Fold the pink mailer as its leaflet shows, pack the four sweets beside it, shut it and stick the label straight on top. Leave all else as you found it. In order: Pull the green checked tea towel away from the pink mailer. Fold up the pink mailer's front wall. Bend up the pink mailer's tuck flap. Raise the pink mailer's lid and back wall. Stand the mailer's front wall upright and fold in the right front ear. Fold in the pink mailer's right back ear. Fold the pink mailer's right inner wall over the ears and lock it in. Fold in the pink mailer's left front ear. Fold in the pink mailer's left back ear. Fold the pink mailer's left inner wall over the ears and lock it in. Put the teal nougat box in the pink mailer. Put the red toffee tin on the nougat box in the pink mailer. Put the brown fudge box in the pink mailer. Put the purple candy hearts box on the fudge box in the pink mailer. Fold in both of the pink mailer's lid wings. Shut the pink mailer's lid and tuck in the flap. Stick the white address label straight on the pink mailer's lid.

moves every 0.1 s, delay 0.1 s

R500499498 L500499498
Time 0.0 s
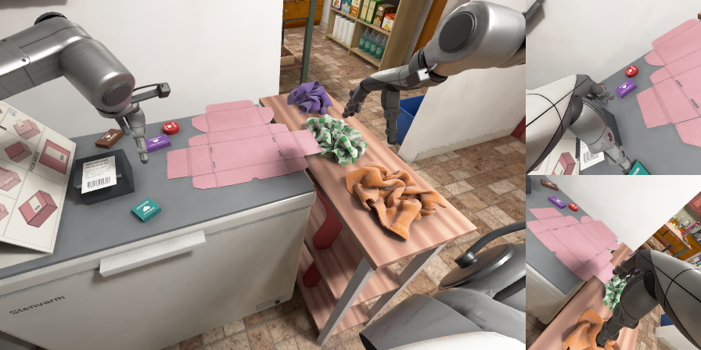C545 R557581369500600500453500588104t509490633i525612635m507613635r489613631e609483287 L428596372500600500547500412104t509510633i525388635m506387635r489387631e383543283 E472545

R500497498 L500497498
R500491498e499493503 L499492499e501494501
R500484499e499485504 L499485499e501487501
R500478498e499480504 L500478498e501481501
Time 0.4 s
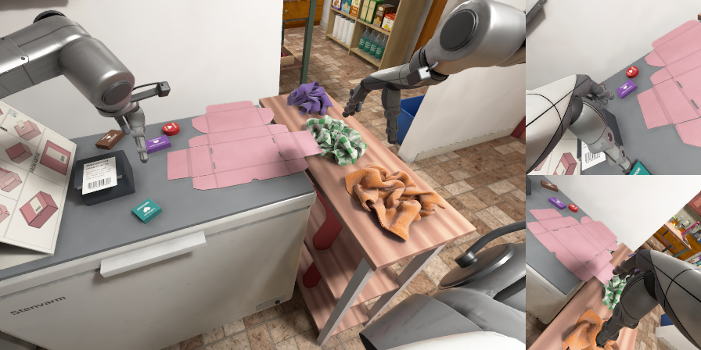C545 R557581369500600500453500588104t509490633i525612635m507613635r489613631e609483286 L428595372500600500547500412104t509510633i525388635m506387635r489387631e383543282 E472545

R500474498e499479501 L500474498e501478501
R500474498e499479501 L500474498e501478501
R500477498e500480503 L499478498e501480501
R499478499e500480504 L499478499e501480501
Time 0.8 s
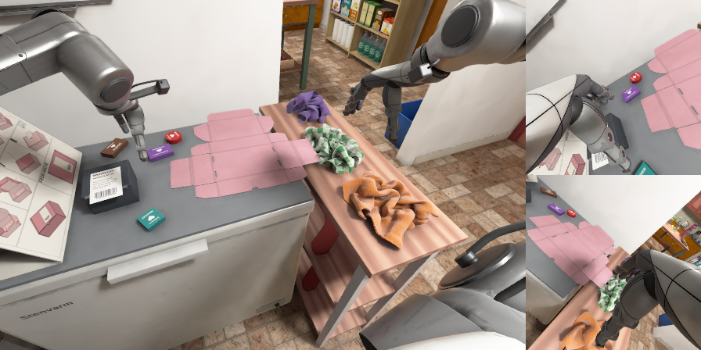C545 R558580369500600500453500588104t509490633i525612635m507613635r489613631e609483286 L429594372500600500547500412104t509510633i525388635m506387635r489387631e383543283 E472545

R499478499e499480504 L500478499e501480501
R500479498e499480503 L500479499e501481501
R500478498e500480503 L500479498e501481501
R500478498e500481504 L500479498e501481501
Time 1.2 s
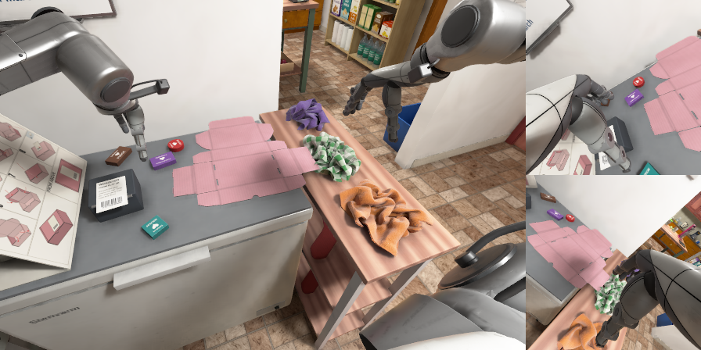C545 R558580369500600500453500588104t509490633i525612635m507613635r489613631e609483285 L428594372500600500547500412104t509510633i525388635m506387635r489387631e383543282 E472545

R500478498e500480503 L500478498e501480501
R500479498e499480504 L499479498e501480501
R499482498e499481506 L499482498e501482501
R499489498e500486508 L499489499e501488501
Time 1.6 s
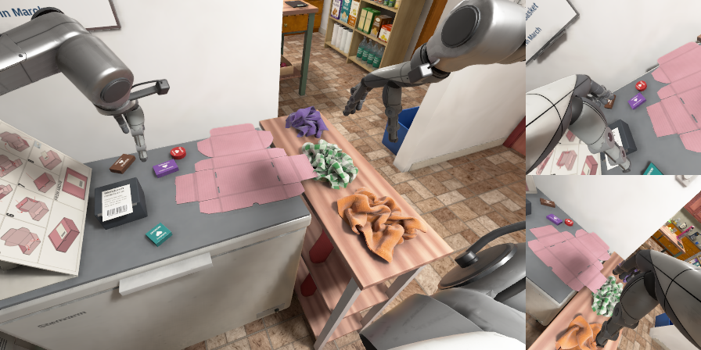C545 R558580369500600500453500588104t509490633i525612635m507613635r489613631e609483285 L428594372500600500547500412104t509510633i525388635m506387635r489387631e383543282 E472545

L500496499
R500498499
hold
hold
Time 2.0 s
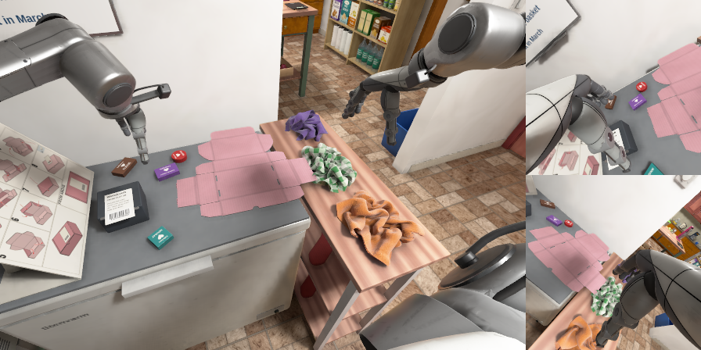C545 R557581369500600500453500588104t509490633i525612635m507613635r489613631e609483287 L429596372500600500547500412104t509510633i525388635m506387635r489387631e383543282 E472545

hold
B502500500
R500499498 B508498502
B519494504
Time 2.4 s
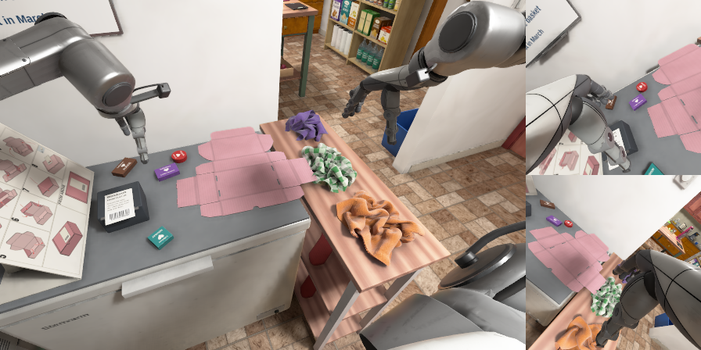C545 R557581369500600500453500588104t509490633i525612635m507613635r489613631e609483287 L428595372500600500547500412104t509510633i525388635m506387635r489387631e383543283 E472545

B530491506
B539489507
B544487509
B547486510
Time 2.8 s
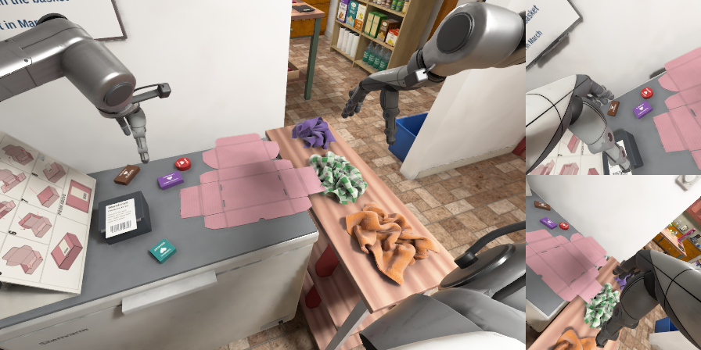C545 R557582370500600500453500588104t509490633i525612635m507613635r489613631e610483285 L428596373500600500547500412104t509510633i525388635m506387635r489387631e384543281 E472545

B547486510
B543488508
B537490507
B529492506
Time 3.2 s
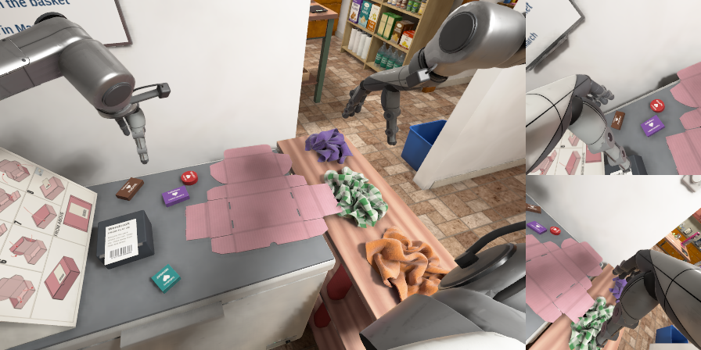C545 R557581369500600500453500588104t509490633i525612635m507613635r489613631e610483283 L429596371500600500547500412104t509510633i525388635m506387635r489387631e384542280 E472545

B518494504
B508497502
hold
hold
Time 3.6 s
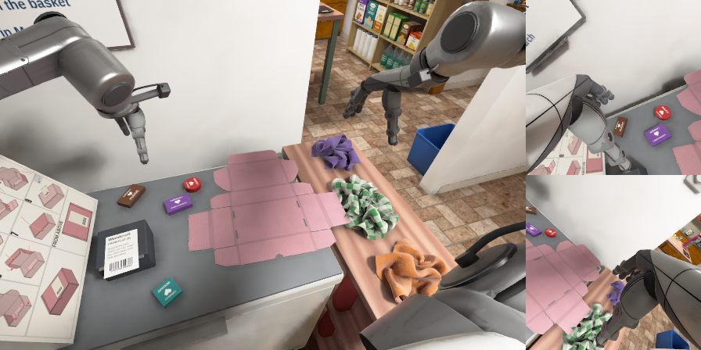C545 R558581368500600500453500588104t509490633i525612635m507613635r489613631e610482284 L429596371500600499547500412104t509510633i525388635m506387635r489387631e383542281 E472545

hold
hold
hold
hold
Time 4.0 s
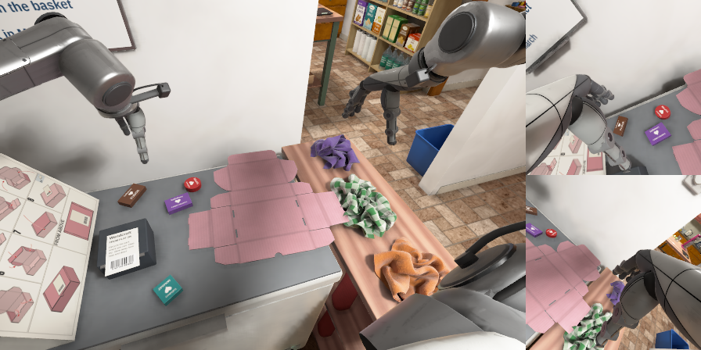C545 R557581369500600500453500588104t509490633i525612635m507613635r489613631e609483287 L428596372500600500547500412104t509510633i525388635m506387635r489387631e383543283 E472545

hold
hold
hold
hold
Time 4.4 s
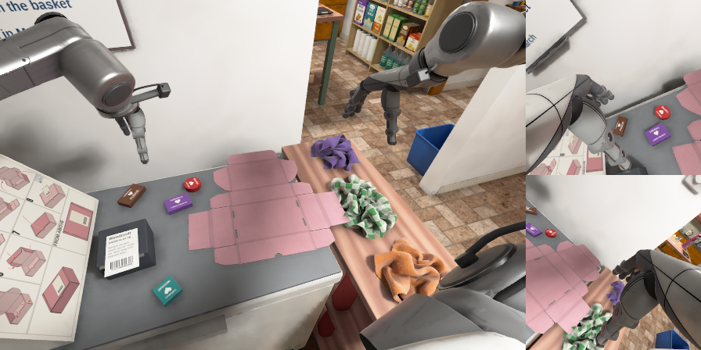C545 R557581369500600500453500588104t509490633i525612635m507613635r489613631e609483287 L429596372500600500547500412104t509510633i525388635m506387635r489387631e383542282 E472545

L501501499500500499500
L504502497500499496500
L509502495500497493500e500501500
L513503492500494489500e500499500
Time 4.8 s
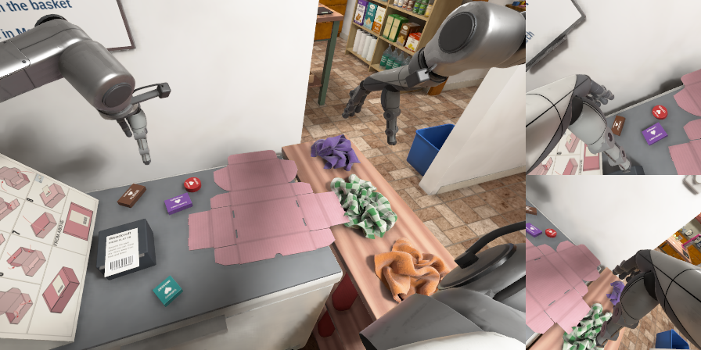C545 R557581369500600500453500588104t509490633i525612635m507613635r489613631e609483286 L430597371504600500548498412104t509510633i525388635m506387635r489387631e383543282 E472545

L518504490500493485500e498499498
L523506487499491481500e498502499
L526505485497488478500e498503499
L529505484496485475500e497504498
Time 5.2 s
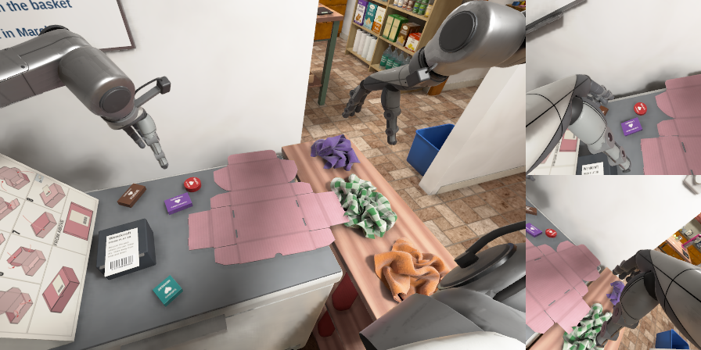C545 R557581369500600500453500588104t509490633i525612635m507613635r489613631e609483287 L440599367527596500557484419104t509510633i525388635m506387635r489387631e381543281 E472545

L531503482494482471500e495505496
L532501479491479469500e494504495
L533498478488476467500e494504495
Re499502503 L532495478485472465500e493503494
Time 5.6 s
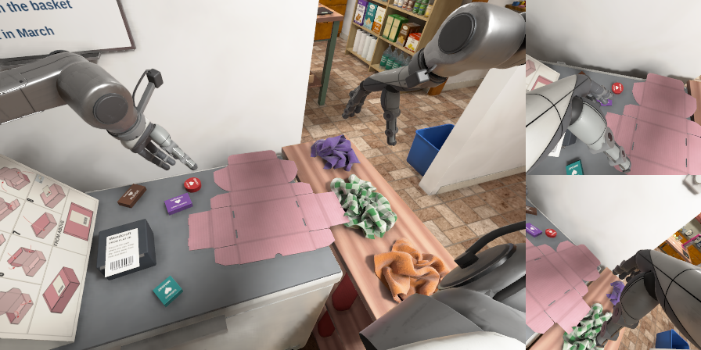C545 R557582369500600500453500588104t509490633i525612635m507613635r489613631e610483287 L456600360565576505563450441104t509510633i525388635m506387635r489387631e379544279 E472545

L529493478480468464500e493503493
L526491479475466463500e493505493
L523489481471463463500e493505493
L517489483467461464500e491504491
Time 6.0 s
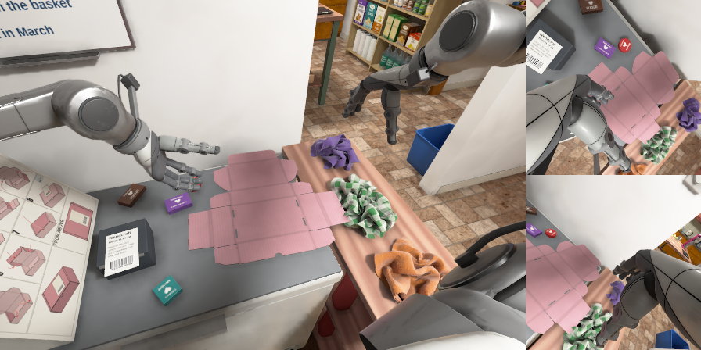C545 R557581369500600500453500588104t509490633i525612635m507613635r489613631e609483286 L469595352588538527541409492104t509510633i525388635m506387635r489387631e376544276 E472545

L513489486464460464500e490505490
L509488489461458464500e489505489
L505488492459456464500e489502488
L499487495459455463500e487500485
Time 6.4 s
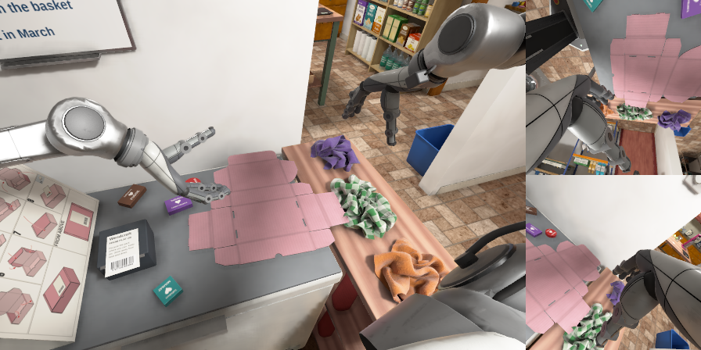C545 R557582369500600500453500588104t509490633i525612635m507613635r489613631e610483287 L474590349573519566476417551104t509510633i525388635m506387635r489387631e372545272 E472545

L493488497460453462500e486498483
L485491498461451463500
L477499498461451464500
L471506496462452465500
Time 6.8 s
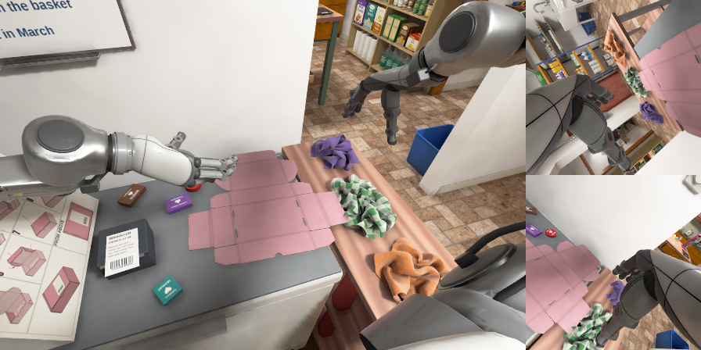C545 R558581369500600500453500588104t509490633i525612635m507613635r489613631e610483287 L469586350529539587409482538104t509510633i525388635m506387635r489387631e367541265 E472545

L467513493464452467500
L463518489466453470500e490496483
L461523484468454472500e492494484
L461525480472455476500e492494485
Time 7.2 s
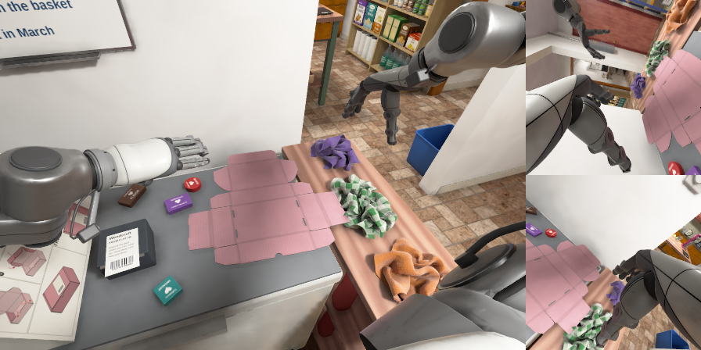C545 R558581369500600500453500588104t509490633i525612635m507613635r489613631e610483287 L453595346500576565412531464104t509510633i525388635m506387635r489387631e362539258 E472545

L462525476476457480500e494495487
L462524473478460483500e495493487
L465523472481463487500e495493489
L469520472485467490500e495495490
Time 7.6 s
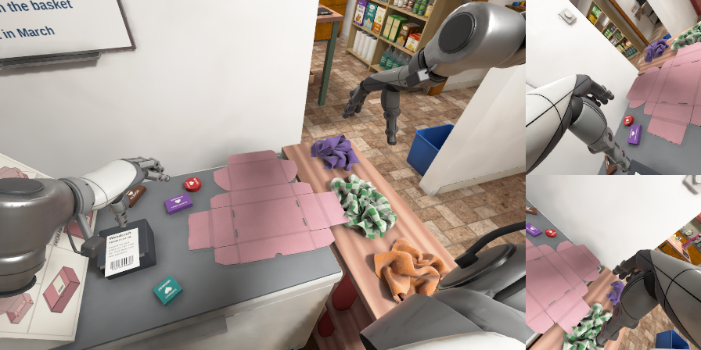C545 R558581369500600500453500588104t509490633i525612635m507613635r489613631e610483287 L436607334497595531462528412104t509510633i525388635m506387635r489387631e359537251 E472545

L472517472487471493500e496496491
L477514475490476495500e498496494
L482511479492481497500e500496497
L487507484494486499500e500496499
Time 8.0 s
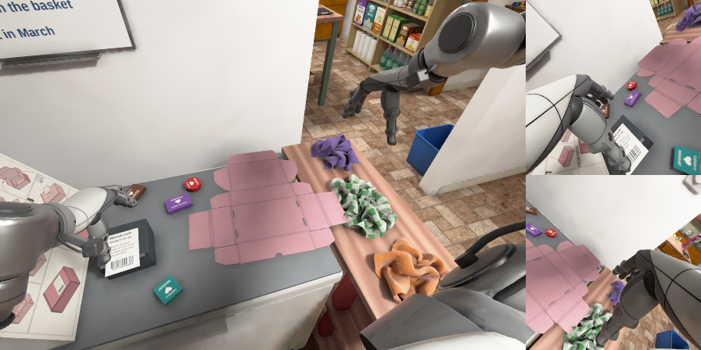C545 R558581369500600500453500588104t509490633i525612635m507613635r489613631e610483287 L426615323499599513504513401104t509510633i525388635m506387635r489387631e357536246 E472545

L492503489496492500500e500497499
L496501494e501499500
L499500498500499500500e500499501
hold
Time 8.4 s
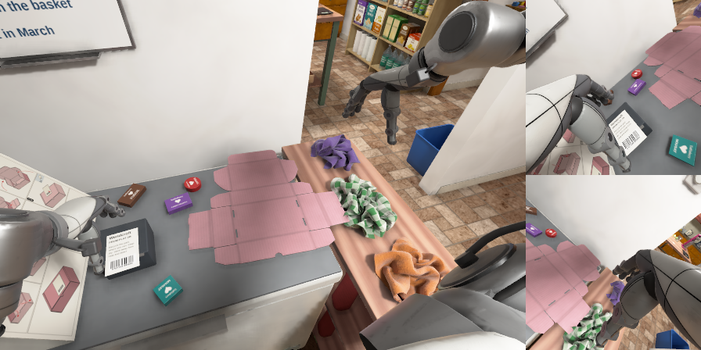C545 R558581369500600500453500588104t509490633i525612635m507613635r489613631e610483287 L423616319499600508514508401104t509510633i525388635m506387635r489387631e357535245 E472545

hold
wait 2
L500499498
L499498497
hold
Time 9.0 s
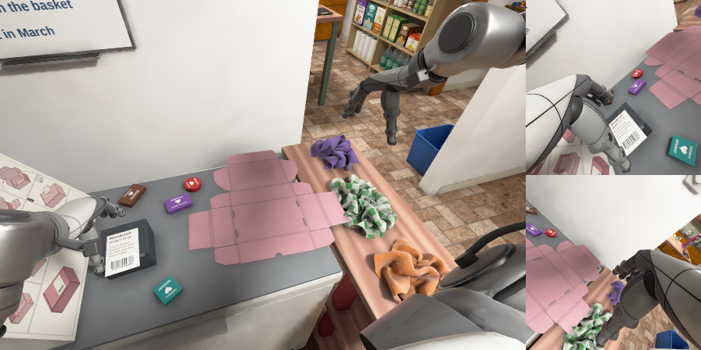C545 R558581369500600500453500588104t509490633i525612635m507613635r489613631e610483287 L423616319499600509515509401104t509510633i525388635m506387635r489387631e357535245 E472545

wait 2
L500499499
R498498500501500501500
R496497503501500503500
R494496506501499504500e505508506
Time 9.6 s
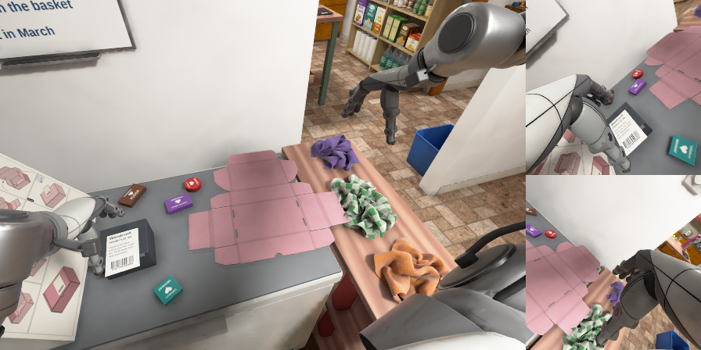C545 R557581370499600501453499588104t509490633i525612635m507613635r489613631e610483287 L423616319499600509515509401104t509510633i525388635m506387635r489387631e357535245 E472545

R493496509502499506500e506509507
R491495513504499507500e509512509
R491494516505500508500e512515510
R491493519505501510500e514519511
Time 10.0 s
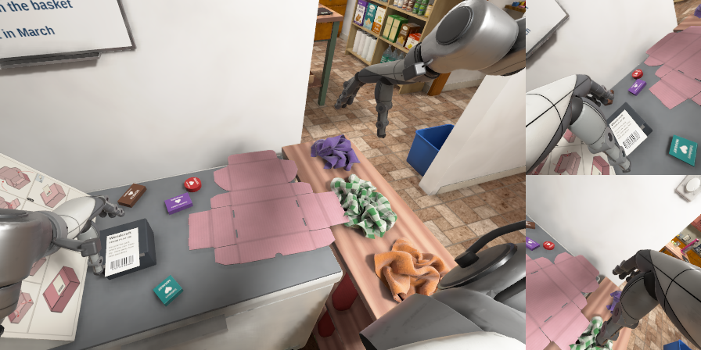C545 R553579376490599504452492587104t509490633i525612635m507613635r489613631e613487290 L423616319499600509515509401104t509510633i525388635m506387635r489387631e357534245 E472545

R493493522505501510500e515522513
R496495525505502510500e515525515
R498498527505503510500e515528516
R500503528505504509500
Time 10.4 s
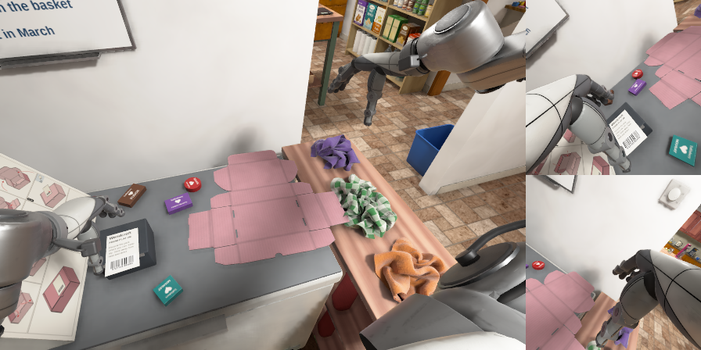C545 R550577387475596511456479587104t509490633i525612635m507613635r489613631e619496294 L423616319499600509515509401104t509510633i525388635m506387635r489387631e356534245 E472545

R503509528504506508500
R505515528501506506500e513536520
R507523525499506505500
R507536522496505502500
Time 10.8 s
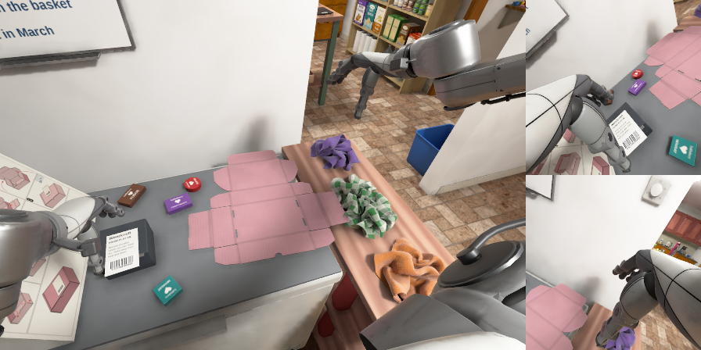C545 R551581400465592516465472589104t509490633i525612635m507613635r489613631e625509301 L423616319499600509515509401104t509510633i525388635m506387635r489387631e356534245 E472545

R504542521496503499500
R502544518498499494500e504549525
R498542517500494490500
R491541516501489486500
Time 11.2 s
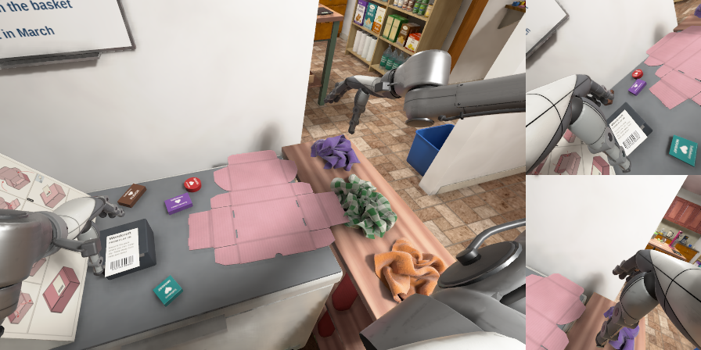C545 R553599409468594511466477591104t509490633i525612635m507613635r489613631e628527311 L423616319499600509515509401104t509510633i525388635m506387635r489387631e356535245 E472545

R486542511500486485500
R480538506499483485500e484540529
R474536501499480486500e480538529
R469534497498477488500e477534529
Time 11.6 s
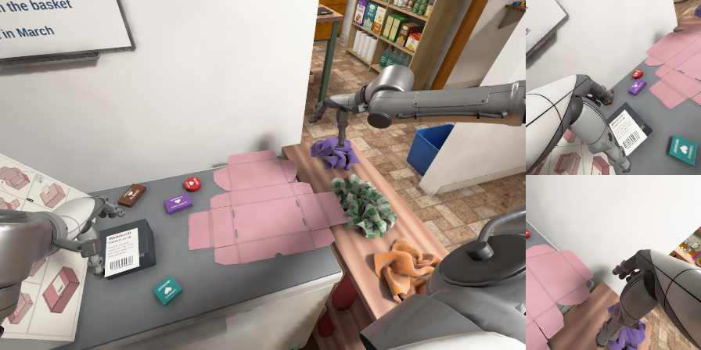C545 R547618413487599505442489581104t509490633i525612635m507613635r489613631e623544323 L423616319499600509515509401104t509510633i525388635m506387635r489387631e356534245 E472545

R464531492498475490500e473531529
R460526488498473492500
R458522485498471494500
R457517483499471495500
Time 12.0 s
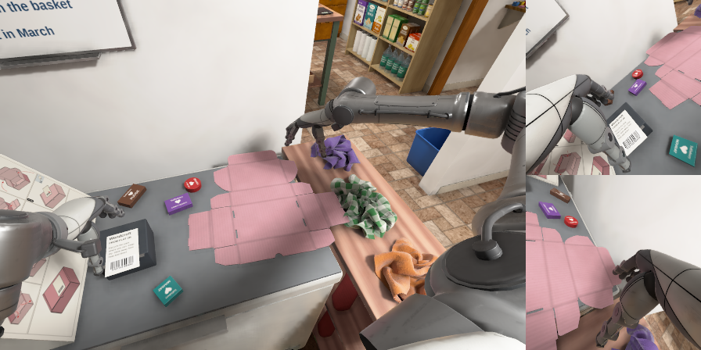C545 R531632410500600499415501552104t509490633i525612635m507613635r489613631e613557334 L423616319499600509515509401104t509510633i525388635m506387635r489387631e356534245 E472545

R457513482499472497500e468517522
R459509481499473499500e469512520
R461506481500474501500e470513517
R464503482500476502500e471512515
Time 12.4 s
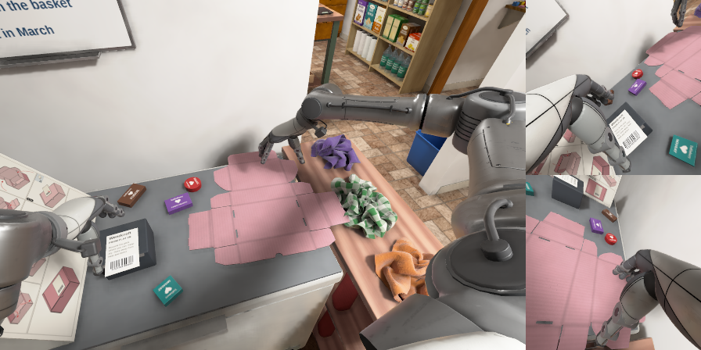C545 R514638402504600498401505513104t509490633i525612635m507613635r489613631e600564343 L423616319499600509515509401104t509510633i525388635m506387635r489387631e357534245 E472545

R468501482500479503500e474508513
R472500484500482503500e477506511
R478499487500485503500e480505509
R483498489500489502500e484504507
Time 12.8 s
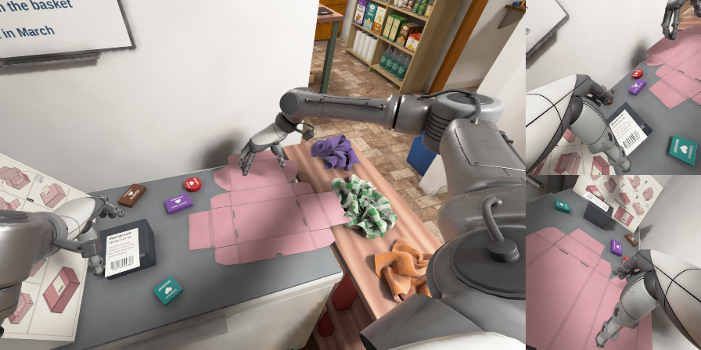C545 R500639395501600499402501482104t509490633i525612635m507613635r489613631e590567348 L423616319499600509515509401104t509510633i525388635m506387635r489387631e357534245 E472545

R488498492501492502500e488503505
R494499495500495501500
R498499497
hold
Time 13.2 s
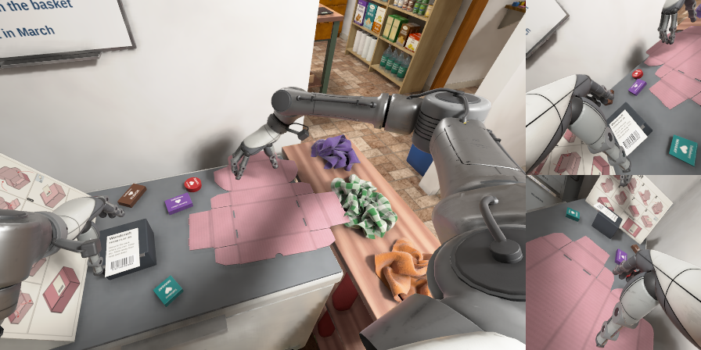C545 R496639393499600499404499471104t509490633i525612635m507613635r489613631e586568350 L423616319499600509515509401104t509510633i525388635m506387635r489387631e357534245 E472545

hold
hold
hold
R500498498
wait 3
Lm500501500
Li497500500m499516499r500509501
Li494500500m498543486r499540495
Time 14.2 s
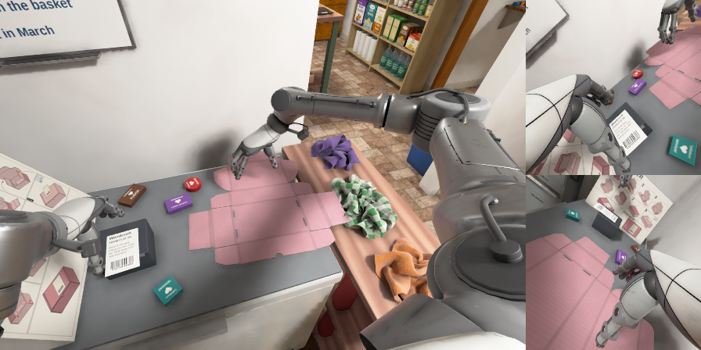C545 R496638392499600499404499471104t509490633i525612635m507613635r489613631e586568350 L423616319499600509515509401104t509510633i525388635m506387635r489387631e357534245 E472545

Li493500500m499559462r500566467
Li494500500m501547449r500557446
Lm502523460r502529451
Lm501506481r501506473
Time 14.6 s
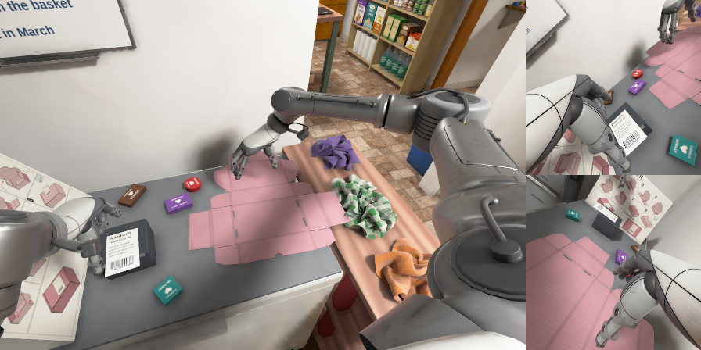C545 R496638392499600499404499471104t509490633i525612635m507613635r489613631e586568350 L423616319499600509515509401076t509510633i518388634m505447600r488452602e357534245 E472545

Lm501501494
Lm500500498r500500494
Lr500499496
hold
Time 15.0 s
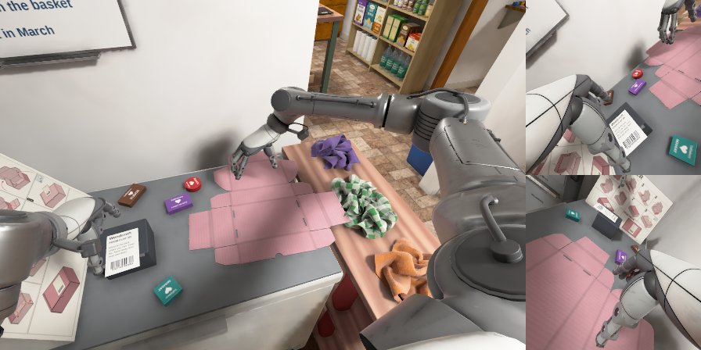C545 R496638392499600499404499471104t509490633i525612635m507613635r489613631e586568350 L423616319499600509515509401073t509510633i516388634m507453581r489457574e357534245 E472545

hold
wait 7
R498509498t500502501i500498501m500498500r500498500 L510506498501500500500t501496501i500507502
R495520497501500500500t501505501i500495501m500494500r500494500 L522513498t501493501i500510502
R492531497t501508501i500491501m500491500r500491500 L533520499501499501500t502490501i500513501
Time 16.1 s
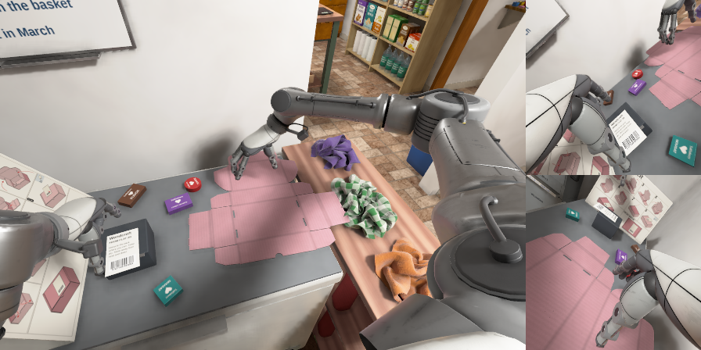C545 R495640393499600499404499471104t509490633i525612635m507612635r489613631e586569351 L424617319499600509515509402072t509509633i516389634m507453580r489456571e357536246 E472545

R491536497t501505500i500492499m500495500r500495500 L540523500502499501500t502489500i500511500e520531543
R492533497t501503500m500495500r500495500 L544526499502499500500t502490500i500509498e526534545
R494523497t500503500m500496500r500496500 L544526499502499500500t502491497i500509494e530536542
R496511497t501504500i500503499 L544526498502499500500t502491494i500509491e534538539
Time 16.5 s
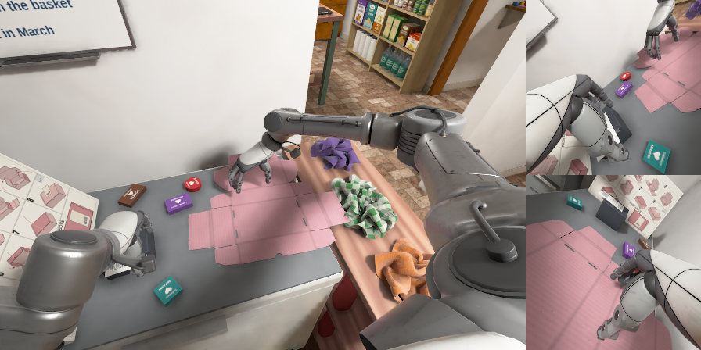C545 R492655391499600499404499471088t510498634i525600636m506605635r489605631e581577350 L441627319498599511516511402051t511496634i516405635m507453580r489456571e366549263 E472545

R499503498t500501500i500499500m500499500 L543526498502499500500t502490491i500509490e537538535
Rt500506501i500495501m500498500 L543526497502499500500t503490490i500504495e538536531
Rt500500499i500499500m500499500 L543525498502499500500t501496495i500504497
Rt500504500i500499500 L543525499502499500500t501498497
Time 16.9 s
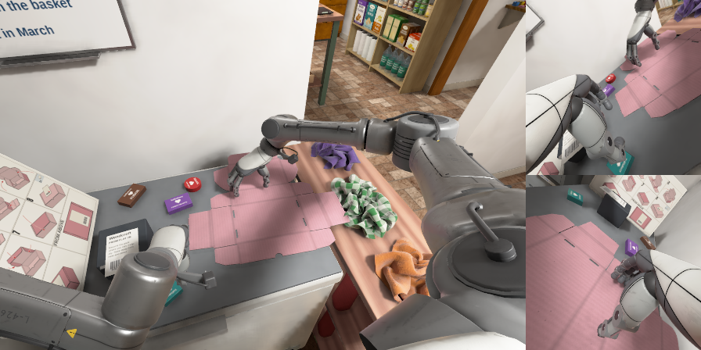C545 R491658391499600500404499471083t510501634i525599635m506601635r489601631e579579350 L460638319497599514518514403033t514484625i516416625m507453580r489456571e381565279 E472545

Rt500509500i500496500m500497500 L543526499502499500500t500499499e542534519
Rt500499500i500501500m500501500 L542526498502499500500t500499500i500499500e543530516
Rm500501500 L541524498502500501500t500496502i501506498m500500499r500500499e542529512
L535520498502500500500t500499500i500500499m500499500r501500500e536525507
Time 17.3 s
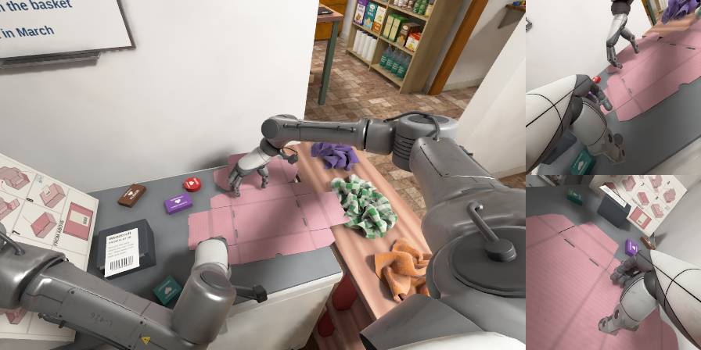C545 R491658391499600500404499471074t511508634i525596636m506599635r489601631e579579350 L478650319497599516519517403030t514481622i516418624m507453580r489456571e400580288 E472545

Ri500502500 L526515498502499500500m500500501r501500500e526518504
L513508498m500500501r500500501e514509502
Rt500499500
Li500500501
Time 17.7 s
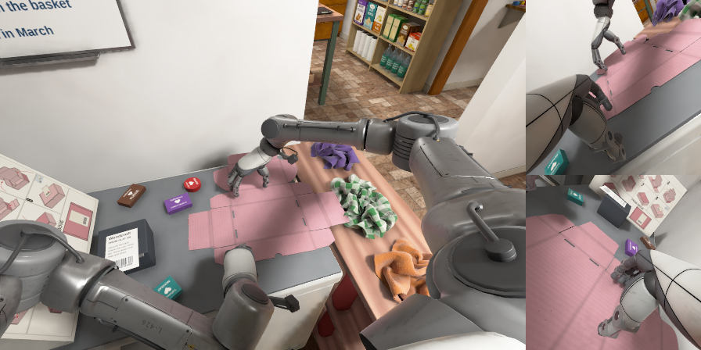C545 R490658391499600500404499471083t511502634i525601636m506601635r489601631e579579350 L490657319496598518520519404028t515480623i517419623m507453581r490456571e412589290 E472545

hold
hold
hold
R500508499
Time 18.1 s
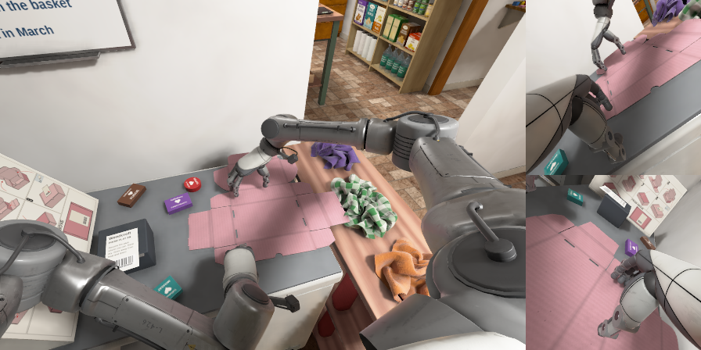C545 R490658391499600500404499471083t511501634i525601636m506601635r489601631e579579350 L490657319496598518520519404028t515480622i517419624m507453581r489456572e412588290 E472545

R499517499500501500500
R499517498
R499510499
R500508498
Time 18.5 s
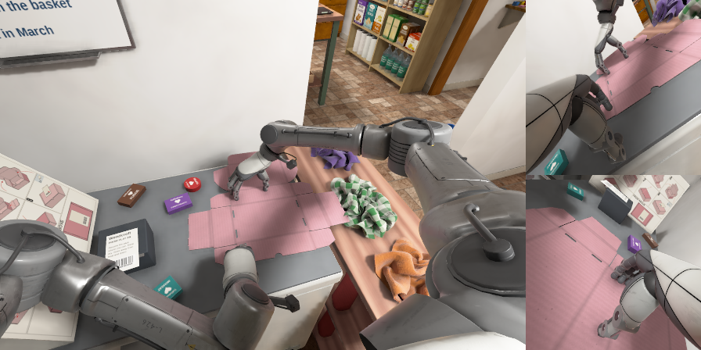C545 R490663392499600500404499472084t510501634i525601636m507600635r489601631e578582350 L490657319496598518520519404028t515480622i517419624m507453581r489456572e412589291 E472545

R500507499
R497507499t500502500
R493507497e491503502
R489507495t501504500m500503501
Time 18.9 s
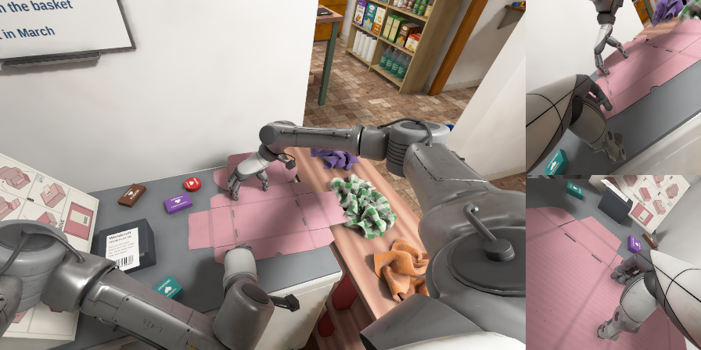C545 R489663392499600500404499472084t510498633i525599636m507598635r489601631e576583351 L490657320496598519520519404028t515480622i517419624m507453581r489456572e412589291 E472545

R486507492
R488507488t501506501i500505499
R491507483t501506501i500506499m500504501
R497507478t501506501
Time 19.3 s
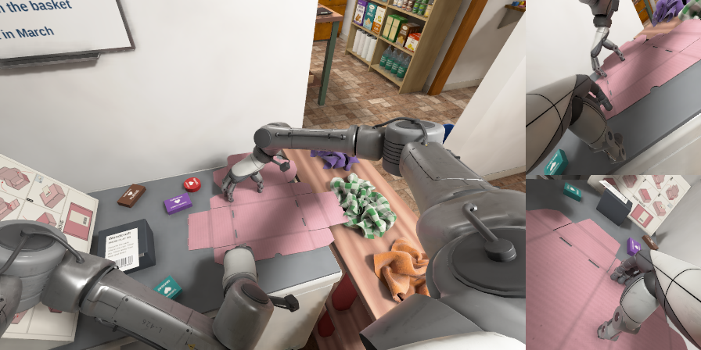C545 R485663389498600500404498472085t510498633i525599635m506599635r489601631e575583351 L489657319496598518520519404028t515480622i517419624m507453581r489456572e412589291 E472545

R502507473t501508501m501506502
R504507471t501508501i500499500m502508501
R504507472t501508501 L500499499
R504507476t501507501m503508501
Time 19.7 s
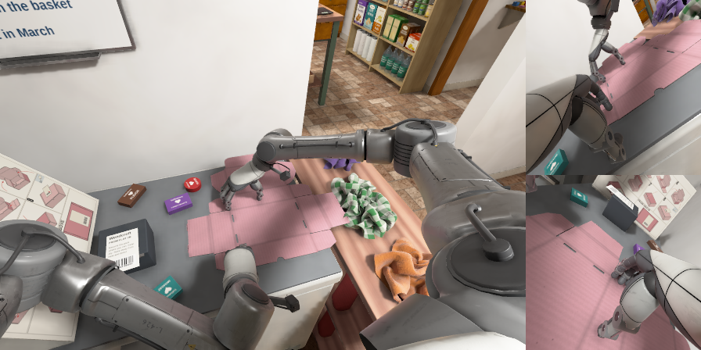C545 R485663380499600501404499472084t510501634i525602635m505599635r489601631e579582349 L490657319496598518520519404028t515480622i517419624m507453581r489456572e412589291 E472545

R503507481
R503507488
Rm502506500
R501508494
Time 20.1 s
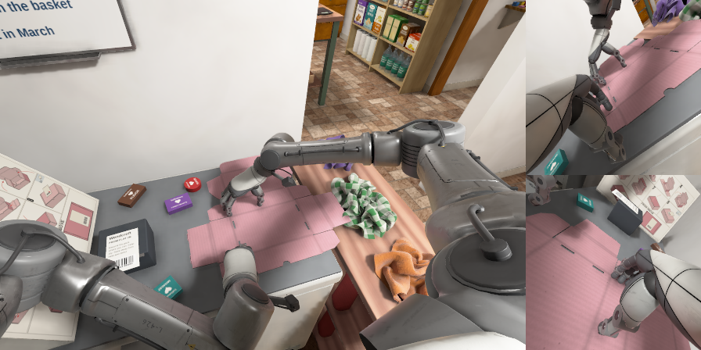C545 R486663376499600501404499472082t511503634i525601635m506601636r489601631e583582348 L490657319496598518520519404028t515480622i517419624m507453581r489456572e412589291 E472545

Rm502505500e497503500
Rt500503500
hold
R501506494498500501500t500502500
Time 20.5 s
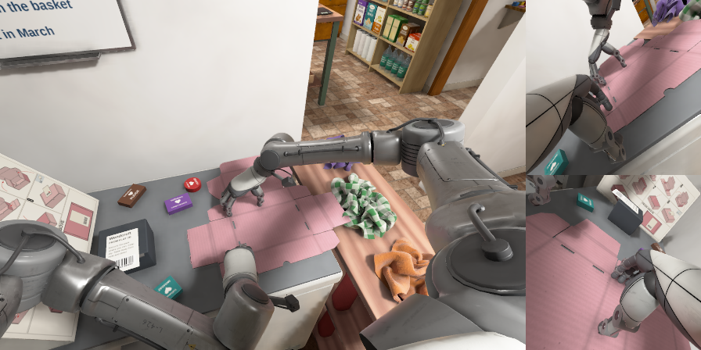C545 R486663376499600501404500472082t511503634i525601635m506602635r489601631e583581348 L490657319496598518520519404028t515480622i517419624m507453581r489456572e412589291 E472545

R502496494498501502500m503504500
R506484496498502504500t500501500
R519475505499503505500t500499500m501500500
R534476512499503505500t500497500m498496500
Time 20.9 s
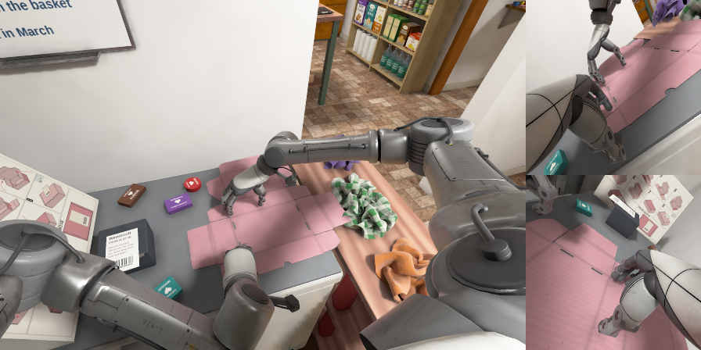C545 R488659375496600500403496474083t511505634i525601635m509605635r489601631e586580347 L490657319496598518520519404028t515480622i517419624m507453581r489456572e413589290 E472545

R543485515498503504500
R547493518498503504500m498497500
R548497519499503504500t500499500e522493488
R548498518499503503500
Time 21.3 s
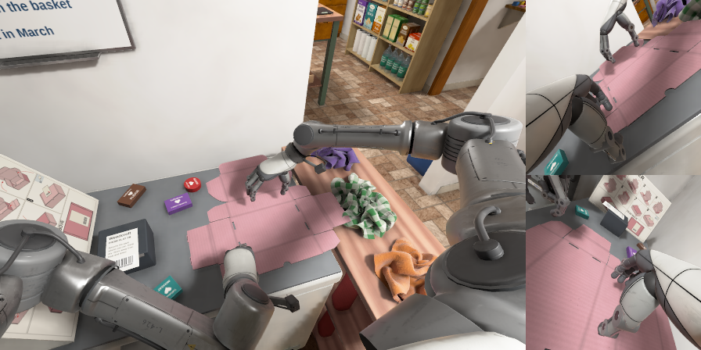C545 R507653383489599498403489479083t511502634i525601635m507601635r489601631e598575342 L490657319496598518520519404028t515480622i517419624m507453581r489456572e412589291 E472545

R548499518499503503500
R546502517499503504500
R537508513499503503500
R524515507499503503500
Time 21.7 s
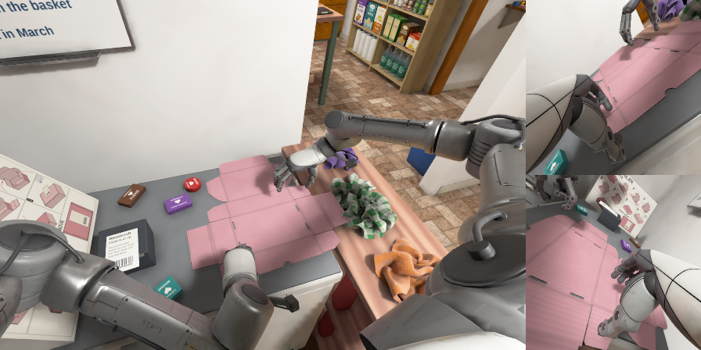C545 R527654391483598498403483484083t511502634i525601635m506601636r489601631e607573336 L489657319496598518520519404028t515480622i517419624m507453581r489456572e412589291 E472545

R511518502
R502518498
R497512495e495506502
R496506491
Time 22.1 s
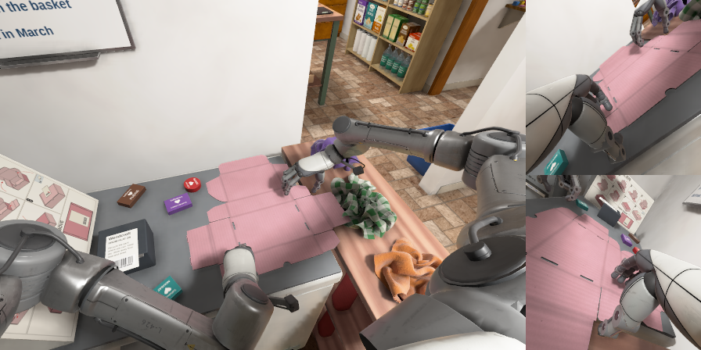C545 R531662392480598497403480486083t511502634i525601635m506601636r489601631e607579334 L489657319496598518520519404028t515480622i517419624m507453581r489456572e412588290 E472545

R495501488
R493499486
R493498483
R494499480
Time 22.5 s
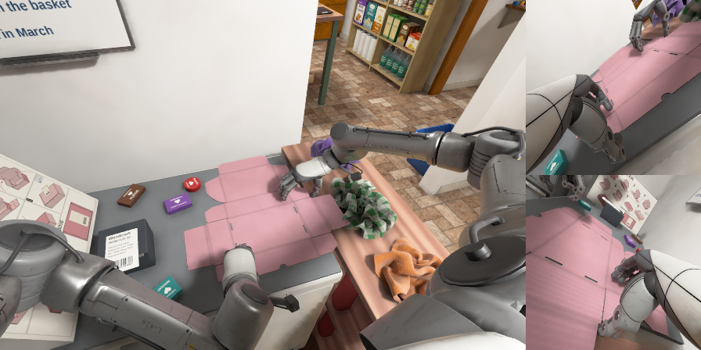C545 R529663387481598497403481486084t511501634i525601635m506601636r489601631e608578334 L489657319496598518520519404028t515480622i517419624m507453581r489456572e412588291 E472545

R497499477
R500499475
R502499476
R502498479
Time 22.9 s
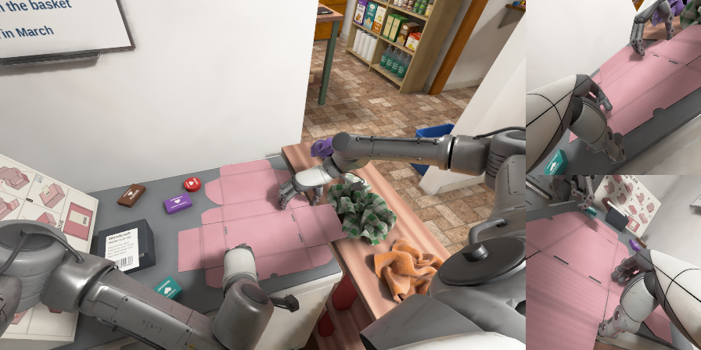C545 R528663378481598497403481486084t511501634i525601635m506601636r489601631e613575331 L489657319496598518520519404028t515480622i517419624m507453581r489456572e412588290 E472545

R501498485
R500499490
Re500499500
R500499497
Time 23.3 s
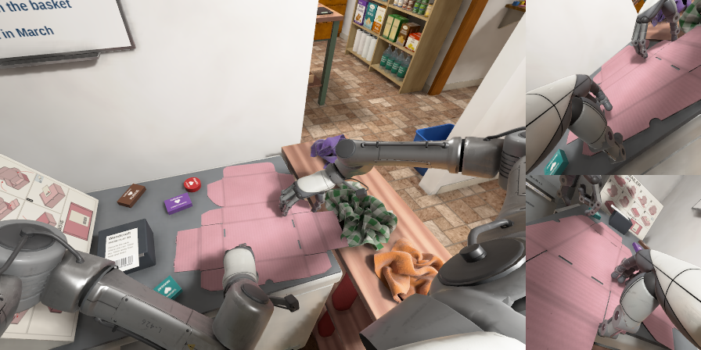C545 R529663372481598497403481486084t511501634i525601635m506601636r489601631e616573328 L489657319496598518520519404028t515480622i517419624m507453581r489456572e412588291 E472545

hold
hold
hold
R500491500t500501500i500497501m500499500r500498500 L495503510495501499500
R501483500t501504500i500493501m500495500r500495500 L489507521490503498500
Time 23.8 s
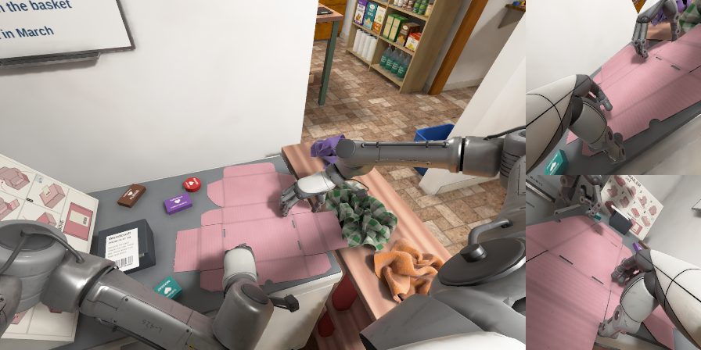C545 R529662372481598497403481486084t511501634i525601635m506601636r489601631e616572329 L489657320496598517520518404028t515480622i517419624m507453581r489456572e412589291 E472545

R502480500500502500500t501508500i500490500m500492500r500492500 L487508525488503497500e483481501
R503481499500504500500t502510500i500490500m500489500r500490500 L487507524489503497500
R506483498498509500500t500504500i500500499m500499500r500495500 L492510514493502498500
R510485495497515499500t501518499i500492500m500495499r500495500 L497513504
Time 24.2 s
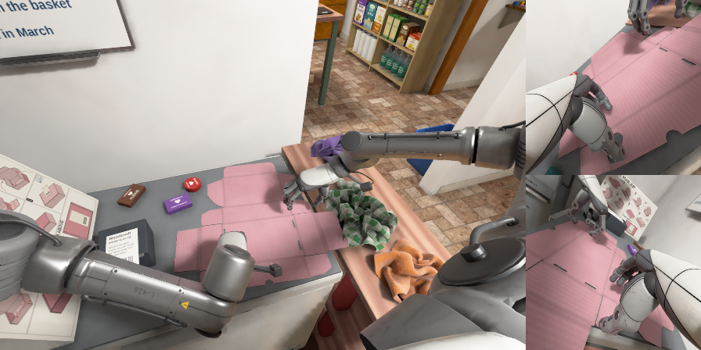C545 R531654372481598498402481490065t512510634i525590636m506592636r489592631e618567327 L484661330500600501516501401028t515480622i517419624m507453581r489456572e406582290 E472545

R513489493497518498500t500501500i500498500m500498500r500499500 L500512499
R515493492497517499500t500502500i500496500m500495500r500497500e508474493 L500509498
R516497492497517499500e506477493 L500505498
R515499493497517499500 L499504498
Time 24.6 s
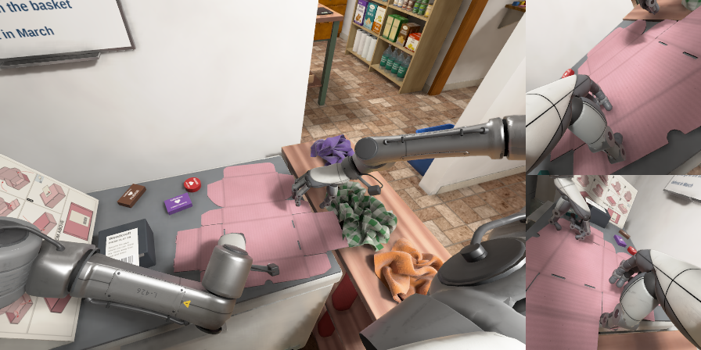C545 R537651371482598498403483517058t513514634i525587635m506589635r489589631e623556324 L484666330500600500516500401028t515480622i517419623m507453581r489456572e405585290 E472545

R512501494498514499500
R510500495499511499500
R509500497499509499500e505496494 Le501502499
R507499494498508499500e509508488 Li500499501
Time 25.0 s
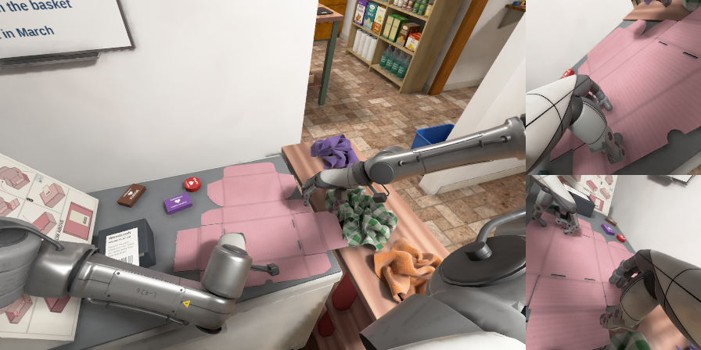C545 R542651369483599498408485536057t513514634i525587635m506588635r489588631e625547322 L484665331501600501516501401029t515481622i517419623m507453581r489456572e405585290 E472545

R506500491498509500500e515515481
R507500492499511500500e516520478
R509500493499512500500e516522476
R512501493498513499500e516523473
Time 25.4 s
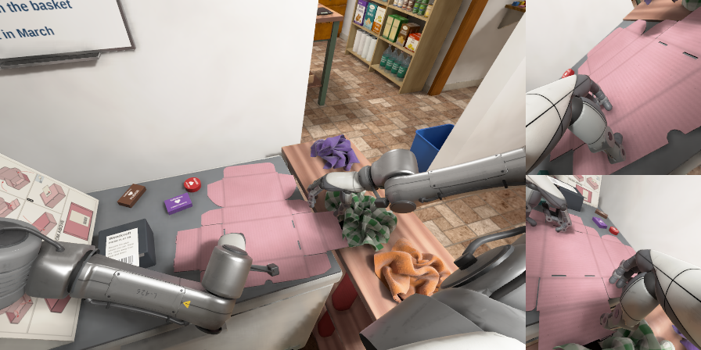C545 R546651366484599497414488549057t513514634i525587635m506588635r489588631e630552314 L484666331501600501516501401029t515480622i517419623m507453581r489456572e405585290 E472545

R515501492497516499500e516523470
R517501492497518499500e515524468
R517501492498518499500
R517500492498517498500
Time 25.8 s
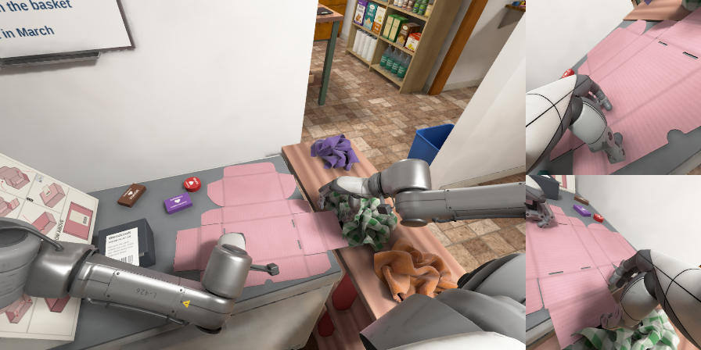C545 R552651364485599497428491569057t513514634i525587635m506588635r489588631e637561301 L484665331501600501516501401029t515480622i517419623m507453581r489456572e405585290 E472545

R516500492497517498500 Li500499502
R516501492497518499500
R516501492497518499500
R516501491497518498500 Lt500499501
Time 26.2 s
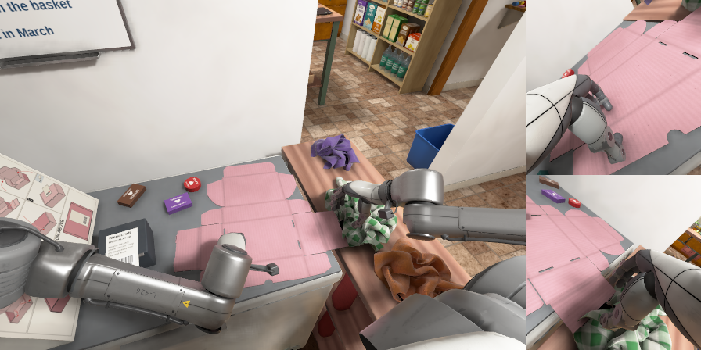C545 R560652360485599496449496586057t513514634i525587635m506588635r489588631e641569288 L484665331501600501516501401029t515481622i517419623m507453581r489456572e405585290 E472545

R515501492497517498500
R510500495498511499500
R503500497
Li500498501
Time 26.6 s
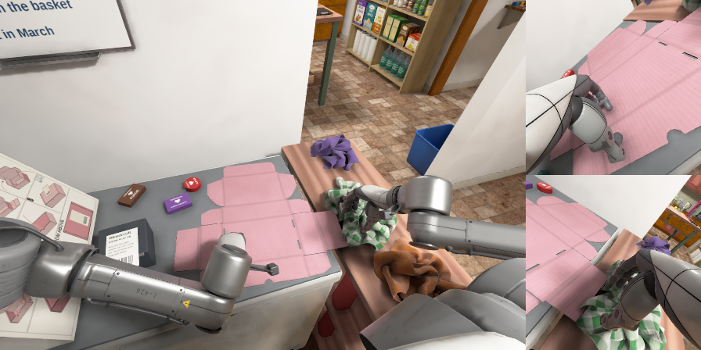C545 R565652358486599495468500595057t513514634i525587635m506588635r489588631e643575279 L484665331501600501516501401028t515480622i517418624m507453581r489456572e405585290 E472545

hold
hold
hold
R500511498 Li499498501
R500524498
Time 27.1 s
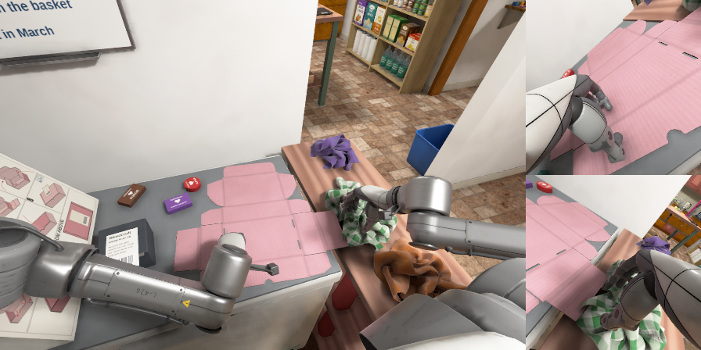C545 R565653358486599495467500595057t513514634i525587635m506588635r489588631e643576279 L484665331501600501516501401028t515480622i517418623m507453581r489456572e405585290 E472545

R500526498 Lt500500501
R499522499t500501500i500498500m500498500r500498500
R499515499t500502500i500499500m500499500r500496500 Lt500501500
R500508499t501511499i500494500m500497500r500494500
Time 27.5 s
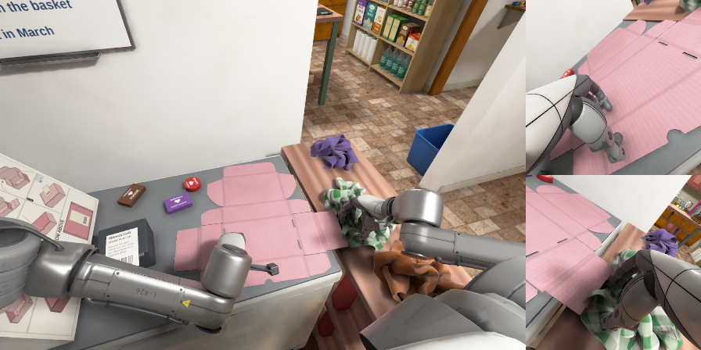C545 R565663358486599495467500594057t513514634i525587635m506588635r489588631e640585277 L484665331501600501515500401028t515480622i516418623m507453581r489456572e405585290 E472545

Rt500502500i500499500r500499500
Rt500507499i500495500m500497500r500498500
R500501498t499496500i500501500m500499500r500502500
Rt500499500i500499500m500497500r500499500
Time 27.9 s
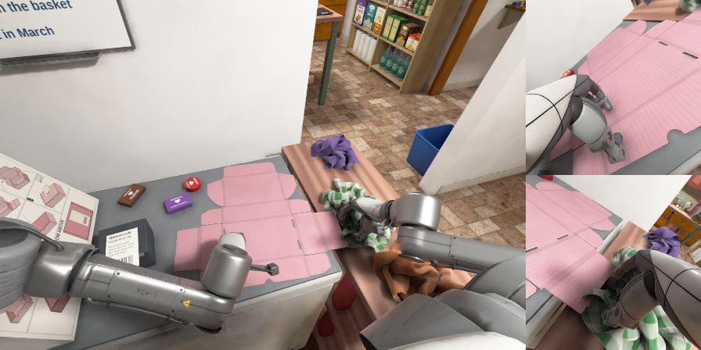C545 R565665358486599496467499594048t514520634i525583635m507585635r489584631e640587277 L484665331501600501516501401028t515480622i516419623m507453581r489456572e405585290 E472545

Rt500501500i500499500m500499500r500496500
Rt501509499i500495499m500498500r500494500
Rt500502500i500498500r500498500
Rt500500501i500498501m500496501r500499500
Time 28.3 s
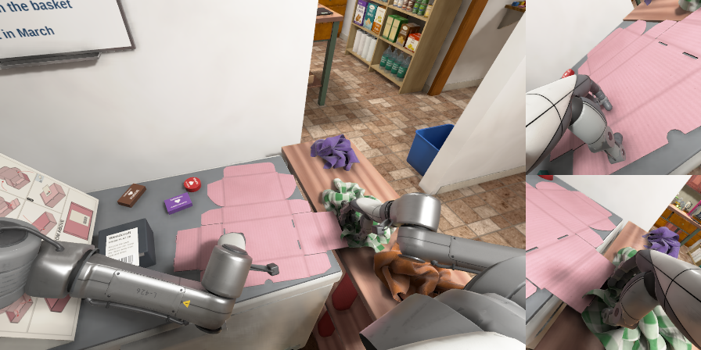C545 R565665358486599496467499594042t514524633i525580635m507584634r489581631e640587277 L484665331501600501516501401028t515480622i516419623m507453581r489456572e405585290 E472545

Ri500500501
Rm500496501r500499500 Li499497502
Rt501510499i500494499m500498500r500496500 Lt500500501
Rt502519496i499489498m500495499r500494500
Rt503528492i499484496m500492498
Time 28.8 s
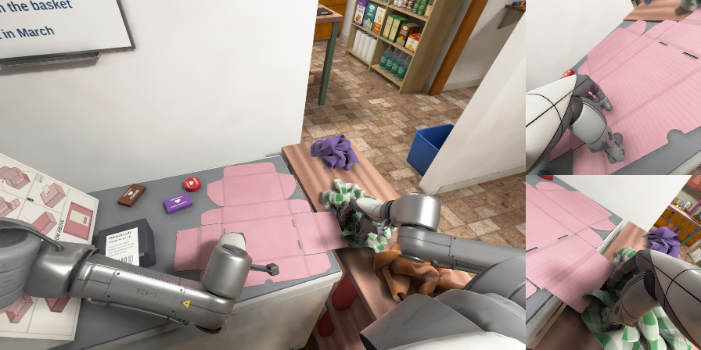C545 R565665358486599496467499594036t515526634i525576635m507581635r489578631e640587277 L484665331501600501516501401028t515480622i516419623m507453581r489456572e405585290 E472545

Rt502523492i499486496m500491498r500495500
Rt500515495i499490497m500492499r500495500
Rt499507498i500493499r500496500
Rt499508497i500493498m499494499r500496500 Lt500501501
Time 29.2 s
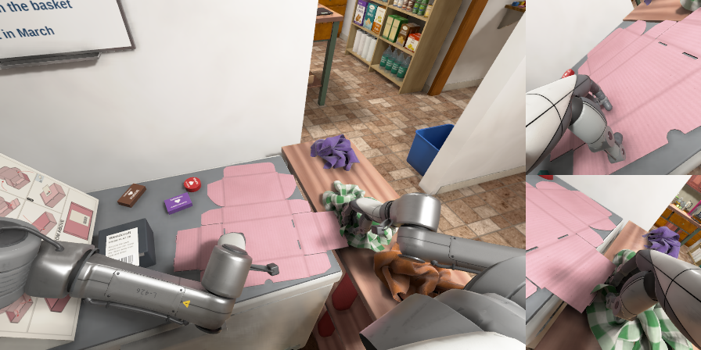C545 R565665358486599496467500594005t518547629i524564632m507573634r489572631e640587277 L484665331501600501516501401028t515480622i516418624m507453581r489456572e405585290 E472545

Rt499509497i499492498m499494499r500496500
Rt500511496i499491497m500493499r500496500
Rt500511496m500494499
Rt500512496i499489497m500494499r500497500 Lt500501500
Rt500512495m500494499r500497500
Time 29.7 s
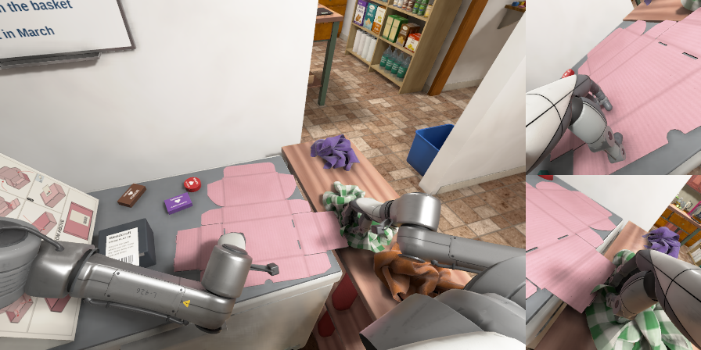C545 R565665358486599496467499594002t518548630i524563634m506570634r489567632e640587277 L484665331501600501516501401028t515480622i516419624m507453581r489456572e405585290 E472545

Rt500513494i499488496m500493498r500497500
Rt500514494i499487496m500493498r500496500
Rt500514494
R500500498t501515494m500493498
Rt501516493i498487495m500493498r500497499
R501499499t501516493r500497499
R505498500t501516493m499493498r500497499
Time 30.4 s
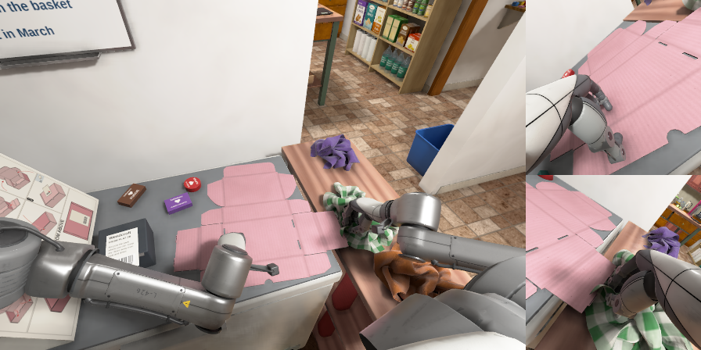C545 R565665358486599496467500594001t518548630i525562635m507567634r489564632e640587277 L484665331500600501516501401028t515480622i516419624m507453581r489456572e405585290 E472545

R508497501t501516493r500497500
R512496503t501516493i497486495
R515496505t501517493m500493498r500498500 Li500496501
R517497506t501516493
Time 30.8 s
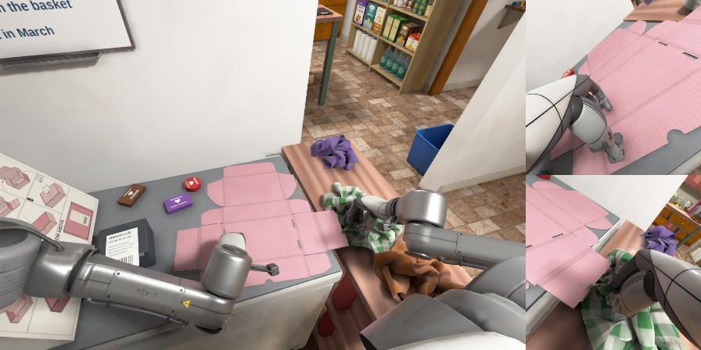C545 R570663359486599495467500594000t519549630i525561635m506565634r489561632e641583277 L484665331501600501516501401028t515480622i516419624m507453581r489456572e405585290 E472545

R515497507t501517493i497485494m500494498r500499500
R512497507t501517493r500498500
R509498506t501517492i497484494m500494498
R505499503t501517492m500493498 Li499496502
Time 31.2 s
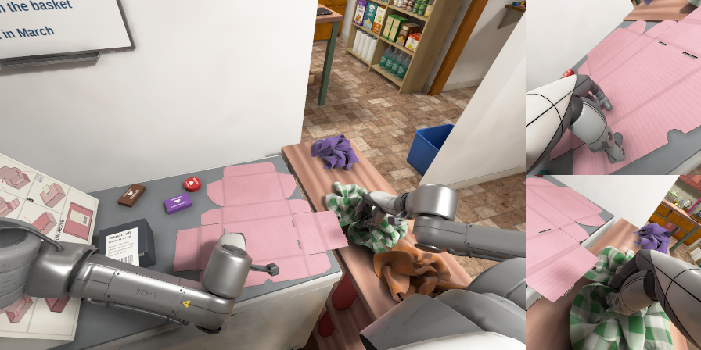C545 R576663362486599495467500594000t519550631i525562635m506564635r489559632e642577278 L484665331501600501516501401028t515480622i517418623m507453581r489456572e405585290 E472545

Rt501518491i497483493m500493497r500499500
Rt501518491i497483493m500493497 Lt500502501
Rt501518491m500493497r500499500
Rt501518491
Rt501518491
Rt501518491
R499500499t501518491 Li499496502
Rt501518491
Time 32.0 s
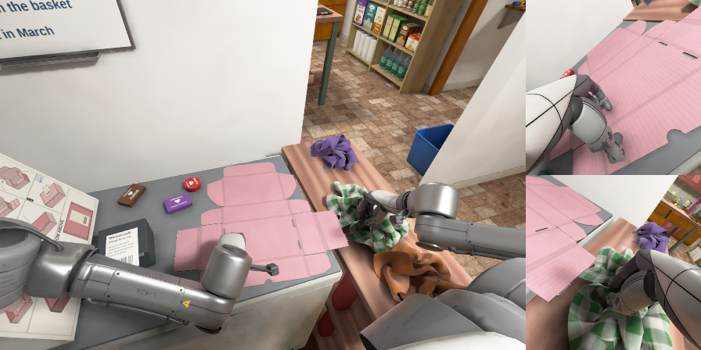C545 R576663363486599495467500594000t519549631i525562636m506563635r489557631e642577279 L484665331501600501516501401028t515480622i516418623m507453581r489456572e405585290 E472545

Rt501518491
R499499500t501518491
Rt501518491
R500499501t501518491
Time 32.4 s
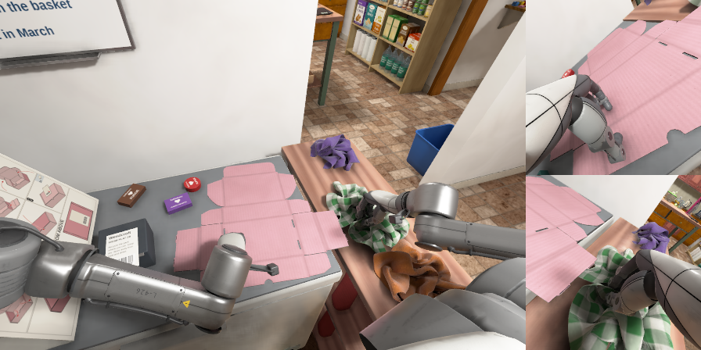C545 R576663363486599495467500594000t519549631i525562636m506563635r489557631e642577279 L484665331501600501516501401028t515480622i516418623m507453581r489456572e405585290 E472545

R502498505t501518491
R502497511t501518491
R501498517t501518491
R500499521t501518491
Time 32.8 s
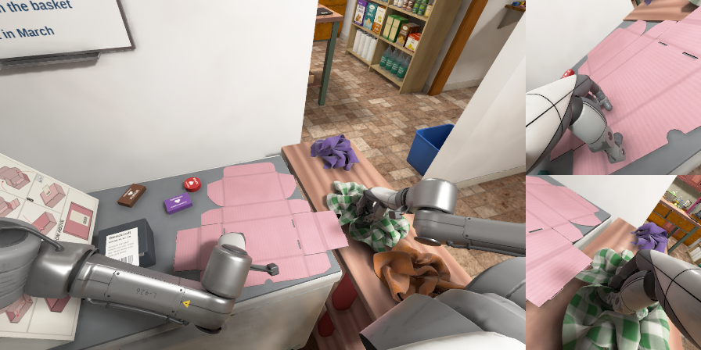C545 R577662367486599495467500594000t519549631i525562636m506563635r489557631e642576281 L484665331500600501516501401028t515480622i516418623m507453581r489456572e405585290 E472545

R498500522t501518491
R497500519t501518491
R497500515t501518491
R498500510t501518491
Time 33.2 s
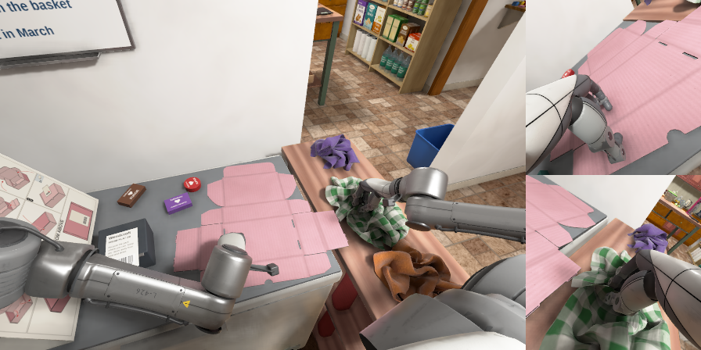C545 R576663376486599495467500594000t519549631i525562636m506563635r489557631e640576289 L484665331501600501516501401028t515480622i516419623m507453581r489456572e405585290 E472545

R498500504t501518491
Rt501518491
Rt501518491
Rt501518491
R501499501500503500500t503527485i496477490m499490496
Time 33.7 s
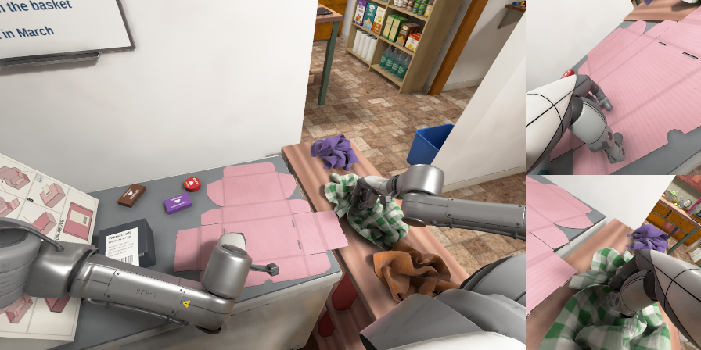C545 R576663378486599495467500594000t519549631i525562636m506563635r489557631e639576291 L484665331501600501516501401028t515480622i516418623m507453581r489456572e405585290 E472545

R504499504500508500500t503529483i496476489m499489495
R505500507500511500500t503530483e497515496
R506502508500511499500t503530483m500489495r500499500e495517498
R505502507501509499500t502524487i494484493m501494497r500503501e496515497
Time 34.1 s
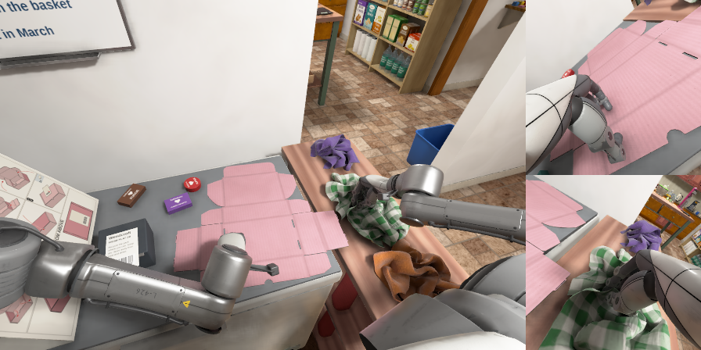C545 R577663380486599496477500597000t519550631i528558635m505562634r489557631e638580290 L484665331501600501516501401028t515480622i516418623m507453581r489456572e405585290 E472545

R502501503t497496500i499506500m501512501r499516503
R500500500500501500500t493463504i501530502m501528502r500537501
Rt492452503i499538500m500534501r500540499 Li499495501
R499498499t492454501i499531500m500528499r500533496
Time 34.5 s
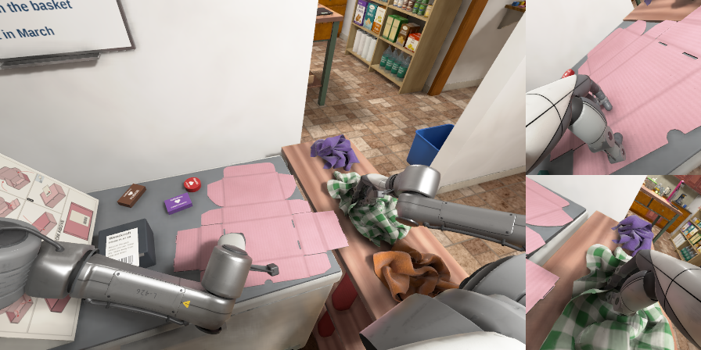C545 R578664382486599498485500599009t518544632i527567636m507573636r488572634e637584289 L484666331501600501516501401028t515480622i516418623m507453581r489456572e405585290 E472545

R499497499t496477498i497518498m499523497r500521496
R500495499t499492499i499507499m499516497r500513497
R500492499m500507499r500502500
R499487499500499500500m500498501r500495501 Li499496502
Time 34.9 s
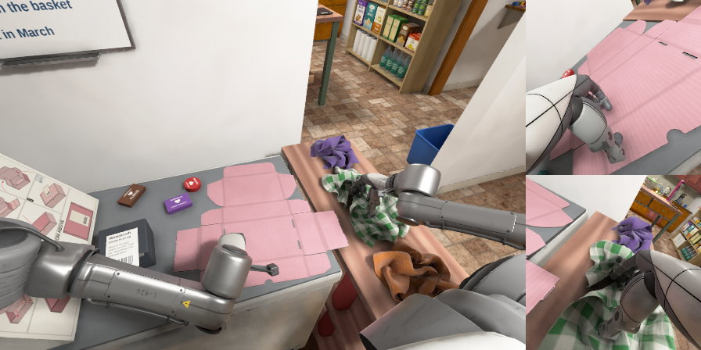C545 R578663382486599498485500599086t511501633i525600635m506606634r489607630e637583289 L484666331501600501516501401028t515480622i516418623m507453581r489456572e405585290 E472545

R499481499500497500500m501493502r500493502
R499475499500494500500m500493501
R499469499500490500500
R497468499500487500500m500498500
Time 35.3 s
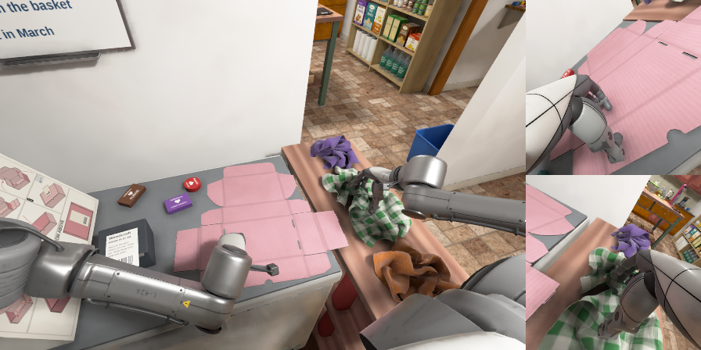C545 R578656382486599497480500598085t510501634i525601635m507603635r489602631e639574291 L484666331501600501516501401028t515480622i516418623m507453581r489456572e405585290 E472545

R496472498500486500500
R496481498500489500500
R498490499
hold
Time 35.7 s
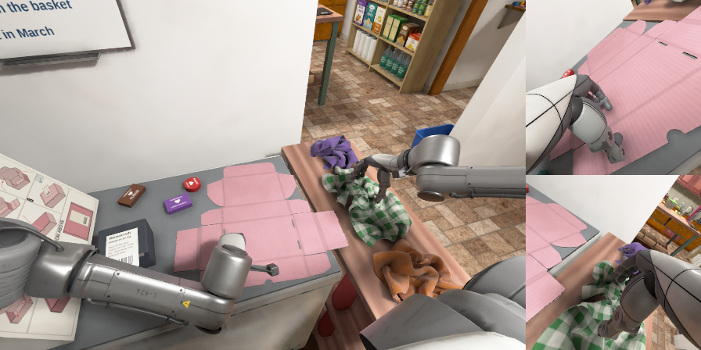C545 R577644382487599495462499592084t510501634i525601635m506601635r489601631e639554297 L484666331501600501516501401028t515480622i516418623m507453581r489456572e405585290 E472545

hold
hold
R488501498501492500500
R476503497502484500500
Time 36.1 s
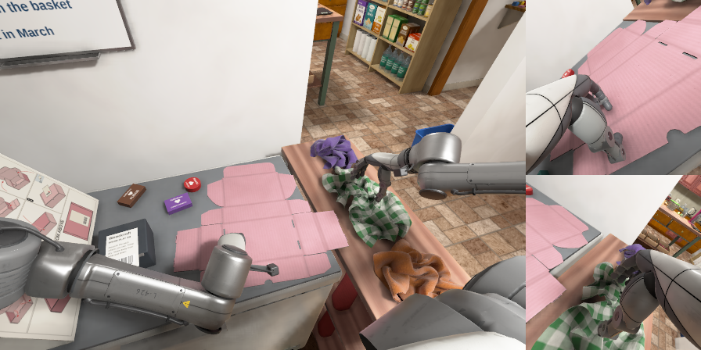C545 R576644381487599495460500592084t510501634i525601635m506601635r489601631e639552297 L484666331500600501516501401028t515480622i516418623m507453581r489456572e405585290 E472545

R465504497502482499500
R458505496502482499500
R454506495502481499500
R453506495502481499500
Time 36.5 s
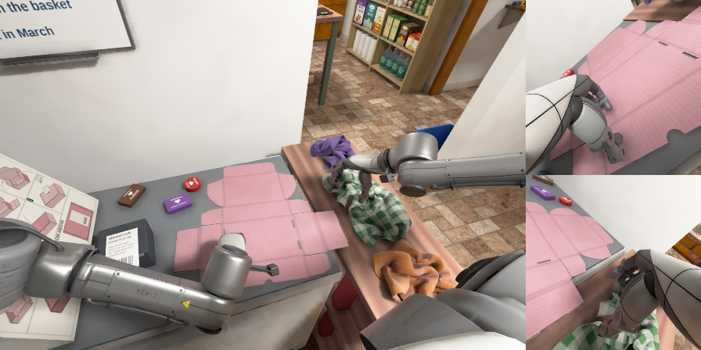C545 R561647380490599495437498577084t510501634i525601635m506601635r489601631e635554306 L484666331501600501516501401029t515480622i516418623m507453581r489456572e405585290 E472545

R453505495502482500500
R453505495502482500500 Lt500501500
R453506495502481499500
R453506495501481499500 L499503498
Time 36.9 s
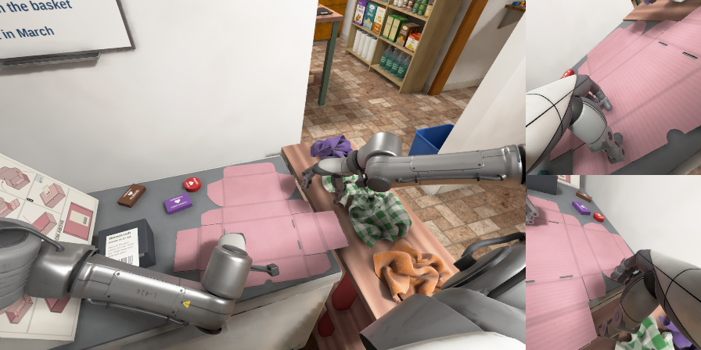C545 R541650379493600495417497556084t510501634i525601635m506601635r489601631e629563315 L484666331500600501516501401029t515480622i516418623m507453581r489456572e405585290 E472545

R453506496502482500500 L499497497502500501500
R454506496502482500500 L500489495505500501500e501496502
R454505495502482499500 L501485491506500501500t500499500i500499500e501495502
R453504494502482499500 L502486486506500501500i501503499e501499501
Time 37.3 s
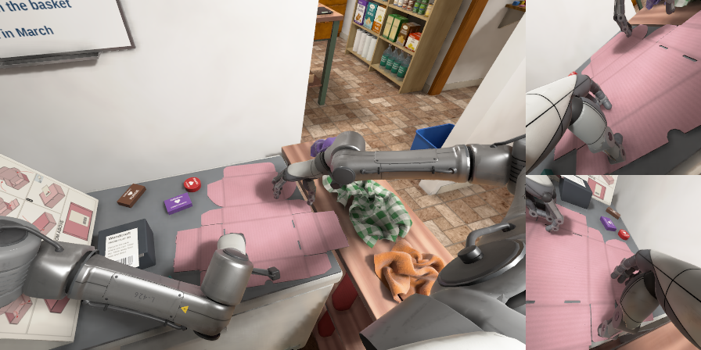C545 R521653377495600496405497531084t510501634i525601635m506601635r489601631e618573325 L484663329499600506516506401031t515481622i516414625m507453581r489456572e405585289 E472545

R453505494502482500500 L502492482506500501500i501504499e502504499
R454506495502482500500 L502496481506500501500
R454506495502482500500 L503497480506500501500
R456506495502482499500 L503499481505500501500
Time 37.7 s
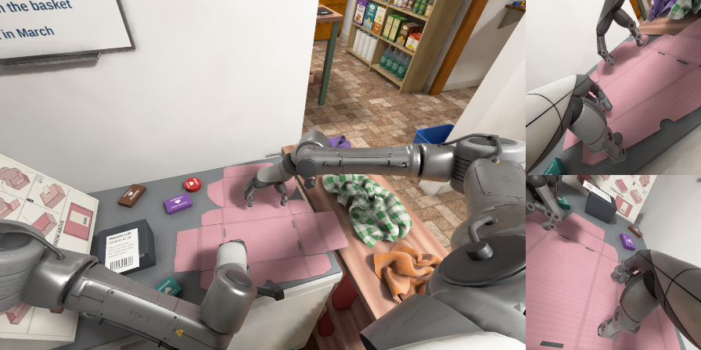C545 R501656375497600497400497503084t510501634i525601635m506601635r489601631e603582336 L485660323498599515515515402028t515480622i517418624m507453581r489456572e406586289 E472545

R463504496503482499500 L502499488503500501500i500500499
R472503496502483500500
R485501497501489500500
R495499498
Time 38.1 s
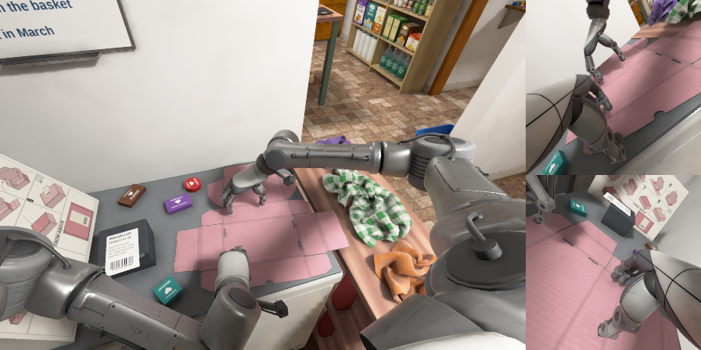C545 R486659374498600499403498478084t510501634i525601635m506601635r489601631e588587343 L486660319497598519515519403028t515480622i517418623m507453581r489456572e408589288 E472545

hold
hold
hold
hold
L498500499
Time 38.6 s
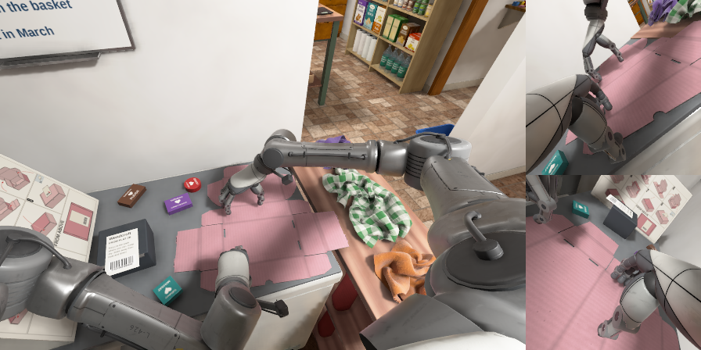C545 R486658374498600500403498476084t510501634i525601635m506601635r489601631e586587344 L486660319497598519515519403028t515480622i517418623m507453581r489456572e407589288 E472545

hold
hold
hold
R500508499 L500508499501500500500e502502500
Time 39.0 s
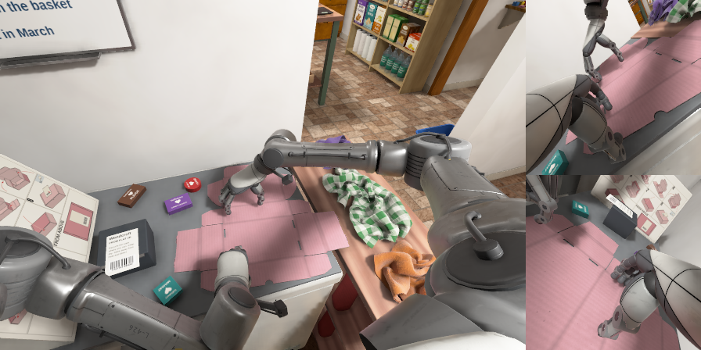C545 R486658374498600499403498476084t510501634i525601635m506601635r489601631e586587344 L486660319497598518515519403028t515480622i517418623m507453581r489456572e407589288 E472545

R500516499 L500515500e503506499
R500516498 L500514501e502507498
R500510499501500500500 L499509502e501504498
R501508499t500501500 L499504503e500500500
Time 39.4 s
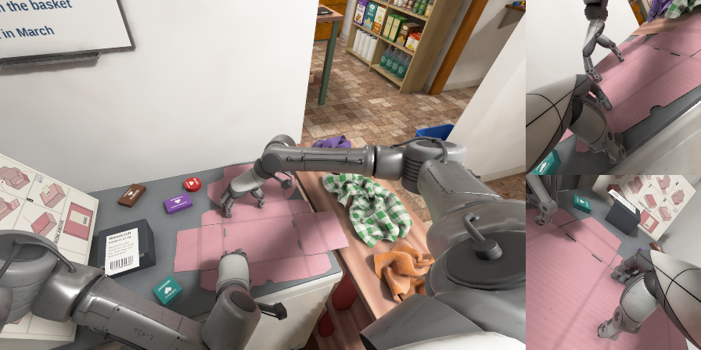C545 R486663374499600500403499477085t510500633i525601635m507601635r489601631e585590344 L486665320497598519515520403028t515480622i517418623m507453581r489456572e408591288 E472545

Rt500502501m500500501 L499501504
L499501507
Rt500503501 L498501508
L498500505
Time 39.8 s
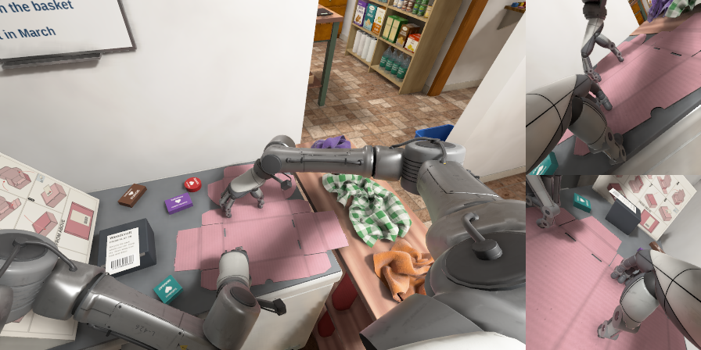C545 R486663375499600501403499477085t510500634i525601635m507600635r489601631e585590345 L486665322497598519515519403031t514482622i517418623m507453581r489456572e408591289 E472545

Rt501503500 L498499503
L498495502t501495501
Rt501504500 L498491502
L499486502t501493500
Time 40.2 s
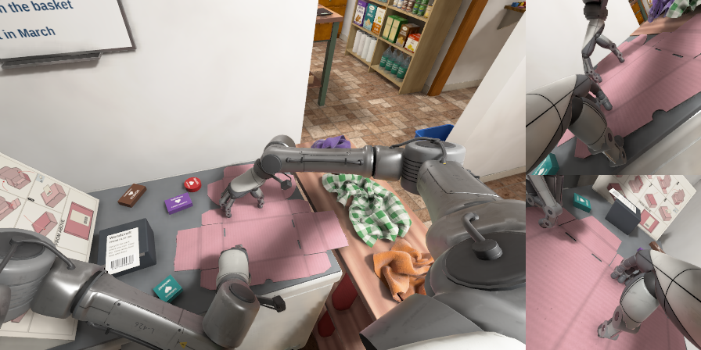C545 R486663375499600501403499477085t510500633i525601635m507601635r489601631e585590345 L486664323497598519515519403033t514484623i517418623m507453581r489456572e408590289 E472545

Rm500500502 L499482503e497488504
L498477504t502492499e497483506
Rt501505501m499500502 L498473505t502491498e495482506
L498468508t502490498e494479506
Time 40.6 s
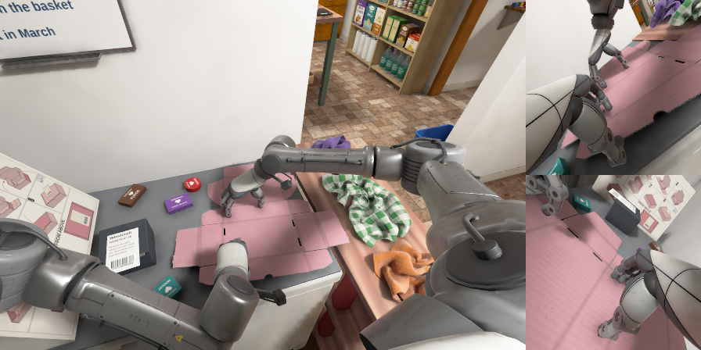C545 R486663375498600501403498477085t510500633i525601635m507601635r489601631e585590345 L486656324497598519515519403033t514484623i517418623m507453581r489456572e407586291 E472545

L497464512t502490498e494476506
L497466515t502490498e494477505
L496469517t502490498e495476505
Rt501506501 L496472517t502489498e495478504
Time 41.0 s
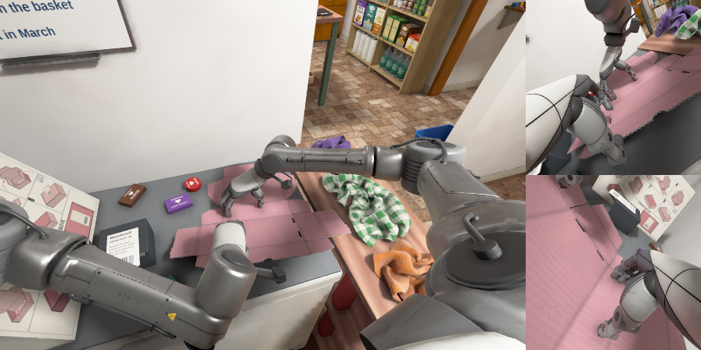C545 R486663375498600501403498477084t510500634i525601635m506601635r489601631e585590345 L485642328497598519515519403031t514483622i517418623m507453581r489456572e404577293 E472545

L496472519e495479503
Rm500500501 L495470525e495476503
L494468531t502490499e495472503
L494472532t502491500e496476502
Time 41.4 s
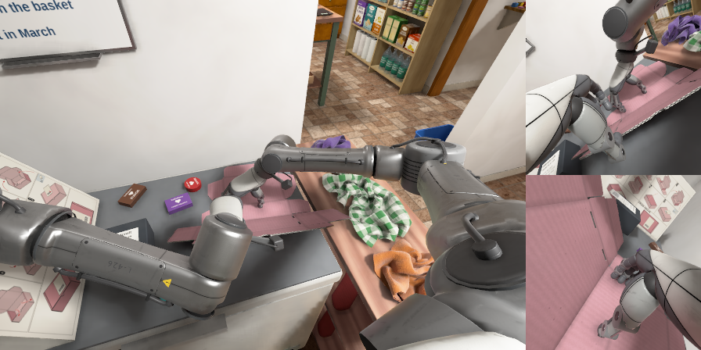C545 R486663375498600501403498476084t510500634i525601635m506601635r489601631e585590345 L483629337497598519515519403028t515479621i517418623m507453581r489456572e402567295 E472545

L495480527e497483501
Rt501507501 L498494509t501495501
L501508490t500497501
L503521476t500499501
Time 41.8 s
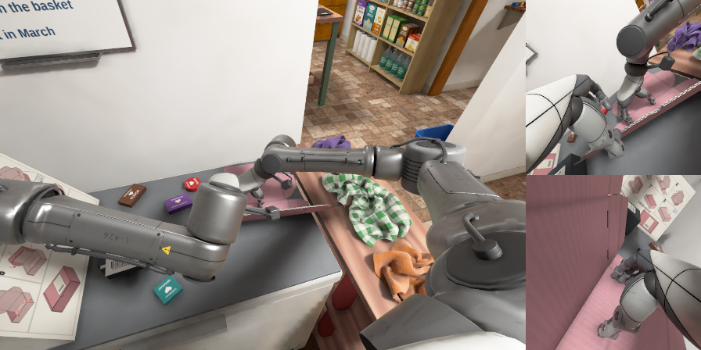C545 R486663375498600501403498477084t510500634i525601635m507601635r489601631e585590345 L482623344497598519515519403023t516475621i517418623m507453581r489456572e401560295 E472545

L504529470t500500501e504524498
L504531473t500500501e505524498
Rt501507501 L502528480t500500501e505523497
L502527483t500499501e505521497
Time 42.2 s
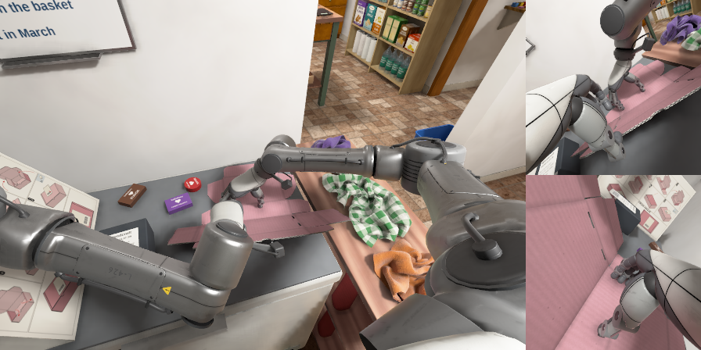C545 R486663375498600501403498477084t510501634i525601635m506601635r489601631e585590345 L484634332497598519515519403027t515479622i517418623m507453581r489456572e403568295 E472545

L502526483501499500500e506521497
L502525481503500500500e506522496
Rt501507500 L503526478505500501500e508526495
L502530481507500501500t500501499e510528494
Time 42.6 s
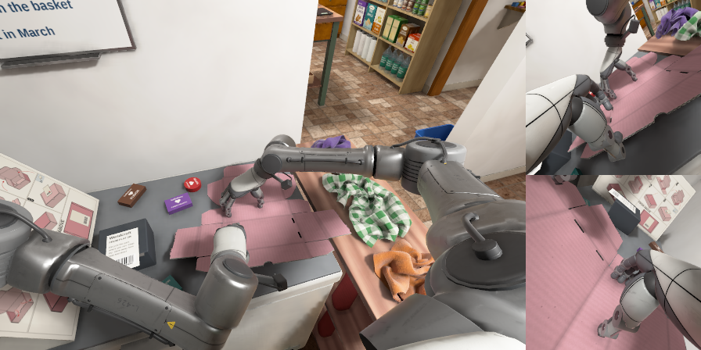C545 R486663375498600501403499477084t510501634i525601635m507601635r489601631e585590344 L485645325497597522515523404026t515478623i517418623m507453581r489456572e405578293 E472545

Rt501508500m499499500 L501534486507500501500t500502499e510528493
L500531493506500501500e509522494
Rt501508501 L500525499504500501500e507515496
L498517507502500500500t500501500
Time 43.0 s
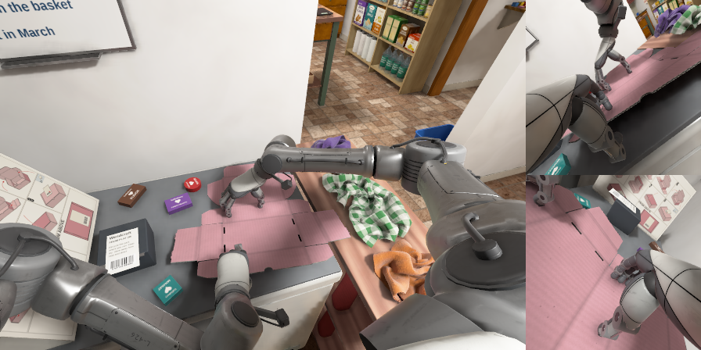C545 R486663375499600501403499477084t511501633i525601635m507602635r489601631e585590344 L486658320495595532515532406028t515480622i517418623m507453581r489456572e410589290 E472545

Rm499498501 L497510512
L497505511499500500500
L498502507498500500500
Li500500501
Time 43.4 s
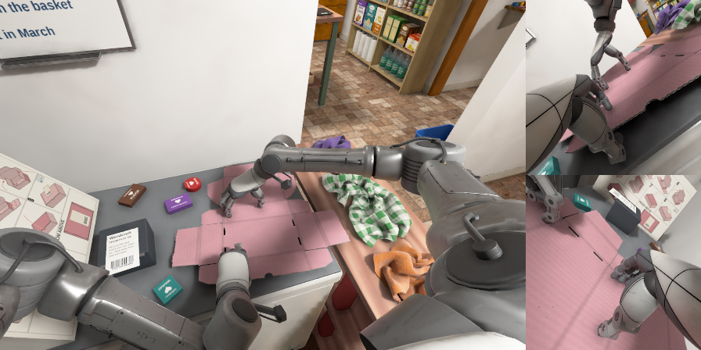C545 R486663375499600501403499477084t510501633i525601635m506601635r489601631e585590345 L485663324495595532515532406029t515480622i517418623m507453581r489456572e410591289 E472545

Rm500497501
Rm500497502 L500500500
Rt501509501
hold
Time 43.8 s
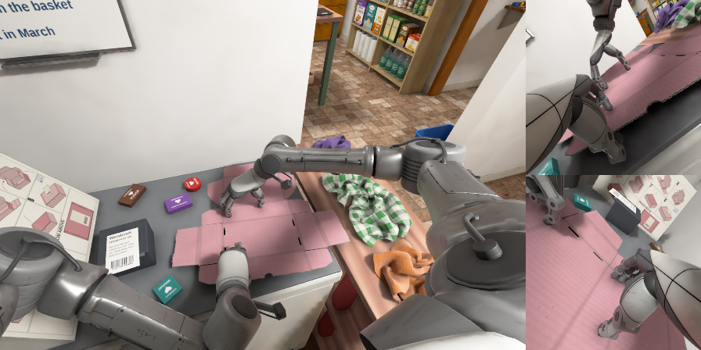C545 R486663375499600501403499477084t510501634i525601635m507601635r489601631e585590345 L485663325495595531515532406028t515480622i517419624m507453581r489456572e410591290 E472545

Li499499500
hold
L500500500
Rm499497501
hold
Rt501509502 Li500501500
Rt501510502
R500504498m499496501
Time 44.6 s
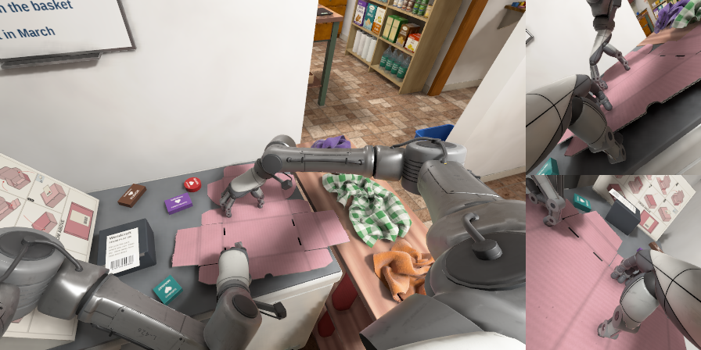C545 R486663375498600501403499477084t510501634i525601635m506601636r489601631e585590344 L485663325495595531515532406029t515480622i516418624m507453581r489456572e410591290 E472545

R501498498t501505500i500499500m500498500
R502490497t500507500i499495501m500497500 Li500500499
R505481495t500512500i499491501m501496499
R514480489t499495499i500501500m500502500
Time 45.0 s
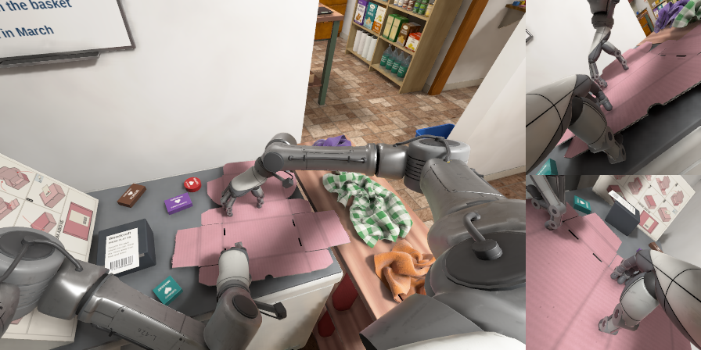C545 R487660373499600500403499476075t511508635i525598636m506599636r489601631e586589343 L486663324495595531515531406028t515480622i516419623m507453581r489456572e410591288 E472545

R527487483t499492499m500503500
R536494479
R539498477
R538500477
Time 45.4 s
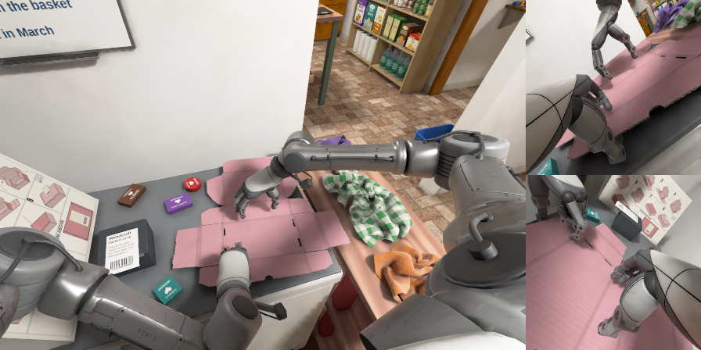C545 R499655367498600501403498477082t511502634i525600636m506601636r489601631e598583340 L486663324495595531515531406028t515480622i517418623m507453581r489456572e410591289 E472545

R537500478
R531505481
R520512487
R510516493
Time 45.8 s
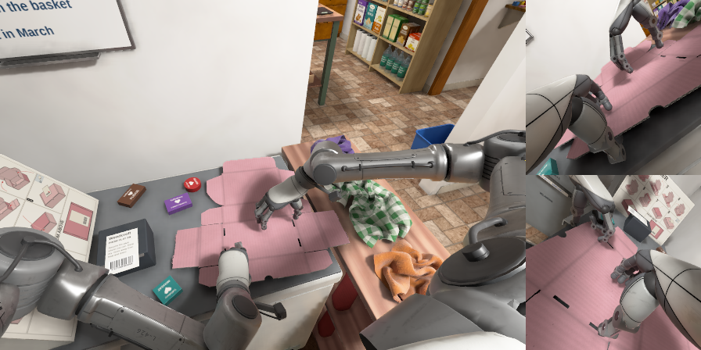C545 R514657359498600501403498477083t511502634i525600636m506601636r489601631e611577332 L485663324495595531515531406028t515480622i517418623m507453581r489456572e410591289 E472545

R504516497
R500514498
R499511498
R500511499
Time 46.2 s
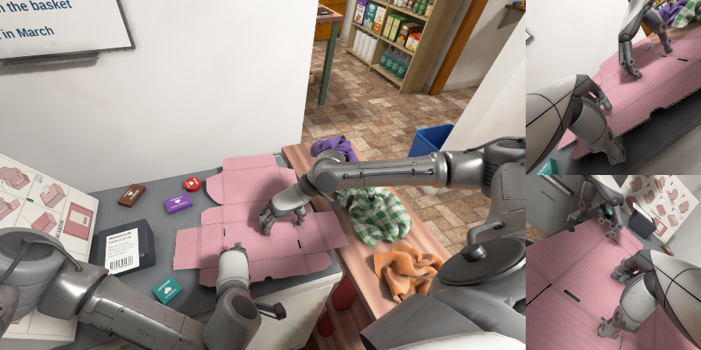C545 R515662358498600500403498477083t510501634i525600636m506600635r489601631e612579330 L485663325495595531515532406029t514481623i517418623m507453581r489456572e410591289 E472545

hold
Ri500502500 Lt500498499
hold
Rt500502501i499502500
Rm500502501 L499496501498500499500
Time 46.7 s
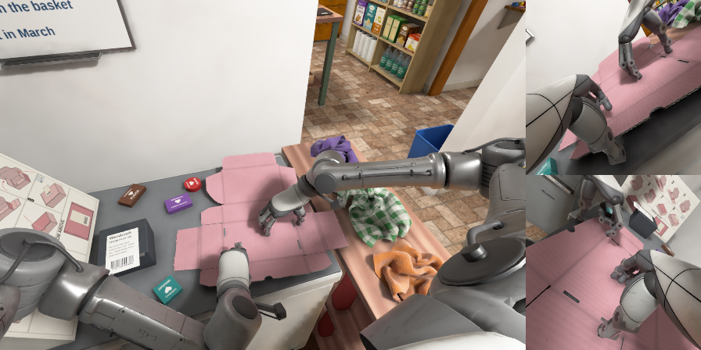C545 R515663358499600501403499477084t510500634i525600636m507600635r489601631e612580331 L485663325495595532515532406030t514482623i517418623m507453581r489456572e410591290 E472545

L499493504497500499500t501497498
Rt500503500 L498489507495500499500e495485505
L497486511493500499500
L497485516493500499500t501495499
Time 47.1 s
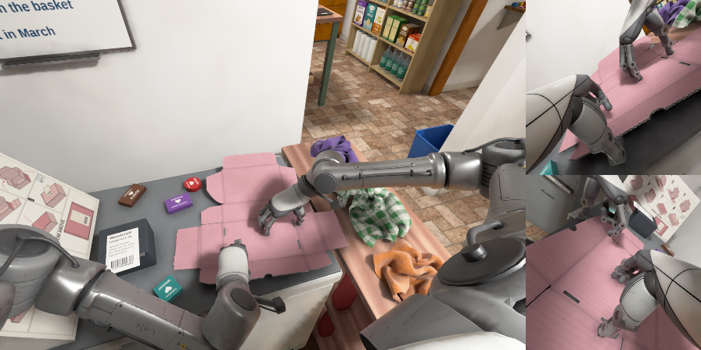C545 R515663359499600501403499477084t510501634i524601636m506600635r489601631e612580331 L485661327496596528515528405031t514483622i517418623m507453581r489456572e409588291 E472545

L497486519494500499500
Ri501499500m501502502 L497488521t501493499e497483505
L496491523498500500500e499485505
L496495523t501492499e499490503
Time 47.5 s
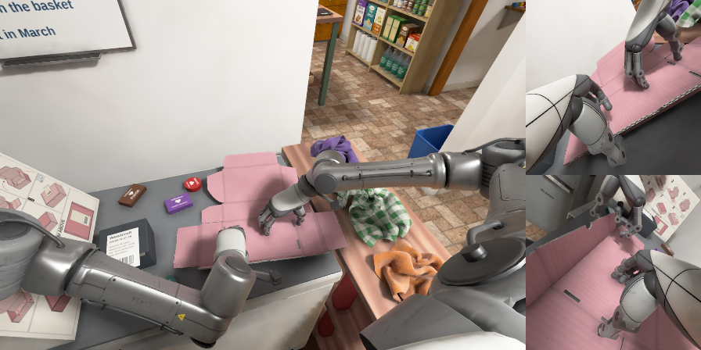C545 R515663359499600501403499477084t510501634i524602636m506601635r489601631e612580331 L484656334497598520515520403032t514483622i517418623m507453581r489456572e407581293 E472545

L496499521e500495502
L496503518t502492499e501498501
Rm502502502 L497505516t502491499e502500501
Rt500503500m502502501 L497507512e502503500
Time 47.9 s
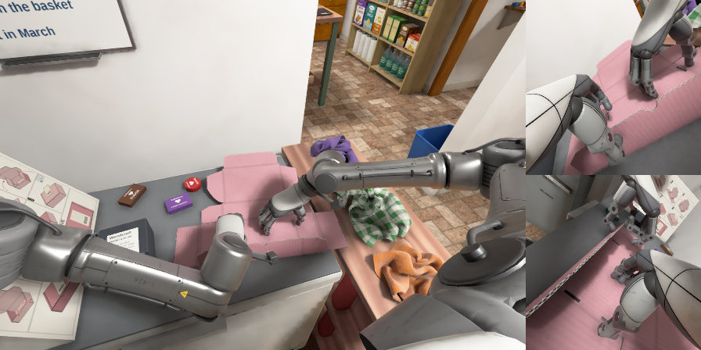C545 R515663359498600501403499477084t511501634i525601636m506601635r489601631e612580331 L483655342497598519515519403030t514482622i517418623m507453581r489456572e407578294 E472545

L498510508e502506499
L498509504e502506499
Rt500503501m502502501 Lt501493500e501503499
L499501500
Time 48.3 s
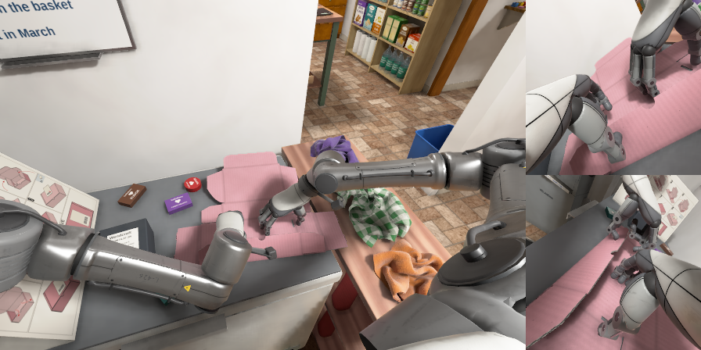C545 R515663359498600501403498478084t511501633i525601636m506601635r489601631e612580331 L482658346497598519515519403028t515479621i517418623m507453581r489456572e407579294 E472545

Rm503502501 L499497499t501494501
L500494495t501495500
L501493489
L501495484t500498500e499499500
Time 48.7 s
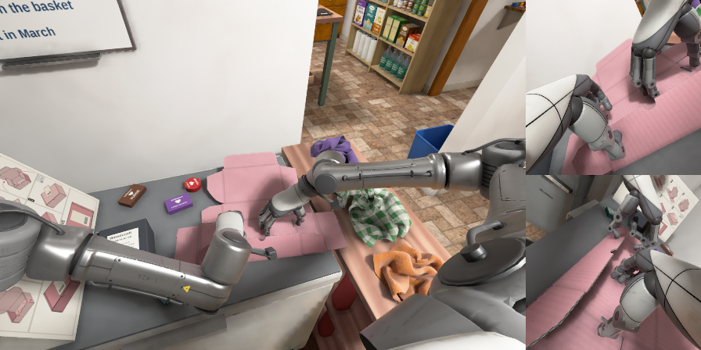C545 R515663359498600501403499478084t511501634i525601636m507601635r489601631e612580331 L482657345497598519515519403025t515476622i517418623m507453581r489456572e407579293 E472545

L502498481t500499500e499500500
Rm500500501 L503497480t500501501
Rm500499501 L502494479t500502501
L502485483t500502500
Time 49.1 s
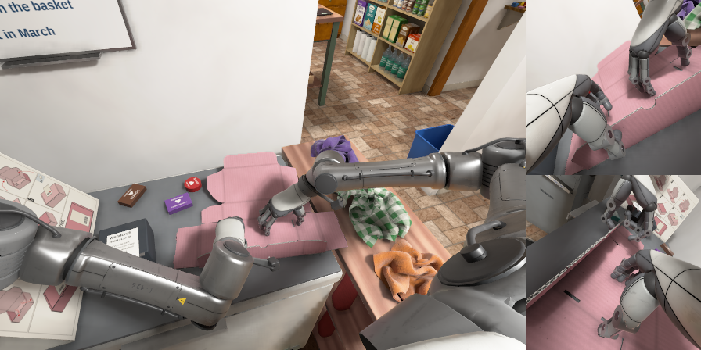C545 R515663359499600501403499477085t510501634i525601636m508603635r489601631e612580331 L484654337497598519515520403024t515476622i517418623m507453581r489456572e406579293 E472545

Rm499498502 L501473489t500503500e497486503
L500474494t500503500e497483504
Rt501504501 L500487498
Rm499497501
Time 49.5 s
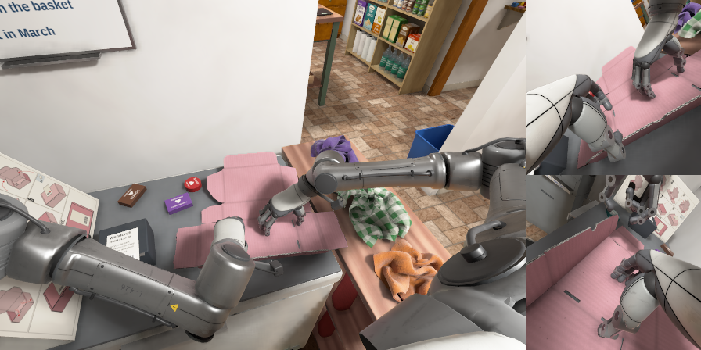C545 R515663359498600501403498477085t510501634i525601636m507603636r489601631e612580331 L484645332497598520515520403027t515479622i517418623m507453581r489456572e405574294 E472545

hold
hold
Rm499497501 Lt500501500i500499502
Rt501505500m499496501 Lt499506506i501492508m499499512r500501505
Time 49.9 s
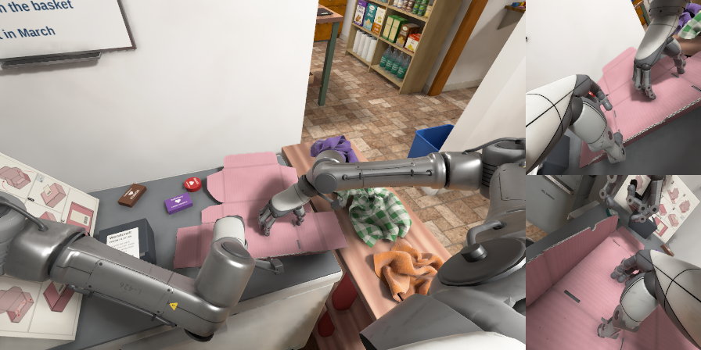C545 R515663359498600501403499477085t510500634i525601636m507602635r489601631e612580331 L484644332497598519515519403028t515480622i517418623m507453581r489456572e405574294 E472545

Lt496516511i502481512m499490533r499499526
Lt495525511i506475510m499460550r498471553
Lt496522505i507482505m501444542r498441553
Rt501506501 Li505490500m501452521r500439533
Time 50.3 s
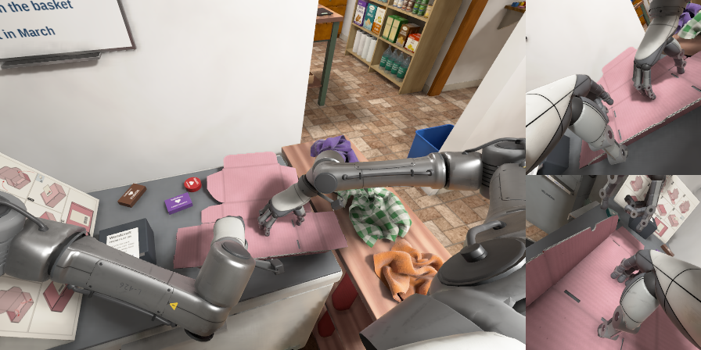C545 R515663358498600501403498476085t510500633i525601636m507602635r489601631e612580331 L484644332497598519515519403071t510500635i520394636m506432625r488446614e405574294 E472545

Rm499495501 Lt499507498i503496499m501473503r501456507
Rm498495500 Lm500485499r501481499
Lr501491498
Rt501507501m498494500 Lt500501500
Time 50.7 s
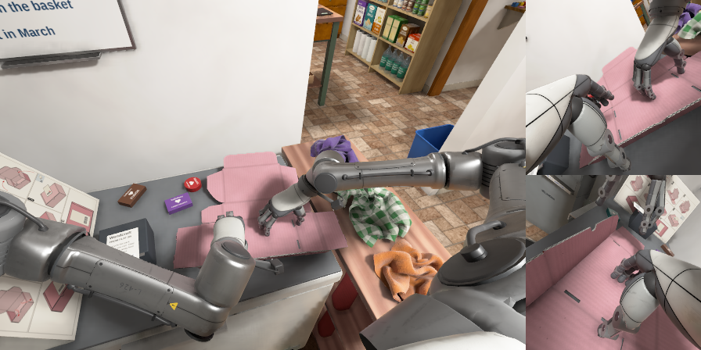C545 R515663358498600501403499476085t510500634i525601636m507602635r489601631e612580331 L484644332497598519515519403104t509510633i525388635m506390635r488389632e405574294 E472545

hold
L494498502499499500500t501493501i500503500m500505500r500504500
L484495506497498499500i500507501m500509501r500508500
Rt501507501m500495501 L471494511496497499500i500509500m500511500r500506500
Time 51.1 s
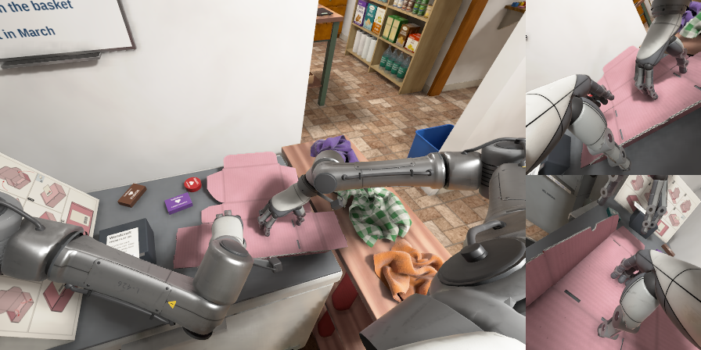C545 R515663358499600501403499476084t510501634i525601636m506601635r489601631e612580331 L482644332497598518516518403100t509507634i525390635m506390635r489389631e404573294 E472545

L459495515496496499500t501496500i500505500m500505500r500506500e469482487
R500505500m500495502 L454499517495496499500t501496500i500504500m500504500r500505500e467483484
R500499502499502500500t501507501 L454507517495497499500m500501500e470488483
R497492508499507500500 L456516516496497499500t500485501i500509501m500506500e475496483
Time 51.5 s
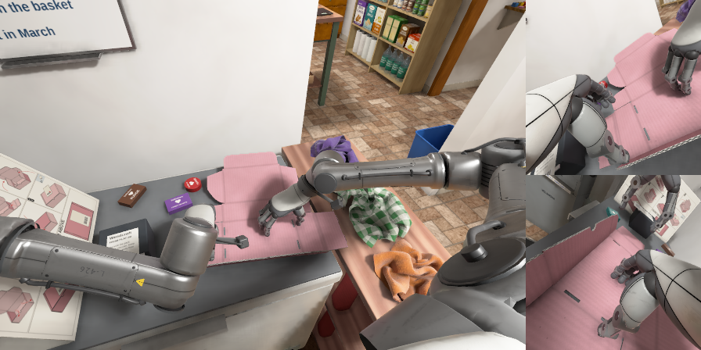C545 R515663358499600501403499477082t511502634i525601636m506601635r489601631e612580331 L465643339498599511522511403086t510500634i524398636m506398635r489398631e392567288 E472545

R492485515500513500500t500502500 L460524514496496499500t500499500i500499500m500501500e482505485
R488482520501517500500t500500499i500497500m501498499r500497500 L470529509496496499500t500490500i500505500m500503500e491512490
R487486521501518501500t500502499i500493500m501496499r500493500 L482528505496497499500t499506499i500497499m500498500e499513496
R486489523500518501500t501505500i500490500m501493499r500490500 L492525502497498499500
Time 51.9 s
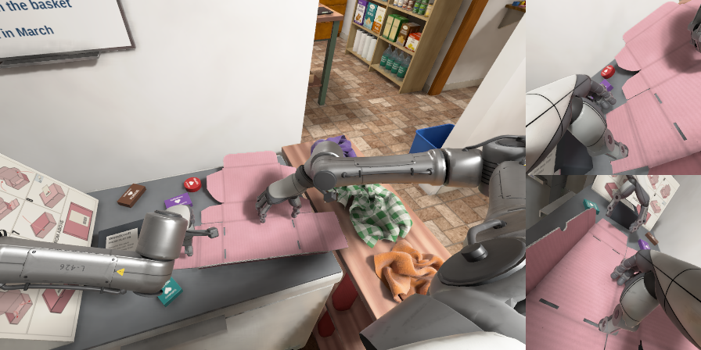C545 R512657365499600500400499497074t511507634i525599636m506595636r489600631e612579331 L450654344499600504527504404075t511493634i524402636m506401635r489399631e384568281 E472545

R486491525500518500500t501508500i500489500m500495500r500489500 L498520500
R486492526501518500500t501504500i500490500m500495500r500495500 L500516499500499500500
R486492525501518500500t500503500i500495500m500495500r500495500 L500513498
R486492525501518500500t500503500i500497500m500495500r500496500 L499509498
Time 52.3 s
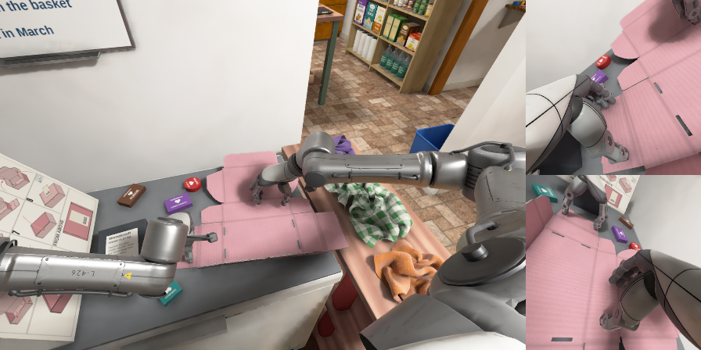C545 R506654377499600500403499524058t512514634i525586636m507589636r489589631e608584332 L449663344500600501528501404083t511499634i525400635m506400635r489399631e385574280 E472545

R485492525501518500500t500499500m500499500 Lm500499500
R485492526501518500500t500508499i499494499m500498499
R485492526501518500500t500501500i500499500m500499500 Lm500499501
R485492526501518500500t500503500i500499500m500498500
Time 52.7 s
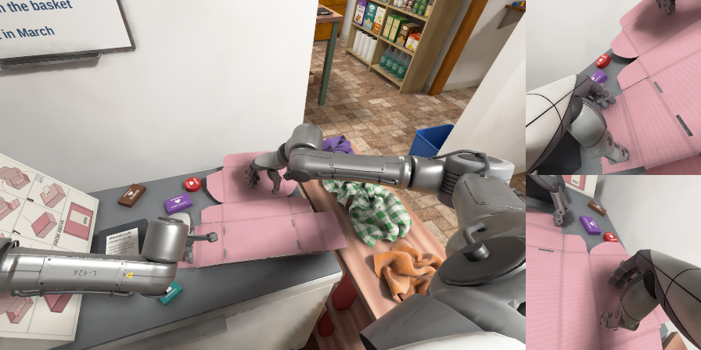C545 R500651388499600500413499549051t513517634i525582635m507585635r489585631e601591335 L449663345500600501528501404083t511499634i525400635m506400634r489399631e385575281 E472545

R485492526501518500500t500499500i500503500m500500501 Lm501498501
R485492526501518500500 Lm501498501
R486492526501518500500m500501500
R486492526501518500500
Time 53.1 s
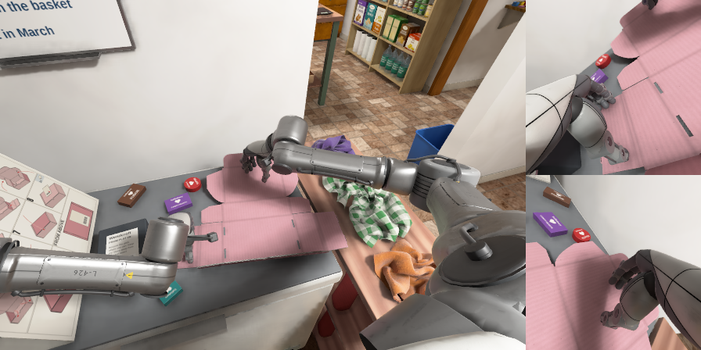C545 R494647400498600501430498571051t513517634i525585635m507585636r489585631e591597337 L449663345500600501529501404083t511499634i525400635m506400635r489399631e385575281 E472545

R485492525501518499500 Lm500497501
R485491525501518499500 Lt500499501
R485491526501518500500 Lm500497502
R486492526501518500500
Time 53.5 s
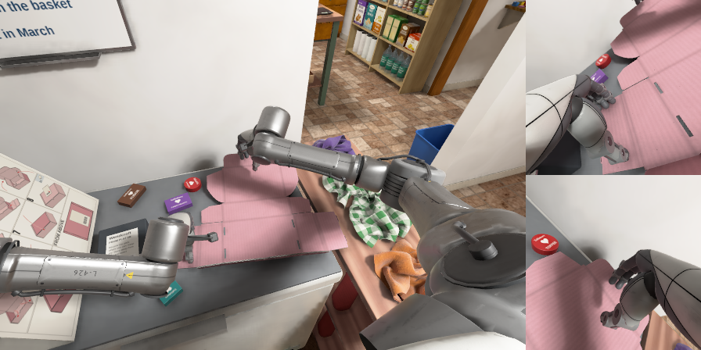C545 R488644412499600501452499587052t513517634i525585635m507585636r489585631e578601341 L449663345500600501529501404083t511499634i525400635m506400635r489399631e385575281 E472545

R486492525501518499500e463498511
R486493523501518499500e463496510 Lm501496501
R489494518501518499500
R493496511501514499500
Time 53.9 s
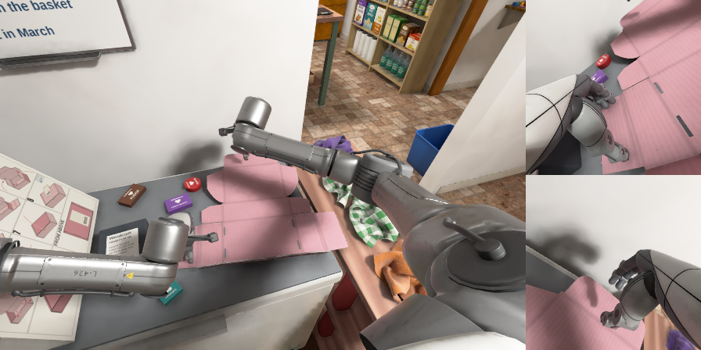C545 R482642422499600502477498597052t513517634i525585635m507585636r489585631e563601345 L449663345500600502529502404082t510499634i525400635m506400636r489399631e386575281 E472545

R496497504501507500500 Lm500495501
hold
Lt500500499m500495500
hold
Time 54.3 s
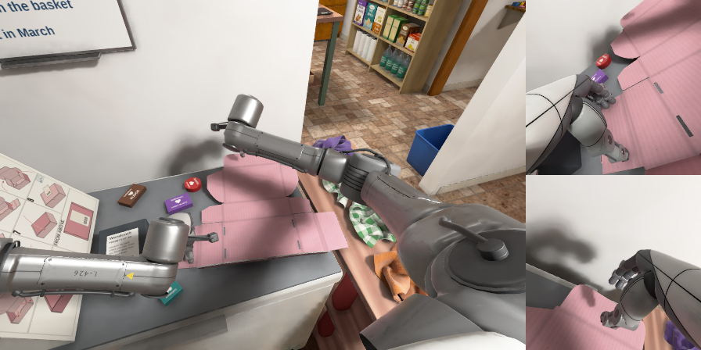C545 R481641424499600502486498599052t513517634i525585635m507585636r489585631e557601346 L449663345500600502529502404082t511498634i525400635m506400636r489399631e386575281 E472545

R499508501497500499500
R498524502493500498500 Lm500495501
R498529500491500498500
R499521495493499499500
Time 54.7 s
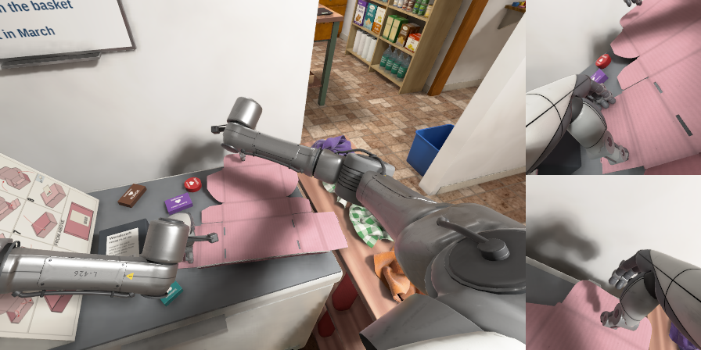C545 R481648425501600495486505599052t513517634i525585635m507585636r489585631e555601346 L449663345500600501529502404083t511498633i525400635m506400635r489399631e385575281 E472545

R501512489498500500500
R502507482503500500500 Lt500500501
R502506483506500501500
R501509490507500501500 Lm501494501
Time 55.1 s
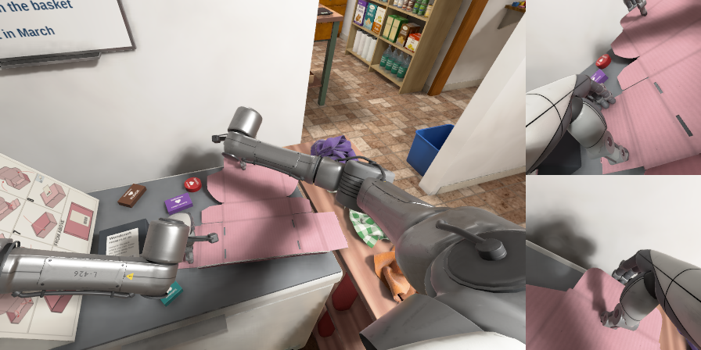C545 R482653420501600494486506599052t513517634i525586635m507585636r489586632e555604344 L449663344500600502529502404083t511499634i525400635m506400635r489399631e386575281 E472545

R500512494507500501500
R499512494509500501500i500495501r500497500
R499511492511500501500t500503500i500497500m500498499r500499500 Lm500494501
R500511490513500502500t501511499i500492500m500496499e510514488 Lt500499500
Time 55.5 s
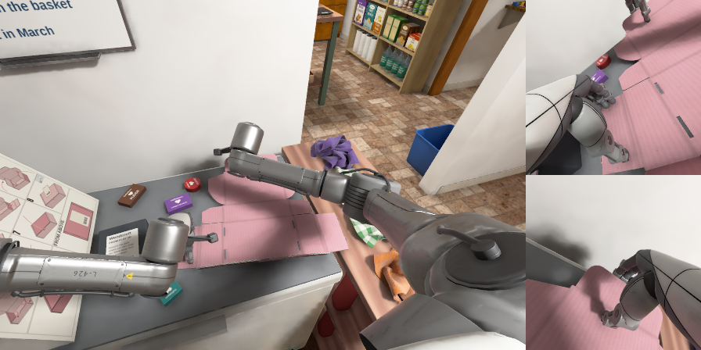C545 R482657418500600506486494599053t513519633i525590636m507585636r488589632e559609340 L449663344499600501528502404084t510499634i525400635m507400635r489399631e385575281 E472545

R499509489513499502500t502523495i499484498m500492498r500497499e510514487
R499506489513499502500t503535489i499476496m500488497r500494499e508515486
R499502487510500502500t502531488i499474495m500488497r500494499 L500507498t500498500
R498497484506500501500t501522491i499473495m500487498r500494500 Lm500493500
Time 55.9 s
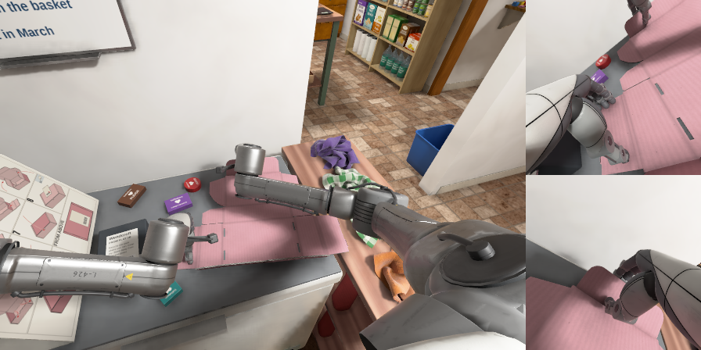C545 R483659416497597524487476596018t518546627i524582634m507577633r488586631e564615335 L449663344499600502528502404085t510500634i525400635m507400635r489399631e385575280 E472545

R499495485502499500500t498505500i499483497r500495500
R500496487497499499500t494470512i501503503m500502503r500492501 Lt501497500
R500497488494499499500t494470512i501503503m500502503r500491500
R500499489493500499500t495473508i502503502m500502502 Lt501496500
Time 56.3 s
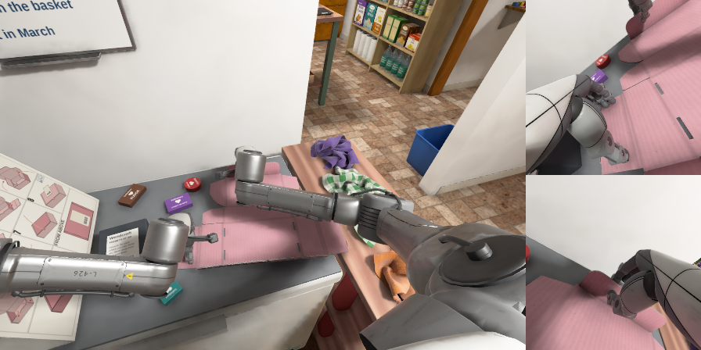C545 R483657411497597524487475596014t518543630i524573635m507573635r488578631e567617333 L449663345499600501528501404085t510500633i525400635m507399635r489399631e385575281 E472545

R500500490494500499500t499492502i501496500m500497500r500495500
R500501493t500499500i500494499m500495499 Lt501496501m499495501
Rt500502500r500495500
Rt500502500i500494499m500495499
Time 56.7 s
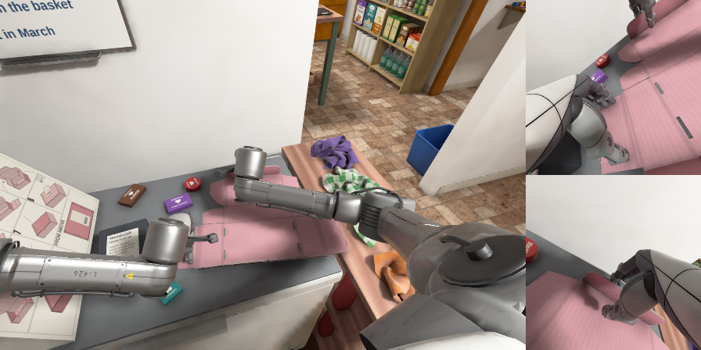C545 R483657408498598519486481597031t515528634i525575636m507574636r488574632e567616333 L449663345499600501528501404084t510500633i525400635m507398635r489399631e385575281 E472545

R499496501501500500500t500499500i500497499m500497499r501499499
R498487505504500500500t500499500i500497499r501500499 Lt501495501
R497478510506500500500t499497500i499500500m500501499r501503499
R497473514506500501500i499501500m500502499r500504500e498489510 Lm500495502
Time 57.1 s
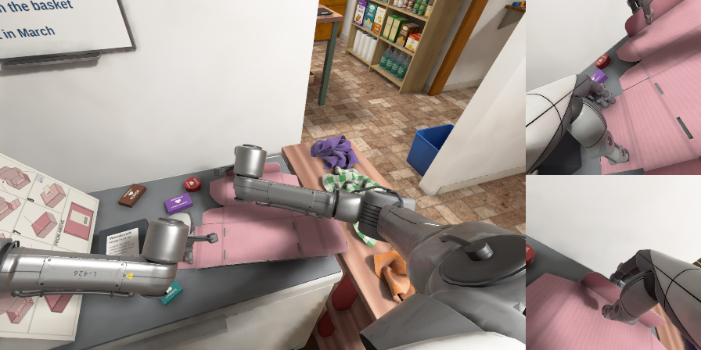C545 R483654410498597522486477596029t515528634i525573635m507572635r489572631e567616333 L449663345499600501528501404084t510500634i525400635m506399635r489399631e385575281 E472545

R497470514504500501500
R498469510i500502500m500502500
R499469507501500500500 Lm500496501
R498468506 Lt501494500
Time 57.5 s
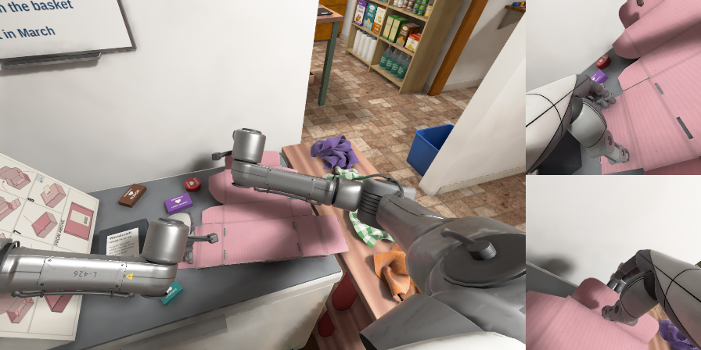C545 R482641415497596527487473595032t515526634i524574635m507575635r489576631e566611338 L449663345499600502528502404084t510500634i525400635m507399636r489399631e385575281 E472545

R499476505
R499488502
Lt501494501
R500500500
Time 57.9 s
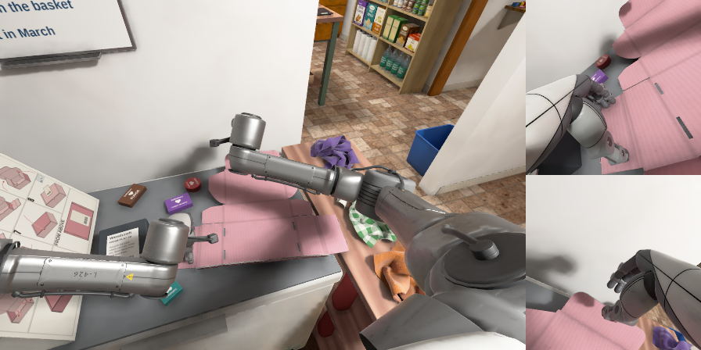C545 R482633417497596528487472595033t515526634i525575636m507575635r489576631e566607341 L449663345499600502528502404084t510500633i525400635m507399636r489399631e386575281 E472545

R500500500
Lm499497500
R500500500499499500500t501503500i500498500m500499501r500499500 Lt501493501
R500500503496494499500t501506500i500495500m500496501r500496500
R501500506493488499500t501506500i500495500m500495500e508484509
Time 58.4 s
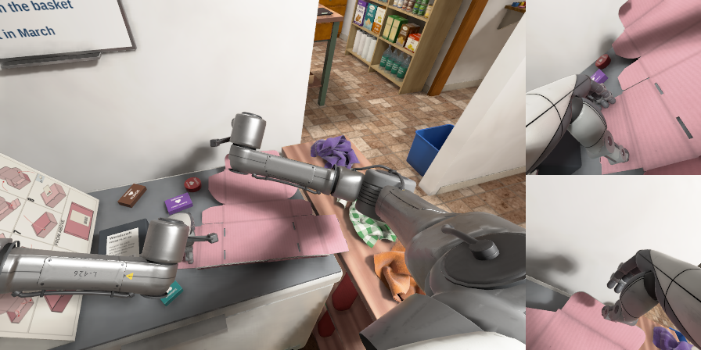C545 R482633417496596526485474595031t515527634i525574636m507575635r489576631e566607341 L449663345499600501528501404084t510499634i525400635m506398635r489399631e386575281 E472545

R502500508492486499500t501505500i500494500m500494500r500496500
R502500508491485498500t501504500i500494500m500494500r500496500
R501500507491485498500t501504500i500494500m500495500r500496500 Lm500498501
R501499508491486499500t501504500i500494500m500494500r500496500
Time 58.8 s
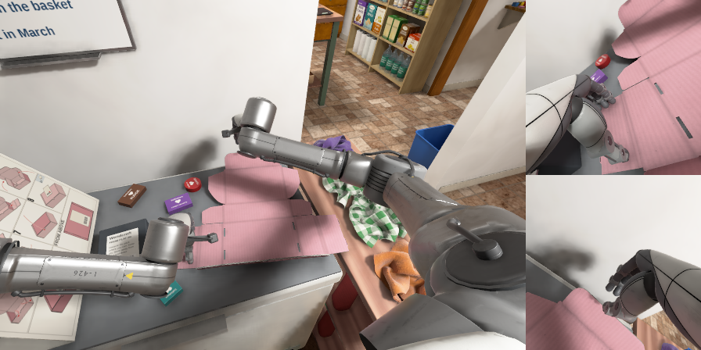C545 R482634420495599513464486592017t516534634i525567636m507568636r489570631e570600344 L449663345499600501528501404084t510499634i525400635m506398635r489399631e385575281 E472545

R501500508491486499500t501504500i500494500m500494500r500496500
R501500508491485499500t501504500i500494500m500494500r500496500 Lt501492501
R501500508491486499500t501504500i500494500m500494500r500496500
R501500507491486499500t501504500i500494500m500494500r500496500
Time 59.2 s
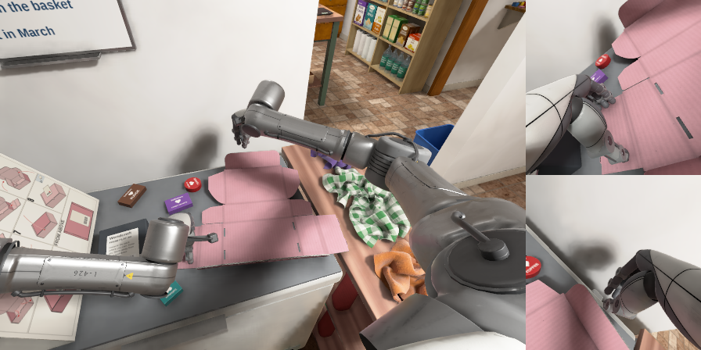C545 R483634423496600498445500583005t517539634i525560636m507561636r489565631e570592349 L449663345499600501528501404084t510499634i525400635m506399635r489399631e385575281 E472545

R500500507491486498500t501504500r500496500
R500500508491486498500t501504500i500497499m500497499r500496500 Lm500499501
R500500508491486499500t501504500r499496500
R500500507492487499500t500505498i499497498m500498499r499494500
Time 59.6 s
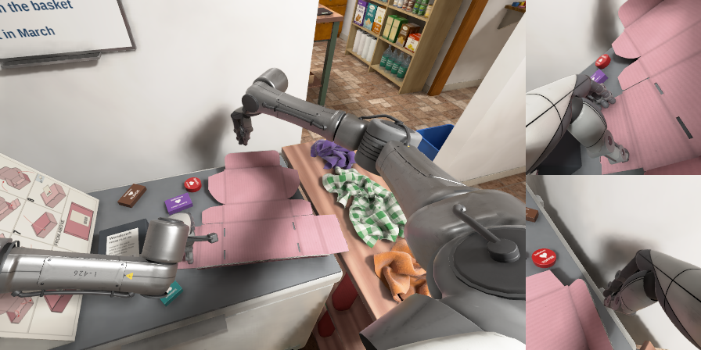C545 R484635426500599484428512569000t517543635i525555636m507555635r489561631e564585353 L449663345499600501528501404084t510499634i525400635m506399635r489399631e385575281 E472545

R499499503495491499500t502517493i498490496m499495498 Lt501491500
R500499500t502521491i497487495m499493497r500497500
Rt501511495i498492497m500497498
Rt500501500i499497499m501500500
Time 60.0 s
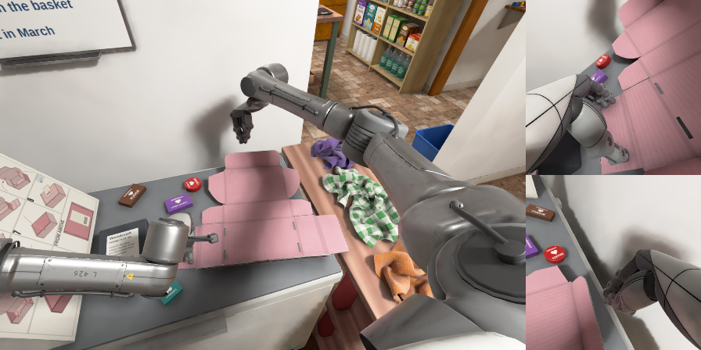C545 R484635427503597478422516560000t518547633i525555636m506552634r488555631e556581355 L449663344499600501528502404084t510499633i525400635m507398635r489399631e386575281 E472545

R499503500t500499500i500498499
R498521505 L500508499
R497540509m499500500 L499510499t501491501m500500501
R498551504501501501500
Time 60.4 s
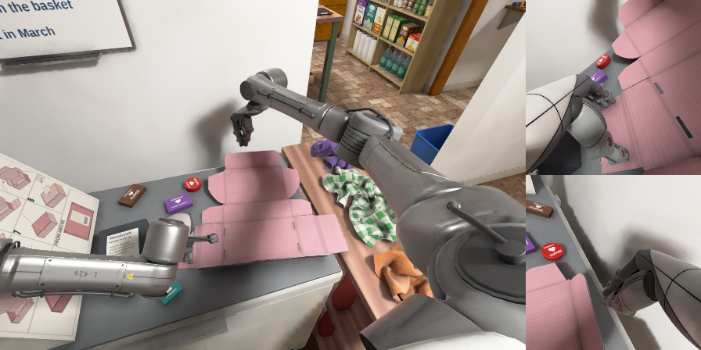C545 R484641429503597477422517560000t518544634i526555635m507553635r488555631e554582355 L449663345499600501528502404084t511499633i525400635m506398635r489399631e385575281 E472545

R500551495 Lm500501502
R502534486
R502514479500499500500e520511495 Lt502489501
R503499475500496500500 Lt502489502
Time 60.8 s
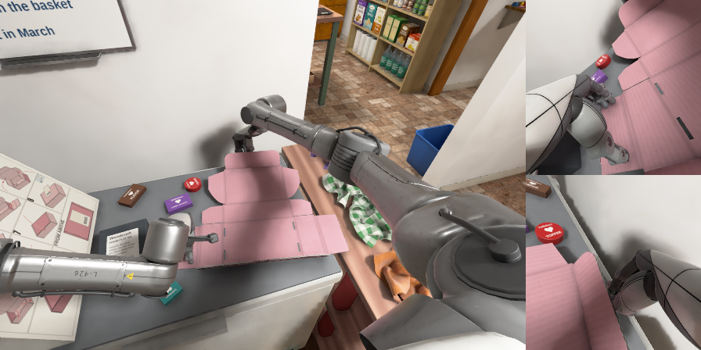C545 R484658426502598478422516560000t518544634i526555635m506553635r488555631e550591352 L449663345499600502528502404085t510500633i525400635m506399635r489399631e386575281 E472545

R503492475500492501500i499498499
R501490480500489503500
R498491484499488503500t500503499i499497499 Lt502489501
R497491486499488503500 Lt501494501m500500501
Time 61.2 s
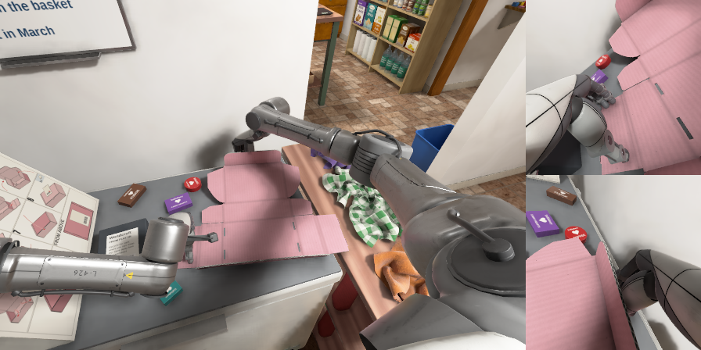C545 R484655417503598479414513550000t518544634i525555635m506553635r488555631e561592351 L449663345499600502528502404084t510500634i525400635m506399636r489399631e385575281 E472545

R497491486499487503500 Lt500493501i500503501m500501500
R496492484499487503500t500502500 Lt500488501i500506501m500503500
R494493483499487503500 L500510497t500485501i500507501
R492494482500486504500 Lt501483500i500507500m500503500
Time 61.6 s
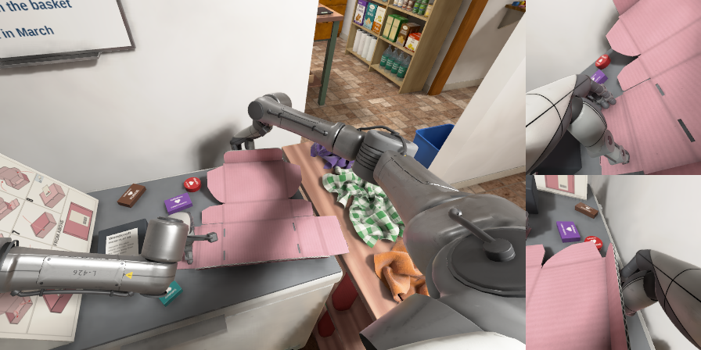C545 R484650412503597477406510532000t518544634i525555635m506553635r488555631e563590351 L449663345499600501528501404083t510501634i525402636m507401635r489399631e385575280 E472545

R492493485500485504500 Lt500485500
R491494485500483504500 Lt500486500i500505500
R490494486500483504500 Lt500489501i500503501m500502501
R490494486500484504500 Lt500491501i500501500m500501501
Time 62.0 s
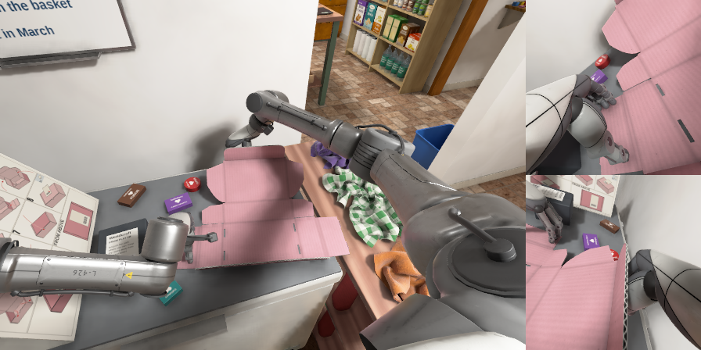C545 R481647406502598478400504508000t517544634i525555635m506553635r488555631e561589351 L449663345500600501528501404082t510500634i525403636m507401635r489399631e385575281 E472545

R492494487500483503500t502517493i497490496m500496498 Lt500493501i499500500m500500501
R495496488499482503500t503529486i496483492m500492496 Lt500494501i500499500
R497499488499482504500t505537478i494478488m500489494 Lt500495501
R499501488500482504500t505536479i496476487 Lt500496501i500498500
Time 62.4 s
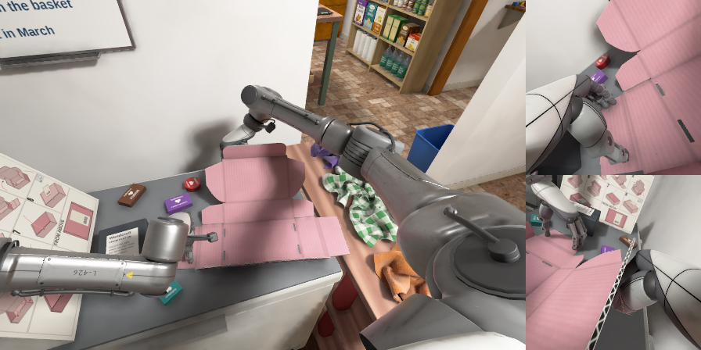C545 R478645401503597478402498482000t518547633i522556636m506552634r488555631e556588352 L449663345500600501528501404082t510500634i525403636m507401635r489399631e385575281 E472545

R499501489500482504500t504535479m498492495 Lt500497500
R499500489500481504500t504534480i495477488 Lm500499501
R499501489500481504500t504534480
R500504490499483503500t505524486i496480490m501497498
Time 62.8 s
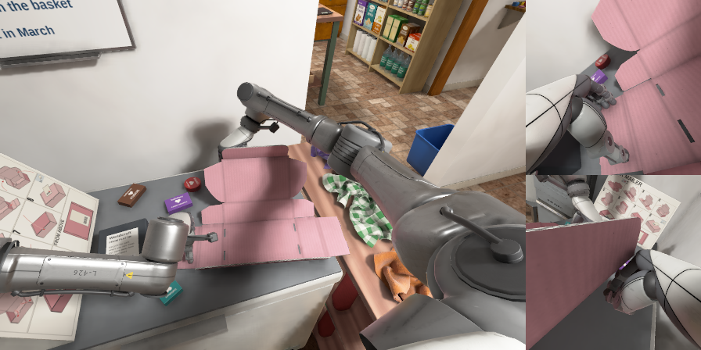C545 R478646396502598478411492456000t519551632i525557636m505546631r488555631e550588353 L449663345500600501528501404082t510500634i525403636m507401635r489399631e385575281 E472545

R501506491499484503500t503516491i497484493m501502501
R501507491500484503500t502507496i498489496m501505503
R501507491501484503500t500499499i499494498m500506504 Lt500497501
R501507491500484503500t499493501i497499500m500507504
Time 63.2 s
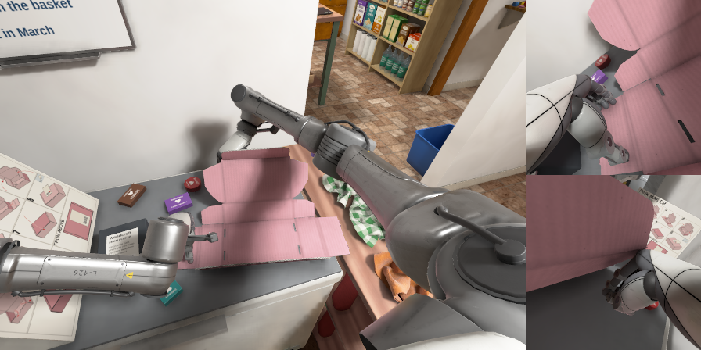C545 R479649393502597477425487436000t519550631i527556636m506547631r488555631e542588353 L449663345500600501528502404083t510500633i525401636m507401635r489399631e386575281 E472545

R501509489500485503500i499498500 Li500499500
R502514482500491502500e500507497
R503518476
R503512482 Lt500496501
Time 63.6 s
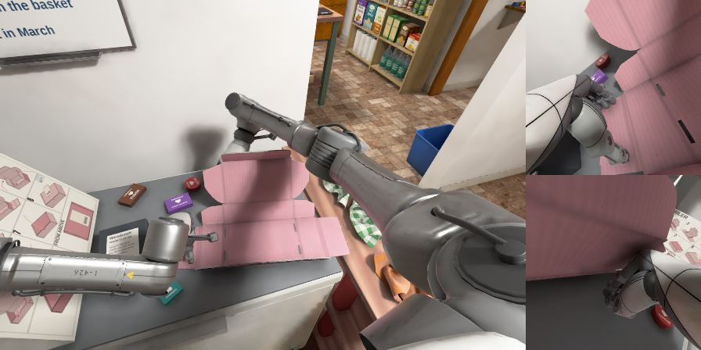C545 R480654387502597477437484424000t518545632i526556636m506552634r488555631e539589352 L450663345500600501528501404083t510500634i525401636m507401635r489399631e386575281 E472545

R501504492501500500500 Lt500494501i500501500m499499501
Rt501506498i499496498m500498499 Lt500494500
Rt504521491i497487494m500494497 Lt500490500i500504500m499501500
R499500497t505525488i496485493m500492496 Lt501488500i500504500
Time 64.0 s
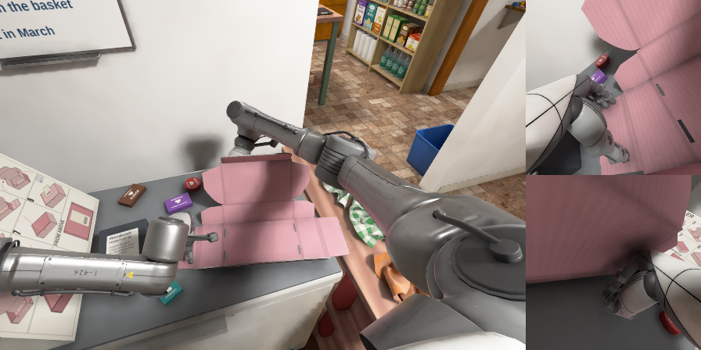C545 R480657384502597478437484424000t518545632i526554636m506553634r488555631e543593351 L449663345500600501528501404083t510500634i525401636m507401635r489399631e386575281 E472545

R501503488t503515493i497491496m500496498 Lt500490501i500503500
R503506478t501504498i496496499m500499500 Lt500492501i500502500m500500501
R503502474t499494502i496502501m500502501 Lt500494501i500501500
R503496475t499493501i498500500m500503501 Lt500495501
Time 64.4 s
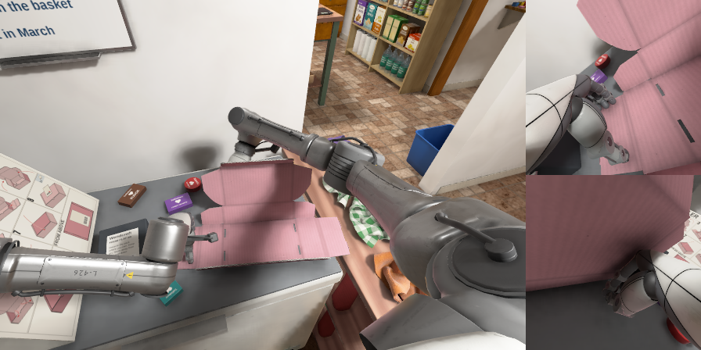C545 R481658378503597478437484424000t519549630i527555636m506551634r488555631e548596349 L449663345500600501528501404083t510500633i525401635m507401634r489399631e386575281 E472545

R502493476t499495501
R502491477m500502501 Lt500496500i500499500m500499501
R502489480503500501500 Lt500497500
R501489483505500501500i501502501
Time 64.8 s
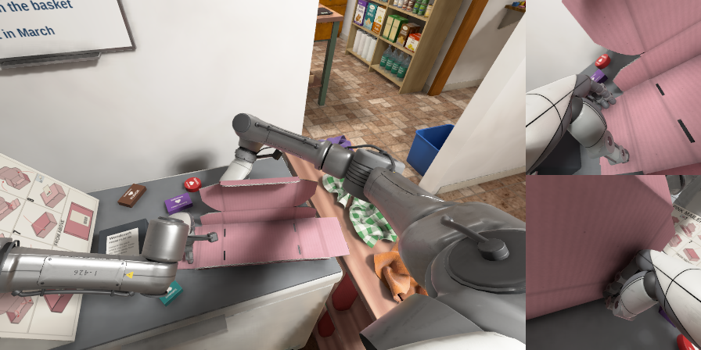C545 R482655368503598479437485424000t518543632i525553635m506552634r488555631e559599347 L449663345500600501528501404083t510500633i525401635m507401634r489399631e386575281 E472545

R501494484506500501500
R501498484506499501500i501505502 Lm499499501
R501502483506499501500e514501496
R501504484507500501500
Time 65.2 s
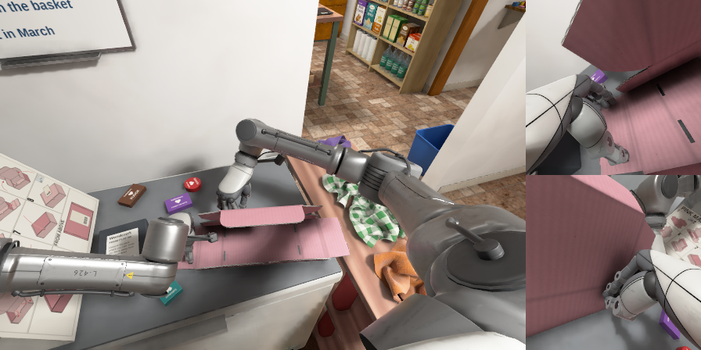C545 R482653362501599489438492422000t517542632i525552635m506553635r488555631e567600345 L449663345500600501528501404083t510500633i525401635m507401634r489399631e385575281 E472545

R501505487506500500500
R501504492504500500500t500500499
R499499503500500500500
R498495513496500500500 Lt500498501
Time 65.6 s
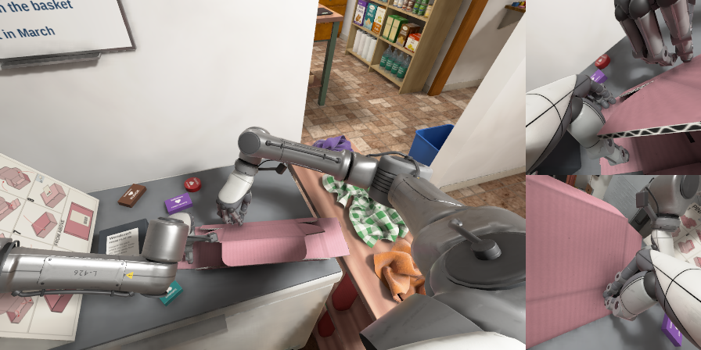C545 R483654358501600496438497421000t517542632i525552635m506553635r488555631e572600344 L449663345500600501528501404083t510500633i525400635m507401634r489399631e385575281 E472545

R497496521494500499500t500501500
R497499525492501499500t501507498i500499499m500498499
R496504525491501499500t504521491i498491495m500494496
R497507525492500499500t507533482i496483490m499490494
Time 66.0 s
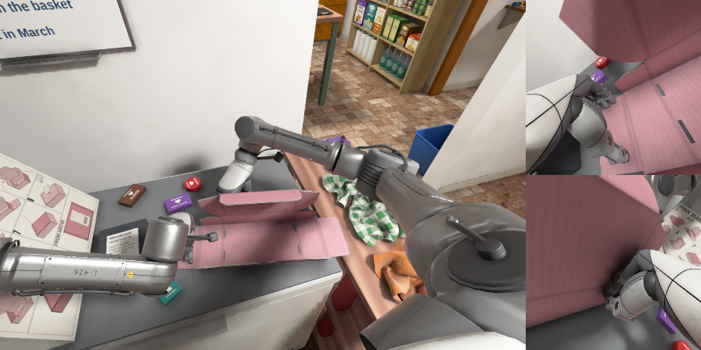C545 R482653367501599486437490423000t518543631i525553635m506553635r488555631e565598346 L449663345500600501528501404083t510500634i525400635m507401634r489399631e386575281 E472545

R496510524494500499500t506527486i497488493m499493496
R496511524495501499500t503516492i499492496m500497499
R497504524498505498500t501504497i499494498m501503502
R497495524501509497500t499492502i497502501m501506503
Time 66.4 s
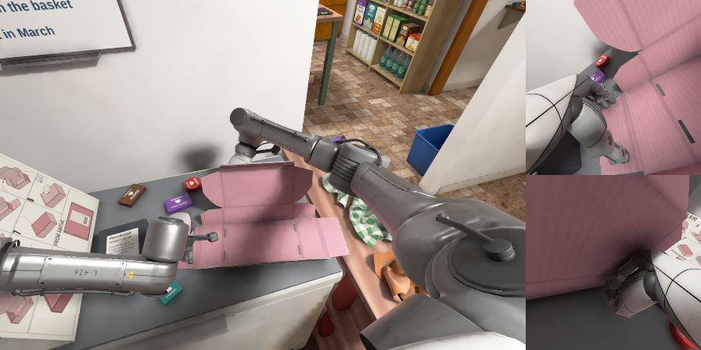C545 R480657377502597475436482425000t520553627i530554635m505547631r488555631e551597349 L449663345500600501528501404084t510500634i525400635m507401634r489399631e386575281 E472545

R497491524502511496500t498488503i498503501m501506503 Lt500497500
R496490524501512497500i499502501
R496492519502515497500 Lt500497500
R497494513503517496500t499497501i499499500
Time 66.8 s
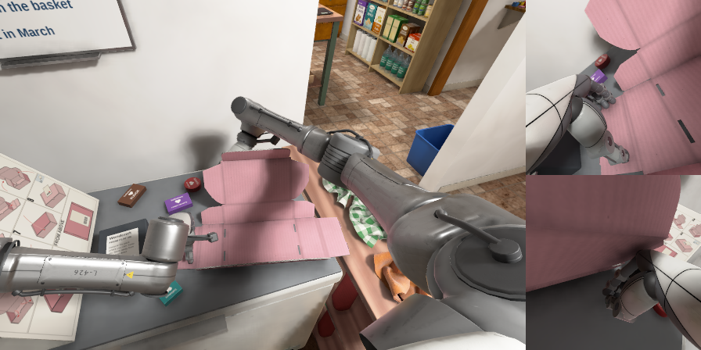C545 R479654388502597476423486437000t518542630i527558637m506552634r488555631e545592351 L449663345500600501528501404084t510500633i525400635m507401634r489399631e386575281 E472545

R499496510502518496500t498490502i499500500m500502501
R498495510502519496500t499493503i499500500e515498501
R498495510503519496500i499500500
R498496509502517496500
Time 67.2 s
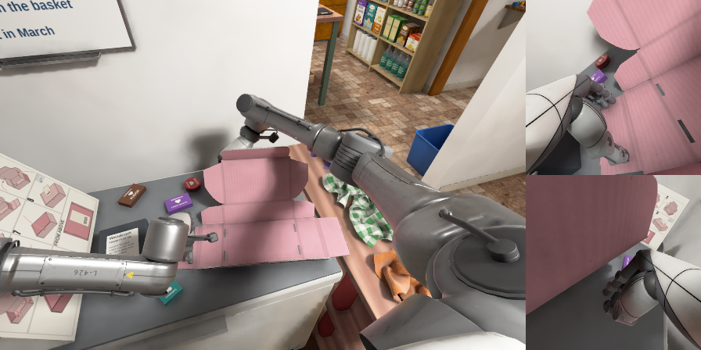C545 R478652393503598478408494460006t516534633i526557637m507554635r488555631e551591351 L449663345500600501528501404084t510500633i525400635m507401634r489399631e386575281 E472545

R498498505501511498500t500502501i500499500
hold
Rt500503500i500499499
Rt501504500
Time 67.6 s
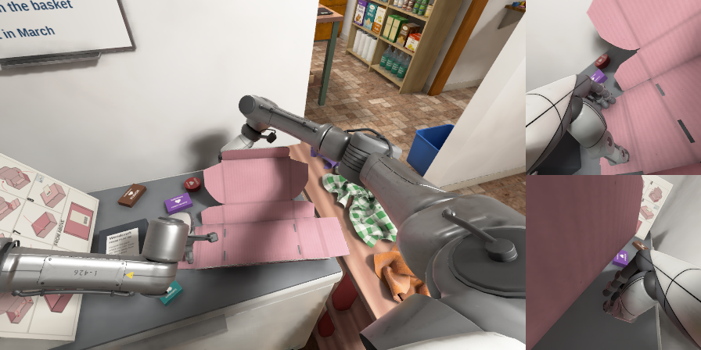C545 R478651396503598479404497473004t516535634i526556636m507554635r488555631e556591351 L449663345500600501528501404084t510500633i525400635m507401634r489399631e386575281 E472545

R500498499500501500500i500509501m500507500r500507500
R500489499501507500500t500499501i500511501m500511500r500509500
R500479499501514500500t499495500i499513500m500513500r500512500
R501468499500518500500t499491500i499510499m500512500r500510500
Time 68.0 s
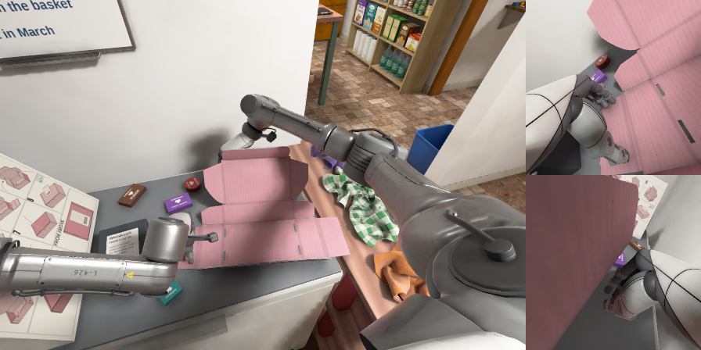C545 R478648396501598480402497480010t516537634i526564637m507562635r488562631e559591351 L449663345500600501528501404084t510500633i525400635m507401634r489399631e386575281 E472545

R500460499500518500500t498490500i499510499m500511500r500511500
R500457499500518499500t498489500i500510499m500511500r500512500
R500457498499518499500t498490500i500509500m500509500r500511500
R500457496500518500500t499494500m500506500
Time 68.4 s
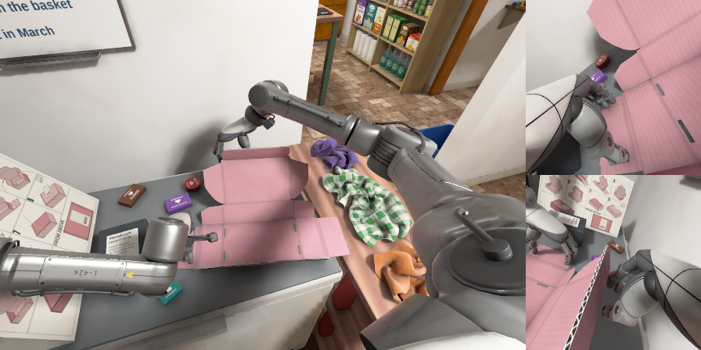C545 R478631396497598481400498508035t514526634i525576635m507576635r488576631e570587350 L449663345500600501528501404084t510500633i525400635m507401634r489399631e385575281 E472545

R500457494500518500500e518482501 L499507497t500494501i500505500m500502501r500509500
R500458491499518500500t500499500 L499495497t501480501i500513500m500506501e500494502
R499459487499518500500 L498482497t502465498i499521499m499510500
R500460481500518500500 L492474496503500500500t503456492i499525498m499515499r500504500
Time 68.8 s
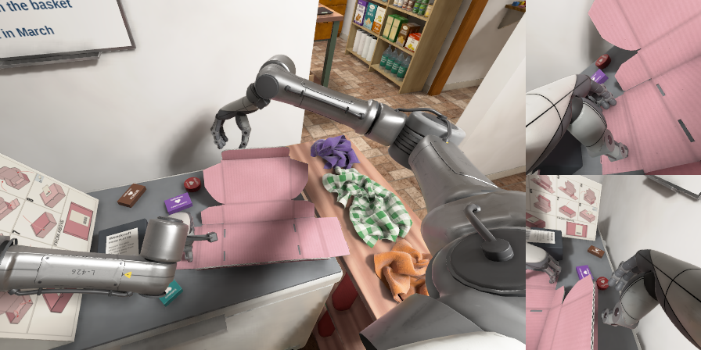C545 R478612393492598482406498535043t514521634i525580636m507581635r488581631e580579350 L449661344500600501528501404067t512489635i525408635m507404635r489407631e385573281 E472545

R501461476500518499500 L484474492505501501500t503462488i499525495m499518497r500506500
R500463472500518499500 L475471488505501502500t498513502i501496501m500499501r500503500
R499468470500518500500 L468467488505500502500t496522506i501491502m500497501r500505500e474474480
R500483466500518500500 L466465489504500501500t496520507i501492503m501498502r500506500e472470476
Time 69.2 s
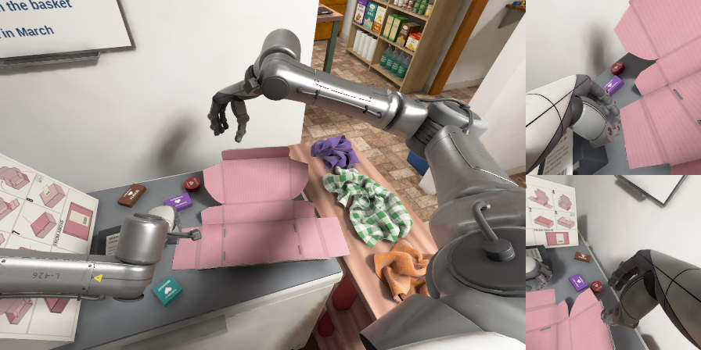C545 R478596383488598486419499559043t514521634i525580636m507581635r488581631e586573349 L441649341498600507527508404025t517463631i524426634m506416634r489412631e378567276 E472545

R501500463499518499500 L467466489504501501500t500502501i500504500m500507500r500509500e474472474
R500517464499518499500 L473471490505501501500i500505500m500510500r500511500
R499529469499518499500 L480479492504501501500t501494499m500501500
R500537475499518499500 L489489495502500501500t502479495i499510498m500503499r500505500
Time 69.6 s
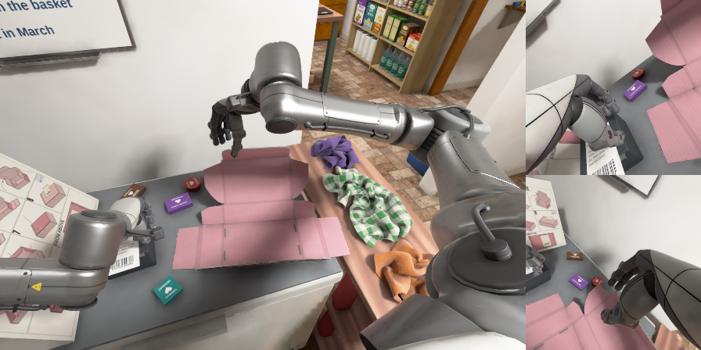C545 R478598368485598490438499579043t514521634i525580636m507581635r488581631e587575348 L428635337497599515526515405033t515473634i525425635m506421635r489422631e367555265 E472545

R500527484500512500500 Lt500501500i500501500m500501500r499500500
R500511494500505500500 Lt499505501m500504500r500501500
Lm500504500
Lm500504500
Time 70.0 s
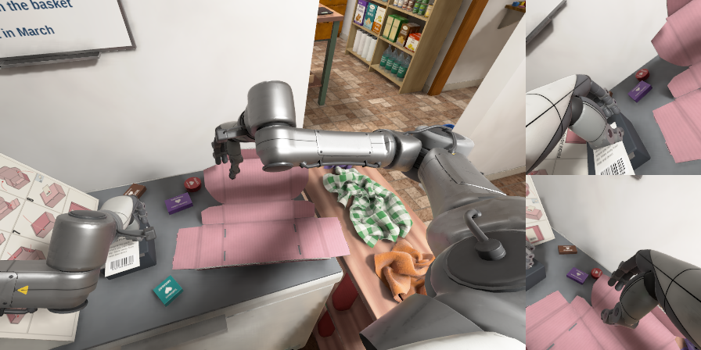C545 R478607363483598492451499587043t514521634i525580636m507581635r488581631e585584346 L426634337496599516526516405029t515470634i525427635m506423635r489425631e365553262 E472545

R500499498
R500502497500501500500 L500499498
R501507494500504500500 L500499498
R501517491500508499500 L500499498
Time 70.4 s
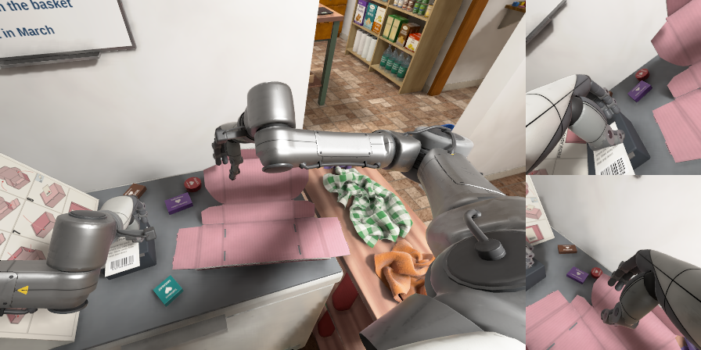C545 R478608363483598492452499588043t514521634i525580636m507581635r488581631e585585346 L426634337496599515526516405029t515472634i525427635m506427635r489426631e365553262 E472545

R501530490500513499500 L500499498
R500539491500517499500
R500543494500518499500
R500539496501518499500
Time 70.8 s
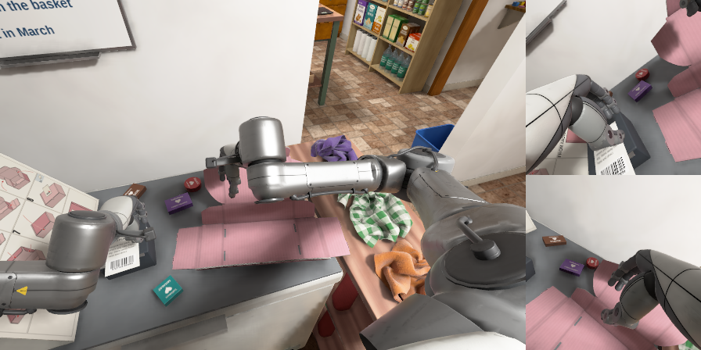C545 R479622360483598495471500596043t514521634i525580636m507581635r488581631e581595343 L426634336496599515526516405029t515472634i525427635m506427635r489426631e365553262 E472545

R500531497501518499500
R500519498500514500500e486516494
R500508499500507500500
hold
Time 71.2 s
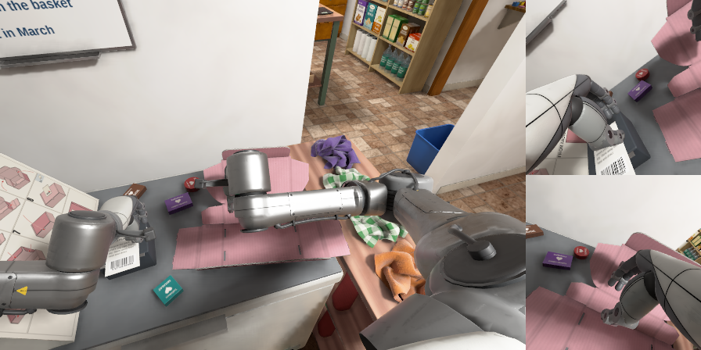C545 R479633359482598499494500600043t514521634i525580636m507581635r488581631e576606338 L426634336496599515526516405029t515472634i525427635m506427635r489426631e365553262 E472545

R501499499
hold
L500499499
hold
L500498498
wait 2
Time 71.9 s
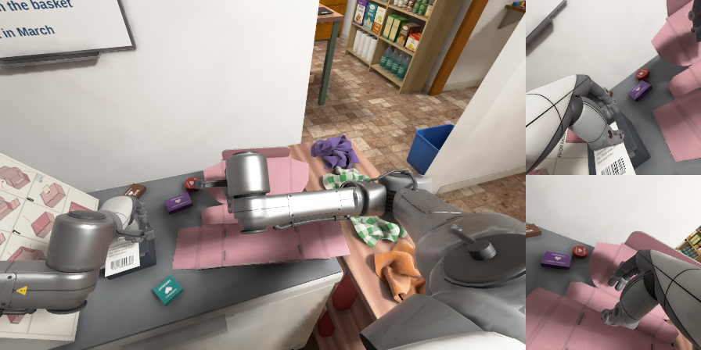C545 R479634360483598499494500600043t514521634i525580636m507581635r488581631e575607338 L426633336496599515526516405029t515472634i525427635m506427635r489426631e365553262 E472545

hold
B497499498
B487497493
B473494486
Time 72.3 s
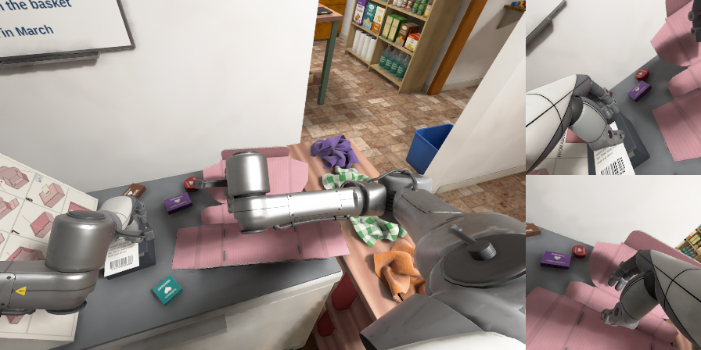C545 R479634359483599499494500600043t514521634i525580636m507581635r488581631e575606338 L427634336496599515526516405029t515472634i525427635m506427635r489426631e365553261 E472545

R504497496 B459491480
B450488475
B443487472
B442487471
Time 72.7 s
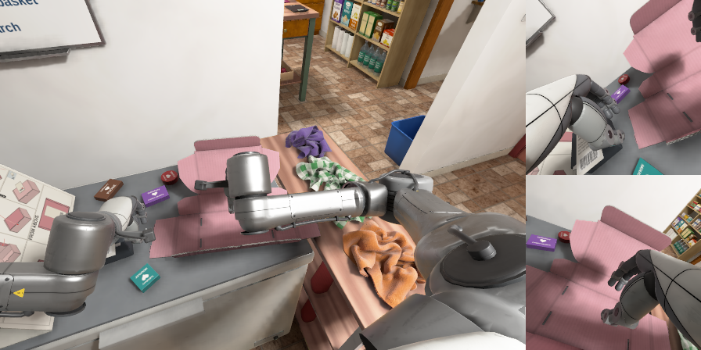C545 R480633359483599499494500600043t514521634i525580636m507581635r488581631e572606341 L427633335496599516526516405029t515472634i525427635m506427635r489426631e362553262 E472545

B444487471
B451489474
B460491479
B472494486
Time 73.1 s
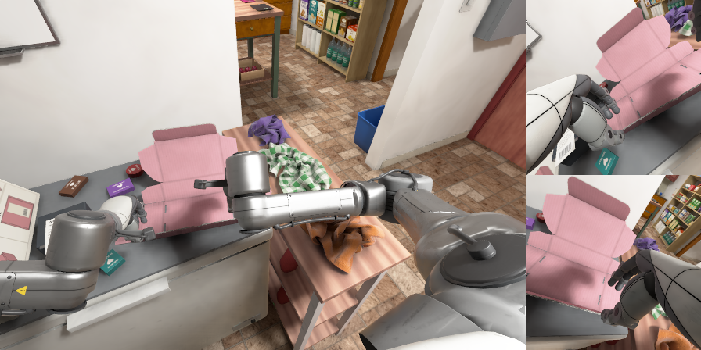C545 R478633360482598499494500600043t514521634i525580636m507581635r488581631e572607341 L426633337495599516526516405029t515472634i525427635m506427635r489426631e362553263 E472545

B486497493
hold
hold
hold
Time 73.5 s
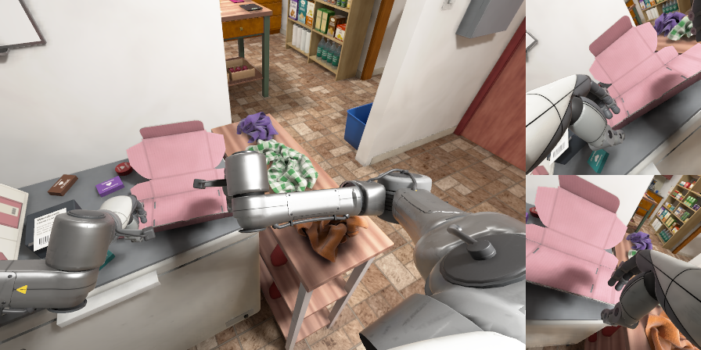C545 R478634360483598499494500600043t514521634i525580636m507581635r488581631e575607339 L426634337496599515526516405029t515472634i525427635m506427635r489426631e364553262 E472545

hold
hold
hold
hold
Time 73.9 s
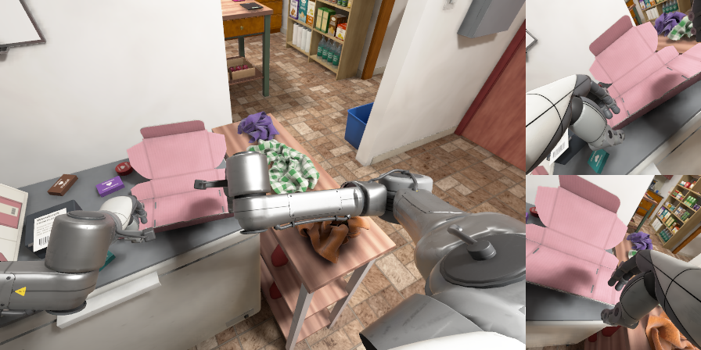C545 R479633360483598499494500600043t514521634i525580636m507581635r488581631e575606338 L426633336496599516526516405029t515472634i525427635m506427635r489426631e364553262 E472545

hold
L505506507
L513512514
L519518522
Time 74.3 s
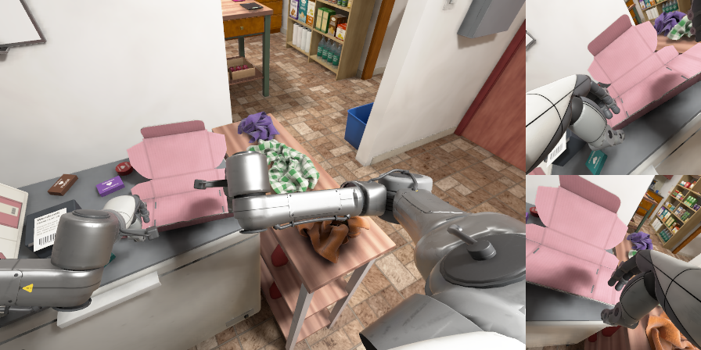C545 R479634360483599499494500600043t514521634i525580636m507581635r488581631e576606338 L428635339496599515526516405029t515472634i525427635m506427635r489426631e366554263 E472545

R501501499 L522521527e524519527
R497508503 L520520525501501500500e523516524
R492516506 L515517519t500498500i500501500m500501500r500501500
R490520507 L506520514t500497499m501500500r500502500
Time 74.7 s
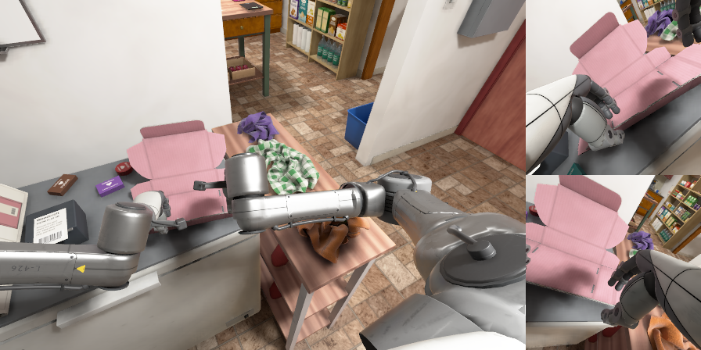C545 R478636361483599499494500600043t514521634i525580636m507581635r488581631e575607338 L436644349496599515525516405029t515472634i525427635m506427635r489426631e374561273 E472545

R490520506 L499526511t501489498i500505499m500502500r500506500
R494512503 L496526509t500498500i500502500r500502500e508519503
L497521507t500499501i500504500m500504500r500504500
L498512506497500499500t500500501m500504500r500504500
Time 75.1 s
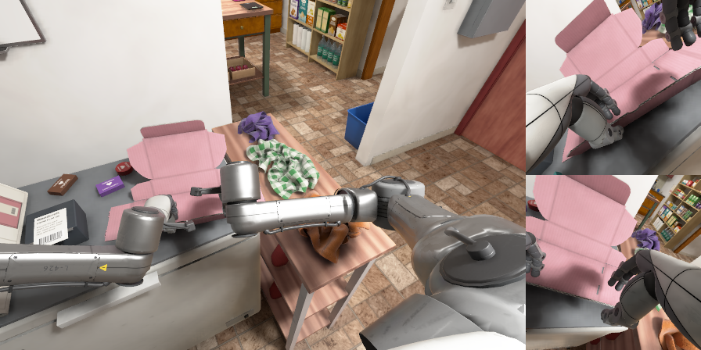C545 R475643363483599499494500600043t514521634i525580636m507581635r488581631e573610336 L436655355496599516525516405021t516466633i525430635m506428635r489430631e379569276 E472545

L499505506492501498500i500504500m500504500
L499500506489501497500t501496500i500504500m500504500r500504500
L498499506487501497500t501496500i500504500m500504500r500504500
L497498506486501497500i500504500m500504500r500504500
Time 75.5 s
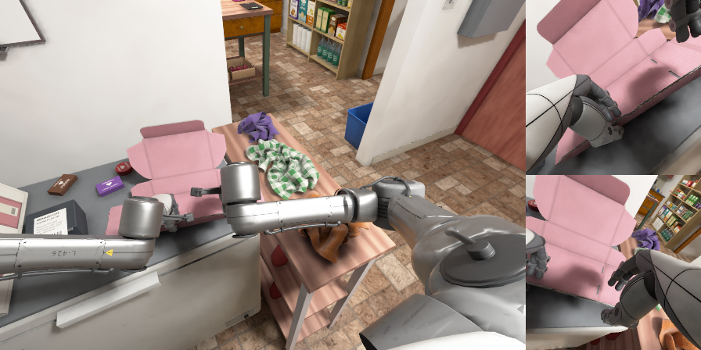C545 R475643363483598499494500600043t514521634i525580636m507581635r488581631e573610336 L436658357499600503525503403015t516465634i525434635m507434635r489435631e381568279 E472545

L498498506486501496500t500502500i500504500m500504500r500504500e515476517
L499498505487501497500i500504500m500504500r500504500e516479516
L499498504490501498500i500504500m500504500r500504500e513486511
L499499501495501499500m500505500r500505500
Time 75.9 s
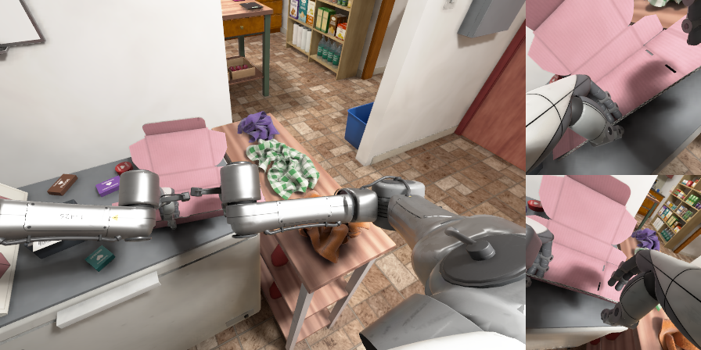C545 R475643363483598499494500600043t514521634i525580636m507581635r488581631e573610336 L435657359504598483523482404011t516466634i525439635m507438635r489440631e386558284 E472545

Li500499500m500502500r500505500
L499499498500500500500t501485496i499506498m500502499r500503500
Lt503472489i498513494m500505496
L500499499t504464484i497519491m499509495r500506497
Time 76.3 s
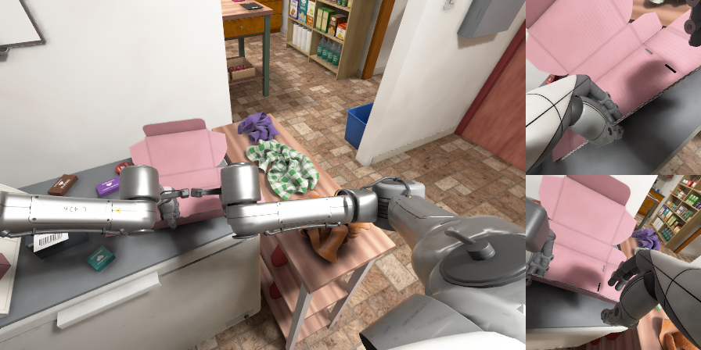C545 R475643363483598499494500600043t514521634i525580636m507581635r488581631e573610336 L435658360505598480522479405005t517462633i525441635m507441635r489444632e388557286 E472545

Lt502473488i497518491m499509495r500508496
Lt502474488m499509496
Lt502473487r500506497
Lt502471486i491514493m500506497
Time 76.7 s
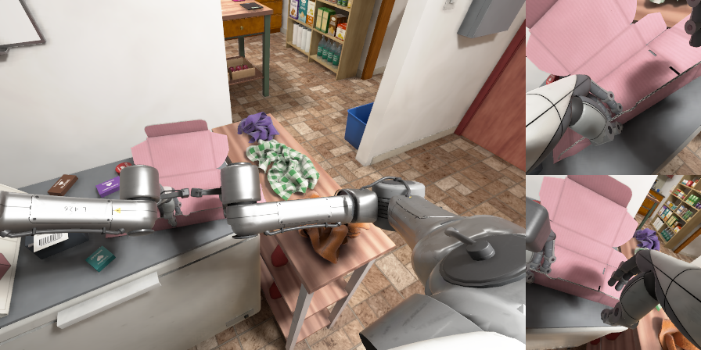C545 R475643363483598499494500600043t514521634i525580636m507581635r488581631e573610336 L435658360505598480522479405000t517459633i530445633m506444633r489445631e388557286 E472545

Lt502471486
L499499499t502472487i494516493
L498499499t502472487i501517492m500508496
L495499499500502500500t502471487m500507497r500504498
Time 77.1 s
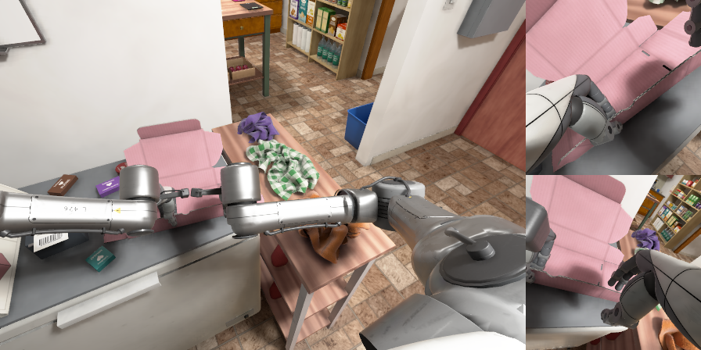C545 R475643363483598499494500600043t514521634i525580636m507581635r488581631e573610336 L435658360505598480522479405000t517458632i519444634m506444633r489447630e388557286 E472545

L491499498500505500500t502471487i501518492
L487499496500508500500t501471486i496516492r500503499
L485499496500509500500t501471486
L486499497500508500500t501471486i498517491
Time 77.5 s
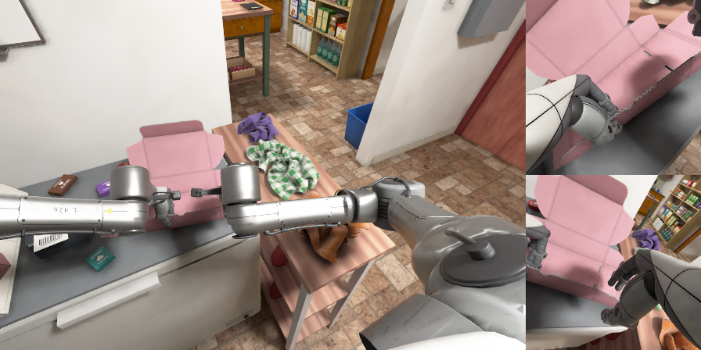C545 R475643363483598499494500600043t514521634i525580636m507581635r488581631e573610336 L431658359503598480513480403000t517458633i525444634m507444634r489447630e386556284 E472545

L489499497500506500500t501471486i495515492r500504498
L494502498499504500500t501470486r500505498
L498504498t501471486
Lt501471486i494515493
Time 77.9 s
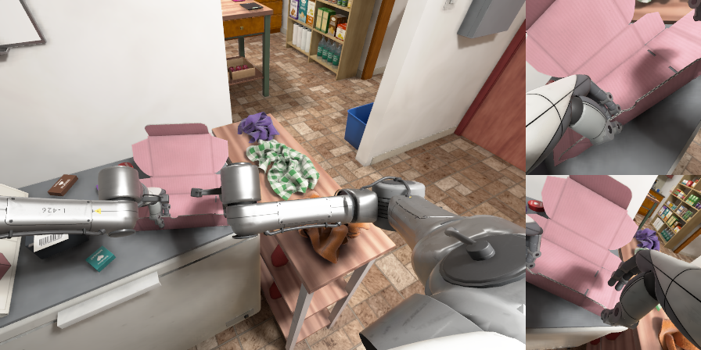C545 R475643363483598499494500600043t514521634i525580636m507581635r488581631e573610336 L427658359501598479506479402000t517459633i527446634m507445634r489446630e383555282 E472545

Lt501470486
Lt501470486
Lt501470486
R499501499 Lt501470486
R499512500 Lt501470486i494515492
R500523500 Lt501470486
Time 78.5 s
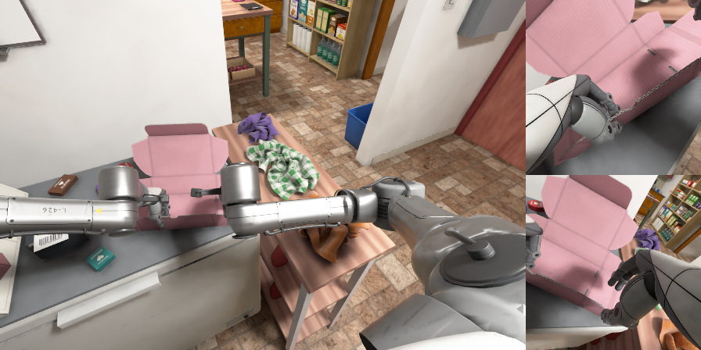C545 R475644363483598499494500600043t514521634i525580636m507581635r488581631e573610336 L427658359501598479506479402000t517459633i527446634m507445634r489446630e383555283 E472545

R500528500500499499500e501508495 Lt501470486
R499527502e501505497 Lt501470486
R500517510500499500500 Lt500471486i496516492r500505497
R500504519 Lt500471486
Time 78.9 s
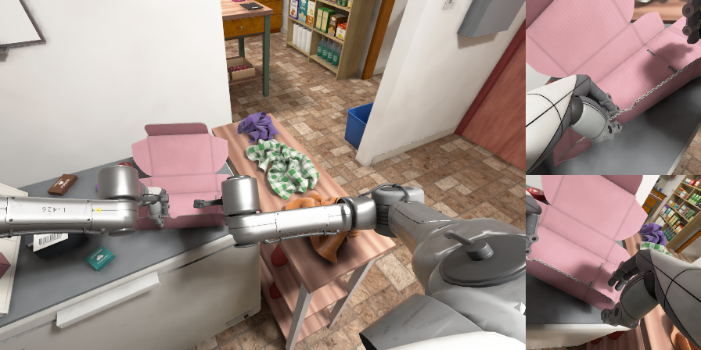C545 R474655364484599499493500600043t514521634i525580636m507581635r488581631e573613334 L427658359501598479506479402000t517459633i525445634m507445634r489446630e383555283 E472545

R497499524500500501500 Lt500471486
R493498525500500502500 Lt500471486
R487498522500500505500 Lt500471486r500504498
R482498518500500508500 Lt499471486
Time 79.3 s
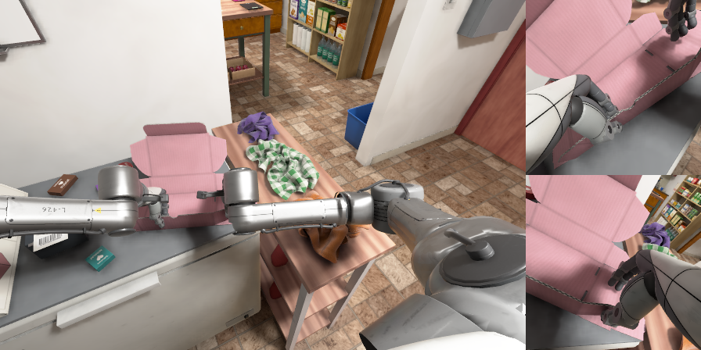C545 R473656374482598498492501600045t513519634i525580636m507581635r488581631e572611336 L427658359501598479505479402000t517459633i523445634m507445634r489447630e383555283 E472545

R479499511500500511500t500503500 Lt499471487
R477499505500501512500e491507497 Lt499471487
R477499499500501512500e491508496 Lt499471487
R479499494500500511500 Lt499471487
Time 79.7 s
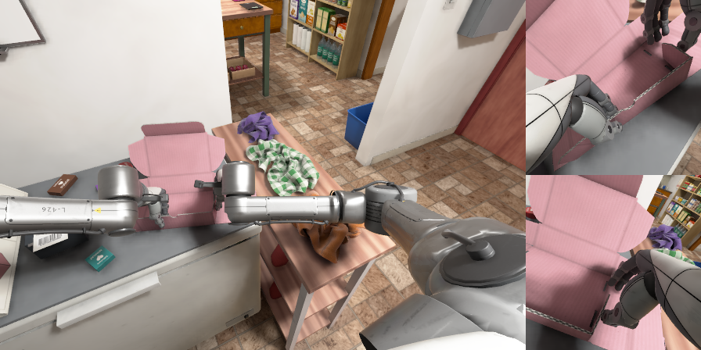C545 R464656379468595497493501600045t514520634i525580636m507581635r488581631e569613335 L427658359501598479506479402000t517459633i523445634m507445634r489447630e383555282 E472545

R482500490500500507500t500502500 Lt498471486
R486500489500500503500 Lt498471486
R489500489 Lt498471486
R494499492 Lt498471486
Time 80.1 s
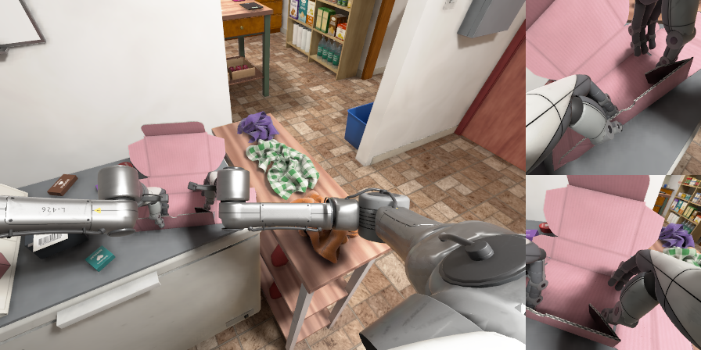C545 R456656376458591496492501600042t514523634i525580636m507581635r488581631e565617333 L427658359501598479506479402000t517459633i523445634m507445634r489447630e383555282 E472545

R500499499t500499500 Lt498471486
R506499505t500498499 Lt497471486
R514499510500501497500 Lt497471486
R521498511501500493500t500497500 Lt497471486
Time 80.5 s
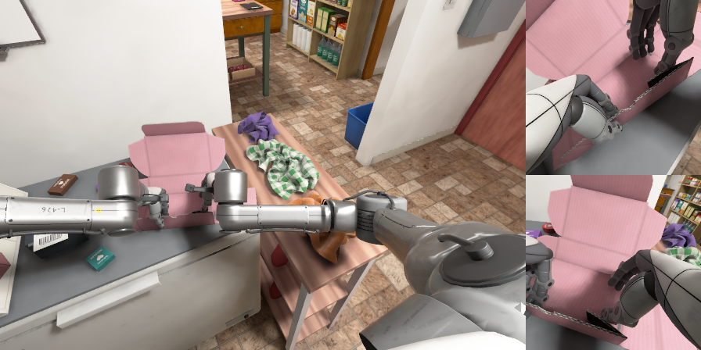C545 R455656376458591496492500600041t514523634i525580636m507581635r488581631e565617332 L427658359501598479506479402000t517459633i523445634m507445634r489447630e383555283 E472545

R526497510501500490500e511484511 Lt497471486
R528496508501500489500e511483511 Lt497471486
R530496506501500488500e510484510 Lt496471486
R531496507501500487500t500501500 Lt496471486
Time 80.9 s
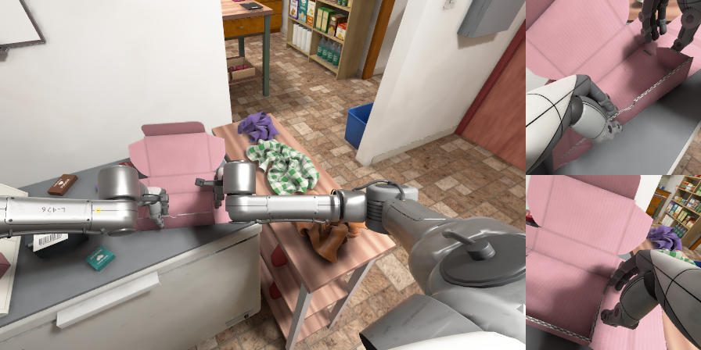C545 R466655381470595498493500600044t514520634i525580636m507581635r488581631e570611336 L427658359501598479506479402000t517459633i523445634m507445634r489447630e383555282 E472545

R535498512503500487500 Lt496471486
R537500518505500488500 Lt496471486
R527503526506500492500 Lt496471486
R513504533506500497500e499493505 Lt495471486
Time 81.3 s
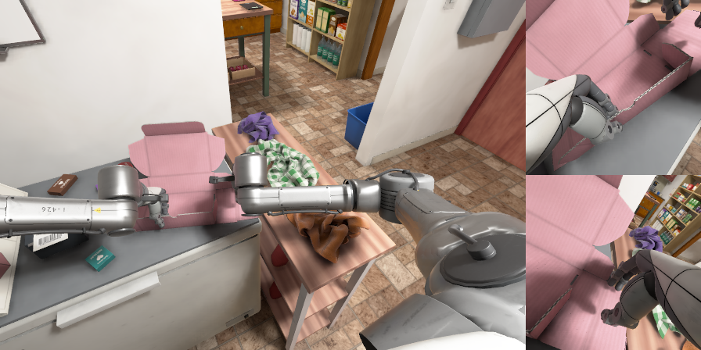C545 R482655387488599502493497600044t514521634i525580636m507581635r488581631e577605338 L427658359501598479506479402000t517459633i523445634m507445634r489447630e383555282 E472545

R496505530506500501500e489498505 Lt495472486
R483505521505500503500t500501500i500498500m500498500r500499500 Lt495471486
R476506501505500505500t500504500m500499500r500498500 Lt495471486m499506497
R474506484505499507500t501511498i500494499m500497499r500495500 Lt494471486
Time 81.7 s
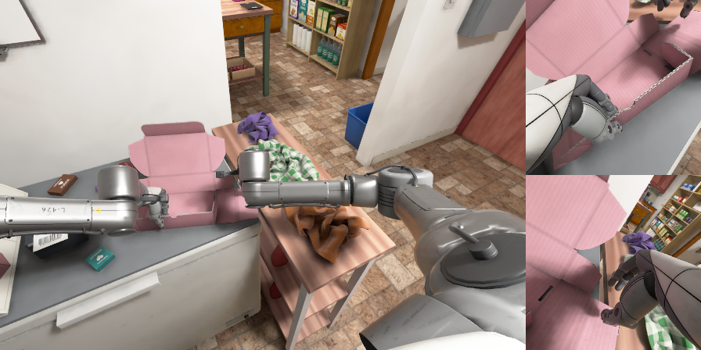C545 R482658400489599510492489599043t514521634i525580636m507580635r488581631e574605339 L427658359501598479506479402000t517459633i523445634m507445634r489447630e383555282 E472545

R482499477505499506500t500502500i500497500m500498500r500498500 Lt494471486
R491491478505500503500t500502500i501500500m500495500r500496500 Lt494472486
R491488480505500502500t500500501i500502500r500496500e498504497 Lt494472486
R486489482504499503500m500496500e494504499 Lt494472486
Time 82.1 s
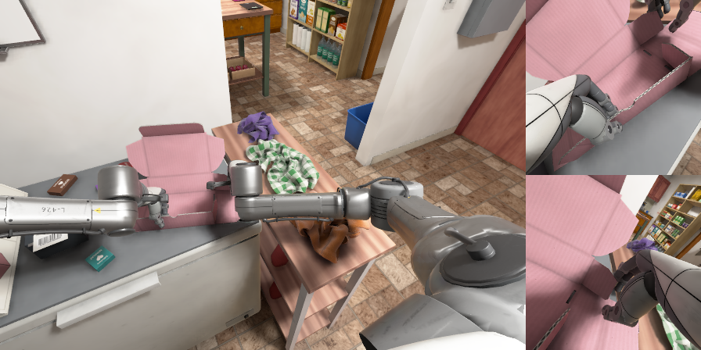C545 R475657393482597517493482598035t515526634i525577635m507577635r488578631e572611336 L427658359501598479506479402000t517459633i523445634m506445634r489447630e383555282 E472545

R482492485505499503500t500503500m500495500r500496500e489508497 Lt493472487r500503499
R481496488506499503500t501504500r500496500e487509496 Lt493472487
R487498493504499502500t500505499i500497500m500499500r500498500 Lt493472487
Rt501517495i500489498m500497498r500498500 Lt493472487r500504498
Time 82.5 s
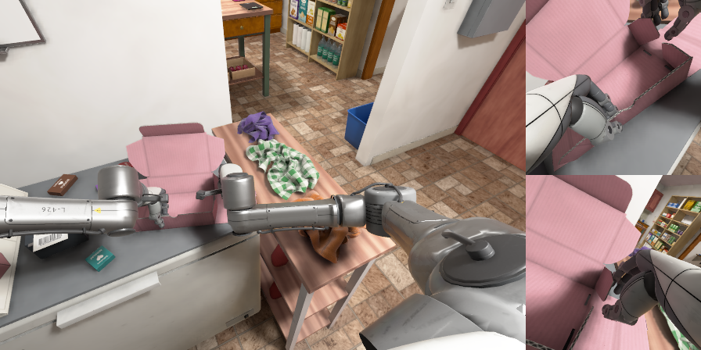C545 R468654387477594524493474596030t515529634i524579635m507571635r488572631e569614334 L427658359501598479506479402000t517459633i523445634m506445634r489447630e383555282 E472545

R499499499t503530489i499481496m500492497 Lt492472487
Rt504535484i498478493m500489496 Lt492472487
Rt502525488i499484494m500491497 Lt492472486
Rt495477508i501505503m500506503 Lt492472486
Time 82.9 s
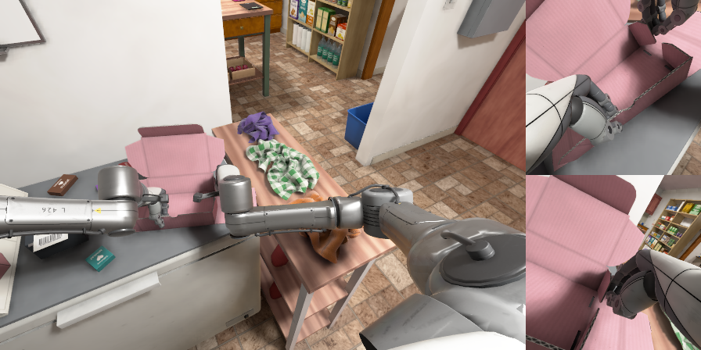C545 R467654387477594525493473596000t520555626i524564632m507564632r488570631e568614334 L427658359501598479506479402000t517459633i523445634m506445634r488447630e383555282 E472545

R499499498t495477509i501507503m500506504r500499500 Lt491472486
R491501498503500502500i501503503r500497500 Lt491472487
R483504499506499503500t499497502i500502501r500495500 Lt491472487
R481505502507499503500t501516496i499492498m500496499r500495500 Lt491472487
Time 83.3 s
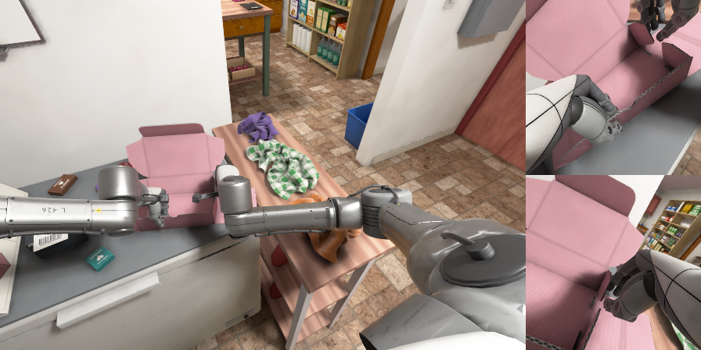C545 R465654387476593526493471595016t516536633i525569635m507567635r488569631e567615334 L427658359501598479506479402000t517459632i523445634m506445634r488447630e383555282 E472545

R482505505506499503500t503531488i498485494m500492496r500496500 Lt491472487
R486505507505499502500t502523490i499488495m500493497 Lt491472487
R489505507504500501500t501514494i499492497m500495498r500498500 Lt491472487
R494502505t500514493i499490496m500497499 Lt491472487
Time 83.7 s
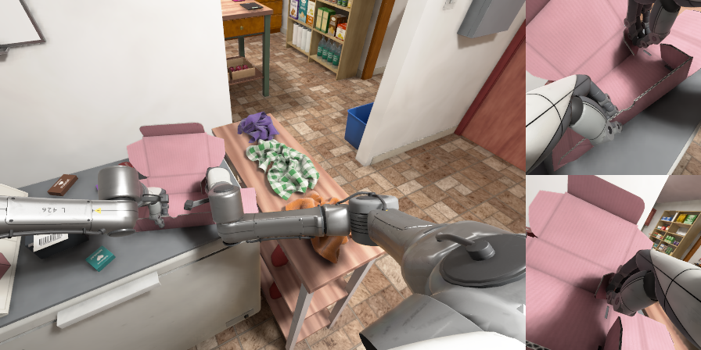C545 R458657389472590534493463593000t519553629i524562633m507561632r488564631e561618332 L427658359501598479506479402000t517459632i523445634m506445634r488447630e383555282 E472545

R499499500500500500500t497485505i501506502m500504503 Lt491472487
R508495495497500499500t497486505i501502502m500502503e507494505 Lt491472487r501503499
R517491492495500499500t497485505m500504503r500502500 Lt491472487
R523491494494501497500i500499501 Lt491472487
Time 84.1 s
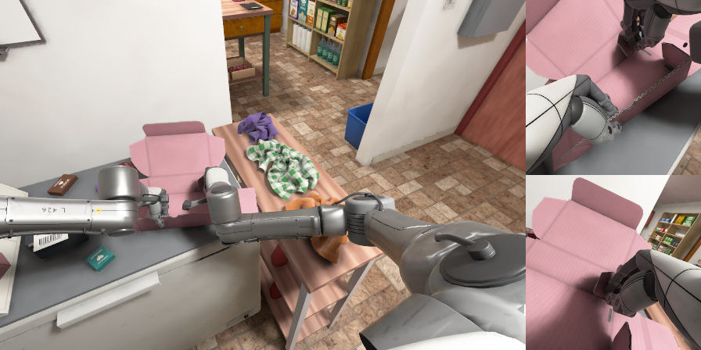C545 R458657390472590534493463593003t518544632i524565634m507562634r488563631e561618333 L427658359501598479505479402000t517459632i523445634m506445634r488447630e383555282 E472545

R526494498493501496500t499495501i500501501m500503500r500503500 Lt491472487
R525498504493501495500m500503500r500503500 Lt491472487
R523500506494501495500i500501500m500501500r500501500 Lt491472487
R522497495496502496500t499496500i500503500m500504500r500504500e514491503 Lt491472487
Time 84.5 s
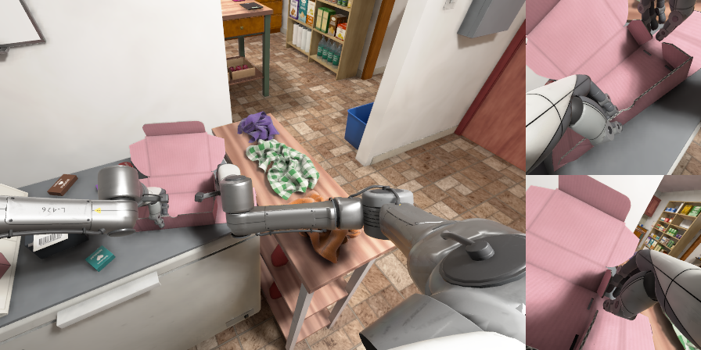C545 R468655389477594525493472596013t516536635i525565636m507565635r488566631e569614334 L427658359501598479506479402000t517459632i523445634m506445634r489447630e383555282 E472545

R522495481499502496500t499493500i500507500m500507500r500507500e516495499 Lt491472486
R521493474500501495500e515498496 Lt491472486
R520493475500499495500t500501500i500500499m500499500r500499500e515498496 L500501498t491472487
R514496483501493497500t500499500i500501500m500501500r501500500e519493498 Lt491472487
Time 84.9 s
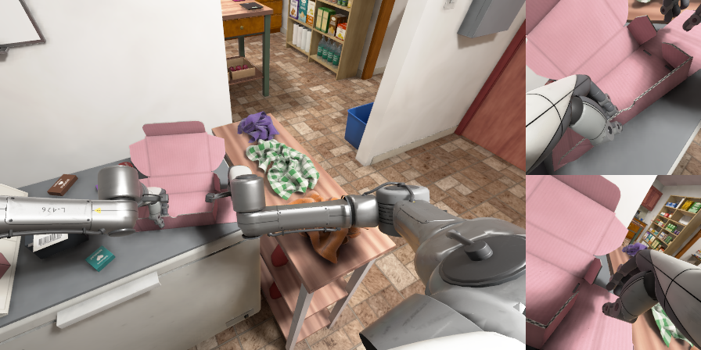C545 R478654383484596523493476597025t515530635i525571636m507571635r488572631e576612334 L427658359501598479506479402000t517459632i523445634m506445634r489447630e383555282 E472545

R508498492502485499500t499496500i500504500m500504500r500504500 Lt491472487
R506498496502482499500t499492499i500509500m500509500r500509500 Lt491472487
R505497497502481499500t498490500i500510500m500510500r500511500 Lt491471486
R505497497501481500500t498489500i500511500m500511500r500511500 Lt491471486
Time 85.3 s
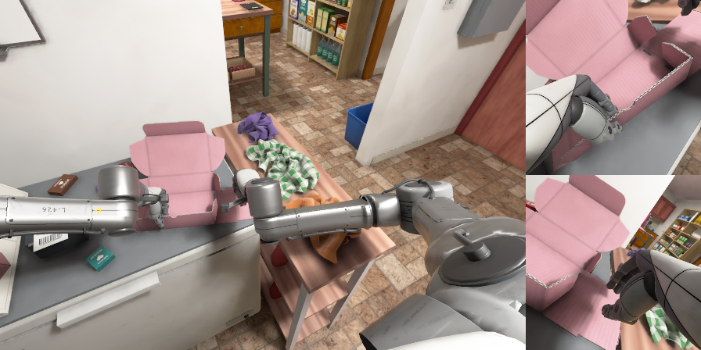C545 R483653379483596522475474593032t515527634i525575635m507575635r489575631e586607333 L427658359501598479506479402000t517459632i523445634m506445634r489447630e383555283 E472545

R505497497501481500500t498489500i500511500m500511500r500511500 Lt491471486
R505498497502481500500t498489500i500511500m500511500r500511500e519478503 Lt491471487
R505498497502481500500t498489499i500511500m500511500r500511500 Lt491472487
R505497497502481500500t498490500i500509500m500509500r500509500 Lt491471486
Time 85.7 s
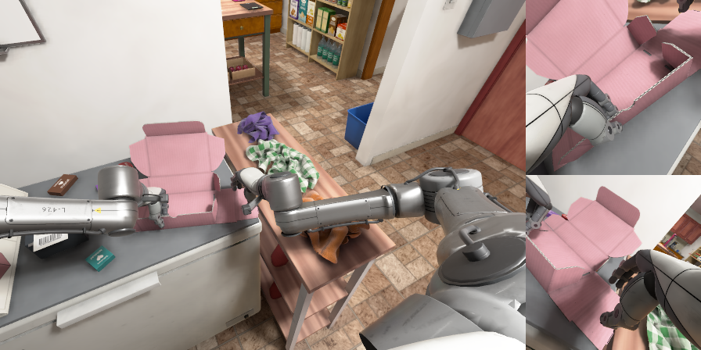C545 R485652378478596519450472582058t513514634i525589635m507588635r489589631e596598333 L427658359501598479506479402000t517459632i523445634m506445634r489447630e383555283 E472545

R505497497502480500500 Lt491471486
R505497497501480500500 Lt491471486
R505497497501481500500 Lt491471486
R505498497502482500500 Lt491471486
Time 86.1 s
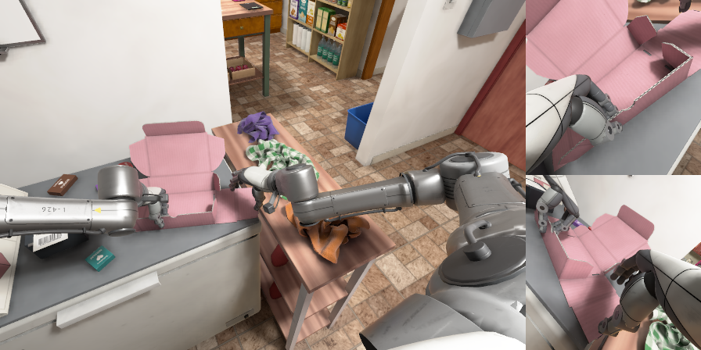C545 R487651377473595514428471563077t511504634i525597636m507597635r489598631e602589334 L426658359501598479506479402000t517459632i523445634m506445634r489447630e383555283 E472545

R504497497502481500500 Lt491471486i498516492
R505497498501481500500 Lt491471486
R505497498501481500500 Lt491471486i497514493r500504498
R505498498502481499500 Lt492471486i495508496m500504498
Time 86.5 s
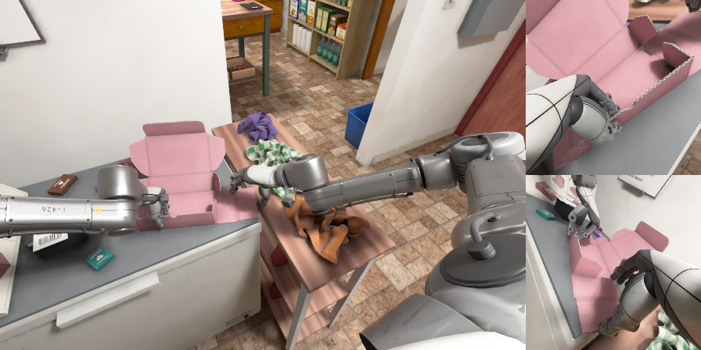C545 R489650376470595509413469539077t511504634i525597635m507597635r489598631e604579337 L426658359501598479506479402000t517460632i527446634m506446633r489448630e383555282 E472545

R504497497502481499500 Lt492470486i496509496
R504497497501482499500 Lt492470486i498517492m500505498
R504498498501483499500 Lt492470487i497516493
R503498499501489500500 Lt492471487i497514494
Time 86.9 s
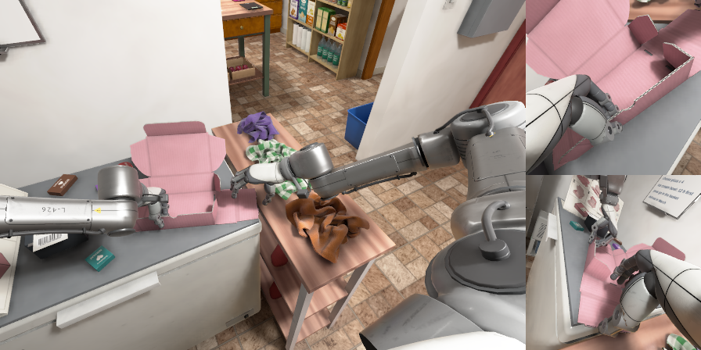C545 R491650374469595503406469513077t511504634i525597635m507597635r489598631e601568342 L426658359501598479506479402000t517459632i525445634m506445634r489447630e383555283 E472545

R501498499500496500500 Lt492470486i495510495
Lt492468485i494505498r500502499
Lt492469485i496510495
Lt492470486i496514494
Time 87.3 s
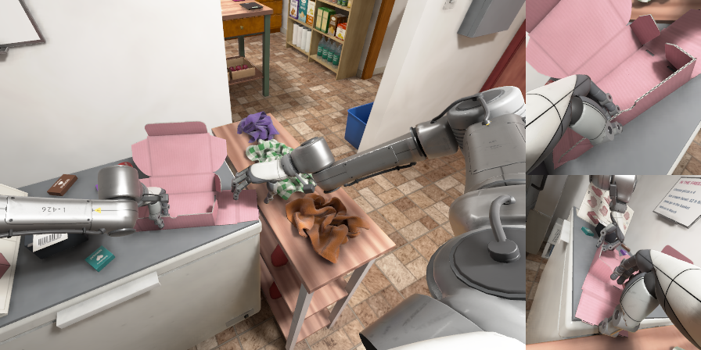C545 R492649374469595501405469503077t511504634i525597635m507597635r489598631e599564344 L426658359501598479506479402000t517460633i525445634m506446634r489447630e383555282 E472545

R499500499 Lt492471486i496515493r500504498
R499500498 Lt492470486
R498500498 Lt492470486i498517491
Lt492470486
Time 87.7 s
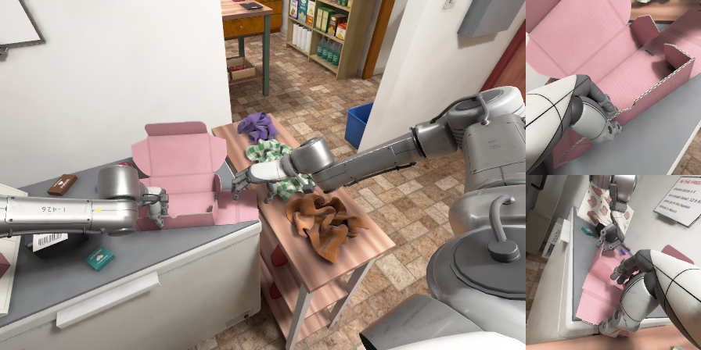C545 R492649374469595501405469503077t511504634i525597635m507597635r489598631e599565344 L426658359501598479505479402000t517459633i523445634m506445634r489447630e383555282 E472545

Lt492470486i497516492
Lt492470486i496513494
Lt492470486i496512495
L500497498t492470486i496512494
L500490498t492470486i496514493
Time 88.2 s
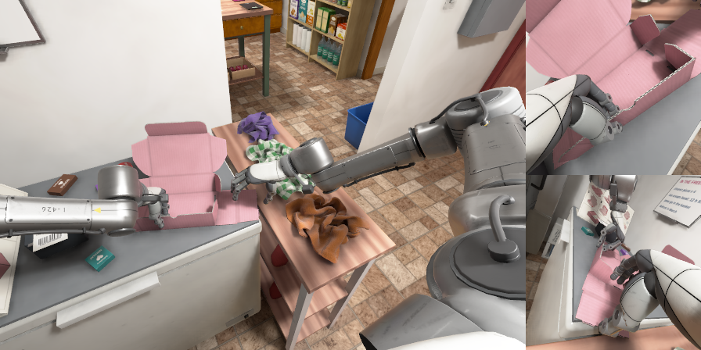C545 R492650374469595501405469503077t511504634i525597635m507597635r489598631e598565344 L426658359501598479506479402000t517459633i525445634m506445634r489447630e383555282 E472545

R499506500500499501500 L500481498t492470486i496514493e500486501
R499519501500498503500 L500476498t492470486i496515493e500481501
R496524501501498503500 L500478498t492470486i497518491m500506497e501482501
R490518500501499502500 L500484499t492470486i496516492e500488500
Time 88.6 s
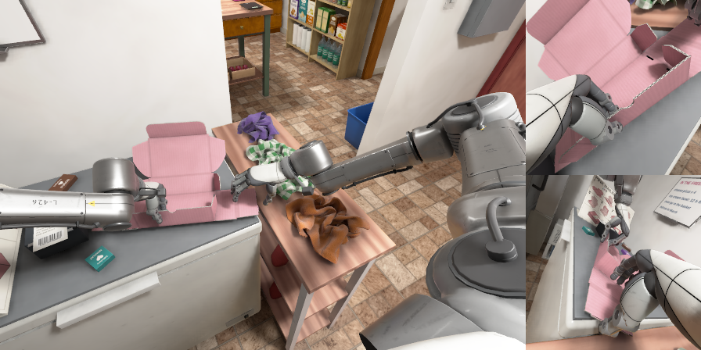C545 R491653375468595500405468502077t511504634i525597635m507597635r489598631e598569344 L427651358501598479506479402000t517459633i525445635m506445634r489447630e382549282 E472545

R484509498 L499491499t492471486i497519491e500494500
R478503496 Lt492471486i496517492e502498502
R481498496i500498500m500498500r500498500e486508506 Lt492471486i497519491
R491495498t500498500i501500500m499500500 L500499498t492471486i495515493
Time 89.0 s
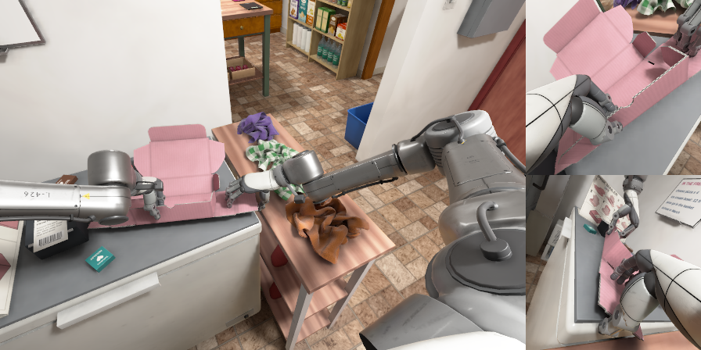C545 R485660374466594500406466501078t511503634i525597635m507597635r489598631e593577345 L426648358501598479506479402000t517459633i526445635m507445634r489447630e382547281 E472545

R498494498500500501500t501519501i500492501m500495500r500495500 L503503498t492470486i494511495
R500492498500500503500t502537498i499483499m500491499r500495500 L503507499t492470486i495515493
R500488498500500505500t502538498i499483499m500491499 L503516498t492470486i496516492r500503499
R497478498500500506500t502537494i499484498m500492499 L503520499t492470486i496517491r500502499e506517505
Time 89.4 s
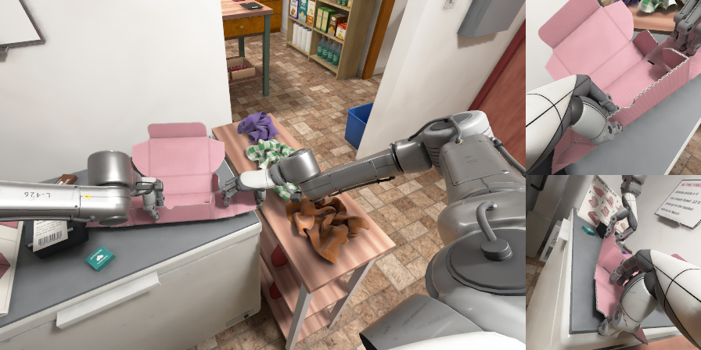C545 R483657374464593500407464501067t512508634i525589636m507593635r489594631e593577345 L426649358501598479506479402000t517459633i524445635m507446634r489447630e382547281 E472545

R494473496500500507500t499492500i501505500m500498500r500495500 L501520499t492470486i499521489e506517505
R492471494500500507500t496479502m500500501 L500517499t492470486r500503499e504515502
R487473493500500505500t496476502i501508501m500499501r500494500 L501511498t492469486i496515493e503510501
R480476491500500501500t497484500i500504501m500501501r500499500 L500505498t492469485i496514493r500502499
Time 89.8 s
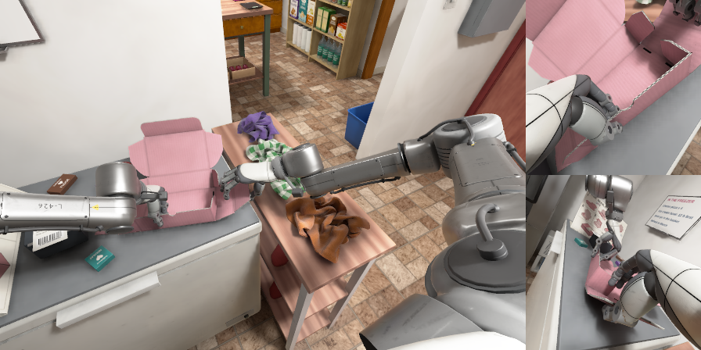C545 R481647373455589500411455501048t514521634i525584635m506586635r489589631e597576342 L426657358501598479506479402000t517460633i525446634m507446634r489448629e383554282 E472545

R474481490t499491499i500502500m500501500r500501500 Lt492469485
R471488491500500501500t499494499i500503500m500503500r500503500 Lt492469485i497516492
R471494491500500502500t500497500i500504500m500505500r500505500 Lt492469486i498519490r500501500
R473497491500500502500t500499500i500504500 Lt492469485i499520489
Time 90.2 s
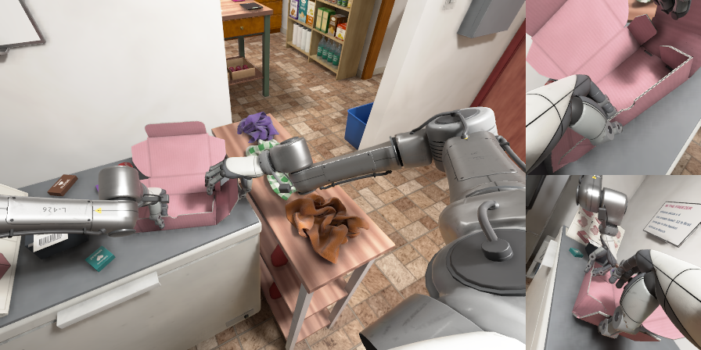C545 R471639370454589500411454501068t511503633i525588635m507588635r489588631e592575346 L427658359501598479506479402000t517460633i520446634m507446634r489448629e383555283 E472545

R480498493501500502500t500502500 Lt492469486
R490498496t501505500 Lt492469486i497515493
Rt501506500 Lt492468485i496513493
Rt501506501 Lt492468485i497515492
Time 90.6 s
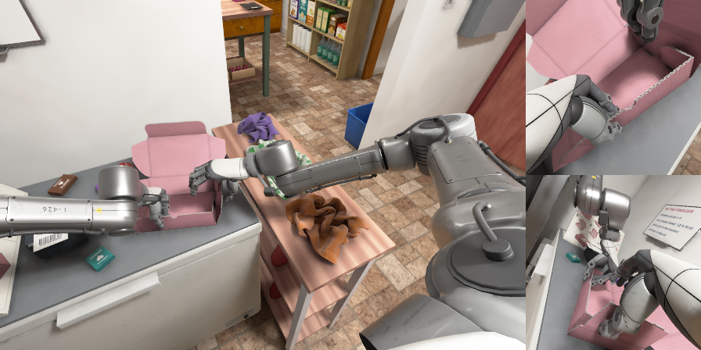C545 R463638368452588501412452500072t511503633i525592635m507592635r489592631e588578347 L427658359501598479506479402000t517460633i524446634m507446634r489448630e384555283 E472545

Rt501507501 Lt492469485i499520489r500502499
Rt501507501 Lt492469485
Rt501506500 Lt492469485i498517492
R500499498t501505500 Lt492468485i497514493
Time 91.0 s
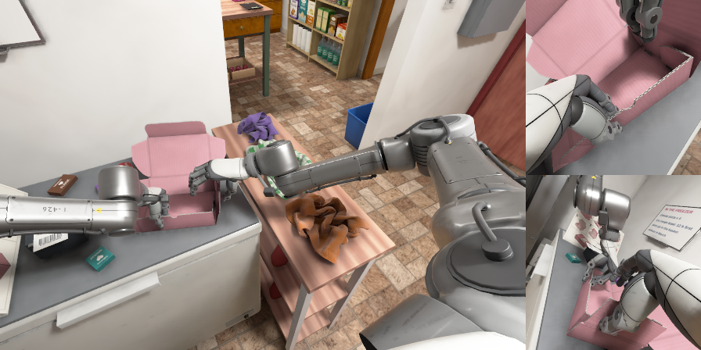C545 R462638368452588501412452500067t512508634i525592635m507592635r489592631e588579347 L427658359501598479506479402000t517460633i524446634m507446634r489448629e383555283 E472545

Lt492468485i497515493
Lt492469485i498517492
Lt492469485i497515492
Lt492469485i497517491
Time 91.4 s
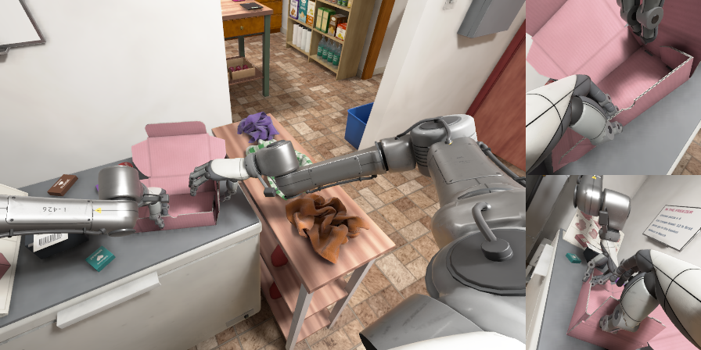C545 R463638368452588501412452500065t512510634i525592635m507592635r489592631e588579347 L427658359501598479506479402000t517460633i523446634m507446634r489448630e383555283 E472545

R498499498t500501500i500502500m500502500r500502500 Lt492469485i498518490
R491499498500499500500t500500499m500503500r500503500 Lt492469485i498517491
R485500497500498500500m500502500r500502500 Lt492468485i496513494r500501500
R485500497500498500500t500499500i500502500m500502500r500502500 Lt492468485i496513494
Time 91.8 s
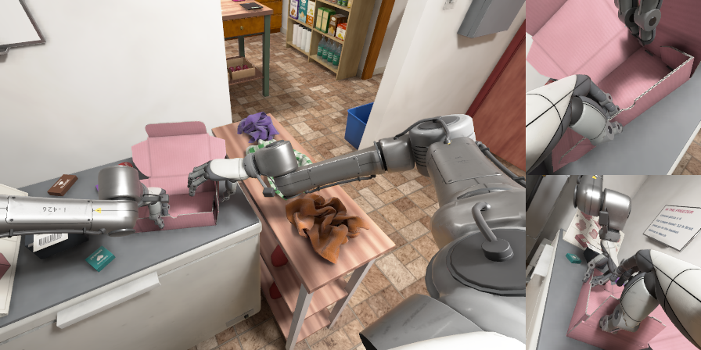C545 R461638368452587500413452500067t512510634i525593635m507593635r489593631e586579347 L426658359501598479506479402000t517460633i525446634m507446634r489448629e383555283 E472545

R488500498t500498501i500501500m500501500 Lt492469485i497515493
R491500498 Lt492469485i498518491r500502499
R492498498t500501500i500499500m500499500r500499500 Lt492469485i497516492
R492498498 Lt492469485
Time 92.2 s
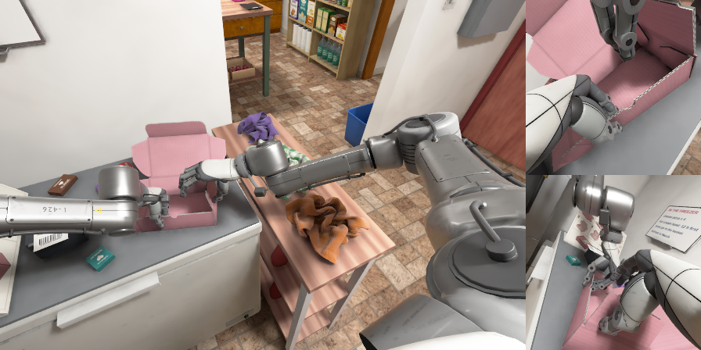C545 R456639367452588499412452498072t511507634i525594635m507595635r489595631e582579349 L427658359501598479506479402000t517460633i524446634m507446634r489448630e384555283 E472545

R492500498t500501500m500498500r500498500 Lt492469485i496514493
R491501499m500499500r500496500 Lt492469485i495512494
R491502500t501511501i500496500m500498500r500495500 Lt492469485i496515493m499505498
R492503501t501512501 Lt492469485i499520489
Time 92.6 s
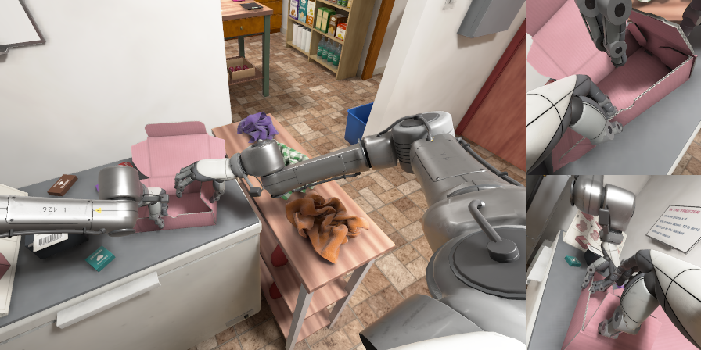C545 R453638367452588500412452499075t511503633i525594635m507593635r489593631e579579350 L426658359501598479506479402000t517459633i521445634m507446634r489448630e383555283 E472545

R494504502t501512501 Lt492469485
R499506499t501512500i500497500m500498500r500498500 Lt492469485i498519490
R503507496t501513500 Lt492469485i497515492
R501508495t501514500i499496500m500497500r500498500 Lt492469485i496514493r500501500
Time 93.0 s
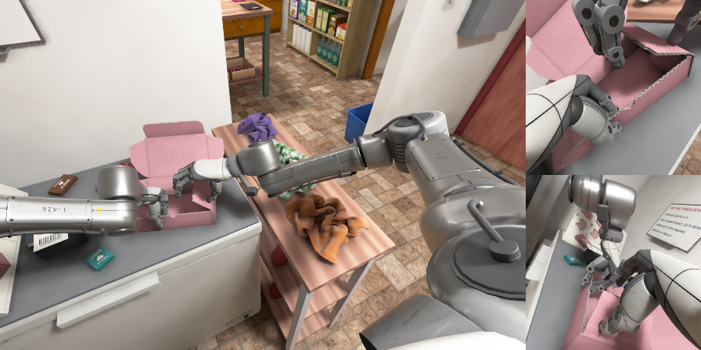C545 R452639368453588500412453499068t511507634i525590635m507592636r489589631e578579351 L426658359501598479506479402000t517460633i525446634m506446634r489448630e383555283 E472545

R497508495t501514499i499494499m500495499r500496500 Lt492469485i496515493
Rt501514499i499493499m500494499r500495500 Lt492469485i498519490
Rt501516498i500493499m500494499r500495500 Lt492469485i499520489r500502499
Rt501517498i500494500m500494500r500495500 Lt492469485i498518491
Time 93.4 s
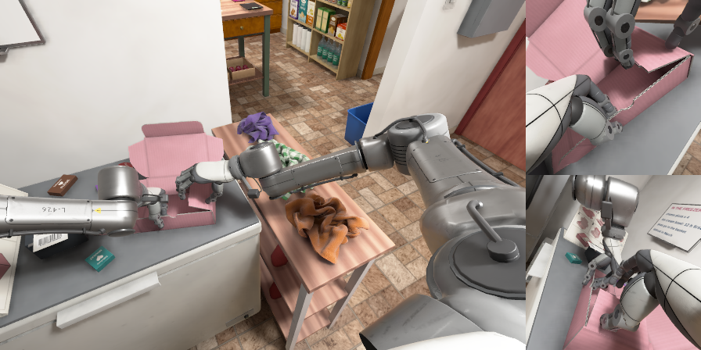C545 R453641368453588500412453498054t513515634i524583635m506586635r489585631e578580350 L426658359501598479506479402000t517459633i523445634m506446634r489448630e383555283 E472545

Rt501517498i500493500m500494500r500496500 Lt492469485i497515492
Rt501514498i500493499m500494499 Lt492469485i497515493
Rt500512498i500492499m500493499 Lt492469485i497516492r500501500
Rt498491502i501504501m500500501 Lt492469485i498519490
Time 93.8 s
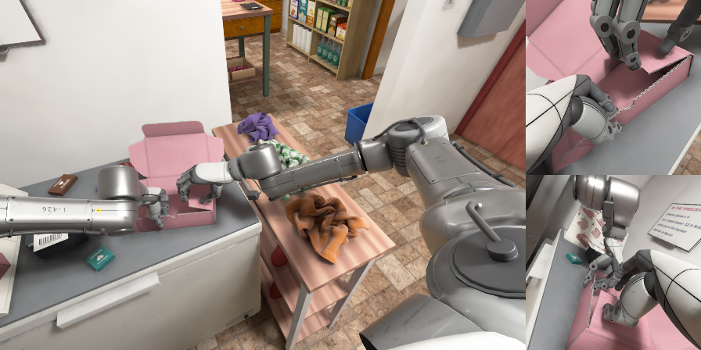C545 R452642367452588500412452498030t516531632i524575634m506579634r489580631e578582350 L426658359501598479506479402000t517459633i522445634m506446634r489448630e383555283 E472545

Rt497485503 Lt492469485i500521489m500505497
Rt497482503 Lt492469485i498518491r500502499
Rt497483502 Lt492469485i497515493
Rt497485502 Lt492469485i497516492
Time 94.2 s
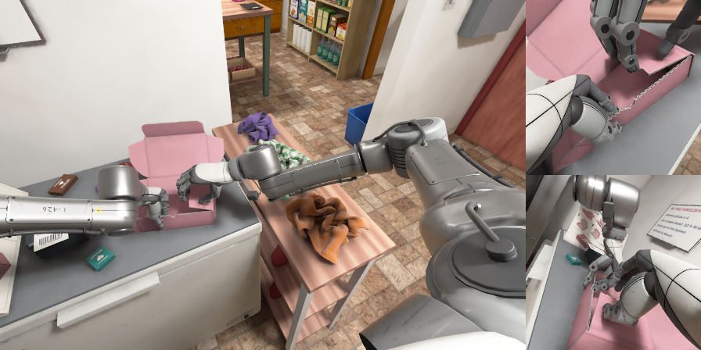C545 R452641367452588499412452498034t515529633i525578635m506579635r489580631e578582350 L427658359501598479506479402000t517460633i524446634m507446634r489448630e384555283 E472545

Rt498486502 Lt492469485i497517491
Rt498487502 Lt492469485i498518491
Lt492469485i497516492
Lt492469485i496513494
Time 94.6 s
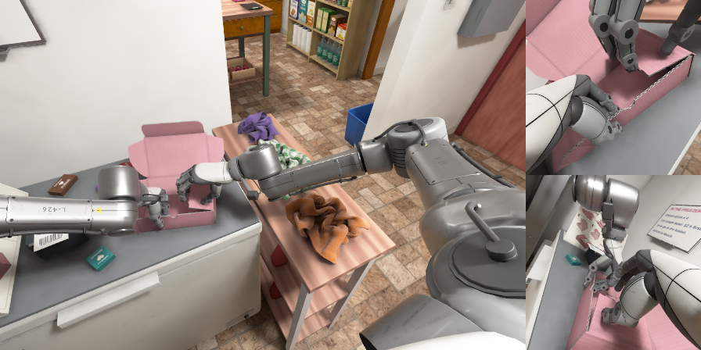C545 R452641367452588499412452498040t514523634i525579635m506579635r489580631e578582350 L426658359501598479506479402000t517460633i526446634m507446634r489448630e384555283 E472545

Lt492469485i498518491
Lt496480492i500514494m499504499r500501500
L501500498t498495499i499504499m500501500
Rt498490500 L501499498t500501500i499500500m500499500r500499500
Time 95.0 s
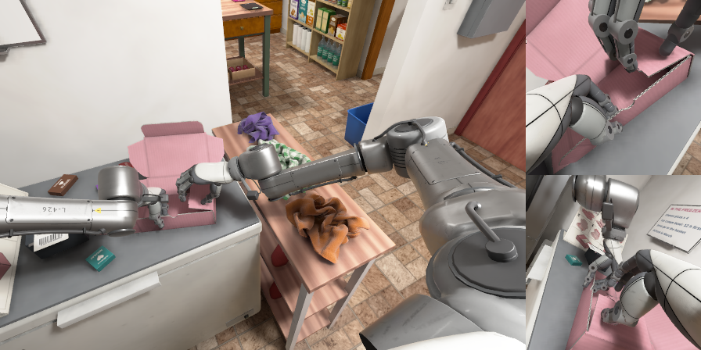C545 R452641367452588499412452498041t514522635i525579635m506579635r489580631e578582350 L426658359501598479506479402000t517460633i523445634m507446634r489448630e384555283 E472545

Li500499500
Rt498490500 Lt500499499i499498500m500498500r500498500
Rt498491500 Lt500499499r500498500
L500496500t500501499i499495500m500496500r500496500
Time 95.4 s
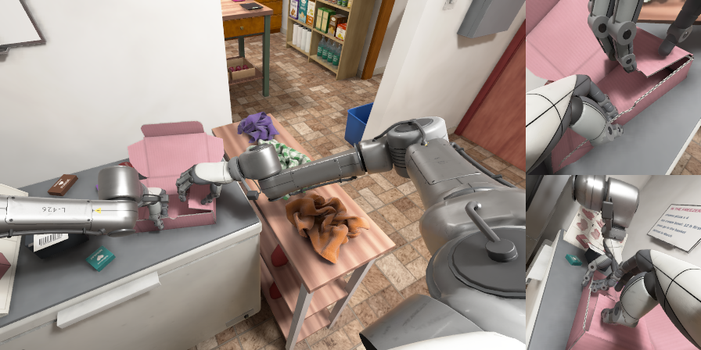C545 R452641367452588499412452498041t514522634i525579635m506579635r489580631e578582350 L427658359501598479506479402003t516463634i522444635m507444634r489447630e384555283 E472545

L500488500t499506500i500490500m500490500r500490500
L500478499t498511500i501487500m500490500r500488501
Rt499492500 L500471499t498511501i501489501m500489501r500489501
L499470498t499505501i501493501m500493501r500490501e498476498
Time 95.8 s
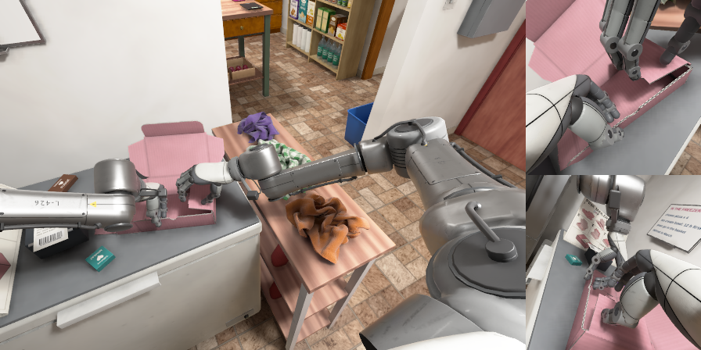C545 R452641367452588499412452498041t514522634i525579635m506579635r489580631e578582350 L427652359501598479506479402021t515471633i522433635m507435634r489436630e383551282 E472545

L499474499t500499501i503497501m500495501e500478499
Rt499493501 L500480501502500500500t500498500i503497500m500496500r500494501e500486499
L499483507507499500500t500502500i502494500m500494500r500493500
L498481515511498501500t499507500i500491500m500491500r500491500
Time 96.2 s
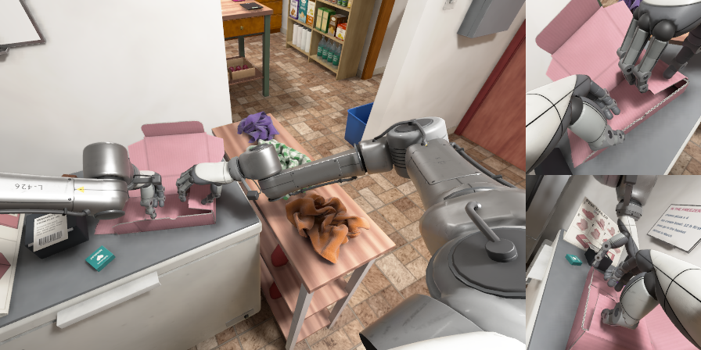C545 R452641367452588499412452498041t514521634i525579635m506579635r489580631e578582350 L427641360501598482506482402029t515473634i525428635m507428635r489427631e382542281 E472545

Rt499493501 L497477524513498501500t498510500i500489500m500489500r500490500
Rt499494501 L497473530513498501500t498511500i500489500m500489500r500489500
L496473531513498501500t498511500i500489500m500489501r500489500
L496472531514498501500t498510500i500490500m500490501r500489500e503504503
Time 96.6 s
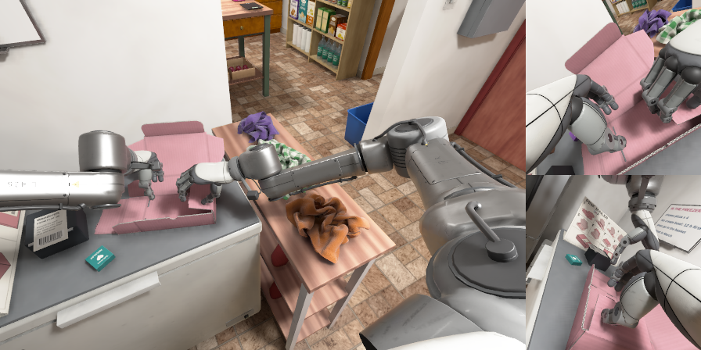C545 R452641367452588499412452498041t514522634i525579635m506579635r489580631e578582350 L425631372499600500509500400053t513484634i525415636m507415635r488414631e380543280 E472545

L497472531514498501500m500493500r500493500
Rt499494501 L497471532514498501500
L496472532513498501500
L495473533510498501500
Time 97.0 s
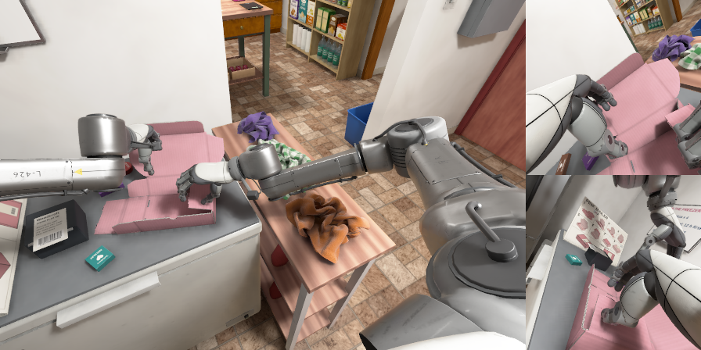C545 R452641367452588499412452498040t514522634i525579635m506579635r489580631e578582350 L424619387497598520512520403069t512492634i525407636m507406635r488406631e381545281 E472545

L495476535506499501500e519496515
L496483537
Rt499495500 L496496539
L495508535
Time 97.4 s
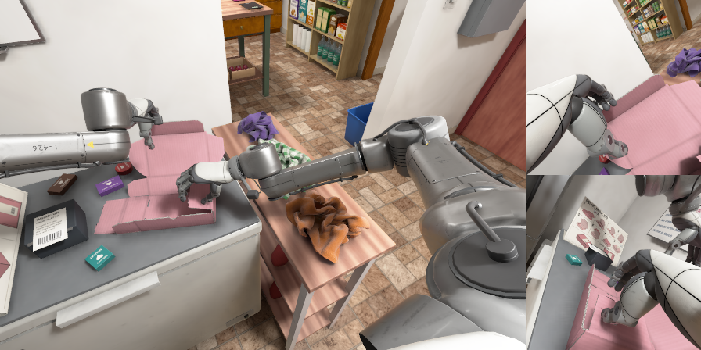C545 R452641367452588499412452498040t514522635i525579635m506579635r489580631e578581350 L422610404496596527513527405070t512492634i525406636m507406635r488406631e388543286 E472545

L496516523
L498519509
L500518494
L501513481500499500500e490509494
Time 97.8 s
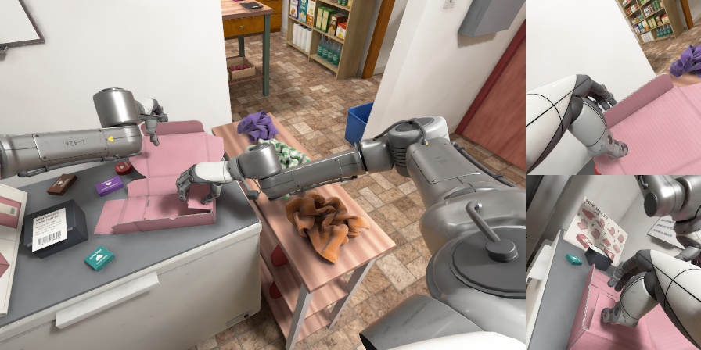C545 R452641366452588499412452499040t514523634i525579635m506579635r489580631e578581349 L421617412496596527513527405070t512492634i525406636m507406635r488406631e397550292 E472545

L502503472497500499500e485492492
Rt499495500 L504495466495500499500e482481489
L505490461
L506490458i500502500m499502500
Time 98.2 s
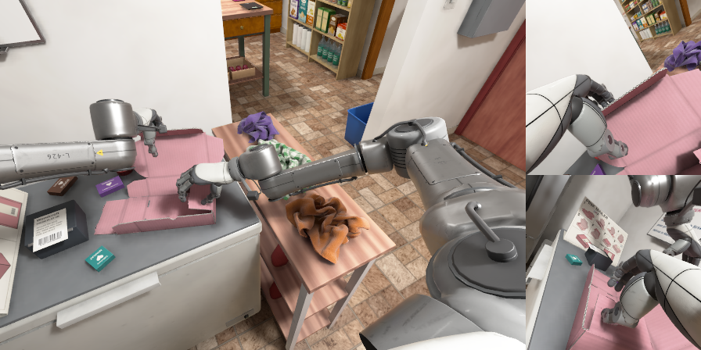C545 R452641367452588499412452498040t514522634i525579635m506579635r489580631e578582349 L422617400497597524514524404071t512492634i525405635m507405635r488406631e390548288 E472545

L505492456
L505496456i500503500e480489482
L505500457m500502500e481493482
R500502499 L504503464e486498486
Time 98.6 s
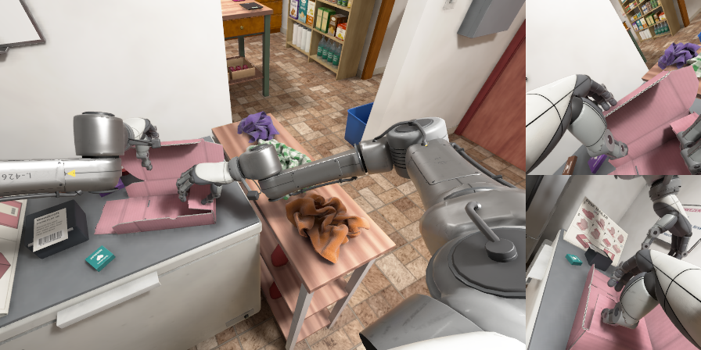C545 R452641367452588499412452498041t514522634i525579635m506579635r489580631e578582350 L425614382496597524514525404070t512492634i525406635m506406635r488406631e379544279 E472545

R497504500500499500500t499496501 L502503479m500502501e493500493
R496506501
R497504502500499500500t500497501
Rt500498500 L499501506i500499500
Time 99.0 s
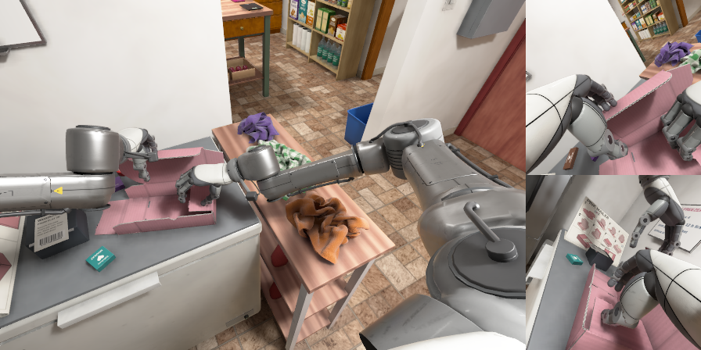C545 R451643367452588499412452498042t514521634i525579635m506579635r489580631e577583350 L426615375497597524514524404069t512492634i525408635m506407635r488406631e375544275 E472545

Rt500499500 L497497523m501501500
L495491531498500500500
Rt500500501 L498481514497500499500m501500500
Rt500500501 L501473494497500499500e502474498
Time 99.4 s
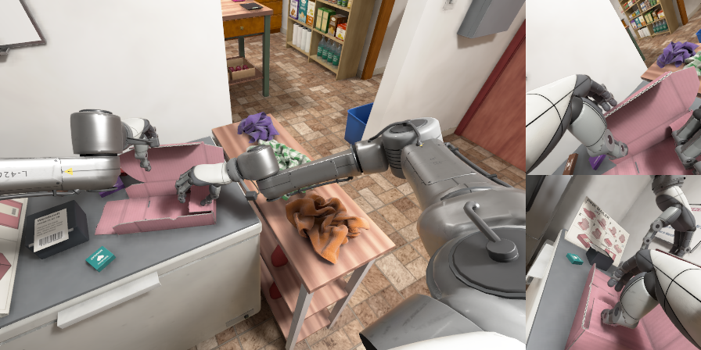C545 R451643367452588498412452497041t514521634i525579635m506579635r489580631e576583350 L424612383497598521514522403069t512492634i525407635m507408635r488406631e378542278 E472545

R500500497t500499500 L502470483497500500500m500499500e499470493
L501474483497500500500e499475493
Rt500499499 L501485490m499499500
hold
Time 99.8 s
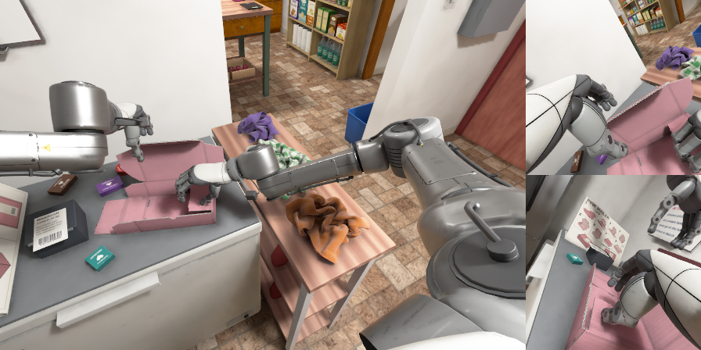C545 R451643367452588499412452497040t514523634i525579635m506579635r489580631e576582350 L425601378498598518514518403069t512492634i525407635m507407635r488406631e378530276 E472545

hold
hold
hold
L500508489498500500500i500503500m500502500r500503500
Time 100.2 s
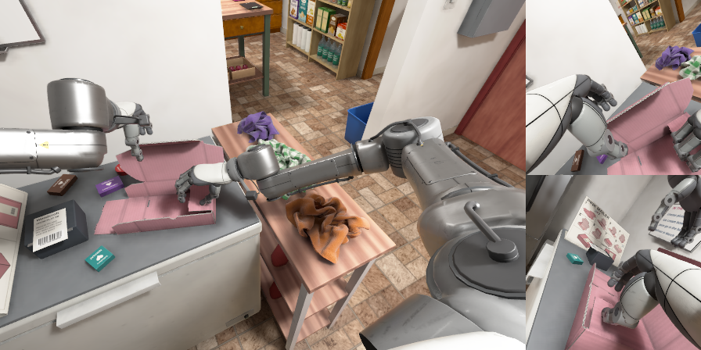C545 R451643367452588498412452497039t514523634i525579635m506579635r489580631e576582350 L425601378498599517514517402069t512492634i525407635m506406635r488406631e378529275 E472545

L500519480496500499500t501496500i500506500m500506500r500506500
L501530472495500499500t501493500i500509500m500509500r500509500
Rt499497501 L501538468495500499500t502490500i500510500m500511500r500510500e492518496
L501545468495500499500t502490500i500511500m500511500r500511500e493523497
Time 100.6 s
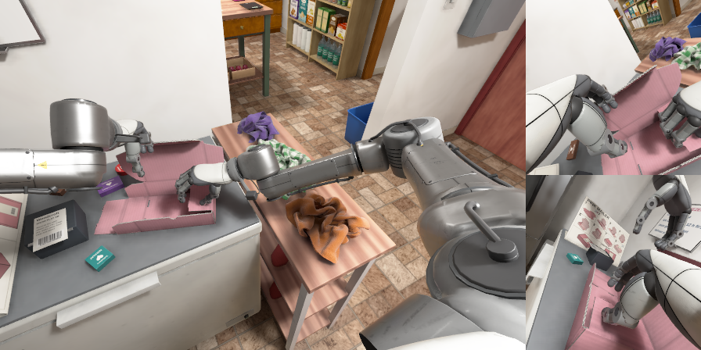C545 R451643367452588498412452497039t514523634i525579635m506579635r489580631e576582350 L426611369499599511514511402058t512488634i525414635m506413636r488413631e376533273 E472545

L501547472494500499500t502490500i500511500m500511500r500511500
L501549477494500499500t502490500i500505500m500505500r500505500
Re498501500 L501549482495500499500t500499500i500501500m500501500r500504500e500531503
L501543488495500499500t500492498i500506499m500504499r500502500
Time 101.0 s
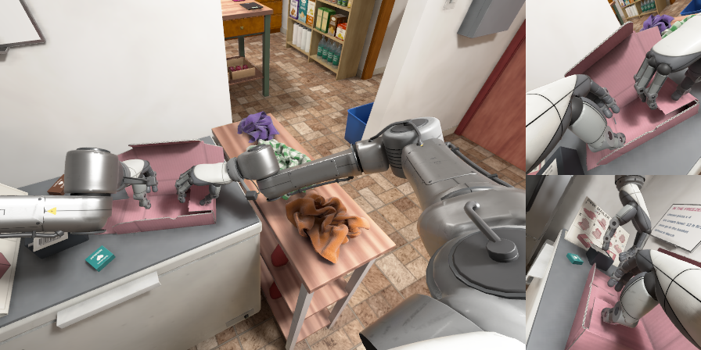C545 R451643367452588498412452497040t514523634i525579635m506579635r489580631e576582350 L427632358500600503514503401035t514476634i525425635m506424636r489424631e373544272 E472545

L501534493495500499500t500499500i500502500m500502500r500501500
L500531498497500500500t501496500i500503500m500504500r500503500
L499531502t500497501i500502501m500503501r500504500
L499528502i500504500m500505500r500505500e507521505
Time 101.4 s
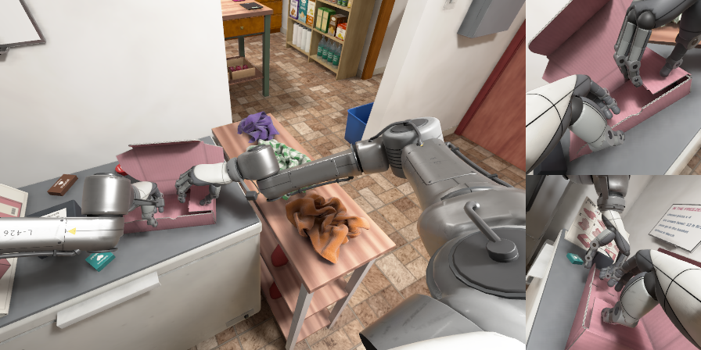C545 R451643367452588499412452497040t514523634i525579635m506579635r489580631e576582350 L427648356500600497514497401029t515473634i525427635m506427635r489426631e374554274 E472545

L500523501t501496500i500505500m500505500r500505500e507517505
L500514501498501500500t501495500i500506500m500506500r500505500e507509506
L499506501496501499500t501495500i500505500m500505500r500505500
L499502502495501499500t501496500i500506500m500506500r500505500
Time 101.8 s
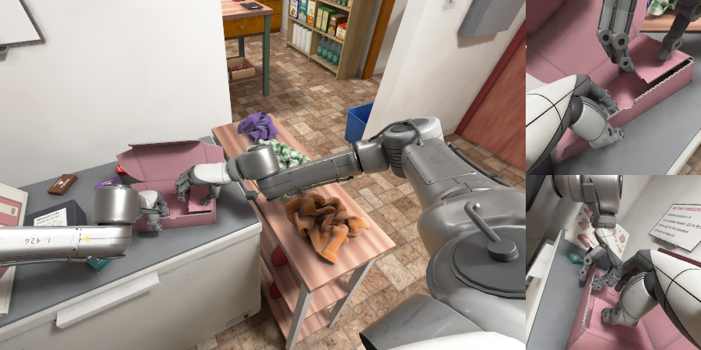C545 R451643367452588499412452497040t514523634i525579635m506579635r489580631e577582350 L427657357501600495513495401018t516467634i525434636m506434636r489433631e377561276 E472545

L499501502494501499500t501496500i500506500m500506500r500505500
L500500502493501499500t501495500i500506500m500506500r500505500
L500499501493501499500i500506500m500506500r500505500
L500499501494501500500t501495500i500506499m500505499r500505500
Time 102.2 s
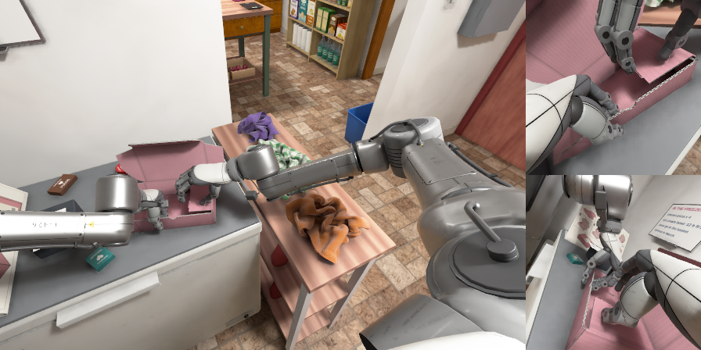C545 R451643367452588499412452497040t514523634i525579635m506579635r489580631e576582350 L427657358502599485511485402005t516462634i525441636m506441636r489439631e380558279 E472545

L499500501495501500500t501496500r500505500
L500501500t500494498i499504498r500505500
L500502499t502480492i497511496m500505497r500506500
L499502498t504468484i496517492m500509495
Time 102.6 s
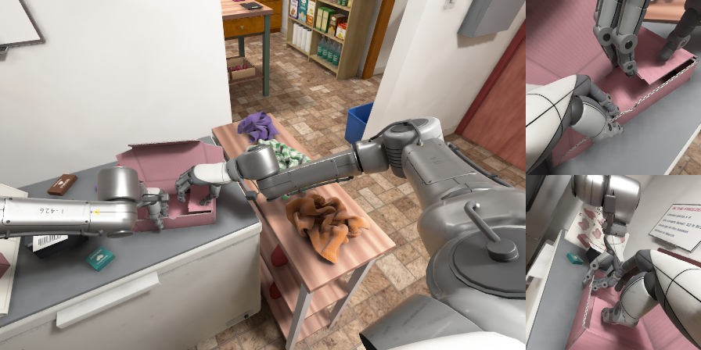C545 R451643367452588498412452497040t514523634i525579635m506579635r489580631e576582350 L426658358502598480510479403001t517461635i525444635m506444635r489445632e383554282 E472545

Lt504465482i496519491m500510495r500506497
Rt499497500 Lt504465483r500507497
L500501498t504466483
Lt504466483i496519491
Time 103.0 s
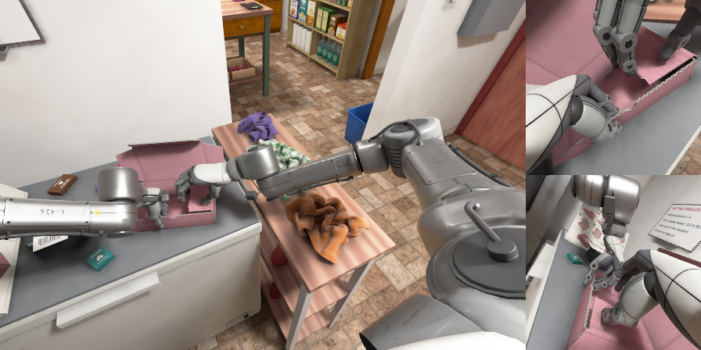C545 R451643367452588498412452497040t514523634i525579635m506579635r489580631e576582350 L426658358502598480510480403000t517459634i524445635m508445635r488446632e383555282 E472545

Lt504466483r501507497
Lt504466483
Re498507498 Lt504466483
Lt504466483i495518491
Re498508497 Lt504466483
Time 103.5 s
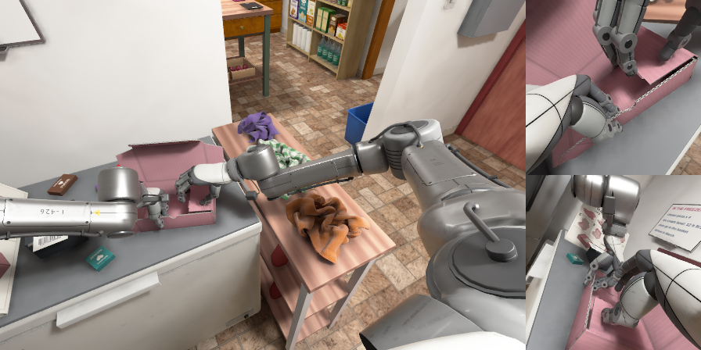C545 R451643367452588499412452497040t514523634i525579635m506579635r489580631e577583350 L426658358502598480510480403000t517459634i525445635m508445635r489447632e383555282 E472545

Lt504466483
Lt504466482
Lt504465483
Lt504466483r500507496
Lt504466483
R500500501t500500501i500498500m500498500r500498500 Lt504465483
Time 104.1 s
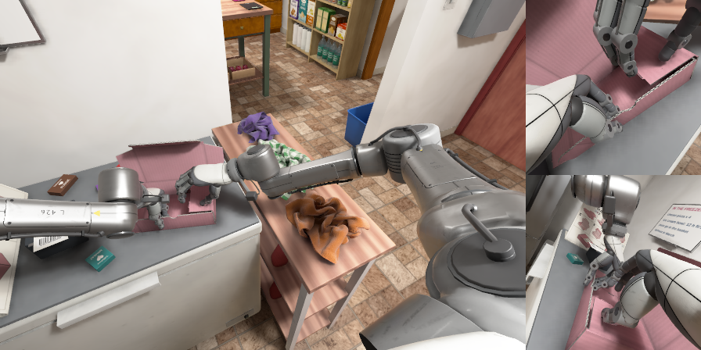C545 R451643367452588498412452497040t514523634i525579635m506579635r489580631e577585349 L426658358502598480510480403000t517459634i526445635m508445635r488447632e383555282 E472545

R500501507500500497500t500503500m500499500r500497500 Lt504465483
R499501513500500493500t501512498i499493499m500496499r500495500 L500501497499500500500t504465483
R499501516501500492500t502523494i499487497m500492498 Lt504465483
R499500514501500492500t502522494i499486497m500492498r500495500 Lt504465482
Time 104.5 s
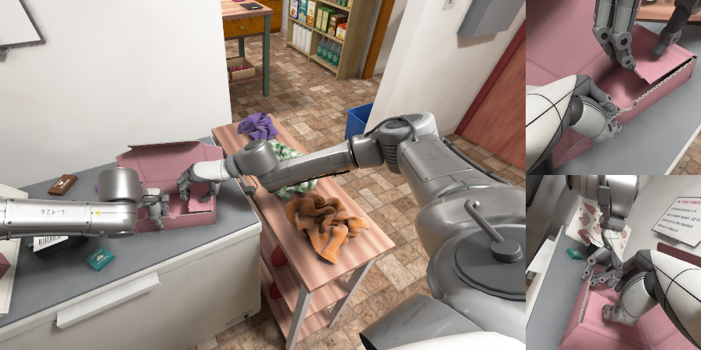C545 R451644371457590498410457497028t515531633i524574635m506576635r489576631e574581352 L426658358502598480510479403000t517459634i526445635m508445635r488447631e383555282 E472545

R499500508500500490500t502524491i499485496m500490498 Lt504465482m498508496
R498500503500500488500t500514495m500493499r500495500 Lt504465482
R499501502501500487500t500511496i499491498m500493499 Lt504465482
R499502502501500487500t498502500i499495499m500497500r500494500 Lt504465482
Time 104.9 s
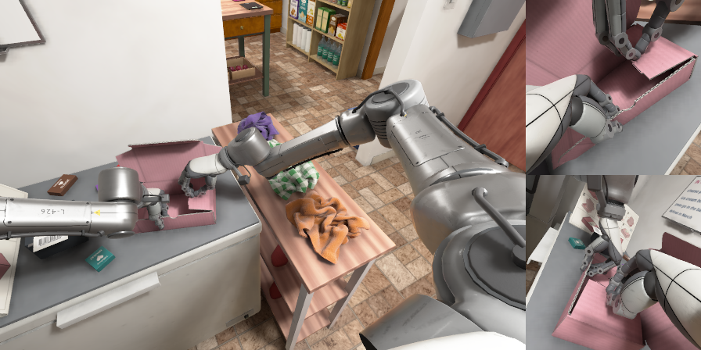C545 R451645375472596499404472497000t519552627i524562632m506565633r489570631e565567357 L427658358502598479510479403000t517459634i526445635m507445635r488447631e383555282 E472545

R499502502501500487500t496482507i501507503m500504503r500499500 Lt504466482
R500501502501500487500t497483507i501504503m500503503r500498500 Lt504466482
R500500501501499488500t498490504i501504501 Lt504466483
R501499500501497488500t498491502i500501500m500500501 Lt504466483
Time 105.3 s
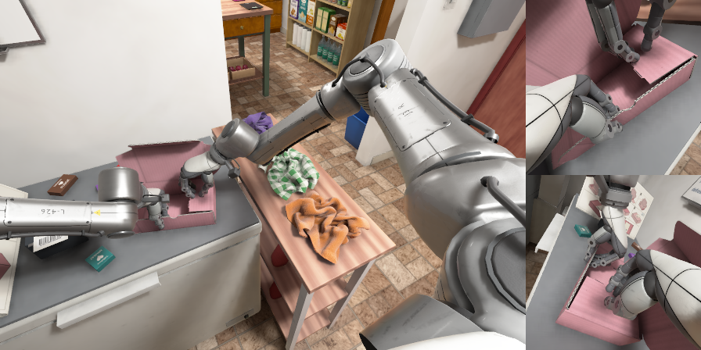C545 R452646376490599500401490497010t517540633i525566636m506567635r489567631e553552360 L427658358502598479510479403000t517459634i526445635m507445635r488447631e383555282 E472545

R502499499501496488500t499492502 Lt504466483m499507497
R502499499501497489500t498492502i500502501m500502500r500502500 Lt504466483
R502499499500498493500t499496500i500503500m500504499r500504500 Lt504466483
R503499499500499497500t500500499i500501500m500503499r500502500 Lt504466483r501507496
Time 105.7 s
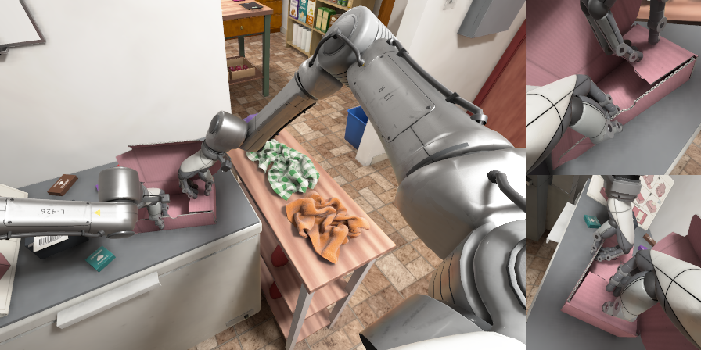C545 R454646377506600501400506492019t515532635i525567635m506567636r489568631e540540359 L427658358502598479510479403000t517459634i526445635m506445635r488447631e383555282 E472545

R504500499500500498500t500497499i500505500m500505500r500504500 Lt504466483
R504500499t500499500i500503501m500501501r500501500 Lt504466483
R503500499t499496500i500506500m500504500r500505500 Lt504466483
R503500499501500499500m500502500r500502500 Lt504466483r500506497
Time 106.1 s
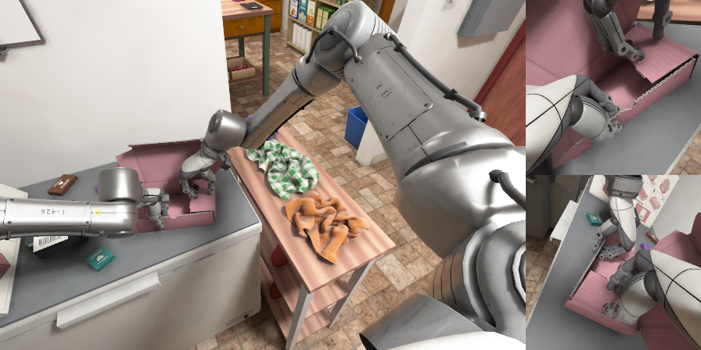C545 R455646377508600500401508492025t515530634i525571635m507572635r489571631e538538359 L427658358502598479510479403000t517459634i526445635m506445635r489447631e383555282 E472545

R504500499t499495500i501508500m500506500r500506500 Lt504466483
R504500499500500499500t500498500i501504500m500501500r500501500 Lt504466483
R504500499500500499500t499496500i500506500m500504500r500504500 Lt504466483
R503501498500500500500t499494500i500508500m500506500r500506500 Lt504466483
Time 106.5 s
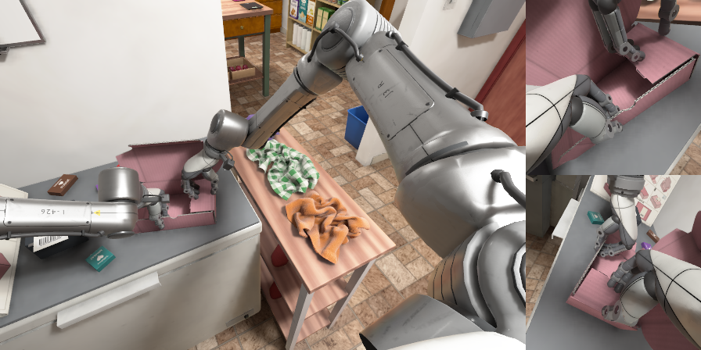C545 R457646377509600501401509492034t515526634i525578635m507576635r489576631e539537359 L427658358502598479510479403000t517459634i526445635m506445635r489447631e383555282 E472545

R503504498499500505500t499493500i500510500m500508500r500508500 Lt504466483
R503507498499500511500 Lt504466483r500507496
R505508499499500514500i500503500m500505500r500502500 Lt504466483
R505508500499500512500t500501500i500495500m500502501r500499500 Lt504466483
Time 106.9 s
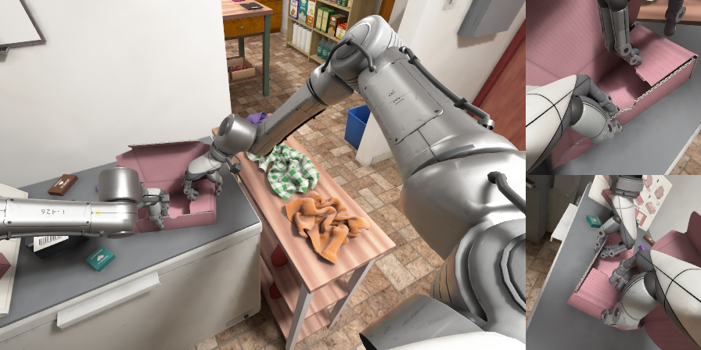C545 R458648377499600500400499492049t514520634i525588635m506582635r489583631e546543360 L427658358503598480510479403000t517459634i526445635m506445635r489447631e383555282 E472545

R502506500500500502500t500501500i500493500r500498500 Lt504466483
R499503500501500491500t500503500i500499500r500498500 Lt504466483
R496501499501500487500i500499500m500496500r500498500 Lt504466483r500506497
R497500500501501487500t500500499m500499500r500498500 Lt504466483
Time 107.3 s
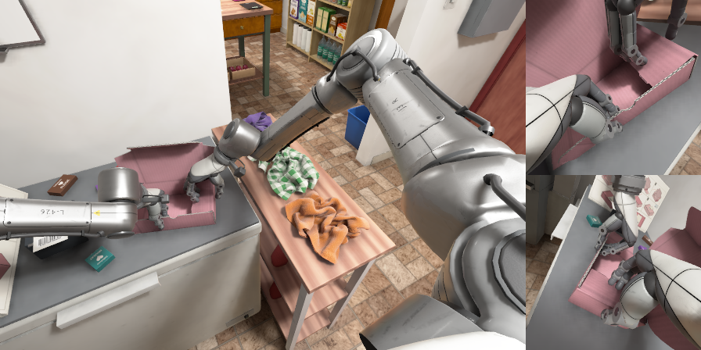C545 R458651377500600500400500491046t514521634i525583635m507583635r489581631e549548360 L426658358502598479510479403000t517459634i526445635m506445635r489447631e383555282 E472545

R500500500501501492500t500507499i499494500m500498500 Lt504466483
R501500500501500497500t501517497i499489499m500495499 Lt504466483
Rt502526493i499485497m500492498 Lt504466483
Rt501520495i499490498m500493498r500497500 Lt504466483
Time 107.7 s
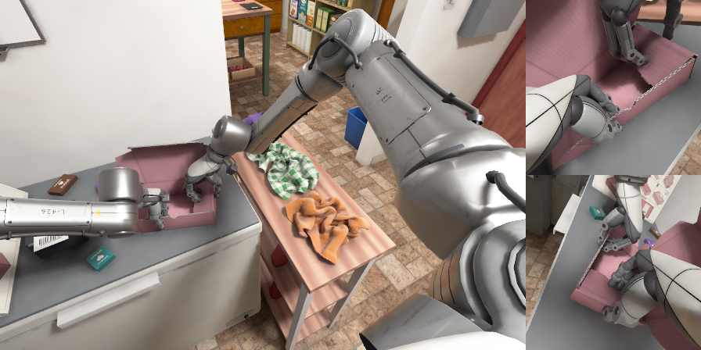C545 R458651377509600501401509492035t515528633i524576635m507581635r489580631e539541359 L427658358503598479510479403000t517459634i526445635m506445635r488447631e383555282 E472545

Rt500510498i500496500m500495500r500495500 Lt504466483m500506497
Rt499501500i500501501m500500501r500494500 Lt504465483
R497500498500500499500t499501500i500502501 Lt504466483
R497506498500500493500t499499500i500503500r500499500 Lt504466483
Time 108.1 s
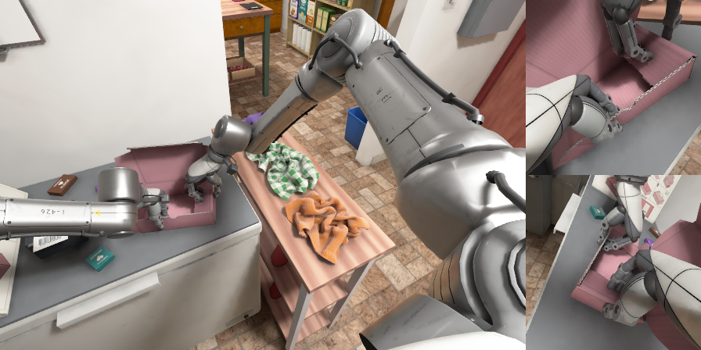C545 R459651378510600501401510492028t515530633i524572635m507576634r489574631e539541359 L427658358502598479510479403000t517459634i526445635m506445635r488447631e383555282 E472545

R498511498501501490500t499497501i501502501m500500501r500502500 Lt504466483
R499514498501503495500t499497501 Lt504466483r501507496
R501513498500505501500t500504500i500498500m500501501r500498500 Lt504466483
R503509498500503501500t500507499 Lt504466483
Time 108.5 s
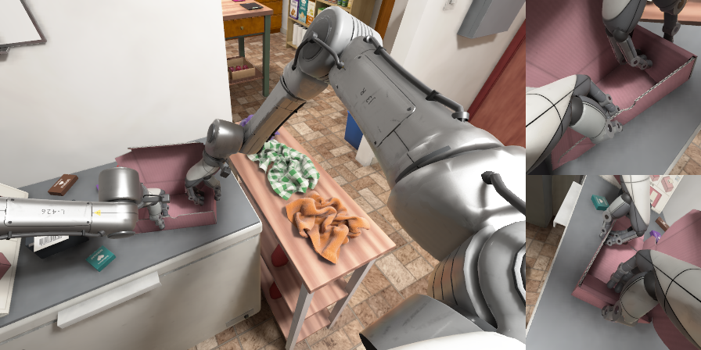C545 R459655378517598501402517495033t515526634i525575636m507576635r489576631e532539358 L427658358503598480510479403000t517459634i526445635m506445635r489447631e384555283 E472545

R503505499500501498500t500507499 Lt504466483r500506497
R502505499500500495500t500506499i500497500m500498500 Lt504466483
R501504499500500496500t500505499 Lt504466483
R502502499500500499500t500505499i500497500m500497500 Lt504466483
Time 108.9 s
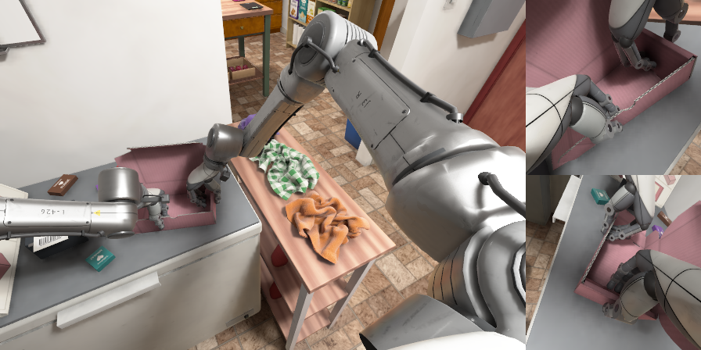C545 R459658377521598501402521497026t515532634i525572635m507576635r489573631e530540358 L427658358503598479510479403000t517459634i526445635m506445635r489447631e383555282 E472545

R503500499500500503500t500506498i500497499m500497499r500498500 Lt504466483
R504499499500500504500t500507499i500496499 Lt504466483i495519491
R504499499499501505500t500507499i499495499m500497500 Lt504466483
R504498499499501509500t500507499i499494499m500497500r500496499 Lt504466483
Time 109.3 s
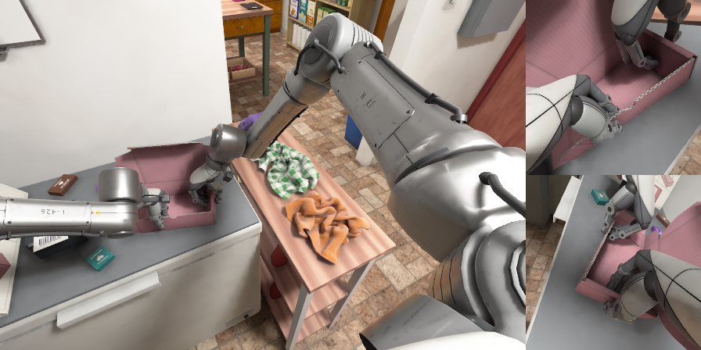C545 R460658377517599501402517497022t516535633i525571635m507574635r489573632e532541358 L427658358503598479510479403000t517459634i524445635m506445635r489447631e383555282 E472545

R506497499500500513500t500508498i499493499m500496500 Lt504466483
R508497500500500513500t500510497i500493498m500495499r500495499 Lt503466483
R508498501500500512500t500511497i499491498 Lt503466483
R506498501500500508500t500511497i499490497m499494498 Lt503466483
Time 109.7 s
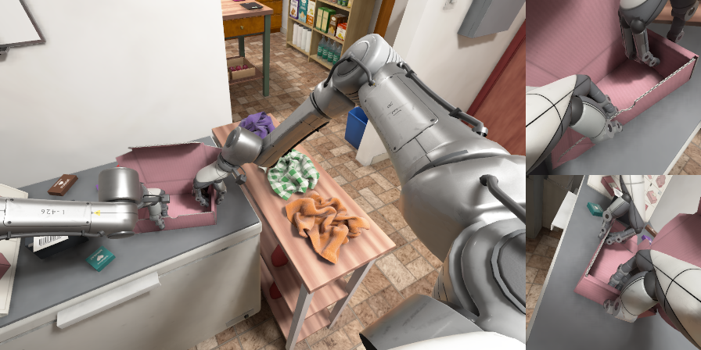C545 R462657377500600500400500497018t517538633i525570635m507573636r489573632e548550360 L427658358503598479509479403000t517459634i523445635m506445635r489447631e383555282 E472545

R504498501t500511497i499489497m499493498r500494498 Lt503466483
R500499500500501495500t499511497i499487496m499492497r500493498 Lt503466483
R497501500501501489500t499512496i498486496m500491497 Lt503466483
R496502500501500484500t500514495i498486495 Lt503466483
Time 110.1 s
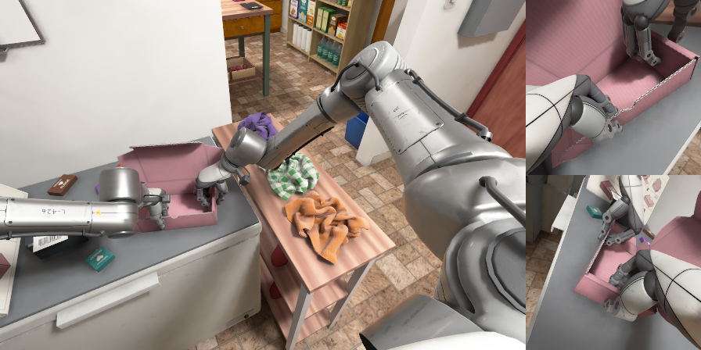C545 R462657377501600499400501497016t517538633i525569635m506572635r489572632e551553359 L427658358503598479509479403000t517459634i523445635m506445635r489446631e383555282 E472545

R498504501501500483500t500517494 Lt503466483
R499504501501501489500t500519493i499487496r500496499 Lt503466483
R500503501t501522492 Lt503466483
Rt501524491 Lt502467483r500507496
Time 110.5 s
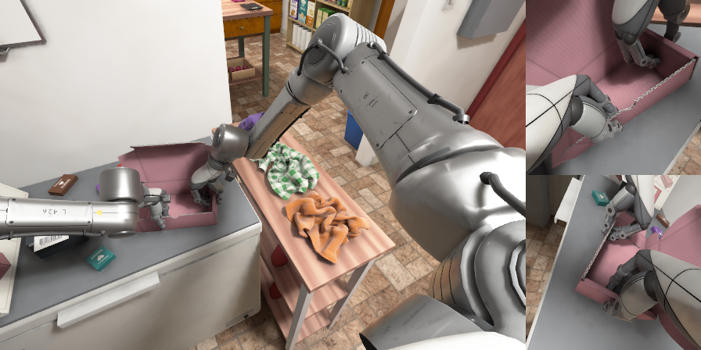C545 R461657378518598501402518497017t516535634i525566634m507570634r489569631e534541359 L428658359503598480509479403000t517458633i523445636m506444635r489446631e384555283 E472545

Rt501525490 Lt502467484
R502503501500500502500t501526490i498488496 Lt502467484
R502502501500500505500t500517494i499492497m500496499r500499500 Lt502467484
R503500500500501507500t500505499i500498500m500499500 Lt502467484
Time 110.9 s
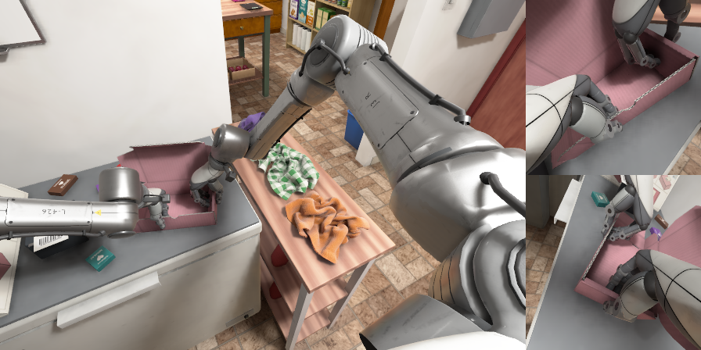C545 R461657378515599501401515496017t516535634i525566635m507570634r489569631e535542359 L427658358503598480509479403000t517458634i523445636m506444635r489446631e383555283 E472545

R503499501500501507500t500499500i501500500m500501500r500501500 Lt502467484i497519491r500506497
R502498501500500504500t500498500i500501500 L497501498t502466483
R501499500m500501499 Lt502466483i497518491
Rt500499500r500500499 Lt502466483
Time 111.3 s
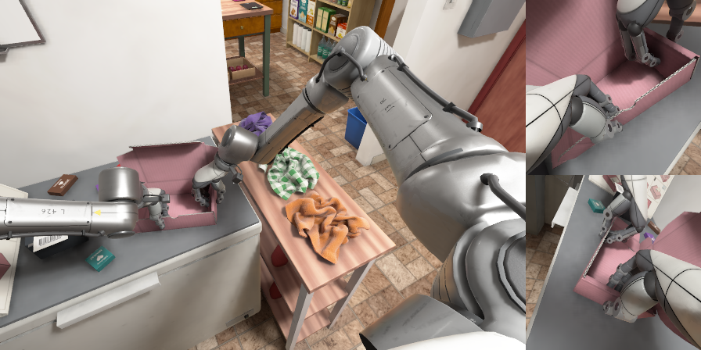C545 R461657378507600500400507497020t516534634i526569635m507571635r489571631e543547360 L427658358503598479510479403000t517459634i526445635m506445635r489446631e383555282 E472545

Lt502466483
R501499499500500501500i499501500m499500501r500501500 Lt502466483
R502499498500498502500t500503500m499498501r500501501 Lt502466483
R502500498500496504500m500502501 Lt502466483
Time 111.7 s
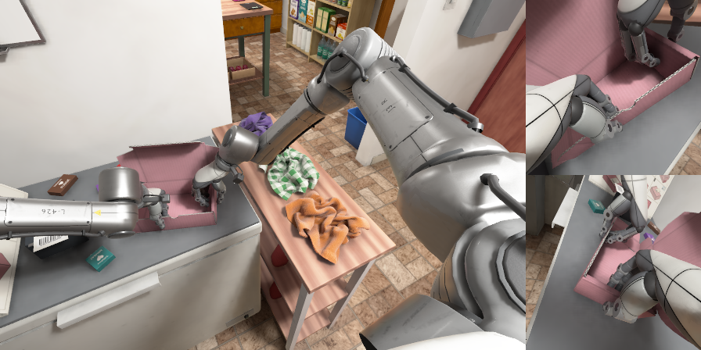C545 R462657377506600500400506496022t516534634i525571635m507573635r489572631e544547360 L427658358503598479509479403000t517459634i524445635m506445635r489446631e383555282 E472545

R502501498500497506500i500501500 Lt502466483
R503502499499499506500t500503500 Lt502466483
R503501499499500506500 Lt502466483
R502501499500500505500 Lt501466483
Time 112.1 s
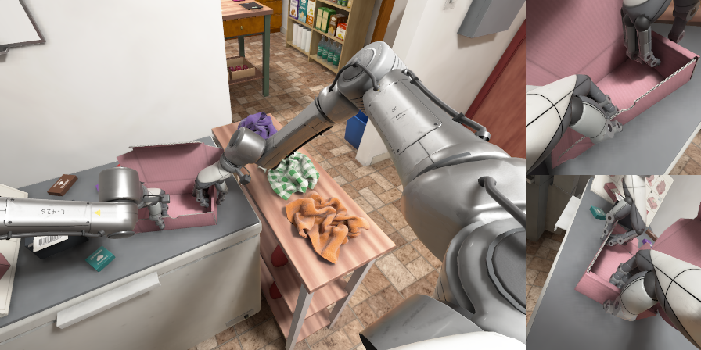C545 R462658377498600499400498493020t516537634i525573635m507574635r489573632e551553360 L427658358503598479509479403000t517459634i524445635m506445635r489446631e383555282 E472545

R501500499t500502500 Lt501466483
Rt500502500 Lt501466483
Lt501466483
Rt500505498i499496499m500498499r500498499 Lt501466483
Rt502518493i499488497m499494498r500496499 Lt501466483
Rt503530486i498481494m499490497r500494498 Lt501466483
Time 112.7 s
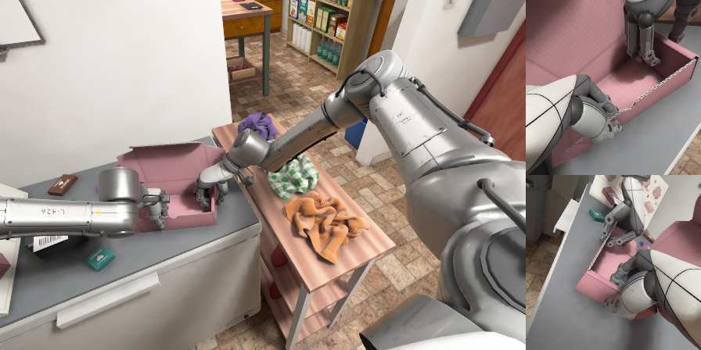C545 R462658377495600500400495493018t517539634i525573635m507574635r489574632e555556359 L427658358503598479509479403000t517459634i524445635m506445635r489446631e383555282 E472545

R499500498500500499500t504534483i498479493m499489496 Lt501466483
R498501498501500493500t504535482i498478492m500489496r500493498 Lt501466483
R497503497501500487500t504535481r500494499 Lt501466483
R496505497501500484500t504535481 Lt501466483
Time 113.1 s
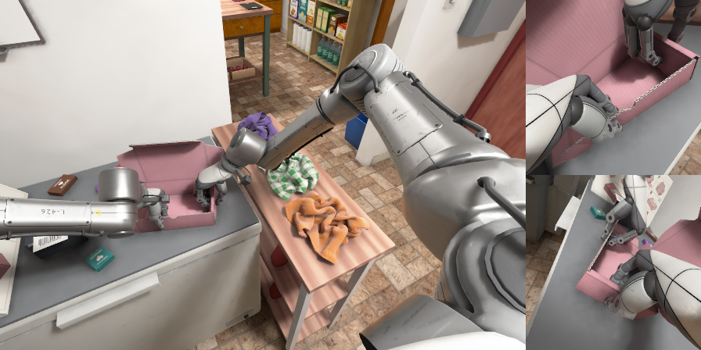C545 R462658377501600500400501493010t517542633i525568634m506570633r489570630e551554360 L426658358502598479510479403000t517459634i524445635m506445635r489446631e383555282 E472545

R496506497501500485500t504534482i498485495m500495499 Lt501466483
R496506498501500487500t503532483r500497499 Lt501466483
R497507498501500489500t503532483 Lt501466483
Rt504532482i497486495m499495499 Lt500467483
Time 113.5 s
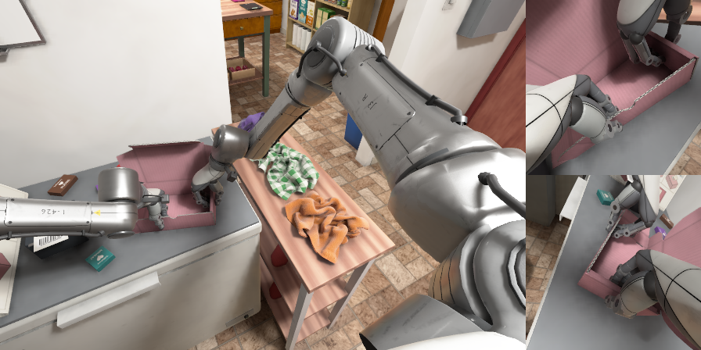C545 R462659378520598501402520493004t518544632i525564633m507566632r489567630e533543359 L426658358502598479510479403000t517459634i524445635m506445635r489446631e383555283 E472545

Rt504533482 Lt500467483
Rt504533482i498486495 Lt500467483
Rt504533482 Lt500467483
Rt504533482 Lt500467483
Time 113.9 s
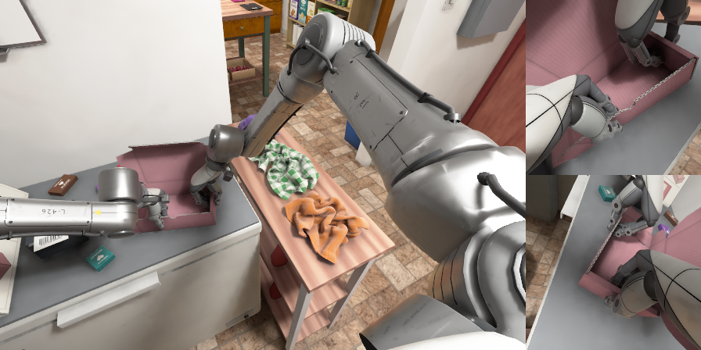C545 R462659378523597502403523493004t518544632i524563633m506565632r489566630e528541358 L426658359502598479510479403000t517459633i524445635m506445635r489446631e383555283 E472545

Rt504533482 Lt500467483
Rt504533482 Lt500467483
Rt504534482 Lt500467483
Rt504534482 Lt500467483
Rt504534482e500512501 Lt500467483
Rt504534482e504516502 Lt500467484i497517492
R500507498500500499500t504534482e505516502 Lt500467484
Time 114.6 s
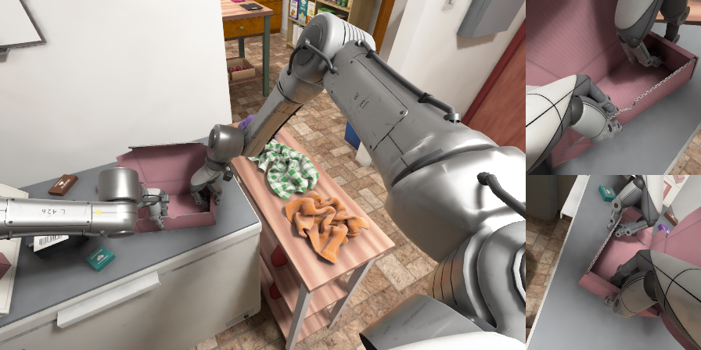C545 R462659378523597502403523493004t518544633i524563633m506565632r489566630e529541358 L426658359502598480510479403000t517458633i524445635m506445635r489446631e383555283 E472545

Rt504534482e502514501 Lt499467483
Rt504534482 Lt500467483i496515493e503500503
Rt504534482 Lt500466483
Rt504534482 Lt499467483i495514493
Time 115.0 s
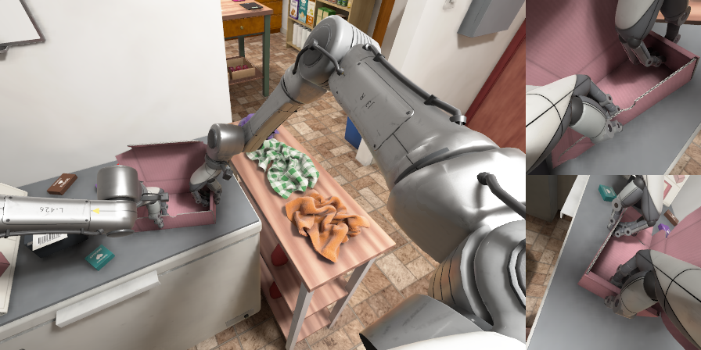C545 R462657378523597502403523493004t518544633i524563633m506565632r489566630e531542359 L426657359502598479510479403000t517459633i527445635m506445635r489446631e383554283 E472545

Rt504534482 Lt500466484i493512495
Rt504534482 Lt500466484
Rt503525488i499490496m500497499 Lt500466483i494514493
R498509498500500496500t501507497i500497499m500499500r500499500e491510499 Lt500467483i495517492
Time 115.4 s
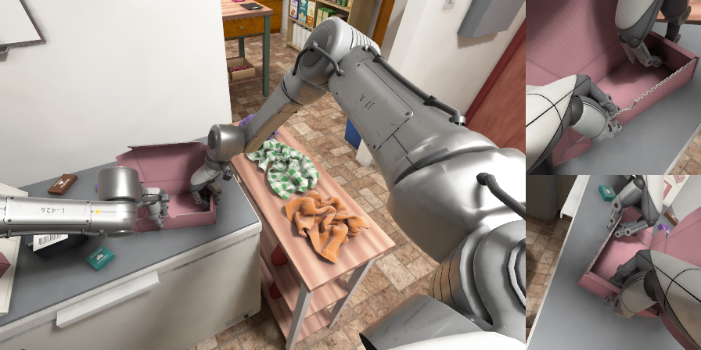C545 R462658378523597502403523493004t518544633i524563633m506565632r489566630e531543359 L426658358502598479510479403000t517458634i526444636m506445635r489446631e383554283 E472545

R497509498500499495500t500499500i500501500m500501500r500501500e485510498 Lt500467483
Re493508499 Lt500467483i494515493
R500503498500500501500t500501500i500502501r500502500 Lt500466483i492512495m500505498
R501498498499500505500i500502500m500502500r500502500 Lt500465483i494513494
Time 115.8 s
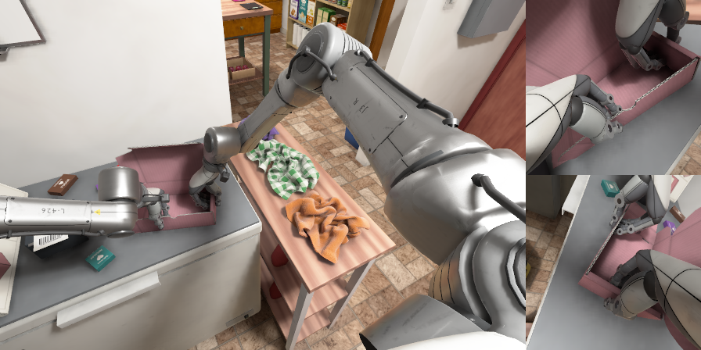C545 R462661377527596502404527492009t517540633i524563632m506565632r489567630e529545358 L427658358502598479510479403000t517459634i528446635m506446635r489447630e384554283 E472545

R502496498499500508500t500499499i500504500m500504500r500504500 Lt500466483i497518491
R502495499499500510500i500504500 Lt500466483i496517491m499506497
R502495499500500510500i500502501m500501501r500501500 Lt500466483i495516492
R501497499500500506500m500499500r500499500 Lt500466483i495515493
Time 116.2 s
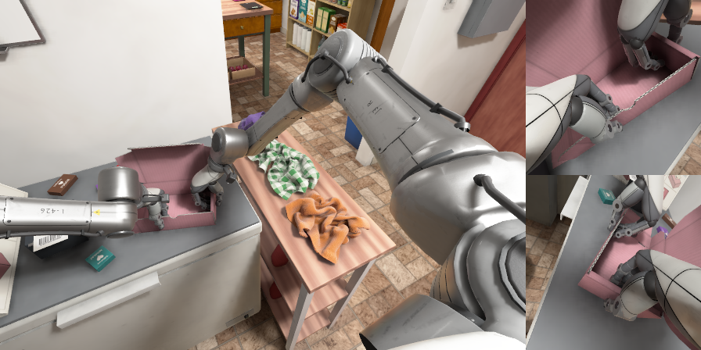C545 R462660377517599501402517492014t517538633i525567633m506569632r489570630e539548359 L427658358502598479510479403000t517459633i527445635m506445635r489446630e384554282 E472545

Ri500498500m500497500r500498500 Lt500466483i493513494
Rt499497500i500499500m500499500r500500501 Lt500466483
Rt499497501i500499500 Lt500466483m500505498
R500495499500500501500t500498501i500498501m500499501r500499500 Lt500466484i495517492
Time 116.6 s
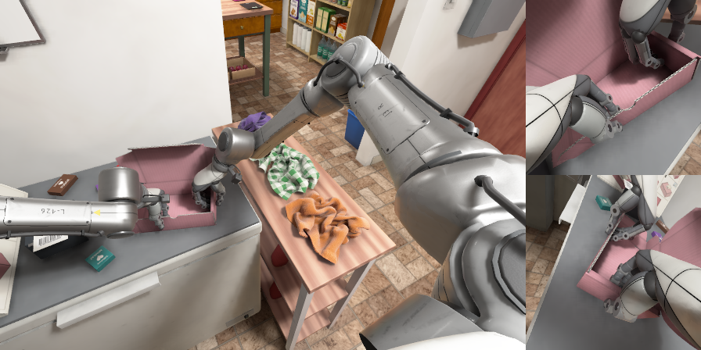C545 R462659377512599501401512492013t517538633i525567633m506567633r489569630e543550360 L427658358502598479510479403000t517459633i525445635m506445635r489446631e383554282 E472545

R501477498500501504500t499496501i500500501m500501501r500500501 Lt500467483i496518491m500506497
R501462497500501506500i500504502m501503502 Lt500466483i495517492
R501464497t500499501i500503501 Lt500466483i492513494m500505498
R501476499500500500500i500501501m501500502r500499500 Lt500466483i493514493
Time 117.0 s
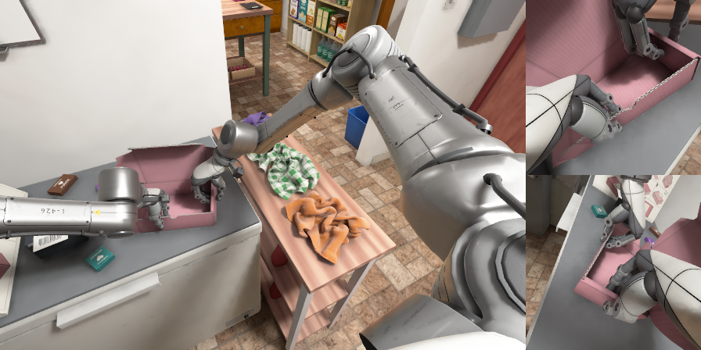C545 R462650376507600501400507493018t516534634i525567635m506568634r489570631e548545360 L427658358502598479510479403000t517459634i528446635m506445635r489447630e384554282 E472545

R505489500t500499500i501500500m500501500r500497500 Lt500466483i495516492
R509499500t501508498i500494499m500497499 Lt500467483i497519491m500506497
R507507500t500502500i500498500m500498500r500499500 Lt500466483
R503511499t500505499i499497499m500498500r500499500 Lt500466483i500520490
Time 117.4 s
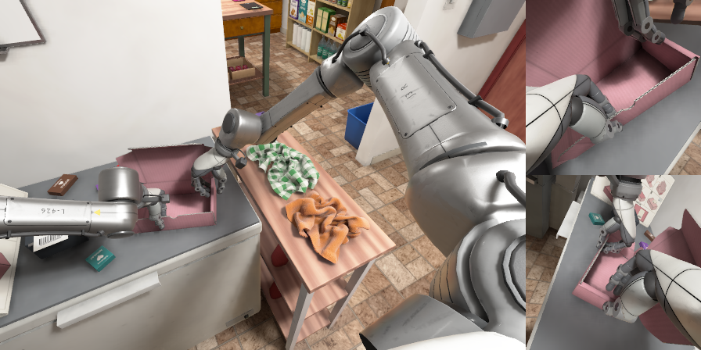C545 R464644377506600501400506493018t516534634i525568635m507569635r489568631e551540359 L427658358502598479510479403000t517459633i520445635m506445635r489446630e384554283 E472545

R500513499t501515495i499492497m500495498 Lt500466483i497517492
R500513499t503527489i498485495m499493498 Lt500466483i496516492
R503515499t502521491i499489496m500496499 Lt500466483
R505517500t500509496i499492498m500499501 Lt500467483i497517492
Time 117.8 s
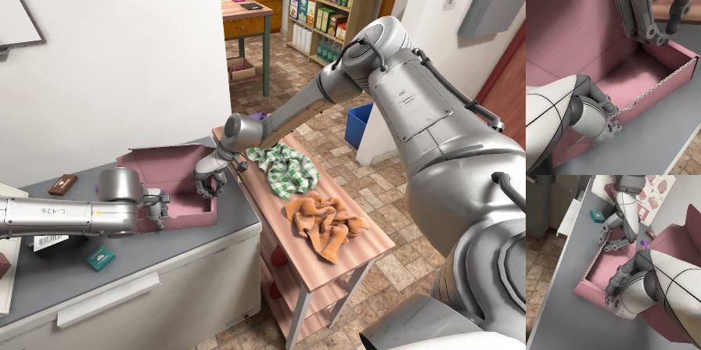C545 R463648377506600501400506493000t519549630i524561633m506562632r489567631e551544360 L427658358502598479510479403000t517459633i524445635m507445635r489446630e384555283 E472545

R506516500t497484505i501506503m500506504 Lt500466483i496516492
R506514499t497484505i501509504m500508505 Lt500467483
R506510499i501510504m500510506 Lt499467484i499520490m499507497
R505504499i501511504m501510506 Lt499467483i501521489
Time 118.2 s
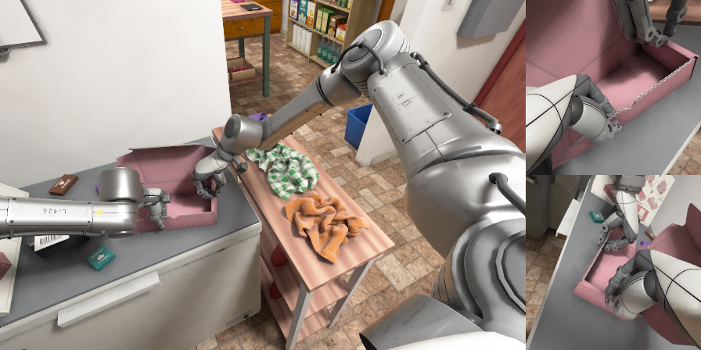C545 R463648378505600501400505493003t517541633i524560633m506560631r489567631e551545361 L427658359502598480510479403000t517458633i518445635m507445635r489446630e384555284 E472545

R503497499i501510504m501510506 Lt499466483i500520490
R503490499t500498500i501509502m501511505r499502500 Lt499466483i498516492
R507480499500500501500i500499499m500511504 Lt499466484i497514494m500505498r500504498
R510476500500500503500i499496498m500503500 Lt499466483i498515493
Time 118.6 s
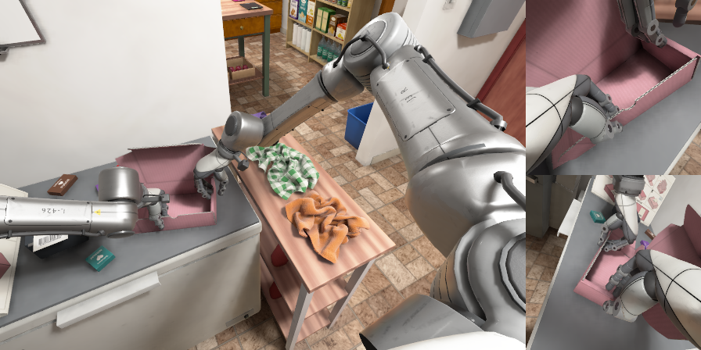C545 R464646377506600501400506493020t516535634i525572637m507570637r489567631e551541359 L427658358502598479510479403000t517459634i524446635m506446635r489447630e383554283 E472545

R507484499m500496498 Lt499466483i499518491
R502494499m500494497 Lt499466483i495512494m499506497
Lt499466483i494510496
Lt499465483i495512494
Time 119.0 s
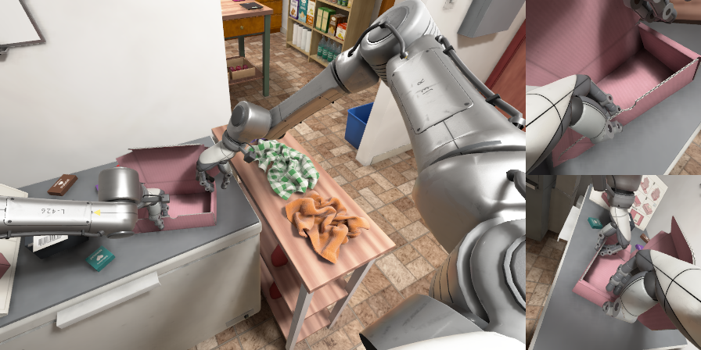C545 R467639377503600501400503493019t516533634i525568635m507570636r488568631e557538359 L426658358502598479510479403000t517459633i527446635m507445635r489447630e383554283 E472545

Lt499475489i496509496m500504498r500504498
L499500499t499493498i500503499m500501500r500501499
L499499499t500501500i502500500m501500500r500499500
Lt500501500m500499500
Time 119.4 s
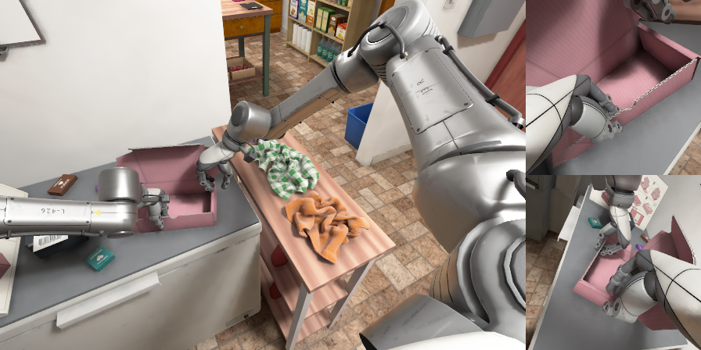C545 R467639377504600500400504493019t516533634i524568635m507568635r488569631e557538359 L427658358502598479510479403000t517460634i526445635m507445636r489446630e383554282 E472545

Li501499500r500499500
Lt500500499m500499500r500499500
L499496498t500502500i501496500m500496500r500496500
L499488498t499506500i502489500m500489500r500490500
R499499498500501501500t499497500i500503500m500503500r500503500 L500479499t498510500i500486499m500487500
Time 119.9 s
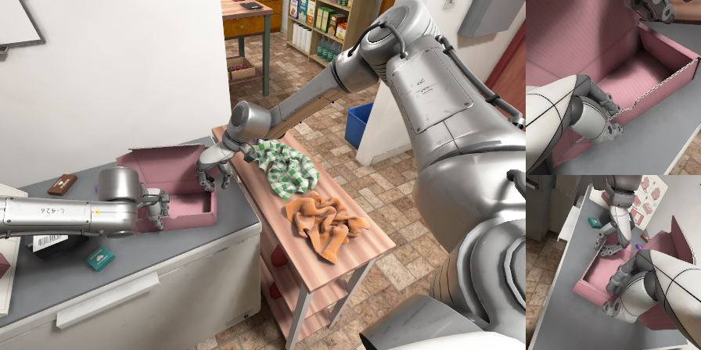C545 R467639377504600500400504493019t516533634i524568635m507568635r488569631e557538358 L427658358502598479510479403003t517462634i527443635m507443635r489444630e383554282 E472545

R498499497500504503500t499494500i500506500m500505500r500506500 L500472499i499488500m500488500r500489501
R498500495500508504500m500505500 L501470498t499505500i498494500r500491501e499477499
R498500494500509504500 L501473498t500500501i497498501e501480500
R497500494500509504500 L498480499501500500500t500500501i498498500m500498500r500495500e500487499
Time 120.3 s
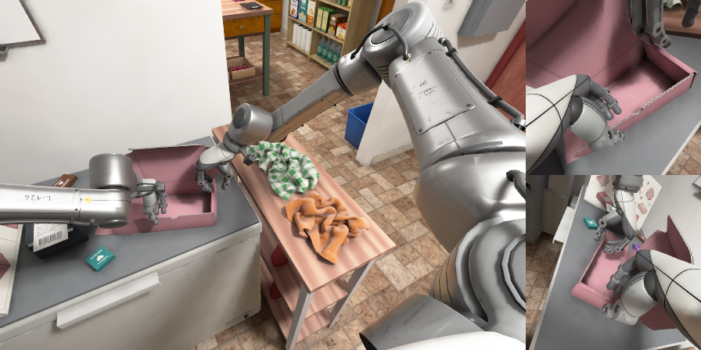C545 R466640376500600500400500499028t515529634i524573635m507572635r488573631e559539358 L427648358502598479510479403027t515472634i527429635m507429635r489431631e382546281 E472545

R496501495500509504500 L489491497503500498500t499503500i499495500m500495500r500494500e490499491
R496500495500509504500 L478496497506499496500t499507500i500492500m500492500r500492500e480507482
R496501494500509504500 L469501494507498495500t499507500i500493500r500493500e475513476
R495500494501510504500 L462502493508499494500t499505500e473513471
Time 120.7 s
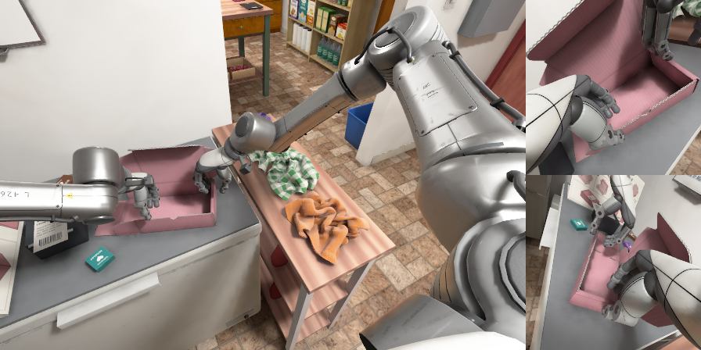C545 R465640374494600500401494513030t515528634i524574635m507574635r488574631e560540358 L422642358505599484510484402034t514474634i525424635m507424635r489423631e377544276 E472545

R494500492501513504500 L460501493508499494500i500498500r500498500
R493501490501516504500 L461501494507499495500
R491500490501518503500 L468500495507499495500
R492501490500518501500e470486501 L477501496507499496500
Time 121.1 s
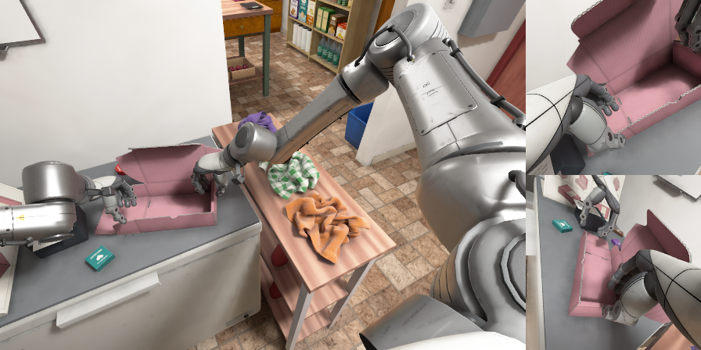C545 R462640372488599503406488532030t515528634i524574635m507574635r488574631e560538358 L406642356513599495511494401043t514479634i525420635m507420635r489419631e366548263 E472545

R492500491500518499500e470488501 L488501497505499498500
R492500492500518499500e473496500 L496500498502499499500
R493502491500518499500e478502501
R493502491500518499500e479507501
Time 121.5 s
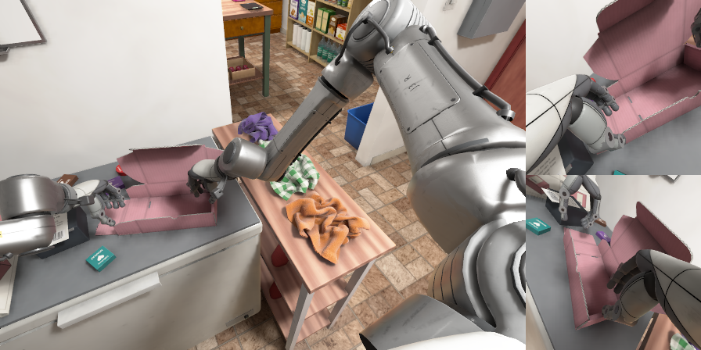C545 R459641369489599505418488556030t515528634i524574635m507574635r488574631e550534359 L400643356517599502512500401043t514479634i525419635m507420635r489419631e362553256 E472545

R492501491500518499500e480510501
R493501491500517499500e484513501
R496500494500510499500e489510500
L501499499
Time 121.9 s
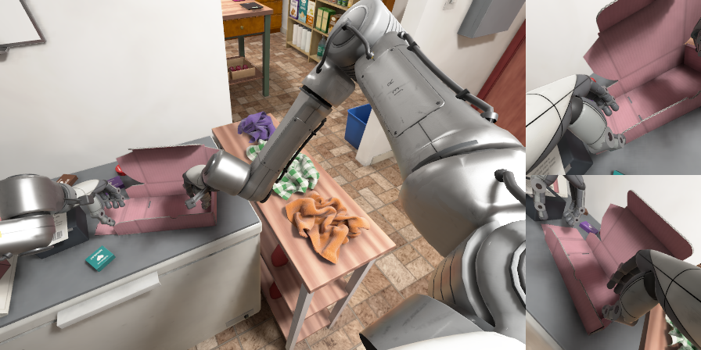C545 R455642366492599507436489576030t515528634i524574635m507574635r488574631e542538359 L400643355517599502512500401043t514479634i525419635m507420635r489419631e362553256 E472545

R500499499
hold
hold
hold
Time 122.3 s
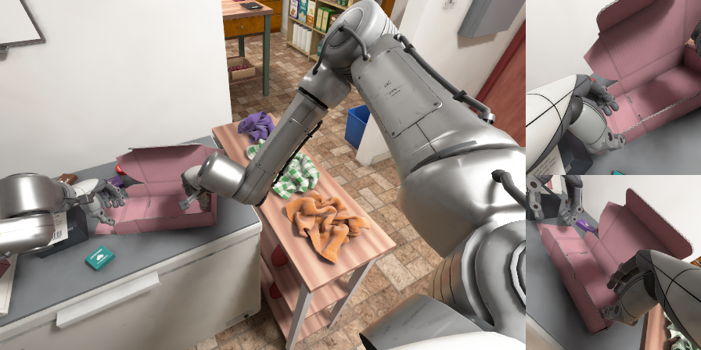C545 R455641365492599507438489578030t515528634i524574635m507574635r488574631e541538359 L400642356517599502512500401043t514479634i525419635m507420635r489419631e361552256 E472545

R501499499 L501500499
R502499500
hold
hold
hold
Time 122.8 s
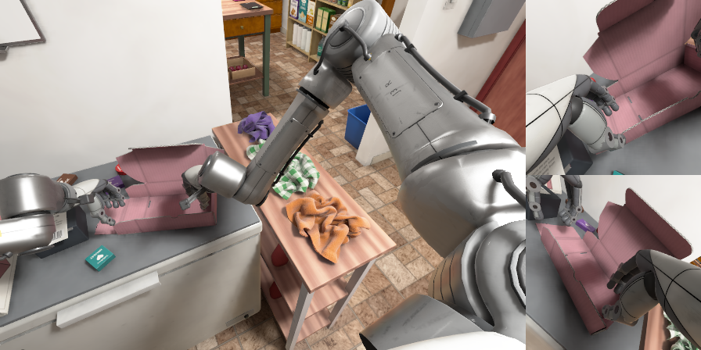C545 R455641365493599508438489578030t515528634i524574635m507574635r488574631e542538359 L400643356517599502512500401043t514479634i525419635m507420635r489419631e362553256 E472545

R497500495500508500500
R493501492500515500500
R492501491498518498500
R492501491496518497500e468498495
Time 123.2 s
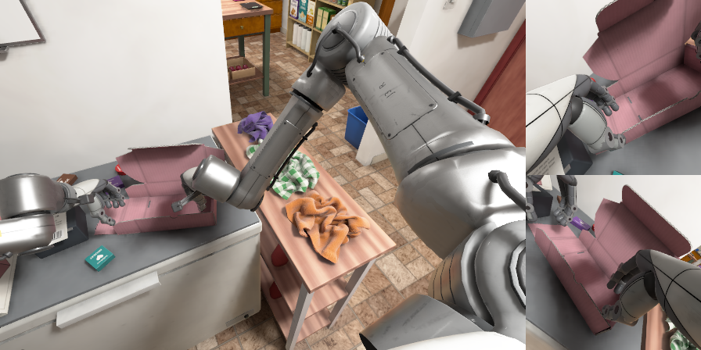C545 R454642364493599508447490584030t515528634i524574635m507574635r488574631e537539359 L400643356517599502512500401043t514479634i525419635m507420635r489419631e361553256 E472545

R493500493496515497500
R495499495496511498500
R497500495496509498500
R497500496496509498500 L502499499
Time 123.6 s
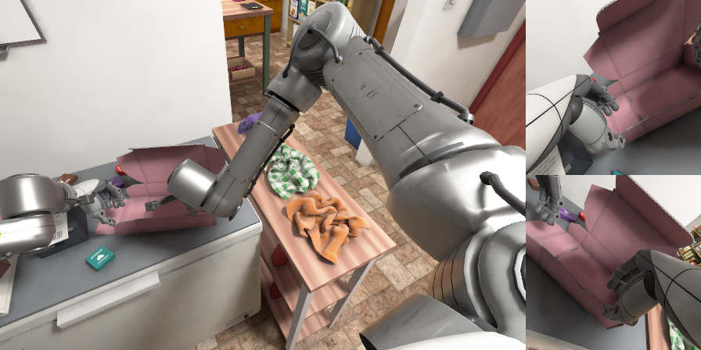C545 R451643361498600502467497594030t515528634i524574635m507574635r488574631e528538357 L400643356517598502512500401043t514479634i525419635m507420635r489419631e362553256 E472545

R496500496496509499500
R496499496496509499500
R497500496495509499500
R497502496496508499500t500502500i500498500m500499500r500498500
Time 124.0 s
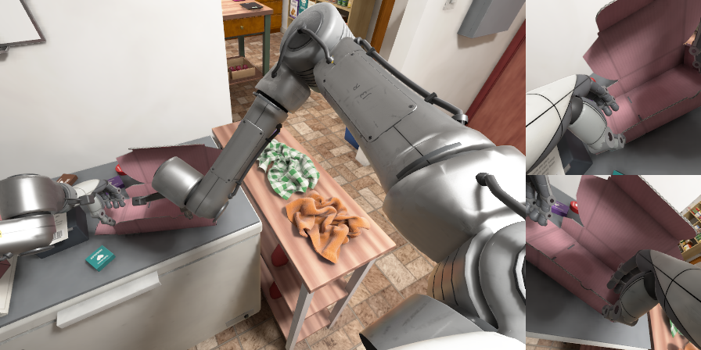C545 R449643359500600496480504598030t515528634i524574635m507574635r488574631e524538356 L400643355517599502512500401043t514479634i525419635m507420635r489419631e362553256 E472545

R499514498498505499500t500504500e489510498
R500526500t501511498i500494499m500497499r500494500e490518499
R500528500t500502500i500498500m500498500r500498500
R501523500500500500500t500502500i500496500m500496500r500495500
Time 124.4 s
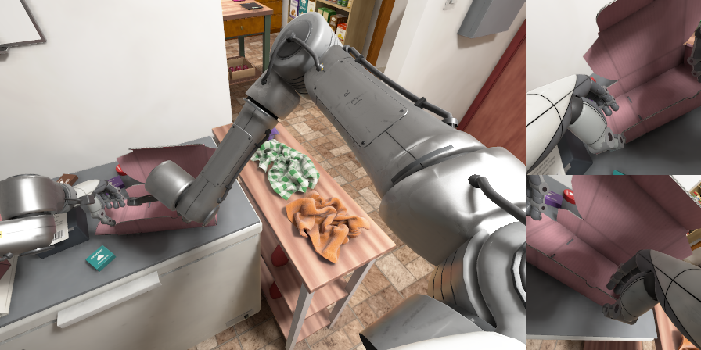C545 R448650359501600492488508599024t515532634i524571635m507572635r488572631e520543356 L400643356517599502512500401043t514479634i525419635m507420635r489419631e362553256 E472545

R501515500499499500500t500500501i500497500m500496500r500495500
R502507501497499500500i500496500m500496500
R501502500496499500500t500503500i500496500m500496500r500495500
R501500501496499500500t501503500i500496500m500496500r500495500
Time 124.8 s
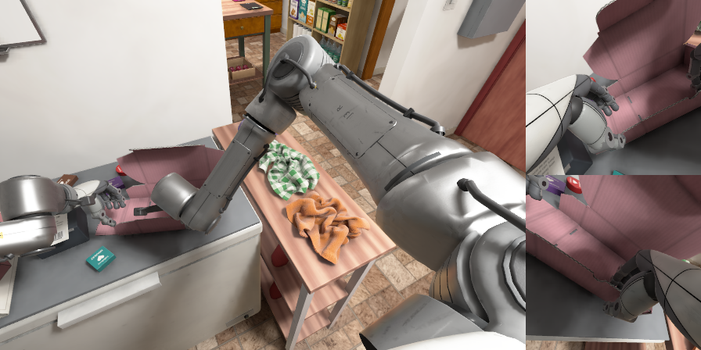C545 R448657359502599489487511599017t516534634i524567635m507568635r488566631e519549355 L400644355517598502512500401043t514479634i525419635m507420635r489419631e362554256 E472545

R501500501495499500500t501503500i500496500m500496500r500495500
R501500501495499500500t500503500i500496500m500496500r500495500
R501500500496498500500t500503500i500496500m500496500r500495500
R501499500497499499500t501503500i500495500m500496500r500495500
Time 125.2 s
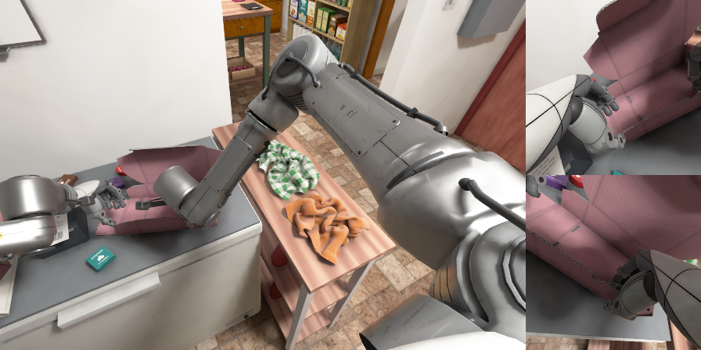C545 R448658359502598482486518597009t516538634i525562635m507563635r488560632e521548356 L400644355517599502512500401043t514479634i525419635m507420635r489419631e362554256 E472545

R501499500498500499500t501503500i500495500m500496500
Rt501503500i500495500m500496500
Rt500499500i500499500m500495500
Rt501513496i499493497m499498499r500497500
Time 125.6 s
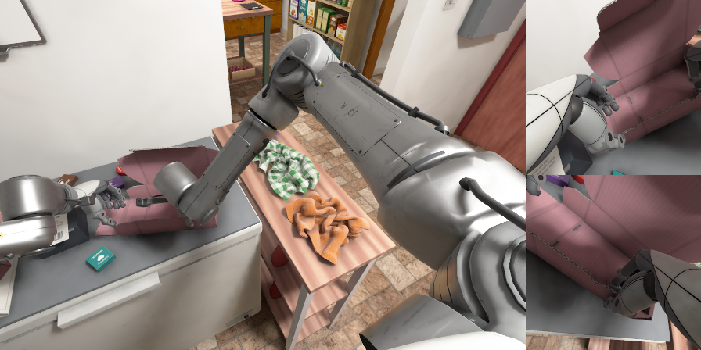C545 R448658359503598479485521597002t517540634i525558636m507558635r488556632e521548356 L400644355517599502512500401043t514479634i525419635m507420635r489419631e362554256 E472545

Rt503526489i497486493m499495497
R501499499t505536482i496481490m499493495
R501498500500499501500t504533483r501494497 L502499499
R504498505500496501500t504533483i496481491m500492496r501492496 L506499498500497500500
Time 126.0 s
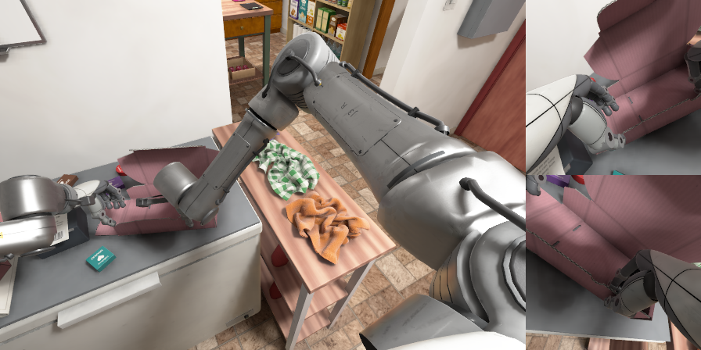C545 R448658359503598479485521597000t517542634i525556635m506556634r488555632e521548356 L400644355517599502512500401043t514479634i525419635m507420635r489419631e362554256 E472545

R508499511500493500500t504533483e507496502 L510499498500493500500
R513500517500489500500t504533483r500494497 L515499498500489500500
R515499521500486500500t504533483 L520500498500486500500
R516499523500485500500t504533483 L523499499500485500500
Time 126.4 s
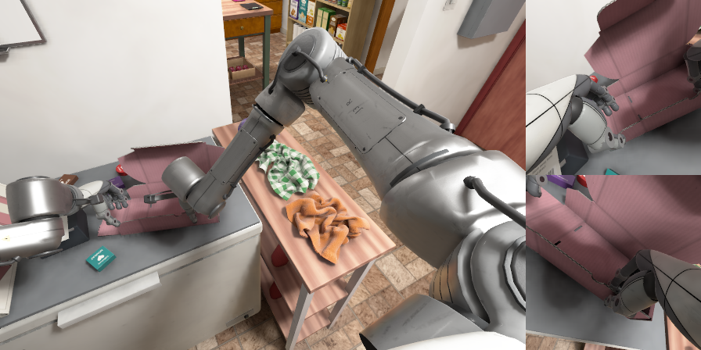C545 R451658364505598480475521595000t517542634i525556635m507556634r489554632e525546357 L404644355517598504522500402043t514479634i525419635m507420635r489419631e362557256 E472545

R515499524500485500500t504533483 L524499499500485500500e511511516
R514499525499485500500t504533483 L524499500500485500500
R513499524499485500500t504533483 L524499501500485501500
R512499524500485501500t504533483i495480490 L525499502500485501500
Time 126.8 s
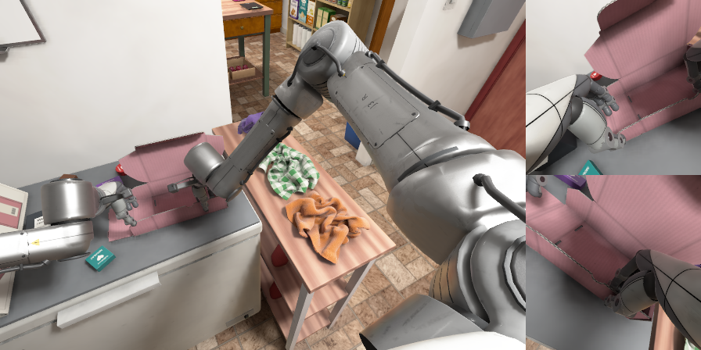C545 R457657374510598481454521586000t517542634i525556635m507556634r488554632e532544358 L413643355516598508544500410043t514479634i525419635m507420635r489419631e365561261 E472545

R513500525500485500500t504533483e511502501 L526500503500485500500
R512500524500485500500t504533483e507503501 L527499504500485500500e523508526
R510499524500486500500t504533483e503500500 L526499504499485500500
R509499520501488500500t504533483e502502500 L522499505499488500500
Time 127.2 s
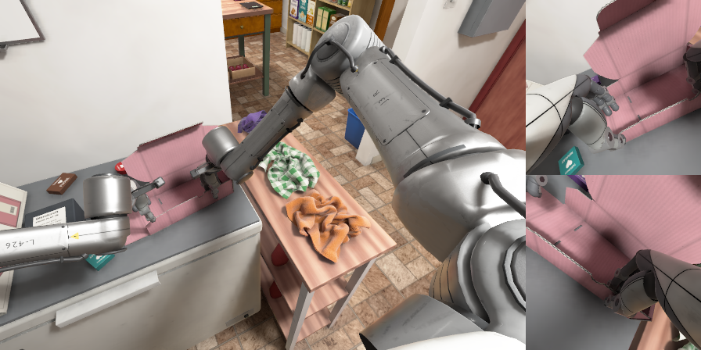C545 R462656386514598484435521573000t517542634i526556635m507556634r488554631e538543359 L424642357514598511564500423043t514479634i525419635m507420635r489419631e373565270 E472545

R506500514500491500500t504533483e501505500 L517501503500491500500
R503500508500495500500t504534483m499493497e500507501 L509498501
R501503501t504534483e499509500 L503499499500499501500
Rt504534483e498507500
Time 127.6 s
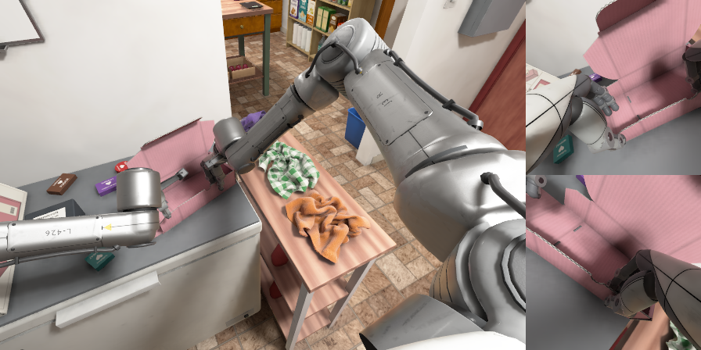C545 R464658393515598486426521563000t517542634i526556635m507556634r488554631e540545359 L431643359512598513574500432043t514479634i525419635m507420635r489419631e380568277 E472545

Rt504534483m500494497 L499500498500500500500
R500503497t504534483 L499498500
Rt504534483
Rt504534483
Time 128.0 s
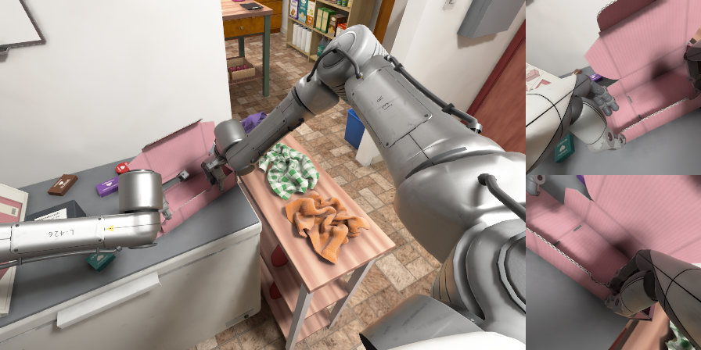C545 R464658393515598486425520563000t517542634i526555635m507555634r488554631e540546360 L431643359511599513574500432043t514479634i525419635m507420635r489419631e380568278 E472545

Rt504534483
Rt504534483 L499499500
Rt504534483
Rt504534483
Rt504534483 L499499499
Rt504534483
Rt504534483
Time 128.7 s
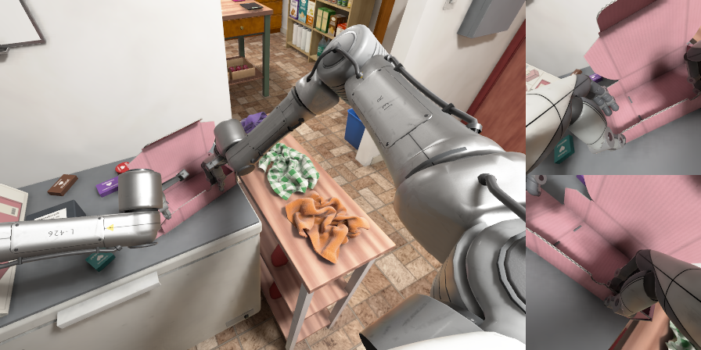C545 R464658393515598486425520563000t517542634i526555635m507555634r488554631e540546360 L430643359511599513574500432043t514479634i525419635m507420635r489419631e380568278 E472545

Rt504534483 L500506499
Rt504534483 L500518499
Rt504534483 L499527499500501500500
Rt504534483m499495497 L499530498
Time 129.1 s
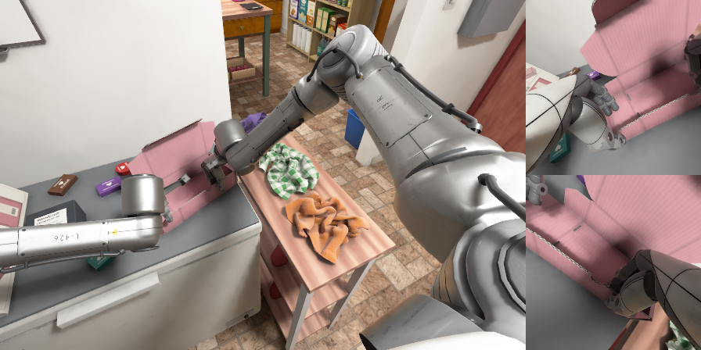C545 R464658393515598486425520563000t517542634i526555635m507555634r488554631e540546360 L431648359511599513573500432043t514479634i525419635m507420635r489419631e381571277 E472545

Rt504534483 L495523501500501500500
Rt504534482 L487510508e501503500
Rt504534482 L483501515e500497501
Rt504534482 L483499520501500499500e502498502
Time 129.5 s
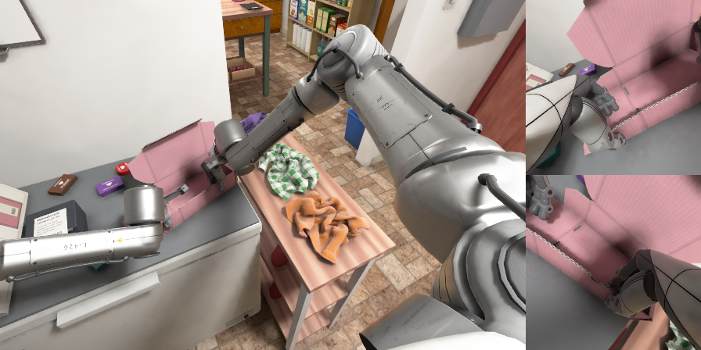C545 R464658393515598486425520564000t517542634i526555635m506555634r488554631e540546360 L427656362511599512573500431044t514479634i525419635m507420635r489419631e382576277 E472545

Rt504534482 L488499522503500497500e503501502
Rt504534483 L493499524506500495500e504505502
Rt504534483 L500499524508500494500t500498500
Rt504534483i494480490 L506499523508500493500t501497499
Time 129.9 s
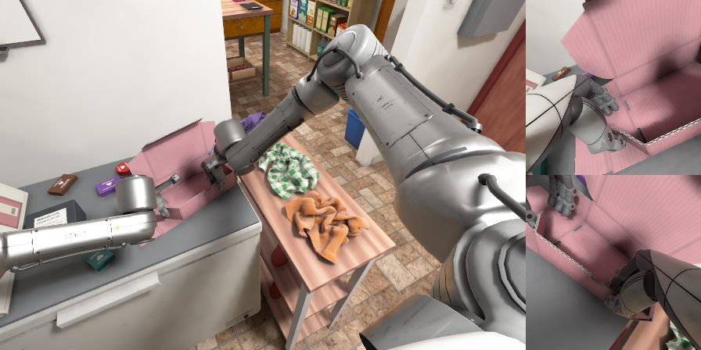C545 R464658393515598486426520564000t517542634i526556635m506555634r488553631e540546360 L423656372517597517572500431045t513481634i525419635m507420635r489419631e383576277 E472545

Rt504534483 L512499519509500492500
Rt504534483 L516499514509500492500t501496499
Rt504534483 L517500509507499494500
Rt504534483 L517500505504499496500e510508504
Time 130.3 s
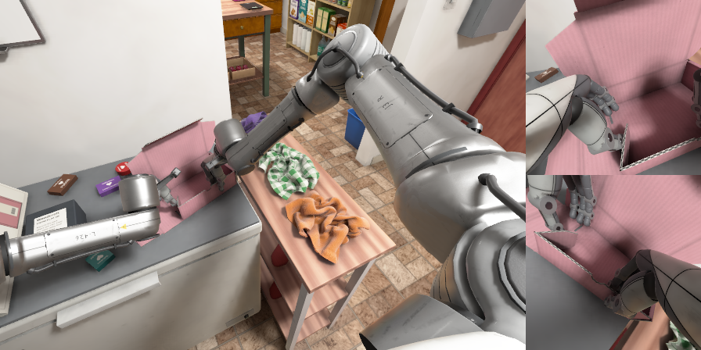C545 R464658393515598486426520564000t517542634i525556635m506555634r488553631e540546360 L429656380527592528572500431042t514478633i525419635m507420635r489419631e386582277 E472545

Rt504534483 L516499502
Rt504534483 L512499500501500500500t500501501
Rt504534483
Rt504534483 L496500499t500502501
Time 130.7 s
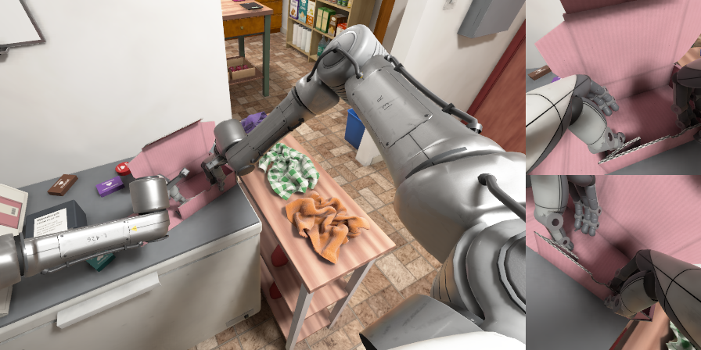C545 R464658393515598486425520563000t517542634i525556635m506555634r488553631e540546360 L435656382529591531572500431041t514477634i525419635m507420635r489419631e389585279 E472545

Rt504534483m500495498 L486500497499500501500t500502500
Rt504534483 L479499493496500503500
Rt504534483 L477498486494500505500t500502500e490486499
Rt504534483 L479496479493500508500e488481498
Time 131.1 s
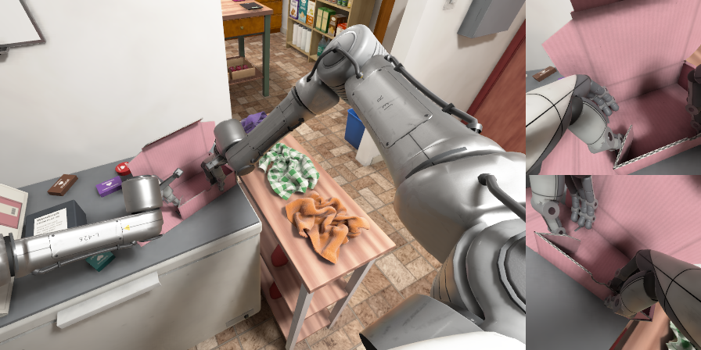C545 R464658393515598486425520563000t517542634i525556635m507555634r488553631e540546360 L428656380527593527572499431043t514479634i525419635m507420635r489419631e387584277 E472545

Rt504534483 L482495475491500509500
Rt504534483 L483496473490500509500
Rt504534483 L477497475491500509500
Rt504534483 L467499477493500511500e488486493
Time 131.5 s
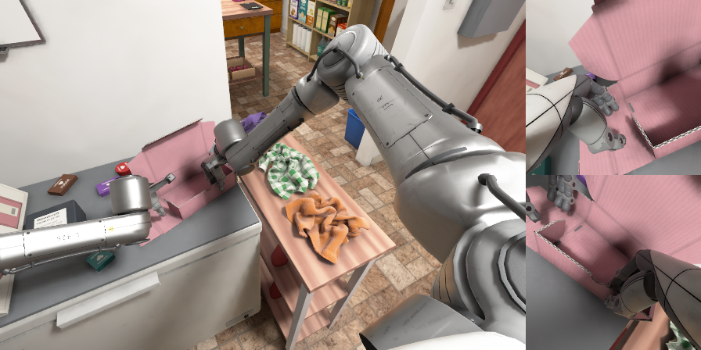C545 R464658393515598486425520563000t517542634i525556635m507555634r488553631e540546360 L420655369515598516573500431044t514479634i525419635m507420635r489419631e381576276 E472545

Rt504534483 L461502487496500511500e492490496
Rt504534483m499496498 L462505503499500508500
Rt504534483 L471505517503500505500
Rt504534483 L485505525505500503500
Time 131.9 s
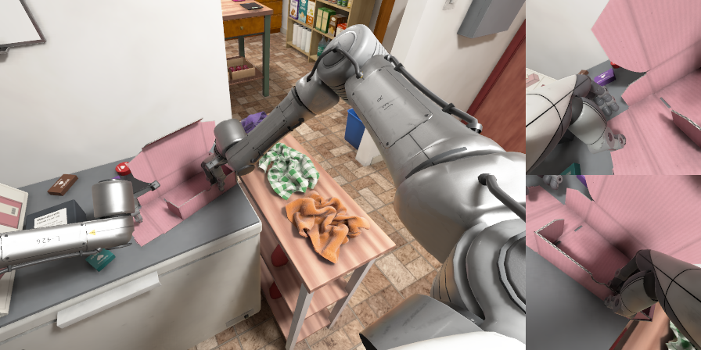C545 R464658393515598486425520563000t517542634i525556635m507556634r488553631e541546360 L403656367501599512572507431044t514479634i525419635m507420635r489419631e377572273 E472545

Rt504534483m500495498 L504503523506500501500t500498500i500501500m500501500r500502500
Rt504534483 L523500514508500499500t501493499i499503500m500502500e515513510
Rt504534483 L531499503508501500500t500498500i500501500r500501500e511511506
Rt504534483 L526499493506501501500t500497500i500504500m500504500r500503500e506510502
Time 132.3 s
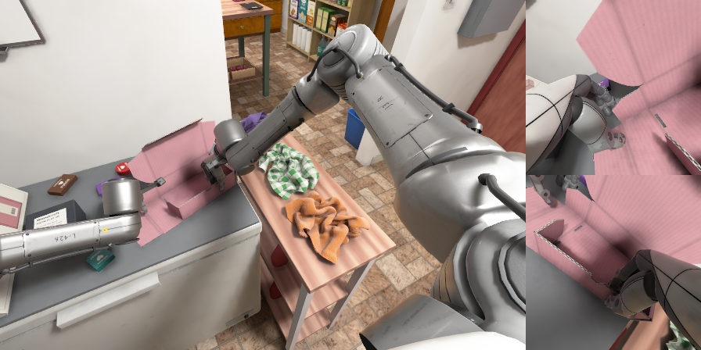C545 R464658393515598486425520563000t517542634i525556635m507555634r488553631e541546359 L407657375500598521572514432039t514476634i525421635m507421635r489421631e381577276 E472545

Rt504534483m499496498 L522500490505500502500t500497500i501500500m500505500r500505500e505510500
Rt504534483 L522501493505500502500m500505500e508511502
Rt504534483 L519501497504501501500i500503500m500501500r500505500e509509504
Rt504534483 L511501499t501486497i499510498m500503499e505505502
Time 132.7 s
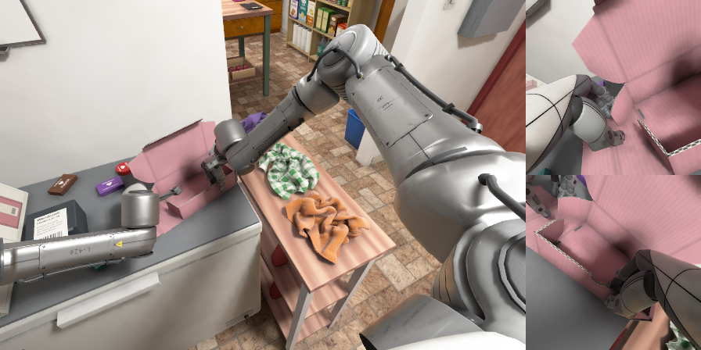C545 R465658393515598486426520564000t517542634i525556635m506555634r488553631e541546360 L417658372498596528571521433033t515473634i525420636m507426635r489425631e384581276 E472545

Rt504534483m500495498 Lt502473491i498518495m499506497e503502502
Rt504534483 L500500498500500500500t503468487i498521494m499509496
Rt504534483 Lt501479492m500508498r500499500
Rt504534483m500496498 L500499499t496522508i502490504m500496503
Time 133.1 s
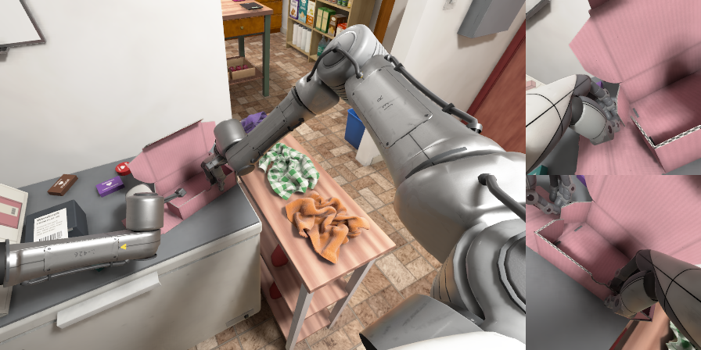C545 R464658393515598486425520563000t517542634i525556635m506555635r488553631e540546360 L418658372498596529571522433000t520447626i523437632m506433632r489428631e385582277 E472545

Rt504534483 Lt495525509i501490504
Rt504534483 L504500502502500501500t496520507i501494503m500496503r500503500
Rt504534483 L513502506505500502500r500503500
Rt504534483 L518504510506501502500t501497500i500503500m500504500r500503500
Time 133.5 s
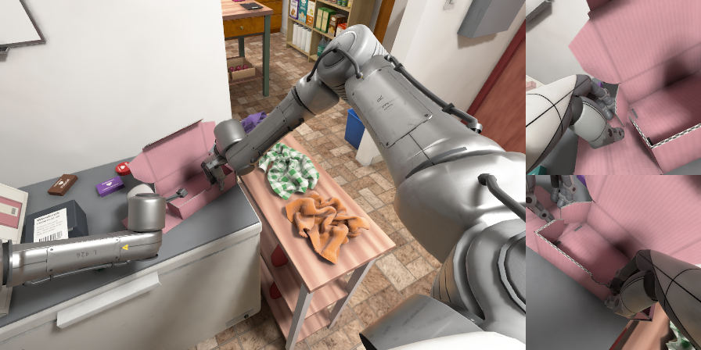C545 R464658393515598486425520563000t517542634i525556635m507555634r488553631e540546360 L419658373497595531571524433024t515469634i525429635m506429636r489428631e385582277 E472545

Rt504534483 L517504514507501503500t501495499i500501500m500501499r500504500e519512509
Rt504534483r501494497 L512504516507501503500t501485496i499506498m500504498r500506500e519510509
Rt504534483 L507504517507501503500t503475491i499513496m500506497e519510508
Rt504534483 L503503518506501503500t502482494i499510497m500505498
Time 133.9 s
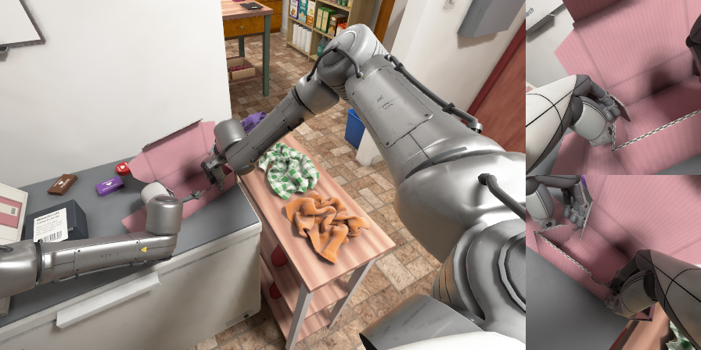C545 R464658393515598486425520563000t517542634i525556635m507555634r489553631e540546360 L425660380493591540568534435011t517460633i524434634m506433634r489434631e393587281 E472545

Rt504534483 L500502520504500503500t500491497i500505499
Rt504534483 L498501517t499497499m500501500r500501500
Rt504534483i495479489 L499500508t499496499i500503499r500502500
Rt504534483r499495497 L499499494499500499500t500491497i499507498m500502500
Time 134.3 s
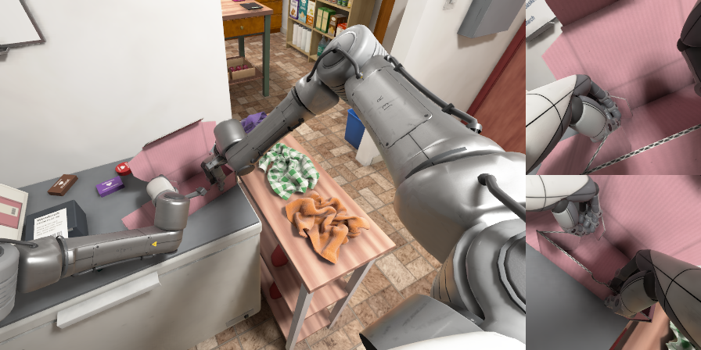C545 R464658393515598486425520564000t517542633i525556635m507555634r489553631e540546360 L425661388490589544567539437000t519450630i524439633m506438633r489436631e399590283 E472545

Rt504534483 L498498479497500497500t500487494i499509496m500504499e484494493
Rt504534483 L493496472495500496500t500487494r500499500
Rt504534483r501496498 L488496473493499497500t500490496i499509497m500503500
Rt503534483 L483496478492499498500t499493497i499508497m500501500r500498500
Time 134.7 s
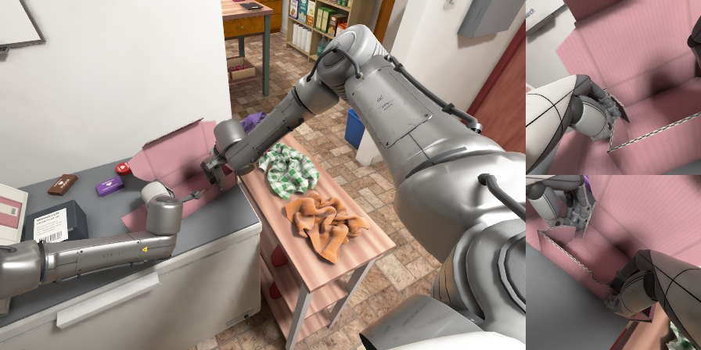C545 R464658393515598486425520563000t517542633i524556635m507555634r488553631e540546360 L424660380494591540569533435000t519448629i524438633m506441632r489437631e394588281 E472545

Rt503534483 L479495484492499498500t498503501i499503499m500497501r500498500e482486493
Rt503534483r500496498 L480489480492499499500t497515504i500497501m500493502r500496500e480482492
Rt503534483 L485480467493498503500t496521505i500491502m500488503r500493500e478479490
Rt503534483i497479490 L491479466495503504500t497514504i501494502m500494502r500498500e478480488
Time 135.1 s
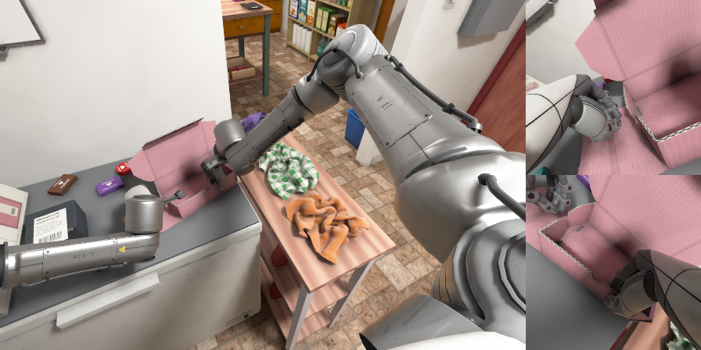C545 R464658393515598486425520563000t517542633i524556635m507555634r489553631e540546359 L416657370495595529570524433002t518456632i524437634m506436634r489434631e384582276 E472545

Rt503534483 L495488479498511503500t498510501i500494501m500495501r500496500e481485487
Rt503534483 L497496490500517503500t499507500i500494500m500494500r500495500e483490486
Rt503534483 L498499493500519502500t498510500i500491500m500491500r500491500e485491487
Rt503534483 L499498493500519502500t498511500i500489500m500489500r500489500e485491486
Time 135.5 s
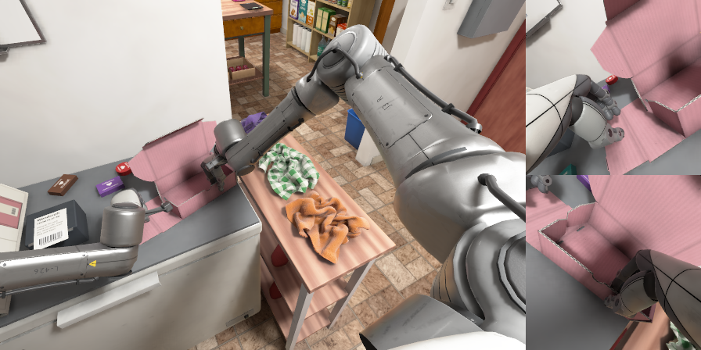C545 R464658393515598486425520563000t517542633i523556635m507556634r489553631e540546360 L414653362494596528556526422026t515470634i525428635m506428635r489427631e375575270 E472545

Rt503534483 L498497493501519502500t498511500i500489500m500489500r500489500e486492486
Rt503534483 L498498494501519501500t498511500i500489500m500489500r500489500e487493486
Rt503534483 L498498494501519501500t498511500i500489500m500489500r500489500e488493486
Rt503534483 L498498494501519501500t498512500i500489500m500489500r500489500
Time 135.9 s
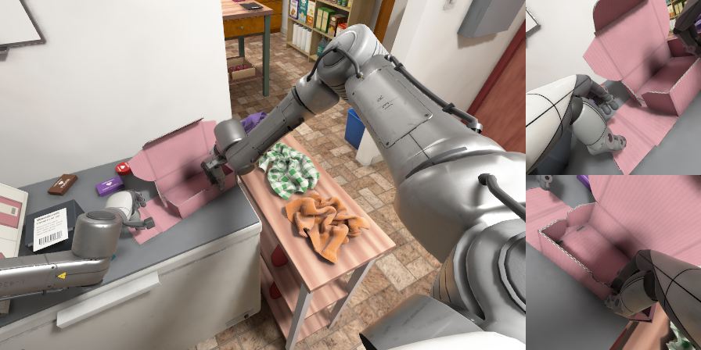C545 R464658393515598486425520563000t517542633i523556635m507556634r489553631e541546360 L413652360500595530531528409053t513484634i525414636m506414635r489414631e369571264 E472545

Rt502534483 L498498494501519501500t498510500i500490500m500490500r500490500
Rt502534483 L498498494501519501500
Rt502534483 L498498494501519501500
Rt502534483 L498497495501519501500
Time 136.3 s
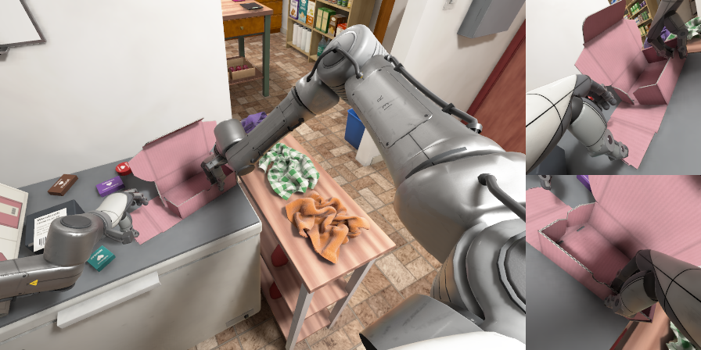C545 R464658393515598486425520563000t517542633i523556635m507556634r489553631e541546360 L413651357506595530504530405076t511495635i525403636m506403635r489403631e364569257 E472545

Rt502534483 L499497495501519501500
Rt502534483 L498498495501519501500
Rt502534483 L498498494501519502500
Rt502534483 L498498494501519502500
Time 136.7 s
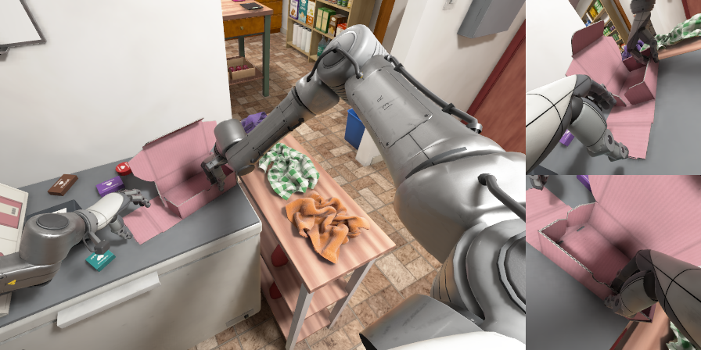C545 R464658393515598486425520563000t517542633i523556635m507556634r489553631e541546360 L412651355512595529476531408077t511496634i525403636m506402635r489402631e361571251 E472545

Rt502534483i498479490 L498498495501519501500
Rt502534483 L498498495501518501500
Rt502534483 L499498494501518501500
Rt502534483 L500498496501515501500
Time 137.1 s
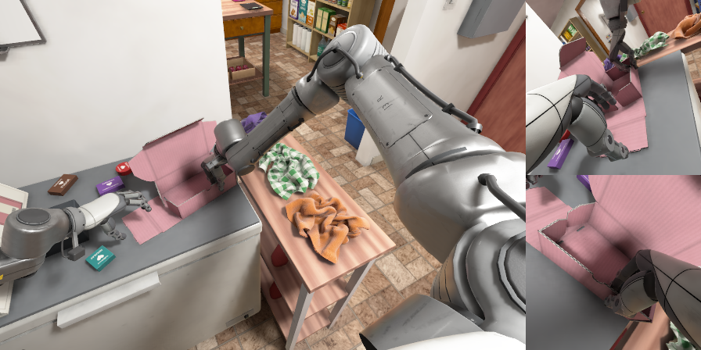C545 R464658393515598486425520563000t517542633i523556635m507556634r489553631e541546360 L412650353517595526450531419077t511496634i525403636m506402635r489402631e360576247 E472545

Rt501534483r500497498 L500499498
Rt501534483
Rt501534483
Rt501534483r500497499
Rt501534483
Rt501534483
Rt501534483 L502499500
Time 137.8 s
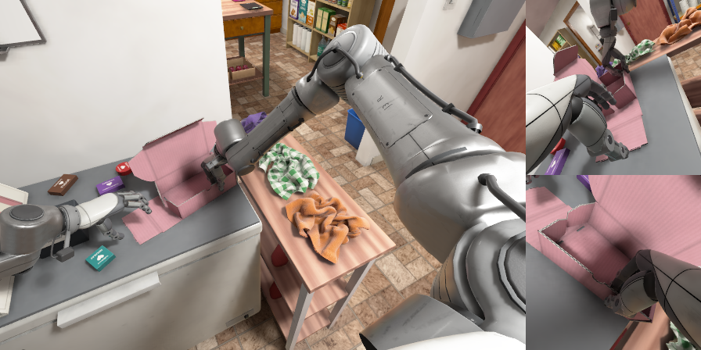C545 R464658393515598486425520563000t517542633i523556635m507556634r489553631e541546360 L411650352519595525442531425077t511496634i525403636m506402635r489402631e360578246 E472545

Rt501534483
Rt501534483
Rt501534483
Rt500534483
R501502498t500534483
R502495498t500534483
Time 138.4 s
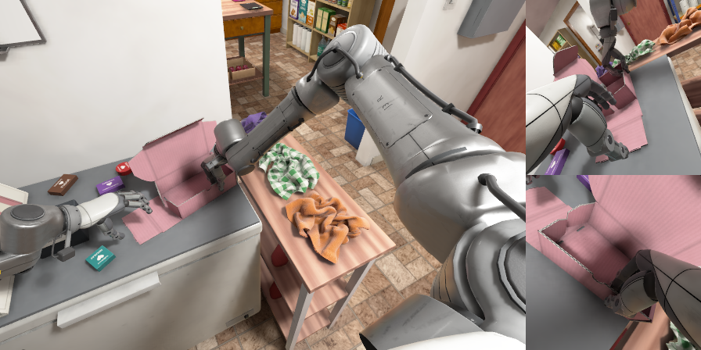C545 R464658393515598486425520563000t517542633i523556635m507556634r489553631e541546360 L412650352519595525442531425077t511496634i525403636m506402635r489402631e361577246 E472545

R502487498t500534483i498480490 L500502500500501500500
R501479498t500533483 L498513504501503499500
R501476498t500533483i497479489 L496524508502504498500
R501481498t500533483 L501522509
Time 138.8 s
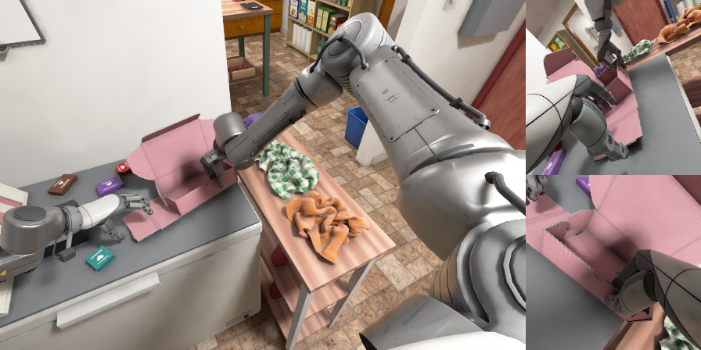C545 R465652393515598486426521564000t517543633i524557636m507556635r489554631e542542359 L411654353521595525440533427077t511496634i525403636m506402635r489402631e362581246 E472545

R501487498t500532483r500496498 L508513510
Rt499532484i495480490 L514506513
R501498499t499532484m499494497 L517501514t500502500i500501500m500502500r500502500
Rt499532484 L512498509t500498500
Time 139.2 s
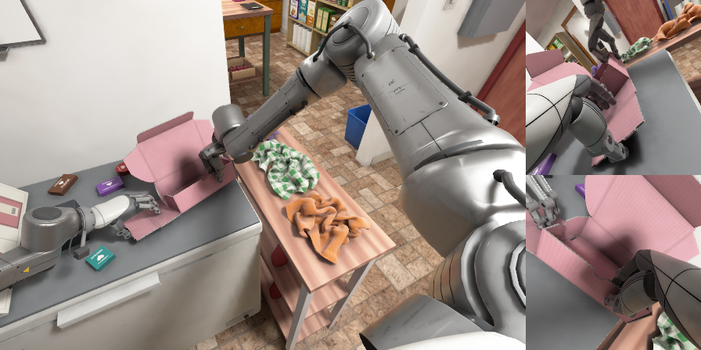C545 R465647393516598486426521564000t517543633i525557636m507556635r488555631e543538359 L415659359522594525440534427080t510499634i525403636m506402635r489402631e367588251 E472545

Rt499532484 L505496503501500500500t501489501i500504500r500504500
R499506497t499532484i496479490 L502494500503500498500t502473500i499511500m500505499r500504500
R498512497t499532484 L501490498504500497500t502468500i499513500m500506499
R498518496t499532484 L502483499505500496500t502460497i499516499m500509499
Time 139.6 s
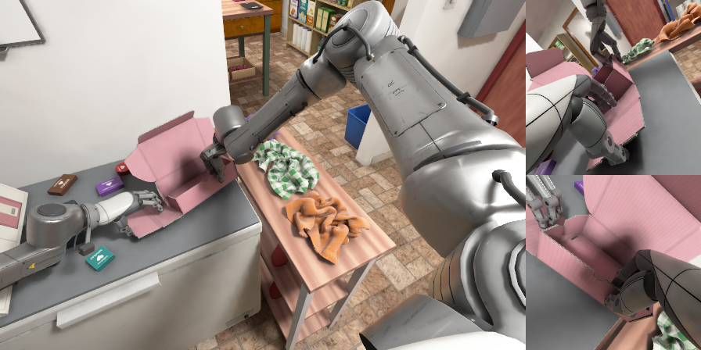C545 R466649393516598486426521564000t517543633i524556635m506556635r488555631e543538359 L416658360523593527440536428070t511495634i524410636m506407635r489407631e368588252 E472545

R497520496t499533483e489519501 L504476501505500496500t501468496i500512499
R498519497t499533483r500497499e491516500 L508472502505500496500t500479495i500514497m500510499r500501500
R500515498t499533483i497480490r500496498 L511471504505500496500t497517501i501494500m500503501r500508500
R501509498t499533483 L517473507t495527502i501487501m500498501r500504500
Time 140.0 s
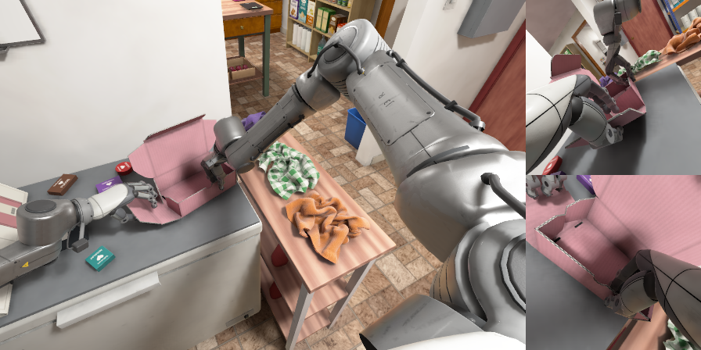C545 R465656393515598486425521563000t517542634i524556635m506556635r488554631e541544359 L418647361528590534443544431026t516464631i524427634m506417634r489408631e366588249 E472545

R502504499t499534483 L521476512t496522502i501492501m500501501r500509500
Rt499534483r501498499 L526485514t498513500i500497500m500499500r500502500
Rt499534483 L526492516501500499500t499507499i500497500m500498500r500499500
R502503499t499534483 L525495515t499508499i500492500m500492500r500493500
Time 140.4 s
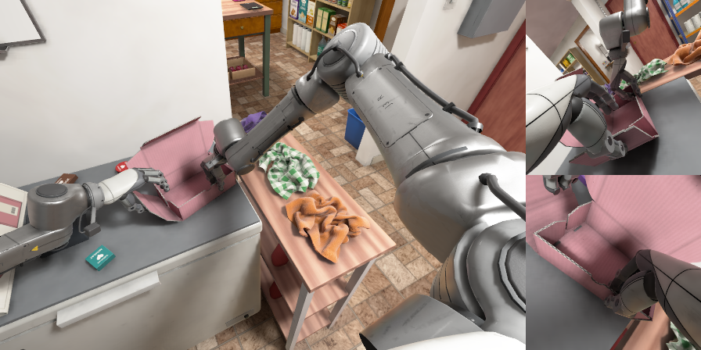C545 R464657393515598486425521563000t517542634i524556635m506556635r488554630e541546360 L427639367529589535443546432061t511493634i525417635m506416635r489416631e367584255 E472545

Rt499534483i496481490 L522498513502500499500r500493500
Rt499534483 L514499508t500501500i500496500
Rt499534483 Lt500497500
Rt498534483i495482491r500499500 Lt501494501
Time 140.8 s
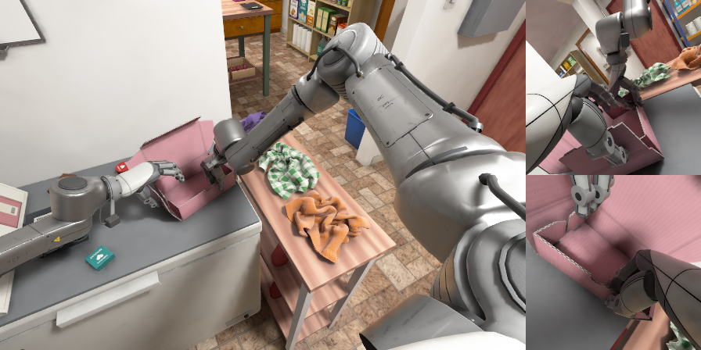C545 R464657393515598486426520564000t517542634i526555635m506555634r489554630e540546360 L434638372531588537444548433075t510500633i525409635m506409635r489408631e372586260 E472545

Rt499534483 L500499499t501493501
Rt499534483 Lt501493501
Rt498534483i496481490r500498499 Lt501492500
Rt498534483i497480490 Lt501493500
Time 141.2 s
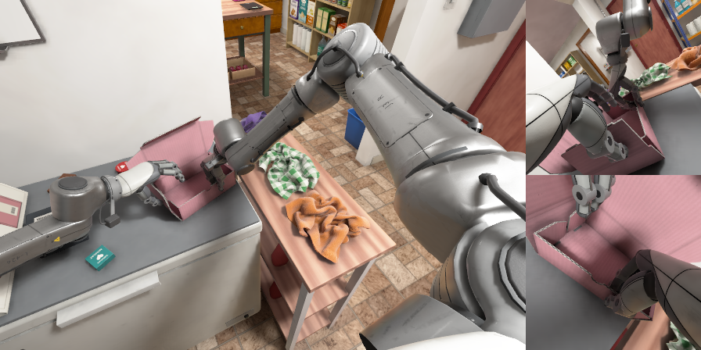C545 R464657393515598486426521563000t517542634i524556635m506556634r489554631e541546360 L434638372531588537444548433070t511494634i525409635m506409635r489408631e372586261 E472545

Rt498534483 Lt501493500
Rt498534483i495482491r500499500
Rt498534483i496481491
Rt498534483 Lt501496500
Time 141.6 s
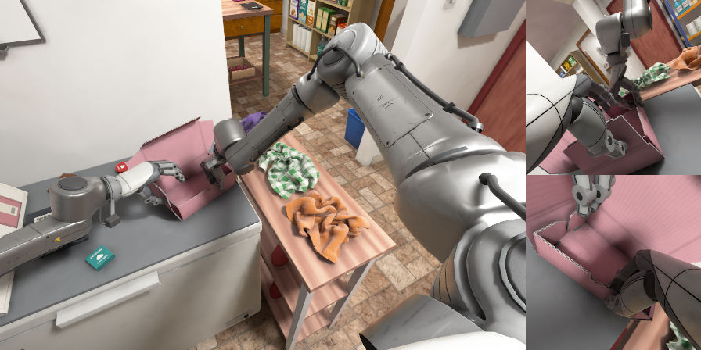C545 R464657393515598486426521564000t517542634i525556635m506556634r489554630e541546360 L434638372531588537444548433065t512490634i525409635m506409635r489408631e372586260 E472545

Rt498534483
Rt498534483 L505500500500499499500t500499500i500497500m500497500r500497500
Rt498534483 L512501502500497499500t500497500i500500501m501500500r500501500
Rt498534483 L514501503500497500500t500501500i500497500m500497500r500497500
Rt498534483 L512500505t500502500
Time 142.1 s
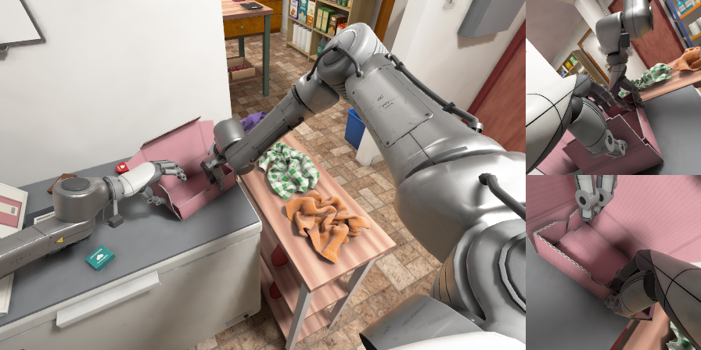C545 R464657393515598486426521564000t517542634i525556635m506556634r489554631e541546360 L436638373531587538446549432066t512489634i525407635m506407635r489407631e373586261 E472545

Rt498534483 L508499506t499503501
Rt498534483 L506498505t500501501i500501500m500501500r500501500
Rt498534483 L506499504
Rt498534483 L506500505t500502500i500501500m500501500r500500499
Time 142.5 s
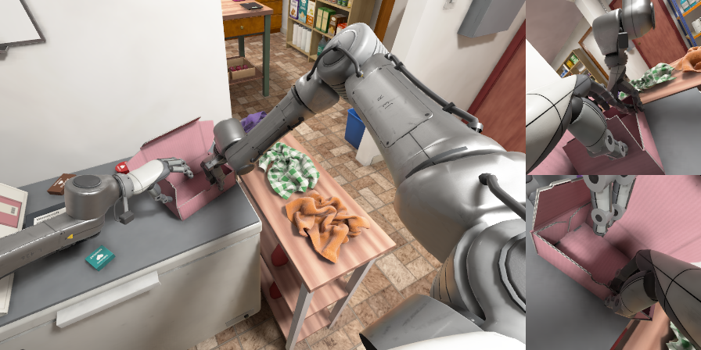C545 R464657393515598486426521564000t517542634i525556635m506556634r489554631e540546360 L440638375530588538446548431071t511493634i525406635m506406635r489405631e374586264 E472545

Rt498534482 L505501506i500503500m500503500r500503500
Rt498534482 L505502506t500494500i500504500m500502500r500506500
Rt498534483 L503504507t500491500i500504500
Rt498534483 L502505507t501490500i500503500m500501500
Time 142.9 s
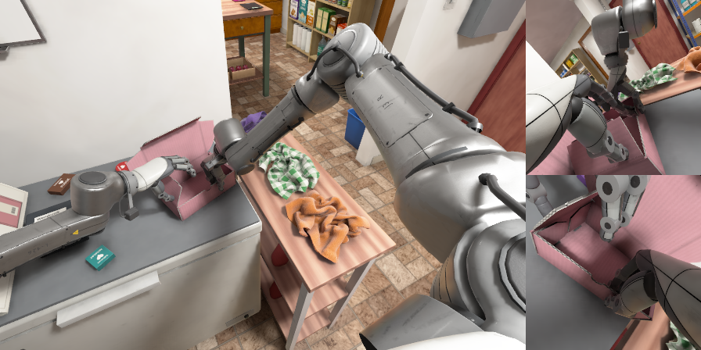C545 R464657393515598486426520564000t517542633i525556635m506556635r489554631e540546360 L442638377530588538446548431073t511498634i525409635m506408635r489408631e376585267 E472545

Rt498533483i495480490 L500505507t501489500i500503500m500502500r500502500
Rt498533483 L498506508t501487500i500504500m500503500r500502500
Rt498533483i495480490 L495507507t501485500i500505500m500504500r500503500
Rt498534483 L494507505t501485500i500506500m500505500r500504500
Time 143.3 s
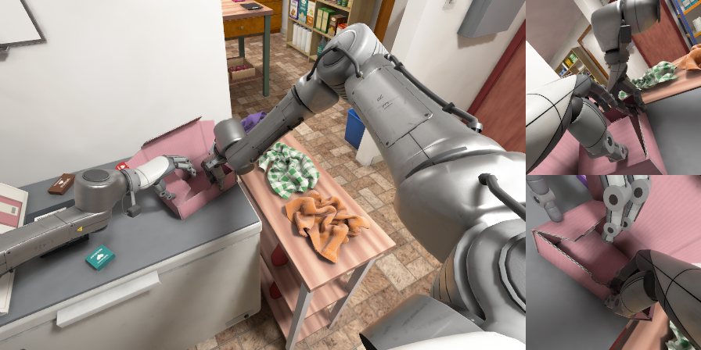C545 R464657394515598487426520564000t517542633i526556635m506556635r489554631e540546360 L441639380529588537446547430066t511493634i525413635m506410635r489413631e378586269 E472545

Rt498534483 L494505503500500500500t501486499i500507499m500506499r500506500
Rt498534483 L496504502498500502500t500488499i499509499m500508499r500507500e506500504
Rt498534483 L497504501497500503500t500488498i499509499m500508499r500507500e505495507
Rt498534483 L498503501497500503500t500489498i499509499m500508499r500507500
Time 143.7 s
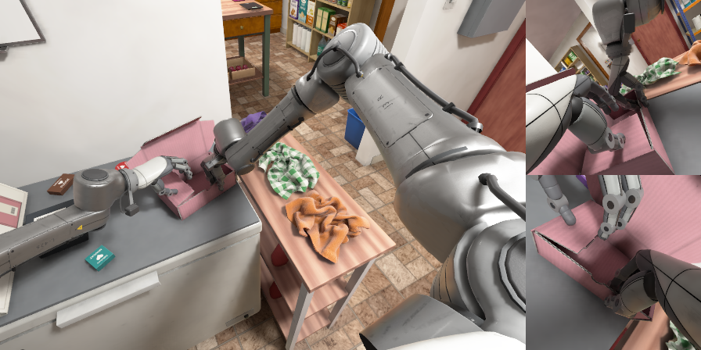C545 R464657393515598486426520564000t517542634i525556635m506556635r489554631e540546360 L439642381528589536445545430041t514476633i525421635m506417634r489419631e380587269 E472545

Rt498534483 L498503501496500503500t500490498i500508499m500507500
Rt498534483 L497503502496500503500t500490498i500508499m500507500r500505500
Rt498534483 L498503501495500504500t500491499i500507499m500506500
Rt497534483 L498502501492500506500t499492498i500507499m500506499r500505500
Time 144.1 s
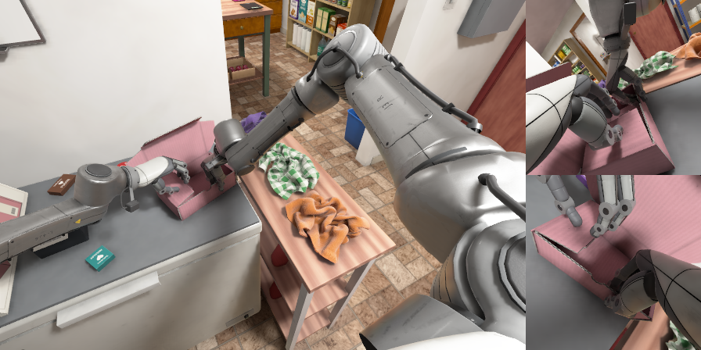C545 R464657393515598486426520564000t517542634i525556635m506556634r489554631e540546360 L437644382524592530443539427018t517463631i524432633m506427634r489426631e380582273 E472545

Rt497534483 L498502502491500508500t499492498i500507499m500506499
Rt497534483 L498502502490500508500t499492498i500507499m500506499r500506500
Rt497534483m500495498 L498502501490500508500t499493498i499506498m500506499
Rt497534483 L498502501490500508500t499492497i499506498m500505499r500502500
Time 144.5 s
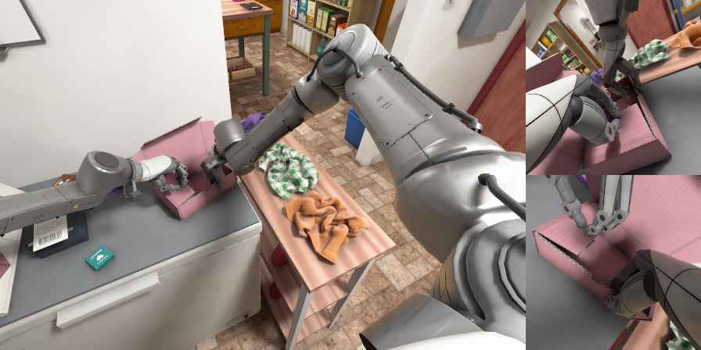C545 R464657393515598486426520564000t517542634i525556635m506556635r489554631e540546360 L436645382515597518440523423000t518454629i524440632m506434633r489431631e384569280 E472545

Rt497534483 L498501501491501508500t499491497i499508498m500505499
Rt497534483 L498500500491502508500t499491497i499507498m500503500r500499500
Rt497534483 L499499498491503508500t499499500i500502499m500499501
Rt497534483 L499499498491503508500t497514505i501493502m500493503
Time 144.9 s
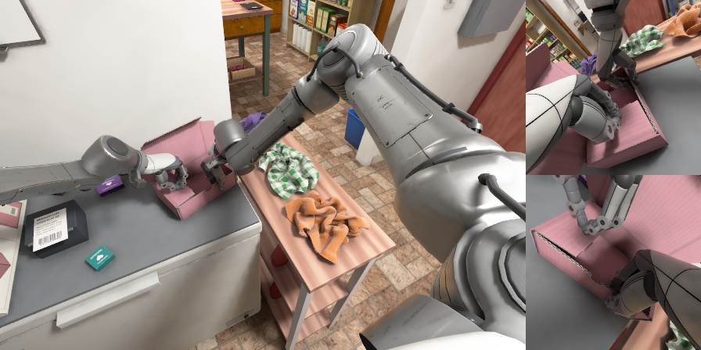C545 R464657393515598486426520564000t517542634i525556635m506556635r489554631e540546360 L435646382504600504437505422000t519451629i524441633m506440632r489433631e392559288 E472545

Rt497534483 L498499498493502506500t497517505i501489502m500490503r500497500
Rt497534483r500499500 L498499497t498512504i501492502m500495502r500499500
Rt497534483 L498499496499501501500t499507501i500492501m500494501r500497500
Rt497534483 L497501495i500494502m500496501
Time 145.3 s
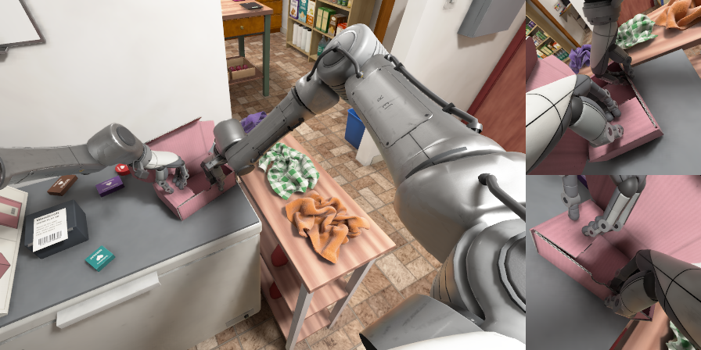C545 R464657393515598486426520564000t517542634i525556635m506556635r489554631e540546359 L433646381496600494435493424017t516466634i525433635m506432635r489431631e397555292 E472545

Rt497534483 L497501495499500501500t499504500i500493501m500494500r500496500
Rt497534483 L497500496t499507500i500491500m500492500r500494500
Rt497534483 L499500497t499507501i500491500m500494500r500494500
Rt497534482i495479489 Lt499505500i500492500m500497500
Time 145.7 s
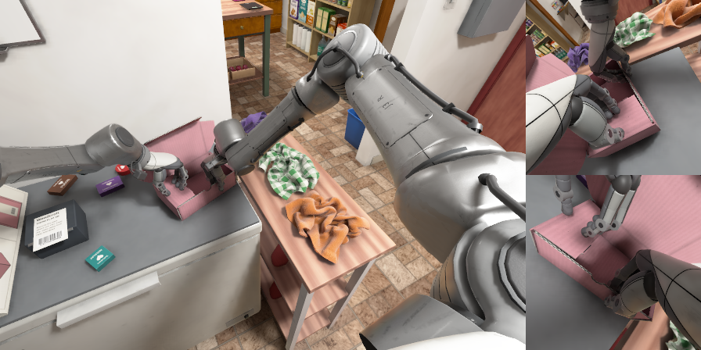C545 R464657393515598486426520564000t517542634i525556635m506556635r489554631e540546360 L432646380494600493435491425028t515470634i525426636m506426635r489428631e397554292 E472545

Rt497534482 Lr500498500
Rt497534482 Lm500501500
Rt497534483 Lt500501500m500499500r500498500
Rt497534483m500495497 L499499498t499503500i501497500m500497500r500497500
Rt497534483 L498500497499500501500t500502500i501498500m500498500r500498500
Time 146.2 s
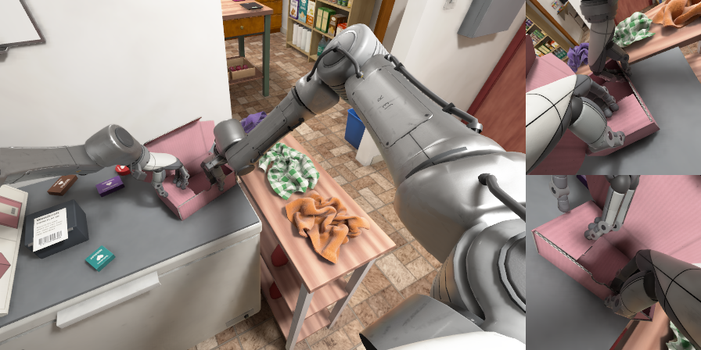C545 R464657393515598486426520564000t517542633i524556635m506556635r489554631e540546360 L432646380494600493435491425037t514475634i525419635m506423635r489423631e397554292 E472545

Rt497534483 L498500496t499505500i501496500m500496500r500496500
Rt497534483m500496498 L498500496i500496500m500496500r500496500
Rt497534483 L497502496502500498500t499504500m500496500
Rt497534483 L497505496507500494500m500497500
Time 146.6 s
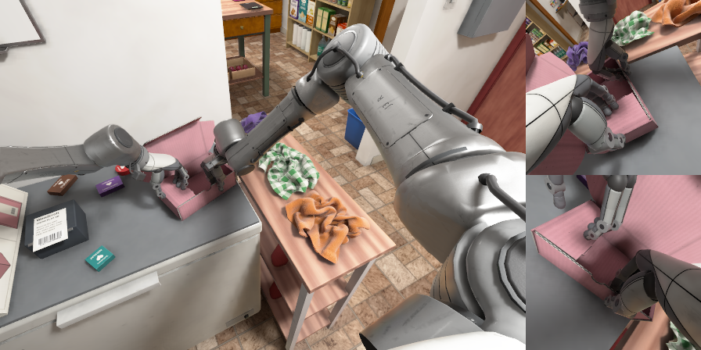C545 R464658393515598486426520564000t517542633i524556635m507556634r489554631e540546360 L432646379494599492435490425046t514479634i525415635m506419635r489419632e396553292 E472545

Rt497534483 L497508495510500492500i500501500
Rt497534483 L497509495510500491500t500499500i499500500r500501500
Rt497534483 L498507497505500495500i500504500m500501500
Rt497534483 L499504499497500503500t500497500i500502500m500500501r500503500
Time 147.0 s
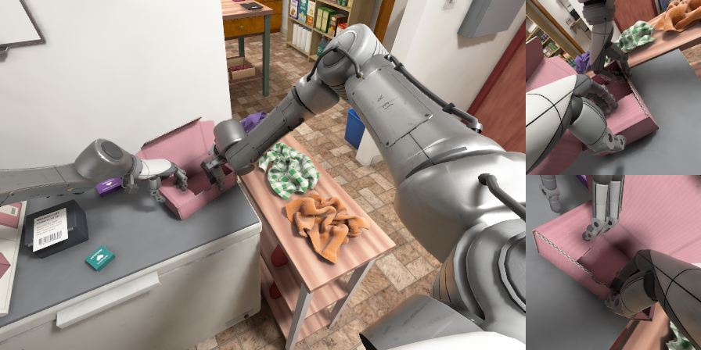C545 R464658393515598486426520564000t517542633i524556635m507556634r489554631e541546360 L431649378504600504435506424049t513481634i525414635m506417635r489417631e388561285 E472545

Rt497534483 L501502501491500508500t501486498i500508499m500504500
Rt497534483 L501501501490500509500t502472493i499515497m500508498r500503500
Rt496534483 L501505500490500509500t502471492i499516497m500510498r500502500
Rt496534483 L501509500489499509500t502474492i499512498m500510498r500503500
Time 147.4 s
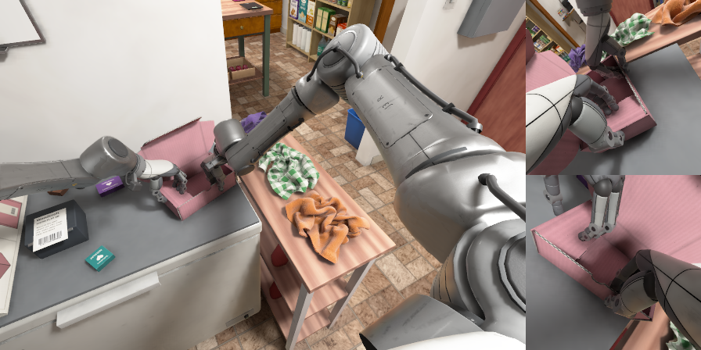C545 R464658393515598486426520564000t517542633i524556635m507556634r489554631e540546360 L430650378496600495435494425036t515472633i525423634m506418635r489420631e393557290 E472545

Rt496534483 L502512500493498506500t502472490i499511498m500508499
Rt496534483 L502514500499496501500t502474491i499511498m500509499r500502500
Rt496533483 L501515499501496499500t502472489i499510497m500507498r500505500
Rt496533483 L501512498499498501500t502475491m500506499r500505500
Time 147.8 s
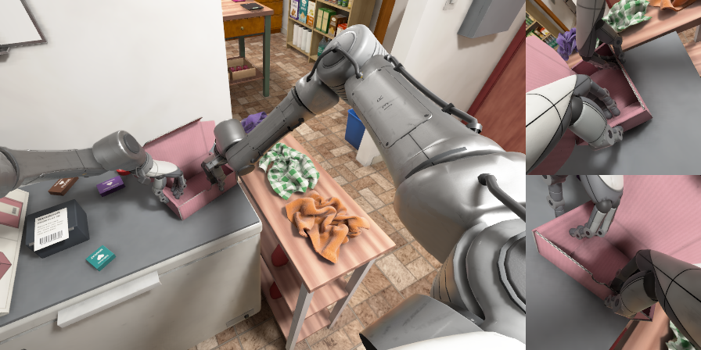C545 R464658394515598487426520564000t517542633i524556635m507556634r489554631e540546360 L429654378489598486438482423017t516465632i524434633m506429633r489423631e401557295 E472545

Rt496534483 L502511499497499502500t502478492i500503499m500503500r500505500
Rt496533483 L502513499497500503500t501481494i500502500m500502500r500503500
Rt496533483 L501513497t502474490i499505499m499504500
Rt496533483 L499511496500500499500t502474490
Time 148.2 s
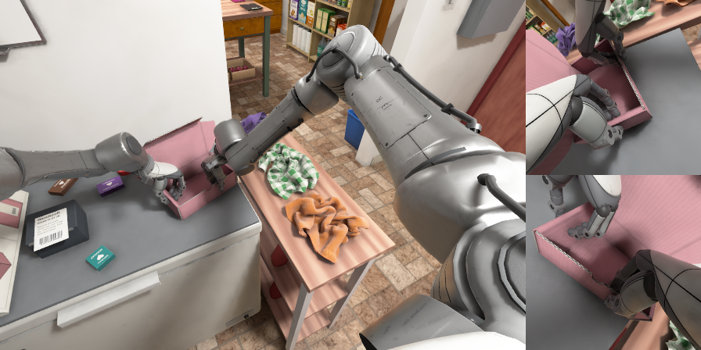C545 R464658394515598487426520564000t517542633i524556635m507556634r489554631e540547360 L429655378487598484440479423015t516465632i524437632m507431633r489429631e403558296 E472545

Rt496533483 L498511495502500497500t503468487i499508498m499506499
Rt496533483 L497510494503500497500t503467485i499509497m500506498
Rt496533483 L497510494505500496500t504465484i499512496m500510497r500503500
Rt496533483 L496509493507500494500t504466485
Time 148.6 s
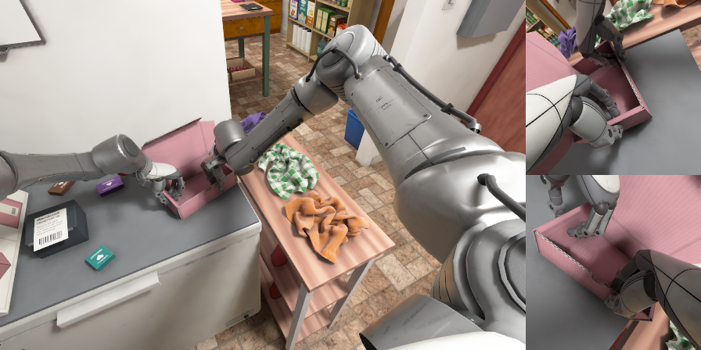C545 R464658394515598487426520564000t517542633i524556635m507556634r489554631e540547360 L429655378490599487439484422014t517463632i524436632m506430634r489429632e399557294 E472545

Rt496533483 L496508492509499492500t504467485i499514495r500507498
Rt496533483 L495508492509499492500t503468485r500508497
Rt496533483m499496499 L496508492507500494500t503469485
Rt496533483 L496508493504500497500t503471486
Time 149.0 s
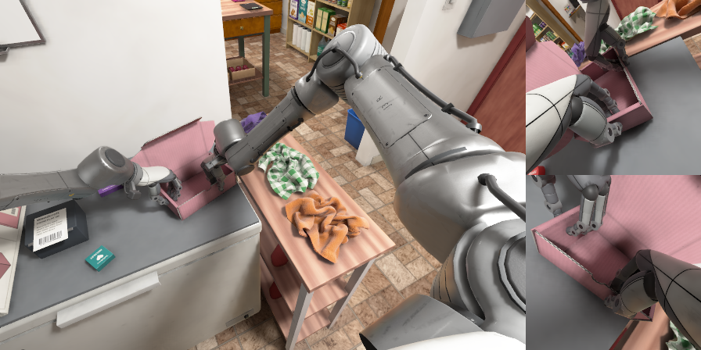C545 R464658394515598486426520564000t517542633i524556635m507556634r489554631e540546360 L428654376500600500439500421011t517459631i525433633m507430635r489429632e389562286 E472545

Rt496533483i497480490 L499510496498501502500t503472486
Rt496533483m500495498 L502514499492504507500t503473486r500509497
Rt495533483m500495497 L503516500488504509500t503472487r500508497
Rt495533483 L502518499487502510500t503472486
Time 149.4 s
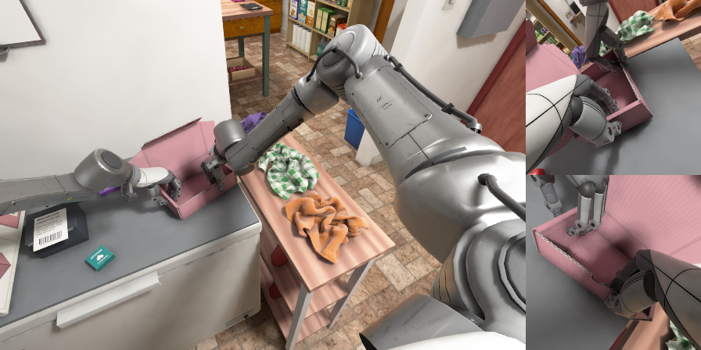C545 R464658394515598487426520564000t517542633i524556635m506556635r489554631e540546360 L428655377499600499436499423011t517458631i525432633m507429635r489429632e390562287 E472545

Rt495533483i497479489 L501520498489501510500t503470486
Rt495533483 L500521497490500509500t503469485
Rt495533483 L499521496492500506500t504467485
Rt495533483 Lt504466484i498513496
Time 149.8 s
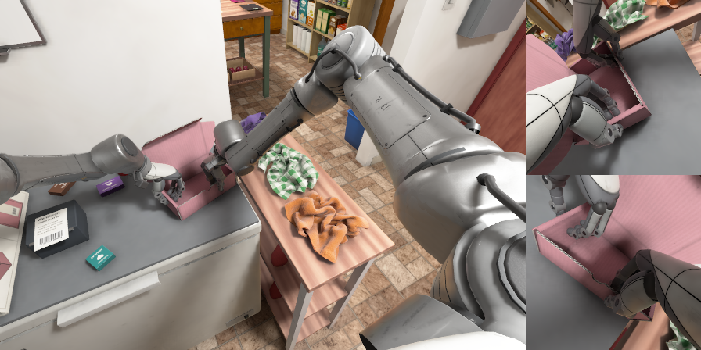C545 R464658394515598487426520564000t517543633i524557635m507556635r489554631e539547361 L428655378487598485436480425013t517463632i525435632m507431633r489432630e401559295 E472545

Rt495533483m500496498r499499500 Lt504465483
Rt495533483 Lt504465483
Rt495533483 Lt504465483
Rt495533483 Lt504465483
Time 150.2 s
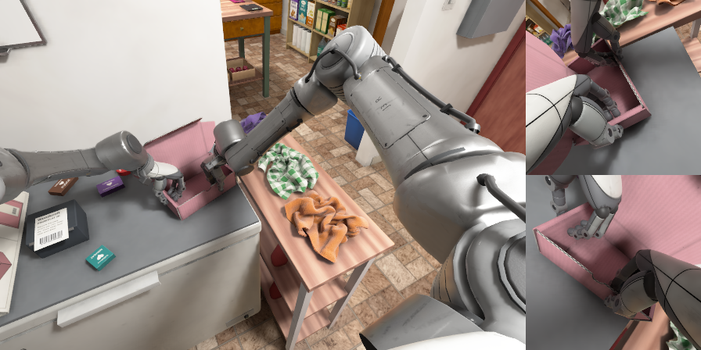C545 R464658394515598487426520564000t517543633i524556635m507556634r488554631e539547361 L428655379486598483437478426014t516464633i524437632m506432632r489433630e403559297 E472545

Rt495533483 Lt504466485m500508498
Rt495533483 L499515496499501501500t502483494i499505498m500504499r500501500
Rt494533483 L502507500500501500500t500499500i500500501m500501500r500499500
Rt494533484 L503504501501501498500t500501500i500499500m500499500
Rt494533483i497480490 L503503501503500497500t500499500m500499500r500499500
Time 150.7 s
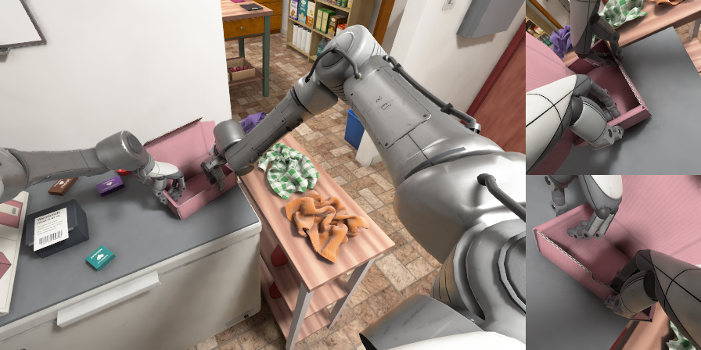C545 R464658394515598486426520564000t517542633i524556635m507556634r488554631e539547360 L429655378486598484436479426015t516467633i524438632m506434632r489433630e403559296 E472545

Rt494534483m499497499 L502504500504500497500m500498500r500499500
Rt494534483 L500508498503500497500t501496499i500498500m500498500r500499500
Rt494533483 L500511498503500497500t500498499i500495501m500496501r500496500
Rt494533483m500496498 L501512498t501495498i500497501m500499500r500499500
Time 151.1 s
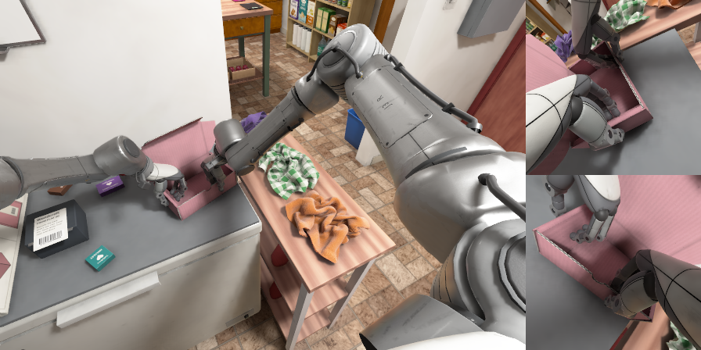C545 R464658393515598486426521564000t517542633i524556635m506556634r488554631e540546360 L430657378490599488435485425021t515470634i524435631m506431632r489432630e401561294 E472545

Rt494533483 L500509498502500499500m500502500
Rt494533483 L500506497t500499500i501491503m500496502r500498501
Rt494533483 L499503497t501488498i500498502m500498502r500499502
Rt494533483 L498502497t502474493i499507499m500503500r500501500
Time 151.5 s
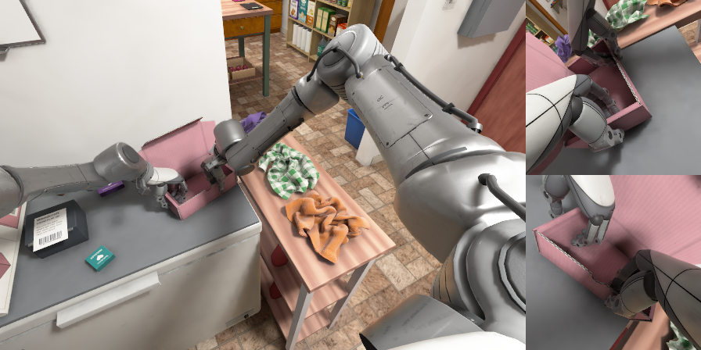C545 R464658393515598486426521564000t517542633i524556635m507556634r488554631e540546360 L430660378491599491435487425026t515470633i524428634m507428634r489429630e399564292 E472545

Rt494533483 L497500497500500499500t504462484i498520493m500511496r500505499
Rt494533483 L498500496501500498500t504465484m499512495r500508498
Rt493533483 L498500496502500498500t504465484i499518494m499514495r500507498
Rt493533483m499497499 L499498497t503469486r500506498
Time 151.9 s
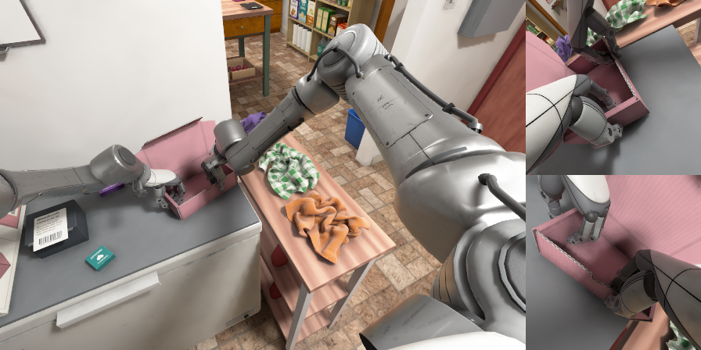C545 R465658393515598486426521564000t517542633i524556635m507556634r488554631e540546360 L428660377493599492435489425009t517459631i524435632m506433632r489433630e398564291 E472545

Rt493533483i497481491 L501496498502500498500t501474488i499512496m500507498r500506499
Rt493533483 L500496499502501498500t501473487i498513495m500509497
Rt493533483m500496498 L500497499t501472487i498514495m500510497r500506498
Rt493533483i497480490r501498500 L500497499501501499500t501472486i498515494m500511496r500507498
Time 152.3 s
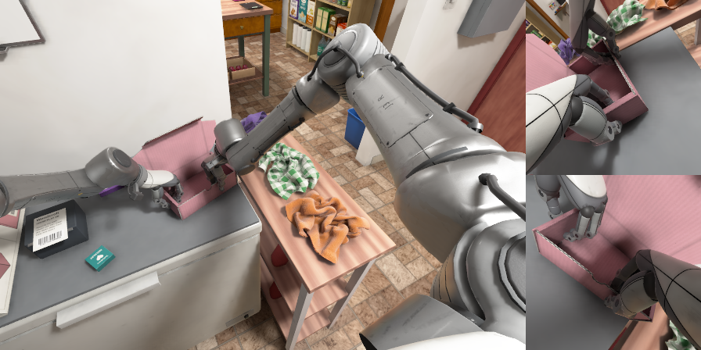C545 R465657393515598486426521564000t517542633i524556635m506556635r488554631e541546359 L428660376495600494433492426004t518457631i524437633m506436633r489435630e395565289 E472545

Rt493533483 Lt501471486i499516494
Rt493533483 Lt501471486m499511496
Rt493533483r500497499 Lt501470486r500507497
Rt493533483m500497499 Lt501470485m499511495r500508497
Rt493533483i497481491 Lt500470485
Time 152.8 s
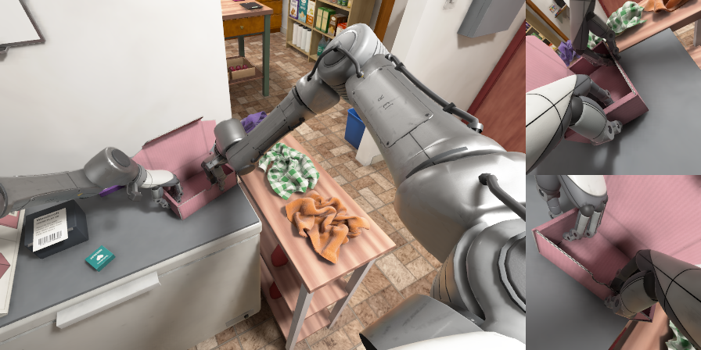C545 R465658393515598486426521564000t517542633i524556635m507556634r488554632e541546359 L428659376495600495433493426004t517457632i525438634m506437634r489436630e394565289 E472545

Rt493533483 Lt500470485
Rt493533483 Lt500470485
Rt493533483 Lt500470485
Rt492533483r500497499 Lt500470485
Rt492533483 Lt499470485
Rt492533483 Lt499470485m500512494
Rt492533483 L501500499498499502500t499470485i497515494
Rt492533483 L502502501495499504500t499470485
Rt492533483 L502502502494500505500t498470485
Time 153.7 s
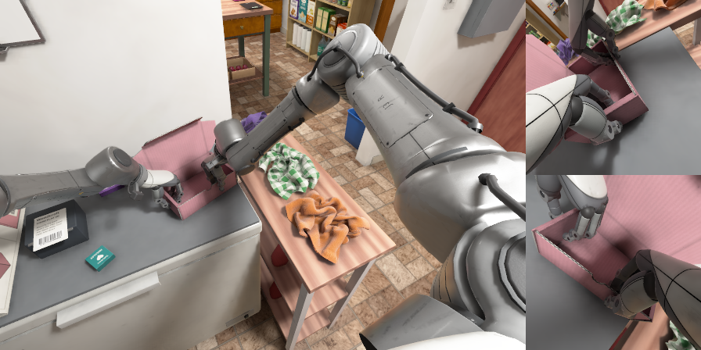C545 R465658393515598486426521564000t517542633i524556635m507556634r488553632e541546360 L428660376494599492433490426004t517457632i524438634m507437633r489436630e395565290 E472545

Rt492533483 L502503501495500506500t499471486i499513494m499510495
Rt492533484 L501502500497499504500t499485494i500506498m500505498r500503499
Rt492533484 L500500500498499502500t500499500i500499500m500499500r500499500
Rt492533484 L500499499500500500500t500499499r500498500
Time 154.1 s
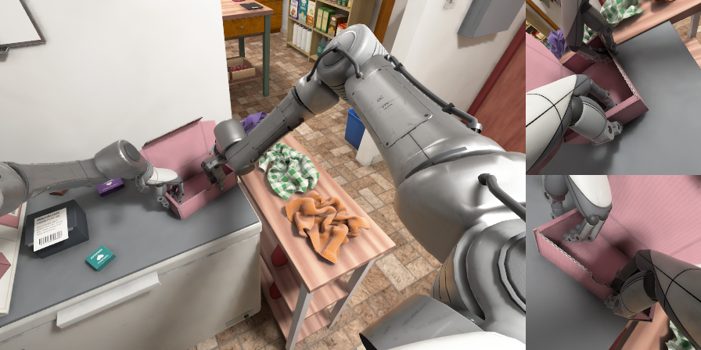C545 R464658393515598486426520564000t517542633i524556635m507556635r488553632e540546360 L428660377488598486434481427005t517459633i524439633m507438633r489437630e401564294 E472545

Rt492533483 L499498499t500498499r500499500
Rt492533483 L499495498503500498500r500499500
Rt492533483 L499492497505499495500t500498499i500499500m500499500r500499500
Rt492533483 L499492497505499495500t500501499i500495500m500495500r500495500
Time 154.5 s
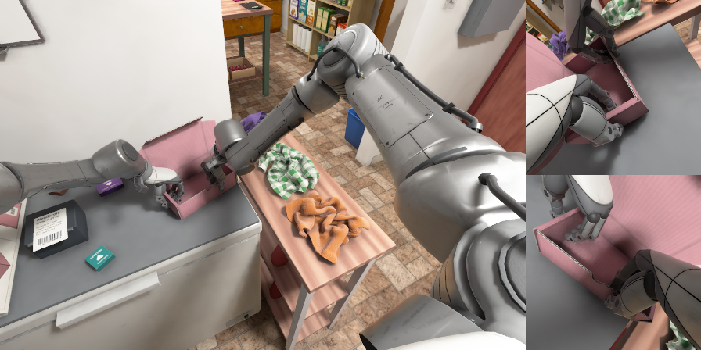C545 R464658393515598486426521564000t517542633i524556635m507556635r488553632e540546359 L428659377490599489434485427009t517462633i524437634m507436633r489436630e400563293 E472545

Rt492533483 L499495498503500498500t499507500i500492501m500492501r500493501
Rt492533484 Lt498509501i501492502m500493502
Rt492533484 Lm500497502
Rt492533484 Lr500498500
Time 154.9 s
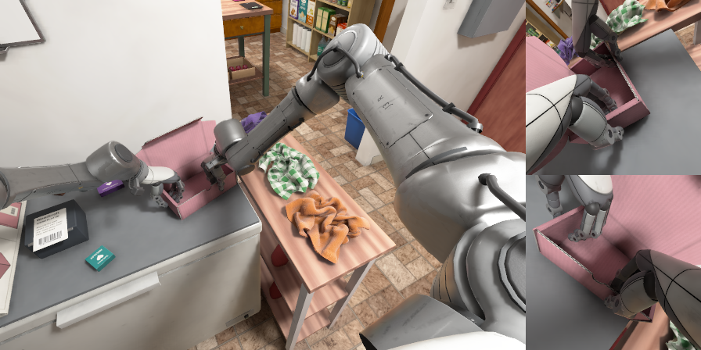C545 R464658393515598486426520564000t517542633i524556635m507556635r488553632e540546359 L428657377493599492433489426023t516468633i524429635m507429635r489429631e396562290 E472545

Rt492533484r500496498 Lr500499500
Rt492533484
Rt492533483i497482491 L499499497m500499500
Rt492533483
Rt492533483
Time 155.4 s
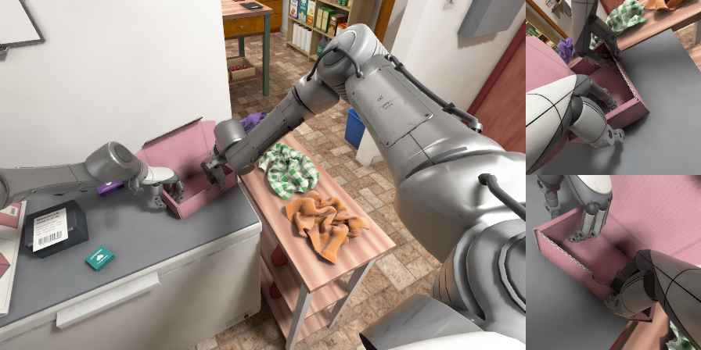C545 R464658393515598486426520564000t517542633i524556635m507556635r488553632e540546359 L428657376493599492433489426026t515471634i525428636m507429635r489428631e396562290 E472545

Rt492533483
Rt492533484
Rt492533484 L500495498t500499500i500501500m500501500r500501500
Rt492533484 L500480499502500498500t500497500i500502500
Rt492533483 L499467500504501496500t501490498i499506498m499503499r500503500
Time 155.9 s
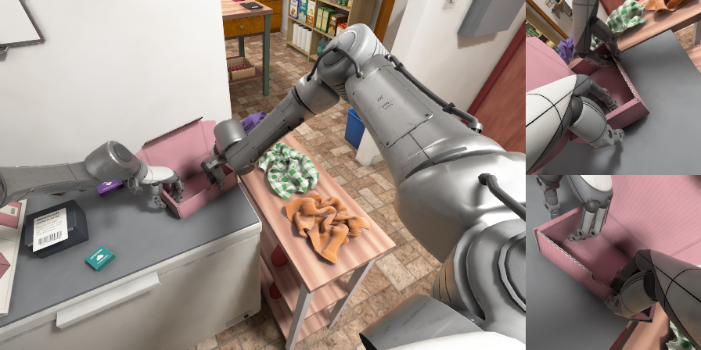C545 R464658393515598486426520564000t517542633i524556635m507556635r488553632e540546359 L428656376493599492433490426026t515471634i525428636m507428635r489428631e396561290 E472545

Rt492533483 L499468499t500498500i500503500m500503500
Rt492533484 L499477498500500500500t500497500i500503500m500502500r500504500
Rt492533484 L496489495t501487496i499508498m500504499
Rt492533484r501496498 L493498493t500500501i500501500m500502500
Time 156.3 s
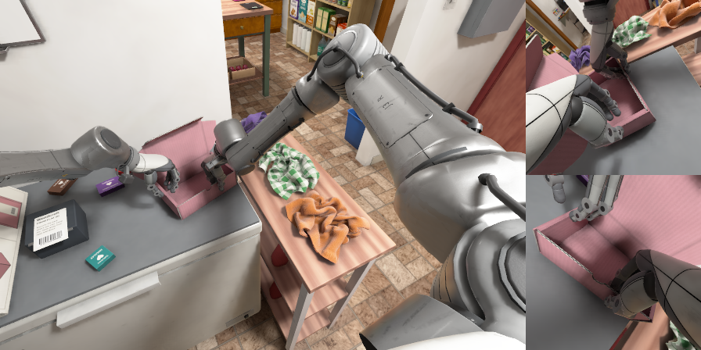C545 R465658393515598486426520564000t517542633i524556635m507556635r487553632e541546359 L428644377495600496433494426017t516466633i525433635m507431635r489432631e391553288 E472545

Rt492533484 L495507494499500500500t500499500i500501500m500501500r500501500
Rt492533484 L498512497t499495498i500503499m500503499
Rt492533484 L500513498t499503501i501499501m500501500
Rt492533484 L500512498t500497500i500501500r500503500
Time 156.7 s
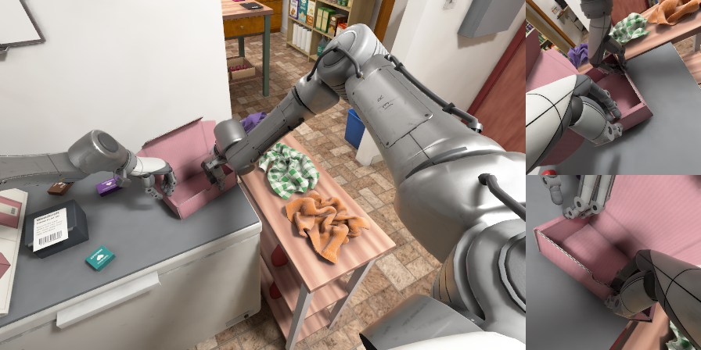C545 R464658393515598486426520564000t517542633i524556635m507556635r488553632e541546360 L426647375496600495433493426006t517459632i524437634m506436633r489433631e390554288 E472545

Rt492532484 L498515496t500491498i499504499m500500501r500505500
Rt492532484 L497517495t501482493i499507498m500501500r500504500
Rt492532484 L496517495t499506502i501495503m500496504r500498500
Rt492532484 L496515495i501492504m500493505
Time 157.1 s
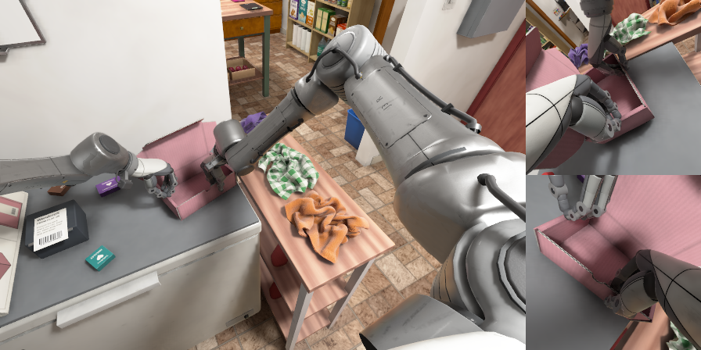C545 R464658393515598486425520564000t517542633i524556635m507556635r488553632e539547360 L426648377496600496433494426000t519452630i524441632m506440631r489438631e390556288 E472545

Rt492532484 L496510495i501490504m500492506r500495501
Rt492532484r500495498 L496504495t499505501i502489504m501491506r500498500
Rt492532484 L497498496i502489503m501491505
Rt492532484 L498490497499500500500t500502500m501491505
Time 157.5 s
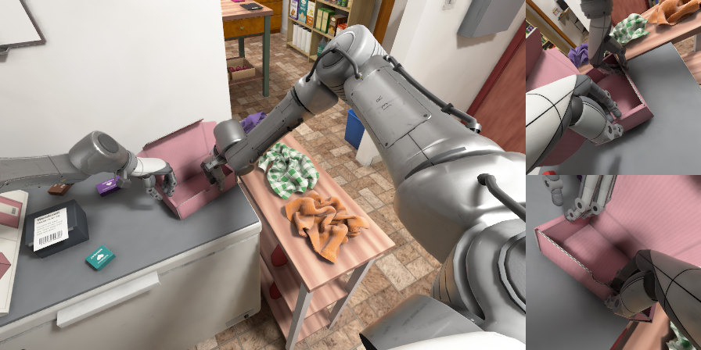C545 R464658393515598486426520564000t517542633i524556635m507556634r488553631e540546360 L426647376496600495433494426014t516464634i525432636m506436634r489433631e390555288 E472545

Rt492533484 L496481494501500499500t500502500i500500499m500490503r500499500
Rt492533483i497483492m500498499r501497498 L494476492503500498500i499503499m500498500
Rt492533483 L494484493i499503499m499503498r500499500
Rt492533483r501496498 Lt500501500m500505497
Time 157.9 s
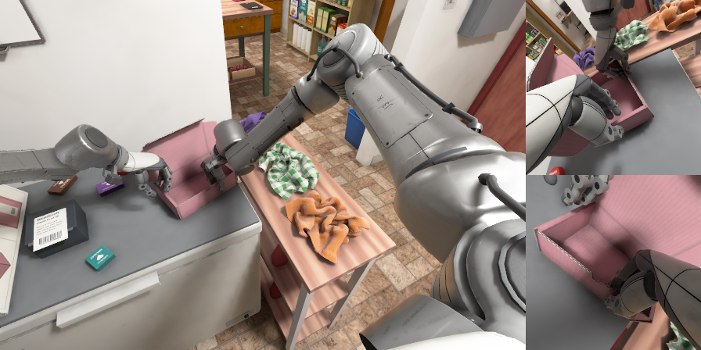C545 R464658393515598486426521564000t517542633i525556635m507555634r488553631e540546360 L424639373497600498433496426020t516466634i525431636m507428638r489432631e386549285 E472545

Rt492533484i496485493
Rt492533483
Rt492533484
Rt492533484
R501501498500502499500t492533484 L496500493500499500500t499504500i500497500m500496500r500496500
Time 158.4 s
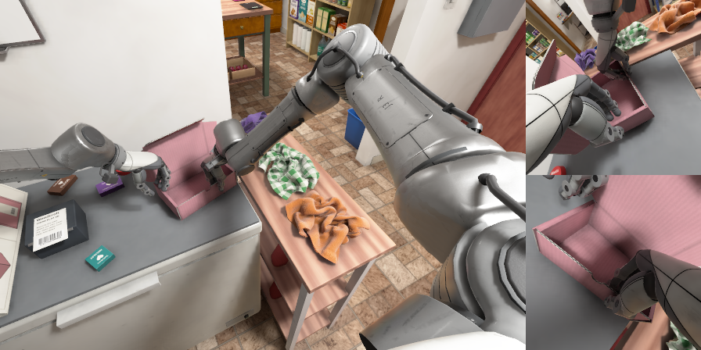C545 R464658393515598486426521564000t517542633i527556635m507555634r489553631e540546359 L424639373497600497433496426018t516466634i525432636m507432635r489432631e385548284 E472545

R501498499500506500500t492533484 L489502485500497499500t499507500i500493500m500493500r500492500
R500497497500508500500t492533484 L481505476501496499500t498510500i500490500m500490500r500490500
R498498494500508500500t492533484i495486494r500494497 L475508468501497499500t498511500i500489500m500489500r500489500
R496499489500510500500t492532484 L471508463500497500500t498511500i500489500m500489500r500489500
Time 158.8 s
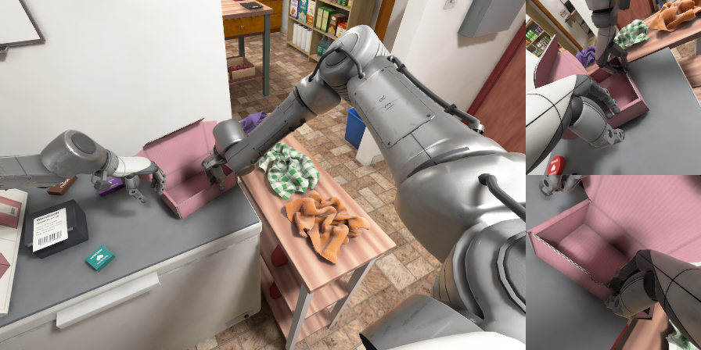C545 R464657393514598485431521569000t517542633i527555635m507556635r489554632e542547359 L420640367498600498435497424031t515473634i525426636m507426635r489425631e380546279 E472545

R494499487500513500500t492532484 L470508461500496500500t498511499i500489499m500489500r500489500
R493499487500515500500t492532484i495484492 L471508462500496499500t498511499i500489499m500489500r500489500
R493500486499515500500t492532484 L471509462500496499500i500492500r500492500
R493500486500515499500t492532484i497481491e486504499 L471510463500497499500t499505500
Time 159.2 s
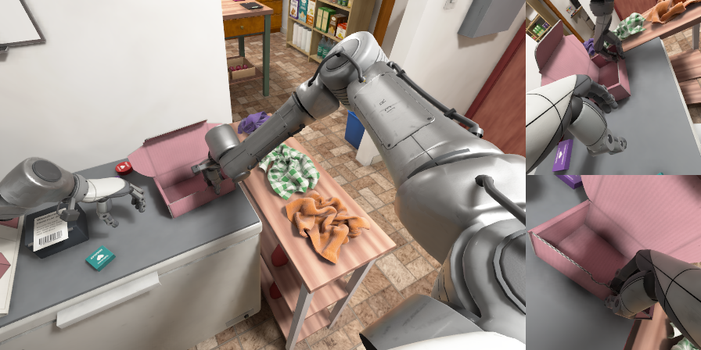C545 R462657388511598483445520581000t517542633i524556635m507556635r488554632e542549360 L407644352499600499440498420058t513486634i525412635m507412635r489411631e368546265 E472545

R492499487500515499500t493532484i501477488m499492495 L471509464501497500500
R491499488500515500500t493532485i500478489m499492496 L475508467500496500500
R491500488500515500500t493532484i498482491 L481506474500496499500
R493500490500513500500t493533484i497485493m499494497 L489503484
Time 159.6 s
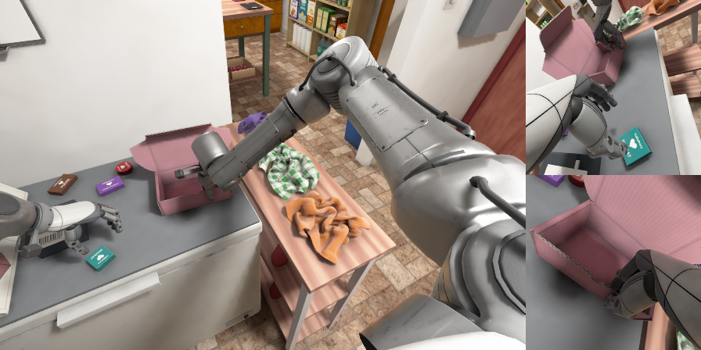C545 R458657383507598481464521591000t517541633i524555635m507555634r488553631e538551359 L395648337500600500444500417067t512491634i525408636m507408635r489407631e359547250 E472545

R494499492500510500500t493533484 L496501493500499500500
R497501495500504500500t493533484i498482491
R499503498500497500500t493533484i499480490m499493496
R501503499500495500500t493532484i498481491
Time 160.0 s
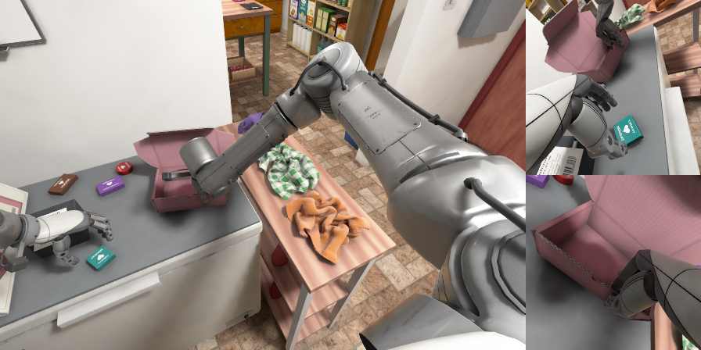C545 R455657380505598480477521595000t517542633i522555635m506555634r488553631e534553359 L392650333501600500446500416067t512491634i525408636m507408635r489407631e357548246 E472545

Rt493533484i496487494m500494497
R501502499499498500500t493533484
Rt493533484
Rt493533484i497484492
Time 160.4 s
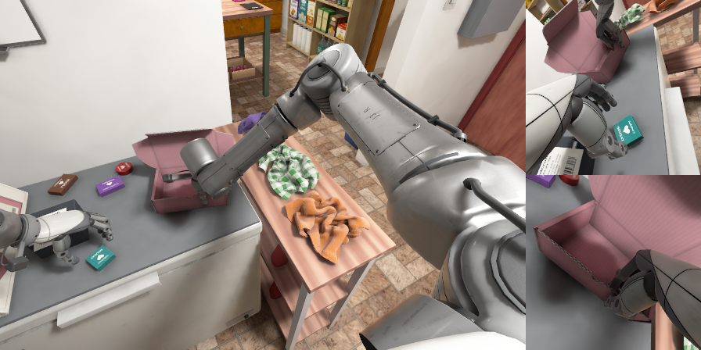C545 R455658380506598480473521594000t517541633i524555635m506554634r488552631e534553359 L392649333500600500446500416067t512491634i525408636m507408635r489407631e356548246 E472545

R501502499t493533484i497483492
Rt493533484i497484493r500497498
Rt493533484i496486493m499495497
Rt493533484 L501499501
Rt494533484i495489495
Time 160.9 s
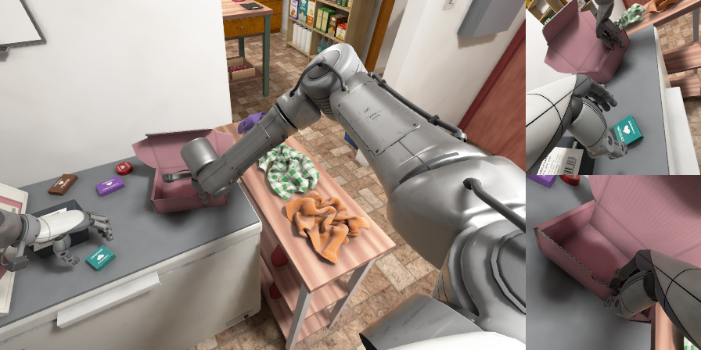C545 R455658380506598480473521594000t517541634i528555635m507554633r488552630e534553359 L392649333500600500446500416067t512491634i525408636m507408635r489407631e356548246 E472545

Rt493533484i496485493r501498499
Rt493533484
Rt493533484i496486494
Rt497523490i497490496m500496498r500498499 L501502500
R501500499t498507498i499497499m500499500r500499500 L500513500500499500500
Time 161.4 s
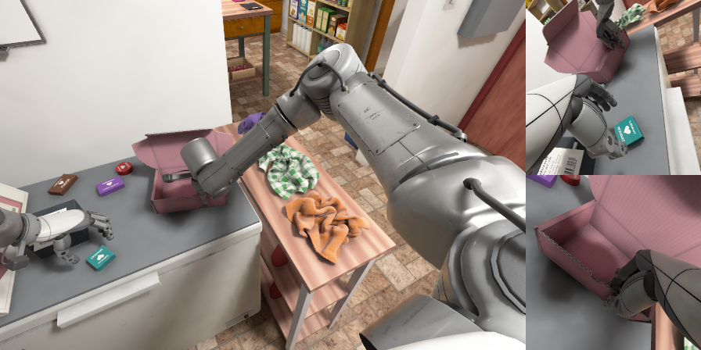C545 R455658380506598480473521594000t517541633i526556635m506554633r489552631e534553359 L392649333500600500446500416067t512491634i525408636m507408635r489407631e357548247 E472545

Rt500499500i499500500m500501500r499500500 L499523500t500498500i500501500m500501500r500501500
Ri500501500r500501500 L500525500500499500500
R501500499m500501500 L501521499t500497500m500502500r500502500
Rt500500499i500501500m500502500r500502500 L501514498m499500500r500503500
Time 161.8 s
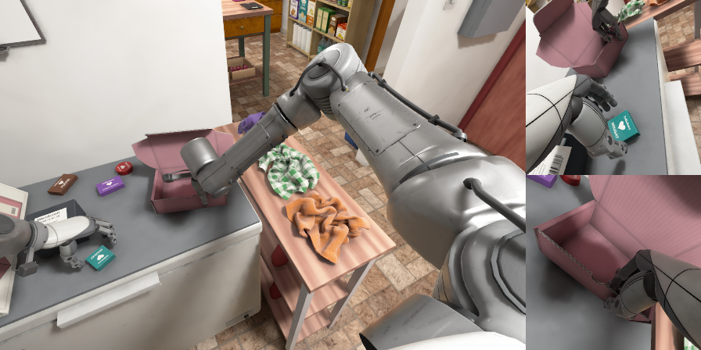C545 R455658380506598480473521594001t517539634i526557635m506555634r488553631e534553359 L392658333501600500447500415065t512490634i525408636m507408635r489407631e357555247 E472545

R502497499t500498499i501504499m500504500r500504500 L502508499t500494500i500503500m500501500r500506500
R502489499t499493500i501511500m500509501r500509500e497490500 Lt500499500i500501500m500502500r500501500
R501479500t498489500i500516499m500512501r500510500e499484500 Lt501496500i500504500m500505500r500503500
R501471500t499492501i499511500m500511501r500514501e502482500 L500499499t501496500i500505500m500505500r500505500
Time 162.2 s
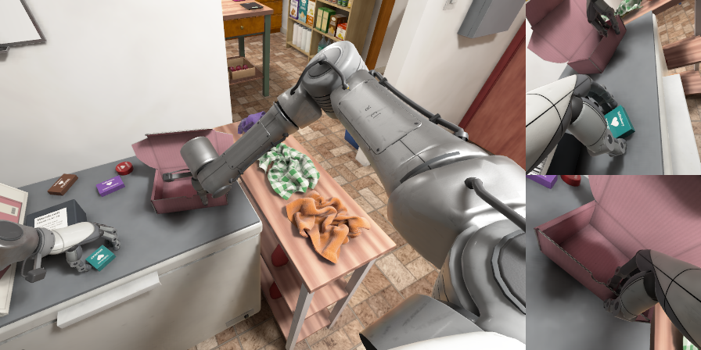C545 R455656379506598480472521594008t516537633i527561635m506560634r488557631e534551359 L392662333501600500447500415060t513486634i525410636m507410635r489412631e358559247 E472545

R504470499501499500500t499497501m500507501r500511501e505479500 Lm500505500r500505500
R513476495502495502500i499500501m500504501e517484501 Lt501496500i500505500m500505500r500505500
R525481494504490503500 L501497499t501497500i500505500m500505500r500505500
R539481492505488503500 L502492499t501497500i500505500m500505500r500505500
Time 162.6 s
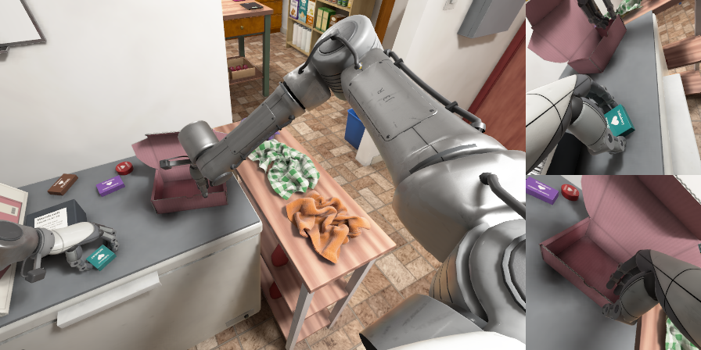C545 R457645379505598482469519593026t515529634i526572635m506571635r488571632e540542359 L392663333501600500447500415051t513482634i525415636m507416635r489416631e358560247 E472545

R547478490505488503500 L502484500t500501500i500505500m500499500r500501500
R550476489505488504500 L502473500t500496500i500501500m500500499
R550476489505488504500e561486487 L502469499t501491499i500502499m500501499r500501500
R550476489505488503500e559485483 L500479499t501486498i499504499m500504499
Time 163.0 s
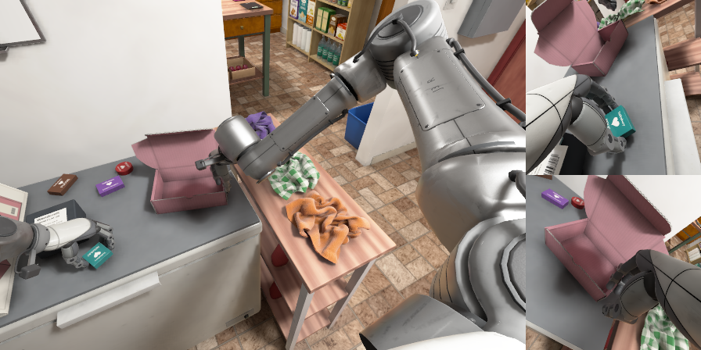C545 R475635376502600491452509587026t515530634i525572636m506572635r488572632e564537358 L392656333500600500447500415049t513484634i525419636m507417635r489419631e357554247 E472545

R550476489505487503500e561486477 L500493499t501488498i499506499
R549476490505487503500 Lt501488498i499507499
R547478490505488503500 Lt500489499i500507499m500504500r500503499
R540480491505488503500 Lt500489499
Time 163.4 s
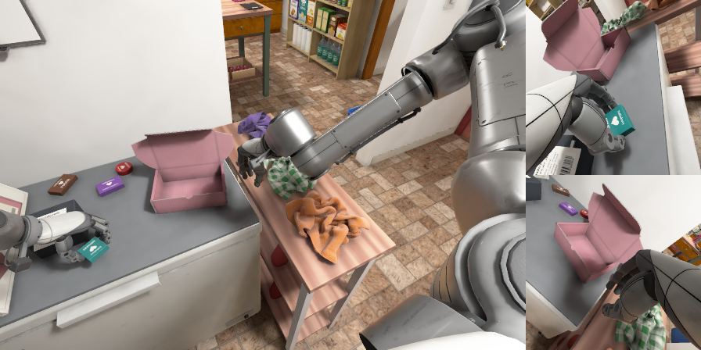C545 R495625372498600500436499577026t515530634i525572636m506572635r488572632e591531348 L391651333500600500447500415046t513481634i525418635m507418635r489418632e356550247 E472545

R530486493504489503500 Lt500489498
R516493496502493502500 L500499499t501488498r500502500
Lt501488498
Lt500488498
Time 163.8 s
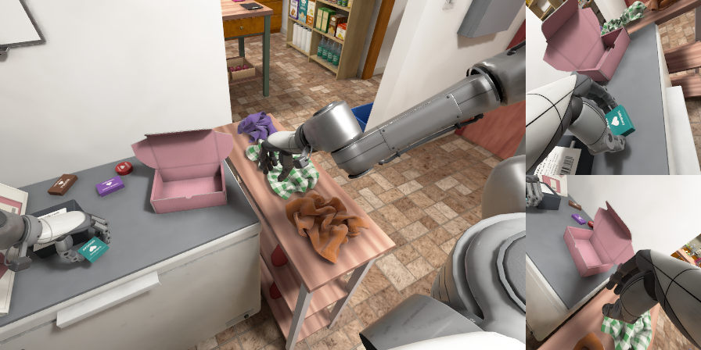C545 R508618370493600506426491567026t515530634i525572636m506572635r488572632e607529337 L391651334500600500447500415046t513481634i525419635m507419635r489419631e356550247 E472545

Lt500488498
R500499498 Lt500488498
Lt500488498
L500498498t500489498
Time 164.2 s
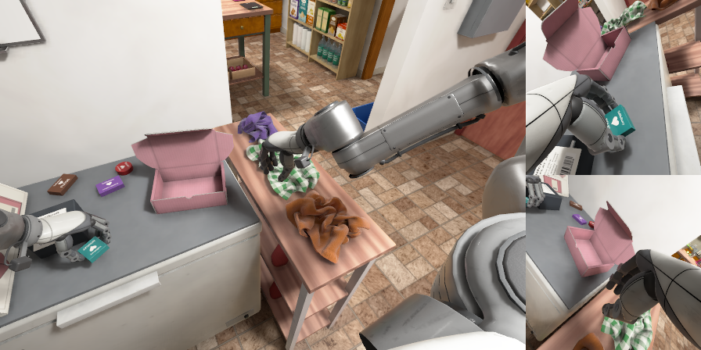C545 R508619370493600506426491566026t515530634i525572636m506572635r488572632e608529336 L391651333500600500447500415046t513481634i525419635m507418635r489419631e357549247 E472545

R500499498 L500498498t500489498
R500499498 Lt500488498
Lt500488498
Lt500488499
Lt500488499
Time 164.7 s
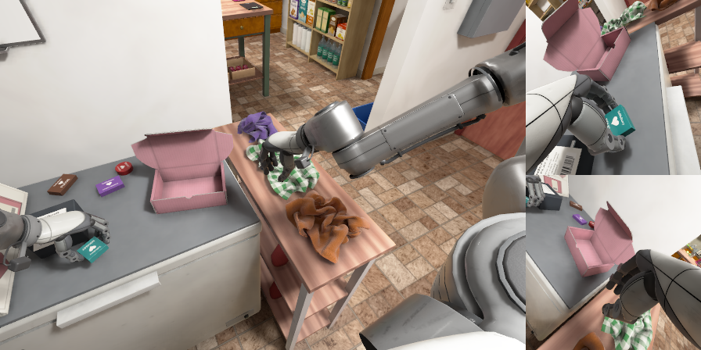C545 R508619370493600506426491567026t515530634i525572636m506572635r488572632e608529336 L391651333500600500447500415046t513481634i525419635m507419635r489419631e356549247 E472545

L503498500502498499500t500488498
L507497504506495497500t500488498
L509497506508493495500t500488498m500504499
L509497506509493495500t500489498
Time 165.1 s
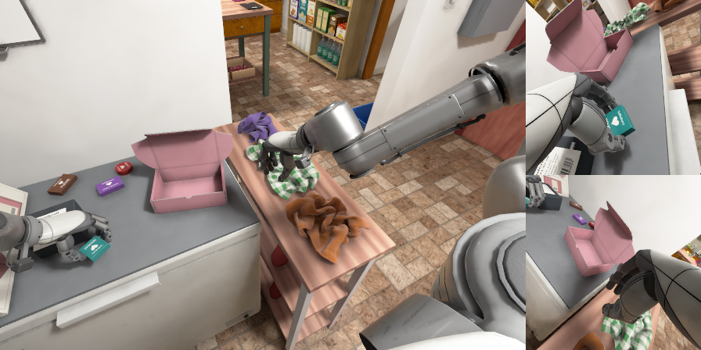C545 R508619370493600505426491567026t515530634i525572636m506572635r488572632e607529336 L393650334502600504450504413046t513481634i525419635m507419635r489419631e356551245 E472545

L512496508509493496500t500489498
L515495512509493496500t500488498
L518495514509493496500t500488498
L519495515509492497500t500488498
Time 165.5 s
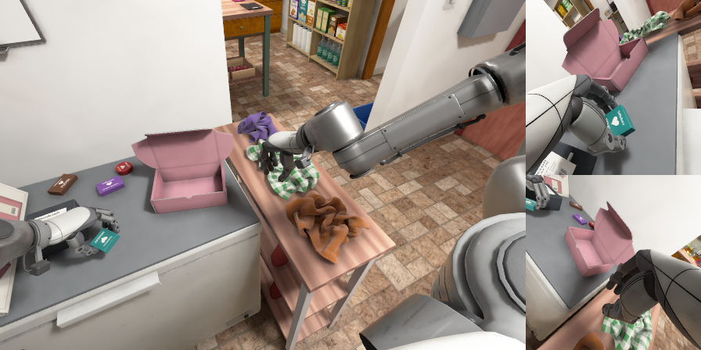C545 R508618370493600506426491567026t515530634i525572636m506572635r488572632e608529336 L398649340508598517461519410046t513481634i525419635m507419635r489419631e355559241 E472545

L524493519507491498500t500488498
L532491526506488498500t500488498
L538489532504486499500t500488498e522487549
L539489534502485500500t500488498
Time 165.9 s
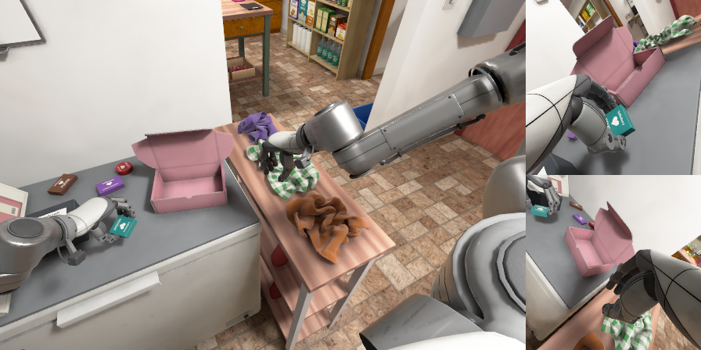C545 R508618370494600506426491567026t515530634i525572636m506572635r488572632e608529336 L409646349508595528475530408046t513481634i525419635m507419635r489419631e358563247 E472545

L539489533500486501500t500488498
L538489532500486501500t500488498e538486553
L536490534500485501500t500488498e542488550
L533492536500485501500t500488498e544495545
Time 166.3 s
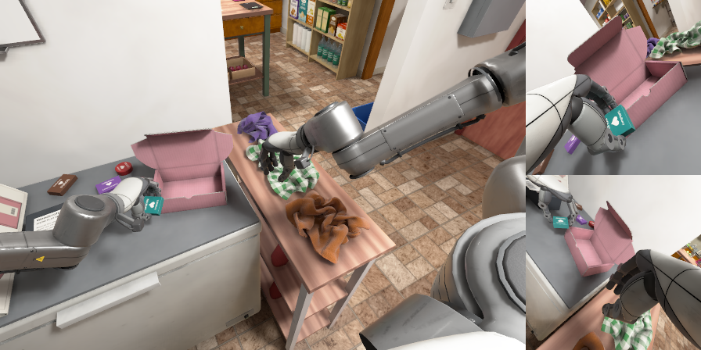C545 R508619370493600505426491567026t515530634i525572636m506572635r488572632e607529336 L425642364502595531496531405046t513481634i525419635m507419635r489419631e370556269 E472545

L523499540499487501500t500488498e543503538
L510507544498489500500t500488498e543508534
L500520540493492499500t500488498
L496533531488496499500t500488499
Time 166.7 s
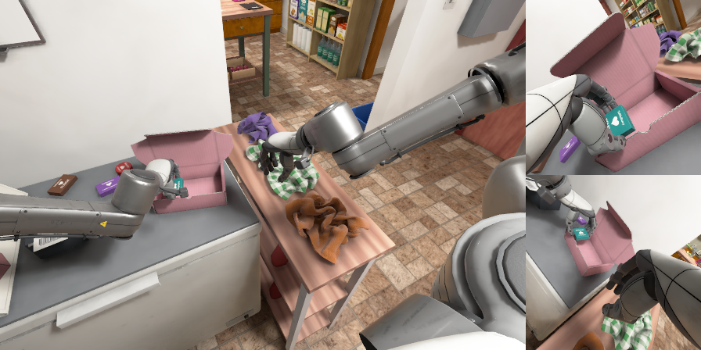C545 R508619370493600506426491567026t515530634i525572636m506572635r488572632e607529336 L434643382496596528514528405046t513481634i525419635m507419635r489419631e388556286 E472545

L496531520487499498500t500488499
L498520509489500498500t500488499
L498512503491500499500t500488498
L499511501491500499500t500488498
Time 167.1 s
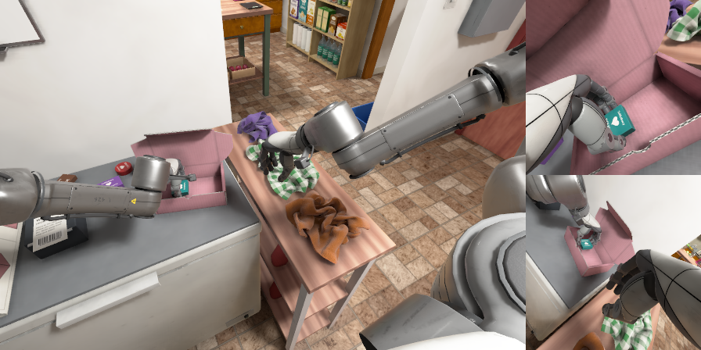C545 R508619369493600505426491567026t515530634i525572636m506572635r488572632e607529336 L433656391499600509518509402046t513481634i525419635m507419635r489419631e402559294 E472545

L500509501494500499500t500488498
L500507500t500489498i499505499e509511503
L498505498t500495500i500502500m500502500r500501500e502512500
L498502498500500500500t500501500i501500500m500499500r500499500e503506500
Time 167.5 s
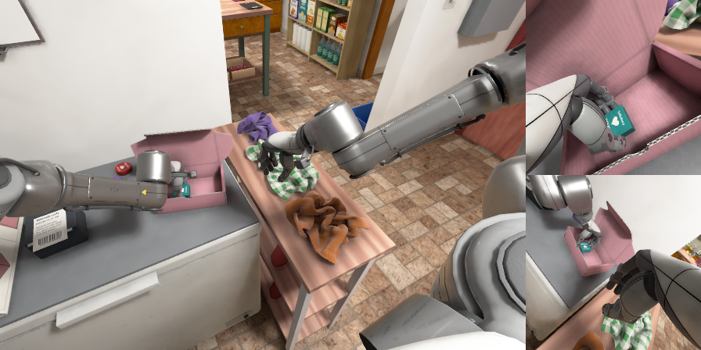C545 R508619369493600505426491567026t515530634i525572636m506572635r488572632e607529336 L433661391500600500518500402046t513481634i525419635m507419635r489419631e408560297 E472545

Li500499500e504503501
Li500499500m500499500r500499500
Lt500500499i500499500m500499500r500499500
Lt500501500i500498500m500498500r500498500
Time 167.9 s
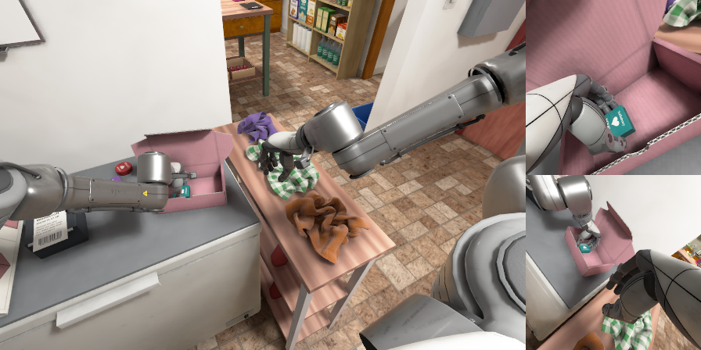C545 R508619369493600506426491567026t515530634i525572636m506572635r488572632e607529336 L433662391500600500518500402050t513483634i525417635m507417635r489418632e408561297 E472545

Lt500503500i500497500m500497500r500497500
hold
Lt500501500r500497500
Lt500499500
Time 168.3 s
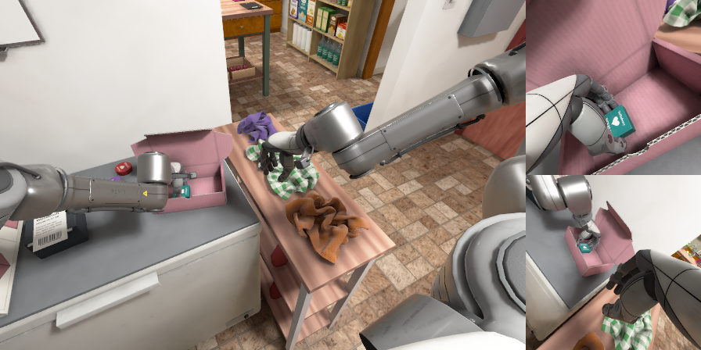C545 R508619369493600505426491567026t515530634i525572636m506572635r488572632e607529336 L433662391500600500518500402055t513486634i525414635m507414635r488414632e408561297 E472545

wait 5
L499499498
hold
hold
hold
Lt500502500i500498500m500498500r500499500
L500495497
L500486497
L500476496i500499500m500499500r500498500
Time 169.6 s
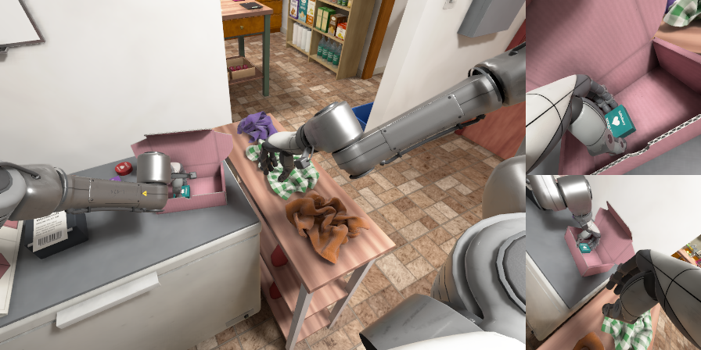C545 R508619369493600505426491567026t515530634i525572636m506572635r488572632e607529336 L433661391500600500518500402056t513486634i525413635m507413635r488413632e408561297 E472545

L501466491t499504500i500496500m500496500r500495500
L502461485501501500500t499507500i500492500m500492500r500492500
L504464474502501500500t499507500r500493500e479469490
L505472464502501500500e475474486
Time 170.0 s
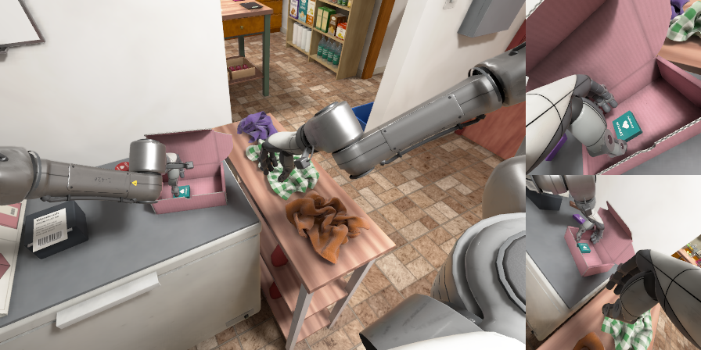C545 R508619369493600505426491567026t515530634i525572636m506572635r488572632e607529336 L433648388500600501518501402064t512489634i525409635m507409635r488408632e402550295 E472545

L500476459502501500500e472477482
L492478459501501500500
L484479461501501500500
L480479464502502500500
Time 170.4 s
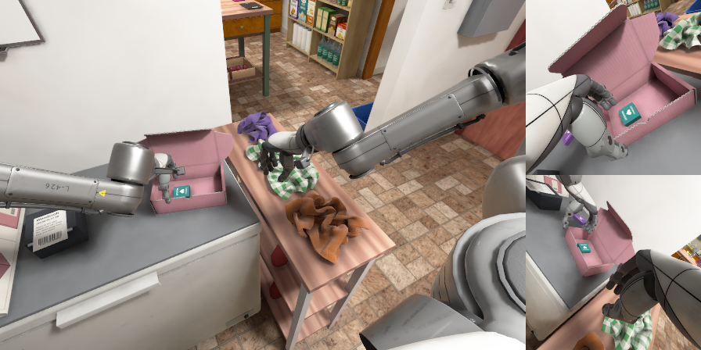C545 R508619369493600505426491567026t515530634i525572636m506572635r488572632e607529336 L433637373499600505516505401073t511494634i525405635m507405635r488404632e389539287 E472545

L481482470502502500500
L485487477501501500500e483489482
L492493487
hold
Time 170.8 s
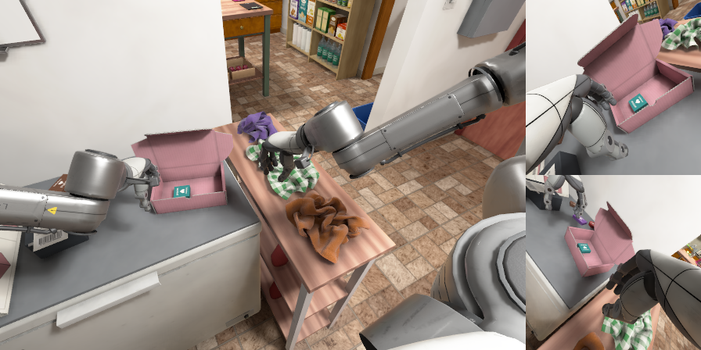C545 R508619370493600506426491567026t515530634i525572636m506572635r488572632e608529336 L426629361499600509514509401073t511494634i525405635m507405635r488404632e378533276 E472545

hold
hold
L499499498
hold
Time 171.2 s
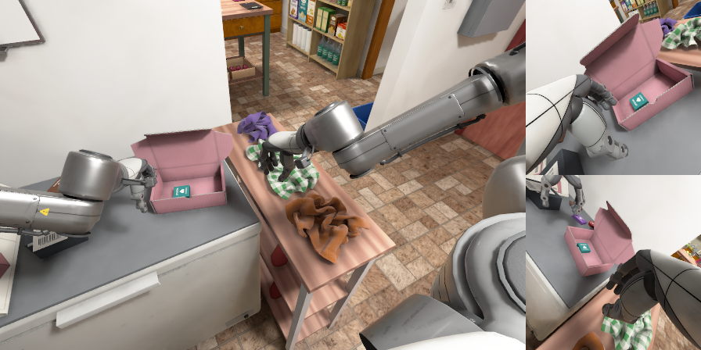C545 R508619370493600505426491567026t515530634i525572636m506572635r488572632e607529336 L425628360499600508514508401073t511494634i525405635m507405635r488404632e377532275 E472545

L499499498
L499499498
hold
hold
hold
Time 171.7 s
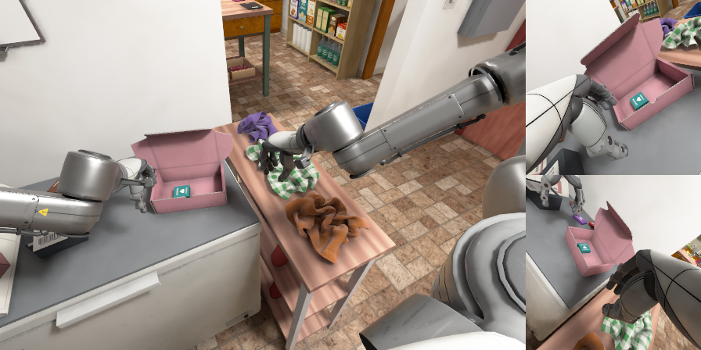C545 R508619370493600505426491567026t515530634i525572636m506572635r488572632e607529336 L425628360499600508514508401073t511494634i525405635m507405635r488404632e377532275 E472545

B501501496
B502503486
B505505471
B507507456
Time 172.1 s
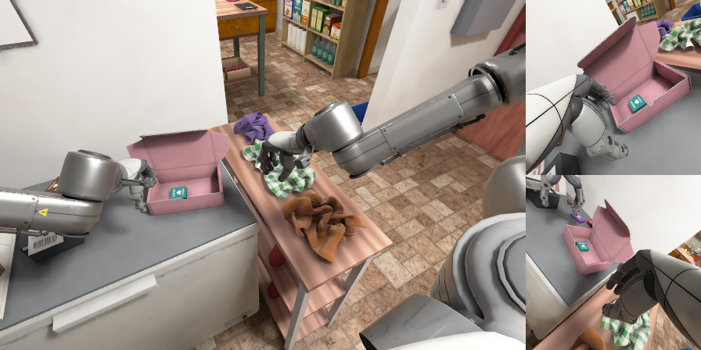C545 R508619370493600506426491567026t515530634i525572636m506572635r488572632e606529337 L425628360499600508514508401073t511494634i525405635m507405635r488404632e377532274 E472545

B509510444
B511511436
B512512431
B512512430
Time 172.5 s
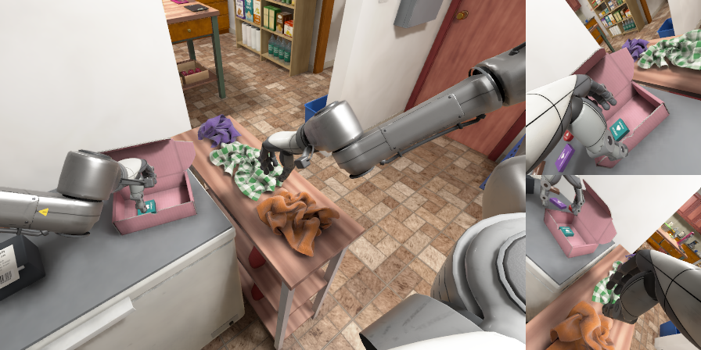C545 R508619370493600506426491567026t515530634i525572636m506572635r488572632e605529338 L425628360499600508514508401073t511494634i525405635m507405635r488404632e376532271 E472545

B511512433
B511511439
B509509448
B507507460
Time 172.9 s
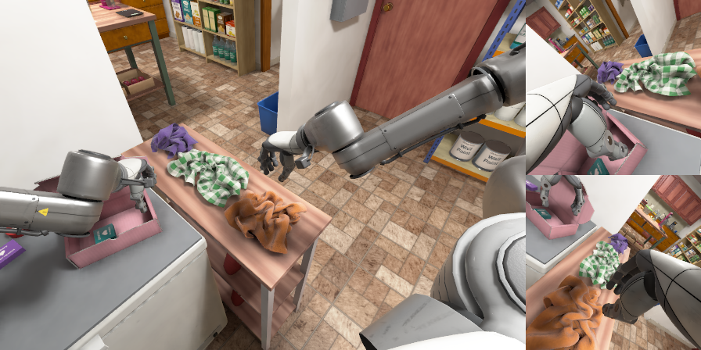C545 R508619370493600505426491567026t515530634i525572636m506572635r488572632e606529338 L425628360499600508514508401073t511494634i525405635m507405635r488404632e377532272 E472545

B504504475
L499499498
hold
hold
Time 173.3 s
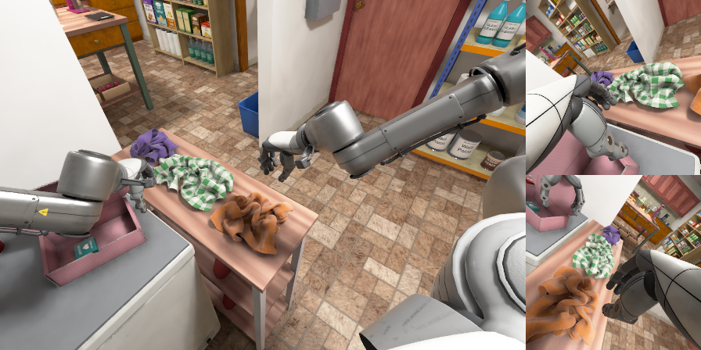C545 R508619369493600505426491567026t515530634i525572636m506572635r488572632e607529336 L425628359499600508514508401073t511494634i525405635m507405635r488404632e377532275 E472545

hold
hold
hold
hold
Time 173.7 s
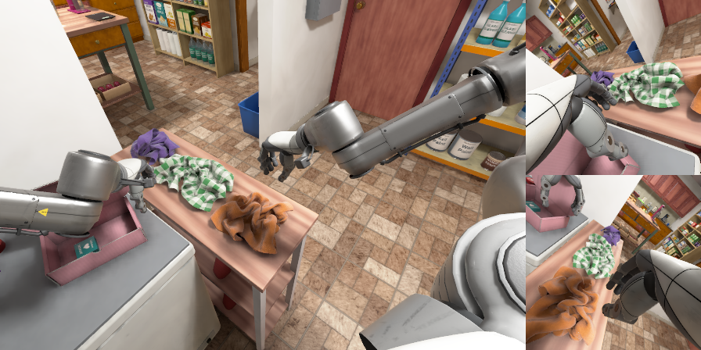C545 R508619370493600505426491567026t515530634i525572636m506572635r488572632e607529336 L425628360499600508514508401073t511494634i525405635m507405635r488404632e377532275 E472545

hold
E503500
E520498
E549494
E583490
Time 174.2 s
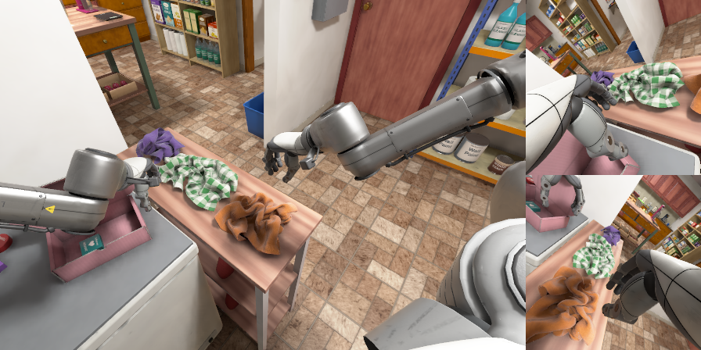C545 R514619369494600506429491570026t515530634i525572636m506572635r488572632e612529331 L430628363499600508510508401073t511494634i525405635m507405635r488404632e379532280 E474544

E612487
E628486
E627486
E612487
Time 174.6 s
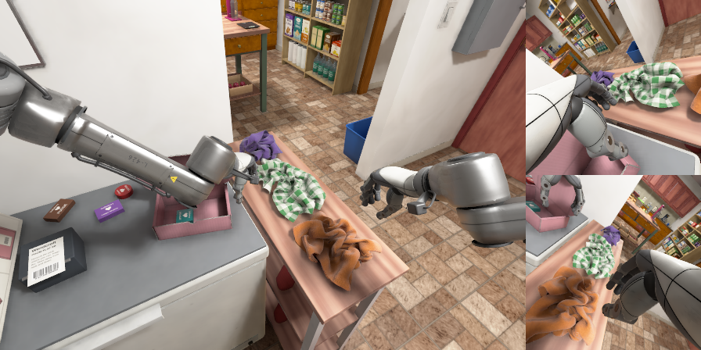C542 R576620347497600508468491594026t515530634i525572636m506572635r488572632e646530269 L499630379503600508464508407073t511494634i525405635m507405635r488404632e416534329 E501541

E582491
hold
hold
hold
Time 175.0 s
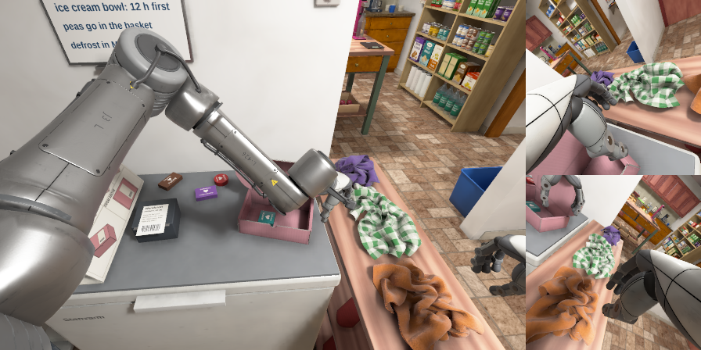C539 R612621315500600509502491600026t515530634i525572636m506572635r488572632e652531218 L550631371505600506435508424073t511494634i525405635m507405635r488404632e454534351 E521539

hold
hold
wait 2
L486501499501501501500t500501500i500499500m500499500r500499500
L472503498501502502500
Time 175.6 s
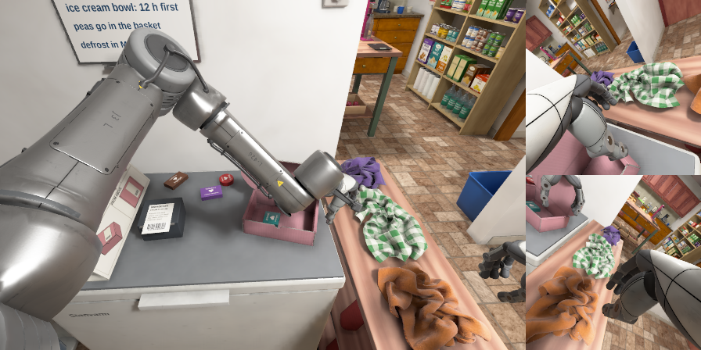C539 R613621313500600509503491600026t515530634i525572636m506572635r488572632e651531216 L552631370506600506434508425073t511494634i525405635m507405635r488404632e456535352 E522539

L457505496501503502500
L448506496502503502500e459500499
L444506496502503502500e457499496
L444507496501503503500
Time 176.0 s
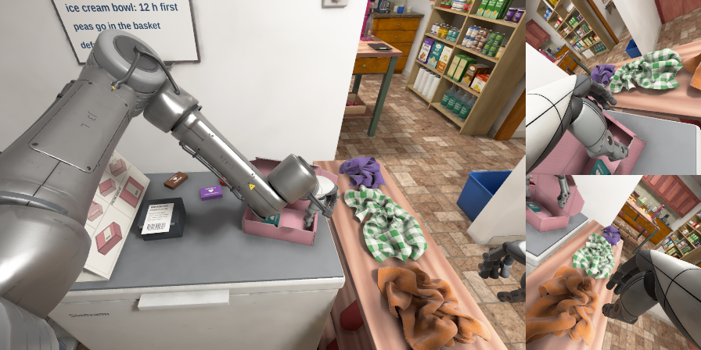C539 R613621313500600509503491600026t515530634i525572636m506572635r488572632e651531216 L535633369503600509431508428074t511494634i525404635m507404635r488403632e442535352 E522539

L445508498501503503500
L446508502501503503500e456502489
L447509509501503503500e460499488
L449508517501503503500e462501486
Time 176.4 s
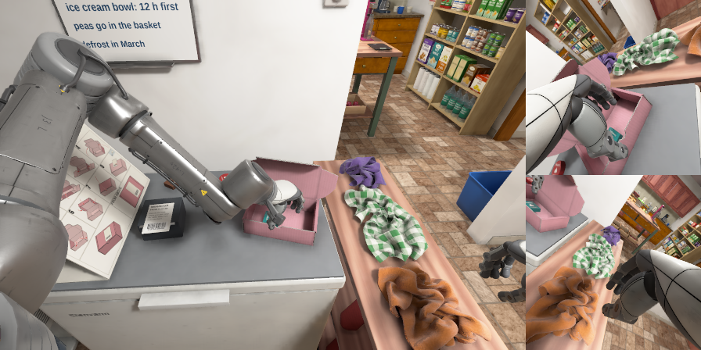C539 R613620313500600509503491600026t515530634i525572636m506572635r488572632e652531215 L511636369500599511428507432075t511494634i525404635m507404635r488403632e421535348 E522539

L452509525501503503500e468501487
L455510530501503502500e474503488
L458509533502503502500
L458510534502502503500
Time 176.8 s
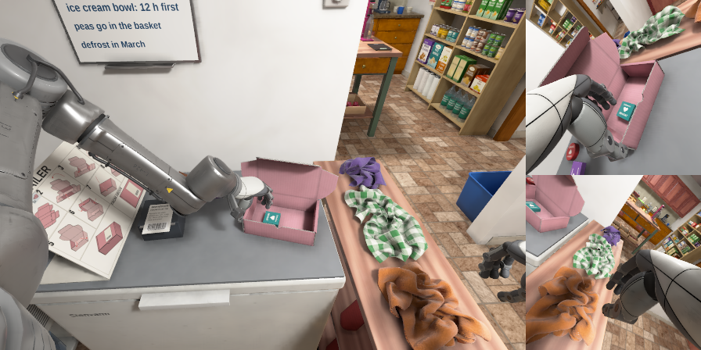C539 R613621313500600509503491600026t515530634i525572636m506572635r488572632e652531216 L491640379497599513424506435075t511494634i525404635m507404635r488403632e406536342 E522539

L458508534502502503500
L458508534502503502500
L459509534502503502500
L460509535502503503500
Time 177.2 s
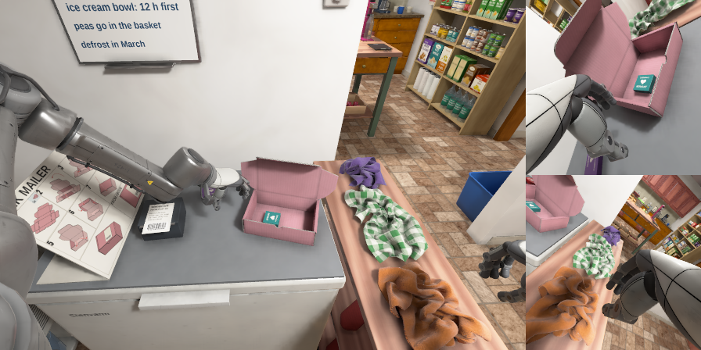C539 R613621313500600509503491600026t515530634i525572636m506572635r488572632e652531216 L473644394493599516421504439075t511494634i525404635m507404635r488403632e397539337 E522539

L466509539502503503500
L475508544502502502500
L490506549502502502500
L504504551502503503500
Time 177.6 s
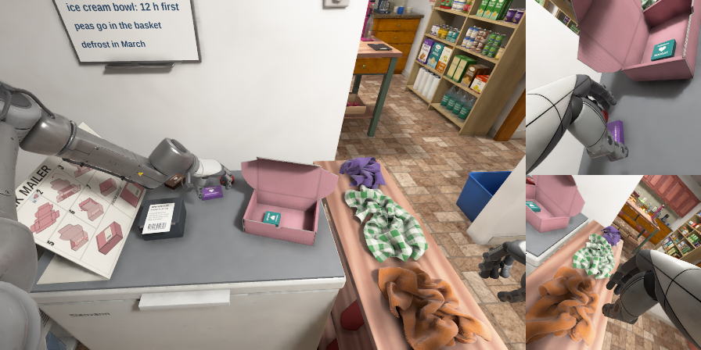C539 R613620313500600509503491600026t515530634i525572636m506572635r488572632e652531216 L458649412490598518418503442075t511494634i525404635m507404635r488403632e397546338 E522539

L514503551503503503500
L519502549503502503500
L518501540503502502500
L514499529503503502500e534524510
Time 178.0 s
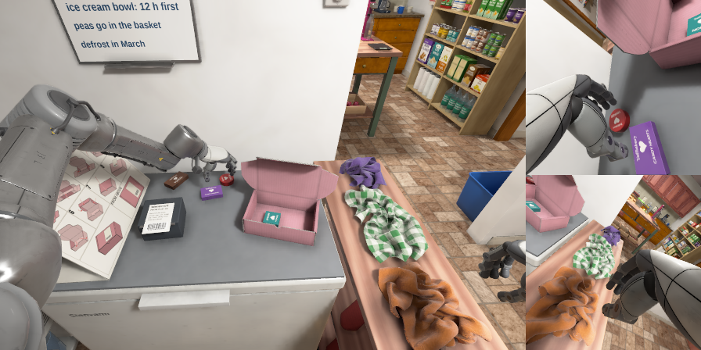C539 R613621313500600509503491600026t515530634i525572636m506572635r488572632e652531215 L461651434487597521416501446075t511494634i525404635m507404635r488403632e413554346 E522539

L507499514e520518506
hold
L500499499
hold
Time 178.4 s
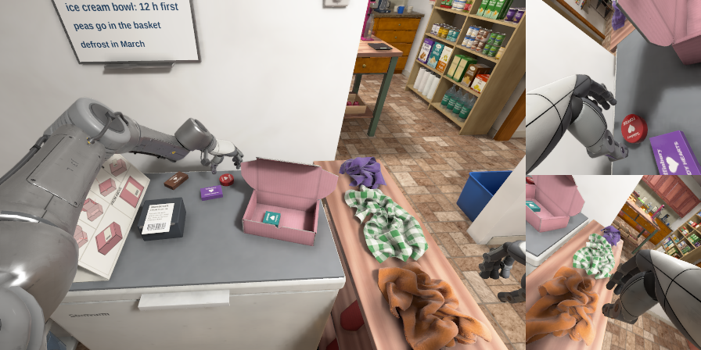C539 R613621313500600509503491600026t515530634i525572636m506572635r488572632e652531215 L465651443486596523414500449075t511494634i525404635m507404635r488403632e421560349 E522539

L500502499
L500512499501500501500
L500522499t500499500i500501500m500501500r500501500
L499524499t500496500i499503500
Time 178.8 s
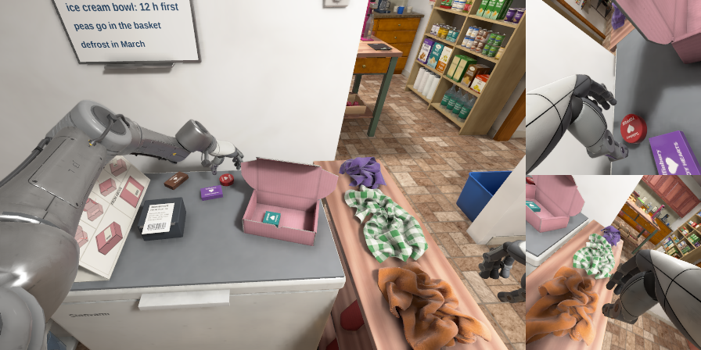C539 R613621313500600509503491600026t515530634i525572636m506572635r488572632e652531215 L465654443486596524414500448075t511494634i525404635m507404635r488403632e422562349 E522539

L499521498t500499500i500502500
L499515498t500497500i500503500m500503500r500503500
L500509498t500496500i500502500m500502500
Lt500499500r500501500
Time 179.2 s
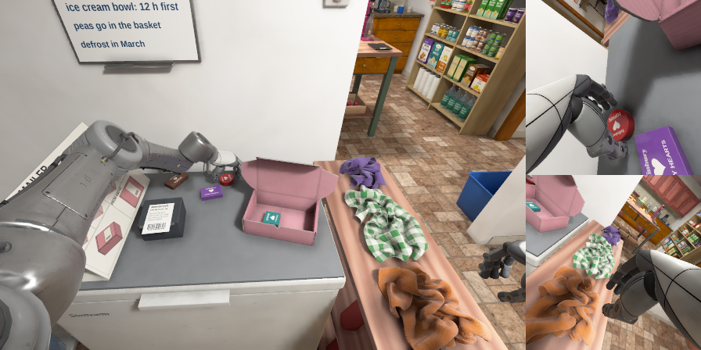C539 R613621313500600509503491600026t515530634i525572636m506572635r488572632e652531215 L465663443486596524414500449071t512492634i525406635m507405635r488404632e425571348 E522539

Lt500499500i500502500m500501500r500501500
Li500500501
L500499499t500499500i500502500m500502500r500501500
Lt501496500i500505500m500505500r500505500
L500499498i500503499
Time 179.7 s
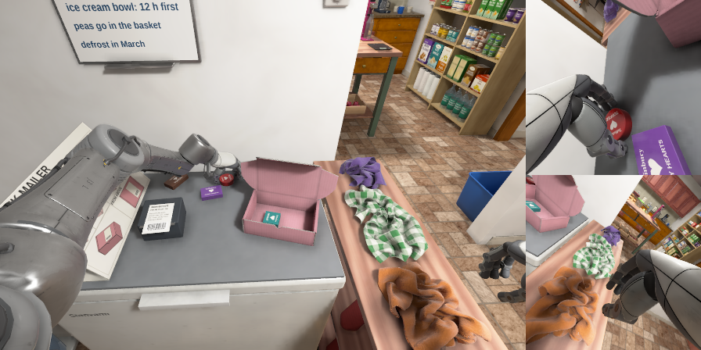C539 R613621313500600509503491600026t515530634i525572636m506572635r488572632e652531215 L465664443486596524414500448066t512490634i525408636m507407635r488407632e425573348 E522539

Lt501496500i500504500m500505500r500505500
Lt501496500i500505500m500505500r500505500
Lt501496500i500505500m500505500r500505500
Lt501496500i500505500m500505500r500505500
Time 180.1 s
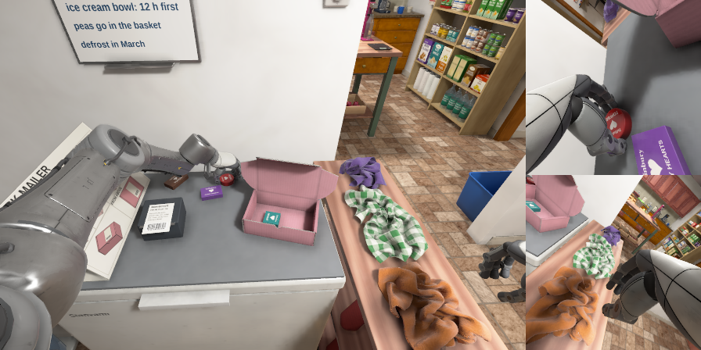C539 R613621313500600509503491600026t515530634i525572636m506572635r488572632e652531215 L465664443486596524414500448056t513486634i525413635m507413635r488412632e425573348 E522539

Lt500501500i500505500m500505500r500505500
Li500501500m499500500r500505500
Lt500495500i500501500m500500499r500504500
Lt501489499i500502499m500500499
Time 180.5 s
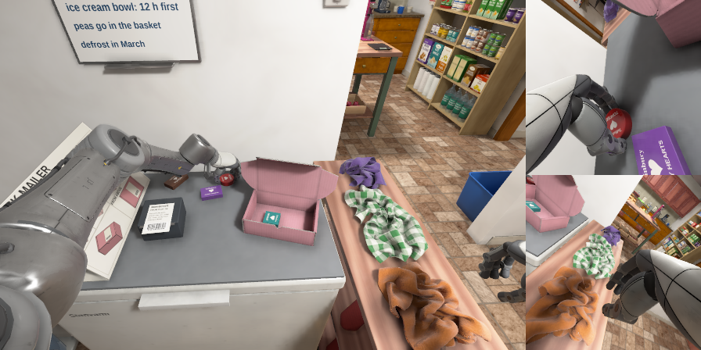C539 R613621313500600509503491600026t515530634i525572636m506572635r488572632e652531215 L465664443486596524414500448052t513486634i525418636m507417636r488419632e425573348 E522539

Lt501486498i500505499m500503499
Lt501489498
Lt500489498i499508499m500506499r500502500
Lt500490499
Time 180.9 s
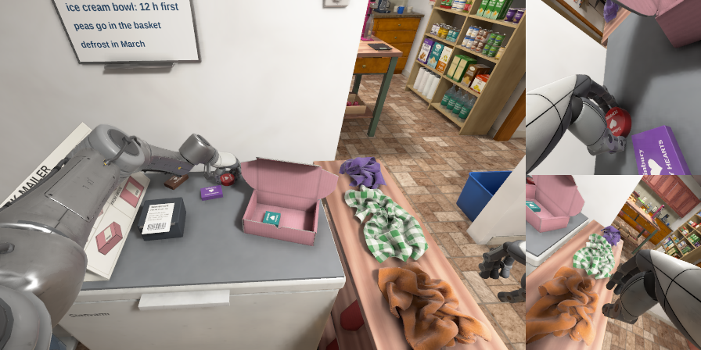C539 R613621313500600509503491600026t515530634i525572636m506572635r488572632e652531215 L465664443486596524414500448050t513482634i525417635m506416635r489421632e425573348 E522539

Lt500490499
L499498498t500489499
L499493498t501488499
L500486499t501488499
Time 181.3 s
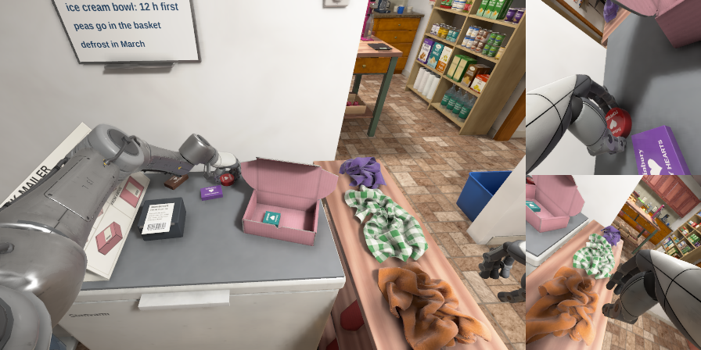C539 R613621313500600509503491600026t515530634i525572636m506572635r488572632e652531215 L465664443486596524414500449050t513483634i525418635m507417635r489423632e425573348 E522539

L500474499t501488499
L499468498t501488499
L499476498t501488498i499506499
Lt501488498
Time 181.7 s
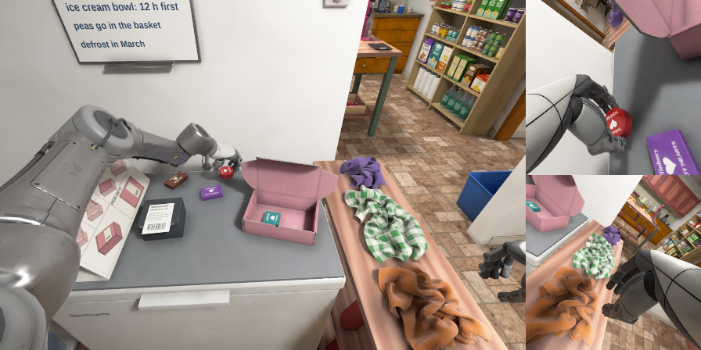C539 R613621313500600509503491600026t515530634i525572636m506572635r488572632e652531215 L465653443486596525414500448050t513483634i525418635m507417635r489423632e422564349 E522539

Lt501488498
Lt501488499
Lt500488499
Lt500489499
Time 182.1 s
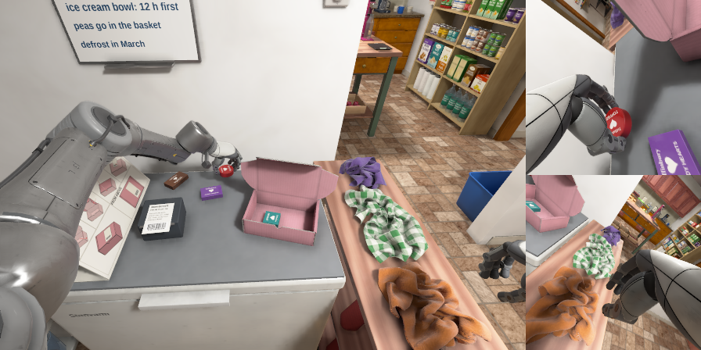C539 R613621313500600509503491600026t515530634i525572636m506572635r488572632e652531215 L465653443485596524414500448050t513483634i525418635m507417635r489423632e422562349 E522539

L501498498t500488499
L502497497t500488498
Lt500488498
Lt500488498
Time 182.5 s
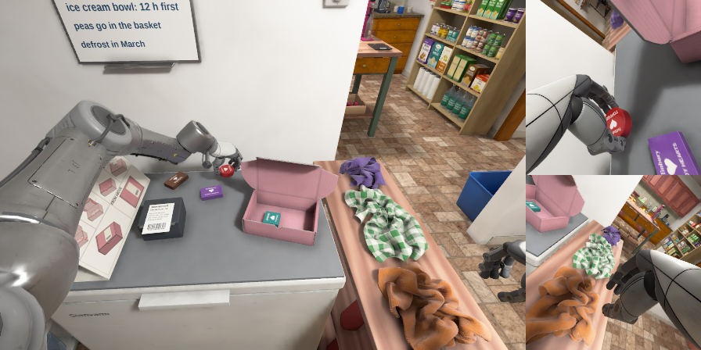C539 R613621313500600509503491600026t515530634i525572636m506572635r488572632e652531215 L465653443486596524414500449050t513483634i525418635m507417635r489423632e422561349 E522539

Lt500488499
Lt500488499
L499499495t500488499
L497498484t500488498
L494495471500499500500t500488498
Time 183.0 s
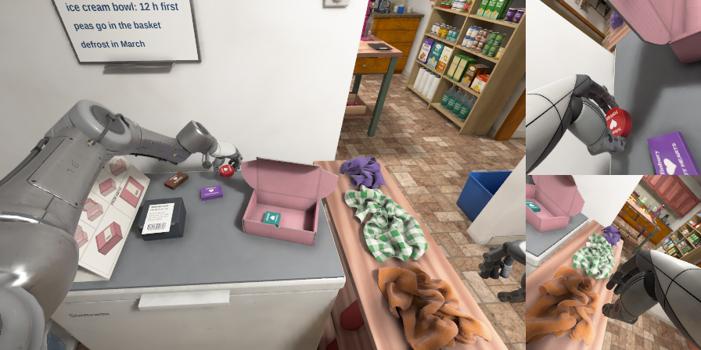C539 R613621313500600509503491600026t515530634i525572636m506572635r488572632e652531215 L465653442486596524414500449050t513483634i525418635m507417635r489423632e421561349 E522539

L492494458t500488498
L492493450t500488499
L495492446t500488499
L501492446t500488499
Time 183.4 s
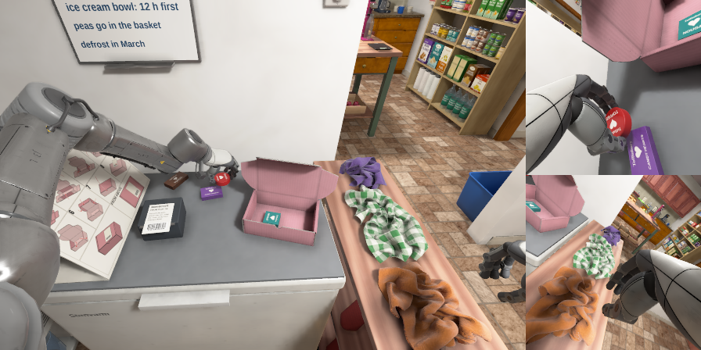C539 R613621313500600509503491600026t515530634i525572636m506572635r488572632e652531215 L463651426485596524415500448050t513483634i525418635m507417635r489423632e408551344 E522539

L509493447t500488498
L515493449t500488498
L521493450t500488498
L525492452t500488499
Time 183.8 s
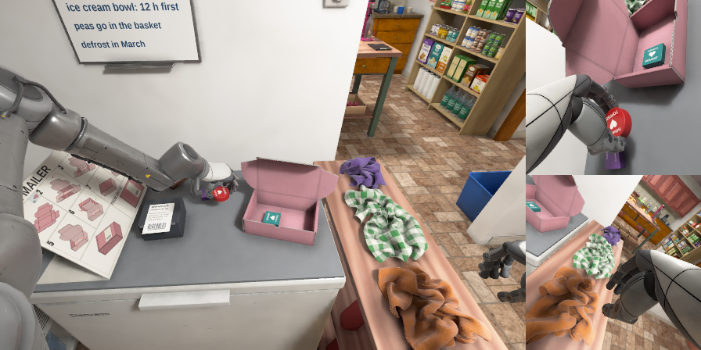C539 R613621313500600509503491600026t515530634i525572636m506572635r488572632e652531216 L466648404485596525415501448050t513483634i525418635m507417635r489423632e400541339 E522539

L527492453t500488499
L528492455t500488499e506498503
L532492459t500488498e507508505
L537493467t500488498e515510510
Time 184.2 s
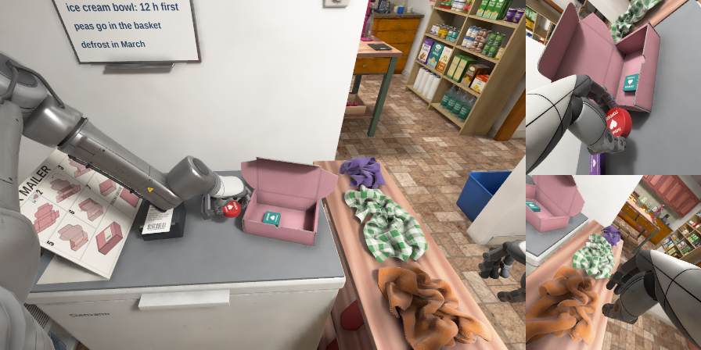C539 R613621313500600509503491600026t515530634i525572636m506572635r488572632e652531216 L478644384485596524415500448050t513483634i525418635m507417635r489423632e401537339 E522539

L545494482t500488498e531506517
L549498498t500488499e544502521
L546502515t500488499
L536509527t500488499
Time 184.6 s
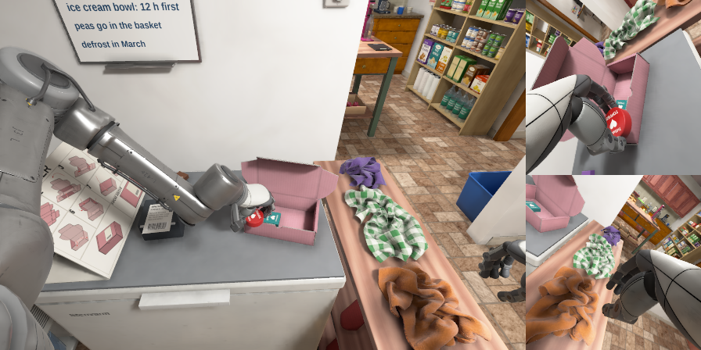C539 R613620313500600509503491600026t515530634i525572636m506572635r488572632e652531216 L496643376485596524415500448050t513483634i525418635m507417635r489423632e413539346 E522539

L521520534t500488498
L508527533t500488498
L502529523t500488498
L499526511t500488498e508525503
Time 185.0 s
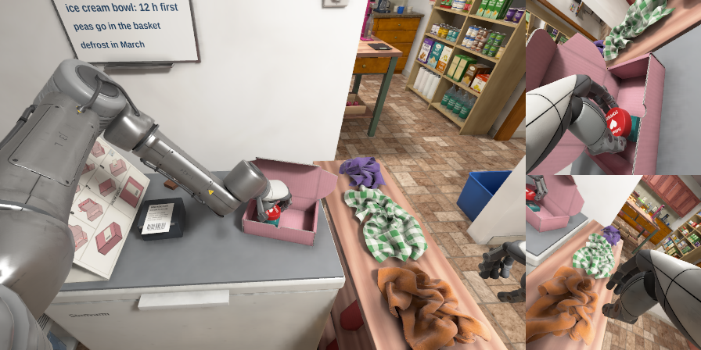C539 R613621313500600509503491600026t515530634i525572636m506572635r488572632e651531216 L507651389485596523415499448050t513483634i525418635m507417635r489423632e425546350 E522539

L498517504t500488499i500506500
L498509501t500492499i500504500m500503500
L499503499t500498500i500501500m500501500
Lt500501500i499500500m500499500
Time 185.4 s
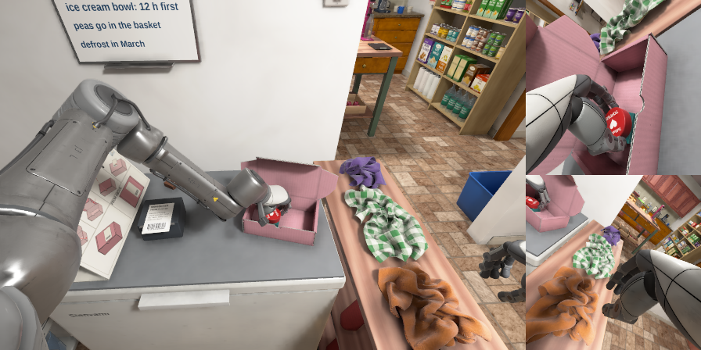C539 R613620313500600509503491600026t515530634i525572636m506572635r488572632e652531215 L507659392485596523415499448050t513483634i525417636m507416635r489423632e427553351 E522539

Li500499500r500499500
Lt500501500m500499500r500498500
Lt500501500i500499500m500499500
Lt499504500i500496500m500496500r500496500
Lr500496500
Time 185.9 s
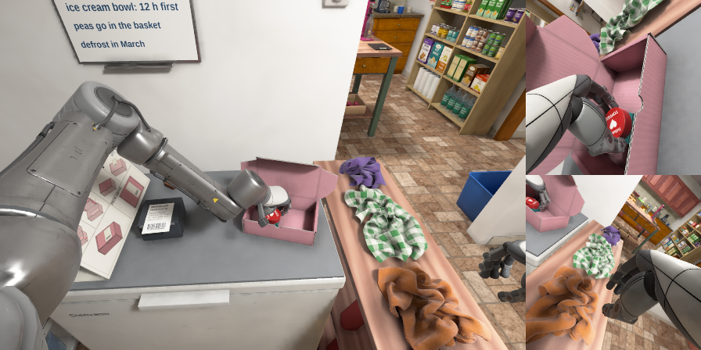C539 R613621313500600509503491600026t515530634i525572636m506572635r488572632e652531215 L508659392485596524415500448054t513485634i525416636m507415635r489421632e427554351 E522539

Li500496500r500495500
Lt500501500r500494500
Lt500499500r500493500
hold
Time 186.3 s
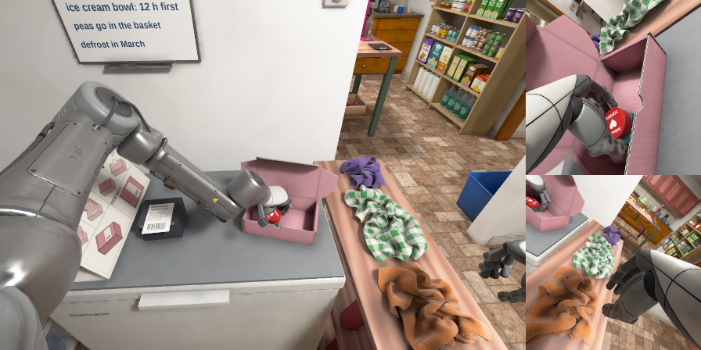C539 R613621313500600509503491600026t515530634i525572636m506572635r488572632e652531215 L508659392485596524415500448061t512488634i525411636m507411635r488415632e427554351 E522539

hold
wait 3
L499500500
hold
hold
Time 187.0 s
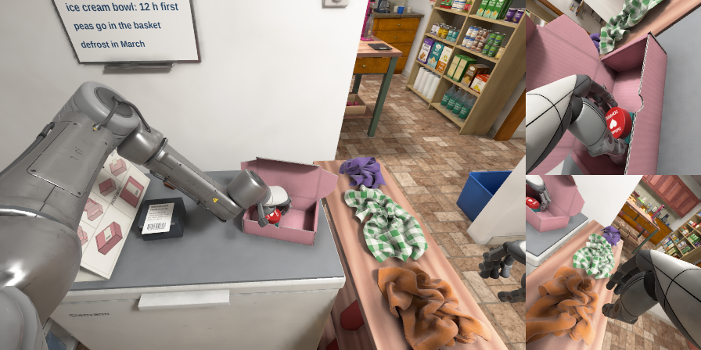C539 R613621313500600509503491600026t515530634i525572636m506572635r488572632e652531215 L507659392485596524415500448060t512488634i525411636m507411635r488411632e427554351 E522539

L499491498
L498481496i500499500m500499500r500499500
L497472491
L496469484500499500500t500501500
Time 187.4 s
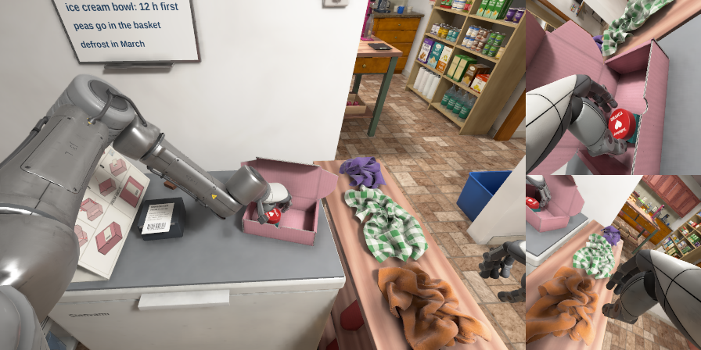C539 R613621313500600509503491600026t515530634i525572636m506572635r488572632e652531215 L507654391485596524415500448060t512487634i525411636m507411635r488410632e426551351 E522539

L494472476500497500500e494476497
L490479472500493499500e491483496
L481487480500488498500
L470494492500484497500
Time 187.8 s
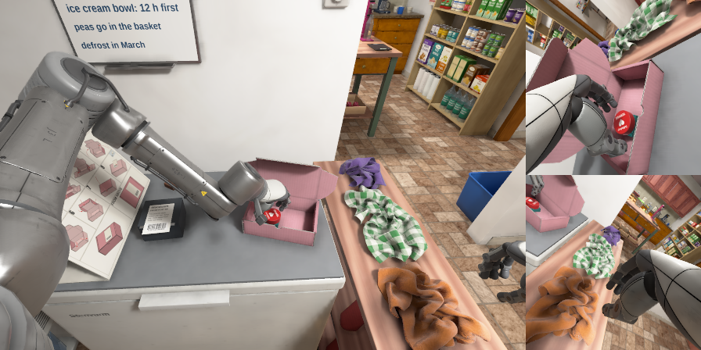C539 R613621313500600509503491600026t515530634i525572636m506572635r488572632e652531216 L504644381485596523419501441062t512488634i525411636m507411635r488410632e421542349 E522539

L465498504500481497500
L464501512500481497500e482503493
L465502516500481497500e485501494
L466502518500481497500
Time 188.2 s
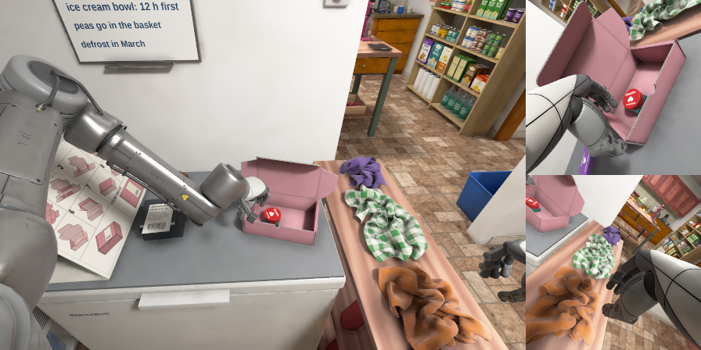C539 R613620313500600509503491600026t515530634i525572636m506572635r488572632e652530216 L490643384484597519438505422062t512488634i525411636m507411635r488410632e412542345 E522539

L466503517500481498500
L465503517500482498500
L465502517500482497500e491502495
L466502517501481497500e492501496
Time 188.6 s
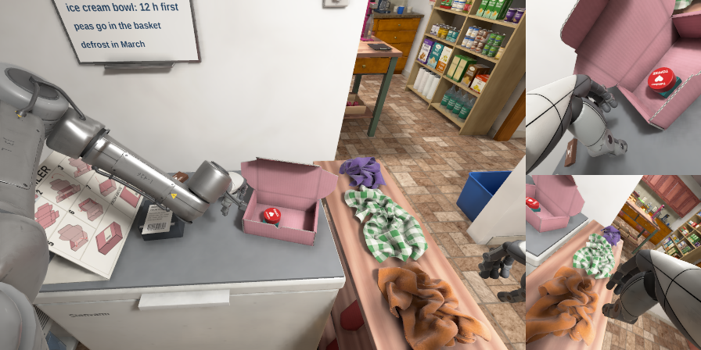C539 R613621313500600509503491600026t515530634i525572636m506572635r488572632e652531216 L474645391483598514463507407062t512488634i525411636m507411635r488410632e404544342 E522539

L467502518501481497500e494502497
L467502519500481497500
L467503520500481497500
L468503521501482498500
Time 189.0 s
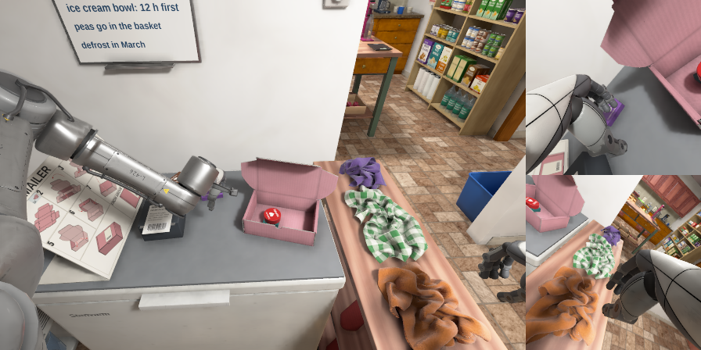C539 R613621313500600509503491600026t515530634i525572636m506572635r488572632e652531216 L460646400485599509492508401062t512488634i525411636m507411635r488410632e400544340 E522539

L470502523501482498500
L471502525500481497500e505502503
L472502526501481497500e510502506
L474501526501482497500e510504506
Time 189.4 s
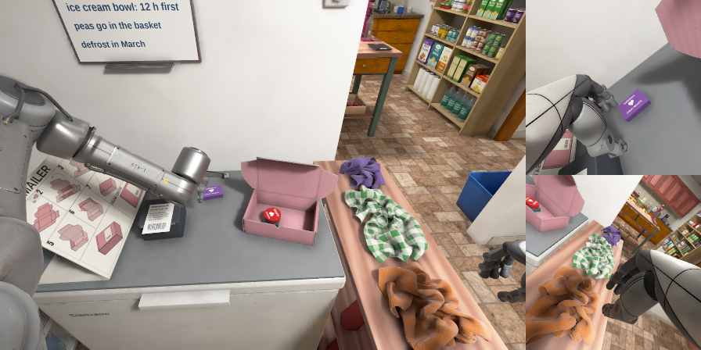C539 R613620313500600509503491600026t515530634i525572636m506572635r488572632e652530216 L447648410488599505520507402062t512488634i525411636m507411635r488410632e400545340 E522539

L475501527501481497500
L474502527500481498500
L474502527500481498500
L475502527501482497500
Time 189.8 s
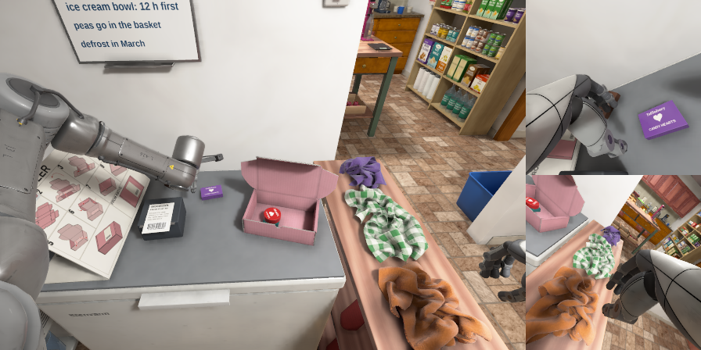C539 R613620313500600509503491600026t515530634i525572636m506572635r488572632e652530215 L436649422491600502547506412062t512488634i525411636m507411635r488410632e403548342 E522539

L475501527501482497500
L474502528501481498500
L474502528501481498500e527518511
L475502527501482498500e530522511
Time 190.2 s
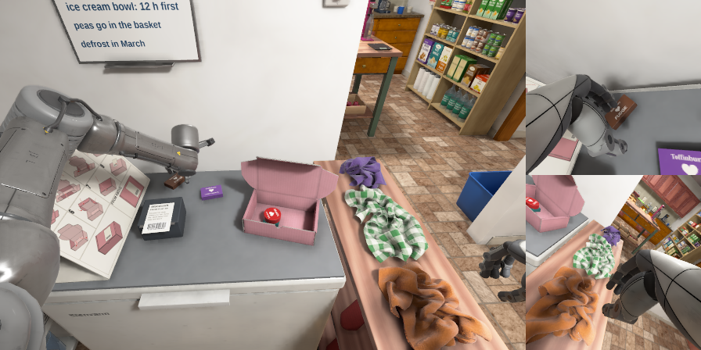C539 R613620313500600509503491600026t515530634i525572636m506572635r488572632e652531215 L424650435496600500570503429062t512488634i525411636m507411635r488410632e410553345 E522539

L479501522501482498500e532525511
L485501515501483498500e532524509
L492499507501489499500
hold
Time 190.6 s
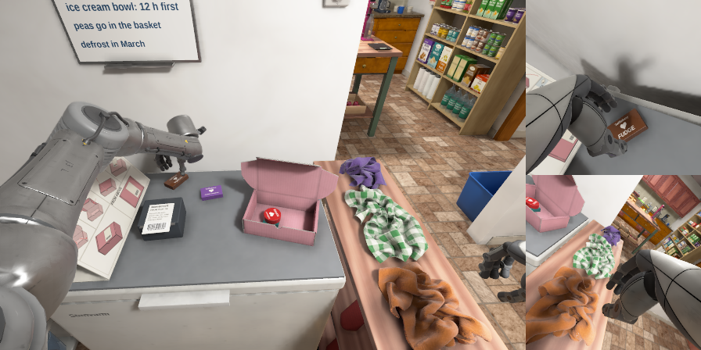C539 R613621313500600509503491600026t515530634i525572636m506572635r488572632e652531215 L416652443500600500586500449062t512488634i525410636m507410635r488410632e421562348 E522539

hold
hold
hold
hold
hold
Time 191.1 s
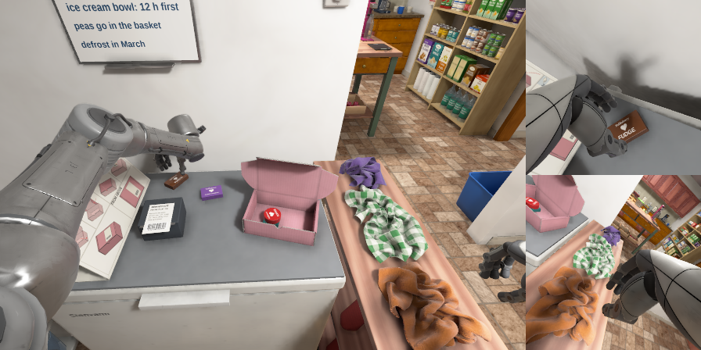C539 R613621313500600509503491600026t515530634i525572636m506572635r488572632e652531215 L416651444500600501587500451062t512488634i525410636m507410635r488410632e423563349 E522539

L501499498
hold
hold
hold
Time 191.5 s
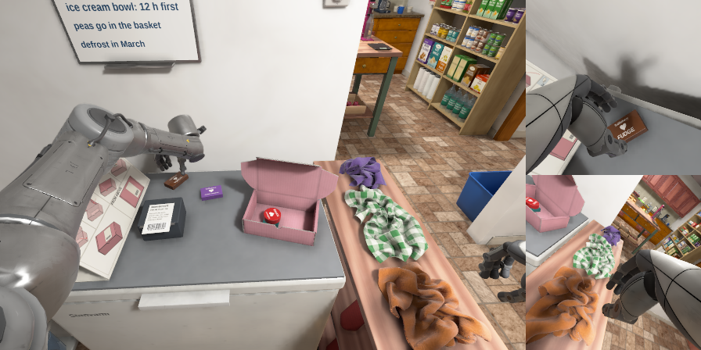C539 R613621313500600509503491600026t515530634i525572636m506572635r488572632e652531215 L416652444500600501587501450062t512488634i525411636m507410635r488410632e423563349 E522539

L496511499499500500500
L493523500t500498500i500501500m500501500r500501500
L496526500500501500500t500496500i500502500
L499521499t500499500i500501500
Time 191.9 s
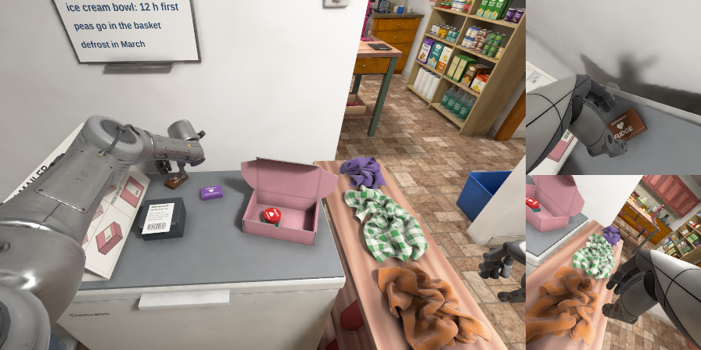C539 R613621313500600509503491600026t515530634i525572636m506572635r488572632e652531215 L415658444500600499587500450061t512488634i525411636m507411635r488410632e426569349 E522539

L499515497r500503500
L499508497t500496500i500503500m500502500
L500503497t500499500i500501500m500501500r500501500
Lt500498500i500501500r500501500
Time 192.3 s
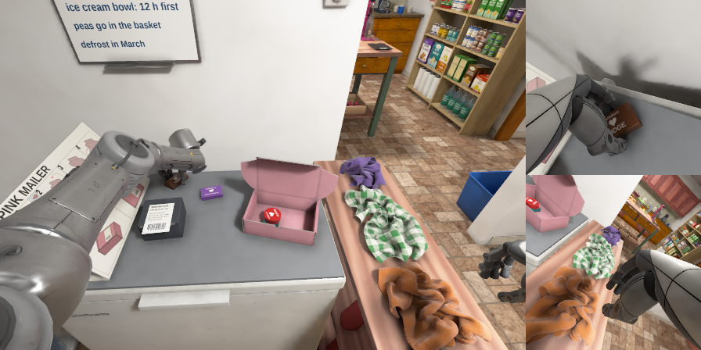C539 R613621313500600509503491600026t515530634i525572636m506572635r488572632e652531215 L415665444500600500586500450056t513485634i525413636m507412635r488413632e429576348 E522539

L500498498t500494500i500504500m500503500
Lt500498500i500503500r500503500
Lt501496500i500505500m500505500r500505500
Lt501496500i500505500m500505500r500505500
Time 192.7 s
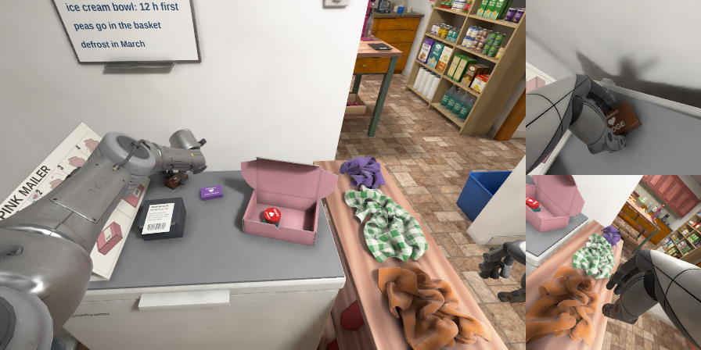C539 R613621313500600509503491600026t515530634i525572636m506572635r488572632e652531215 L415665444500600500586500450050t513481634i525416636m506415635r488414632e430577348 E522539

Li500505500m500505500r500505500
Lt500501500i500501500m500505500r500506500
Lt500499500i500502500m500501500r500506500
Lt501493499i500504499r500501500
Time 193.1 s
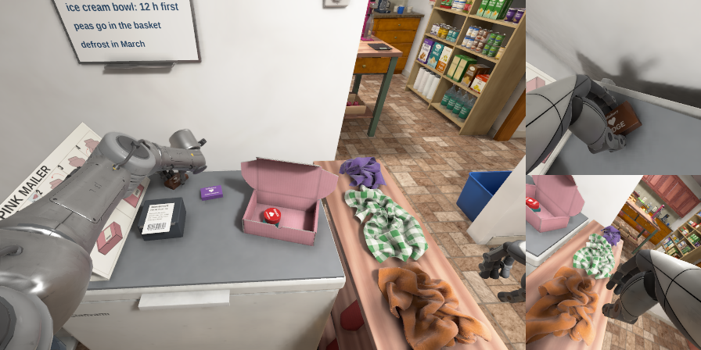C539 R613621313500600509503491600026t515530634i525572636m506572635r488572632e652531215 L415665444500600500587500450046t513481634i525419636m506420635r488421632e430577348 E522539

Lt501487498i499506499m500500499r500501499
Lt501485498i499506499m500502499r500502499
Lt501487498r500502499
Lt501487498i500507499m500504500
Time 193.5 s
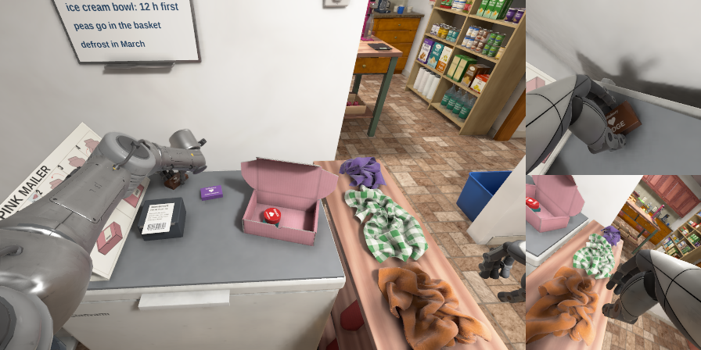C539 R613621313500600509503491600026t515530634i525572636m506572635r488572632e652531215 L415665444500600500587500450043t514479634i525420635m506419635r488421631e430577348 E522539

Lt501488498i500508499
L500497498t501488498r500501500
L500492498t501488498m500503499
L500485497t501488498
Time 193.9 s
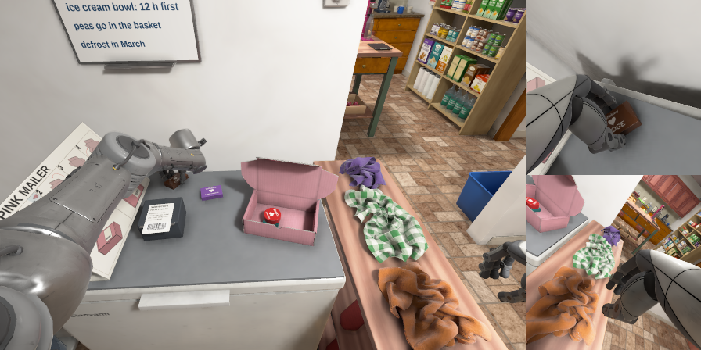C539 R613621313500600509503491600026t515530634i525572636m506572635r488572632e652531215 L415664444500600500586500450043t514479634i525420636m507420636r488420631e430577348 E522539

L499474497t501488498
L500468497t501488498
L500476498t501488498
L500491498t501488498
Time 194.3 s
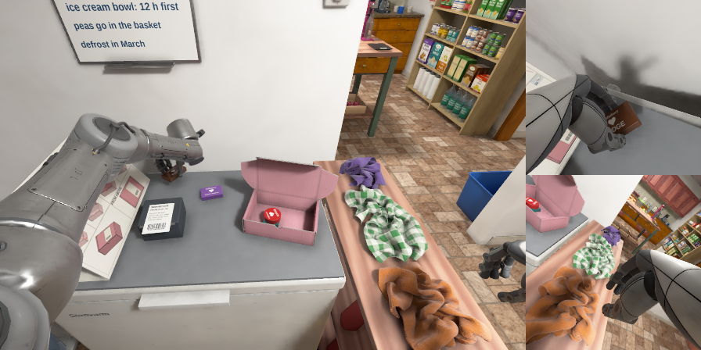C539 R613621313500600509503491600026t515530634i525572636m506572635r488572632e652531215 L415654444500600500587500450043t514479634i525420636m507420635r488420632e424567349 E522539

Lt501488498
Lt501488498
L501498497500501500500t501488498e505497502
L509494490500506500500t501488498e492486500
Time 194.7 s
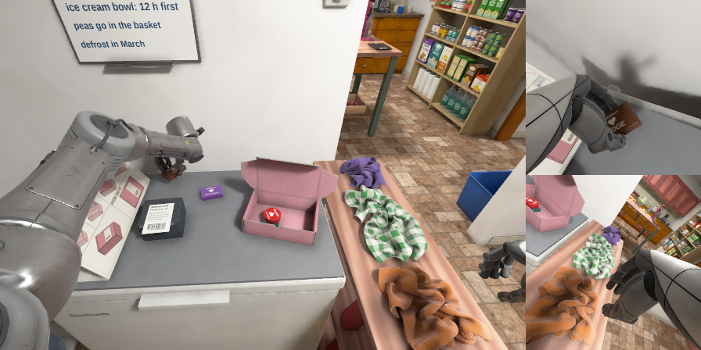C539 R613621313500600508503492600026t515530634i525572636m506572635r488572632e652531215 L415654444500600500586500450043t514479634i525420636m507420635r488420632e423566348 E522539

L518490481500511500500t501488498e478478496
L528486471500514500500t501488498e473471493
L536485464500514499500t501488498e476470493
L539484462499514499500t501488498e481476492
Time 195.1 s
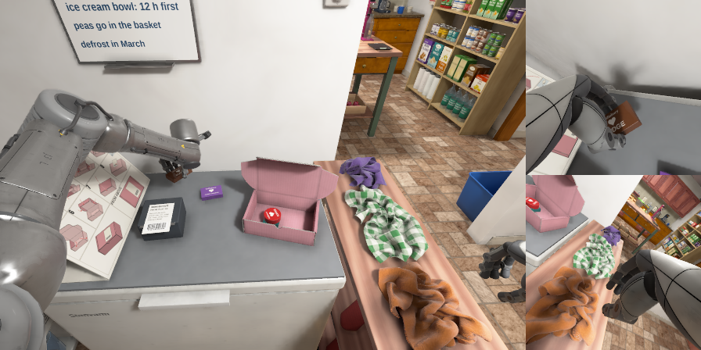C539 R613620313500600509503491600026t515530634i525572636m506572635r488572632e652531215 L424649435499600500577501436043t514479634i525420636m507420635r488420632e414556347 E522539

L540484462499514499500t500488498e486478493
L540484463499514499500t500488498
L540483463499515499500t500488498
L539484462499515500500t500488498
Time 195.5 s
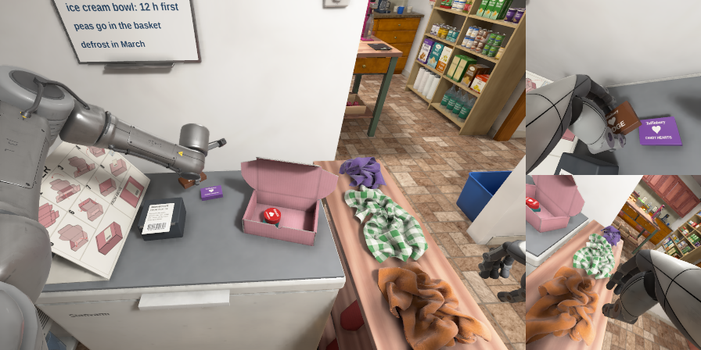C539 R613621313500600509503491600026t515530634i525572636m506572635r488572632e652531215 L441643420499600501562501422043t514479634i525420636m507420635r488420632e406545343 E522539

L539484462499514500500t500488498e499488498
L542486464499514499500t500488498e502491500
L543489466499514499500t500488498e507495503
L546493468499515500500t500488498e512497506
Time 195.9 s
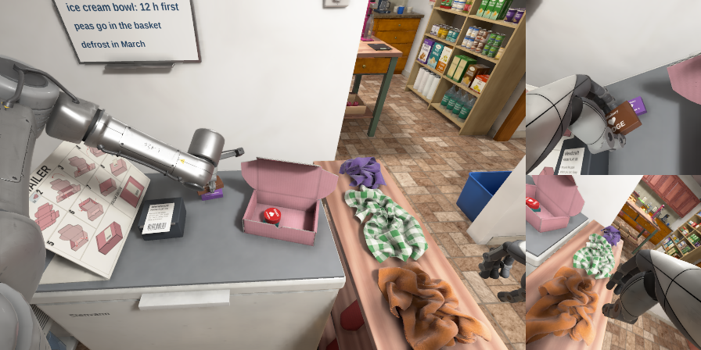C539 R613621313500600509503491600026t515530634i525572636m506572635r488572632e652531216 L459637404500600501544501410043t514479634i525420636m507420635r488420632e404540341 E522539

L547498470499515500500t500488498e518501509
L549501472499514499500t500488498e523504511
L549503474500514499500t500488498e527506512
L549504475500514500500t500488498e527508512
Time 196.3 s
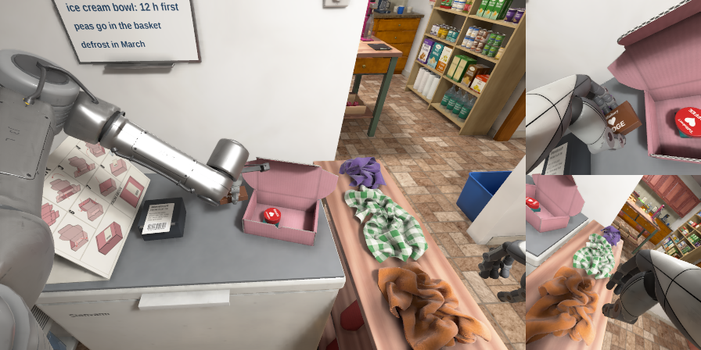C539 R613621313500600509503491600026t515530634i525572636m506572635r488572632e652531216 L480636392500600500524500403043t514479634i525420636m507420635r488420632e410540345 E522539

L549505476499514500500t500488498e531509512
L549505476499514499500t500488498e533507511
L549505476500514499500t500488498
L550505477500514499500t500488498
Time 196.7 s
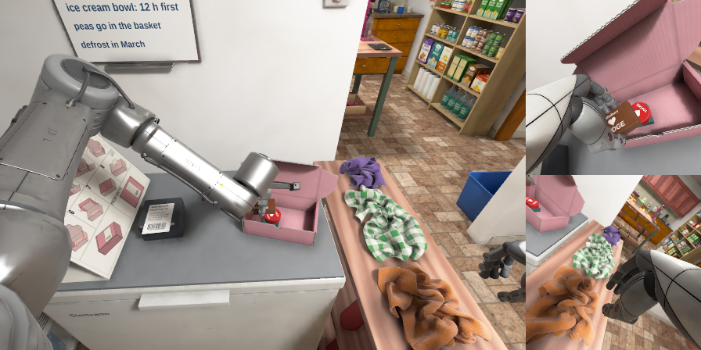C539 R613621313500600509503491600026t515530634i525572636m506572635r488572632e652531216 L502639382499600500502500400043t514479634i525420636m507420635r488420632e423543350 E522539

L549507483500514499500t500488498e537512507
L543512501500514500500t500488498e533510506
L534517519500513500500t500488498e527514504
L522528526500508499500t500488498e521524502
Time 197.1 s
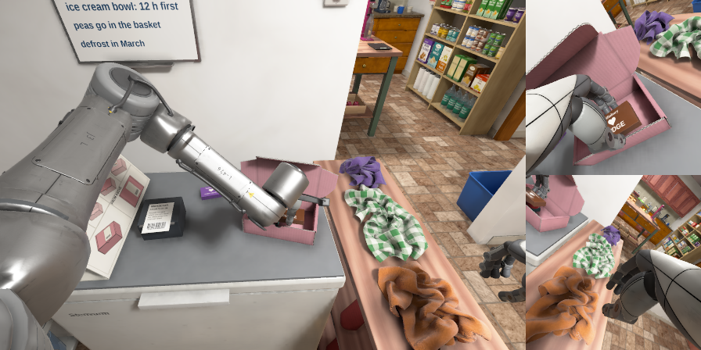C539 R613620313500600509503491600026t515530634i525572636m506572635r488572632e651531216 L522644379499600500481500402043t514479634i525420636m507420635r488420632e438548353 E522539

L510539525t500488498e518533501
L502538517t500488498e511531499
L498531508t500488498r501502500e506527498
L497520502t500488498e503519498
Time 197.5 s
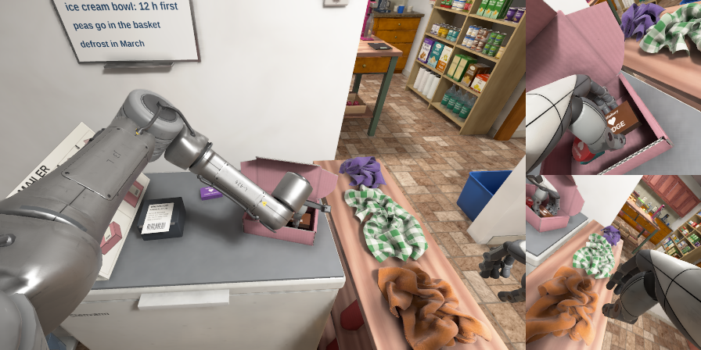C539 R613621313500600509503491600026t515530634i525572636m506572635r488572632e651531215 L527659387499600499476499403043t514479634i525420636m507420635r488420632e446559353 E522539

L497511500t500491499i499505499m500502500e503512499
L498504500t500497500i500502500m500501500r499500500
Lt500501500i500499500m500499500
L498499500r499499500
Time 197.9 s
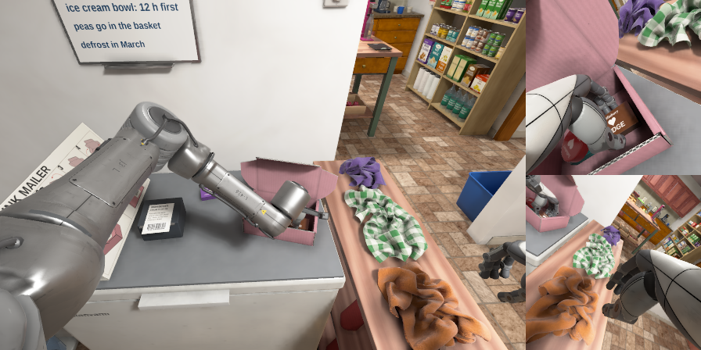C539 R613621313500600509503491600026t515530634i525572636m506572635r488572632e651531216 L527664388500600500477500403044t513480634i525420636m507420635r489420632e447564353 E522539

Li500499500m500499500r500498500
Lt500500499i500499500m500499500
Lt500502500i500497500m500497500r500496500
Lt499504500i500496500m500496500
Li500497500m500497500
Lt500501500m500499500r500498500
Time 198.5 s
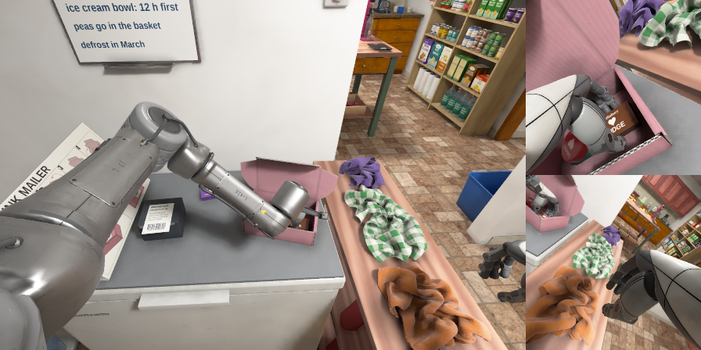C539 R613621313500600509503491600026t515530634i525572636m506572635r488572632e651531216 L527664388500600500477500403050t513483634i525416636m507416635r488416632e447564353 E522539

Lt500499500
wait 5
L498499500
hold
hold
L498499499
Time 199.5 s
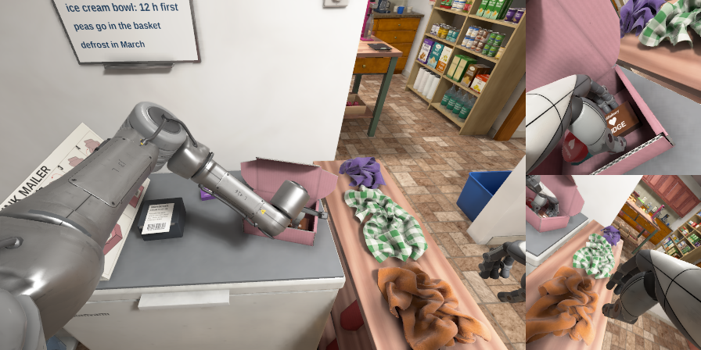C539 R613621313500600509503491600026t515530634i525572636m506572635r488572632e651531216 L527664388500600500477500403052t513483634i525415636m507415635r488414632e446564353 E522539

hold
L499497499
L499487499
L498474497t500501500i499499500m500499500r500499500
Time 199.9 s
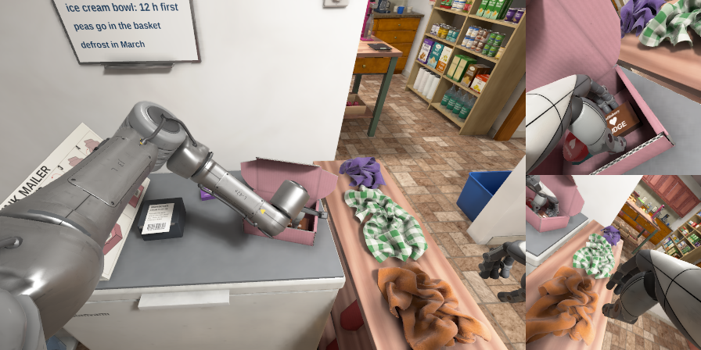C539 R613621313500600509503491600026t515530634i525572636m506572635r488572632e651531215 L526663388500600500477500403052t513483634i525415636m507415635r488414632e446563353 E522539

L496461490t499504500i499495500m500495500r500496500e493472502
L493455482t499507500i500492500m500492500r500493500e489465501
L485461473500498500500e483472499
L475471470500495500500e480480497
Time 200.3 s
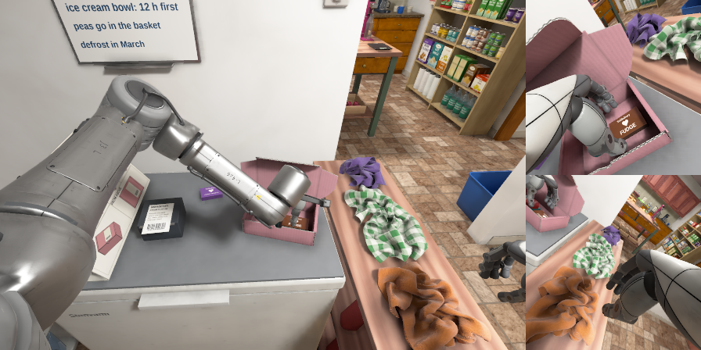C539 R613621313500600509503491600026t515530634i525572636m506572635r488572632e651531215 L524647383500600500477500403063t512488634i525409636m507409636r488409632e442552353 E522539

L462480484499493500500e472484495
L453486503499493501500e464486493
L449489516499493500500e463486491
L449491520499493500500
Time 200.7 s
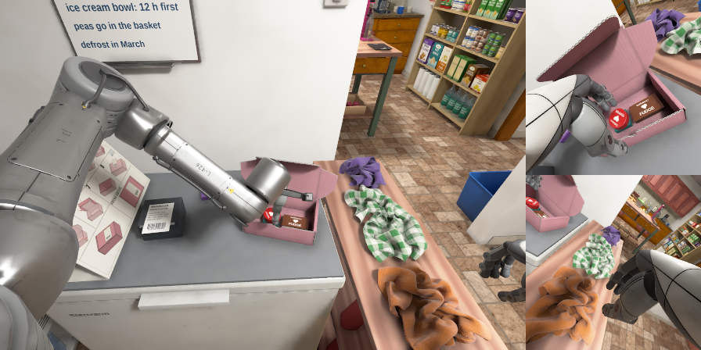C539 R613621313500600509503491600026t515530634i525572636m506572635r488572632e651531216 L508639379500600500487500401067t512490634i525407636m507407635r488407632e428544351 E522539

L450492523500493501500
L451494524500493501500
L453497527500492500500e473495488
L456503530500492500500e482497491
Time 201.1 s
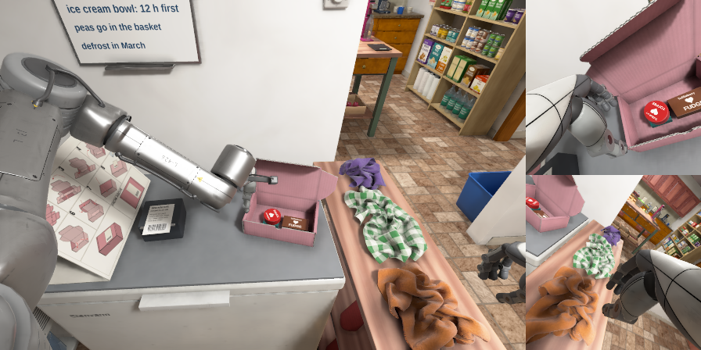C539 R613622313500600509503491600026t515530634i525572636m506572635r488572632e652531216 L487637390500600500498500400067t512490634i525407636m507407635r488407632e412541346 E522539

L460509534500493500500e490502495
L464514536500493500500
L466517537501492500500
L468518538501492501500
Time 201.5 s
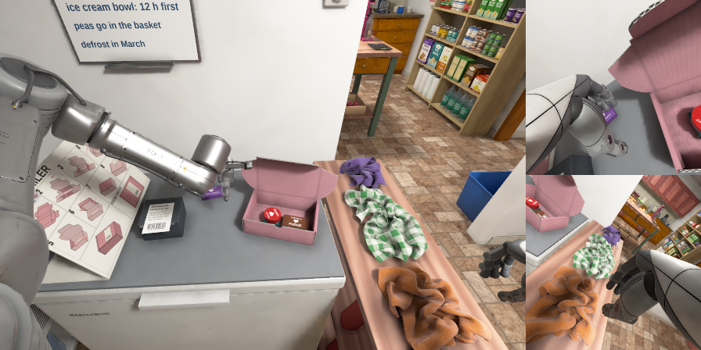C539 R613620313500600509503491600026t515530634i525572636m506572635r488572632e652531216 L470641405500600499509499400067t512490634i525407636m507407635r488407632e406541343 E522539

L468519538501493501500
L469519536501493500500e510515506
L474515530501493500500
L481510523501493500500
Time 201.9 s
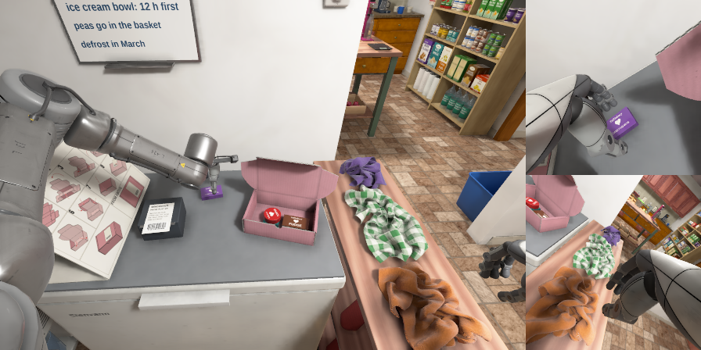C539 R613620313500600509503491600026t515530634i525572636m506572635r488572632e652531215 L456649421500600499520499402067t512490634i525407636m507407635r488407632e408547344 E522539

L491505511
L497501502501498500500
hold
hold
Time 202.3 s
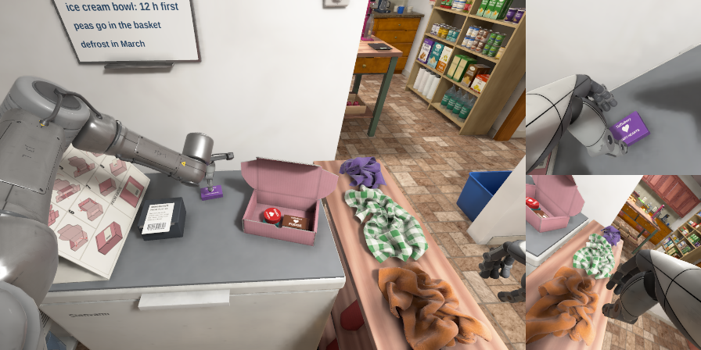C539 R613620313500600509503491600026t515530634i525572636m506572635r488572632e652531215 L452651426500600499525499403067t512490634i525407636m507407635r488407632e409550345 E522539

hold
hold
L501500499
hold
L501499499
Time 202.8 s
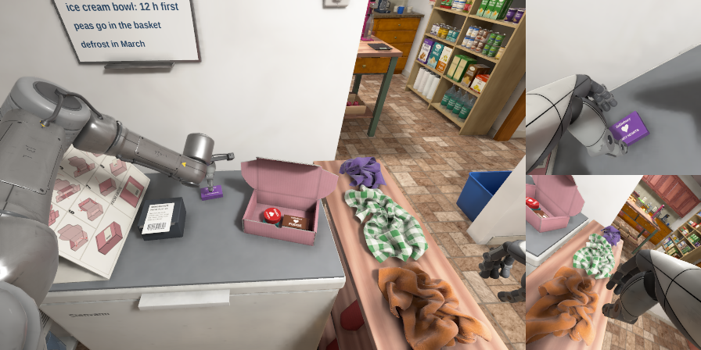C539 R613620313500600509503491600026t515530634i525572636m506572635r488572632e652531215 L453652426500600499525499403067t512490634i525407636m507407635r488407632e410550345 E522539

hold
hold
hold
L499511499
L498523500501500500500t500499500i500501500m500502500r501501500
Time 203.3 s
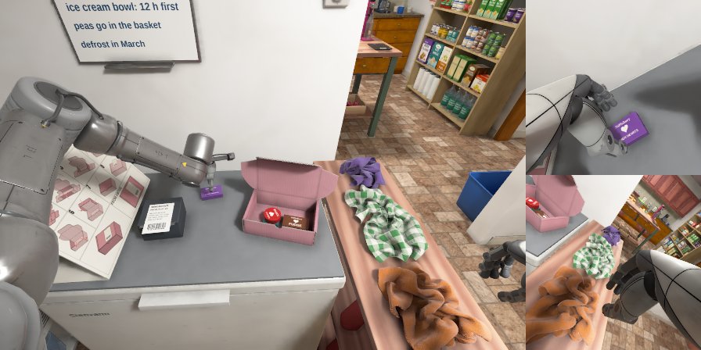C539 R613620313500600509503491600026t515530634i525572636m506572635r488572632e652531215 L453651426500600500525500403067t512490634i525407636m507407635r488407632e410550345 E522539

L498526500t500497500m500501500
L499522500t500492500i499503500m500502500r500504500
L500516499t500498500i500502500m500503500r500502500e508512502
L499509498i500500499m500501500r500502500
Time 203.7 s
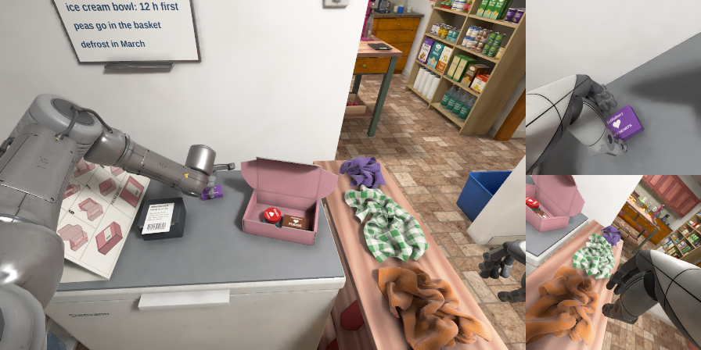C539 R613620313500600509503491600026t515530634i525572636m506572635r488572632e652531215 L453662426500600500525500403063t512487634i525408636m507408635r489409632e412558346 E522539

Lt500496500i500503500m500503500
Lt500501500i500502500m500501500
hold
L500499500t500499500i500502500m500503500r500503500
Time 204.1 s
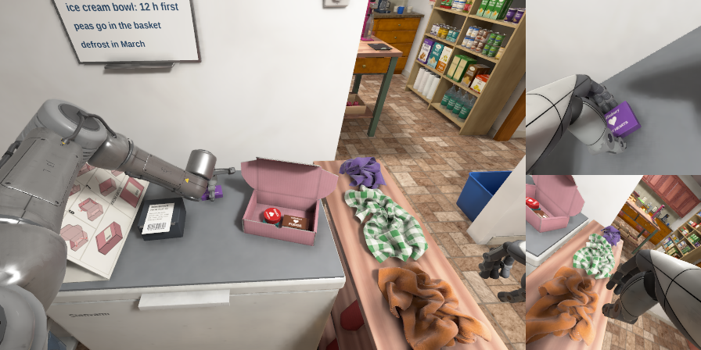C539 R613621313500600509503491600026t515530634i525572636m506572635r488572632e652531215 L452665426500600500525500403057t513484634i525411636m507411636r489410632e412560346 E522539

Lt501496500i500505500m500505500r500505500
Lm500505500r500505500
Lt501496500i500505500m500505500r500505500
Lt501496500i500505500m500506500r500506499
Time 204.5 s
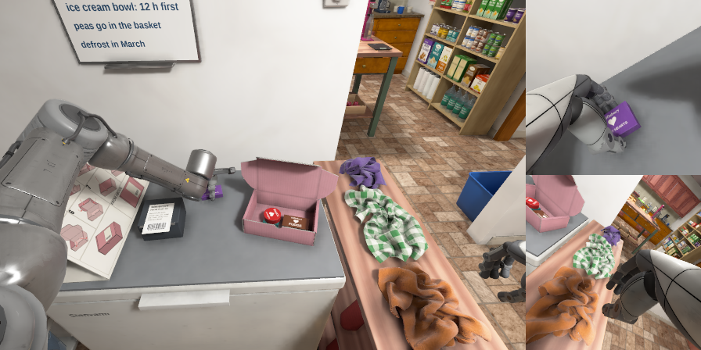C539 R613621313500600509503491600026t515530634i525572636m506572635r488572632e652531215 L453665426500600500525500403051t513483634i525415636m507415636r489415632e413560346 E522539

Lt500501500i500505500m500502500r500506499
Lt500496499i500501499
Lt501491498i500502499m500500499r499500500
Lt501485498i500503499m500502499
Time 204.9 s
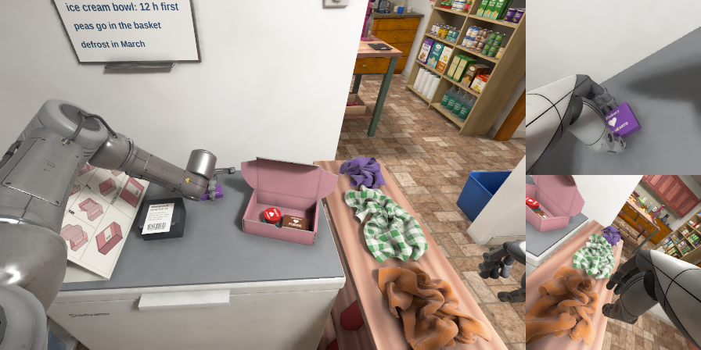C539 R613621313500600509503491600026t515530634i525572636m506572635r488572632e652531215 L452665426500600500525500403049t513484634i525419636m507418636r489420631e413560346 E522539

Lt501487499i500505500m500503499
Lt501488499i499507500m500505499r501502500
Lt500489498
Lt500489498i499507499
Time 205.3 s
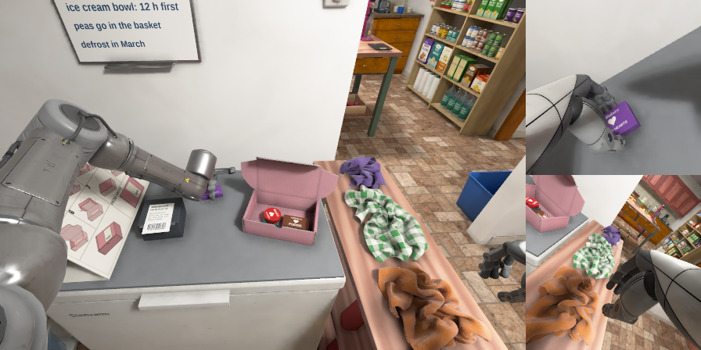C539 R613621313500600509503491600026t515530634i525572636m506572635r488572632e652531215 L452665426500600500525500403047t513481634i525418636m507417635r488418631e413560346 E522539

Lt500489498
L500496499t500488498
L500490498t500488498
L499480498t500488498
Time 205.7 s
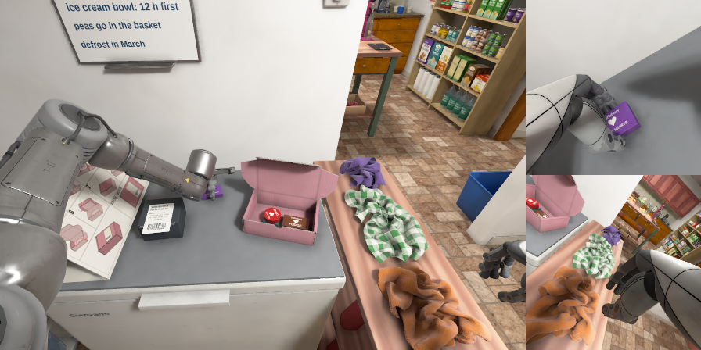C539 R613621313500600509503491600026t515530634i525572636m506572635r488572632e652531215 L453664426500600500525500403047t513481634i525418635m507418635r489418632e413559346 E522539

L499470499t500488498
L499471499t500488498
Lt500488498
L501496499t500488498
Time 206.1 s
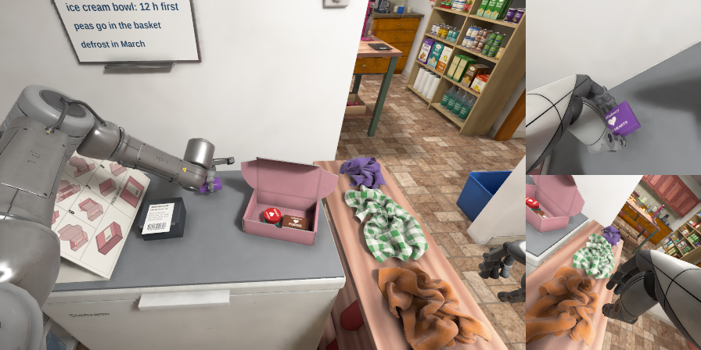C539 R613621313500600509503491600026t515530634i525572636m506572635r488572632e652531215 L452654426500600501525501403047t513481634i525418635m507418635r489418632e409553345 E522539

Lt500488498e505498503
Lt500488498
Lt500488498
Lt500488498
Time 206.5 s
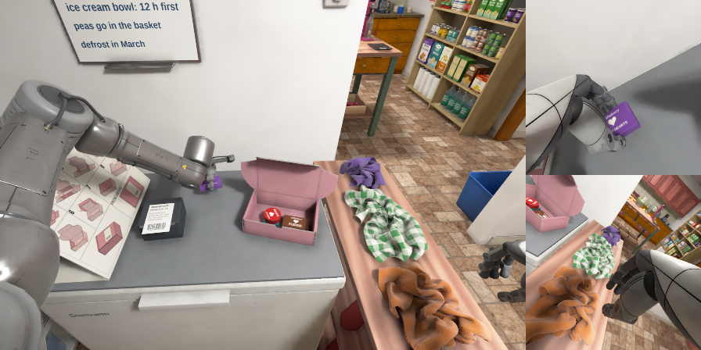C539 R613621313500600509503491600026t515530634i525572636m506572635r488572632e652531215 L453653426500600500525500403047t513481634i525418635m507418635r489418632e410551345 E522539

Lt500488498
L499499499t500488498
L499499499t500488498
Lt500488498
Lt500488498
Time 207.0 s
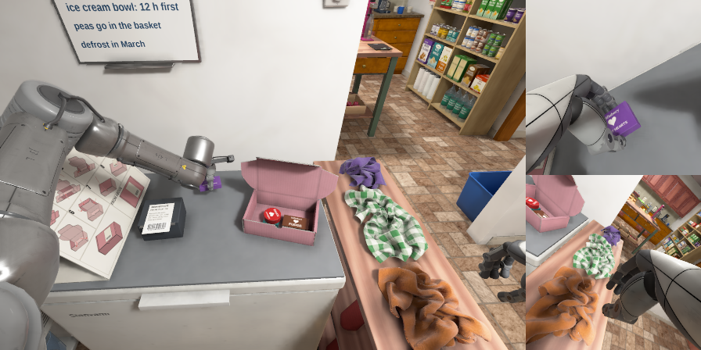C539 R613621313500600509503491600026t515530634i525572636m506572635r488572632e652531215 L452653426500600500525500403047t513481634i525418635m507418635r489418632e410551345 E522539

Lt500488498
Lt500488498
L501498498t500488498
L506494490500503500500t500488498
L514489481500506500500t500488498
L521484471500507500500t500488498
L526481465500507500500t500488498e497487498
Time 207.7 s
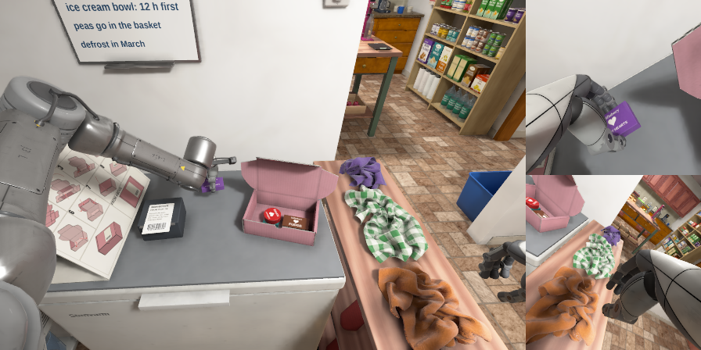C539 R613621313500600509503491600026t515530634i525572636m506572635r488572632e652531215 L457650421500600501520501402047t513481634i525418635m507418635r489418632e408550344 E522539

L529480461500507500500t500488499e498485498
L530480461499507500500t500488499e501485499
L531481461499507500500t500488498
L532481462499507500500t500488498i500505499
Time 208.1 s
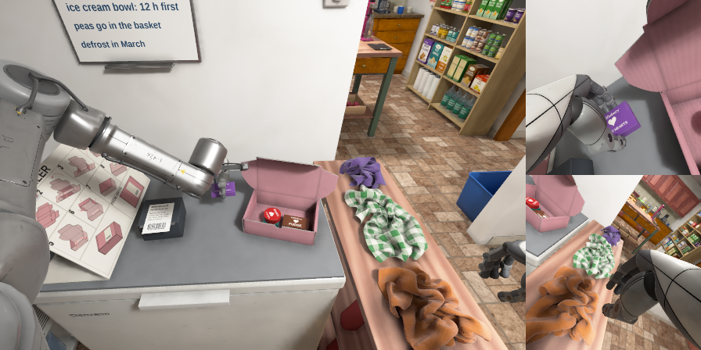C539 R613620313500600509503491600026t515530634i525572636m506572635r488572632e652530216 L470642405500600501509501400047t513481634i525418635m507418635r489418632e406543343 E522539

L534485464499507500500t500488498
L537490466499507500500t500488498e518496508
L541496469499507500500t500488498e524499511
L544501472499508500500t500488498e530504513
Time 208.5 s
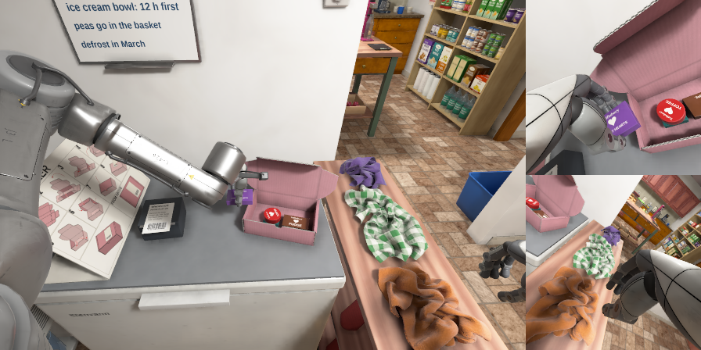C539 R613620313500600509503491600026t515530634i525572636m506572635r488572632e652531216 L485636390500600501499501400047t513481634i525418635m507418635r489418632e409540344 E522539

L545505474499508500500t500488498e533508513
L545506476500507500500t500488498e537510513
L545507477500507500500t500488498e537510512
L546507481500507500500t500488498e541513510
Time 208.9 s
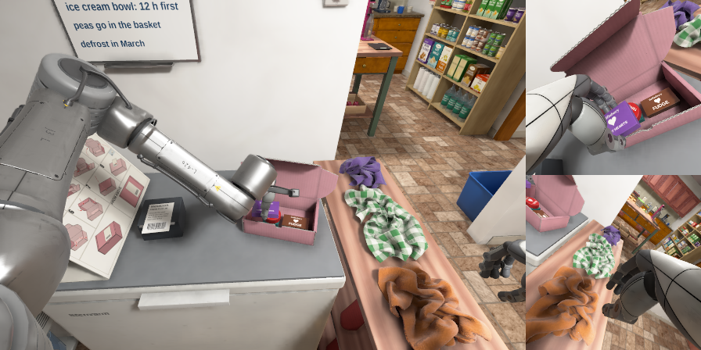C539 R613621313500600509503491600026t515530634i525572636m506572635r488572632e652531215 L505639379499600500488500401047t513481634i525418635m507418635r489418632e422543349 E522539

L544511493500507500500t500488498e540515508
L539515508500507499500t500488498e534515506
L527522521t500488498e527518505
L514529528500502499500t500488498
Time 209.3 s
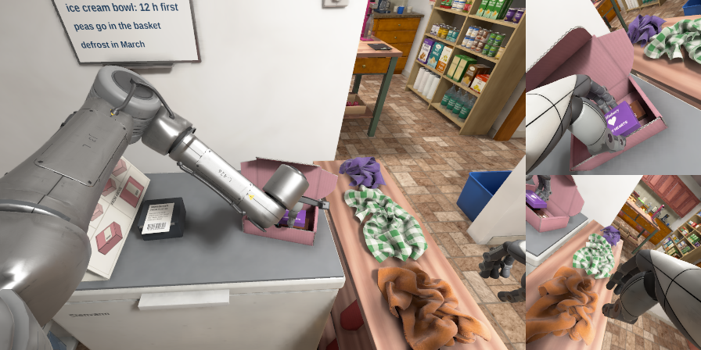C539 R613621313500600509503491600026t515530634i525572636m506572635r488572632e651531216 L523645379499600500478500403047t513481634i525418635m507418635r489418632e438549353 E522539

L505530523t500488498
L500526513t500488498
L498518505t500488498
L498510501t500491499i500504499m500503499
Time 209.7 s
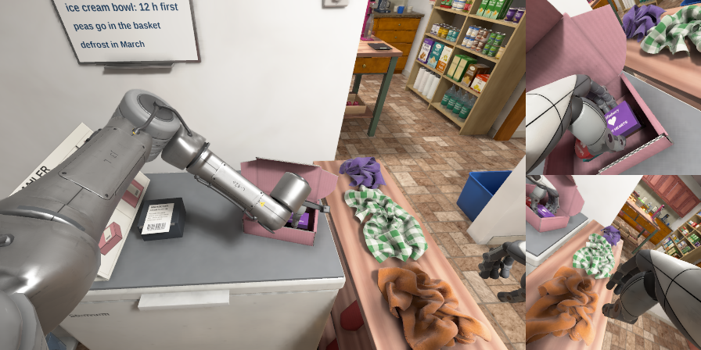C539 R613621313500600509503491600026t515530634i525572636m506572635r488572632e651531215 L526658387499600500476499403047t513481634i525418635m507418635r489418632e445558353 E522539

L498504500t500497500i500501500m500501500r500501500
Lt500501500i500499500m500499500r500499500
hold
Li500499500m500499500r500498500
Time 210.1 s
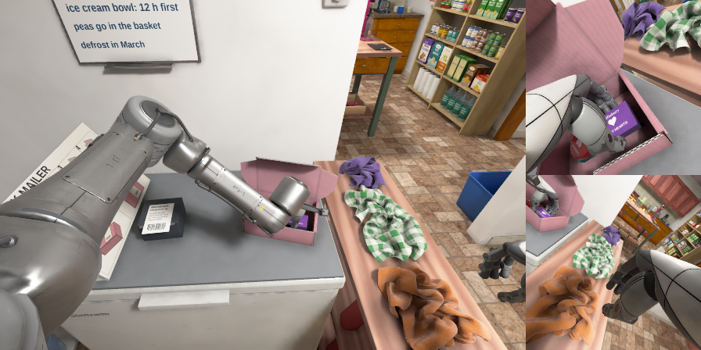C539 R613621313500600509503491600026t515530634i525572636m506572635r488572632e651531216 L526660387500600500477500403049t513483634i525417635m507417635r489418632e445561353 E522539

L499499499t500501500i500499500m500499500
Lt500503500i500497500m500497500r500497500
Lt499504500i500497500m500497500r500496500
Lt500502500i500497500m500497500r500496500
Lm500498500
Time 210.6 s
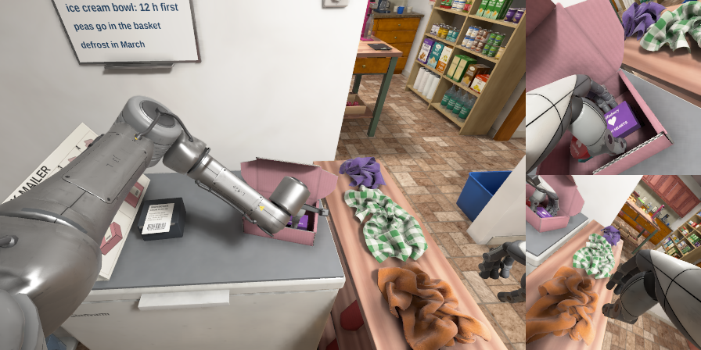C539 R613621313500600509503491600026t515530634i525572636m506572635r488572632e651531216 L526660387500600500477500403056t513486634i525414635m507414636r489414632e445561353 E522539

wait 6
L498499500
hold
hold
hold
R493499509500501503500t500501500i499499500m500499500r500499500 L498488497e501490501
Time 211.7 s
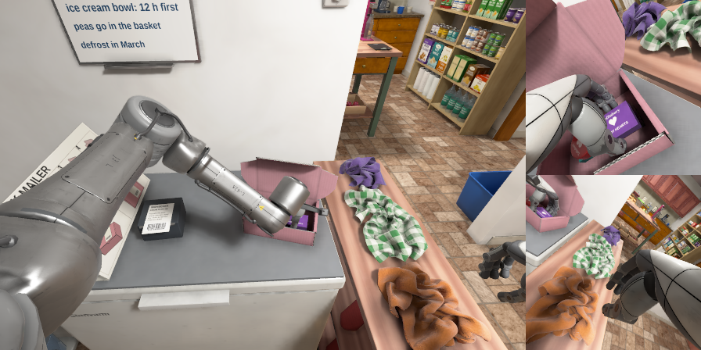C539 R613621313500600509503491600026t515530634i525572636m506572635r488572632e651531216 L526659387500600500477500403057t513486634i525413635m507413635r489412632e444561353 E522539

R486498521500502506500 L497476493t500498500i500502500m500502500r500502500e497479501
R480497532500502506500i500499500 L494467484t501494500i500505500m500506500r500505500
R475497539500502506500 L489464476t501491500i500509500m500509500r500509500
R472497542500502507500 L479468474499500496500t502489500i500511500m500511500r500511500
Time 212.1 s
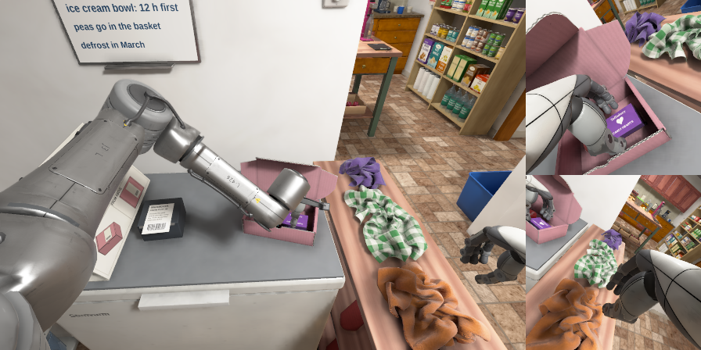C539 R606621324492599508506492600024t515531634i525571636m506571635r488571632e651532225 L524649382500600501477501403050t513483634i525416635m507416636r489415632e442554353 E522539

R472496543501503507500 L468474478498500493500t502490500i500511500m500511500r500511500e457484493
R471496543501503506500 L459479493497500492500t501492500i500504500m500506500r500505500e449485489
R472497542500502506500 L455480509497500492500t500498500i500504500m500504500r500505500e445487484
R473497543501502507500 L453482518497500492500t500498500e445490480
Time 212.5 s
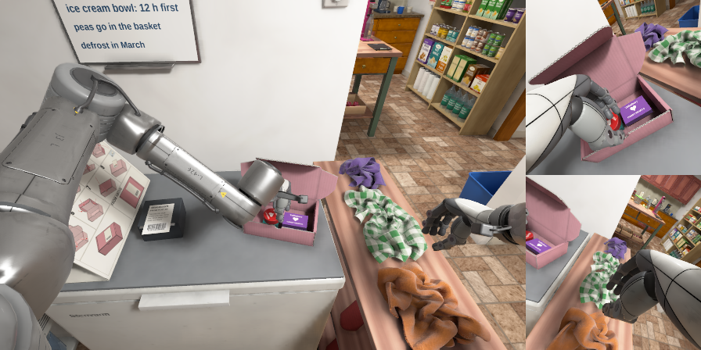C539 R594620343482598508510494599024t515531634i525571636m506571635r488571632e648535244 L511638377510599499477501403028t515471634i525427635m507428636r489426632e424547350 E522539

R474498542501503507500 L454483521497500492500e450489478
R474497542501503507500 L455481522498500491500t500494499i499504499m499503499e455487476
R474498541501502507500 L456482521498500491500t500499500i500501500m500501500e459489475
R474497542501502507500 L455482521498500492500t500498500i500501500e466490476
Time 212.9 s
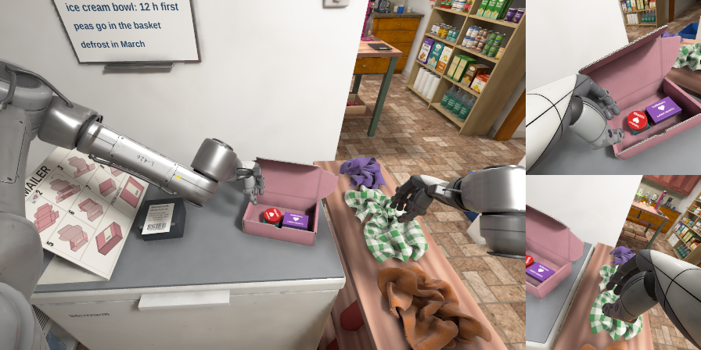C539 R583619361472596509514495599024t515531634i525571636m506571635r488571632e641536261 L493630386523597495477500403022t515469634i525430635m506430635r489429632e402540340 E522539

R474496542501503506500 L457482524498500492500t500501501i500499501e472488478
R475497542501503506500 L465483530498500492500e484489486
R475498542501503507500 L474483536498500492500t500501500e498490496
R476498542501503507500 L490484542498500492500e513490508
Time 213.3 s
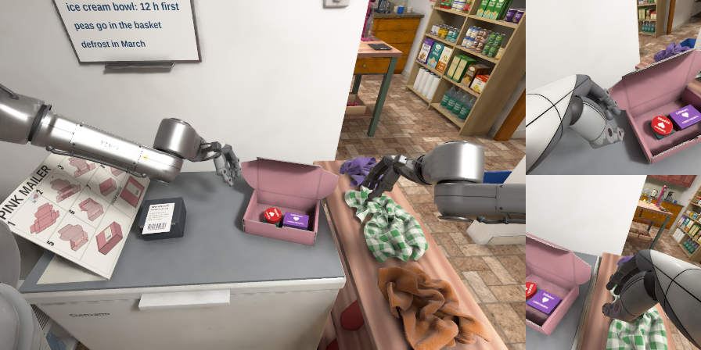C539 R571618380462592509518497598024t515531634i525571636m506571635r488571632e630539277 L476623398534594492476500403023t515469634i525430636m507430636r489429632e390536330 E522539

R477498541501503506500 L503488544498500492500e527491518
R481498534501503506500 L510491537499499492500e530494520
R486498524501502506500 L511493527499499493500
R493498511501502504500 L507495513500500496500
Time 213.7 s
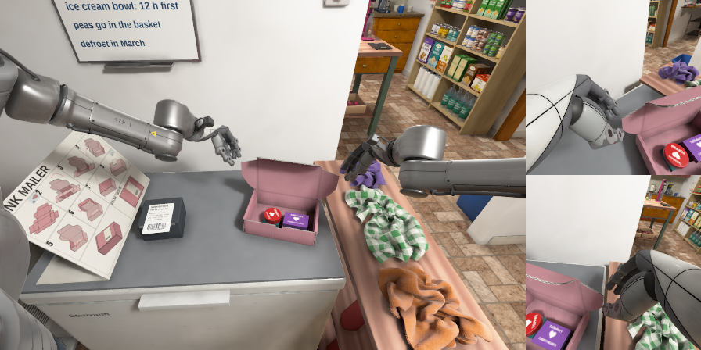C539 R561618396454588511522500598024t515531634i525571636m506571635r488571632e617541289 L477618415546588489476500403024t515470634i525430636m507430636r489429632e397531334 E522539

R499498502
L500498497
hold
hold
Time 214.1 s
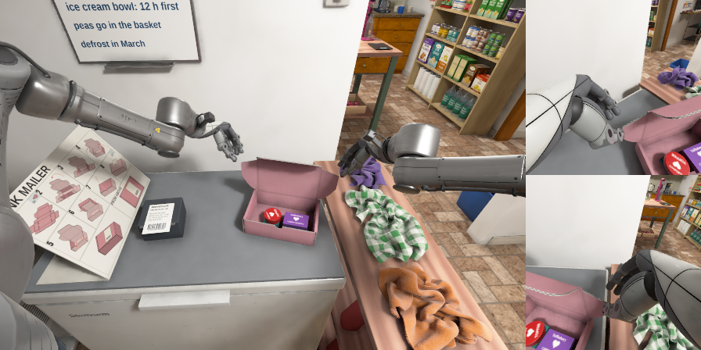C539 R559617399452587512523500597024t515531634i525571636m506571635r488571632e614543292 L478617418548587489476501403024t515470634i525430636m507430636r489429632e401530337 E522539

hold
R502500498 L502500498
R503500498 L503499497
R503500498 L503499497
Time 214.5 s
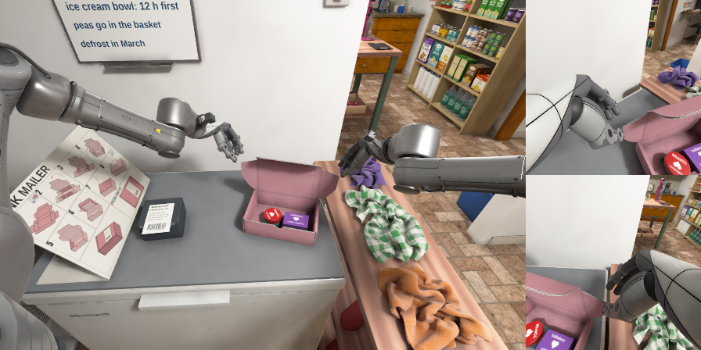C539 R560618399452587512523500597024t515531634i525571636m506571635r488571632e614543291 L478618417548587489476500403024t515470634i525430636m507430636r489429632e401530337 E522539

hold
hold
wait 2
Le500505501
hold
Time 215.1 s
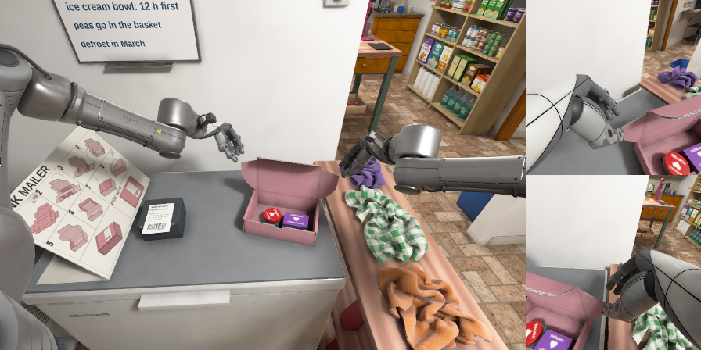C539 R560618399452587512523500597024t515531634i525571636m506571635r488571632e614543292 L479618417548587489476501403024t515470634i525430636m507430636r489429632e401531337 E522539

Le497512501
L501499498e493517499
Le492522499
Le492522498
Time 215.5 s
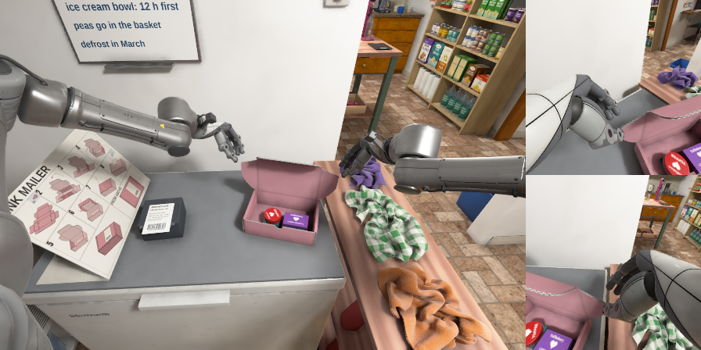C539 R560618399452587512523499597024t515531634i525571636m506571635r488571632e614543292 L479618417548587489476500403024t515470634i525430636m507430636r489429632e397536336 E522539

Le493526499
Le493527498
Le493528497
Re496501503 Le496530498
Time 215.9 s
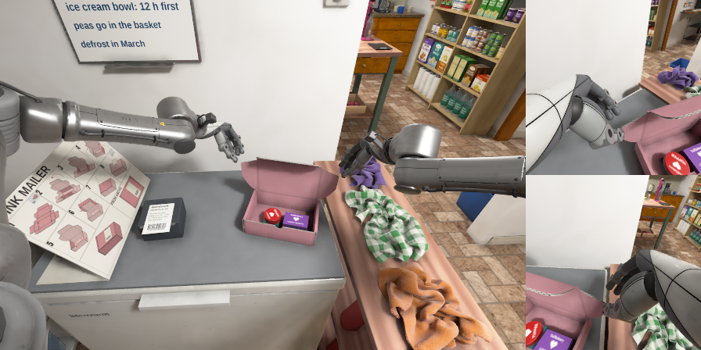C539 R560618399452587512523499597024t515531634i525571636m506571635r488571632e615543292 L479618417548587489476500403024t515470634i525430636m507430636r489429632e393546334 E522539

Re496500503 Le497531498
Le498533497
Le499534496
Le502534497
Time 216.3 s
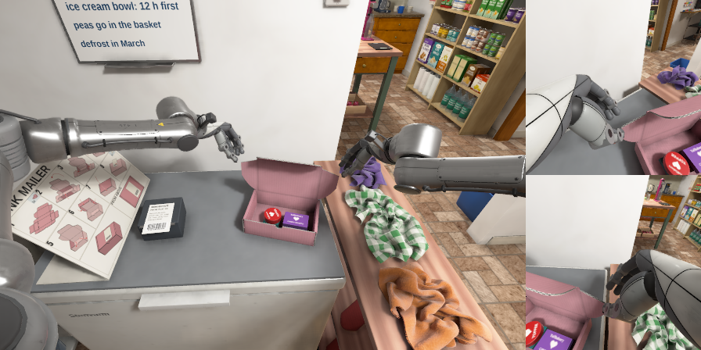C539 R560618399452587512523499597024t515531634i525571636m506571635r488571632e614543292 L479618417548587489476500403024t515470634i525430636m507430636r489429632e390559332 E522539

hold
hold
hold
hold
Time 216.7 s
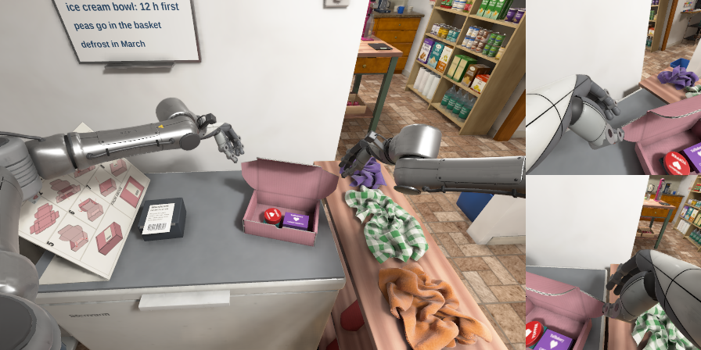C539 R560618399452587512523499597024t515531634i525571636m506571635r488571632e614543292 L479618417548587489476500403024t515470634i525430636m507430636r489429632e389567331 E522539

hold
hold
Re500510501
Re504522499
Re506526497
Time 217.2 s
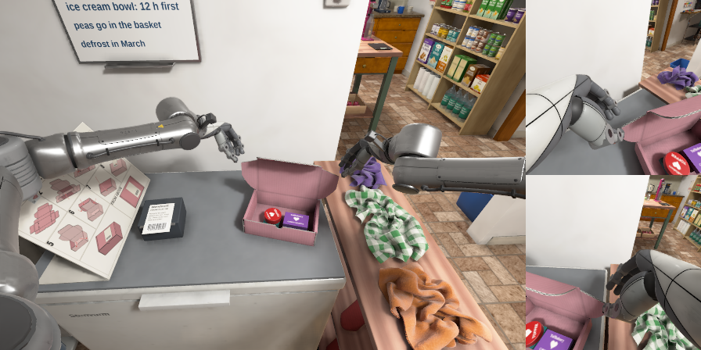C539 R560618399452587512523499597024t515531634i525571636m506571635r488571632e615544291 L479618417548587489476501403024t515470634i525430636m507430636r489429632e390567331 E522539

R500499498e504528497 Le503501502
Re503531496 L500499498
Re500527499
hold
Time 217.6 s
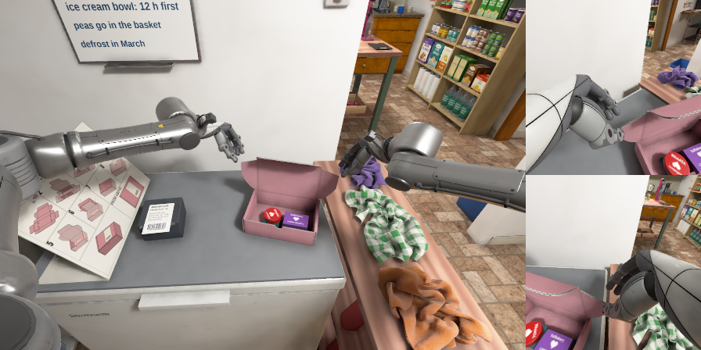C539 R560618399452587512523500597024t515531634i525571636m506571635r488571632e618556289 L479618417548587489476501403024t515470634i525430636m507430636r489429632e389567331 E522539

R501499498
hold
hold
hold
R492510500500500501500t500502500i500499500r500498500 L509509498499499499500i500501500m500501500r500502500
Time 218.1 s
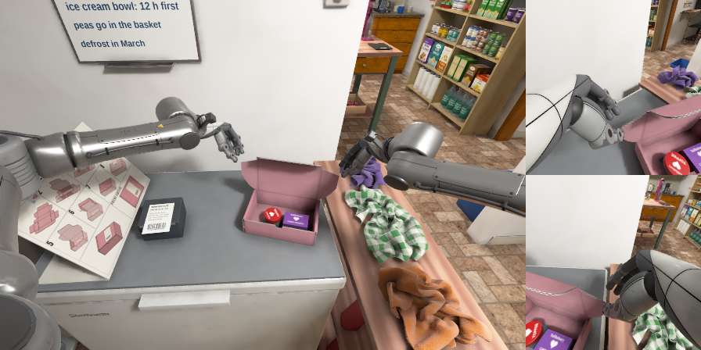C539 R560618399452587512523500597024t515531634i525571636m506571635r488571632e619559288 L479618417548587489476501403024t515470634i525430636m507430636r489429632e389567331 E522539

R484519501t501506498i499496499m500498499r500496500 L516518497t500496499i500504499m500502499r500504500
R486518501t500502500i500498500m500498500r500498500 L514517497t500499500i500502500m500502500r500502500
R493510500500500500500t501504500i500496500m500495500r500496500 L508510497t501496500i500504500m500504500r500504500
R496506499i500497501 L505506496i500503500m500504500
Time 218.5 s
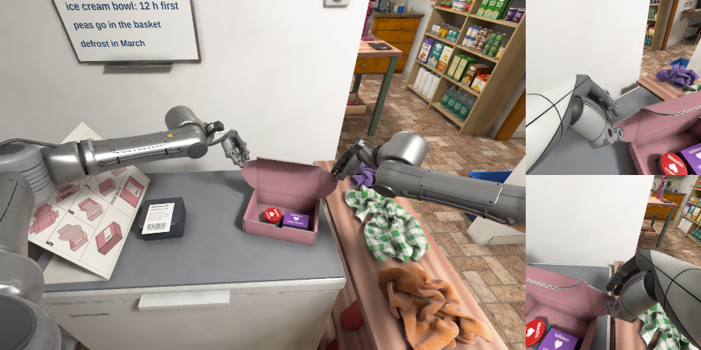C539 R555624400451587511523500597018t516534634i525568635m506569635r488568632e615564290 L484624417549586488477500403020t516468634i525432635m507432635r489432632e392571332 E522539

R497505498t500501500i500498500m500499500 L504505496
R498503498t500507498i499495498m500498499 L503503497m500501500
Rt500501500i500498499m500499500 Lt500495499i500504499m500502500
Rt500505498i500496499m500498499 Lt500499500i500501500m499500500
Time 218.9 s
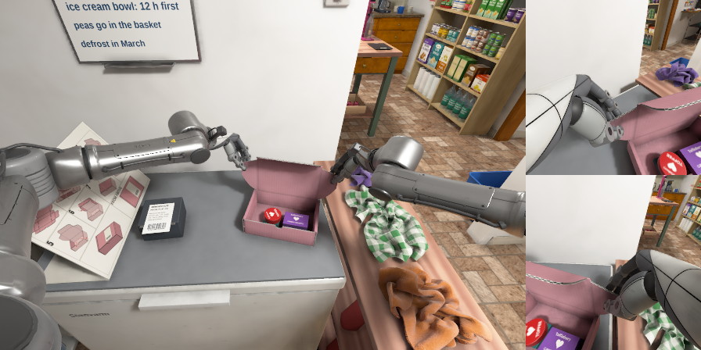C539 R554626400451587511523500597010t517538633i524563635m506566635r488565632e614567291 L485626416549586488477500403014t516465634i525435635m507435635r489435632e393573332 E522539

Rt499497501i501502501m500500501r500498500 Lt500498500i500501500m500501500r499503500
Rt500500501i500499501m500497500r500497500 Lt500495499i500503499m500502499
Rt499500500i500501500m501500500 Lt500499500i500502500m500503500
Rt500499500i500499500m500499500 Lt500501500i500499500m499500500
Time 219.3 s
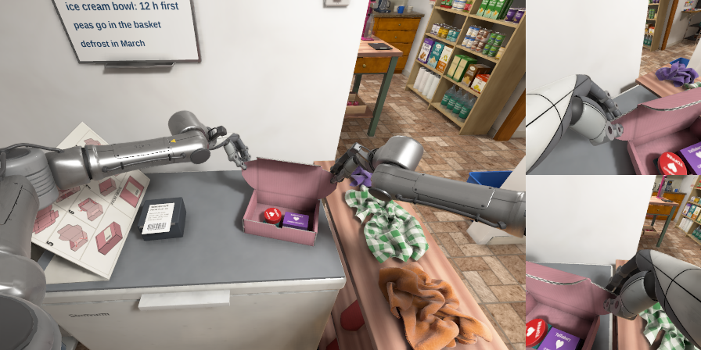C539 R554626400451587511523500597010t516538634i525563635m506564635r488563632e614567291 L485626416549586488477500403007t517461633i525438635m507437635r488437632e393573332 E522539

Rt499500500 Lt500497499i500501500m500501500
Rt500505499i500497500m500498500 Lt500502501i500500501
Rt500499500i500499500m500499500 Li500499500m500499500
Rt499500500 Lt500497500i500501500m500501500
Rt500503499i499498499m500499499r500495500 Lt500500501r500502500
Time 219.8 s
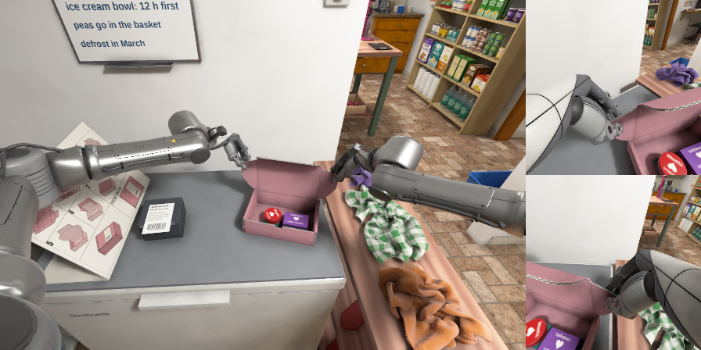C539 R554626400451587511523500597005t517541633i525561635m506563635r488563632e614567291 L485626416549586488477500403008t516462634i525438635m506438635r488438632e393573332 E522539

Rt500499501i500499500m500499500r500498500 Lt501497500i500504500m500504500r500506500
Rt500502501i500496501m500496501r500495500 Lt500497500i500504500m500504500
Rt500501501m500496501r500496500 Lt501495500i500504500m500504500r500505500
Rt501504500i500495500m500495500 Lt500498500i500504500m500504500
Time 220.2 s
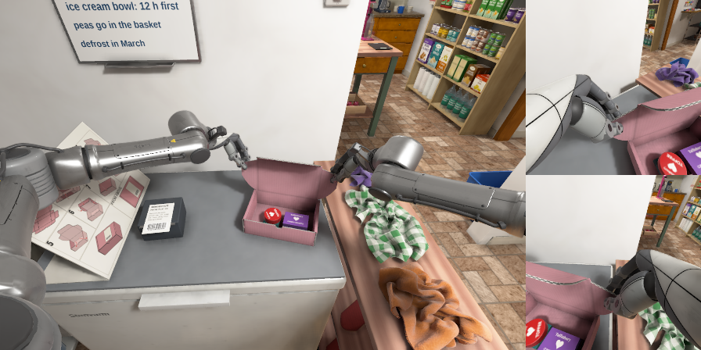C539 R554626400451587511523500597005t517540634i525560635m506562635r488559632e614567291 L485626416549586488477500403003t517460634i525441635m506441635r488442632e393573332 E522539

Rt501505500i500499499m500495499 Lt500497499i500501500m500499500r500503500
Rt500503499i500496499m500499499r500497500 Lt501492497i499503498m500501499
Rt501508497i499494498m500498499r500496500 Lt501486495i498505497m500502498
Rt501513495i498491497m500497498 Lt501487495i498506497
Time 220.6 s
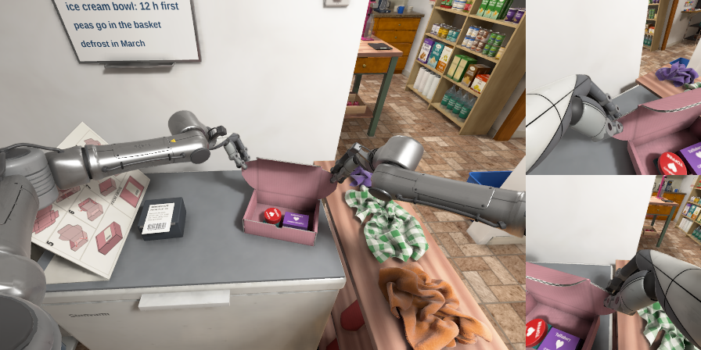C539 R554626400451587511523500597000t517542635i525558636m507558636r488555632e614567291 L485626416549586488477500403000t517459634i525442635m506441635r488446632e393573332 E522539

Rt501514495i498491496m500496498 Lt501487495i499507497m500504498
Rt501514495i498490496m500495498 Lt501488495
Rt501514495 Lt501488496
R500499497500501500500t501514495 L500498498500499500500t501488496
R499499494500507500500t501514495 L500498495500492500500t501488496
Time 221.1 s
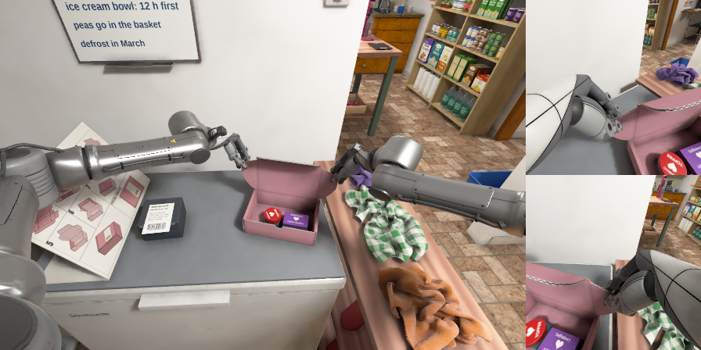C539 R554627400451587511523500597000t517543634i526557636m507558635r488552632e614567291 L485626416549586488477500403000t517457634i525443635m507442635r488446632e393573332 E522539

R498499491500514500500t501514495 L500499492500485500500t501488496
R497499490500518500500t501514495 L500499490500482500500t501488496m499505498
R496499491500518500500t501514495i498492497 L500498490500482500500t501488496
R496500492500518500500t501514495 L501499490500482500500t501488496
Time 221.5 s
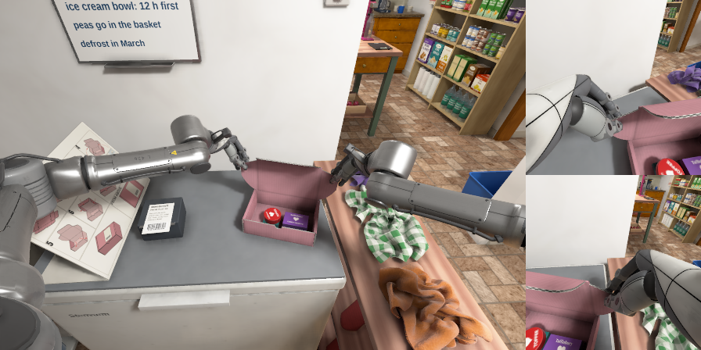C539 R553626398454587520540500592000t517543634i526556635m507558636r488552632e615572289 L485626415550587497495500400000t517457634i525443635m507441635r488446632e391578329 E522539

R495500492500519501500t501514495m499494497e490510504 L503500490500482500500t501488495i499506498
R494499492500519501500 L504500490500482500500t501488496
R493499492500518500500 L505499490500481500500t500488496m500507497
R492499493500518500500 L505499490500481500500t500489496
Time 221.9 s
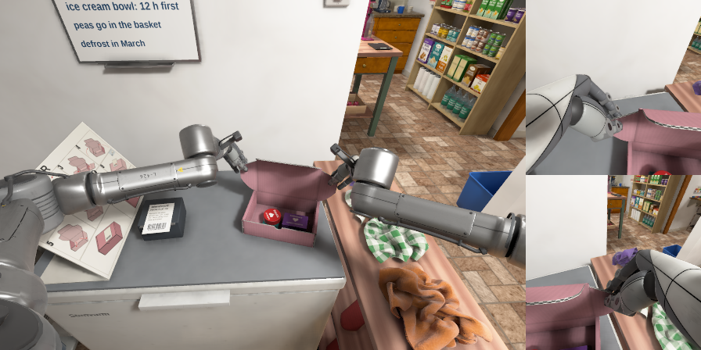C539 R552626396461586532564500577000t517543634i526556635m507559636r488552632e612577290 L485626412549587511523500403000t517457634i525443635m506440636r488446632e393586328 E522539

R491499493500518500500 L506499490499482500500t500489496
R490499493500518500500e477505512 L507500490499482500500t500489496
R490500494500518500500 L508500491500482500500t500489496
R490499495500518500500t501513496m499492497 L509499491500482500500t500489496
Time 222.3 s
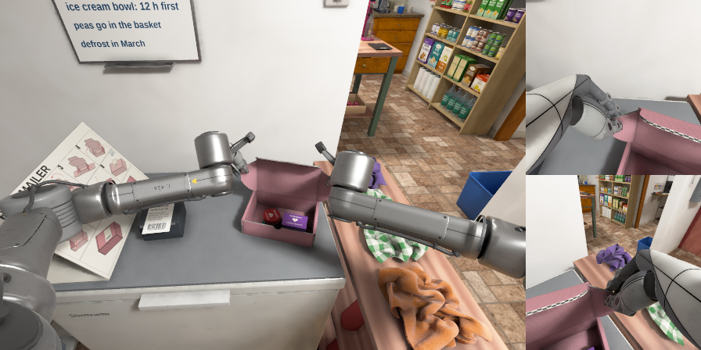C539 R550626394471586541583500556000t517543634i526557636m507559636r488552632e605580293 L485626409544587524549499413000t517457634i525443635m507440635r488446632e399592329 E522539

R491499495500518500500t501509497i498493498m500494498 L508499491500483500500t500492497i499505498m500505498e526512509
R492498494501514501500t500503499i499497499m500498499 L506499490501487499500t500497499i499502499m500501499e519509506
R493498492503508501500t500500499i500499500m500501500 L505498490502492498500t500501500i500501500m500499500
R493498492502502501500t500500499i500500499r500501500 L505498490501499498500i500500499m500499500r500499500
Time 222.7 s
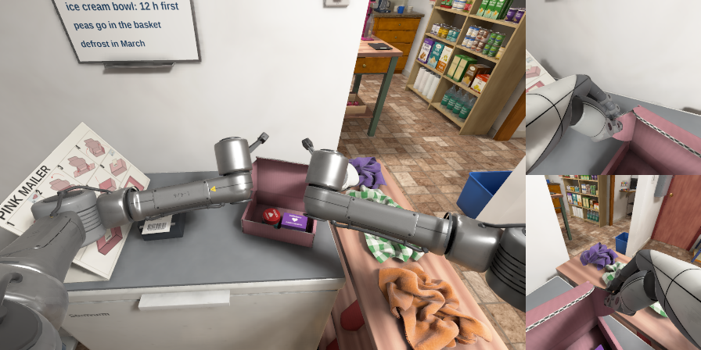C539 R548626392482586548594501534000t517543634i526557636m507559636r488552632e596583297 L487626406537586535569500428000t517457634i525442635m507441635r488446632e407597331 E522539

R493499494501496500500t500501500i500499500r500501500 L506499491500505499500i500501500
R492500495500492500500t500500501i500498499 L506499492500508500500i500501499m500499500
R492500495500490500500t500498501i499499499m500502500r500502500e507496498 L507500492500510501500t500502500i499501499m500498500r500498500
R492500495500488500500t499494500i500506499m500506499r500506500 L507499492500512500500t499505500i499498498m500495500r500494500
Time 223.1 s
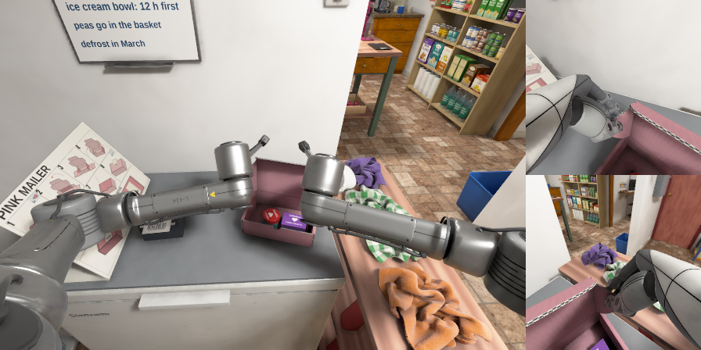C539 R545626390480585549593500537002t517543634i527562637m506560636r488553632e597584296 L489626404540584535567500426003t517458634i526438636m507440635r488446632e406598330 E522539

R493499495500486500500t500499499i498498497m500500499r500503500 L507499492500514500500t500503500i499501498m500499500r500496500
R493499496500485501500t500497500i499500497m500502500r500505500 L506499492500514500500t499505500i499499499m500496500r500494500
R494499497500486501500t499495500i498500497m500503500r500509500 L505499494500514500500t499508500i499497499m500494500r500491500
R494499498500487500500t498490500i499503497m500508500r500512500 L506499496499513500500t498510500i499496499m500493500r500488500
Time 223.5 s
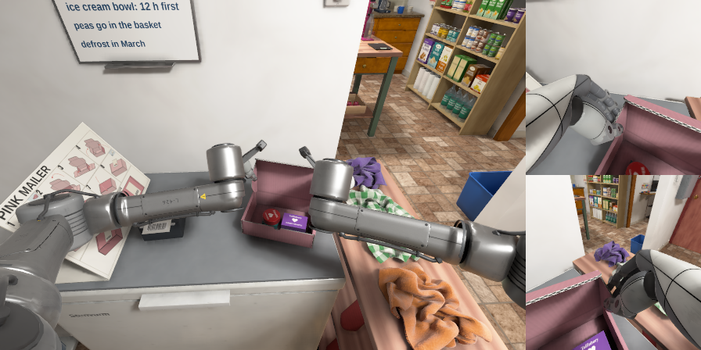C539 R542626389472585545585500553010t517539634i526567636m506562635r488557632e602583294 L491626401545585528552500415012t516462634i525433636m507437635r488441632e401596328 E522539

R494499499500489500500t498489500i499502498 L506499497500511500500t499509500i500498498e494492501
R495499500500492501500t499494500i499500498r500507500e504494500 L505499498500508500500t500502500
R497498500500494501500t500499500i500497499e503494500 L503499498500506500500i500503499
R504498498500496500500t500502500i500495499 L497499499t500497500
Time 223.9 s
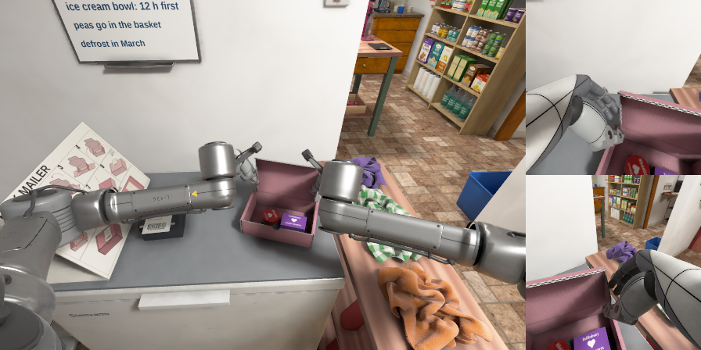C539 R540626388465585540576500565028t515528634i524575634m506570635r488569632e605581293 L493626400549585520539500408029t515472634i524425635m507430635r488429632e398593328 E522539

R510499497i500494500 L491499501500502500500i501505500
R515498498500497500500i501495500 L488499505500503500500i501505500
R518498501500495500500i501495500 L486499509500505500500
R519499503500492500500 L486499511500508500500
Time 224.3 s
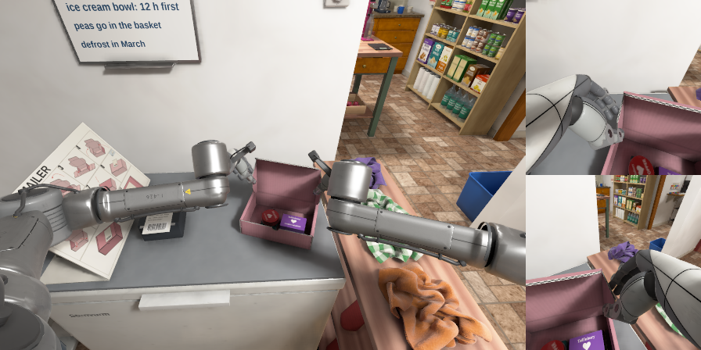C539 R543626388463585538572501569025t515530634i524571634m506570636r488571632e609581291 L490626401550585518534500406024t515470634i525429635m507430635r488429632e394591326 E522539

R519499503500488500500i501498501 L486499511500512500500i500500501
R521498501500484500500i500502501e521488488 L483498510500515500500i500499501
R523498499501484501500e522486487 L481497508500516500500i500498501
R516497498501490501500e514492491 L487496504500510500500
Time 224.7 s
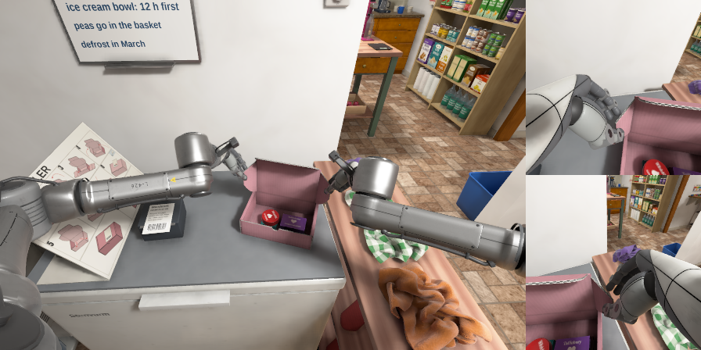C539 R551626390458585531559501580023t515530634i525569635m506570636r488571632e617577286 L483626406552585509518499402023t515469634i525431635m507430635r488429632e388584324 E522539

L495497501
R500499498500499500500 L499499499500501500500
hold
hold
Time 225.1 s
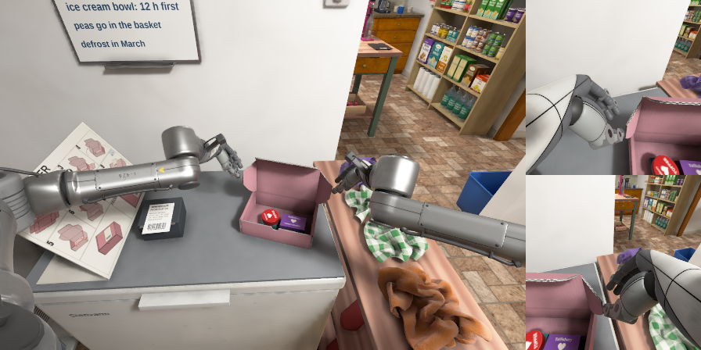C539 R555625390454585527552500586024t515530634i525570635m506570636r488571632e621575284 L479625407553585504508499400024t515469634i525429636m507430635r488429632e385580324 E522539

R501499498
hold
R501498498 L501498498
L501497498
hold
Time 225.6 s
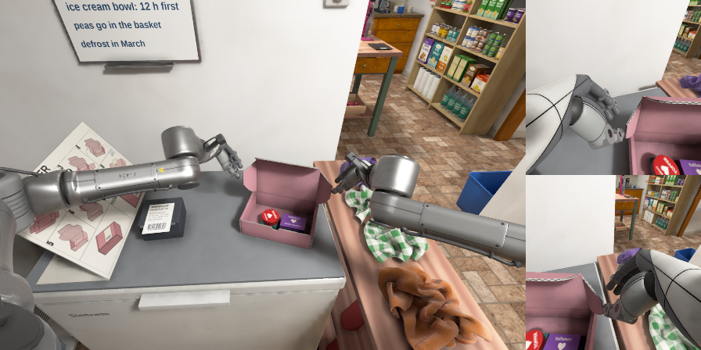C539 R555625389454585527552500586024t515530634i525570635m506570636r488571632e621575284 L480625407553585504508499400024t515469634i525429636m507430635r488429632e385580323 E522539

hold
hold
R501499500499494499500t500499500i500502501m500502500r500501500 L501499502501508501500t500501500i500499500m500498500r500499500
R501498502499487498500r500502500 L502499506501516502500t500502500i500498500r500498500
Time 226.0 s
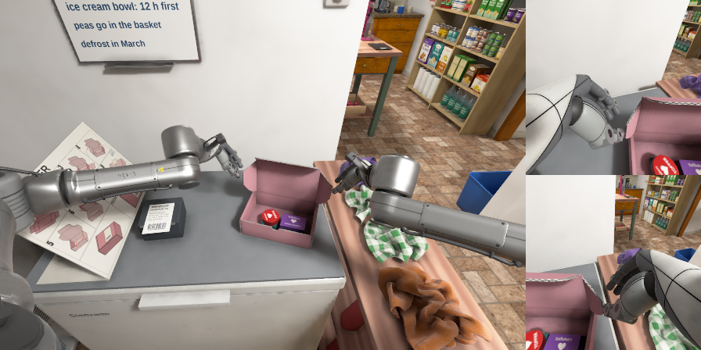C539 R555625389454585526550501586024t515530634i525570635m506570636r488571632e621575284 L480625407553585503506499400024t515469634i525429636m507430635r488429632e385579323 E522539

R502498504499484498500t500498500i500502500m500502500 L501497509500518503500i500498500m500498500
R502498504499484497500t500499500 L501497509500518503500
R502498503499484497500t500498500i500502500m500502500r500502500 L502497508501519503500t500502500i500498500m500498500r501498500
R501497503499484498500t500499500i500501500m500501500e494475509 L501497508501519503500
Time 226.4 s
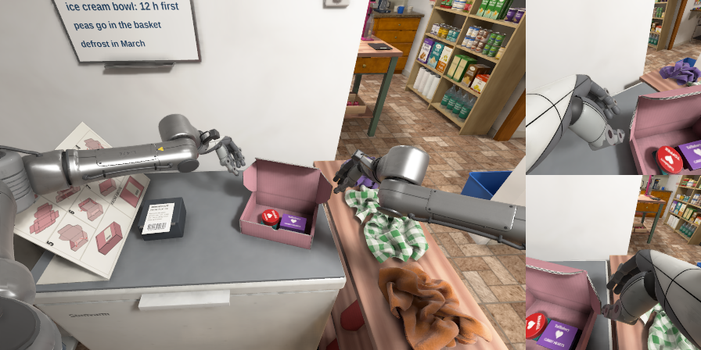C539 R555625391453587514529501596028t515529634i525572635m506573636r488573632e621568285 L480625411548587489479499402028t515471634i525427636m507427635r488427632e386571327 E522539

R501497504499485498500t500497500i500503500m500503500r500503500 L501497508501519503500t500503500i500497500m500497500r500497500
R501498504499485497500t500499500i500501500m500501500r500501500 L502498507501518503500t500502500i500499500r500499500
R498499505500485498500t499497500i500504500m500503500r500503500 L506499505501517502500t499503500i500497500m500497500r500497500
R495499506501485498500t500499500i500501500m500501500r500501500 L510499502501517502500t500502500i500499500m500499500r500499500
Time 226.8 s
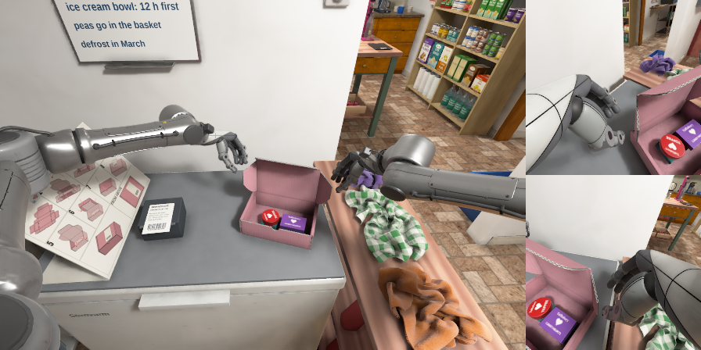C539 R555625393454589501506502600032t515527634i525575635m507575636r488576632e618558289 L480625414540589478453499412033t515474634i525425636m507424635r489424632e392566333 E522539

R494499506501485498500t499496500i500504500m500504500r500504500 L511499500501516502500t499503500i500496500m500497500r500496500
R493499506500485498500t500499500i500501500m500501500r500501500 L511499501501515502500t500501500i500499500m500499500r500499500
R492500505500484498500t499496500i500504500m500504500r500504500 L511499501502515501500t499504500i500496500m500496500r500496500
R492501503501484498500 L511500500502515501500
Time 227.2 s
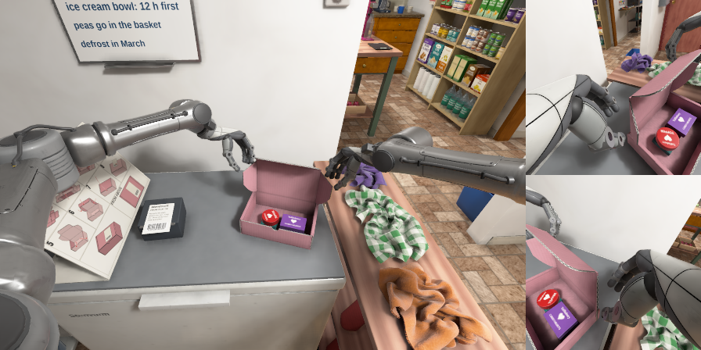C539 R552625396457590492483501599038t514524634i525578635m507578636r488579632e611555294 L485625415532590470433499425038t514476634i525422636m507422635r489421632e401568338 E522539

R491500499501486499500 L510499496501514500500
R491499495502488500500 L508499491501512499500e516504507
R490498494502489501500t500499500 L507499489501511498500e512504504
R489499493502491501500m500501500 L507499489501509498500t500501500i500499500m500499500r500499500e511504504
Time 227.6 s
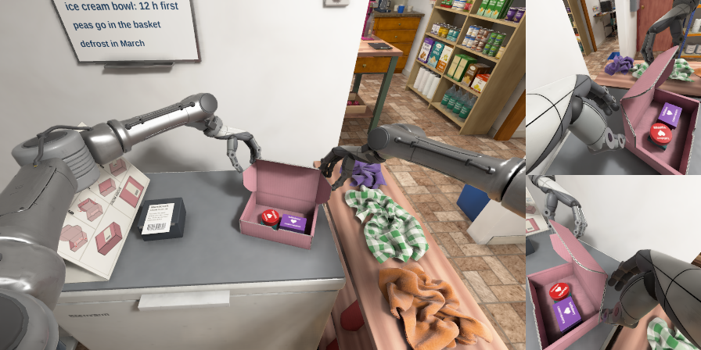C539 R548626396460590485463499593043t514521634i525581635m507581636r488581632e605562297 L488626413527590466420501440044t514479634i525419636m507419635r489419632e408571341 E522539

R485500494502499501500t500498500i500502500m500502500r500502500e496501501 L511499487501501498500
R481499495503507502500i500501500m500501500r500501500e502490500 L515500485502493498500
R480500493504509502500t500499500i500502500m500501500r500502500e504489499 L514501483502491497500t500501500i500499500m500499500r500499500
R482502490505507502500 L512502482503493496500
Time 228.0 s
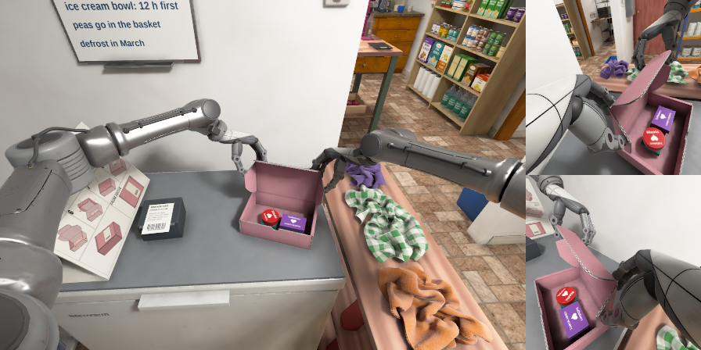C539 R541626394458590489464495593048t513518634i524582635m507582636r488582632e605561297 L493626408530590469421505439047t513481634i525418636m507418635r489418632e405571340 E522539

R487506486506505500500i501501500 L505506481505496497500
R492509481506502498500i501501500m500501500 L499508479507498498500t500500501i500499500m500499500r500499500
R493512478506500496500 L496511479507499500500
R492513478505500496500m500501500r500501500 L497512480507500501500t500501500i500499500m500499500r500499500
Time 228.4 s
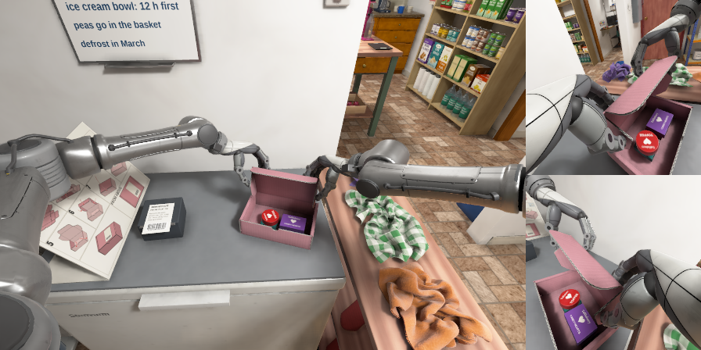C539 R537629390459591499469488594050t513517634i525584635m507583636r488583632e608554296 L495629401534591478424513436049t513482634i525417636m507417635r489417632e398571336 E522539

R493515481505500496500t500501499i499500500 L498514482507500501500
R495516484505501496500t500500499i499500500m500502500r500502500 L498515484507499501500r500499500
R495516486506501496500 L498516486507499501500t500500499i500499500m499498500r500498500
R496516488506501496500t500499500i499500500 L499515488507499501500i500498500
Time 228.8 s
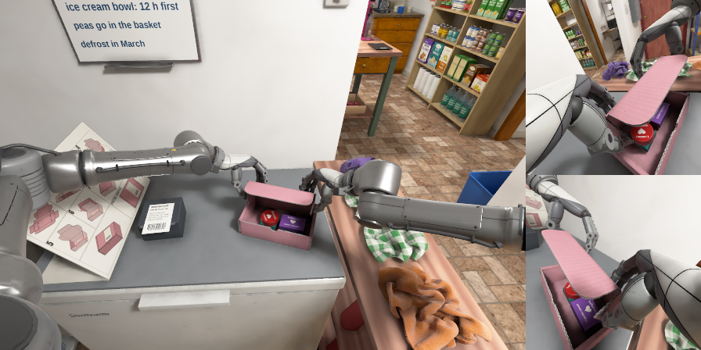C539 R534635383466594506469482593052t513516634i525586635m507584636r488585632e614568291 L493635395533594488425518437051t513484634i525416636m507416635r489416632e391572331 E522539

R497515491505501495500i500499500 L500513490507499501500t500500499m500498500
R498512494505501495500t500501500i500499500 L500510492506499501500t500499501
R499511495505500499500 L500509494505500498500t500499501i499500500
R500511495505499502500t501503500 L499509495504502495500t500498501
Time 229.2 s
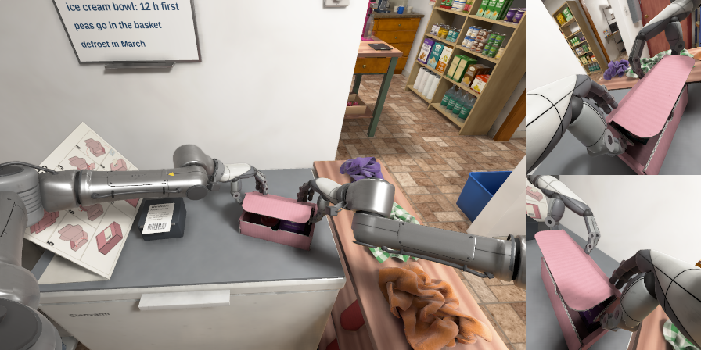C539 R533640380471595515468476592056t513514634i524586635m507585636r488585632e615581287 L493640392532595498425524438055t513486634i525414636m507414636r489414632e388579327 E522539

R501507497504499502500t501504500i501499500
L500502499501500499500t501497500
Rt501505500 L501500499
Lm500501500r500501500
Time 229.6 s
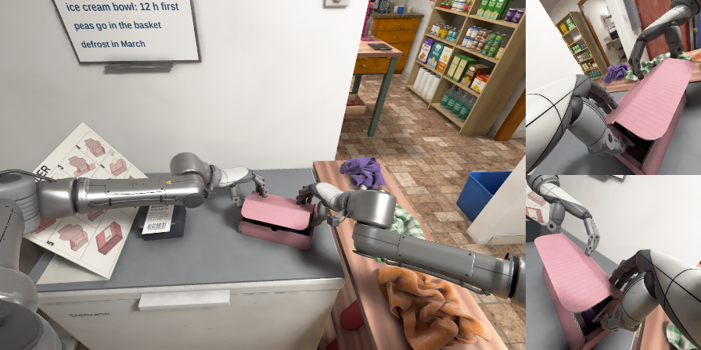C539 R532642380469593519467470590056t513514634i525586635m507585636r488585632e616588283 L492642391536593500425529441056t513486635i524414636m507414636r489414632e387581325 E522539

Rt501506500 Lt500494499i500503500m500502500r500504500
Lt501492499i500504500r500505500
Rt501506500i500499501 Lt500492499i500505499m500503499
Rt501506500 Lt500493499m500503499r500503500
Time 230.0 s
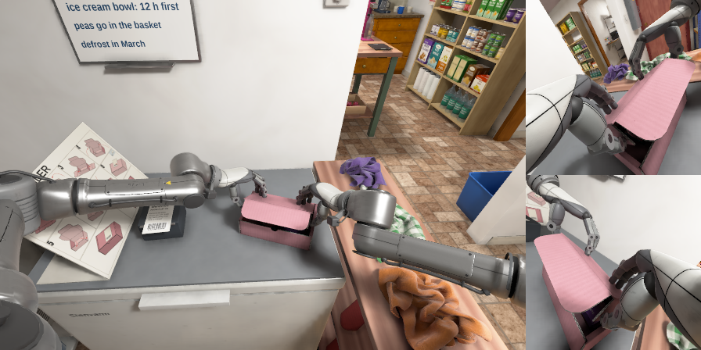C539 R532642380469593519467470590055t513515634i525586635m507585636r488585632e616588283 L493642391536593500425529440052t513483634i524415636m507416636r489418632e387582325 E522539

Lt500494500r500503500
Lt500496500i500503500
Ri501499500 Lt499498500i500502500m500501500
Rt501506500 Lt499499499
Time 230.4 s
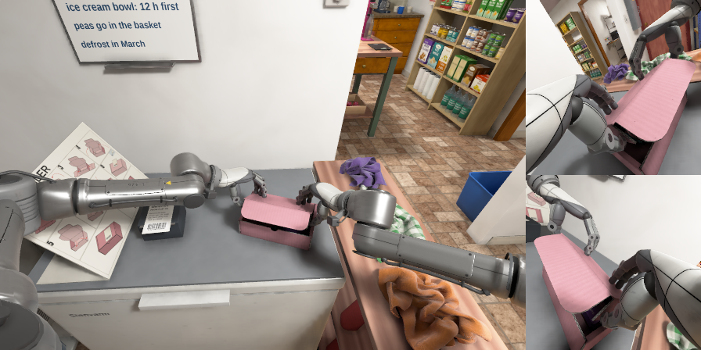C539 R532642380468593519467470590054t513516634i525586636m507585636r488585632e616588283 L493642391536593500425529440050t513482634i524415635m507417635r489422632e387582325 E522539

L499501497501501499500t500499500i500501500
R502501499m500501500r501501500 L496503496502502497500t500499500i500500499m500499500r500499500
R507497496t500501500i500503500m500504500r501504500 L496504495503502495500t500499500i500499500
R514491493t499496500i500507500m500507500r500508500 L497505495504501493500t500501500m500499500r500498500
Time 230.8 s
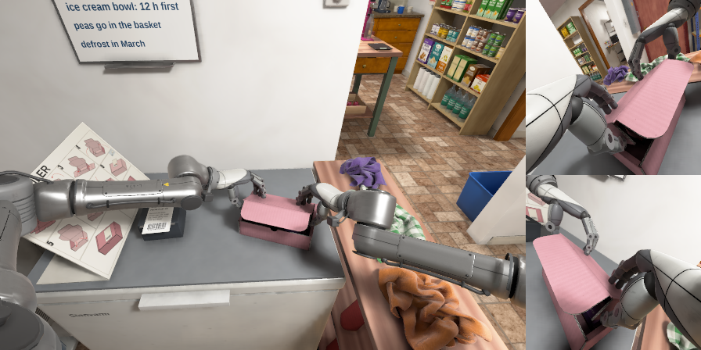C539 R532642379469593519467471590052t513517634i526586636m507586636r489586632e616588283 L492643391540592501425533442052t513483634i525414635m507415635r489421632e386581324 E522539

R514483492500502499500t498490499i499511499m500510499r500510500e512484497 L499504495503500495500i500500501r500498500
R509478493500504498500t498486500i499512500m500511500r500511500 Lt500503500i499500500m500499500r500497500
R500476494499508497500t498488500m500509500r500509500 Lt499507500i500496500m500495500r500493500
R493477495499511496500t499492500 Lt499507500i500495500m500494500r500491500
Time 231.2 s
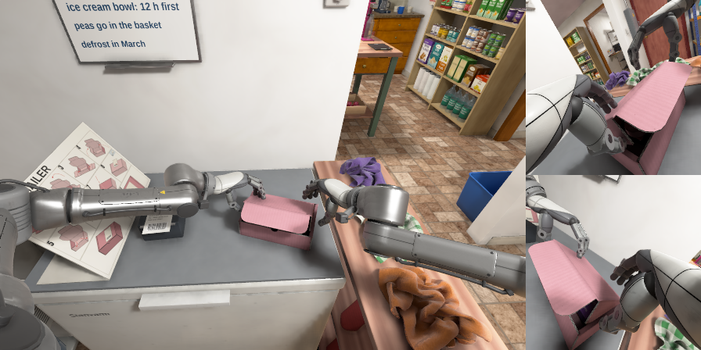C539 R537635377472594520471471591075t511507634i525598636m507597635r489598632e621583281 L491644390545589504427539444056t513485634i524412635m507413635r489419632e384584322 E522539

R485481496500512494500 Lt499506500i501495500m500496500r500491500
R480484497500513494500 Lt499504500
R478486497500513495500
R477488497500513495500e473497521
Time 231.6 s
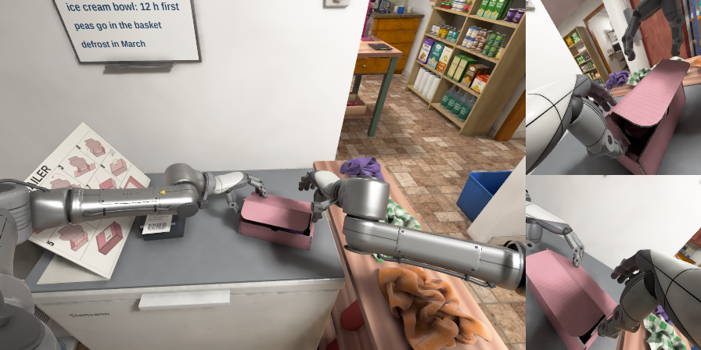C539 R530627376483595524487473596083t511501634i524600636m507601636r489601632e616583285 L491644390545589504427539444067t512490634i525406635m507408635r489409632e385584322 E522539

R476489497499513494500
R476490497500513494500 Lt500499500i500501500r500501500
R476495499500513494500 Lt500492500i500505500m500502500r500504500
R477502503500513494500 Lt500492500
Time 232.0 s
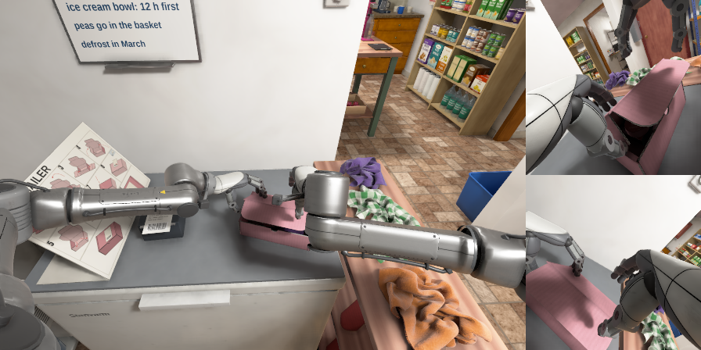C539 R521623375495596526504474597083t510501634i524600636m507601636r489602632e604582294 L491644390545589504427539444067t512490634i525406635m507409635r489409632e385584322 E522539

R479509506500509496500 Lt500492500
R482512508500505498500 Lt500494500i500506501m500503500r500503500
R489509505e481502506 Lt500495499i499506500
R496504501500501499500 L501500498500500500500t499498499
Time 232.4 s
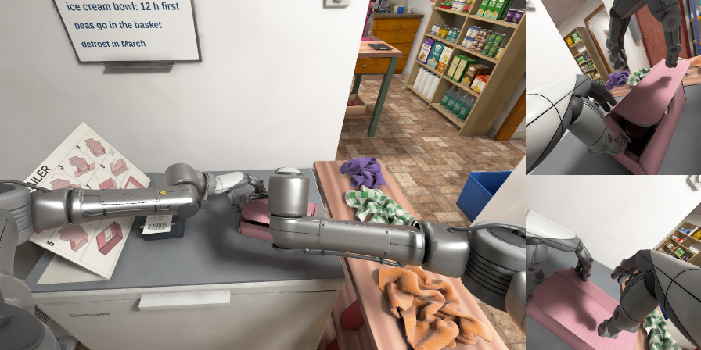C539 R513628378503597525514474596083t510501634i524600636m507601636r489602632e589584300 L492644390545589504427539444060t513485634i525407636m507410635r489413632e385584321 E522539

Lt499499500i500504500
R501499498 L501500497t499501500i500503500
Lt499501500m500501500
Lt499501500i500502500
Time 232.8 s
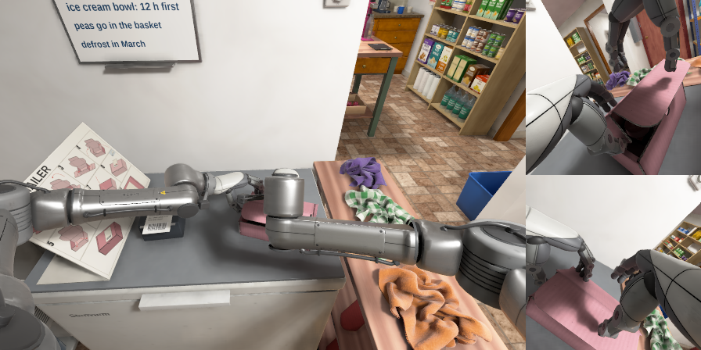C539 R512628378504597525515474596083t510501634i524600636m507601636r489602632e587584300 L492645390545589504427540444060t513486634i525408635m507410635r489414632e385584321 E522539

Lt499501500
Lt499500500
R500499499 Lt499500500
Lt499500500
R500499499 Lt499500500
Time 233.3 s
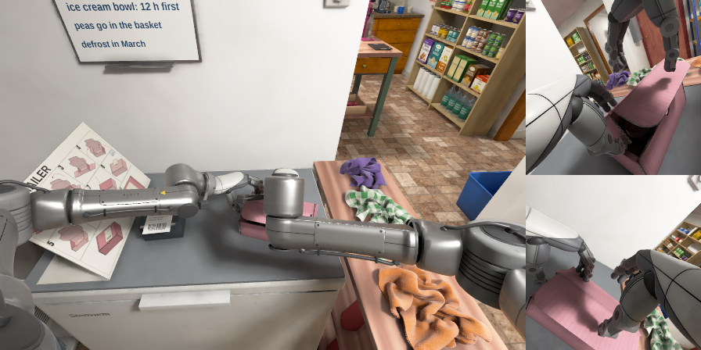C539 R512628378504597525514474596083t510501634i524600636m507601636r489602632e587584300 L492645390545589504427540444062t512487634i525408635m507410635r489414632e385584321 E522539

Lt499500500
Lt499500500
R501502499 Lt499500500
R501511500500499500500 Lt499500500
R501518502 Li500502500
R502515503
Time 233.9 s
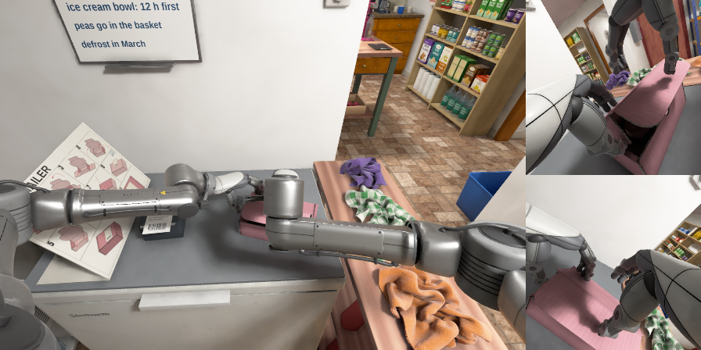C539 R512631379504597525514475596083t510501634i524600636m507601636r489602632e586585300 L492645390545589504427540444062t512487634i525408635m507410635r489414632e385584321 E522539

R502509504
R502507505t500501500
R503506505
R503504505t501503500
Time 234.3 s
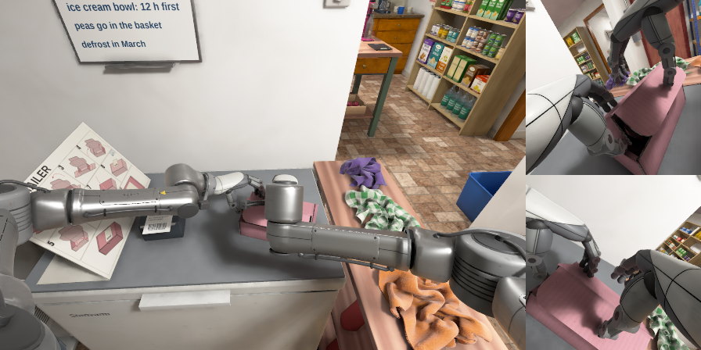C539 R512636381504597525514475596085t510499634i524600636m507601636r489602632e585588300 L492645390545589504427539444062t512487634i525408635m507411635r489414632e385584322 E522539

R503503505
R503502505t501505501
R503501505t501506501e499498501
Rt501507501e499498501
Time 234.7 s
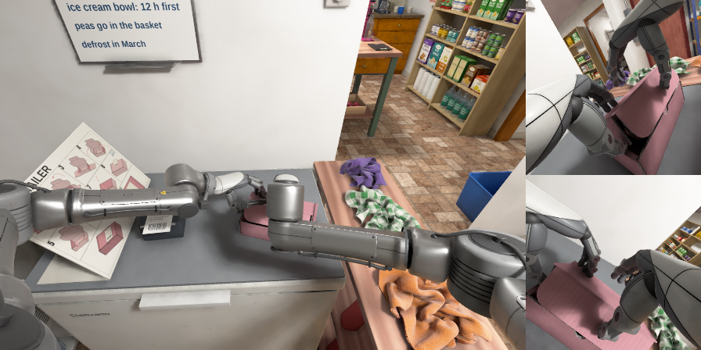C539 R513637384504597525514475596087t510498633i524600636m507601636r489602632e584588300 L492645390545589504427539444062t512487634i525408635m507411635r489414632e385584322 E522539

hold
Rt501509501
Rt501509501
R501499499501499500500t502510501 L501500498
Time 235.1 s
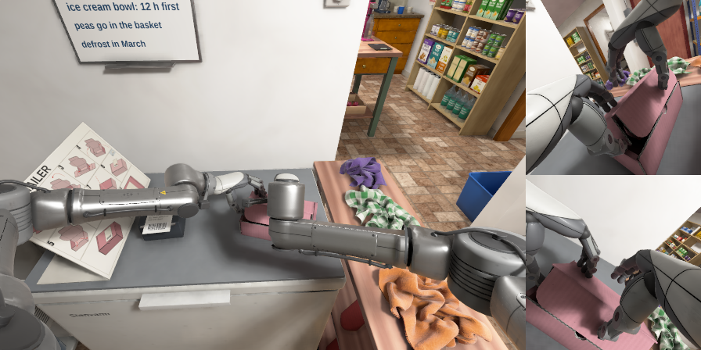C539 R514637384504597525514475596087t510498633i524600636m507601636r489602632e584587300 L492645390545589504427539444062t512487634i525408635m507411635r489414632e385584322 E522539

R501499497501498500500 L501502498
R501500497501497500500t502510501 L501503498
R501500501
R502501504
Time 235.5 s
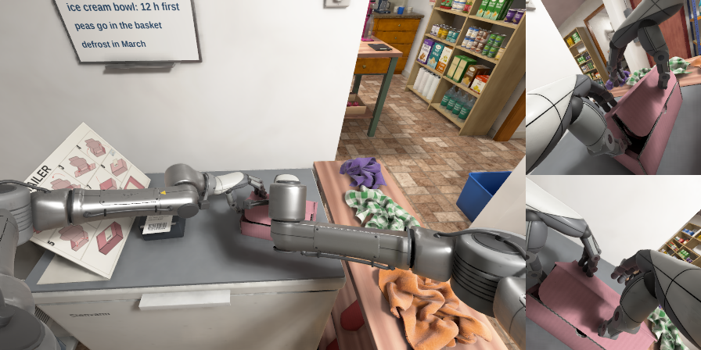C539 R514638384503597525511475596083t511501634i524600636m507601636r489602632e586588300 L492645390545589504427540444062t512487634i525408635m507410635r489414632e385584322 E522539

R503501506
R503500505
R502499503
hold
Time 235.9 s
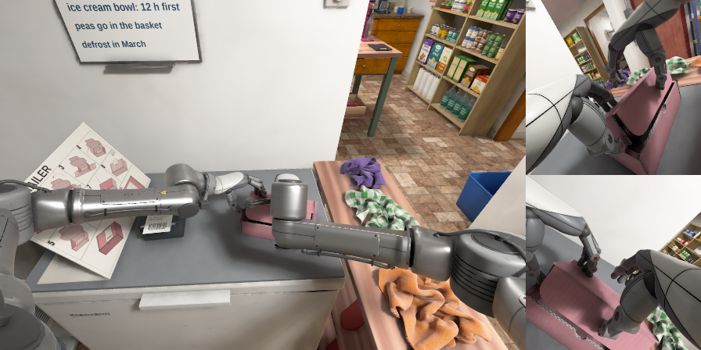C539 R514638385503597525510475596083t511501634i524600636m507601636r489602632e585588300 L492645391545589504427539444062t513486634i525407635m507410635r489414632e385584322 E522539

hold
R501501503501498501500 L502502498501499498500i500501500m500501500
R502502505501497501500 L502502498501497497500m500501500
R502504504501498500500t501508501 Li500499500m500499500
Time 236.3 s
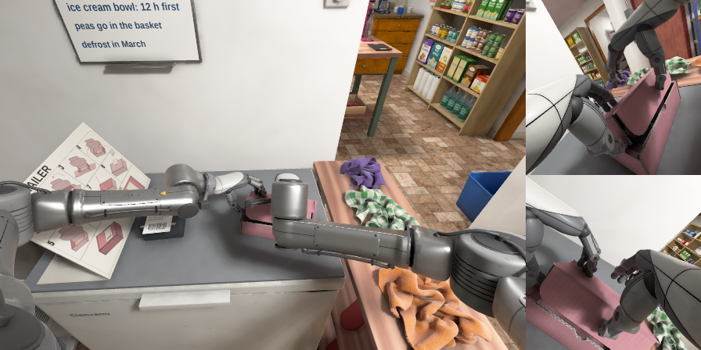C539 R514638386502597525509475596083t511501634i524600636m507601636r489602632e585588300 L492645391546589505428540443061t513486634i525407635m507410635r489414632e385586321 E522539

R501506503 L502503498500500500500t500499500i500501500m500501500r500497499
R501508500 L502503499499502502500t500502500i500504500r500496499
R501509498e498504499 L502504499498502503500t500501500i500502500m500502500r500498500
R500510498 L502504499498502504500t500501500m500501500
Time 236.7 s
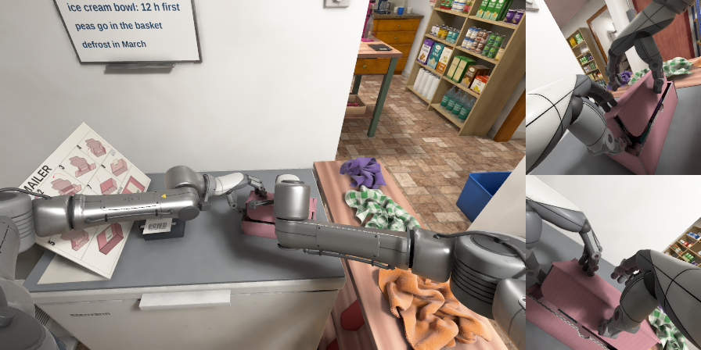C539 R515641387502597525507475596082t511502634i524600636m507601636r489602632e586589300 L492645391545589505428540443059t513484634i525408635m507410635r489412631e385586321 E522539

R500509498 L502504498498502504500t500495500i500502500m500501500r500504500
R500506498 Lt499503500r500500499
Rt501505501 Lr500499500
Lt499506501i500501500
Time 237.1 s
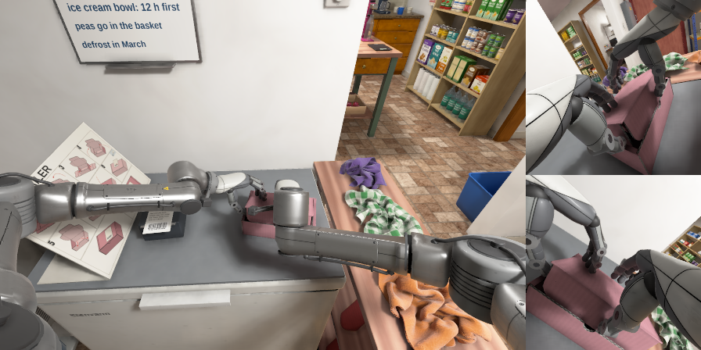C539 R514644386502597526507474596081t511503634i524600636m507601636r489602632e585590299 L492646391541591502425534444055t513482634i525411635m507412635r489414631e386582324 E522539

Lt499506501
Rt501504500 Lt499506501
L501503498499500500500t499503500i500502500m500502500r500502500
R501501502501498500500 L502503499497498504500t500502500
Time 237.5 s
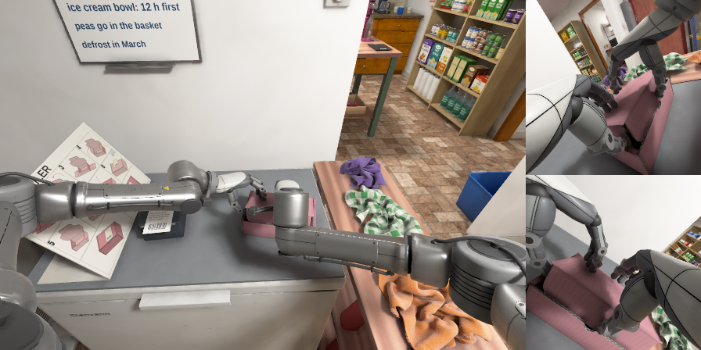C539 R514644386502597526508474596082t511503634i524600636m507601636r489602632e585591299 L492646391541591502425534444056t513484634i525412635m507412635r489411631e387582325 E522539

R502502503501496500500t501504500 L503503500496497507500
R502500499501496500500 L503502500496498509500t500498500i500501500r500503500e509495510
R500498493499498501500t501505501 L503503499496500509500t501491500i500504500m500503500r500501500
R498497486494500501500 L501503498497501506500t501490499r500505500
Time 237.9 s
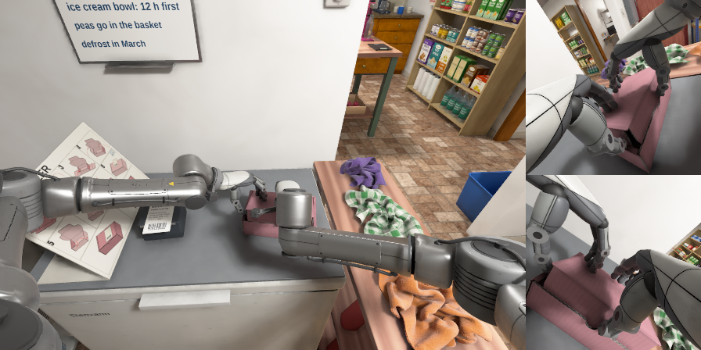C539 R514645386501597526503474597081t511503634i524600636m507601636r489602632e586590298 L492646391531595498423524440055t513484634i525414635m507413635r489414631e389581326 E522539

R495497480489500500500t500501501 L501501498498501503500t500491499i500504500
R493496473487500500500t499497500e501487505 L500499498497501505500t500495499i500501500r500502500
R494496470486500500500t499496499 L500496499495501509500t499500500i500499500m499501500r500497500
R497498476485500500500 L500494500494504512500t499507500i500494500m499498500r500492500
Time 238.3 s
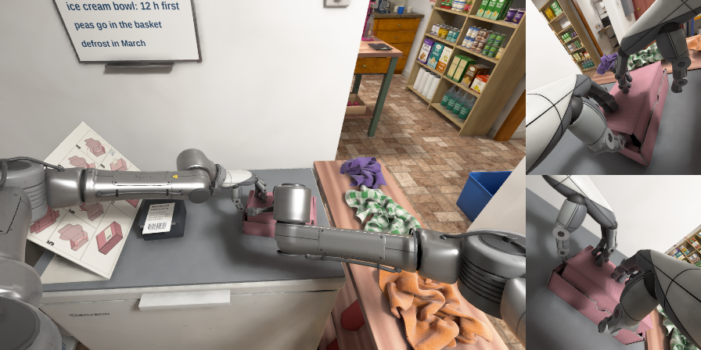C539 R512644376500599510503490599080t511504635i524600636m507601636r489602632e588587299 L492646390524597493421516441050t514480634i525416635m507412635r489418631e391577329 E522539

R499502484485500501500 L499489501495508511500t499505500i500498500m499502500r500496500
R499507491490500501500t500499500 L495479502498509504500t499506500i500496500m500498500r500495500
R499511495m500497500 L492473502501508498500t499507500i500495500m500495500r500494500
R499510496 L494480501502505497500t498509500i500491500m500491500r500491500
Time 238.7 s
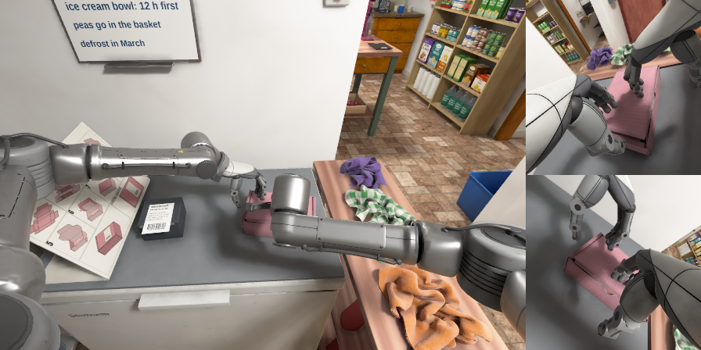C539 R511646369499600493504507600084t511502634i524600636m507603635r489602632e587585300 L489640391513598486414505449058t513486634i525412635m506412635r489411632e394568334 E522539

R499507497m500496500 Lt498511500i500489500m500489500r500489500
R501505498 Lm500492500
R502501499
R502495498501500500500
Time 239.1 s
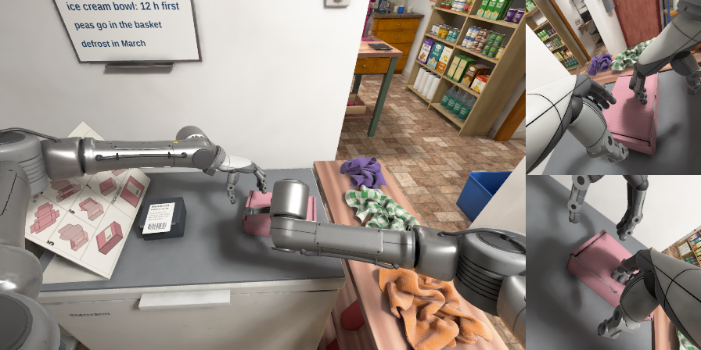C539 R511649369499600494503506600083t511502634i524600636m507601635r489602632e586587299 L489637392515598487412507452081t511497634i525400635m506400635r489399632e393566334 E522539

R501488499504500500500e503494501
R501477502507500500500m500501500
R502471504507500500500
R502479502505500500500
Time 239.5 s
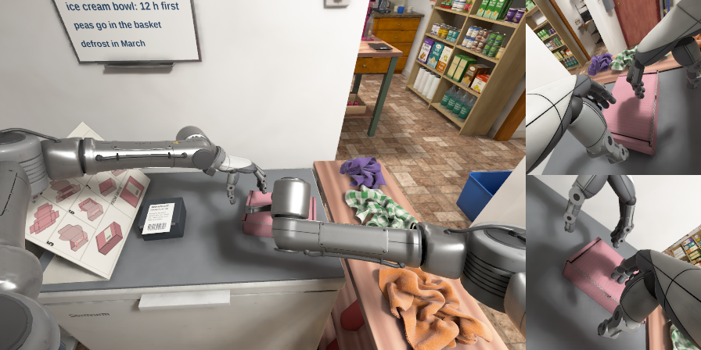C539 R511642370500600501503499600082t511502634i524600636m507599635r489602632e588585299 L489637392515598487412507452082t511498634i525400635m506400635r489399632e393566333 E522539

R501492500m500501500
hold
R500499499
hold
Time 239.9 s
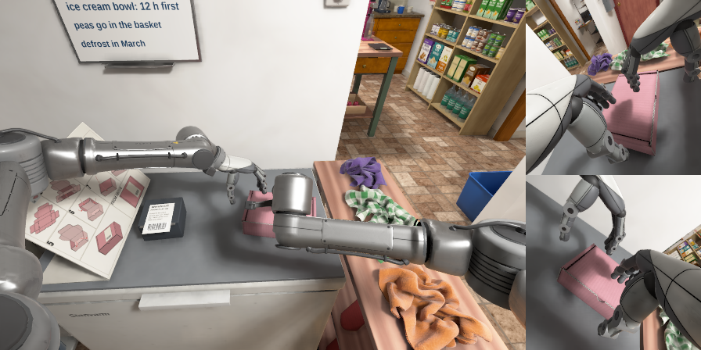C539 R511639371500600504503496600083t511502634i524600636m507600635r489602632e589583300 L489637392515598487412507452082t511498634i525400635m506400635r489399632e393566333 E522539

hold
R506490494 L492499495503493500500t500497500i500503500m500504500r500503500
R513481489 L483498492506486500500t501494500i500507500m500507500r500506500
R525479480e528488492 L476497487507484499500t502491500i500510500m500510500r500509500
R532484474501500499500e535490487 L474497485506485499500t502489500i500511500m500511500r500511500
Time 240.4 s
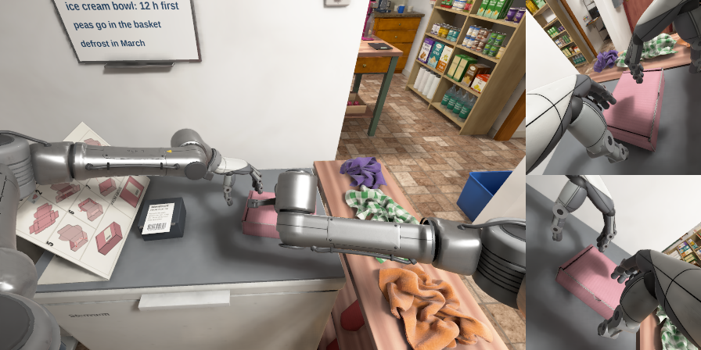C539 R514635369499600504503496600083t511502634i524600636m507601635r489602632e593581298 L485637391516599493418509444077t511496634i525403635m506403635r489402632e388565329 E522539

R524491481 L483499489504490499500t502489500i500511500m500511500r500511500
L495500495t502490500i500511500m500511500r500511500
R502501500499500500500 Lt502490500i500507500m500510500r500511500
Lt501492500i500505500m500505500r500505500
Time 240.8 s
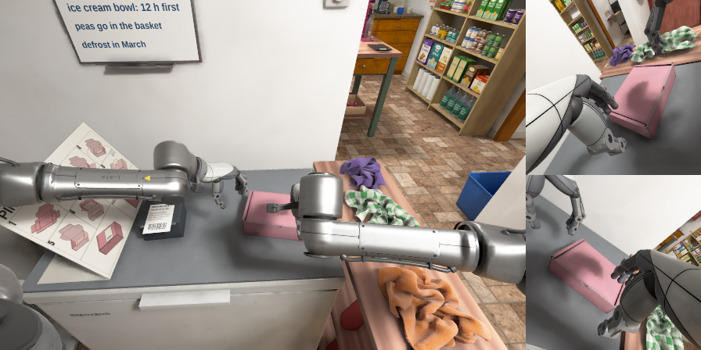C539 R523631363500600505503495600083t511502634i524600636m507601635r489602632e603579296 L478637388517598502427514433050t513483634i525417636m506417635r489415632e380568322 E522539

L500499499t500498500i500504500m500503500r500504500
R500498497 Lt500498500
R500498496 Lt500498500m500502500
R500498497 Lt500500501m500501500
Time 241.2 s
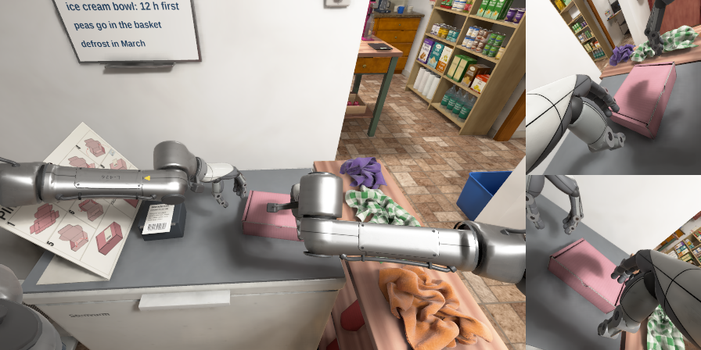C539 R523631363500600505503495600083t511502634i524600636m507601635r489602632e603579295 L478637388517598501427514433038t514477634i525423636m506423635r489422632e380568321 E522539

Lt500499500i500501500
Li499500500
Li499500500
Li500499500
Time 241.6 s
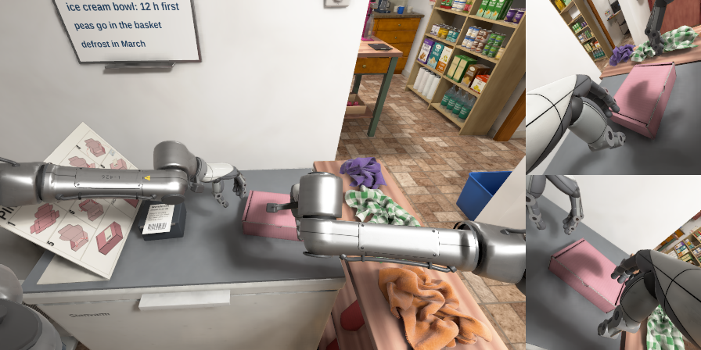C539 R523631362500600505503495600083t511502634i524600636m507601635r489602632e603579295 L478637388517598501427514433036t514476634i525424635m506424635r489422632e380568322 E522539

Re500488504 Li501500500
Re502467508
Re499454511
Re495450511
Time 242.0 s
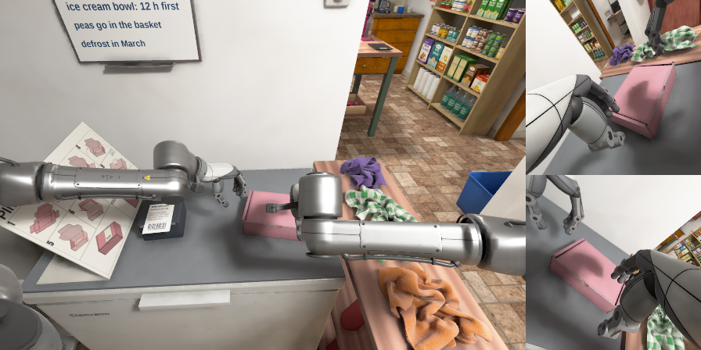C539 R522631362500600505503495600083t511502634i524600636m507601635r489602632e603572297 L478637388517598501427514433036t514475634i525423636m506424635r489422632e380568322 E522539

Re491448510
Re486449509
Re481451508
Re477453507
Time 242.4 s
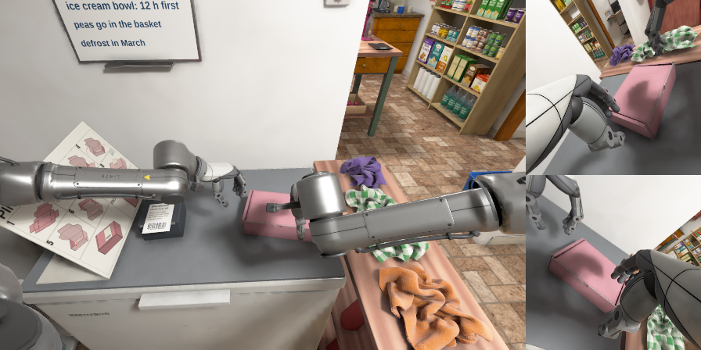C539 R523630362500600505504495600083t511502634i524600636m507601635r489602632e600550301 L478636388517598501427514433036t514475634i525423635m506424635r489422632e380568322 E522539

Re475456505
Re480469503
R501499498
hold
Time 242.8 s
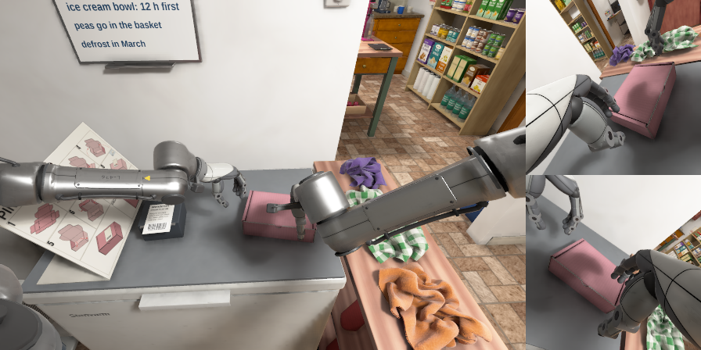C539 R523631362500600505503495600083t511502634i524600636m507601635r489602632e591533303 L478637388517598501427514433036t514475634i525423635m506424635r489422632e380568322 E522539

hold
hold
R518497486e516496493 L486499493503493500500
R536494474e533492484 L472498487506486500500
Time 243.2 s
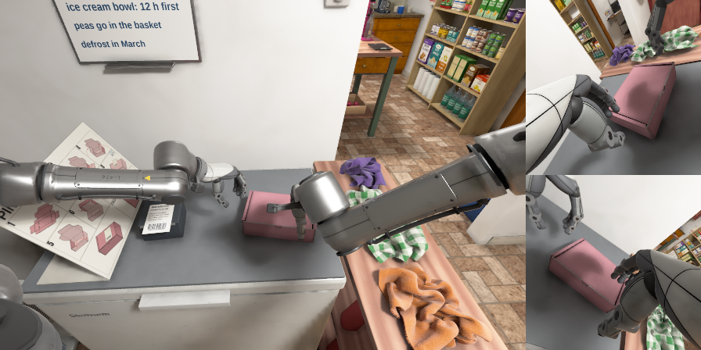C539 R523631362500600505503495600083t511502634i524600636m507601635r489602632e590532303 L478637388517598501427514433036t514475634i525423635m506424635r489422632e380568322 E522539

R543492467e542493478 L468497483507484499500
R543493466e541494476 L469497482507484499500
R543494468500500500500e541494473 L468499484507484500500
R544494468e542494469 L467500486507484500500
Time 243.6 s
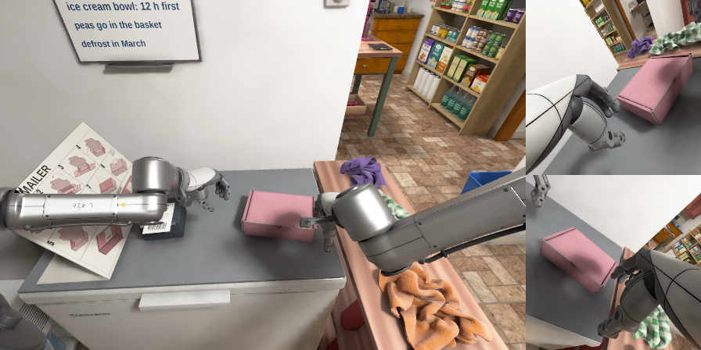C539 R539628351500600505503495600083t511502634i524600636m507601635r489602632e607529295 L465636383517598514443521420036t514475634i525423635m506424635r489422632e370573308 E522539

R543494468500500500500e540494466 L467499486507483499500
R543494467e538494463 L468498485507483499500
R543494467e537495460 L467499485507483500500
R543493467500500500500e535495456 L468499485508483500500
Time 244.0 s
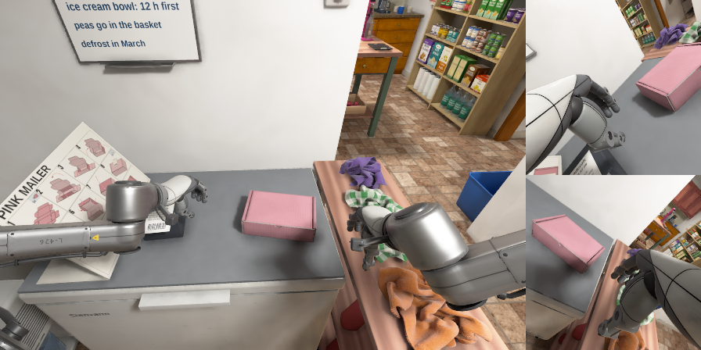C539 R558625337500600506503494600083t511502634i524600636m507601635r489602632e625526280 L451635377513595527465530411036t514475634i525423635m506424635r489422632e362577293 E522539

R543493467e533495452 L468499485508483500500
R543494468500500499500e531496449 L468499485507484500500
R542494468e527496446 L468499486507484500500
R542494468500500500500e526501439 L469500486507483500500e499522471
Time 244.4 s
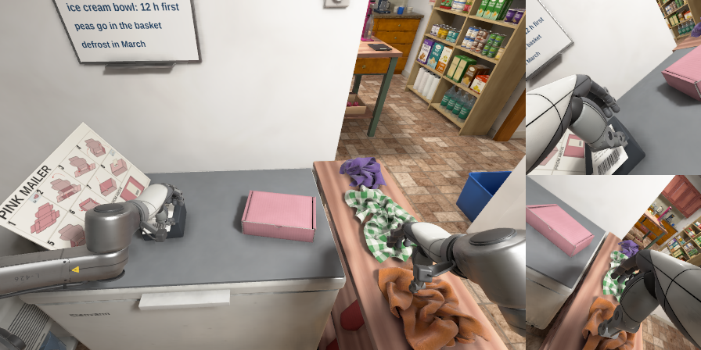C539 R576623324500600507503493600083t511502634i524600636m507601635r489602632e640525259 L436635372506592540487540409036t514475634i525423635m506424635r489422632e358583280 E522539

R542494468e523504435 L474499488507483500500
R542494468501500500500e519506431 L481499490506484500500
R542494468e512505431 L490499494504490501500
R541494469e505504433
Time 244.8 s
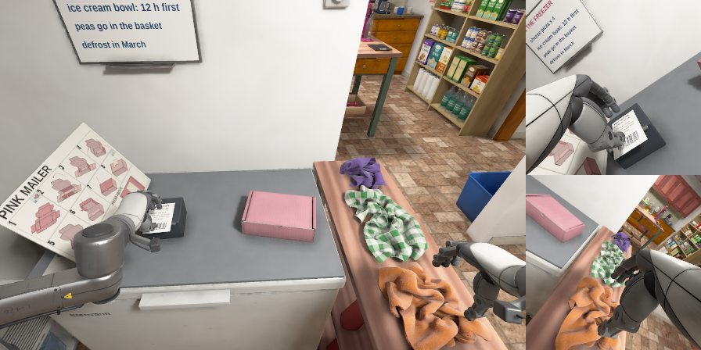C539 R594620311500600508503492600083t511502634i524600636m507601635r489602632e650526230 L425635368496587548509549413036t514475634i525424635m506424635r489422632e359592269 E522539

R534494475e501503444
R525496481500500500500 L499500499500499500500
R513498489
L500500500
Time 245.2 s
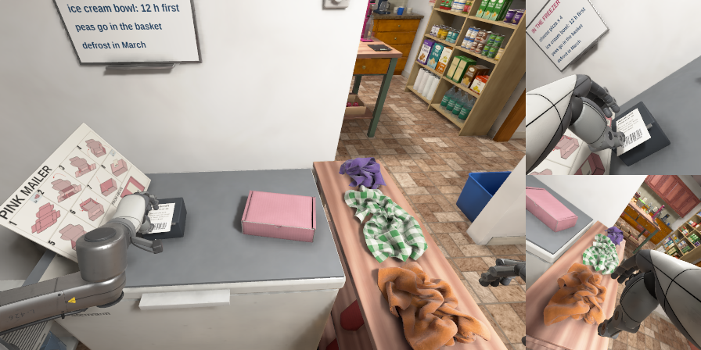C539 R609618300500600508503492600083t511502634i524600636m507601635r489602632e651528206 L424635368493587549511550414036t514475634i525424635m506424635r489422632e359594269 E522539

hold
hold
hold
hold
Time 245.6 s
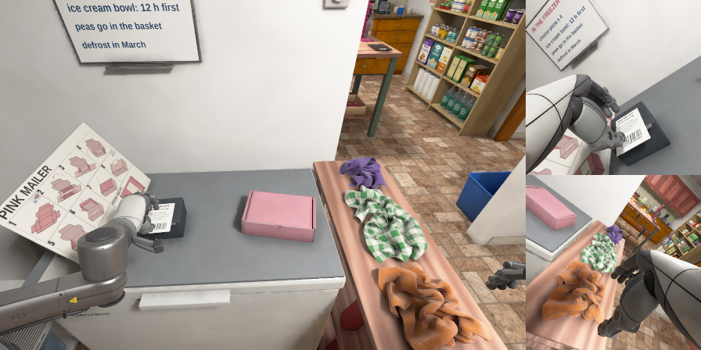C539 R610618299500600508503492600083t511502634i524600636m507601635r489602632e651528204 L424635368493587549512550414036t514475634i525424635m506424635r489422632e360594269 E522539

R499500499 L499499499
R499500500 L498500500
R500500501
hold
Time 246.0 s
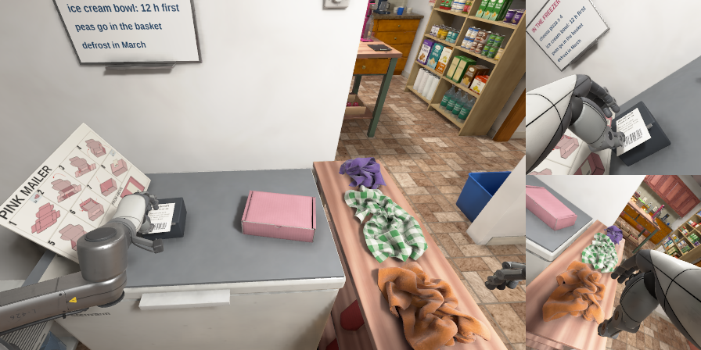C539 R610619299500600508503492600083t511502634i524600636m507601635r489602632e651528204 L424635369493587549512550414036t514475634i525424635m506424635r489422632e359594269 E522539

hold
hold
L500503498
L499510499500501500500
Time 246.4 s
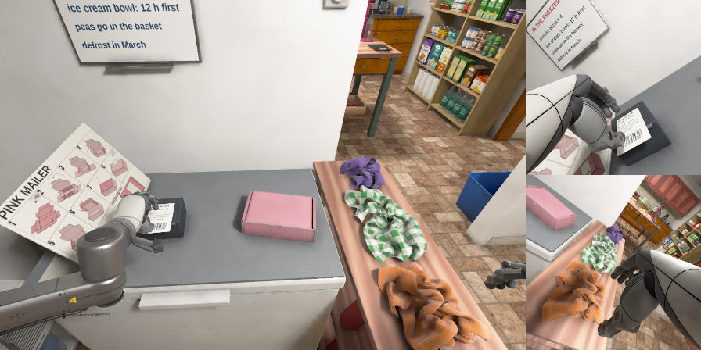C539 R610619300500600508503492600083t511502634i524600636m507601635r489602632e651528205 L424635368493587549512550414036t514475634i525423635m506424635r489422632e359594269 E522539

L499523499
L499532499
L500527502e508518497
L499517506e505510503
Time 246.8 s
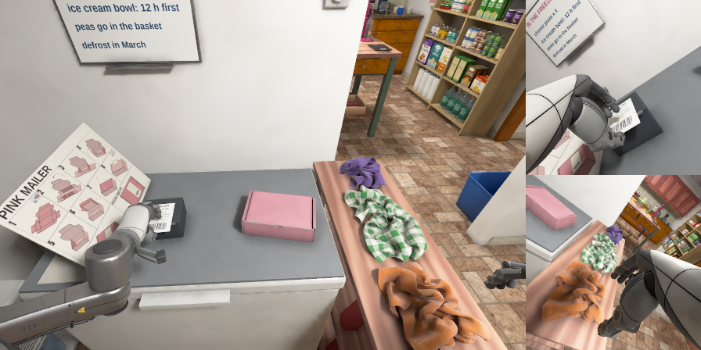C539 R610619300500600508503492600083t511502634i524600636m507601635r489602632e651528205 L423646369493587549511550414036t514475634i525424635m506424635r489422632e362600266 E522539

L498507510e504505507
L498500513t500499500i500502500m500501500r500502500e503501509
L499495509t500497500r500503500e501498508
L500491502t500493499i499504499m500502500r500505500e498495505
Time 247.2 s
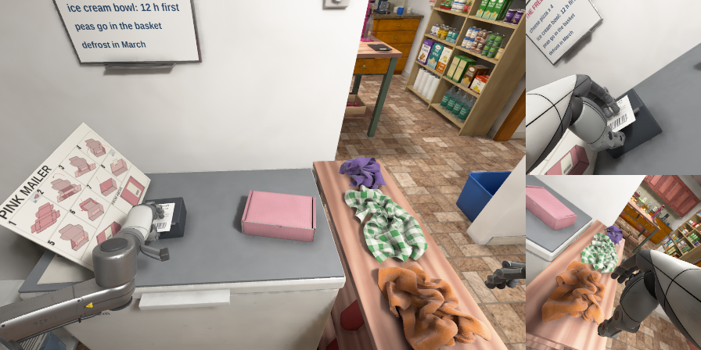C539 R610619300500600508503492600083t511502634i524600636m507601635r489602632e651528204 L423649373494587549511550414035t514475634i525424635m506424635r489423632e364603268 E522539

L500490498t500498500i500503500m500502500r500503500
L500490497t501496500i500504500m500505500r500504500
L500492498i500503500r500503500
L499495499i500501500m500501500r500504500
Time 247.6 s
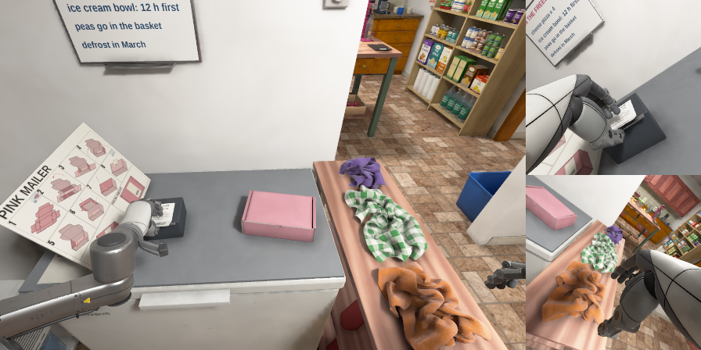C539 R610618300500600508503492600083t511502634i524600636m507601635r489602632e651528205 L423645373494587549511550414026t515470634i525429635m506428635r489428632e363600270 E522539

L500496499t500493498i499503499m500501499
L500496499t500499500i500502500m500503500r500503500
L500496499t500498500i500504500m500504500r500504500
L499497498r500505500
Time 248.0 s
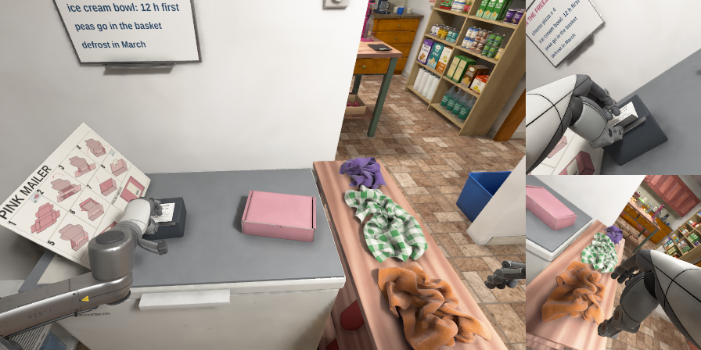C539 R610618300500600508503492600083t511502634i524600636m507601635r489602632e651528204 L423643373494587549511550414019t516466633i525431635m506430635r489432632e362600270 E522539

Lt500498500i500504500m500504500
L500498499t500497500i500504500m500504500r500504500
L500499499i500504500m500504500r500503500
L500501498t500497500i500504500m500504500r500504500
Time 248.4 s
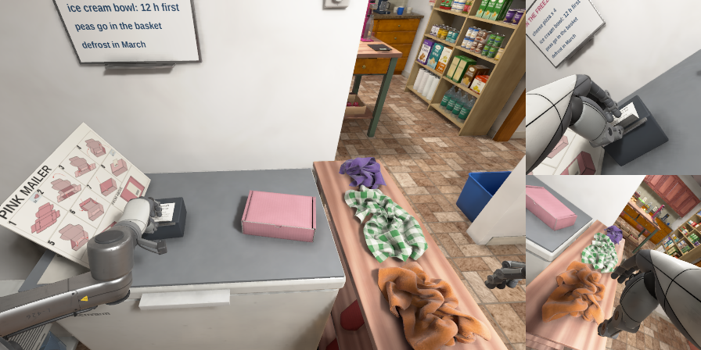C539 R610618300500600508503492600083t511502634i524600636m507601635r489602632e651528205 L423643373494587549511550414013t516465634i525436635m506435635r489437632e362599270 E522539

L500502498i500504500m500504500r500506500
L500502499t500497500i500504500m500504500r500506500
Lt500497501i500504500m500504500
Li500505500m500504500
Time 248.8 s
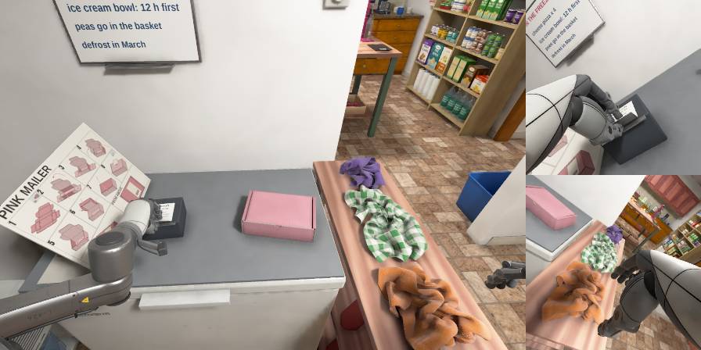C539 R610618300500600508503492600083t511502634i524600636m507601635r489602632e651528205 L423644373494587549511550414005t517462634i525441635m506440635r489443632e362600269 E522539

Lt501496500m500505500
L500498499t501495500i500503500
L499494502t501494500
L499489506t500498500m500501500r500501500
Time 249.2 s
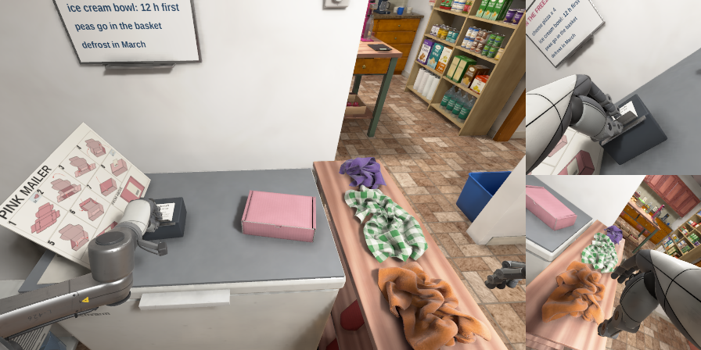C539 R610618300500600508503492600083t511502634i524600636m507601635r489602632e651528204 L423644373494587549511550414000t517459635i525444636m506444636r489445632e362600269 E522539

L498482511t500495498i499504499m500502499r500504500e497488513
L498476515t501491496i498506497m500503498e496483517
L498473518t501488495i498507497m500504498e497482519
L498472520t501489496e498484519
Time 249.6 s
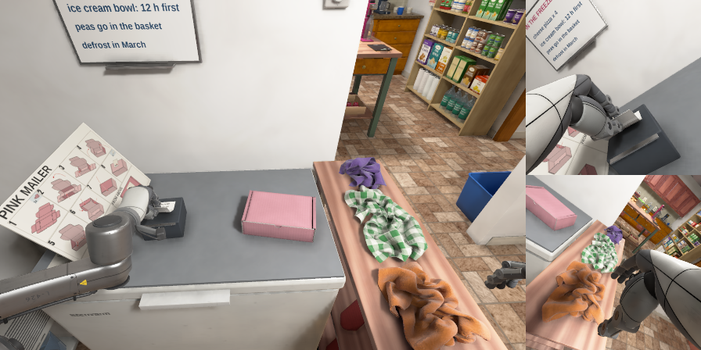C539 R610619300500600508503492600083t511502634i524600636m507601635r489602632e651528205 L422635379494587549511550414000t517458634i524445635m506444635r489448632e361595274 E522539

L497472519t501488496i499507498m500505498e498482518
L497470516t501489497e498480517
L498465509t501489496e496476513
L500464502t501488496e494473509
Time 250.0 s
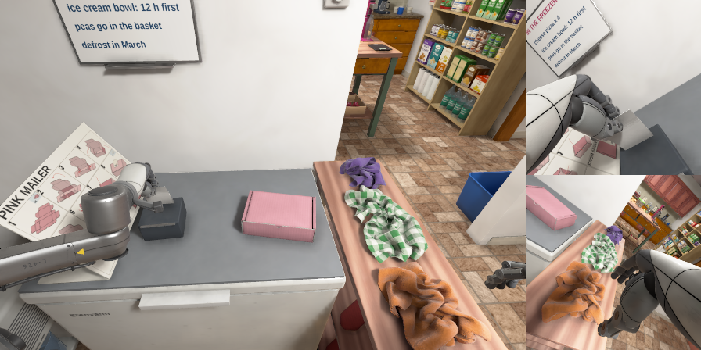C539 R610618300500600508503492600083t511502634i524600636m507601635r489602632e651528204 L421623387494587549511550414000t517458634i525446636m507445635r489448632e360587281 E522539

L500476498t501488496m499504498
Lt501488496i499506498
L500499499t501488496
Lt501488496
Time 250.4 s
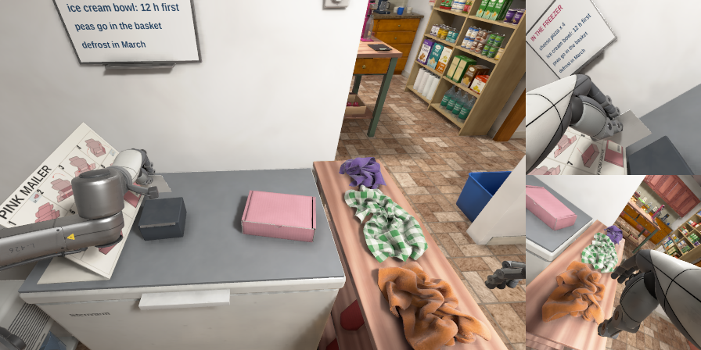C539 R610618300500600508503492600083t511502634i524600636m507601635r489602632e651528204 L421615387494587549511550414000t517458634i525446636m506445635r489448632e358579284 E522539

Lt501488496
Lt501488496
L506499499501501500500t501488496
L518500500501503500500t501488496
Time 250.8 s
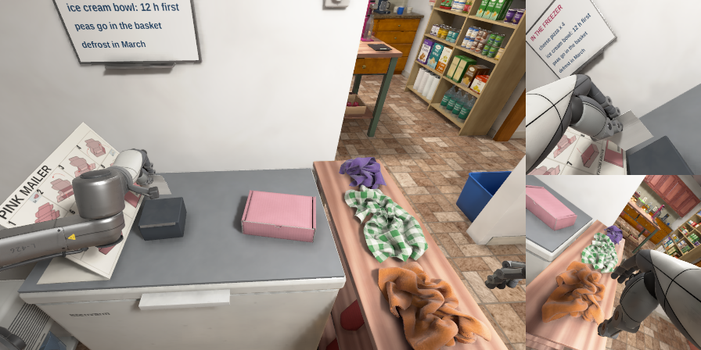C539 R610618300500600508503492600083t511502634i524600636m507601635r489602632e651528204 L421615387494587549511550414000t517458634i525446636m506445635r489448632e358579284 E522539

L531501501500504500500t501488496
L544502503500504500500t501488496
L551503503500504500500t501488496e527529534
L553502503500504500500t501488496e530528534
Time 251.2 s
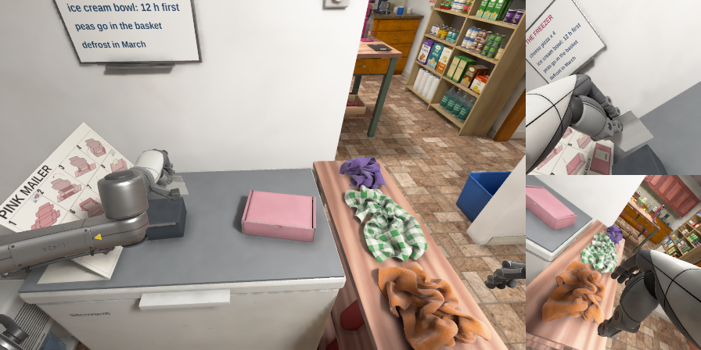C539 R610618300500600508503492600083t511502634i524600636m507601635r489602632e651528204 L437616388496586550506550414000t517458634i525446636m506445635r489448632e364587291 E522539

L552502502500504500500t501488496e532528532
L551502502500505499500t501488496e535527530
L552502502500505499500t501488496e538526529
L551502502500504500500t501488496e540523528
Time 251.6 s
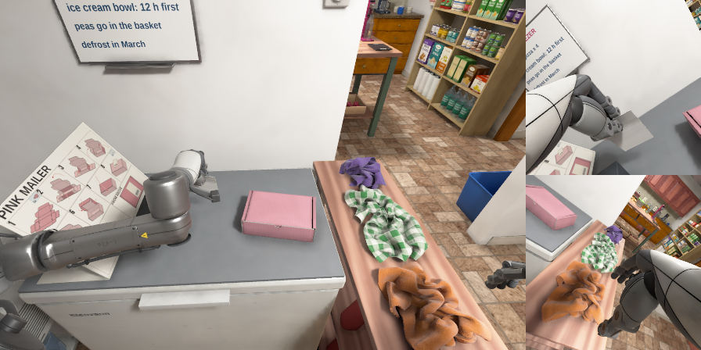C539 R610618299500600508503492600083t511502634i524600636m507601635r489602632e651528204 L460617390499586550501550414000t517458634i525446636m506445635r489448632e378599305 E522539

L551503502500504500500t501488496e542520526
L551503503500505500500t501488496i498506497e542518524
L552503503500505499500t501488496e543516522
L551503502500504499500t501488496e543513520
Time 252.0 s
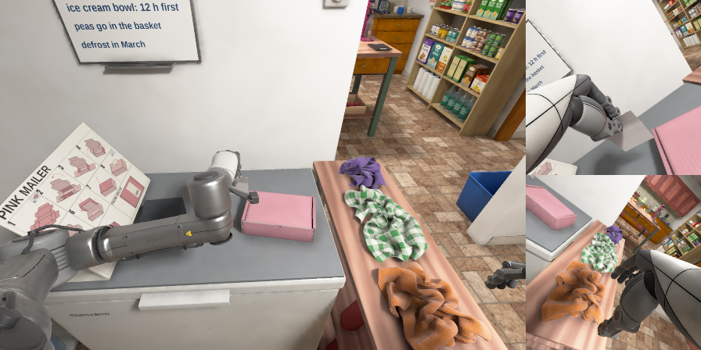C539 R610618299500600508503492600083t511502634i524600636m507601635r489602632e650528204 L482619392502586550495550414000t517458634i525446635m506445635r489448632e395608317 E522539

L551502502500504500500t501488496e544510519
L551502503500505500500t500488496e544508517
L545502503500505499500t500488496e538505514
L536502502500504499500t500488496e529503510
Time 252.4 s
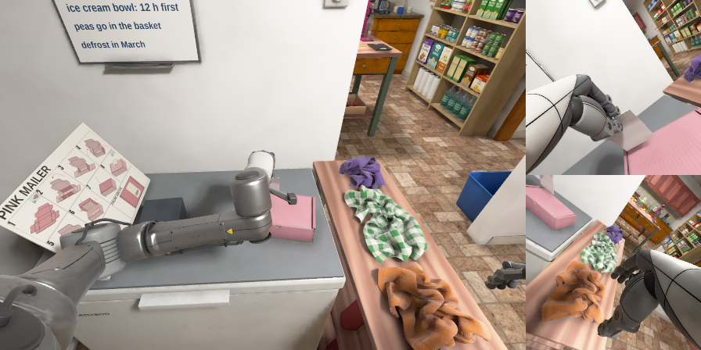C539 R610618299500600508503492600083t511502634i524600636m507601635r489602632e650528204 L505621393505587550490550414000t517458634i525446635m506445635r489448632e415613325 E522539

L522501500500503499500t500488496
L508500499t500488496
Lt500489496
Lt500489496
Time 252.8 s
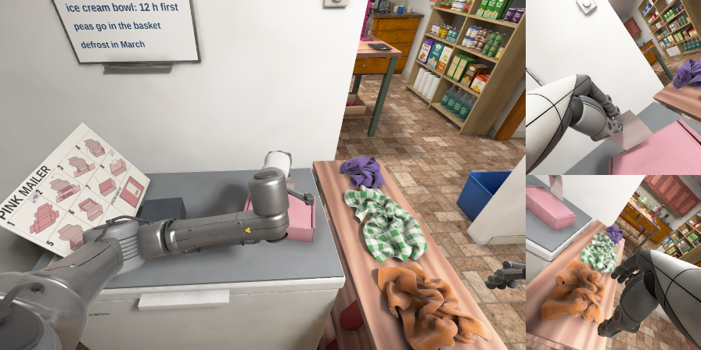C539 R610618299500600508503492600083t511502634i524600636m507601635r489602632e650528204 L514621394507587550487550414000t517458634i525446635m506445635r489448632e423614328 E522539

Lt500489496
Lt500489496
R499499499 Lt500488496
L498499500t500488496
Lt500489497
Lt500489497
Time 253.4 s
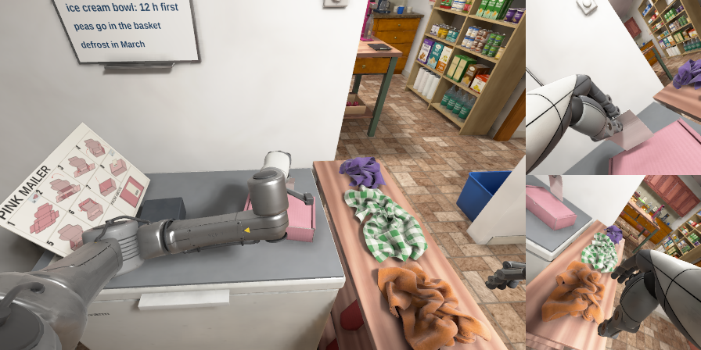C539 R610618299500600508503492600083t511502634i524600636m507601635r489602632e650528204 L513621394507587550487550414000t517458634i525446635m506445635r489448632e423614328 E522539

Lt500489496i499506498
Lt500489496
L499501501t500489496
L500509508500499500500t500489496
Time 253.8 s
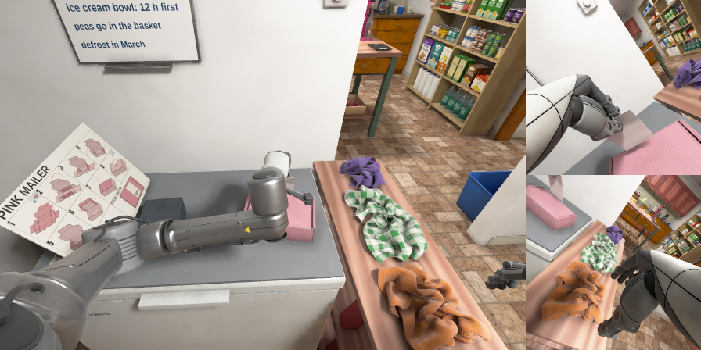C539 R610618299500600508503492600083t511502634i524600636m507601635r489602632e650528204 L513621394507587550487550414000t517458634i525446635m506445635r489448632e423614328 E522539

L501516514500497500500t500488496
L501515511t500488496
L499510502t500488496
L496511486500500499500t500488496
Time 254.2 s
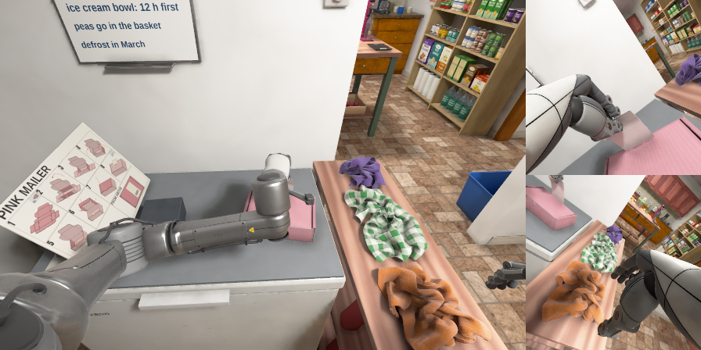C539 R610618299500600508503492600083t511502634i524600636m507601635r489602632e650528204 L514627398506587550489550414000t517458634i525446635m506445635r489448632e425616327 E522539

L495514475t500488497e493510488
L495514477t500488496e494508490
L496511485t500488496
L498511489t500489496
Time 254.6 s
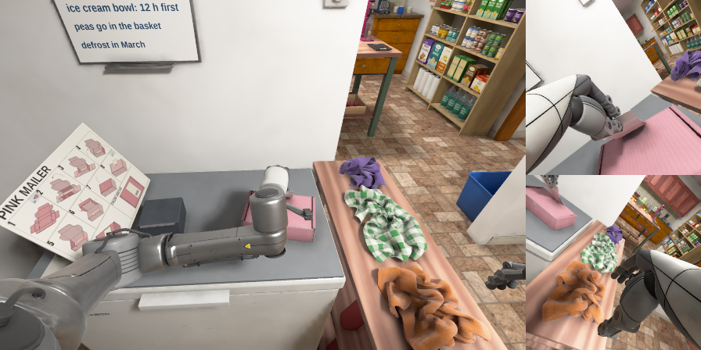C539 R610618299500600508503492600083t511502634i524600636m507601635r489602632e650528204 L513633391506587550490550414000t517458635i525446635m506445635r489448632e422619323 E522539

L498512490t500489496
L497514491t500489496
L498514492t500489496
L498514494t500489496
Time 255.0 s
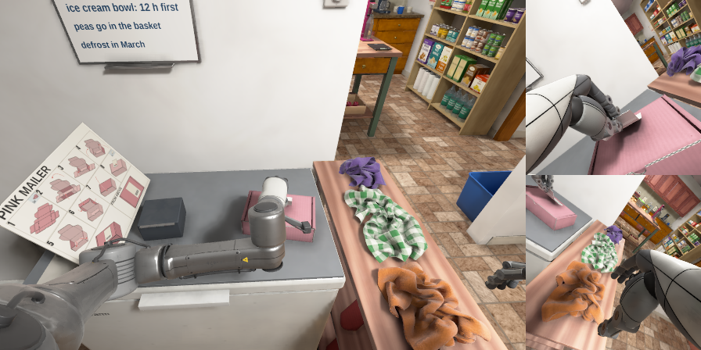C539 R610618299500600508503492600083t511502634i524600636m507601635r489602632e650528204 L512638387506587550490550414000t517458634i525446635m506445635r489448632e421623319 E522539

L498514495t500489496
L499511497t500488497e500502498
L499509497t500488497
L499506498t500488496
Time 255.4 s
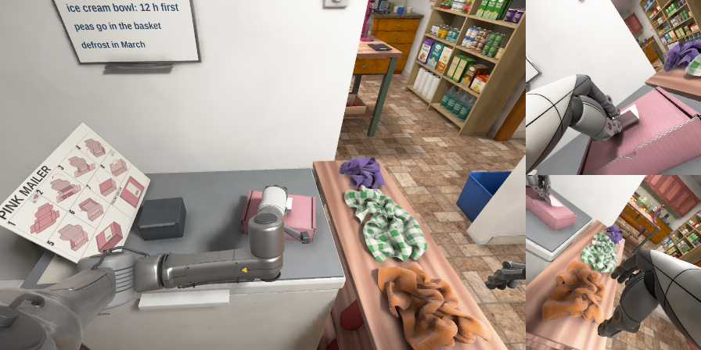C539 R610618299500600508503492600083t511502634i524600636m507601635r489602632e650528204 L512644385506587550490550414000t517458634i525446635m506445635r489448632e421625317 E522539

L499505499t500489496
Lt499489496m500505497r500502499
L499503499t499490496i498507497
Lt499489496
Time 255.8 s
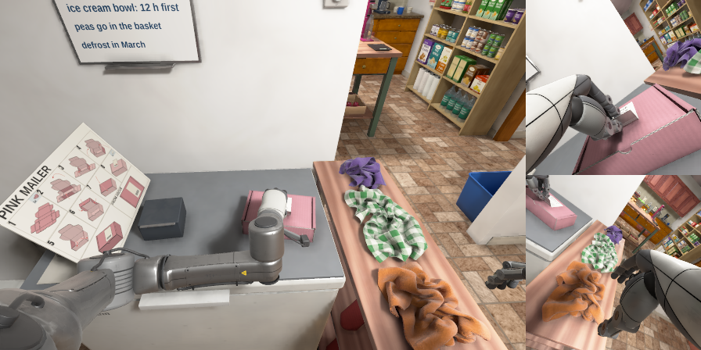C539 R610618299500600508503492600083t511502634i524600636m507601635r489602632e650528204 L512646385507587550490550414000t517457634i526446636m506445635r489448632e420625316 E522539

Lt499489496
Lt499489496
L499500501t499489496
L500500503500501500500t499489496
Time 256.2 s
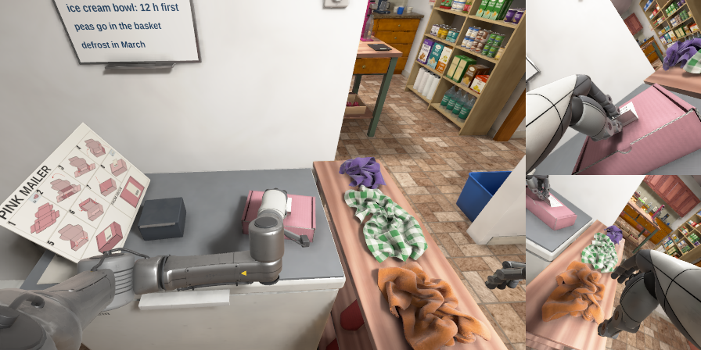C539 R610618299500600508503492600083t511502634i524600636m507601635r489602632e650528204 L512646385506587550490550414000t517458634i525446635m507445635r489448632e420625316 E522539

L500501504t499489497i498506498m500504499
L500501503500501500500t499489497
L500501502t499489496
Lt499489496m499504498
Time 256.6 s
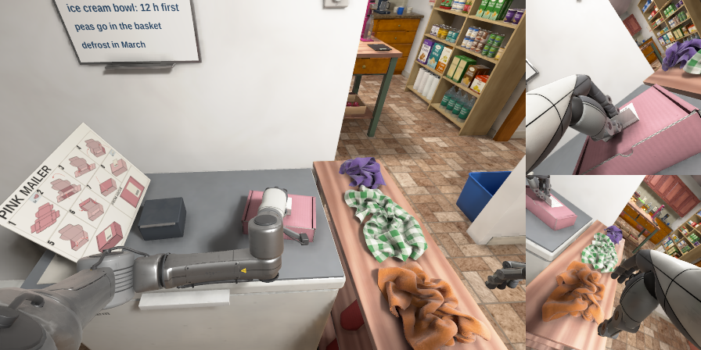C539 R610618299500600508503492600083t511502634i524600636m507601635r489602632e650528204 L512646386507587550488550414000t517458635i525446636m507445635r489448632e420625317 E522539

L500502501t499489496
Lt499488496
L500502500499500500500t500491497i499505498m500503498
L498501499495501501500t500497499i500502499m500501499r500501500
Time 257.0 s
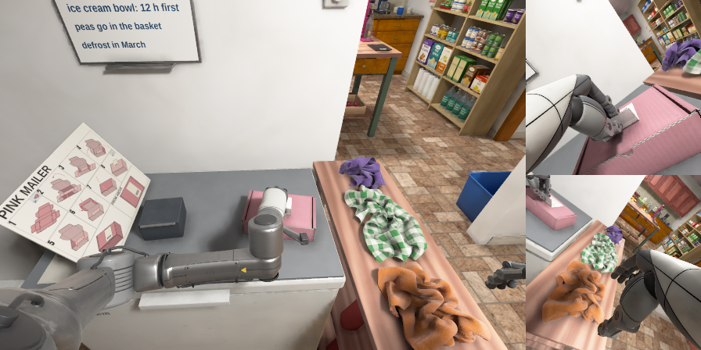C539 R610618300500600508503492600083t511502634i524600636m507601635r489602632e650528204 L512646386507587549488550414000t517458634i525446636m506445635r489449631e420625317 E522539

L496500499491502502500t500501500i500499500m500499500r500499500
L495499500488501502500
L496499502486500502500e503489513
L498500503486500502500t500502501r500499500e505488515
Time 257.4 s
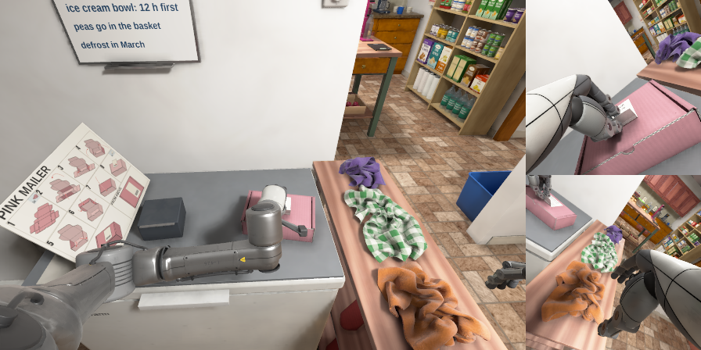C539 R610618299500600508503492600083t511502634i524600636m507601635r489602632e650528204 L511646385506593536486537408000t517457634i525444636m506444635r489448631e420623319 E522539

L498500504486500502500t499504501i500499500m500499500r500498500
L498500503485500503500t499508500i500496499m500496499r500495500
L499501503485500503500t499506500i499499499m500498499r500499500
L499501504484500503500t498510501i499496499m500496500r500496500
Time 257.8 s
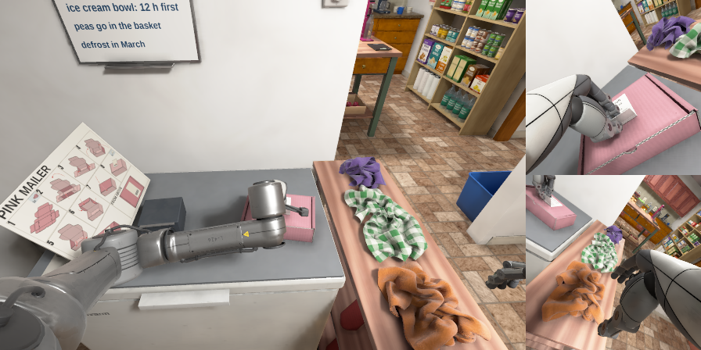C539 R610618299500600508503492600083t511502634i524600636m507601635r489602632e650528204 L511646386502599515485516402001t517458633i525442635m506442635r489445631e422618325 E522539

L499502505482500503500t498510501i500496500m500496500r500496500
L499502506481500503500t498513501i500492500m500493500r500492499
L499503506482500503500t498510501i500495500m500496500r500491500
L500502504486500502500t498510501i500494501m500494501r500490500
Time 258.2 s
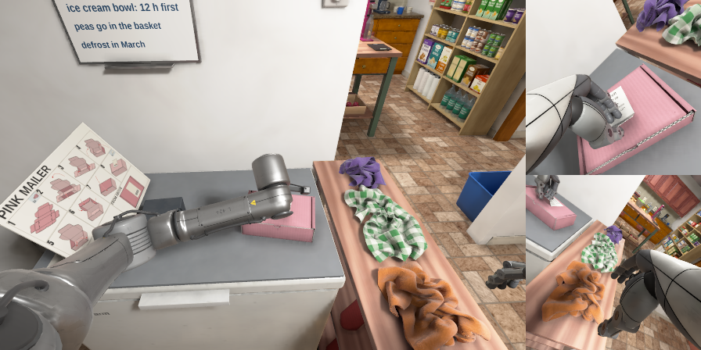C539 R610618299500600508503492600083t511502634i524600636m507601635r489602632e650528204 L511648387498599488485488402018t515470634i525436635m506436635r489439631e428613331 E522539

L500500501490500501500t499507500
L499499500491500501500t499506500i501494501m500495501r500495500
L499500500492500501500i501492501r500497500
L499500498i501489501m500492501r500496500
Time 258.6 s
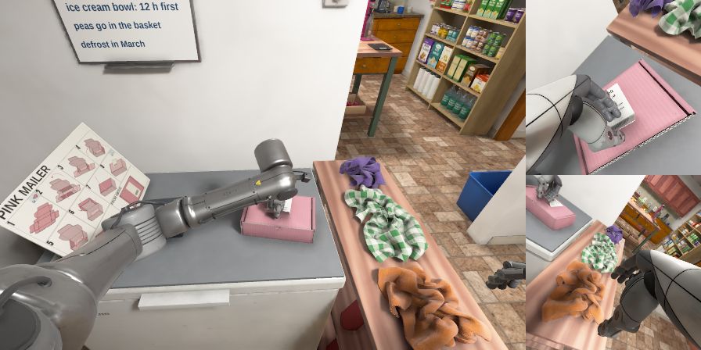C539 R610618299500600508503492600083t511502634i524600636m507601635r489602632e650528203 L512648387496596472485471405028t514476634i524434635m506432635r489430631e433610334 E522539

L498501497t500498500i501490501m500494500e500497501
L498501497501500500500t500498500i501487501m500491500r500495500
L498501497502500500500t500498500
L498501496503500500500t500501500i500485501m500490501r500495500
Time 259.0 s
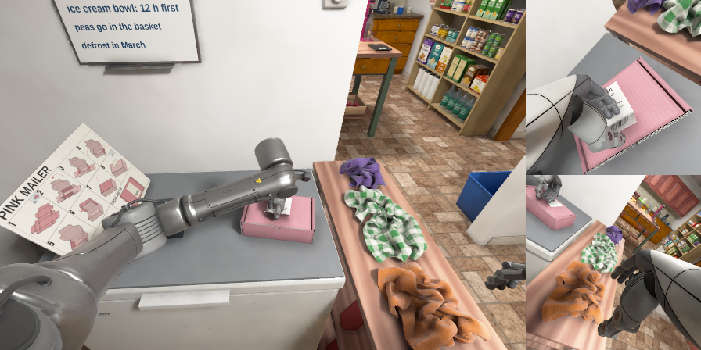C539 R610619299500600508503492600083t511502634i524600636m507601635r489602632e650528204 L511648387495595471485470406034t514476634i525428635m506425635r489425631e433609335 E522539

L498502496503500499500t500501500m500493501r500497500
L498502497502500499500t499504500i500484500m500491500r500495500
L498503497502500500500t500501500i501487501m501494501r500498500
L498503497502500500500t499504500i501485500m501491500r500495500
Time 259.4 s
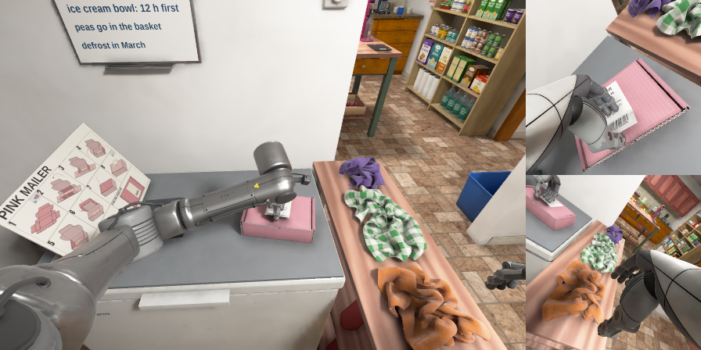C539 R610619299500600508503492600083t511502634i524600636m507601635r489602632e650528204 L511648386496597474485474405043t514478634i524420634m506418635r489420631e431610334 E522539

L498503497t500502500m501494501r500497500
L498502498498500500500t499505499i501484500m500491500r500495500
L499502499495500501500t500502500i501487501m500494501r500498500
L499502500493499501500t499504500i501485501m500493501r500496500
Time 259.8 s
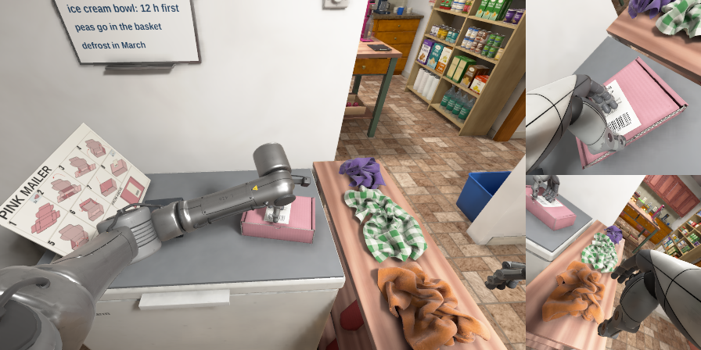C539 R610619300500600508503492600083t511502634i524600636m507601635r489602632e650528205 L511647385496597474485474405053t513482634i525414634m507413634r489416631e430611333 E522539

L499502501493500501500
L499503500495500501500
hold
Lm500498501
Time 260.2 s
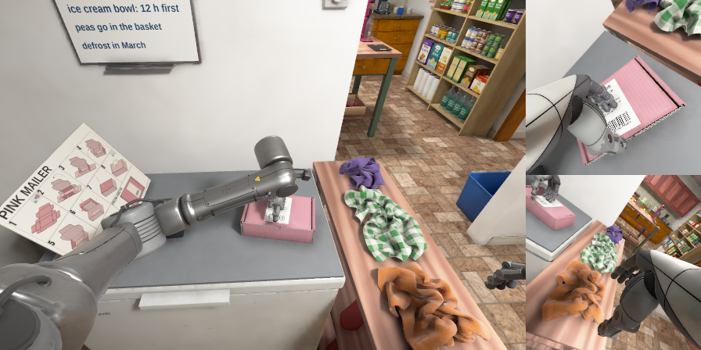C539 R610619300500600508503492600083t511502634i524600636m507601635r489602632e650528205 L511646384495594468485467407058t513485634i524412635m507410635r489413631e433609335 E522539

Li502488500m500499501
Lt500498500i501495500r500502500
L499505501i501502500m500504500
L499505502t501497500i500504500m500505500r500503500
L499505501i500504500m500505500r500503500
L499504500t501496500i500504501m500505501r500504500
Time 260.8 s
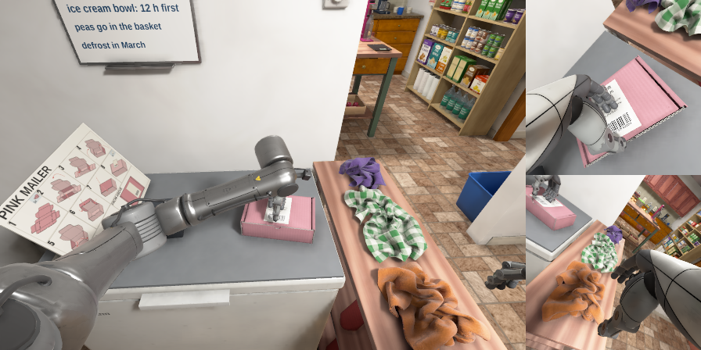C539 R610619299500600508503492600083t511502634i524600636m507601635r489602632e650528204 L511647385495594468486467407053t513483634i525415635m507413635r489415631e433609335 E522539

L498504500t500501500i500499501m500501501
L498504500500500500500t500495499i500502500m500501500r500505500
L498504499504500500500t501490498i500504499m500502499
L498505499508500499500t501491499r500504500
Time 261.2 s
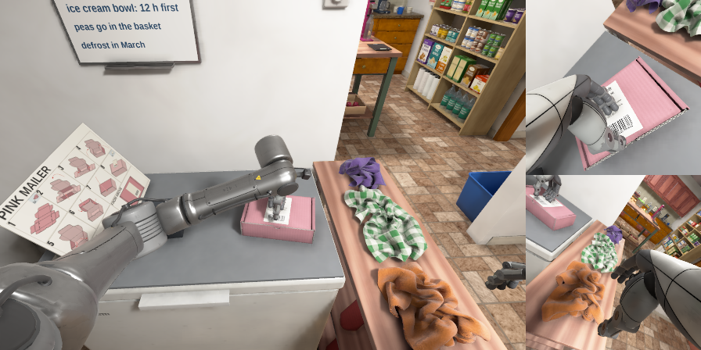C539 R610619299500600508503492600083t511502634i524600636m507601635r489602632e650528204 L511647386495595468485468407046t513481634i524420635m507418635r489419631e433609335 E522539

L498504499509500498500t500491499i500505500m500502500r500503500
L498503499509500498500t500497500i500502500r500503500
L499502499510500499500t500495499i500503500m500502500r500503500
L499502499511500499500t499498500i500502500r500504500
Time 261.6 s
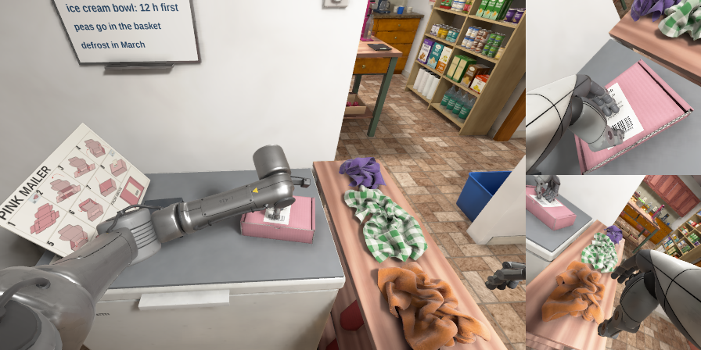C539 R610619299500600508503492600083t511502634i524600636m507601635r489602632e650528204 L511648386497598480485480403031t515470633i524425634m506422634r489424631e430611332 E522539

L499502499513500498500t500495499i500503500m500502500
L498502498516500497500t499499500i500501500
L498502496517500497500t500496499i500503500m500503500r500501500
L498501496517500497500t499499500i500501500e489510488
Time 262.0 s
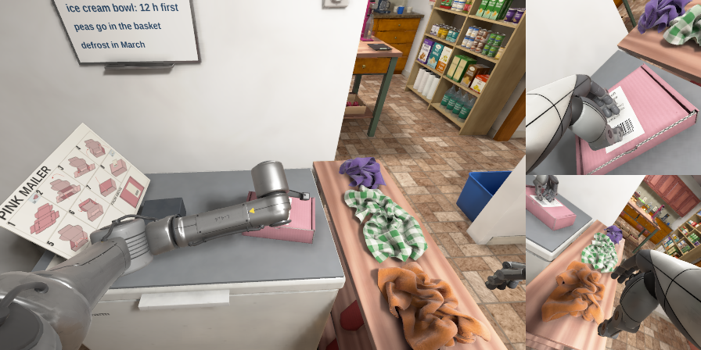C539 R610619299500600508503492600083t511502634i524600636m507601635r489602632e650528204 L511649387500600499485499401025t516467632i524428634m506424634r489427631e426615328 E522539

L499501496516500497500t499496500i500503500m500502500e491509490
L499503497513500498500t499496500i500502500m500502500
L499503498509500498500t500496500i500503500
Lt499496499i500503499m500503500
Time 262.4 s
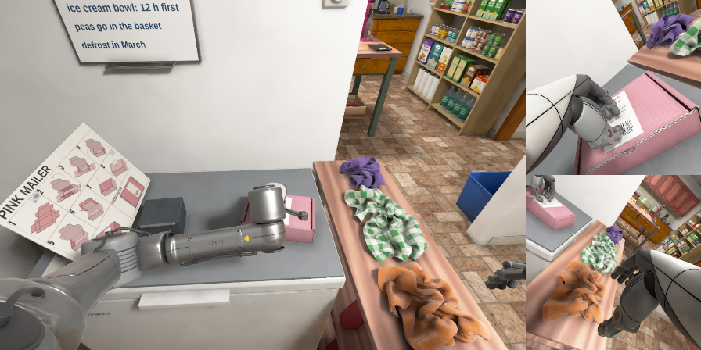C539 R610618299500600508503492600083t511502634i524600636m507601635r489602632e650528204 L511649387503598521485522403019t516464632i524431634m506426634r489428631e422619324 E522539

Lt499497499
L500502501499500500500t499501500i500501500
L500499504494500501500t499500500i500501500m500501500
L500496506489500502500t499503502i500499501r500501500
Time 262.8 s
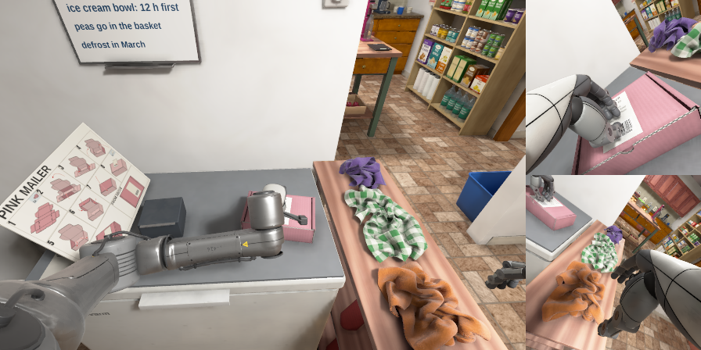C539 R610618299500600508503492600083t511502634i524600636m507601635r489602632e650528204 L511649387504597524485524404012t517460631i524434633m506429634r489428631e422620323 E522539

L500494507487500502500t499499500i500501500m500501500
L501493508487501502500t498508503i501496502m500500501
L502495515491500501500
L503497521495500501500t499508502i500496501m500499501r500499500
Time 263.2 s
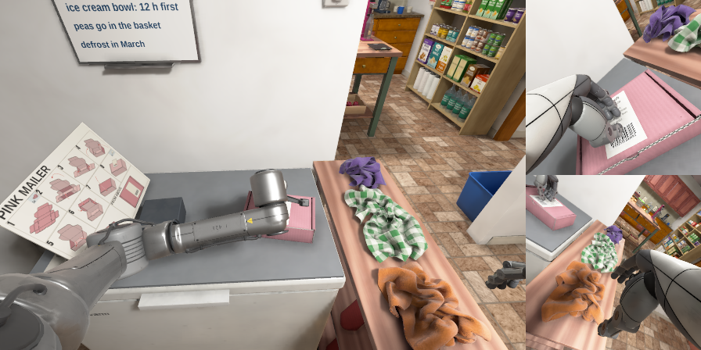C539 R610618299500600508503492600083t511502634i524600636m507601635r489602632e650528203 L512648389501600505485505401014t517462632i524433634m506430634r489429631e425615328 E522539

L502503519494500501500i500498500
L501507513492500501500
L500505506495500500500
L498503501m500498501
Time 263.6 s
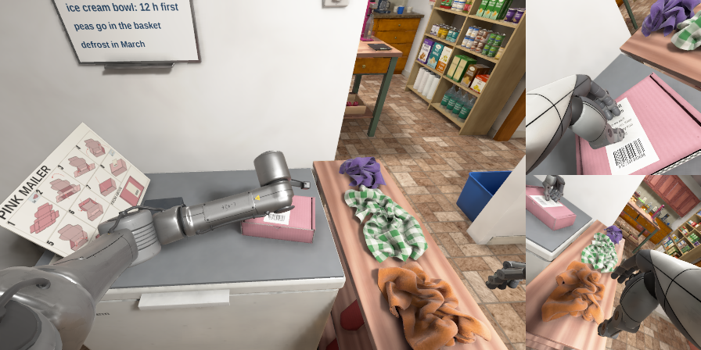C539 R610618299500600508503492600083t511502634i524600636m507601635r489602632e650528204 L513649396499600495485494401022t515470634i524433634m506431635r489428631e431611333 E522539

L498496499505500500500i501494502m500497501e496499500
L497487497510500499500i501493502m500496501e491499498
L495477493508500498500i500497501m500499501
L492473490i500501500m501500500
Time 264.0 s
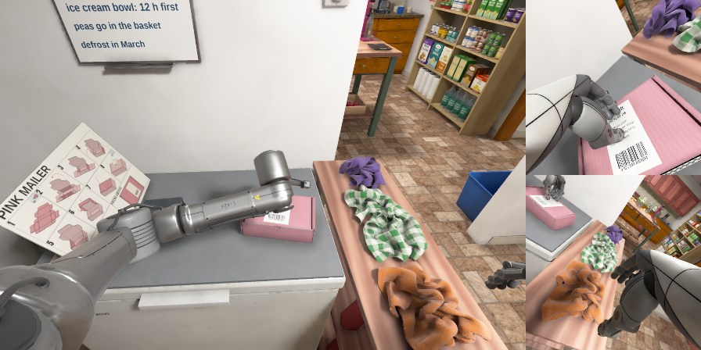C539 R610618299500600508503492600083t511502634i524600636m507601635r489602632e650528203 L513647396500600500484500401026t515470634i525428636m506428635r489428631e429611332 E522539

L494481493m500501500
L497493497
hold
hold
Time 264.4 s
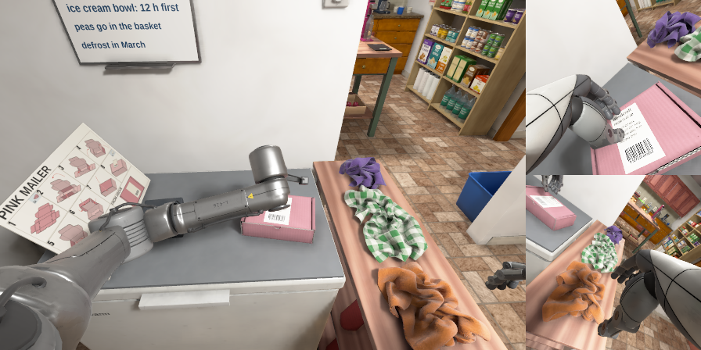C539 R610618299500600508503492600083t511502634i524600636m507601635r489602632e650528204 L511639394501600503485503401025t515470634i525429636m507429635r489428631e427610333 E522539

L489493495501506500500t500501500i500499500m500499500r500499500
L477485490501513500500t499505500i500495500m500495500r500496500
L465477486501515499500t499508500i500492500m500492500r500492500
L457473483501515499500t498510500i500490500m500490500r500490500
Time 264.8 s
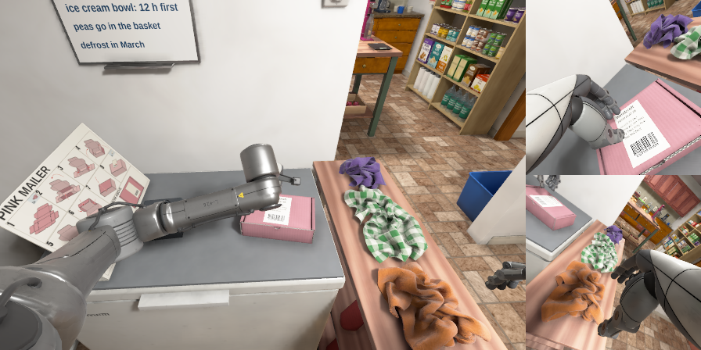C539 R609619299500600508503492600083t511502634i524600636m507601635r489602632e650528203 L506636392501600504476504403028t515471634i525427636m506427635r489427631e419608331 E522539

L454471481501515499500t498511500i500489500m500489500r500489500e442472486
L454470481501516499500t498510500i500490500m500490500r500490500
L454470482501516499500
L456471482501515500500
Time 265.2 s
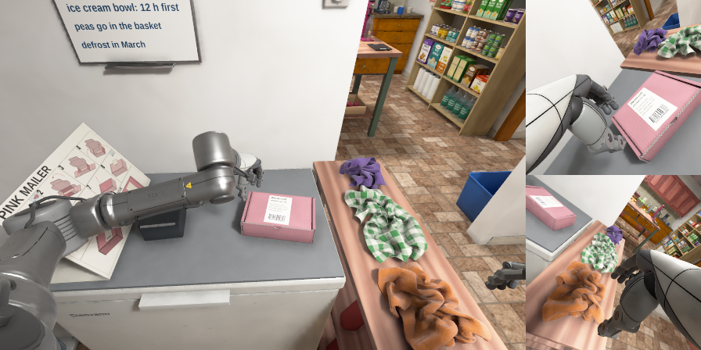C539 R610618299500600508503492600083t511502634i524600636m507601635r489602632e651528204 L488625385503600506454507411053t513484634i525414636m506414636r489414631e395597325 E522539

L463476484501515500500
L472482488500514499500
L485489494500509499500
hold
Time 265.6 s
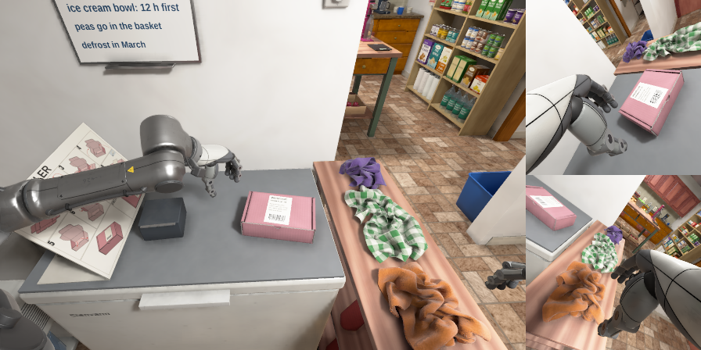C539 R610618299500600508503492600083t511502634i524600636m507601635r489602632e651528204 L473615379505600507436509424059t512487634i525411636m506411636r489411631e376580315 E522539

hold
hold
L499499498
hold
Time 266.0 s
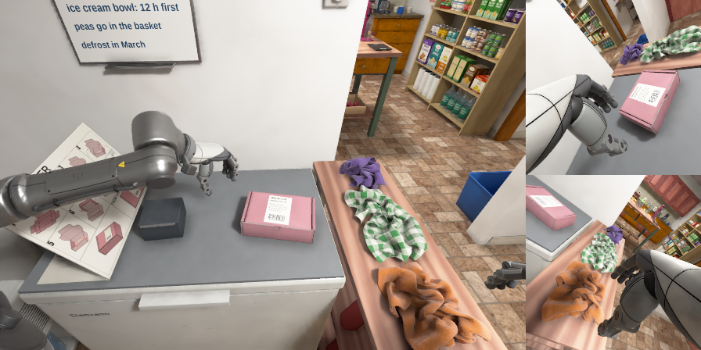C539 R610619299500600508503492600083t511502634i524600636m507601635r489602632e651528204 L472614378506600507434509426060t512487634i525411636m506411636r489411631e374578314 E522539

hold
hold
hold
hold
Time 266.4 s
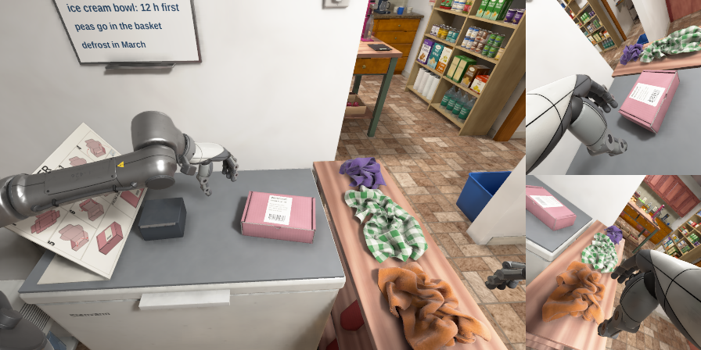C539 R610618299500600508503492600083t511502634i524600636m507601635r489602632e651528204 L472614378506600507434509426060t512487634i525411636m506411636r489411631e375578314 E522539

hold
hold
hold
hold
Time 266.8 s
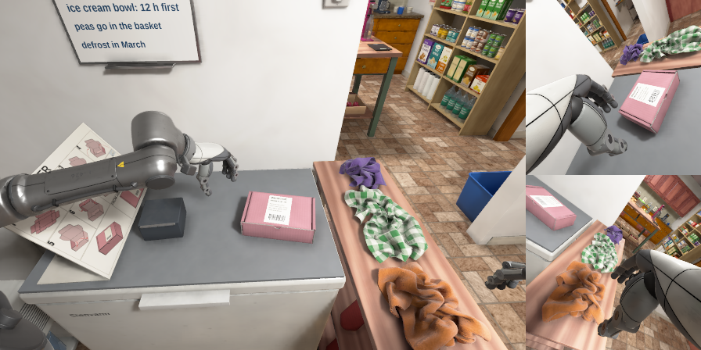C539 R610619299500600508503492600083t511502634i524600636m507601635r489602632e651528204 L472614378506600507434509426060t512487634i525411636m506411636r489411631e374578314 E522539

hold
hold
hold
hold
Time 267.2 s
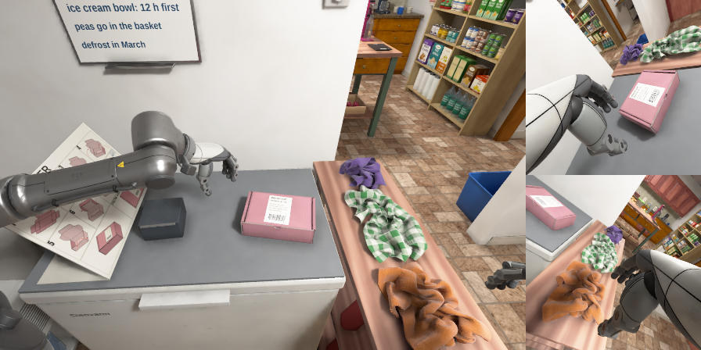C539 R610618299500600508503492600083t511502634i524600636m507601635r489602632e651528204 L472614378506600507434509426060t512487634i525411636m506411636r489411631e374578314 E522539

done
